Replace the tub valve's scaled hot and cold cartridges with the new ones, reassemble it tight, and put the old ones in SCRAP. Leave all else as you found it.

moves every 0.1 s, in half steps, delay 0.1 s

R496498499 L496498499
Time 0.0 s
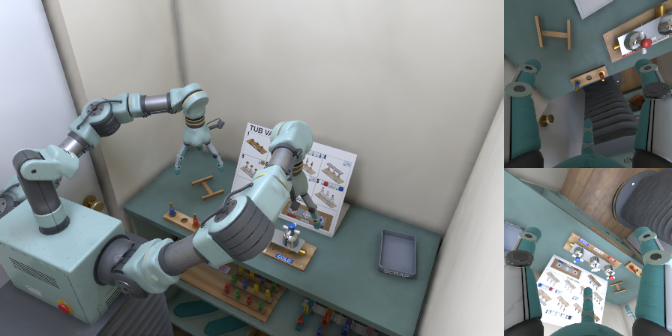C538 R522684442500600500410500543142t500418647i571541647m429541647e495628377 L456704524500600500590500457142t500582647i571459647m429459647e386655515

R497498497
R498498493503498503500
R500500487509494505500
R501504480516488509500
R502510473524482512500
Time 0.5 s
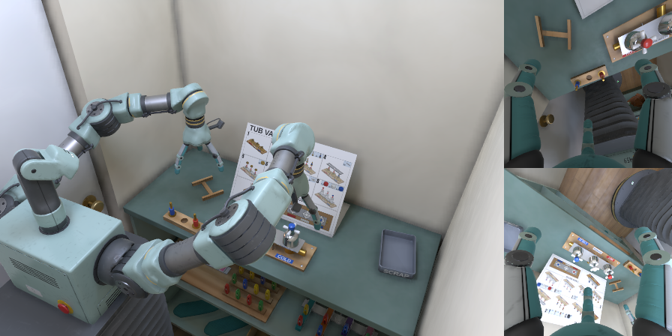C538 R523685441497600504409496540142t500418647i571541647m429541647e496631373 L456704524500600500590500457142t500582647i571459647m429459647e386655515

R501518472530474518500
R498524475536468520500e531580437
R493528483541462520500
R488530495544458517500
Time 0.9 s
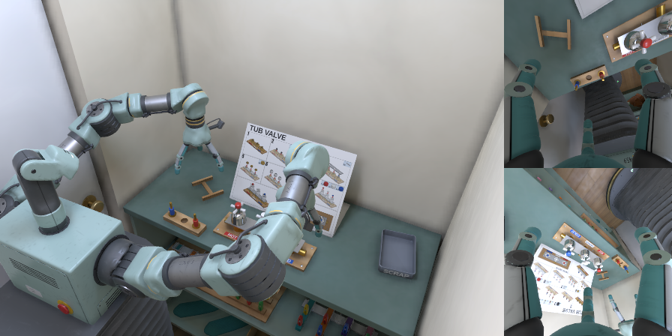C538 R523688437486597519405481525142t500418647i571541647m429541647e499640365 L456704524500600500590500457142t500582647i571459647m429459647e386655515

R481530510548454515500 L496498499
R476528522548452512500
R473522532547450509500e542608494
R470516538544452507500e540600508
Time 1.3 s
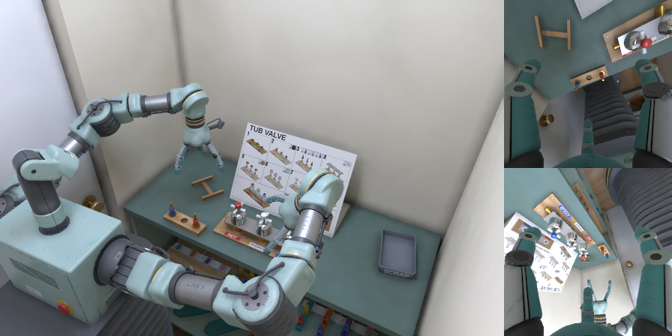C538 R519694440468585541405470487142t500418647i571541647m429541647e507662356 L456704524500600500590500457142t500582647i571459647m429459647e386655516

R469510539540456503500e538588520
R469504536534464503500e530570520
R474500530526472501500e523552520
R480498520518480500500e517536517
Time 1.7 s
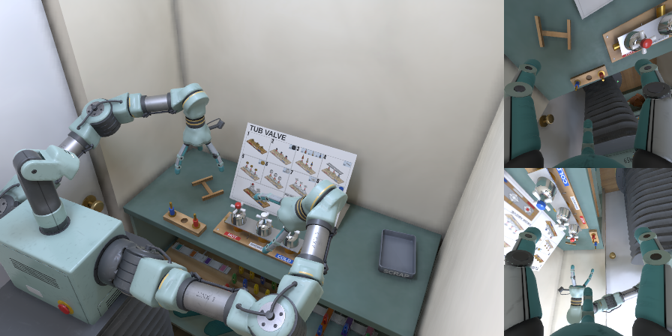C538 R515695447455574550412474460142t500418647i571541647m429541647e512675358 L456704524500600500590500457142t500582647i571459647m429459647e386655515

hold
hold
hold
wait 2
R496496499
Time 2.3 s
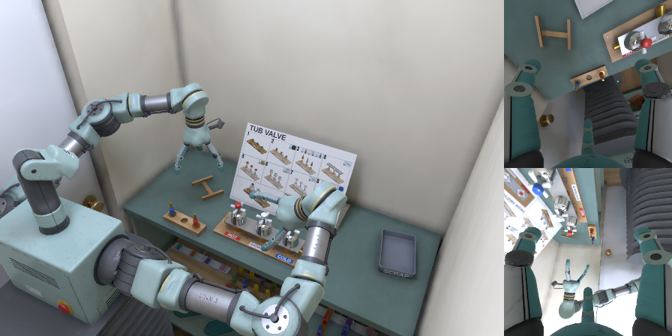C538 R514695449453572551414476454142t500418647i571541647m429541647e513677359 L456704524500600500590500457142t500582647i571459647m429459647e386655516

R494494498
R493494496
hold
hold
R496498499
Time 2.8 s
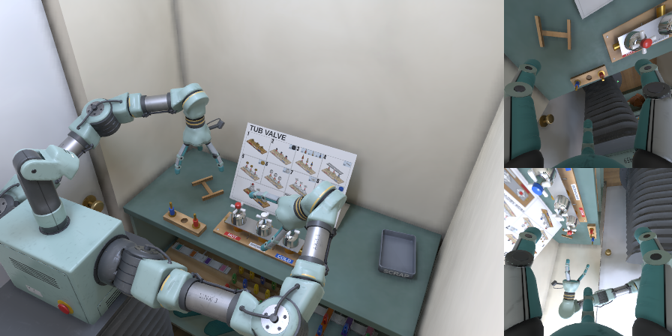C538 R513695448453573551414476454142t500418647i571541647m429541647e512677359 L456704524500600500590500457142t500582647i571459647m429459647e386655516

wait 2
R496500499
R494504500500498500500
R493510502501494498500e508518509
R489516506501490498500e513526516
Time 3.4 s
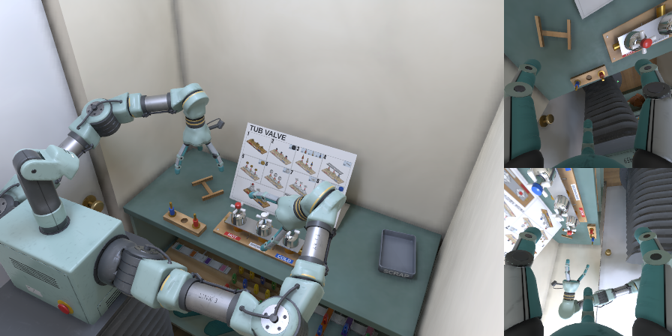C538 R513695449453572550414476454142t500418647i571541647m429541647e512677359 L456704524500600500590500457142t500582647i571459647m429459647e386655515

R485524511503486497500e516534522
R481530516503482497500e517536526
R476536519504478495500e521538531
R471538525504474493500e524540542
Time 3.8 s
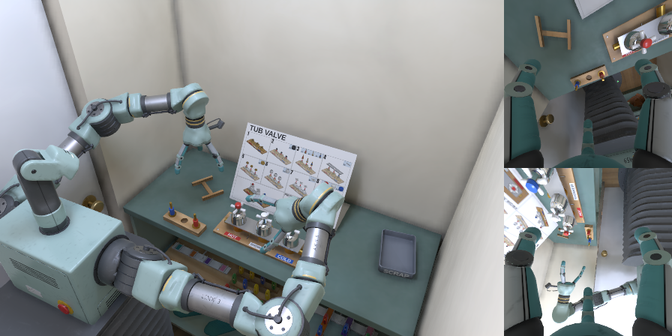C538 R511700451450572547418478447142t500418647i571541647m429541647e515683363 L456704524500600500590500457142t500582647i571459647m429459647e386655515

R465540531503470490500
R460540537503466487500
R455538543503462487500e526536568 Le508504497
R450534546504458483500e527528576
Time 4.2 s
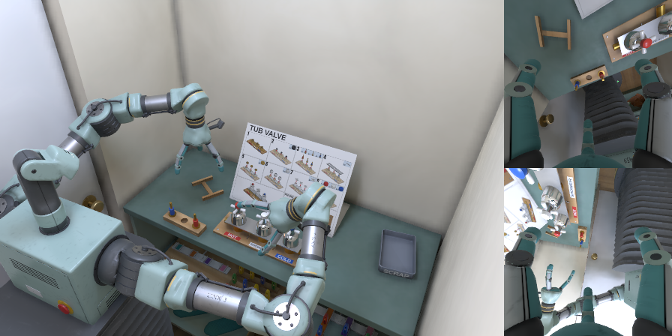C538 R505707456446575539428484432142t500418647i571541647m429541647e519689371 L456704524500600500590500457142t500582647i571459647m429459647e386655515

R447528549503454479500e524512582 Le508502497
R443524551504450474500e522500591 Le507502495
R445518548502452470500e517490591
R448512545502452467500e512478590
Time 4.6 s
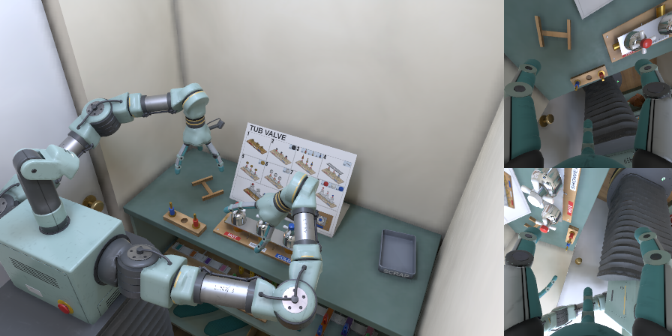C538 R497713464447580526448493415142t500418647i571541647m429541647e523690385 L456704524500600500590500457142t500582647i571459647m429459647e386655515

R452506540500452466500e509466587
R459500536500454463500e505454583
R465496531499456462500e500446577
R473490525497460461500e495438570
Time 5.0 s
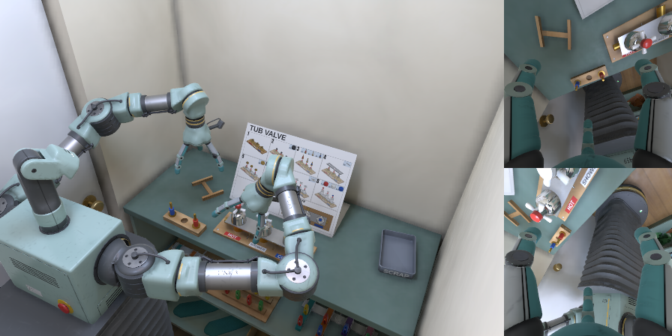C538 R490715471459590513473501404142t500418647i571541647m429541647e524683399 L456704524500600500590500457142t500582647i571459647m429459647e386655515

R480488520497464461500e490434563
R487486515499468462500e488440553
R492484512497472463500e485440548
R495482509496476468500e484444539
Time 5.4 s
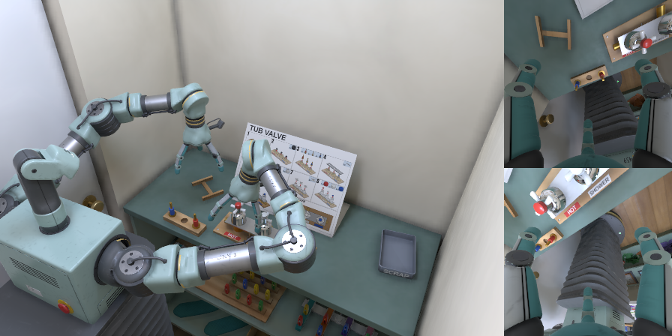C538 R488714474479598505495504400142t500418647i571541647m429541647e522673408 L456704524500600500590500457142t500582647i571459647m429459647e386655515

R499482507496480470500e484446531
R500482503497484476500e485456524
R502486501497488482500e487464518
R500488500498490487500
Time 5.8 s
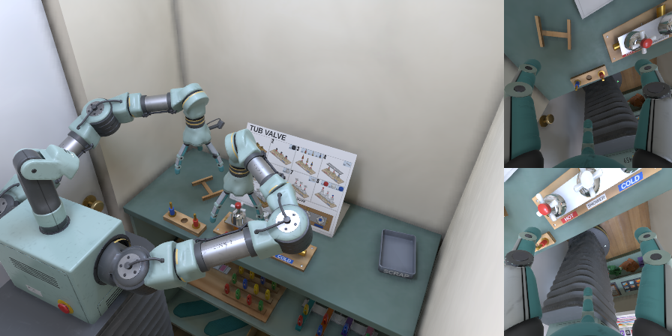C538 R489711475495600501507501400142t500418647i571541647m429541647e520664412 L456704524500600500590500457142t500582647i571459647m429459647e386655515

R500492500499494492500
hold
hold
hold
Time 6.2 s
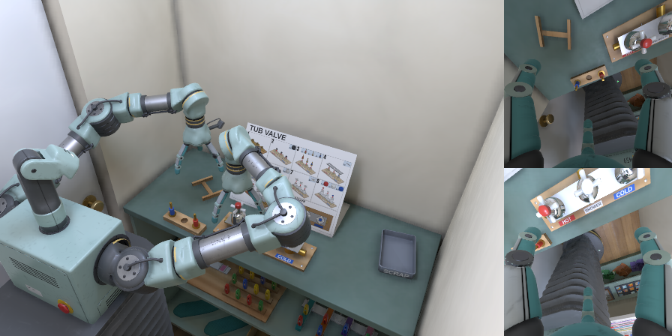C538 R489710476500600500511500401142t500418647i571541647m429541647e519662413 L456704524500600500590500457142t500582647i571459647m429459647e386655515

R496522499500526500500t500507500i494497500m506497500
R496544499500548500500t500512500i490494500m510494500
R497562497500548500500t500511500i490494500m510494500
R497556497t500509499i491495499m509495499
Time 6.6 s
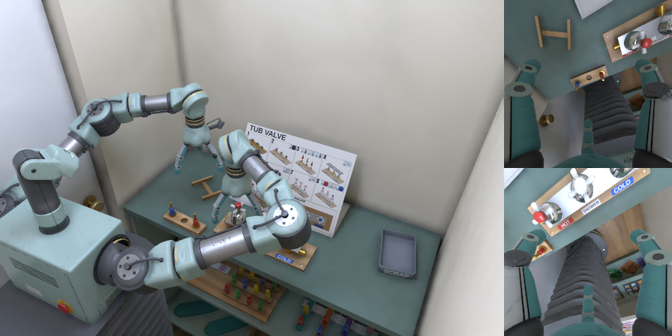C538 R489715476500600500494500400130t500427647i563537647m437537647e520664413 L456704524500600500590500457142t500582647i571459647m429459647e386655515

R497538497t500506500i491495500m509495500
Rt500505500i490495500m510495500
Rt500505500i490494500m510494500
Rt500507500i490494500m510494500
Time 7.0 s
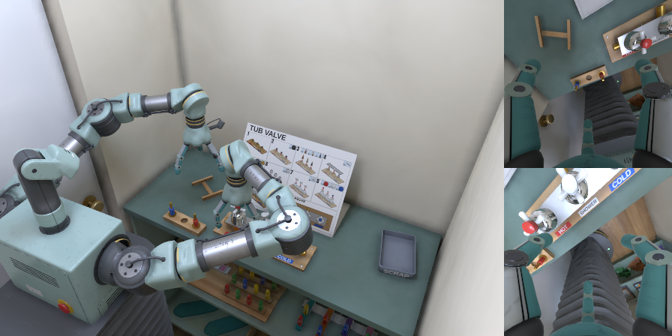C538 R489721475500600500487500401105t500436647i551530647m449530647e521669413 L456704524500600500590500457142t500582647i571459647m429459647e386655515

Rt500508500i490494500m510494500
Rt500508500i490494500m510494500
Rt500508500i490494500m510494500 B501495502
Rt500508500i490494500m510494500 B503485505
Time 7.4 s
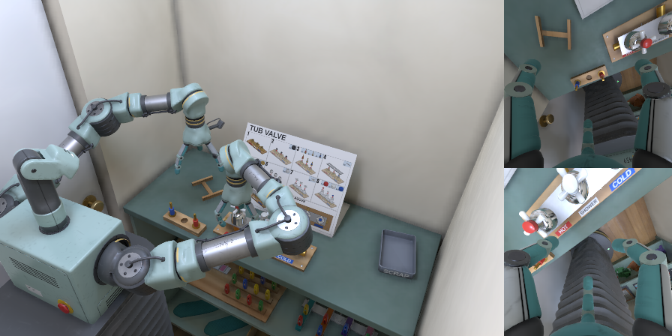C538 R489721476500600500487500401081t500446647i539523647m461523647e522669413 L456703524500600500590500457142t500582647i571459647m429459647e387655515

Rt500509500i490494500m510494500 B505472510
Rt500510500i489494500m511494500 B507460514
Rt500512500i489494500m511494500 B509451517
Rt500512500i491495500m509495500 B511445518
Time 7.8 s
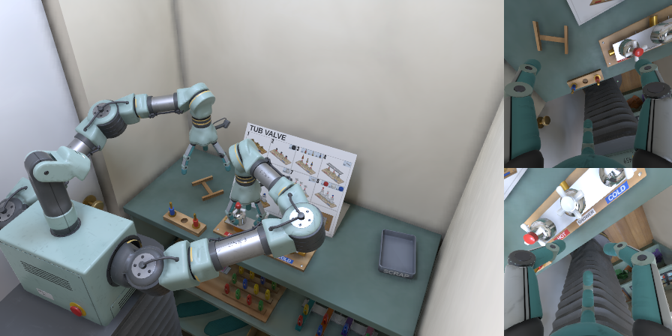C538 R498721476500600500490500400058t500456647i529517647m471517647e531669414 L463703524500600500592500460142t500582647i571459647m429459647e394655513

Rt500512500i495497500m505497500 B511442519
Rt500512500i497498500m503498500 B511442520
Rt500504499i494497498m506497498 B510445520
Rt500515494i479488489m521488489 B510451518
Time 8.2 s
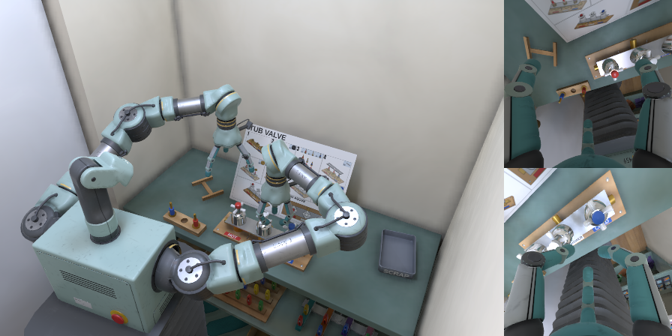C538 R521722476500600500496500400036t500471647i521512647m479512647e559669418 L484704522499600500594501465142t500582647i571459647m429459647e415655507

Rt500503499i498499499m502499499 B508459514
Rt500513496i488493494m512493494 B506469510
Rt500497503i511506505m489506505 B503480507
hold
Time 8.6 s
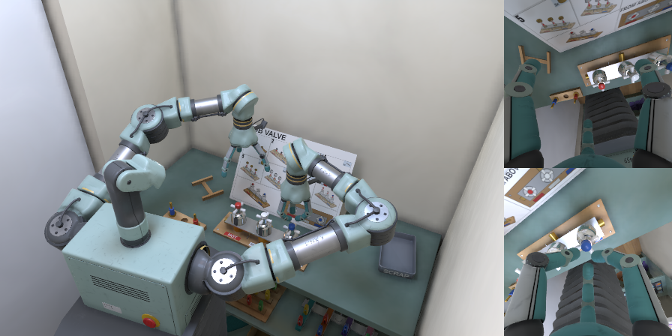C538 R533722478499600500500500400013t500481644i511506642m489506642e572669421 L494704522499600500595501469142t500582647i571459647m429459647e424655505

hold
Rt500498501
hold
hold
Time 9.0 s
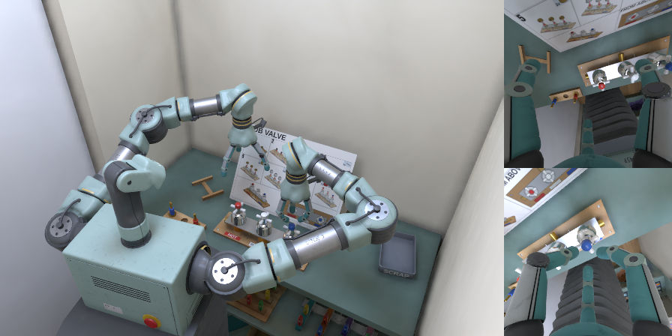C538 R531721478500600500500500400032t500475646i520512646m480512646e572669420 L492703522500600500595500469142t500582647i571459647m429459647e425655505

hold
hold
hold
hold
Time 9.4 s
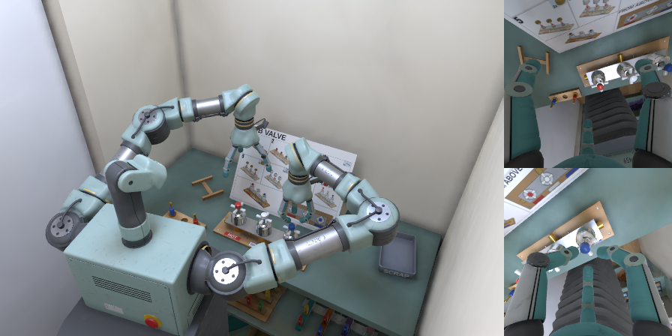C538 R533722478500600500500500400033t500475646i521512646m479512646e572669420 L494704522500600500595500469142t500582647i571459647m429459647e425655504

hold
hold
R499498499
hold
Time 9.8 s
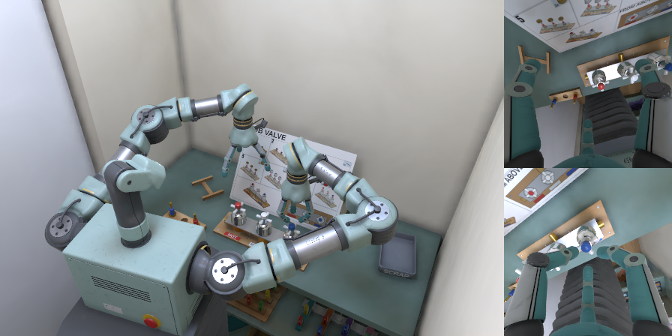C538 R532721478500600500500500400033t500475646i521512646m479512646e572669420 L493704522500600500595500469142t500582647i571459647m429459647e425655504

L494492503501500499500
L489470518512500495500
L479430543526500487500
L467378568545500481500
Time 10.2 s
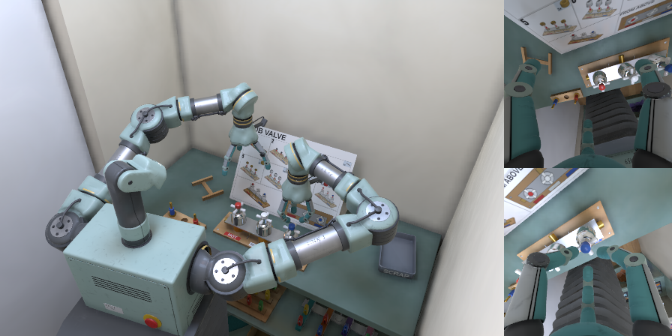C538 R533722478500600500500500400033t500475646i521512646m479512646e572669420 L493700525502600505595500469142t500582647i571459647m429459647e423652504

L452324584561500475500
L437276586574502468500e406400474
L422236575584502465500e391396463
L409214555588502464500e382400453
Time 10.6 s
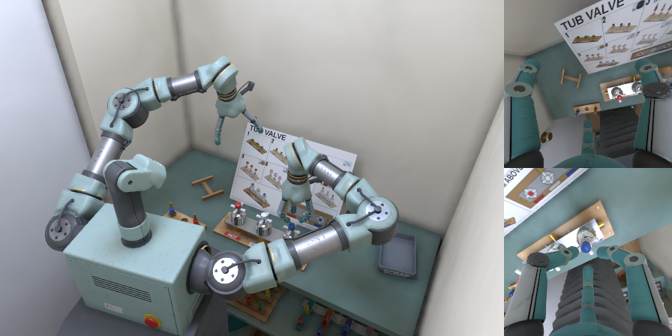C538 R532721478500600500500500400033t500475646i521512646m479512646e572669420 L486671539516591538595497468142t500582647i571459647m429459647e412640502

L401210527588502466500e383406441
L400228499582502469500e390422440
L408268478571500474500
L425324471554500479500
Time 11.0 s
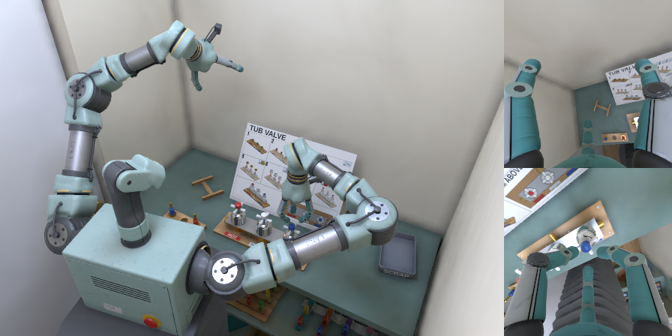C538 R532721478500600500500500400033t500475646i521512646m479512646e572669420 L468618544533553578593495464142t500582647i571459647m429459647e387621490

L449390476533500486500
L475448487516500494500
L489482497
hold
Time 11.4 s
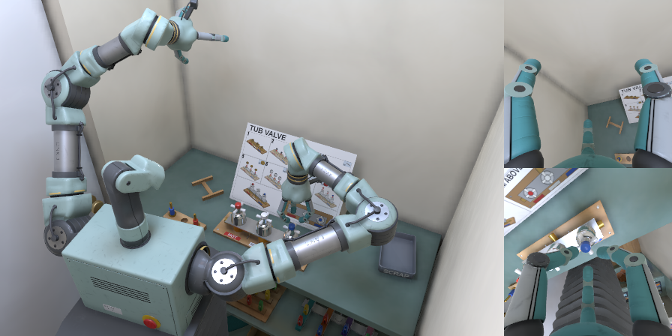C538 R532721478500600500500500400033t500475646i521512646m479512646e572669420 L462603541536538585593495463142t500582647i571459647m429459647e381617486

hold
hold
hold
hold
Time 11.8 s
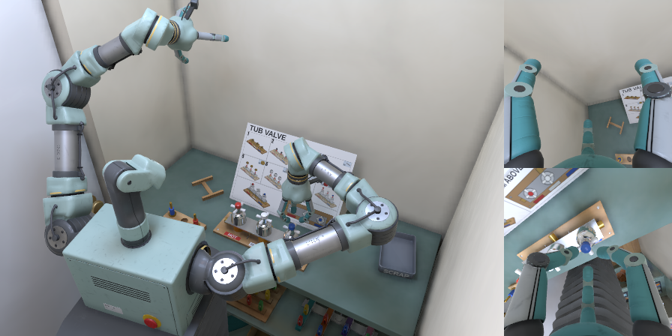C538 R532721478500600500500500400033t500475646i521512646m479512646e572669420 L462603541535538585593495463142t500582647i571459647m429459647e381617486

L494498497
L493496495
hold
hold
hold
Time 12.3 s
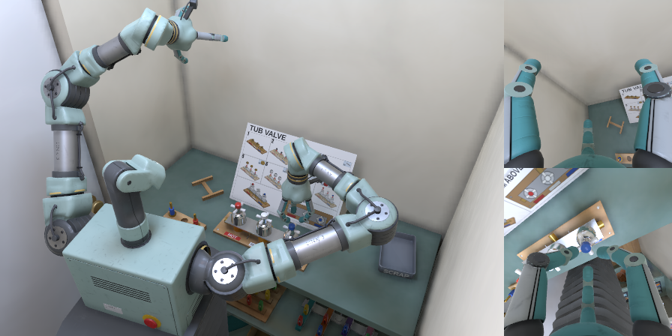C538 R532721478500600500500500400033t500475646i521512646m479512646e572669420 L462603541535539585593495463142t500582647i571459647m429459647e381617486

hold
R496498498
R492512500
R486526502
R486544502
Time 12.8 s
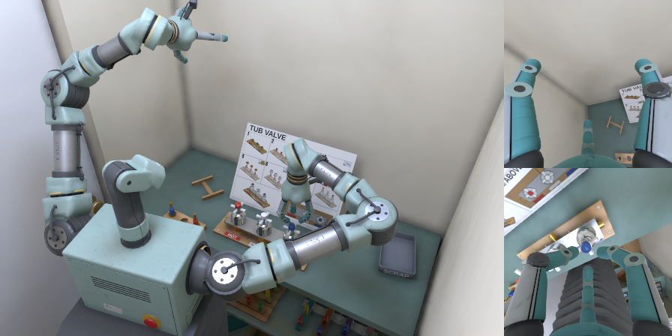C538 R532723478500600500500500400033t500475646i521512646m479512646e572670421 L462603541535539585593495463142t500582647i571459647m429459647e381617486

R490554501
R496552498
R499540499
R499522499
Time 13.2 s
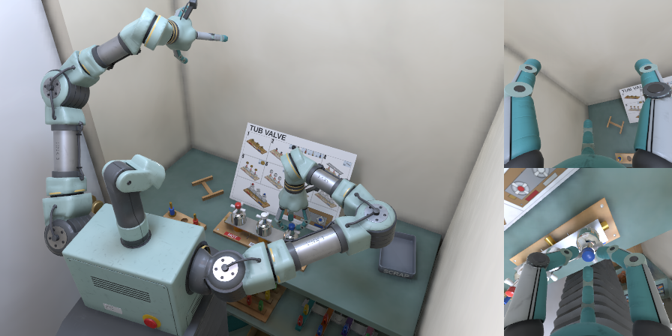C538 R531732478500600500500500400033t500475646i521512646m479512646e573675422 L462603541535539585593495463142t500582647i571459647m429459647e381617486

hold
hold
Ri502501501
Ri502502502
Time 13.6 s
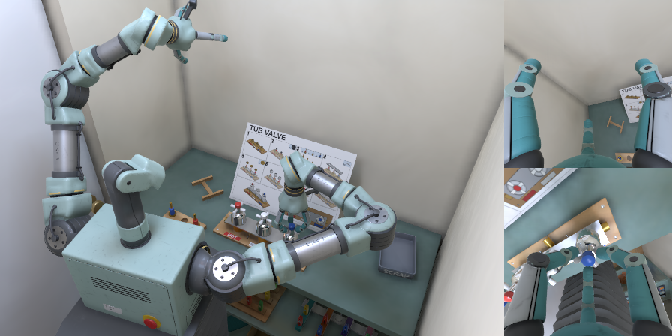C538 R531733478500600500500500400032t500475646i520511645m479512646e573675422 L462603541536539585593495463142t500582647i571459647m429459647e381617486

Ri503502502
R499498499
R499496499i504502502
hold
R499496499i505502502
Ri505502502
hold
Ri504502502
Rt500501500i502501501m501500500
Rt500505500i496498500m504498500
hold
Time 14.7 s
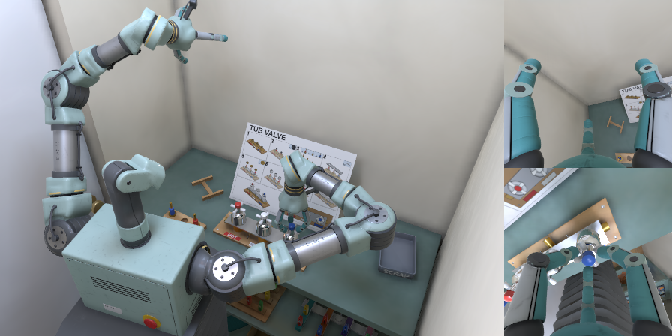C538 R531733478500600500500500400033t500475646i521512647m479512646e573675422 L462603541535539585593495463142t500582647i571459647m429459647e381617486

R499498499t500505500i496497500m504498500
Rt500505500i496498500m504498500
Rt500505500i496498500m504498500
Rt500505500i496498500m504497500
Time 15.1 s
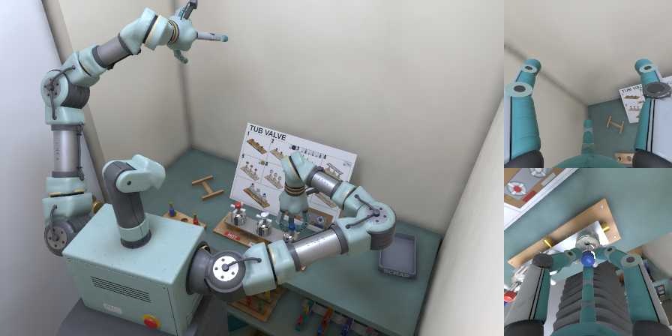C538 R531733478500600500500500400022t500481646i517510646m484510646e573675422 L462603541535539585593495463142t500582647i571459647m429459647e381617486

Rt500499500i496498500m504497500
Rt500502499i498498499m502498499
Rt500510495i489493494m511494494
Rt500517492i481489488m518490488
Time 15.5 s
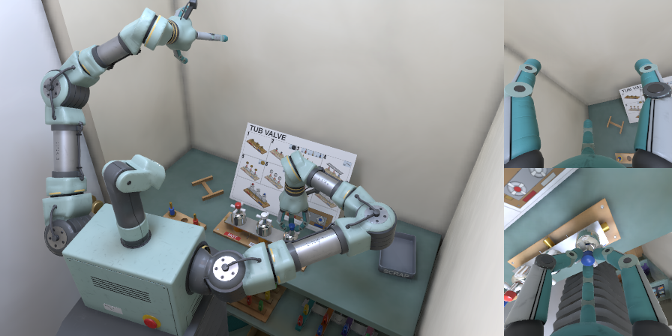C538 R531733478500600500500500400017t500484647i515508647m486508647e573675422 L462603541535539585593495463142t500582647i571459647m429459647e381617486

Rt500519490i478488485m521488485
Ri479488486
hold
Ri480488487
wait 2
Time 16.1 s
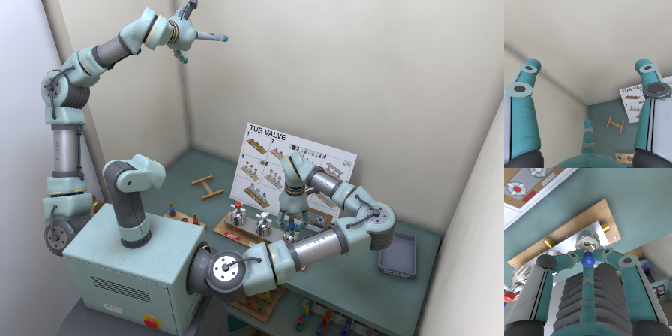C538 R531733478500600500500500400014t500485646i513508645m487508646e573675422 L462603541535539585593495463142t500582647i571459647m429459647e381617486

hold
hold
R497494500
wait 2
R496488498
R496484498
R496480498
R496482498
Ri480487487m518487488
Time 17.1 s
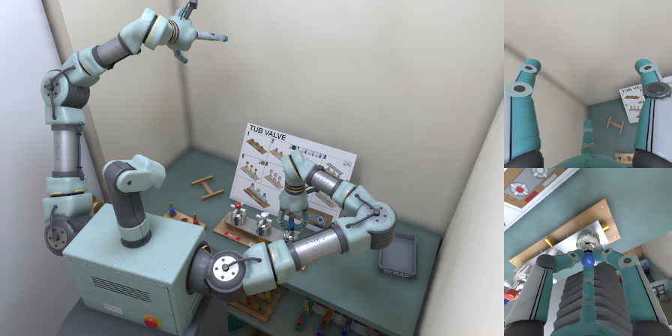C538 R531731479500600500500500400014t500485646i513508645m489508645e573674422 L462603541535539585593495463142t500582647i571459647m429459647e381617486

R499494499
R499496499
hold
hold
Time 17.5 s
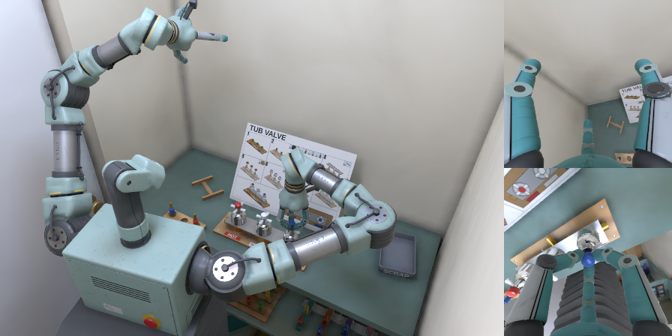C538 R531730479500600500500500400014t500485646i513508646m489508645e573674422 L462603541535539585593495463142t500582647i571459647m429459647e381617486

Rm517486488
hold
hold
R497500500
hold
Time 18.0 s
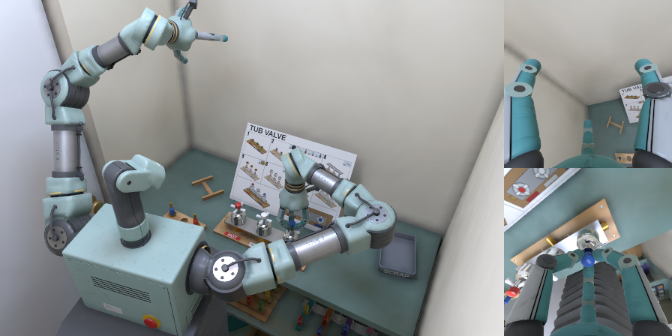C538 R531730478500600500500500400014t500485646i513508645m488508645e573674422 L462603541535539585593495463142t500582647i571459647m429459647e381617486

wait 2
R497496497
hold
R497492497t500514493i485489491m513488492
R499486499t500512494i488491493m509489494
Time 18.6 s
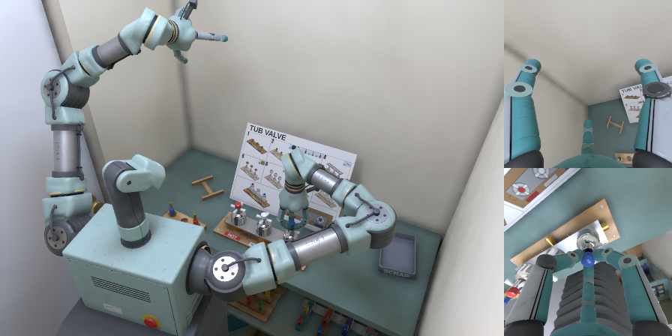C538 R531731478500600500500500400014t500485646i513508645m488508645e573674422 L462603541535539585593495463142t500582647i571459647m429459647e381617486

R503472497t500510495i490492494m507491495
R513456496500504500500t500509496i492493496m507492496
R539456495500510500500t500508496i493494496m507494496
R571474492500516500500i494495497m506494497
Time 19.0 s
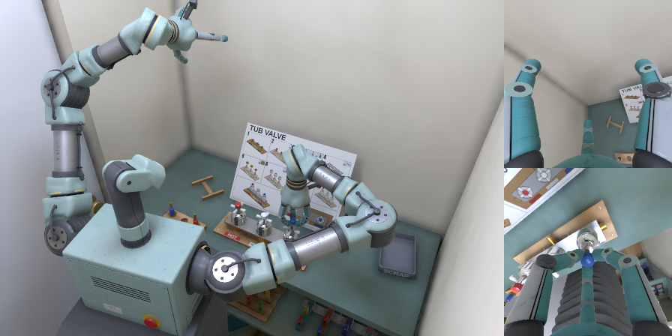C538 R533725478500600500498500400016t500484646i514508646m486507646e573672420 L462603541535539585593495463142t500582647i571459647m429459647e381617486

R595506489499518499500t500507497i494495497m506495497
R603536486499518499500i495495497m505495497
R598562487499518499500
R590576489501520499500t500507497i495496497m505496497
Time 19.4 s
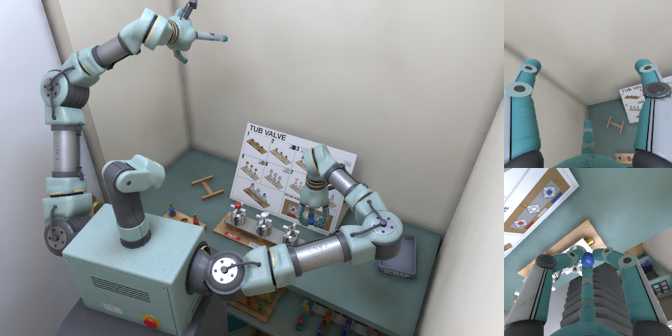C538 R550729476500600500487500401016t500484647i514508646m486507646e575676411 L462603541536539585593495463142t500582647i571459647m429459647e381617486

R581586489501520499500
R577588490501520499500
R571594490500518500500t500506497i496496497
R567596491500518500500i496496498
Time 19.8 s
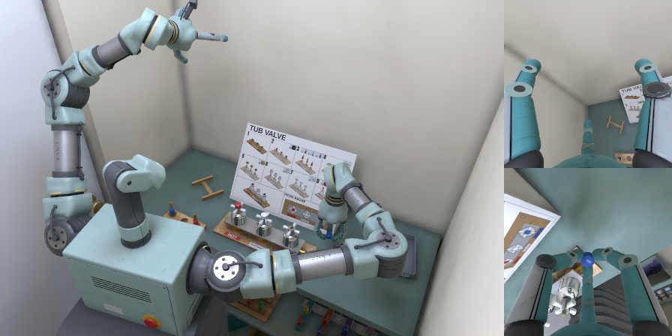C538 R563743475500600500477500403016t500484646i514508646m486507646e577681407 L462603541535539585593495463142t500582647i571459647m429459647e381617486

R554592492501518499500
R536582495500516497500e501526504
R516560497e500516508
R501532499501506499500
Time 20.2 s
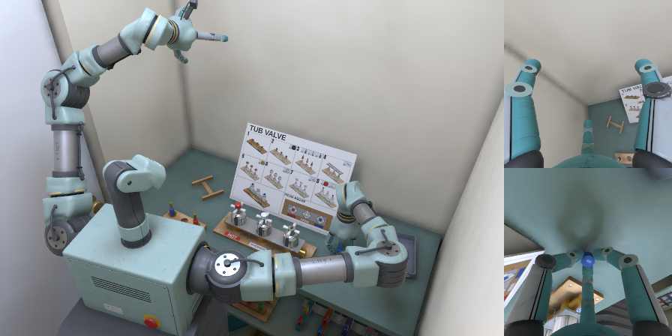C538 R572760474500600499467499406016t500484646i515508646m486507646e577688405 L462603541536539585593495463142t500582647i571459647m429459647e381617486

hold
R496498498
R496498498500500500500
hold
Rt500503499i497498499m502498499
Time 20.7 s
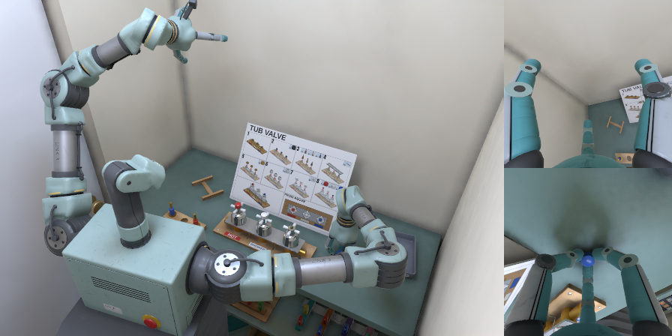C538 R572761474500600500466500406016t500484646i515508646m486508646e577689405 L462603541536539585593495463142t500582647i571459647m429459647e381617486

R499496499t500501500i500500501m501500500
Rt500498500i501501500m499501500
Rt500497500i503501500m497501500
R496482498t500496500i504502500m496502500
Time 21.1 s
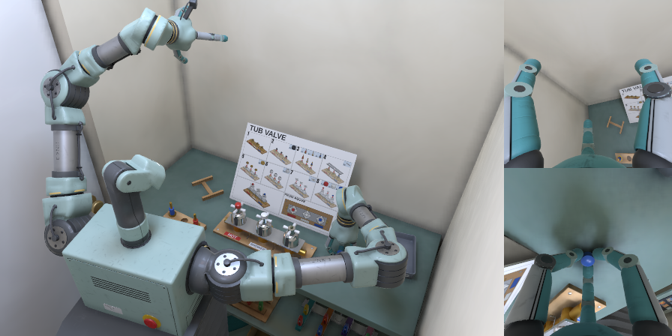C538 R572761474500600500466500406020t500482646i516508646m485509646e577689405 L462603541535539585593495463142t500582647i571459647m429459647e381617486

R494458500t500492500i508504500m492504500
R483426502500494500500t500490500i509505500m491505500
R467402505500486500500i506504500
R442386507500474500500
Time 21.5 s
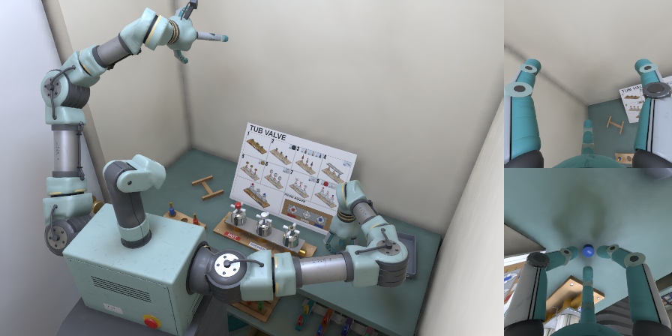C538 R570752475500600500468500405038t500472646i524513646m477513646e577686404 L462603541535539585593495463142t500582647i571459647m429459647e381617486

R419376511500462500500
R399376513500454500500i501501500
R383384517499450499500
R367408517499450499500e479440567
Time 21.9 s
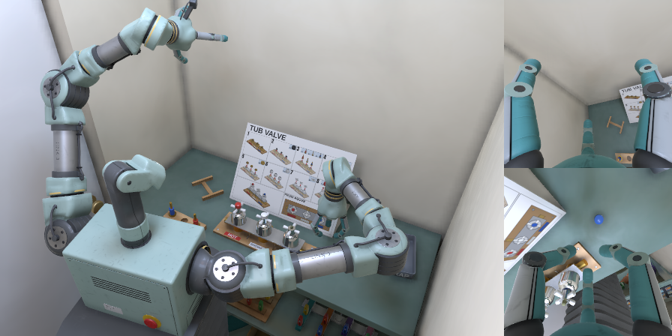C538 R555732477500600501492501400042t500471646i525514646m475514646e576677409 L462603541535539585593495463142t500582647i571459647m429459647e381617486

R356440519497450500500e474448582
R369486516499454501500
R403530512499462501500
R443560506500474503500
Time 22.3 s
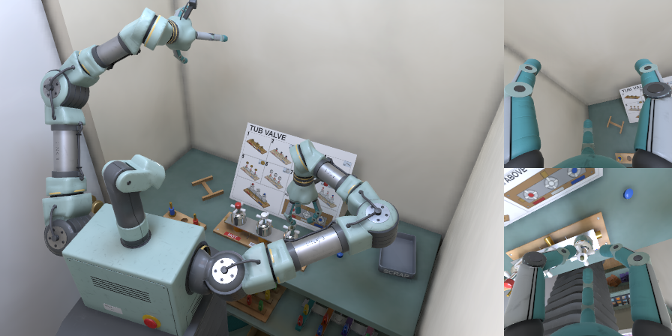C538 R533726480501600500520499402042t500471646i525514646m475514646e572671422 L461603541536539585593495463142t500582647i571459647m429459647e381617486

R474564501501486501500
R490550498
hold
hold
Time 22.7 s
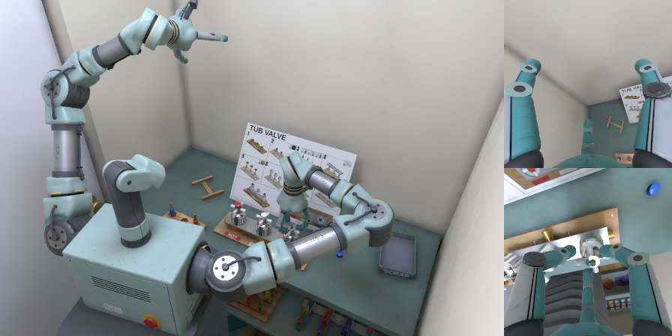C538 R530736480500600500526500403042t500471646i525514646m475514646e572675424 L462603541535539585593495463142t500582647i571459647m429459647e381617486

hold
hold
hold
Rt500508500i493496500m507496500
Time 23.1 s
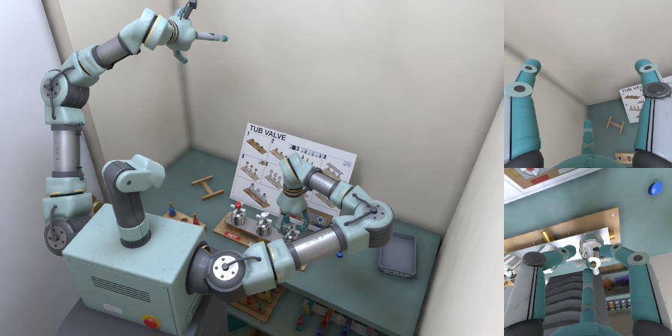C538 R530736480500600500526500403042t500471646i525514646m475514646e572676424 L462603541536539585593495463142t500582647i571459647m429459647e381617486

R499498499t500502500i498499500m502499500
Rt500505499i493496498m507496498
Rt500505500i496498500m504498500
Rt500504500
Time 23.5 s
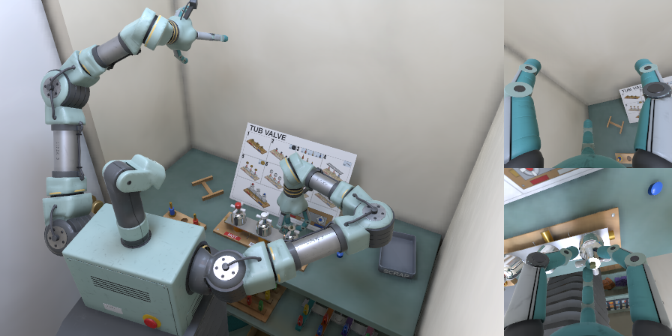C538 R531736480500600500526500403032t500476646i521512646m480511646e572676424 L462603541535539585593495463142t500582647i571459647m429459647e381617486

Rt500503501i497499501m502499501
Rt500500499i499500500m501500500
Rt500504498i494497497m505497497
Rt500507497i490494495m510495495
Rt500508497i489494494m511494494
Rt500506498i489495495m511495495
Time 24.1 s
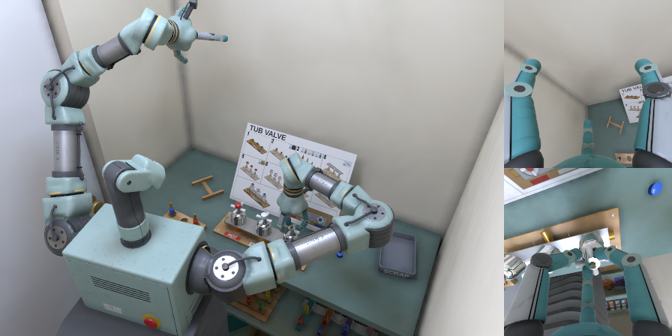C538 R531736480500600500526500403021t500484644i518509646m483509645e572676424 L462603541535539585593495463142t500582647i571459647m429459647e381617486

hold
hold
hold
R497482500
R497458500
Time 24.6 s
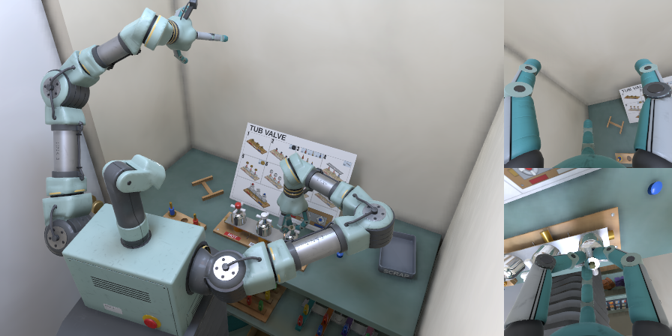C538 R531736480500600500526500403017t500488643i517508645m483508645e572676424 L462603541536539585593495463142t500582647i571459647m429459647e381617486

R506432497500502500500
R522420488500508500500
R552434472500514500500
R588468451500522500500
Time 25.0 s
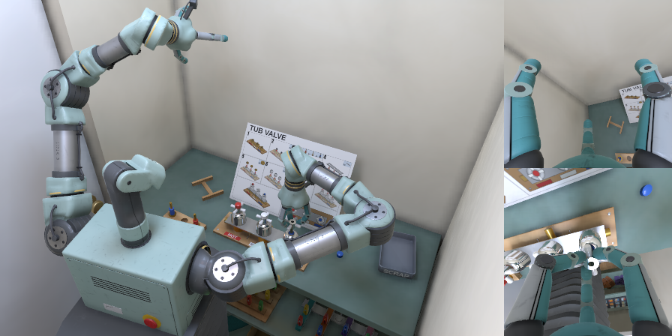C538 R533726480500600500524500403017t500487643i517507645m483507645e573671420 L462603541535539585593495463142t500582647i571459647m429459647e381617486

R605516440500526500500
R602566443500528500500
R582604453499528499500
R561628466499528499500
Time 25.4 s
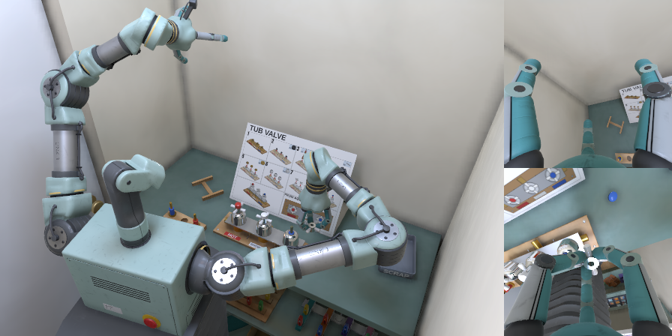C538 R548728472500600501511501401017t500487643i517507645m483507645e576675407 L462603541536539585593495463142t500582647i571459647m429459647e381617486

R538628477499526499500
R523618484500522500500
R510594491501516499500e502530496
R503572494e501518501
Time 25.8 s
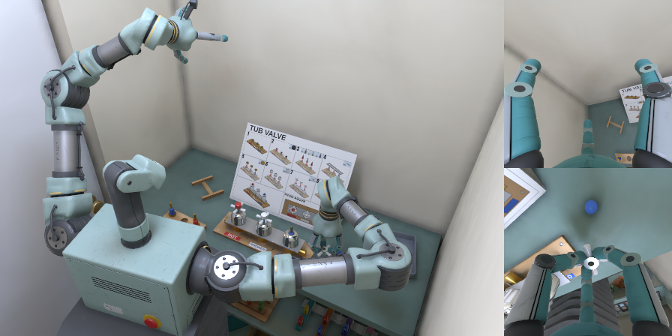C538 R557750467500600499496499400017t500487643i517507645m483507645e577685400 L462603541535539585593495463142t500582647i571459647m429459647e381617486

R500546497
R497524497m511498496
R497506500500500500500
hold
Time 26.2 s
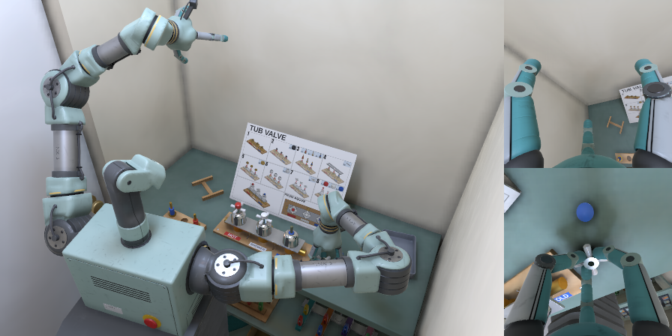C538 R558761466500600500492500400017t500487643i517507645m483507645e577688400 L462603541536539585593495463142t500582647i571459647m429459647e381617486

hold
hold
Ri495499498m505499498
R497494497t500500499i499500500m501500500
Rt500498500i501501500m499501500
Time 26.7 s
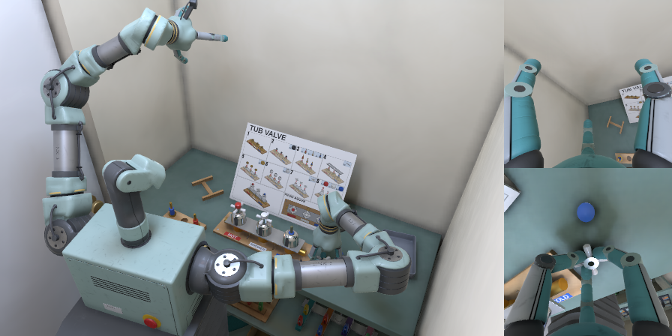C538 R557760467500600500492500400018t500487643i518507645m483507645e577688400 L462603541535539585593495463142t500582647i571459647m429459647e381617486

R499490499t500497500i502501500m498501500
R499470499t500496501i503502500m497502500
R497442500t500490502i507505500m493505500
R496416498t500480503i514510501m486510501
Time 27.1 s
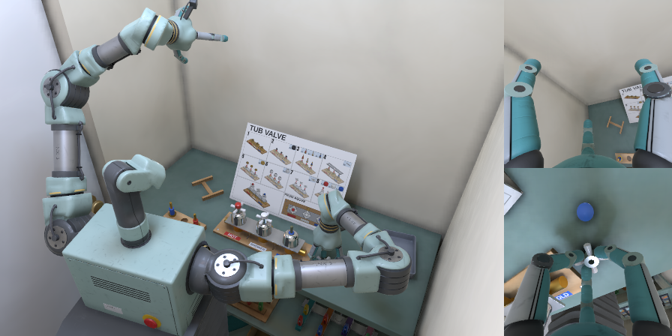C538 R558757466500600500492500400027t500482644i521509646m479509645e577687400 L462603541535539585593495463142t500582647i571459647m429459647e381617486

R493400501500498500500t500478503i514511501m485511501
R486386502500496500500
R473376511t500492500
R445376523500494500500
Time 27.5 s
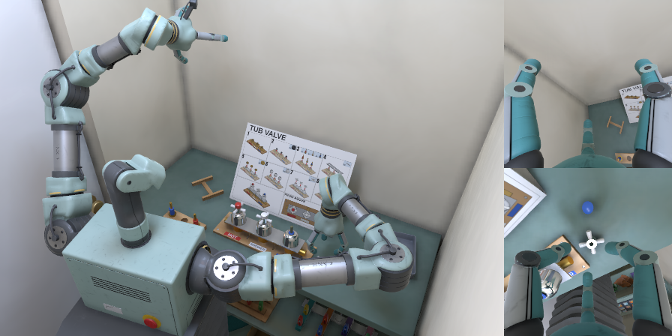C538 R556739467500600500493500400063t500461647i534519646m465519646e577682400 L462603541535539585593495463142t500582647i571459647m429459647e381617486

R415390537499494499500t500498500m499501500e485436576
R386428549499494499500e479442599
R374472554499494499500
R397524544499494501500
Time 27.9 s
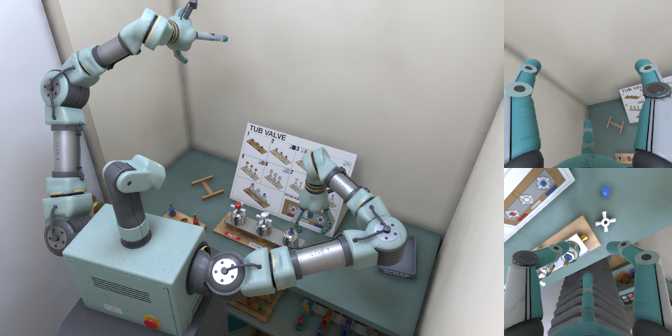C538 R542725473501600500496500400065t500459647i535520646m465520646e575674409 L462603541535539585593495463142t500582647i571459647m429459647e381617486

R432562529500494503500
R468588510500496503500
R487596501
R497586497
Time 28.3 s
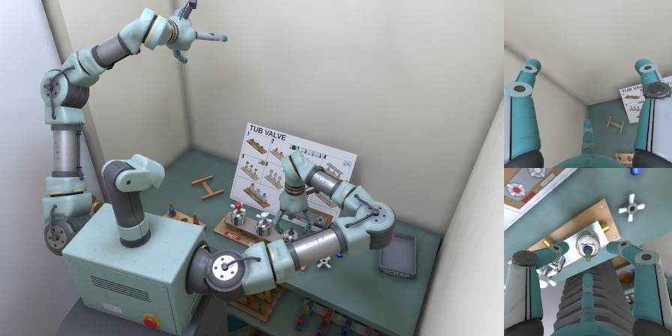C538 R531737479500600499499499400066t500459647i535520646m465520646e573677423 L462603541535539585593495463142t500582647i571459647m429459647e381617486

R499566499
R499538499
R497516500
hold
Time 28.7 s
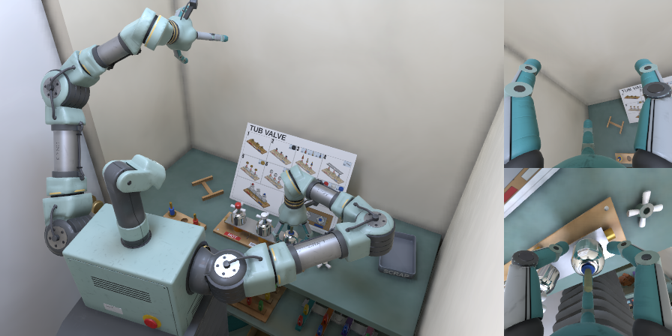C538 R531747478500600500500500400066t500459647i535520646m465520646e574682423 L462603541535539585593495463142t500582647i571459647m429459647e381617486

hold
hold
hold
hold
Rt500505500i496498500m504498500
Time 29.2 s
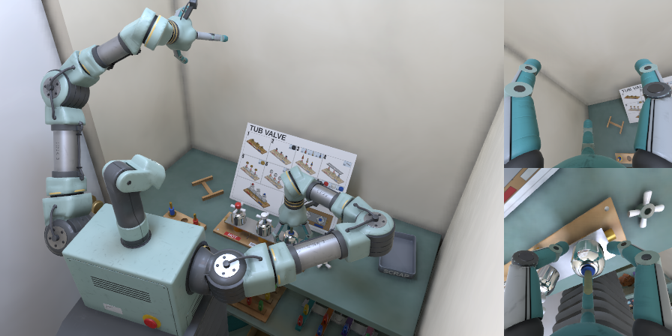C538 R531747478500600500500500400065t500459647i535520646m465520646e574682423 L462603541535539585593495463142t500582647i571459647m429459647e381617486

hold
Rt500505500i496498500m504498500
Rt500505500i496498500m504498500
Rt500505500i496498500m504498500
Rt500505500i496498500m504498500
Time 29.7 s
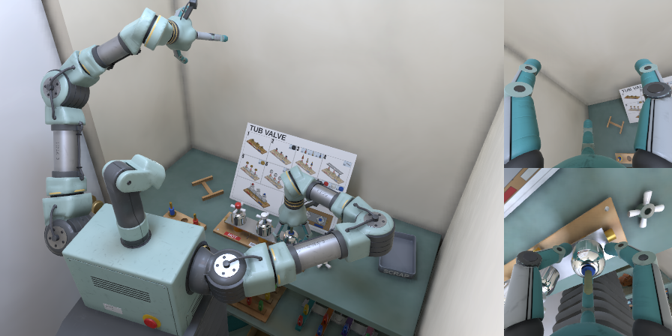C538 R531747479500600500500500400054t500466647i530517646m469518646e574682423 L462603541535539585593495463142t500582647i571459647m429459647e381617486

Rt500505500i496498500m504498500
Rt500501500i500499500m504498500
Rt500505498i494496498m506497498
Rt500514495i482490493m517490493
Rt500523491i472484486m526484487
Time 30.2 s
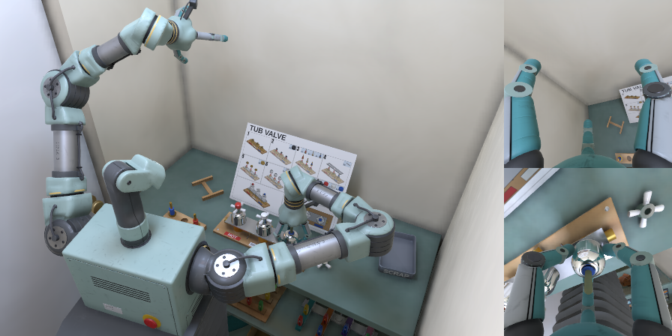C538 R531747479500600500500500400048t500469647i528516647m473516646e574682423 L462603541535539585593495463142t500582647i571459647m429459647e381617486

Rt500524490i470483484m528483485
R496484498
R496458498i472483485m529484485
R496430498
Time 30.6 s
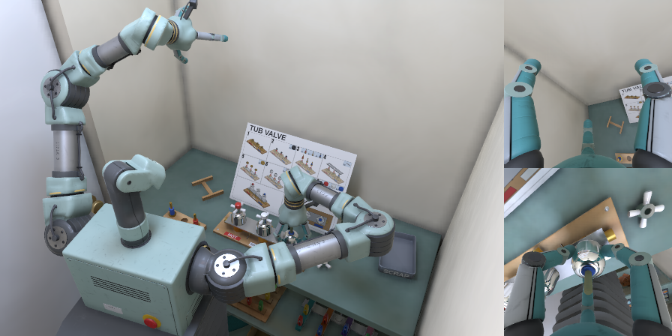C538 R531746478500600500500500400045t500471646i526516646m473515646e574681423 L462603541535539585593495463142t500582647i571459647m429459647e381617486

R497410497
R496402498500502500500
R494400500501504499500
R477410513500506500500
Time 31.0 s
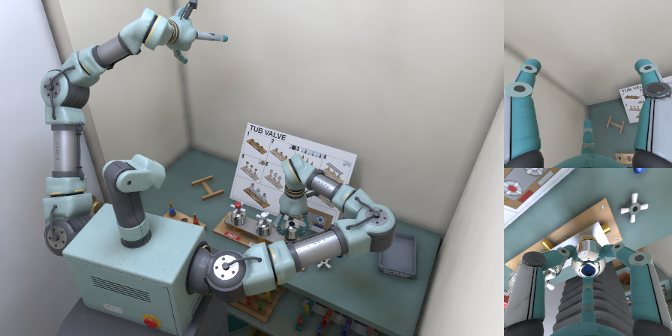C538 R531732478500600500499500400045t500471646i527516646m473515646e573674422 L462603541535539585593495463142t500582647i571459647m429459647e381617486

R444430534500506500500e469452561
R409454558
R383474573499506499500
R368488581
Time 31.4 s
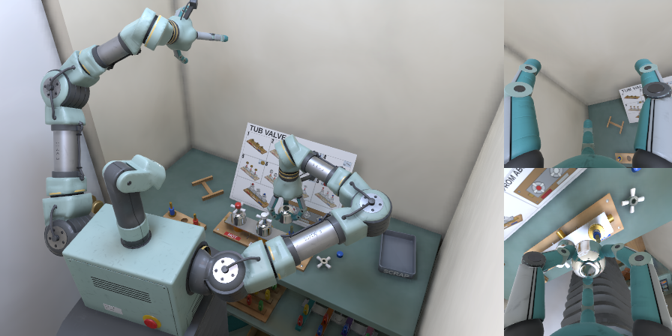C538 R522720485500600500496500400045t500471646i527516646m473515646e566667435 L462603541535539585593495463142t500582647i571459647m429459647e381617486

R364496582500506500500
R364498582501506501500
R367498582503506500500
R367502582503506500500
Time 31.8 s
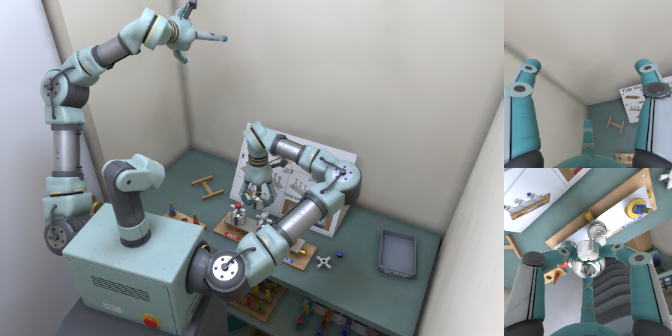C538 R502720498500600499493499400045t500471646i527516646m473515646e555665452 L462603541535539585593495463142t500582647i571459647m429459647e381617486

R368512581501506499500
R373532580500506500500
R381556575500506500500
R395582565501506501500m529485485
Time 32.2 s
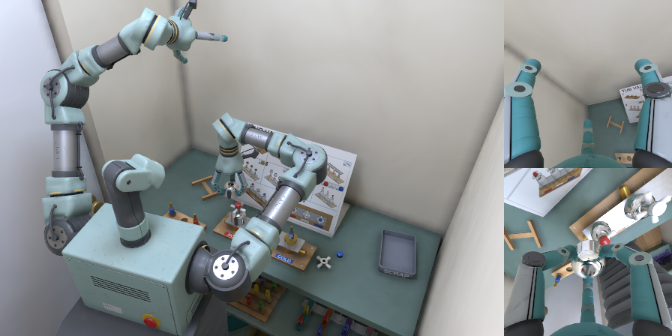C538 R477723514501600499489499401045t500471646i527516646m473515646e531667474 L461603541535539585593495463142t500582647i571459647m429459647e381617486

R412606555501506501500
R428624543501506501500
R441632537
R455624527503504500500
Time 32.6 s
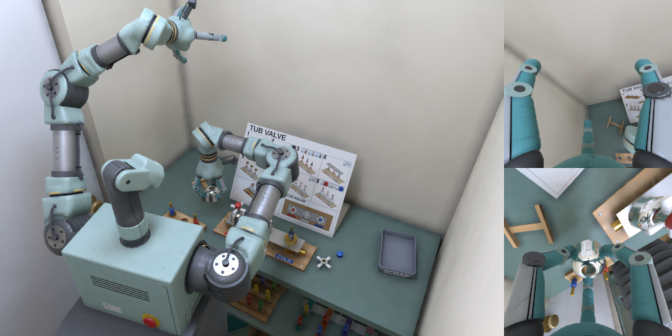C538 R462742523500600499485499401045t500471646i527515646m473516646e517681483 L461603541535539585593495463142t500582647i571459647m429459647e381617486

R471602515503504500500
R487570506
hold
R500510497
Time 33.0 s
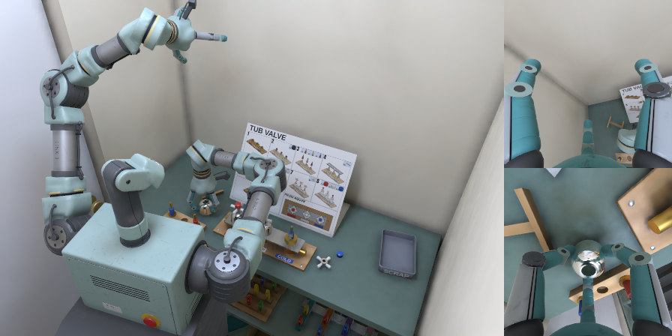C538 R457759527500600500483500401045t500471646i527515646m473516646e513691485 L461603541536539585593495463142t500582647i571459647m429459647e381617486

R500498497
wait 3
Rt500517493i477488490m523488490
R500496497t500506498i492496497m508496497
Rt500499500i501500500m499500500
R500492497t500498500i502501500m498501500
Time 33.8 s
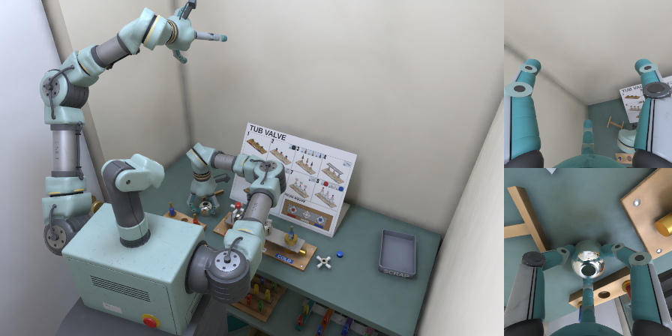C538 R457759527500600500483500401047t500470646i528516646m472516646e513691485 L461603541536539585593495463142t500582647i571459647m429459647e381617486

R500470497t500497500i502501500m498501500
R500444497500504500500t500496500i503502500m497502500
R506418495500516500500t500493500i505503500m494503500
R513404488500534500500m496503500
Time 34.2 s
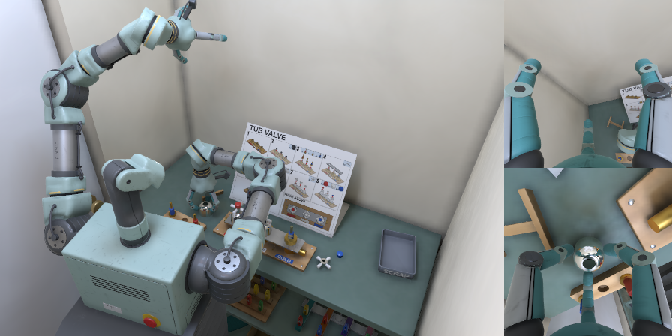C538 R457752527500600500481500402056t500465646i531518646m469518646e513686485 L461603541536539585593495463142t500582647i571459647m429459647e381617486

R534390475500556500500t500496500
R557382462500572500500
R582384445500582500500
R601396433500586500500t500499500
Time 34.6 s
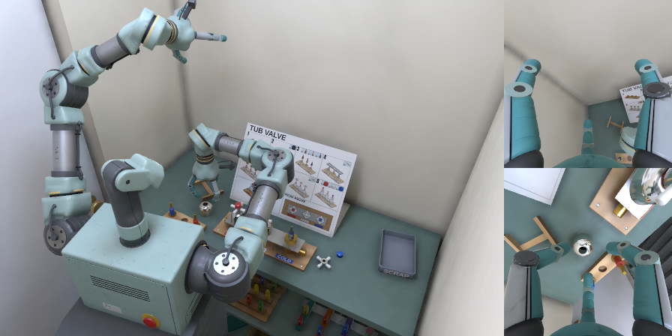C538 R465733522500600500446501416063t500461646i534520646m466520646e522675481 L461603541536539585593495463142t500582647i571459647m429459647e381617486

R617422421500586500500e611474432
R628446415499586501500
R634472409499586501500
R636486409499586501500
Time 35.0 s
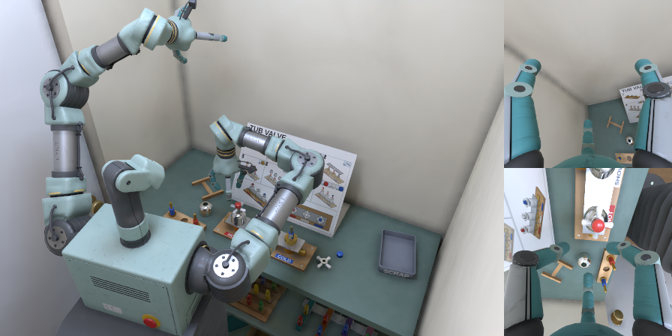C538 R486722508500600501412500453063t500460646i534520646m466520646e543672467 L461603541536539585593495463142t500582647i571459647m429459647e381617486

R636496409499586499500
R635498408499586499500
R635498408499586499500
R634500409497586500500
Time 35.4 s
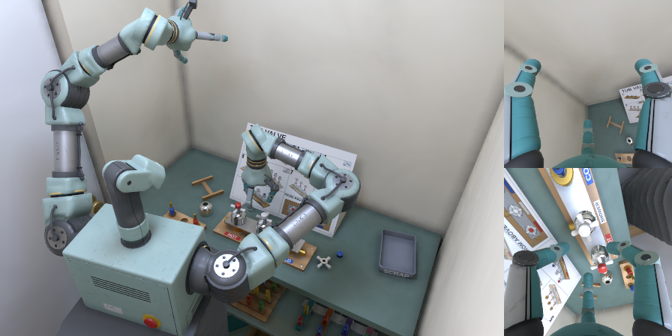C538 R509722493500600501400500502063t500460646i534520646m466520646e562675447 L462603541536539585593495463142t500582647i571459647m429459647e381617486

R628510415497586500500
R613526422499586499500
R576552447499586499500
R540576472500584500500
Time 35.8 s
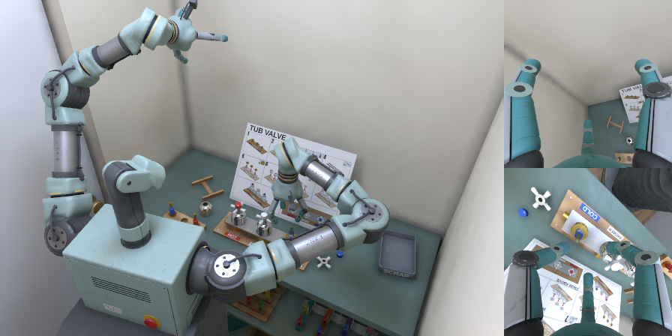C538 R530726479500600500414500551063t500460646i534520646m466520646e573681426 L462603541536539585593495463142t500582647i571459647m429459647e381617486

R510592491500572500500
R499594499500558500500
R496582498499536499500
R496564498
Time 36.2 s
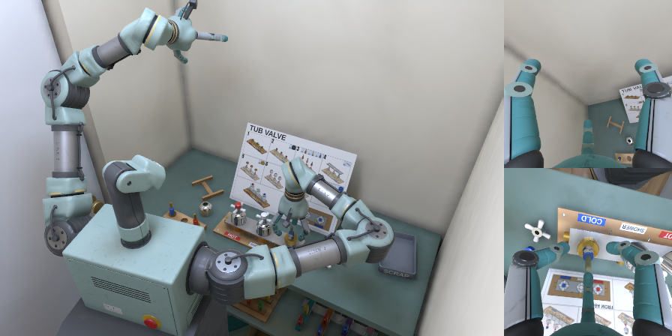C538 R531742478500600500439500579063t500460646i534520646m466520646e574691423 L462603541535539585593495463142t500582647i571459647m429459647e381617486

R497538497
hold
hold
hold
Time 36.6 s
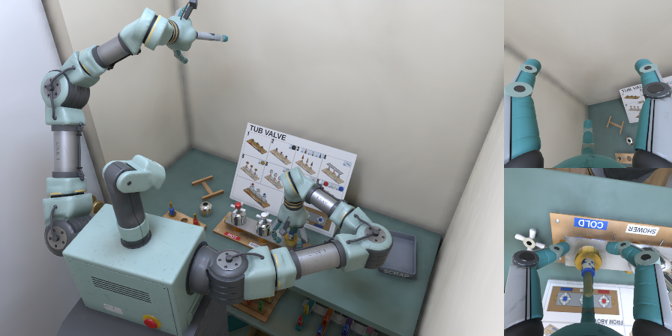C538 R531747478500600500440500580063t500460646i534520646m466520646e574694423 L462603541536539585593495463142t500582647i571459647m429459647e381617486

hold
hold
hold
R499496501
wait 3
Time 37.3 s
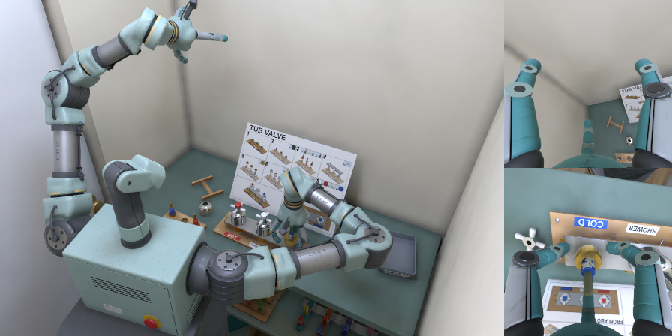C538 R531747479500600500440500580063t500460646i534520646m466520646e574694423 L462603541535539585593495463142t500582647i571459647m429459647e381617486

Rt500504500i497498500m503498500
Ri496498500
Rt500504500i496498500m504497500
Rt500504500i496498500m504498500
Rt500504500i496498500m504498500
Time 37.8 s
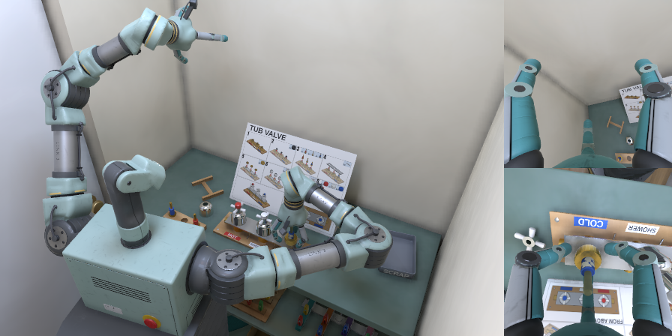C538 R531747479500600500440500580056t500464646i531518646m469518646e574694423 L462603541535539585593495463142t500582647i571459647m429459647e381617486

Rt500504500i496498500m504498500
Rt500504500i496498500m503498500
Rt500504500i496497500m503498500
Rt500504500i496497500m503498500
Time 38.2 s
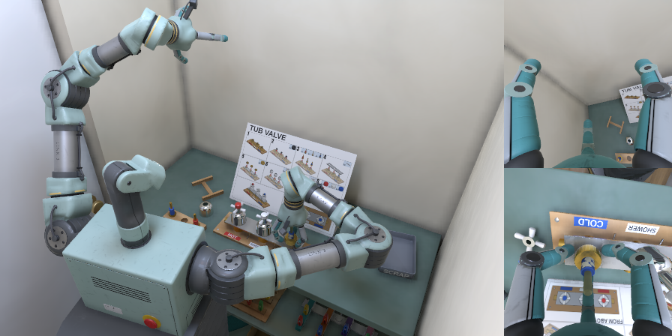C538 R531747479500600500440500580045t500469646i526516646m474516646e574694423 L462603541535539585593495463142t500582647i571459647m429459647e381617486

Rt500504500i496497500m503498500
Rt500504500i496498500m503498500
Rt500499500i501500500m503498500
R499498499m504498500
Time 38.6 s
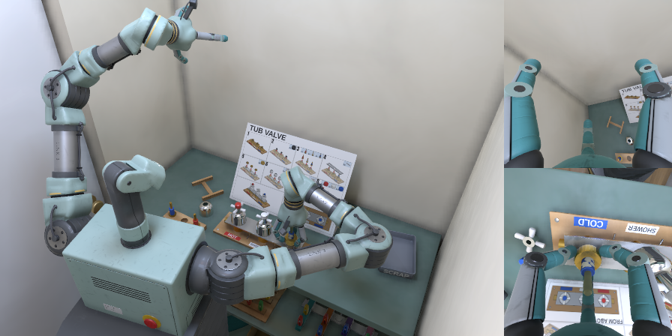C538 R531747479500600500440500580039t500473647i524514647m476514646e574694423 L462603541535539585593495463142t500582647i571459647m429459647e381617486

Rt500513495i483490492m515491493
Rt500525489i470483483m527484484
Rt500523490i471484484
R497496497501498499500t500525488i469482480m529483481
R497496497501482499500t500527486i465480477m532481478
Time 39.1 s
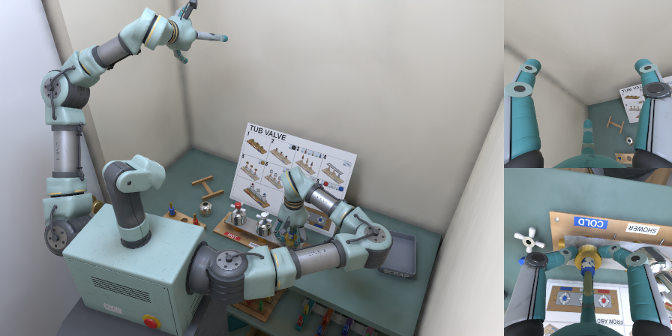C538 R531747479500600500440500580035t500475646i523513646m479513646e574694423 L462603541535539585593495463142t500582647i571459647m429459647e381617486

R497496497500458500500t500530483i462478472m535479473
R497496500500418500500t500529484i464478473m535480474
R499496499500382500500t500523489i471481481m530484481
R499496499500358500500
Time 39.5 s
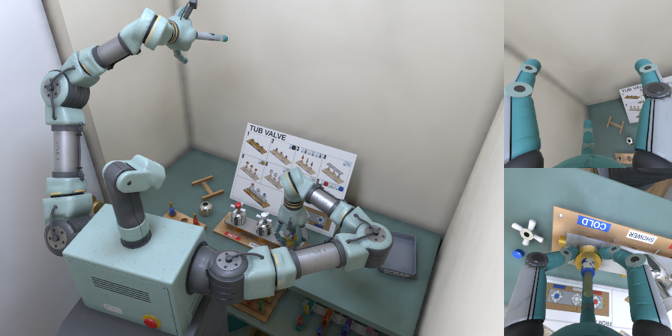C538 R531747478500600500419500559034t500475645i521514646m478512646e574693423 L462603541535539585593495463142t500582647i571459647m429459647e381617486

R499496499500350500500
R497496500500348500500t500526486i468478477m534482477
R499496499500348500500t500530484i464476473m537481473
R499496499501348499500t500532481i462475468m540479468e499472501
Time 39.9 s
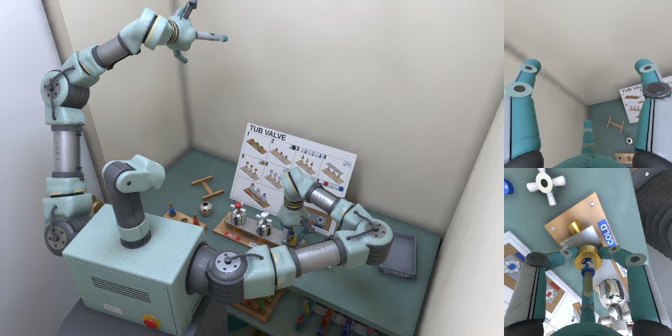C538 R531747478500600500403500476034t500475645i521514646m478512646e574689423 L462603541535539585593495463142t500582647i571459647m429459647e381617486

R499496499501348499500
R499496499500348500500
R499496499500348500500m540479469
R499496499500348500500
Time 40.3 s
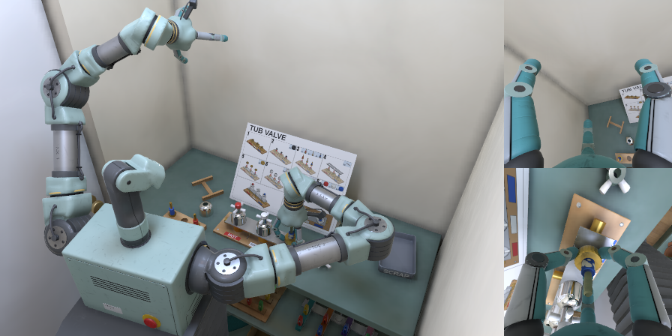C538 R531747478500600500458500409034t500476645i521514646m478512646e574685423 L462603541536539585593495463142t500582647i571459647m429459647e381617486

R499496499500348500500
R499496499501348499500
R499494499501348499500e496474504
R499496499501348499500
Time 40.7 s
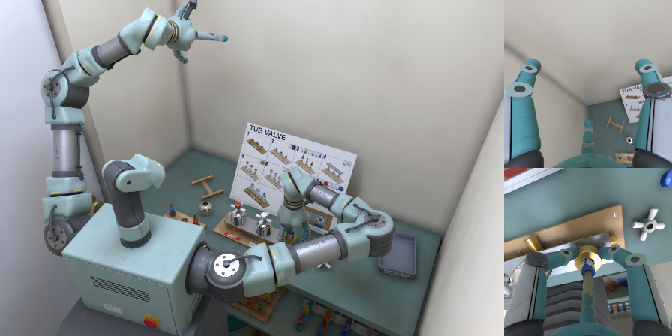C538 R531747478500600500544500410034t500475645i521514646m478512646e574681423 L462603541535539585593495463142t500582647i571459647m429459647e381617486

R499496499500348500500
R499496499500348500500
R499496499500348500500
R499496499500348500500
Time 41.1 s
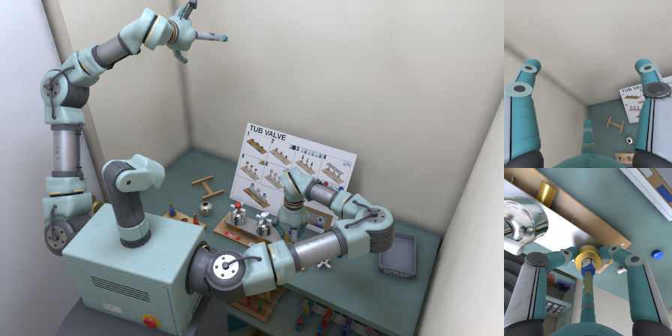C538 R531747478500600500597500478034t500475645i521514646m478512646e573678423 L462603541535539585593495463142t500582647i571459647m429459647e381617486

R499496499500348500500i462475469m540480469
R497496500500348500500
R497496500501356499500e494476505
R497496500501396499500
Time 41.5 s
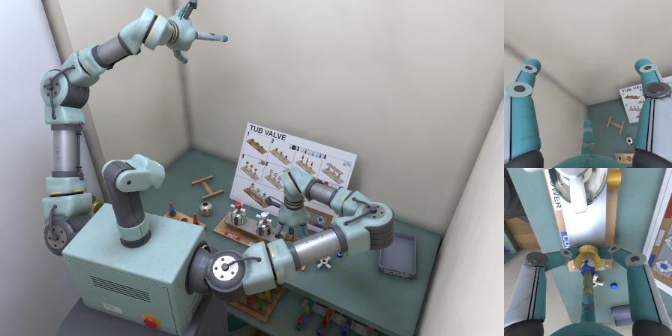C538 R531747478500600500585500553034t500475645i521513646m479512646e573676423 L462603541535539585593495463142t500582647i571459647m429459647e381617486

hold
R497496500500482500500t499529484i465476473m537482473
Rt499524489i470479480m532485480
Rt499523489i472480481m531486481
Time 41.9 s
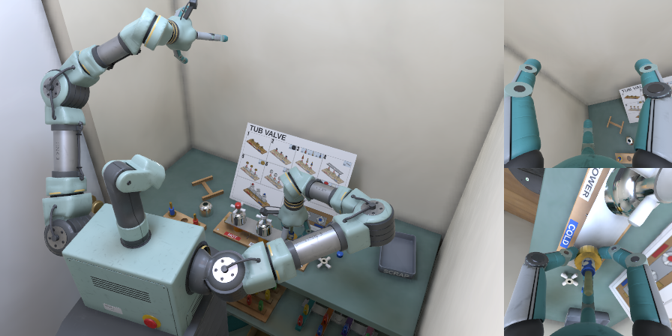C538 R531747478500600500553500585034t500475645i521513646m479513646e572673423 L462603541536539585593495463142t500582647i571459647m429459647e381617486

Rt500519492i476483486m526488486
R497494500t500507497i491494496m509496496
R497492500500502500500t500499500i500501500m499500500
R497492500500508500500t500498500i501501500m498501500
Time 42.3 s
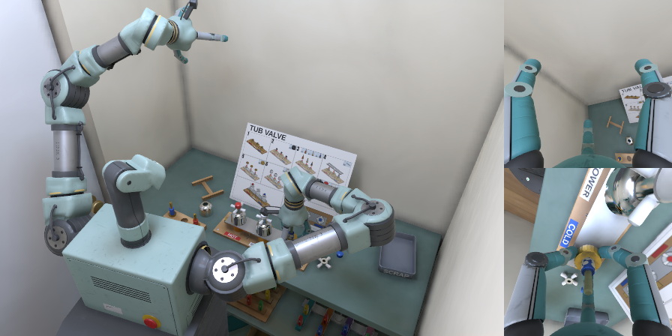C538 R531747478500600500553500585037t500473646i523514646m478513646e572673423 L462603541535539585593495463142t500582647i571459647m429459647e381617486

R497492500500522500500t500498500i502502500m498502500
R499494499500560500500t500497500i503502500m497502500
R497496497500602500500
R497498497500632500500t500498499
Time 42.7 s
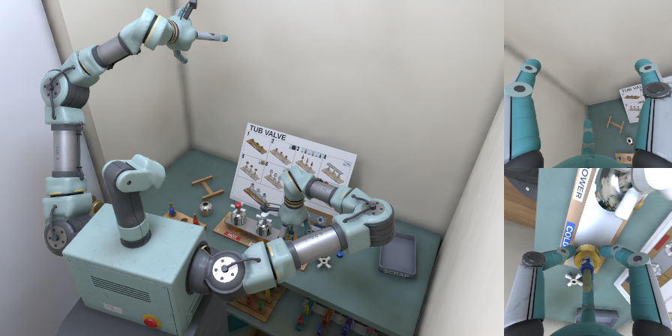C538 R531746479500600500569500573043t500470646i525515646m475515646e572673423 L462603541535539585593495463142t500582647i571459647m429459647e381617486

R497498497500642500500i502501500m498501500
R499498499500644500500t500499500m498501500
R499498499500646500500t500499501i502500500
R499498499500646500500t500499501e500516506
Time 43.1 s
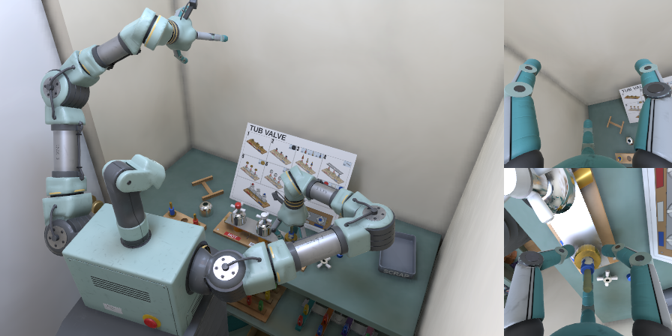C538 R531746479500600500599500488048t500468646i527516647m473516646e573678423 L462603541535539585593495463142t500582647i571459647m429459647e381617486

R496498498500646500500i501500500
R496496498500646500500t500499500m499500500
R496496498500646500500
R499496499500646500500
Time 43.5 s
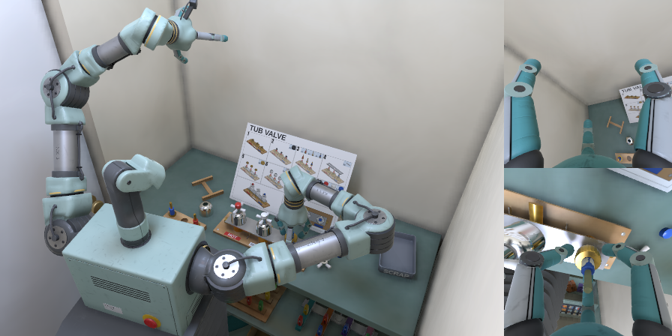C538 R531746479500600500556500417050t500467646i528516647m472516646e573681423 L462603541535539585593495463142t500582647i571459647m429459647e381617486

R499498499500646500500
R499498499500646500500
R497498497500644500500e501516501
R496496498500644500500
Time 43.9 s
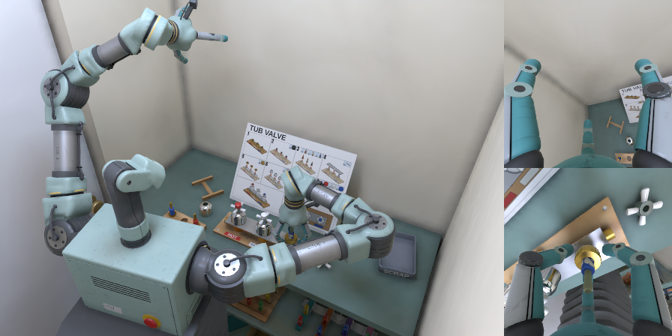C538 R531746479500600500474500403050t500467646i528516647m471516646e574684422 L462603541535539585593495463142t500582647i571459647m429459647e381617486

R496496498500644500500
R497496500500646500500
R499498499500646500500
R499498499500646500500
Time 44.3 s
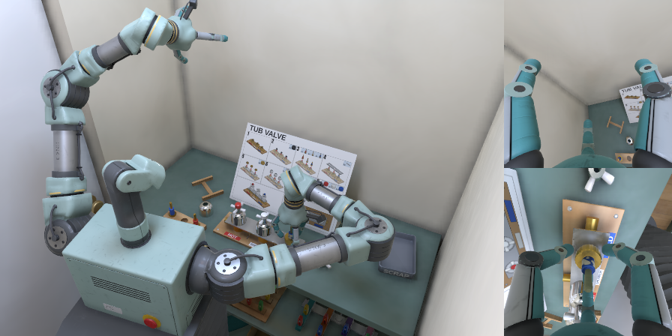C538 R531746479500600500410500456050t500467646i528516647m471516646e574687423 L462603541535539585593495463142t500582647i571459647m429459647e381617486

R497498497500646500500
R496498498500646500500e498518507
R497498500500646500500
R497498500500646500500
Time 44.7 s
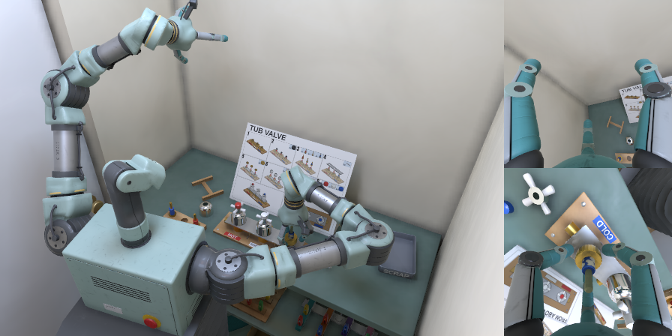C538 R531746478500600500408500540050t500467646i528516647m471516646e574691423 L462603541536539585593495463142t500582647i571459647m429459647e381617486

R497496500500638500500
R497498497500598500500
hold
R499496499500516500500
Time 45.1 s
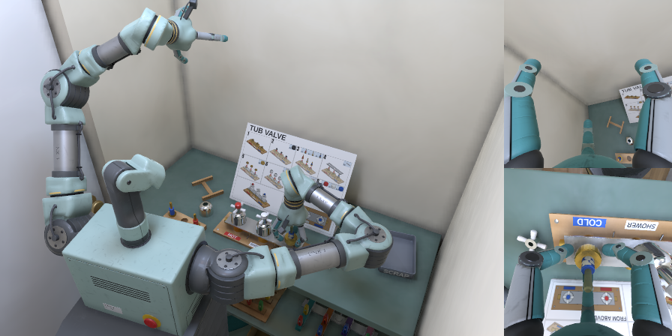C538 R531746479500600500448500585050t500467646i528516647m471516646e574694423 L462603541535539585593495463142t500582647i571459647m429459647e381617486

hold
hold
R496500498t500503500i496498500m503498500
R496502498t500504500m504498500
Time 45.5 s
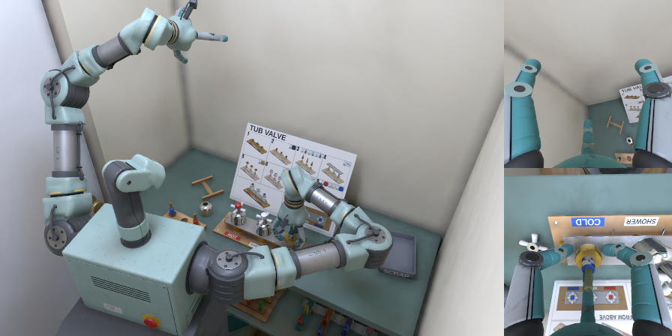C538 R531746479500600500451500587049t500467646i528516647m472516646e574694423 L462603541535539585593495463142t500582647i571459647m429459647e381617486

Rt500504500i496498500
Rt500504500i496497500m504498500
R499498499t500504500i496497500m504498500
R499498499500496500500t500504500i496497500
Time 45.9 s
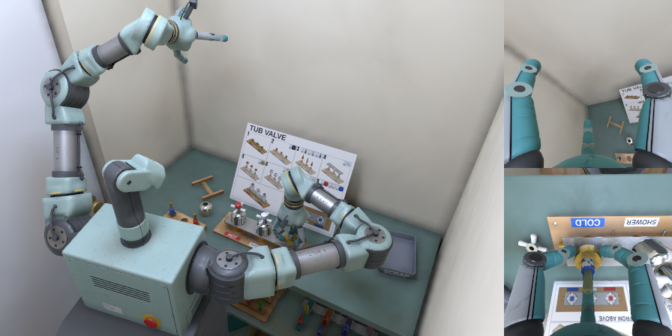C538 R531747479500600500451500587039t500472646i524514647m476514646e574695423 L462603541535539585593495463142t500582647i571459647m429459647e381617486

R499498499500480500500t500499500i500500499m501499500
R499498499500456500500t500509497i487492494m512493495
R499498499500418500500t500519491i475485486m524487487
R499496499500384500500t500527486i467480478m532483479
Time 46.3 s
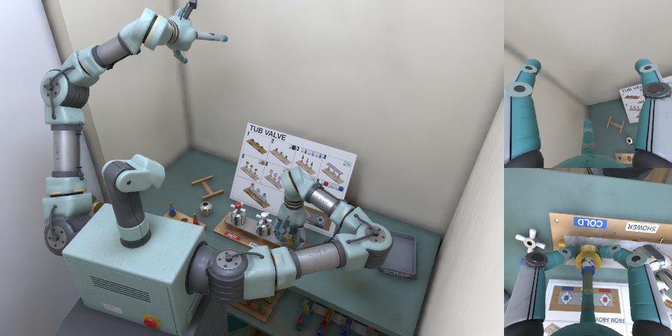C538 R531747479500600500433500574035t500474646i522514646m478512646e574694423 L462603541535539585593495463142t500582647i571459647m429459647e381617486

R499496499500360500500t500520491i474484485m525487486
R497494500500350500500t500518492i476484486m524488487
R497494500501348499500t500516493i477485487m522489488e500468500
R499494499501348499500t500519492i474483485m525487486
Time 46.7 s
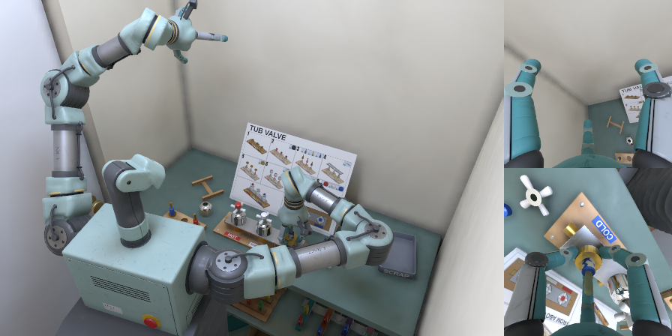C538 R531747479500600500400500499035t500475645i522514646m478512646e574690423 L462603541535539585593495463142t500582647i571459647m429459647e381617486

R499494499501348499500t500521490i471481482m528485483
R499494499500348500500t500524488i469479479m531484480
R499494499500348500500
R499494499500348500500
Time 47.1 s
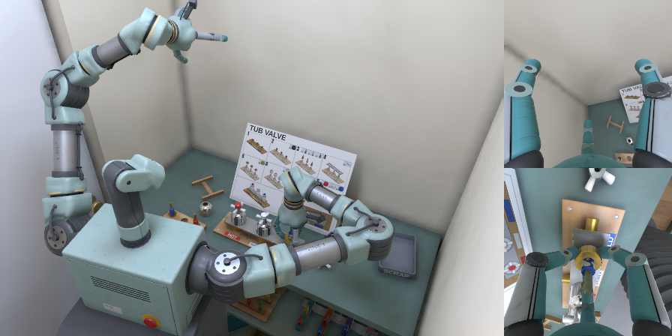C538 R531747478500600500429500429034t500475645i521514646m478512646e574686423 L462603541535539585593495463142t500582647i571459647m429459647e381617486

R499494499500348500500
R499494499500348500500
R499494499500348500500
R499494499503348500500
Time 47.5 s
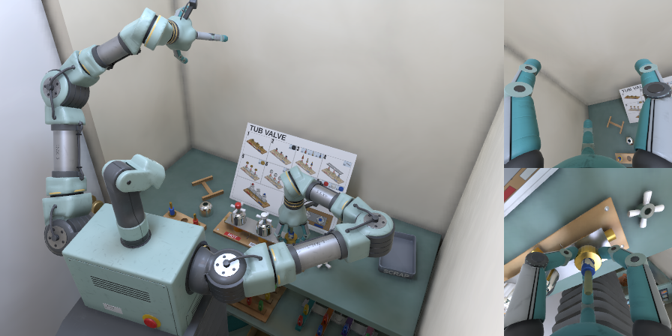C538 R531747478500600499522499402034t500475645i521513646m478512646e574682423 L462603541535539585593495463142t500582647i571459647m429459647e381617486

R499494499501348501500e497474500
R499494499500348500500
R499494499500348500500i470479479m532486480
R497494500501348499500
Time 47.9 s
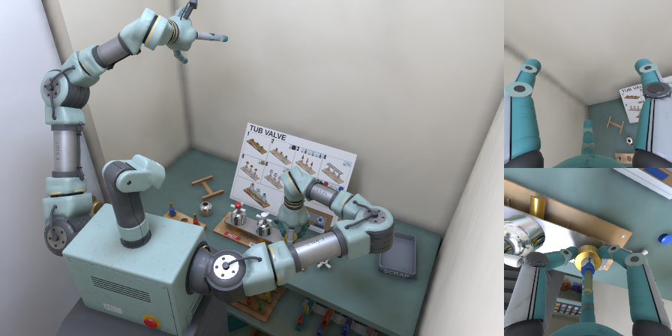C538 R531747478500600500584500446034t500475645i521513646m478512646e573679423 L462603541535539585593495463142t500582647i571459647m429459647e381617486

R499494499500348500500
R499494501500348500500
R499494501500348500500
R497494500500356500500
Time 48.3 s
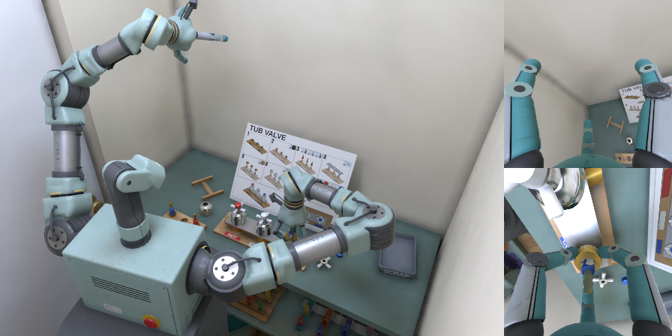C538 R531747478500600500591500542034t500475645i522512646m479512645e573675423 L462603541535539585593495463142t500582647i571459647m429459647e381617486

R497494500500396500500
hold
R497496500500482500500t500519492i476483486m525489487
Rt500516493i478485488m523490489
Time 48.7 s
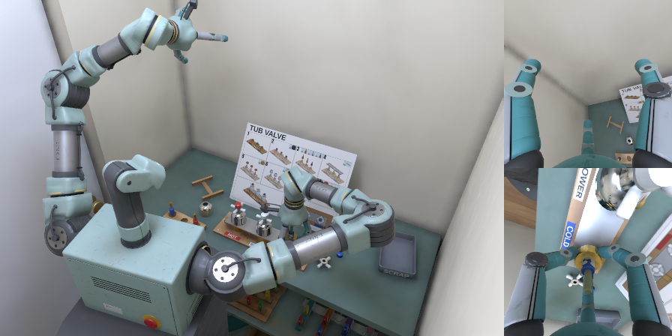C538 R531747478500600500563500577034t500475645i522512646m479512645e572674423 L462603541535539585593495463142t500582647i571459647m429459647e381617486

Rt500519491i475483485m526488486
Rt500516493i479486488m521490489
R497494500t500506498i492495497m508497497
R497492500500502500500t500499500i501500500m499500500
R497490500500508500500t500498500i502501500m498501500e499490501
R497492500501522499500t500497500i503501500m498502500
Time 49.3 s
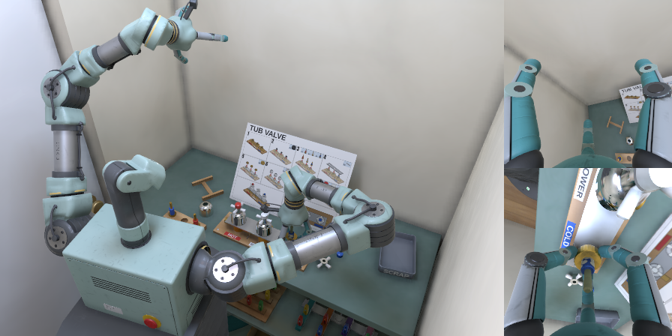C538 R531746478500600500563500578038t500473646i523513647m477513646e572674423 L462603541535539585593495463142t500582647i571459647m429459647e381617486

R497494497500560500500t500497500i503502500m497502500
R497498497500600500500t500496500i504503500m496503500
R497498497500628500500
R499498499500638500500
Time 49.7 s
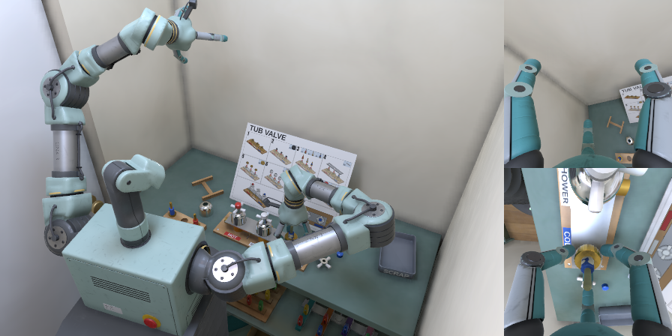C538 R531746479500600500592500540048t500468646i527516647m473516646e573675423 L462603541535539585593495463142t500582647i571459647m429459647e381617486

R497498497500642500500
R497498497500642500500
R496496498500642500500
R496496498500642500500m499500500e500514506
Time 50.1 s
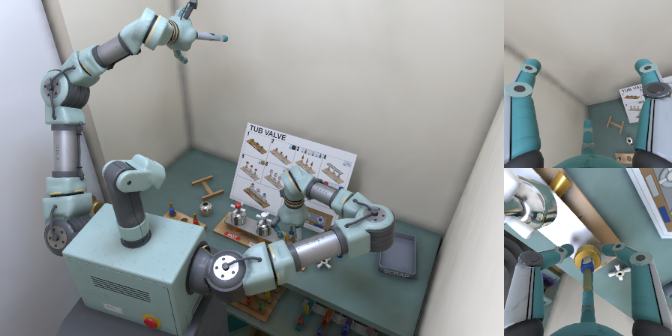C538 R531746478500600500591500459049t500467646i528516647m472516646e573678423 L462603541535539585593495463142t500582647i571459647m429459647e381617486

R496496498500642500500
R499498499500642500500
R499498499500642500500
R499498499500642500500
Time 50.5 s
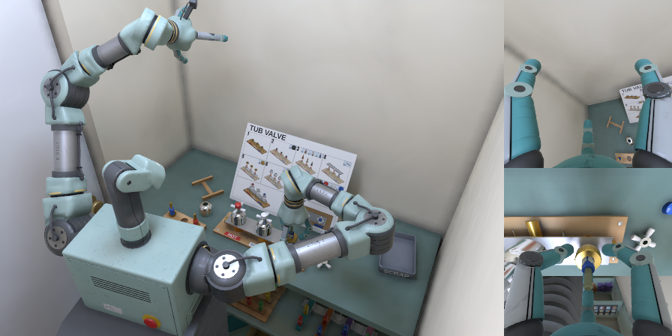C538 R531746478500600500540500409050t500467646i528516647m471516646e573680423 L462603541535539585593495463142t500582647i571459647m429459647e381617486

R499496499500642500500
R496496498500642500500
R496498498500642500500e498514507
R496498498500642500500
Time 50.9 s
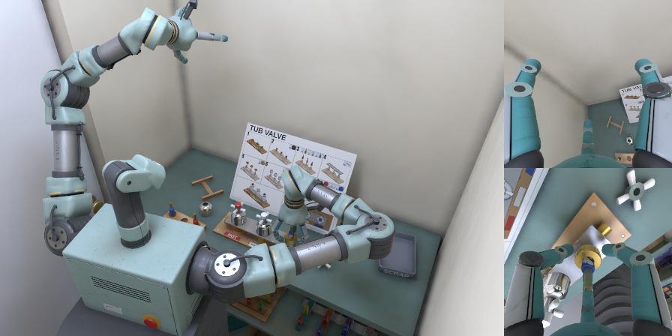C538 R531746478500600500450500414050t500467646i528516647m471516646e574685423 L462603541535539585593495463142t500582647i571459647m429459647e381617486

R497496500500642500500
R499496499500642500500
R499498499500642500500
R497498497500642500500
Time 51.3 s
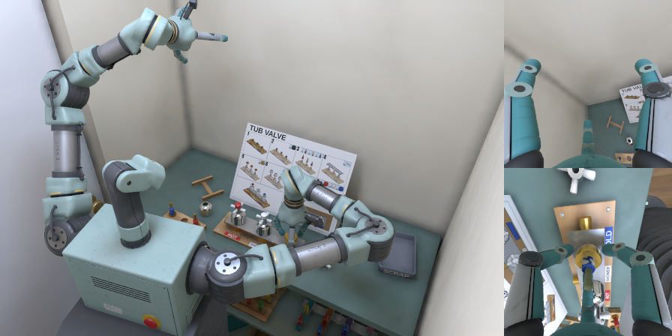C538 R531746478500600500402500479050t500467646i528516647m471516646e574688423 L462603541535539585593495463142t500582647i571459647m429459647e381617486

R496498498500642500500
R496496498500642500500
R497496500500642500500
R497498500500634500500e500520503
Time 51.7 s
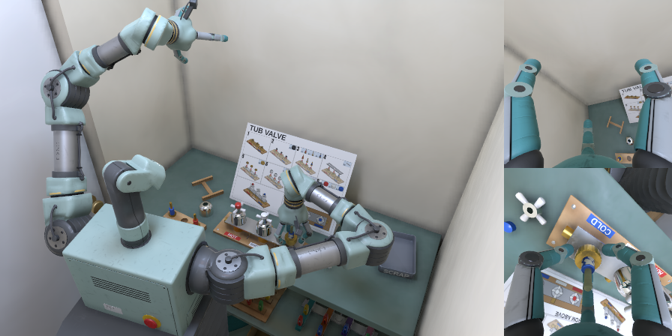C538 R531746478500600500413500550050t500467646i528516647m471516646e574691423 L462603541535539585593495463142t500582647i571459647m429459647e381617486

R499498499500596500500
hold
R499496499500516500500
hold
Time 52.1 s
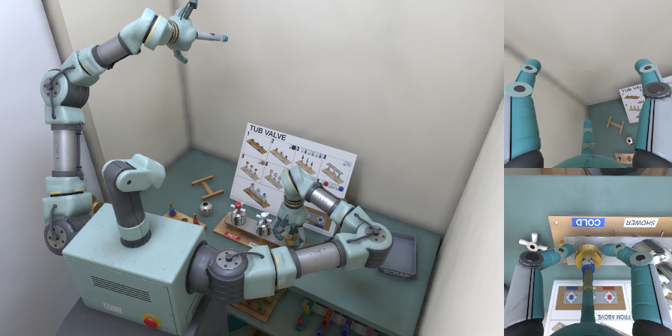C538 R531746478500600500450500587050t500467646i528516647m471516646e574694423 L462603541536539585593495463142t500582647i571459647m429459647e381617486

hold
R496500498t500503500i497498500m503499500
R496502498t500504500i496498500m504498500
Rt500504500i496498500
Rt500504500i496498500m503498500
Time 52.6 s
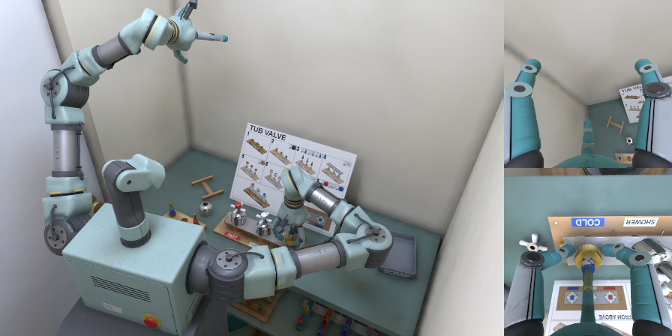C538 R531746478500600500451500587044t500470646i526515647m474515646e574694423 L462603541535539585593495463142t500582647i571459647m429459647e381617486

Rt500504500i496498500m503498500
R499498499500496500500t500504500i496497500m503498500
R499498499500480500500t500499500i500499500m504498500
R499498499500458500500t500509497i488493495m511494496
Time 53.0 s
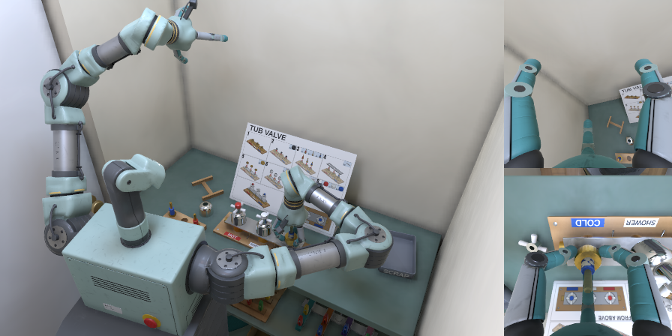C538 R531746478500600500449500586039t500473647i523514647m476514646e574694423 L462603541535539585593495463142t500582647i571459647m429459647e381617486

R497498500500418500500t500519492i476486487m523487488
R499496499500384500500t500523489i471483482m527485484
R499496499500358500500t500518492i477486487m522488488
R499496499501350499500
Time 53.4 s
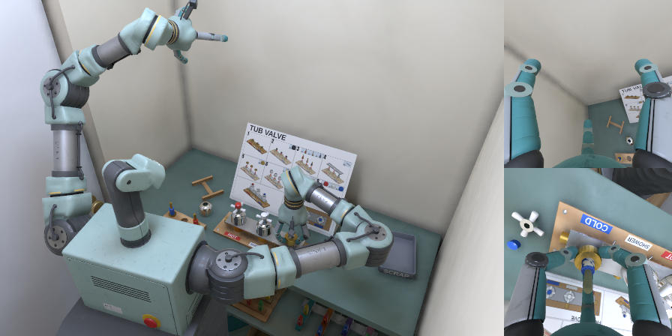C538 R531746478500600500409500542035t500475646i522513646m478513646e574691423 L462603541535539585593495463142t500582647i571459647m429459647e381617486

R497496500501348499500t500518492i476485486m523487487
R497496500501348499500t500521490i473483483m526485484e500474500
R497496500500348500500t500523489i470481481m529484482
R497494500500348500500t500525488i469481479m530483481
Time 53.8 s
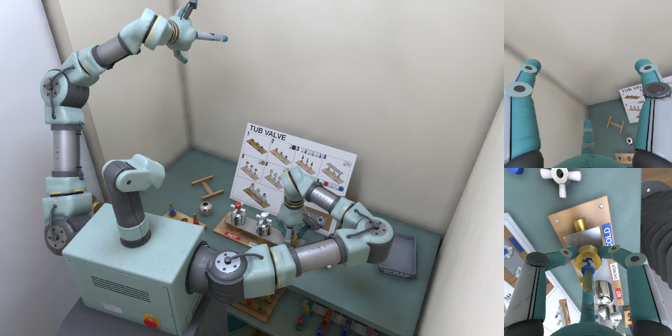C538 R531746478500600500410500456035t500475646i522513646m478513646e574687423 L462603541535539585593495463142t500582647i571459647m429459647e381617486

R499494499500348500500
R499496499500348500500
R497496497501348499500
R496494498501348499500e497474503
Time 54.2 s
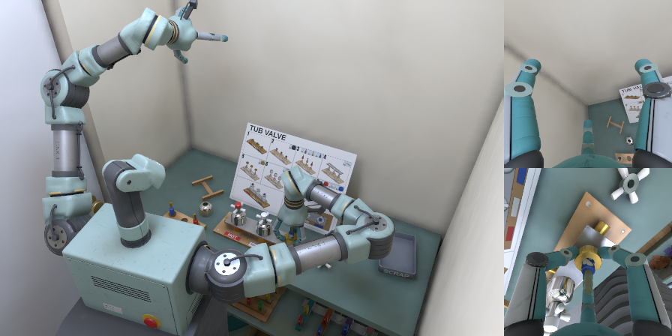C538 R531746478500600500478500402035t500475646i521513646m478513646e574684423 L462603541535539585593495463142t500582647i571459647m429459647e381617486

R497494497500348500500
R499494499500348500500
R499494499500348500500
R499494499500348500500
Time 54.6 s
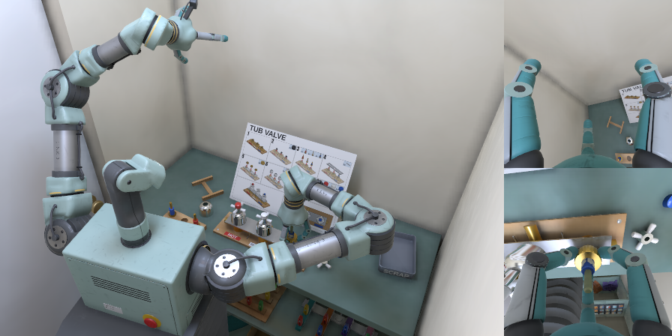C538 R531746478500600500562500422035t500475646i521513646m478513646e573680423 L462603541535539585593495463142t500582647i571459647m429459647e381617486

R499494499500348500500
R499496499500348500500
R499496499500348500500e494476505
R499494499500348500500
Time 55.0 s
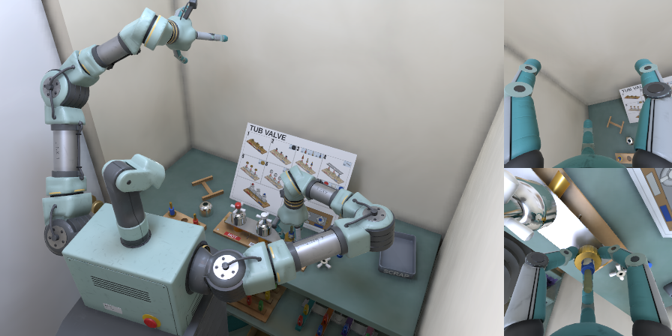C538 R531746478500600500600500499035t500475646i521513646m478512646e573677423 L462603541535539585593495463142t500582647i571459647m429459647e381617486

R499494499500348500500
R499496499500356500500
R499496499501398499500
R499496499501446499500
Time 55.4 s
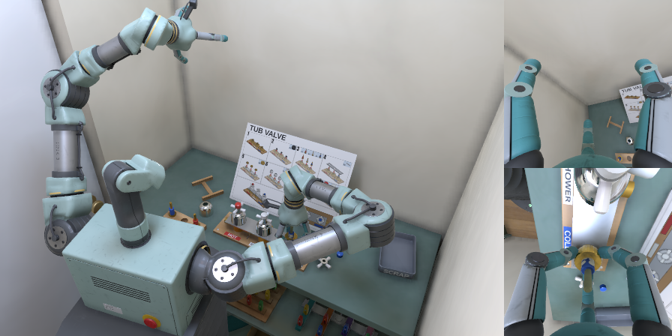C538 R531746478500600500568500573035t500475646i522513646m478513646e572674423 L462603541535539585593495463142t500582647i571459647m429459647e381617486

R499496499500482500500
Ri470480480m530484481
hold
hold
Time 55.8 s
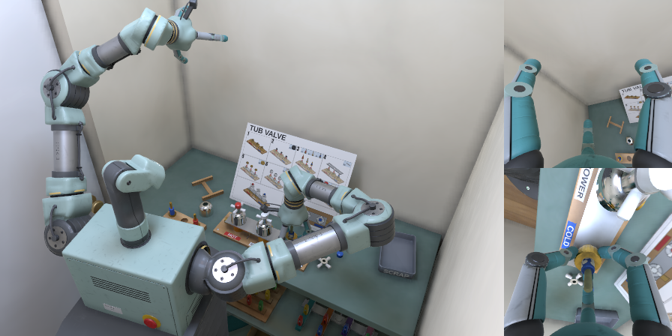C538 R531746478500600500562500578035t500475646i522513646m478513646e572673423 L462603541536539585593495463142t500582647i571459647m429459647e381617486

R497492500t500519491i476485486m523487487
R497490500501502499500t500507498i491495497m508495497
R497490500501508499500t500499500i500501500m499500500
R496492498501522499500t500498500i501501500m498501500
R496494498500560500500t500497500i502502500m497501500
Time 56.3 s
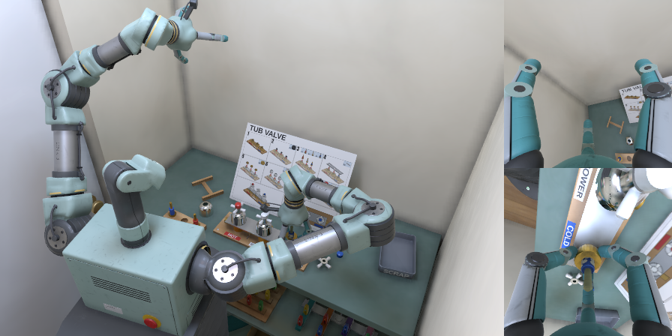C538 R531746478500600500563500577037t500473646i523513647m478513646e572673423 L462603541535539585593495463142t500582647i571459647m429459647e381617486

R496496498500600500500t500497500i503502500m497502500
R499498499500628500500t500496500i504503500m496502500
R499498499500640500500e501514504
R499498499500642500500
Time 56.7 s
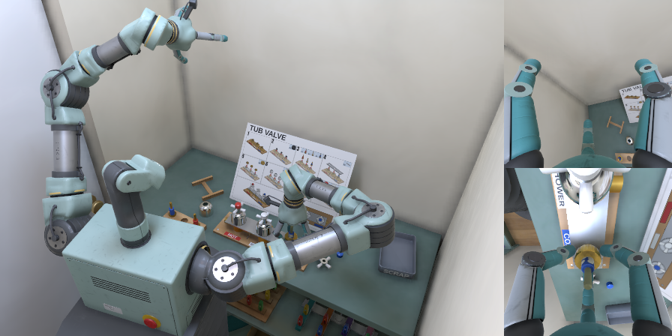C538 R531745479500600500595500530046t500469646i527515647m474516646e573676423 L462603541536539585593495463142t500582647i571459647m429459647e381617486

R497498497500642500500t500499500
R496496498500642500500
R496496498500642500500
R496496498500642500500
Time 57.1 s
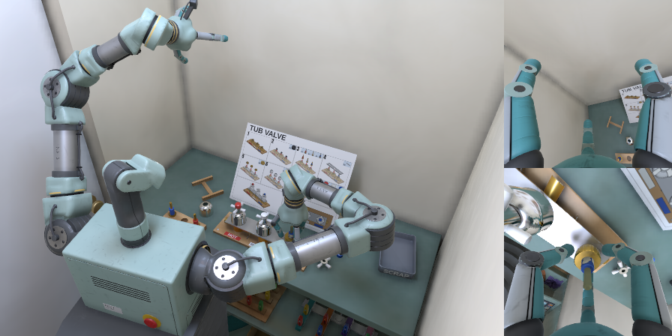C538 R531745478500600500591500459049t500467646i528516647m472516646e573678423 L462603541535539585593495463142t500582647i571459647m429459647e381617486

R499498499500642500500
R499498499501642499500e501514501
R499498499500642500500
R496498498500642500500
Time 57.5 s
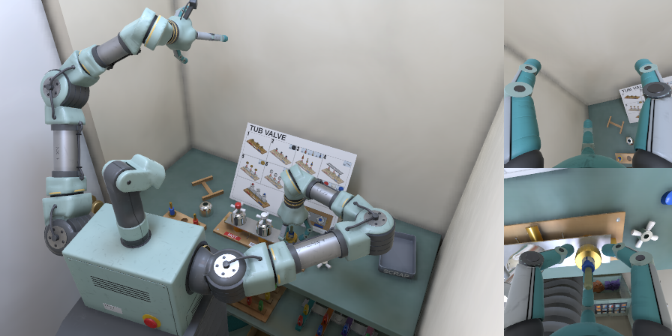C538 R531745479500600500530500405049t500467646i528516647m472516646e574681423 L462603541535539585593495463142t500582647i571459647m429459647e381617486

R496496498500642500500
R496496498500642500500
R499496499500642500500
R499498499500642500500
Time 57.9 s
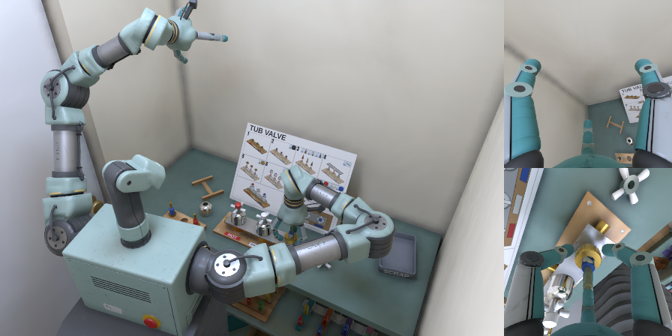C538 R531745479500600500441500419049t500467646i528516647m472516646e574685423 L462603541535539585593495463142t500582647i571459647m429459647e381617486

R499498499500642500500
R497498500500642500500e498518507
R496498498500642500500
R496498498500642500500
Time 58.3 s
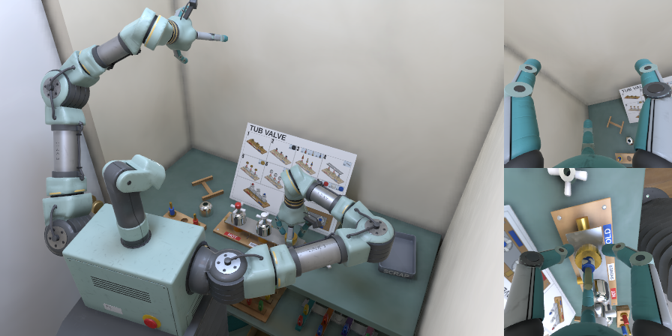C538 R531745479500600500401500490049t500467646i528516647m472516646e574688423 L462603541536539585593495463142t500582647i571459647m429459647e381617486

R496496498500642500500
R499498499500642500500
R499496499500636500500
R499498499500596500500
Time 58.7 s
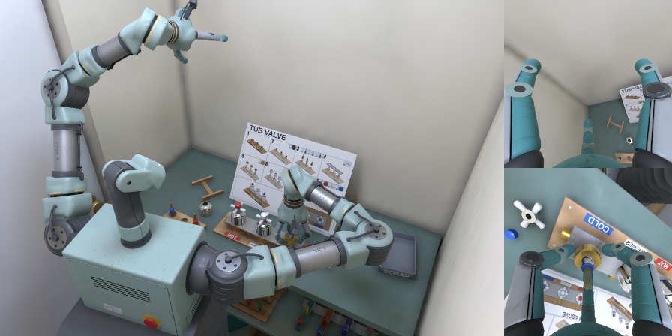C538 R531745479500600500426500567049t500467646i528516647m472516646e574693423 L462603541535539585593495463142t500582647i571459647m429459647e381617486

R496496498500552500500
hold
hold
R499498499
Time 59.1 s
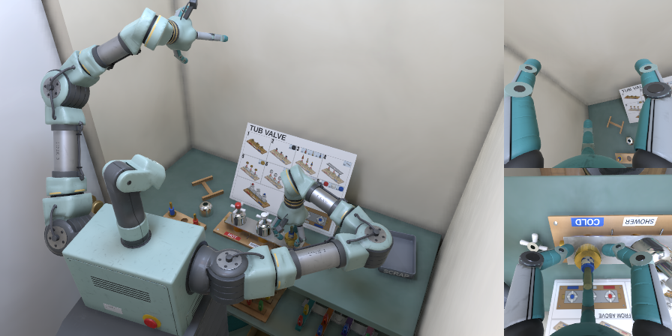C538 R531745479500600500451500587049t500467646i528516647m472516646e574694423 L462603541535539585593495463142t500582647i571459647m429459647e381617486

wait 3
R499498499
hold
hold
R497500497t500505500i496497500m503498500
R497502497
Ri496497500m503498500
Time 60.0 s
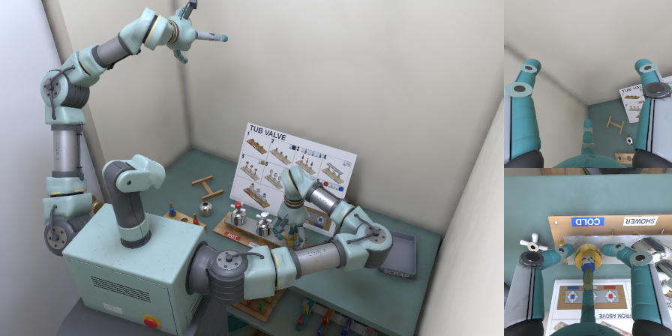C538 R531746479500600500451500587048t500468646i528516647m473516646e574694423 L462603541535539585593495463142t500582647i571459647m429459647e381617486

Rt500505500i495498500m503498500
Ri499500500m503498500
R499498499500496500500t500499500m503498501
R499498499500480500500t500505498i493496497m505497498
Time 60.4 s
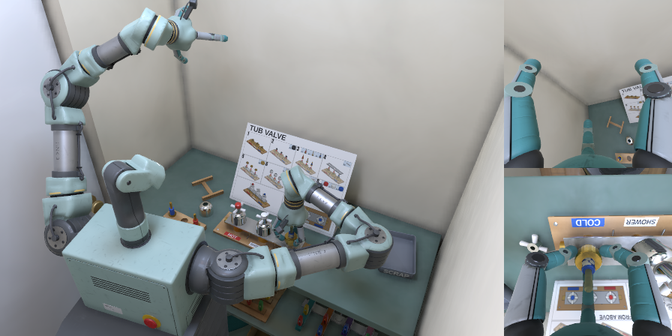C538 R531746478500600500451500587040t500473647i525514647m476514646e574694423 L462603541535539585593495463142t500582647i571459647m429459647e381617486

R497498500500456500500t500515494i480488491m517490492e500486503
R497496500500418500500t500517494i479487490m518490491
R497496500500384500500t500517493i477485488m521489489
R499496499500360500500t500518492i477485487m523489488
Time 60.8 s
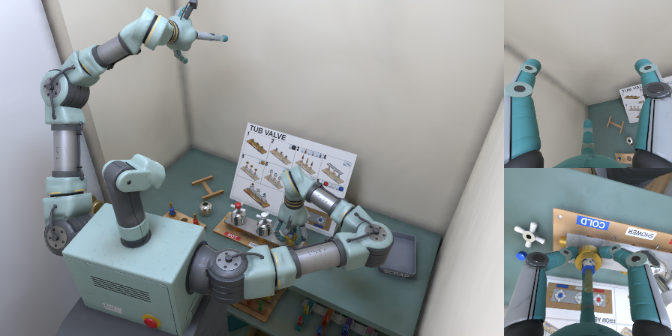C538 R531746478500600500421500561036t500475646i522514646m477512646e574691423 L462603541535539585593495463142t500582647i571459647m429459647e381617486

R497496500501350499500m523490488
R497494500501348499500
R497494497501348499500t500520491i474482485m526488486
R497494497500348500500t500522489i472481482m529486483
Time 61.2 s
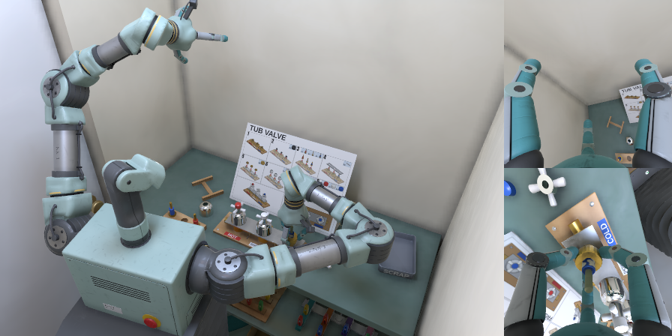C538 R531746478500600500403500478036t500475646i522514646m477512646e574688423 L462603541535539585593495463142t500582647i571459647m429459647e381617486

R497496497500348500500t500525487i469479479m532485480
R497496497500348500500e497472503
R497494497500348500500
R497494497500348500500i470479480
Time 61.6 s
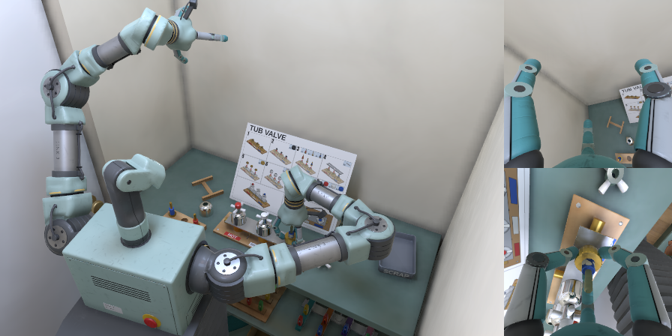C538 R531746479500600500446500416035t500476646i522514646m477512646e574685422 L462603541535539585593495463142t500582647i571459647m429459647e381617486

R497494497500348500500
R497494497500348500500
R497494497501348499500
R499494499501348499500
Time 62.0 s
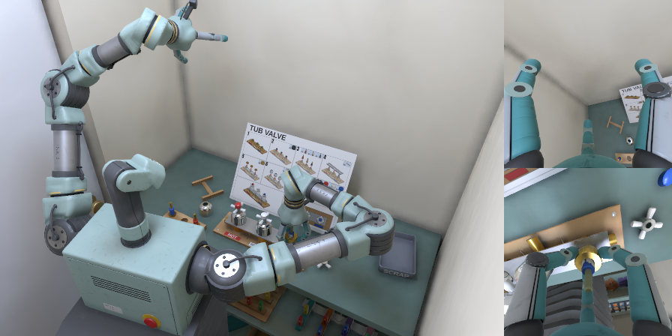C538 R531746479500600500532500405035t500475646i522514646m477512646e574681423 L462603541535539585593495463142t500582647i571459647m429459647e381617486

R500494497500348500500
R500494497500348500500e494478505
R500494497500350500500i471479480m532486481
R499494499500350500500
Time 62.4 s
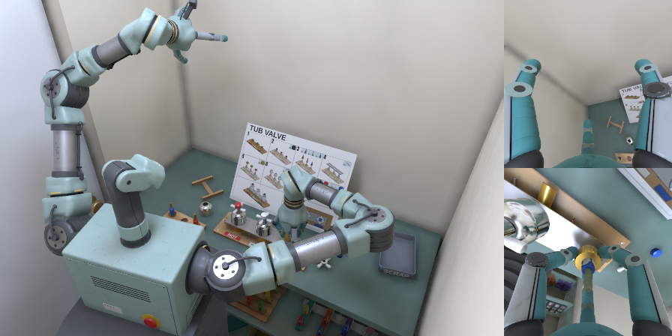C538 R531746478500600500597500476035t500475646i522513646m478512646e573677423 L462603541535539585593495463142t500582647i571459647m429459647e381617486

R499494499500356500500
R499494499500398500500
R499490499500446500500
hold
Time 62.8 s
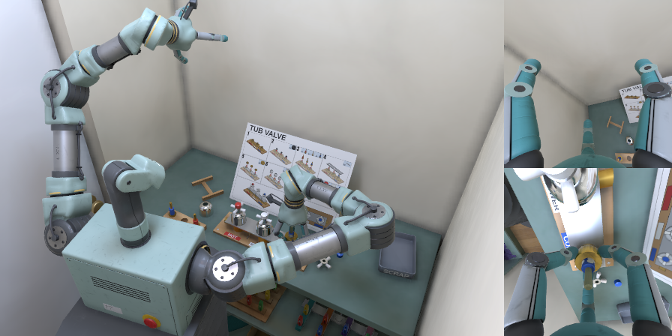C538 R531745478500600500591500541035t500475646i523513646m478513645e573675422 L462603541536539585593495463142t500582647i571459647m429459647e381617486

Rt500519491i475483485m525489486
Rt500517493i478484488m523491489
hold
Rm522490489
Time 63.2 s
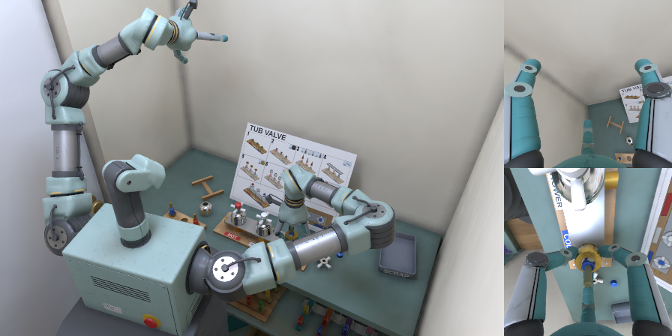C538 R531745478500600500591500542036t500475646i524512647m479514646e573675422 L462603541535539585593495463142t500582647i571459647m429459647e381617486

Rt500518492i476485487
hold
R497496500
R496494501
hold
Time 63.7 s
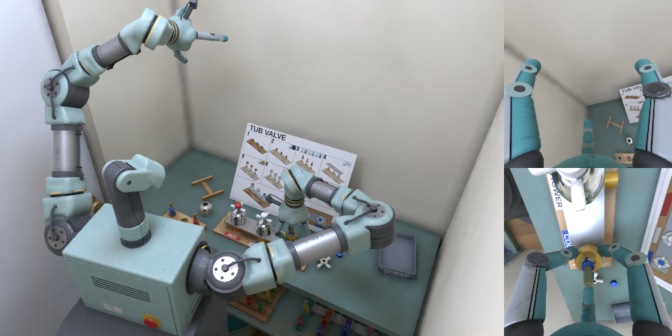C538 R531745478500600500591500542036t500475646i524512647m479514646e573674423 L462603541535539585593495463142t500582647i571459647m429459647e381617486

hold
R497496500t500520490i472484484m524487486
Rt500523489i469483481m527485484
Rt500525487i467481478m530484481
R497482500
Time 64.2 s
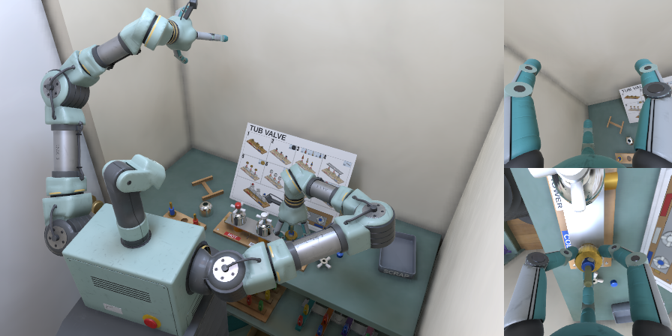C538 R531745478500600500591500542035t500475646i523513646m478513645e573674423 L462603541535539585593495463142t500582647i571459647m429459647e381617486

R497454500i468481479
R499424499501504499500t500522489i471482482m527486484
R499404499501514499500t500525487i468481479m530484481e489450491
R516404494500530500500t500522490i471482482m527486484
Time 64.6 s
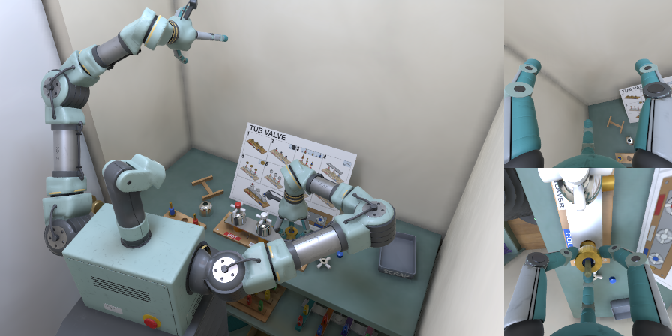C538 R531737479500600501591500541035t500475646i523513646m478513645e572670421 L462603541535539585593495463142t500582647i571459647m429459647e381617486

R546416488499544501500t500518492i475484486m523488488
R586448482499554501500t500521490i472483483m526486485
R623490478499556499500t500523488i469481480m529485482
R640534476499558499500t500525488i468481479m530484481
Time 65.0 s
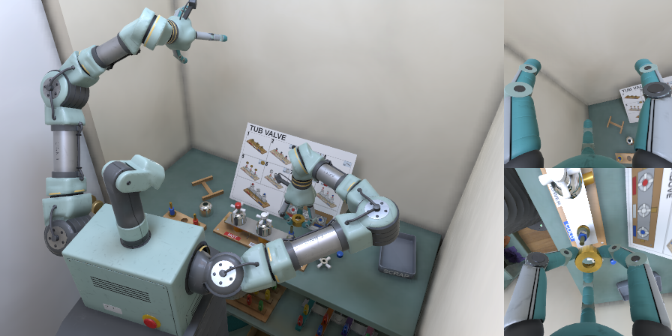C538 R538725478499600500598500521035t500475646i523513646m478513646e572666415 L461603541536539585593495463142t500582647i571459647m429459647e381617486

R644566475499558499500
R637586476500558500500
R633596477500556497500i468480479
R627602480500556497500
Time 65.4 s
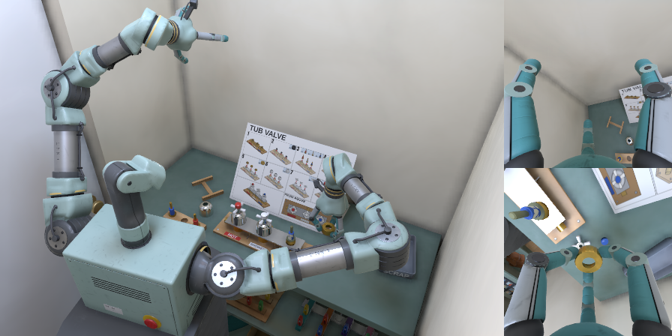C538 R562734474499600500599501487035t500475646i523513646m478513645e576674404 L462603541536539585593495463142t500582647i571459647m429459647e381617486

R623606478500558497500
R602602481501554499500
R567592485501546499500
R532566493501530499500
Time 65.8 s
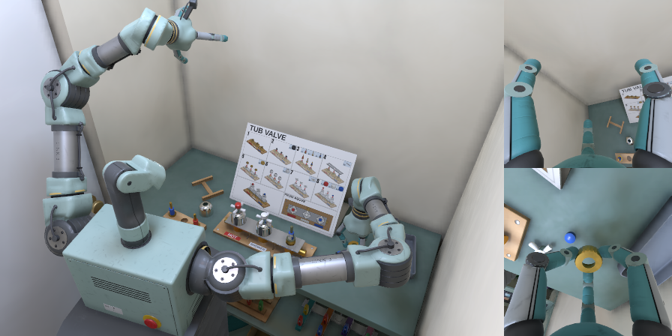C538 R585754470499600500587500451035t500475646i523513646m478513645e577685401 L462603541536539585593495463142t500582647i571459647m429459647e381617486

R509536498501516499500
hold
Rt500519492i474484485m524488487
Rt500517493i477485487m522489489
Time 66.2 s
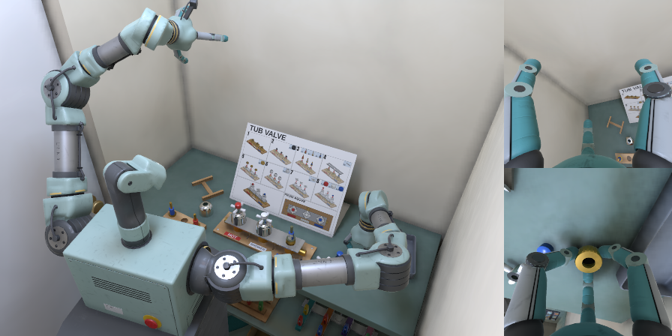C538 R588761470500600500582500443035t500475646i523513646m478513645e577686401 L462603541535539585593495463142t500582647i571459647m429459647e381617486

hold
Rt500509497i487492495m512494496
R497494500t500501500i499500500m501500500
Rt500499500i501501500m499501500
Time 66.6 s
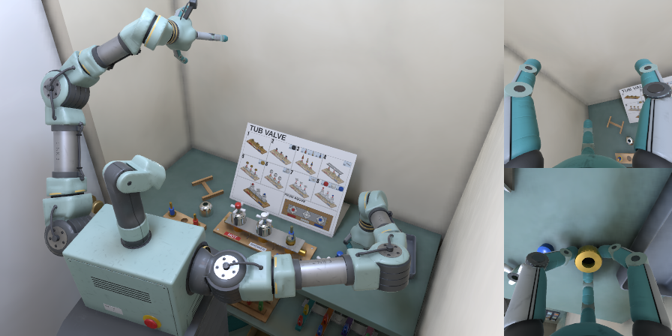C538 R588761470500600501582500443036t500474646i523513646m478513646e577686401 L462603541535539585593495463142t500582647i571459647m429459647e381617486

Rt500498499i502501499m498501499
R497482500t500497499i502501499m498502499e500490508
R496460498t500495500i504502500m496503500e499480501
R486434499500506500500t500495500
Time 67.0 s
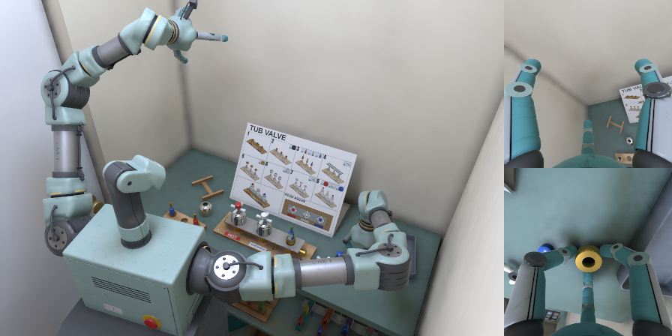C538 R588761470500600500582500443041t500472646i526514646m476514646e577686401 L462603541535539585593495463142t500582647i571459647m429459647e381617486

R469418501499514499500t500496501m497501501
R442410507499528499500i501501500
R410408514500540500500m499500500
R386408517500548500500m499500500
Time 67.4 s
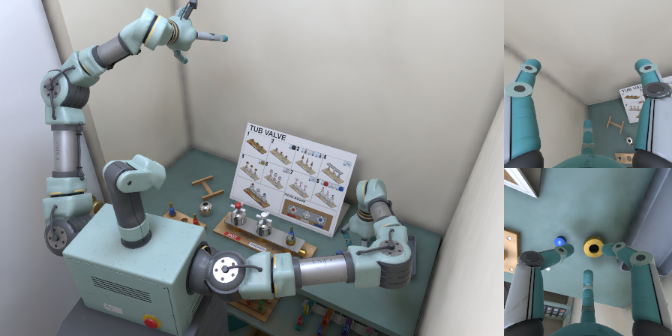C538 R584749470500600500578500437050t500467647i529516647m472516646e577682400 L462603541535539585593495463142t500582647i571459647m429459647e381617486

R373410517500552500500
R370414517500552500500
R366420518499552501500
R362432520499554501500
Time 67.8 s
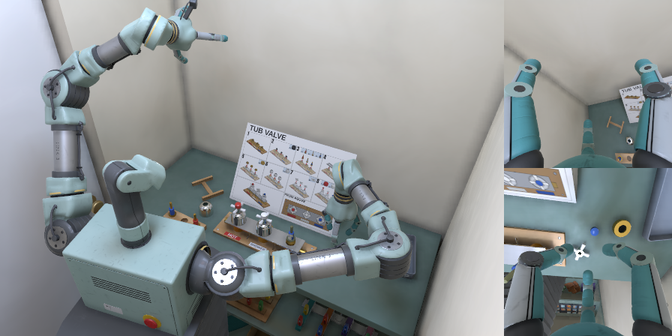C538 R561732474501600501553500415051t500467647i529517646m471516646e576675406 L462603541535539585593495463142t500582647i571459647m429459647e381617486

R357448521499554501500
R366480518499554501500e480476580
R387514515500554500500e485494570
R422548509501550501500
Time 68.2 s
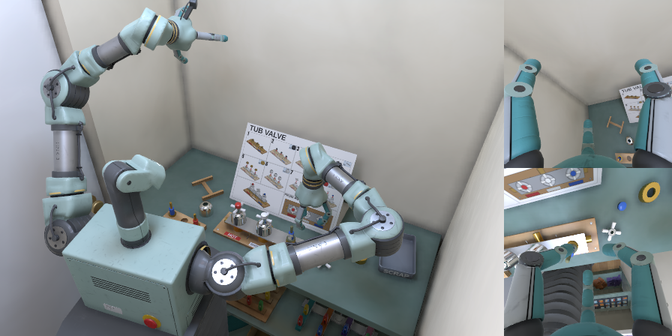C538 R538725478501600500525500403051t500467647i529517646m471516646e573670418 L462603541535539585593495463142t500582647i571459647m429459647e381617486

R457572503501542501500
R483578499501530501500
R496568498
R497548497
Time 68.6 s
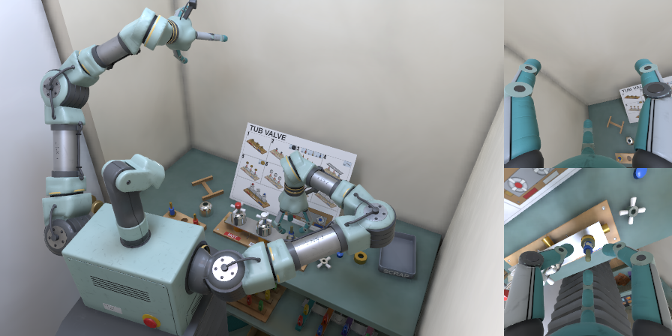C538 R531737478500600500501500400051t500467647i529517646m471516646e573676422 L462603541535539585593495463142t500582647i571459647m429459647e381617486

hold
R497506500500500500500
hold
hold
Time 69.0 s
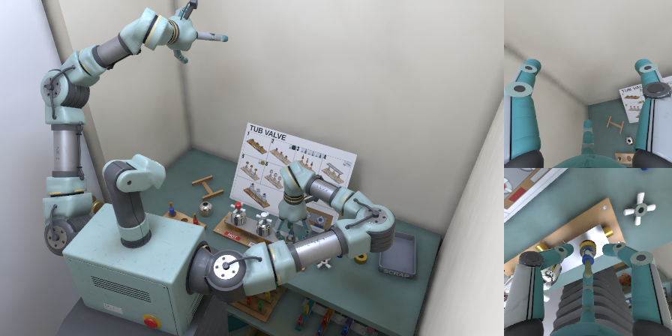C538 R531742478500600500500500400051t500467647i529517646m471516646e573678423 L462603541535539585593495463142t500582647i571459647m429459647e381617486

hold
Rt500506500i496498500m504498500
hold
Rt500506500i496498500m504498500
Rt500506500i496498500m504498500
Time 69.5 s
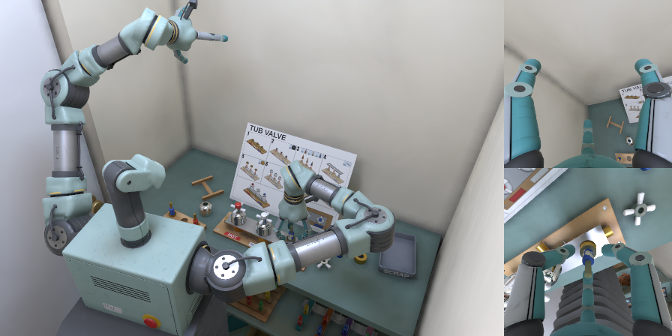C538 R531742479500600500500500400043t500472647i526515646m474515646e573678423 L462603541535539585593495463142t500582647i571459647m429459647e381617486

Rt500505500i496498500m504498500
Rt500506500i496498500m504498500
Rt500506500i496497500m504498500
Rt500505500i496497500m504498500
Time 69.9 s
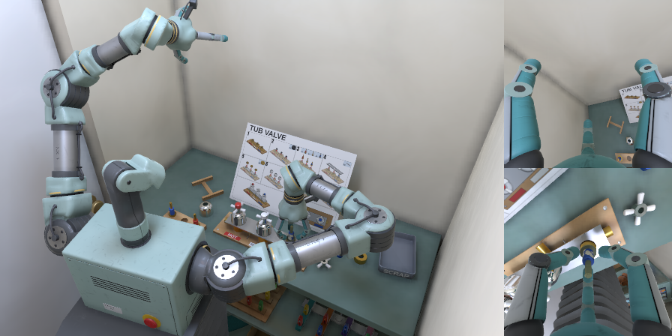C538 R531741479500600500500500400032t500478647i522513646m478513646e573678423 L462603541535539585593495463142t500582647i571459647m429459647e381617486

Rt500505500i496497500m504498500
Rt500505500i496498500m504498500
Rt500505500i496498500m504498500
Rt500506500i496498500m504497500
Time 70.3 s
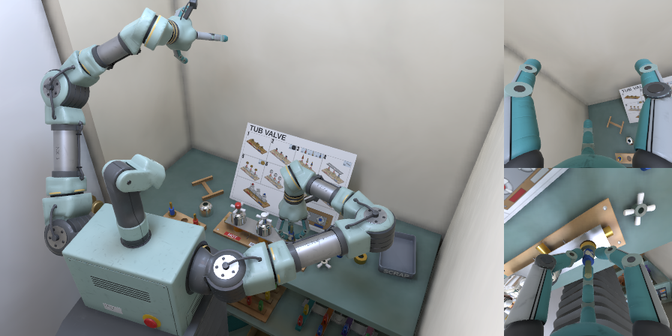C538 R531741479500600500500500400022t500484647i517510647m483510646e573678423 L462603541535539585593495463142t500582647i571459647m429459647e381617486

Rt500500499i496498500m504497500
R497498497i496498500m504497500
Rt500499499i498499500m504498500
Rt500506498i495497498m504498498
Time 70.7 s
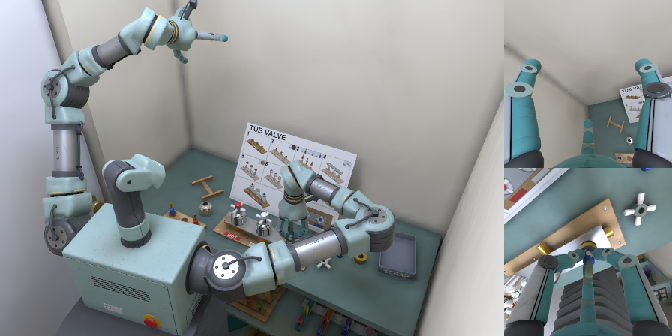C538 R531741479500600500500500400016t500484647i514508647m486508647e573678423 L462603541535539585593495463142t500582647i571459647m429459647e381617486

Rt500515494i485491491m514492491
Rt500518491i480489487m519490487
R497494497m518490488
R497488497
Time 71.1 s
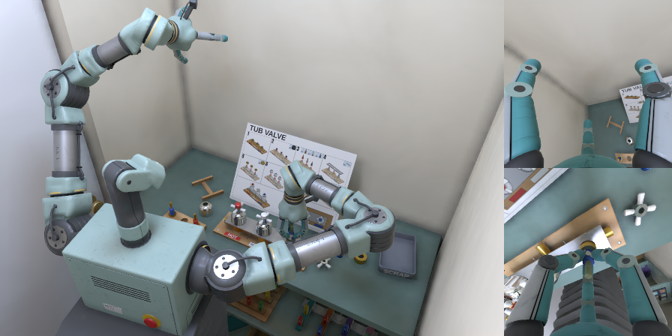C538 R531742479500600500500500400012t500487646i513507646m488507646e573678423 L462603541535539585593495463142t500582647i571459647m429459647e381617486

R497482497i482489488
R497476497t500518490i479487485m520488486
R496476498t500520489i477486483m522487484
R496480498t500522487i474484480m525485481
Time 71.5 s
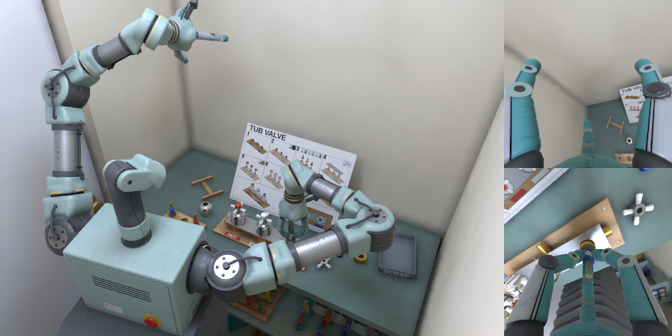C538 R531740478500600500500500400012t500487646i513507646m488507646e573677422 L462603541535539585593495463142t500582647i571459647m429459647e381617486

hold
hold
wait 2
Rt500527482i468481472m531482473
Rt500529481i466480470m533481471
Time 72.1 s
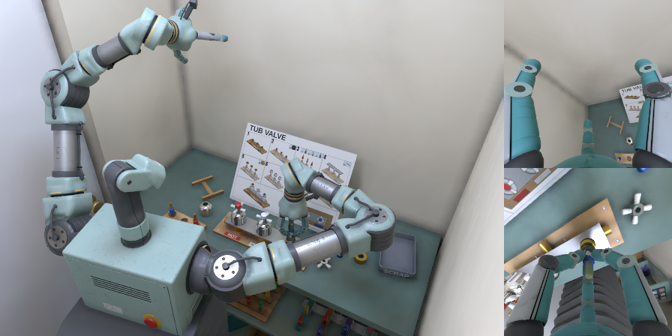C538 R531739478500600500500500400011t500488646i512507646m488507646e573677422 L462603541535539585593495463142t500582647i571459647m429459647e381617486

Rt500529480i466480469m533480470
hold
R497490497
R497488497
R499484499
R497484500
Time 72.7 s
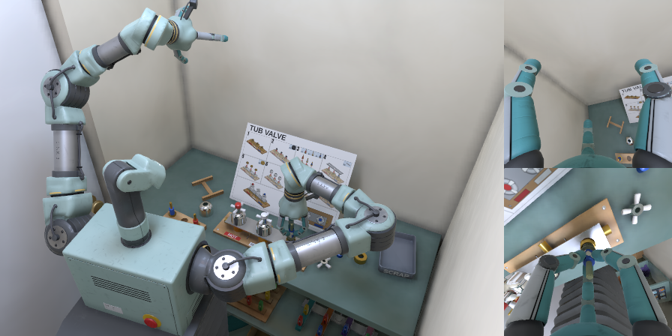C538 R531738478500600500500500400011t500488646i512508646m488507646e573677422 L462603541535539585593495463142t500582647i571459647m429459647e381617486

R497488500
R496494498
hold
hold
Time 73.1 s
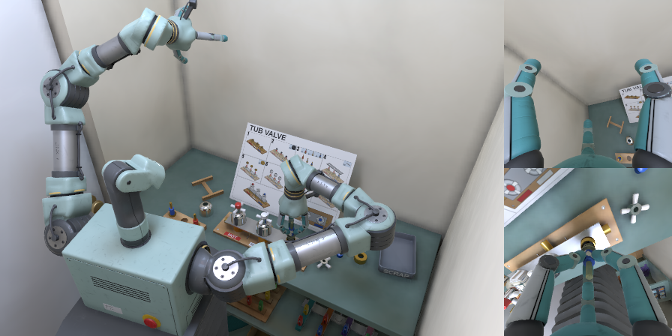C538 R531737478500600500500500400011t500488646i512508646m488507646e573676422 L462603541536539585593495463142t500582647i571459647m429459647e381617486

hold
R499490499t500526483i468480472m532481473
R500482497t500523486i472482477m528483477
R514468495t500521488i474483480m526484480
R533460492t500519489i476484482m524486482
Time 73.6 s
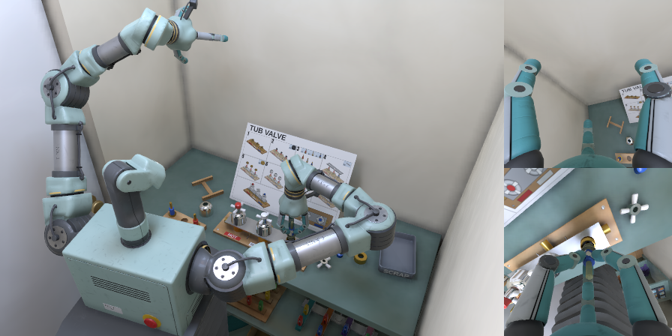C538 R531736478500600500500500400011t500488646i512507646m488507646e573675422 L462603541535539585593495463142t500582647i571459647m429459647e381617486

R572470484i477485483m523486483
R607488476t500518490i478486484m522487485
R635504470t500517490m521487485
R645512469t500517491i479486485m521488486
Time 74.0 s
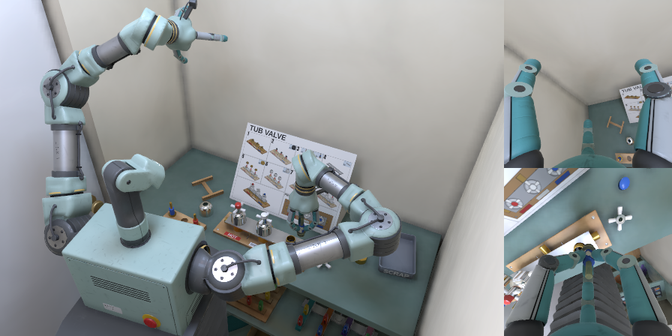C538 R544732476500600500500500400012t500487646i513507646m488507646e575676411 L462603541536539585593495463142t500582647i571459647m429459647e381617486

R645516469m520488486
R643518471t500517491i480487486
R643516471
R642516469t500516491m520489487
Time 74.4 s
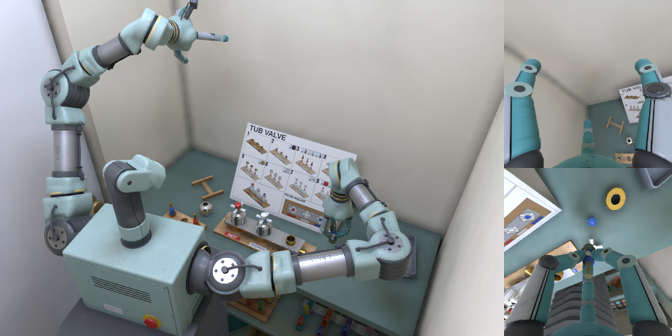C538 R567735472499600500500500400012t500487646i513507646m488507646e577679402 L462603541536539585593495463142t500582647i571459647m429459647e381617486

R642518469e501508483
R642518469e500502497
R642518469
R636516472
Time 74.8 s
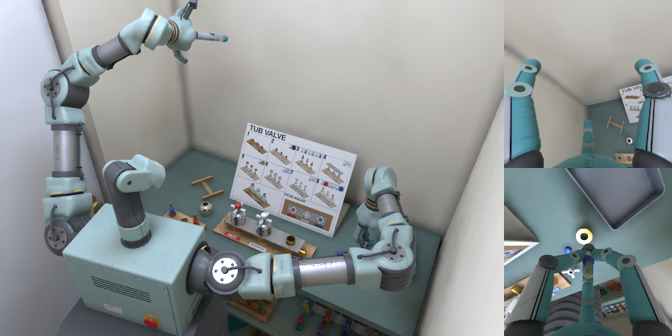C538 R595739466499600500500500400012t500487646i513507646m488507646e577681398 L462603541536539585593495463142t500582647i571459647m429459647e381617486

R613512476
R583508482
R547502490
hold
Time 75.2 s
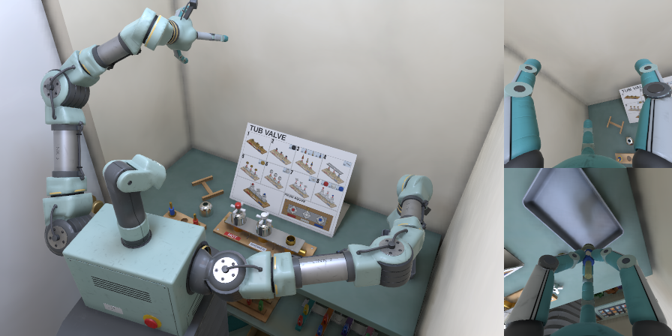C538 R613741462499600500500500400012t500487646i513507646m488507646e577681401 L462603541535539585593495463142t500582647i571459647m429459647e380617486

hold
hold
hold
R497512497
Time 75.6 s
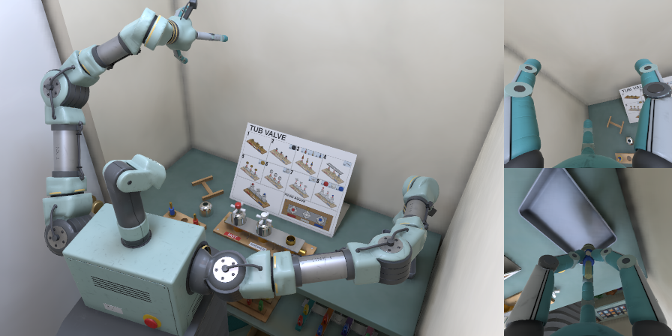C538 R615742462500600500500500400012t500487646i513507646m488507646e577681402 L462603541536539585593495463142t500582647i571459647m429459647e380617486

R497530497
R497546497
R496550498
R496542498
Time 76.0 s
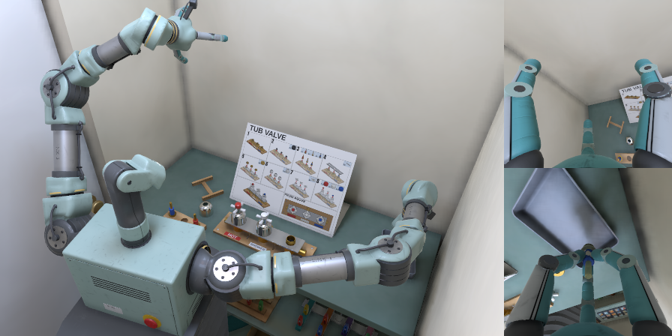C538 R615747462500600500500500400012t500487646i513507646m488507646e577684402 L462603541535539585593495463142t500582647i571459647m429459647e380617486

R496532498
R497516500
hold
hold
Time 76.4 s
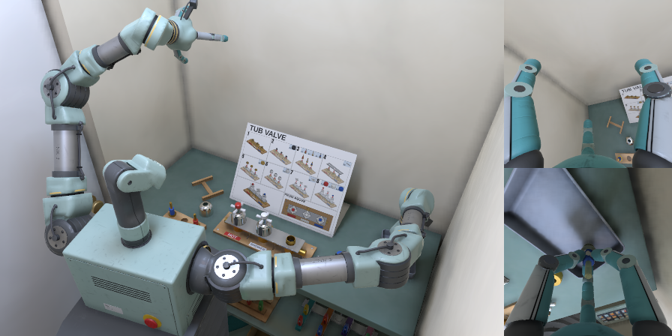C538 R615753462500600500500500400012t500487646i513507646m488507646e577685402 L462603541535539585593495463142t500582647i571459647m429459647e380617486

R497496497
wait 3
Rt500508496i490493494m510494494
R497494500t500501500i499500500m501500500
Rt500499500i501501500m499501500
R497490500t500497500i502501500m498501500
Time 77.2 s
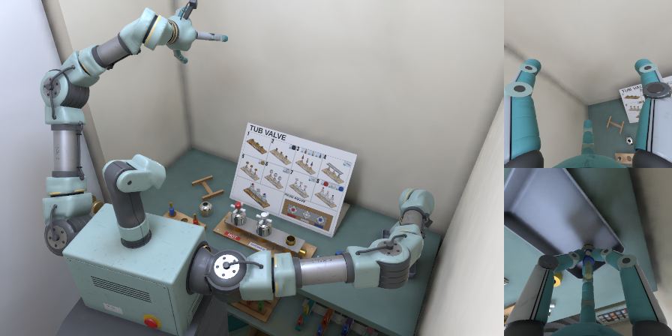C538 R615753462500600500500500400014t500486647i514508647m487507646e577685402 L462603541535539585593495463142t500582647i571459647m429459647e380617486

R496470498t500496499i503501499m497501499
R496444498t500491500i507504500m493504500
R492418500t500484500i514508500m486508500
R483406502t500484501i513508501m486508501
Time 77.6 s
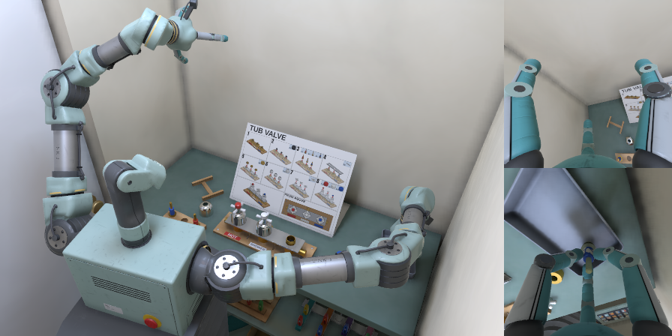C538 R615748462500600500500500400026t500479646i518510646m482510646e577683402 L462603541535539585593495463142t500582647i571459647m429459647e380617486

R448414511t500489500i510506500
R412432522m495503500
R376452533
R356464541t500499500m499501500e497482503
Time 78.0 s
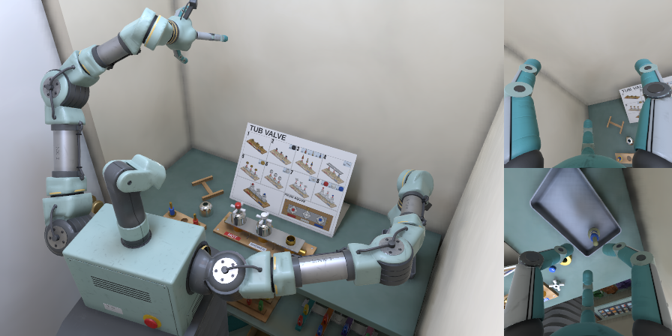C538 R606735464501600500500500400053t500466647i530517646m470517647e577679400 L462603541535539585593495463142t500582647i571459647m429459647e380617486

R346470544
R340472544
R340472544
R340472544
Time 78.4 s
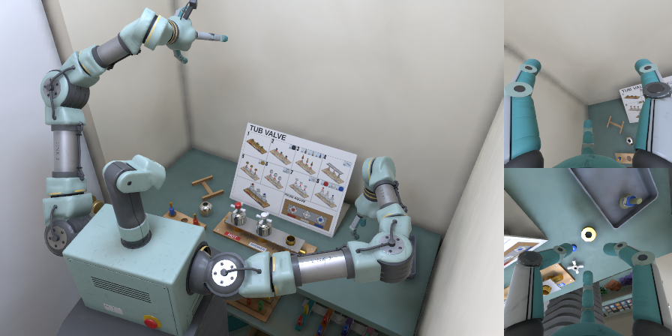C538 R581730472501600500500500400054t500465647i530517646m470517647e576676403 L462603541535539585593495463142t500582647i571459647m429459647e381617486

R343474544
R343474544
R343474544
R341476544e472470598
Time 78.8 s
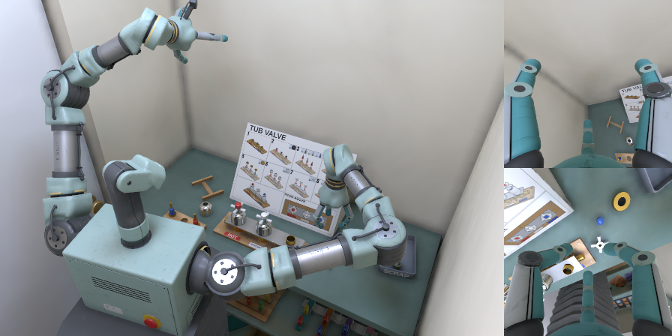C538 R554726480501600500500500400054t500465647i530517646m470517647e574672415 L462603541535539585593495463142t500582647i571459647m429459647e381617486

R341478544e463470606
R341482544
R343488544
R343490544
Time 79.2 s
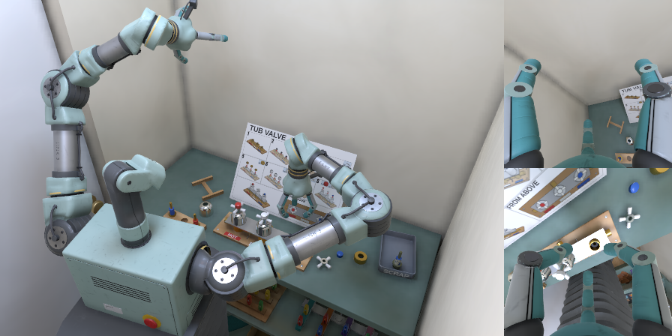C538 R527723488501600500500500400054t500465647i530517646m470517647e567667434 L462603541535539585593495463142t500582647i571459647m429459647e381617486

R342494546
R341496544
R341498544
R341498544501500501500
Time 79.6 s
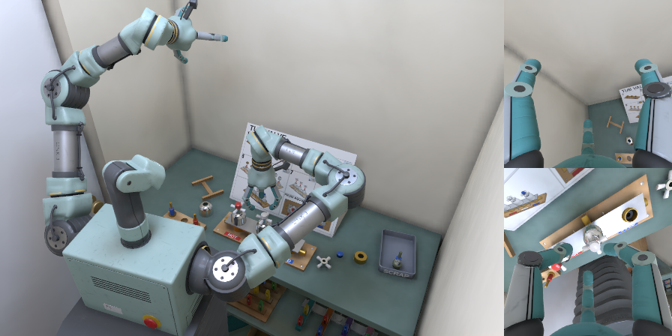C538 R501722496501600500500500400054t500465647i530517646m470517647e553665455 L462603541535539585593495463142t500582647i571459647m429459647e381617486

R341502544
R341506544
R343516544
R345522543
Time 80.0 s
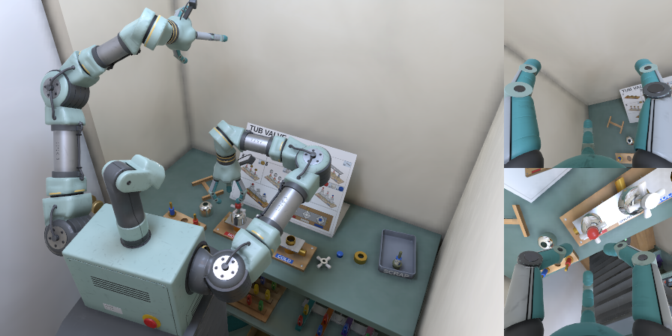C538 R474723504501600500500500400054t500465647i530517646m470517647e532665473 L461603541535539585593495463142t500582647i571459647m429459647e381617486

R348532543
R349538542
R352544542
R358544539
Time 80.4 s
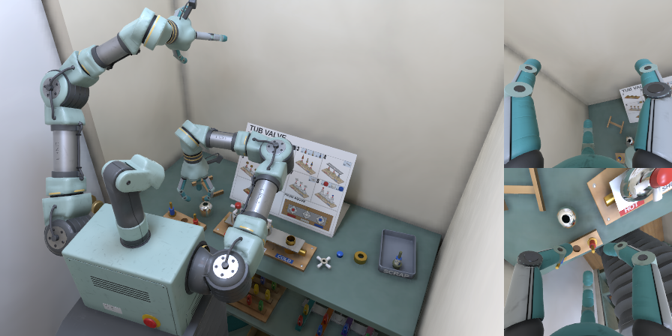C538 R447729512501600500500500400054t500465647i530517646m470517647e508669484 L461603541535539585593495463142t500582647i571459647m429459647e381617486

R379538533
R408528524
R447514513
hold
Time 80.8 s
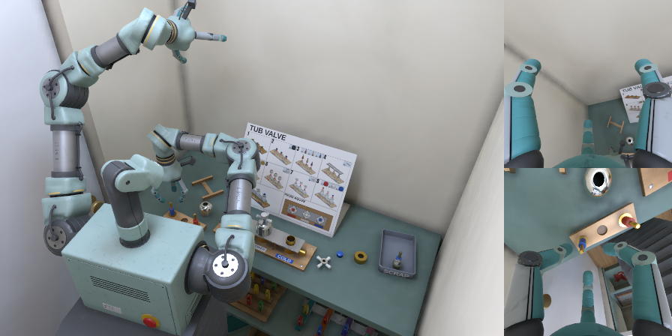C538 R427735517501600499500499400054t500465647i530517646m470517647e490674488 L461603541536539585593495463142t500582647i571459647m429459647e381617486

hold
hold
hold
hold
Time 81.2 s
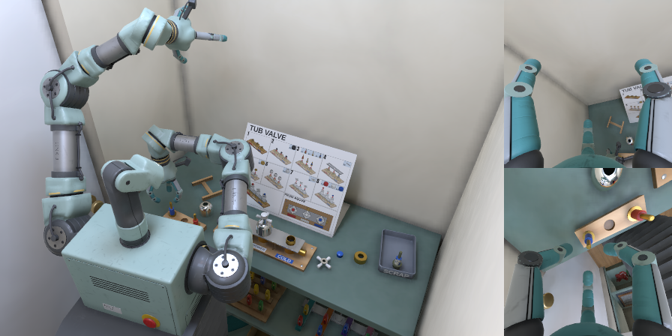C538 R426736518500600500500500400054t500465647i530517646m470517647e489674488 L461603541536539585593495463142t500582647i571459647m429459647e381617486

R500498497
hold
hold
R504498496
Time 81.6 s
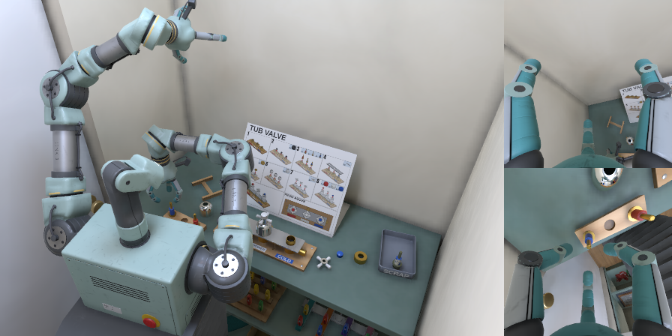C538 R426736518500600500500500400054t500465647i530517646m470517647e489674488 L461603541536539585593495463142t500582647i571459647m429459647e381617486

R506498495
hold
hold
hold
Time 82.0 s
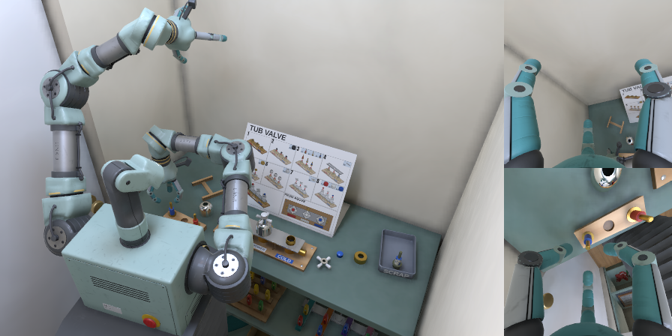C538 R426736518500600500500500400054t500465647i530517646m470517647e490674488 L461603541536539585593495463142t500582647i571459647m429459647e381617486

R503516497t500503500i498499500m502499500
R507534499t500505500i496498500m504498500
R509556498t500505500
R509562498t500505500i496498500m504498500
R504562499t500505500i496498500m504498500
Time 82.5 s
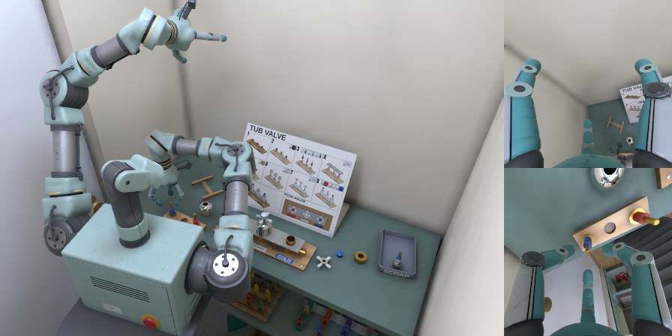C538 R427741518500600500500500400047t500469647i528516646m473516647e490677488 L461603541536539585593495463142t500582647i571459647m429459647e381617486

R503554497t500505500i496498500m504498500
R500540497t500505500i496498500m504497500
R500524497t500505500i496498500m504497500
R500510497t500505500i496498500m504497500
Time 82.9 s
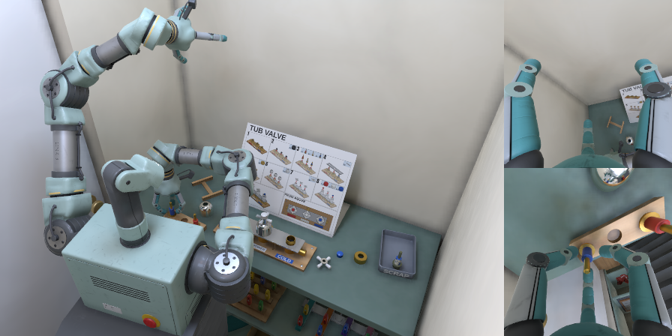C538 R427751518500600500500500400037t500475647i523514646m477513647e491684489 L461603541536539585593495463142t500582647i571459647m429459647e381617486

Rt500505500i496498500m504498500
Rt500505500i496498500m504498500
R502498496t500505500i496498500m504498500
Rt500505500i496497500m504498500
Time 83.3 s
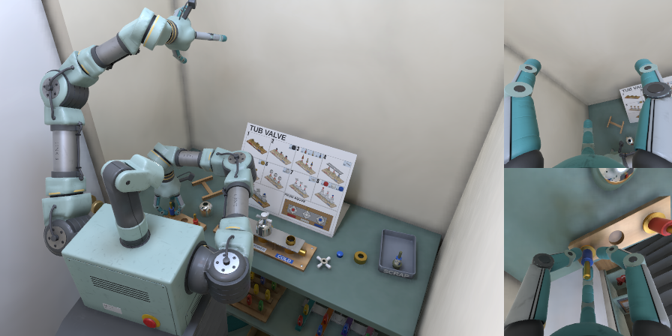C538 R427753518500600500500500400025t500482647i519511646m482510647e491685489 L461603541536539585593495463142t500582647i571459647m429459647e381617486

Rt500505500i496497500m504498500
Rt500501500i496497500m504498500
Rt500499500i496498500m504497500
Ri496498500m501500500
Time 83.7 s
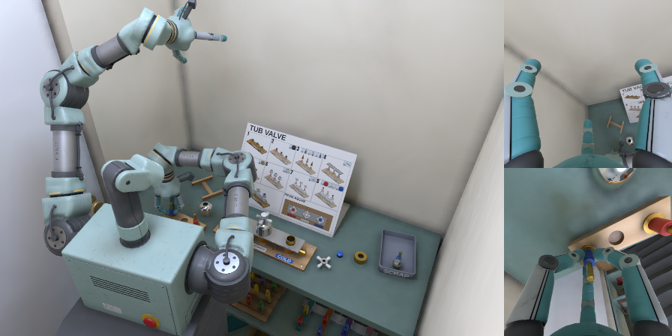C538 R427753518500600500500500400017t500486647i515508647m485509647e491685489 L461603541536539585593495463142t500582647i571459647m429459647e381617486

Rt500506497i496498497m505497497
Rt500514494i488493493m513493493
R501492499t500519490i482489487m520489487
R503470497t500518490i481488487m521488486
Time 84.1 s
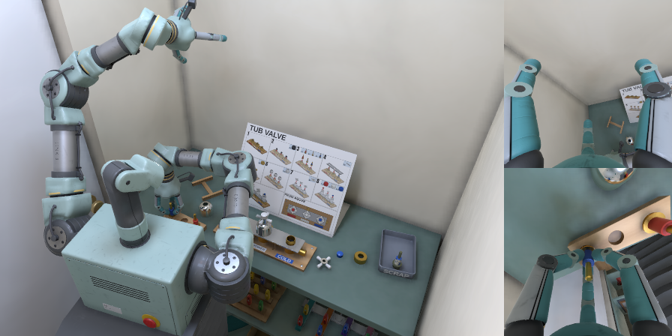C538 R427753518500600500500500400013t500487646i513508646m487508646e491685489 L461603541536539585593495463142t500582647i571459647m429459647e381617486

R509442495t500517491i481488487m520487486
R529414487m519487487
R554400476
R584394465e588436478
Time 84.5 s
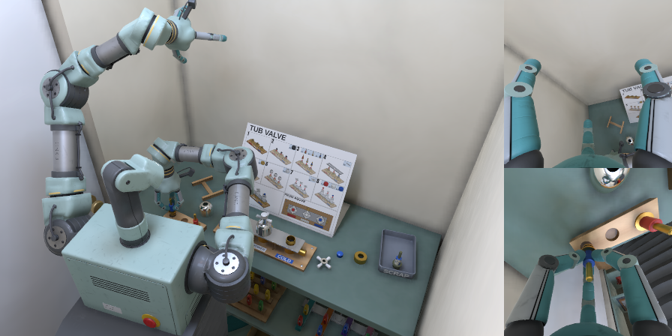C538 R428746518500600500500500400012t500487646i512507646m488508646e492680489 L461603541536539585593495463142t500582647i571459647m429459647e381617486

R606396456
R623406451
R633418447
R639432445
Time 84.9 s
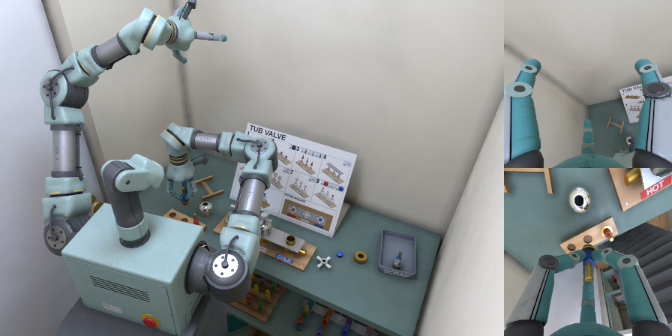C538 R447727510500600501500501400012t500487646i512507646m488508646e515666481 L461603541536539585593495463142t500582647i571459647m429459647e381617486

R645442442
R646454441
R649464441
R650478440
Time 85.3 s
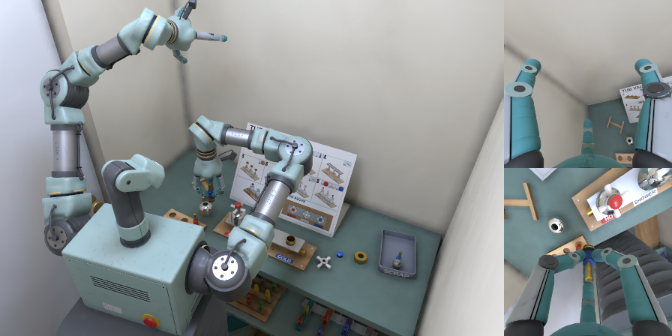C538 R469718502500600501500501400012t500487646i512507646m488508646e532662471 L461603541536539585593495463142t500582647i571459647m429459647e381617486

R650488440m519486487
R650494440
R650500440
R648512440
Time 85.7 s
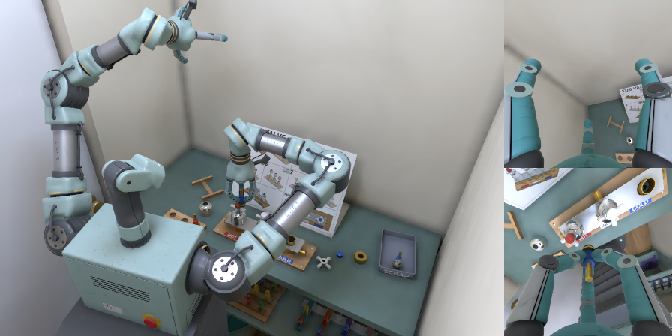C538 R498715491500600500500500400012t500487646i512507645m488508646e557662447 L462603541536539585593495463142t500582647i571459647m429459647e381617486

R642530442
R629560449
R611584456
R580590466
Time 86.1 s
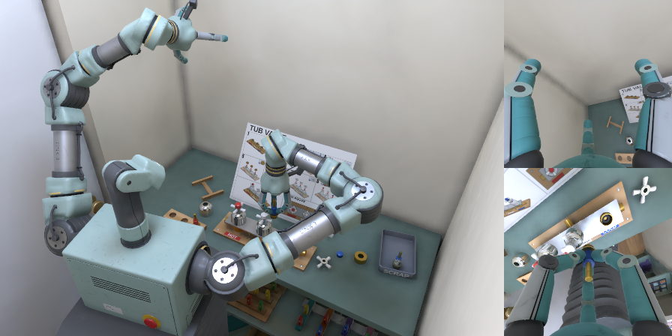C538 R522722482499600500500500400012t500487646i512507645m488508646e570669427 L462603541536539585593495463142t500582647i571459647m429459647e381617486

R549578477
R522546488i482487488
R507520496
hold
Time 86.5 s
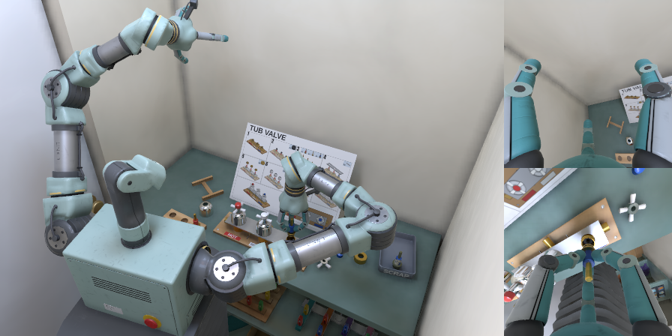C538 R531734478500600500500500400012t500487646i512507645m488508646e573675422 L462603541535539585593495463142t500582647i571459647m429459647e381617486

hold
hold
hold
Rm518485487
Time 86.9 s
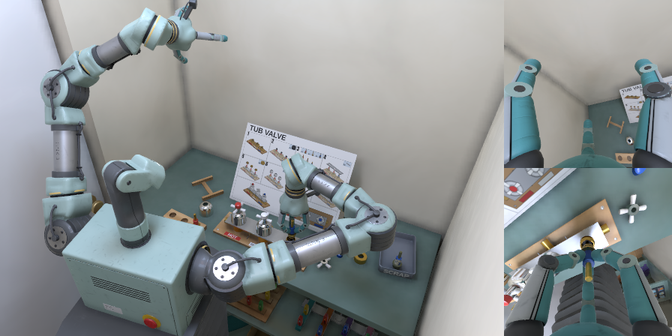C538 R532735478500600500500500400012t500487646i513507645m488508646e573676421 L462603541536539585593495463142t500582647i571459647m429459647e381617486

hold
R494494500
hold
hold
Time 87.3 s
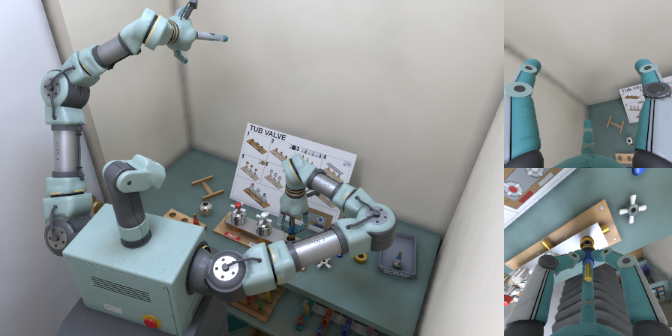C538 R531735478500600500500500400012t500487646i512507645m487507646e573676422 L462603541535539585593495463142t500582647i571459647m429459647e381617486

R496496498
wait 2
R496508501
R494518503
R494524503
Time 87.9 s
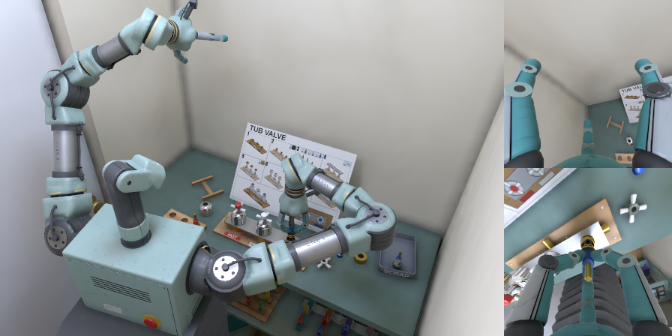C538 R531735478500600500500500400012t500487646i512507645m487507646e573676422 L462603541535539585593495463142t500582647i571459647m429459647e381617486

R494522500
R496512498
R497504497
hold
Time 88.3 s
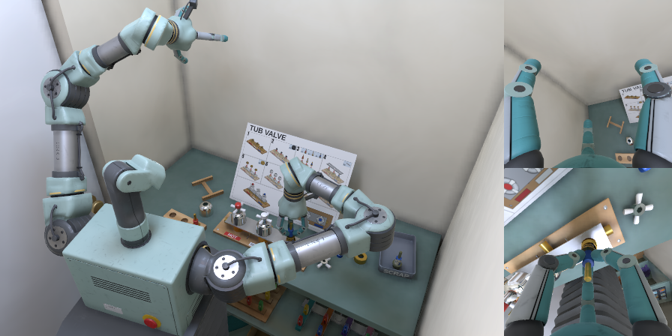C538 R531739479500600500500500400012t500487646i512507645m487507646e573678423 L462603541535539585593495463142t500582647i571459647m429459647e381617486

hold
Ri483487489
R497498500t500521488i479485485m522483483
R497506500t500529480i470480474m532479471
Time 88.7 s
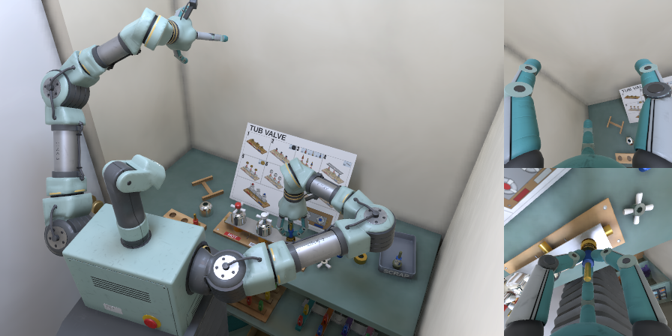C538 R531740479500600500500500400012t500487646i512507645m487507646e573678423 L462603541535539585593495463142t500582647i571459647m429459647e381617486

R497516500t500530479i469480472m533478469
R497522500
R497524500
R496524498
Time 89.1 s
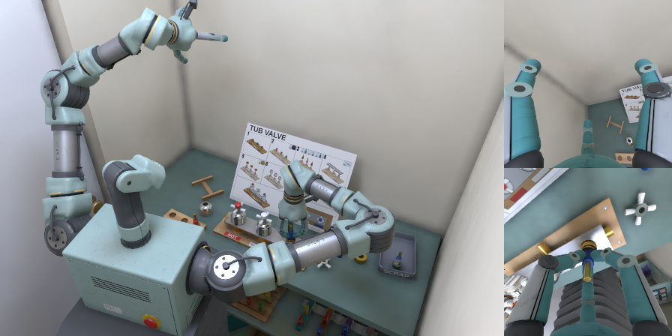C538 R531742479500600500500500400011t500487646i512507645m488507646e573679423 L462603541535539585593495463142t500582647i571459647m429459647e381617486

R496528498
Ri467481471m533480471
hold
R499518499
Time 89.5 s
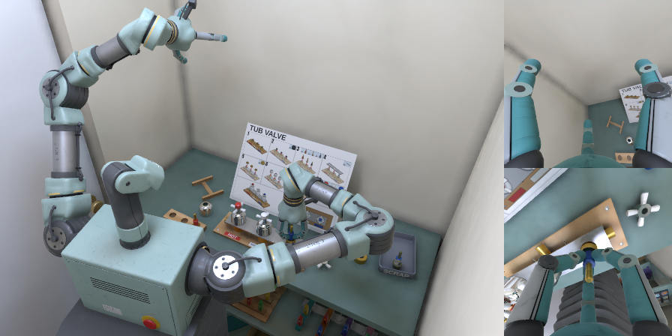C538 R531743479500600501500501400011t500488645i513507644m490508644e573680423 L461603540536538585593495463142t500582647i571459647m429459647e381617486

R499510499
R497502497
R497496497
R497494497
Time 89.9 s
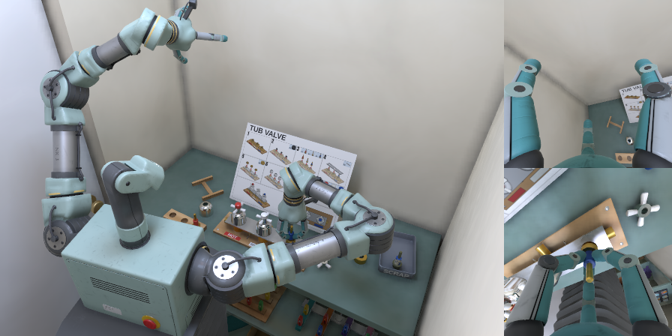C538 R531743479500600500500500400011t500488645i513508644m489508644e573680423 L462603541535539585593495463142t500582647i571459647m429459647e381617486

hold
hold
hold
hold
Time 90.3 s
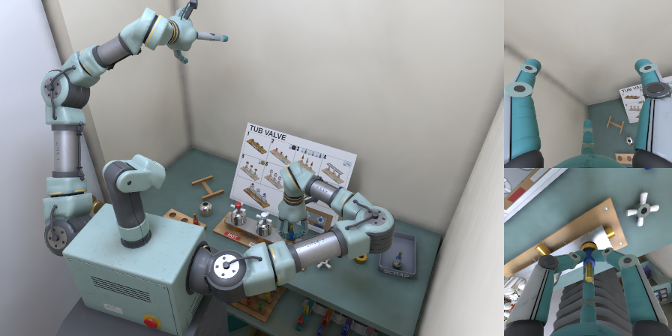C538 R531743479500600500500500400011t500488645i513508644m489508645e573680423 L462603541535539585593495463142t500582647i571459647m429459647e381617486

Rt500522486i473484481m526484480
Rt500508496i490494495m510494495
Rt500499500i501500500m499500500
R497490500t500498500i501501500m498501500
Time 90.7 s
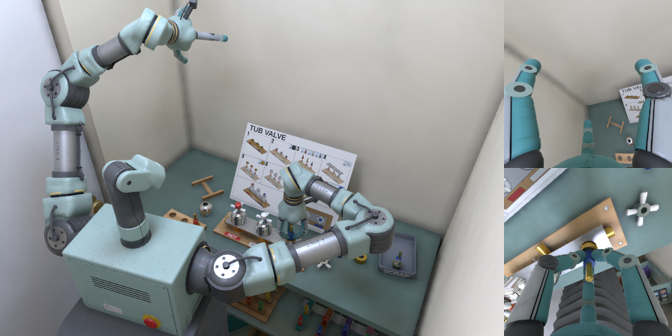C538 R531743479500600500500500400013t500487646i514508645m489508645e573680423 L462603541535539585593495463142t500582647i571459647m429459647e381617486

R497472500t500497500i502502500m498501500
R497446500500498500500t500497499i503502499m497502499
R499422499500490500500t500486500i512507500m489506500
R504412496500480500500t500478501i519511501m481510501
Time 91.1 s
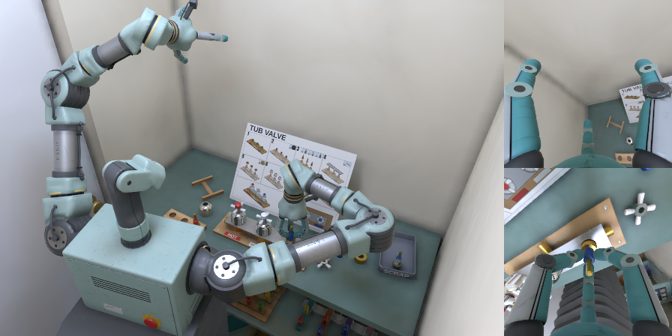C538 R531738479500600500501500400020t500483645i516510645m486510645e573676423 L462603541535539585593495463142t500582647i571459647m429459647e381617486

R532420490500468500500t500476501i520511502m479511502
R566438486500458500500i513507501
R604470481500450500500
R629502478500448500500
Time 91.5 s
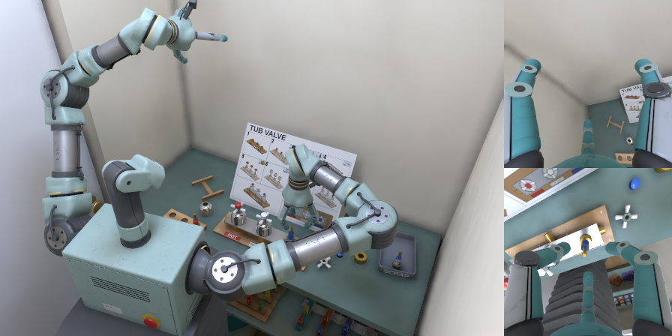C538 R538725478500600500520500402067t500458647i536521647m465520647e574672415 L461603541536539585593495463142t500582647i571459647m429459647e381617486

R639532475499446499500
R639552475499448499500
R634566476500446497500m499500500
R630574477501446499500
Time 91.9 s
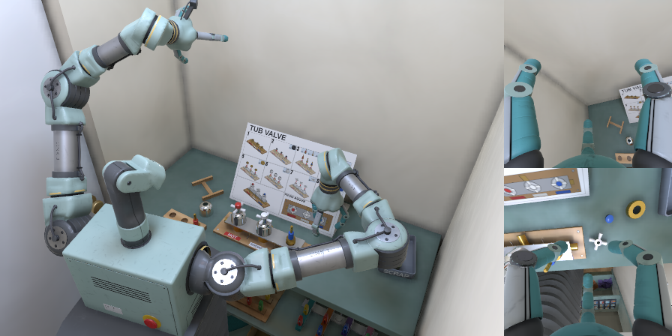C538 R561731474499600500549500413070t500457647i537521647m463521647e576677404 L462603541536539585593495463142t500582647i571459647m429459647e381617486

R624578477501446499500
R617578478501448499500
R590574481500456497500
R556562487500464497500e501512504
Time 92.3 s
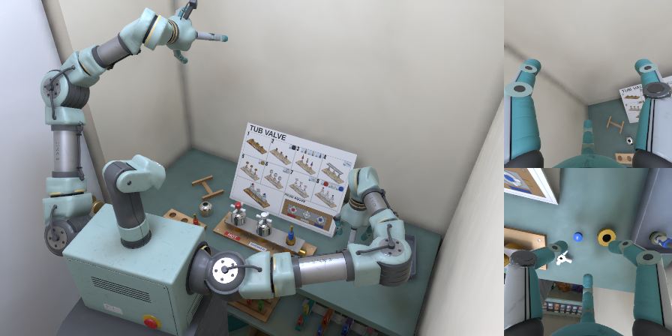C538 R583745470499600500573501432070t500457647i537521647m463521647e577683400 L462603541536539585593495463142t500582647i571459647m429459647e381617486

R524540494500478497500
hold
hold
hold
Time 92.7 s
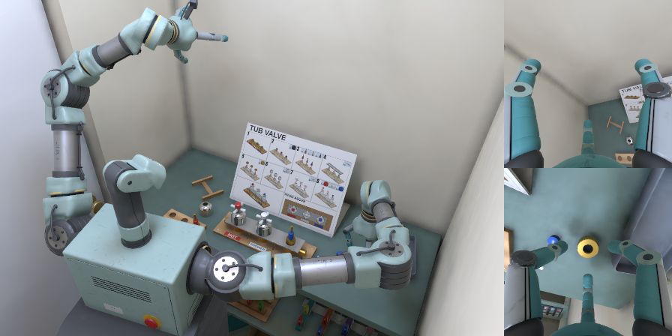C538 R588752469500600500581500441070t500457647i537521647m463521647e577683400 L462603541536539585593495463142t500582647i571459647m429459647e380617486

R497496497500500500500
hold
hold
R497510500t500504500i496498500m504498500
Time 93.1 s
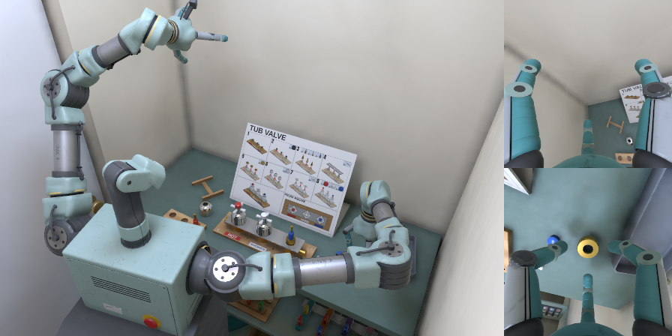C538 R588752469500600500581500442070t500457647i537521647m463521647e577683400 L462603541535539585593495463142t500582647i571459647m429459647e381617486

R497526500t500505500m505497500
R497540500t500505500i496498500
R497542500t500505500i496497500m505497500
R497534500t500505500i496497500m505497500
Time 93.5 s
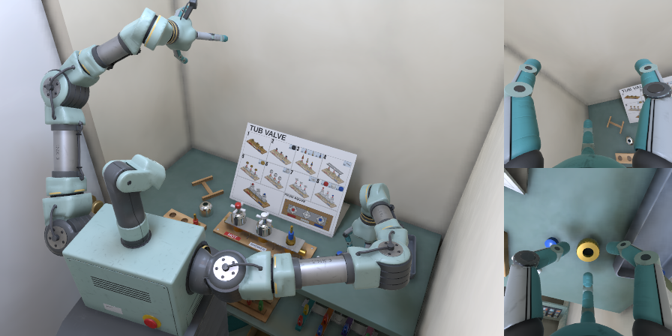C538 R588757469500600500581500442061t500462647i534519647m467519647e577685401 L462603541535539585593495463142t500582647i571459647m429459647e381617486

R496522498t500505500i496497500m505497500
R497510497t500505500i495498500m505497500
Rt500505500i495498500m505497500
Rt500505500i495498500m505497500
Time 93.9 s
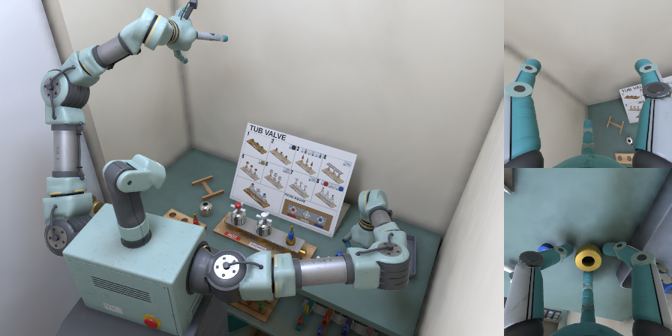C538 R588761469500600500581500442048t500468647i529516647m473516647e577686401 L462603541535539585593495463142t500582647i571459647m429459647e381617486

Rt500505500i496497500m505497500
Rt500505500i496497500m505497500
Rt500501500i496497500m505497500
Rt500505498i493496498m507496497
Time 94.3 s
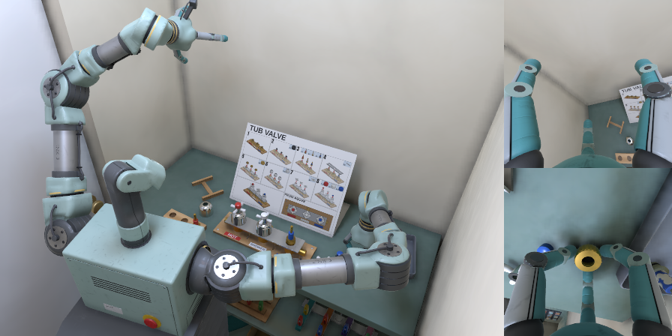C538 R588761469500600500581500442039t500472647i525514647m477513648e577686401 L462603541535539585593495463142t500582647i571459647m429459647e381617486

Rt500515494i481489491m519489490
Rt500525488i470483482m530483481
Rt500527486i468482479m532482478
hold
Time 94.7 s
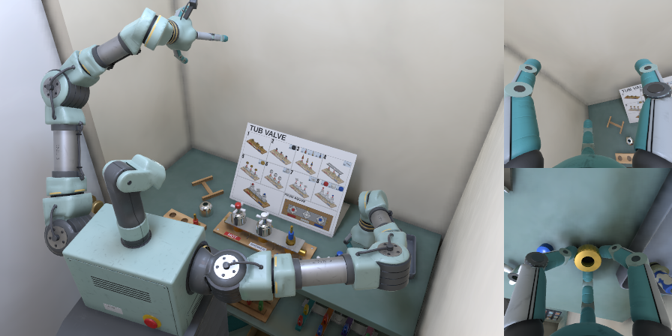C538 R588761469500600500581500442035t500474646i523514646m479512646e577686401 L462603541535539585593495463142t500582647i571459647m429459647e381617486

R496492498500496500500t500526487i469481480
R492472500500482500500t500525488i470481480
R483450502500466500500
R457426506500442500500
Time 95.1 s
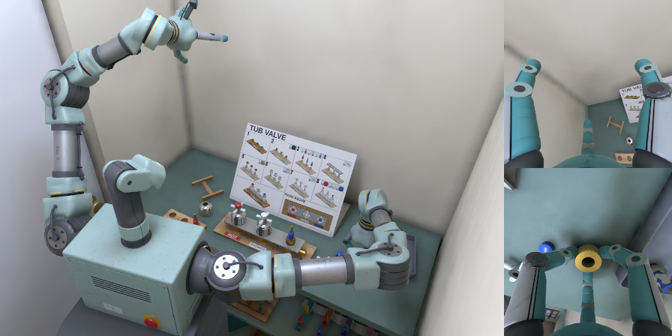C538 R587758470500600500586500448035t500475646i523514646m479512646e577685401 L462603541535539585593495463142t500582647i571459647m429459647e381617486

R430416509500424500500
R404408513500412500500
R390408515500410500500
R383408517500410500500
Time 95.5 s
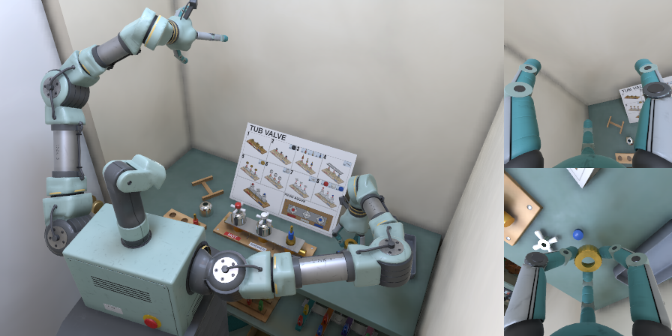C538 R574744472500600500600500493035t500475646i522514646m479512646e577680401 L462603541535539585593495463142t500582647i571459647m429459647e380617486

R380412516500410500500
R377418516500410500500e486446545
R373428517500410500500e482442554
R369444519499410501500
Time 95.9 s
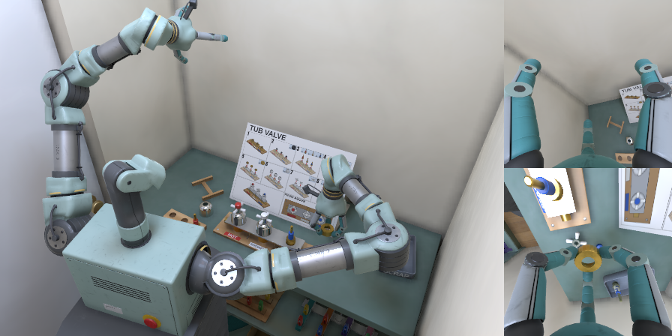C538 R556731475501600500592499539035t500475646i522514646m479512646e576674406 L462603541535539585593495463142t500582647i571459647m429459647e381617486

R367460520499412501500
R386478517499422501500
R413492511501438501500
R450498504501462501500
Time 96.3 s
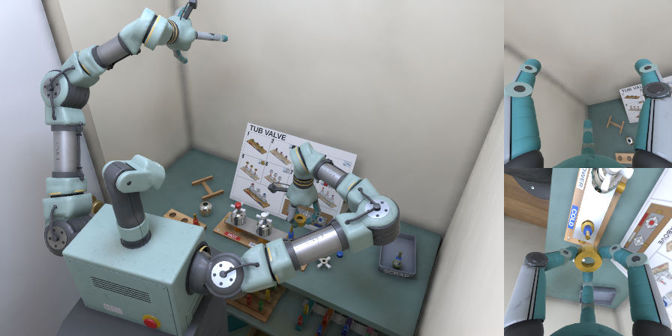C538 R535725478501600500562500579035t500475646i522514646m479512646e572665417 L462603541535539585593495463142t500582647i571459647m429459647e381617486

Ri470480480
hold
hold
R497496500
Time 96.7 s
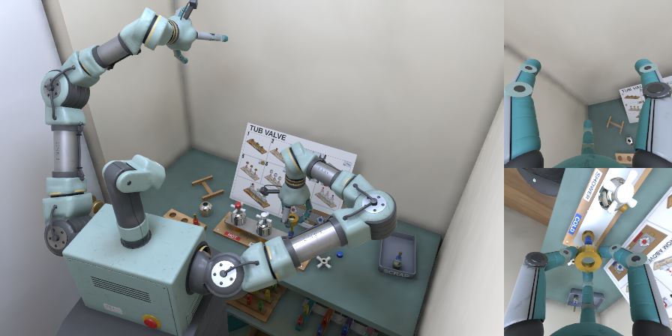C538 R531725478500600500552500586035t500475646i523513646m479512646e571664420 L462603541535539585593495463142t500582647i571459647m429459647e381617486

R497498500
R497512500
R499528499
R499544499
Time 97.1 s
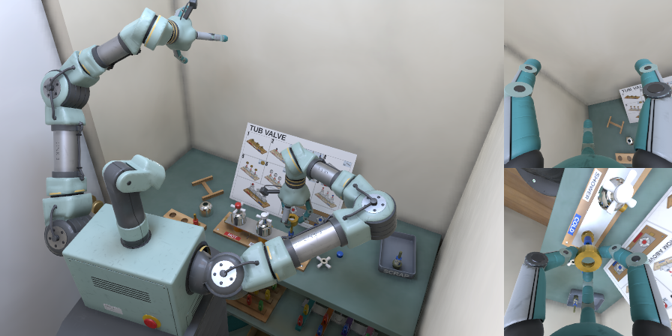C538 R531727479500600500552500585035t500475646i523513646m479512646e571664420 L462603541536539585593495463142t500582647i571459647m429459647e381617486

R499552499
R497558497
R497556497
R497544497
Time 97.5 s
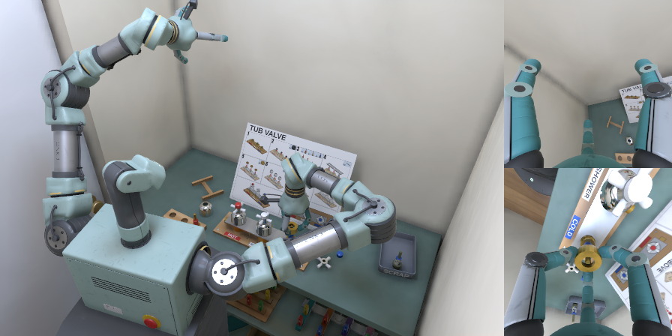C538 R531737478500600500552500585035t500475646i523513646m479512646e572670422 L462603541535539585593495463142t500582647i571459647m429459647e381617486

R499530499
R497516500
hold
R496498498
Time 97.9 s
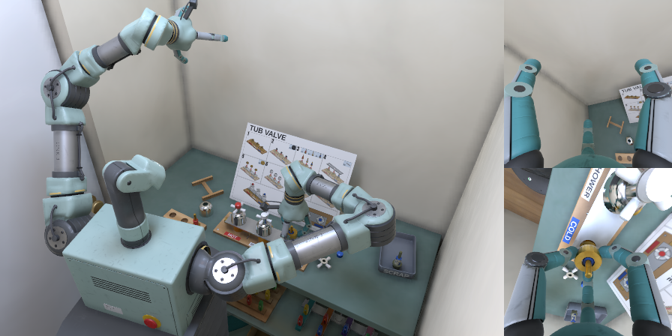C538 R531742478500600500552500585035t500475646i523513646m479512646e572672422 L462603541535539585593495463142t500582647i571459647m429459647e381617486

R497496497
hold
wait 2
R497506500
R497516500
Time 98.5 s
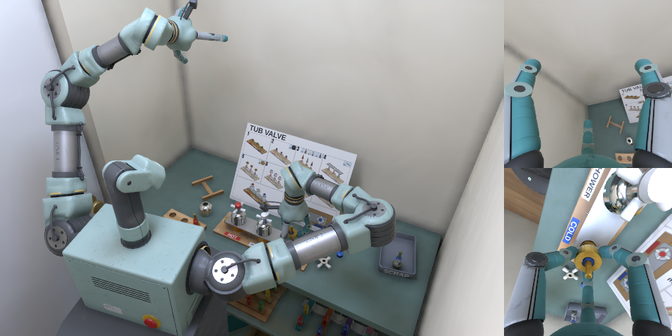C538 R531742478500600500552500585035t500475646i523513646m479512646e572672422 L462603541535539585593495463142t500582647i571459647m429459647e381617486

R497524500
R497522497500504500500
R497512497500520500500
R497506497500542500500
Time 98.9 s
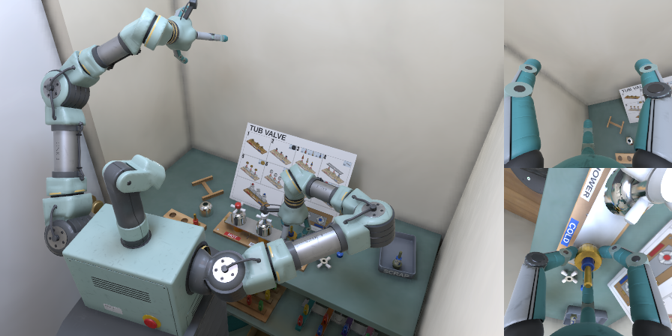C538 R531746478500600500553500585035t500475646i523513646m479512646e573675423 L462603541535539585593495463142t500582647i571459647m429459647e381617486

R496500498500578500500
R496500498500608500500e500510506
R496500498500630500500
R497500500500638500500
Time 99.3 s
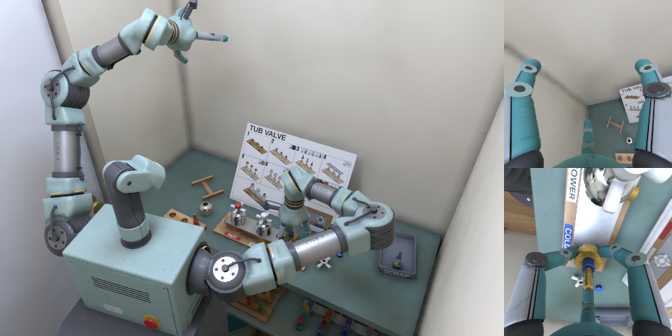C538 R531746478500600500580500560035t500475646i523513646m479512646e573676423 L462603541536539585593495463142t500582647i571459647m429459647e381617486

R497500500500640500500
R497500500500640500500
R497500500500640500500
R499500501500640500500
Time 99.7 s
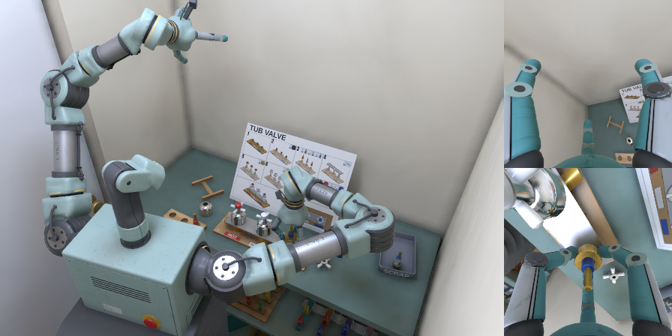C538 R531746478500600500597500475035t500475646i523513646m479512646e573679423 L462603541536539585593495463142t500582647i571459647m429459647e381617486

R499500501500640500500
R499500501500640500500
R499500501500640500500e500518506
R500500500500640500500
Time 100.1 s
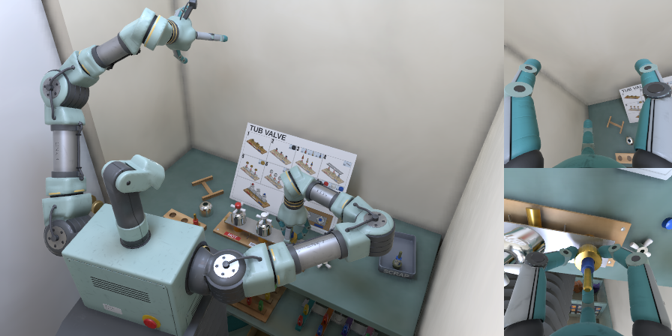C538 R531746478500600500548500412035t500475646i523513646m479512646e574683423 L462603541535539585593495463142t500582647i571459647m429459647e381617486

R500500500500642500500
R500500500500642500500
R500500500499640499500
R500500500499640499500
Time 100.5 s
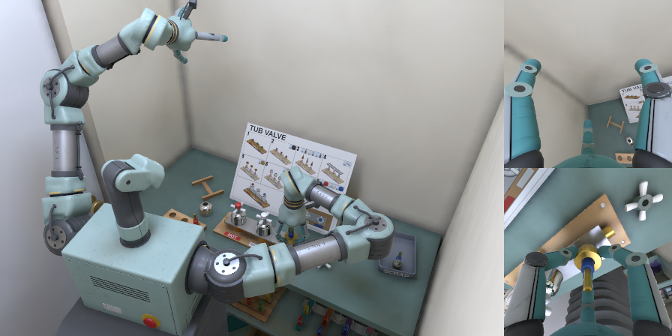C538 R531746478499600500469500405035t500475646i523513646m479512646e574686423 L461603541535539585593495463142t500582647i571459647m429459647e381617486

R501500499499640499500e500514503
R500500497500640500500
R500500497500640500500
R500500497500640500500
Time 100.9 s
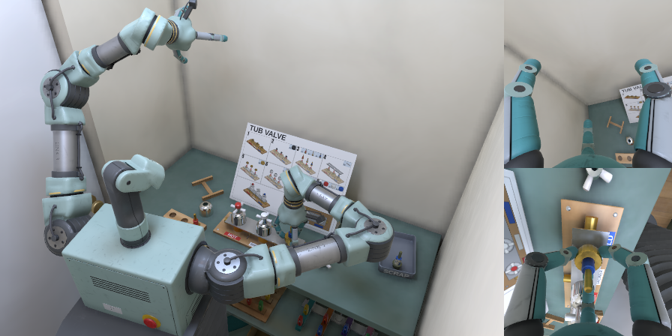C538 R531746479500600500410500457035t500475646i523513646m479512646e574689423 L461603541535539585593495463142t500582647i571459647m429459647e381618486

R500500497500642500500
R499500496499642499500
R499500496499640499500
R499500496500632500500
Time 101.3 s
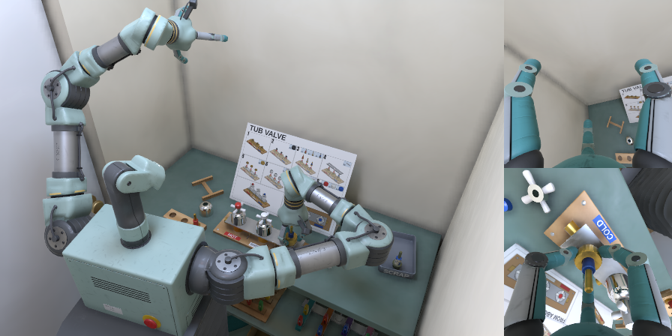C538 R531746479500600500407500537035t500475646i523513646m479512646e574693423 L462603541535539585593495463142t500582647i571459647m429459647e381617486

R499500496500594500500
R497500497500552500500
hold
hold
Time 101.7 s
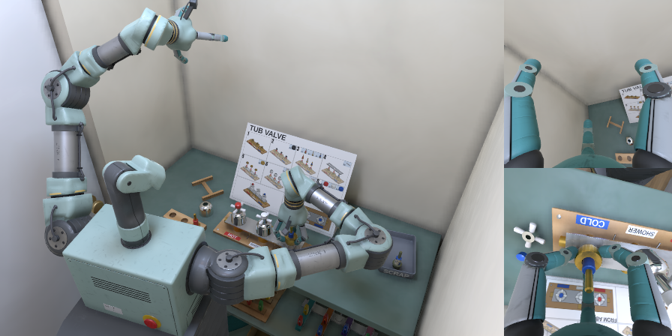C538 R531746479500600500437500578035t500475646i523513646m479512646e574695423 L462603541535539585593495463142t500582647i571459647m429459647e381617485

hold
R496494496t500519492i476486486m524485485
R496490496t500507498i491495497m509495497
R496490496500492500500t500499500i501500500m499500500
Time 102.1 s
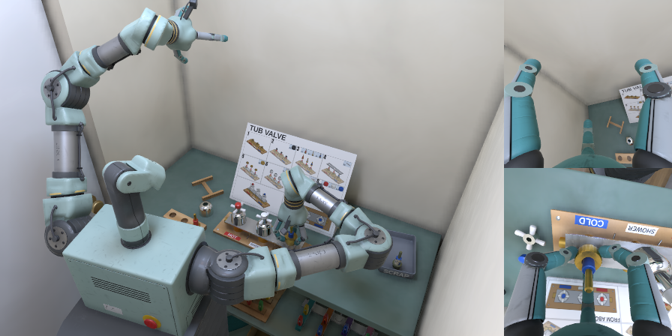C538 R531746479500600500438500578036t500474646i523513646m478512646e574695423 L462603541535539585593495463142t500582647i571459647m429459647e381617486

R497490497500478500500t500498500i502500500m499501500
R497492497500436500500t500497500i503501500m498502500
R496494498500394500500t500496500i503501500m498502500
R496496498500364500500t500496500i503502500m495504499
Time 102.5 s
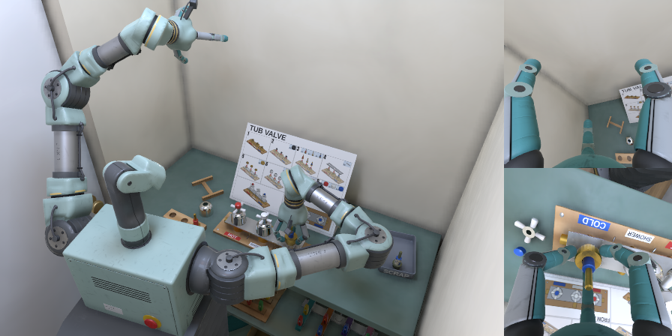C538 R531745478500600500417500556043t500471646i526514646m475514647e574693423 L462603541535539585593495463142t500582647i571459647m429459647e381617485

R497498500500352500500
R497498500500350500500e500470500
R497498500500348500500t500499500i501501500m499500500
R497496500500348500500
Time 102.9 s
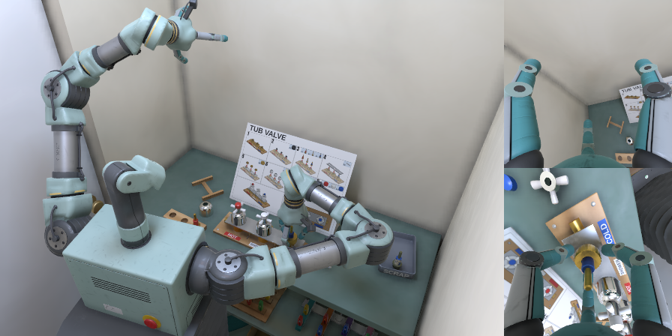C538 R531746478500600500401500484049t500468646i528516646m471517646e574690423 L462603541535539585593495463142t500582647i571459647m429459647e381617486

R496496498500348500500
R497498497500348500500
R499498499500348500500
R499498499501348499500
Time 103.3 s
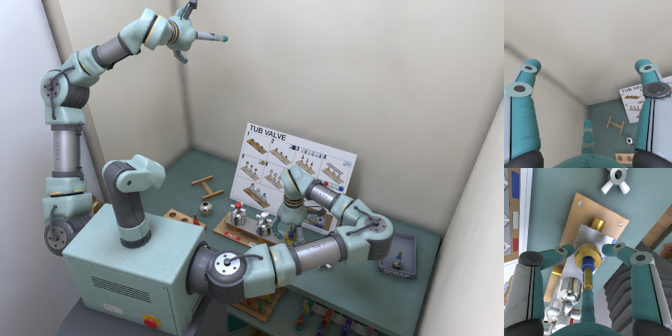C538 R531746478500600499451499413050t500467646i528516646m472516646e574686423 L462603541535539585593495463142t500582647i571459647m429459647e381617486

R497496500501348501500
R496496498501348501500
R497496497500348500500
R499496499501348499500e496476504
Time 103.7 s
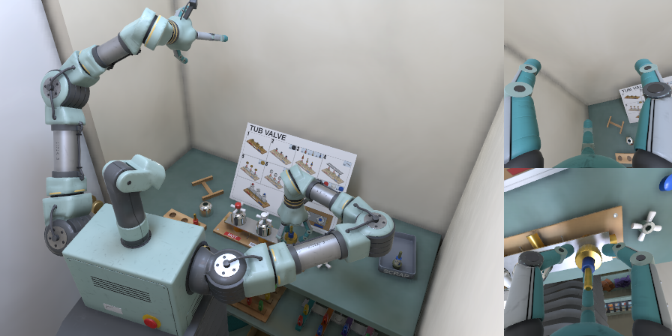C538 R531746479500600500547500412050t500467646i528516646m472516646e574682423 L462603541535539585593495463142t500582647i571459647m429459647e381617486

R499496499500348500500
R497496500500348500500
R496498498500348500500
R497498500500348500500
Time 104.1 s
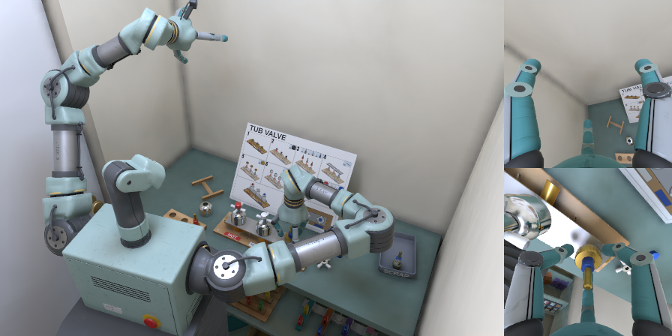C538 R531745479500600500598500482050t500467646i528516646m472516646e573678423 L462603541535539585593495463142t500582647i571459647m429459647e381617486

R499498499500348500500
R499496499500350500500
R497496497500350500500e496474501
R496496498500348500500
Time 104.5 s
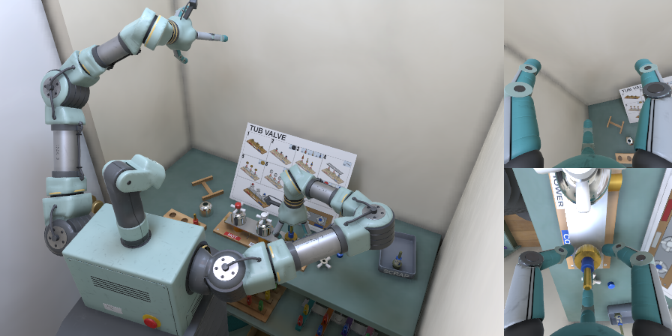C538 R531746479500600500583500556050t500467646i528516646m472516646e573676423 L462603541535539585593495463142t500582647i571459647m429459647e381617486

R496496498500356500500
R497498500500398500500
R499498499500446500500
R499498499
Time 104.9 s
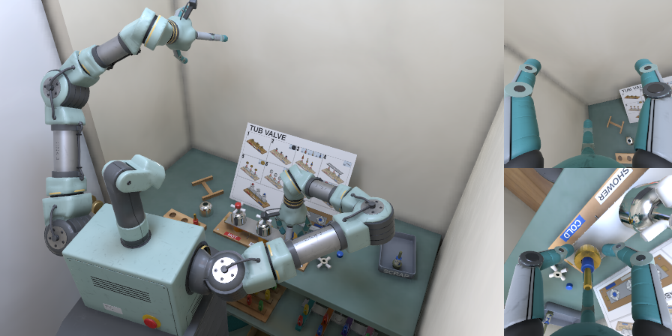C538 R531746479500600500520500598050t500467646i528516646m472516646e572672423 L462603541535539585593495463142t500582647i571459647m429459647e381617486

hold
hold
Rt500503500i497498500m503498500
R496500498t500504500i496498500m504498500
Ri496498500
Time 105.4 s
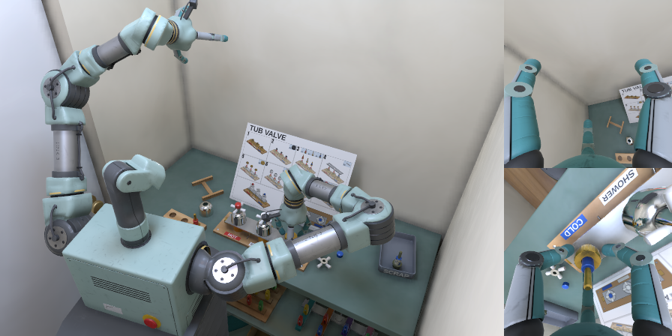C538 R531746479500600500519500598045t500470646i526515646m474515646e572672423 L462603541535539585593495463142t500582647i571459647m429459647e381617486

Rt500504500i496498500m504498500
R499498499t500504500i496498500m504498500
R499498499500502500500i496498500
R499498499500520500500t500499500i496498500m499501500
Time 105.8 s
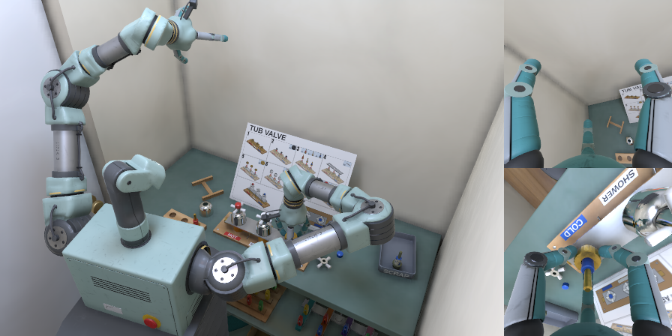C538 R531746478500600500519500598038t500473646i523513647m476514647e572672423 L462603541535539585593495463142t500582647i571459647m429459647e381617486

R499498499500542500500t500505498i493496497m507496497
R499498499500578500500t500515494i481489491m519488491
R499498499500608500500t500520492i477488487m524485487
R499498499500628500500i477488487m522486488
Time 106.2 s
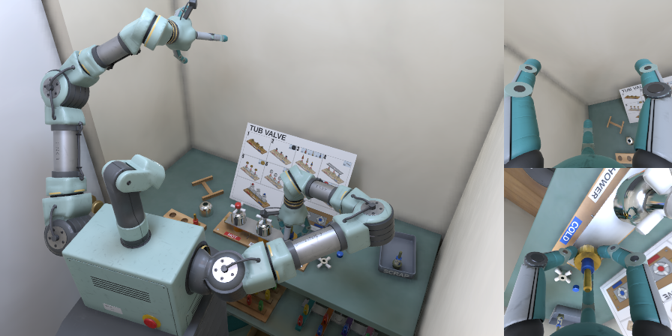C538 R531746479500600500553500585035t500474646i522511646m478513646e572674423 L462603541535539585593495463142t500582647i571459647m429459647e381617486

R496498498500636500500
R496496498500638500500i477489488
R496496498500638500500
R497498497500638500500t500518492i476488487m523484487
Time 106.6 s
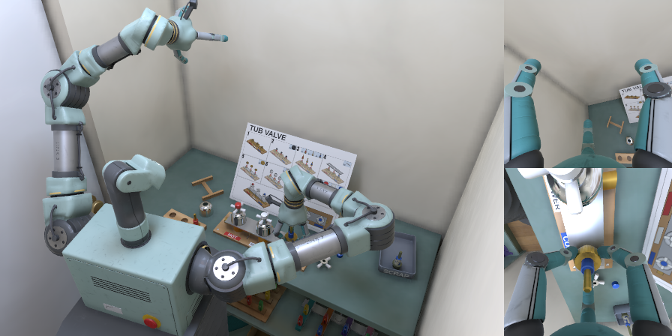C538 R531746479499600500595501530035t500475646i521512646m478514646e573677423 L462603541535539585593495463142t500582647i571459647m429459647e381617486

R496498498499636499500t500521490i473486484m526483484e501512504
R496498498499638499500
R496496498499638499500t500522489i471485482m527482483
R496496498501638499500t500524488i469484480m530480481
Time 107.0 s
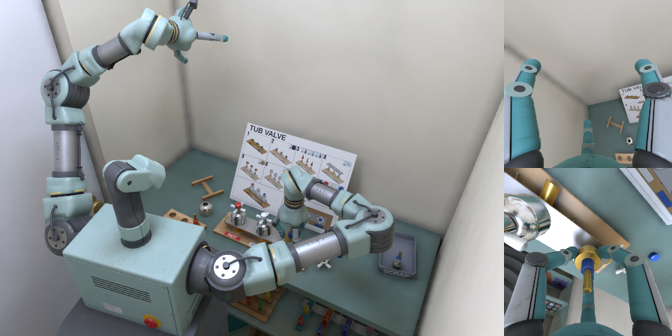C538 R531746479500600500582500443034t500475646i521512646m478514646e573680423 L462603541535539585593495463142t500582647i571459647m429459647e381617486

R496496498501636499500m530480480
R496496498500636500500
R496496498500638500500
R496496498500638500500
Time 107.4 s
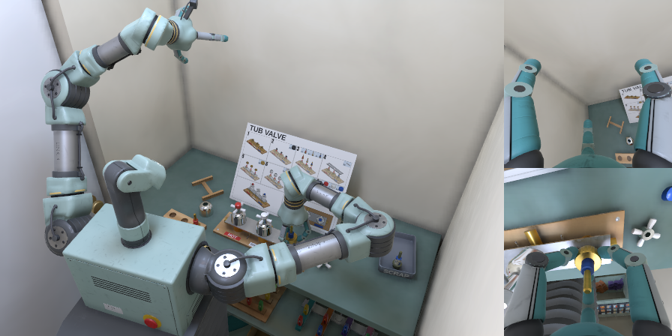C538 R531746479500600500526500403034t500475645i521512646m478514646e574683423 L462603541535539585593495463142t500582647i571459647m429459647e381617486

R496496498500638500500e500512503
R496496498500638500500
R494496500500638500500
R494496500500638500500
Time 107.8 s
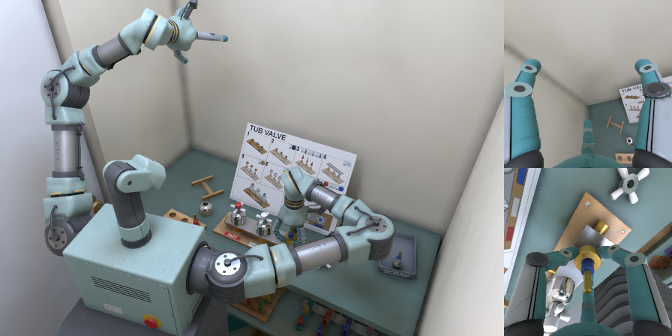C538 R531746478500600500439500420034t500475646i521512646m478513646e574686423 L462603541535539585593495463142t500582647i571459647m429459647e381617486

R494496500500636500500
R496496501500636500500
R496496501500636500500
R496496501500638500500
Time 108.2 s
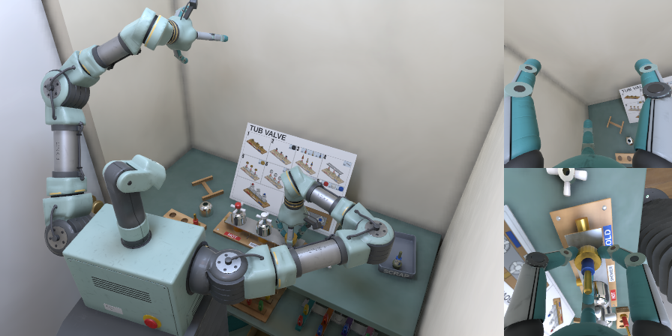C538 R531747478500600500401500488034t500475646i521512646m478513646e574690423 L462603541535539585593495463142t500582647i571459647m429459647e381617486

R496496501500638500500i468485480m529480481
R496496501500638500500
R497496500500630500500
R497496500500592500500
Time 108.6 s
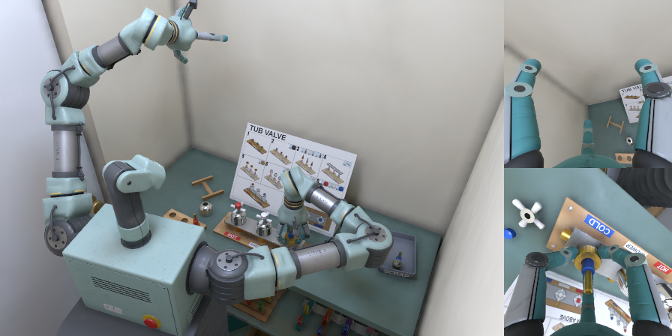C538 R531747478500600500423500563034t500475646i521512646m478513646e574694423 L462603541535539585593495463142t500582647i571459647m429459647e381617486

R497496500500548500500
hold
hold
hold
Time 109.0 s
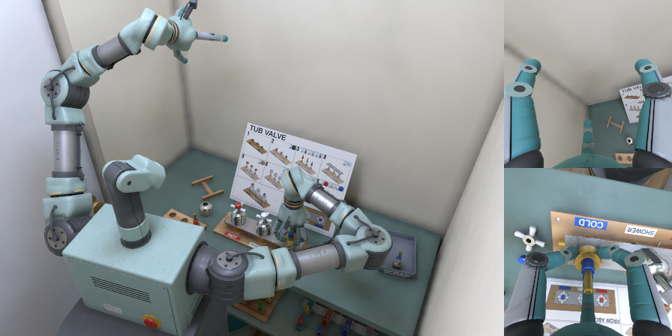C538 R531747478500600500438500578034t500475646i521512646m478513646e574696423 L462603541535539585593495463142t500582647i571459647m429459647e381617486

R497494500501500499500t500519492i475487486m523484487
R497492500t500507498i491495497m508494497
R497492500501492499500t500499500i501500500m499500500
R499494501500478500500t500498500i502501500m498501500
R499494501500436500500t500497499i502502499m498502499
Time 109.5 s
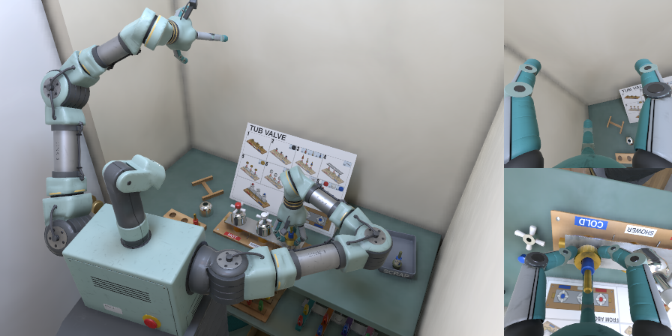C538 R531746478500600500435500576039t500472646i523513647m476513646e574695423 L462603541535539585593495463142t500582647i571459647m429459647e381617486

R499496499500396500500t500497499i503502499m497502499
R497496497500364500500t500496500i505503500m497502500e501472501
R497498497499352499500t500496501i506503501m497502501
R497496497499348499500t500498501i504501501
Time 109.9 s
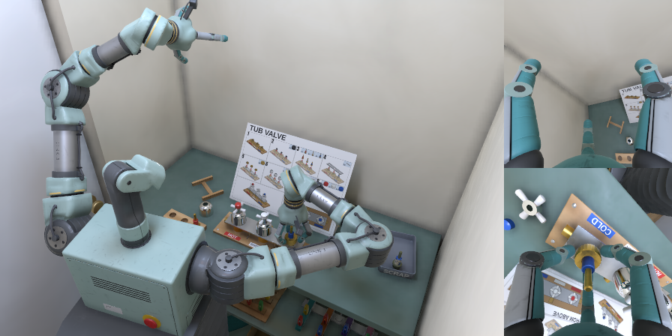C538 R531746479500600500404500528046t500469646i526516646m473515646e574693423 L462603541535539585593495463142t500582647i571459647m429459647e381617486

R499498499500348500500i501500500
R497498500500348500500
R499498499500348500500
R496496498500348500500
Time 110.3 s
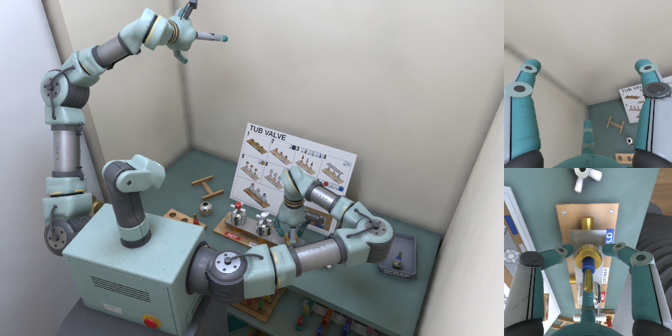C538 R531746479500600500425500434049t500467647i528516646m472516647e574687423 L462603541535539585593495463142t500582647i571459647m429459647e381617486

R496496498500348500500
R496496498500348500500e499474501
R499496499500348500500
R499496499500348500500
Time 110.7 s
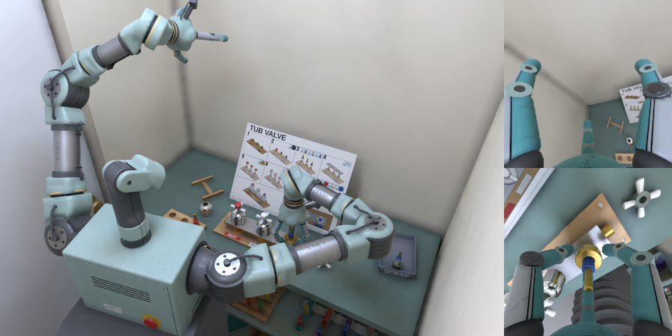C538 R531746479500600500505500400049t500467647i528516646m472516647e574683423 L462603541535539585593495463142t500582647i571459647m429459647e381617486

R499496499500348500500
R497498500500348500500
R499498499500348500500
R497498497500350500500
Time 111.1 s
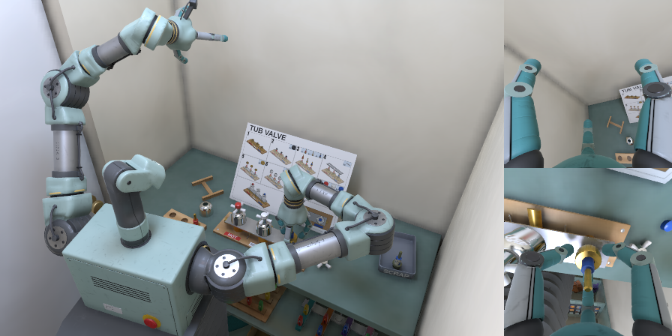C538 R531746479500600500581500441049t500467647i528516646m472516647e573680423 L462603541535539585593495463142t500582647i571459647m429459647e381617486

R497496497500350500500e496478504
R496496498500348500500
R497496500500348500500
R497498500500348500500
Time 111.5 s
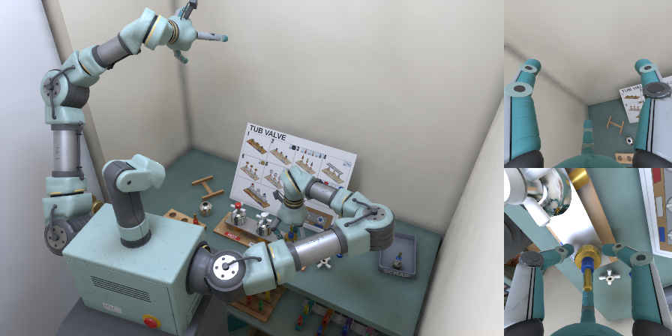C538 R531746479500600500599500515049t500467647i528516646m472516647e573677423 L462603541535539585593495463142t500582647i571459647m429459647e381617486

R499498499500348500500
R499496499500348500500
R497496497500356500500e493480507
R496496498500398500500
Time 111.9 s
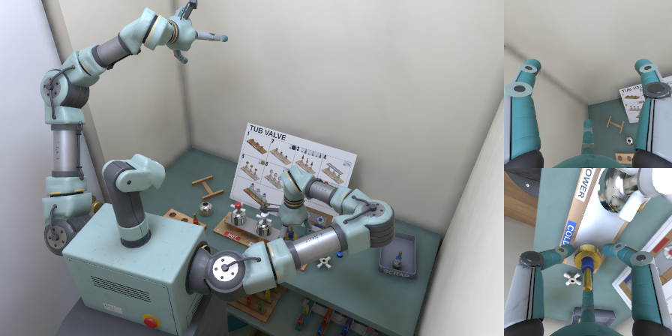C538 R531746479500600500541500591049t500467647i528516646m472516647e572674423 L462603541535539585593495463142t500582647i571459647m429459647e381617486

R497498500500446500500
hold
R499498499
hold
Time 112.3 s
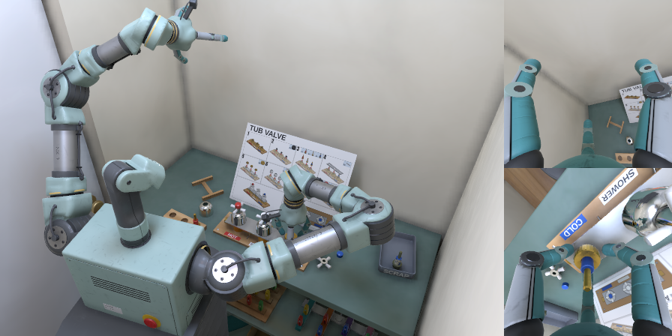C538 R531746479500600500518500598049t500467647i528516646m472516647e572672423 L462603541535539585593495463142t500582647i571459647m429459647e381617486

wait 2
R496498498t500505500i496498500m504498500
R496500498
Rt500505500m504497500
R499500499t500505500i496498500m504497500
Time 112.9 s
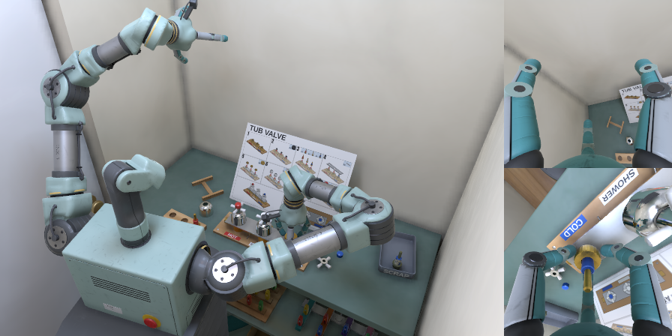C538 R531746479500600500519500598042t500471647i526515646m475515647e572673423 L462603541535539585593495463142t500582647i571459647m429459647e381617486

Rt500501500i496498500m500499500
R499498499500502500500i496498500
R497498500500518500500t500505498i495497498m506497498
R497498500500542500500t500516494i484491492m519490491
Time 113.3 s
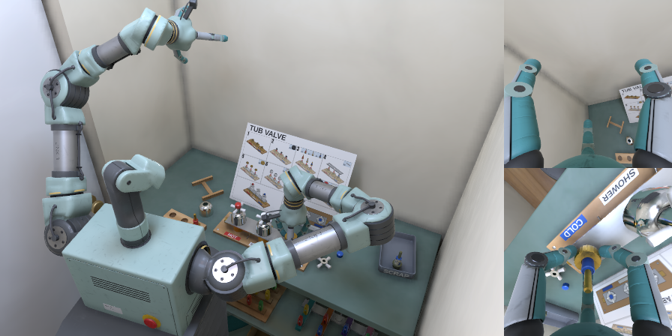C538 R531746479500600500521500598039t500472647i523513647m476514647e572673423 L462603541536539585593495463142t500582647i571459647m429459647e381617486

R499498499500578500500t500521491i477487488m526486487
R499496499501608499500m524485487
R497496500501628499500m522485488
R497496500501636499500i476489488
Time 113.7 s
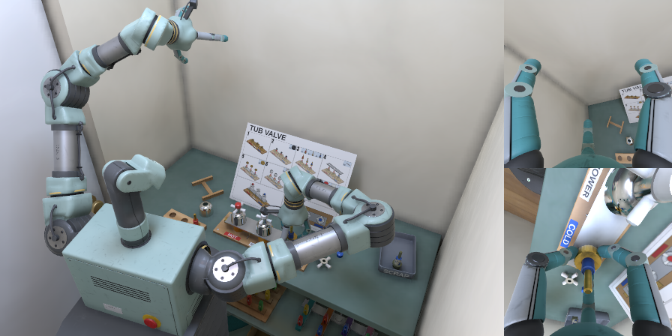C538 R531747478500600500569500573035t500474646i522512646m479514646e573675423 L462603541535539585593495463142t500582647i571459647m429459647e381617486

R497496500500638500500t500520491i476489487m522484487
R497496500500638500500e503512500
R497496500500638500500t500521491i475488487m524483486
R496496498501638499500t500522490i475487486m525483485
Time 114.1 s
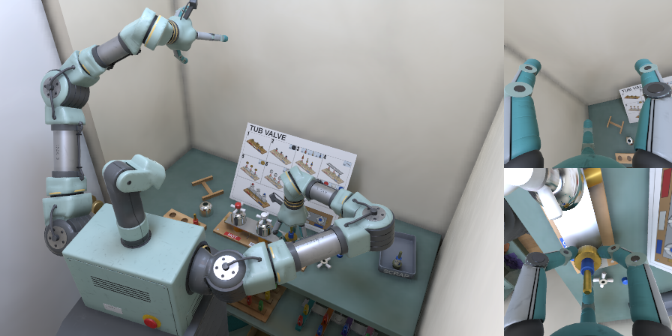C538 R531747479500600500600500500035t500475646i522512646m478513646e573678423 L462603541535539585593495463142t500582647i571459647m429459647e381617486

R496496498501638499500i474487486
R496496498500638500500t500523489i473486484m527482483
R497496500500636500500i472485483m528481482
R497496500500636500500t500524489i471485483
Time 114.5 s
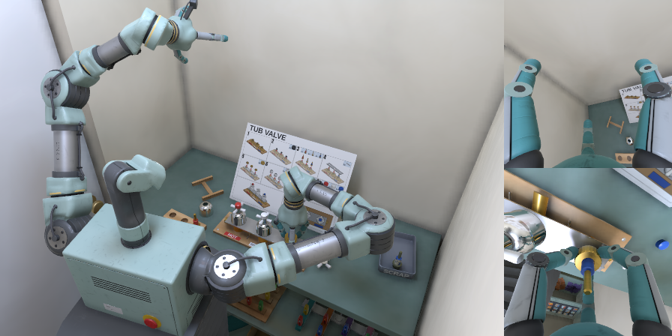C538 R531747479500600500569500428035t500475646i522512646m478514646e573681423 L462603541535539585593495463142t500582647i571459647m429459647e381617486

R497496500501638499500t500526487i469484480m530479479
R496496498501638499500
R496496498500638500500t500525487e501514501
R496496498500638500500
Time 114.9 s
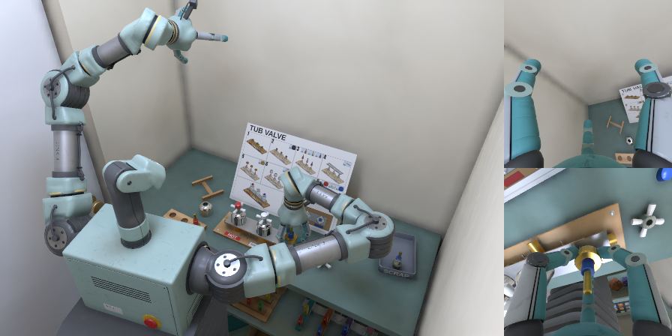C538 R531747479500600500496500400034t500476646i522513646m478514646e574685423 L462603541535539585593495463142t500582647i571459647m429459647e381617486

R496496498500638500500
R496496498500638500500
R496496498500636500500
R497496500500636500500
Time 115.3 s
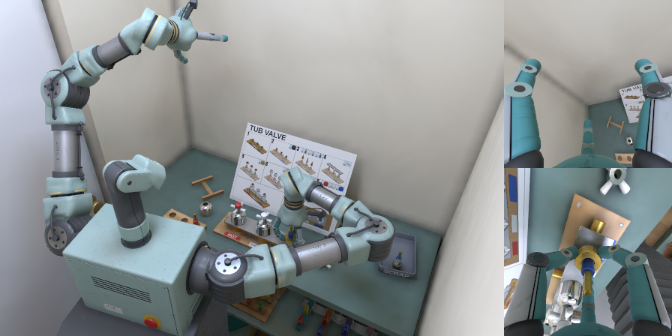C538 R531747478500600500425500434034t500475646i522513646m478513646e574688423 L462603541535539585593495463142t500582647i571459647m429459647e381617486

R497496500500638500500
R496496501500638500500
R496496501500638500500
R496496501500636500500e497518508
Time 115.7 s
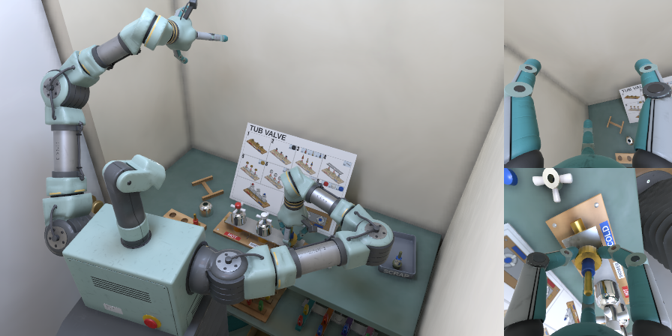C538 R531747478500600500400500499034t500475646i522513646m478513646e574691423 L462603541535539585593495463142t500582647i571459647m429459647e381617486

R497496500500638500500
R497496500500630500500
R497496500500592500500
R497496500500548500500
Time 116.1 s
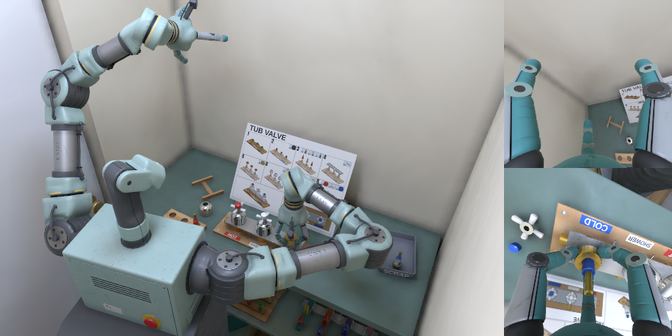C538 R531747478500600500428500570034t500475646i522512646m478513646e574694423 L462603541535539585593495463142t500582647i571459647m429459647e381617486

hold
Rm529478480
hold
R497496500501500499500t500520491i475488487m523483486
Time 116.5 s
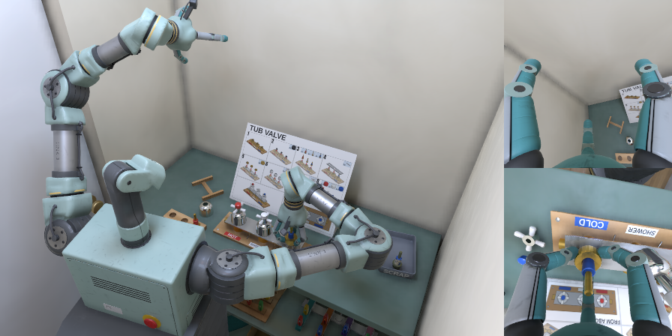C538 R531747478500600500438500578034t500475646i522512646m478513646e574695423 L462603541535539585593495463142t500582647i571459647m429459647e381617486

R497494500t500507498i491495497m509494497
R497492500t500499500i501500500m500501500
R497492500500492500500t500498500i502501500m499501500
R497494500500478500500t500497499i502502499m498502499
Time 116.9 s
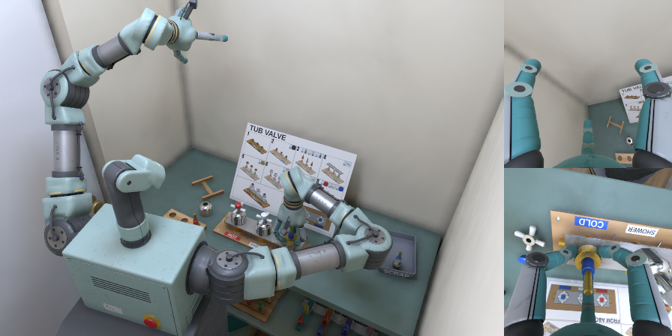C538 R531747478500600500438500578038t500473647i523513646m477514647e574695424 L462603541535539585593495463142t500582647i571459647m429459647e381617486

R497494500500436500500t500497499i503502499m497502499
R497496500500394500500t500496500i504503500m496502500
R497496497500364500500t500496500
R497498497500352500500m497501501
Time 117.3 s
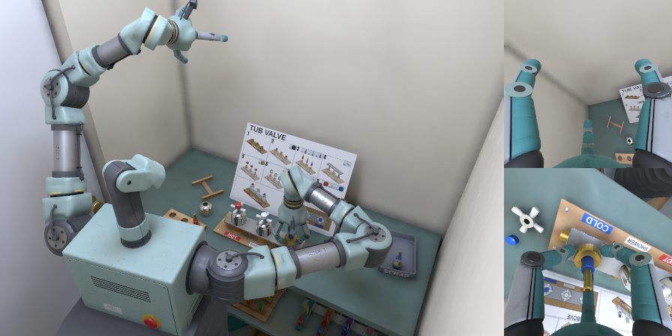C538 R531746479500600500407500538047t500468646i527516646m473516646e574693423 L462603541535539585593495463142t500582647i571459647m429459647e381617486

R497498497500348500500
R499498499500348500500e499472501
R499496499500348500500i501500501
R499496499501348499500
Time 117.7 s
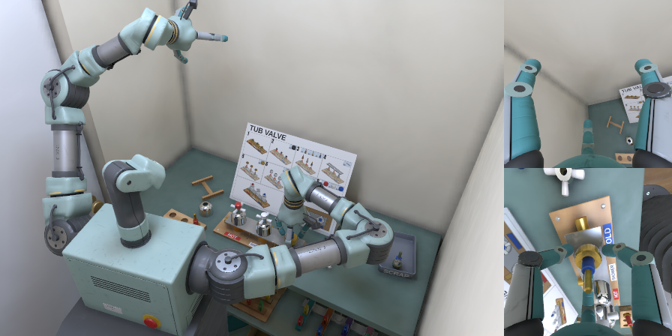C538 R531746479500600500412500452050t500466646i528517646m472517647e574688423 L462603541535539585593495463142t500582647i571459647m429459647e381617486

R496496498501348499500
R496498498500348497500
R496498498499348499500
R499498499499348499500
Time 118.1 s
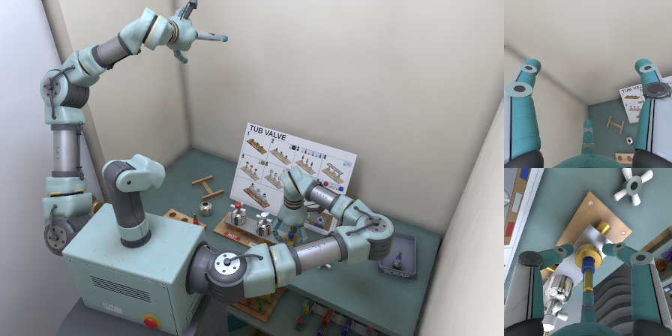C538 R531746479500600500483500402051t500466646i529517647m472517647e574685423 L462603541535539585593495463142t500582647i571459647m429459647e381617486

R499496499500348500500
R499496499500350500500e496474504
R499496499500348500500
R496496498500348500500
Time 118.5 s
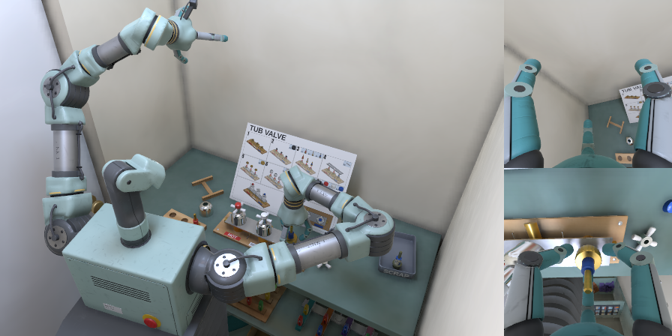C538 R531746479500600500557500418051t500466646i529517647m472517647e574682423 L462603541535539585593495463142t500582647i571459647m429459647e381617486

R496498498500348500500
R496498498500348500500
R499498499500348500500
R499496499500348500500
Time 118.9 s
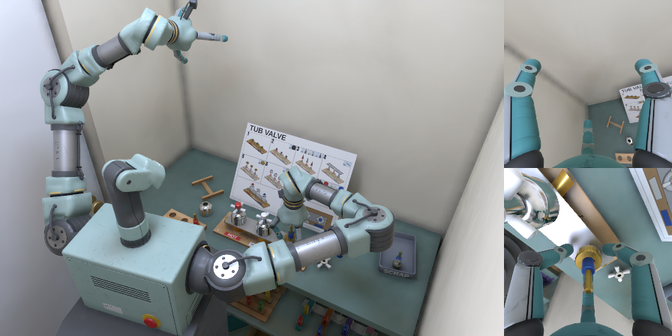C538 R531746479500600500600500493051t500466646i529517647m472517647e573678423 L462603541535539585593495463142t500582647i571459647m429459647e381617486

R499496499500348500500
R497496500500348500500
R497496500500348500500e493476507
R497498500500358500500
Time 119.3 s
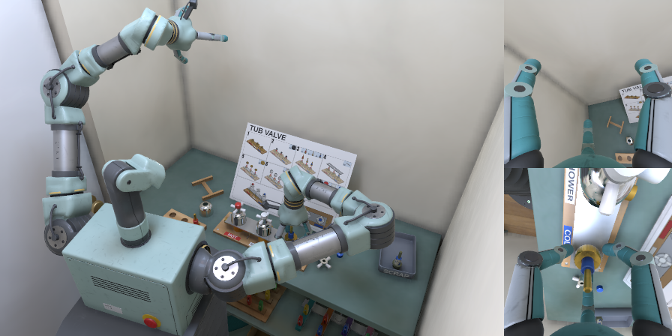C538 R531746479500600500568500573051t500466646i529517647m472517647e573676423 L462603541535539585593495463142t500582647i571459647m429459647e381617486

R497498497501398499500
hold
R497496497
hold
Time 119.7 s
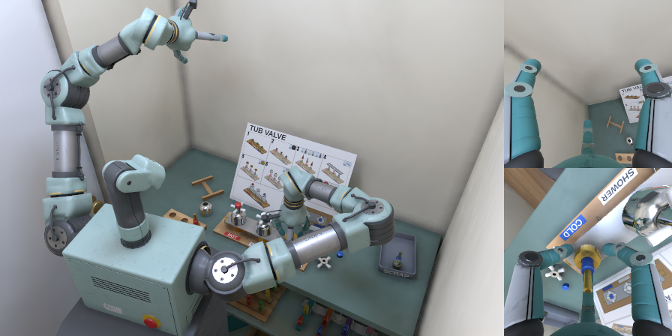C538 R531746479500600501519499598051t500466646i529517647m472517647e572673423 L462603541535539585593495463142t500582647i571459647m429459647e381617486

R497496500499500499500
hold
hold
R499500499500500500500t500503501i496498500m504498500
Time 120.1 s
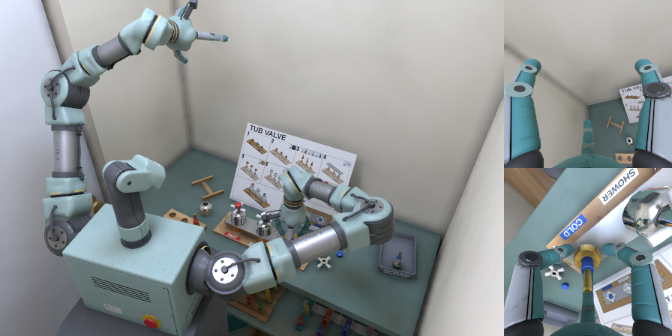C538 R531746479500600500518500598051t500466646i529517647m472517647e572672423 L462603541535539585593495463142t500582647i571459647m429459647e381617486

R497502497t500504501i495497500m505497500
Rt500504500
Rt500506500i495497500m505497500
Rt500506500i495497500m505497500
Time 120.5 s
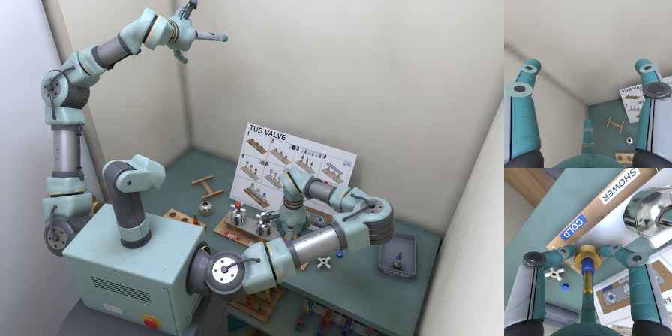C538 R531747479500600500518500598041t500471647i524514647m476514647e572673423 L462603541535539585593495463142t500582647i571459647m429459647e381617486

R497498500500504500500t500502500i495497500m500499500
R497498500500520500500t500513495i483491492m517490492
R497498500500542500500t500526487i469482479m532481479
R499498499500574500500t500529485i466481476m535479476
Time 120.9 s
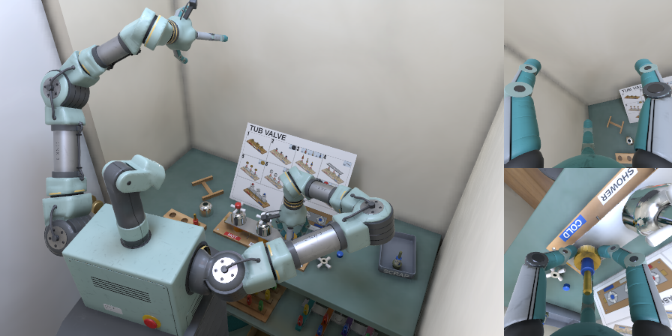C538 R531747479500600500528500596036t500473647i522512647m478513647e572673424 L462603541536539585593495463142t500582647i571459647m429459647e381617486

R499496499500602500500t500525487i470483480m531481479
R499496499500622500500i470484481m531481480
R499496499500628500500t500524488
R499496499500630500500i470485481m530480480
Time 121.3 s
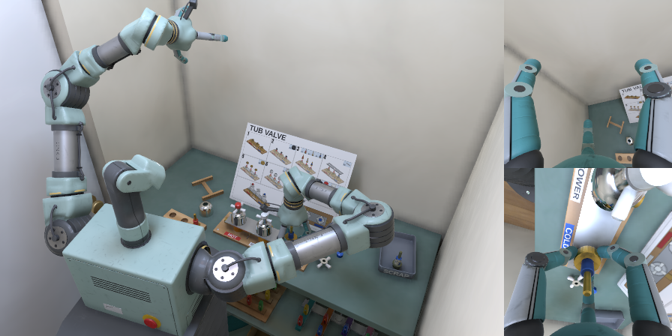C538 R531747479500600500580500560035t500474646i522511646m478514646e573676423 L462603541535539585593495463142t500582647i571459647m429459647e381617486

R497496497500630500500
R497496497501630499500e501512501
R496496498501628499500
R496496498500628500500
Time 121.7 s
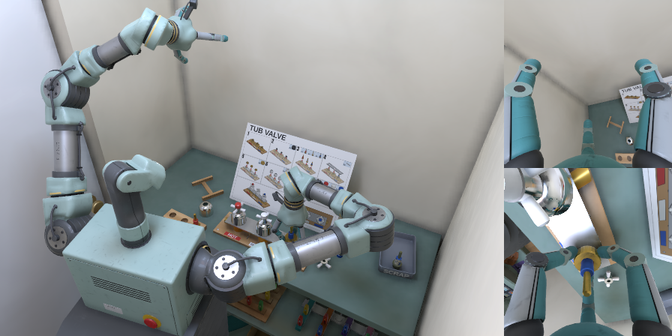C538 R531747479500600500599500488035t500474646i521512646m478514646e573678423 L462603541535539585593495463142t500582647i571459647m429459647e381617486

R496496498500630500500
R496496498500630500500t500527486i467482477m534478476
R496496498500630500500t500530483i463480472m537476471
R496496498500628500500t500533480i460478468m540475467
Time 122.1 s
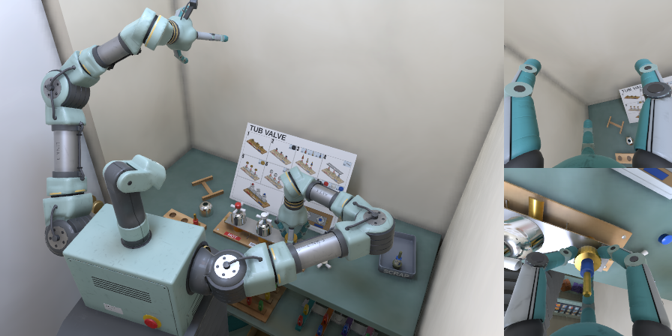C538 R531747479500600500564500423035t500474646i521512646m478514646e573682423 L462603541535539585593495463142t500582647i571459647m429459647e381617486

R496496498501622499500
R496496498501588499500t500532481
Ri461477468
hold
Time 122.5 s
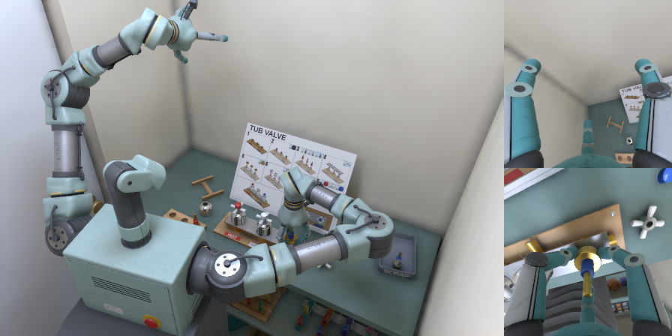C538 R531747478500600500513500401035t500475645i520513646m478513646e574684423 L462603541535539585593495463142t500582647i571459647m429459647e381617486

hold
hold
R494494500500514500500
R494494500500530500500
R494494500500542500500e500498503
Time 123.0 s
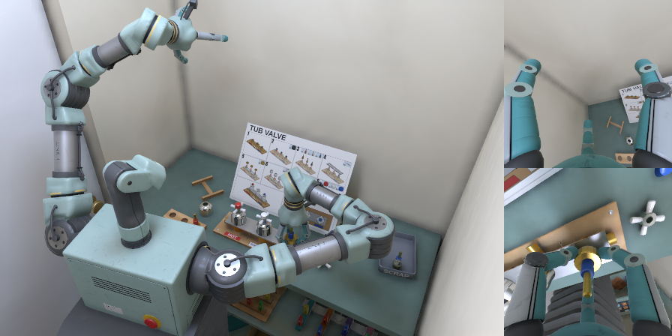C538 R531747478500600500508500400035t500475645i521513646m478513646e574685423 L462603541535539585593495463142t500582647i571459647m429459647e381617486

R494494500501544499500
R494494500501546499500
R494494500501546499500
R494494500501546501500
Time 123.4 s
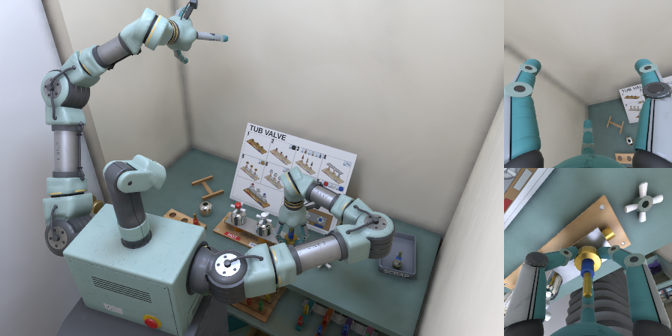C538 R531747478500600500485500401035t500475645i521513646m478513646e574684423 L462603541535539585593495463142t500582647i571459647m429459647e381617486

R496494501501544501500
R496494501500544500500
R496494501501546499500
R496494501501546499500
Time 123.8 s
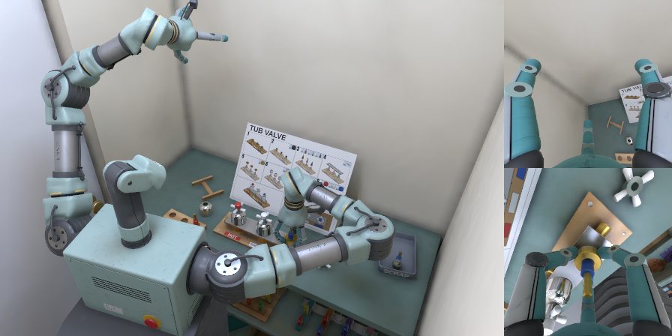C538 R531747478500600499456499410034t500475645i521513646m478513646e574686423 L462603541535539585593495463142t500582647i571459647m429459647e381617486

R496494501501546499500
R496494501500546500500
R496494501500544500500
R496494501501536499500
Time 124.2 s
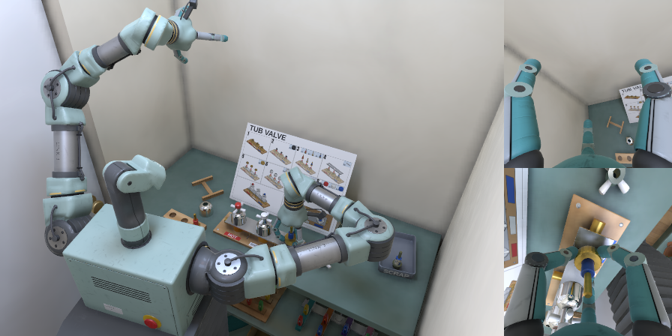C538 R531747478500600500436500423035t500475645i522511646m479515646e574687423 L462603541535539585593495463142t500582647i571459647m429459647e381617486

R496494501501526499500i458482468m537471468
R497494500501520499500i456484467m535470468
R497494500500516500500
R497494500500516500500i456486468m534468468
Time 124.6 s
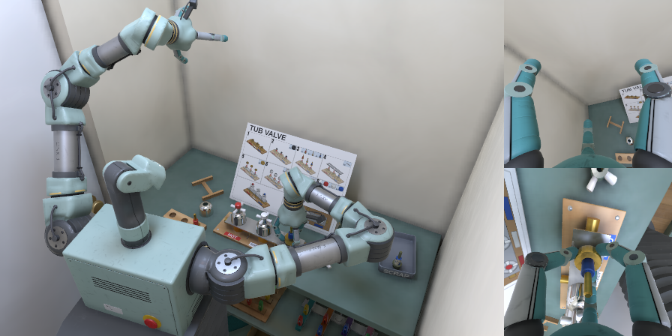C538 R531748478500600500422500437034t500475645i524508646m482518646e574688423 L462603541535539585593495463142t500582647i571459647m429459647e381617486

R497494500500516500500
R497494500501516499500m533467468
R497494500503516500500i456486468
R497496500500496500500m533466467
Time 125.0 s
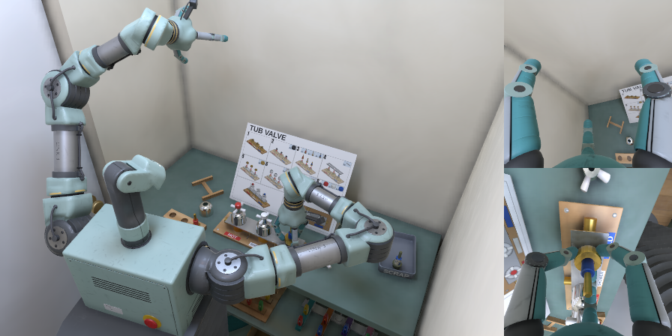C538 R531748478500600500417500444034t500475645i523509646m482518646e574689423 L462603541535539585593495463142t500582647i571459647m429459647e381617486

hold
hold
R497496500i457485469m533466468
hold
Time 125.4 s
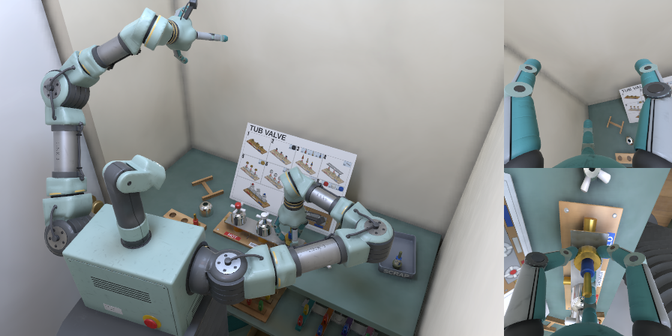C538 R531748478500600499419500441034t500475645i521512646m481516646e574688423 L462603541536539585593495463142t500582647i571459647m429459647e381617486

R497496500500506500500
R497496500501518499500i459484469m532465468
R497494500503526500500
hold
hold
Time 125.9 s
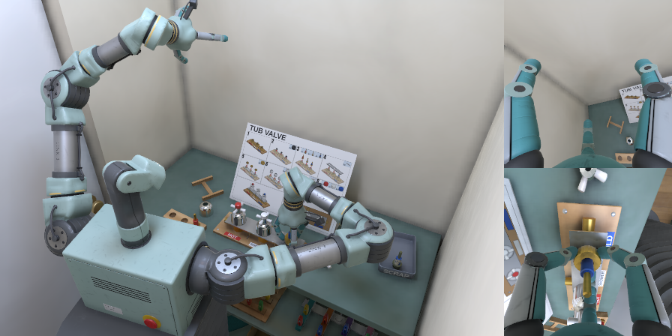C538 R531747478500600500414500448034t500474645i520512646m481516646e574689423 L462603541535539585593495463142t500582647i571459647m429459647e381617486

R497494500500506500500
Ri459485470m531464467
hold
Rt500521491i472490485m525475482
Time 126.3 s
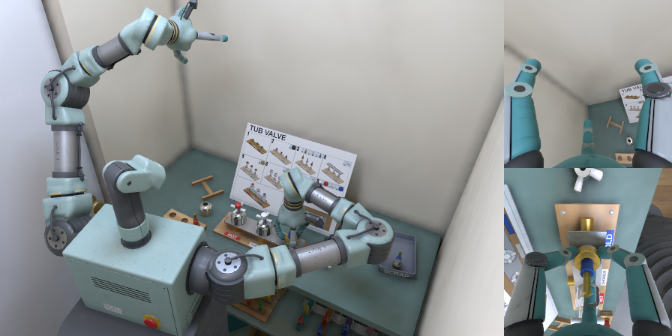C538 R531747478500600500413500450034t500474646i521512646m480515646e574689423 L462603541535539585593495463142t500582647i571459647m429459647e381617486

Rt500504499i495498499m505496499
R499492499t500499500i501500500m500502500
Rt500498500i501501500m498501500
R499484499t500497499i501502499m497501499
R497462500t500495499i505504499m494501499
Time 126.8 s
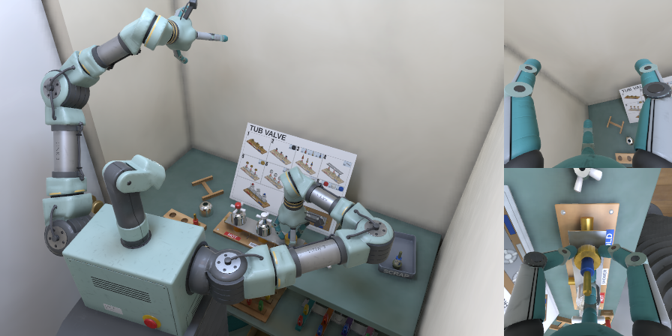C538 R531747478500600500413500451040t500472646i523513647m479518647e574689423 L462603541535539585593495463142t500582647i571459647m429459647e381617486

R497434500500498500500t500495501i506504500m493500500
R496412498500494500500t500497501i505503500m494499500
R497412497500492500500
R497440497i501500500
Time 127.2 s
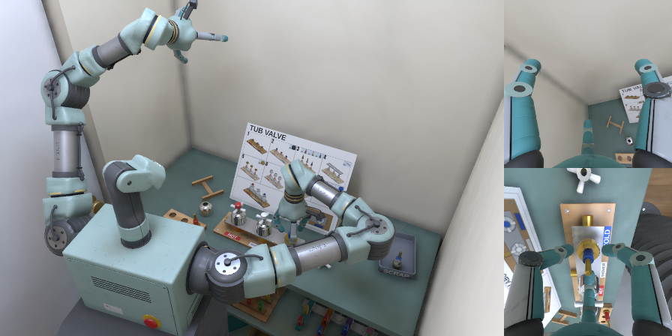C538 R531736478500600500413500450051t500467646i529517646m472518646e574683423 L462603541535539585593495463142t500582647i571459647m429459647e381617486

R497470497
hold
hold
hold
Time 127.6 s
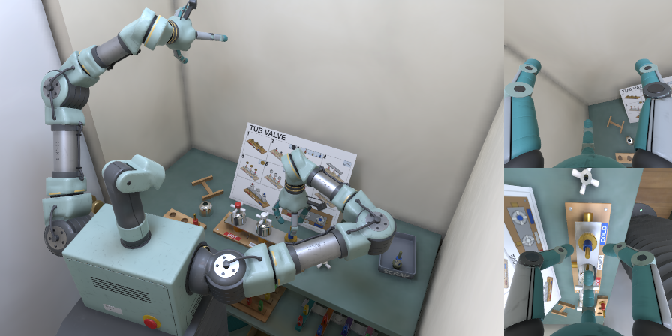C538 R531731478500600500414500449051t500467646i529517646m472517646e573681423 L462603541535539585593495463142t500582647i571459647m429459647e381617486

R490476504499496499500t500493500i506504500m493503500
R478454512499492499500t500484500i513508500m486507500
R446448533501486499500t500482500i515509500m484508500
R412462552500482500500
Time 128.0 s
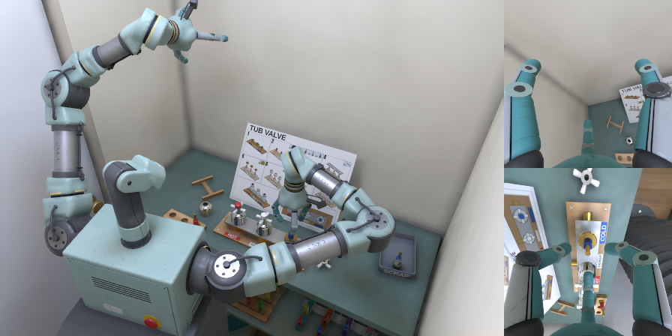C538 R530727480500600500416500446069t500457647i536521646m464521646e572678427 L462603541535539585593495463142t500582647i571459647m429459647e381617486

R386480570500480500500
R374490578500480500500
R370494582500480500500
R368494581500478500500
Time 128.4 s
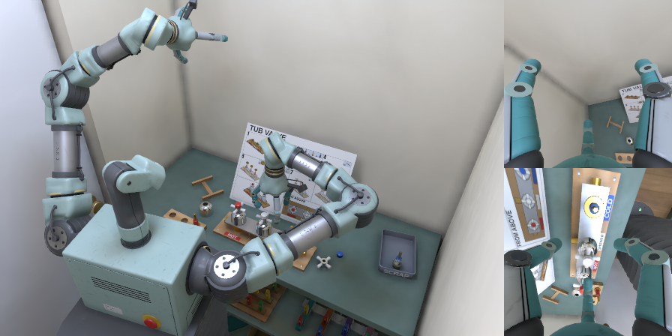C538 R511723491500600500422500437088t500448646i545526646m455526646e561674448 L462603541535539585593495463142t500582647i571459647m429459647e381617486

R368494581500478500500
R367496579501478499500
R370504580503480500500
R370514580501480501500
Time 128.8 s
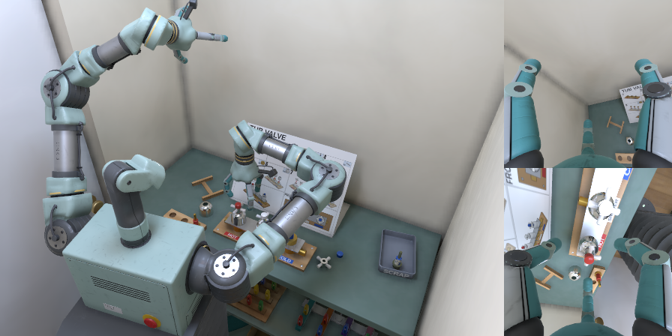C538 R489723506501600499431500427088t500448646i545526646m455526646e542672468 L462603541535539585593495463142t500582647i571459647m429459647e381617486

R377536576501480501500
R384558572500478500500
R400584563503478500500
R414596554503480500500
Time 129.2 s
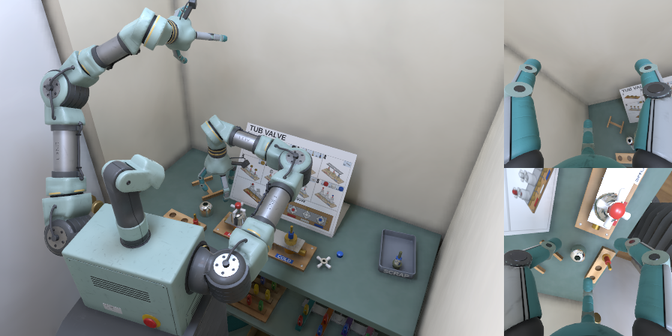C538 R468730519501600499441500420088t500448646i545526646m455526646e523677481 L461603541535539585593495463142t500582647i571459647m429459647e381617486

R437590538501482501500
R456572526501486501500
R477542513
R490518504
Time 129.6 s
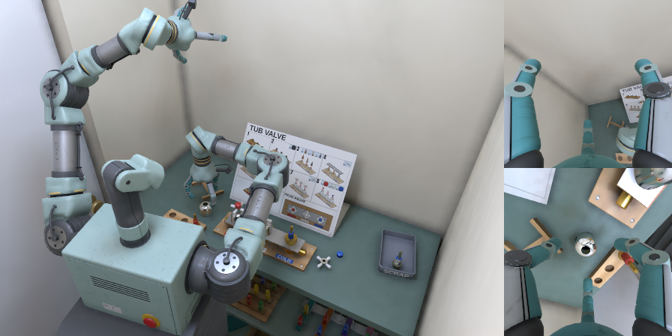C538 R457745526501600499449500414088t500448646i545526646m455526646e513685485 L461603541536539585593495463142t500582647i571459647m429459647e381617485

hold
hold
hold
hold
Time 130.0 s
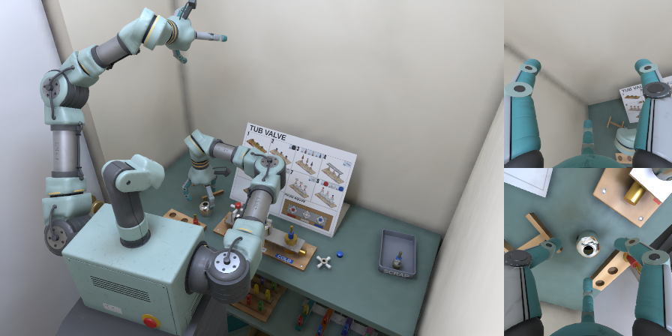C538 R456746527500600500450500414088t500448646i545526646m455526646e513686485 L461603541536539585593495463142t500582647i571459647m429459647e381617485

hold
hold
R503498497
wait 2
R502498496
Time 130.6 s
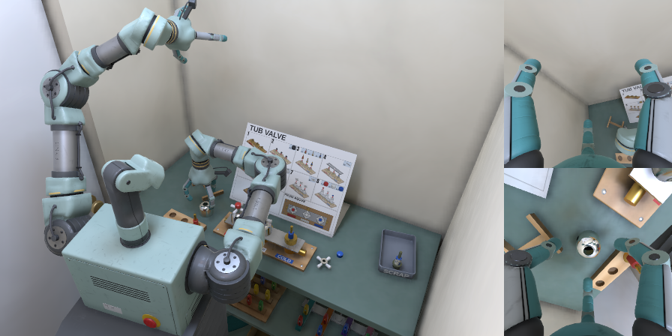C538 R457746527500600500450500414088t500448646i545526646m455526646e513686485 L461603541536539585593495463142t500582647i571459647m429459647e381617486

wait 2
R500512497t500504500i496498500m504498500
R499526496t500505500i496497500m505497500
R499542496t500505500i496497500
R499548496t500505500i496497500m505498500
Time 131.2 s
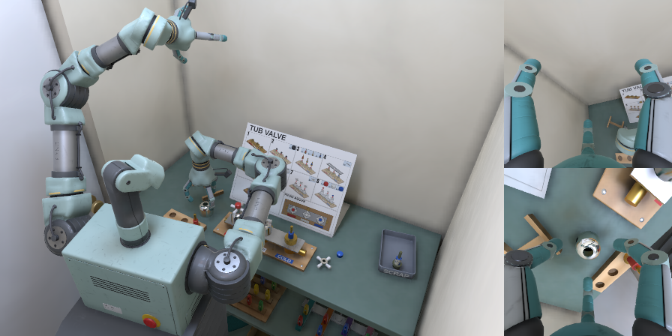C538 R457749526500600500450500414081t500451647i542524646m458524646e513689485 L461603541536539585593495463142t500582647i571459647m429459647e381617486

R502548496t500505500i496498500m504498500
R500542497t500505500i496498500m504498500
R500530497t500505500i496498500m504498500
R500518497t500505500i496498500m504498500
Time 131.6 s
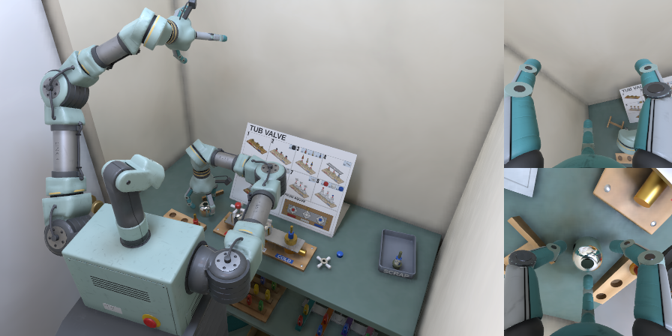C538 R457757526500600500450500414072t500456647i538522646m462522646e513693485 L461603541536539585593495463142t500582647i571459647m429459647e381617486

R500508497t500505500i496498500m504498500
Rt500505500i496498500m504498500
Rt500505500i496498500m504498500
Rt500505500i496498500m504498500
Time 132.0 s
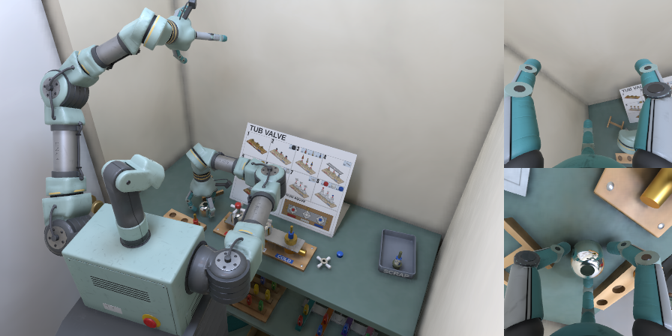C538 R457759526500600500450500414060t500463647i534520646m467520646e513695485 L461603541536539585593495463142t500582647i571459647m429459647e381617486

Rt500505500i496498500m504497500
Rt500505500i496498500m504497500
Rt500505500i496497500m504498500
Rt500502500i496498500m504498500
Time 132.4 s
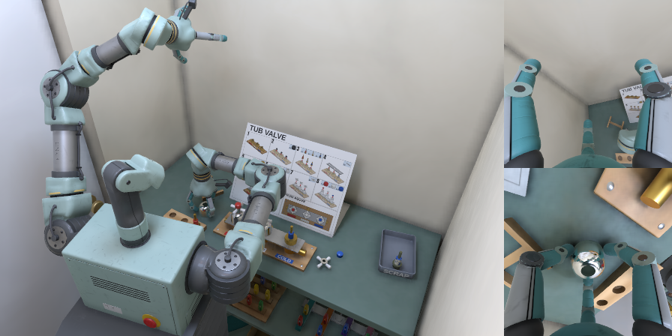C538 R457759526500600500450500414051t500468647i530517646m471517646e513695485 L461603541536539585593495463142t500582647i571459647m429459647e381617486

Ri500499500m500499500
Rt500510497i489493496m511493496
Rt500519493i478487490m522487490
Rt500525489i470483484m530483484
Rm529483485
R500492497i472484485
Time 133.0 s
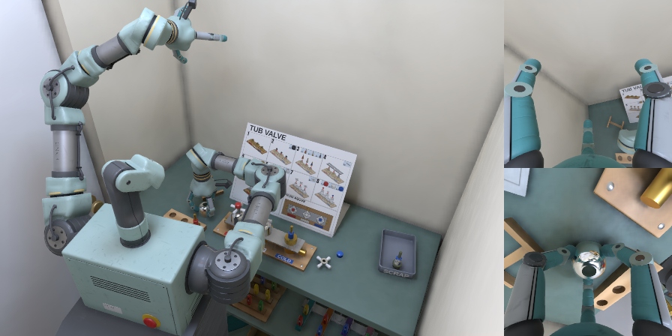C538 R457759526500600500450500414045t500472646i527516646m473516646e513695485 L461603541536539585593495463142t500582647i571459647m429459647e381617486

R503470494500496500500t500522490
R509440492500492500500
R525404483500486500500
R543378472500482500500
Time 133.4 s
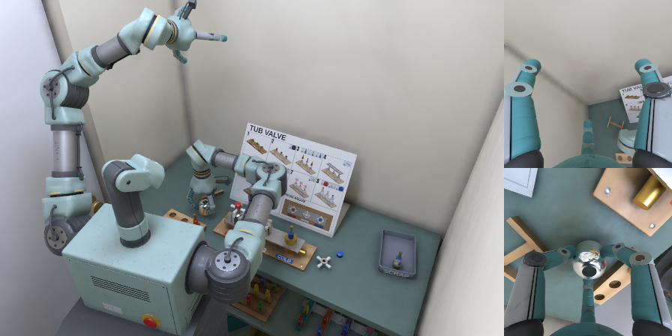C538 R458752525500600500453500412045t500472646i527516646m473516646e515689485 L461603541536539585593495463142t500582647i571459647m429459647e381617485

R559364461500478500500
R572362451500478500500
R588376439500478500500
R604396430500478500500
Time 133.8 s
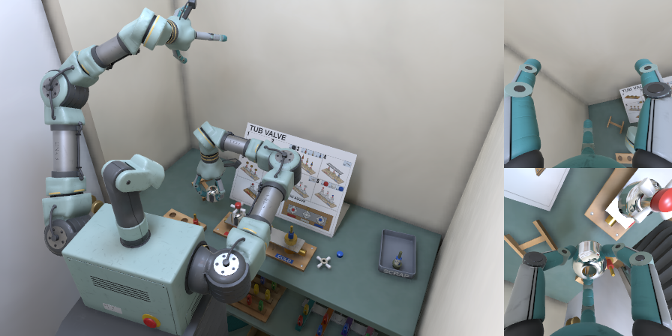C538 R467732519500600500463500407045t500472646i527516646m473516646e523677480 L461603541536539585593495463142t500582647i571459647m429459647e381617486

R620430418499478499500e610462419
R630458415499478499500e617482408
R636480409497478500500e617496397
R639490410499478501500
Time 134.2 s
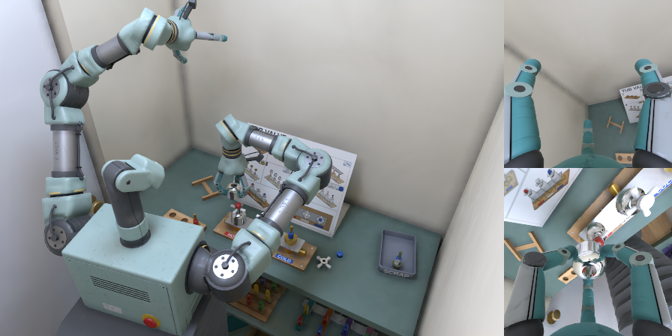C538 R491720504501600500477501403045t500472646i527516646m473516646e547667462 L461603541536539585593495463142t500582647i571459647m429459647e381617486

R638496408500478500500
R636498409499478499500
R634502409499478499500
R629508413499480499500
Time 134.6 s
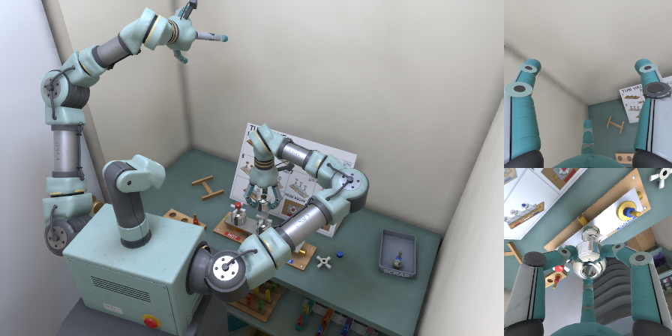C538 R515720489500600500490500400045t500472646i527516646m473516646e564668440 L462603541536539585593495463142t500582647i571459647m429459647e381617486

R607516428499482499500
R579522445499486499500
R543518470499490499500i471485485
R518508487
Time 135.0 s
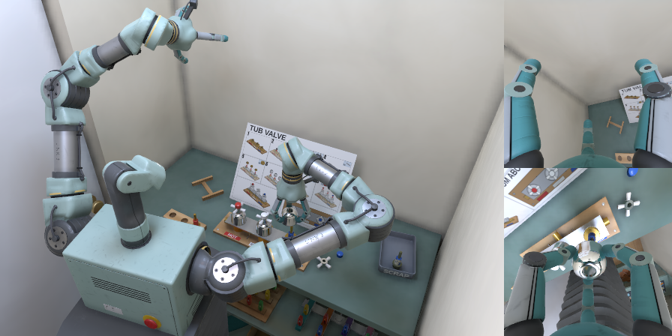C538 R531724478500600500499500400045t500472646i527516646m473516646e572672423 L462603541536539585593495463142t500582647i571459647m429459647e381617486

hold
hold
hold
hold
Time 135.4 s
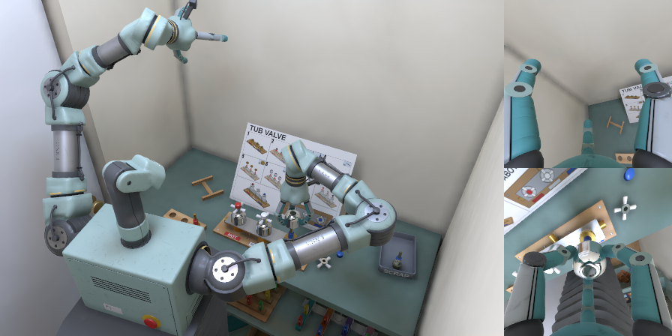C538 R531724478501600500500500400045t500472646i527516646m473516646e572672422 L462603541535539585593495463142t500582647i571459647m429459647e381617486

hold
R496498498
hold
hold
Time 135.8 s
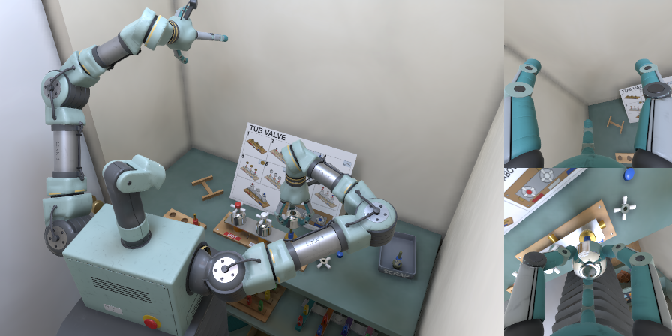C538 R531724478501600500500500400045t500472646i527516646m473516646e572672422 L462603541535539585593495463142t500582647i571459647m429459647e381617486

R494496500m530484484
R496496498
hold
hold
R499512501
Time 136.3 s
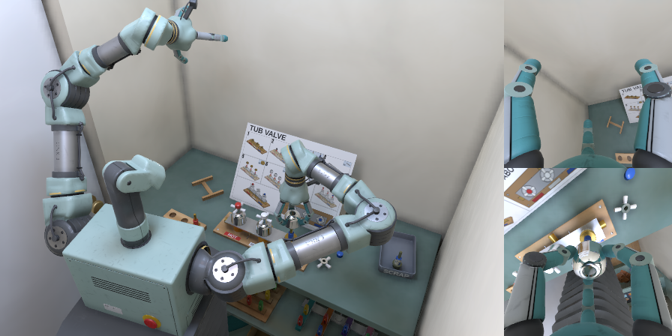C538 R531724478501600500500500400045t500472646i527516646m473516646e572672422 L462603541535539585593495463142t500582647i571459647m429459647e381617486

R498528504
R497546503
R499556501
R499560499
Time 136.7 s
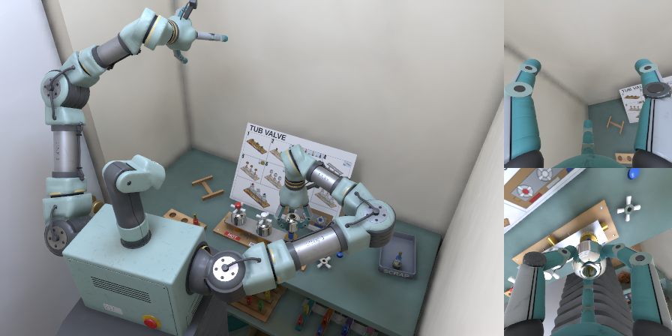C538 R531729479501600500500500400045t500472646i527516646m473516646e572674423 L462603541535539585593495463142t500582647i571459647m429459647e381617486

R497562497
R496560498
R496558498
R499548499
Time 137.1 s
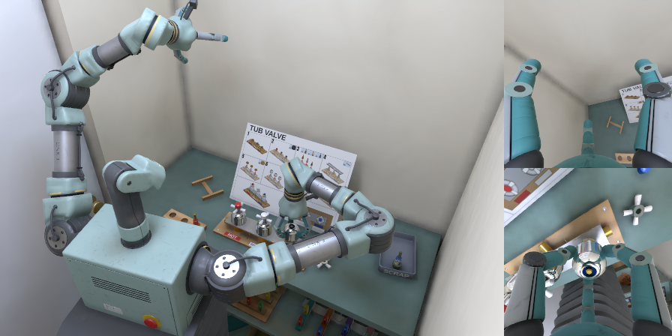C538 R531742479501600500500500400045t500472646i527516646m473516646e573681423 L462603541535539585593495463142t500582647i571459647m429459647e381617486

R499534499
R499518499
hold
hold
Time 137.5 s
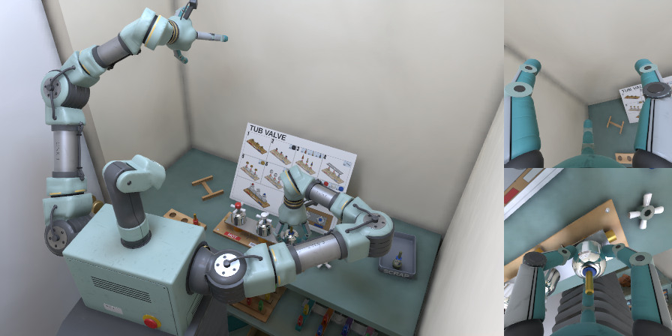C538 R531747479501600500500500400045t500472646i527516646m473516646e574684424 L462603541535539585593495463142t500582647i571459647m429459647e381617486

hold
Rt500516494i478488490m523488490
R496494498t500506498i492496497m508496497
Rt500499500i501500500m499500500
R496490498t500498500i502501500m498501500
R499470499t500497500i502501500m498501500
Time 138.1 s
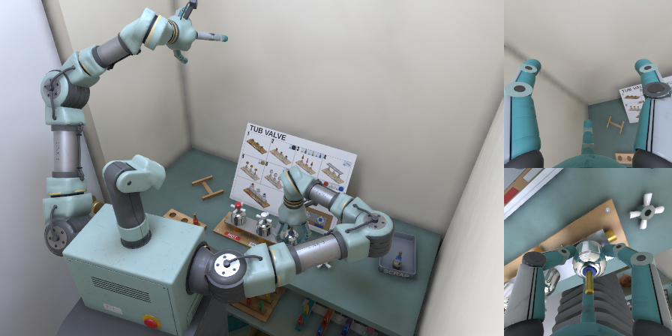C538 R531746479501600500500500400049t500470646i529517646m471517646e574684424 L462603541535539585593495463142t500582647i571459647m429459647e381617486

R499442499t500496500i503502500m497502500
R499416499500502500500t500492500i506503500m494503500
R500402497i504502500m496502500
R515404489500504500500t500495500
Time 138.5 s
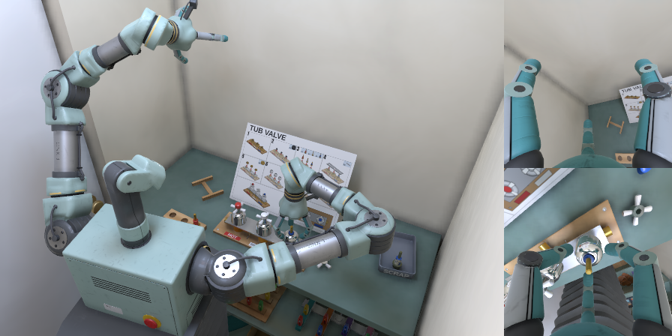C538 R532735479501600500499500400061t500463646i533520646m466520646e573678423 L462603541535539585593495463142t500582647i571459647m429459647e381617486

R536414481500506500500
R577448463500508500500t500499500
R609488448500508500500
R616546444500508500500i501500500
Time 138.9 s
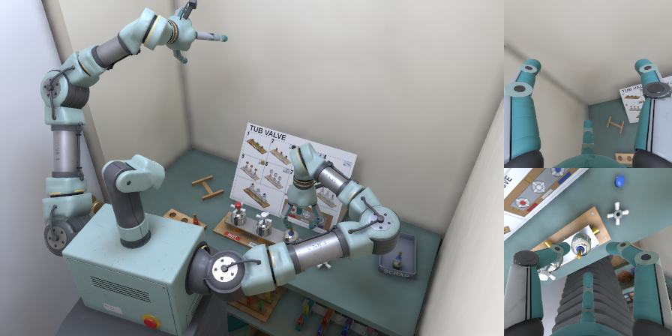C538 R542725474500600500496500400063t500461646i534520646m466520646e575675412 L461603541536539585593495463142t500582647i571459647m429459647e381617486

R600590453500506500500
R567614467500506500500
R539612481
R516592491
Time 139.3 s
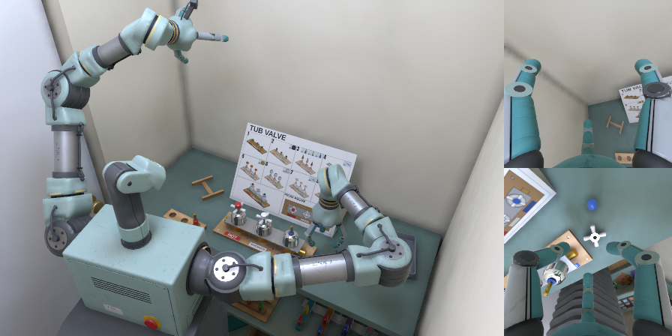C538 R557742468499600500492500400063t500461646i534520646m466520646e577684400 L462603541535539585593495463142t500582647i571459647m429459647e381617486

R504568496e500514500
R499538499e500506506
R497516497
hold
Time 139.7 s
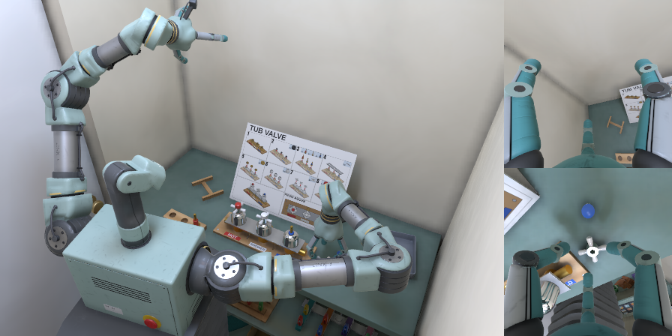C538 R558751467500600500492500400063t500461646i534520646m466520646e577686400 L462603541536539585593495463142t500582647i571459647m429459647e381618486

hold
hold
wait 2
R497510497t500503500i497498500m503498500
R497524497500496500500t500510500i491495500m509495500
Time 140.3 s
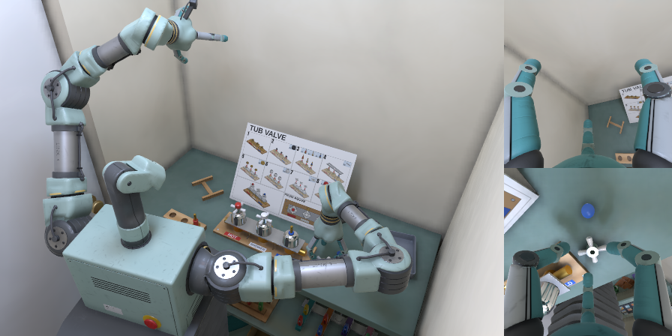C538 R558752467500600500492500400062t500461646i534520646m466520646e577687400 L462603541535539585593495463142t500582647i571459647m429459647e381617486

R497538497t500505499i493496499m507496499
R497540497t500501500i499499500m501499500
R497534497t500503500i497498500m503498500
R497522497t500509498i490494497m510494497
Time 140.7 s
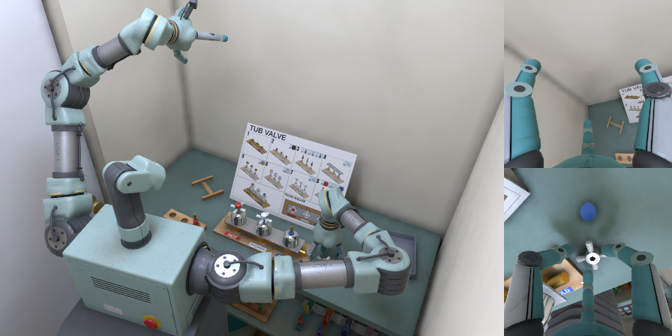C538 R557758467500600500494500400050t500466646i528516646m472516646e577688400 L462603541535539585593495463142t500582647i571459647m429459647e381618486

R499510499t500502501i498499501m502499501
Rt500503499i496498499m504498499
Rt500511497i487493495m513493495
Rt500503499i496498499m504498499
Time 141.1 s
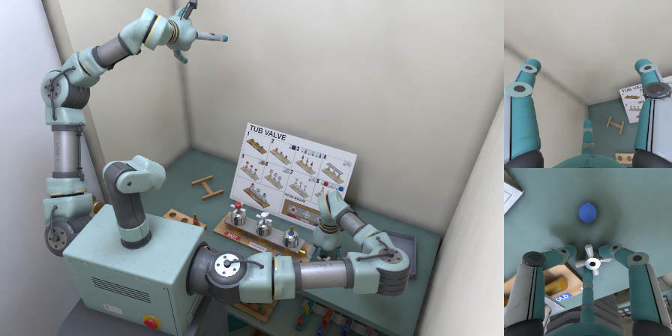C538 R558760467500600500494500400034t500474645i521512645m479512645e577689400 L462603541535539585593495463142t500582647i571459647m429459647e381617486

Rt500497502i504502502m496502502
Rt500498503i506504503m494504503
hold
Rt500504500
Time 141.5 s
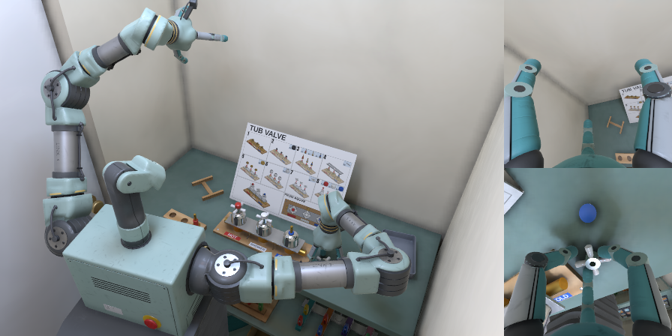C538 R558760467500600500494500400037t500474647i523513646m477513646e577689400 L462603541535539585593495463142t500582647i571459647m429459647e381617486

Rt500505500
Rt500502500i498499500m502499500
Rt500504498i494497498m506496498
Rt500502500i496498500m504498500
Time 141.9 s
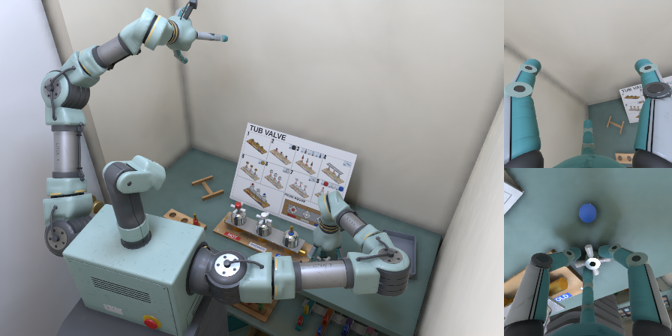C538 R558760467500600500494500400033t500479647i523513646m477513646e577689400 L462603541535539585593495463142t500582647i571459647m429459647e381617486

Ri497498501m503498501
Ri498499501m502499501
Ri497498500m503498500
Rt500503499i496498498m504498498
Rt500507497i492496496m508496496
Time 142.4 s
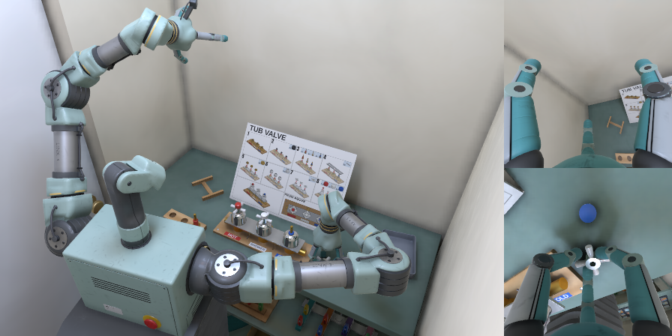C538 R558760467500600500494500400025t500481647i519510647m481510647e577689400 L462603541535539585593495463142t500582647i571459647m429459647e381617486

R496492498t500510496i488494494m512494494
R496468498
R493438501499498499500
R486404505499492499500m511496495
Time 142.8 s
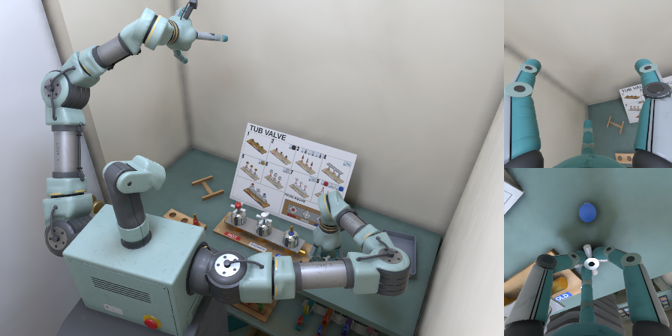C538 R557759467500600500494500400017t500488644i517508645m483507645e577689400 L462603541535539585593495463142t500582647i571459647m429459647e381618486

R474380510499486499500
R456364520500478500500
R436362531500472500500m511497496
R406384545500466500500t500502499e483432583
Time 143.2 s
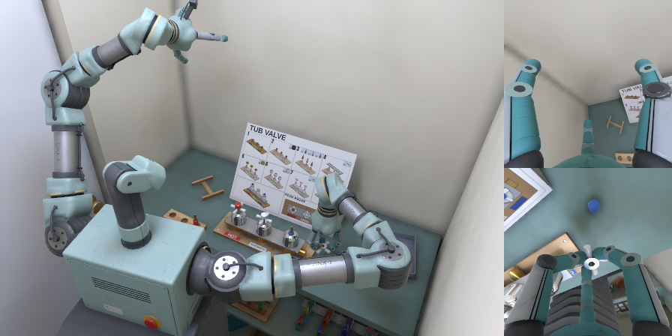C538 R553738469500600500502500400017t500488644i517508645m483507645e577681404 L462603541535539585593495463142t500582647i571459647m429459647e381617486

R384418556500466500500i490497496m510497496
R385456555500470500500
R406482545500476500500i491497496m509498496
R442496525t500501499
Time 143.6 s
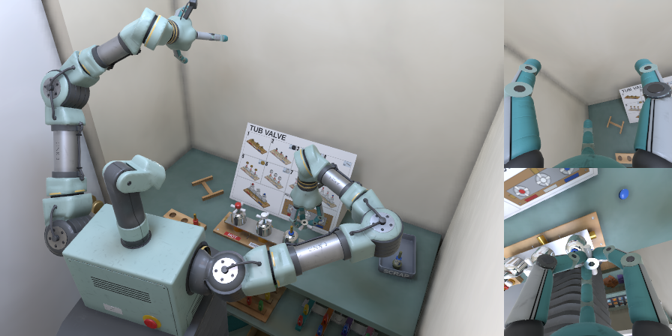C538 R535725478501600500521500402017t500488644i517508645m483507645e572672421 L462603541535539585593495463142t500582647i571459647m429459647e381617486

Ri491498497
R492498500500498500500
Rt500503499i490497496m510498496
Ri489497495m511497495
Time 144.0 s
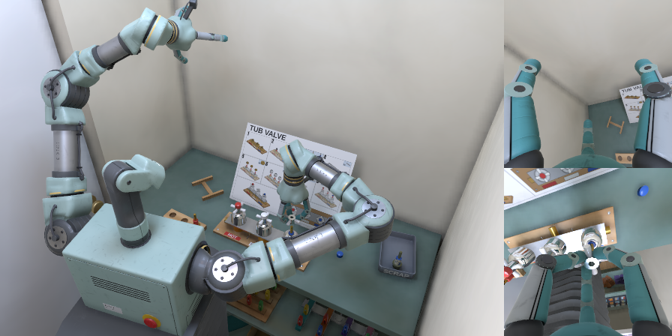C538 R530725480501600500526500403017t500488644i517507645m483507645e571671424 L462603541535539585593495463142t500582647i571459647m429459647e381617486

hold
hold
Ri490498496m510498496
R497496500t500502499
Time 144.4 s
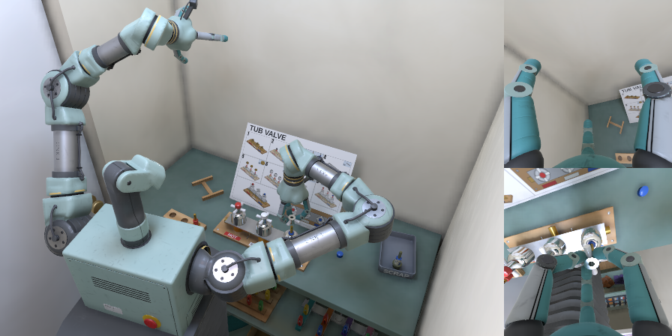C538 R530725481501600500526500403017t500488644i517507645m483507645e571671424 L462603541535539585593495463142t500582647i571459647m429459647e381617486

Ri491498497m509499497
Rt500501500
Ri491499497
Ri492499497m508499497
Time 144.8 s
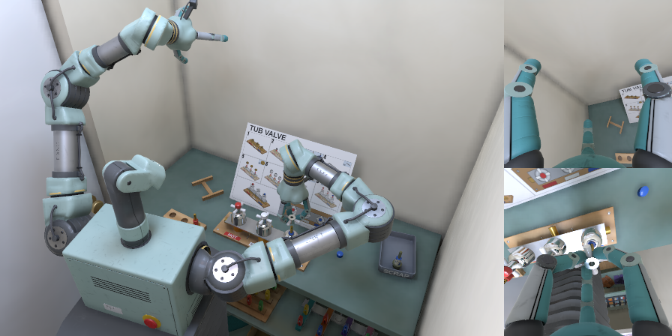C538 R530725481501600500526500403017t500488644i517508646m483508646e571671424 L462603541535539585593495463142t500582647i571459647m429459647e381617486

Rt500499500i493500498m507499498
R497502497t500498500i495501498m505501498
R499512496t500497501i496501499m504501499
R500520494t500498501i497500499m503500499
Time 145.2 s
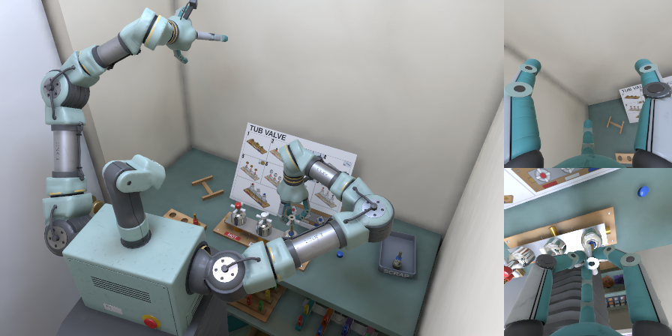C538 R530726481501600500526500403019t500486644i518508646m483508646e571671424 L462603541535539585593495463142t500582647i571459647m429459647e381617486

R499522496t500495502i498501501m501501501
R497520497m502501501
R497514497
Ri497500500
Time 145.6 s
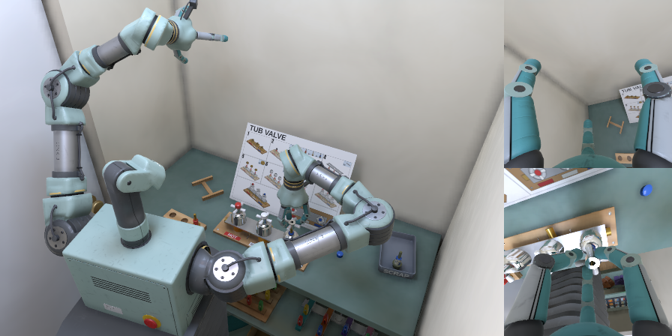C538 R530730480501600500526500403024t500482646i518510647m482510648e572674424 L462603541535539585593495463142t500582647i571459647m429459647e381617486

Rm503500499
Ri496500499m504500499
R497500497
R496512498i495499498
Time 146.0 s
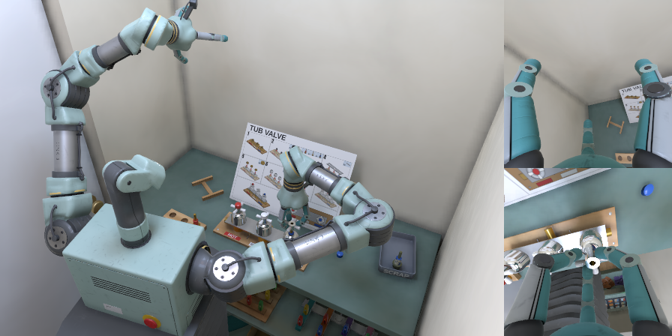C538 R531731480501600500526500403024t500481646i518510648m482510648e572674424 L462603541535539585593495463142t500582647i571459647m429459647e381617486

R496524498m505500498
R496532498
R497528497i495499498
R497518497m505500498
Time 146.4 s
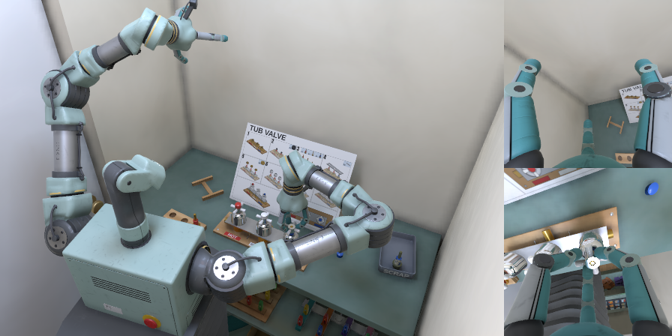C538 R530735480501600500526500403024t500481646i518510647m483510647e572676424 L462603541535539585593495463142t500582647i571459647m429459647e381617486

Ri494499498
Ri494500498m505500498
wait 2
Rt500495500i498503498m500503499
R497498500t500486500i507508498m492508499
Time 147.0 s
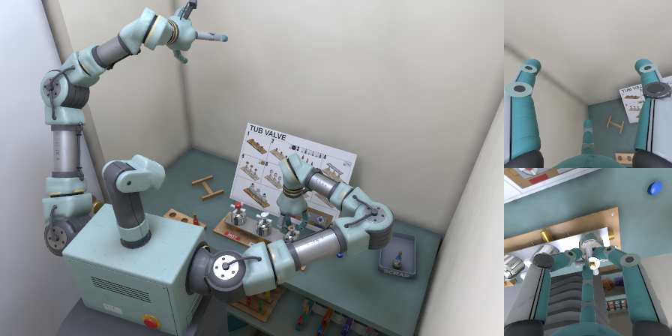C538 R530736480501600500526500403023t500481646i518509647m483509646e573677424 L462603541535539585593495463142t500582647i571459647m429459647e381617486

Ri509510498m489510499
R497492497i510510499m489510500
R497470497i508507500m491507500
R502444496500502500500i506505500m494504500
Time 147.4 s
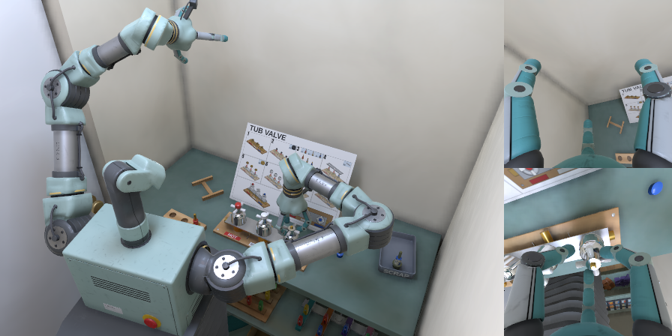C538 R530736480501600500526500403046t500468647i525516645m474517645e572677425 L462603541535539585593495463142t500582647i571459647m429459647e381617486

R524428494500510500500i503501501m498500501
R553430490500520500500i500497501m501497501
R594462485500534500500m502496501
R623502481500544500500i498497501m502497500
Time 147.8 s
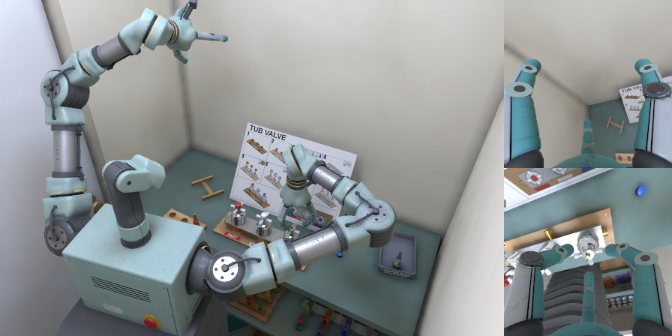C538 R534727480500600500521500402055t500467646i531520646m469520646e573673421 L462603541536539585593495463142t500582647i571459647m429459647e381617486

R634550479500552500500
R626584478500554500500m501499500
R611608480500554500500
R596616484501552499500
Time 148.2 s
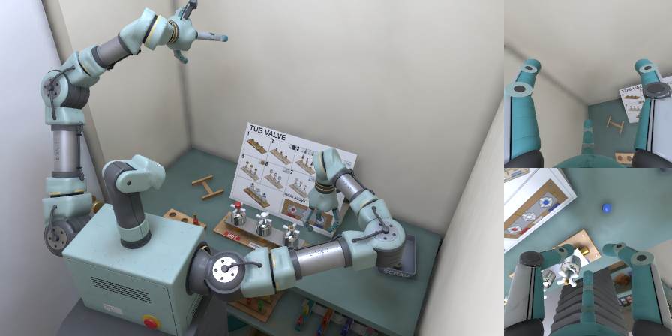C538 R558734476499600500489500401051t500467646i529517646m471517646e576681407 L462603541536539585593495463142t500582647i571459647m429459647e381617486

R577602487501546499500
R556578490500536497500
R532544493501522499500
hold
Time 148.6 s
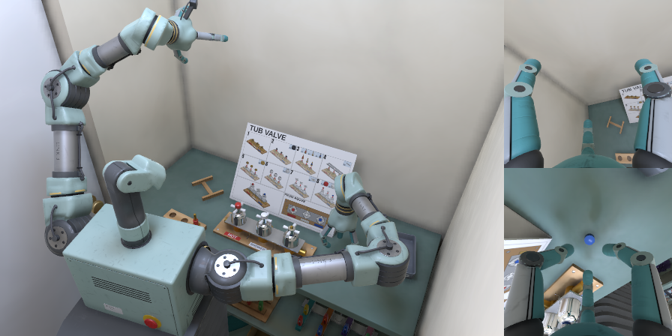C538 R571751474499600500464499407050t500467646i529517646m471516646e577688404 L462603541535539585593495463142t500582647i571459647m429459647e381617486

hold
hold
hold
hold
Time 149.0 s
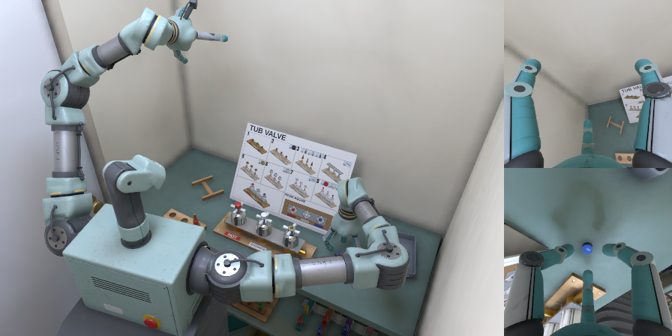C538 R572753474500600500462500408050t500467646i529517646m471516646e577688403 L462603541535539585593495463142t500582647i571459647m429459647e381617486

hold
R499496499
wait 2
R497508500t500505500i496497500m504498500
R497522500499500499500
R497534500t500505500m504498500
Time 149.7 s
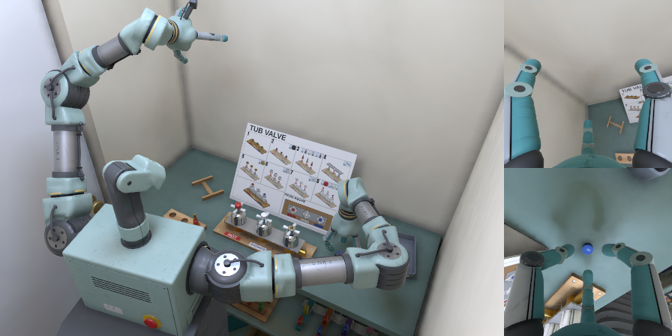C538 R572754474500600500462500408044t500471646i526515647m474515646e577688404 L462603541535539585593495463142t500582647i571459647m429459647e381617486

R499538499t500505500i496498500m504498500
R499530499t500505500i496498500m504498500
R496522498t500505500i496498500m504498500
Rt500505500i496498500m504498500
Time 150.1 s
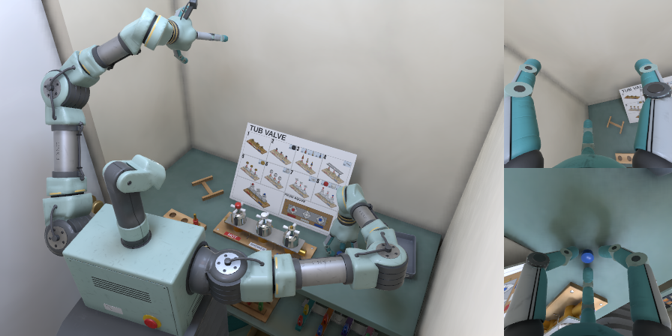C538 R573760474500600500462500408035t500476646i523513647m477513646e577690404 L462603541535539585593495463142t500582647i571459647m429459647e381617486

R496502498t500505500i496498500m504498500
Rt500505500i496498500m504498500
Rt500505500i496498500m504498500
Rt500505500i496497500m504497500
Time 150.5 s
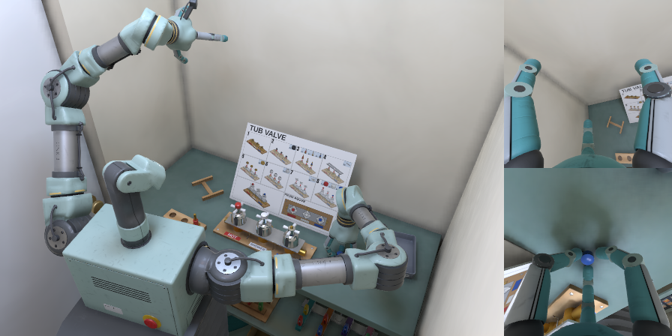C538 R572761474500600500462500408023t500483646i518510647m482511646e577691405 L462603541536539585593495463142t500582647i571459647m429459647e381617486

Rt500505500i496497500m504497500
Rt500505500i496497500m504497500
Rt500501499i498499499m502499499
Rt500504498i494497497m506497497
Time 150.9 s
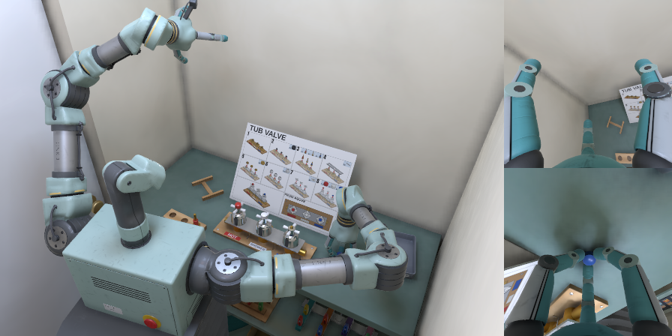C538 R572761474500600500462500408018t500486647i516509647m484509647e577691405 L462603541535539585593495463142t500582647i571459647m429459647e381617486

Rt500505497i493496496m507496496
hold
hold
hold
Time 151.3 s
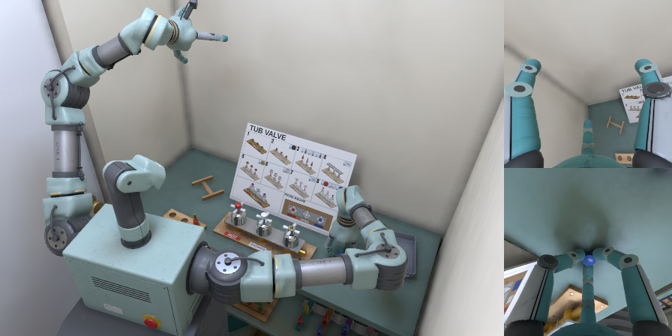C538 R572761474500600500462500408017t500486646i515508646m485509646e577691405 L462603541535539585593495463142t500582647i571459647m429459647e381617486

R492470500500496500500
R484442501500490500500
R463414504500484500500e498464504
R442402504500478500500
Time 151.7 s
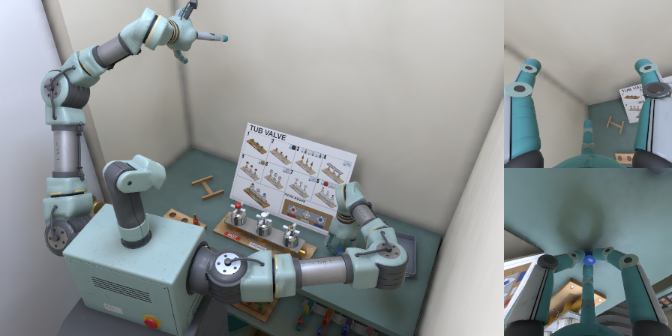C538 R570754474500600500466500406017t500486646i515508646m485509646e577688404 L462603541535539585593495463142t500582647i571459647m429459647e381617486

R422398506500474500500
R413400508500474500500
R406406509500474500500
R399416510500474500500
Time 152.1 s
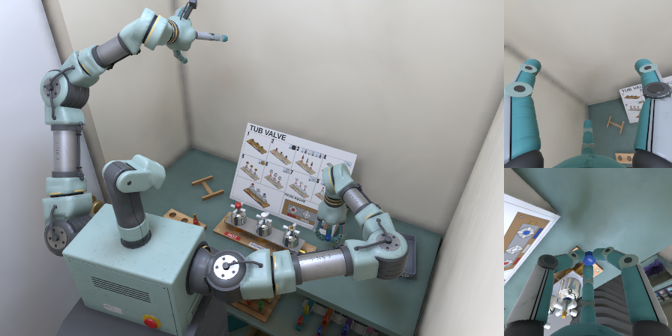C538 R557738476500600500481500402017t500486646i515508646m485509646e576681408 L462603541535539585593495463142t500582647i571459647m429459647e381617486

R390432510500474500500
R383450511499476501500
R392470509499478501500
R409486507499482501500
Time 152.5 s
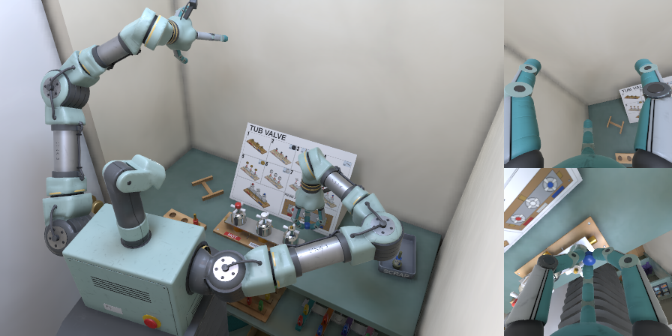C538 R538728478500600500495500400017t500486646i515508646m485509646e574675418 L462603541535539585593495463142t500582647i571459647m429459647e381617486

R442496504
hold
hold
R497496497
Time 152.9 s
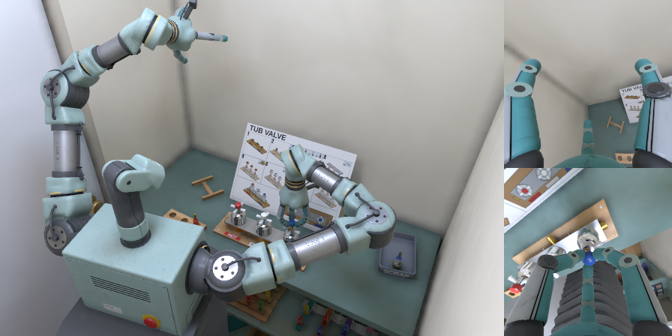C538 R531728479500600500500500400017t500486646i515508646m485509646e573675422 L462603541535539585593495463142t500582647i571459647m429459647e381617486

hold
R496498498
R496506501
R497514503
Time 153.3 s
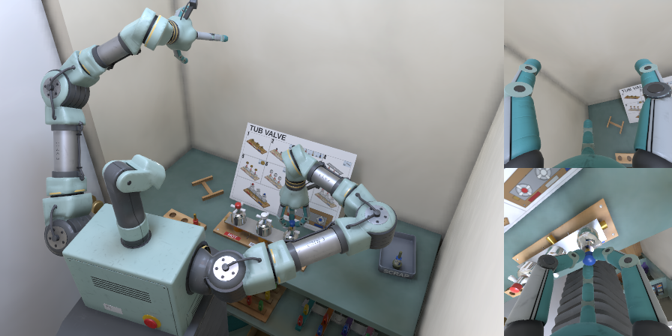C538 R531728478500600500500500400017t500486646i515508646m485509646e573675422 L462603541535539585593495463142t500582647i571459647m429459647e381617486

R498520504
R499520501
hold
hold
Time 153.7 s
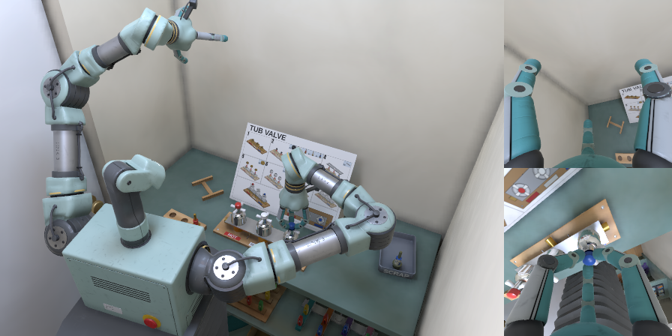C538 R531731479500600500500500400017t500486646i515508646m485509646e573676423 L462603541535539585593495463142t500582647i571459647m429459647e381617486

hold
hold
Rt500502499i497499499m503498499
Rt500499500i499500500m500499500
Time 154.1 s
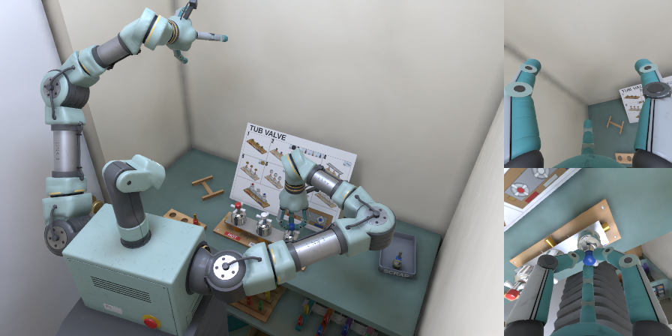C538 R531732479500600500500500400017t500486646i515509646m485509646e573677423 L462603541536539585593495463142t500582647i571459647m429459647e381617486

Rt500498500i501501500m499501500
Rt500497500i502501500m498501500
Rt500496500i503502500m497502500
Ri503502500m497502500
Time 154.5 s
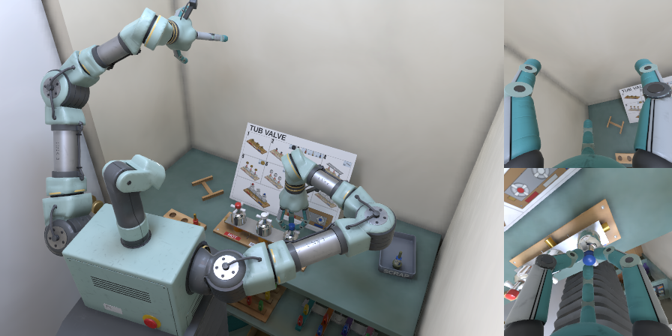C538 R531732479500600500500500400022t500483646i517510647m483510647e573677423 L462603541535539585593495463142t500582647i571459647m429459647e381617486

Rt500496500i502501500m498501500
hold
R497492497
R497484497
R497474497
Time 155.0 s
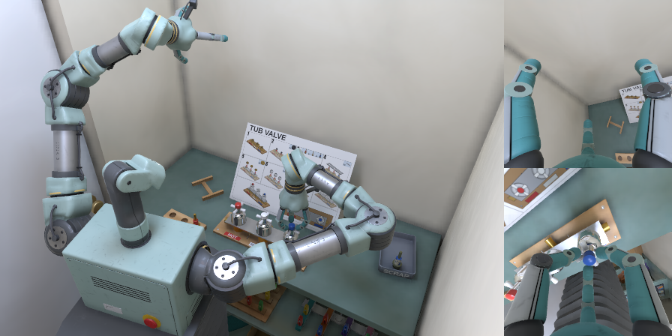C538 R531732479500600500500500400027t500479647i519511647m481511647e573677423 L462603541535539585593495463142t500582647i571459647m429459647e381617486

R497468497
R496472496
R496482496
hold
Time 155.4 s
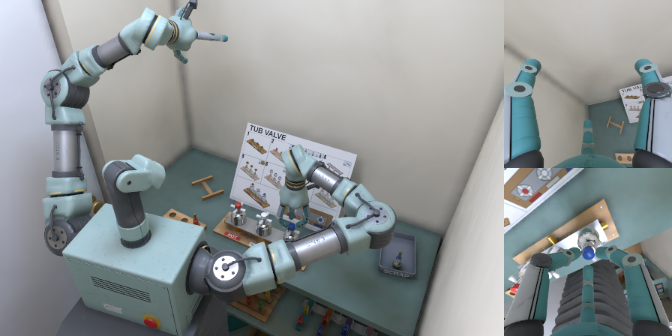C538 R531727479500600500500500400028t500479647i519511647m481511647e573675422 L462603541535539585593495463142t500582647i571459647m429459647e381617486

hold
hold
Rt500504500i496498500m504498500
Rt500505500i495498500m504497500
Rt500505500i495498500m504497500
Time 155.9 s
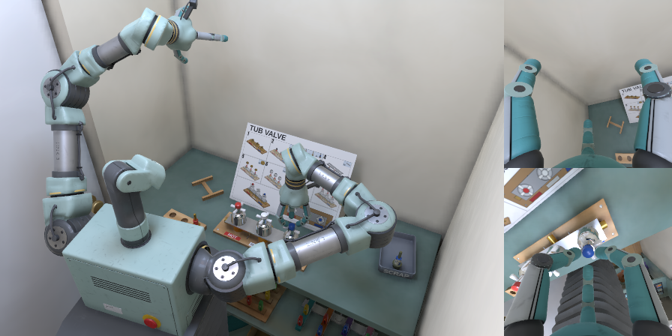C538 R531727479500600500500500400024t500481647i518510647m483510647e573674422 L462603541535539585593495463142t500582647i571459647m429459647e381617486

Rt500505500i495497500m505497500
Rt500505500i495497500m505498500
Rt500505500i495497500m505498500
Rt500505500i495497500m505497500
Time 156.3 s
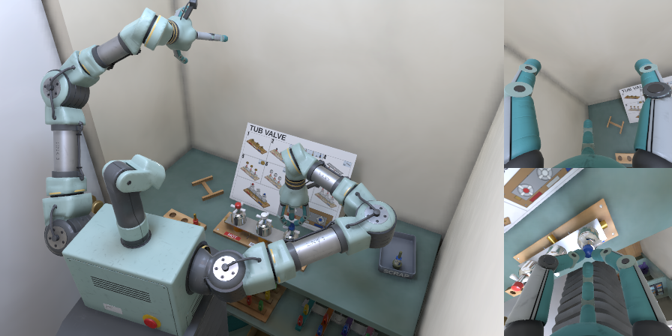C538 R531727479500600500500500400010t500488647i511507647m489507647e573674422 L462603541535539585593495463142t500582647i571459647m429459647e381617486

Rt500505500i495497500m505497500
Rt500505500i495497500m505497500
Rt500505500i495497500m505497500
Rt500503498i495497497m505497497
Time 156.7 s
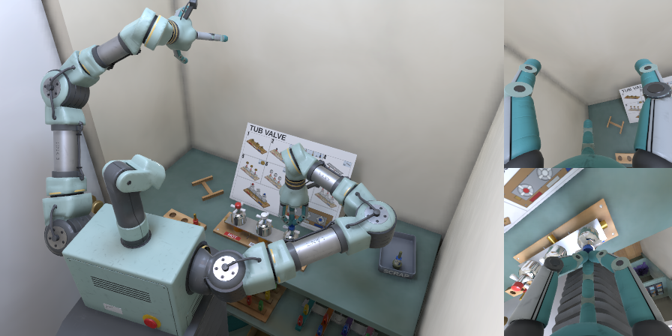C538 R531727479500600500500500400001t500492647i507504648m493505647e573674422 L462603541535539585593495463142t500582647i571459647m429459647e381617486

R499502499t500505498i493496496m507496496
R499510499i493496496
R499518499t500505498
R497524497t500505498
R497528497
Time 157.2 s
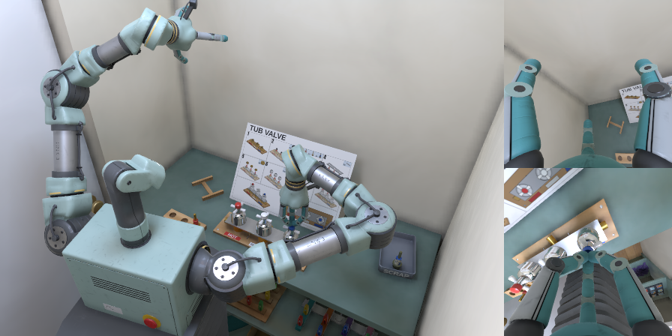C538 R531728478500600500500500400000t500493647i507504647m493504647e573675422 L462603541536539585593495463142t500582647i571459647m429459647e381617486

R497536500
R499536501
R499534501t500507496i490495495m509495495
R499526501m509495496
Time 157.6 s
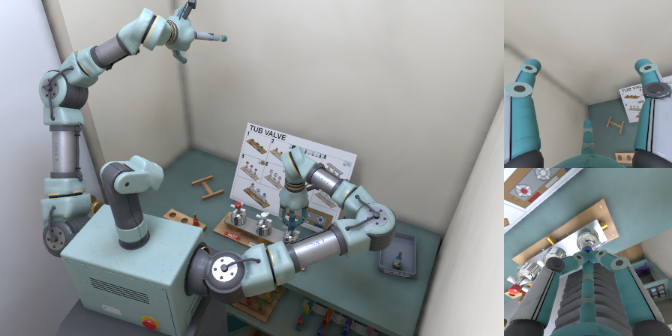C538 R531729478500600501499501400000t500493647i507504647m493504646e573676422 L461603540536538585593495463142t500582647i571459647m429459647e381617486

R499516501
R497508500t500507497
R497502500
R499502499
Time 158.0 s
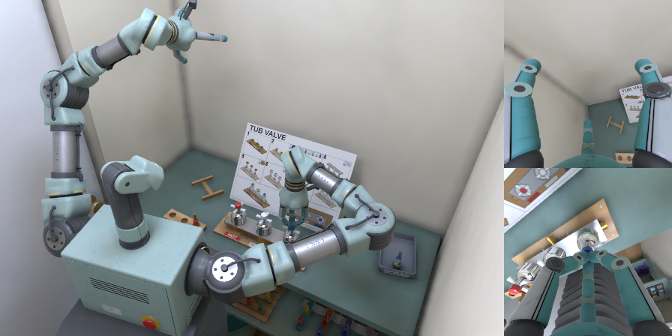C538 R531729478500600500500500400000t500494647i507504647m494505647e573675423 L462603541535539585593495463142t500582647i571459647m429459647e381617486

Re499494499
hold
hold
R497502500i490494495m509494495
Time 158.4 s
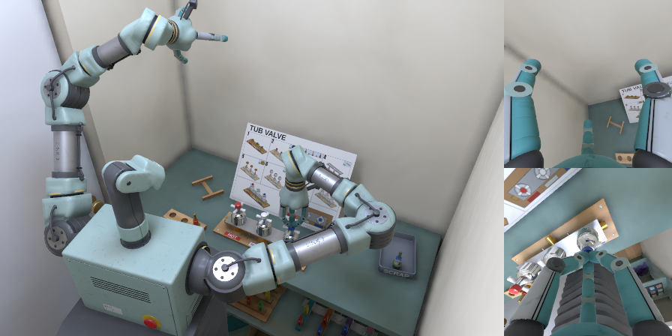C538 R531729478500600500500500400000t500494647i507504647m494504647e573674422 L462603541535539585593495463142t500582647i571459647m429459647e381617486

R496498501500496500500t500506497
R488478505501484499500t500500498i496497497m503498497
R474458513501466499500t500490500i507503499m493503499
R436454533501444499500t500483499i514508499m486508499
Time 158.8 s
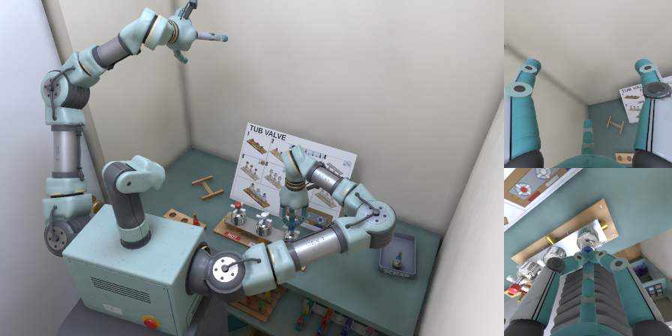C538 R531727479500600500504500400000t500492647i507504647m493504647e572672424 L462603541535539585593495463142t500582647i571459647m429459647e381617486

R398468554500428500500t500484500i514508500m486508500
R369486570500418500500
R357496577500416500500
R357500577500414500500
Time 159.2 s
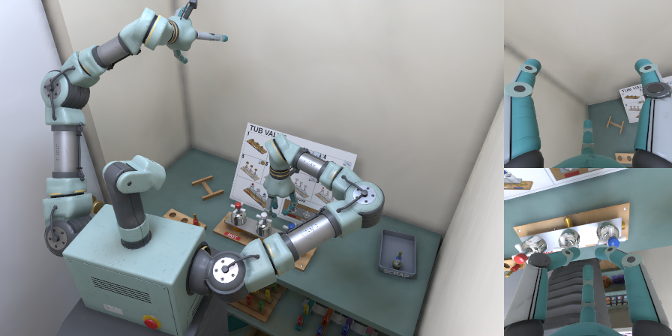C538 R514722488500600500545500410031t500476646i520511647m480512646e562667442 L462603541535539585593495463142t500582647i571459647m429459647e381617486

R361502576500416500500
R383500562500426500500
R410500546501442501500
R448498526501466501500
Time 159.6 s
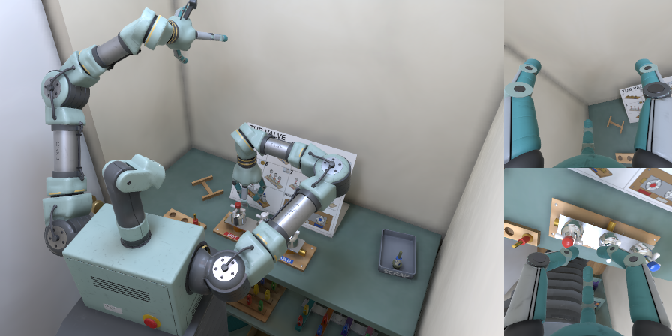C538 R492723501501600499581499441033t500475646i521512647m479512646e547664461 L461603541535539585593495463142t500582647i571459647m429459647e381617485

R475498511501484501500
hold
R500498497
hold
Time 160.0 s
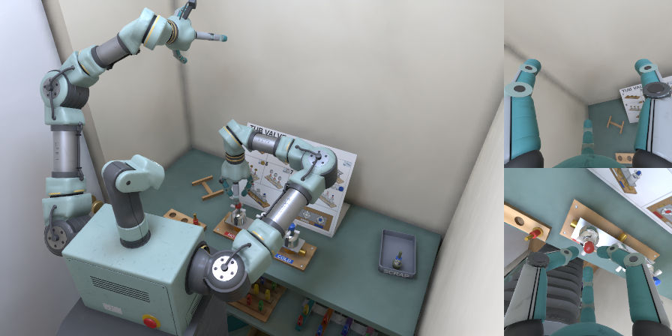C538 R487723503500600500587500450033t500475646i521512647m479512646e544664463 L461603541536539585593495463142t500582647i571459647m429459647e381617485

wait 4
R500498497
hold
R500500497
hold
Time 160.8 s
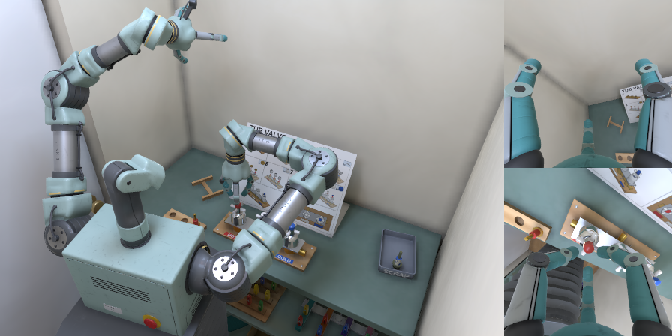C538 R488723503500600500587500450033t500475646i521512647m479512646e545664463 L461603541536539585593495463142t500582647i571459647m429459647e381617485

R500498497
hold
hold
R499512499
R499528499
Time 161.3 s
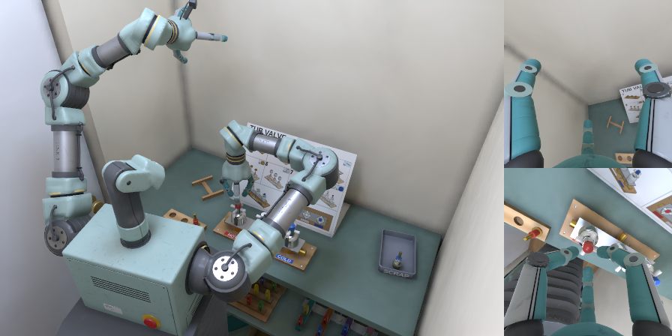C538 R488723503500600500587500450033t500475646i521512647m479512646e545664462 L461603541536539585593495463142t500582647i571459647m429459647e381617486

R501544499
R501548499
R500542497
R499530499
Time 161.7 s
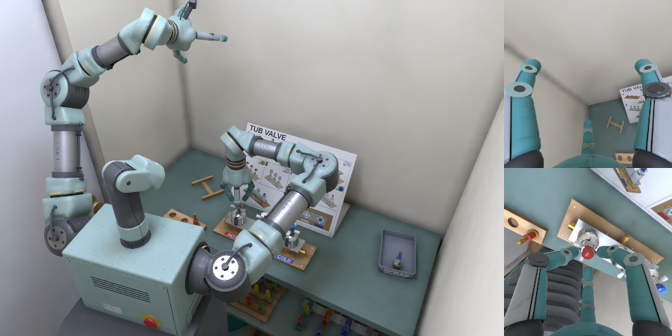C538 R488729503500600500587500450033t500475646i521512647m479512646e545668463 L461603541536539585593495463142t500582647i571459647m429459647e381617486

R497516497
hold
hold
hold
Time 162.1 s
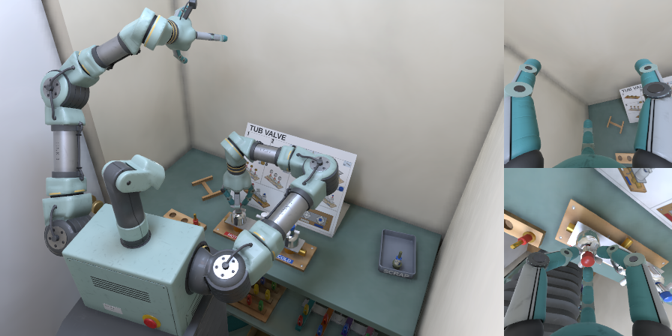C538 R488733503500600501587500450033t500476646i521512647m479512646e546670464 L461603541536539585593495463142t500582647i571459647m429459647e381617485

Rt500499501
hold
R500500497
R500498497
Rt500499501
Rt500499501
R497498497t500499501
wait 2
Rt500505500i495498500m504498500
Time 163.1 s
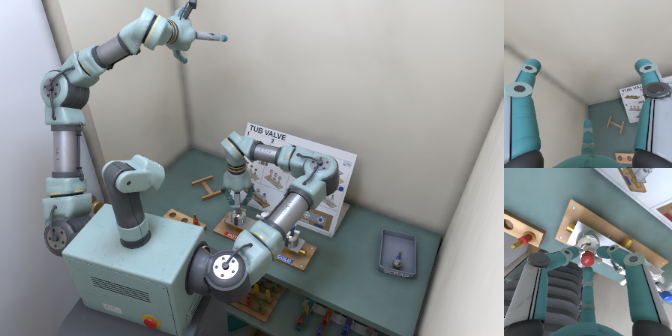C538 R488733503500600500587500450033t500476647i521512647m479512646e546670464 L461603541536539585593495463142t500582647i571459647m429459647e381617486

hold
Rt500506500i495497500m504498500
Rt500506500i495497500m504498500
Rt500505500i495497500m504498500
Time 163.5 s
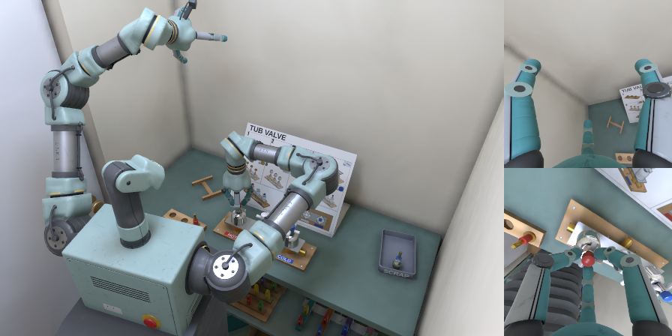C538 R488733503500600500587500450022t500482647i516509647m483510646e546670464 L461603541536539585593495463142t500582647i571459647m429459647e381617486

Rt500506500i495497500m504497500
Rt500500499i499499499m504497500
Rt500504498i494497497m504497498
Rt500511494i486492491m512493492
Rt500518491i478487486m520489487
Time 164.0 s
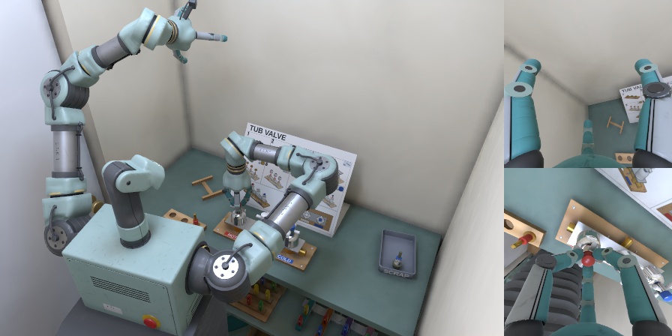C538 R488733503500600500587500450017t500483647i514508647m486508647e546670464 L461603541536539585593495463142t500582647i571459647m429459647e381617486

Rt500520490i476486485m522488486
Ri477487485
Rt500518491
hold
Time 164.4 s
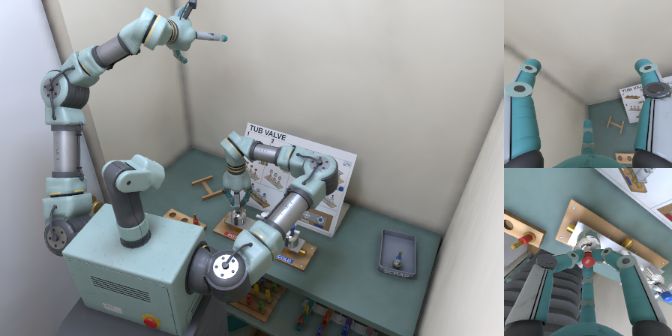C538 R488733504500600500587500450014t500486646i513508646m486508646e546670464 L461603541536539585593495463142t500582647i571459647m429459647e381617485

hold
R500492497
R500486497
R500482497
R500480497
R500488497
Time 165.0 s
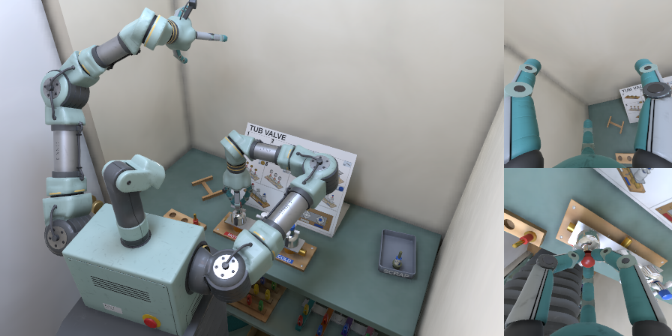C538 R488731503500600500587500450014t500486646i513506646m487509646e546669464 L461603541536539585593495463142t500582647i571459647m429459647e381617485

hold
R499496499
hold
hold
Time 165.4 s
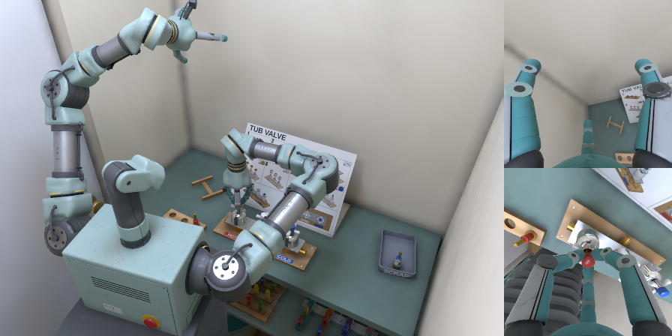C538 R488731503500600500587500450014t500486646i513506646m487509646e546668464 L462603541536539585593495463142t500582647i571459647m429459647e381617486

R497490497t500515492i479490487m519488487
R496482498t500512494i483492490m515489490
R490464504500498500500t500510495i485494492m512491492
R479454513500496500500t500508496i487495494m511492494
R454460533500494500500t500508497i489496495m510493495
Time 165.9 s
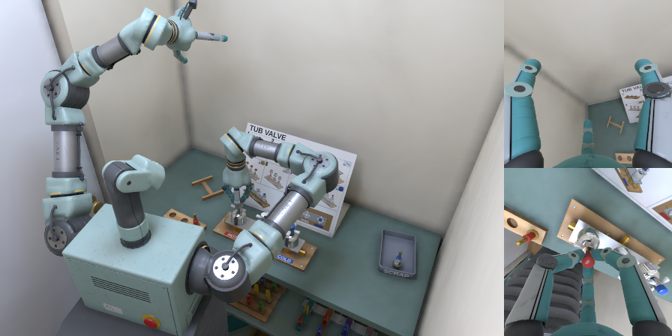C538 R488728504500600500587500450014t500486646i513507646m486508646e545667464 L462603541536539585593495463142t500582647i571459647m429459647e381617485

R429484550500492500500t500507497i490496495m509494495
R415518561500490500500t500507497i491496496m509495496
R415546561500490500500t500507497i492496496
R426570553500490500500t500506497m508496496
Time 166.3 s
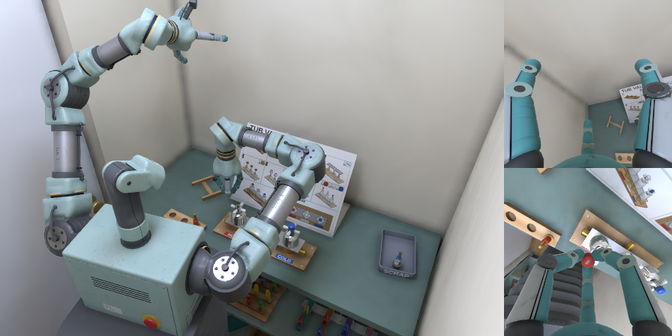C538 R476726512500600500589500455015t500485647i512508647m485508646e531666473 L461603541535539585593495463142t500582647i571459647m429459647e381617486

R437584546501490499500i493496496
R444594540503490500500
R447598537503490500500
R450600534501490501500
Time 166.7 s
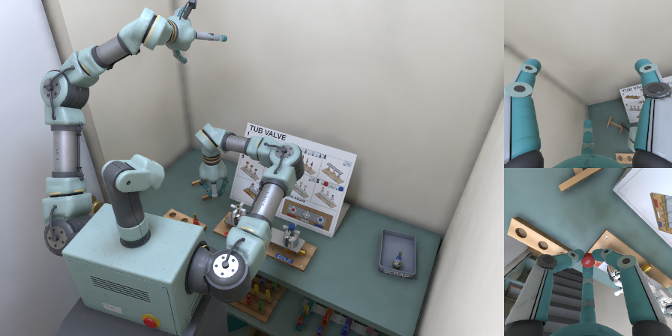C538 R465740521501600500592499460016t500485647i513508646m485508646e521676481 L461603541535539585593495463142t500582647i571459647m429459647e381617485

R457600530501492501500i493496497
R471590521501492501500
R482574510
R493546504
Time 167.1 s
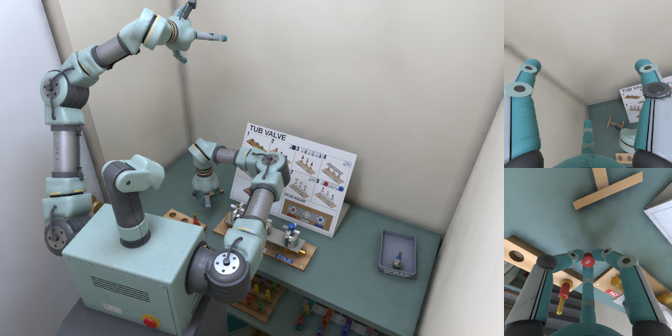C538 R458757526500600500594500465016t500485646i513508647m486508646e514686485 L461603541536539585593495463142t500582647i571459647m429459647e381617485

R499520499500498500500
hold
hold
R500500497500500500500
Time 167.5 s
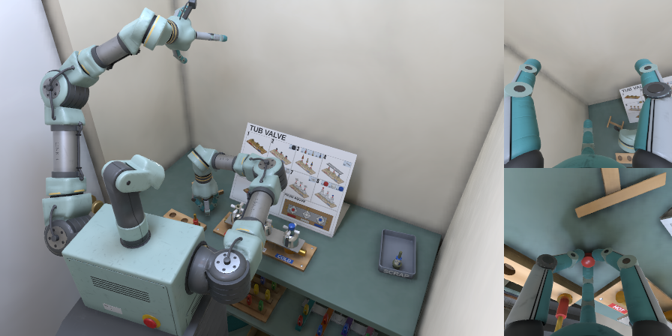C538 R458761526500600500594500466016t500485646i513508646m485508646e513688485 L461603541536538585593495463142t500582647i571459647m429459647e381617485

Rt500504499i495497498m506497498
Rt500501499i498499499m502499499
Rt500499500i501500500m499500500
R500498497t500497500i502501500m498501500
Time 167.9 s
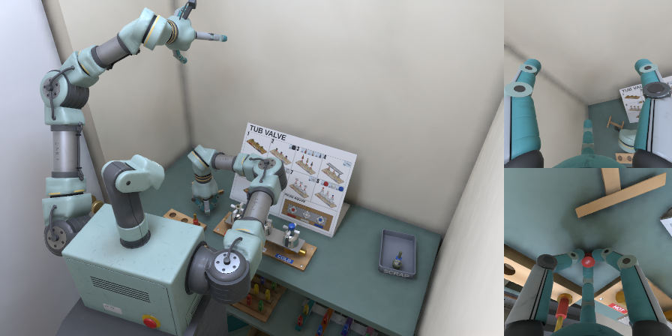C538 R458761527500600500594500466017t500485646i513508646m485509646e513688485 L461603541536539585593495463142t500582647i571459647m429459647e381617486

R500494497t500496500i503502500m497502500
R502474496t500495500i504502500m496502500
R503446494500498500500t500488500i512506500m489506500
R512416486500490500500i510505500m493504500
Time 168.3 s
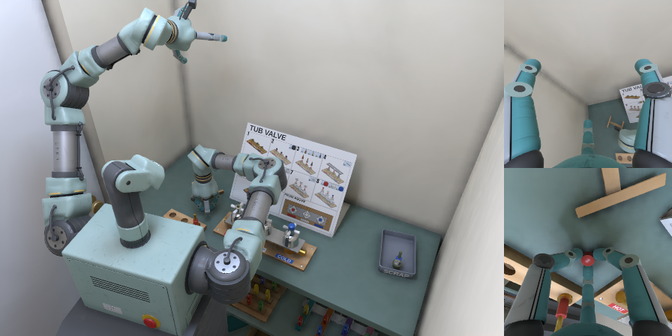C538 R458760527500600500594500466025t500480646i516510646m482511646e513686485 L461603541536539585593495463142t500582647i571459647m429459647e381617485

R524396476500480500500t500493500i507504500
R543382461500468500500e550426471
R559374449500460500500
R574378436500454500500
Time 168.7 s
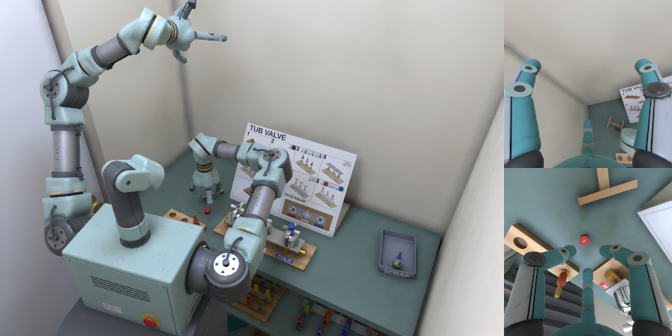C538 R462742523500600500598500478042t500471646i525514646m475514646e521673481 L461603541536539585593495463142t500582647i571459647m429459647e381617485

R585390427500450500500
R595422417500450500500
R598460414499450499500
R580512431499458499500
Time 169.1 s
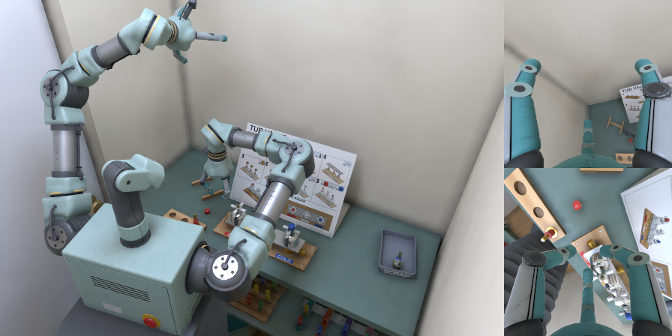C538 R474726512500600501600500503042t500471646i525515646m475514646e532663472 L461603541536539585593495463142t500582647i571459647m429459647e381617486

R553550455497466500500
R524566479497480500500
R507558493
R497536497
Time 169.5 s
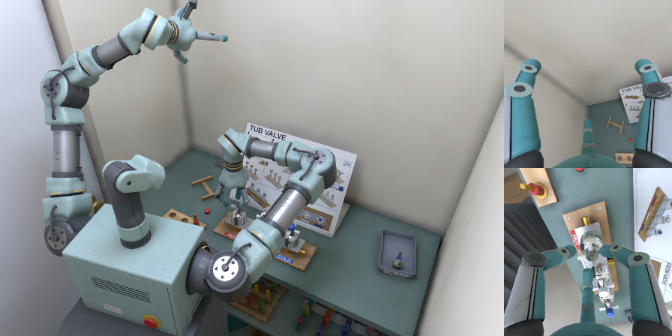C538 R486731503500600500597500525042t500471646i525515646m475514646e544666464 L462603541536539585593495463142t500582647i571459647m429459647e381617486

hold
R497502497
hold
hold
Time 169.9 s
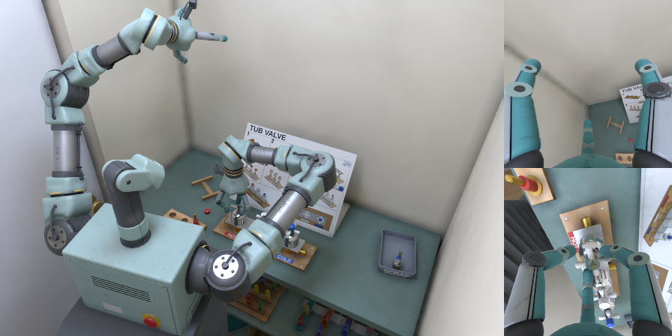C538 R486736503500600500597500526042t500471646i525515646m475514646e544668465 L461603541536539585593495463142t500582647i571459647m429459647e381617486

Rt500504500i497498500m503498500
Rt500508500i494496500m506497500
Rt500503499i496497499m504498499
Rt500502500i498499500m502499500
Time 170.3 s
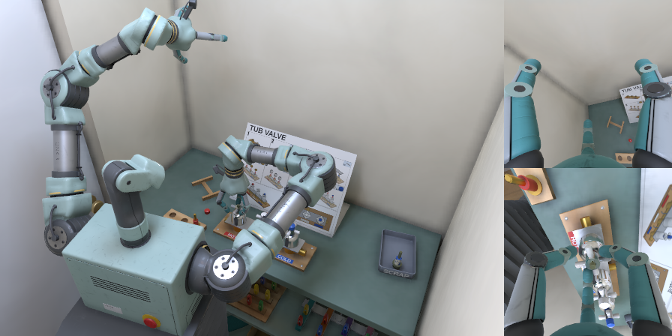C538 R486736503500600500597500526033t500476646i522512646m479512646e544668465 L461603541536539585593495463142t500582647i571459647m429459647e381617486

Rt500504500i496498500m504498500
Rt500503501m503498501
Rt500504500m504498500
Ri497499499m503499499
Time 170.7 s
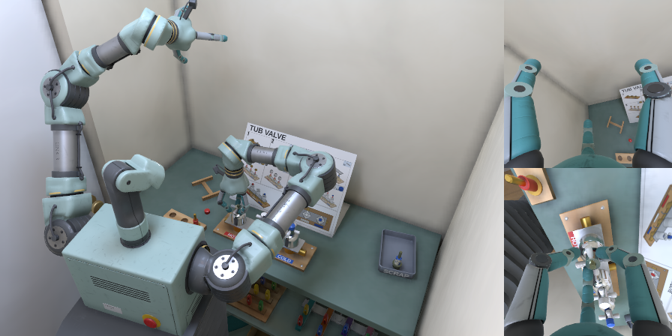C538 R486736503500600500597500526027t500479647i519510647m481511647e544668465 L461603541536539585593495463142t500582647i571459647m429459647e381617486

Rt500505498i493496497m507496497
Rt500508496i489494494m511494494
R499494499i488494494m512494494
R499472499
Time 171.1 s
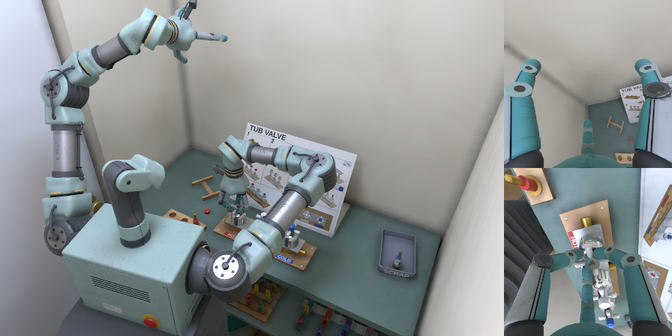C538 R486736503500600500597500526021t500484645i517508646m483509646e544668465 L462603541536539585593495463142t500582647i571459647m429459647e381617486

R499444496500502500500
R509420492500514500500
R525414483500530500500
R564434467500550500500
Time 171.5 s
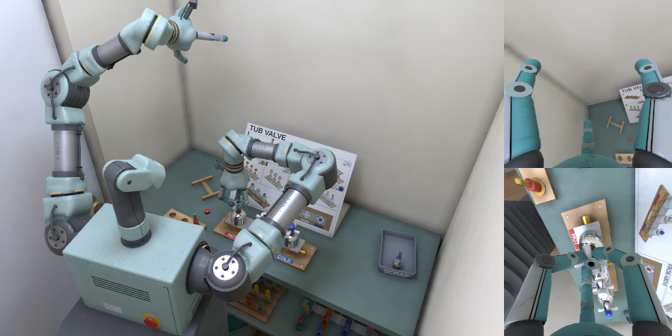C538 R487728502500600500598500522017t500487643i517507645m483507645e545662462 L462603541536539585593495463142t500582647i571459647m429459647e381617486

R603460447500566500500
R632484435500576500500
R642494431500580500500
R643498428500580500500i489498496
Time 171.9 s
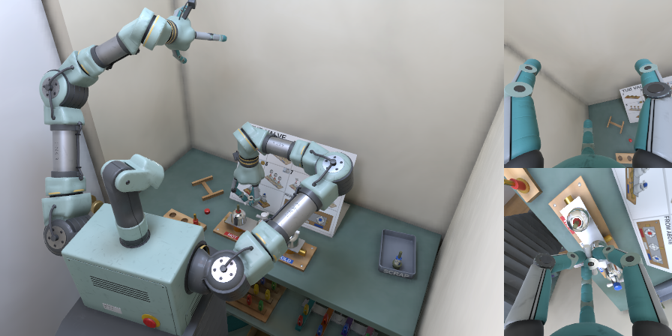C538 R504721494500600500599500484017t500487643i517507645m483507645e559662445 L461603541536539585593495463142t500582647i571459647m429459647e381617486

R640496431500580500500
R638496429500580497500
R637500431499580499500
R637510431499578499500
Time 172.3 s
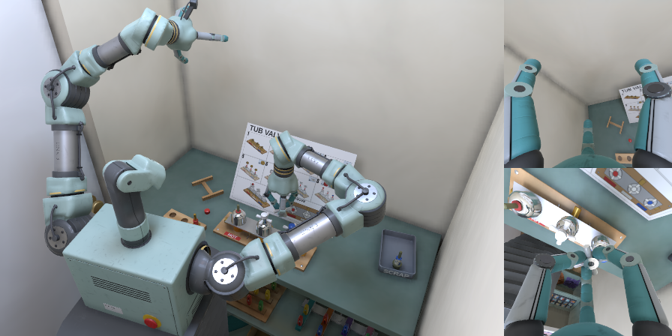C538 R529721483499600501580501440017t500487643i517507645m483507645e571667422 L462603541536539585593495463142t500582647i571459647m429459647e381617486

R632526435499578499500
R613560444499578499500
R590596454499580499500
R564624467499580499500
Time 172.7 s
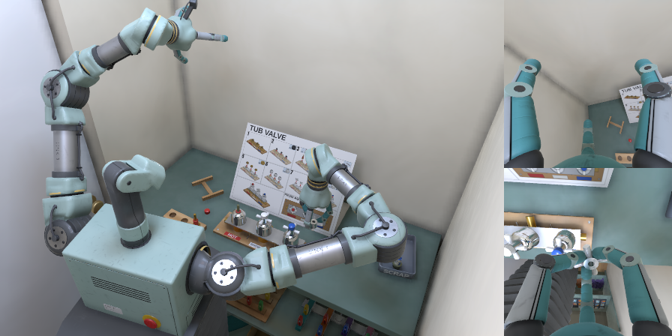C538 R551727472499600500544501410017t500487643i517507645m483507645e576676405 L462603541536539585593495463142t500582647i571459647m429459647e381617486

R548634476500578497500
R529624485500568497500
R516608488501554499500
R506582495501532499500m511498496
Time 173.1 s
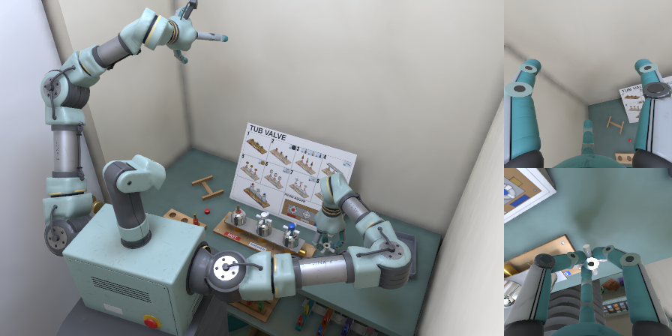C538 R559748468500600500506500400017t500487643i517507645m483507645e577684400 L462603541535539585593495463142t500582647i571459647m429459647e381617486

R500560497
R499534499500504500500
hold
hold
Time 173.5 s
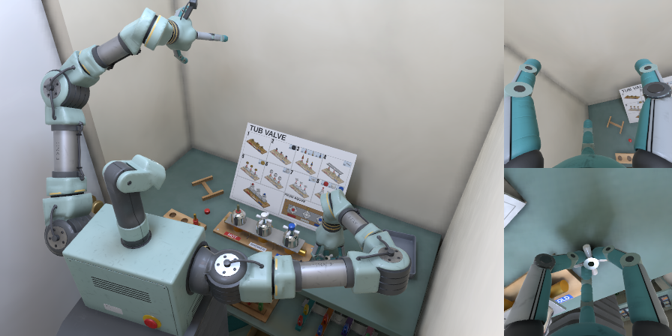C538 R560760468500600500492500400017t500487643i517507645m483507646e577689400 L462603541535539585593495463142t500582647i571459647m429459647e381617486

Rm511498495
hold
hold
hold
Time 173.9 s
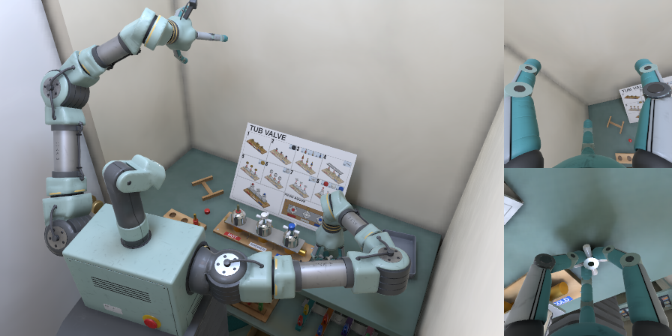C538 R560761468500600500492500400017t500487643i517507645m483507645e577689400 L462603541535539585593495463142t500582647i571459647m429459647e381617486

R497496500
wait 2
Ri494499498m505499498
R496494498t500499500i499500500m501500500
Rt500498500i501501500m499501500
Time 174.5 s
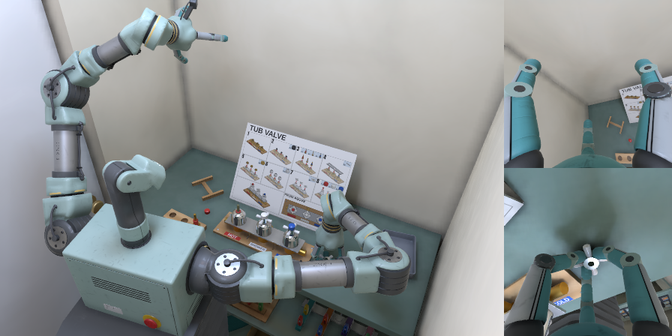C538 R560761468500600500492500400018t500487643i517507645m483507645e577689401 L462603541535539585593495463142t500582647i571459647m429459647e381617486

R496490498t500497500i502501500m498501500
R497468500t500496500i503502499m497502499
R496440501t500490502i507505500m493505500
R490408504501492499500t500481503i514510501m486510501
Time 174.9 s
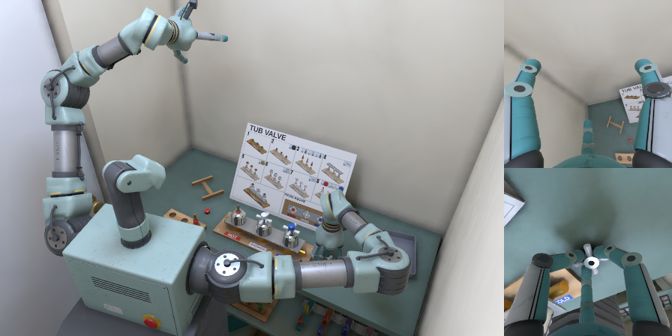C538 R560758468500600500492500400024t500483643i520508645m480508645e577688400 L462603541535539585593495463142t500582647i571459647m429459647e381617486

R481386506500482500500t500479503i515511501m485511501e497456511
R465364512500468500500t500484502e493442528
R448356523500460500500t500491501
R416372538500456500500i502502500m498502500
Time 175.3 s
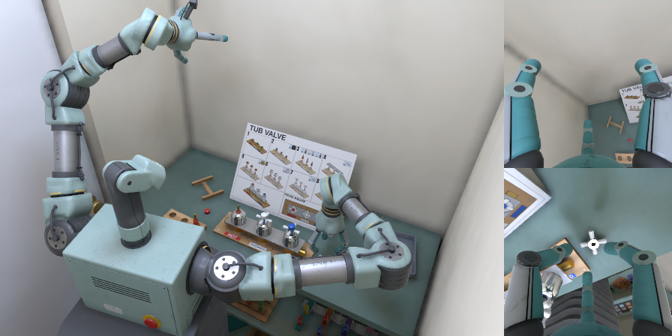C538 R557742469500600501500501400060t500463646i533518646m467518646e577682401 L462603541535539585593495463142t500582647i571459647m429459647e381617486

R388402552499454499500
R365440565499452499500
R353470570499452499500
R347492573500452500500
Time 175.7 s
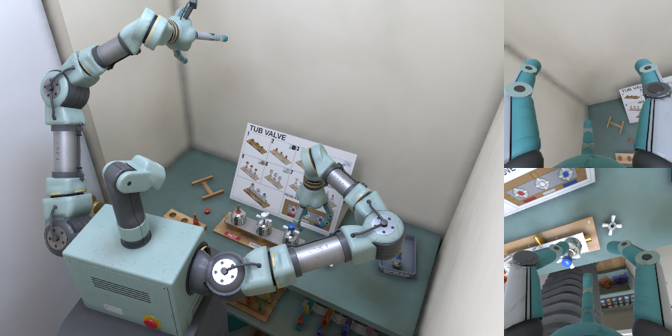C538 R538723479501600500530500405065t500459647i535520646m465520646e572670421 L462603541535539585593495463142t500582647i571459647m429459647e381617486

R345500573500454503500
R346502574500454503500
R347502573501454501500
R349506571501454501500
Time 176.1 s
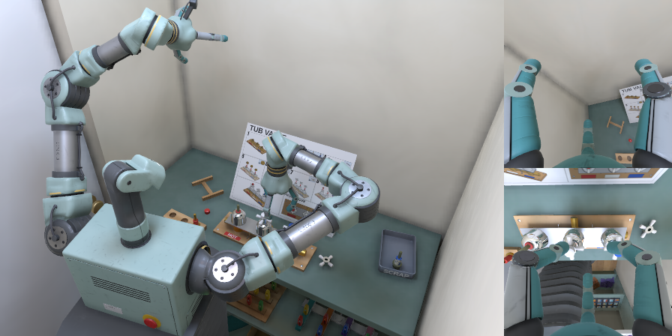C538 R515723490500600500552500415065t500459647i535520646m465520646e564667440 L462603541535539585593495463142t500582647i571459647m429459647e381617486

R358512566501452501500
R391538550500454500500
R432564532500454500500
R470588514501460501500
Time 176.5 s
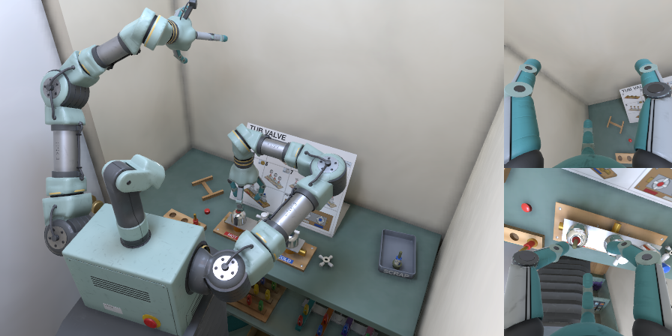C538 R490727502501600500576499435065t500459647i535520646m465520646e546668463 L461603541535539585593495463142t500582647i571459647m429459647e381617486

R491596502501468501500
R500586497501480501500
R502568496
R499540499
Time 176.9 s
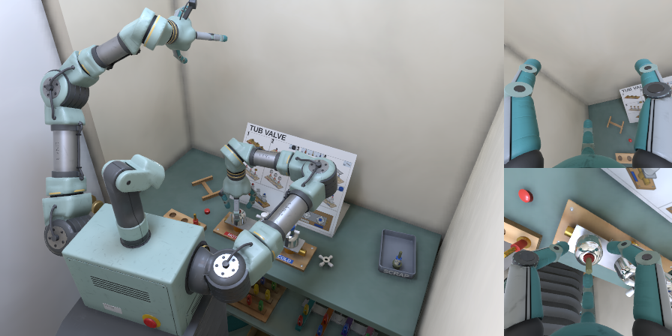C538 R488743504500600500587500450065t500459647i535520646m465520646e546677466 L462603541536539585593495463142t500582647i571459647m429459647e381617486

hold
hold
hold
hold
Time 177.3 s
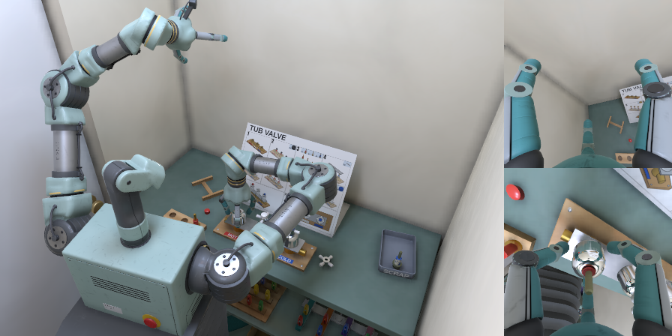C538 R488747504500600500587500450065t500459647i535520646m465520646e546678466 L461603541536539585593495463142t500582647i571459647m429459647e381617486

hold
hold
R501498499
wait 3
Rt500504500i497498500m503498500
Rt500505500i496498500m504498500
Rt500505500
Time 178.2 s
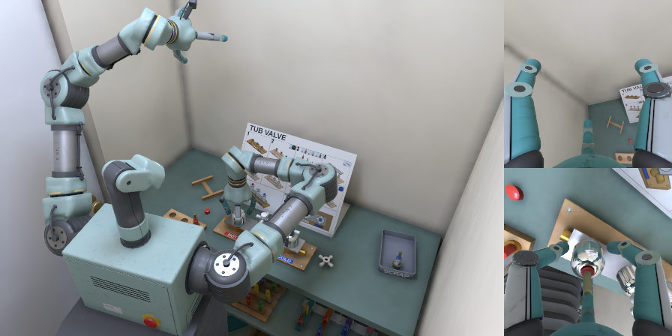C538 R488747504500600500587500450065t500460647i535520646m465520646e546679466 L461603541536539585593495463142t500582647i571459647m429459647e381617486

Rt500505500i496498500m504498500
Rt500505500i496498500m504498500
Rt500505500i496498500m504498500
Rt500505500i496498500m504498500
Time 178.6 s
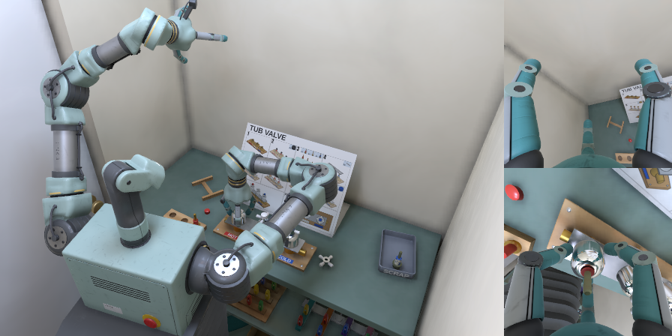C538 R488747504500600500587500450053t500467647i530517646m470517646e546679466 L461603541536539585593495463142t500582647i571459647m429459647e381617486

Rt500501500i496498500m499500500
Ri499500500m499500500
Rt500510496i490494496m511493496
Rt500519493i480488491m523486490
Rt500526489i472483485m531482484
R497492497
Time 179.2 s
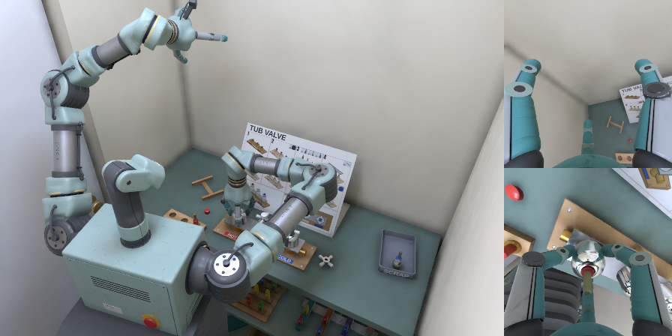C538 R488747504500600500587500450046t500470646i526515646m472516646e546679466 L462603541536539585593495463142t500582647i571459647m429459647e381617486

R499470496
R500442497m528482485
R500416497500494500500
R497402497500488500500
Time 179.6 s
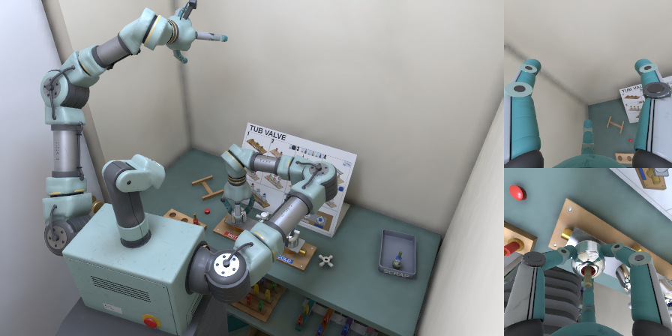C538 R488741504500600500587500450045t500471646i526514646m473517646e546674465 L462603541536539585593495463142t500582647i571459647m429459647e381617486

R490398504500478500500
R475404511500472500500
R440432535500468500500
R406464557500468500500t500523490i472485486m528481485
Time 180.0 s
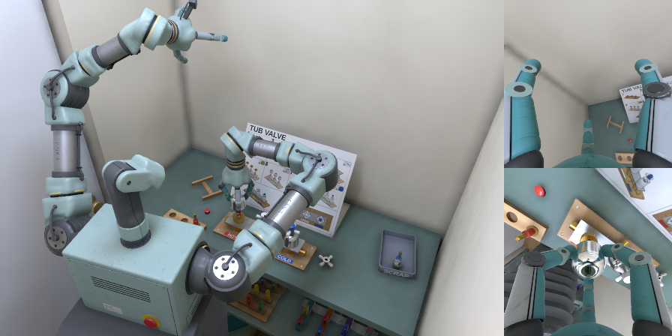C538 R487727504500600500591500459045t500471646i526515646m473517646e544665464 L462603541536539585593495463142t500582647i571459647m429459647e381617486

R379508574500468500500
R370538580501468499500
R373566577501466499500
R379578574503466500500
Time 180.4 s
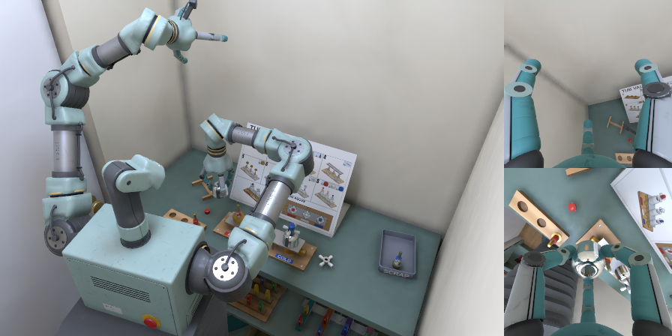C538 R466727517500600500598500480045t500471646i526515646m473516646e521665478 L461603541535539585593495463142t500582647i571459647m429459647e381617486

R384588572501466501500
R387592569501468501500
R392598565501468501500
R401600560503468500500
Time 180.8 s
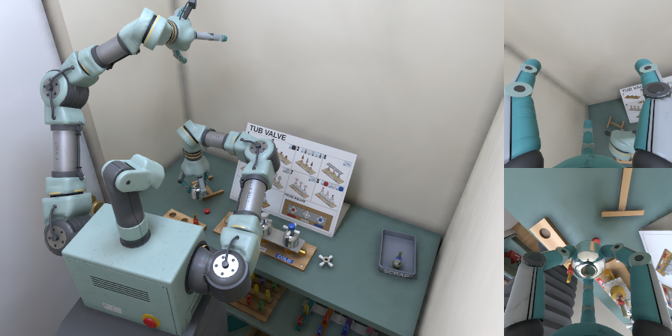C538 R446742530500600499600500500045t500471646i526515646m473516646e498676487 L461603541535539585593495463142t500582647i571459647m429459647e381617485

R433596542503472500500
R463582522503478500500
R491554505503486500500
hold
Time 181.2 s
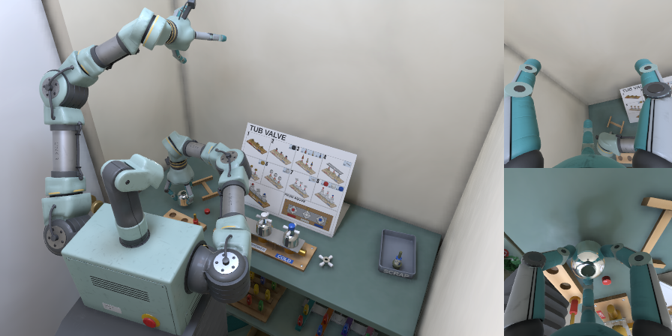C538 R435758537500600500599500515045t500471646i526515646m473516646e485687489 L461603542536539585593495463142t500582647i571459647m429459647e381617485

hold
hold
hold
hold
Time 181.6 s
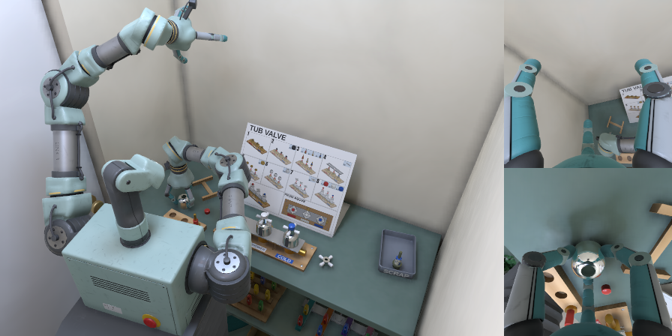C538 R435759537500600500598500518045t500471646i526515646m473516646e485687489 L461603541536539585593495463142t500582647i571459647m429459647e381617485

hold
hold
R504500496
Ri472486486m528480485
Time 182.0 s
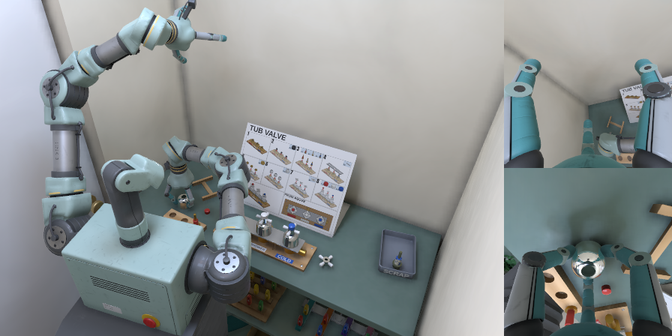C538 R435759537500600500598500517045t500471646i526515646m473516646e486687489 L461603541536539585593495463142t500582647i571459647m429459647e381617486

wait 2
R502498496t500518493i479489490m522485490
Rt500506498i493496498m508495498
R502498496500500500500t500499500i501500500m500501500
R502494496t500498500i502501500m499501500
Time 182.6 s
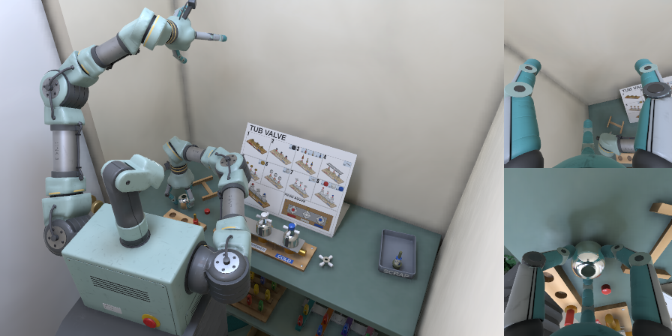C538 R435759537500600500598500517046t500470646i526516646m472516646e486687489 L461603541536539585593495463142t500582647i571459647m429459647e381617486

R500472497t500497500i502501500m498501500
R503448497500504500500t500496500i503502500m497501500
R507422493500524500500t500492500i506503500m494503500
R516414488500550500500t500494500
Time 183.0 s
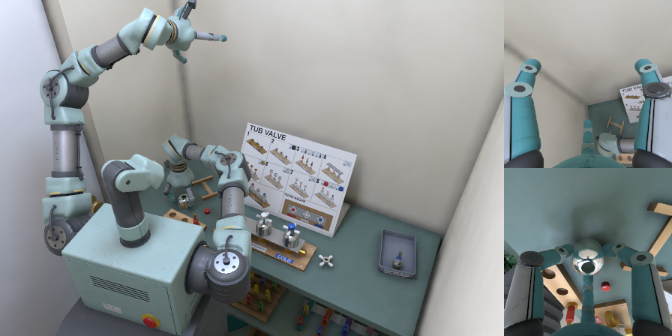C538 R435755537500600500599500516054t500466646i529517646m469518646e486683489 L461603541536539585593495463142t500582647i571459647m429459647e381617486

R532418476500582500500m498501500
R550430466500606500500
R566442457500622500500e586474487
R572450451501630501500
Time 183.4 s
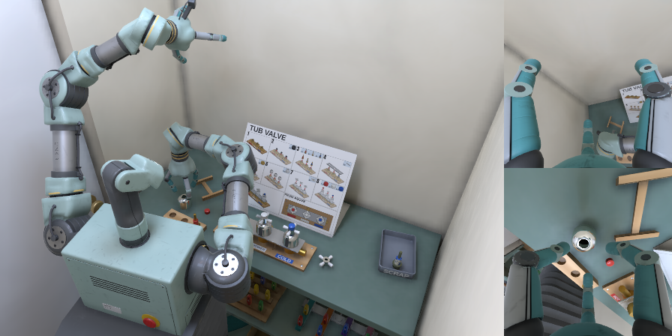C538 R439743534500600500597500478063t500461646i534519646m466520646e492676488 L461603541536539585593495463142t500582647i571459647m429459647e381617486

R573454450500630500500
R573456450500630500500
R572456451500630500500
R573458450500632500500
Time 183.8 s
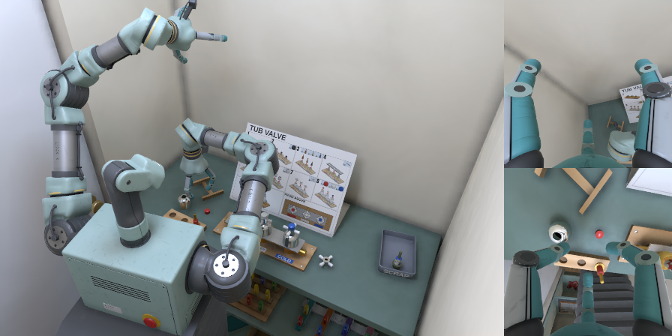C538 R453734526500600501547500412063t500461646i534520646m466520646e512672484 L461603541536539585593495463142t500582647i571459647m429459647e381617486

R573460450500630500500
R575462449499630501500e577502469
R576466450499630501500e577510466
R578470449499630501500e577516463
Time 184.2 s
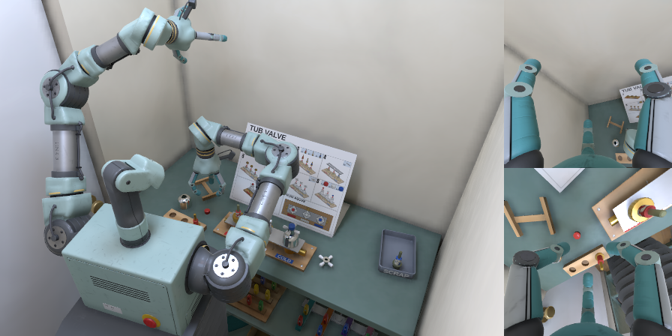C538 R464728518500600501482501402063t500461646i534520646m466520646e523671479 L461603541536539585593495463142t500582647i571459647m429459647e381617486

R579478447499630499500
R578486446499630499500
R575502449500630500500
R569520454500630500500
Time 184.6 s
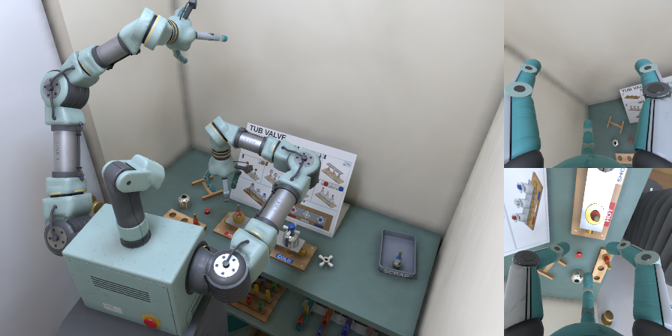C538 R479724509500600501413500450063t500461646i534520646m466520646e540674470 L461603541536539585593495463142t500582647i571459647m429459647e381617486

R551548464499630501500
R529570479499628501500
R510586491500610500500
R502590496499588499500
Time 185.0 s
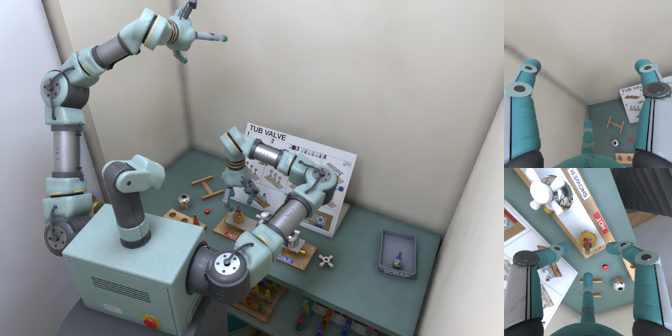C538 R488731504500600500401499514063t500461646i534520646m466520646e546683466 L462603541536539585593495463142t500582647i571459647m429459647e381617486

R499578499499554499500
R499562499500528500500
R499536499
hold
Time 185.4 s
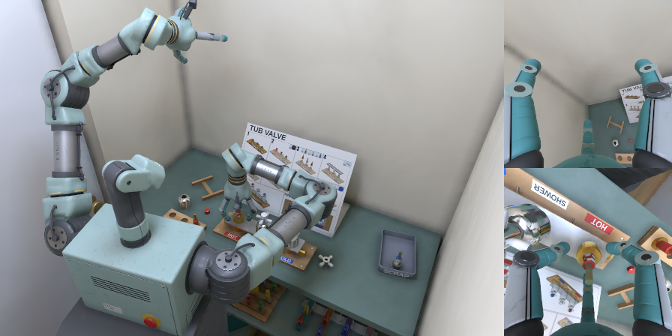C538 R488745503500600500415500552063t500461646i534520646m466520646e547695466 L461603541536539585593495463142t500582647i571459647m429459647e381617486

hold
hold
hold
Rt500499500
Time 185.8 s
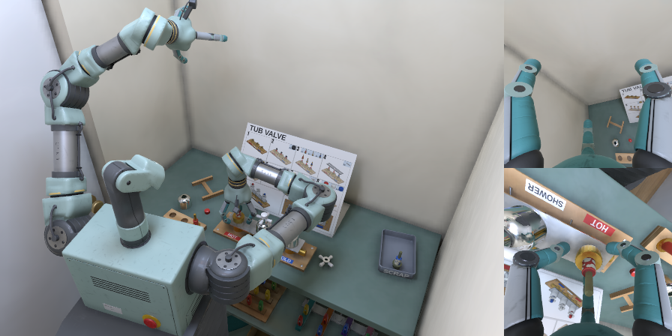C538 R488747503500600500415500553063t500461646i534520646m466520646e547697466 L461603541536539585593495463142t500582647i571459647m429459647e381617485

hold
hold
R497496497
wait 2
R499498499t500505500i497498500m504498500
hold
Ri497498500m504498500
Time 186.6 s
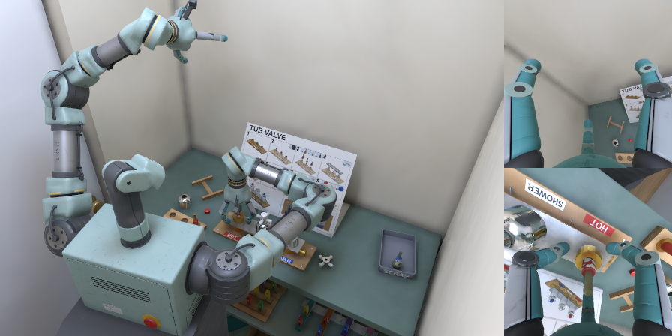C538 R488747503500600500415500553060t500462646i533519646m467519646e547697466 L462603541536539585593495463142t500582647i571459647m429459647e381617486

Rt500505500i496498500m504498500
Rt500505500m504498500
Ri497498500m504498500
Rt500505500i497498500m504497500
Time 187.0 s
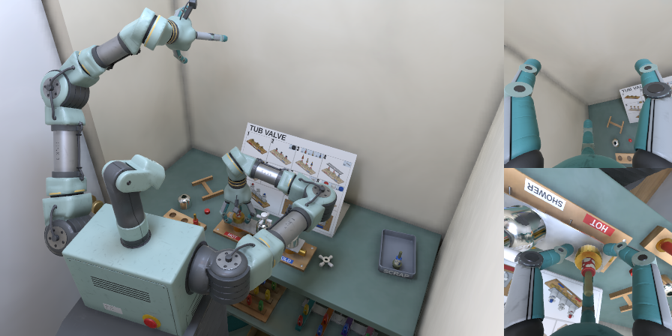C538 R488747503500600500415500553050t500468646i529517646m471517646e547697466 L461603541536539585593495463142t500582647i571459647m429459647e381617486

Rt500504500i497498500m504497500
Rt500504500i497498500m504498500
Rt500504500i497498500m504498500
Rt500499500i497498501m504498500
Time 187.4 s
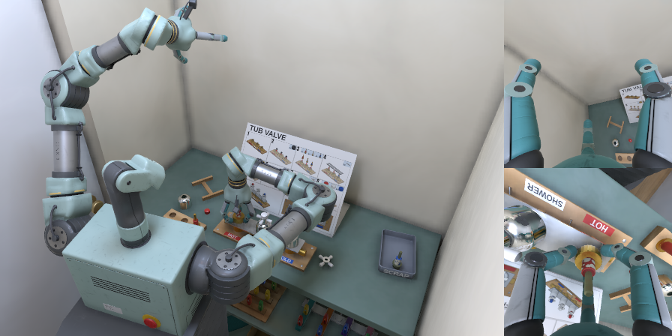C538 R488747503500600500415500553040t500473647i525514646m476514647e547697466 L462603541536539585593495463142t500582647i571459647m429459647e381617486

Rt500499500i497498501m499500500
Rt500513495i485492494m516491493
Rt500527487i470483481m531482480
R499498499t500529485i467481477m534481477
Rt500526487i470482480m532482479
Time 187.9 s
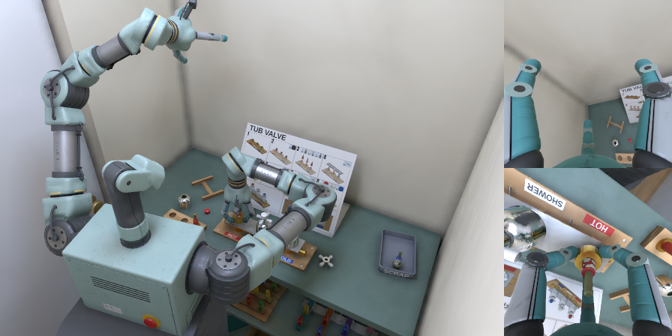C538 R488747503500600500415500553036t500475646i523514646m478512646e547697466 L461603541536539585593495463142t500582647i571459647m429459647e381617486

R499496499500488500500t500529484i467480476m535480475
R499496499500470500500t500532482i463478472m538478471
R499494499500436500500t500531483i464479473m537479472
R499494499500398500500t500525487i470483480m531482479
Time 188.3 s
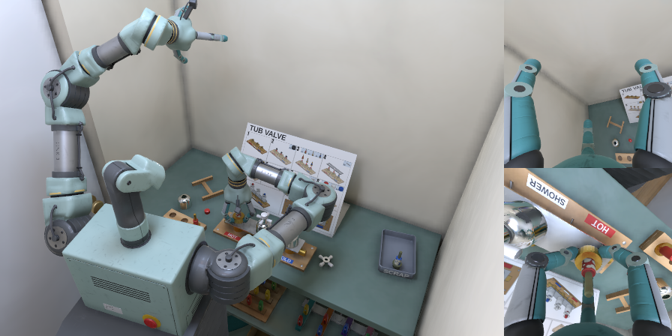C538 R488748503500600500408500540035t500475645i523513646m479513646e547696466 L462603541536539585593495463142t500582647i571459647m429459647e381617486

R499494499500368500500t500524489i472484483m529483482
R499494499500354500500
R499496499500350500500i471484482
R499496499500350500500t500525487i469483480m531481479
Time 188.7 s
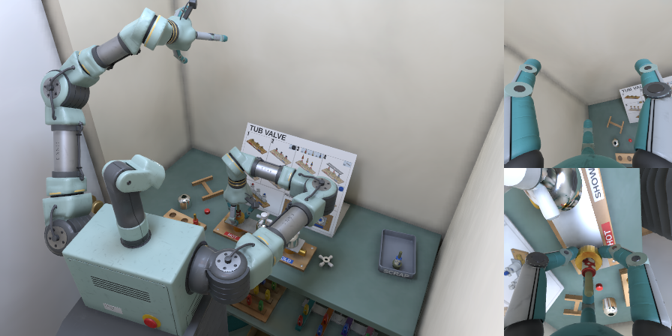C538 R488747504500600500404500472035t500475646i523513646m479513646e547691466 L461603541536539585593495463142t500582647i571459647m429459647e381617485

R499496499500348500500t500529484i466481476m534479475
R500496497500348500500t500531482i463479472m537478471
R500494497500348500500t500533481i462478470m539477469
R500494497500348500500
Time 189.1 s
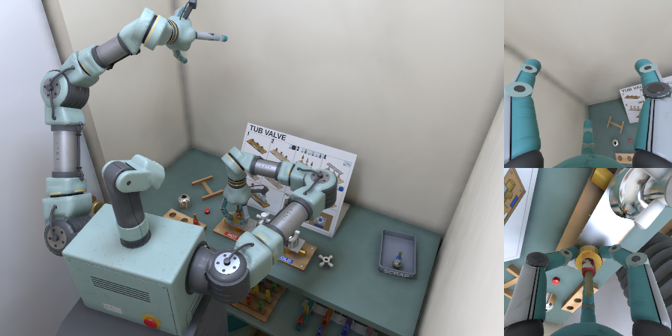C538 R488747504500600500472500404035t500476645i522513646m478513646e547683466 L461603541536539585593495463142t500582647i571459647m429459647e381617485

R500494497500348500500t500532481
R500494497500348500500
R500494497500348500500
R500494497500348500500
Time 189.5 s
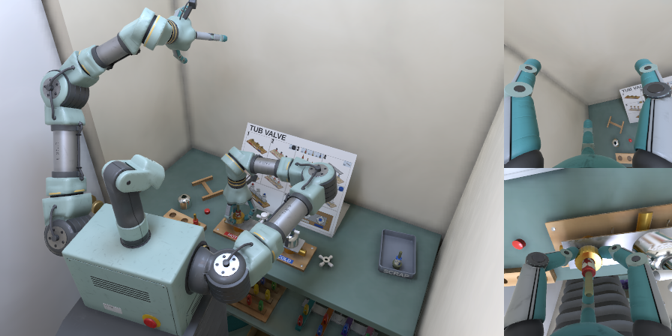C538 R488747504500600500548500412034t500476645i522513646m479513646e546678466 L461603541536539585593495463142t500582647i571459647m429459647e381617485

R501494499500348500500
R501494499501348501500
R501494499501348501500
R501494499503348500500
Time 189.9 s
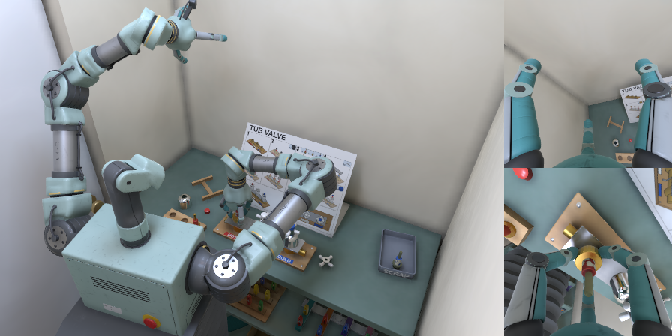C538 R488747503500600500600500493034t500476645i522513645m479513646e545673465 L461603541536539585593495463142t500582647i571459647m429459647e381617485

R500494500501348499500
R500494500501348499500
R500494500500348500500
R500494500500348500500
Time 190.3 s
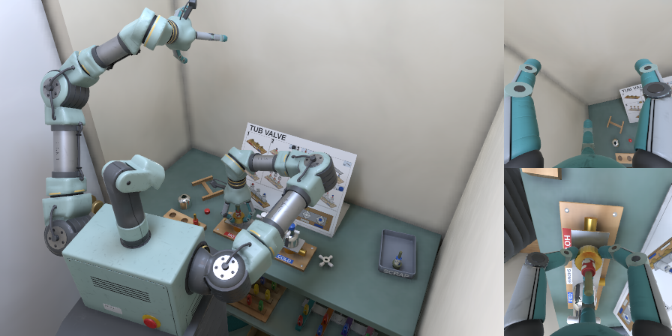C538 R488747503500600500568500573034t500476645i523513645m479513646e544668465 L461603541536539585593495463142t500582647i571459647m429459647e381617486

R500494500500374500500
R500494500501422499500
hold
hold
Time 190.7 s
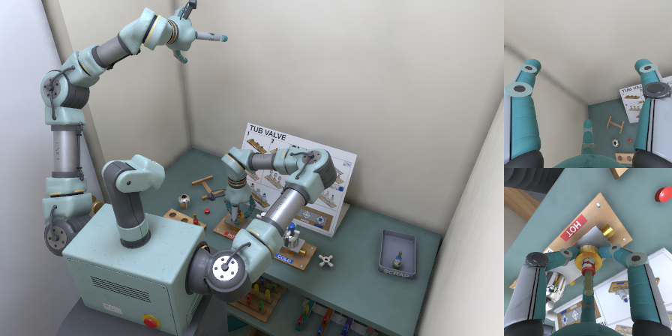C538 R488747503500600500518500598034t500476645i523513646m479513646e543666465 L461603541536539585593495463142t500582647i571459647m429459647e381617486

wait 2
R499492501t500518492i478488489m522487488
R499490501t500501500i499500500m501500500
R499490501501508501500t500499500i501501500m499501500
R497490500501522501500t500498500i502501500m498501500
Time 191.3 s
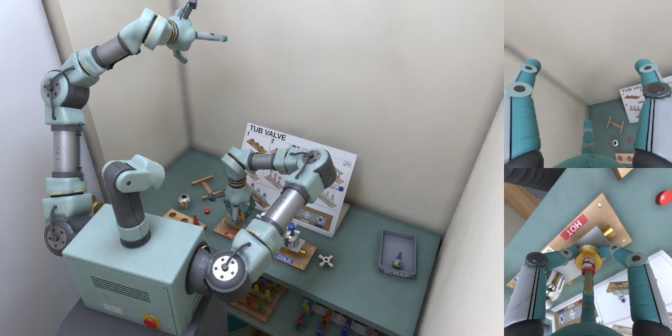C538 R488747503500600500518500598036t500474646i524513646m478513646e543666465 L462603541536539585593495463142t500582647i571459647m429459647e381617486

R497494500500562500500t500498499i502502499m498501499
R499496499500604500500t500498499i503502500m497502500
R499498499500634500500t500498499i502501500
R499498499500644500500
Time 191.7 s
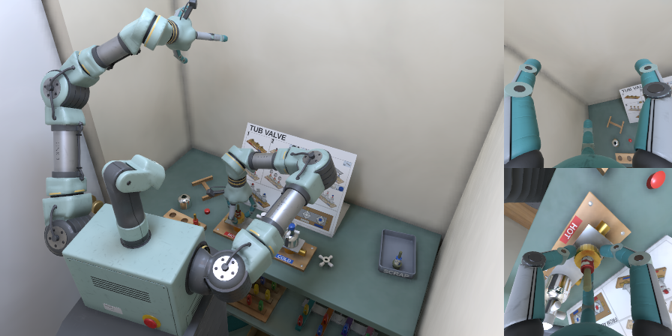C538 R488746504500600500545500589043t500471646i526515646m476515646e543667465 L462603541536539585593495463142t500582647i571459647m429459647e381617486

R499498499500646500500m498501500
R499498499500648500500t500499501i501501500
R499498499500648500500t500498501m498500500
R497498497500648500500
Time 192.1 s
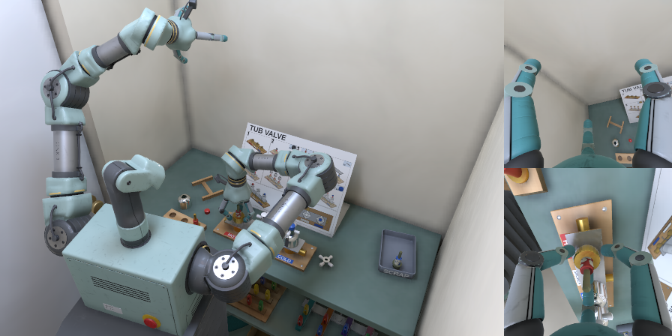C538 R488746504500600500599500514047t500469646i527515646m473516646e544671465 L461603541536539585593495463142t500582647i571459647m429459647e381617486

R499498499500648500500i501501501
R499498499500648500500
R500498497500646500500
R499498499500646500500
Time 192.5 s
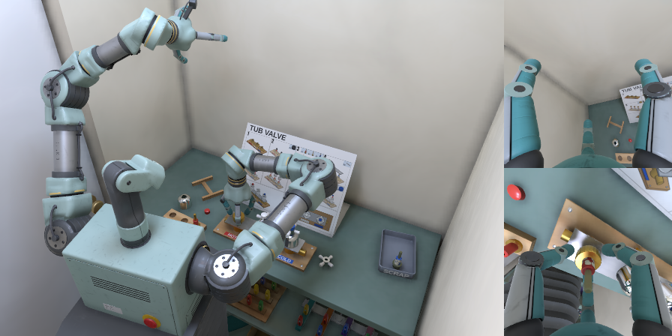C538 R488746504500600500581500442049t500468646i528516647m472516646e545674466 L461603541536539585593495463142t500582647i571459647m429459647e381617486

R499498496500646500500
R499498499500648500500
R499496499500648500500
R499498499500648500500
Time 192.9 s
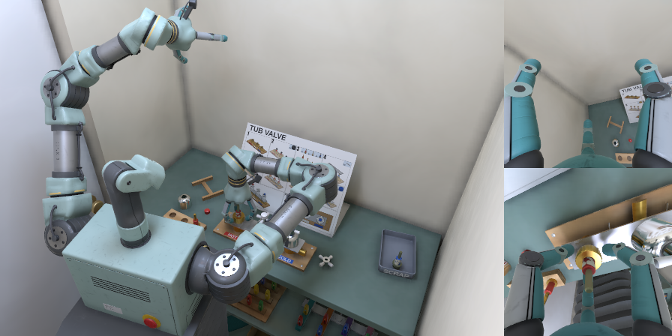C538 R488746504500600500498500400049t500468646i529516647m472516646e547680466 L461603541536539585593495463142t500582647i571459647m429459647e381617486

R499498499500648500500e503542503
R499498496500646500500
R497498497500646500500
R499498499500646500500
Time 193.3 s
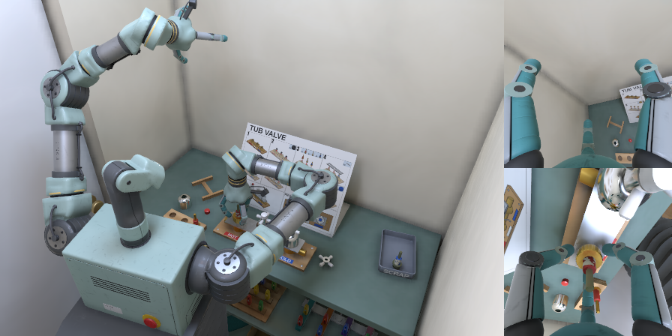C538 R488746504500600500429500429049t500468646i529516647m472516646e547686466 L462603541536539585593495463142t500582647i571459647m429459647e381617486

R499498499500648500500
R499498499500648500500
R497498497500648500500
R497498497500638500500
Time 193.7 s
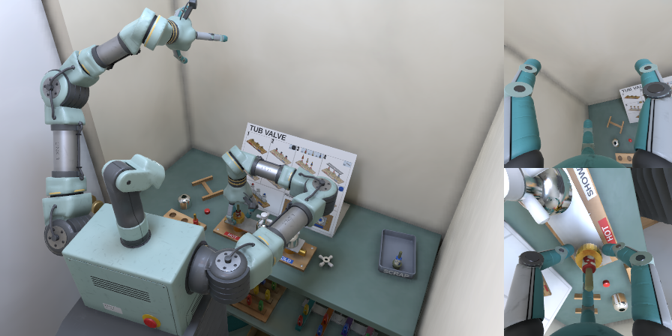C538 R488746504500600501402500519049t500468646i529516647m472516646e547694466 L462603541536539585593495463142t500582647i571459647m429459647e381617486

R497498497500598500500
R499496499500552500500
hold
hold
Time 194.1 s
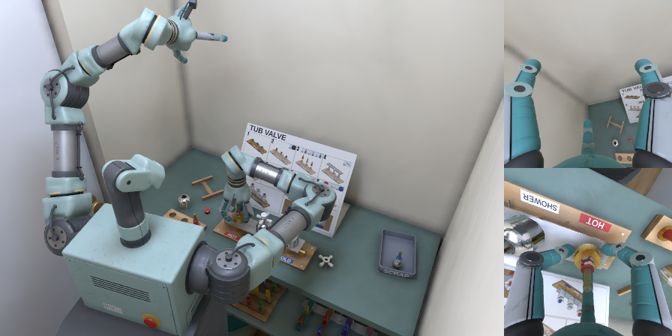C538 R488746504500600500425500566049t500468646i529516647m472516646e546697467 L461603541536539585593495463142t500582647i571459647m429459647e381617486

hold
R500500497t500503501i496498500m503498501
R500502497t500504501i495497500
R500504497t500504500m504498500
Rt500506500i495497500m505497500
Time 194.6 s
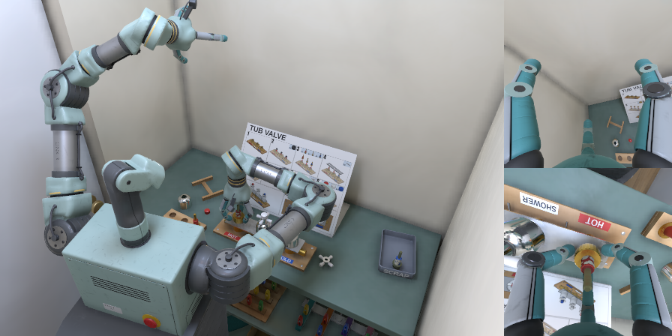C538 R488746504500600500426500567043t500471647i525515647m474515647e546697466 L461603541536539585593495463142t500582647i571459647m429459647e381617486

Rt500506500i495497500m505497500
R499498499500498500500t500501500i499500500m505497500
R499498499500480500500t500506498i493496498m506497498
R497498500500458500500t500516493i480488490m519489490
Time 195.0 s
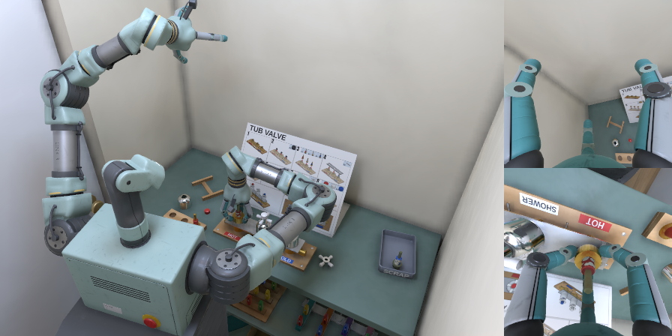C538 R488747504500600500425500566038t500472648i524514648m478513648e546697466 L461603541536539585593495463142t500582647i571459647m429459647e381617486

R499498499500416500500t500522490i474484485m525486485
R499496499500382500500
R499496499500358500500i476485486m523488487
R499496499500352500500m523487487
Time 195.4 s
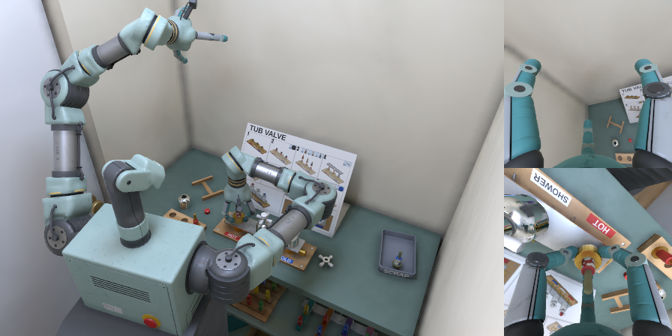C538 R488747504500600500405500532035t500474646i522513647m479512646e547694466 L462603541536539585593495463142t500582647i571459647m429459647e381617486

R499496499500350500500t500521491i475484485m524486486
R499496499500348500500t500520491i476485486m523487487
R499496499500348500500t500522490i473483484m526485485
R500496500500348500500t500524488i470481481m529483482
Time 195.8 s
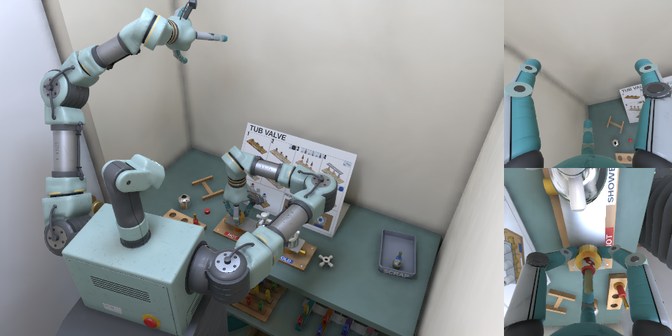C538 R488747504500600500421500439035t500474646i522514647m479512646e547685466 L461603541536539585593495463142t500582647i571459647m429459647e381617486

R500496500501348501500t500527487i468479478m531482479
R500496500501348501500
R500496500503348500500t500526487
R500496500501348499500
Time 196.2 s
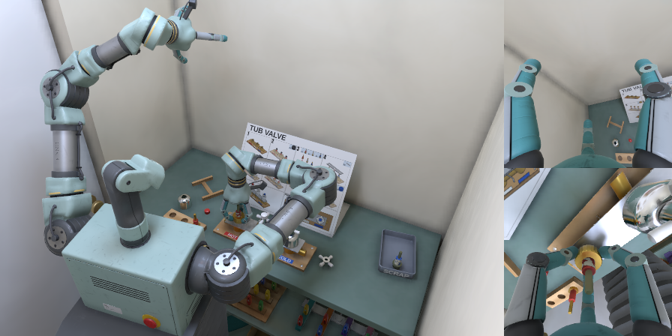C538 R488747504500600500498500400034t500475646i522514647m479513646e546680466 L461603541536539585593495463142t500582647i571459647m429459647e381617486

R500496500501348499500
R500496500500348500500
R500496500500348500500
R500496500501348501500
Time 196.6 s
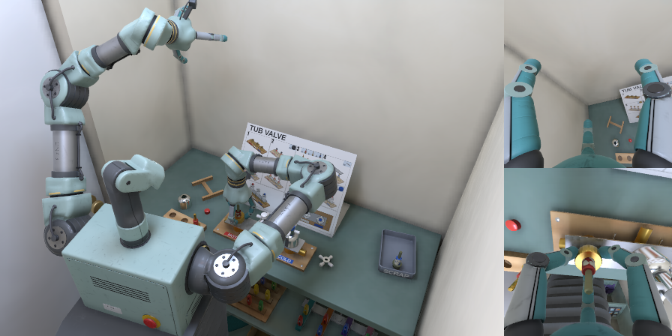C538 R488747503500600500577500436034t500475646i522514647m479512646e545674466 L461603541536539585593495463142t500582647i571459647m429459647e381617486

R499496501501348501500
R499496501501348501500
R499496501500348500500
R499496501500348500500
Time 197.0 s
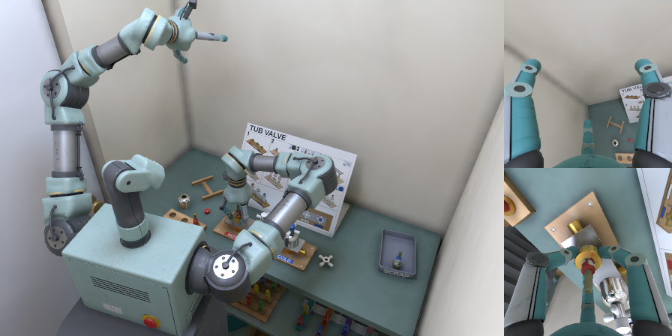C538 R488747503500600500598500519034t500475646i522514646m479512646e544670465 L462603541536539585593495463142t500582647i571459647m429459647e381617486

R499496501501348499500
R499496501501356501500
R499496501501396501500m532483479
R499496501500444500500
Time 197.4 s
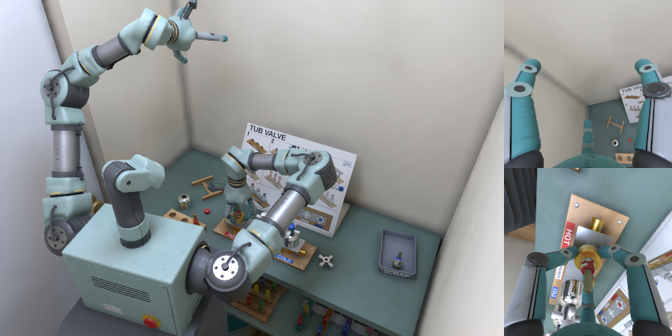C538 R488747503500600500549500587034t500475646i522513646m479512646e543667465 L462603541536539585593495463142t500582647i571459647m429459647e381617486

hold
hold
hold
R497494500t500521491i475484486m525486486
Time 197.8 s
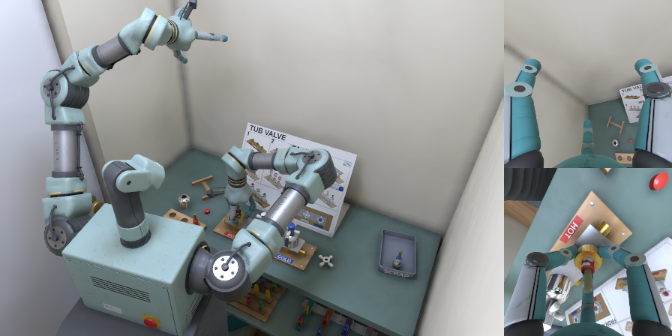C538 R488746503500600500535500594035t500474646i522513646m479512646e543666465 L462603541536539585593495463142t500582647i571459647m429459647e381617486

R497492500t500507497i491494496m509495496
R497492500500508500500t500499500i501500500m499500500
R497492500500524500500t500498500i502501500m498501500
R497494500500562500500t500498500i502502500m498502500
R497496497500600500500t500497500i503502500m497502500
R497498497500628500500t500495500i504503500m495503500
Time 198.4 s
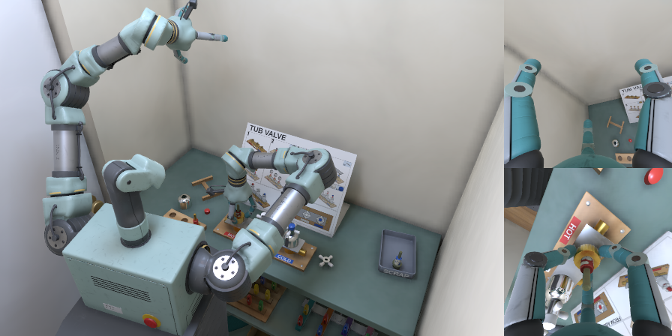C538 R488746504500600500553500585041t500471647i524514647m476514647e543667465 L462603541536539585593495463142t500582647i571459647m429459647e381617486

R499498496500640500500i504502500
R500498497500642500500t500498500
R500498497501642499500
R499498499500642500500
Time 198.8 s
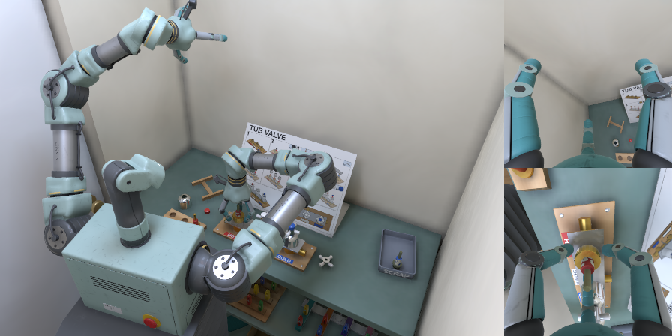C538 R488746504500600500598500521050t500466647i528516647m472516647e544670465 L461603541536539585593495463142t500582647i571459647m429459647e381617486

R497498497500642500500
R499498499500642500500
R499498499500642500500
R499498499500642500500
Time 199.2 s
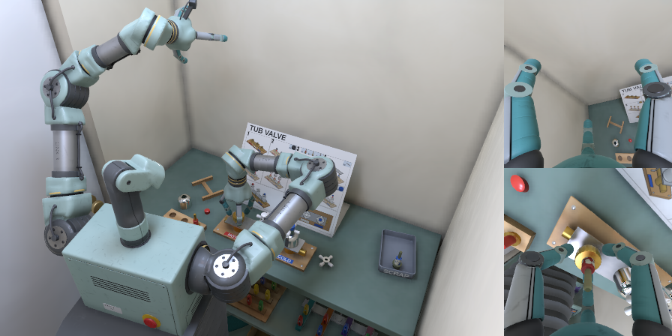C538 R488746504500600500581500441051t500467647i529516647m471516647e546674465 L461603541536539585593495463142t500582647i571459647m429459647e381617486

R499498499500642500500
R500496497500642500500
R500498497499642499500
R497496497500642500500
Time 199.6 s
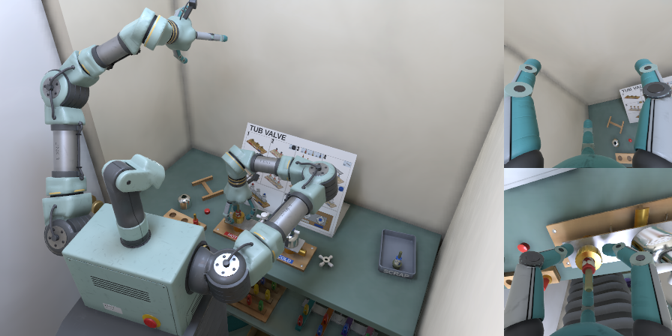C538 R488746504500600500511500401051t500467647i529516647m471516647e547679465 L461603541536539585593495463142t500582647i571459647m429459647e381617486

R497498497500642500500
R499498499500642500500
R500498497500642500500
R499498499500642500500
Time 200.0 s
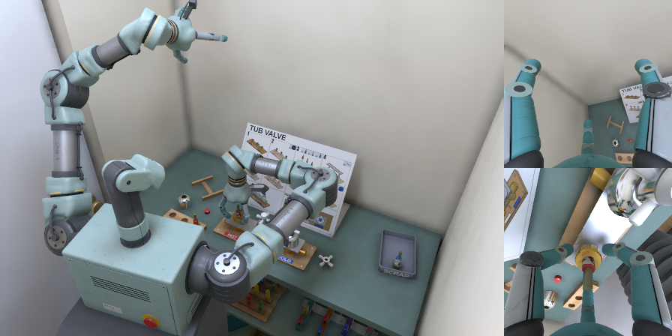C538 R488746504500600500433500426051t500467647i529516647m471516647e547684466 L461603541536539585593495463142t500582647i571459647m429459647e381617486

R499498499500642500500
R499498499500642500500
R499498499500642500500e496546504
R497498497500642500500
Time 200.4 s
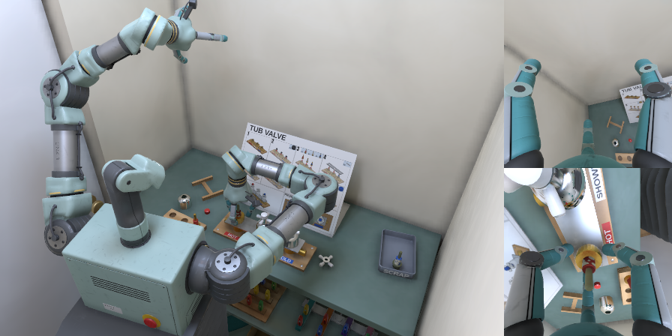C538 R488746504500600500400500500051t500467647i529516647m471516647e547690466 L462603541536539585593495463142t500582647i571459647m429459647e381617486

R497498497500634500500
R499496499500596500500
hold
R499498499500516500500
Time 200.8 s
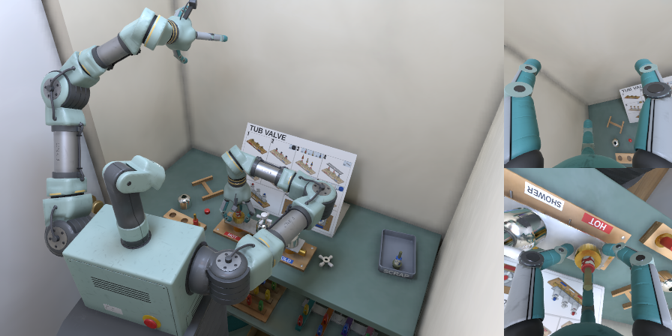C538 R488746504500600500421500562051t500467647i529516647m471516647e547696466 L462603541536539585593495463142t500582647i571459647m429459647e381618485

hold
hold
R500500497t500505500i496498500m504498500
R500502497t500506500i495497500m505497500
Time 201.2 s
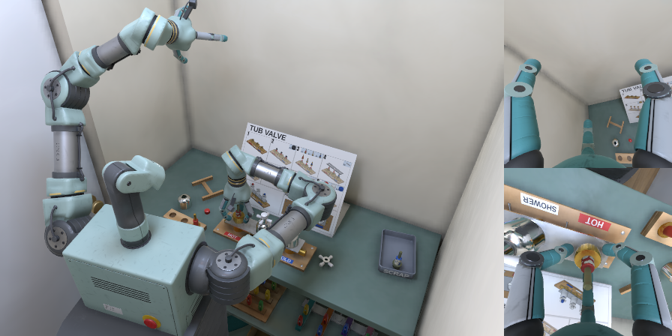C538 R488746504500600500426500567050t500467647i529516647m471516647e546696467 L461603541536539585593495463142t500582647i571459647m429459647e381618485

Rt500506500
Rt500506500i495497500m505497500
Rt500501500i499500500m505497500
R499498499500496500500m505497500
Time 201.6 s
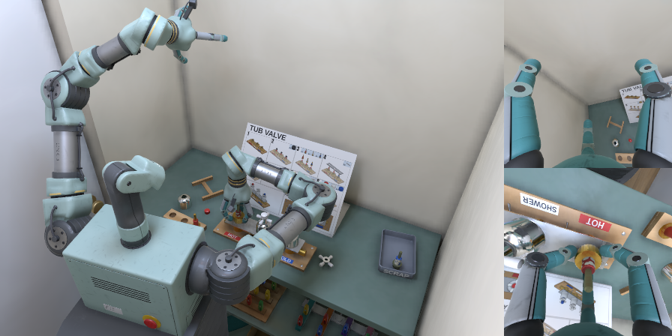C538 R488746504500600500426500567039t500473647i525514647m477513647e547696466 L462603541536539585593495463142t500582647i571459647m429459647e381618485

R499498499500480500500t500511495i487492494m512493494
R497498497500458500500t500520491i477486488m521488488
R497498497500418500500t500522490i475484486m524487486
R497496497500382500500t500520491m523488487
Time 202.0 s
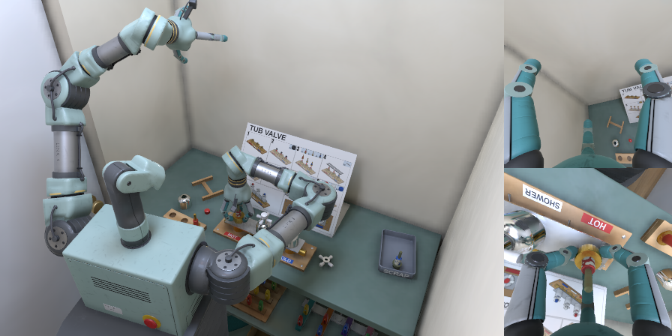C538 R488747504500600500413500550036t500474646i523514646m478512646e547695466 L462603541536539585593495463142t500582647i571459647m429459647e381618485

R497496497500358500500t500520492
R499496499500350500500
R500496497500350500500t500521491i476483486m525488486
R500496497500348500500t500523489i473481483m528486483
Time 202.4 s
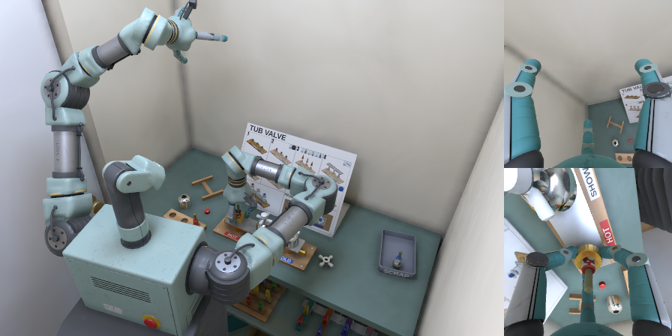C538 R488746504500600500402500478036t500475646i523515646m478512646e547690466 L461603541536539585593495463142t500582647i571459647m429459647e381618485

R500496497500348500500t500525487i470479480m531484480
R500496497500348500500t500527487i469478479m532484479
R500496497500348500500
R501496499500348500500t500526487i469477479
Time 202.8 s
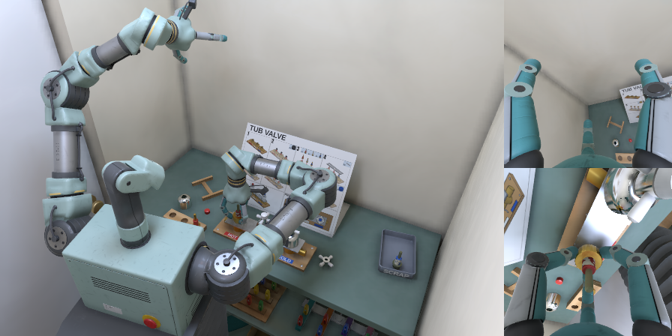C538 R487746504500600499466499406035t500475646i523515646m479512646e546682466 L461603541536539585593495463142t500582647i571459647m429459647e381618485

R501496499501348501500
R501496499501348501500
R503496500503348500500
R503496500501348499500
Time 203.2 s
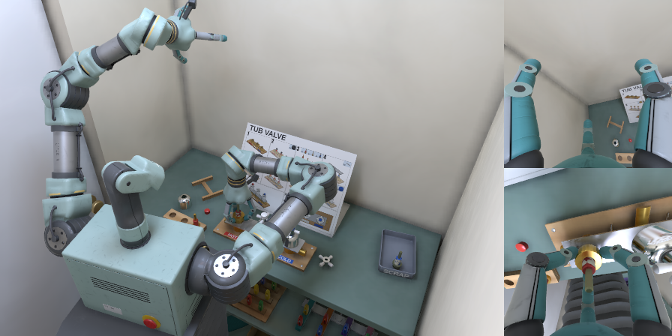C538 R487746503500600500552500414035t500475646i522515646m479512646e546676466 L461603541536539585593495463142t500582647i571459647m429459647e381618485

R501496501501348499500
R501496501500348500500
R501496501501348501500
R500496503501348501500
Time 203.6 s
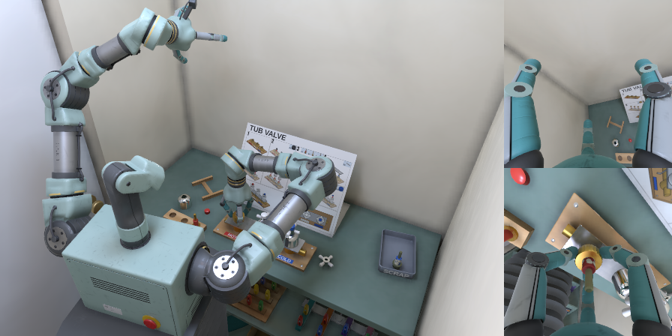C538 R488746503500600499599500487035t500475646i522515646m479512646e545672465 L461603541536539585593495463142t500582647i571459647m429459647e381618485

R500496503501348501500i470476479m532484479
R500496503500348500500
R499496501500348500500
R497496503501356499500
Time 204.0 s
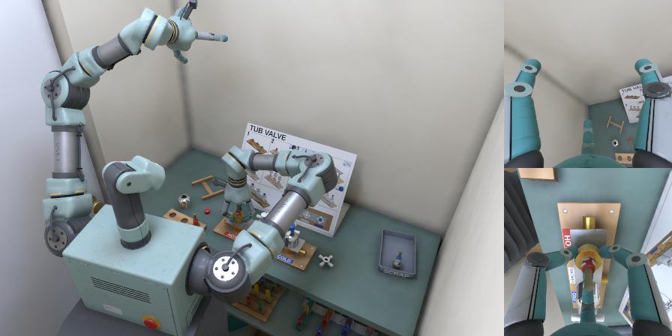C538 R488746503500600499573500569035t500475646i523514646m479512646e544668465 L462603541536539585593495463142t500582647i571459647m429459647e381618485

R497496503501398501500
R496496501500446500500
R496496501500482500500
hold
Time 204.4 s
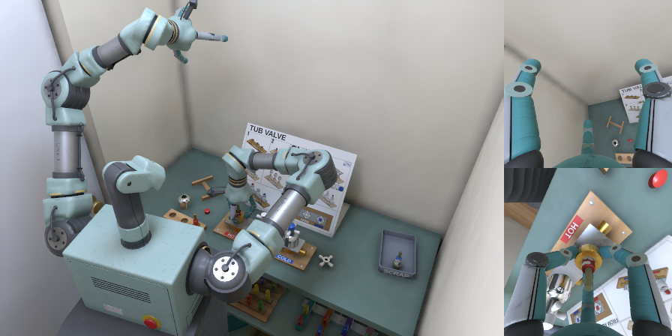C538 R488746503500600499535501594035t500475646i523514646m479512646e543666465 L462603541536539585593495463142t500582647i571459647m429459647e381618485

hold
R496494501t500520491i476483486m525488486
R496492501t500507498i491493497m509496497
R496492501501508499500t500499500i501500500m499500500
R496492501501522499500t500498500i502501500m498501500
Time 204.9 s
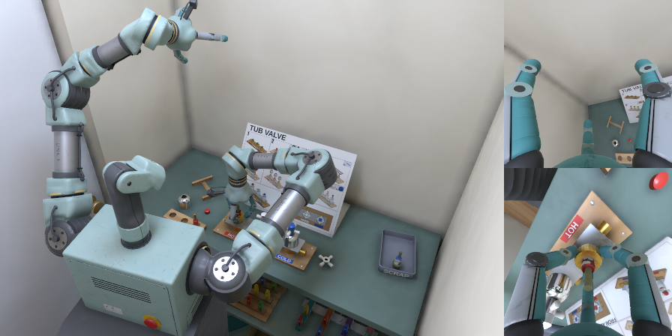C538 R488746503500600499535501594038t500473647i524514647m478512647e543666465 L462603541535539585593495463142t500582647i571459647m429459647e381618485

R497494500501562499500t500498499i503502499m498502499
R497494500500602500500t500497499i503502499m498502499
R499496499500630500500t500496500i503502500m495503500
R499498499501640501500
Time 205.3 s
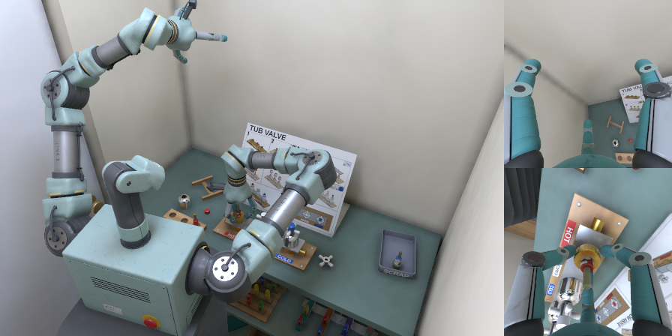C538 R488745504500600500575500566045t500469646i527516646m475515646e543667465 L461603541536539585593495463142t500582647i571459647m429459647e381618485

R500500497500642500500i502500501
R499498496500642500500
R500498497500642500500
R497498497501642499500
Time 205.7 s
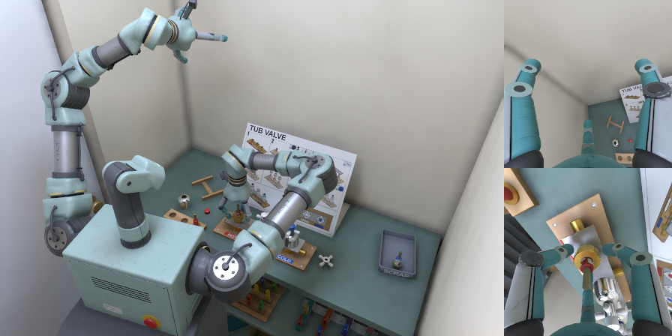C538 R488745504500600500599500489050t500467647i529516647m472516646e545671465 L462603541536539585593495463142t500582647i571459647m429459647e381618485

R499498499501642499500
R497496497500642500500
R499498499500642500500
R499498499500642500500
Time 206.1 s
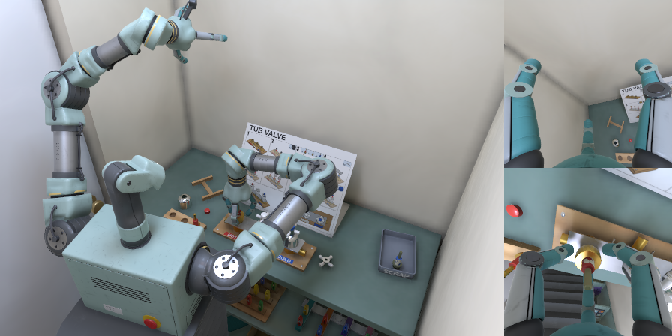C538 R488745504500600500559500419050t500467647i529516647m472517646e546675465 L461603541536539585593495463142t500582647i571459647m429459647e381618485

R499498499500642500500
R500498497500642500500
R500498497500642500500
R499498499500642500500
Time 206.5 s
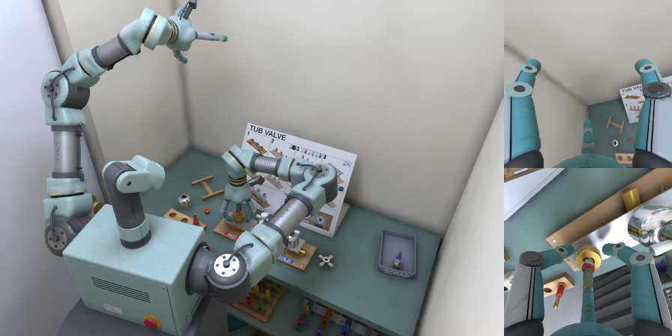C538 R488745504500600500479500402050t500467647i529516647m472517646e547680465 L461603541536539585593495463142t500582647i571459647m429459647e381618485

R497498497500642500500
R497496497500642500500
R499498499499642499500
R499498499500642500500
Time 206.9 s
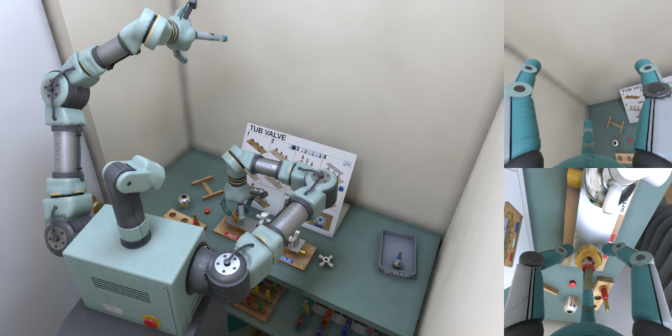C538 R488745504500600500414500450050t500467647i529516647m472517646e547685466 L462603541536539585593495463142t500582647i571459647m429459647e381618485

R499498499500642500500
R499498499500642500500
R499496499500642500500
R499498499500634500500
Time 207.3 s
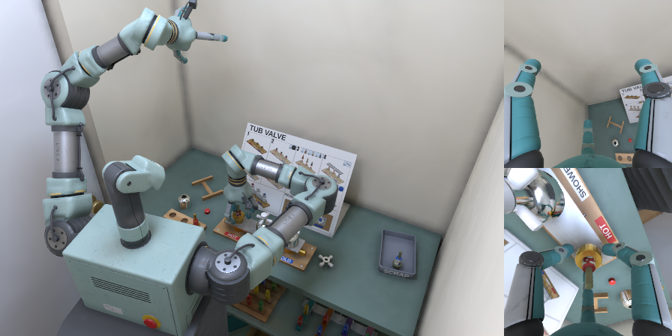C538 R488745504500600500402500521050t500467647i529516647m472517646e547690466 L462603541536539585593495463142t500582647i571459647m429459647e381618485

R497498497500596500500
hold
hold
hold
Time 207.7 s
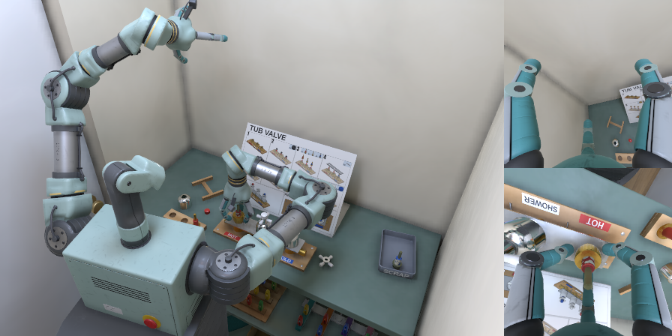C538 R488745504500600500426500567050t500467647i529516647m472517646e547695466 L462603541536539585593495463142t500582647i571459647m429459647e381618485

hold
Rt500505500i495498500m504498500
R499500499
Rt500505500i495497500m504498500
Rt500505500i495497500m504498500
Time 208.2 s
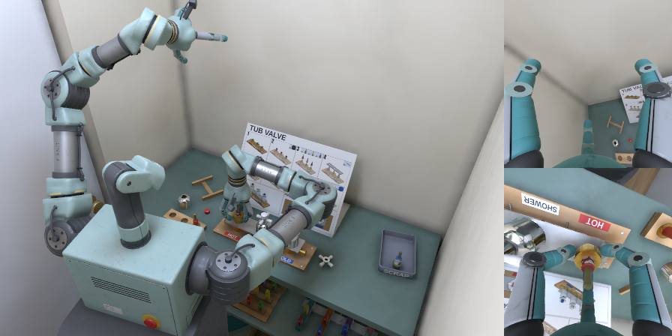C538 R488746504500600500426500567042t500472647i525514647m475515646e547695466 L461603541536539585593495463142t500582647i571459647m429459647e381618485

Rt500505500i495497500m504498500
R499498499500498500500t500500499i499500500m504498500
R499498499500482500500t500502499i498499499m500499500
R500500500500458500500t500512496i486491494m512493495
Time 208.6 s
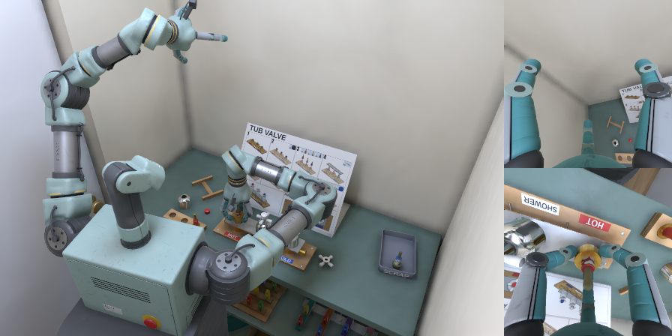C538 R488746504500600500424500565039t500472647i524514647m477513647e547695466 L461603541536539585593495463142t500582647i571459647m429459647e381618485

R499498499500418500500t500522491i475485486m523487487
R500498497501382499500i475484486m524487487
R499498499501358499500t500522489i473483483m526486485
R499496499500350500500t500519492i476484487m522488488
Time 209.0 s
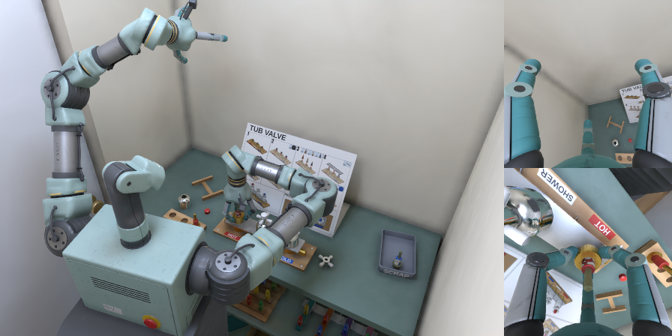C538 R488746503500600500401500512035t500475646i521514646m478513646e547690466 L461603541536539585593495463142t500582647i571459647m429459647e381618485

R500496500500350500500t500520491i475483485m524487487
R500496500500348500500
R499496499500348500500t500523490i472481483m527485484
R499496499500348500500t500525488i470479480m530483481
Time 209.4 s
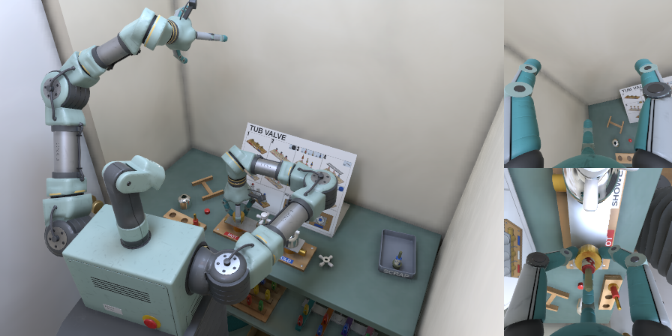C538 R488746503500600500421500439035t500475646i521514646m478513646e547685466 L461603541536539585593495463142t500582647i571459647m429459647e381618485

R499496499500348500500t500526487i468479478m531482480
R499496499500348500500m531483480
R499496499500348500500i469478478
R499496499500348500500
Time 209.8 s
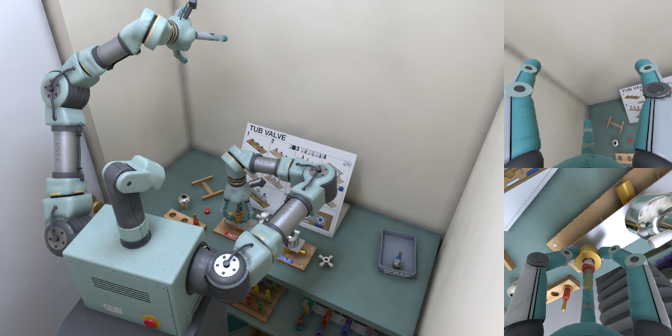C538 R488746504500600500509500400034t500476646i521514646m478513646e546678466 L462603541536539585593495463142t500582647i571459647m429459647e381618485

R501496499500348500500
R501496499500348500500
R500496500500350500500
R500496500500350500500
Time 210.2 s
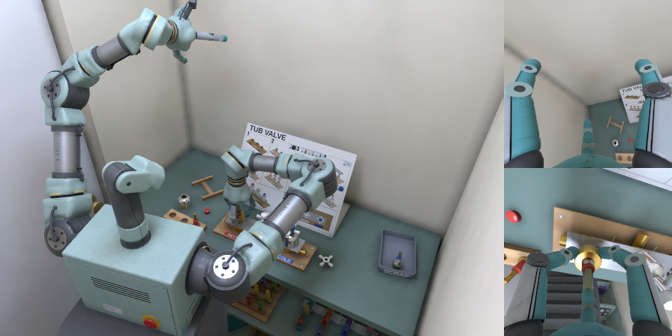C538 R488746503500600500577500436034t500475646i521513646m478512646e545674465 L461603541536539585593495463142t500582647i571459647m429459647e381618485

R500496500500348500500
R500496500500348500500
R500496500500348500500
R499496499500356500500
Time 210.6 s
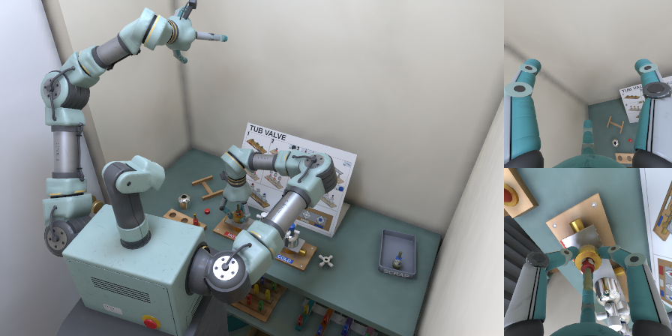C538 R488746503500600500595500530034t500475646i521513646m478513646e544669465 L461603541536539585593495463142t500582647i571459647m429459647e381618485

R500492500500398500500
R499490499500446500500
hold
R499494499t500524488i472480481m529485482
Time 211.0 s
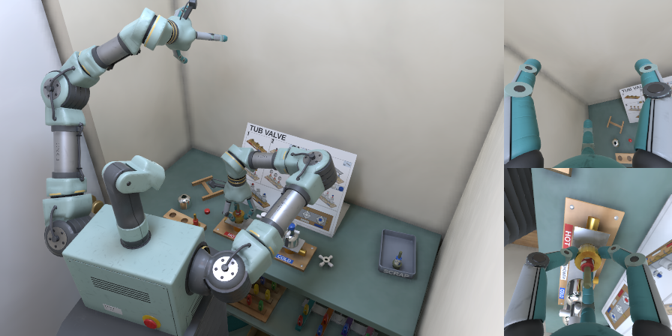C538 R488745504500600500573500569034t500475646i521513646m479513646e543667465 L462603541536539585593495463142t500582647i571459647m429459647e381618485

Rt500518492i478483487m523489488
hold
Rt500520491i476482485m524487486
R499492499t500519492i477484487m523488488
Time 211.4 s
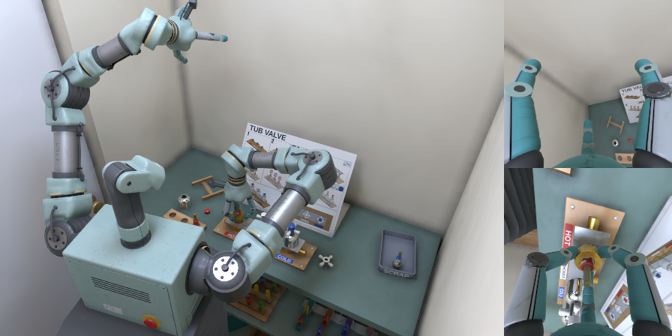C538 R488745504500600500573500569035t500475646i522513646m479513646e543666465 L462603541536539585593495463142t500582647i571459647m429459647e381618485

R499470499
R499444499
R499420499500508500500
R502408496500518500500t500522490i474482484m525486486
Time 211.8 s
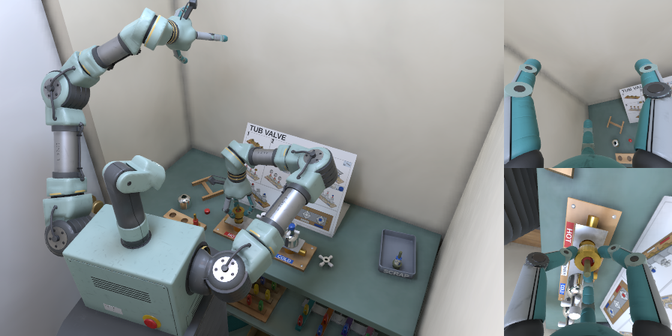C538 R488740504500600500573500569035t500475646i522512647m479513646e543664464 L462603541536539585593495463142t500582647i571459647m429459647e381618485

R513406491500530500500t500519491i477484486m522488488
R533412483500538500500t500522490i474482484m525486486
R573436467500544500500t500524488i471481481m528485483
R609462453500546500500t500527486i468480478m530483480
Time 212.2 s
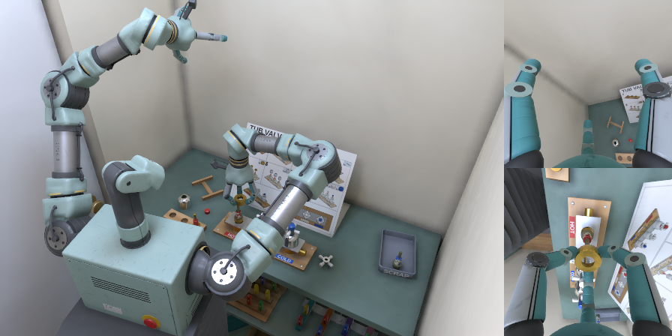C538 R493723502500600500585500552034t500475646i522512647m479513646e546654456 L461603541536539585593495463142t500582647i571459647m429459647e381618485

R635486440500548500500
R643494438500546500500
R645496437500546500500
R643498438499546499500
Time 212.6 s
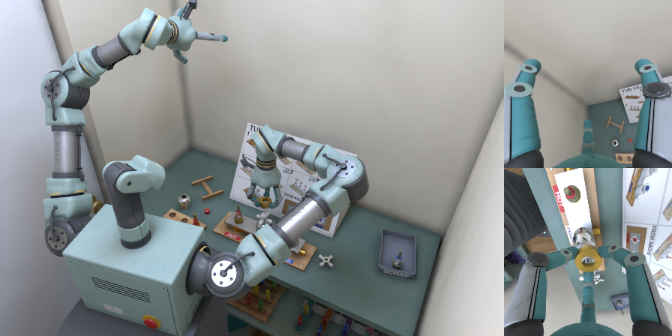C538 R517722492500600501596500526034t500475646i522512647m480513645e561657437 L462603541536539585593495463142t500582647i571459647m429459647e381618485

R641498438499546499500
R640502441499546499500
R640510441499546499500
R636524442499546499500
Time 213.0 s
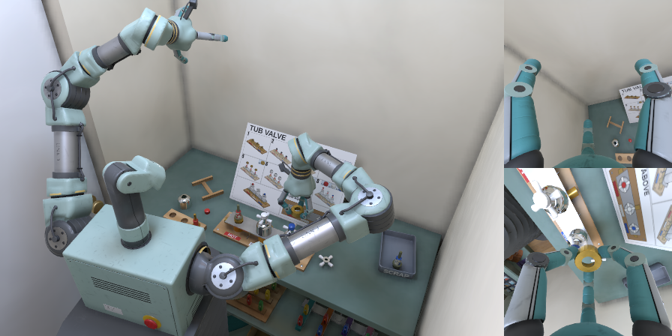C538 R538722483499600500600501503034t500475646i522512647m480513645e569661422 L462603541536539585593495463142t500582647i571459647m429459647e381618485

R626554451499548499500e528546426
R612582463499546499500
R603604477499546499500
R598614487500546497500
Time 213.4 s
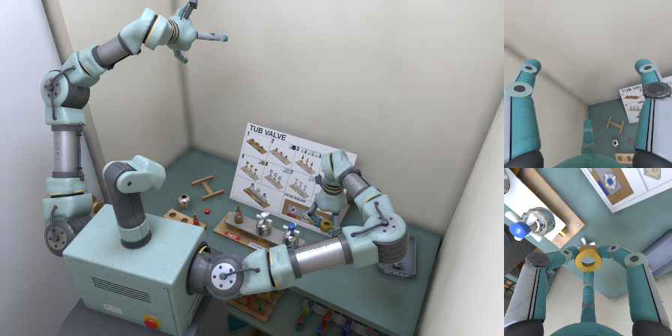C538 R562735475499600500596501472034t500475646i522512647m480513645e575671406 L462603541536538585593495463142t500582647i571459647m429459647e381617486

R594616491501546499500t500526487i467480478m529482481
R585614493501546499500
R561600493501540499500
R534580496501532499500
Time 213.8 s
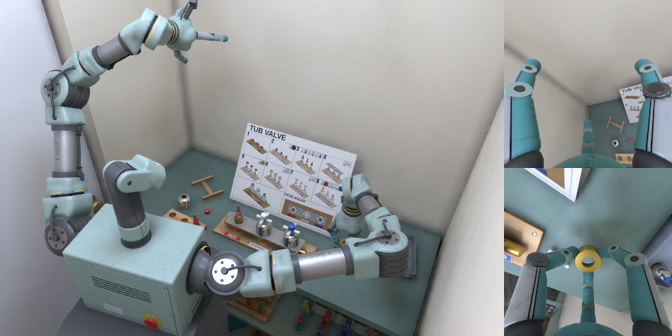C538 R578755474499600500585500447034t500475646i522513647m479513645e577681405 L462603541535539585593495463142t500582647i571459647m429459647e381617486

R511546498501518499500
R500520500
Rt500524489i470481481m527484484
R496498498t500521490i474483484m524485486
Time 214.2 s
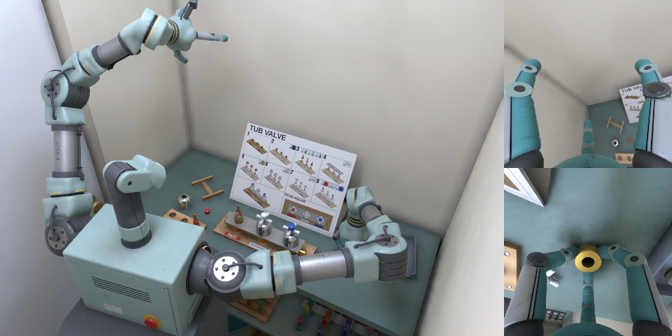C538 R580761474500600500580500440034t500475646i522513646m479513646e577683405 L462603541536539585593495463142t500582647i571459647m429459647e381617486

Rt500524489i471481481m527484483
Rt500519491i476484486m522487487
Rt500507498i491494497m508495497
R497496497t500499500i501500500m499500500
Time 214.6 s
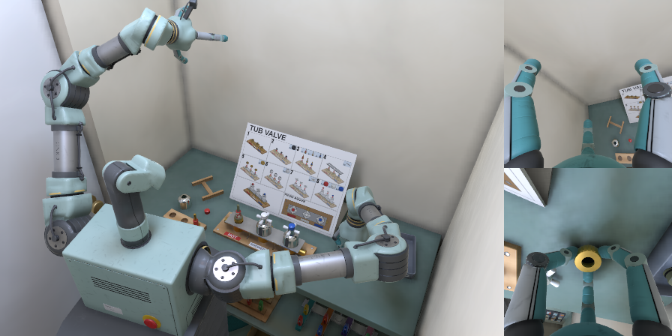C538 R580761474500600501580500441036t500474646i522513647m478513646e577683405 L462603541535539585593495463142t500582647i571459647m429459647e381617486

Rt500498500i502501500m499501500
R497492497t500497500i503502500m498502500
R496472498t500497500i503502500m497502500
R493446501t500494500i505503500m494503500
R479420500t500496500
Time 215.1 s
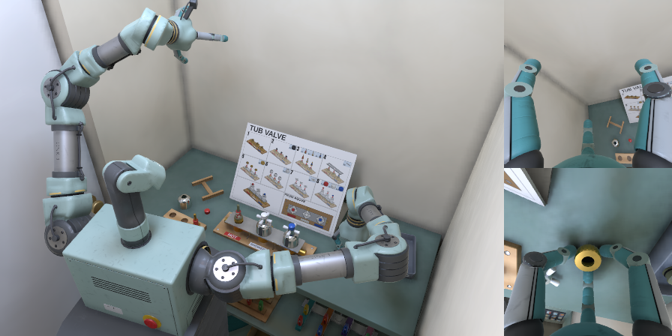C538 R580759473500600500580500441043t500470647i526515647m475515646e577682404 L462603541535539585593495463142t500582647i571459647m429459647e381617486

R459404502
R429396502499498499500e494458505
R403394506499496499500e491448517
R388392510
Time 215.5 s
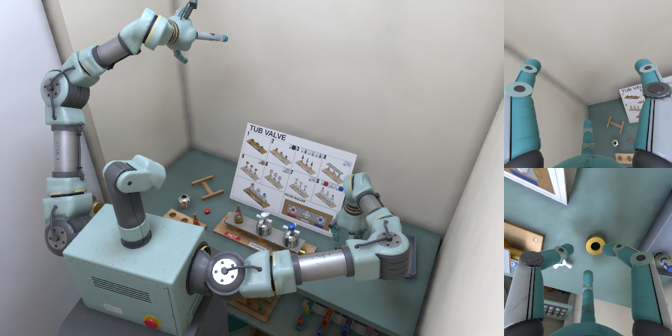C538 R572744474500600500581500441051t500467647i529517647m471517646e576676404 L462603541535539585593495463142t500582647i571459647m429459647e381617486

R380394516499496501500
R377406528499496501500
R369424540
R361450549500496500500
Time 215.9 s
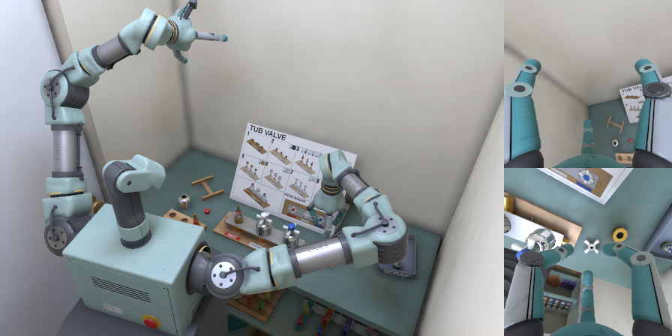C538 R552727478500600500582500443051t500467647i529517647m471517646e573666412 L462603541535539585593495463142t500582647i571459647m429459647e381617486

R356472555500496500500
R353488557500494500500e451466616
R351494559
R351496559501496501500
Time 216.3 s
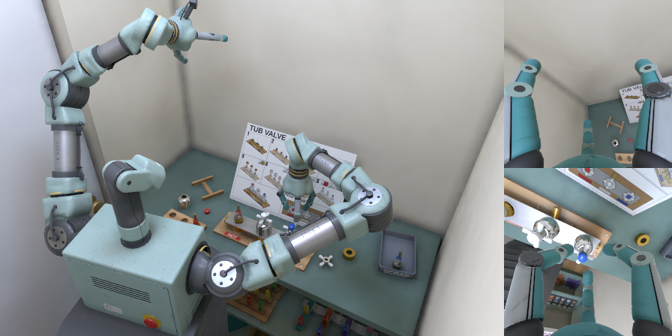C538 R528722487501600500584499445051t500467647i529517647m471517646e565659431 L462603541535539585593495463142t500582647i571459647m429459647e381617486

R351498559501496501500
R353500557501496501500
R357506556501494501500
R380524546
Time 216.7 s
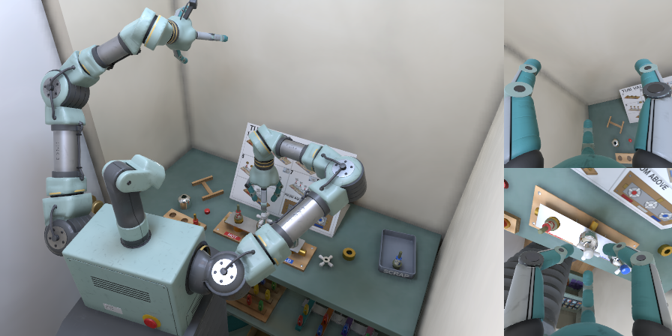C538 R506722496501600500585499447051t500467647i529517647m471517646e555657447 L462603541535539585593495463142t500582647i571459647m429459647e381617486

R409550533500496503500
R447572518
R476582506501496501500
R494576500
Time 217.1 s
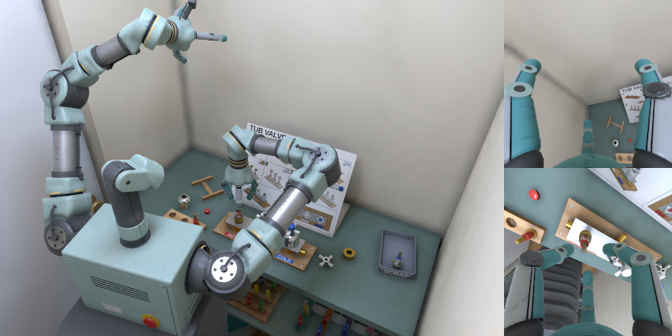C538 R488731504500600499586500449051t500467647i529517647m471517646e544663463 L461603541536539585593495463142t500582647i571459647m429459647e381617486

R500562497
R500536497500500500500
hold
hold
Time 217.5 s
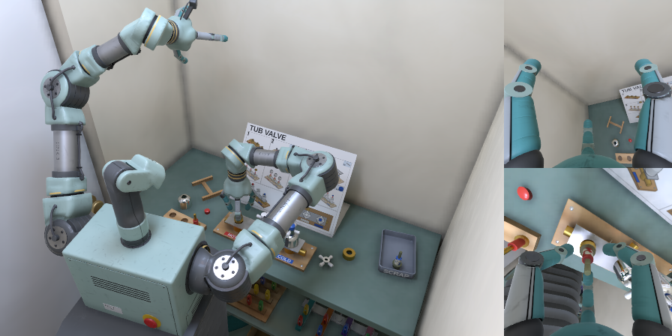C538 R488741504500600500587500450051t500467647i529517647m471517646e545668464 L462603541536539585593495463142t500582647i571459647m429459647e381617486

R499498499
hold
Rt500504500i496497500m503498501
Rt500505500i495497500
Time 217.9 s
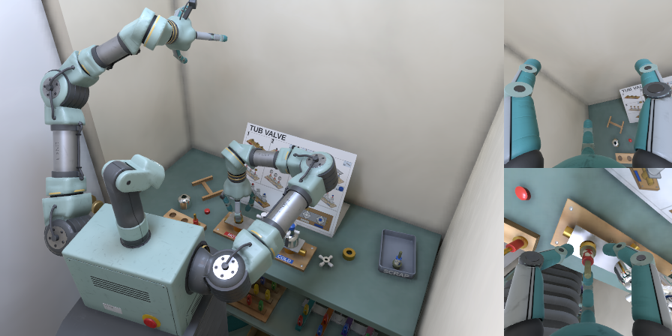C538 R488741504500600500587500450050t500468647i529517647m471517646e545668465 L461603541536539585593495463142t500582647i571459647m429459647e381617486

Rt500505500m504498500
Rt500505500i495497500m505497500
Rt500505500i495497500m505497500
Rt500505500i495497500m504497500
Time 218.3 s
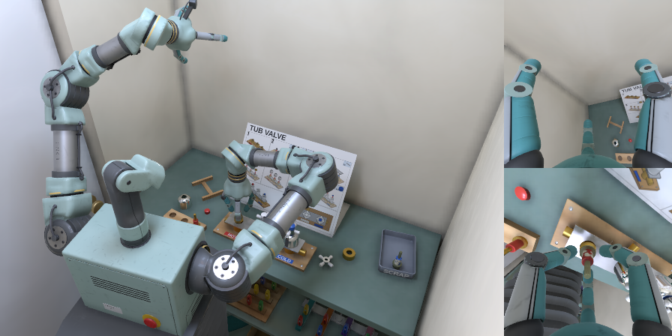C538 R488741504500600500587500450037t500474647i523513647m476514647e545668464 L461603541536539585593495463142t500582647i571459647m429459647e381617486

Rt500505500i495497500m505497500
Rt500505500i495497500m505497500
Rt500505500i495497500m505498500
Rt500505500i495497500m505497500
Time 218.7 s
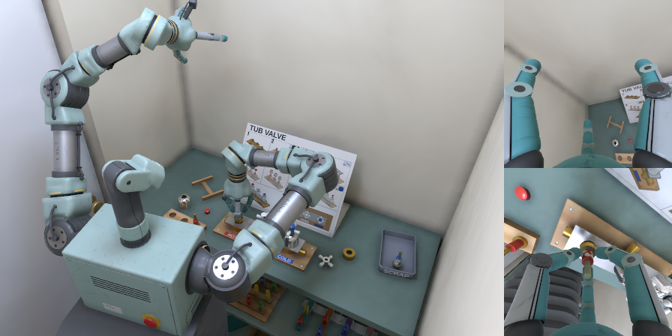C538 R488741504500600500587500450026t500480647i518510647m481511647e545668464 L461603541536539585593495463142t500582647i571459647m429459647e381617486

Rt500505500i495497500m505497500
Rt500505500i495497500m505497500
Rt500505500i495497500m505497500
Rt500500499m501500500
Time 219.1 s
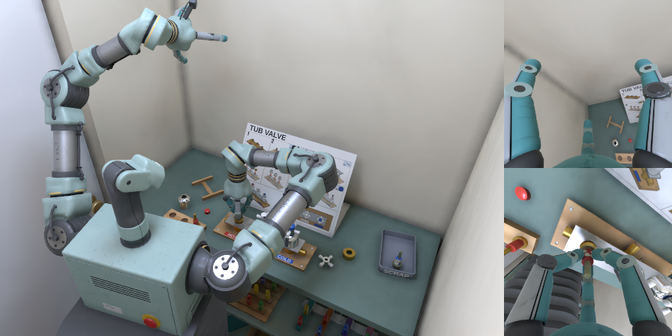C538 R488741504500600500587500450015t500485647i513507648m486508648e545668464 L461603541536539585593495463142t500582647i571459647m429459647e381617486

Rt500508495i489494493m511493493
Rt500517491i479488485m521488486
Rt500518491i479488485m522487486
R497492497t500516492i481489487m520489487
R497486497
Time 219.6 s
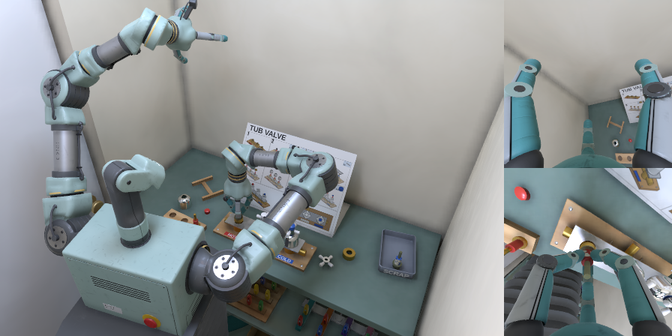C538 R488742504500600500587500450012t500486646i511506647m487507647e545669464 L462603541536539585593495463142t500582647i571459647m429459647e381617486

R499480496m520488487
R499476499t500518490i478487484m523487484
R499478499t500520489i476486482m525485482
Rt500521488i474485480m527484480
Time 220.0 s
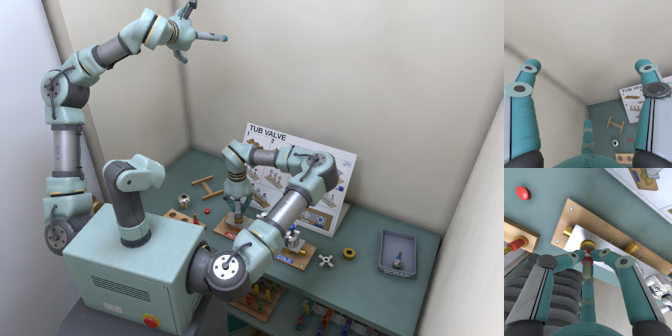C538 R488740504500600500587500450012t500486646i511506647m487508646e545667464 L462603541536539585593495463142t500582647i571459647m429459647e381617485

hold
hold
hold
Rt500527482i467481471m533480471
Rt500528481i466480469m535479469
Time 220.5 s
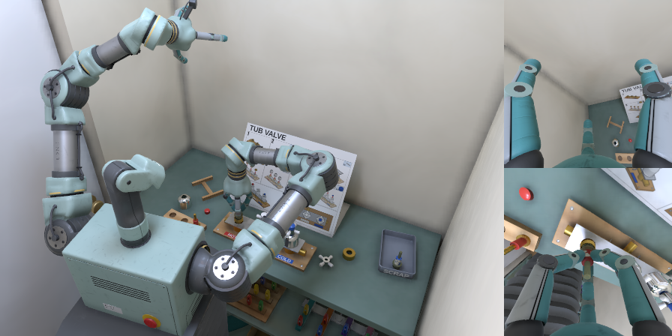C538 R488739504500600500587500450012t500486646i511506646m487508646e545667464 L462603541536539585593495463142t500582647i571459647m429459647e381617486

Ri466480468m535479468
Rt500528481
R497492497
R497488497
R499484499
R500484497
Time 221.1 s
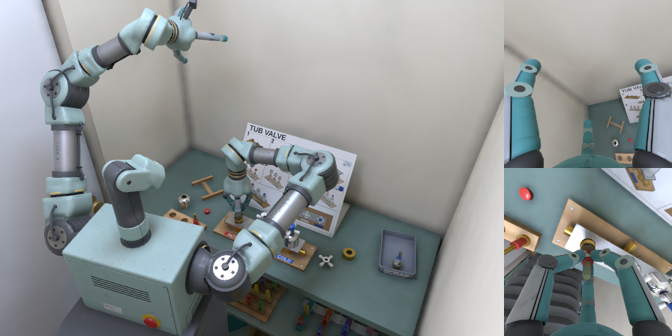C538 R488738504500600500587500450011t500487646i510506646m487508646e544666464 L462603541536539585593495463142t500582647i571459647m429459647e381617486

R500488497
hold
hold
hold
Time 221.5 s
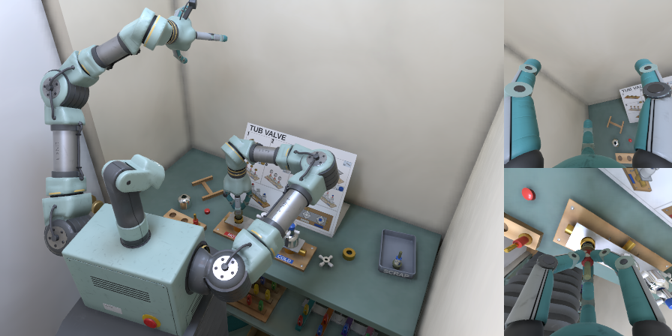C538 R488737504500600500587500450011t500487646i510506646m487508646e545666464 L461603541536539585593495463142t500582647i571459647m429459647e381617486

R499490499t500525485i470482474m531480474
R499480496t500522487i472483477m528482477
R503458494500504500500t500520488i474485480m526483480
R513438491500510500500t500519490i476485482m525484482
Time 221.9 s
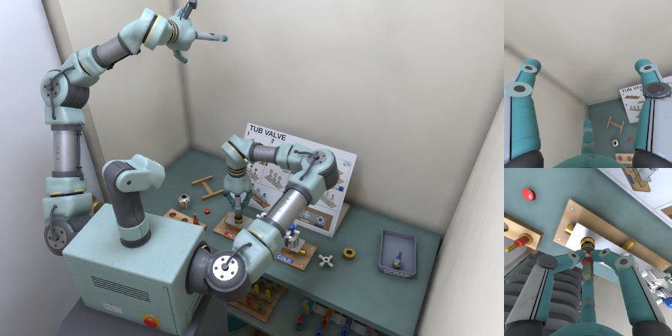C538 R488735504500600500587500450011t500487646i511506646m487507646e544664463 L462603541536539585593495463142t500582647i571459647m429459647e381617486

R538414482500518500500t500518490i477486483m524484483
R565402471500522500500i478487484m523485484
R599412457500526500500t500517490m522485484
R622436447500526500500t500517491i479488485m522486485
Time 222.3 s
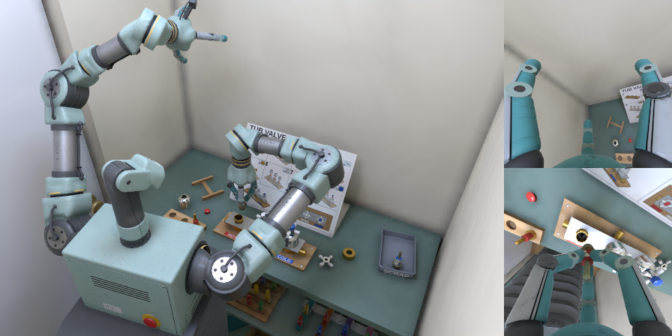C538 R495721501500600500581500442012t500486646i511506646m487507646e550656453 L461603541536539585593495463142t500582647i571459647m429459647e381617486

R636464442500528500500m521486485
R642482439500526500500t500517491i480488486
R643492438499526499500
R642498439499526499500
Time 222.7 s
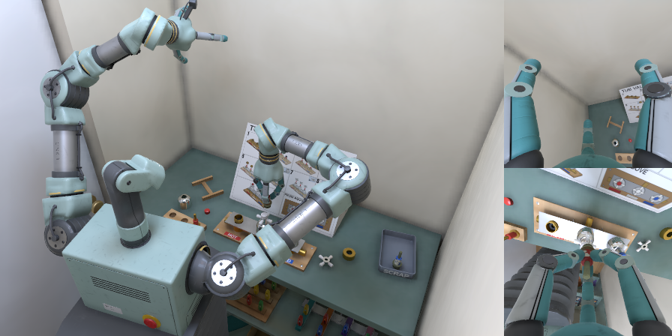C538 R519715491499600500571501429012t500486646i511506646m487507646e563657433 L462603541536539585593495463142t500582647i571459647m429459647e381617486

R642500439499526499500e547522391
R640506441500526497500
R640518444500526497500
R639530451500526497500
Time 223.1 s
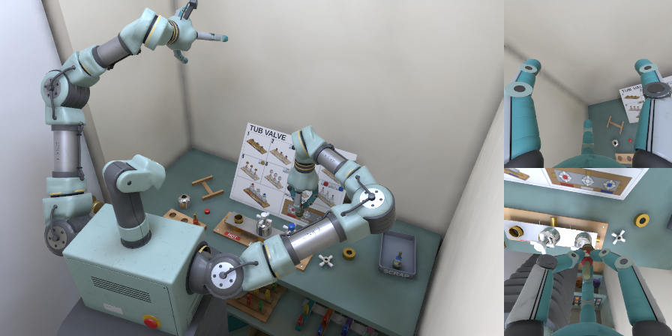C538 R543716481499600500559501419012t500486646i511506646m487507646e571662414 L462603541536539585593495463142t500582647i571459647m429459647e381617486

R639542463499526499500
R640548476499526499500
R642552488499526499500
R643554495499528499500
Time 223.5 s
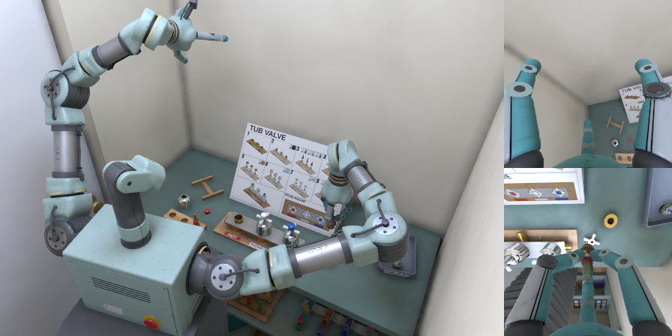C538 R568724475499600500546500411012t500486646i511506646m487507646e575670405 L462603541536539585593495463142t500582647i571459647m429459647e381617486

R643554498500528497500
R642552499501526499500
R640552500501526499500
R636548501501524499500
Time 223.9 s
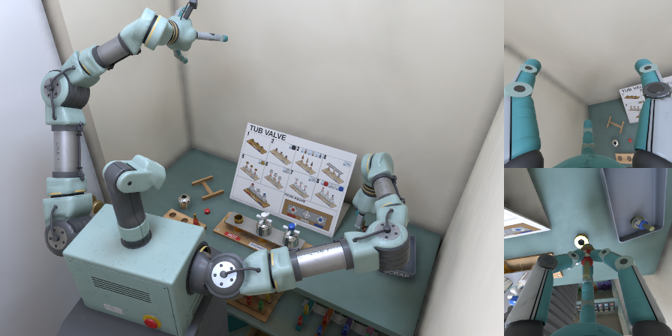C538 R593734475499600500531500405012t500486646i511506646m487507646e575674407 L462603541536539585593495463142t500582647i571459647m429459647e381617486

R615540502500522497500
R585528502500518497500
R547514501
hold
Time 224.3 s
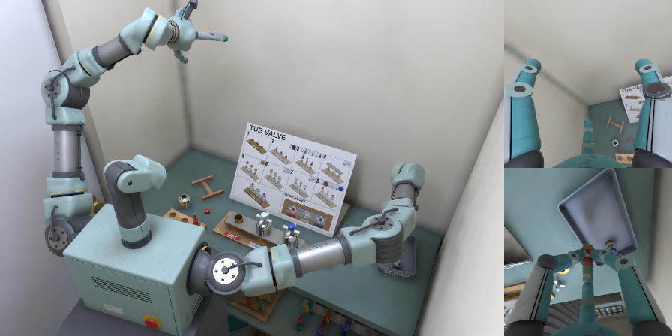C538 R611741475499600499519500402012t500486646i511506646m487507646e575677414 L462603541535539585593495463142t500582647i571459647m429459647e381617486

hold
R497496500
R497496500501500499500
hold
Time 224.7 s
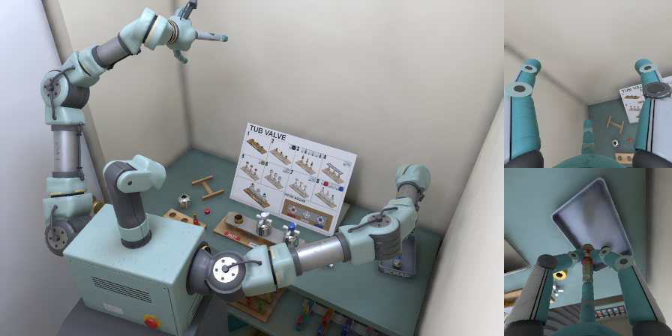C538 R614742475500600500518500402012t500486646i511506646m487507646e575678416 L462603541536539585593495463142t500582647i571459647m429459647e381617486

hold
R497512500
R499528501
R499544501t499516492m520485486
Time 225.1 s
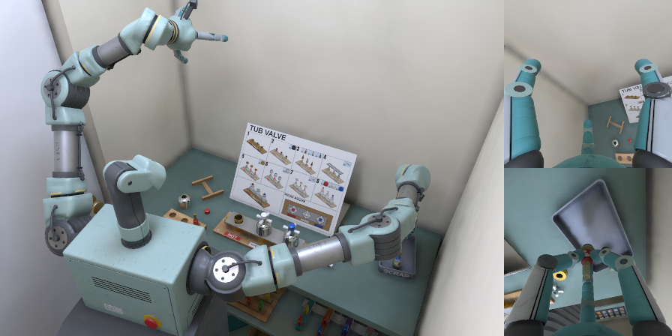C538 R614743475500600500518500402012t500486646i511506646m487507646e575679416 L462603541535539585593495463142t500582647i571459647m429459647e381617486

R499548501
R497544497
R497534497
R497518497
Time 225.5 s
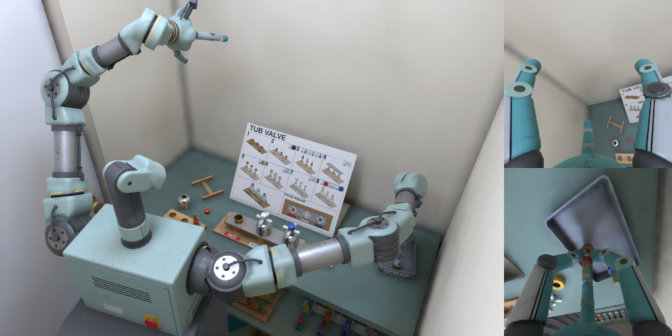C538 R614751476500600500518500402012t500485646i511506646m487506646e575683417 L462603541535539585593495463142t500582647i571459647m429459647e381617486

hold
hold
Rt499517491i481488487m520486486
hold
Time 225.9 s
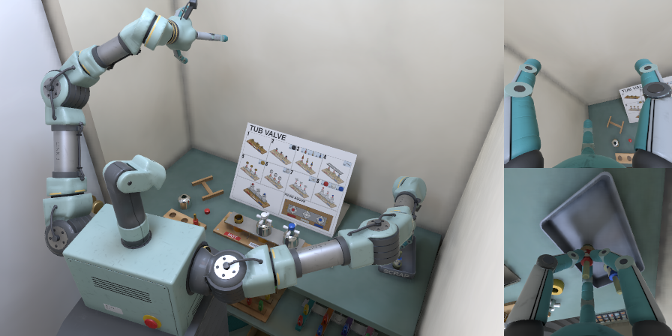C538 R614753476500600500518500402012t500485646i511506646m487506646e575683417 L462603541536539585593495463142t500582647i571459647m429459647e381617486

hold
hold
Rt500509496i490494494m511493494
R496496498t500499500i499500500m501500500
Rt500498500i501501500m499501500
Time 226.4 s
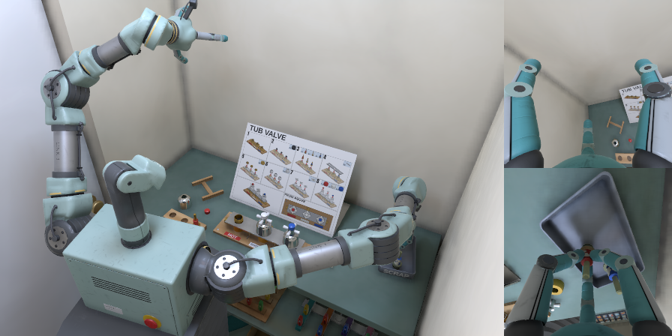C538 R614753475500600500518500402013t500485646i511506646m487507647e575683417 L462603541535539585593495463142t500582647i571459647m429459647e381617486

R496492498t500497500i502501500m498501500
R496470498t500497499i503501499m497501499e497482508
R496444498t500492500i508505500m493504500
R493416498500498500500t500485500i515509500m487508500
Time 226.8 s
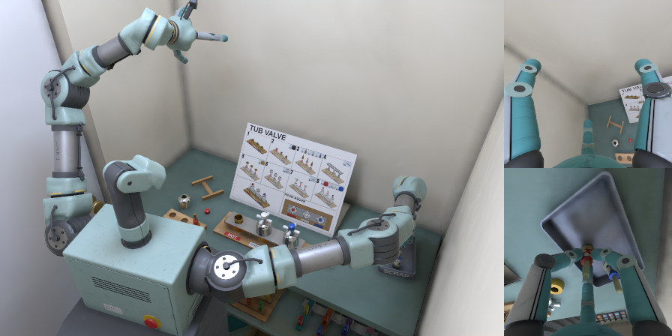C538 R614751475500600500518500402019t500481646i514507646m484508646e575681417 L462603541535539585593495463142t500582647i571459647m429459647e381617486

R483406496500496500500t500485500i515509500m486508500
R449412492500492500500i511507500m490506500
R411426488500490500500
R375444484500490500500
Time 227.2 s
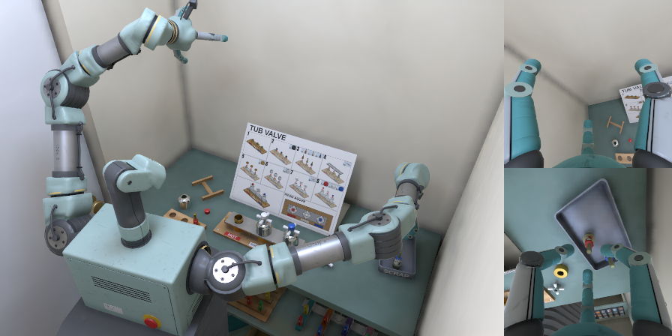C538 R610737475500600500520500402051t500466646i529516646m471516647e575674412 L462603541535539585593495463142t500582647i571459647m429459647e380617486

R354456484500490500500
R342462492500490500500
R337462501499490501500
R338464514499488501500
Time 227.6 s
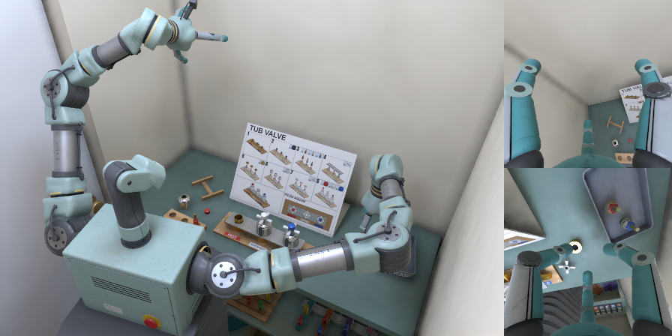C538 R586729473501600501526501404054t500465646i530517647m470517647e575672403 L462603541535539585593495463142t500582647i571459647m429459647e381617486

R339464524499488501500
R338470533499488501500e484462557
R338474535499490501500
R338482535499490501500
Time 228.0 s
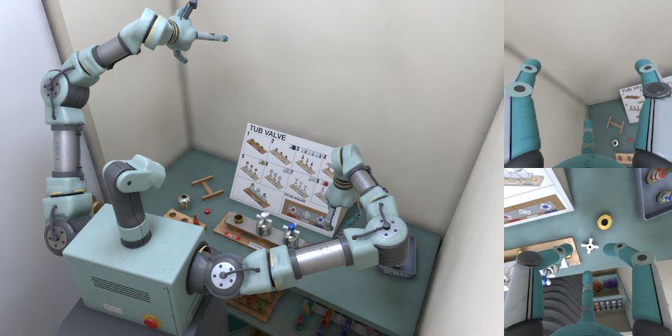C538 R559724478501600500533500406054t500465646i530517647m470517647e573666410 L462603541535539585593495463142t500582647i571459647m429459647e381617486

R338486535501490501500
R338492535501488501500
R339494537501488501500
R338496535500488503500
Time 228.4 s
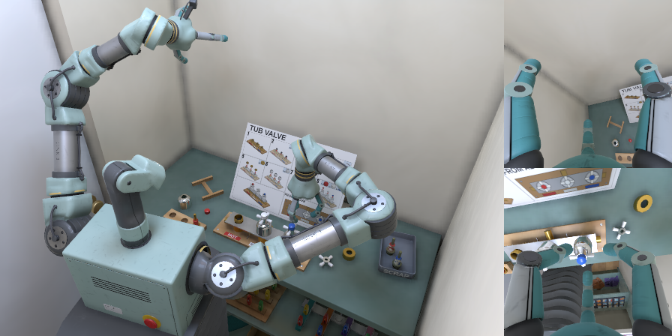C538 R535722483501600500538500408054t500465646i530517647m470517647e570663422 L462603541535539585593495463142t500582647i571459647m429459647e381617486

R338498535500488503500
R338502535500488503500
R341506536500490500500e413486624
R341514536500490500500e403492622
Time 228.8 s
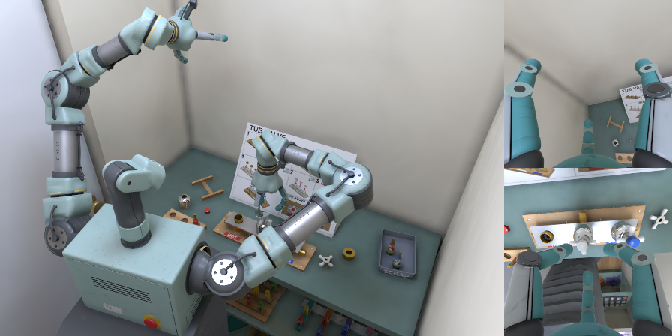C538 R505722490500600500545500411054t500465646i530517647m470517647e556659448 L462603541535539585593495463142t500582647i571459647m429459647e381617486

R342522534500490500500
R342532534501488501500
R345540534501488501500
R348544535501488501500
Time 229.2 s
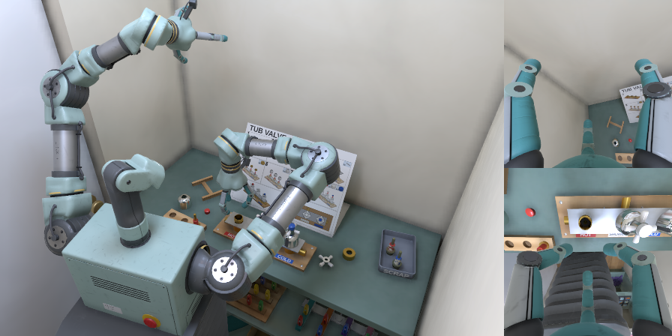C538 R478727497501600499551499414054t500465646i530517647m470517647e536659467 L461603541535539585593495463142t500582647i571459647m429459647e381617486

R354544532501490501500
R378538526501490501500
R406530518
R447516510501496501500
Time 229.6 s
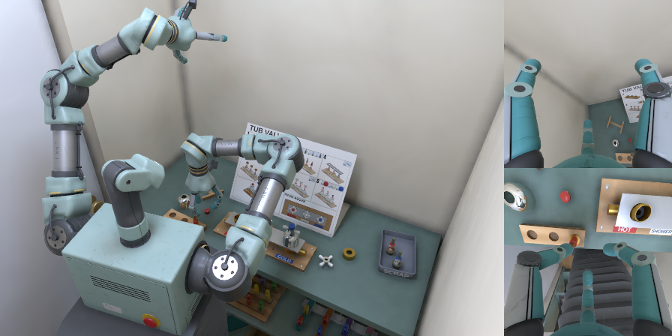C538 R456734502501600499556499417054t500465646i530517647m470517647e521663478 L461603541535539585593495463142t500582647i571459647m429459647e381617486

hold
R497498500
hold
hold
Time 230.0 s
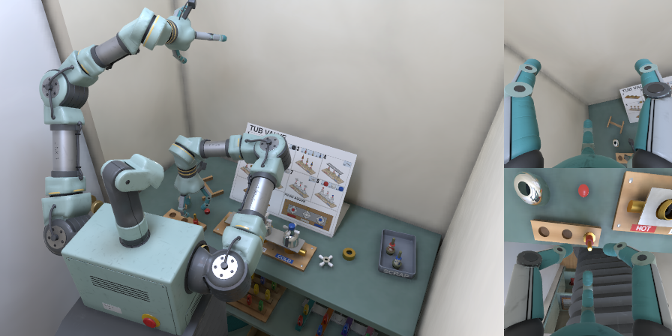C538 R449736504500600500557500418054t500465646i530517647m470517647e514665481 L461603541536539585593495463142t500582647i571459647m429459647e381617486

R500498497
hold
R500502497t500503500i497498500m504498500
R503516497t500504500i496497500m505498500
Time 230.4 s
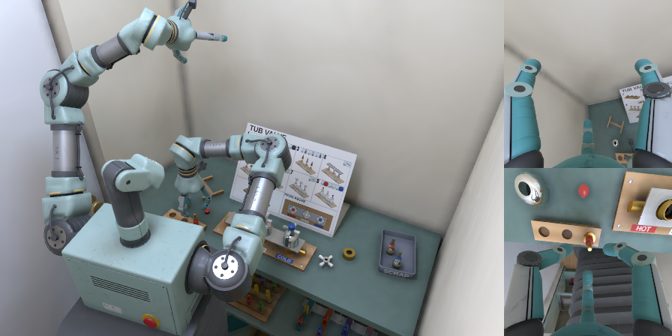C538 R449736504500600500557500418054t500465646i530517647m470517647e514665481 L461603541536539585593495463142t500582647i571459647m429459647e381617486

R506534497
R506552497t500504500i496498500m505498500
R503562497t500504500i496498500m504498500
R501562499t500504500i496498500m504497500
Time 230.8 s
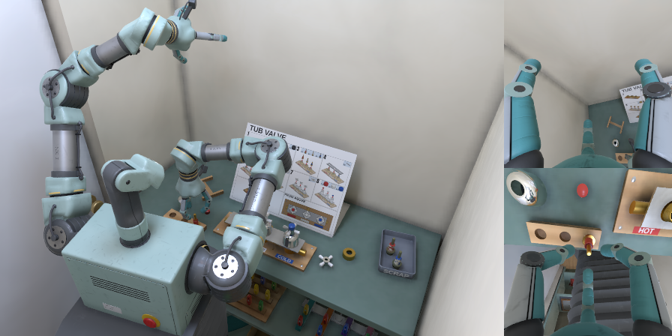C538 R450741504500600500557500418044t500470646i526515647m474515647e515668482 L461603541536539585593495463142t500582647i571459647m429459647e381617486

R500556497t500504500i496498500m504497500
R500540497t500504500i496498500m504497500
R500524497t500504500i496498500m504498500
R500510497t500504501i496497500m505498500
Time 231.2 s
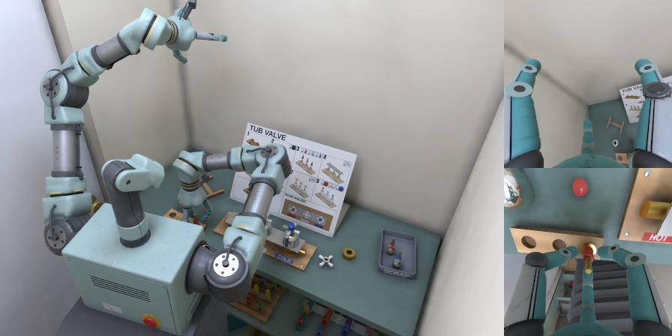C538 R450752504500600500557500418032t500475646i521512647m480511647e515676484 L461603541536539585593495463142t500582647i571459647m429459647e381617486

Rt500504501i496497500m505498500
Rt500504500i496497500m505497500
R500498497t500506500i496498500m504497500
Rt500506500i495498500m505497500
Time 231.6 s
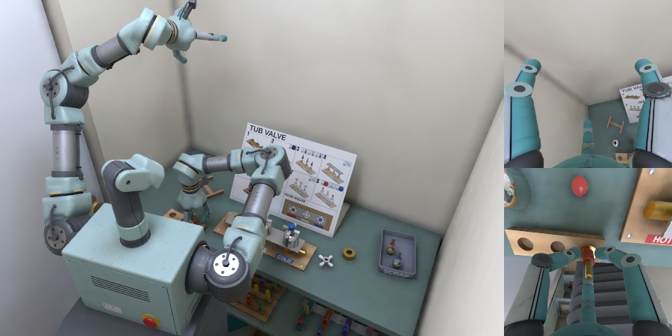C538 R450753504500600500557500418022t500480647i517509647m485509647e515676484 L461603541536539585593495463142t500582647i571459647m429459647e381617486

Rt500505500i495498500m505497500
Rt500505500i495497500m503499500
Rt500504498i495497497m505497497
Rt500510495i487493492m513492492
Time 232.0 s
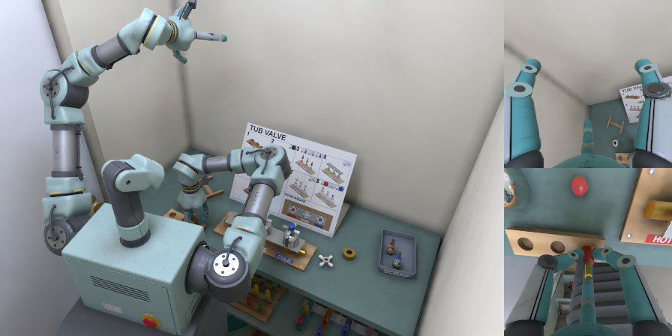C538 R450753504500600500557500418015t500485647i514508648m487507648e515676484 L461603541536539585593495463142t500582647i571459647m429459647e381617486

Rt500516491i480488486m521488486
Rt500517491i479488486m522488485
Rt500516491
hold
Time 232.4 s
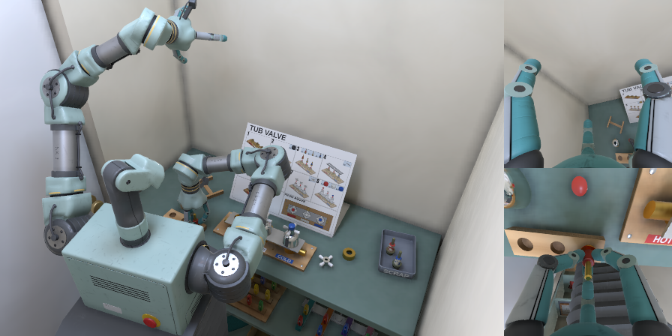C538 R450753504500600500557500418012t500486646i513507646m488506646e515676484 L461603541536539585593495463142t500582647i571459647m429459647e381617486

R500492497500498500500
R503472497500492500500
R509448498500486500500
R528426499500476500500
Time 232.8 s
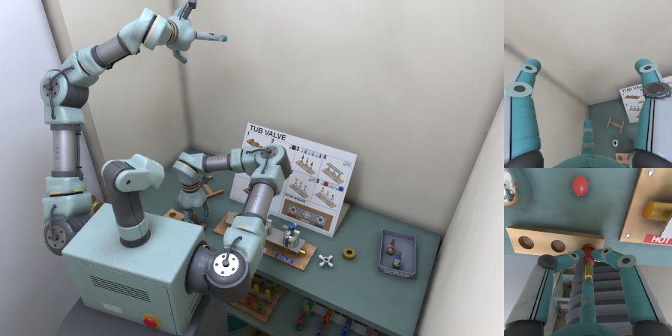C538 R450749504500600500560500420012t500486646i513507646m489506646e515674483 L461603541536539585593495463142t500582647i571459647m429459647e381617486

R555416499500470500500
R592422498500466500500
R622434498500464500500
R640460497500464500500
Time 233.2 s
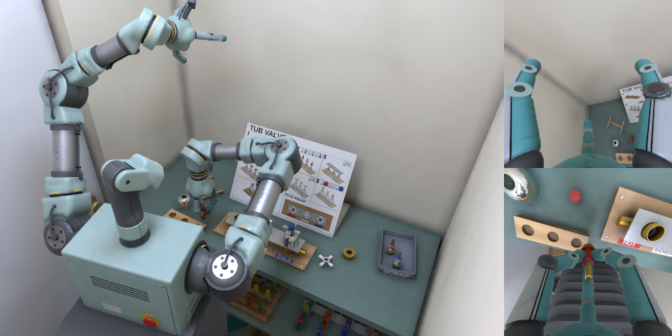C538 R460738504500600500572500431012t500486646i513507646m489506646e522666478 L461603541536539585593495463142t500582647i571459647m429459647e381617486

R643480498500466500500
R621496496500470500500
R591500496500476500500
R551500497500484500500
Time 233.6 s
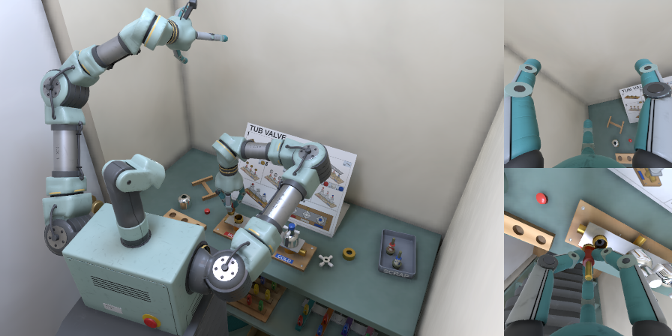C538 R485735504499600500585500447012t500486646i513507646m489506646e542662465 L462603541536539585593495463142t500582647i571459647m429459647e381617486

hold
hold
R497498500500500497500
hold
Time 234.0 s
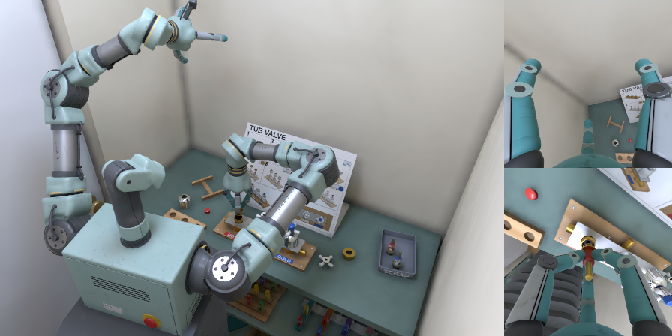C538 R488735504499600500587501450012t500486646i513507646m489506646e544662463 L461603541536539585593495463142t500582647i571459647m429459647e381617486

hold
hold
R497508497
R496516496
R496524496
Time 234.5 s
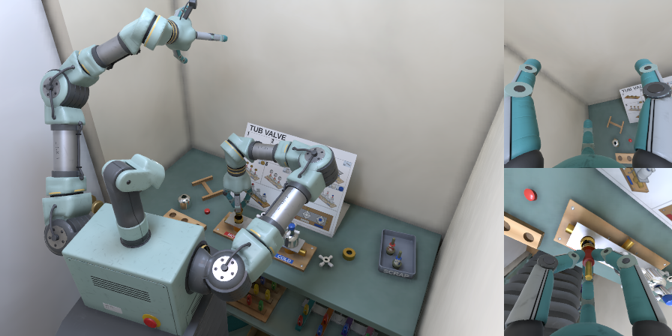C538 R488736504500600500587500450012t500486646i513507646m489506646e543663464 L462603541536539585593495463142t500582647i571459647m429459647e381617486

R497520497
R499514499
hold
hold
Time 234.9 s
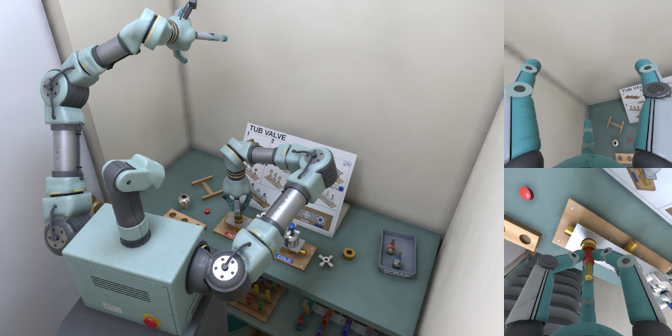C538 R488739503500600500587500450012t500486646i513507646m489506646e543665464 L461603541536539585593495463142t500582647i571459647m429459647e381617486

hold
R499506499t500519489i475487482m525487482
R499516499t500527482i466482471m534482470
R499524496t500528481i465481469m535481468
R499526496
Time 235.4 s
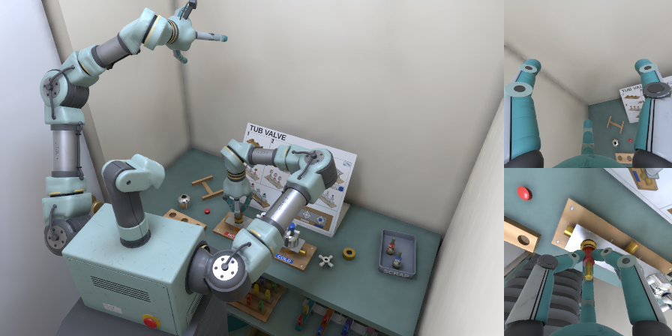C538 R488741503500600500587500450012t500487646i513507646m489506646e544666465 L461603541536539585593495463142t500582647i571459647m429459647e381617486

R500526497
R500528497
R500528497
hold
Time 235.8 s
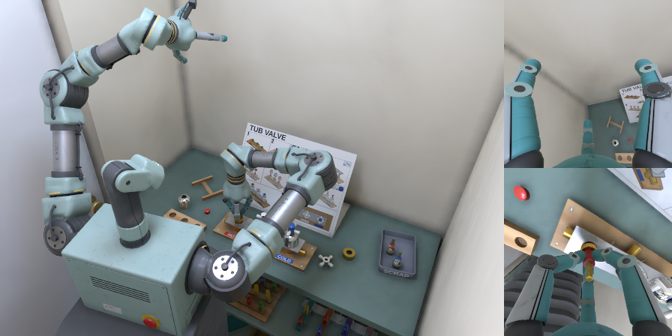C538 R487743503500600501587500450011t500488645i513508645m489507645e544667465 L461603540536538585593495463142t500582647i571459647m429459647e381617486

R500520497
R500512497i466480471m534480470
R500504497
R500498497
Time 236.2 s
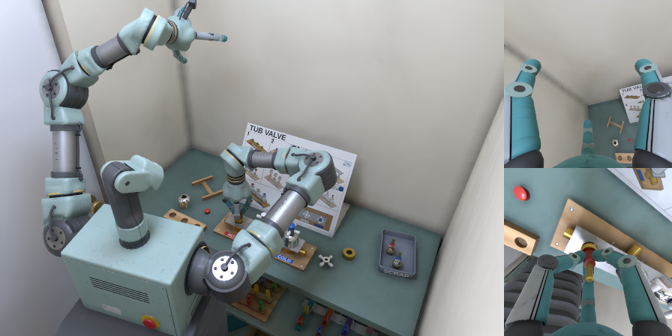C538 R487743503500600501587500450011t500488645i513508645m489507645e544667465 L461603541536539585593495463142t500582647i571459647m429459647e381617486

R500496497
hold
hold
Rt500521487i472484480m528484479
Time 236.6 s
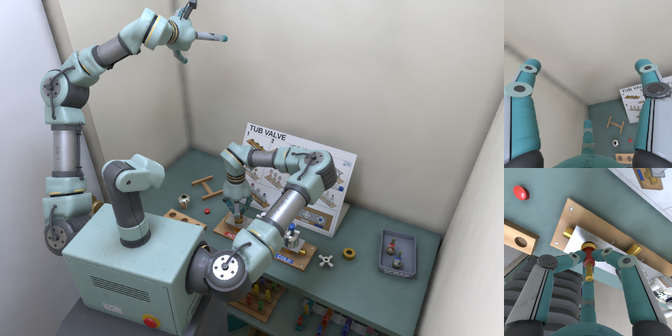C538 R487743503500600500587500450011t500488645i513508645m489507645e544667465 L462603541535539585593495463142t500582647i571459647m429459647e381617486

R500496497t500508497i490494495m510494495
Rt500499500i500501500m499500500
R500492497t500498500i501501500m498501500
R499474499t500497499i502502499m498501499
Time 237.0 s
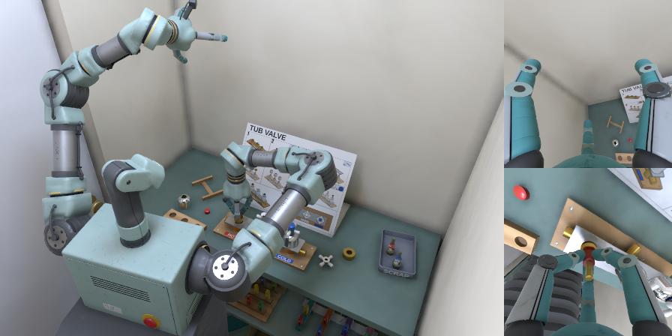C538 R488742503500600500587500450015t500486646i514508646m487508646e544667465 L461603541536539585593495463142t500582647i571459647m429459647e381617486

R499448499t500497499i503502499m497502499
R500422497t500486500i511506500m488507500
R507410493500502500500t500479501i518510501m481511501
R533418483t500477501i519511501m479512501
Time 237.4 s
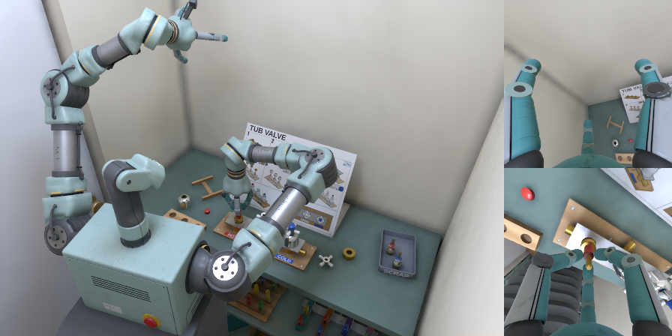C538 R488734503500600500587500450030t500477645i520512646m481511646e544660462 L462603541536539585593495463142t500582647i571459647m429459647e381617486

R567434470500504500500t500484501
R603460456
R629478446500504500500i503502500
R642492439499504501500
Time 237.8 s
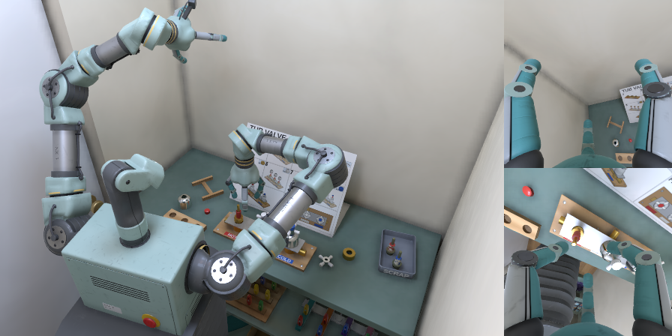C538 R500724499500600500586500448069t500457647i536521646m463521647e554656449 L461603541536539585593495463142t500582647i571459647m429459647e381617486

R646494438500506500500
R645496437i501500500
R643494438500504500500
R642496439499504499500
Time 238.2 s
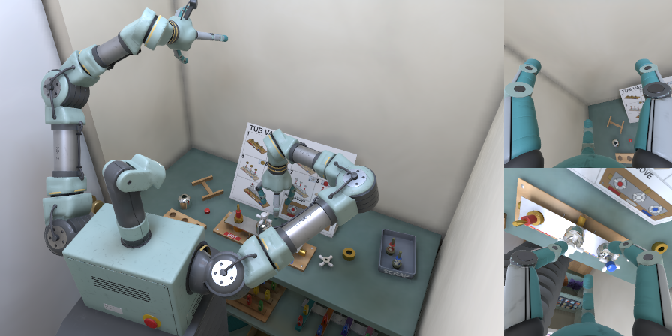C538 R522723490499600501584501446070t500457647i537522646m463522646e564659433 L462603541536539585593495463142t500582647i571459647m429459647e381617486

R642500439499504499500
R637514443499504499500
R633536447499504499500
R621566461499504499500
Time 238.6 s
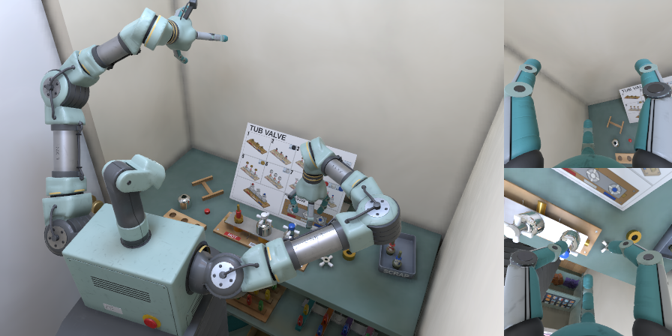C538 R549724478499600500583501444070t500457647i537521646m463522646e573666410 L462603541536539585593495463142t500582647i571459647m429459647e381617486

R612592475500504497500
R604608487500504497500
R598608492501504499500
R581592494501504499500
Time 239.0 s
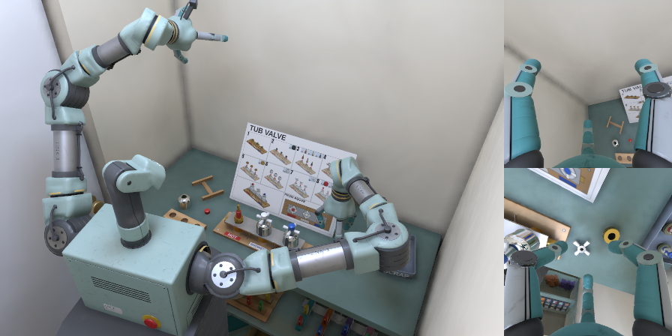C538 R567738474499600500582500442070t500457647i537521646m463522646e576674404 L462603541536539585593495463142t500582647i571459647m429459647e381617486

R561568493501504499500
R534538496
hold
hold
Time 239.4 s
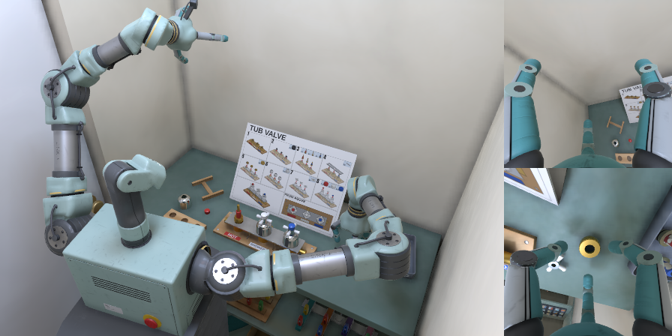C538 R580752473499600500580501440070t500457647i537521646m463522646e577680404 L462603541535539585593495463142t500582647i571459647m429459647e381617486

hold
hold
hold
hold
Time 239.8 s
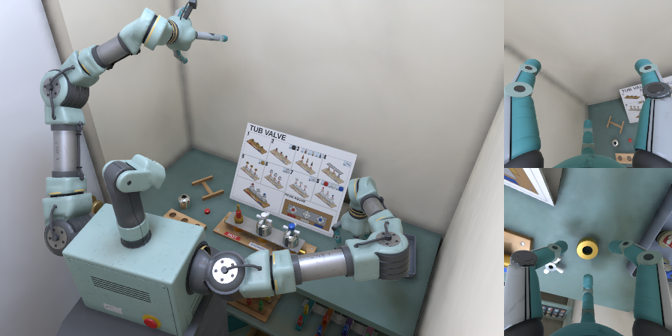C538 R580752474500600500580500440070t500457647i537521646m463522646e577680404 L462603541535539585593495463142t500582647i571459647m429459647e381617486

R497496497
R497498497t500504500i497498500m503498500
R497510497t500505500i496498500m504497500
R496524498t500505500i496498500
R496538498t500505500i496498500m504498500
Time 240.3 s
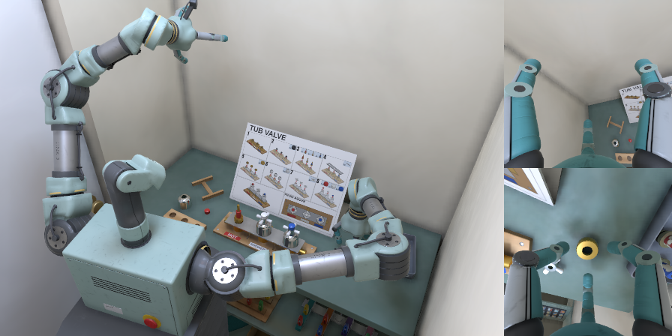C538 R580753473500600500580500440064t500461647i535520646m465520647e577680404 L462603541535539585593495463142t500582647i571459647m429459647e381617486

R496542498t500505500i496498500m504498500
R499534499t500505500i496498500m504498500
R499522499t500505500i496498500m504498500
R497508500t500505500i496498500m504498500
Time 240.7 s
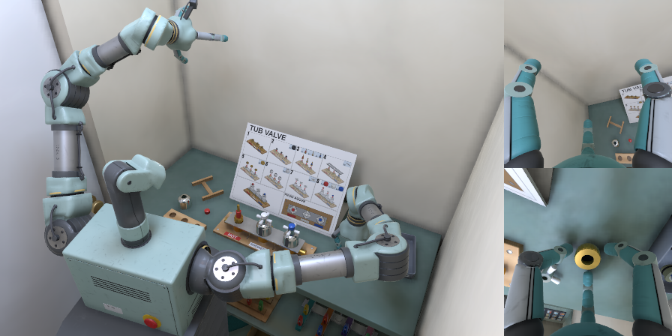C538 R580760473500600500580500440053t500467647i530518646m470517647e577683405 L462603541535539585593495463142t500582647i571459647m429459647e381617486

R496502498t500505500i496498500m504498500
Rt500505500i496497500m504497500
Rt500505500i496497500m504497500
Rt500505500i496497500m504497500
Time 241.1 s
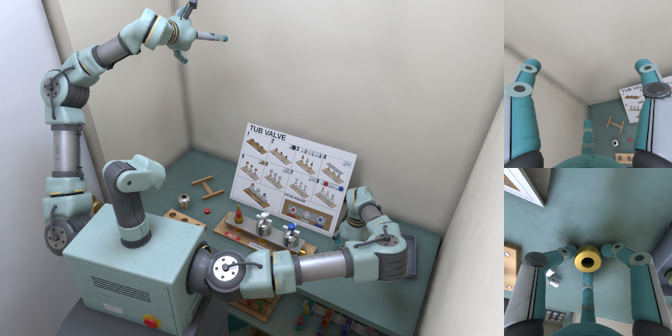C538 R580761474500600500580500440043t500472647i526515646m474515647e577683405 L462603541535539585593495463142t500582647i571459647m429459647e381617486

Rt500505500i496498500m504498500
Rt500501500i500501500m502499500
Rt500510496i488493495m512493495
Rt500520490i476486487m524486487
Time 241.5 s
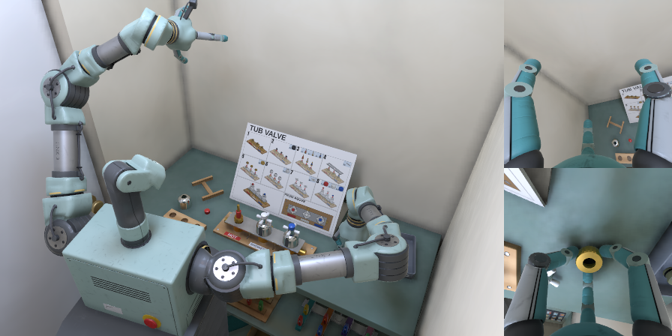C538 R580761473500600500580500440037t500476647i524514647m476514647e577683405 L462603541535539585593495463142t500582647i571459647m429459647e381617486

Rt500527485i468481479m533481479
Rm532482480
R496492498500498500500t500525487
R493470498500486500500t500524487
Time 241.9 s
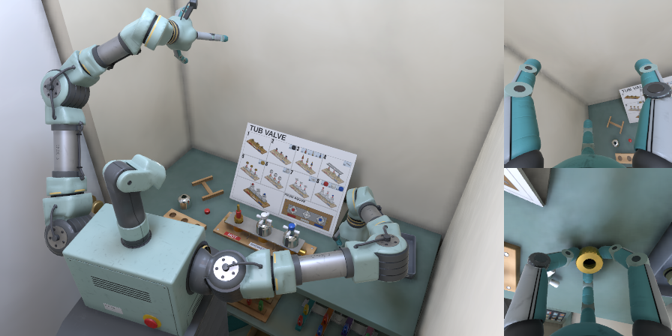C538 R580761473500600500580500441034t500478646i522514646m477513646e577683405 L462603541535539585593495463142t500582647i571459647m429459647e381617486

R486444499500472500500
R463414501500452500500
R438396502500440500500
R412384504500430500500
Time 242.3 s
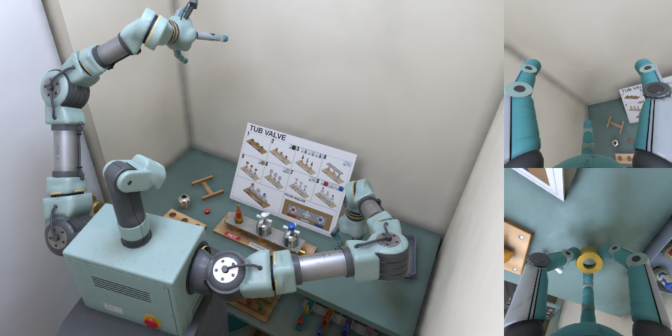C538 R577752474499600500590501456034t500478646i522514646m477513646e577681404 L462603541535539585593495463142t500582647i571459647m429459647e381617486

R401380506500428500500
R396380510499426499500
R394386517499426499500
R385408531500426500500
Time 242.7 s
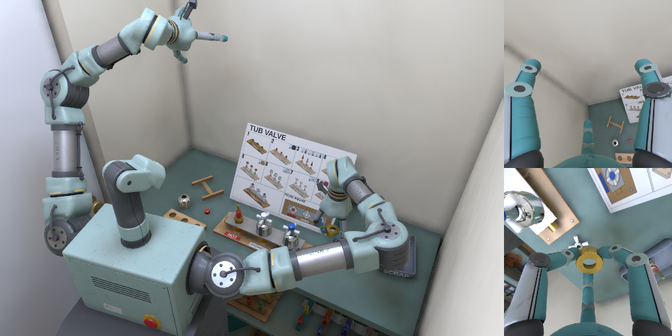C538 R560732475500600500600500497034t500478646i522514646m477513646e575672405 L462603541535539585593495463142t500582647i571459647m429459647e381617486

R372436543500428500500e467436580
R360466554499428501500
R354482556499428501500
R353492557499428501500
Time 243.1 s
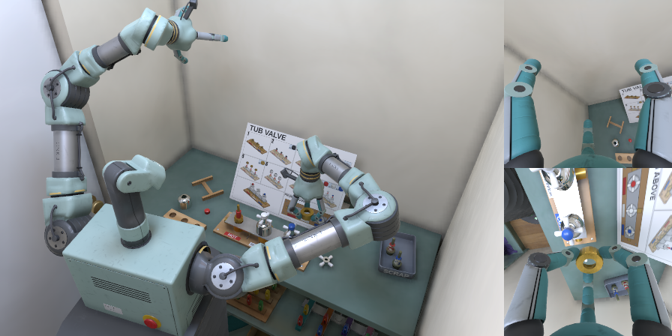C538 R536722484500600500590500545034t500478646i522514646m477513646e568659422 L462603541535539585593495463142t500582647i571459647m429459647e381617486

R354496556501428501500
R354498556501428501500
R354500556501426501500
R355504558501426501500
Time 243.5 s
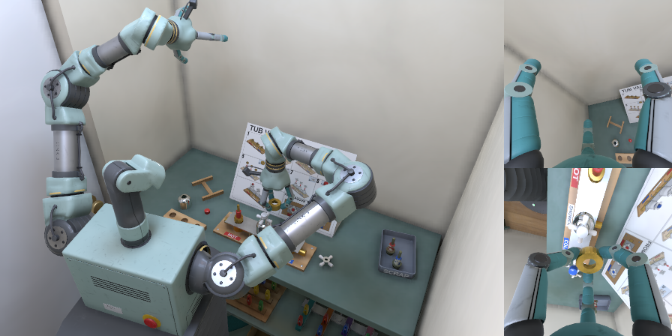C538 R511722494500600500563500578034t500478646i522514646m477513646e558655442 L462603541535539585593495463142t500582647i571459647m429459647e381617486

R361510555501428501500
R384516545501438501500
R412516531500452500500
R450512516500470500500
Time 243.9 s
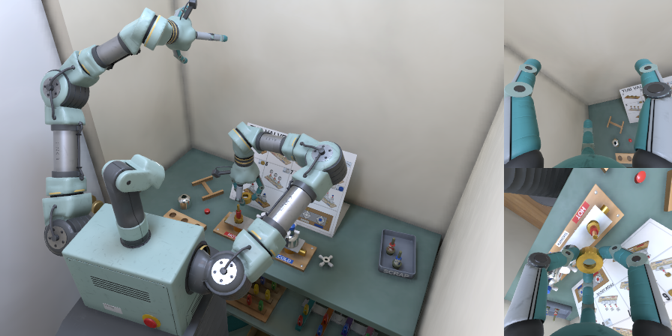C538 R490724503500600500529500596034t500478646i522514646m477513646e544655458 L461603541535539585593495463142t500582647i571459647m429459647e381617486

hold
R496500498501496501500
hold
hold
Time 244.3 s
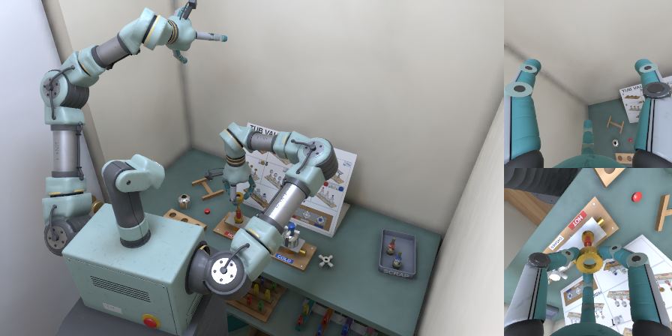C538 R488725503500600500522500597034t500478646i522514646m477513646e542655460 L462603541536539585593495463142t500582647i571459647m429459647e381617486

R500510497
R499526496
R499544493
R499554496
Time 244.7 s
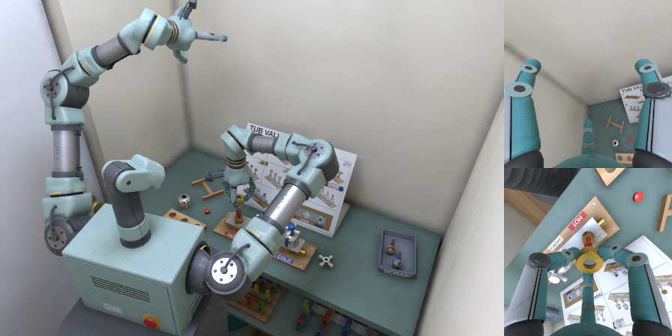C538 R488728503500600500522500597034t500478646i522514646m477513646e543656461 L461603541536539585593495463142t500582647i571459647m429459647e381617486

R499560496
R497558497
R499546499
R499532499
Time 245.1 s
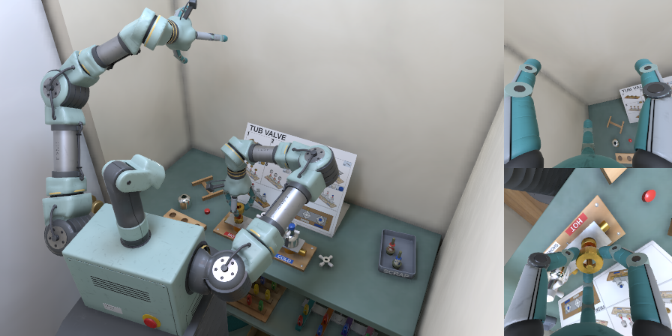C538 R488738503500600500523500597034t500478646i522514646m477513646e543662463 L462603541536539585593495463142t500582647i571459647m429459647e381617486

hold
Rt500524488i470480480m532482479
R499498496
hold
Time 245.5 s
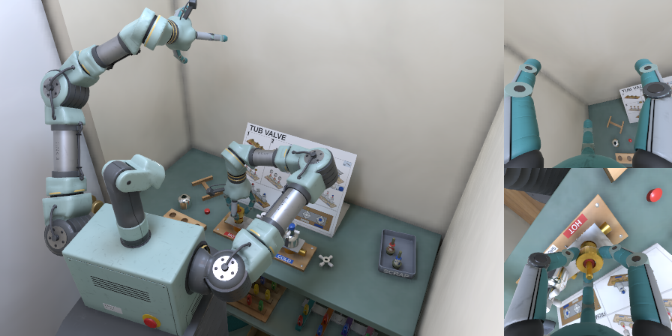C538 R488742503500600500523500597034t500478646i523513646m478514646e544665464 L461603541536539585593495463142t500582647i571459647m429459647e381617486

hold
R499508499
R499518499
R499524499
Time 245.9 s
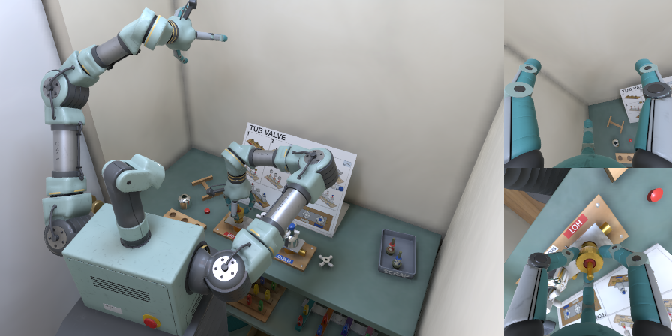C538 R488743503500600500523500597034t500477646i523513646m478514646e544666464 L461603541536539585593495463142t500582647i571459647m429459647e381617486

R499522499500504500500
R499514499500520500500i469482480m530482480
R499506499500542500500
R499500499500578500500
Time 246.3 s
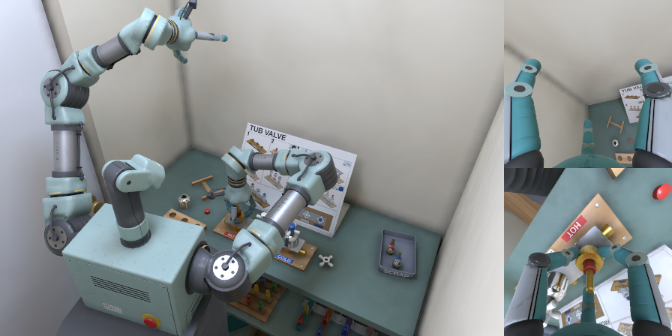C538 R488746503500600500528500596034t500477646i523513646m478514645e544668465 L462603541536539585593495463142t500582647i571459647m429459647e381617486

R499500499500608500500
R499500499500628500500
R500500497500634500500
R500500497500636500500
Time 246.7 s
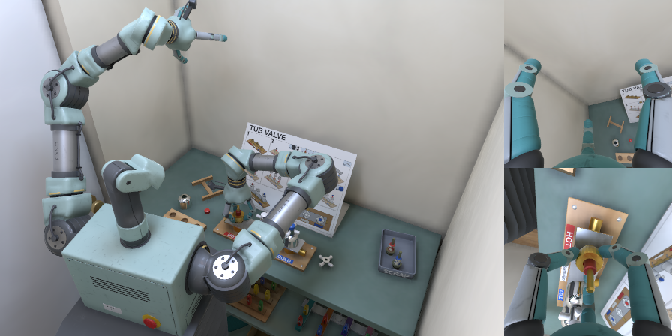C538 R488746503499600500578501562034t500477646i523512646m478514645e545670465 L461603541536539585593495463142t500582647i571459647m429459647e381617486

R500500497499636499500
R500500497499638499500i468484480m529481480
R502500496499638499500
R502500496500638500500
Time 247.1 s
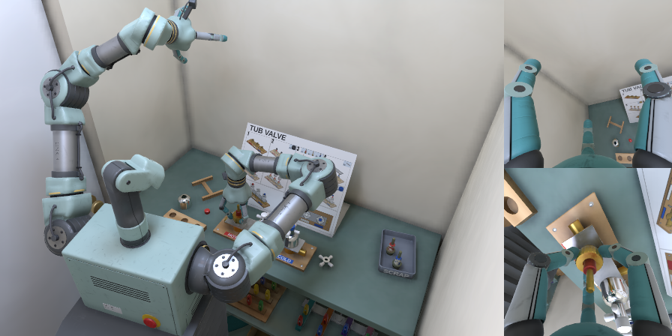C538 R487746503500600500597500477034t500477646i523513646m478513645e546675465 L461603541536539585593495463142t500582647i571459647m429459647e381617486

R503500494500636500500
R502500493499636499500
R502500493499636499500
R502500493497638500500
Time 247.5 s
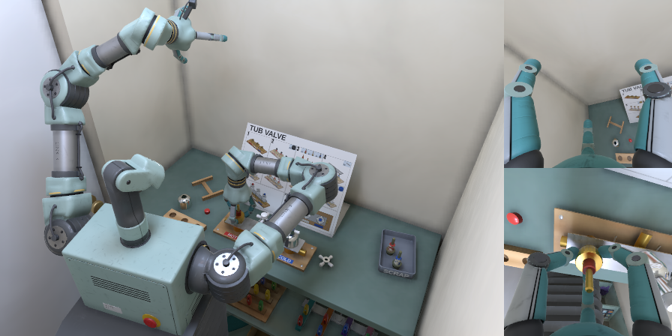C538 R488746504500600501551501414034t500477646i523512645m478512645e547679466 L461603541536539585593495463142t500582647i571459647m429459647e381617486

R500500492499638501500
R500500492499636501500
R500500492497636500500
R499500493497636500500
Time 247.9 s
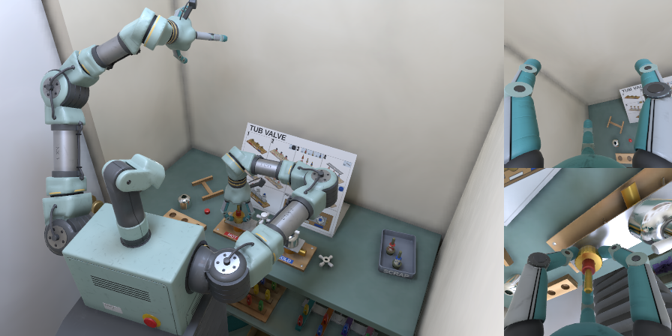C538 R488746504500600501474501403034t500476646i522512645m477512645e547684465 L461603541536539585593495463142t500582647i571459647m429459647e381617486

R498500491497638500500
R498500491497636500500i470484482m531483481
R496500493499636501500
R496500493499636501500
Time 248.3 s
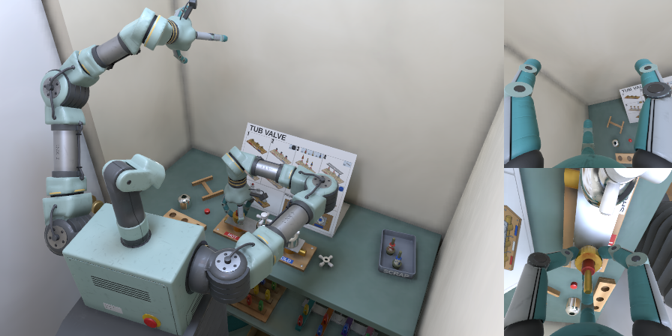C538 R488747503500600501412500452034t500476646i522513645m477512645e547690466 L462603541536539585593495463142t500582647i571459647m429459647e381617486

R496500493499636501500
R496500493499636501500
R496500496499630501500
R496500496499592501500
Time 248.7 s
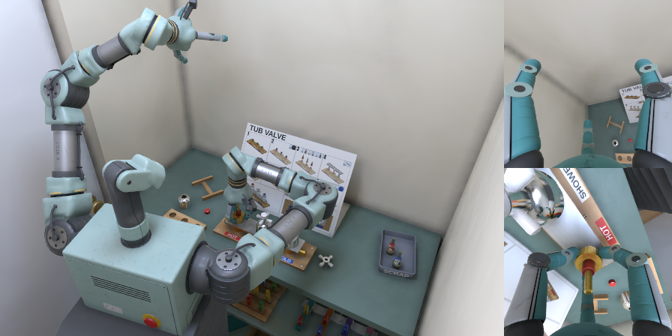C538 R488747503500600501402500520034t500477646i522513645m477512646e547694466 L462603541536539585593495463142t500582647i571459647m429459647e381617485

hold
R496498496500514500500t500525487i471482482m532483480
hold
hold
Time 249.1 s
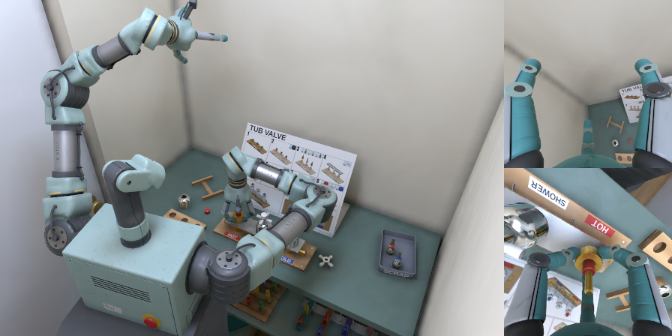C538 R488747503500600501413500549034t500477646i522513645m477512646e547698466 L462603541536539585593495463142t500582647i571459647m429459647e381617486

R496494496t500519491i477486488m525487487
R496490496t500507498i492495497m509495497
R497490497499492501500t500499500i501500500m499500500
R496490498499476501500t500498500i502501500m499501500
R496492498500436500500t500497499i503501499m498501499
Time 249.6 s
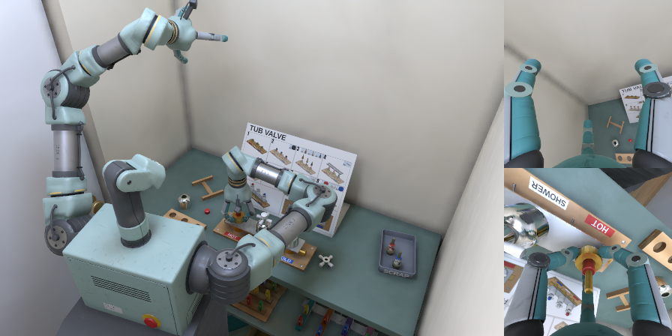C538 R488746503500600500412500548037t500475647i523514646m476513647e547697466 L462603541535539585593495463142t500582647i571459647m429459647e381617486

R497494500500394500500t500497499i503502499m498502499
R500496500500362500500t500494500i504502501m496503500
R500498500500350500500t500494500m497504500
R500498500500348500500m499502500
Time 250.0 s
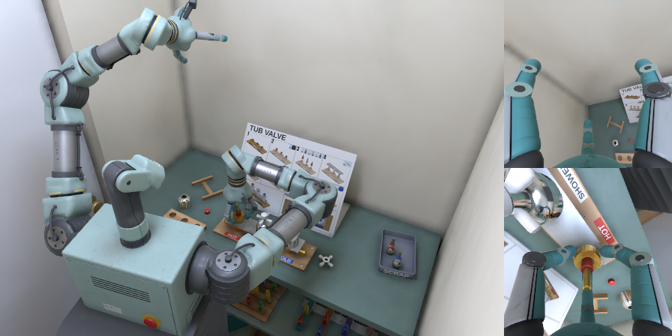C538 R488746503500600500400500500045t500471646i526515645m473515646e547693466 L461603541536538585593495463142t500582647i571459647m429459647e381617485

R499498501500348500500t500499500m500501500
R499496499500350500500
R499496499501348501500m500500501
R499496499501348501500
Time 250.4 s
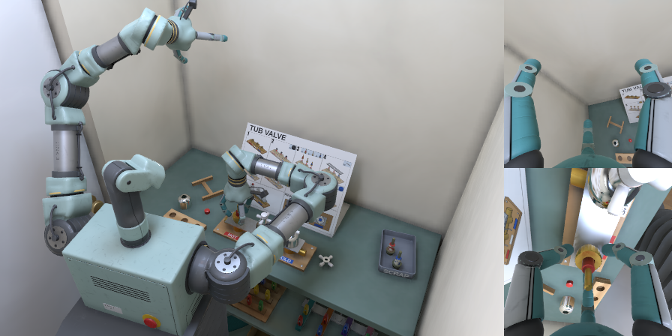C538 R488746504500600500447500415050t500467646i528516647m471517646e547684466 L461603541535539585593495463142t500582647i571459647m429459647e381617486

R499498499501348501500
R499498499501348499500
R499498499501348499500
R499496499500348500500
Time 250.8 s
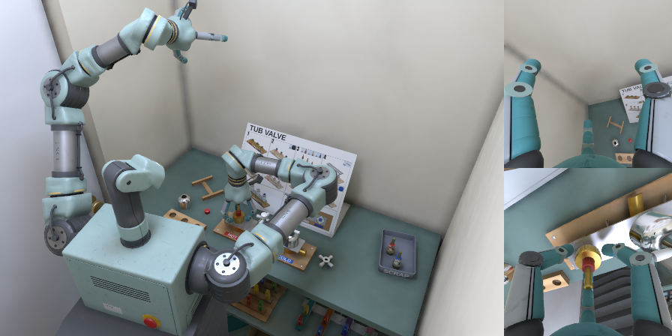C538 R488746504500600500522500402050t500467646i528516647m471517647e547680466 L462603541536539585593495463142t500582647i571459647m429459647e381617486

R500498497500350500500
R500498497500350500500
R500498497500348500500
R499496499500348500500
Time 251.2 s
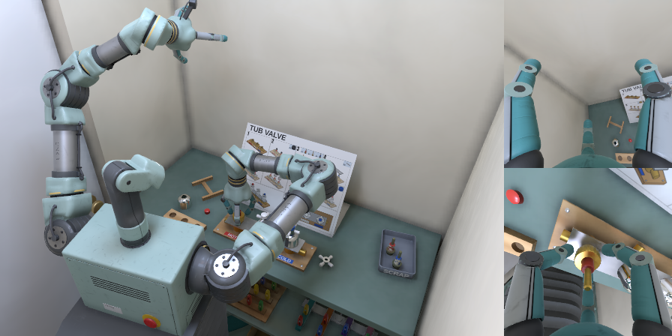C538 R488746504500600500594500466050t500467646i528516647m471517647e545673465 L461603541536539585593495463142t500582647i571459647m429459647e381617486

R499496499500348500500
R499498499500348500500
R497498497500348500500
R497498497500348500500
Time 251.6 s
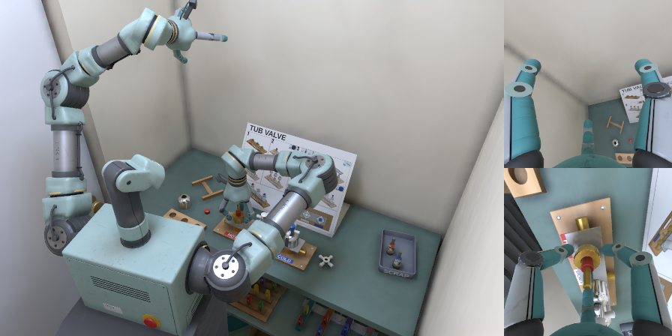C538 R488746504500600500591500542050t500467646i528516647m471517647e544670465 L461603541536539585593495463142t500582647i571459647m429459647e381617486

R499498499500348500500
R499496499500348500500
R499498499500356500500
R499496499500398500500
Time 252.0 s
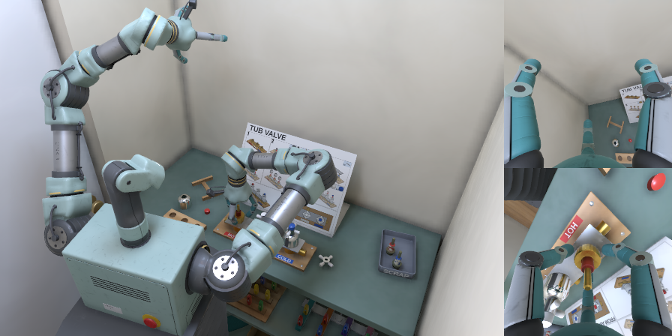C538 R488746504500600500513500599050t500467646i528516647m471517647e543665465 L461603541536539585593495463142t500582647i571459647m429459647e381617486

R500498497500446500500
hold
hold
hold
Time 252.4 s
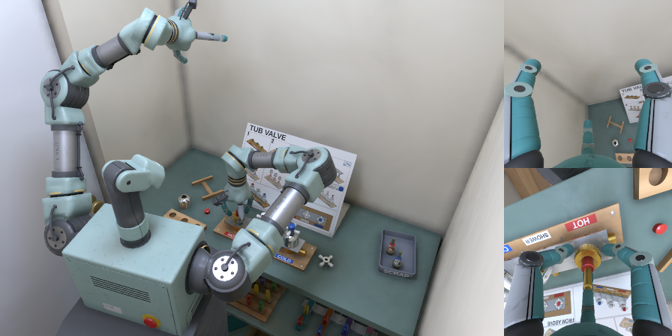C538 R488746504500600500479500598050t500467646i528516647m471517647e543665465 L461603541536539585593495463142t500582647i571459647m429459647e381617486

R499500499t500503501i496498500m504498500
Rt500504501m505497500
R499500499t500505500i496497500
Rt500506500i496497500m505497500
Rt500506500i496497500m505497500
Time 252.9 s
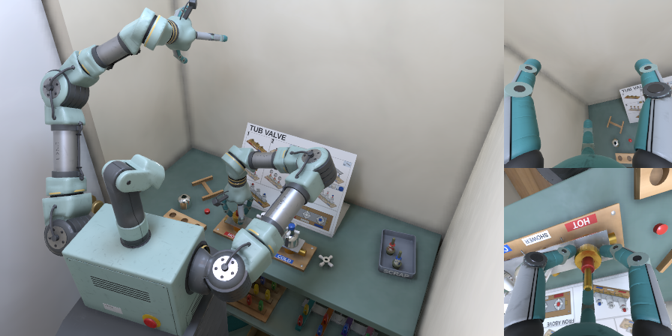C538 R488746504500600500479500598040t500472647i524514647m476514647e543665465 L461603541536539585593495463142t500582647i571459647m429459647e381617486

R499498499500504500500t500501500i500500499m505497500
R499498499500520500500t500506497i493496497m507496497
R499500499500542500500t500517493i480488490m519489490
R497500497500578500500t500522491i475486487m524486486
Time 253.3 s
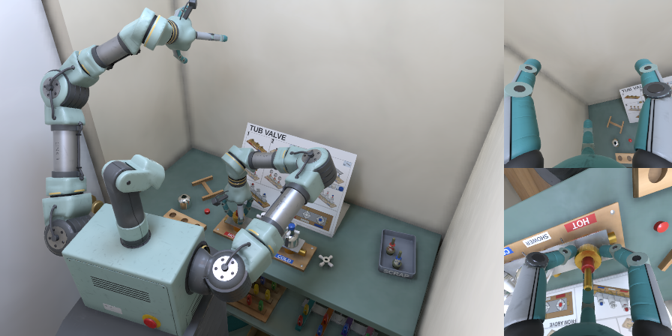C538 R488746504500600500489500599036t500473647i523513646m479513647e543665465 L462603541536539585593495463142t500582647i571459647m429459647e381617486

R497498497500608500500m522486487
R499498499500628500500t500520491
R499498499500634500500t500522490i473485485m525484485
R497498500500636500500t500519491i476487487m522485487
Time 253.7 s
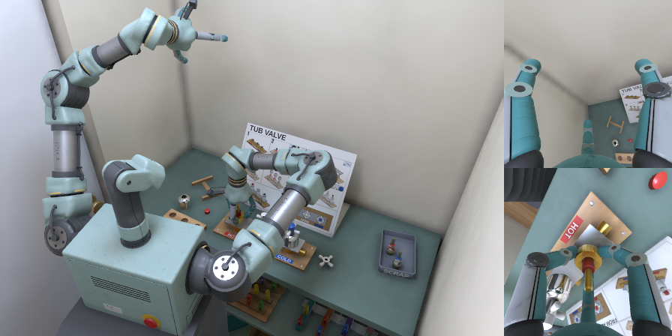C538 R488746503500600500553501584035t500474647i523513646m479513646e544668465 L462603541536539585593495463142t500582647i571459647m429459647e381617486

R497498500501638499500
R497498500501638499500
R499498499501638499500t500522490i474485486m525484485
R500498500500638500500t500524488i471483483m528482482
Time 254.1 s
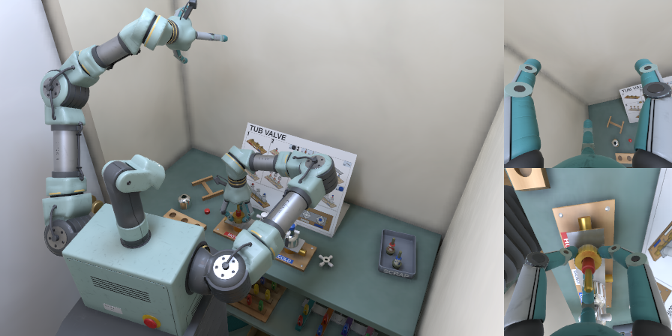C538 R488746503500600500598500520035t500474646i522513646m479513646e545671465 L462603541536539585593495463142t500582647i571459647m429459647e381617486

R500498500500638500500t500527487i468482480m531481479
R500498500500638500500t500527486
R500496500500638500500i469482480
R500496500500638500500
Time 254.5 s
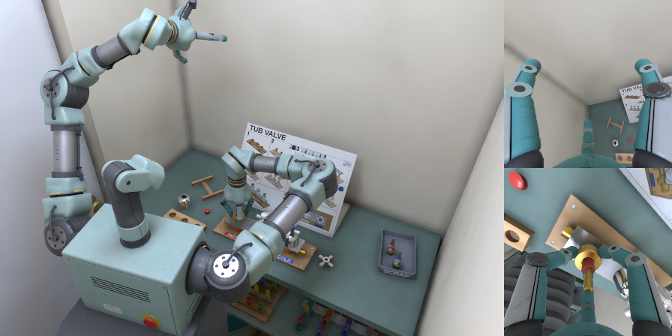C538 R488746503500600500582500443034t500475646i522513646m479513646e546676465 L461603541536539585593495463142t500582647i571459647m429459647e381617486

R500496500500638500500
R500498500501638499500
R500496500501638499500
R500498500500638500500
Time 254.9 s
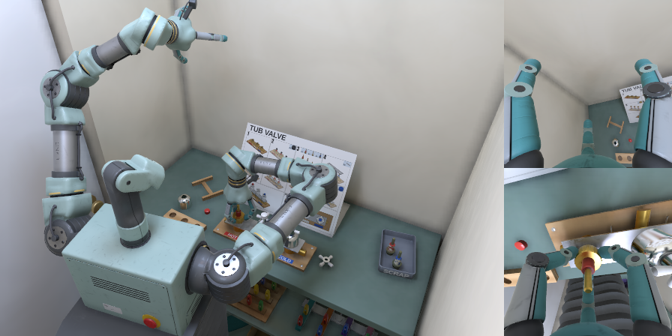C538 R488746503500600500515500401034t500475646i522513646m479513646e547680466 L461603541536539585593495463142t500582647i571459647m429459647e381617486

R500496500500638500500
R501496499500638500500
R501496499499636499500
R500498497500636500500e500540503
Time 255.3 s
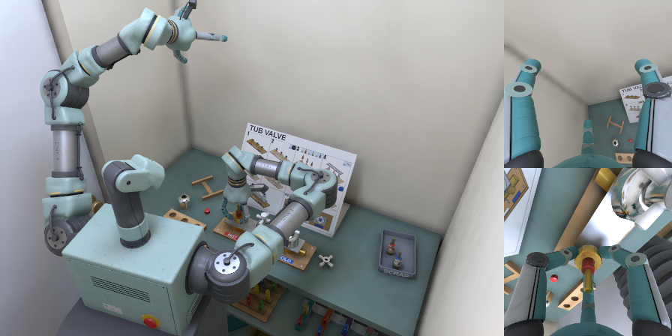C538 R488746504500600500439500421034t500475646i522513646m479513646e547685466 L461603541536539585593495463142t500582647i571459647m429459647e381617486

R500498497500638500500
R500496497500638500500
R500496497500638500500t500520491i475485486m524483485
R499496499499638499500t500519491i476486487
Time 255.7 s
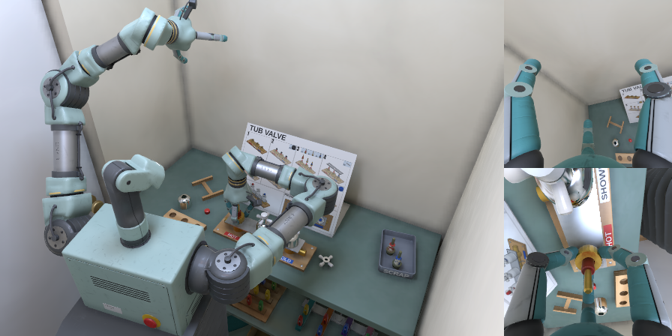C538 R488747504499600500402500480034t500475646i522513646m479513646e547690466 L461603541536539585593495463142t500582647i571459647m429459647e381617486

R499496499500630500500t500522490i473484484m526482483
R499498499500592500500t500521490i474485485m525483484
R500498497500548500500t500519492i477487488m522485487
hold
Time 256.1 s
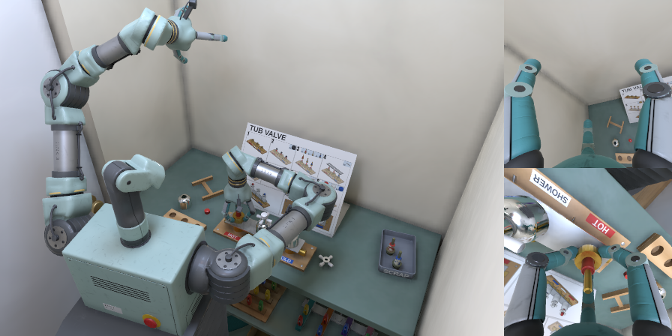C538 R488747504500600500412500547035t500475646i522513646m479513646e547697466 L462603541536539585593495463142t500582647i571459647m429459647e381617486

hold
Rt500520491i475486486m523484485
R500496497t500514494i482490492m517488491
R500494497t500505499i494496498m506496498
R499492499t500499500i501500500m499500500
R499492499501492499500t500498500i502501500m498501500
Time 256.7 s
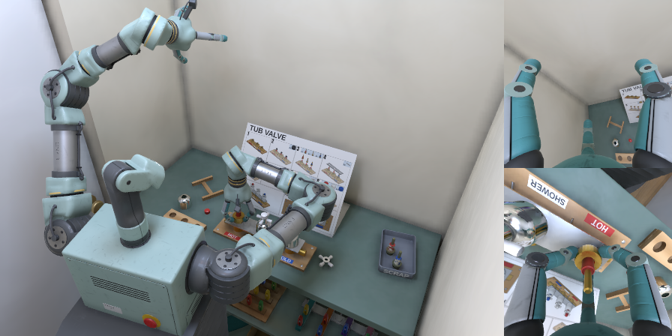C538 R488746504500600500412500548037t500474647i523513647m478513647e547696466 L461603541536539585593495463142t500582647i571459647m429459647e381617486

R499494499501478499500t500497500i502501500m498501500
R499496499500436500500t500496500i503502500m497502500
R497498497500394500500t500495500i504502500m495503500
R500498497500364500500t500497500
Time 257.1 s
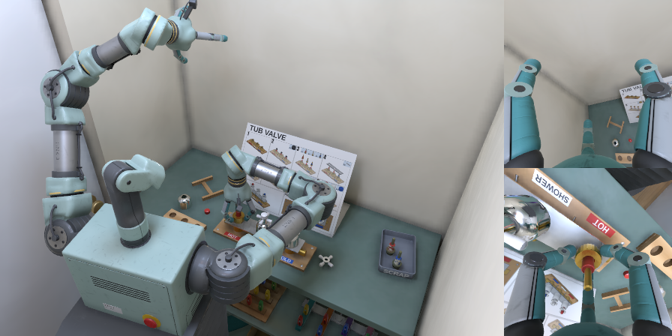C538 R488746504500600500404500529044t500470647i526515647m475515647e547694466 L462603541536539585593495463142t500582647i571459647m429459647e381617486

R500498497500352500500i502501500m497501500
R500498497500350500500
R497498497500348500500
R497496497500348500500
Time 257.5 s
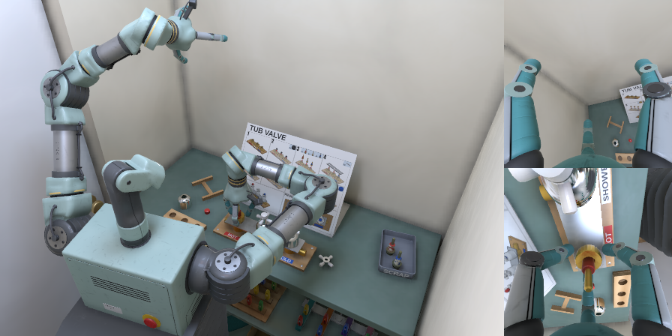C538 R488746504500600500415500447050t500467647i529516647m472516647e547687466 L462603541536539585593495463142t500582647i571459647m429459647e381617486

R499496499500348500500
R499496499500348500500
R499498499500348500500
R499498499500348500500
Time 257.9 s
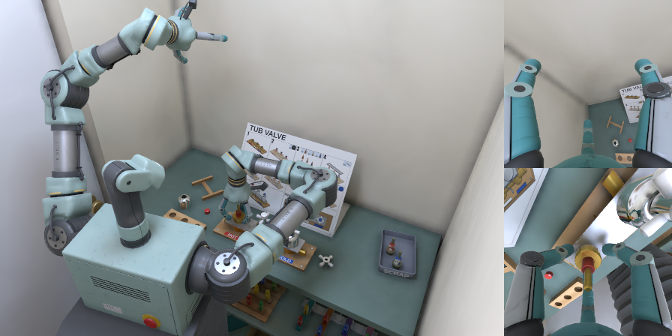C538 R488746504500600500489500401050t500467647i529516647m472516647e546680466 L461603541536539585593495463142t500582647i571459647m429459647e381617486

R499498499500350500500
R499496499500350500500
R500496497500348500500
R500498497500348500500
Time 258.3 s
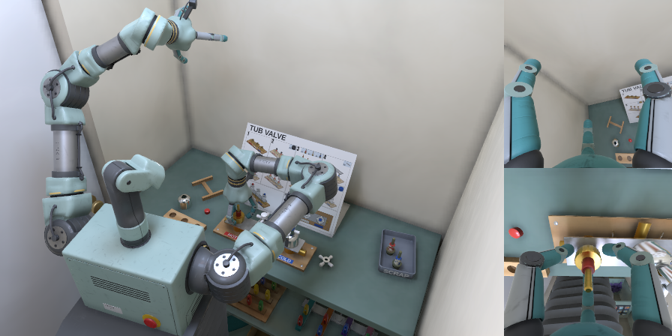C538 R488746504500600500561500421050t500467647i529516647m472516647e546676466 L461603541536539585593495463142t500582647i571459647m429459647e381617486

R499498499500348500500
R499498499500348500500
R499496499500348500500
R499496499500348500500
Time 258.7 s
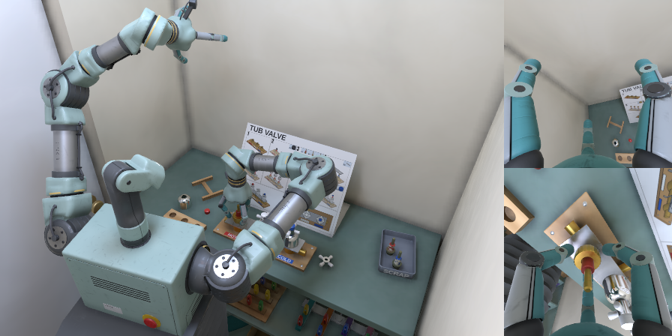C538 R488746504500600500600500510050t500467647i529516647m472516647e544670465 L462603541536539585593495463142t500582647i571459647m429459647e381617486

R497496497500348500500
R499498496500348500500
R500498497499348501500
R499498499500348500500
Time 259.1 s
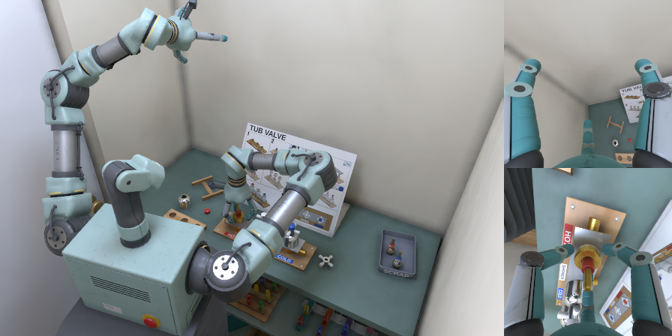C538 R488746503500600500555500584050t500467647i529516647m472516647e543667465 L461603541536539585593495463142t500582647i571459647m429459647e381617486

R499498499500358500500
R499498499500398500500
R499498499500446500500
hold
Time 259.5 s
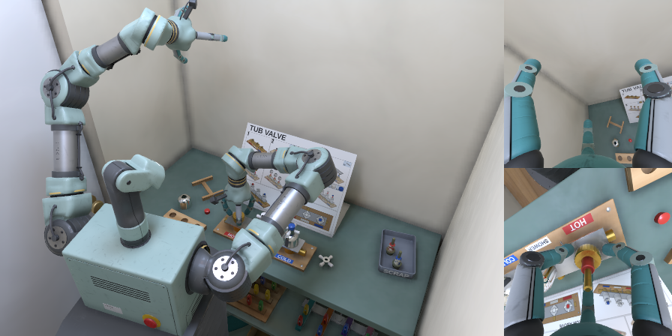C538 R488746503500600500483500599050t500467647i529516647m472516647e542665465 L461603541536539585593495463142t500582647i571459647m429459647e381617486

hold
hold
Rt500505500i496498500m504498500
R500500497i495497500m505497500
Rt500505500
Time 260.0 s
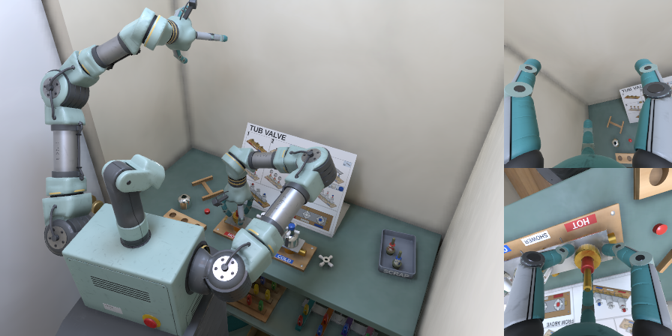C538 R488746504500600500479500598046t500470647i527516647m473516647e542665465 L461603541536539585593495463142t500582647i571459647m429459647e381617486

Rt500506500i495497500m505497500
R499500499t500500499i498499500m505497500
R499500499500504500500t500502499i498499499m502499499
R499500499500520500500t500511496i486492494m513492494
R497498497500542500500t500522491i474485486m525486486
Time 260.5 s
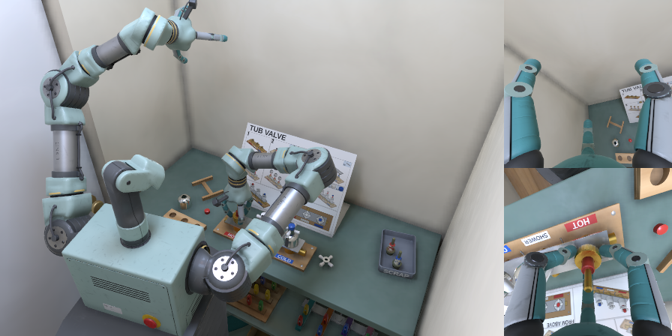C538 R488746504500600500480500598039t500472647i524514647m477513647e543665465 L461603541536539585593495463142t500582647i571459647m429459647e381617486

R497498497500578500500t500525489i471484483m528484483
R497498497500608500500
R499498499500628500500i472483483m528483483
R499498499500634500500t500524489m529483482
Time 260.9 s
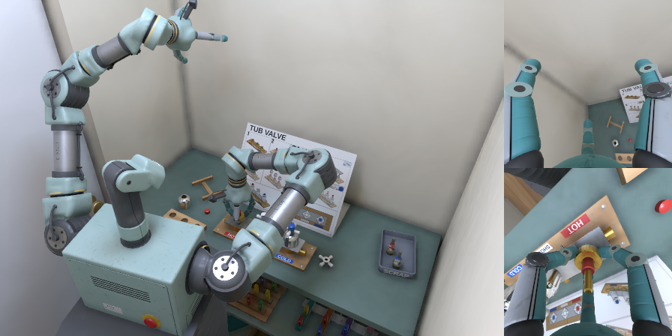C538 R488747503500600500517500599035t500474646i522514646m478513646e543666465 L462603541536539585593495463142t500582647i571459647m429459647e381617486

R499498499500636500500t500524488i471482482m529483481
R499498499500638500500t500525488m530483481
R499498499500638500500i470482480m530482480
R499496499500638500500t500526487i469481480m531482480
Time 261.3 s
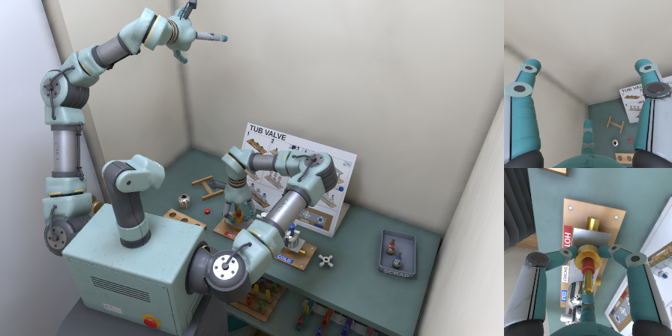C538 R488747503500600500582500557035t500475646i522513646m478513646e544669465 L462603541536539585593495463142t500582647i571459647m429459647e381617486

R499496499500638500500m531482479
R499498499500638500500
R499498499501638499500
R500498500501638499500
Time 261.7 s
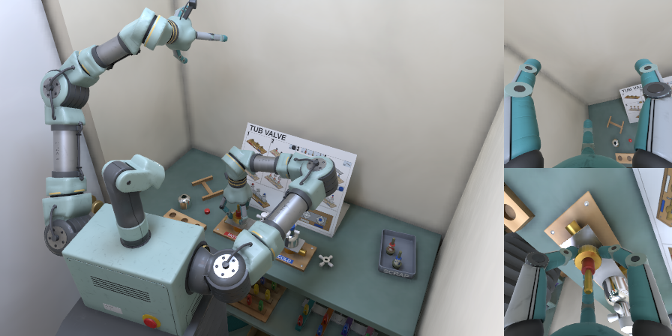C538 R488747503499600500595500470035t500475646i522513646m478513646e546674465 L461603541536539585593495463142t500582647i571459647m429459647e381617486

R500496500499638499500
R500496500500638500500
R500498500500638500500e501536504
R499498499500638500500
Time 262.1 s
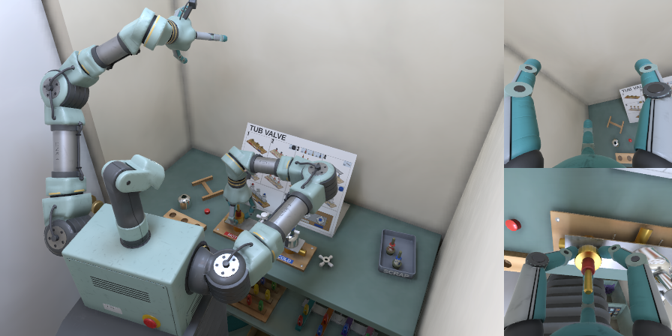C538 R488747503500600500544500410035t500475646i522513646m478513646e546679466 L461603541536539585593495463142t500582647i571459647m429459647e381617486

R500498500500638500500
R501496499500638500500
R500496497500636500500
R499496499500636500500
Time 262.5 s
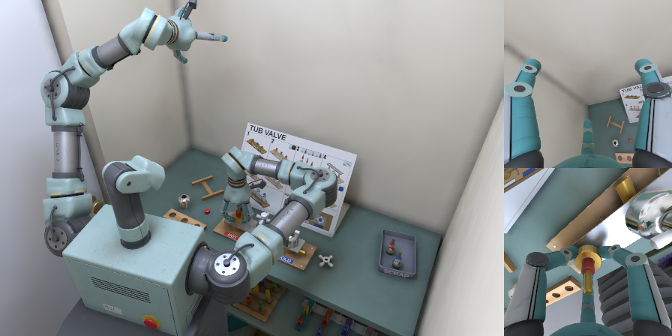C538 R488747503500600500475500403035t500475646i522513646m478513646e547683466 L461603541536539585593495463142t500582647i571459647m429459647e381618485

R499498499500638500500
R499498499500638500500
R499496499500638500500
R499496499500636500500
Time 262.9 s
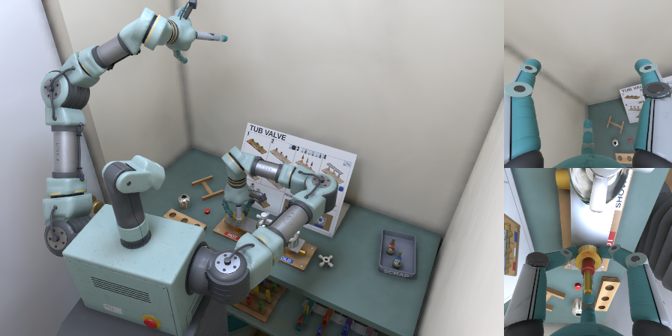C538 R488747504500600500408500460035t500475646i522513646m479513646e547690466 L462603541536539585593495463142t500582647i571459647m429459647e381618485

R499496499500638500500
R499498499500630500500
R499498499500592500500
R499496499500548500500
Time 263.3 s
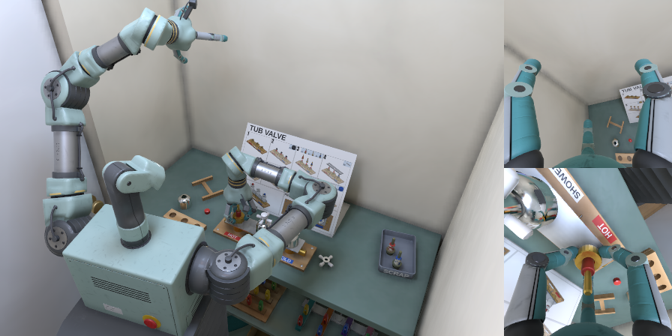C538 R488747504500600500407500537035t500475646i522513646m479513646e547696466 L462603541536539585593495463142t500582647i571459647m429459647e381618485

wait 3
R499496499500500500500
hold
Rt500514495i483489492m517490492
R499494499t500499500i499500500m501500500
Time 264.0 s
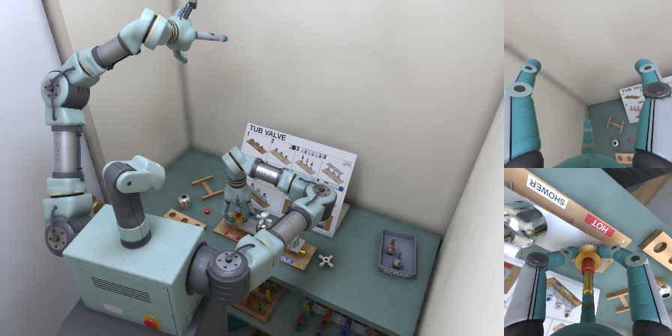C538 R488747504500600500413500549035t500475646i523513646m478513646e547696466 L462603541536539585593495463142t500582647i571459647m429459647e381618485

R499492499500496500500t500498500i501501500m499501500
R500494497500488500500t500498500i502501500m498501500
R500494497500460500500t500497499i503501499m497502499
R500496497500416500500t500496500i504502500m495503500
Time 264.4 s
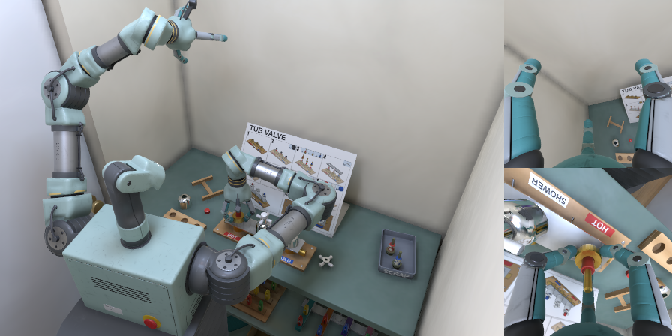C538 R488746504500600500409500542041t500471646i525515647m476514646e547695466 L461603541536539585593495463142t500582647i571459647m429459647e381618485

R497498497500376500500
R499498499500356500500
R497498497500350500500t500499500
R499496499500348500500t500499500m499500500
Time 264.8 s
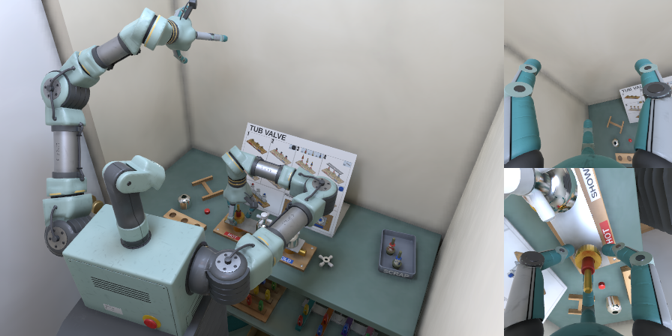C538 R488746503500600500406500467049t500468646i528516647m472517647e547689466 L461603541536539585593495463142t500582647i571459647m429459647e381618485

R499496499500348500500
R499498499500348500500
R499498499500348500500
R499498499501348501500
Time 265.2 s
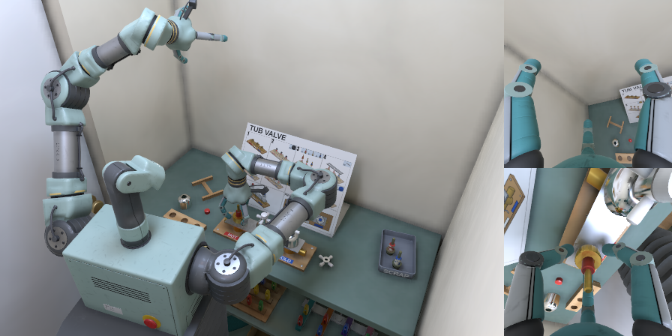C538 R488746503500600499467500406050t500467646i528516647m472516647e547683466 L461603541536539585593495463142t500582647i571459647m429459647e381618485

R499496499501348501500
R499498496500348500500
R500496497500348500500
R499498499500348500500
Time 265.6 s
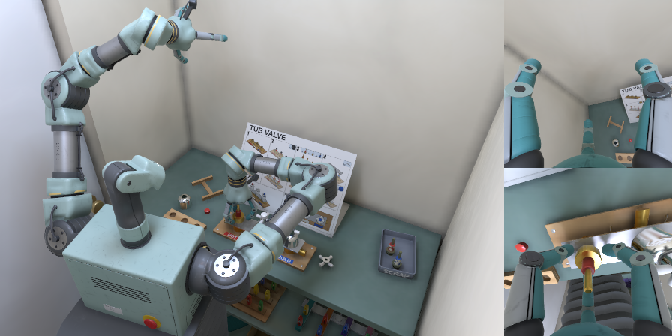C538 R488746503500600500553500415050t500467646i528516647m472516647e546677466 L462603541536539585593495463142t500582647i571459647m429459647e381618485

R499496499500350500500
R499498499500350500500
R500498497500348500500
R499498499500348500500
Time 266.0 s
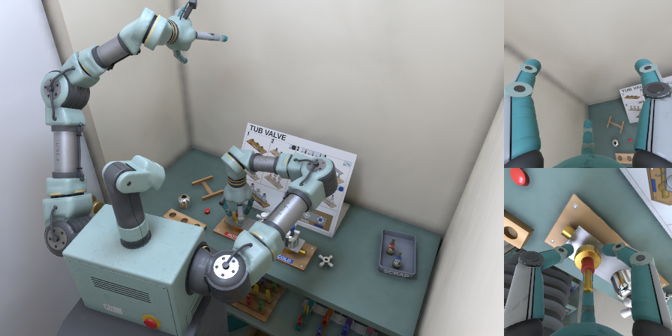C538 R488746503500600500599500487050t500467646i528516647m472516647e545672465 L461603541536539585593495463142t500582647i571459647m429459647e381618485

R499496499500348500500
R497496497500348500500
R499496499500348500500
R499498499500348500500
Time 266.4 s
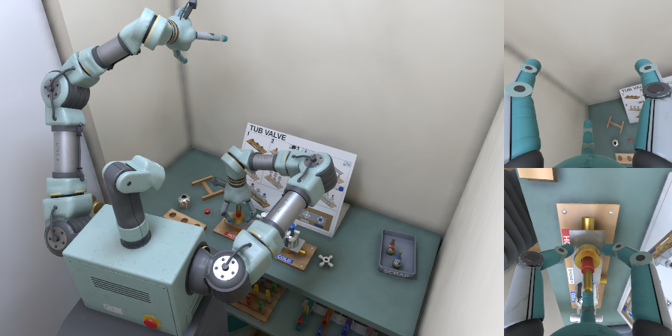C538 R488746503500600500579500561050t500467646i528516647m472516647e544669465 L461603541536539585593495463142t500582647i571459647m429459647e381618485

R499498499500348500500
R500498497500348500500
R500498497500376500500
R500498497500422500500
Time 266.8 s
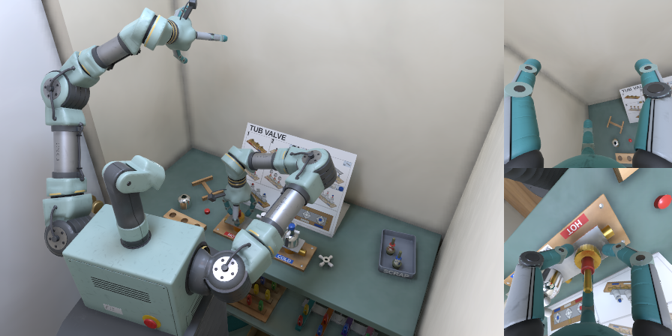C538 R488746504500600500494500600050t500467646i528516647m472516647e543665465 L461603541536539585593495463142t500582647i571459647m429459647e381618485

R497498497
hold
hold
hold
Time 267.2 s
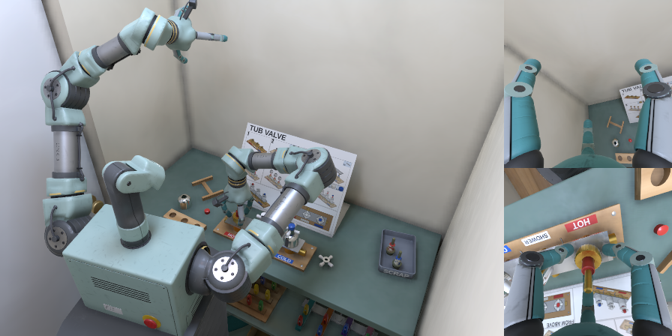C538 R488746503500600500479500598050t500467646i528516647m472516647e542665465 L461603541536539585593495463142t500582647i571459647m429459647e381618485

R499500499t500505500i496497500m504498500
hold
Ri495497500m504498500
R499500499t500505500i495498500m504498500
Rt500505500i495498500m504498500
R499498499500504500500t500499500i499500500m504497500
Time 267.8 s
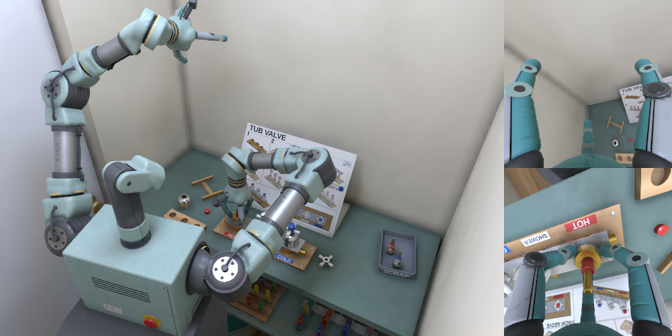C538 R488747503500600500479500598039t500473647i524514647m476514647e542665465 L461603541536539585593495463142t500582647i571459647m429459647e381618485

R499498499500520500500t500502499i498499499m501499499
R499498499500542500500t500515494i482489491m517490492
R500500497500576500500t500528487i467481479m531482480
R500498497500604500500
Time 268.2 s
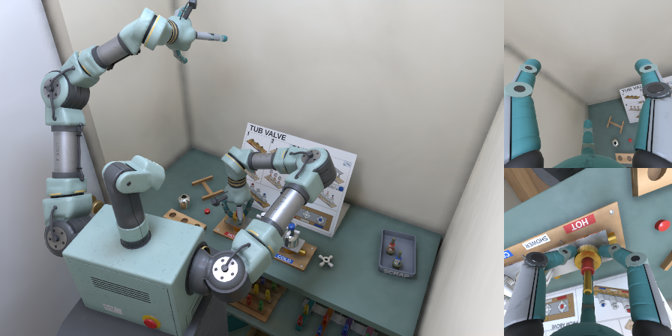C538 R488747504500600500489500599037t500473646i523513647m478513646e542666465 L461603541536539585593495463142t500582647i571459647m429459647e381618485

R500498497500624500500i469483480m529482481
R499498499500632500500
R499498499500634500500
R499496499500634500500
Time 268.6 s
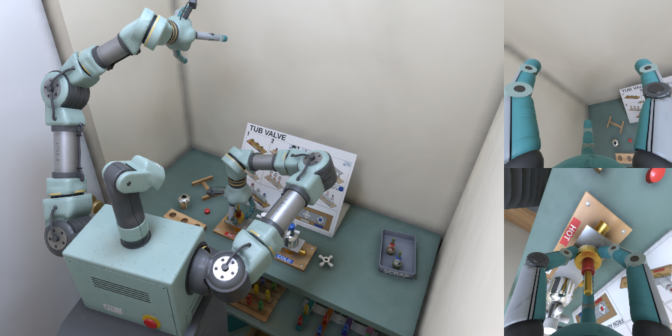C538 R488747503500600500552500586034t500475646i522512646m479513646e543668465 L461603541536539585593495463142t500582647i571459647m429459647e381618485

R499498499500634500500
R499498499501634499500
R499498499501632499500
R499496499501632499500
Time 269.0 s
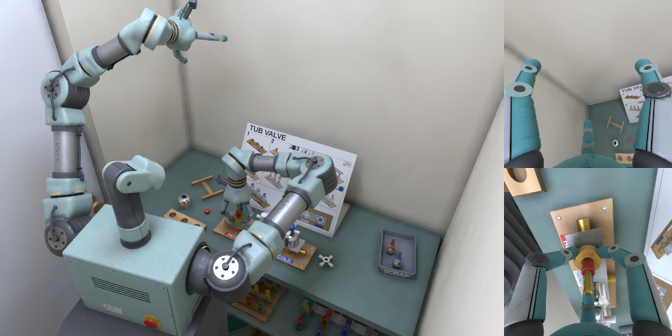C538 R488747503500600500599500514034t500475646i522512646m479513646e545672465 L462603541536539585593495463142t500582647i571459647m429459647e381618485

R499498499500632500500
R499498499500634500500
R499498499500634500500
R499496499500626500500
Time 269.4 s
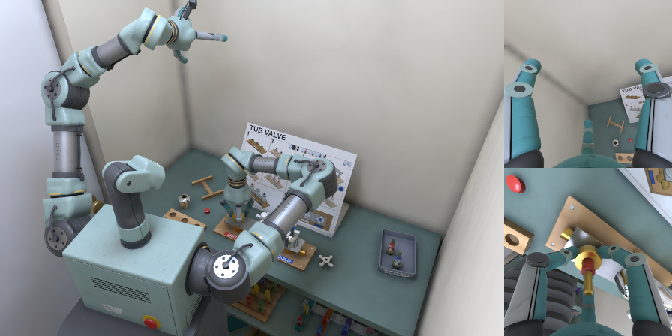C538 R488747503500600500580500440034t500475646i522513646m479513646e546676466 L462603541536539585593495463142t500582647i571459647m429459647e381618485

R499496499500590500500t500526486i468481478m530480479
R499496499500548500500t500525487i470482480m528481481
Ri470482481
hold
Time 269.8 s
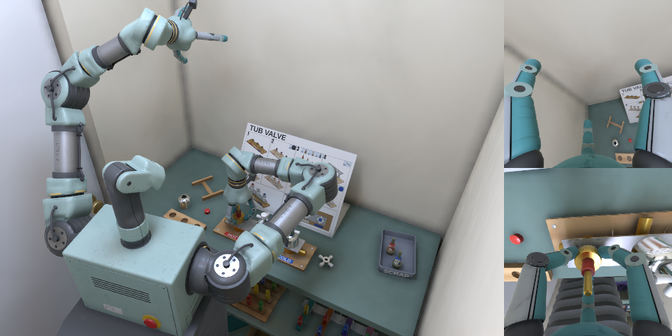C538 R488747503500600500542500409034t500475646i522513646m479513646e546678466 L462603541536539585593495463142t500582647i571459647m429459647e381618485

hold
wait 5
R499494499500516500500
R499494499500532500500
R499496499500544500500
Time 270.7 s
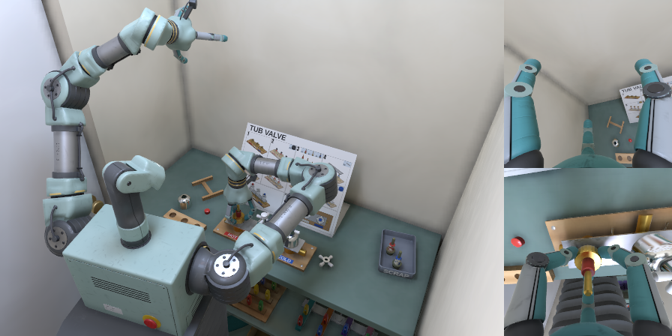C538 R488747503500600500535500407034t500475646i522513646m479513646e546679466 L462603541536539585593495463142t500582647i571459647m429459647e381618485

R499496499501546499500
R499496499501546499500
R499494499500548500500
R499494499500548500500t500528485i466480476m532479477
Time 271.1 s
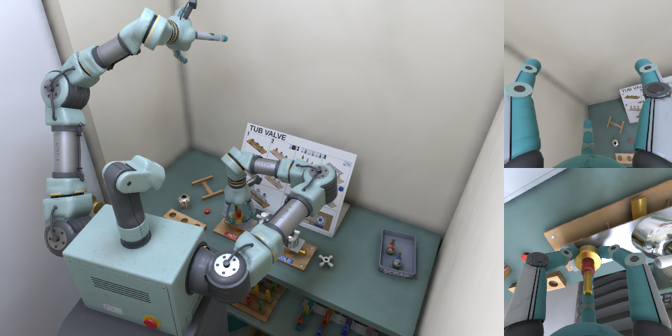C538 R488747503500600500509500400034t500475646i522512646m479513646e546680466 L461603541536539585593495463142t500582647i571459647m429459647e381618485

R499494499500548500500t500531482i463478472m535477473
R499496499500546500500t500534480i460477468m538475469
R499494499500546500500
R499494499500548500500t500533480
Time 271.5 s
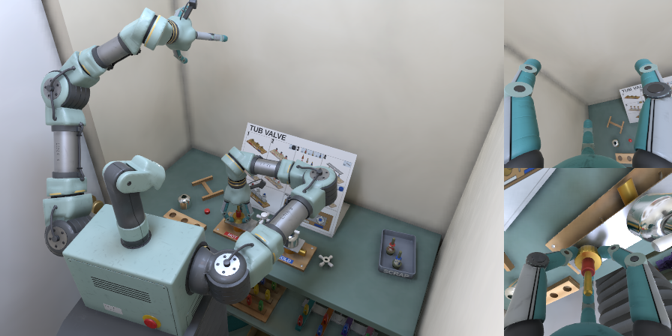C538 R488747503500600500481500402034t500476646i522512646m479513646e547682466 L462603541536539585593495463142t500582647i571459647m429459647e381618485

R499494499500548500500
R499494499500548500500e500518503
R500494497500546500500
R499498499500500500500i458480468m535473469
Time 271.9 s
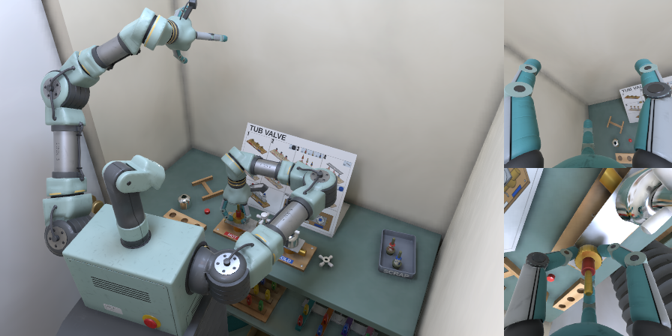C538 R488747504500600500455500410034t500475646i524510646m482515646e547685466 L461603541536539585593495463142t500582647i571459647m429459647e381617485

R500498497i457481468m533472470
hold
hold
hold
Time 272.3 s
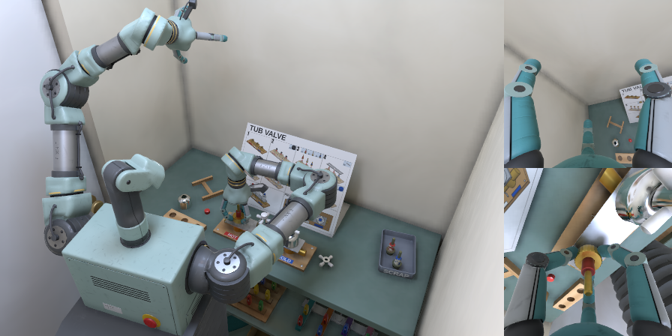C538 R488747503500600500462500408034t500475646i523511646m480514646e547684466 L461603541536539585593495463142t500582647i571459647m429459647e381617486

R499496499500502500500
R499496499500514500500i457480467m535473469
R499496499500524500500
R499496499501522499500
R500496497501514499500i457481467m533471469
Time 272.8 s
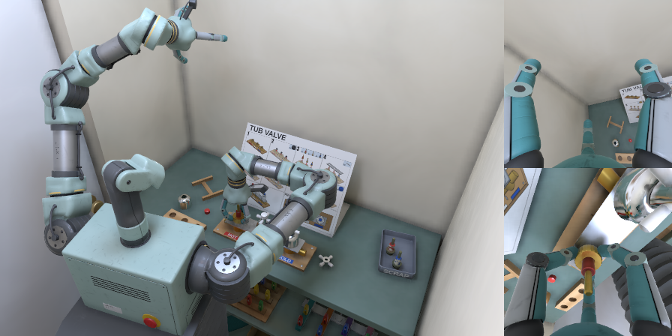C538 R488747504500600500457500410034t500476646i523511646m481514646e547685466 L461603541536539585593495463142t500582647i571459647m429459647e381617486

hold
Rt501533480i456483467
hold
Rt501526486i464486478m529478478
R500494497t500509496i486495495m510491495
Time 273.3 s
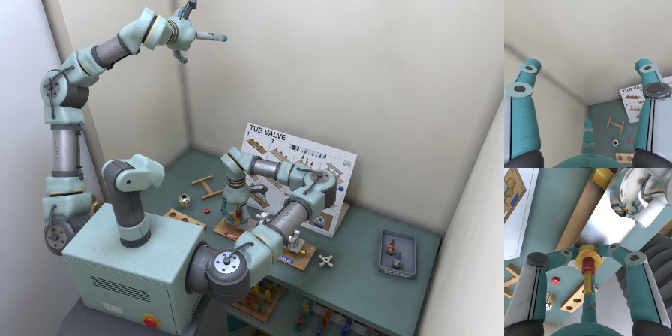C538 R488747504500600500452500412035t500475646i524511646m481515646e547685466 L461603541536539585593495463142t500582647i571459647m429459647e381617486

Rt500499500i501500500m499500500
Rt500498500i501501500m498501500
R500490497t500497500i502501500m497501500
R499470499t500497500i503502500m497501500
R499444499t500487500i509507500m488504500
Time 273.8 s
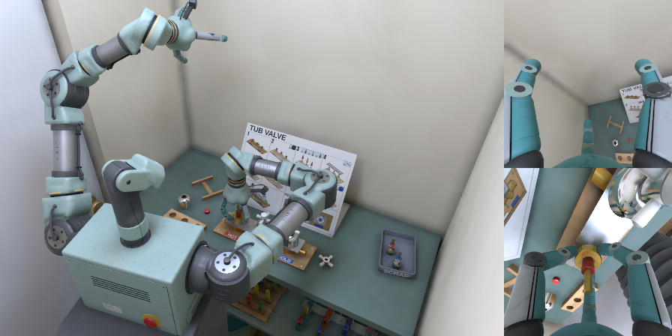C538 R488746503500600500451500413042t500471646i527512647m478517646e547684466 L462603541536539585593495463142t500582647i571459647m429459647e381617486

R499418499501498501500t500480500i515512500m480508500
R496404498500494500500t500480500i517512500m479509500
R484402506499492501500t500487500i512509500
R464412519499488501500m493503500
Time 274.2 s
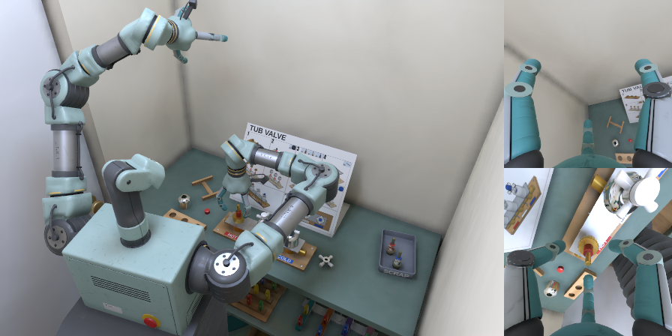C538 R488733504500600500453500412079t500452646i541523647m459524647e547677465 L462603541536539585593495463142t500582647i571459647m429459647e381617486

R430442544500488500500
R396476567500486500500
R374512581500486500500
R367538585500486500500
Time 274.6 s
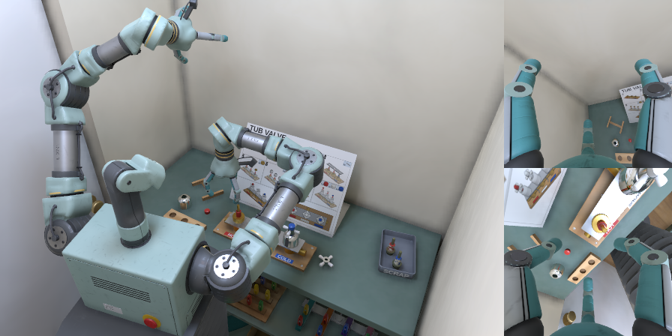C538 R473725514500600500461499408088t500448646i545526647m455526646e531669475 L462603541535539585593495463142t500582647i571459647m429459647e381617486

R370556582501486499500
R374566578503486500500
R377572576503486500500
R384574572501488501500
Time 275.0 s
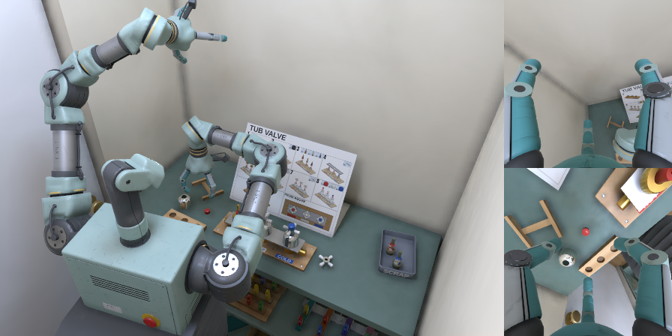C538 R451736528500600499468499405088t500448646i545526647m455526646e507676486 L461603541535539585593495463142t500582647i571459647m429459647e381617486

R402564561501488501500
R427550547
R457526528503494500500
hold
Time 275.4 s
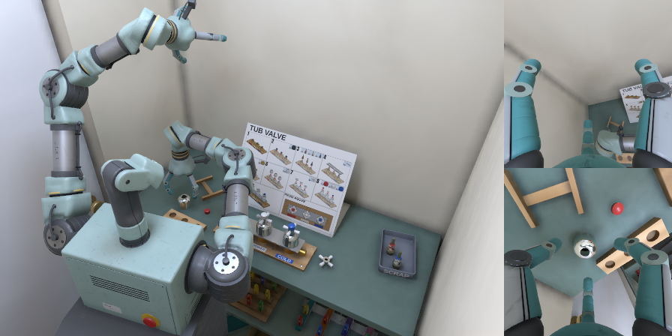C538 R436745537500600499474499404088t500448646i545526647m455526646e488682489 L461603541536539585593495463142t500582647i571459647m429459647e381617486

R499500501
hold
hold
hold
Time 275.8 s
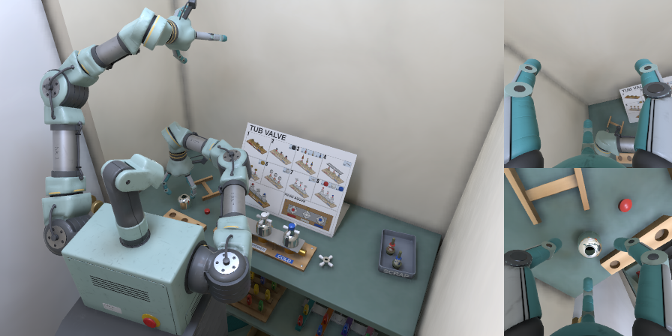C538 R436745538500600500474500403088t500448646i545526647m455526646e487683489 L461603541536539585593495463142t500582647i571459647m429459647e381617486

hold
hold
hold
R503498494
hold
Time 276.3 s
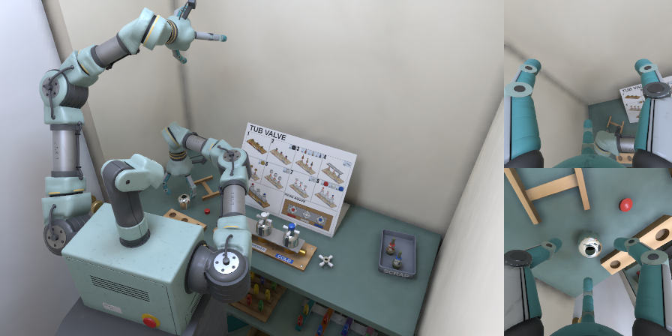C538 R436746538500600500474500403088t500448646i545526647m455526647e487683489 L461603541536539585593495463142t500582647i571459647m429459647e381617486

hold
hold
R500512492t500504500i497498500m504498500
R501528489500498500500t500505500i496498500m504497500
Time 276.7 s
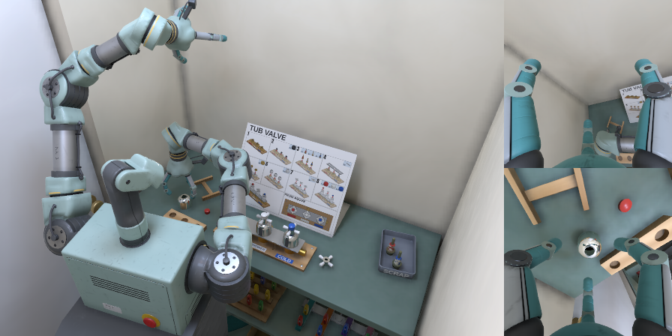C538 R436746538500600500474500403087t500449646i545526647m456526647e487683489 L461603541536539585593495463142t500582647i571459647m429459647e381617486

R501544489t500505500m504497500
R500550492t500505500i496498500m504497500
R500548494t500505500i496498500m504498500
R500544494t500505500i496497500m505498500
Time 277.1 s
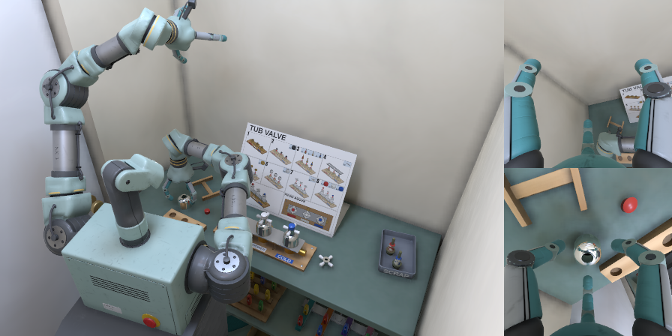C538 R436754536500600500475500403075t500455646i540523647m461522647e488688489 L461603541536539585593495463142t500582647i571459647m429459647e381617486

R502532496t500505500i495497500m504498500
R502520496t500505500i495497500m504498500
Rt500505500i495497500m504497500
Rt500505500i495497500m504497500
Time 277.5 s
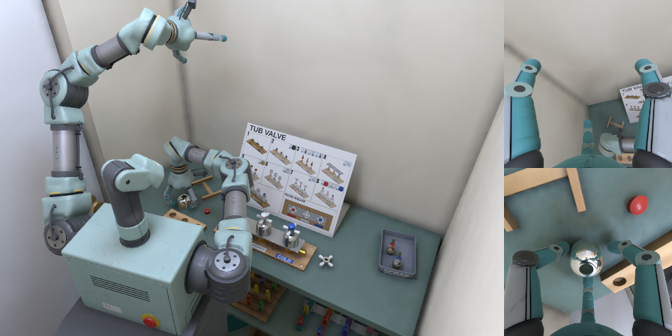C538 R436759536500600500475500403064t500461646i535520647m465520647e488691490 L461603541536539585593495463142t500582647i571459647m429459647e381617486

R501498499t500505500i495497500m504497500
Rt500505500i495497500m505498500
Rt500505500i495497500m505498500
Rt500505500i495497500m505498500
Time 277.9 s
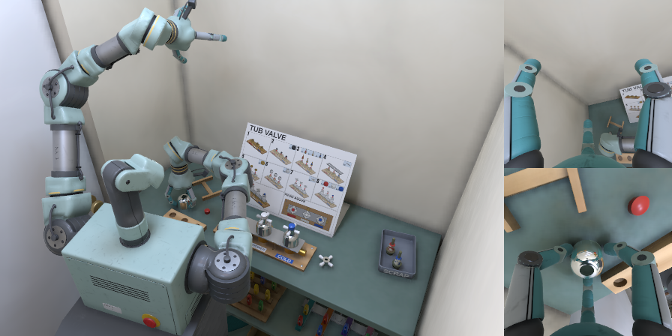C538 R436759536500600500475500403053t500467646i530517647m469518647e488691490 L461603541536539585593495463142t500582647i571459647m429459647e381617486

Rt500505500i495497500m504497500
Rt500501500i499499500m501499500
Rt500509497i488493495m512493496
R502498496t500518493i477487489m523486490
Rt500525489i470483482m530482483
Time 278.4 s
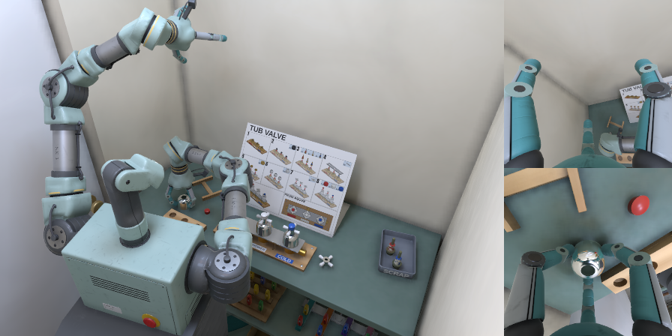C538 R436759536500600500475500403048t500469647i527515647m471517647e488691490 L461603541536539585593495463142t500582647i571459647m429459647e381617486

Ri471484484
Rt500523490
R502492496501496501500m529483485
R506472495501486501500
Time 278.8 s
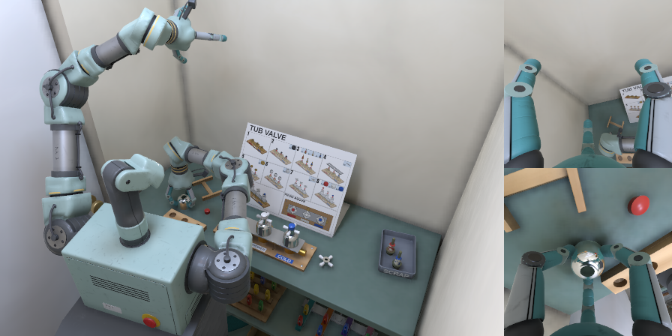C538 R436759536500600500475500403045t500470646i525514646m473516646e488691489 L461603541536539585593495463142t500582647i571459647m429459647e381617486

R515448489500472500500
R541426474500454500500
R566416457500440500500
R589410441500432500500
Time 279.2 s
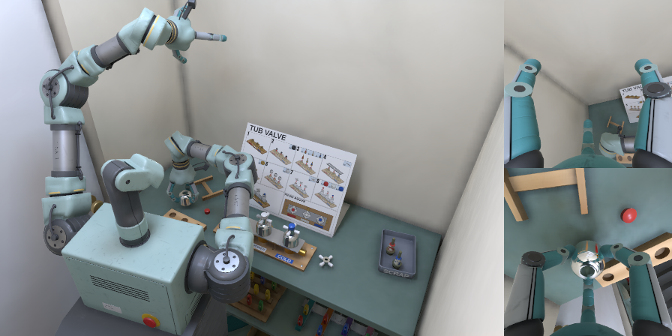C538 R439751534500600500493500400045t500470646i525514646m473516646e491686489 L461603541536539585593495463142t500582647i571459647m429459647e381617486

R601410433500430500500
R607410431500430500500
R608414429500428500500e616442449
R610422428499428499500i472484485m528482484e611444441
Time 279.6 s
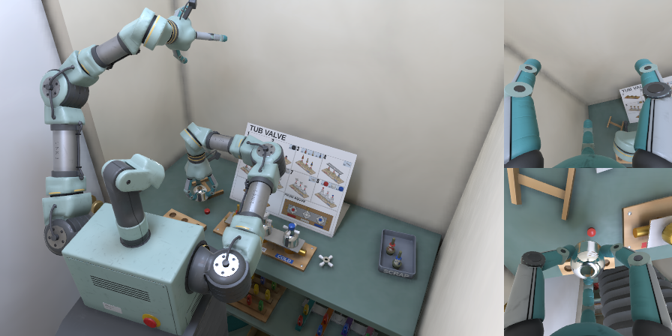C538 R458734522499600501539501408045t500470646i525514646m473516646e517671482 L461603541536539585593495463142t500582647i571459647m429459647e381617486

R613432425499428499500
R617448424499428499500
R617464424499430501500
R600482434497440500500
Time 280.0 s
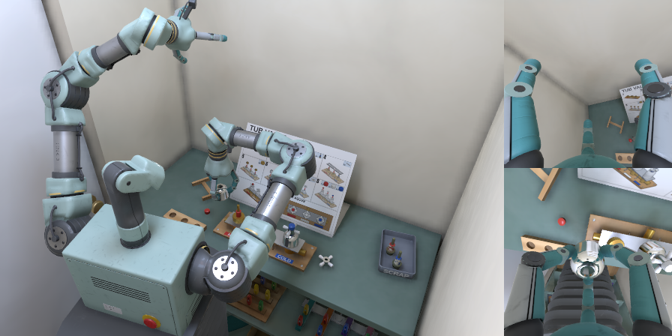C538 R478725510500600501574501432045t500470646i525514646m473516646e536663469 L461603541536539585593495463142t500582647i571459647m429459647e381617485

R576492450500452500500
R543498470499470499500
hold
hold
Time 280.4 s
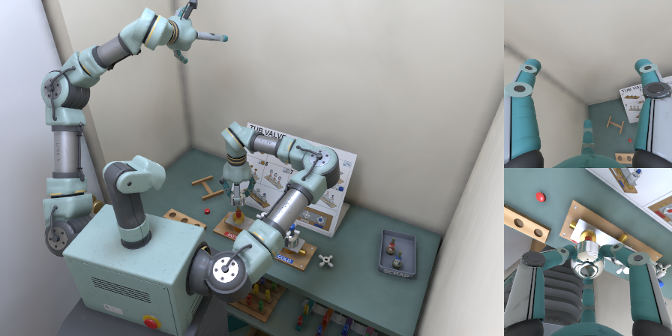C538 R489724503499600500587501450045t500470646i525514646m473516646e545662461 L462603541536539585593495463142t500582647i571459647m429459647e381618485

hold
hold
hold
hold
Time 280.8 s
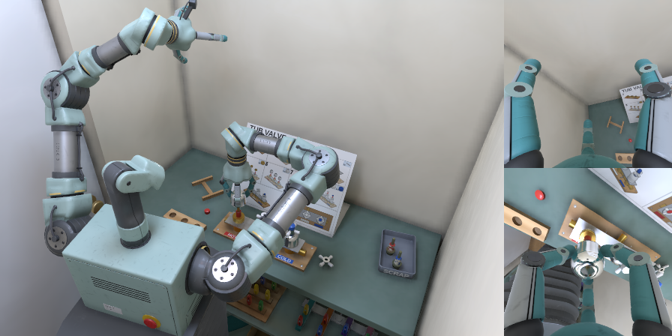C538 R488724503500600500587500450045t500470646i525514646m473516646e545662461 L461603541536539585593495463142t500582647i571459647m429459647e381618485

hold
R497498500
hold
hold
hold
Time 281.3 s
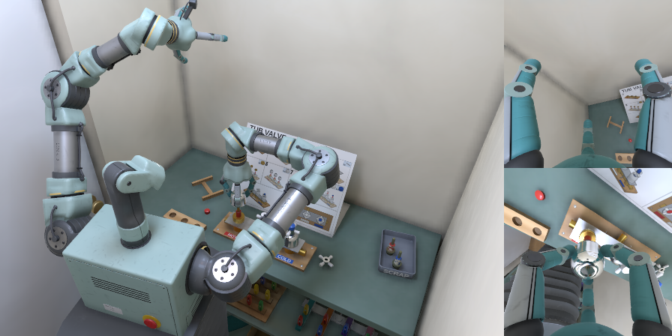C538 R488725503500600500587500450045t500470646i525514646m473516646e545662462 L462603541536539585593495463142t500582647i571459647m429459647e381617485

hold
R499512499
R500528500
R500546500
R500556500m528481484
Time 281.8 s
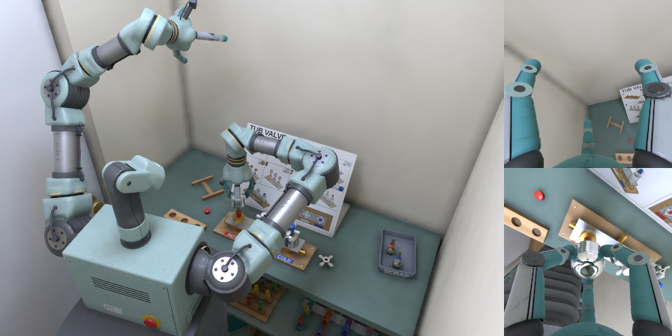C538 R488727504500600500587500450045t500470646i525514646m473516646e545663462 L461603541536539585593495463142t500582647i571459647m429459647e381617485

R499560499
R499562499
R497560497
R497558497
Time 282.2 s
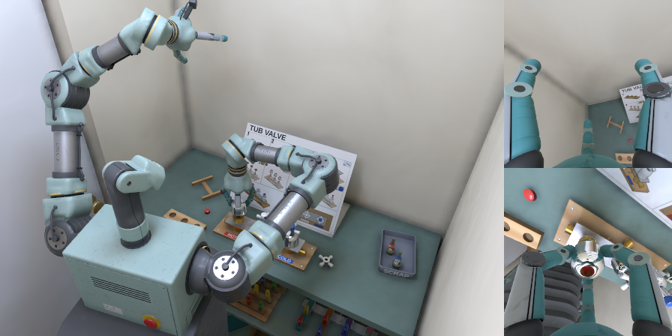C538 R488738504500600500587500450045t500470646i525514646m472516646e546671464 L462603541536539585593495463142t500582647i571459647m429459647e381618485

R499548499
R499534499
R499518499
hold
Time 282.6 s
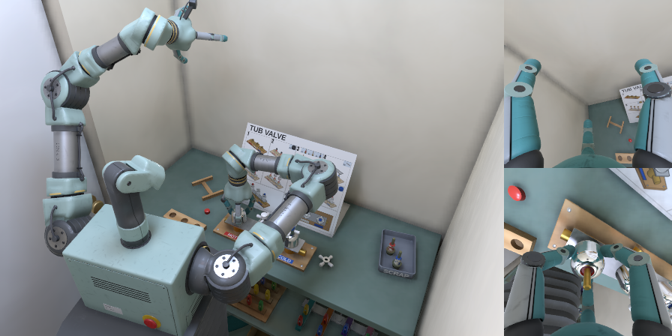C538 R488746504500600500587500450045t500470646i525514646m472516646e546676465 L461603541536539585593495463142t500582647i571459647m429459647e381617485

hold
hold
Rt500512496i486492495m515490494
R499496499t500501500i499500500m501500500
Rt500498500i501501500m499501500
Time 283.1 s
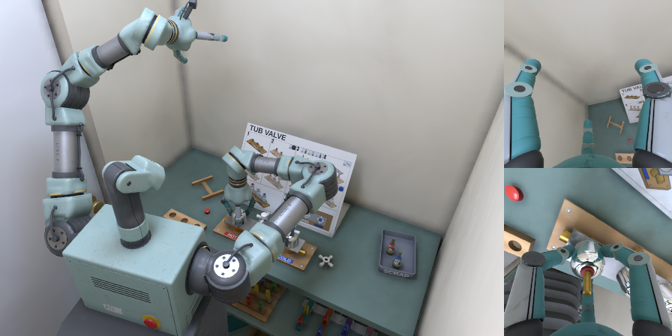C538 R488747504500600500587500450046t500470646i525515646m472516646e546676465 L461603541536539585593495463142t500582647i571459647m429459647e381617485

R499492499t500497500i502501500m498501500
R500472497t500497500i503501500m497501500
R500448497t500493500i507504500m495503500
R499422499500508500500
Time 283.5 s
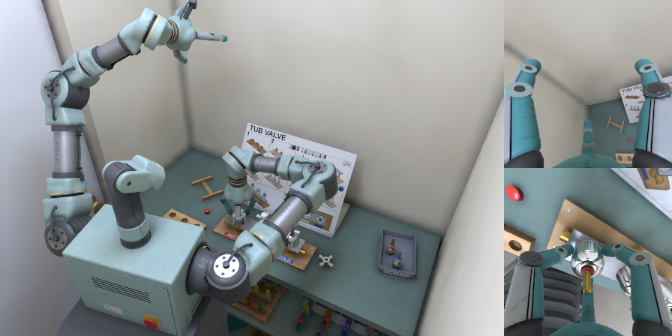C538 R488745504500600500587500450052t500466646i528516647m469518647e546674465 L462603541536539585593495463142t500582647i571459647m429459647e381618485

R500410497500516500500m497502500
R502404496500528500500
R512406489500534500500
R547426474500540500500
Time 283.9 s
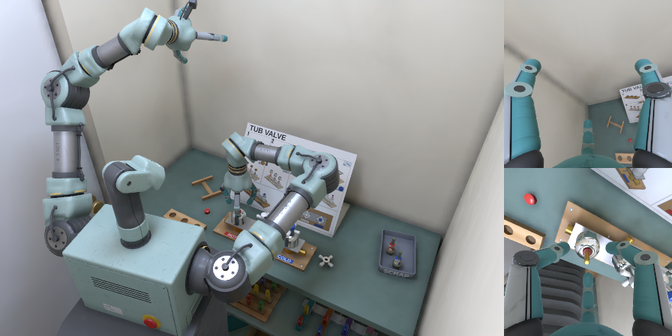C538 R489730504500600500581500441063t500461646i534520647m466520647e546665462 L461603541536539585593495463142t500582647i571459647m429459647e381617485

R587452454500542500500
R619478438500542500500
R635492429500542500500
R638496429499542499500
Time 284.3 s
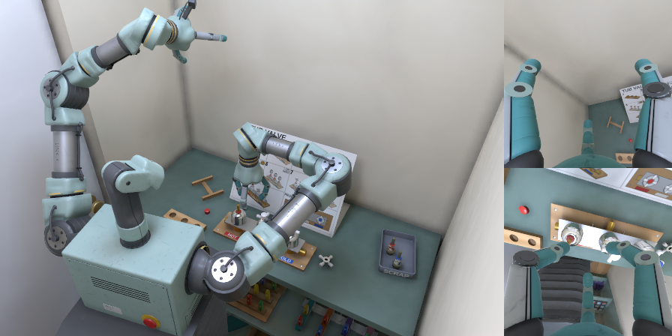C538 R500722498499600500567501425063t500460646i534520647m466520647e554663452 L461603541536539585593495463142t500582647i571459647m429459647e381618485

R638498429499542499500
R637498431499542499500
R635500429499540499500
R634506431499542499500
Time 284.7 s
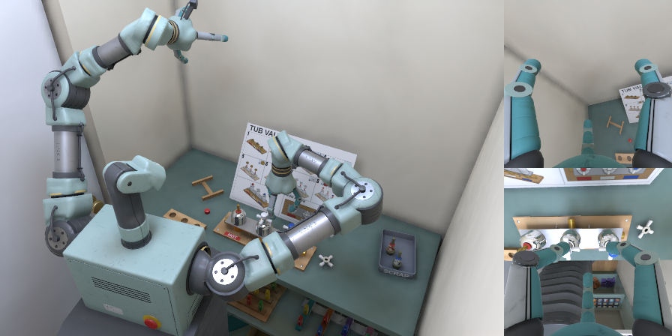C538 R527722485499600500543501410063t500460646i534520647m466520647e570667425 L462603541536539585593495463142t500582647i571459647m429459647e381618485

R632518432499542499500
R618546440500542500500
R599578449500542500500
R574610460499542499500
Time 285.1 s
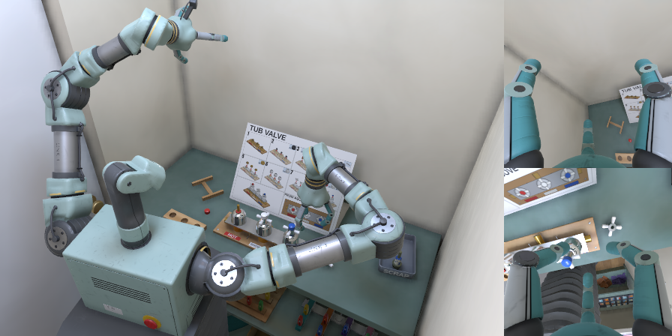C538 R550727474499600500520501402063t500460646i534520647m466520647e576675406 L462603541536539585593495463142t500582647i571459647m429459647e381618486

R552624472500540497500
R534612481500534497500
R521586487501528499500
R510548491
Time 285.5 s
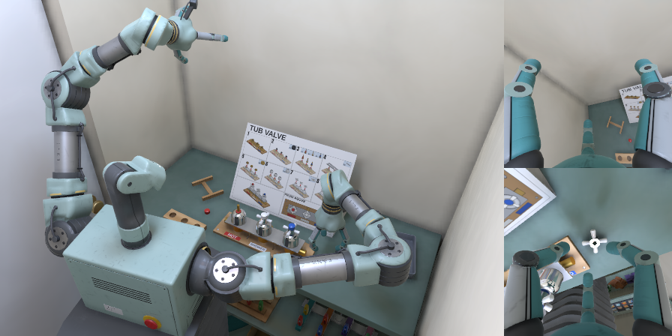C538 R559747469499600500497500400063t500460646i534520647m466520647e577685401 L462603541535539585593495463142t500582647i571459647m429459647e381618486

R503520494500508500500
hold
R497496500
hold
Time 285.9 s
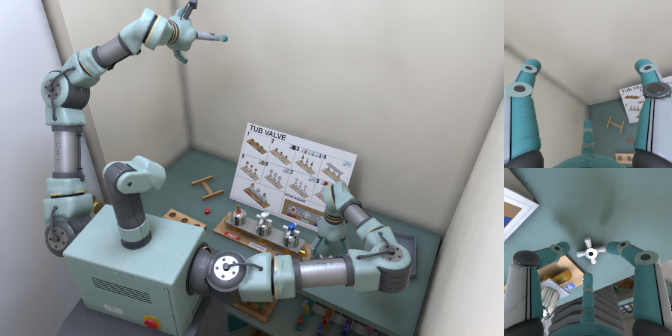C538 R560752468499600500492500400063t500460646i534520647m466520647e577686400 L462603541536539585593495463142t500582647i571459647m429459647e381618486

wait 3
R497494500
hold
R496496501
hold
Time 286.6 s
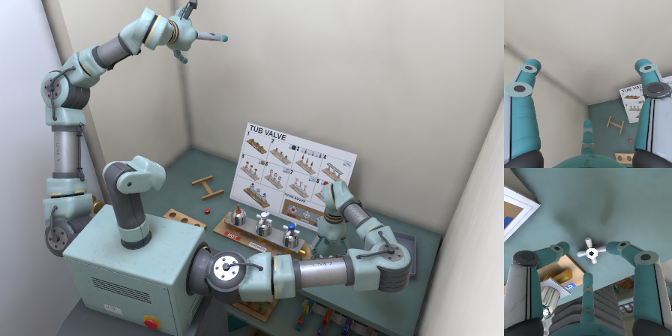C538 R560752468499600500492500400063t500460646i534520647m466520647e577686400 L462603541535539585593495463142t500582647i571459647m429459647e381618486

hold
hold
R496510498500496500500t500504500i496498500m504498500
R494524497501494499500t500508500i494496500m507496500
R494536497500492497500t500506499i492495498m508495498
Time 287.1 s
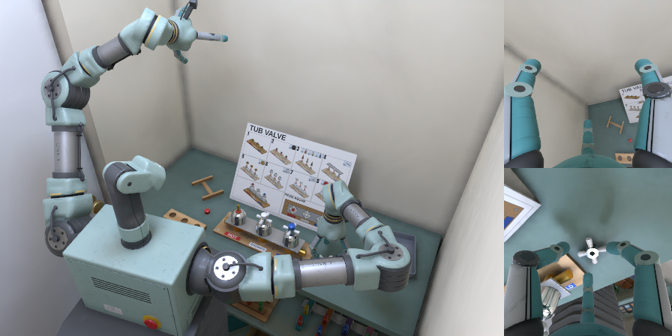C538 R560752469499600500492500400062t500461646i534519647m466520647e577686401 L462603541535539585593495463142t500582647i571459647m429459647e381618486

R494540497t500502500i498499500m502499500
R496532498t500504500i496498500m504498500
R496522498t500505499i494497499m506496499
Rt500515495i482490493m518489493
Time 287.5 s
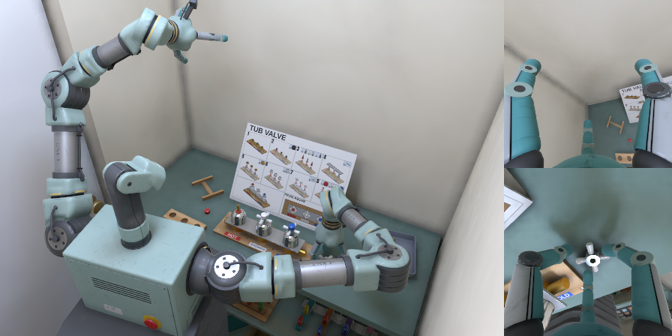C538 R560759468500600500496500400048t500468646i527516646m473516646e577688401 L462603541535539585593495463142t500582647i571459647m429459647e381618486

R499502499t500501500i499499500m501499500
Rt500508498i491495497m509495497
Rt500494503i508505504m492506504
Ri506504503m494504503
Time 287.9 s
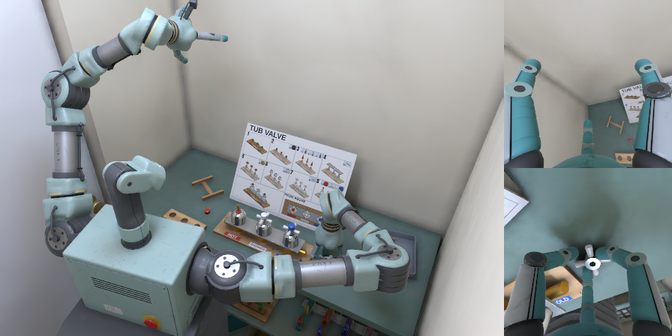C538 R560760468500600500496500400028t500476644i519510644m481510644e577688401 L462603541535539585593495463142t500582647i571459647m429459647e381618486

Rt500499502i505503503m495504503
Rt500503501m499501501
Rt500502500i498499499m502499499
Rt500503499i493496498m507496498
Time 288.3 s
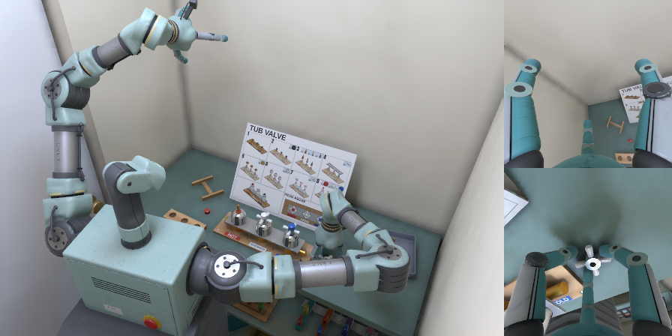C538 R560760468500600500496500400039t500475646i524514647m476514647e577688401 L462603541535539585593495463142t500582647i571459647m429459647e381618486

Rt500503500i497498500m503498500
Rt500504500i497498500m503498500
Rt500503501i497499501m503498501
Rt500503500i496498500m504498500
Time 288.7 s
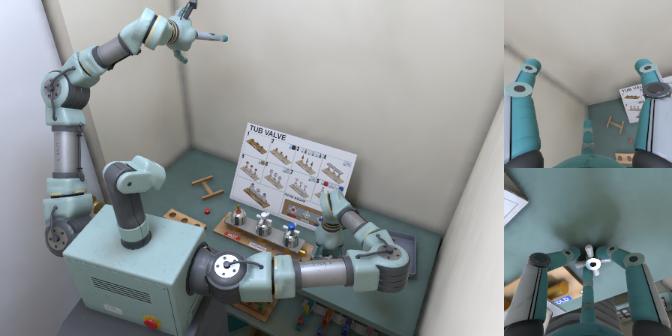C538 R560760468500600500496500400029t500479646i520511646m480511646e577688401 L462603541535539585593495463142t500582647i571459647m429459647e381618486

Rt500501500i498499500m501499500
Rt500505498i494497497m506497497
R496492498t500508497i490494495m510494495
R496470498t500509496i488494494m512494494
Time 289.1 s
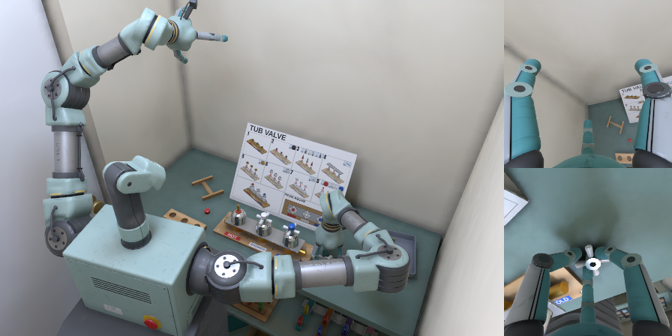C538 R560760468500600500496500400025t500481646i518510646m482510646e577688401 L462603541535539585593495463142t500582647i571459647m429459647e381618486

R494440500i488495495m512495495e499478501
R488406505500496500500e499464501
R478380509500494500500e497456511
R467362514500490500500e493444522
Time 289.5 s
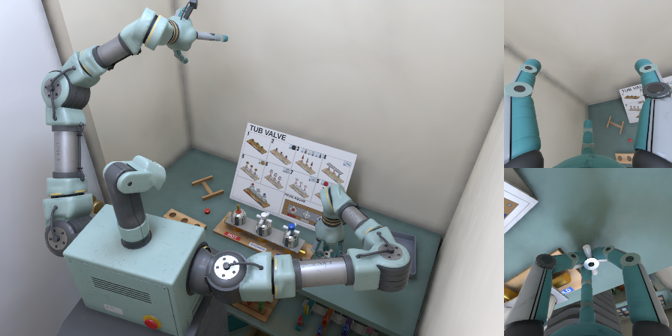C538 R559753469500600500496500400017t500488643i517507645m483507645e577685401 L462603541535539585593495463142t500582647i571459647m429459647e381618486

R452354522499488501500
R427368536499486501500
R400392550500486500500
R375432561500486500500
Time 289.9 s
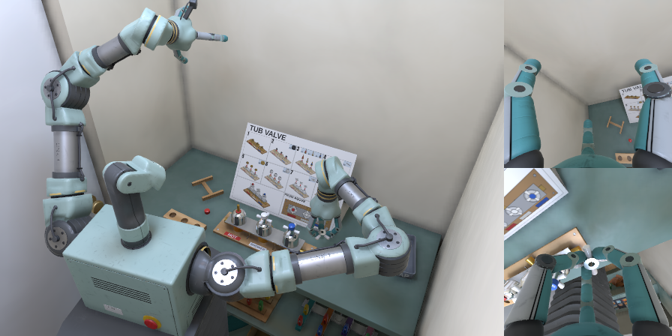C538 R552730472500600500502500400017t500488643i517507645m483507645e576675406 L462603541535539585593495463142t500582647i571459647m429459647e381618486

R360462569500486500500
R352486572499486501500
R350494573500486500500
R350496573500484500500m512497495
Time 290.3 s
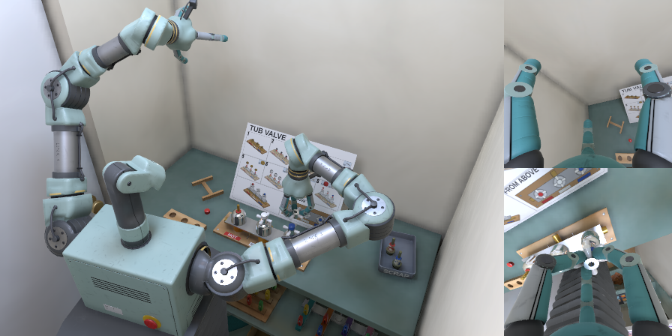C538 R527721485500600500512500401017t500488643i517507645m483507645e567666432 L462603541535539585593495463142t500582647i571459647m429459647e381618486

R350498573501484501500
R350504573501486501500t500502500
R358510569501486501500i488497495
R379518557501488501500
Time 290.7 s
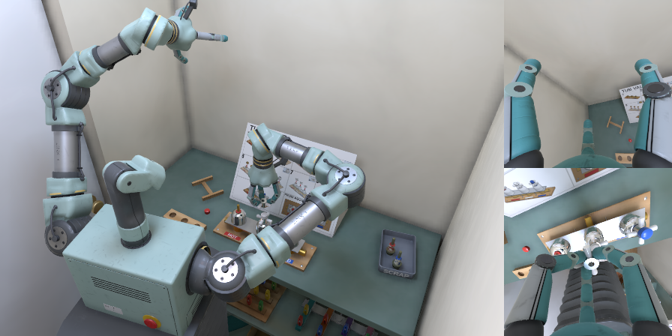C538 R502721498500600500521500402017t500487644i517507645m483507645e552665455 L462603541535539585593495463142t500582647i571459647m429459647e381617485

R410522543501490501500t500502499i489497495m511497495
R448516523t500501499i491498496m509498496
Rt500499500i492499497m508499497
hold
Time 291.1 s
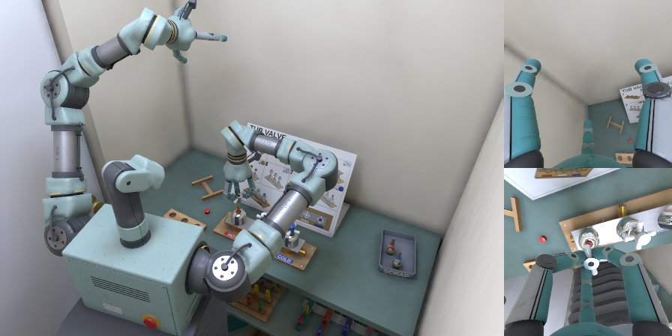C538 R487725506500600500526500403017t500487644i517507645m483507645e544666464 L461603541536539585593495463142t500582647i571459647m429459647e381617485

hold
Rt500502499i490497496m510498496
Rt500503499m511497496
R499498499i489497495
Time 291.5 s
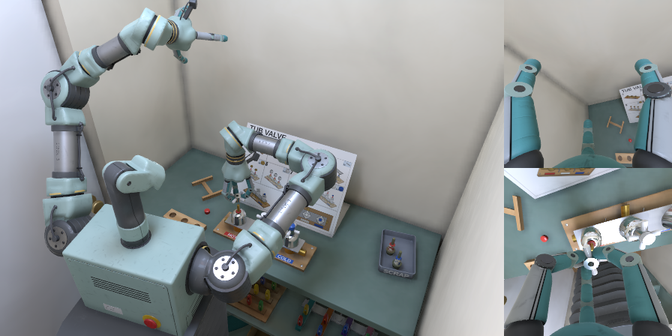C538 R487725505500600500526500403018t500486644i517507645m483507645e544666464 L462603541536539585593495463142t500582647i571459647m429459647e381617485

R500500497
Ri490498496m510497496
Rt500501500i492499497m508498497
Rt500499500i493499498m507499497
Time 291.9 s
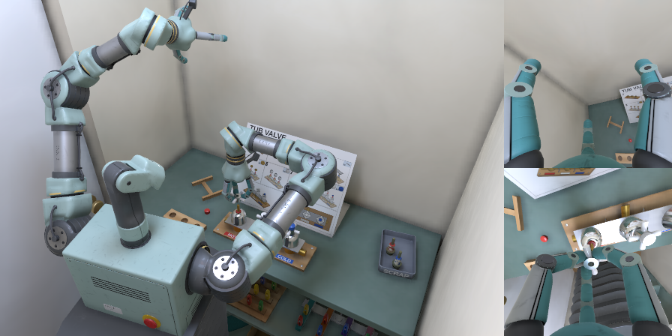C538 R487725505500600500526500403017t500487644i517507645m483507646e544667464 L461603541536539585593495463142t500582647i571459647m429459647e381617485

Ri494500498
Rt500499500m506500498
Ri494500498m505500498
R500504497t500502500i491498497m508498497
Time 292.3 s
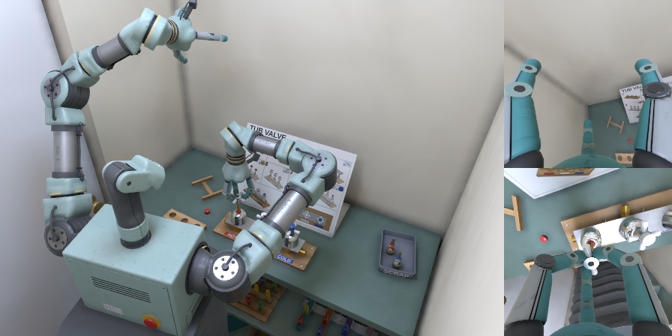C538 R487725505500600500526500403018t500486644i517507646m483507646e544667464 L461603541536539585593495463142t500582647i571459647m429459647e381617485

R500514494t500503499i490498496m509498496
R500524494i490497496m510497496
R500526494t500501500i492498497m508498497
R500530497t500499500i493499498m507499498
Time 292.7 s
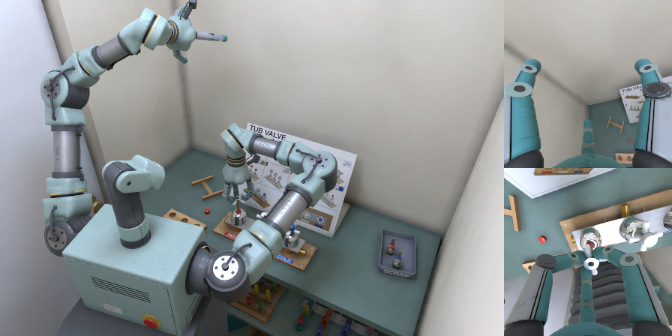C538 R488728505500600500526500403017t500487644i517507646m483507646e545669464 L461603541536539585593495463142t500582647i571459647m429459647e381617485

R497532497i494500498m506500498
R497534497t500498500i496501498m505501498
R499532499t500498501i496501499m504501499
R499524499t500499500i495500498m505500498
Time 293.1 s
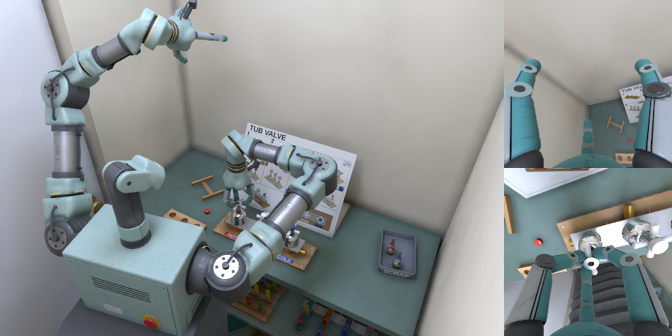C538 R487734505500600500526500403019t500486644i518508646m483507646e545673465 L462603541536539585593495463142t500582647i571459647m429459647e381617485

Rt500496502i498502501m501502501
Rm502502501
hold
Ri497502500m503502500
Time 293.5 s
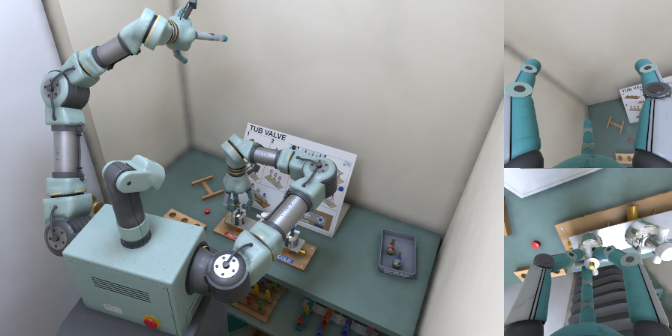C538 R488736505500600500526500403023t500482646i518509647m482509647e545674465 L461603541536539585593495463142t500582647i571459647m429459647e381617485

Rt500498500i498502500m502503500
R499496499t500490500i506507500m493508500
Rt500486500i511510499m488511499
Ri513511499m487511499
R499494496i511509499m489508499
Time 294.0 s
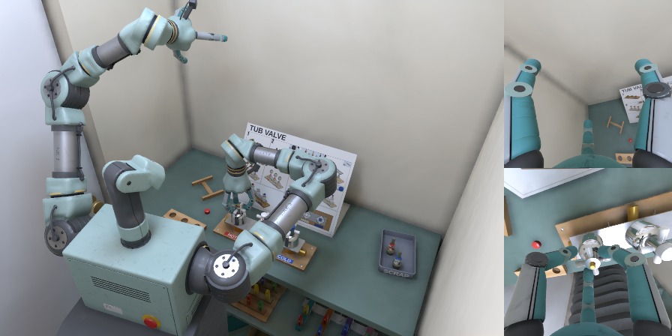C538 R487736505500600500526500403047t500469647i527516647m473517647e545674465 L461603541536539585593495463142t500582647i571459647m429459647e381617485

R499478496i507506499m493505499
R499456499i501500500m499499500
R485436508500496500500i497496500m503496500
R468430521500490500500
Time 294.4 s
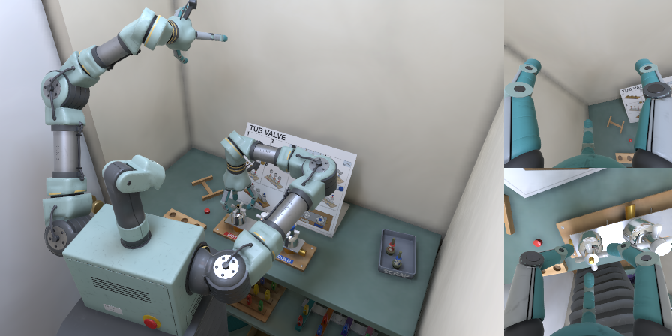C538 R488732505500600500526500403057t500467647i532521646m468521646e545672465 L462603541536539585593495463142t500582647i571459647m429459647e381617485

R437452541500482500500
R410488562501474499500
R396536570501470499500
R400576568500468500500
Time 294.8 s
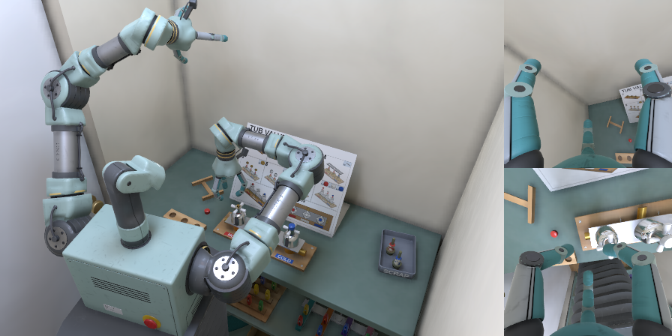C538 R475727514500600500539500408051t500467647i529517646m471517646e532667473 L462603541535539585593495463142t500582647i571459647m429459647e381617485

R415604558500468500500
R428618549500468500500
R443608538503472500500
R456586526503476500500
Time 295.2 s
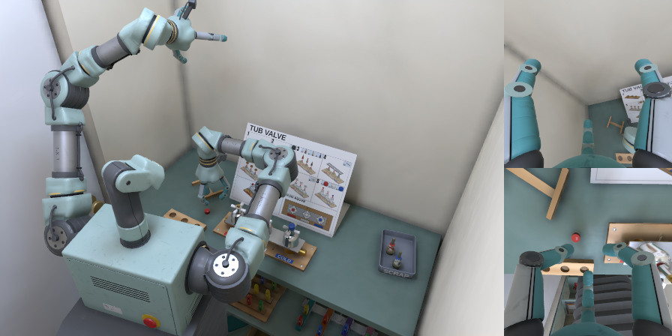C538 R461746524500600499555499417051t500467647i529517646m471517646e517678483 L461603541535539585593495463142t500582647i571459647m429459647e381617485

R472552517503484500500
R487524506
hold
hold
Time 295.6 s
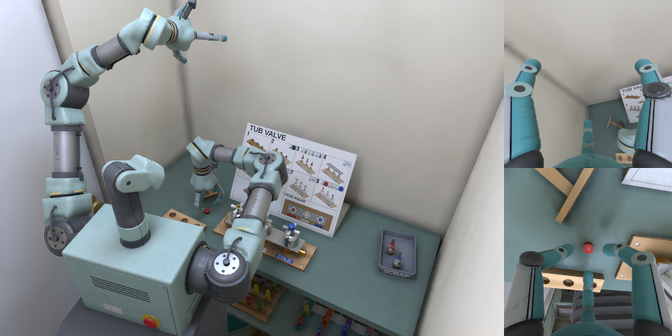C538 R457753526500600500561500421051t500467647i529517646m471517646e513683485 L461603541536539585593495463142t500582647i571459647m429459647e381617485

hold
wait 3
R502496496
hold
hold
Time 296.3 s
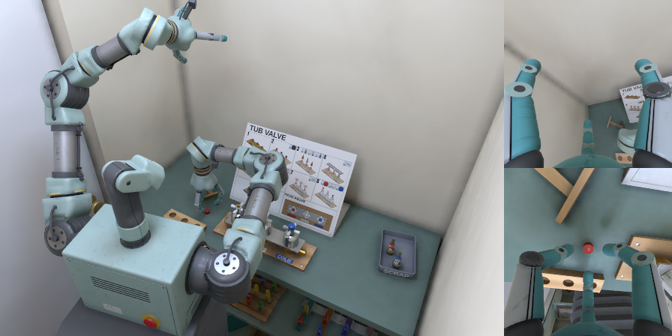C538 R458753526500600500561500421051t500467647i529517646m471517646e514683485 L461603541536539585593495463142t500582647i571459647m429459647e381617485

hold
R500510497t500502500
R500524497t500505500i497498500m503498500
R502538496
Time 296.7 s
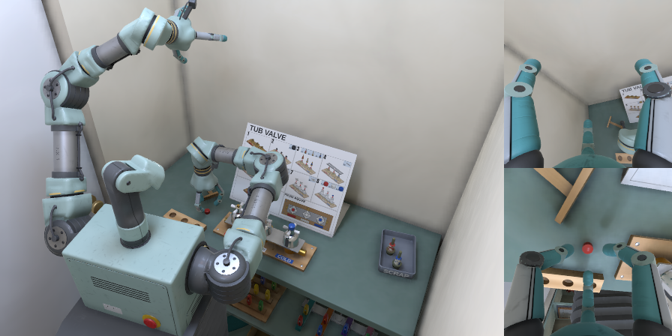C538 R458753526500600500561500421050t500468647i529517646m471517646e514683485 L461603541536539585593495463142t500582647i571459647m429459647e381617485

R500540497t500505500i497498500
R500532497t500505500i497498500m503498500
R500522497t500505500i497498500m503498500
Rt500505500i497498500
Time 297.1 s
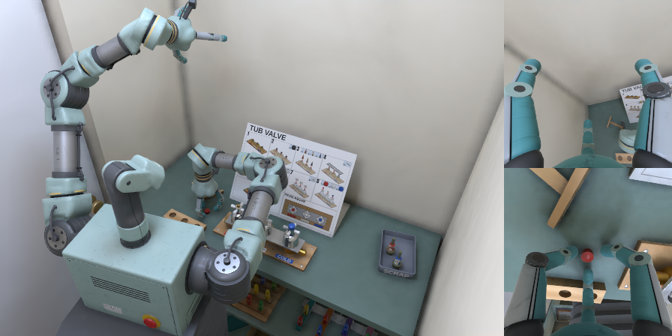C538 R458760526500600500561500421039t500476647i525514646m475515646e513688485 L461603541536539585593495463142t500582647i571459647m429459647e381617485

Rt500505500i497498500m503498500
Rt500505500i497498500m503498500
Rt500505500i497498500
Rt500505500i497498500m503498500
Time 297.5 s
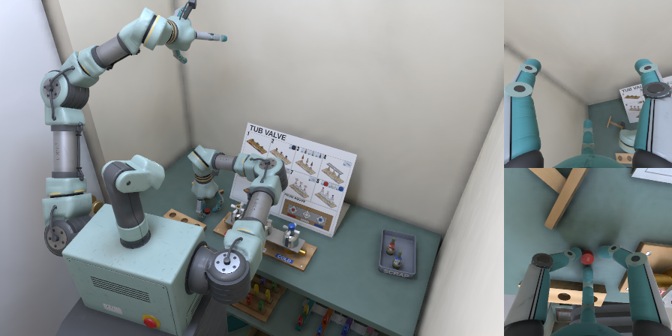C538 R458761526500600500561500421031t500481647i522513646m478513646e513688485 L461603541536539585593495463142t500582647i571459647m429459647e381617485

Rt500505500i497498501m503498501
Rt500505500i497498501m503498501
Rt500505500i496498500m504498500
Rt500505500i495497500m505497500
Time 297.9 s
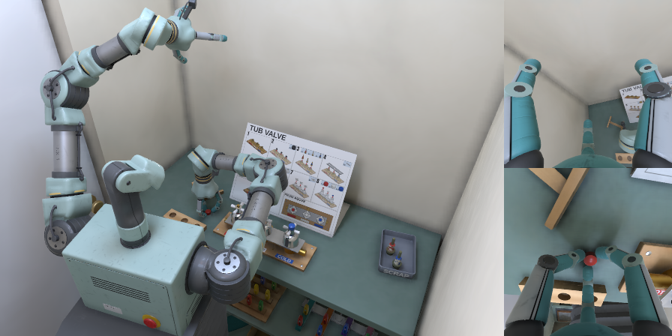C538 R458761526500600500561500421021t500488647i518510647m481511647e513688485 L461603541536539585593495463142t500582647i571459647m429459647e381617485

Rt500505500i495497500m505497500
Rt500501500i499500500m501500500
Rt500503498i495497497m505497497
Rt500505496i492496495m507496495
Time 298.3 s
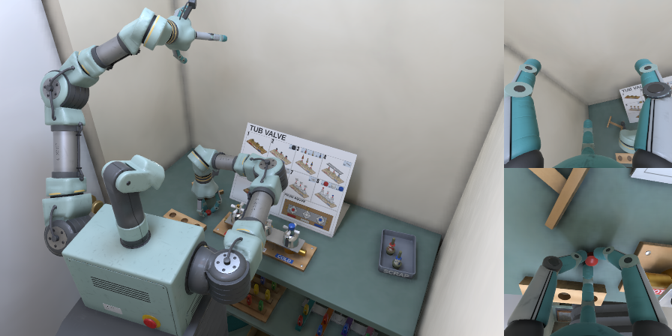C538 R458761526500600500561500421017t500489647i517509648m483510647e513688485 L461603541536539585593495463142t500582647i571459647m429459647e381617485

Rt500505497m507496496
Ri493497497
hold
hold
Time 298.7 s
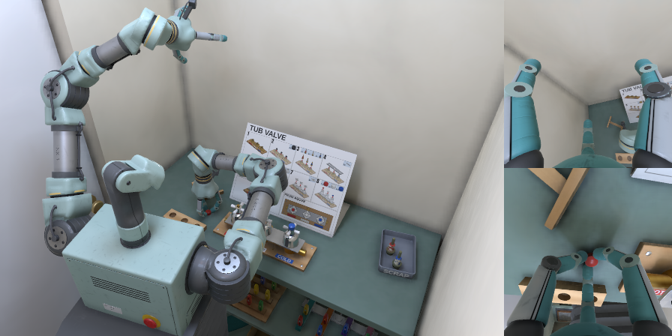C538 R458761526500600500561500421015t500490646i516509646m484509646e513688485 L461603541536539585593495463142t500582647i571459647m429459647e381617485

Rt500502499i497498499m503499499
Rt500500499i500499500m500500501
Rt500498500i501501500m499501500
Rt500497500i502501500m498501500
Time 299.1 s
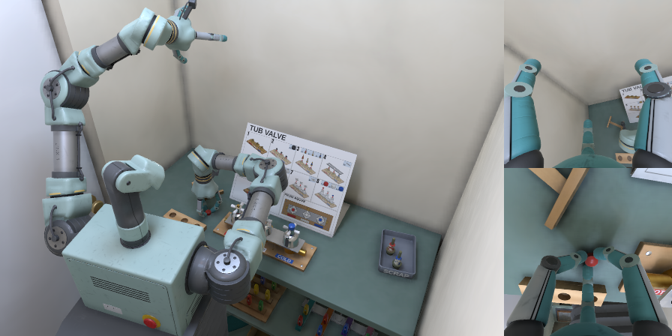C538 R458761526500600500561500421017t500489646i517509647m483509647e513688485 L461603541536539585593495463142t500582647i571459647m429459647e381617485

Rt500496500i503502499m497502499
Rt500488501i507504500m493504500
Rt500488500
Rt500490500i503502500m497502500
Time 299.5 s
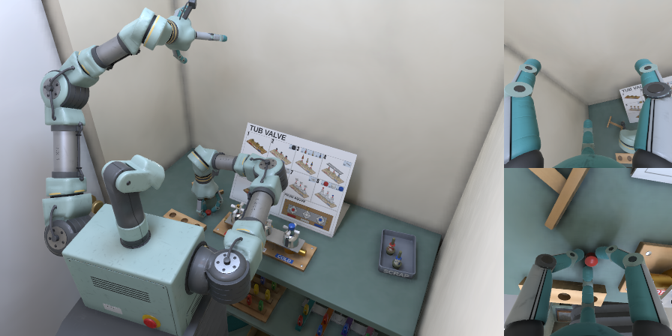C538 R458761526500600500561500421029t500481646i521512646m478512646e513688485 L461603541536539585593495463142t500582647i571459647m429459647e381617485

Rm501500500
Ri499500500m501500500
R502498496
R506498492
R506498489
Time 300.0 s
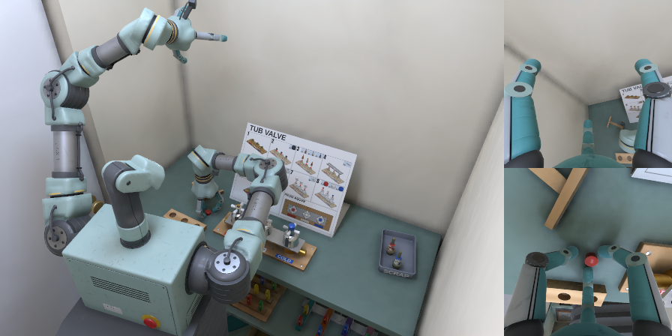C538 R458761526500600500561500421036t500474646i523513646m477513646e514688485 L461603541536539585593495463142t500582647i571459647m429459647e381617485

hold
hold
hold
hold
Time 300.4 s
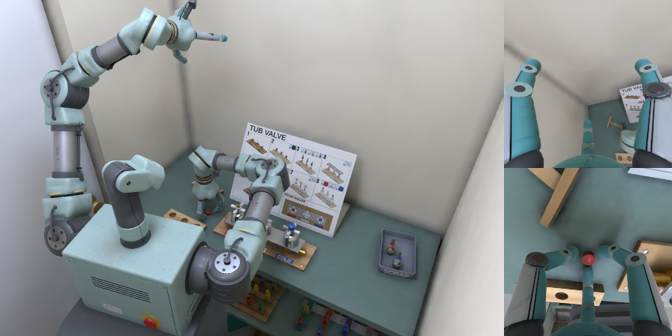C538 R459761525500600500561500421036t500474646i522513646m477513646e515688485 L461603541536539585593495463142t500582647i571459647m429459647e381617485

Rt500504500i496498500m504498500
hold
Ri496498500
Rt500504500i496498500m504498500
Rt500504500i496498500m504498500
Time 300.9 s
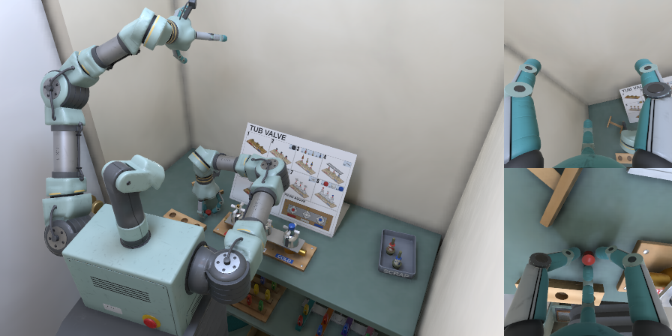C538 R459761525500600500561500421028t500478646i519511647m481511646e515688485 L461603541536539585593495463142t500582647i571459647m429459647e381617485

Ri496497500m504498500
Rt500504500i496497500m504498500
Rt500504500i496497500m504498500
Rt500504500i495498500m504497500
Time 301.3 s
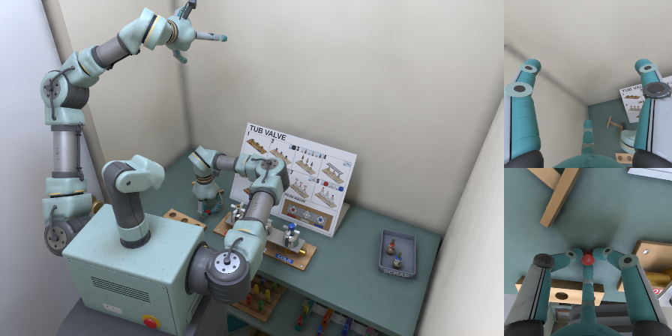C538 R459761525500600500561500421019t500483646i515508647m485509647e515688485 L461603541536539585593495463142t500582647i571459647m429459647e381617485

Rt500501499i497498498m503498498
Rt500504498i492496496m507496496
hold
hold
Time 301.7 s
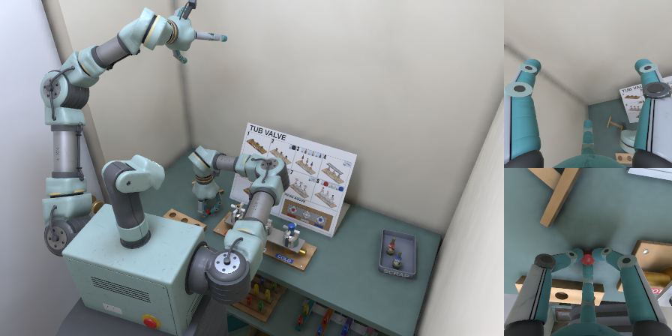C538 R459761525500600500561500421017t500483646i514508647m486508646e515688485 L461603541536539585593495463142t500582647i571459647m429459647e381617485

Rt500504498i494497497m506497497
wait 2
R504472496500494500500
R510444491500490500500
R524414481500482500500
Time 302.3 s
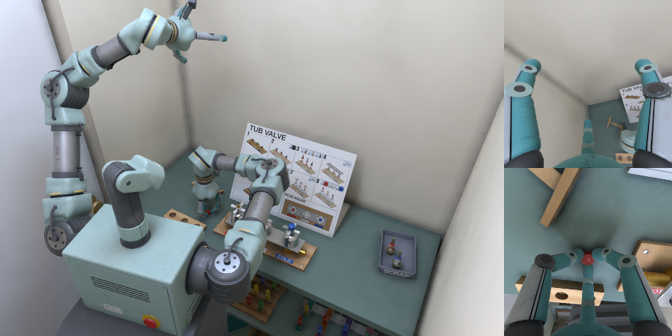C538 R459761525500600500561500421017t500483646i514508647m486508646e515688485 L461603541536539585593495463142t500582647i571459647m429459647e381617485

R536400471500478500500
R547394463500476500500
R555394459499474501500
R562400452499474501500
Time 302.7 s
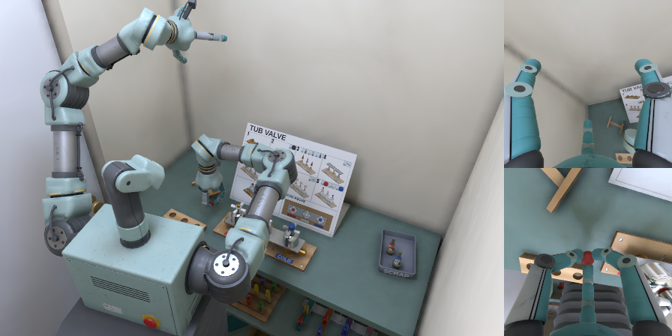C538 R464745521500600500570500429017t500483646i514507647m486508646e521676481 L461603541536539585593495463142t500582647i571459647m429459647e381617485

R569410448500474500500
R580432439500474500500
R586456434500474500500e581476438
R583480436499478499500e578494440
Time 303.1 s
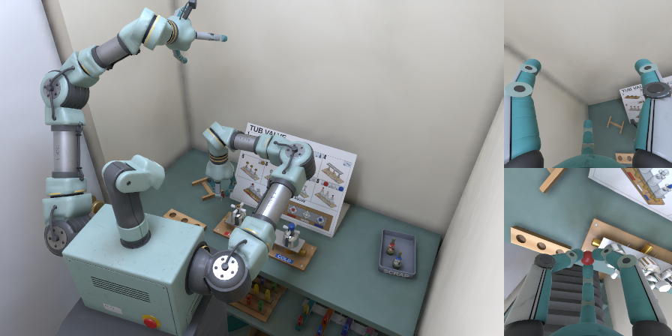C538 R475730513500600501580501440017t500483646i514507647m486508646e533665472 L461603541536539585593495463142t500582647i571459647m429459647e381617485

R569492448499482499500
R543498467
hold
hold
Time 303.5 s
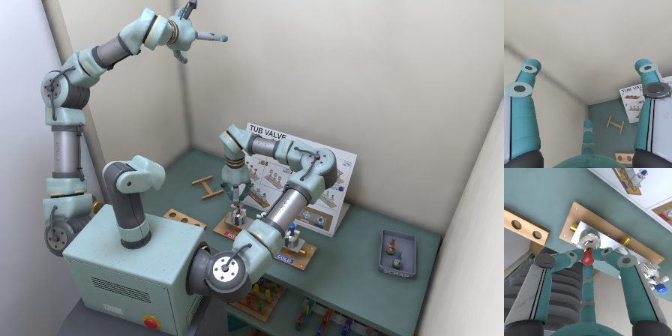C538 R488728504500600500586500450017t500483646i514507647m486508646e544664463 L462603541536539585593495463142t500582647i571459647m429459647e381618485

hold
hold
hold
hold
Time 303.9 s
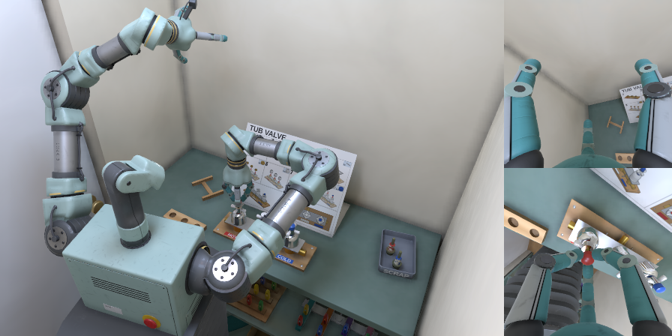C538 R488728503500600500587500450017t500483646i514507647m486508646e545664462 L461603541536539585593495463142t500582647i571459647m429459647e381618485

R500506497
R500516497
R500522497
R499520499
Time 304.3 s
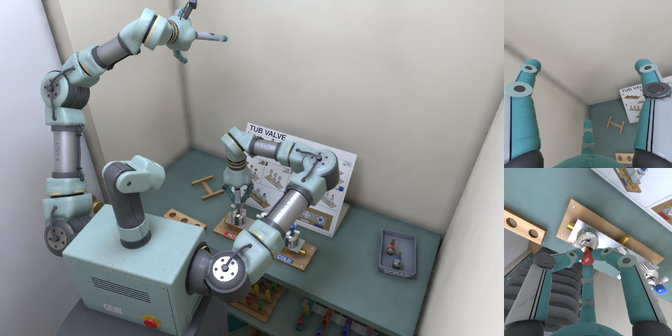C538 R488730503500600500587500450017t500483646i514507647m486508646e545666463 L461603541536539585593495463142t500582647i571459647m429459647e381617485

R499512499
hold
hold
hold
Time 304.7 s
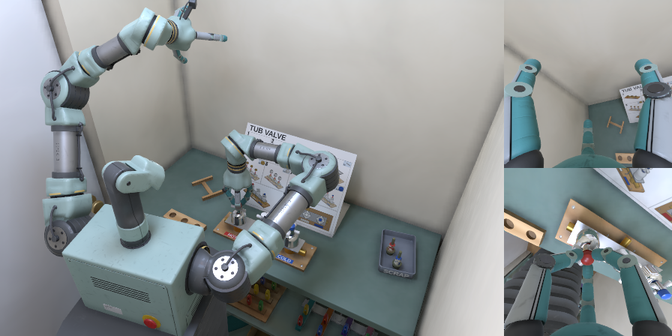C538 R488732503500600500587500450017t500483646i514507646m486508646e545667463 L461603541536539585593495463142t500582647i571459647m429459647e381618485

Ri496497497m504498498
Rt500501499i499499499m501499499
Rt500499500i501501500m499500500
Rt500498500i502501500m498501500
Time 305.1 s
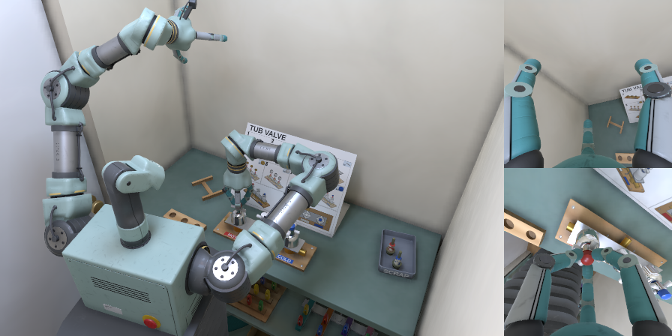C538 R488732503500600500587500450018t500482646i514507646m485508646e545667463 L461603541536539585593495463142t500582647i571459647m429459647e381618485

Rt500497500i503502500m497502500
Rm498502500
Rt500498500
Ri502502500m499501500
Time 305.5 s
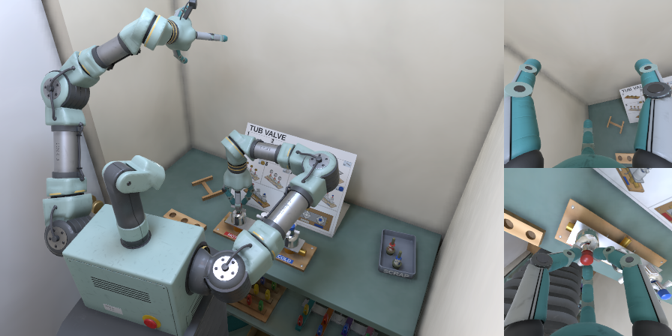C538 R488732503500600500587500450025t500479646i517509646m482510646e545667463 L462603541536539585593495463142t500582647i571459647m429459647e381618485

R499496499
R499488499
R499478499
R497470497
R497468497
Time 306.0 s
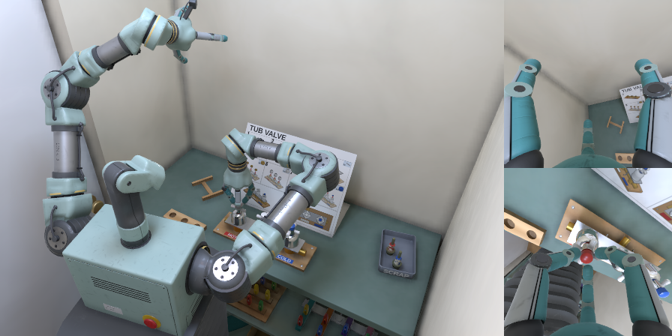C538 R488729503500600500587500450026t500479646i518510646m482510646e545665463 L462603541536539585593495463142t500582647i571459647m429459647e381617485

R497476497
hold
hold
hold
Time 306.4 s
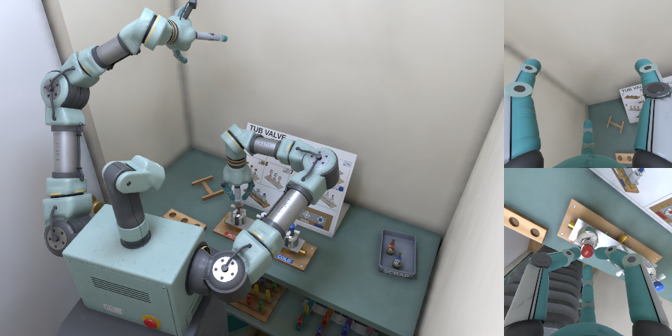C538 R488727503500600500587500450026t500479646i518510646m482510646e545664462 L461603541536539585593495463142t500582647i571459647m429459647e381617485

hold
hold
R496498498
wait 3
R499498499
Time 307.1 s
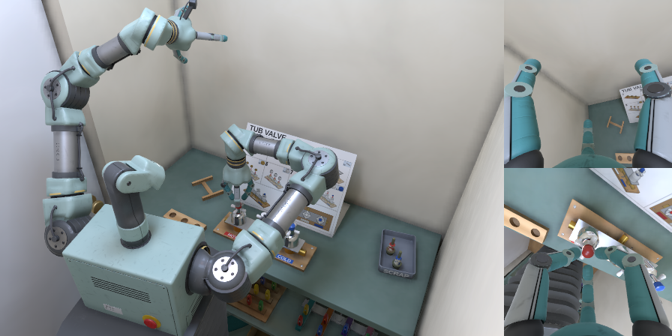C538 R488727504500600500587500450026t500479646i518510646m482510646e545664462 L461603541536539585593495463142t500582647i571459647m429459647e381618485

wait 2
Rt500504500i496498500m504498500
hold
Rt500504500
Rt500504500i496498500m504498500
Rt500504500i496498500m504498500
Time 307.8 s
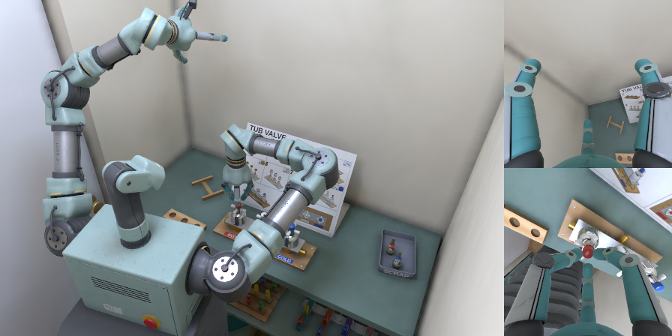C538 R488727504500600500587500450018t500483646i515508646m485508646e545664462 L461603541536539585593495463142t500582647i571459647m429459647e381618485

Rt500504500
Rt500504500i496498500m504498500
Rt500504500i496498500m504498500
Rt500504500i496498500m504498500
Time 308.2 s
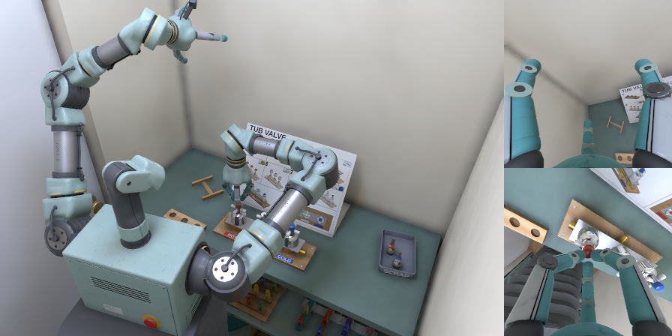C538 R488727504500600500587500450010t500487646i511507646m489507646e545664462 L461603541536539585593495463142t500582647i571459647m429459647e381618485

Rt500504500i496498500m504497500
Rt500504500i496498500m504497500
Rt500504500i496497500m504497500
R499500499t500501500i499499499m501499499
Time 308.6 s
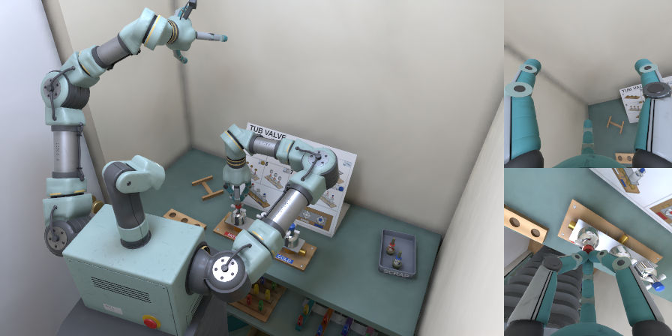C538 R488727504500600500587500450001t500492647i507504647m493504647e545664462 L461603541536539585593495463142t500582647i571459647m429459647e381618485

R499508499t500504498i495497497m506497497
R499516499t500505498i494497497
R499522496m506496497
R500524497
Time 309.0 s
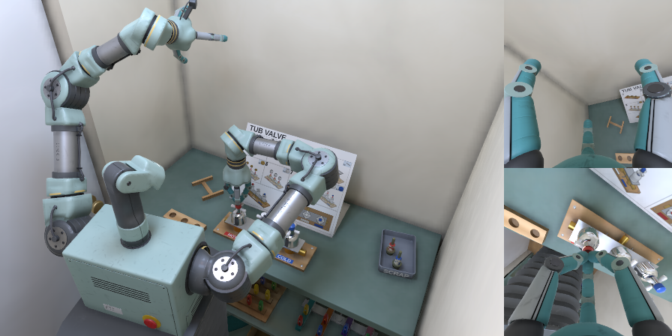C538 R488728504500600500587500450000t500493647i507504647m494504647e545665463 L461603541536539585593495463142t500582647i571459647m429459647e381617485

R499534499t500504498
R499538499m505497498
hold
R500530500t500506497i491496496m508496497
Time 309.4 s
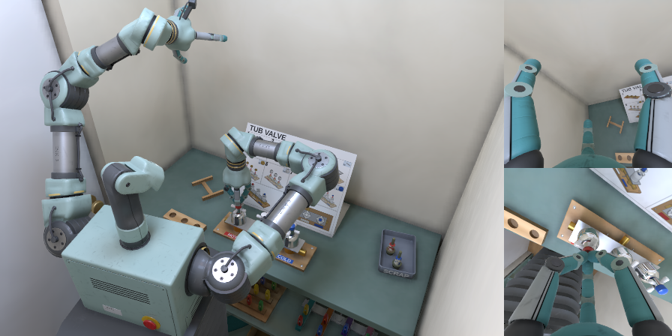C538 R488729503500600501586500450000t500493647i507503647m494503646e545665463 L461603540536538585593495463142t500582647i571459647m429459647e381618486

R500522500
R500512500
R499506499
R499502499
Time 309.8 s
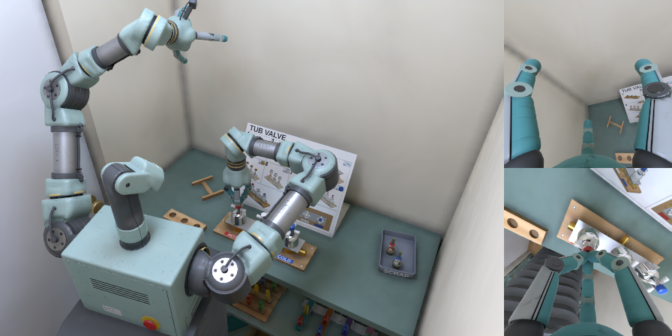C538 R488729503500600500587500450000t500493647i507503647m494503646e545665463 L461603541536539585593495463142t500582647i571459647m429459647e381618486

hold
hold
Rm508495496
hold
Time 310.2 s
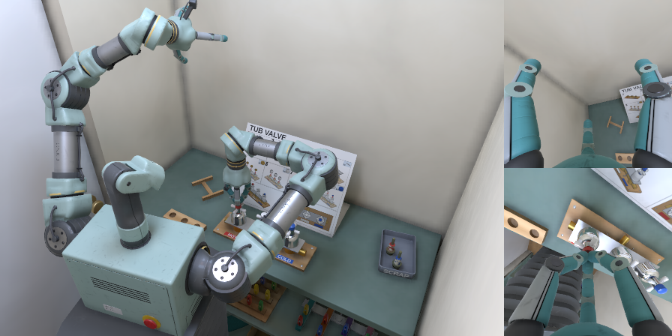C538 R488729503500600500587500450000t500493647i507504647m494503647e545665463 L461603541535539585593495463142t500582647i571459647m429459647e381618485

hold
R499480496t500501499i497498498m503498498
R501456489t500478503i517510503m482510503
R500426470t500458502i540523502m459524502
R500408449t500449499i546527499m453527499
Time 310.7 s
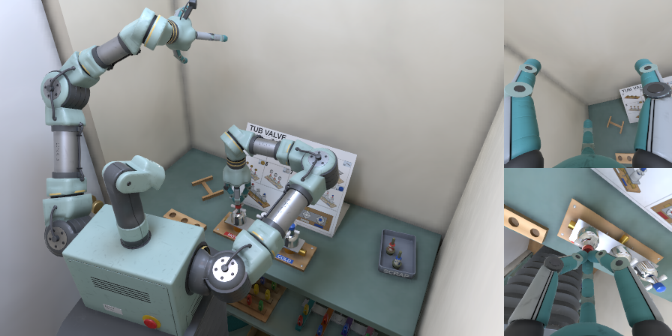C538 R488725503500600500587500450015t500482649i513507648m488507648e545661461 L462603542536539585593495463142t500582647i571459647m429459647e381618485

R500400428t500463497m465521497
R501400418
R503416425
R502436442
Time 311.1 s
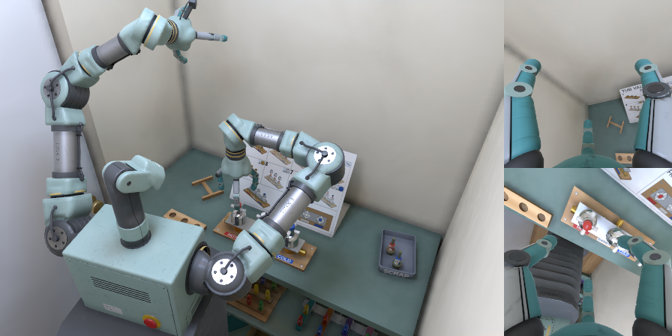C538 R488711493500600500587500450105t500439647i552530647m448530647e547654455 L461603541536539585593495463142t500582647i571459647m429459647e381617485

R500464467499500501500i501501500
hold
hold
hold
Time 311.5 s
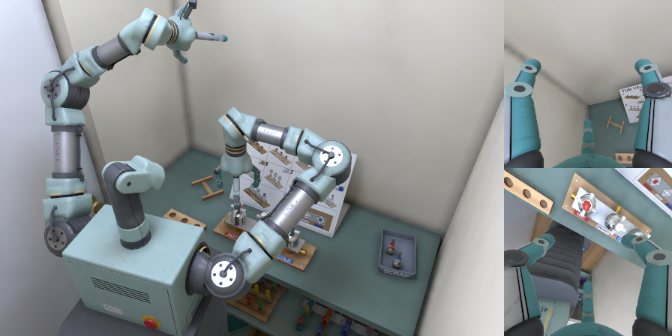C538 R489702486500600500587500450110t500437647i554531646m446532646e549649450 L462603541536539585593495463142t500582647i571459647m429459647e381618485

hold
hold
hold
hold
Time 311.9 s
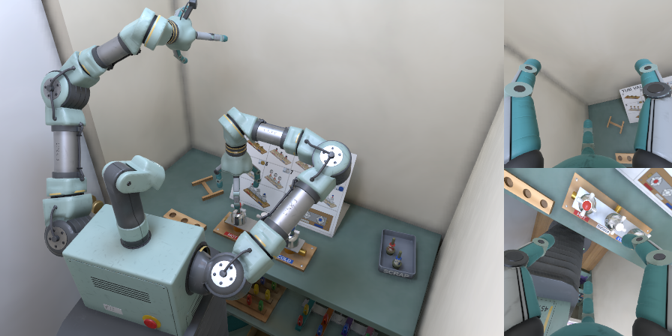C538 R489702486499600500587500450110t500437647i555532646m446532646e548649450 L462603541536539585593495463142t500582647i571459647m429459647e381618485

hold
hold
hold
hold
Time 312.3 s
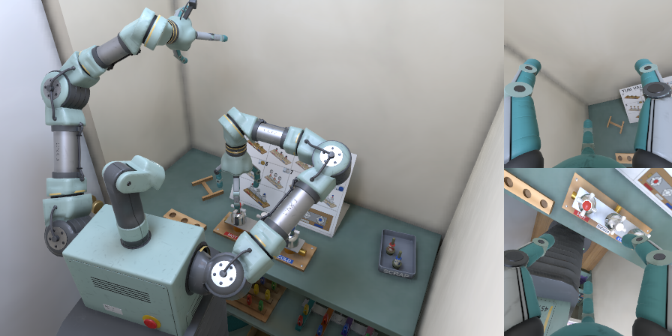C538 R489703486499600500587500450110t500437647i555532646m446532646e548649450 L462603541536539585593495463142t500582647i571459647m429459647e381618485

hold
hold
hold
hold
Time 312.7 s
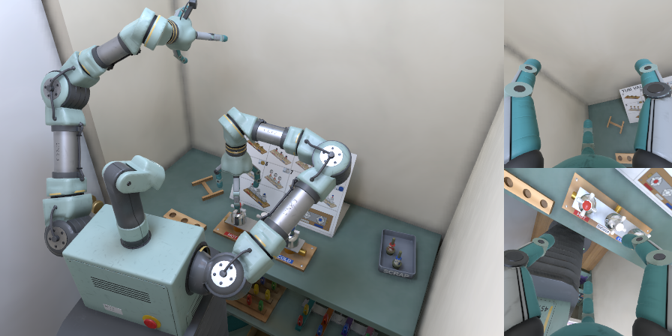C538 R489703486499600500587500450110t500437647i555532646m446532646e548649450 L462603541536539585593495463142t500582647i571459647m429459647e381618485

done
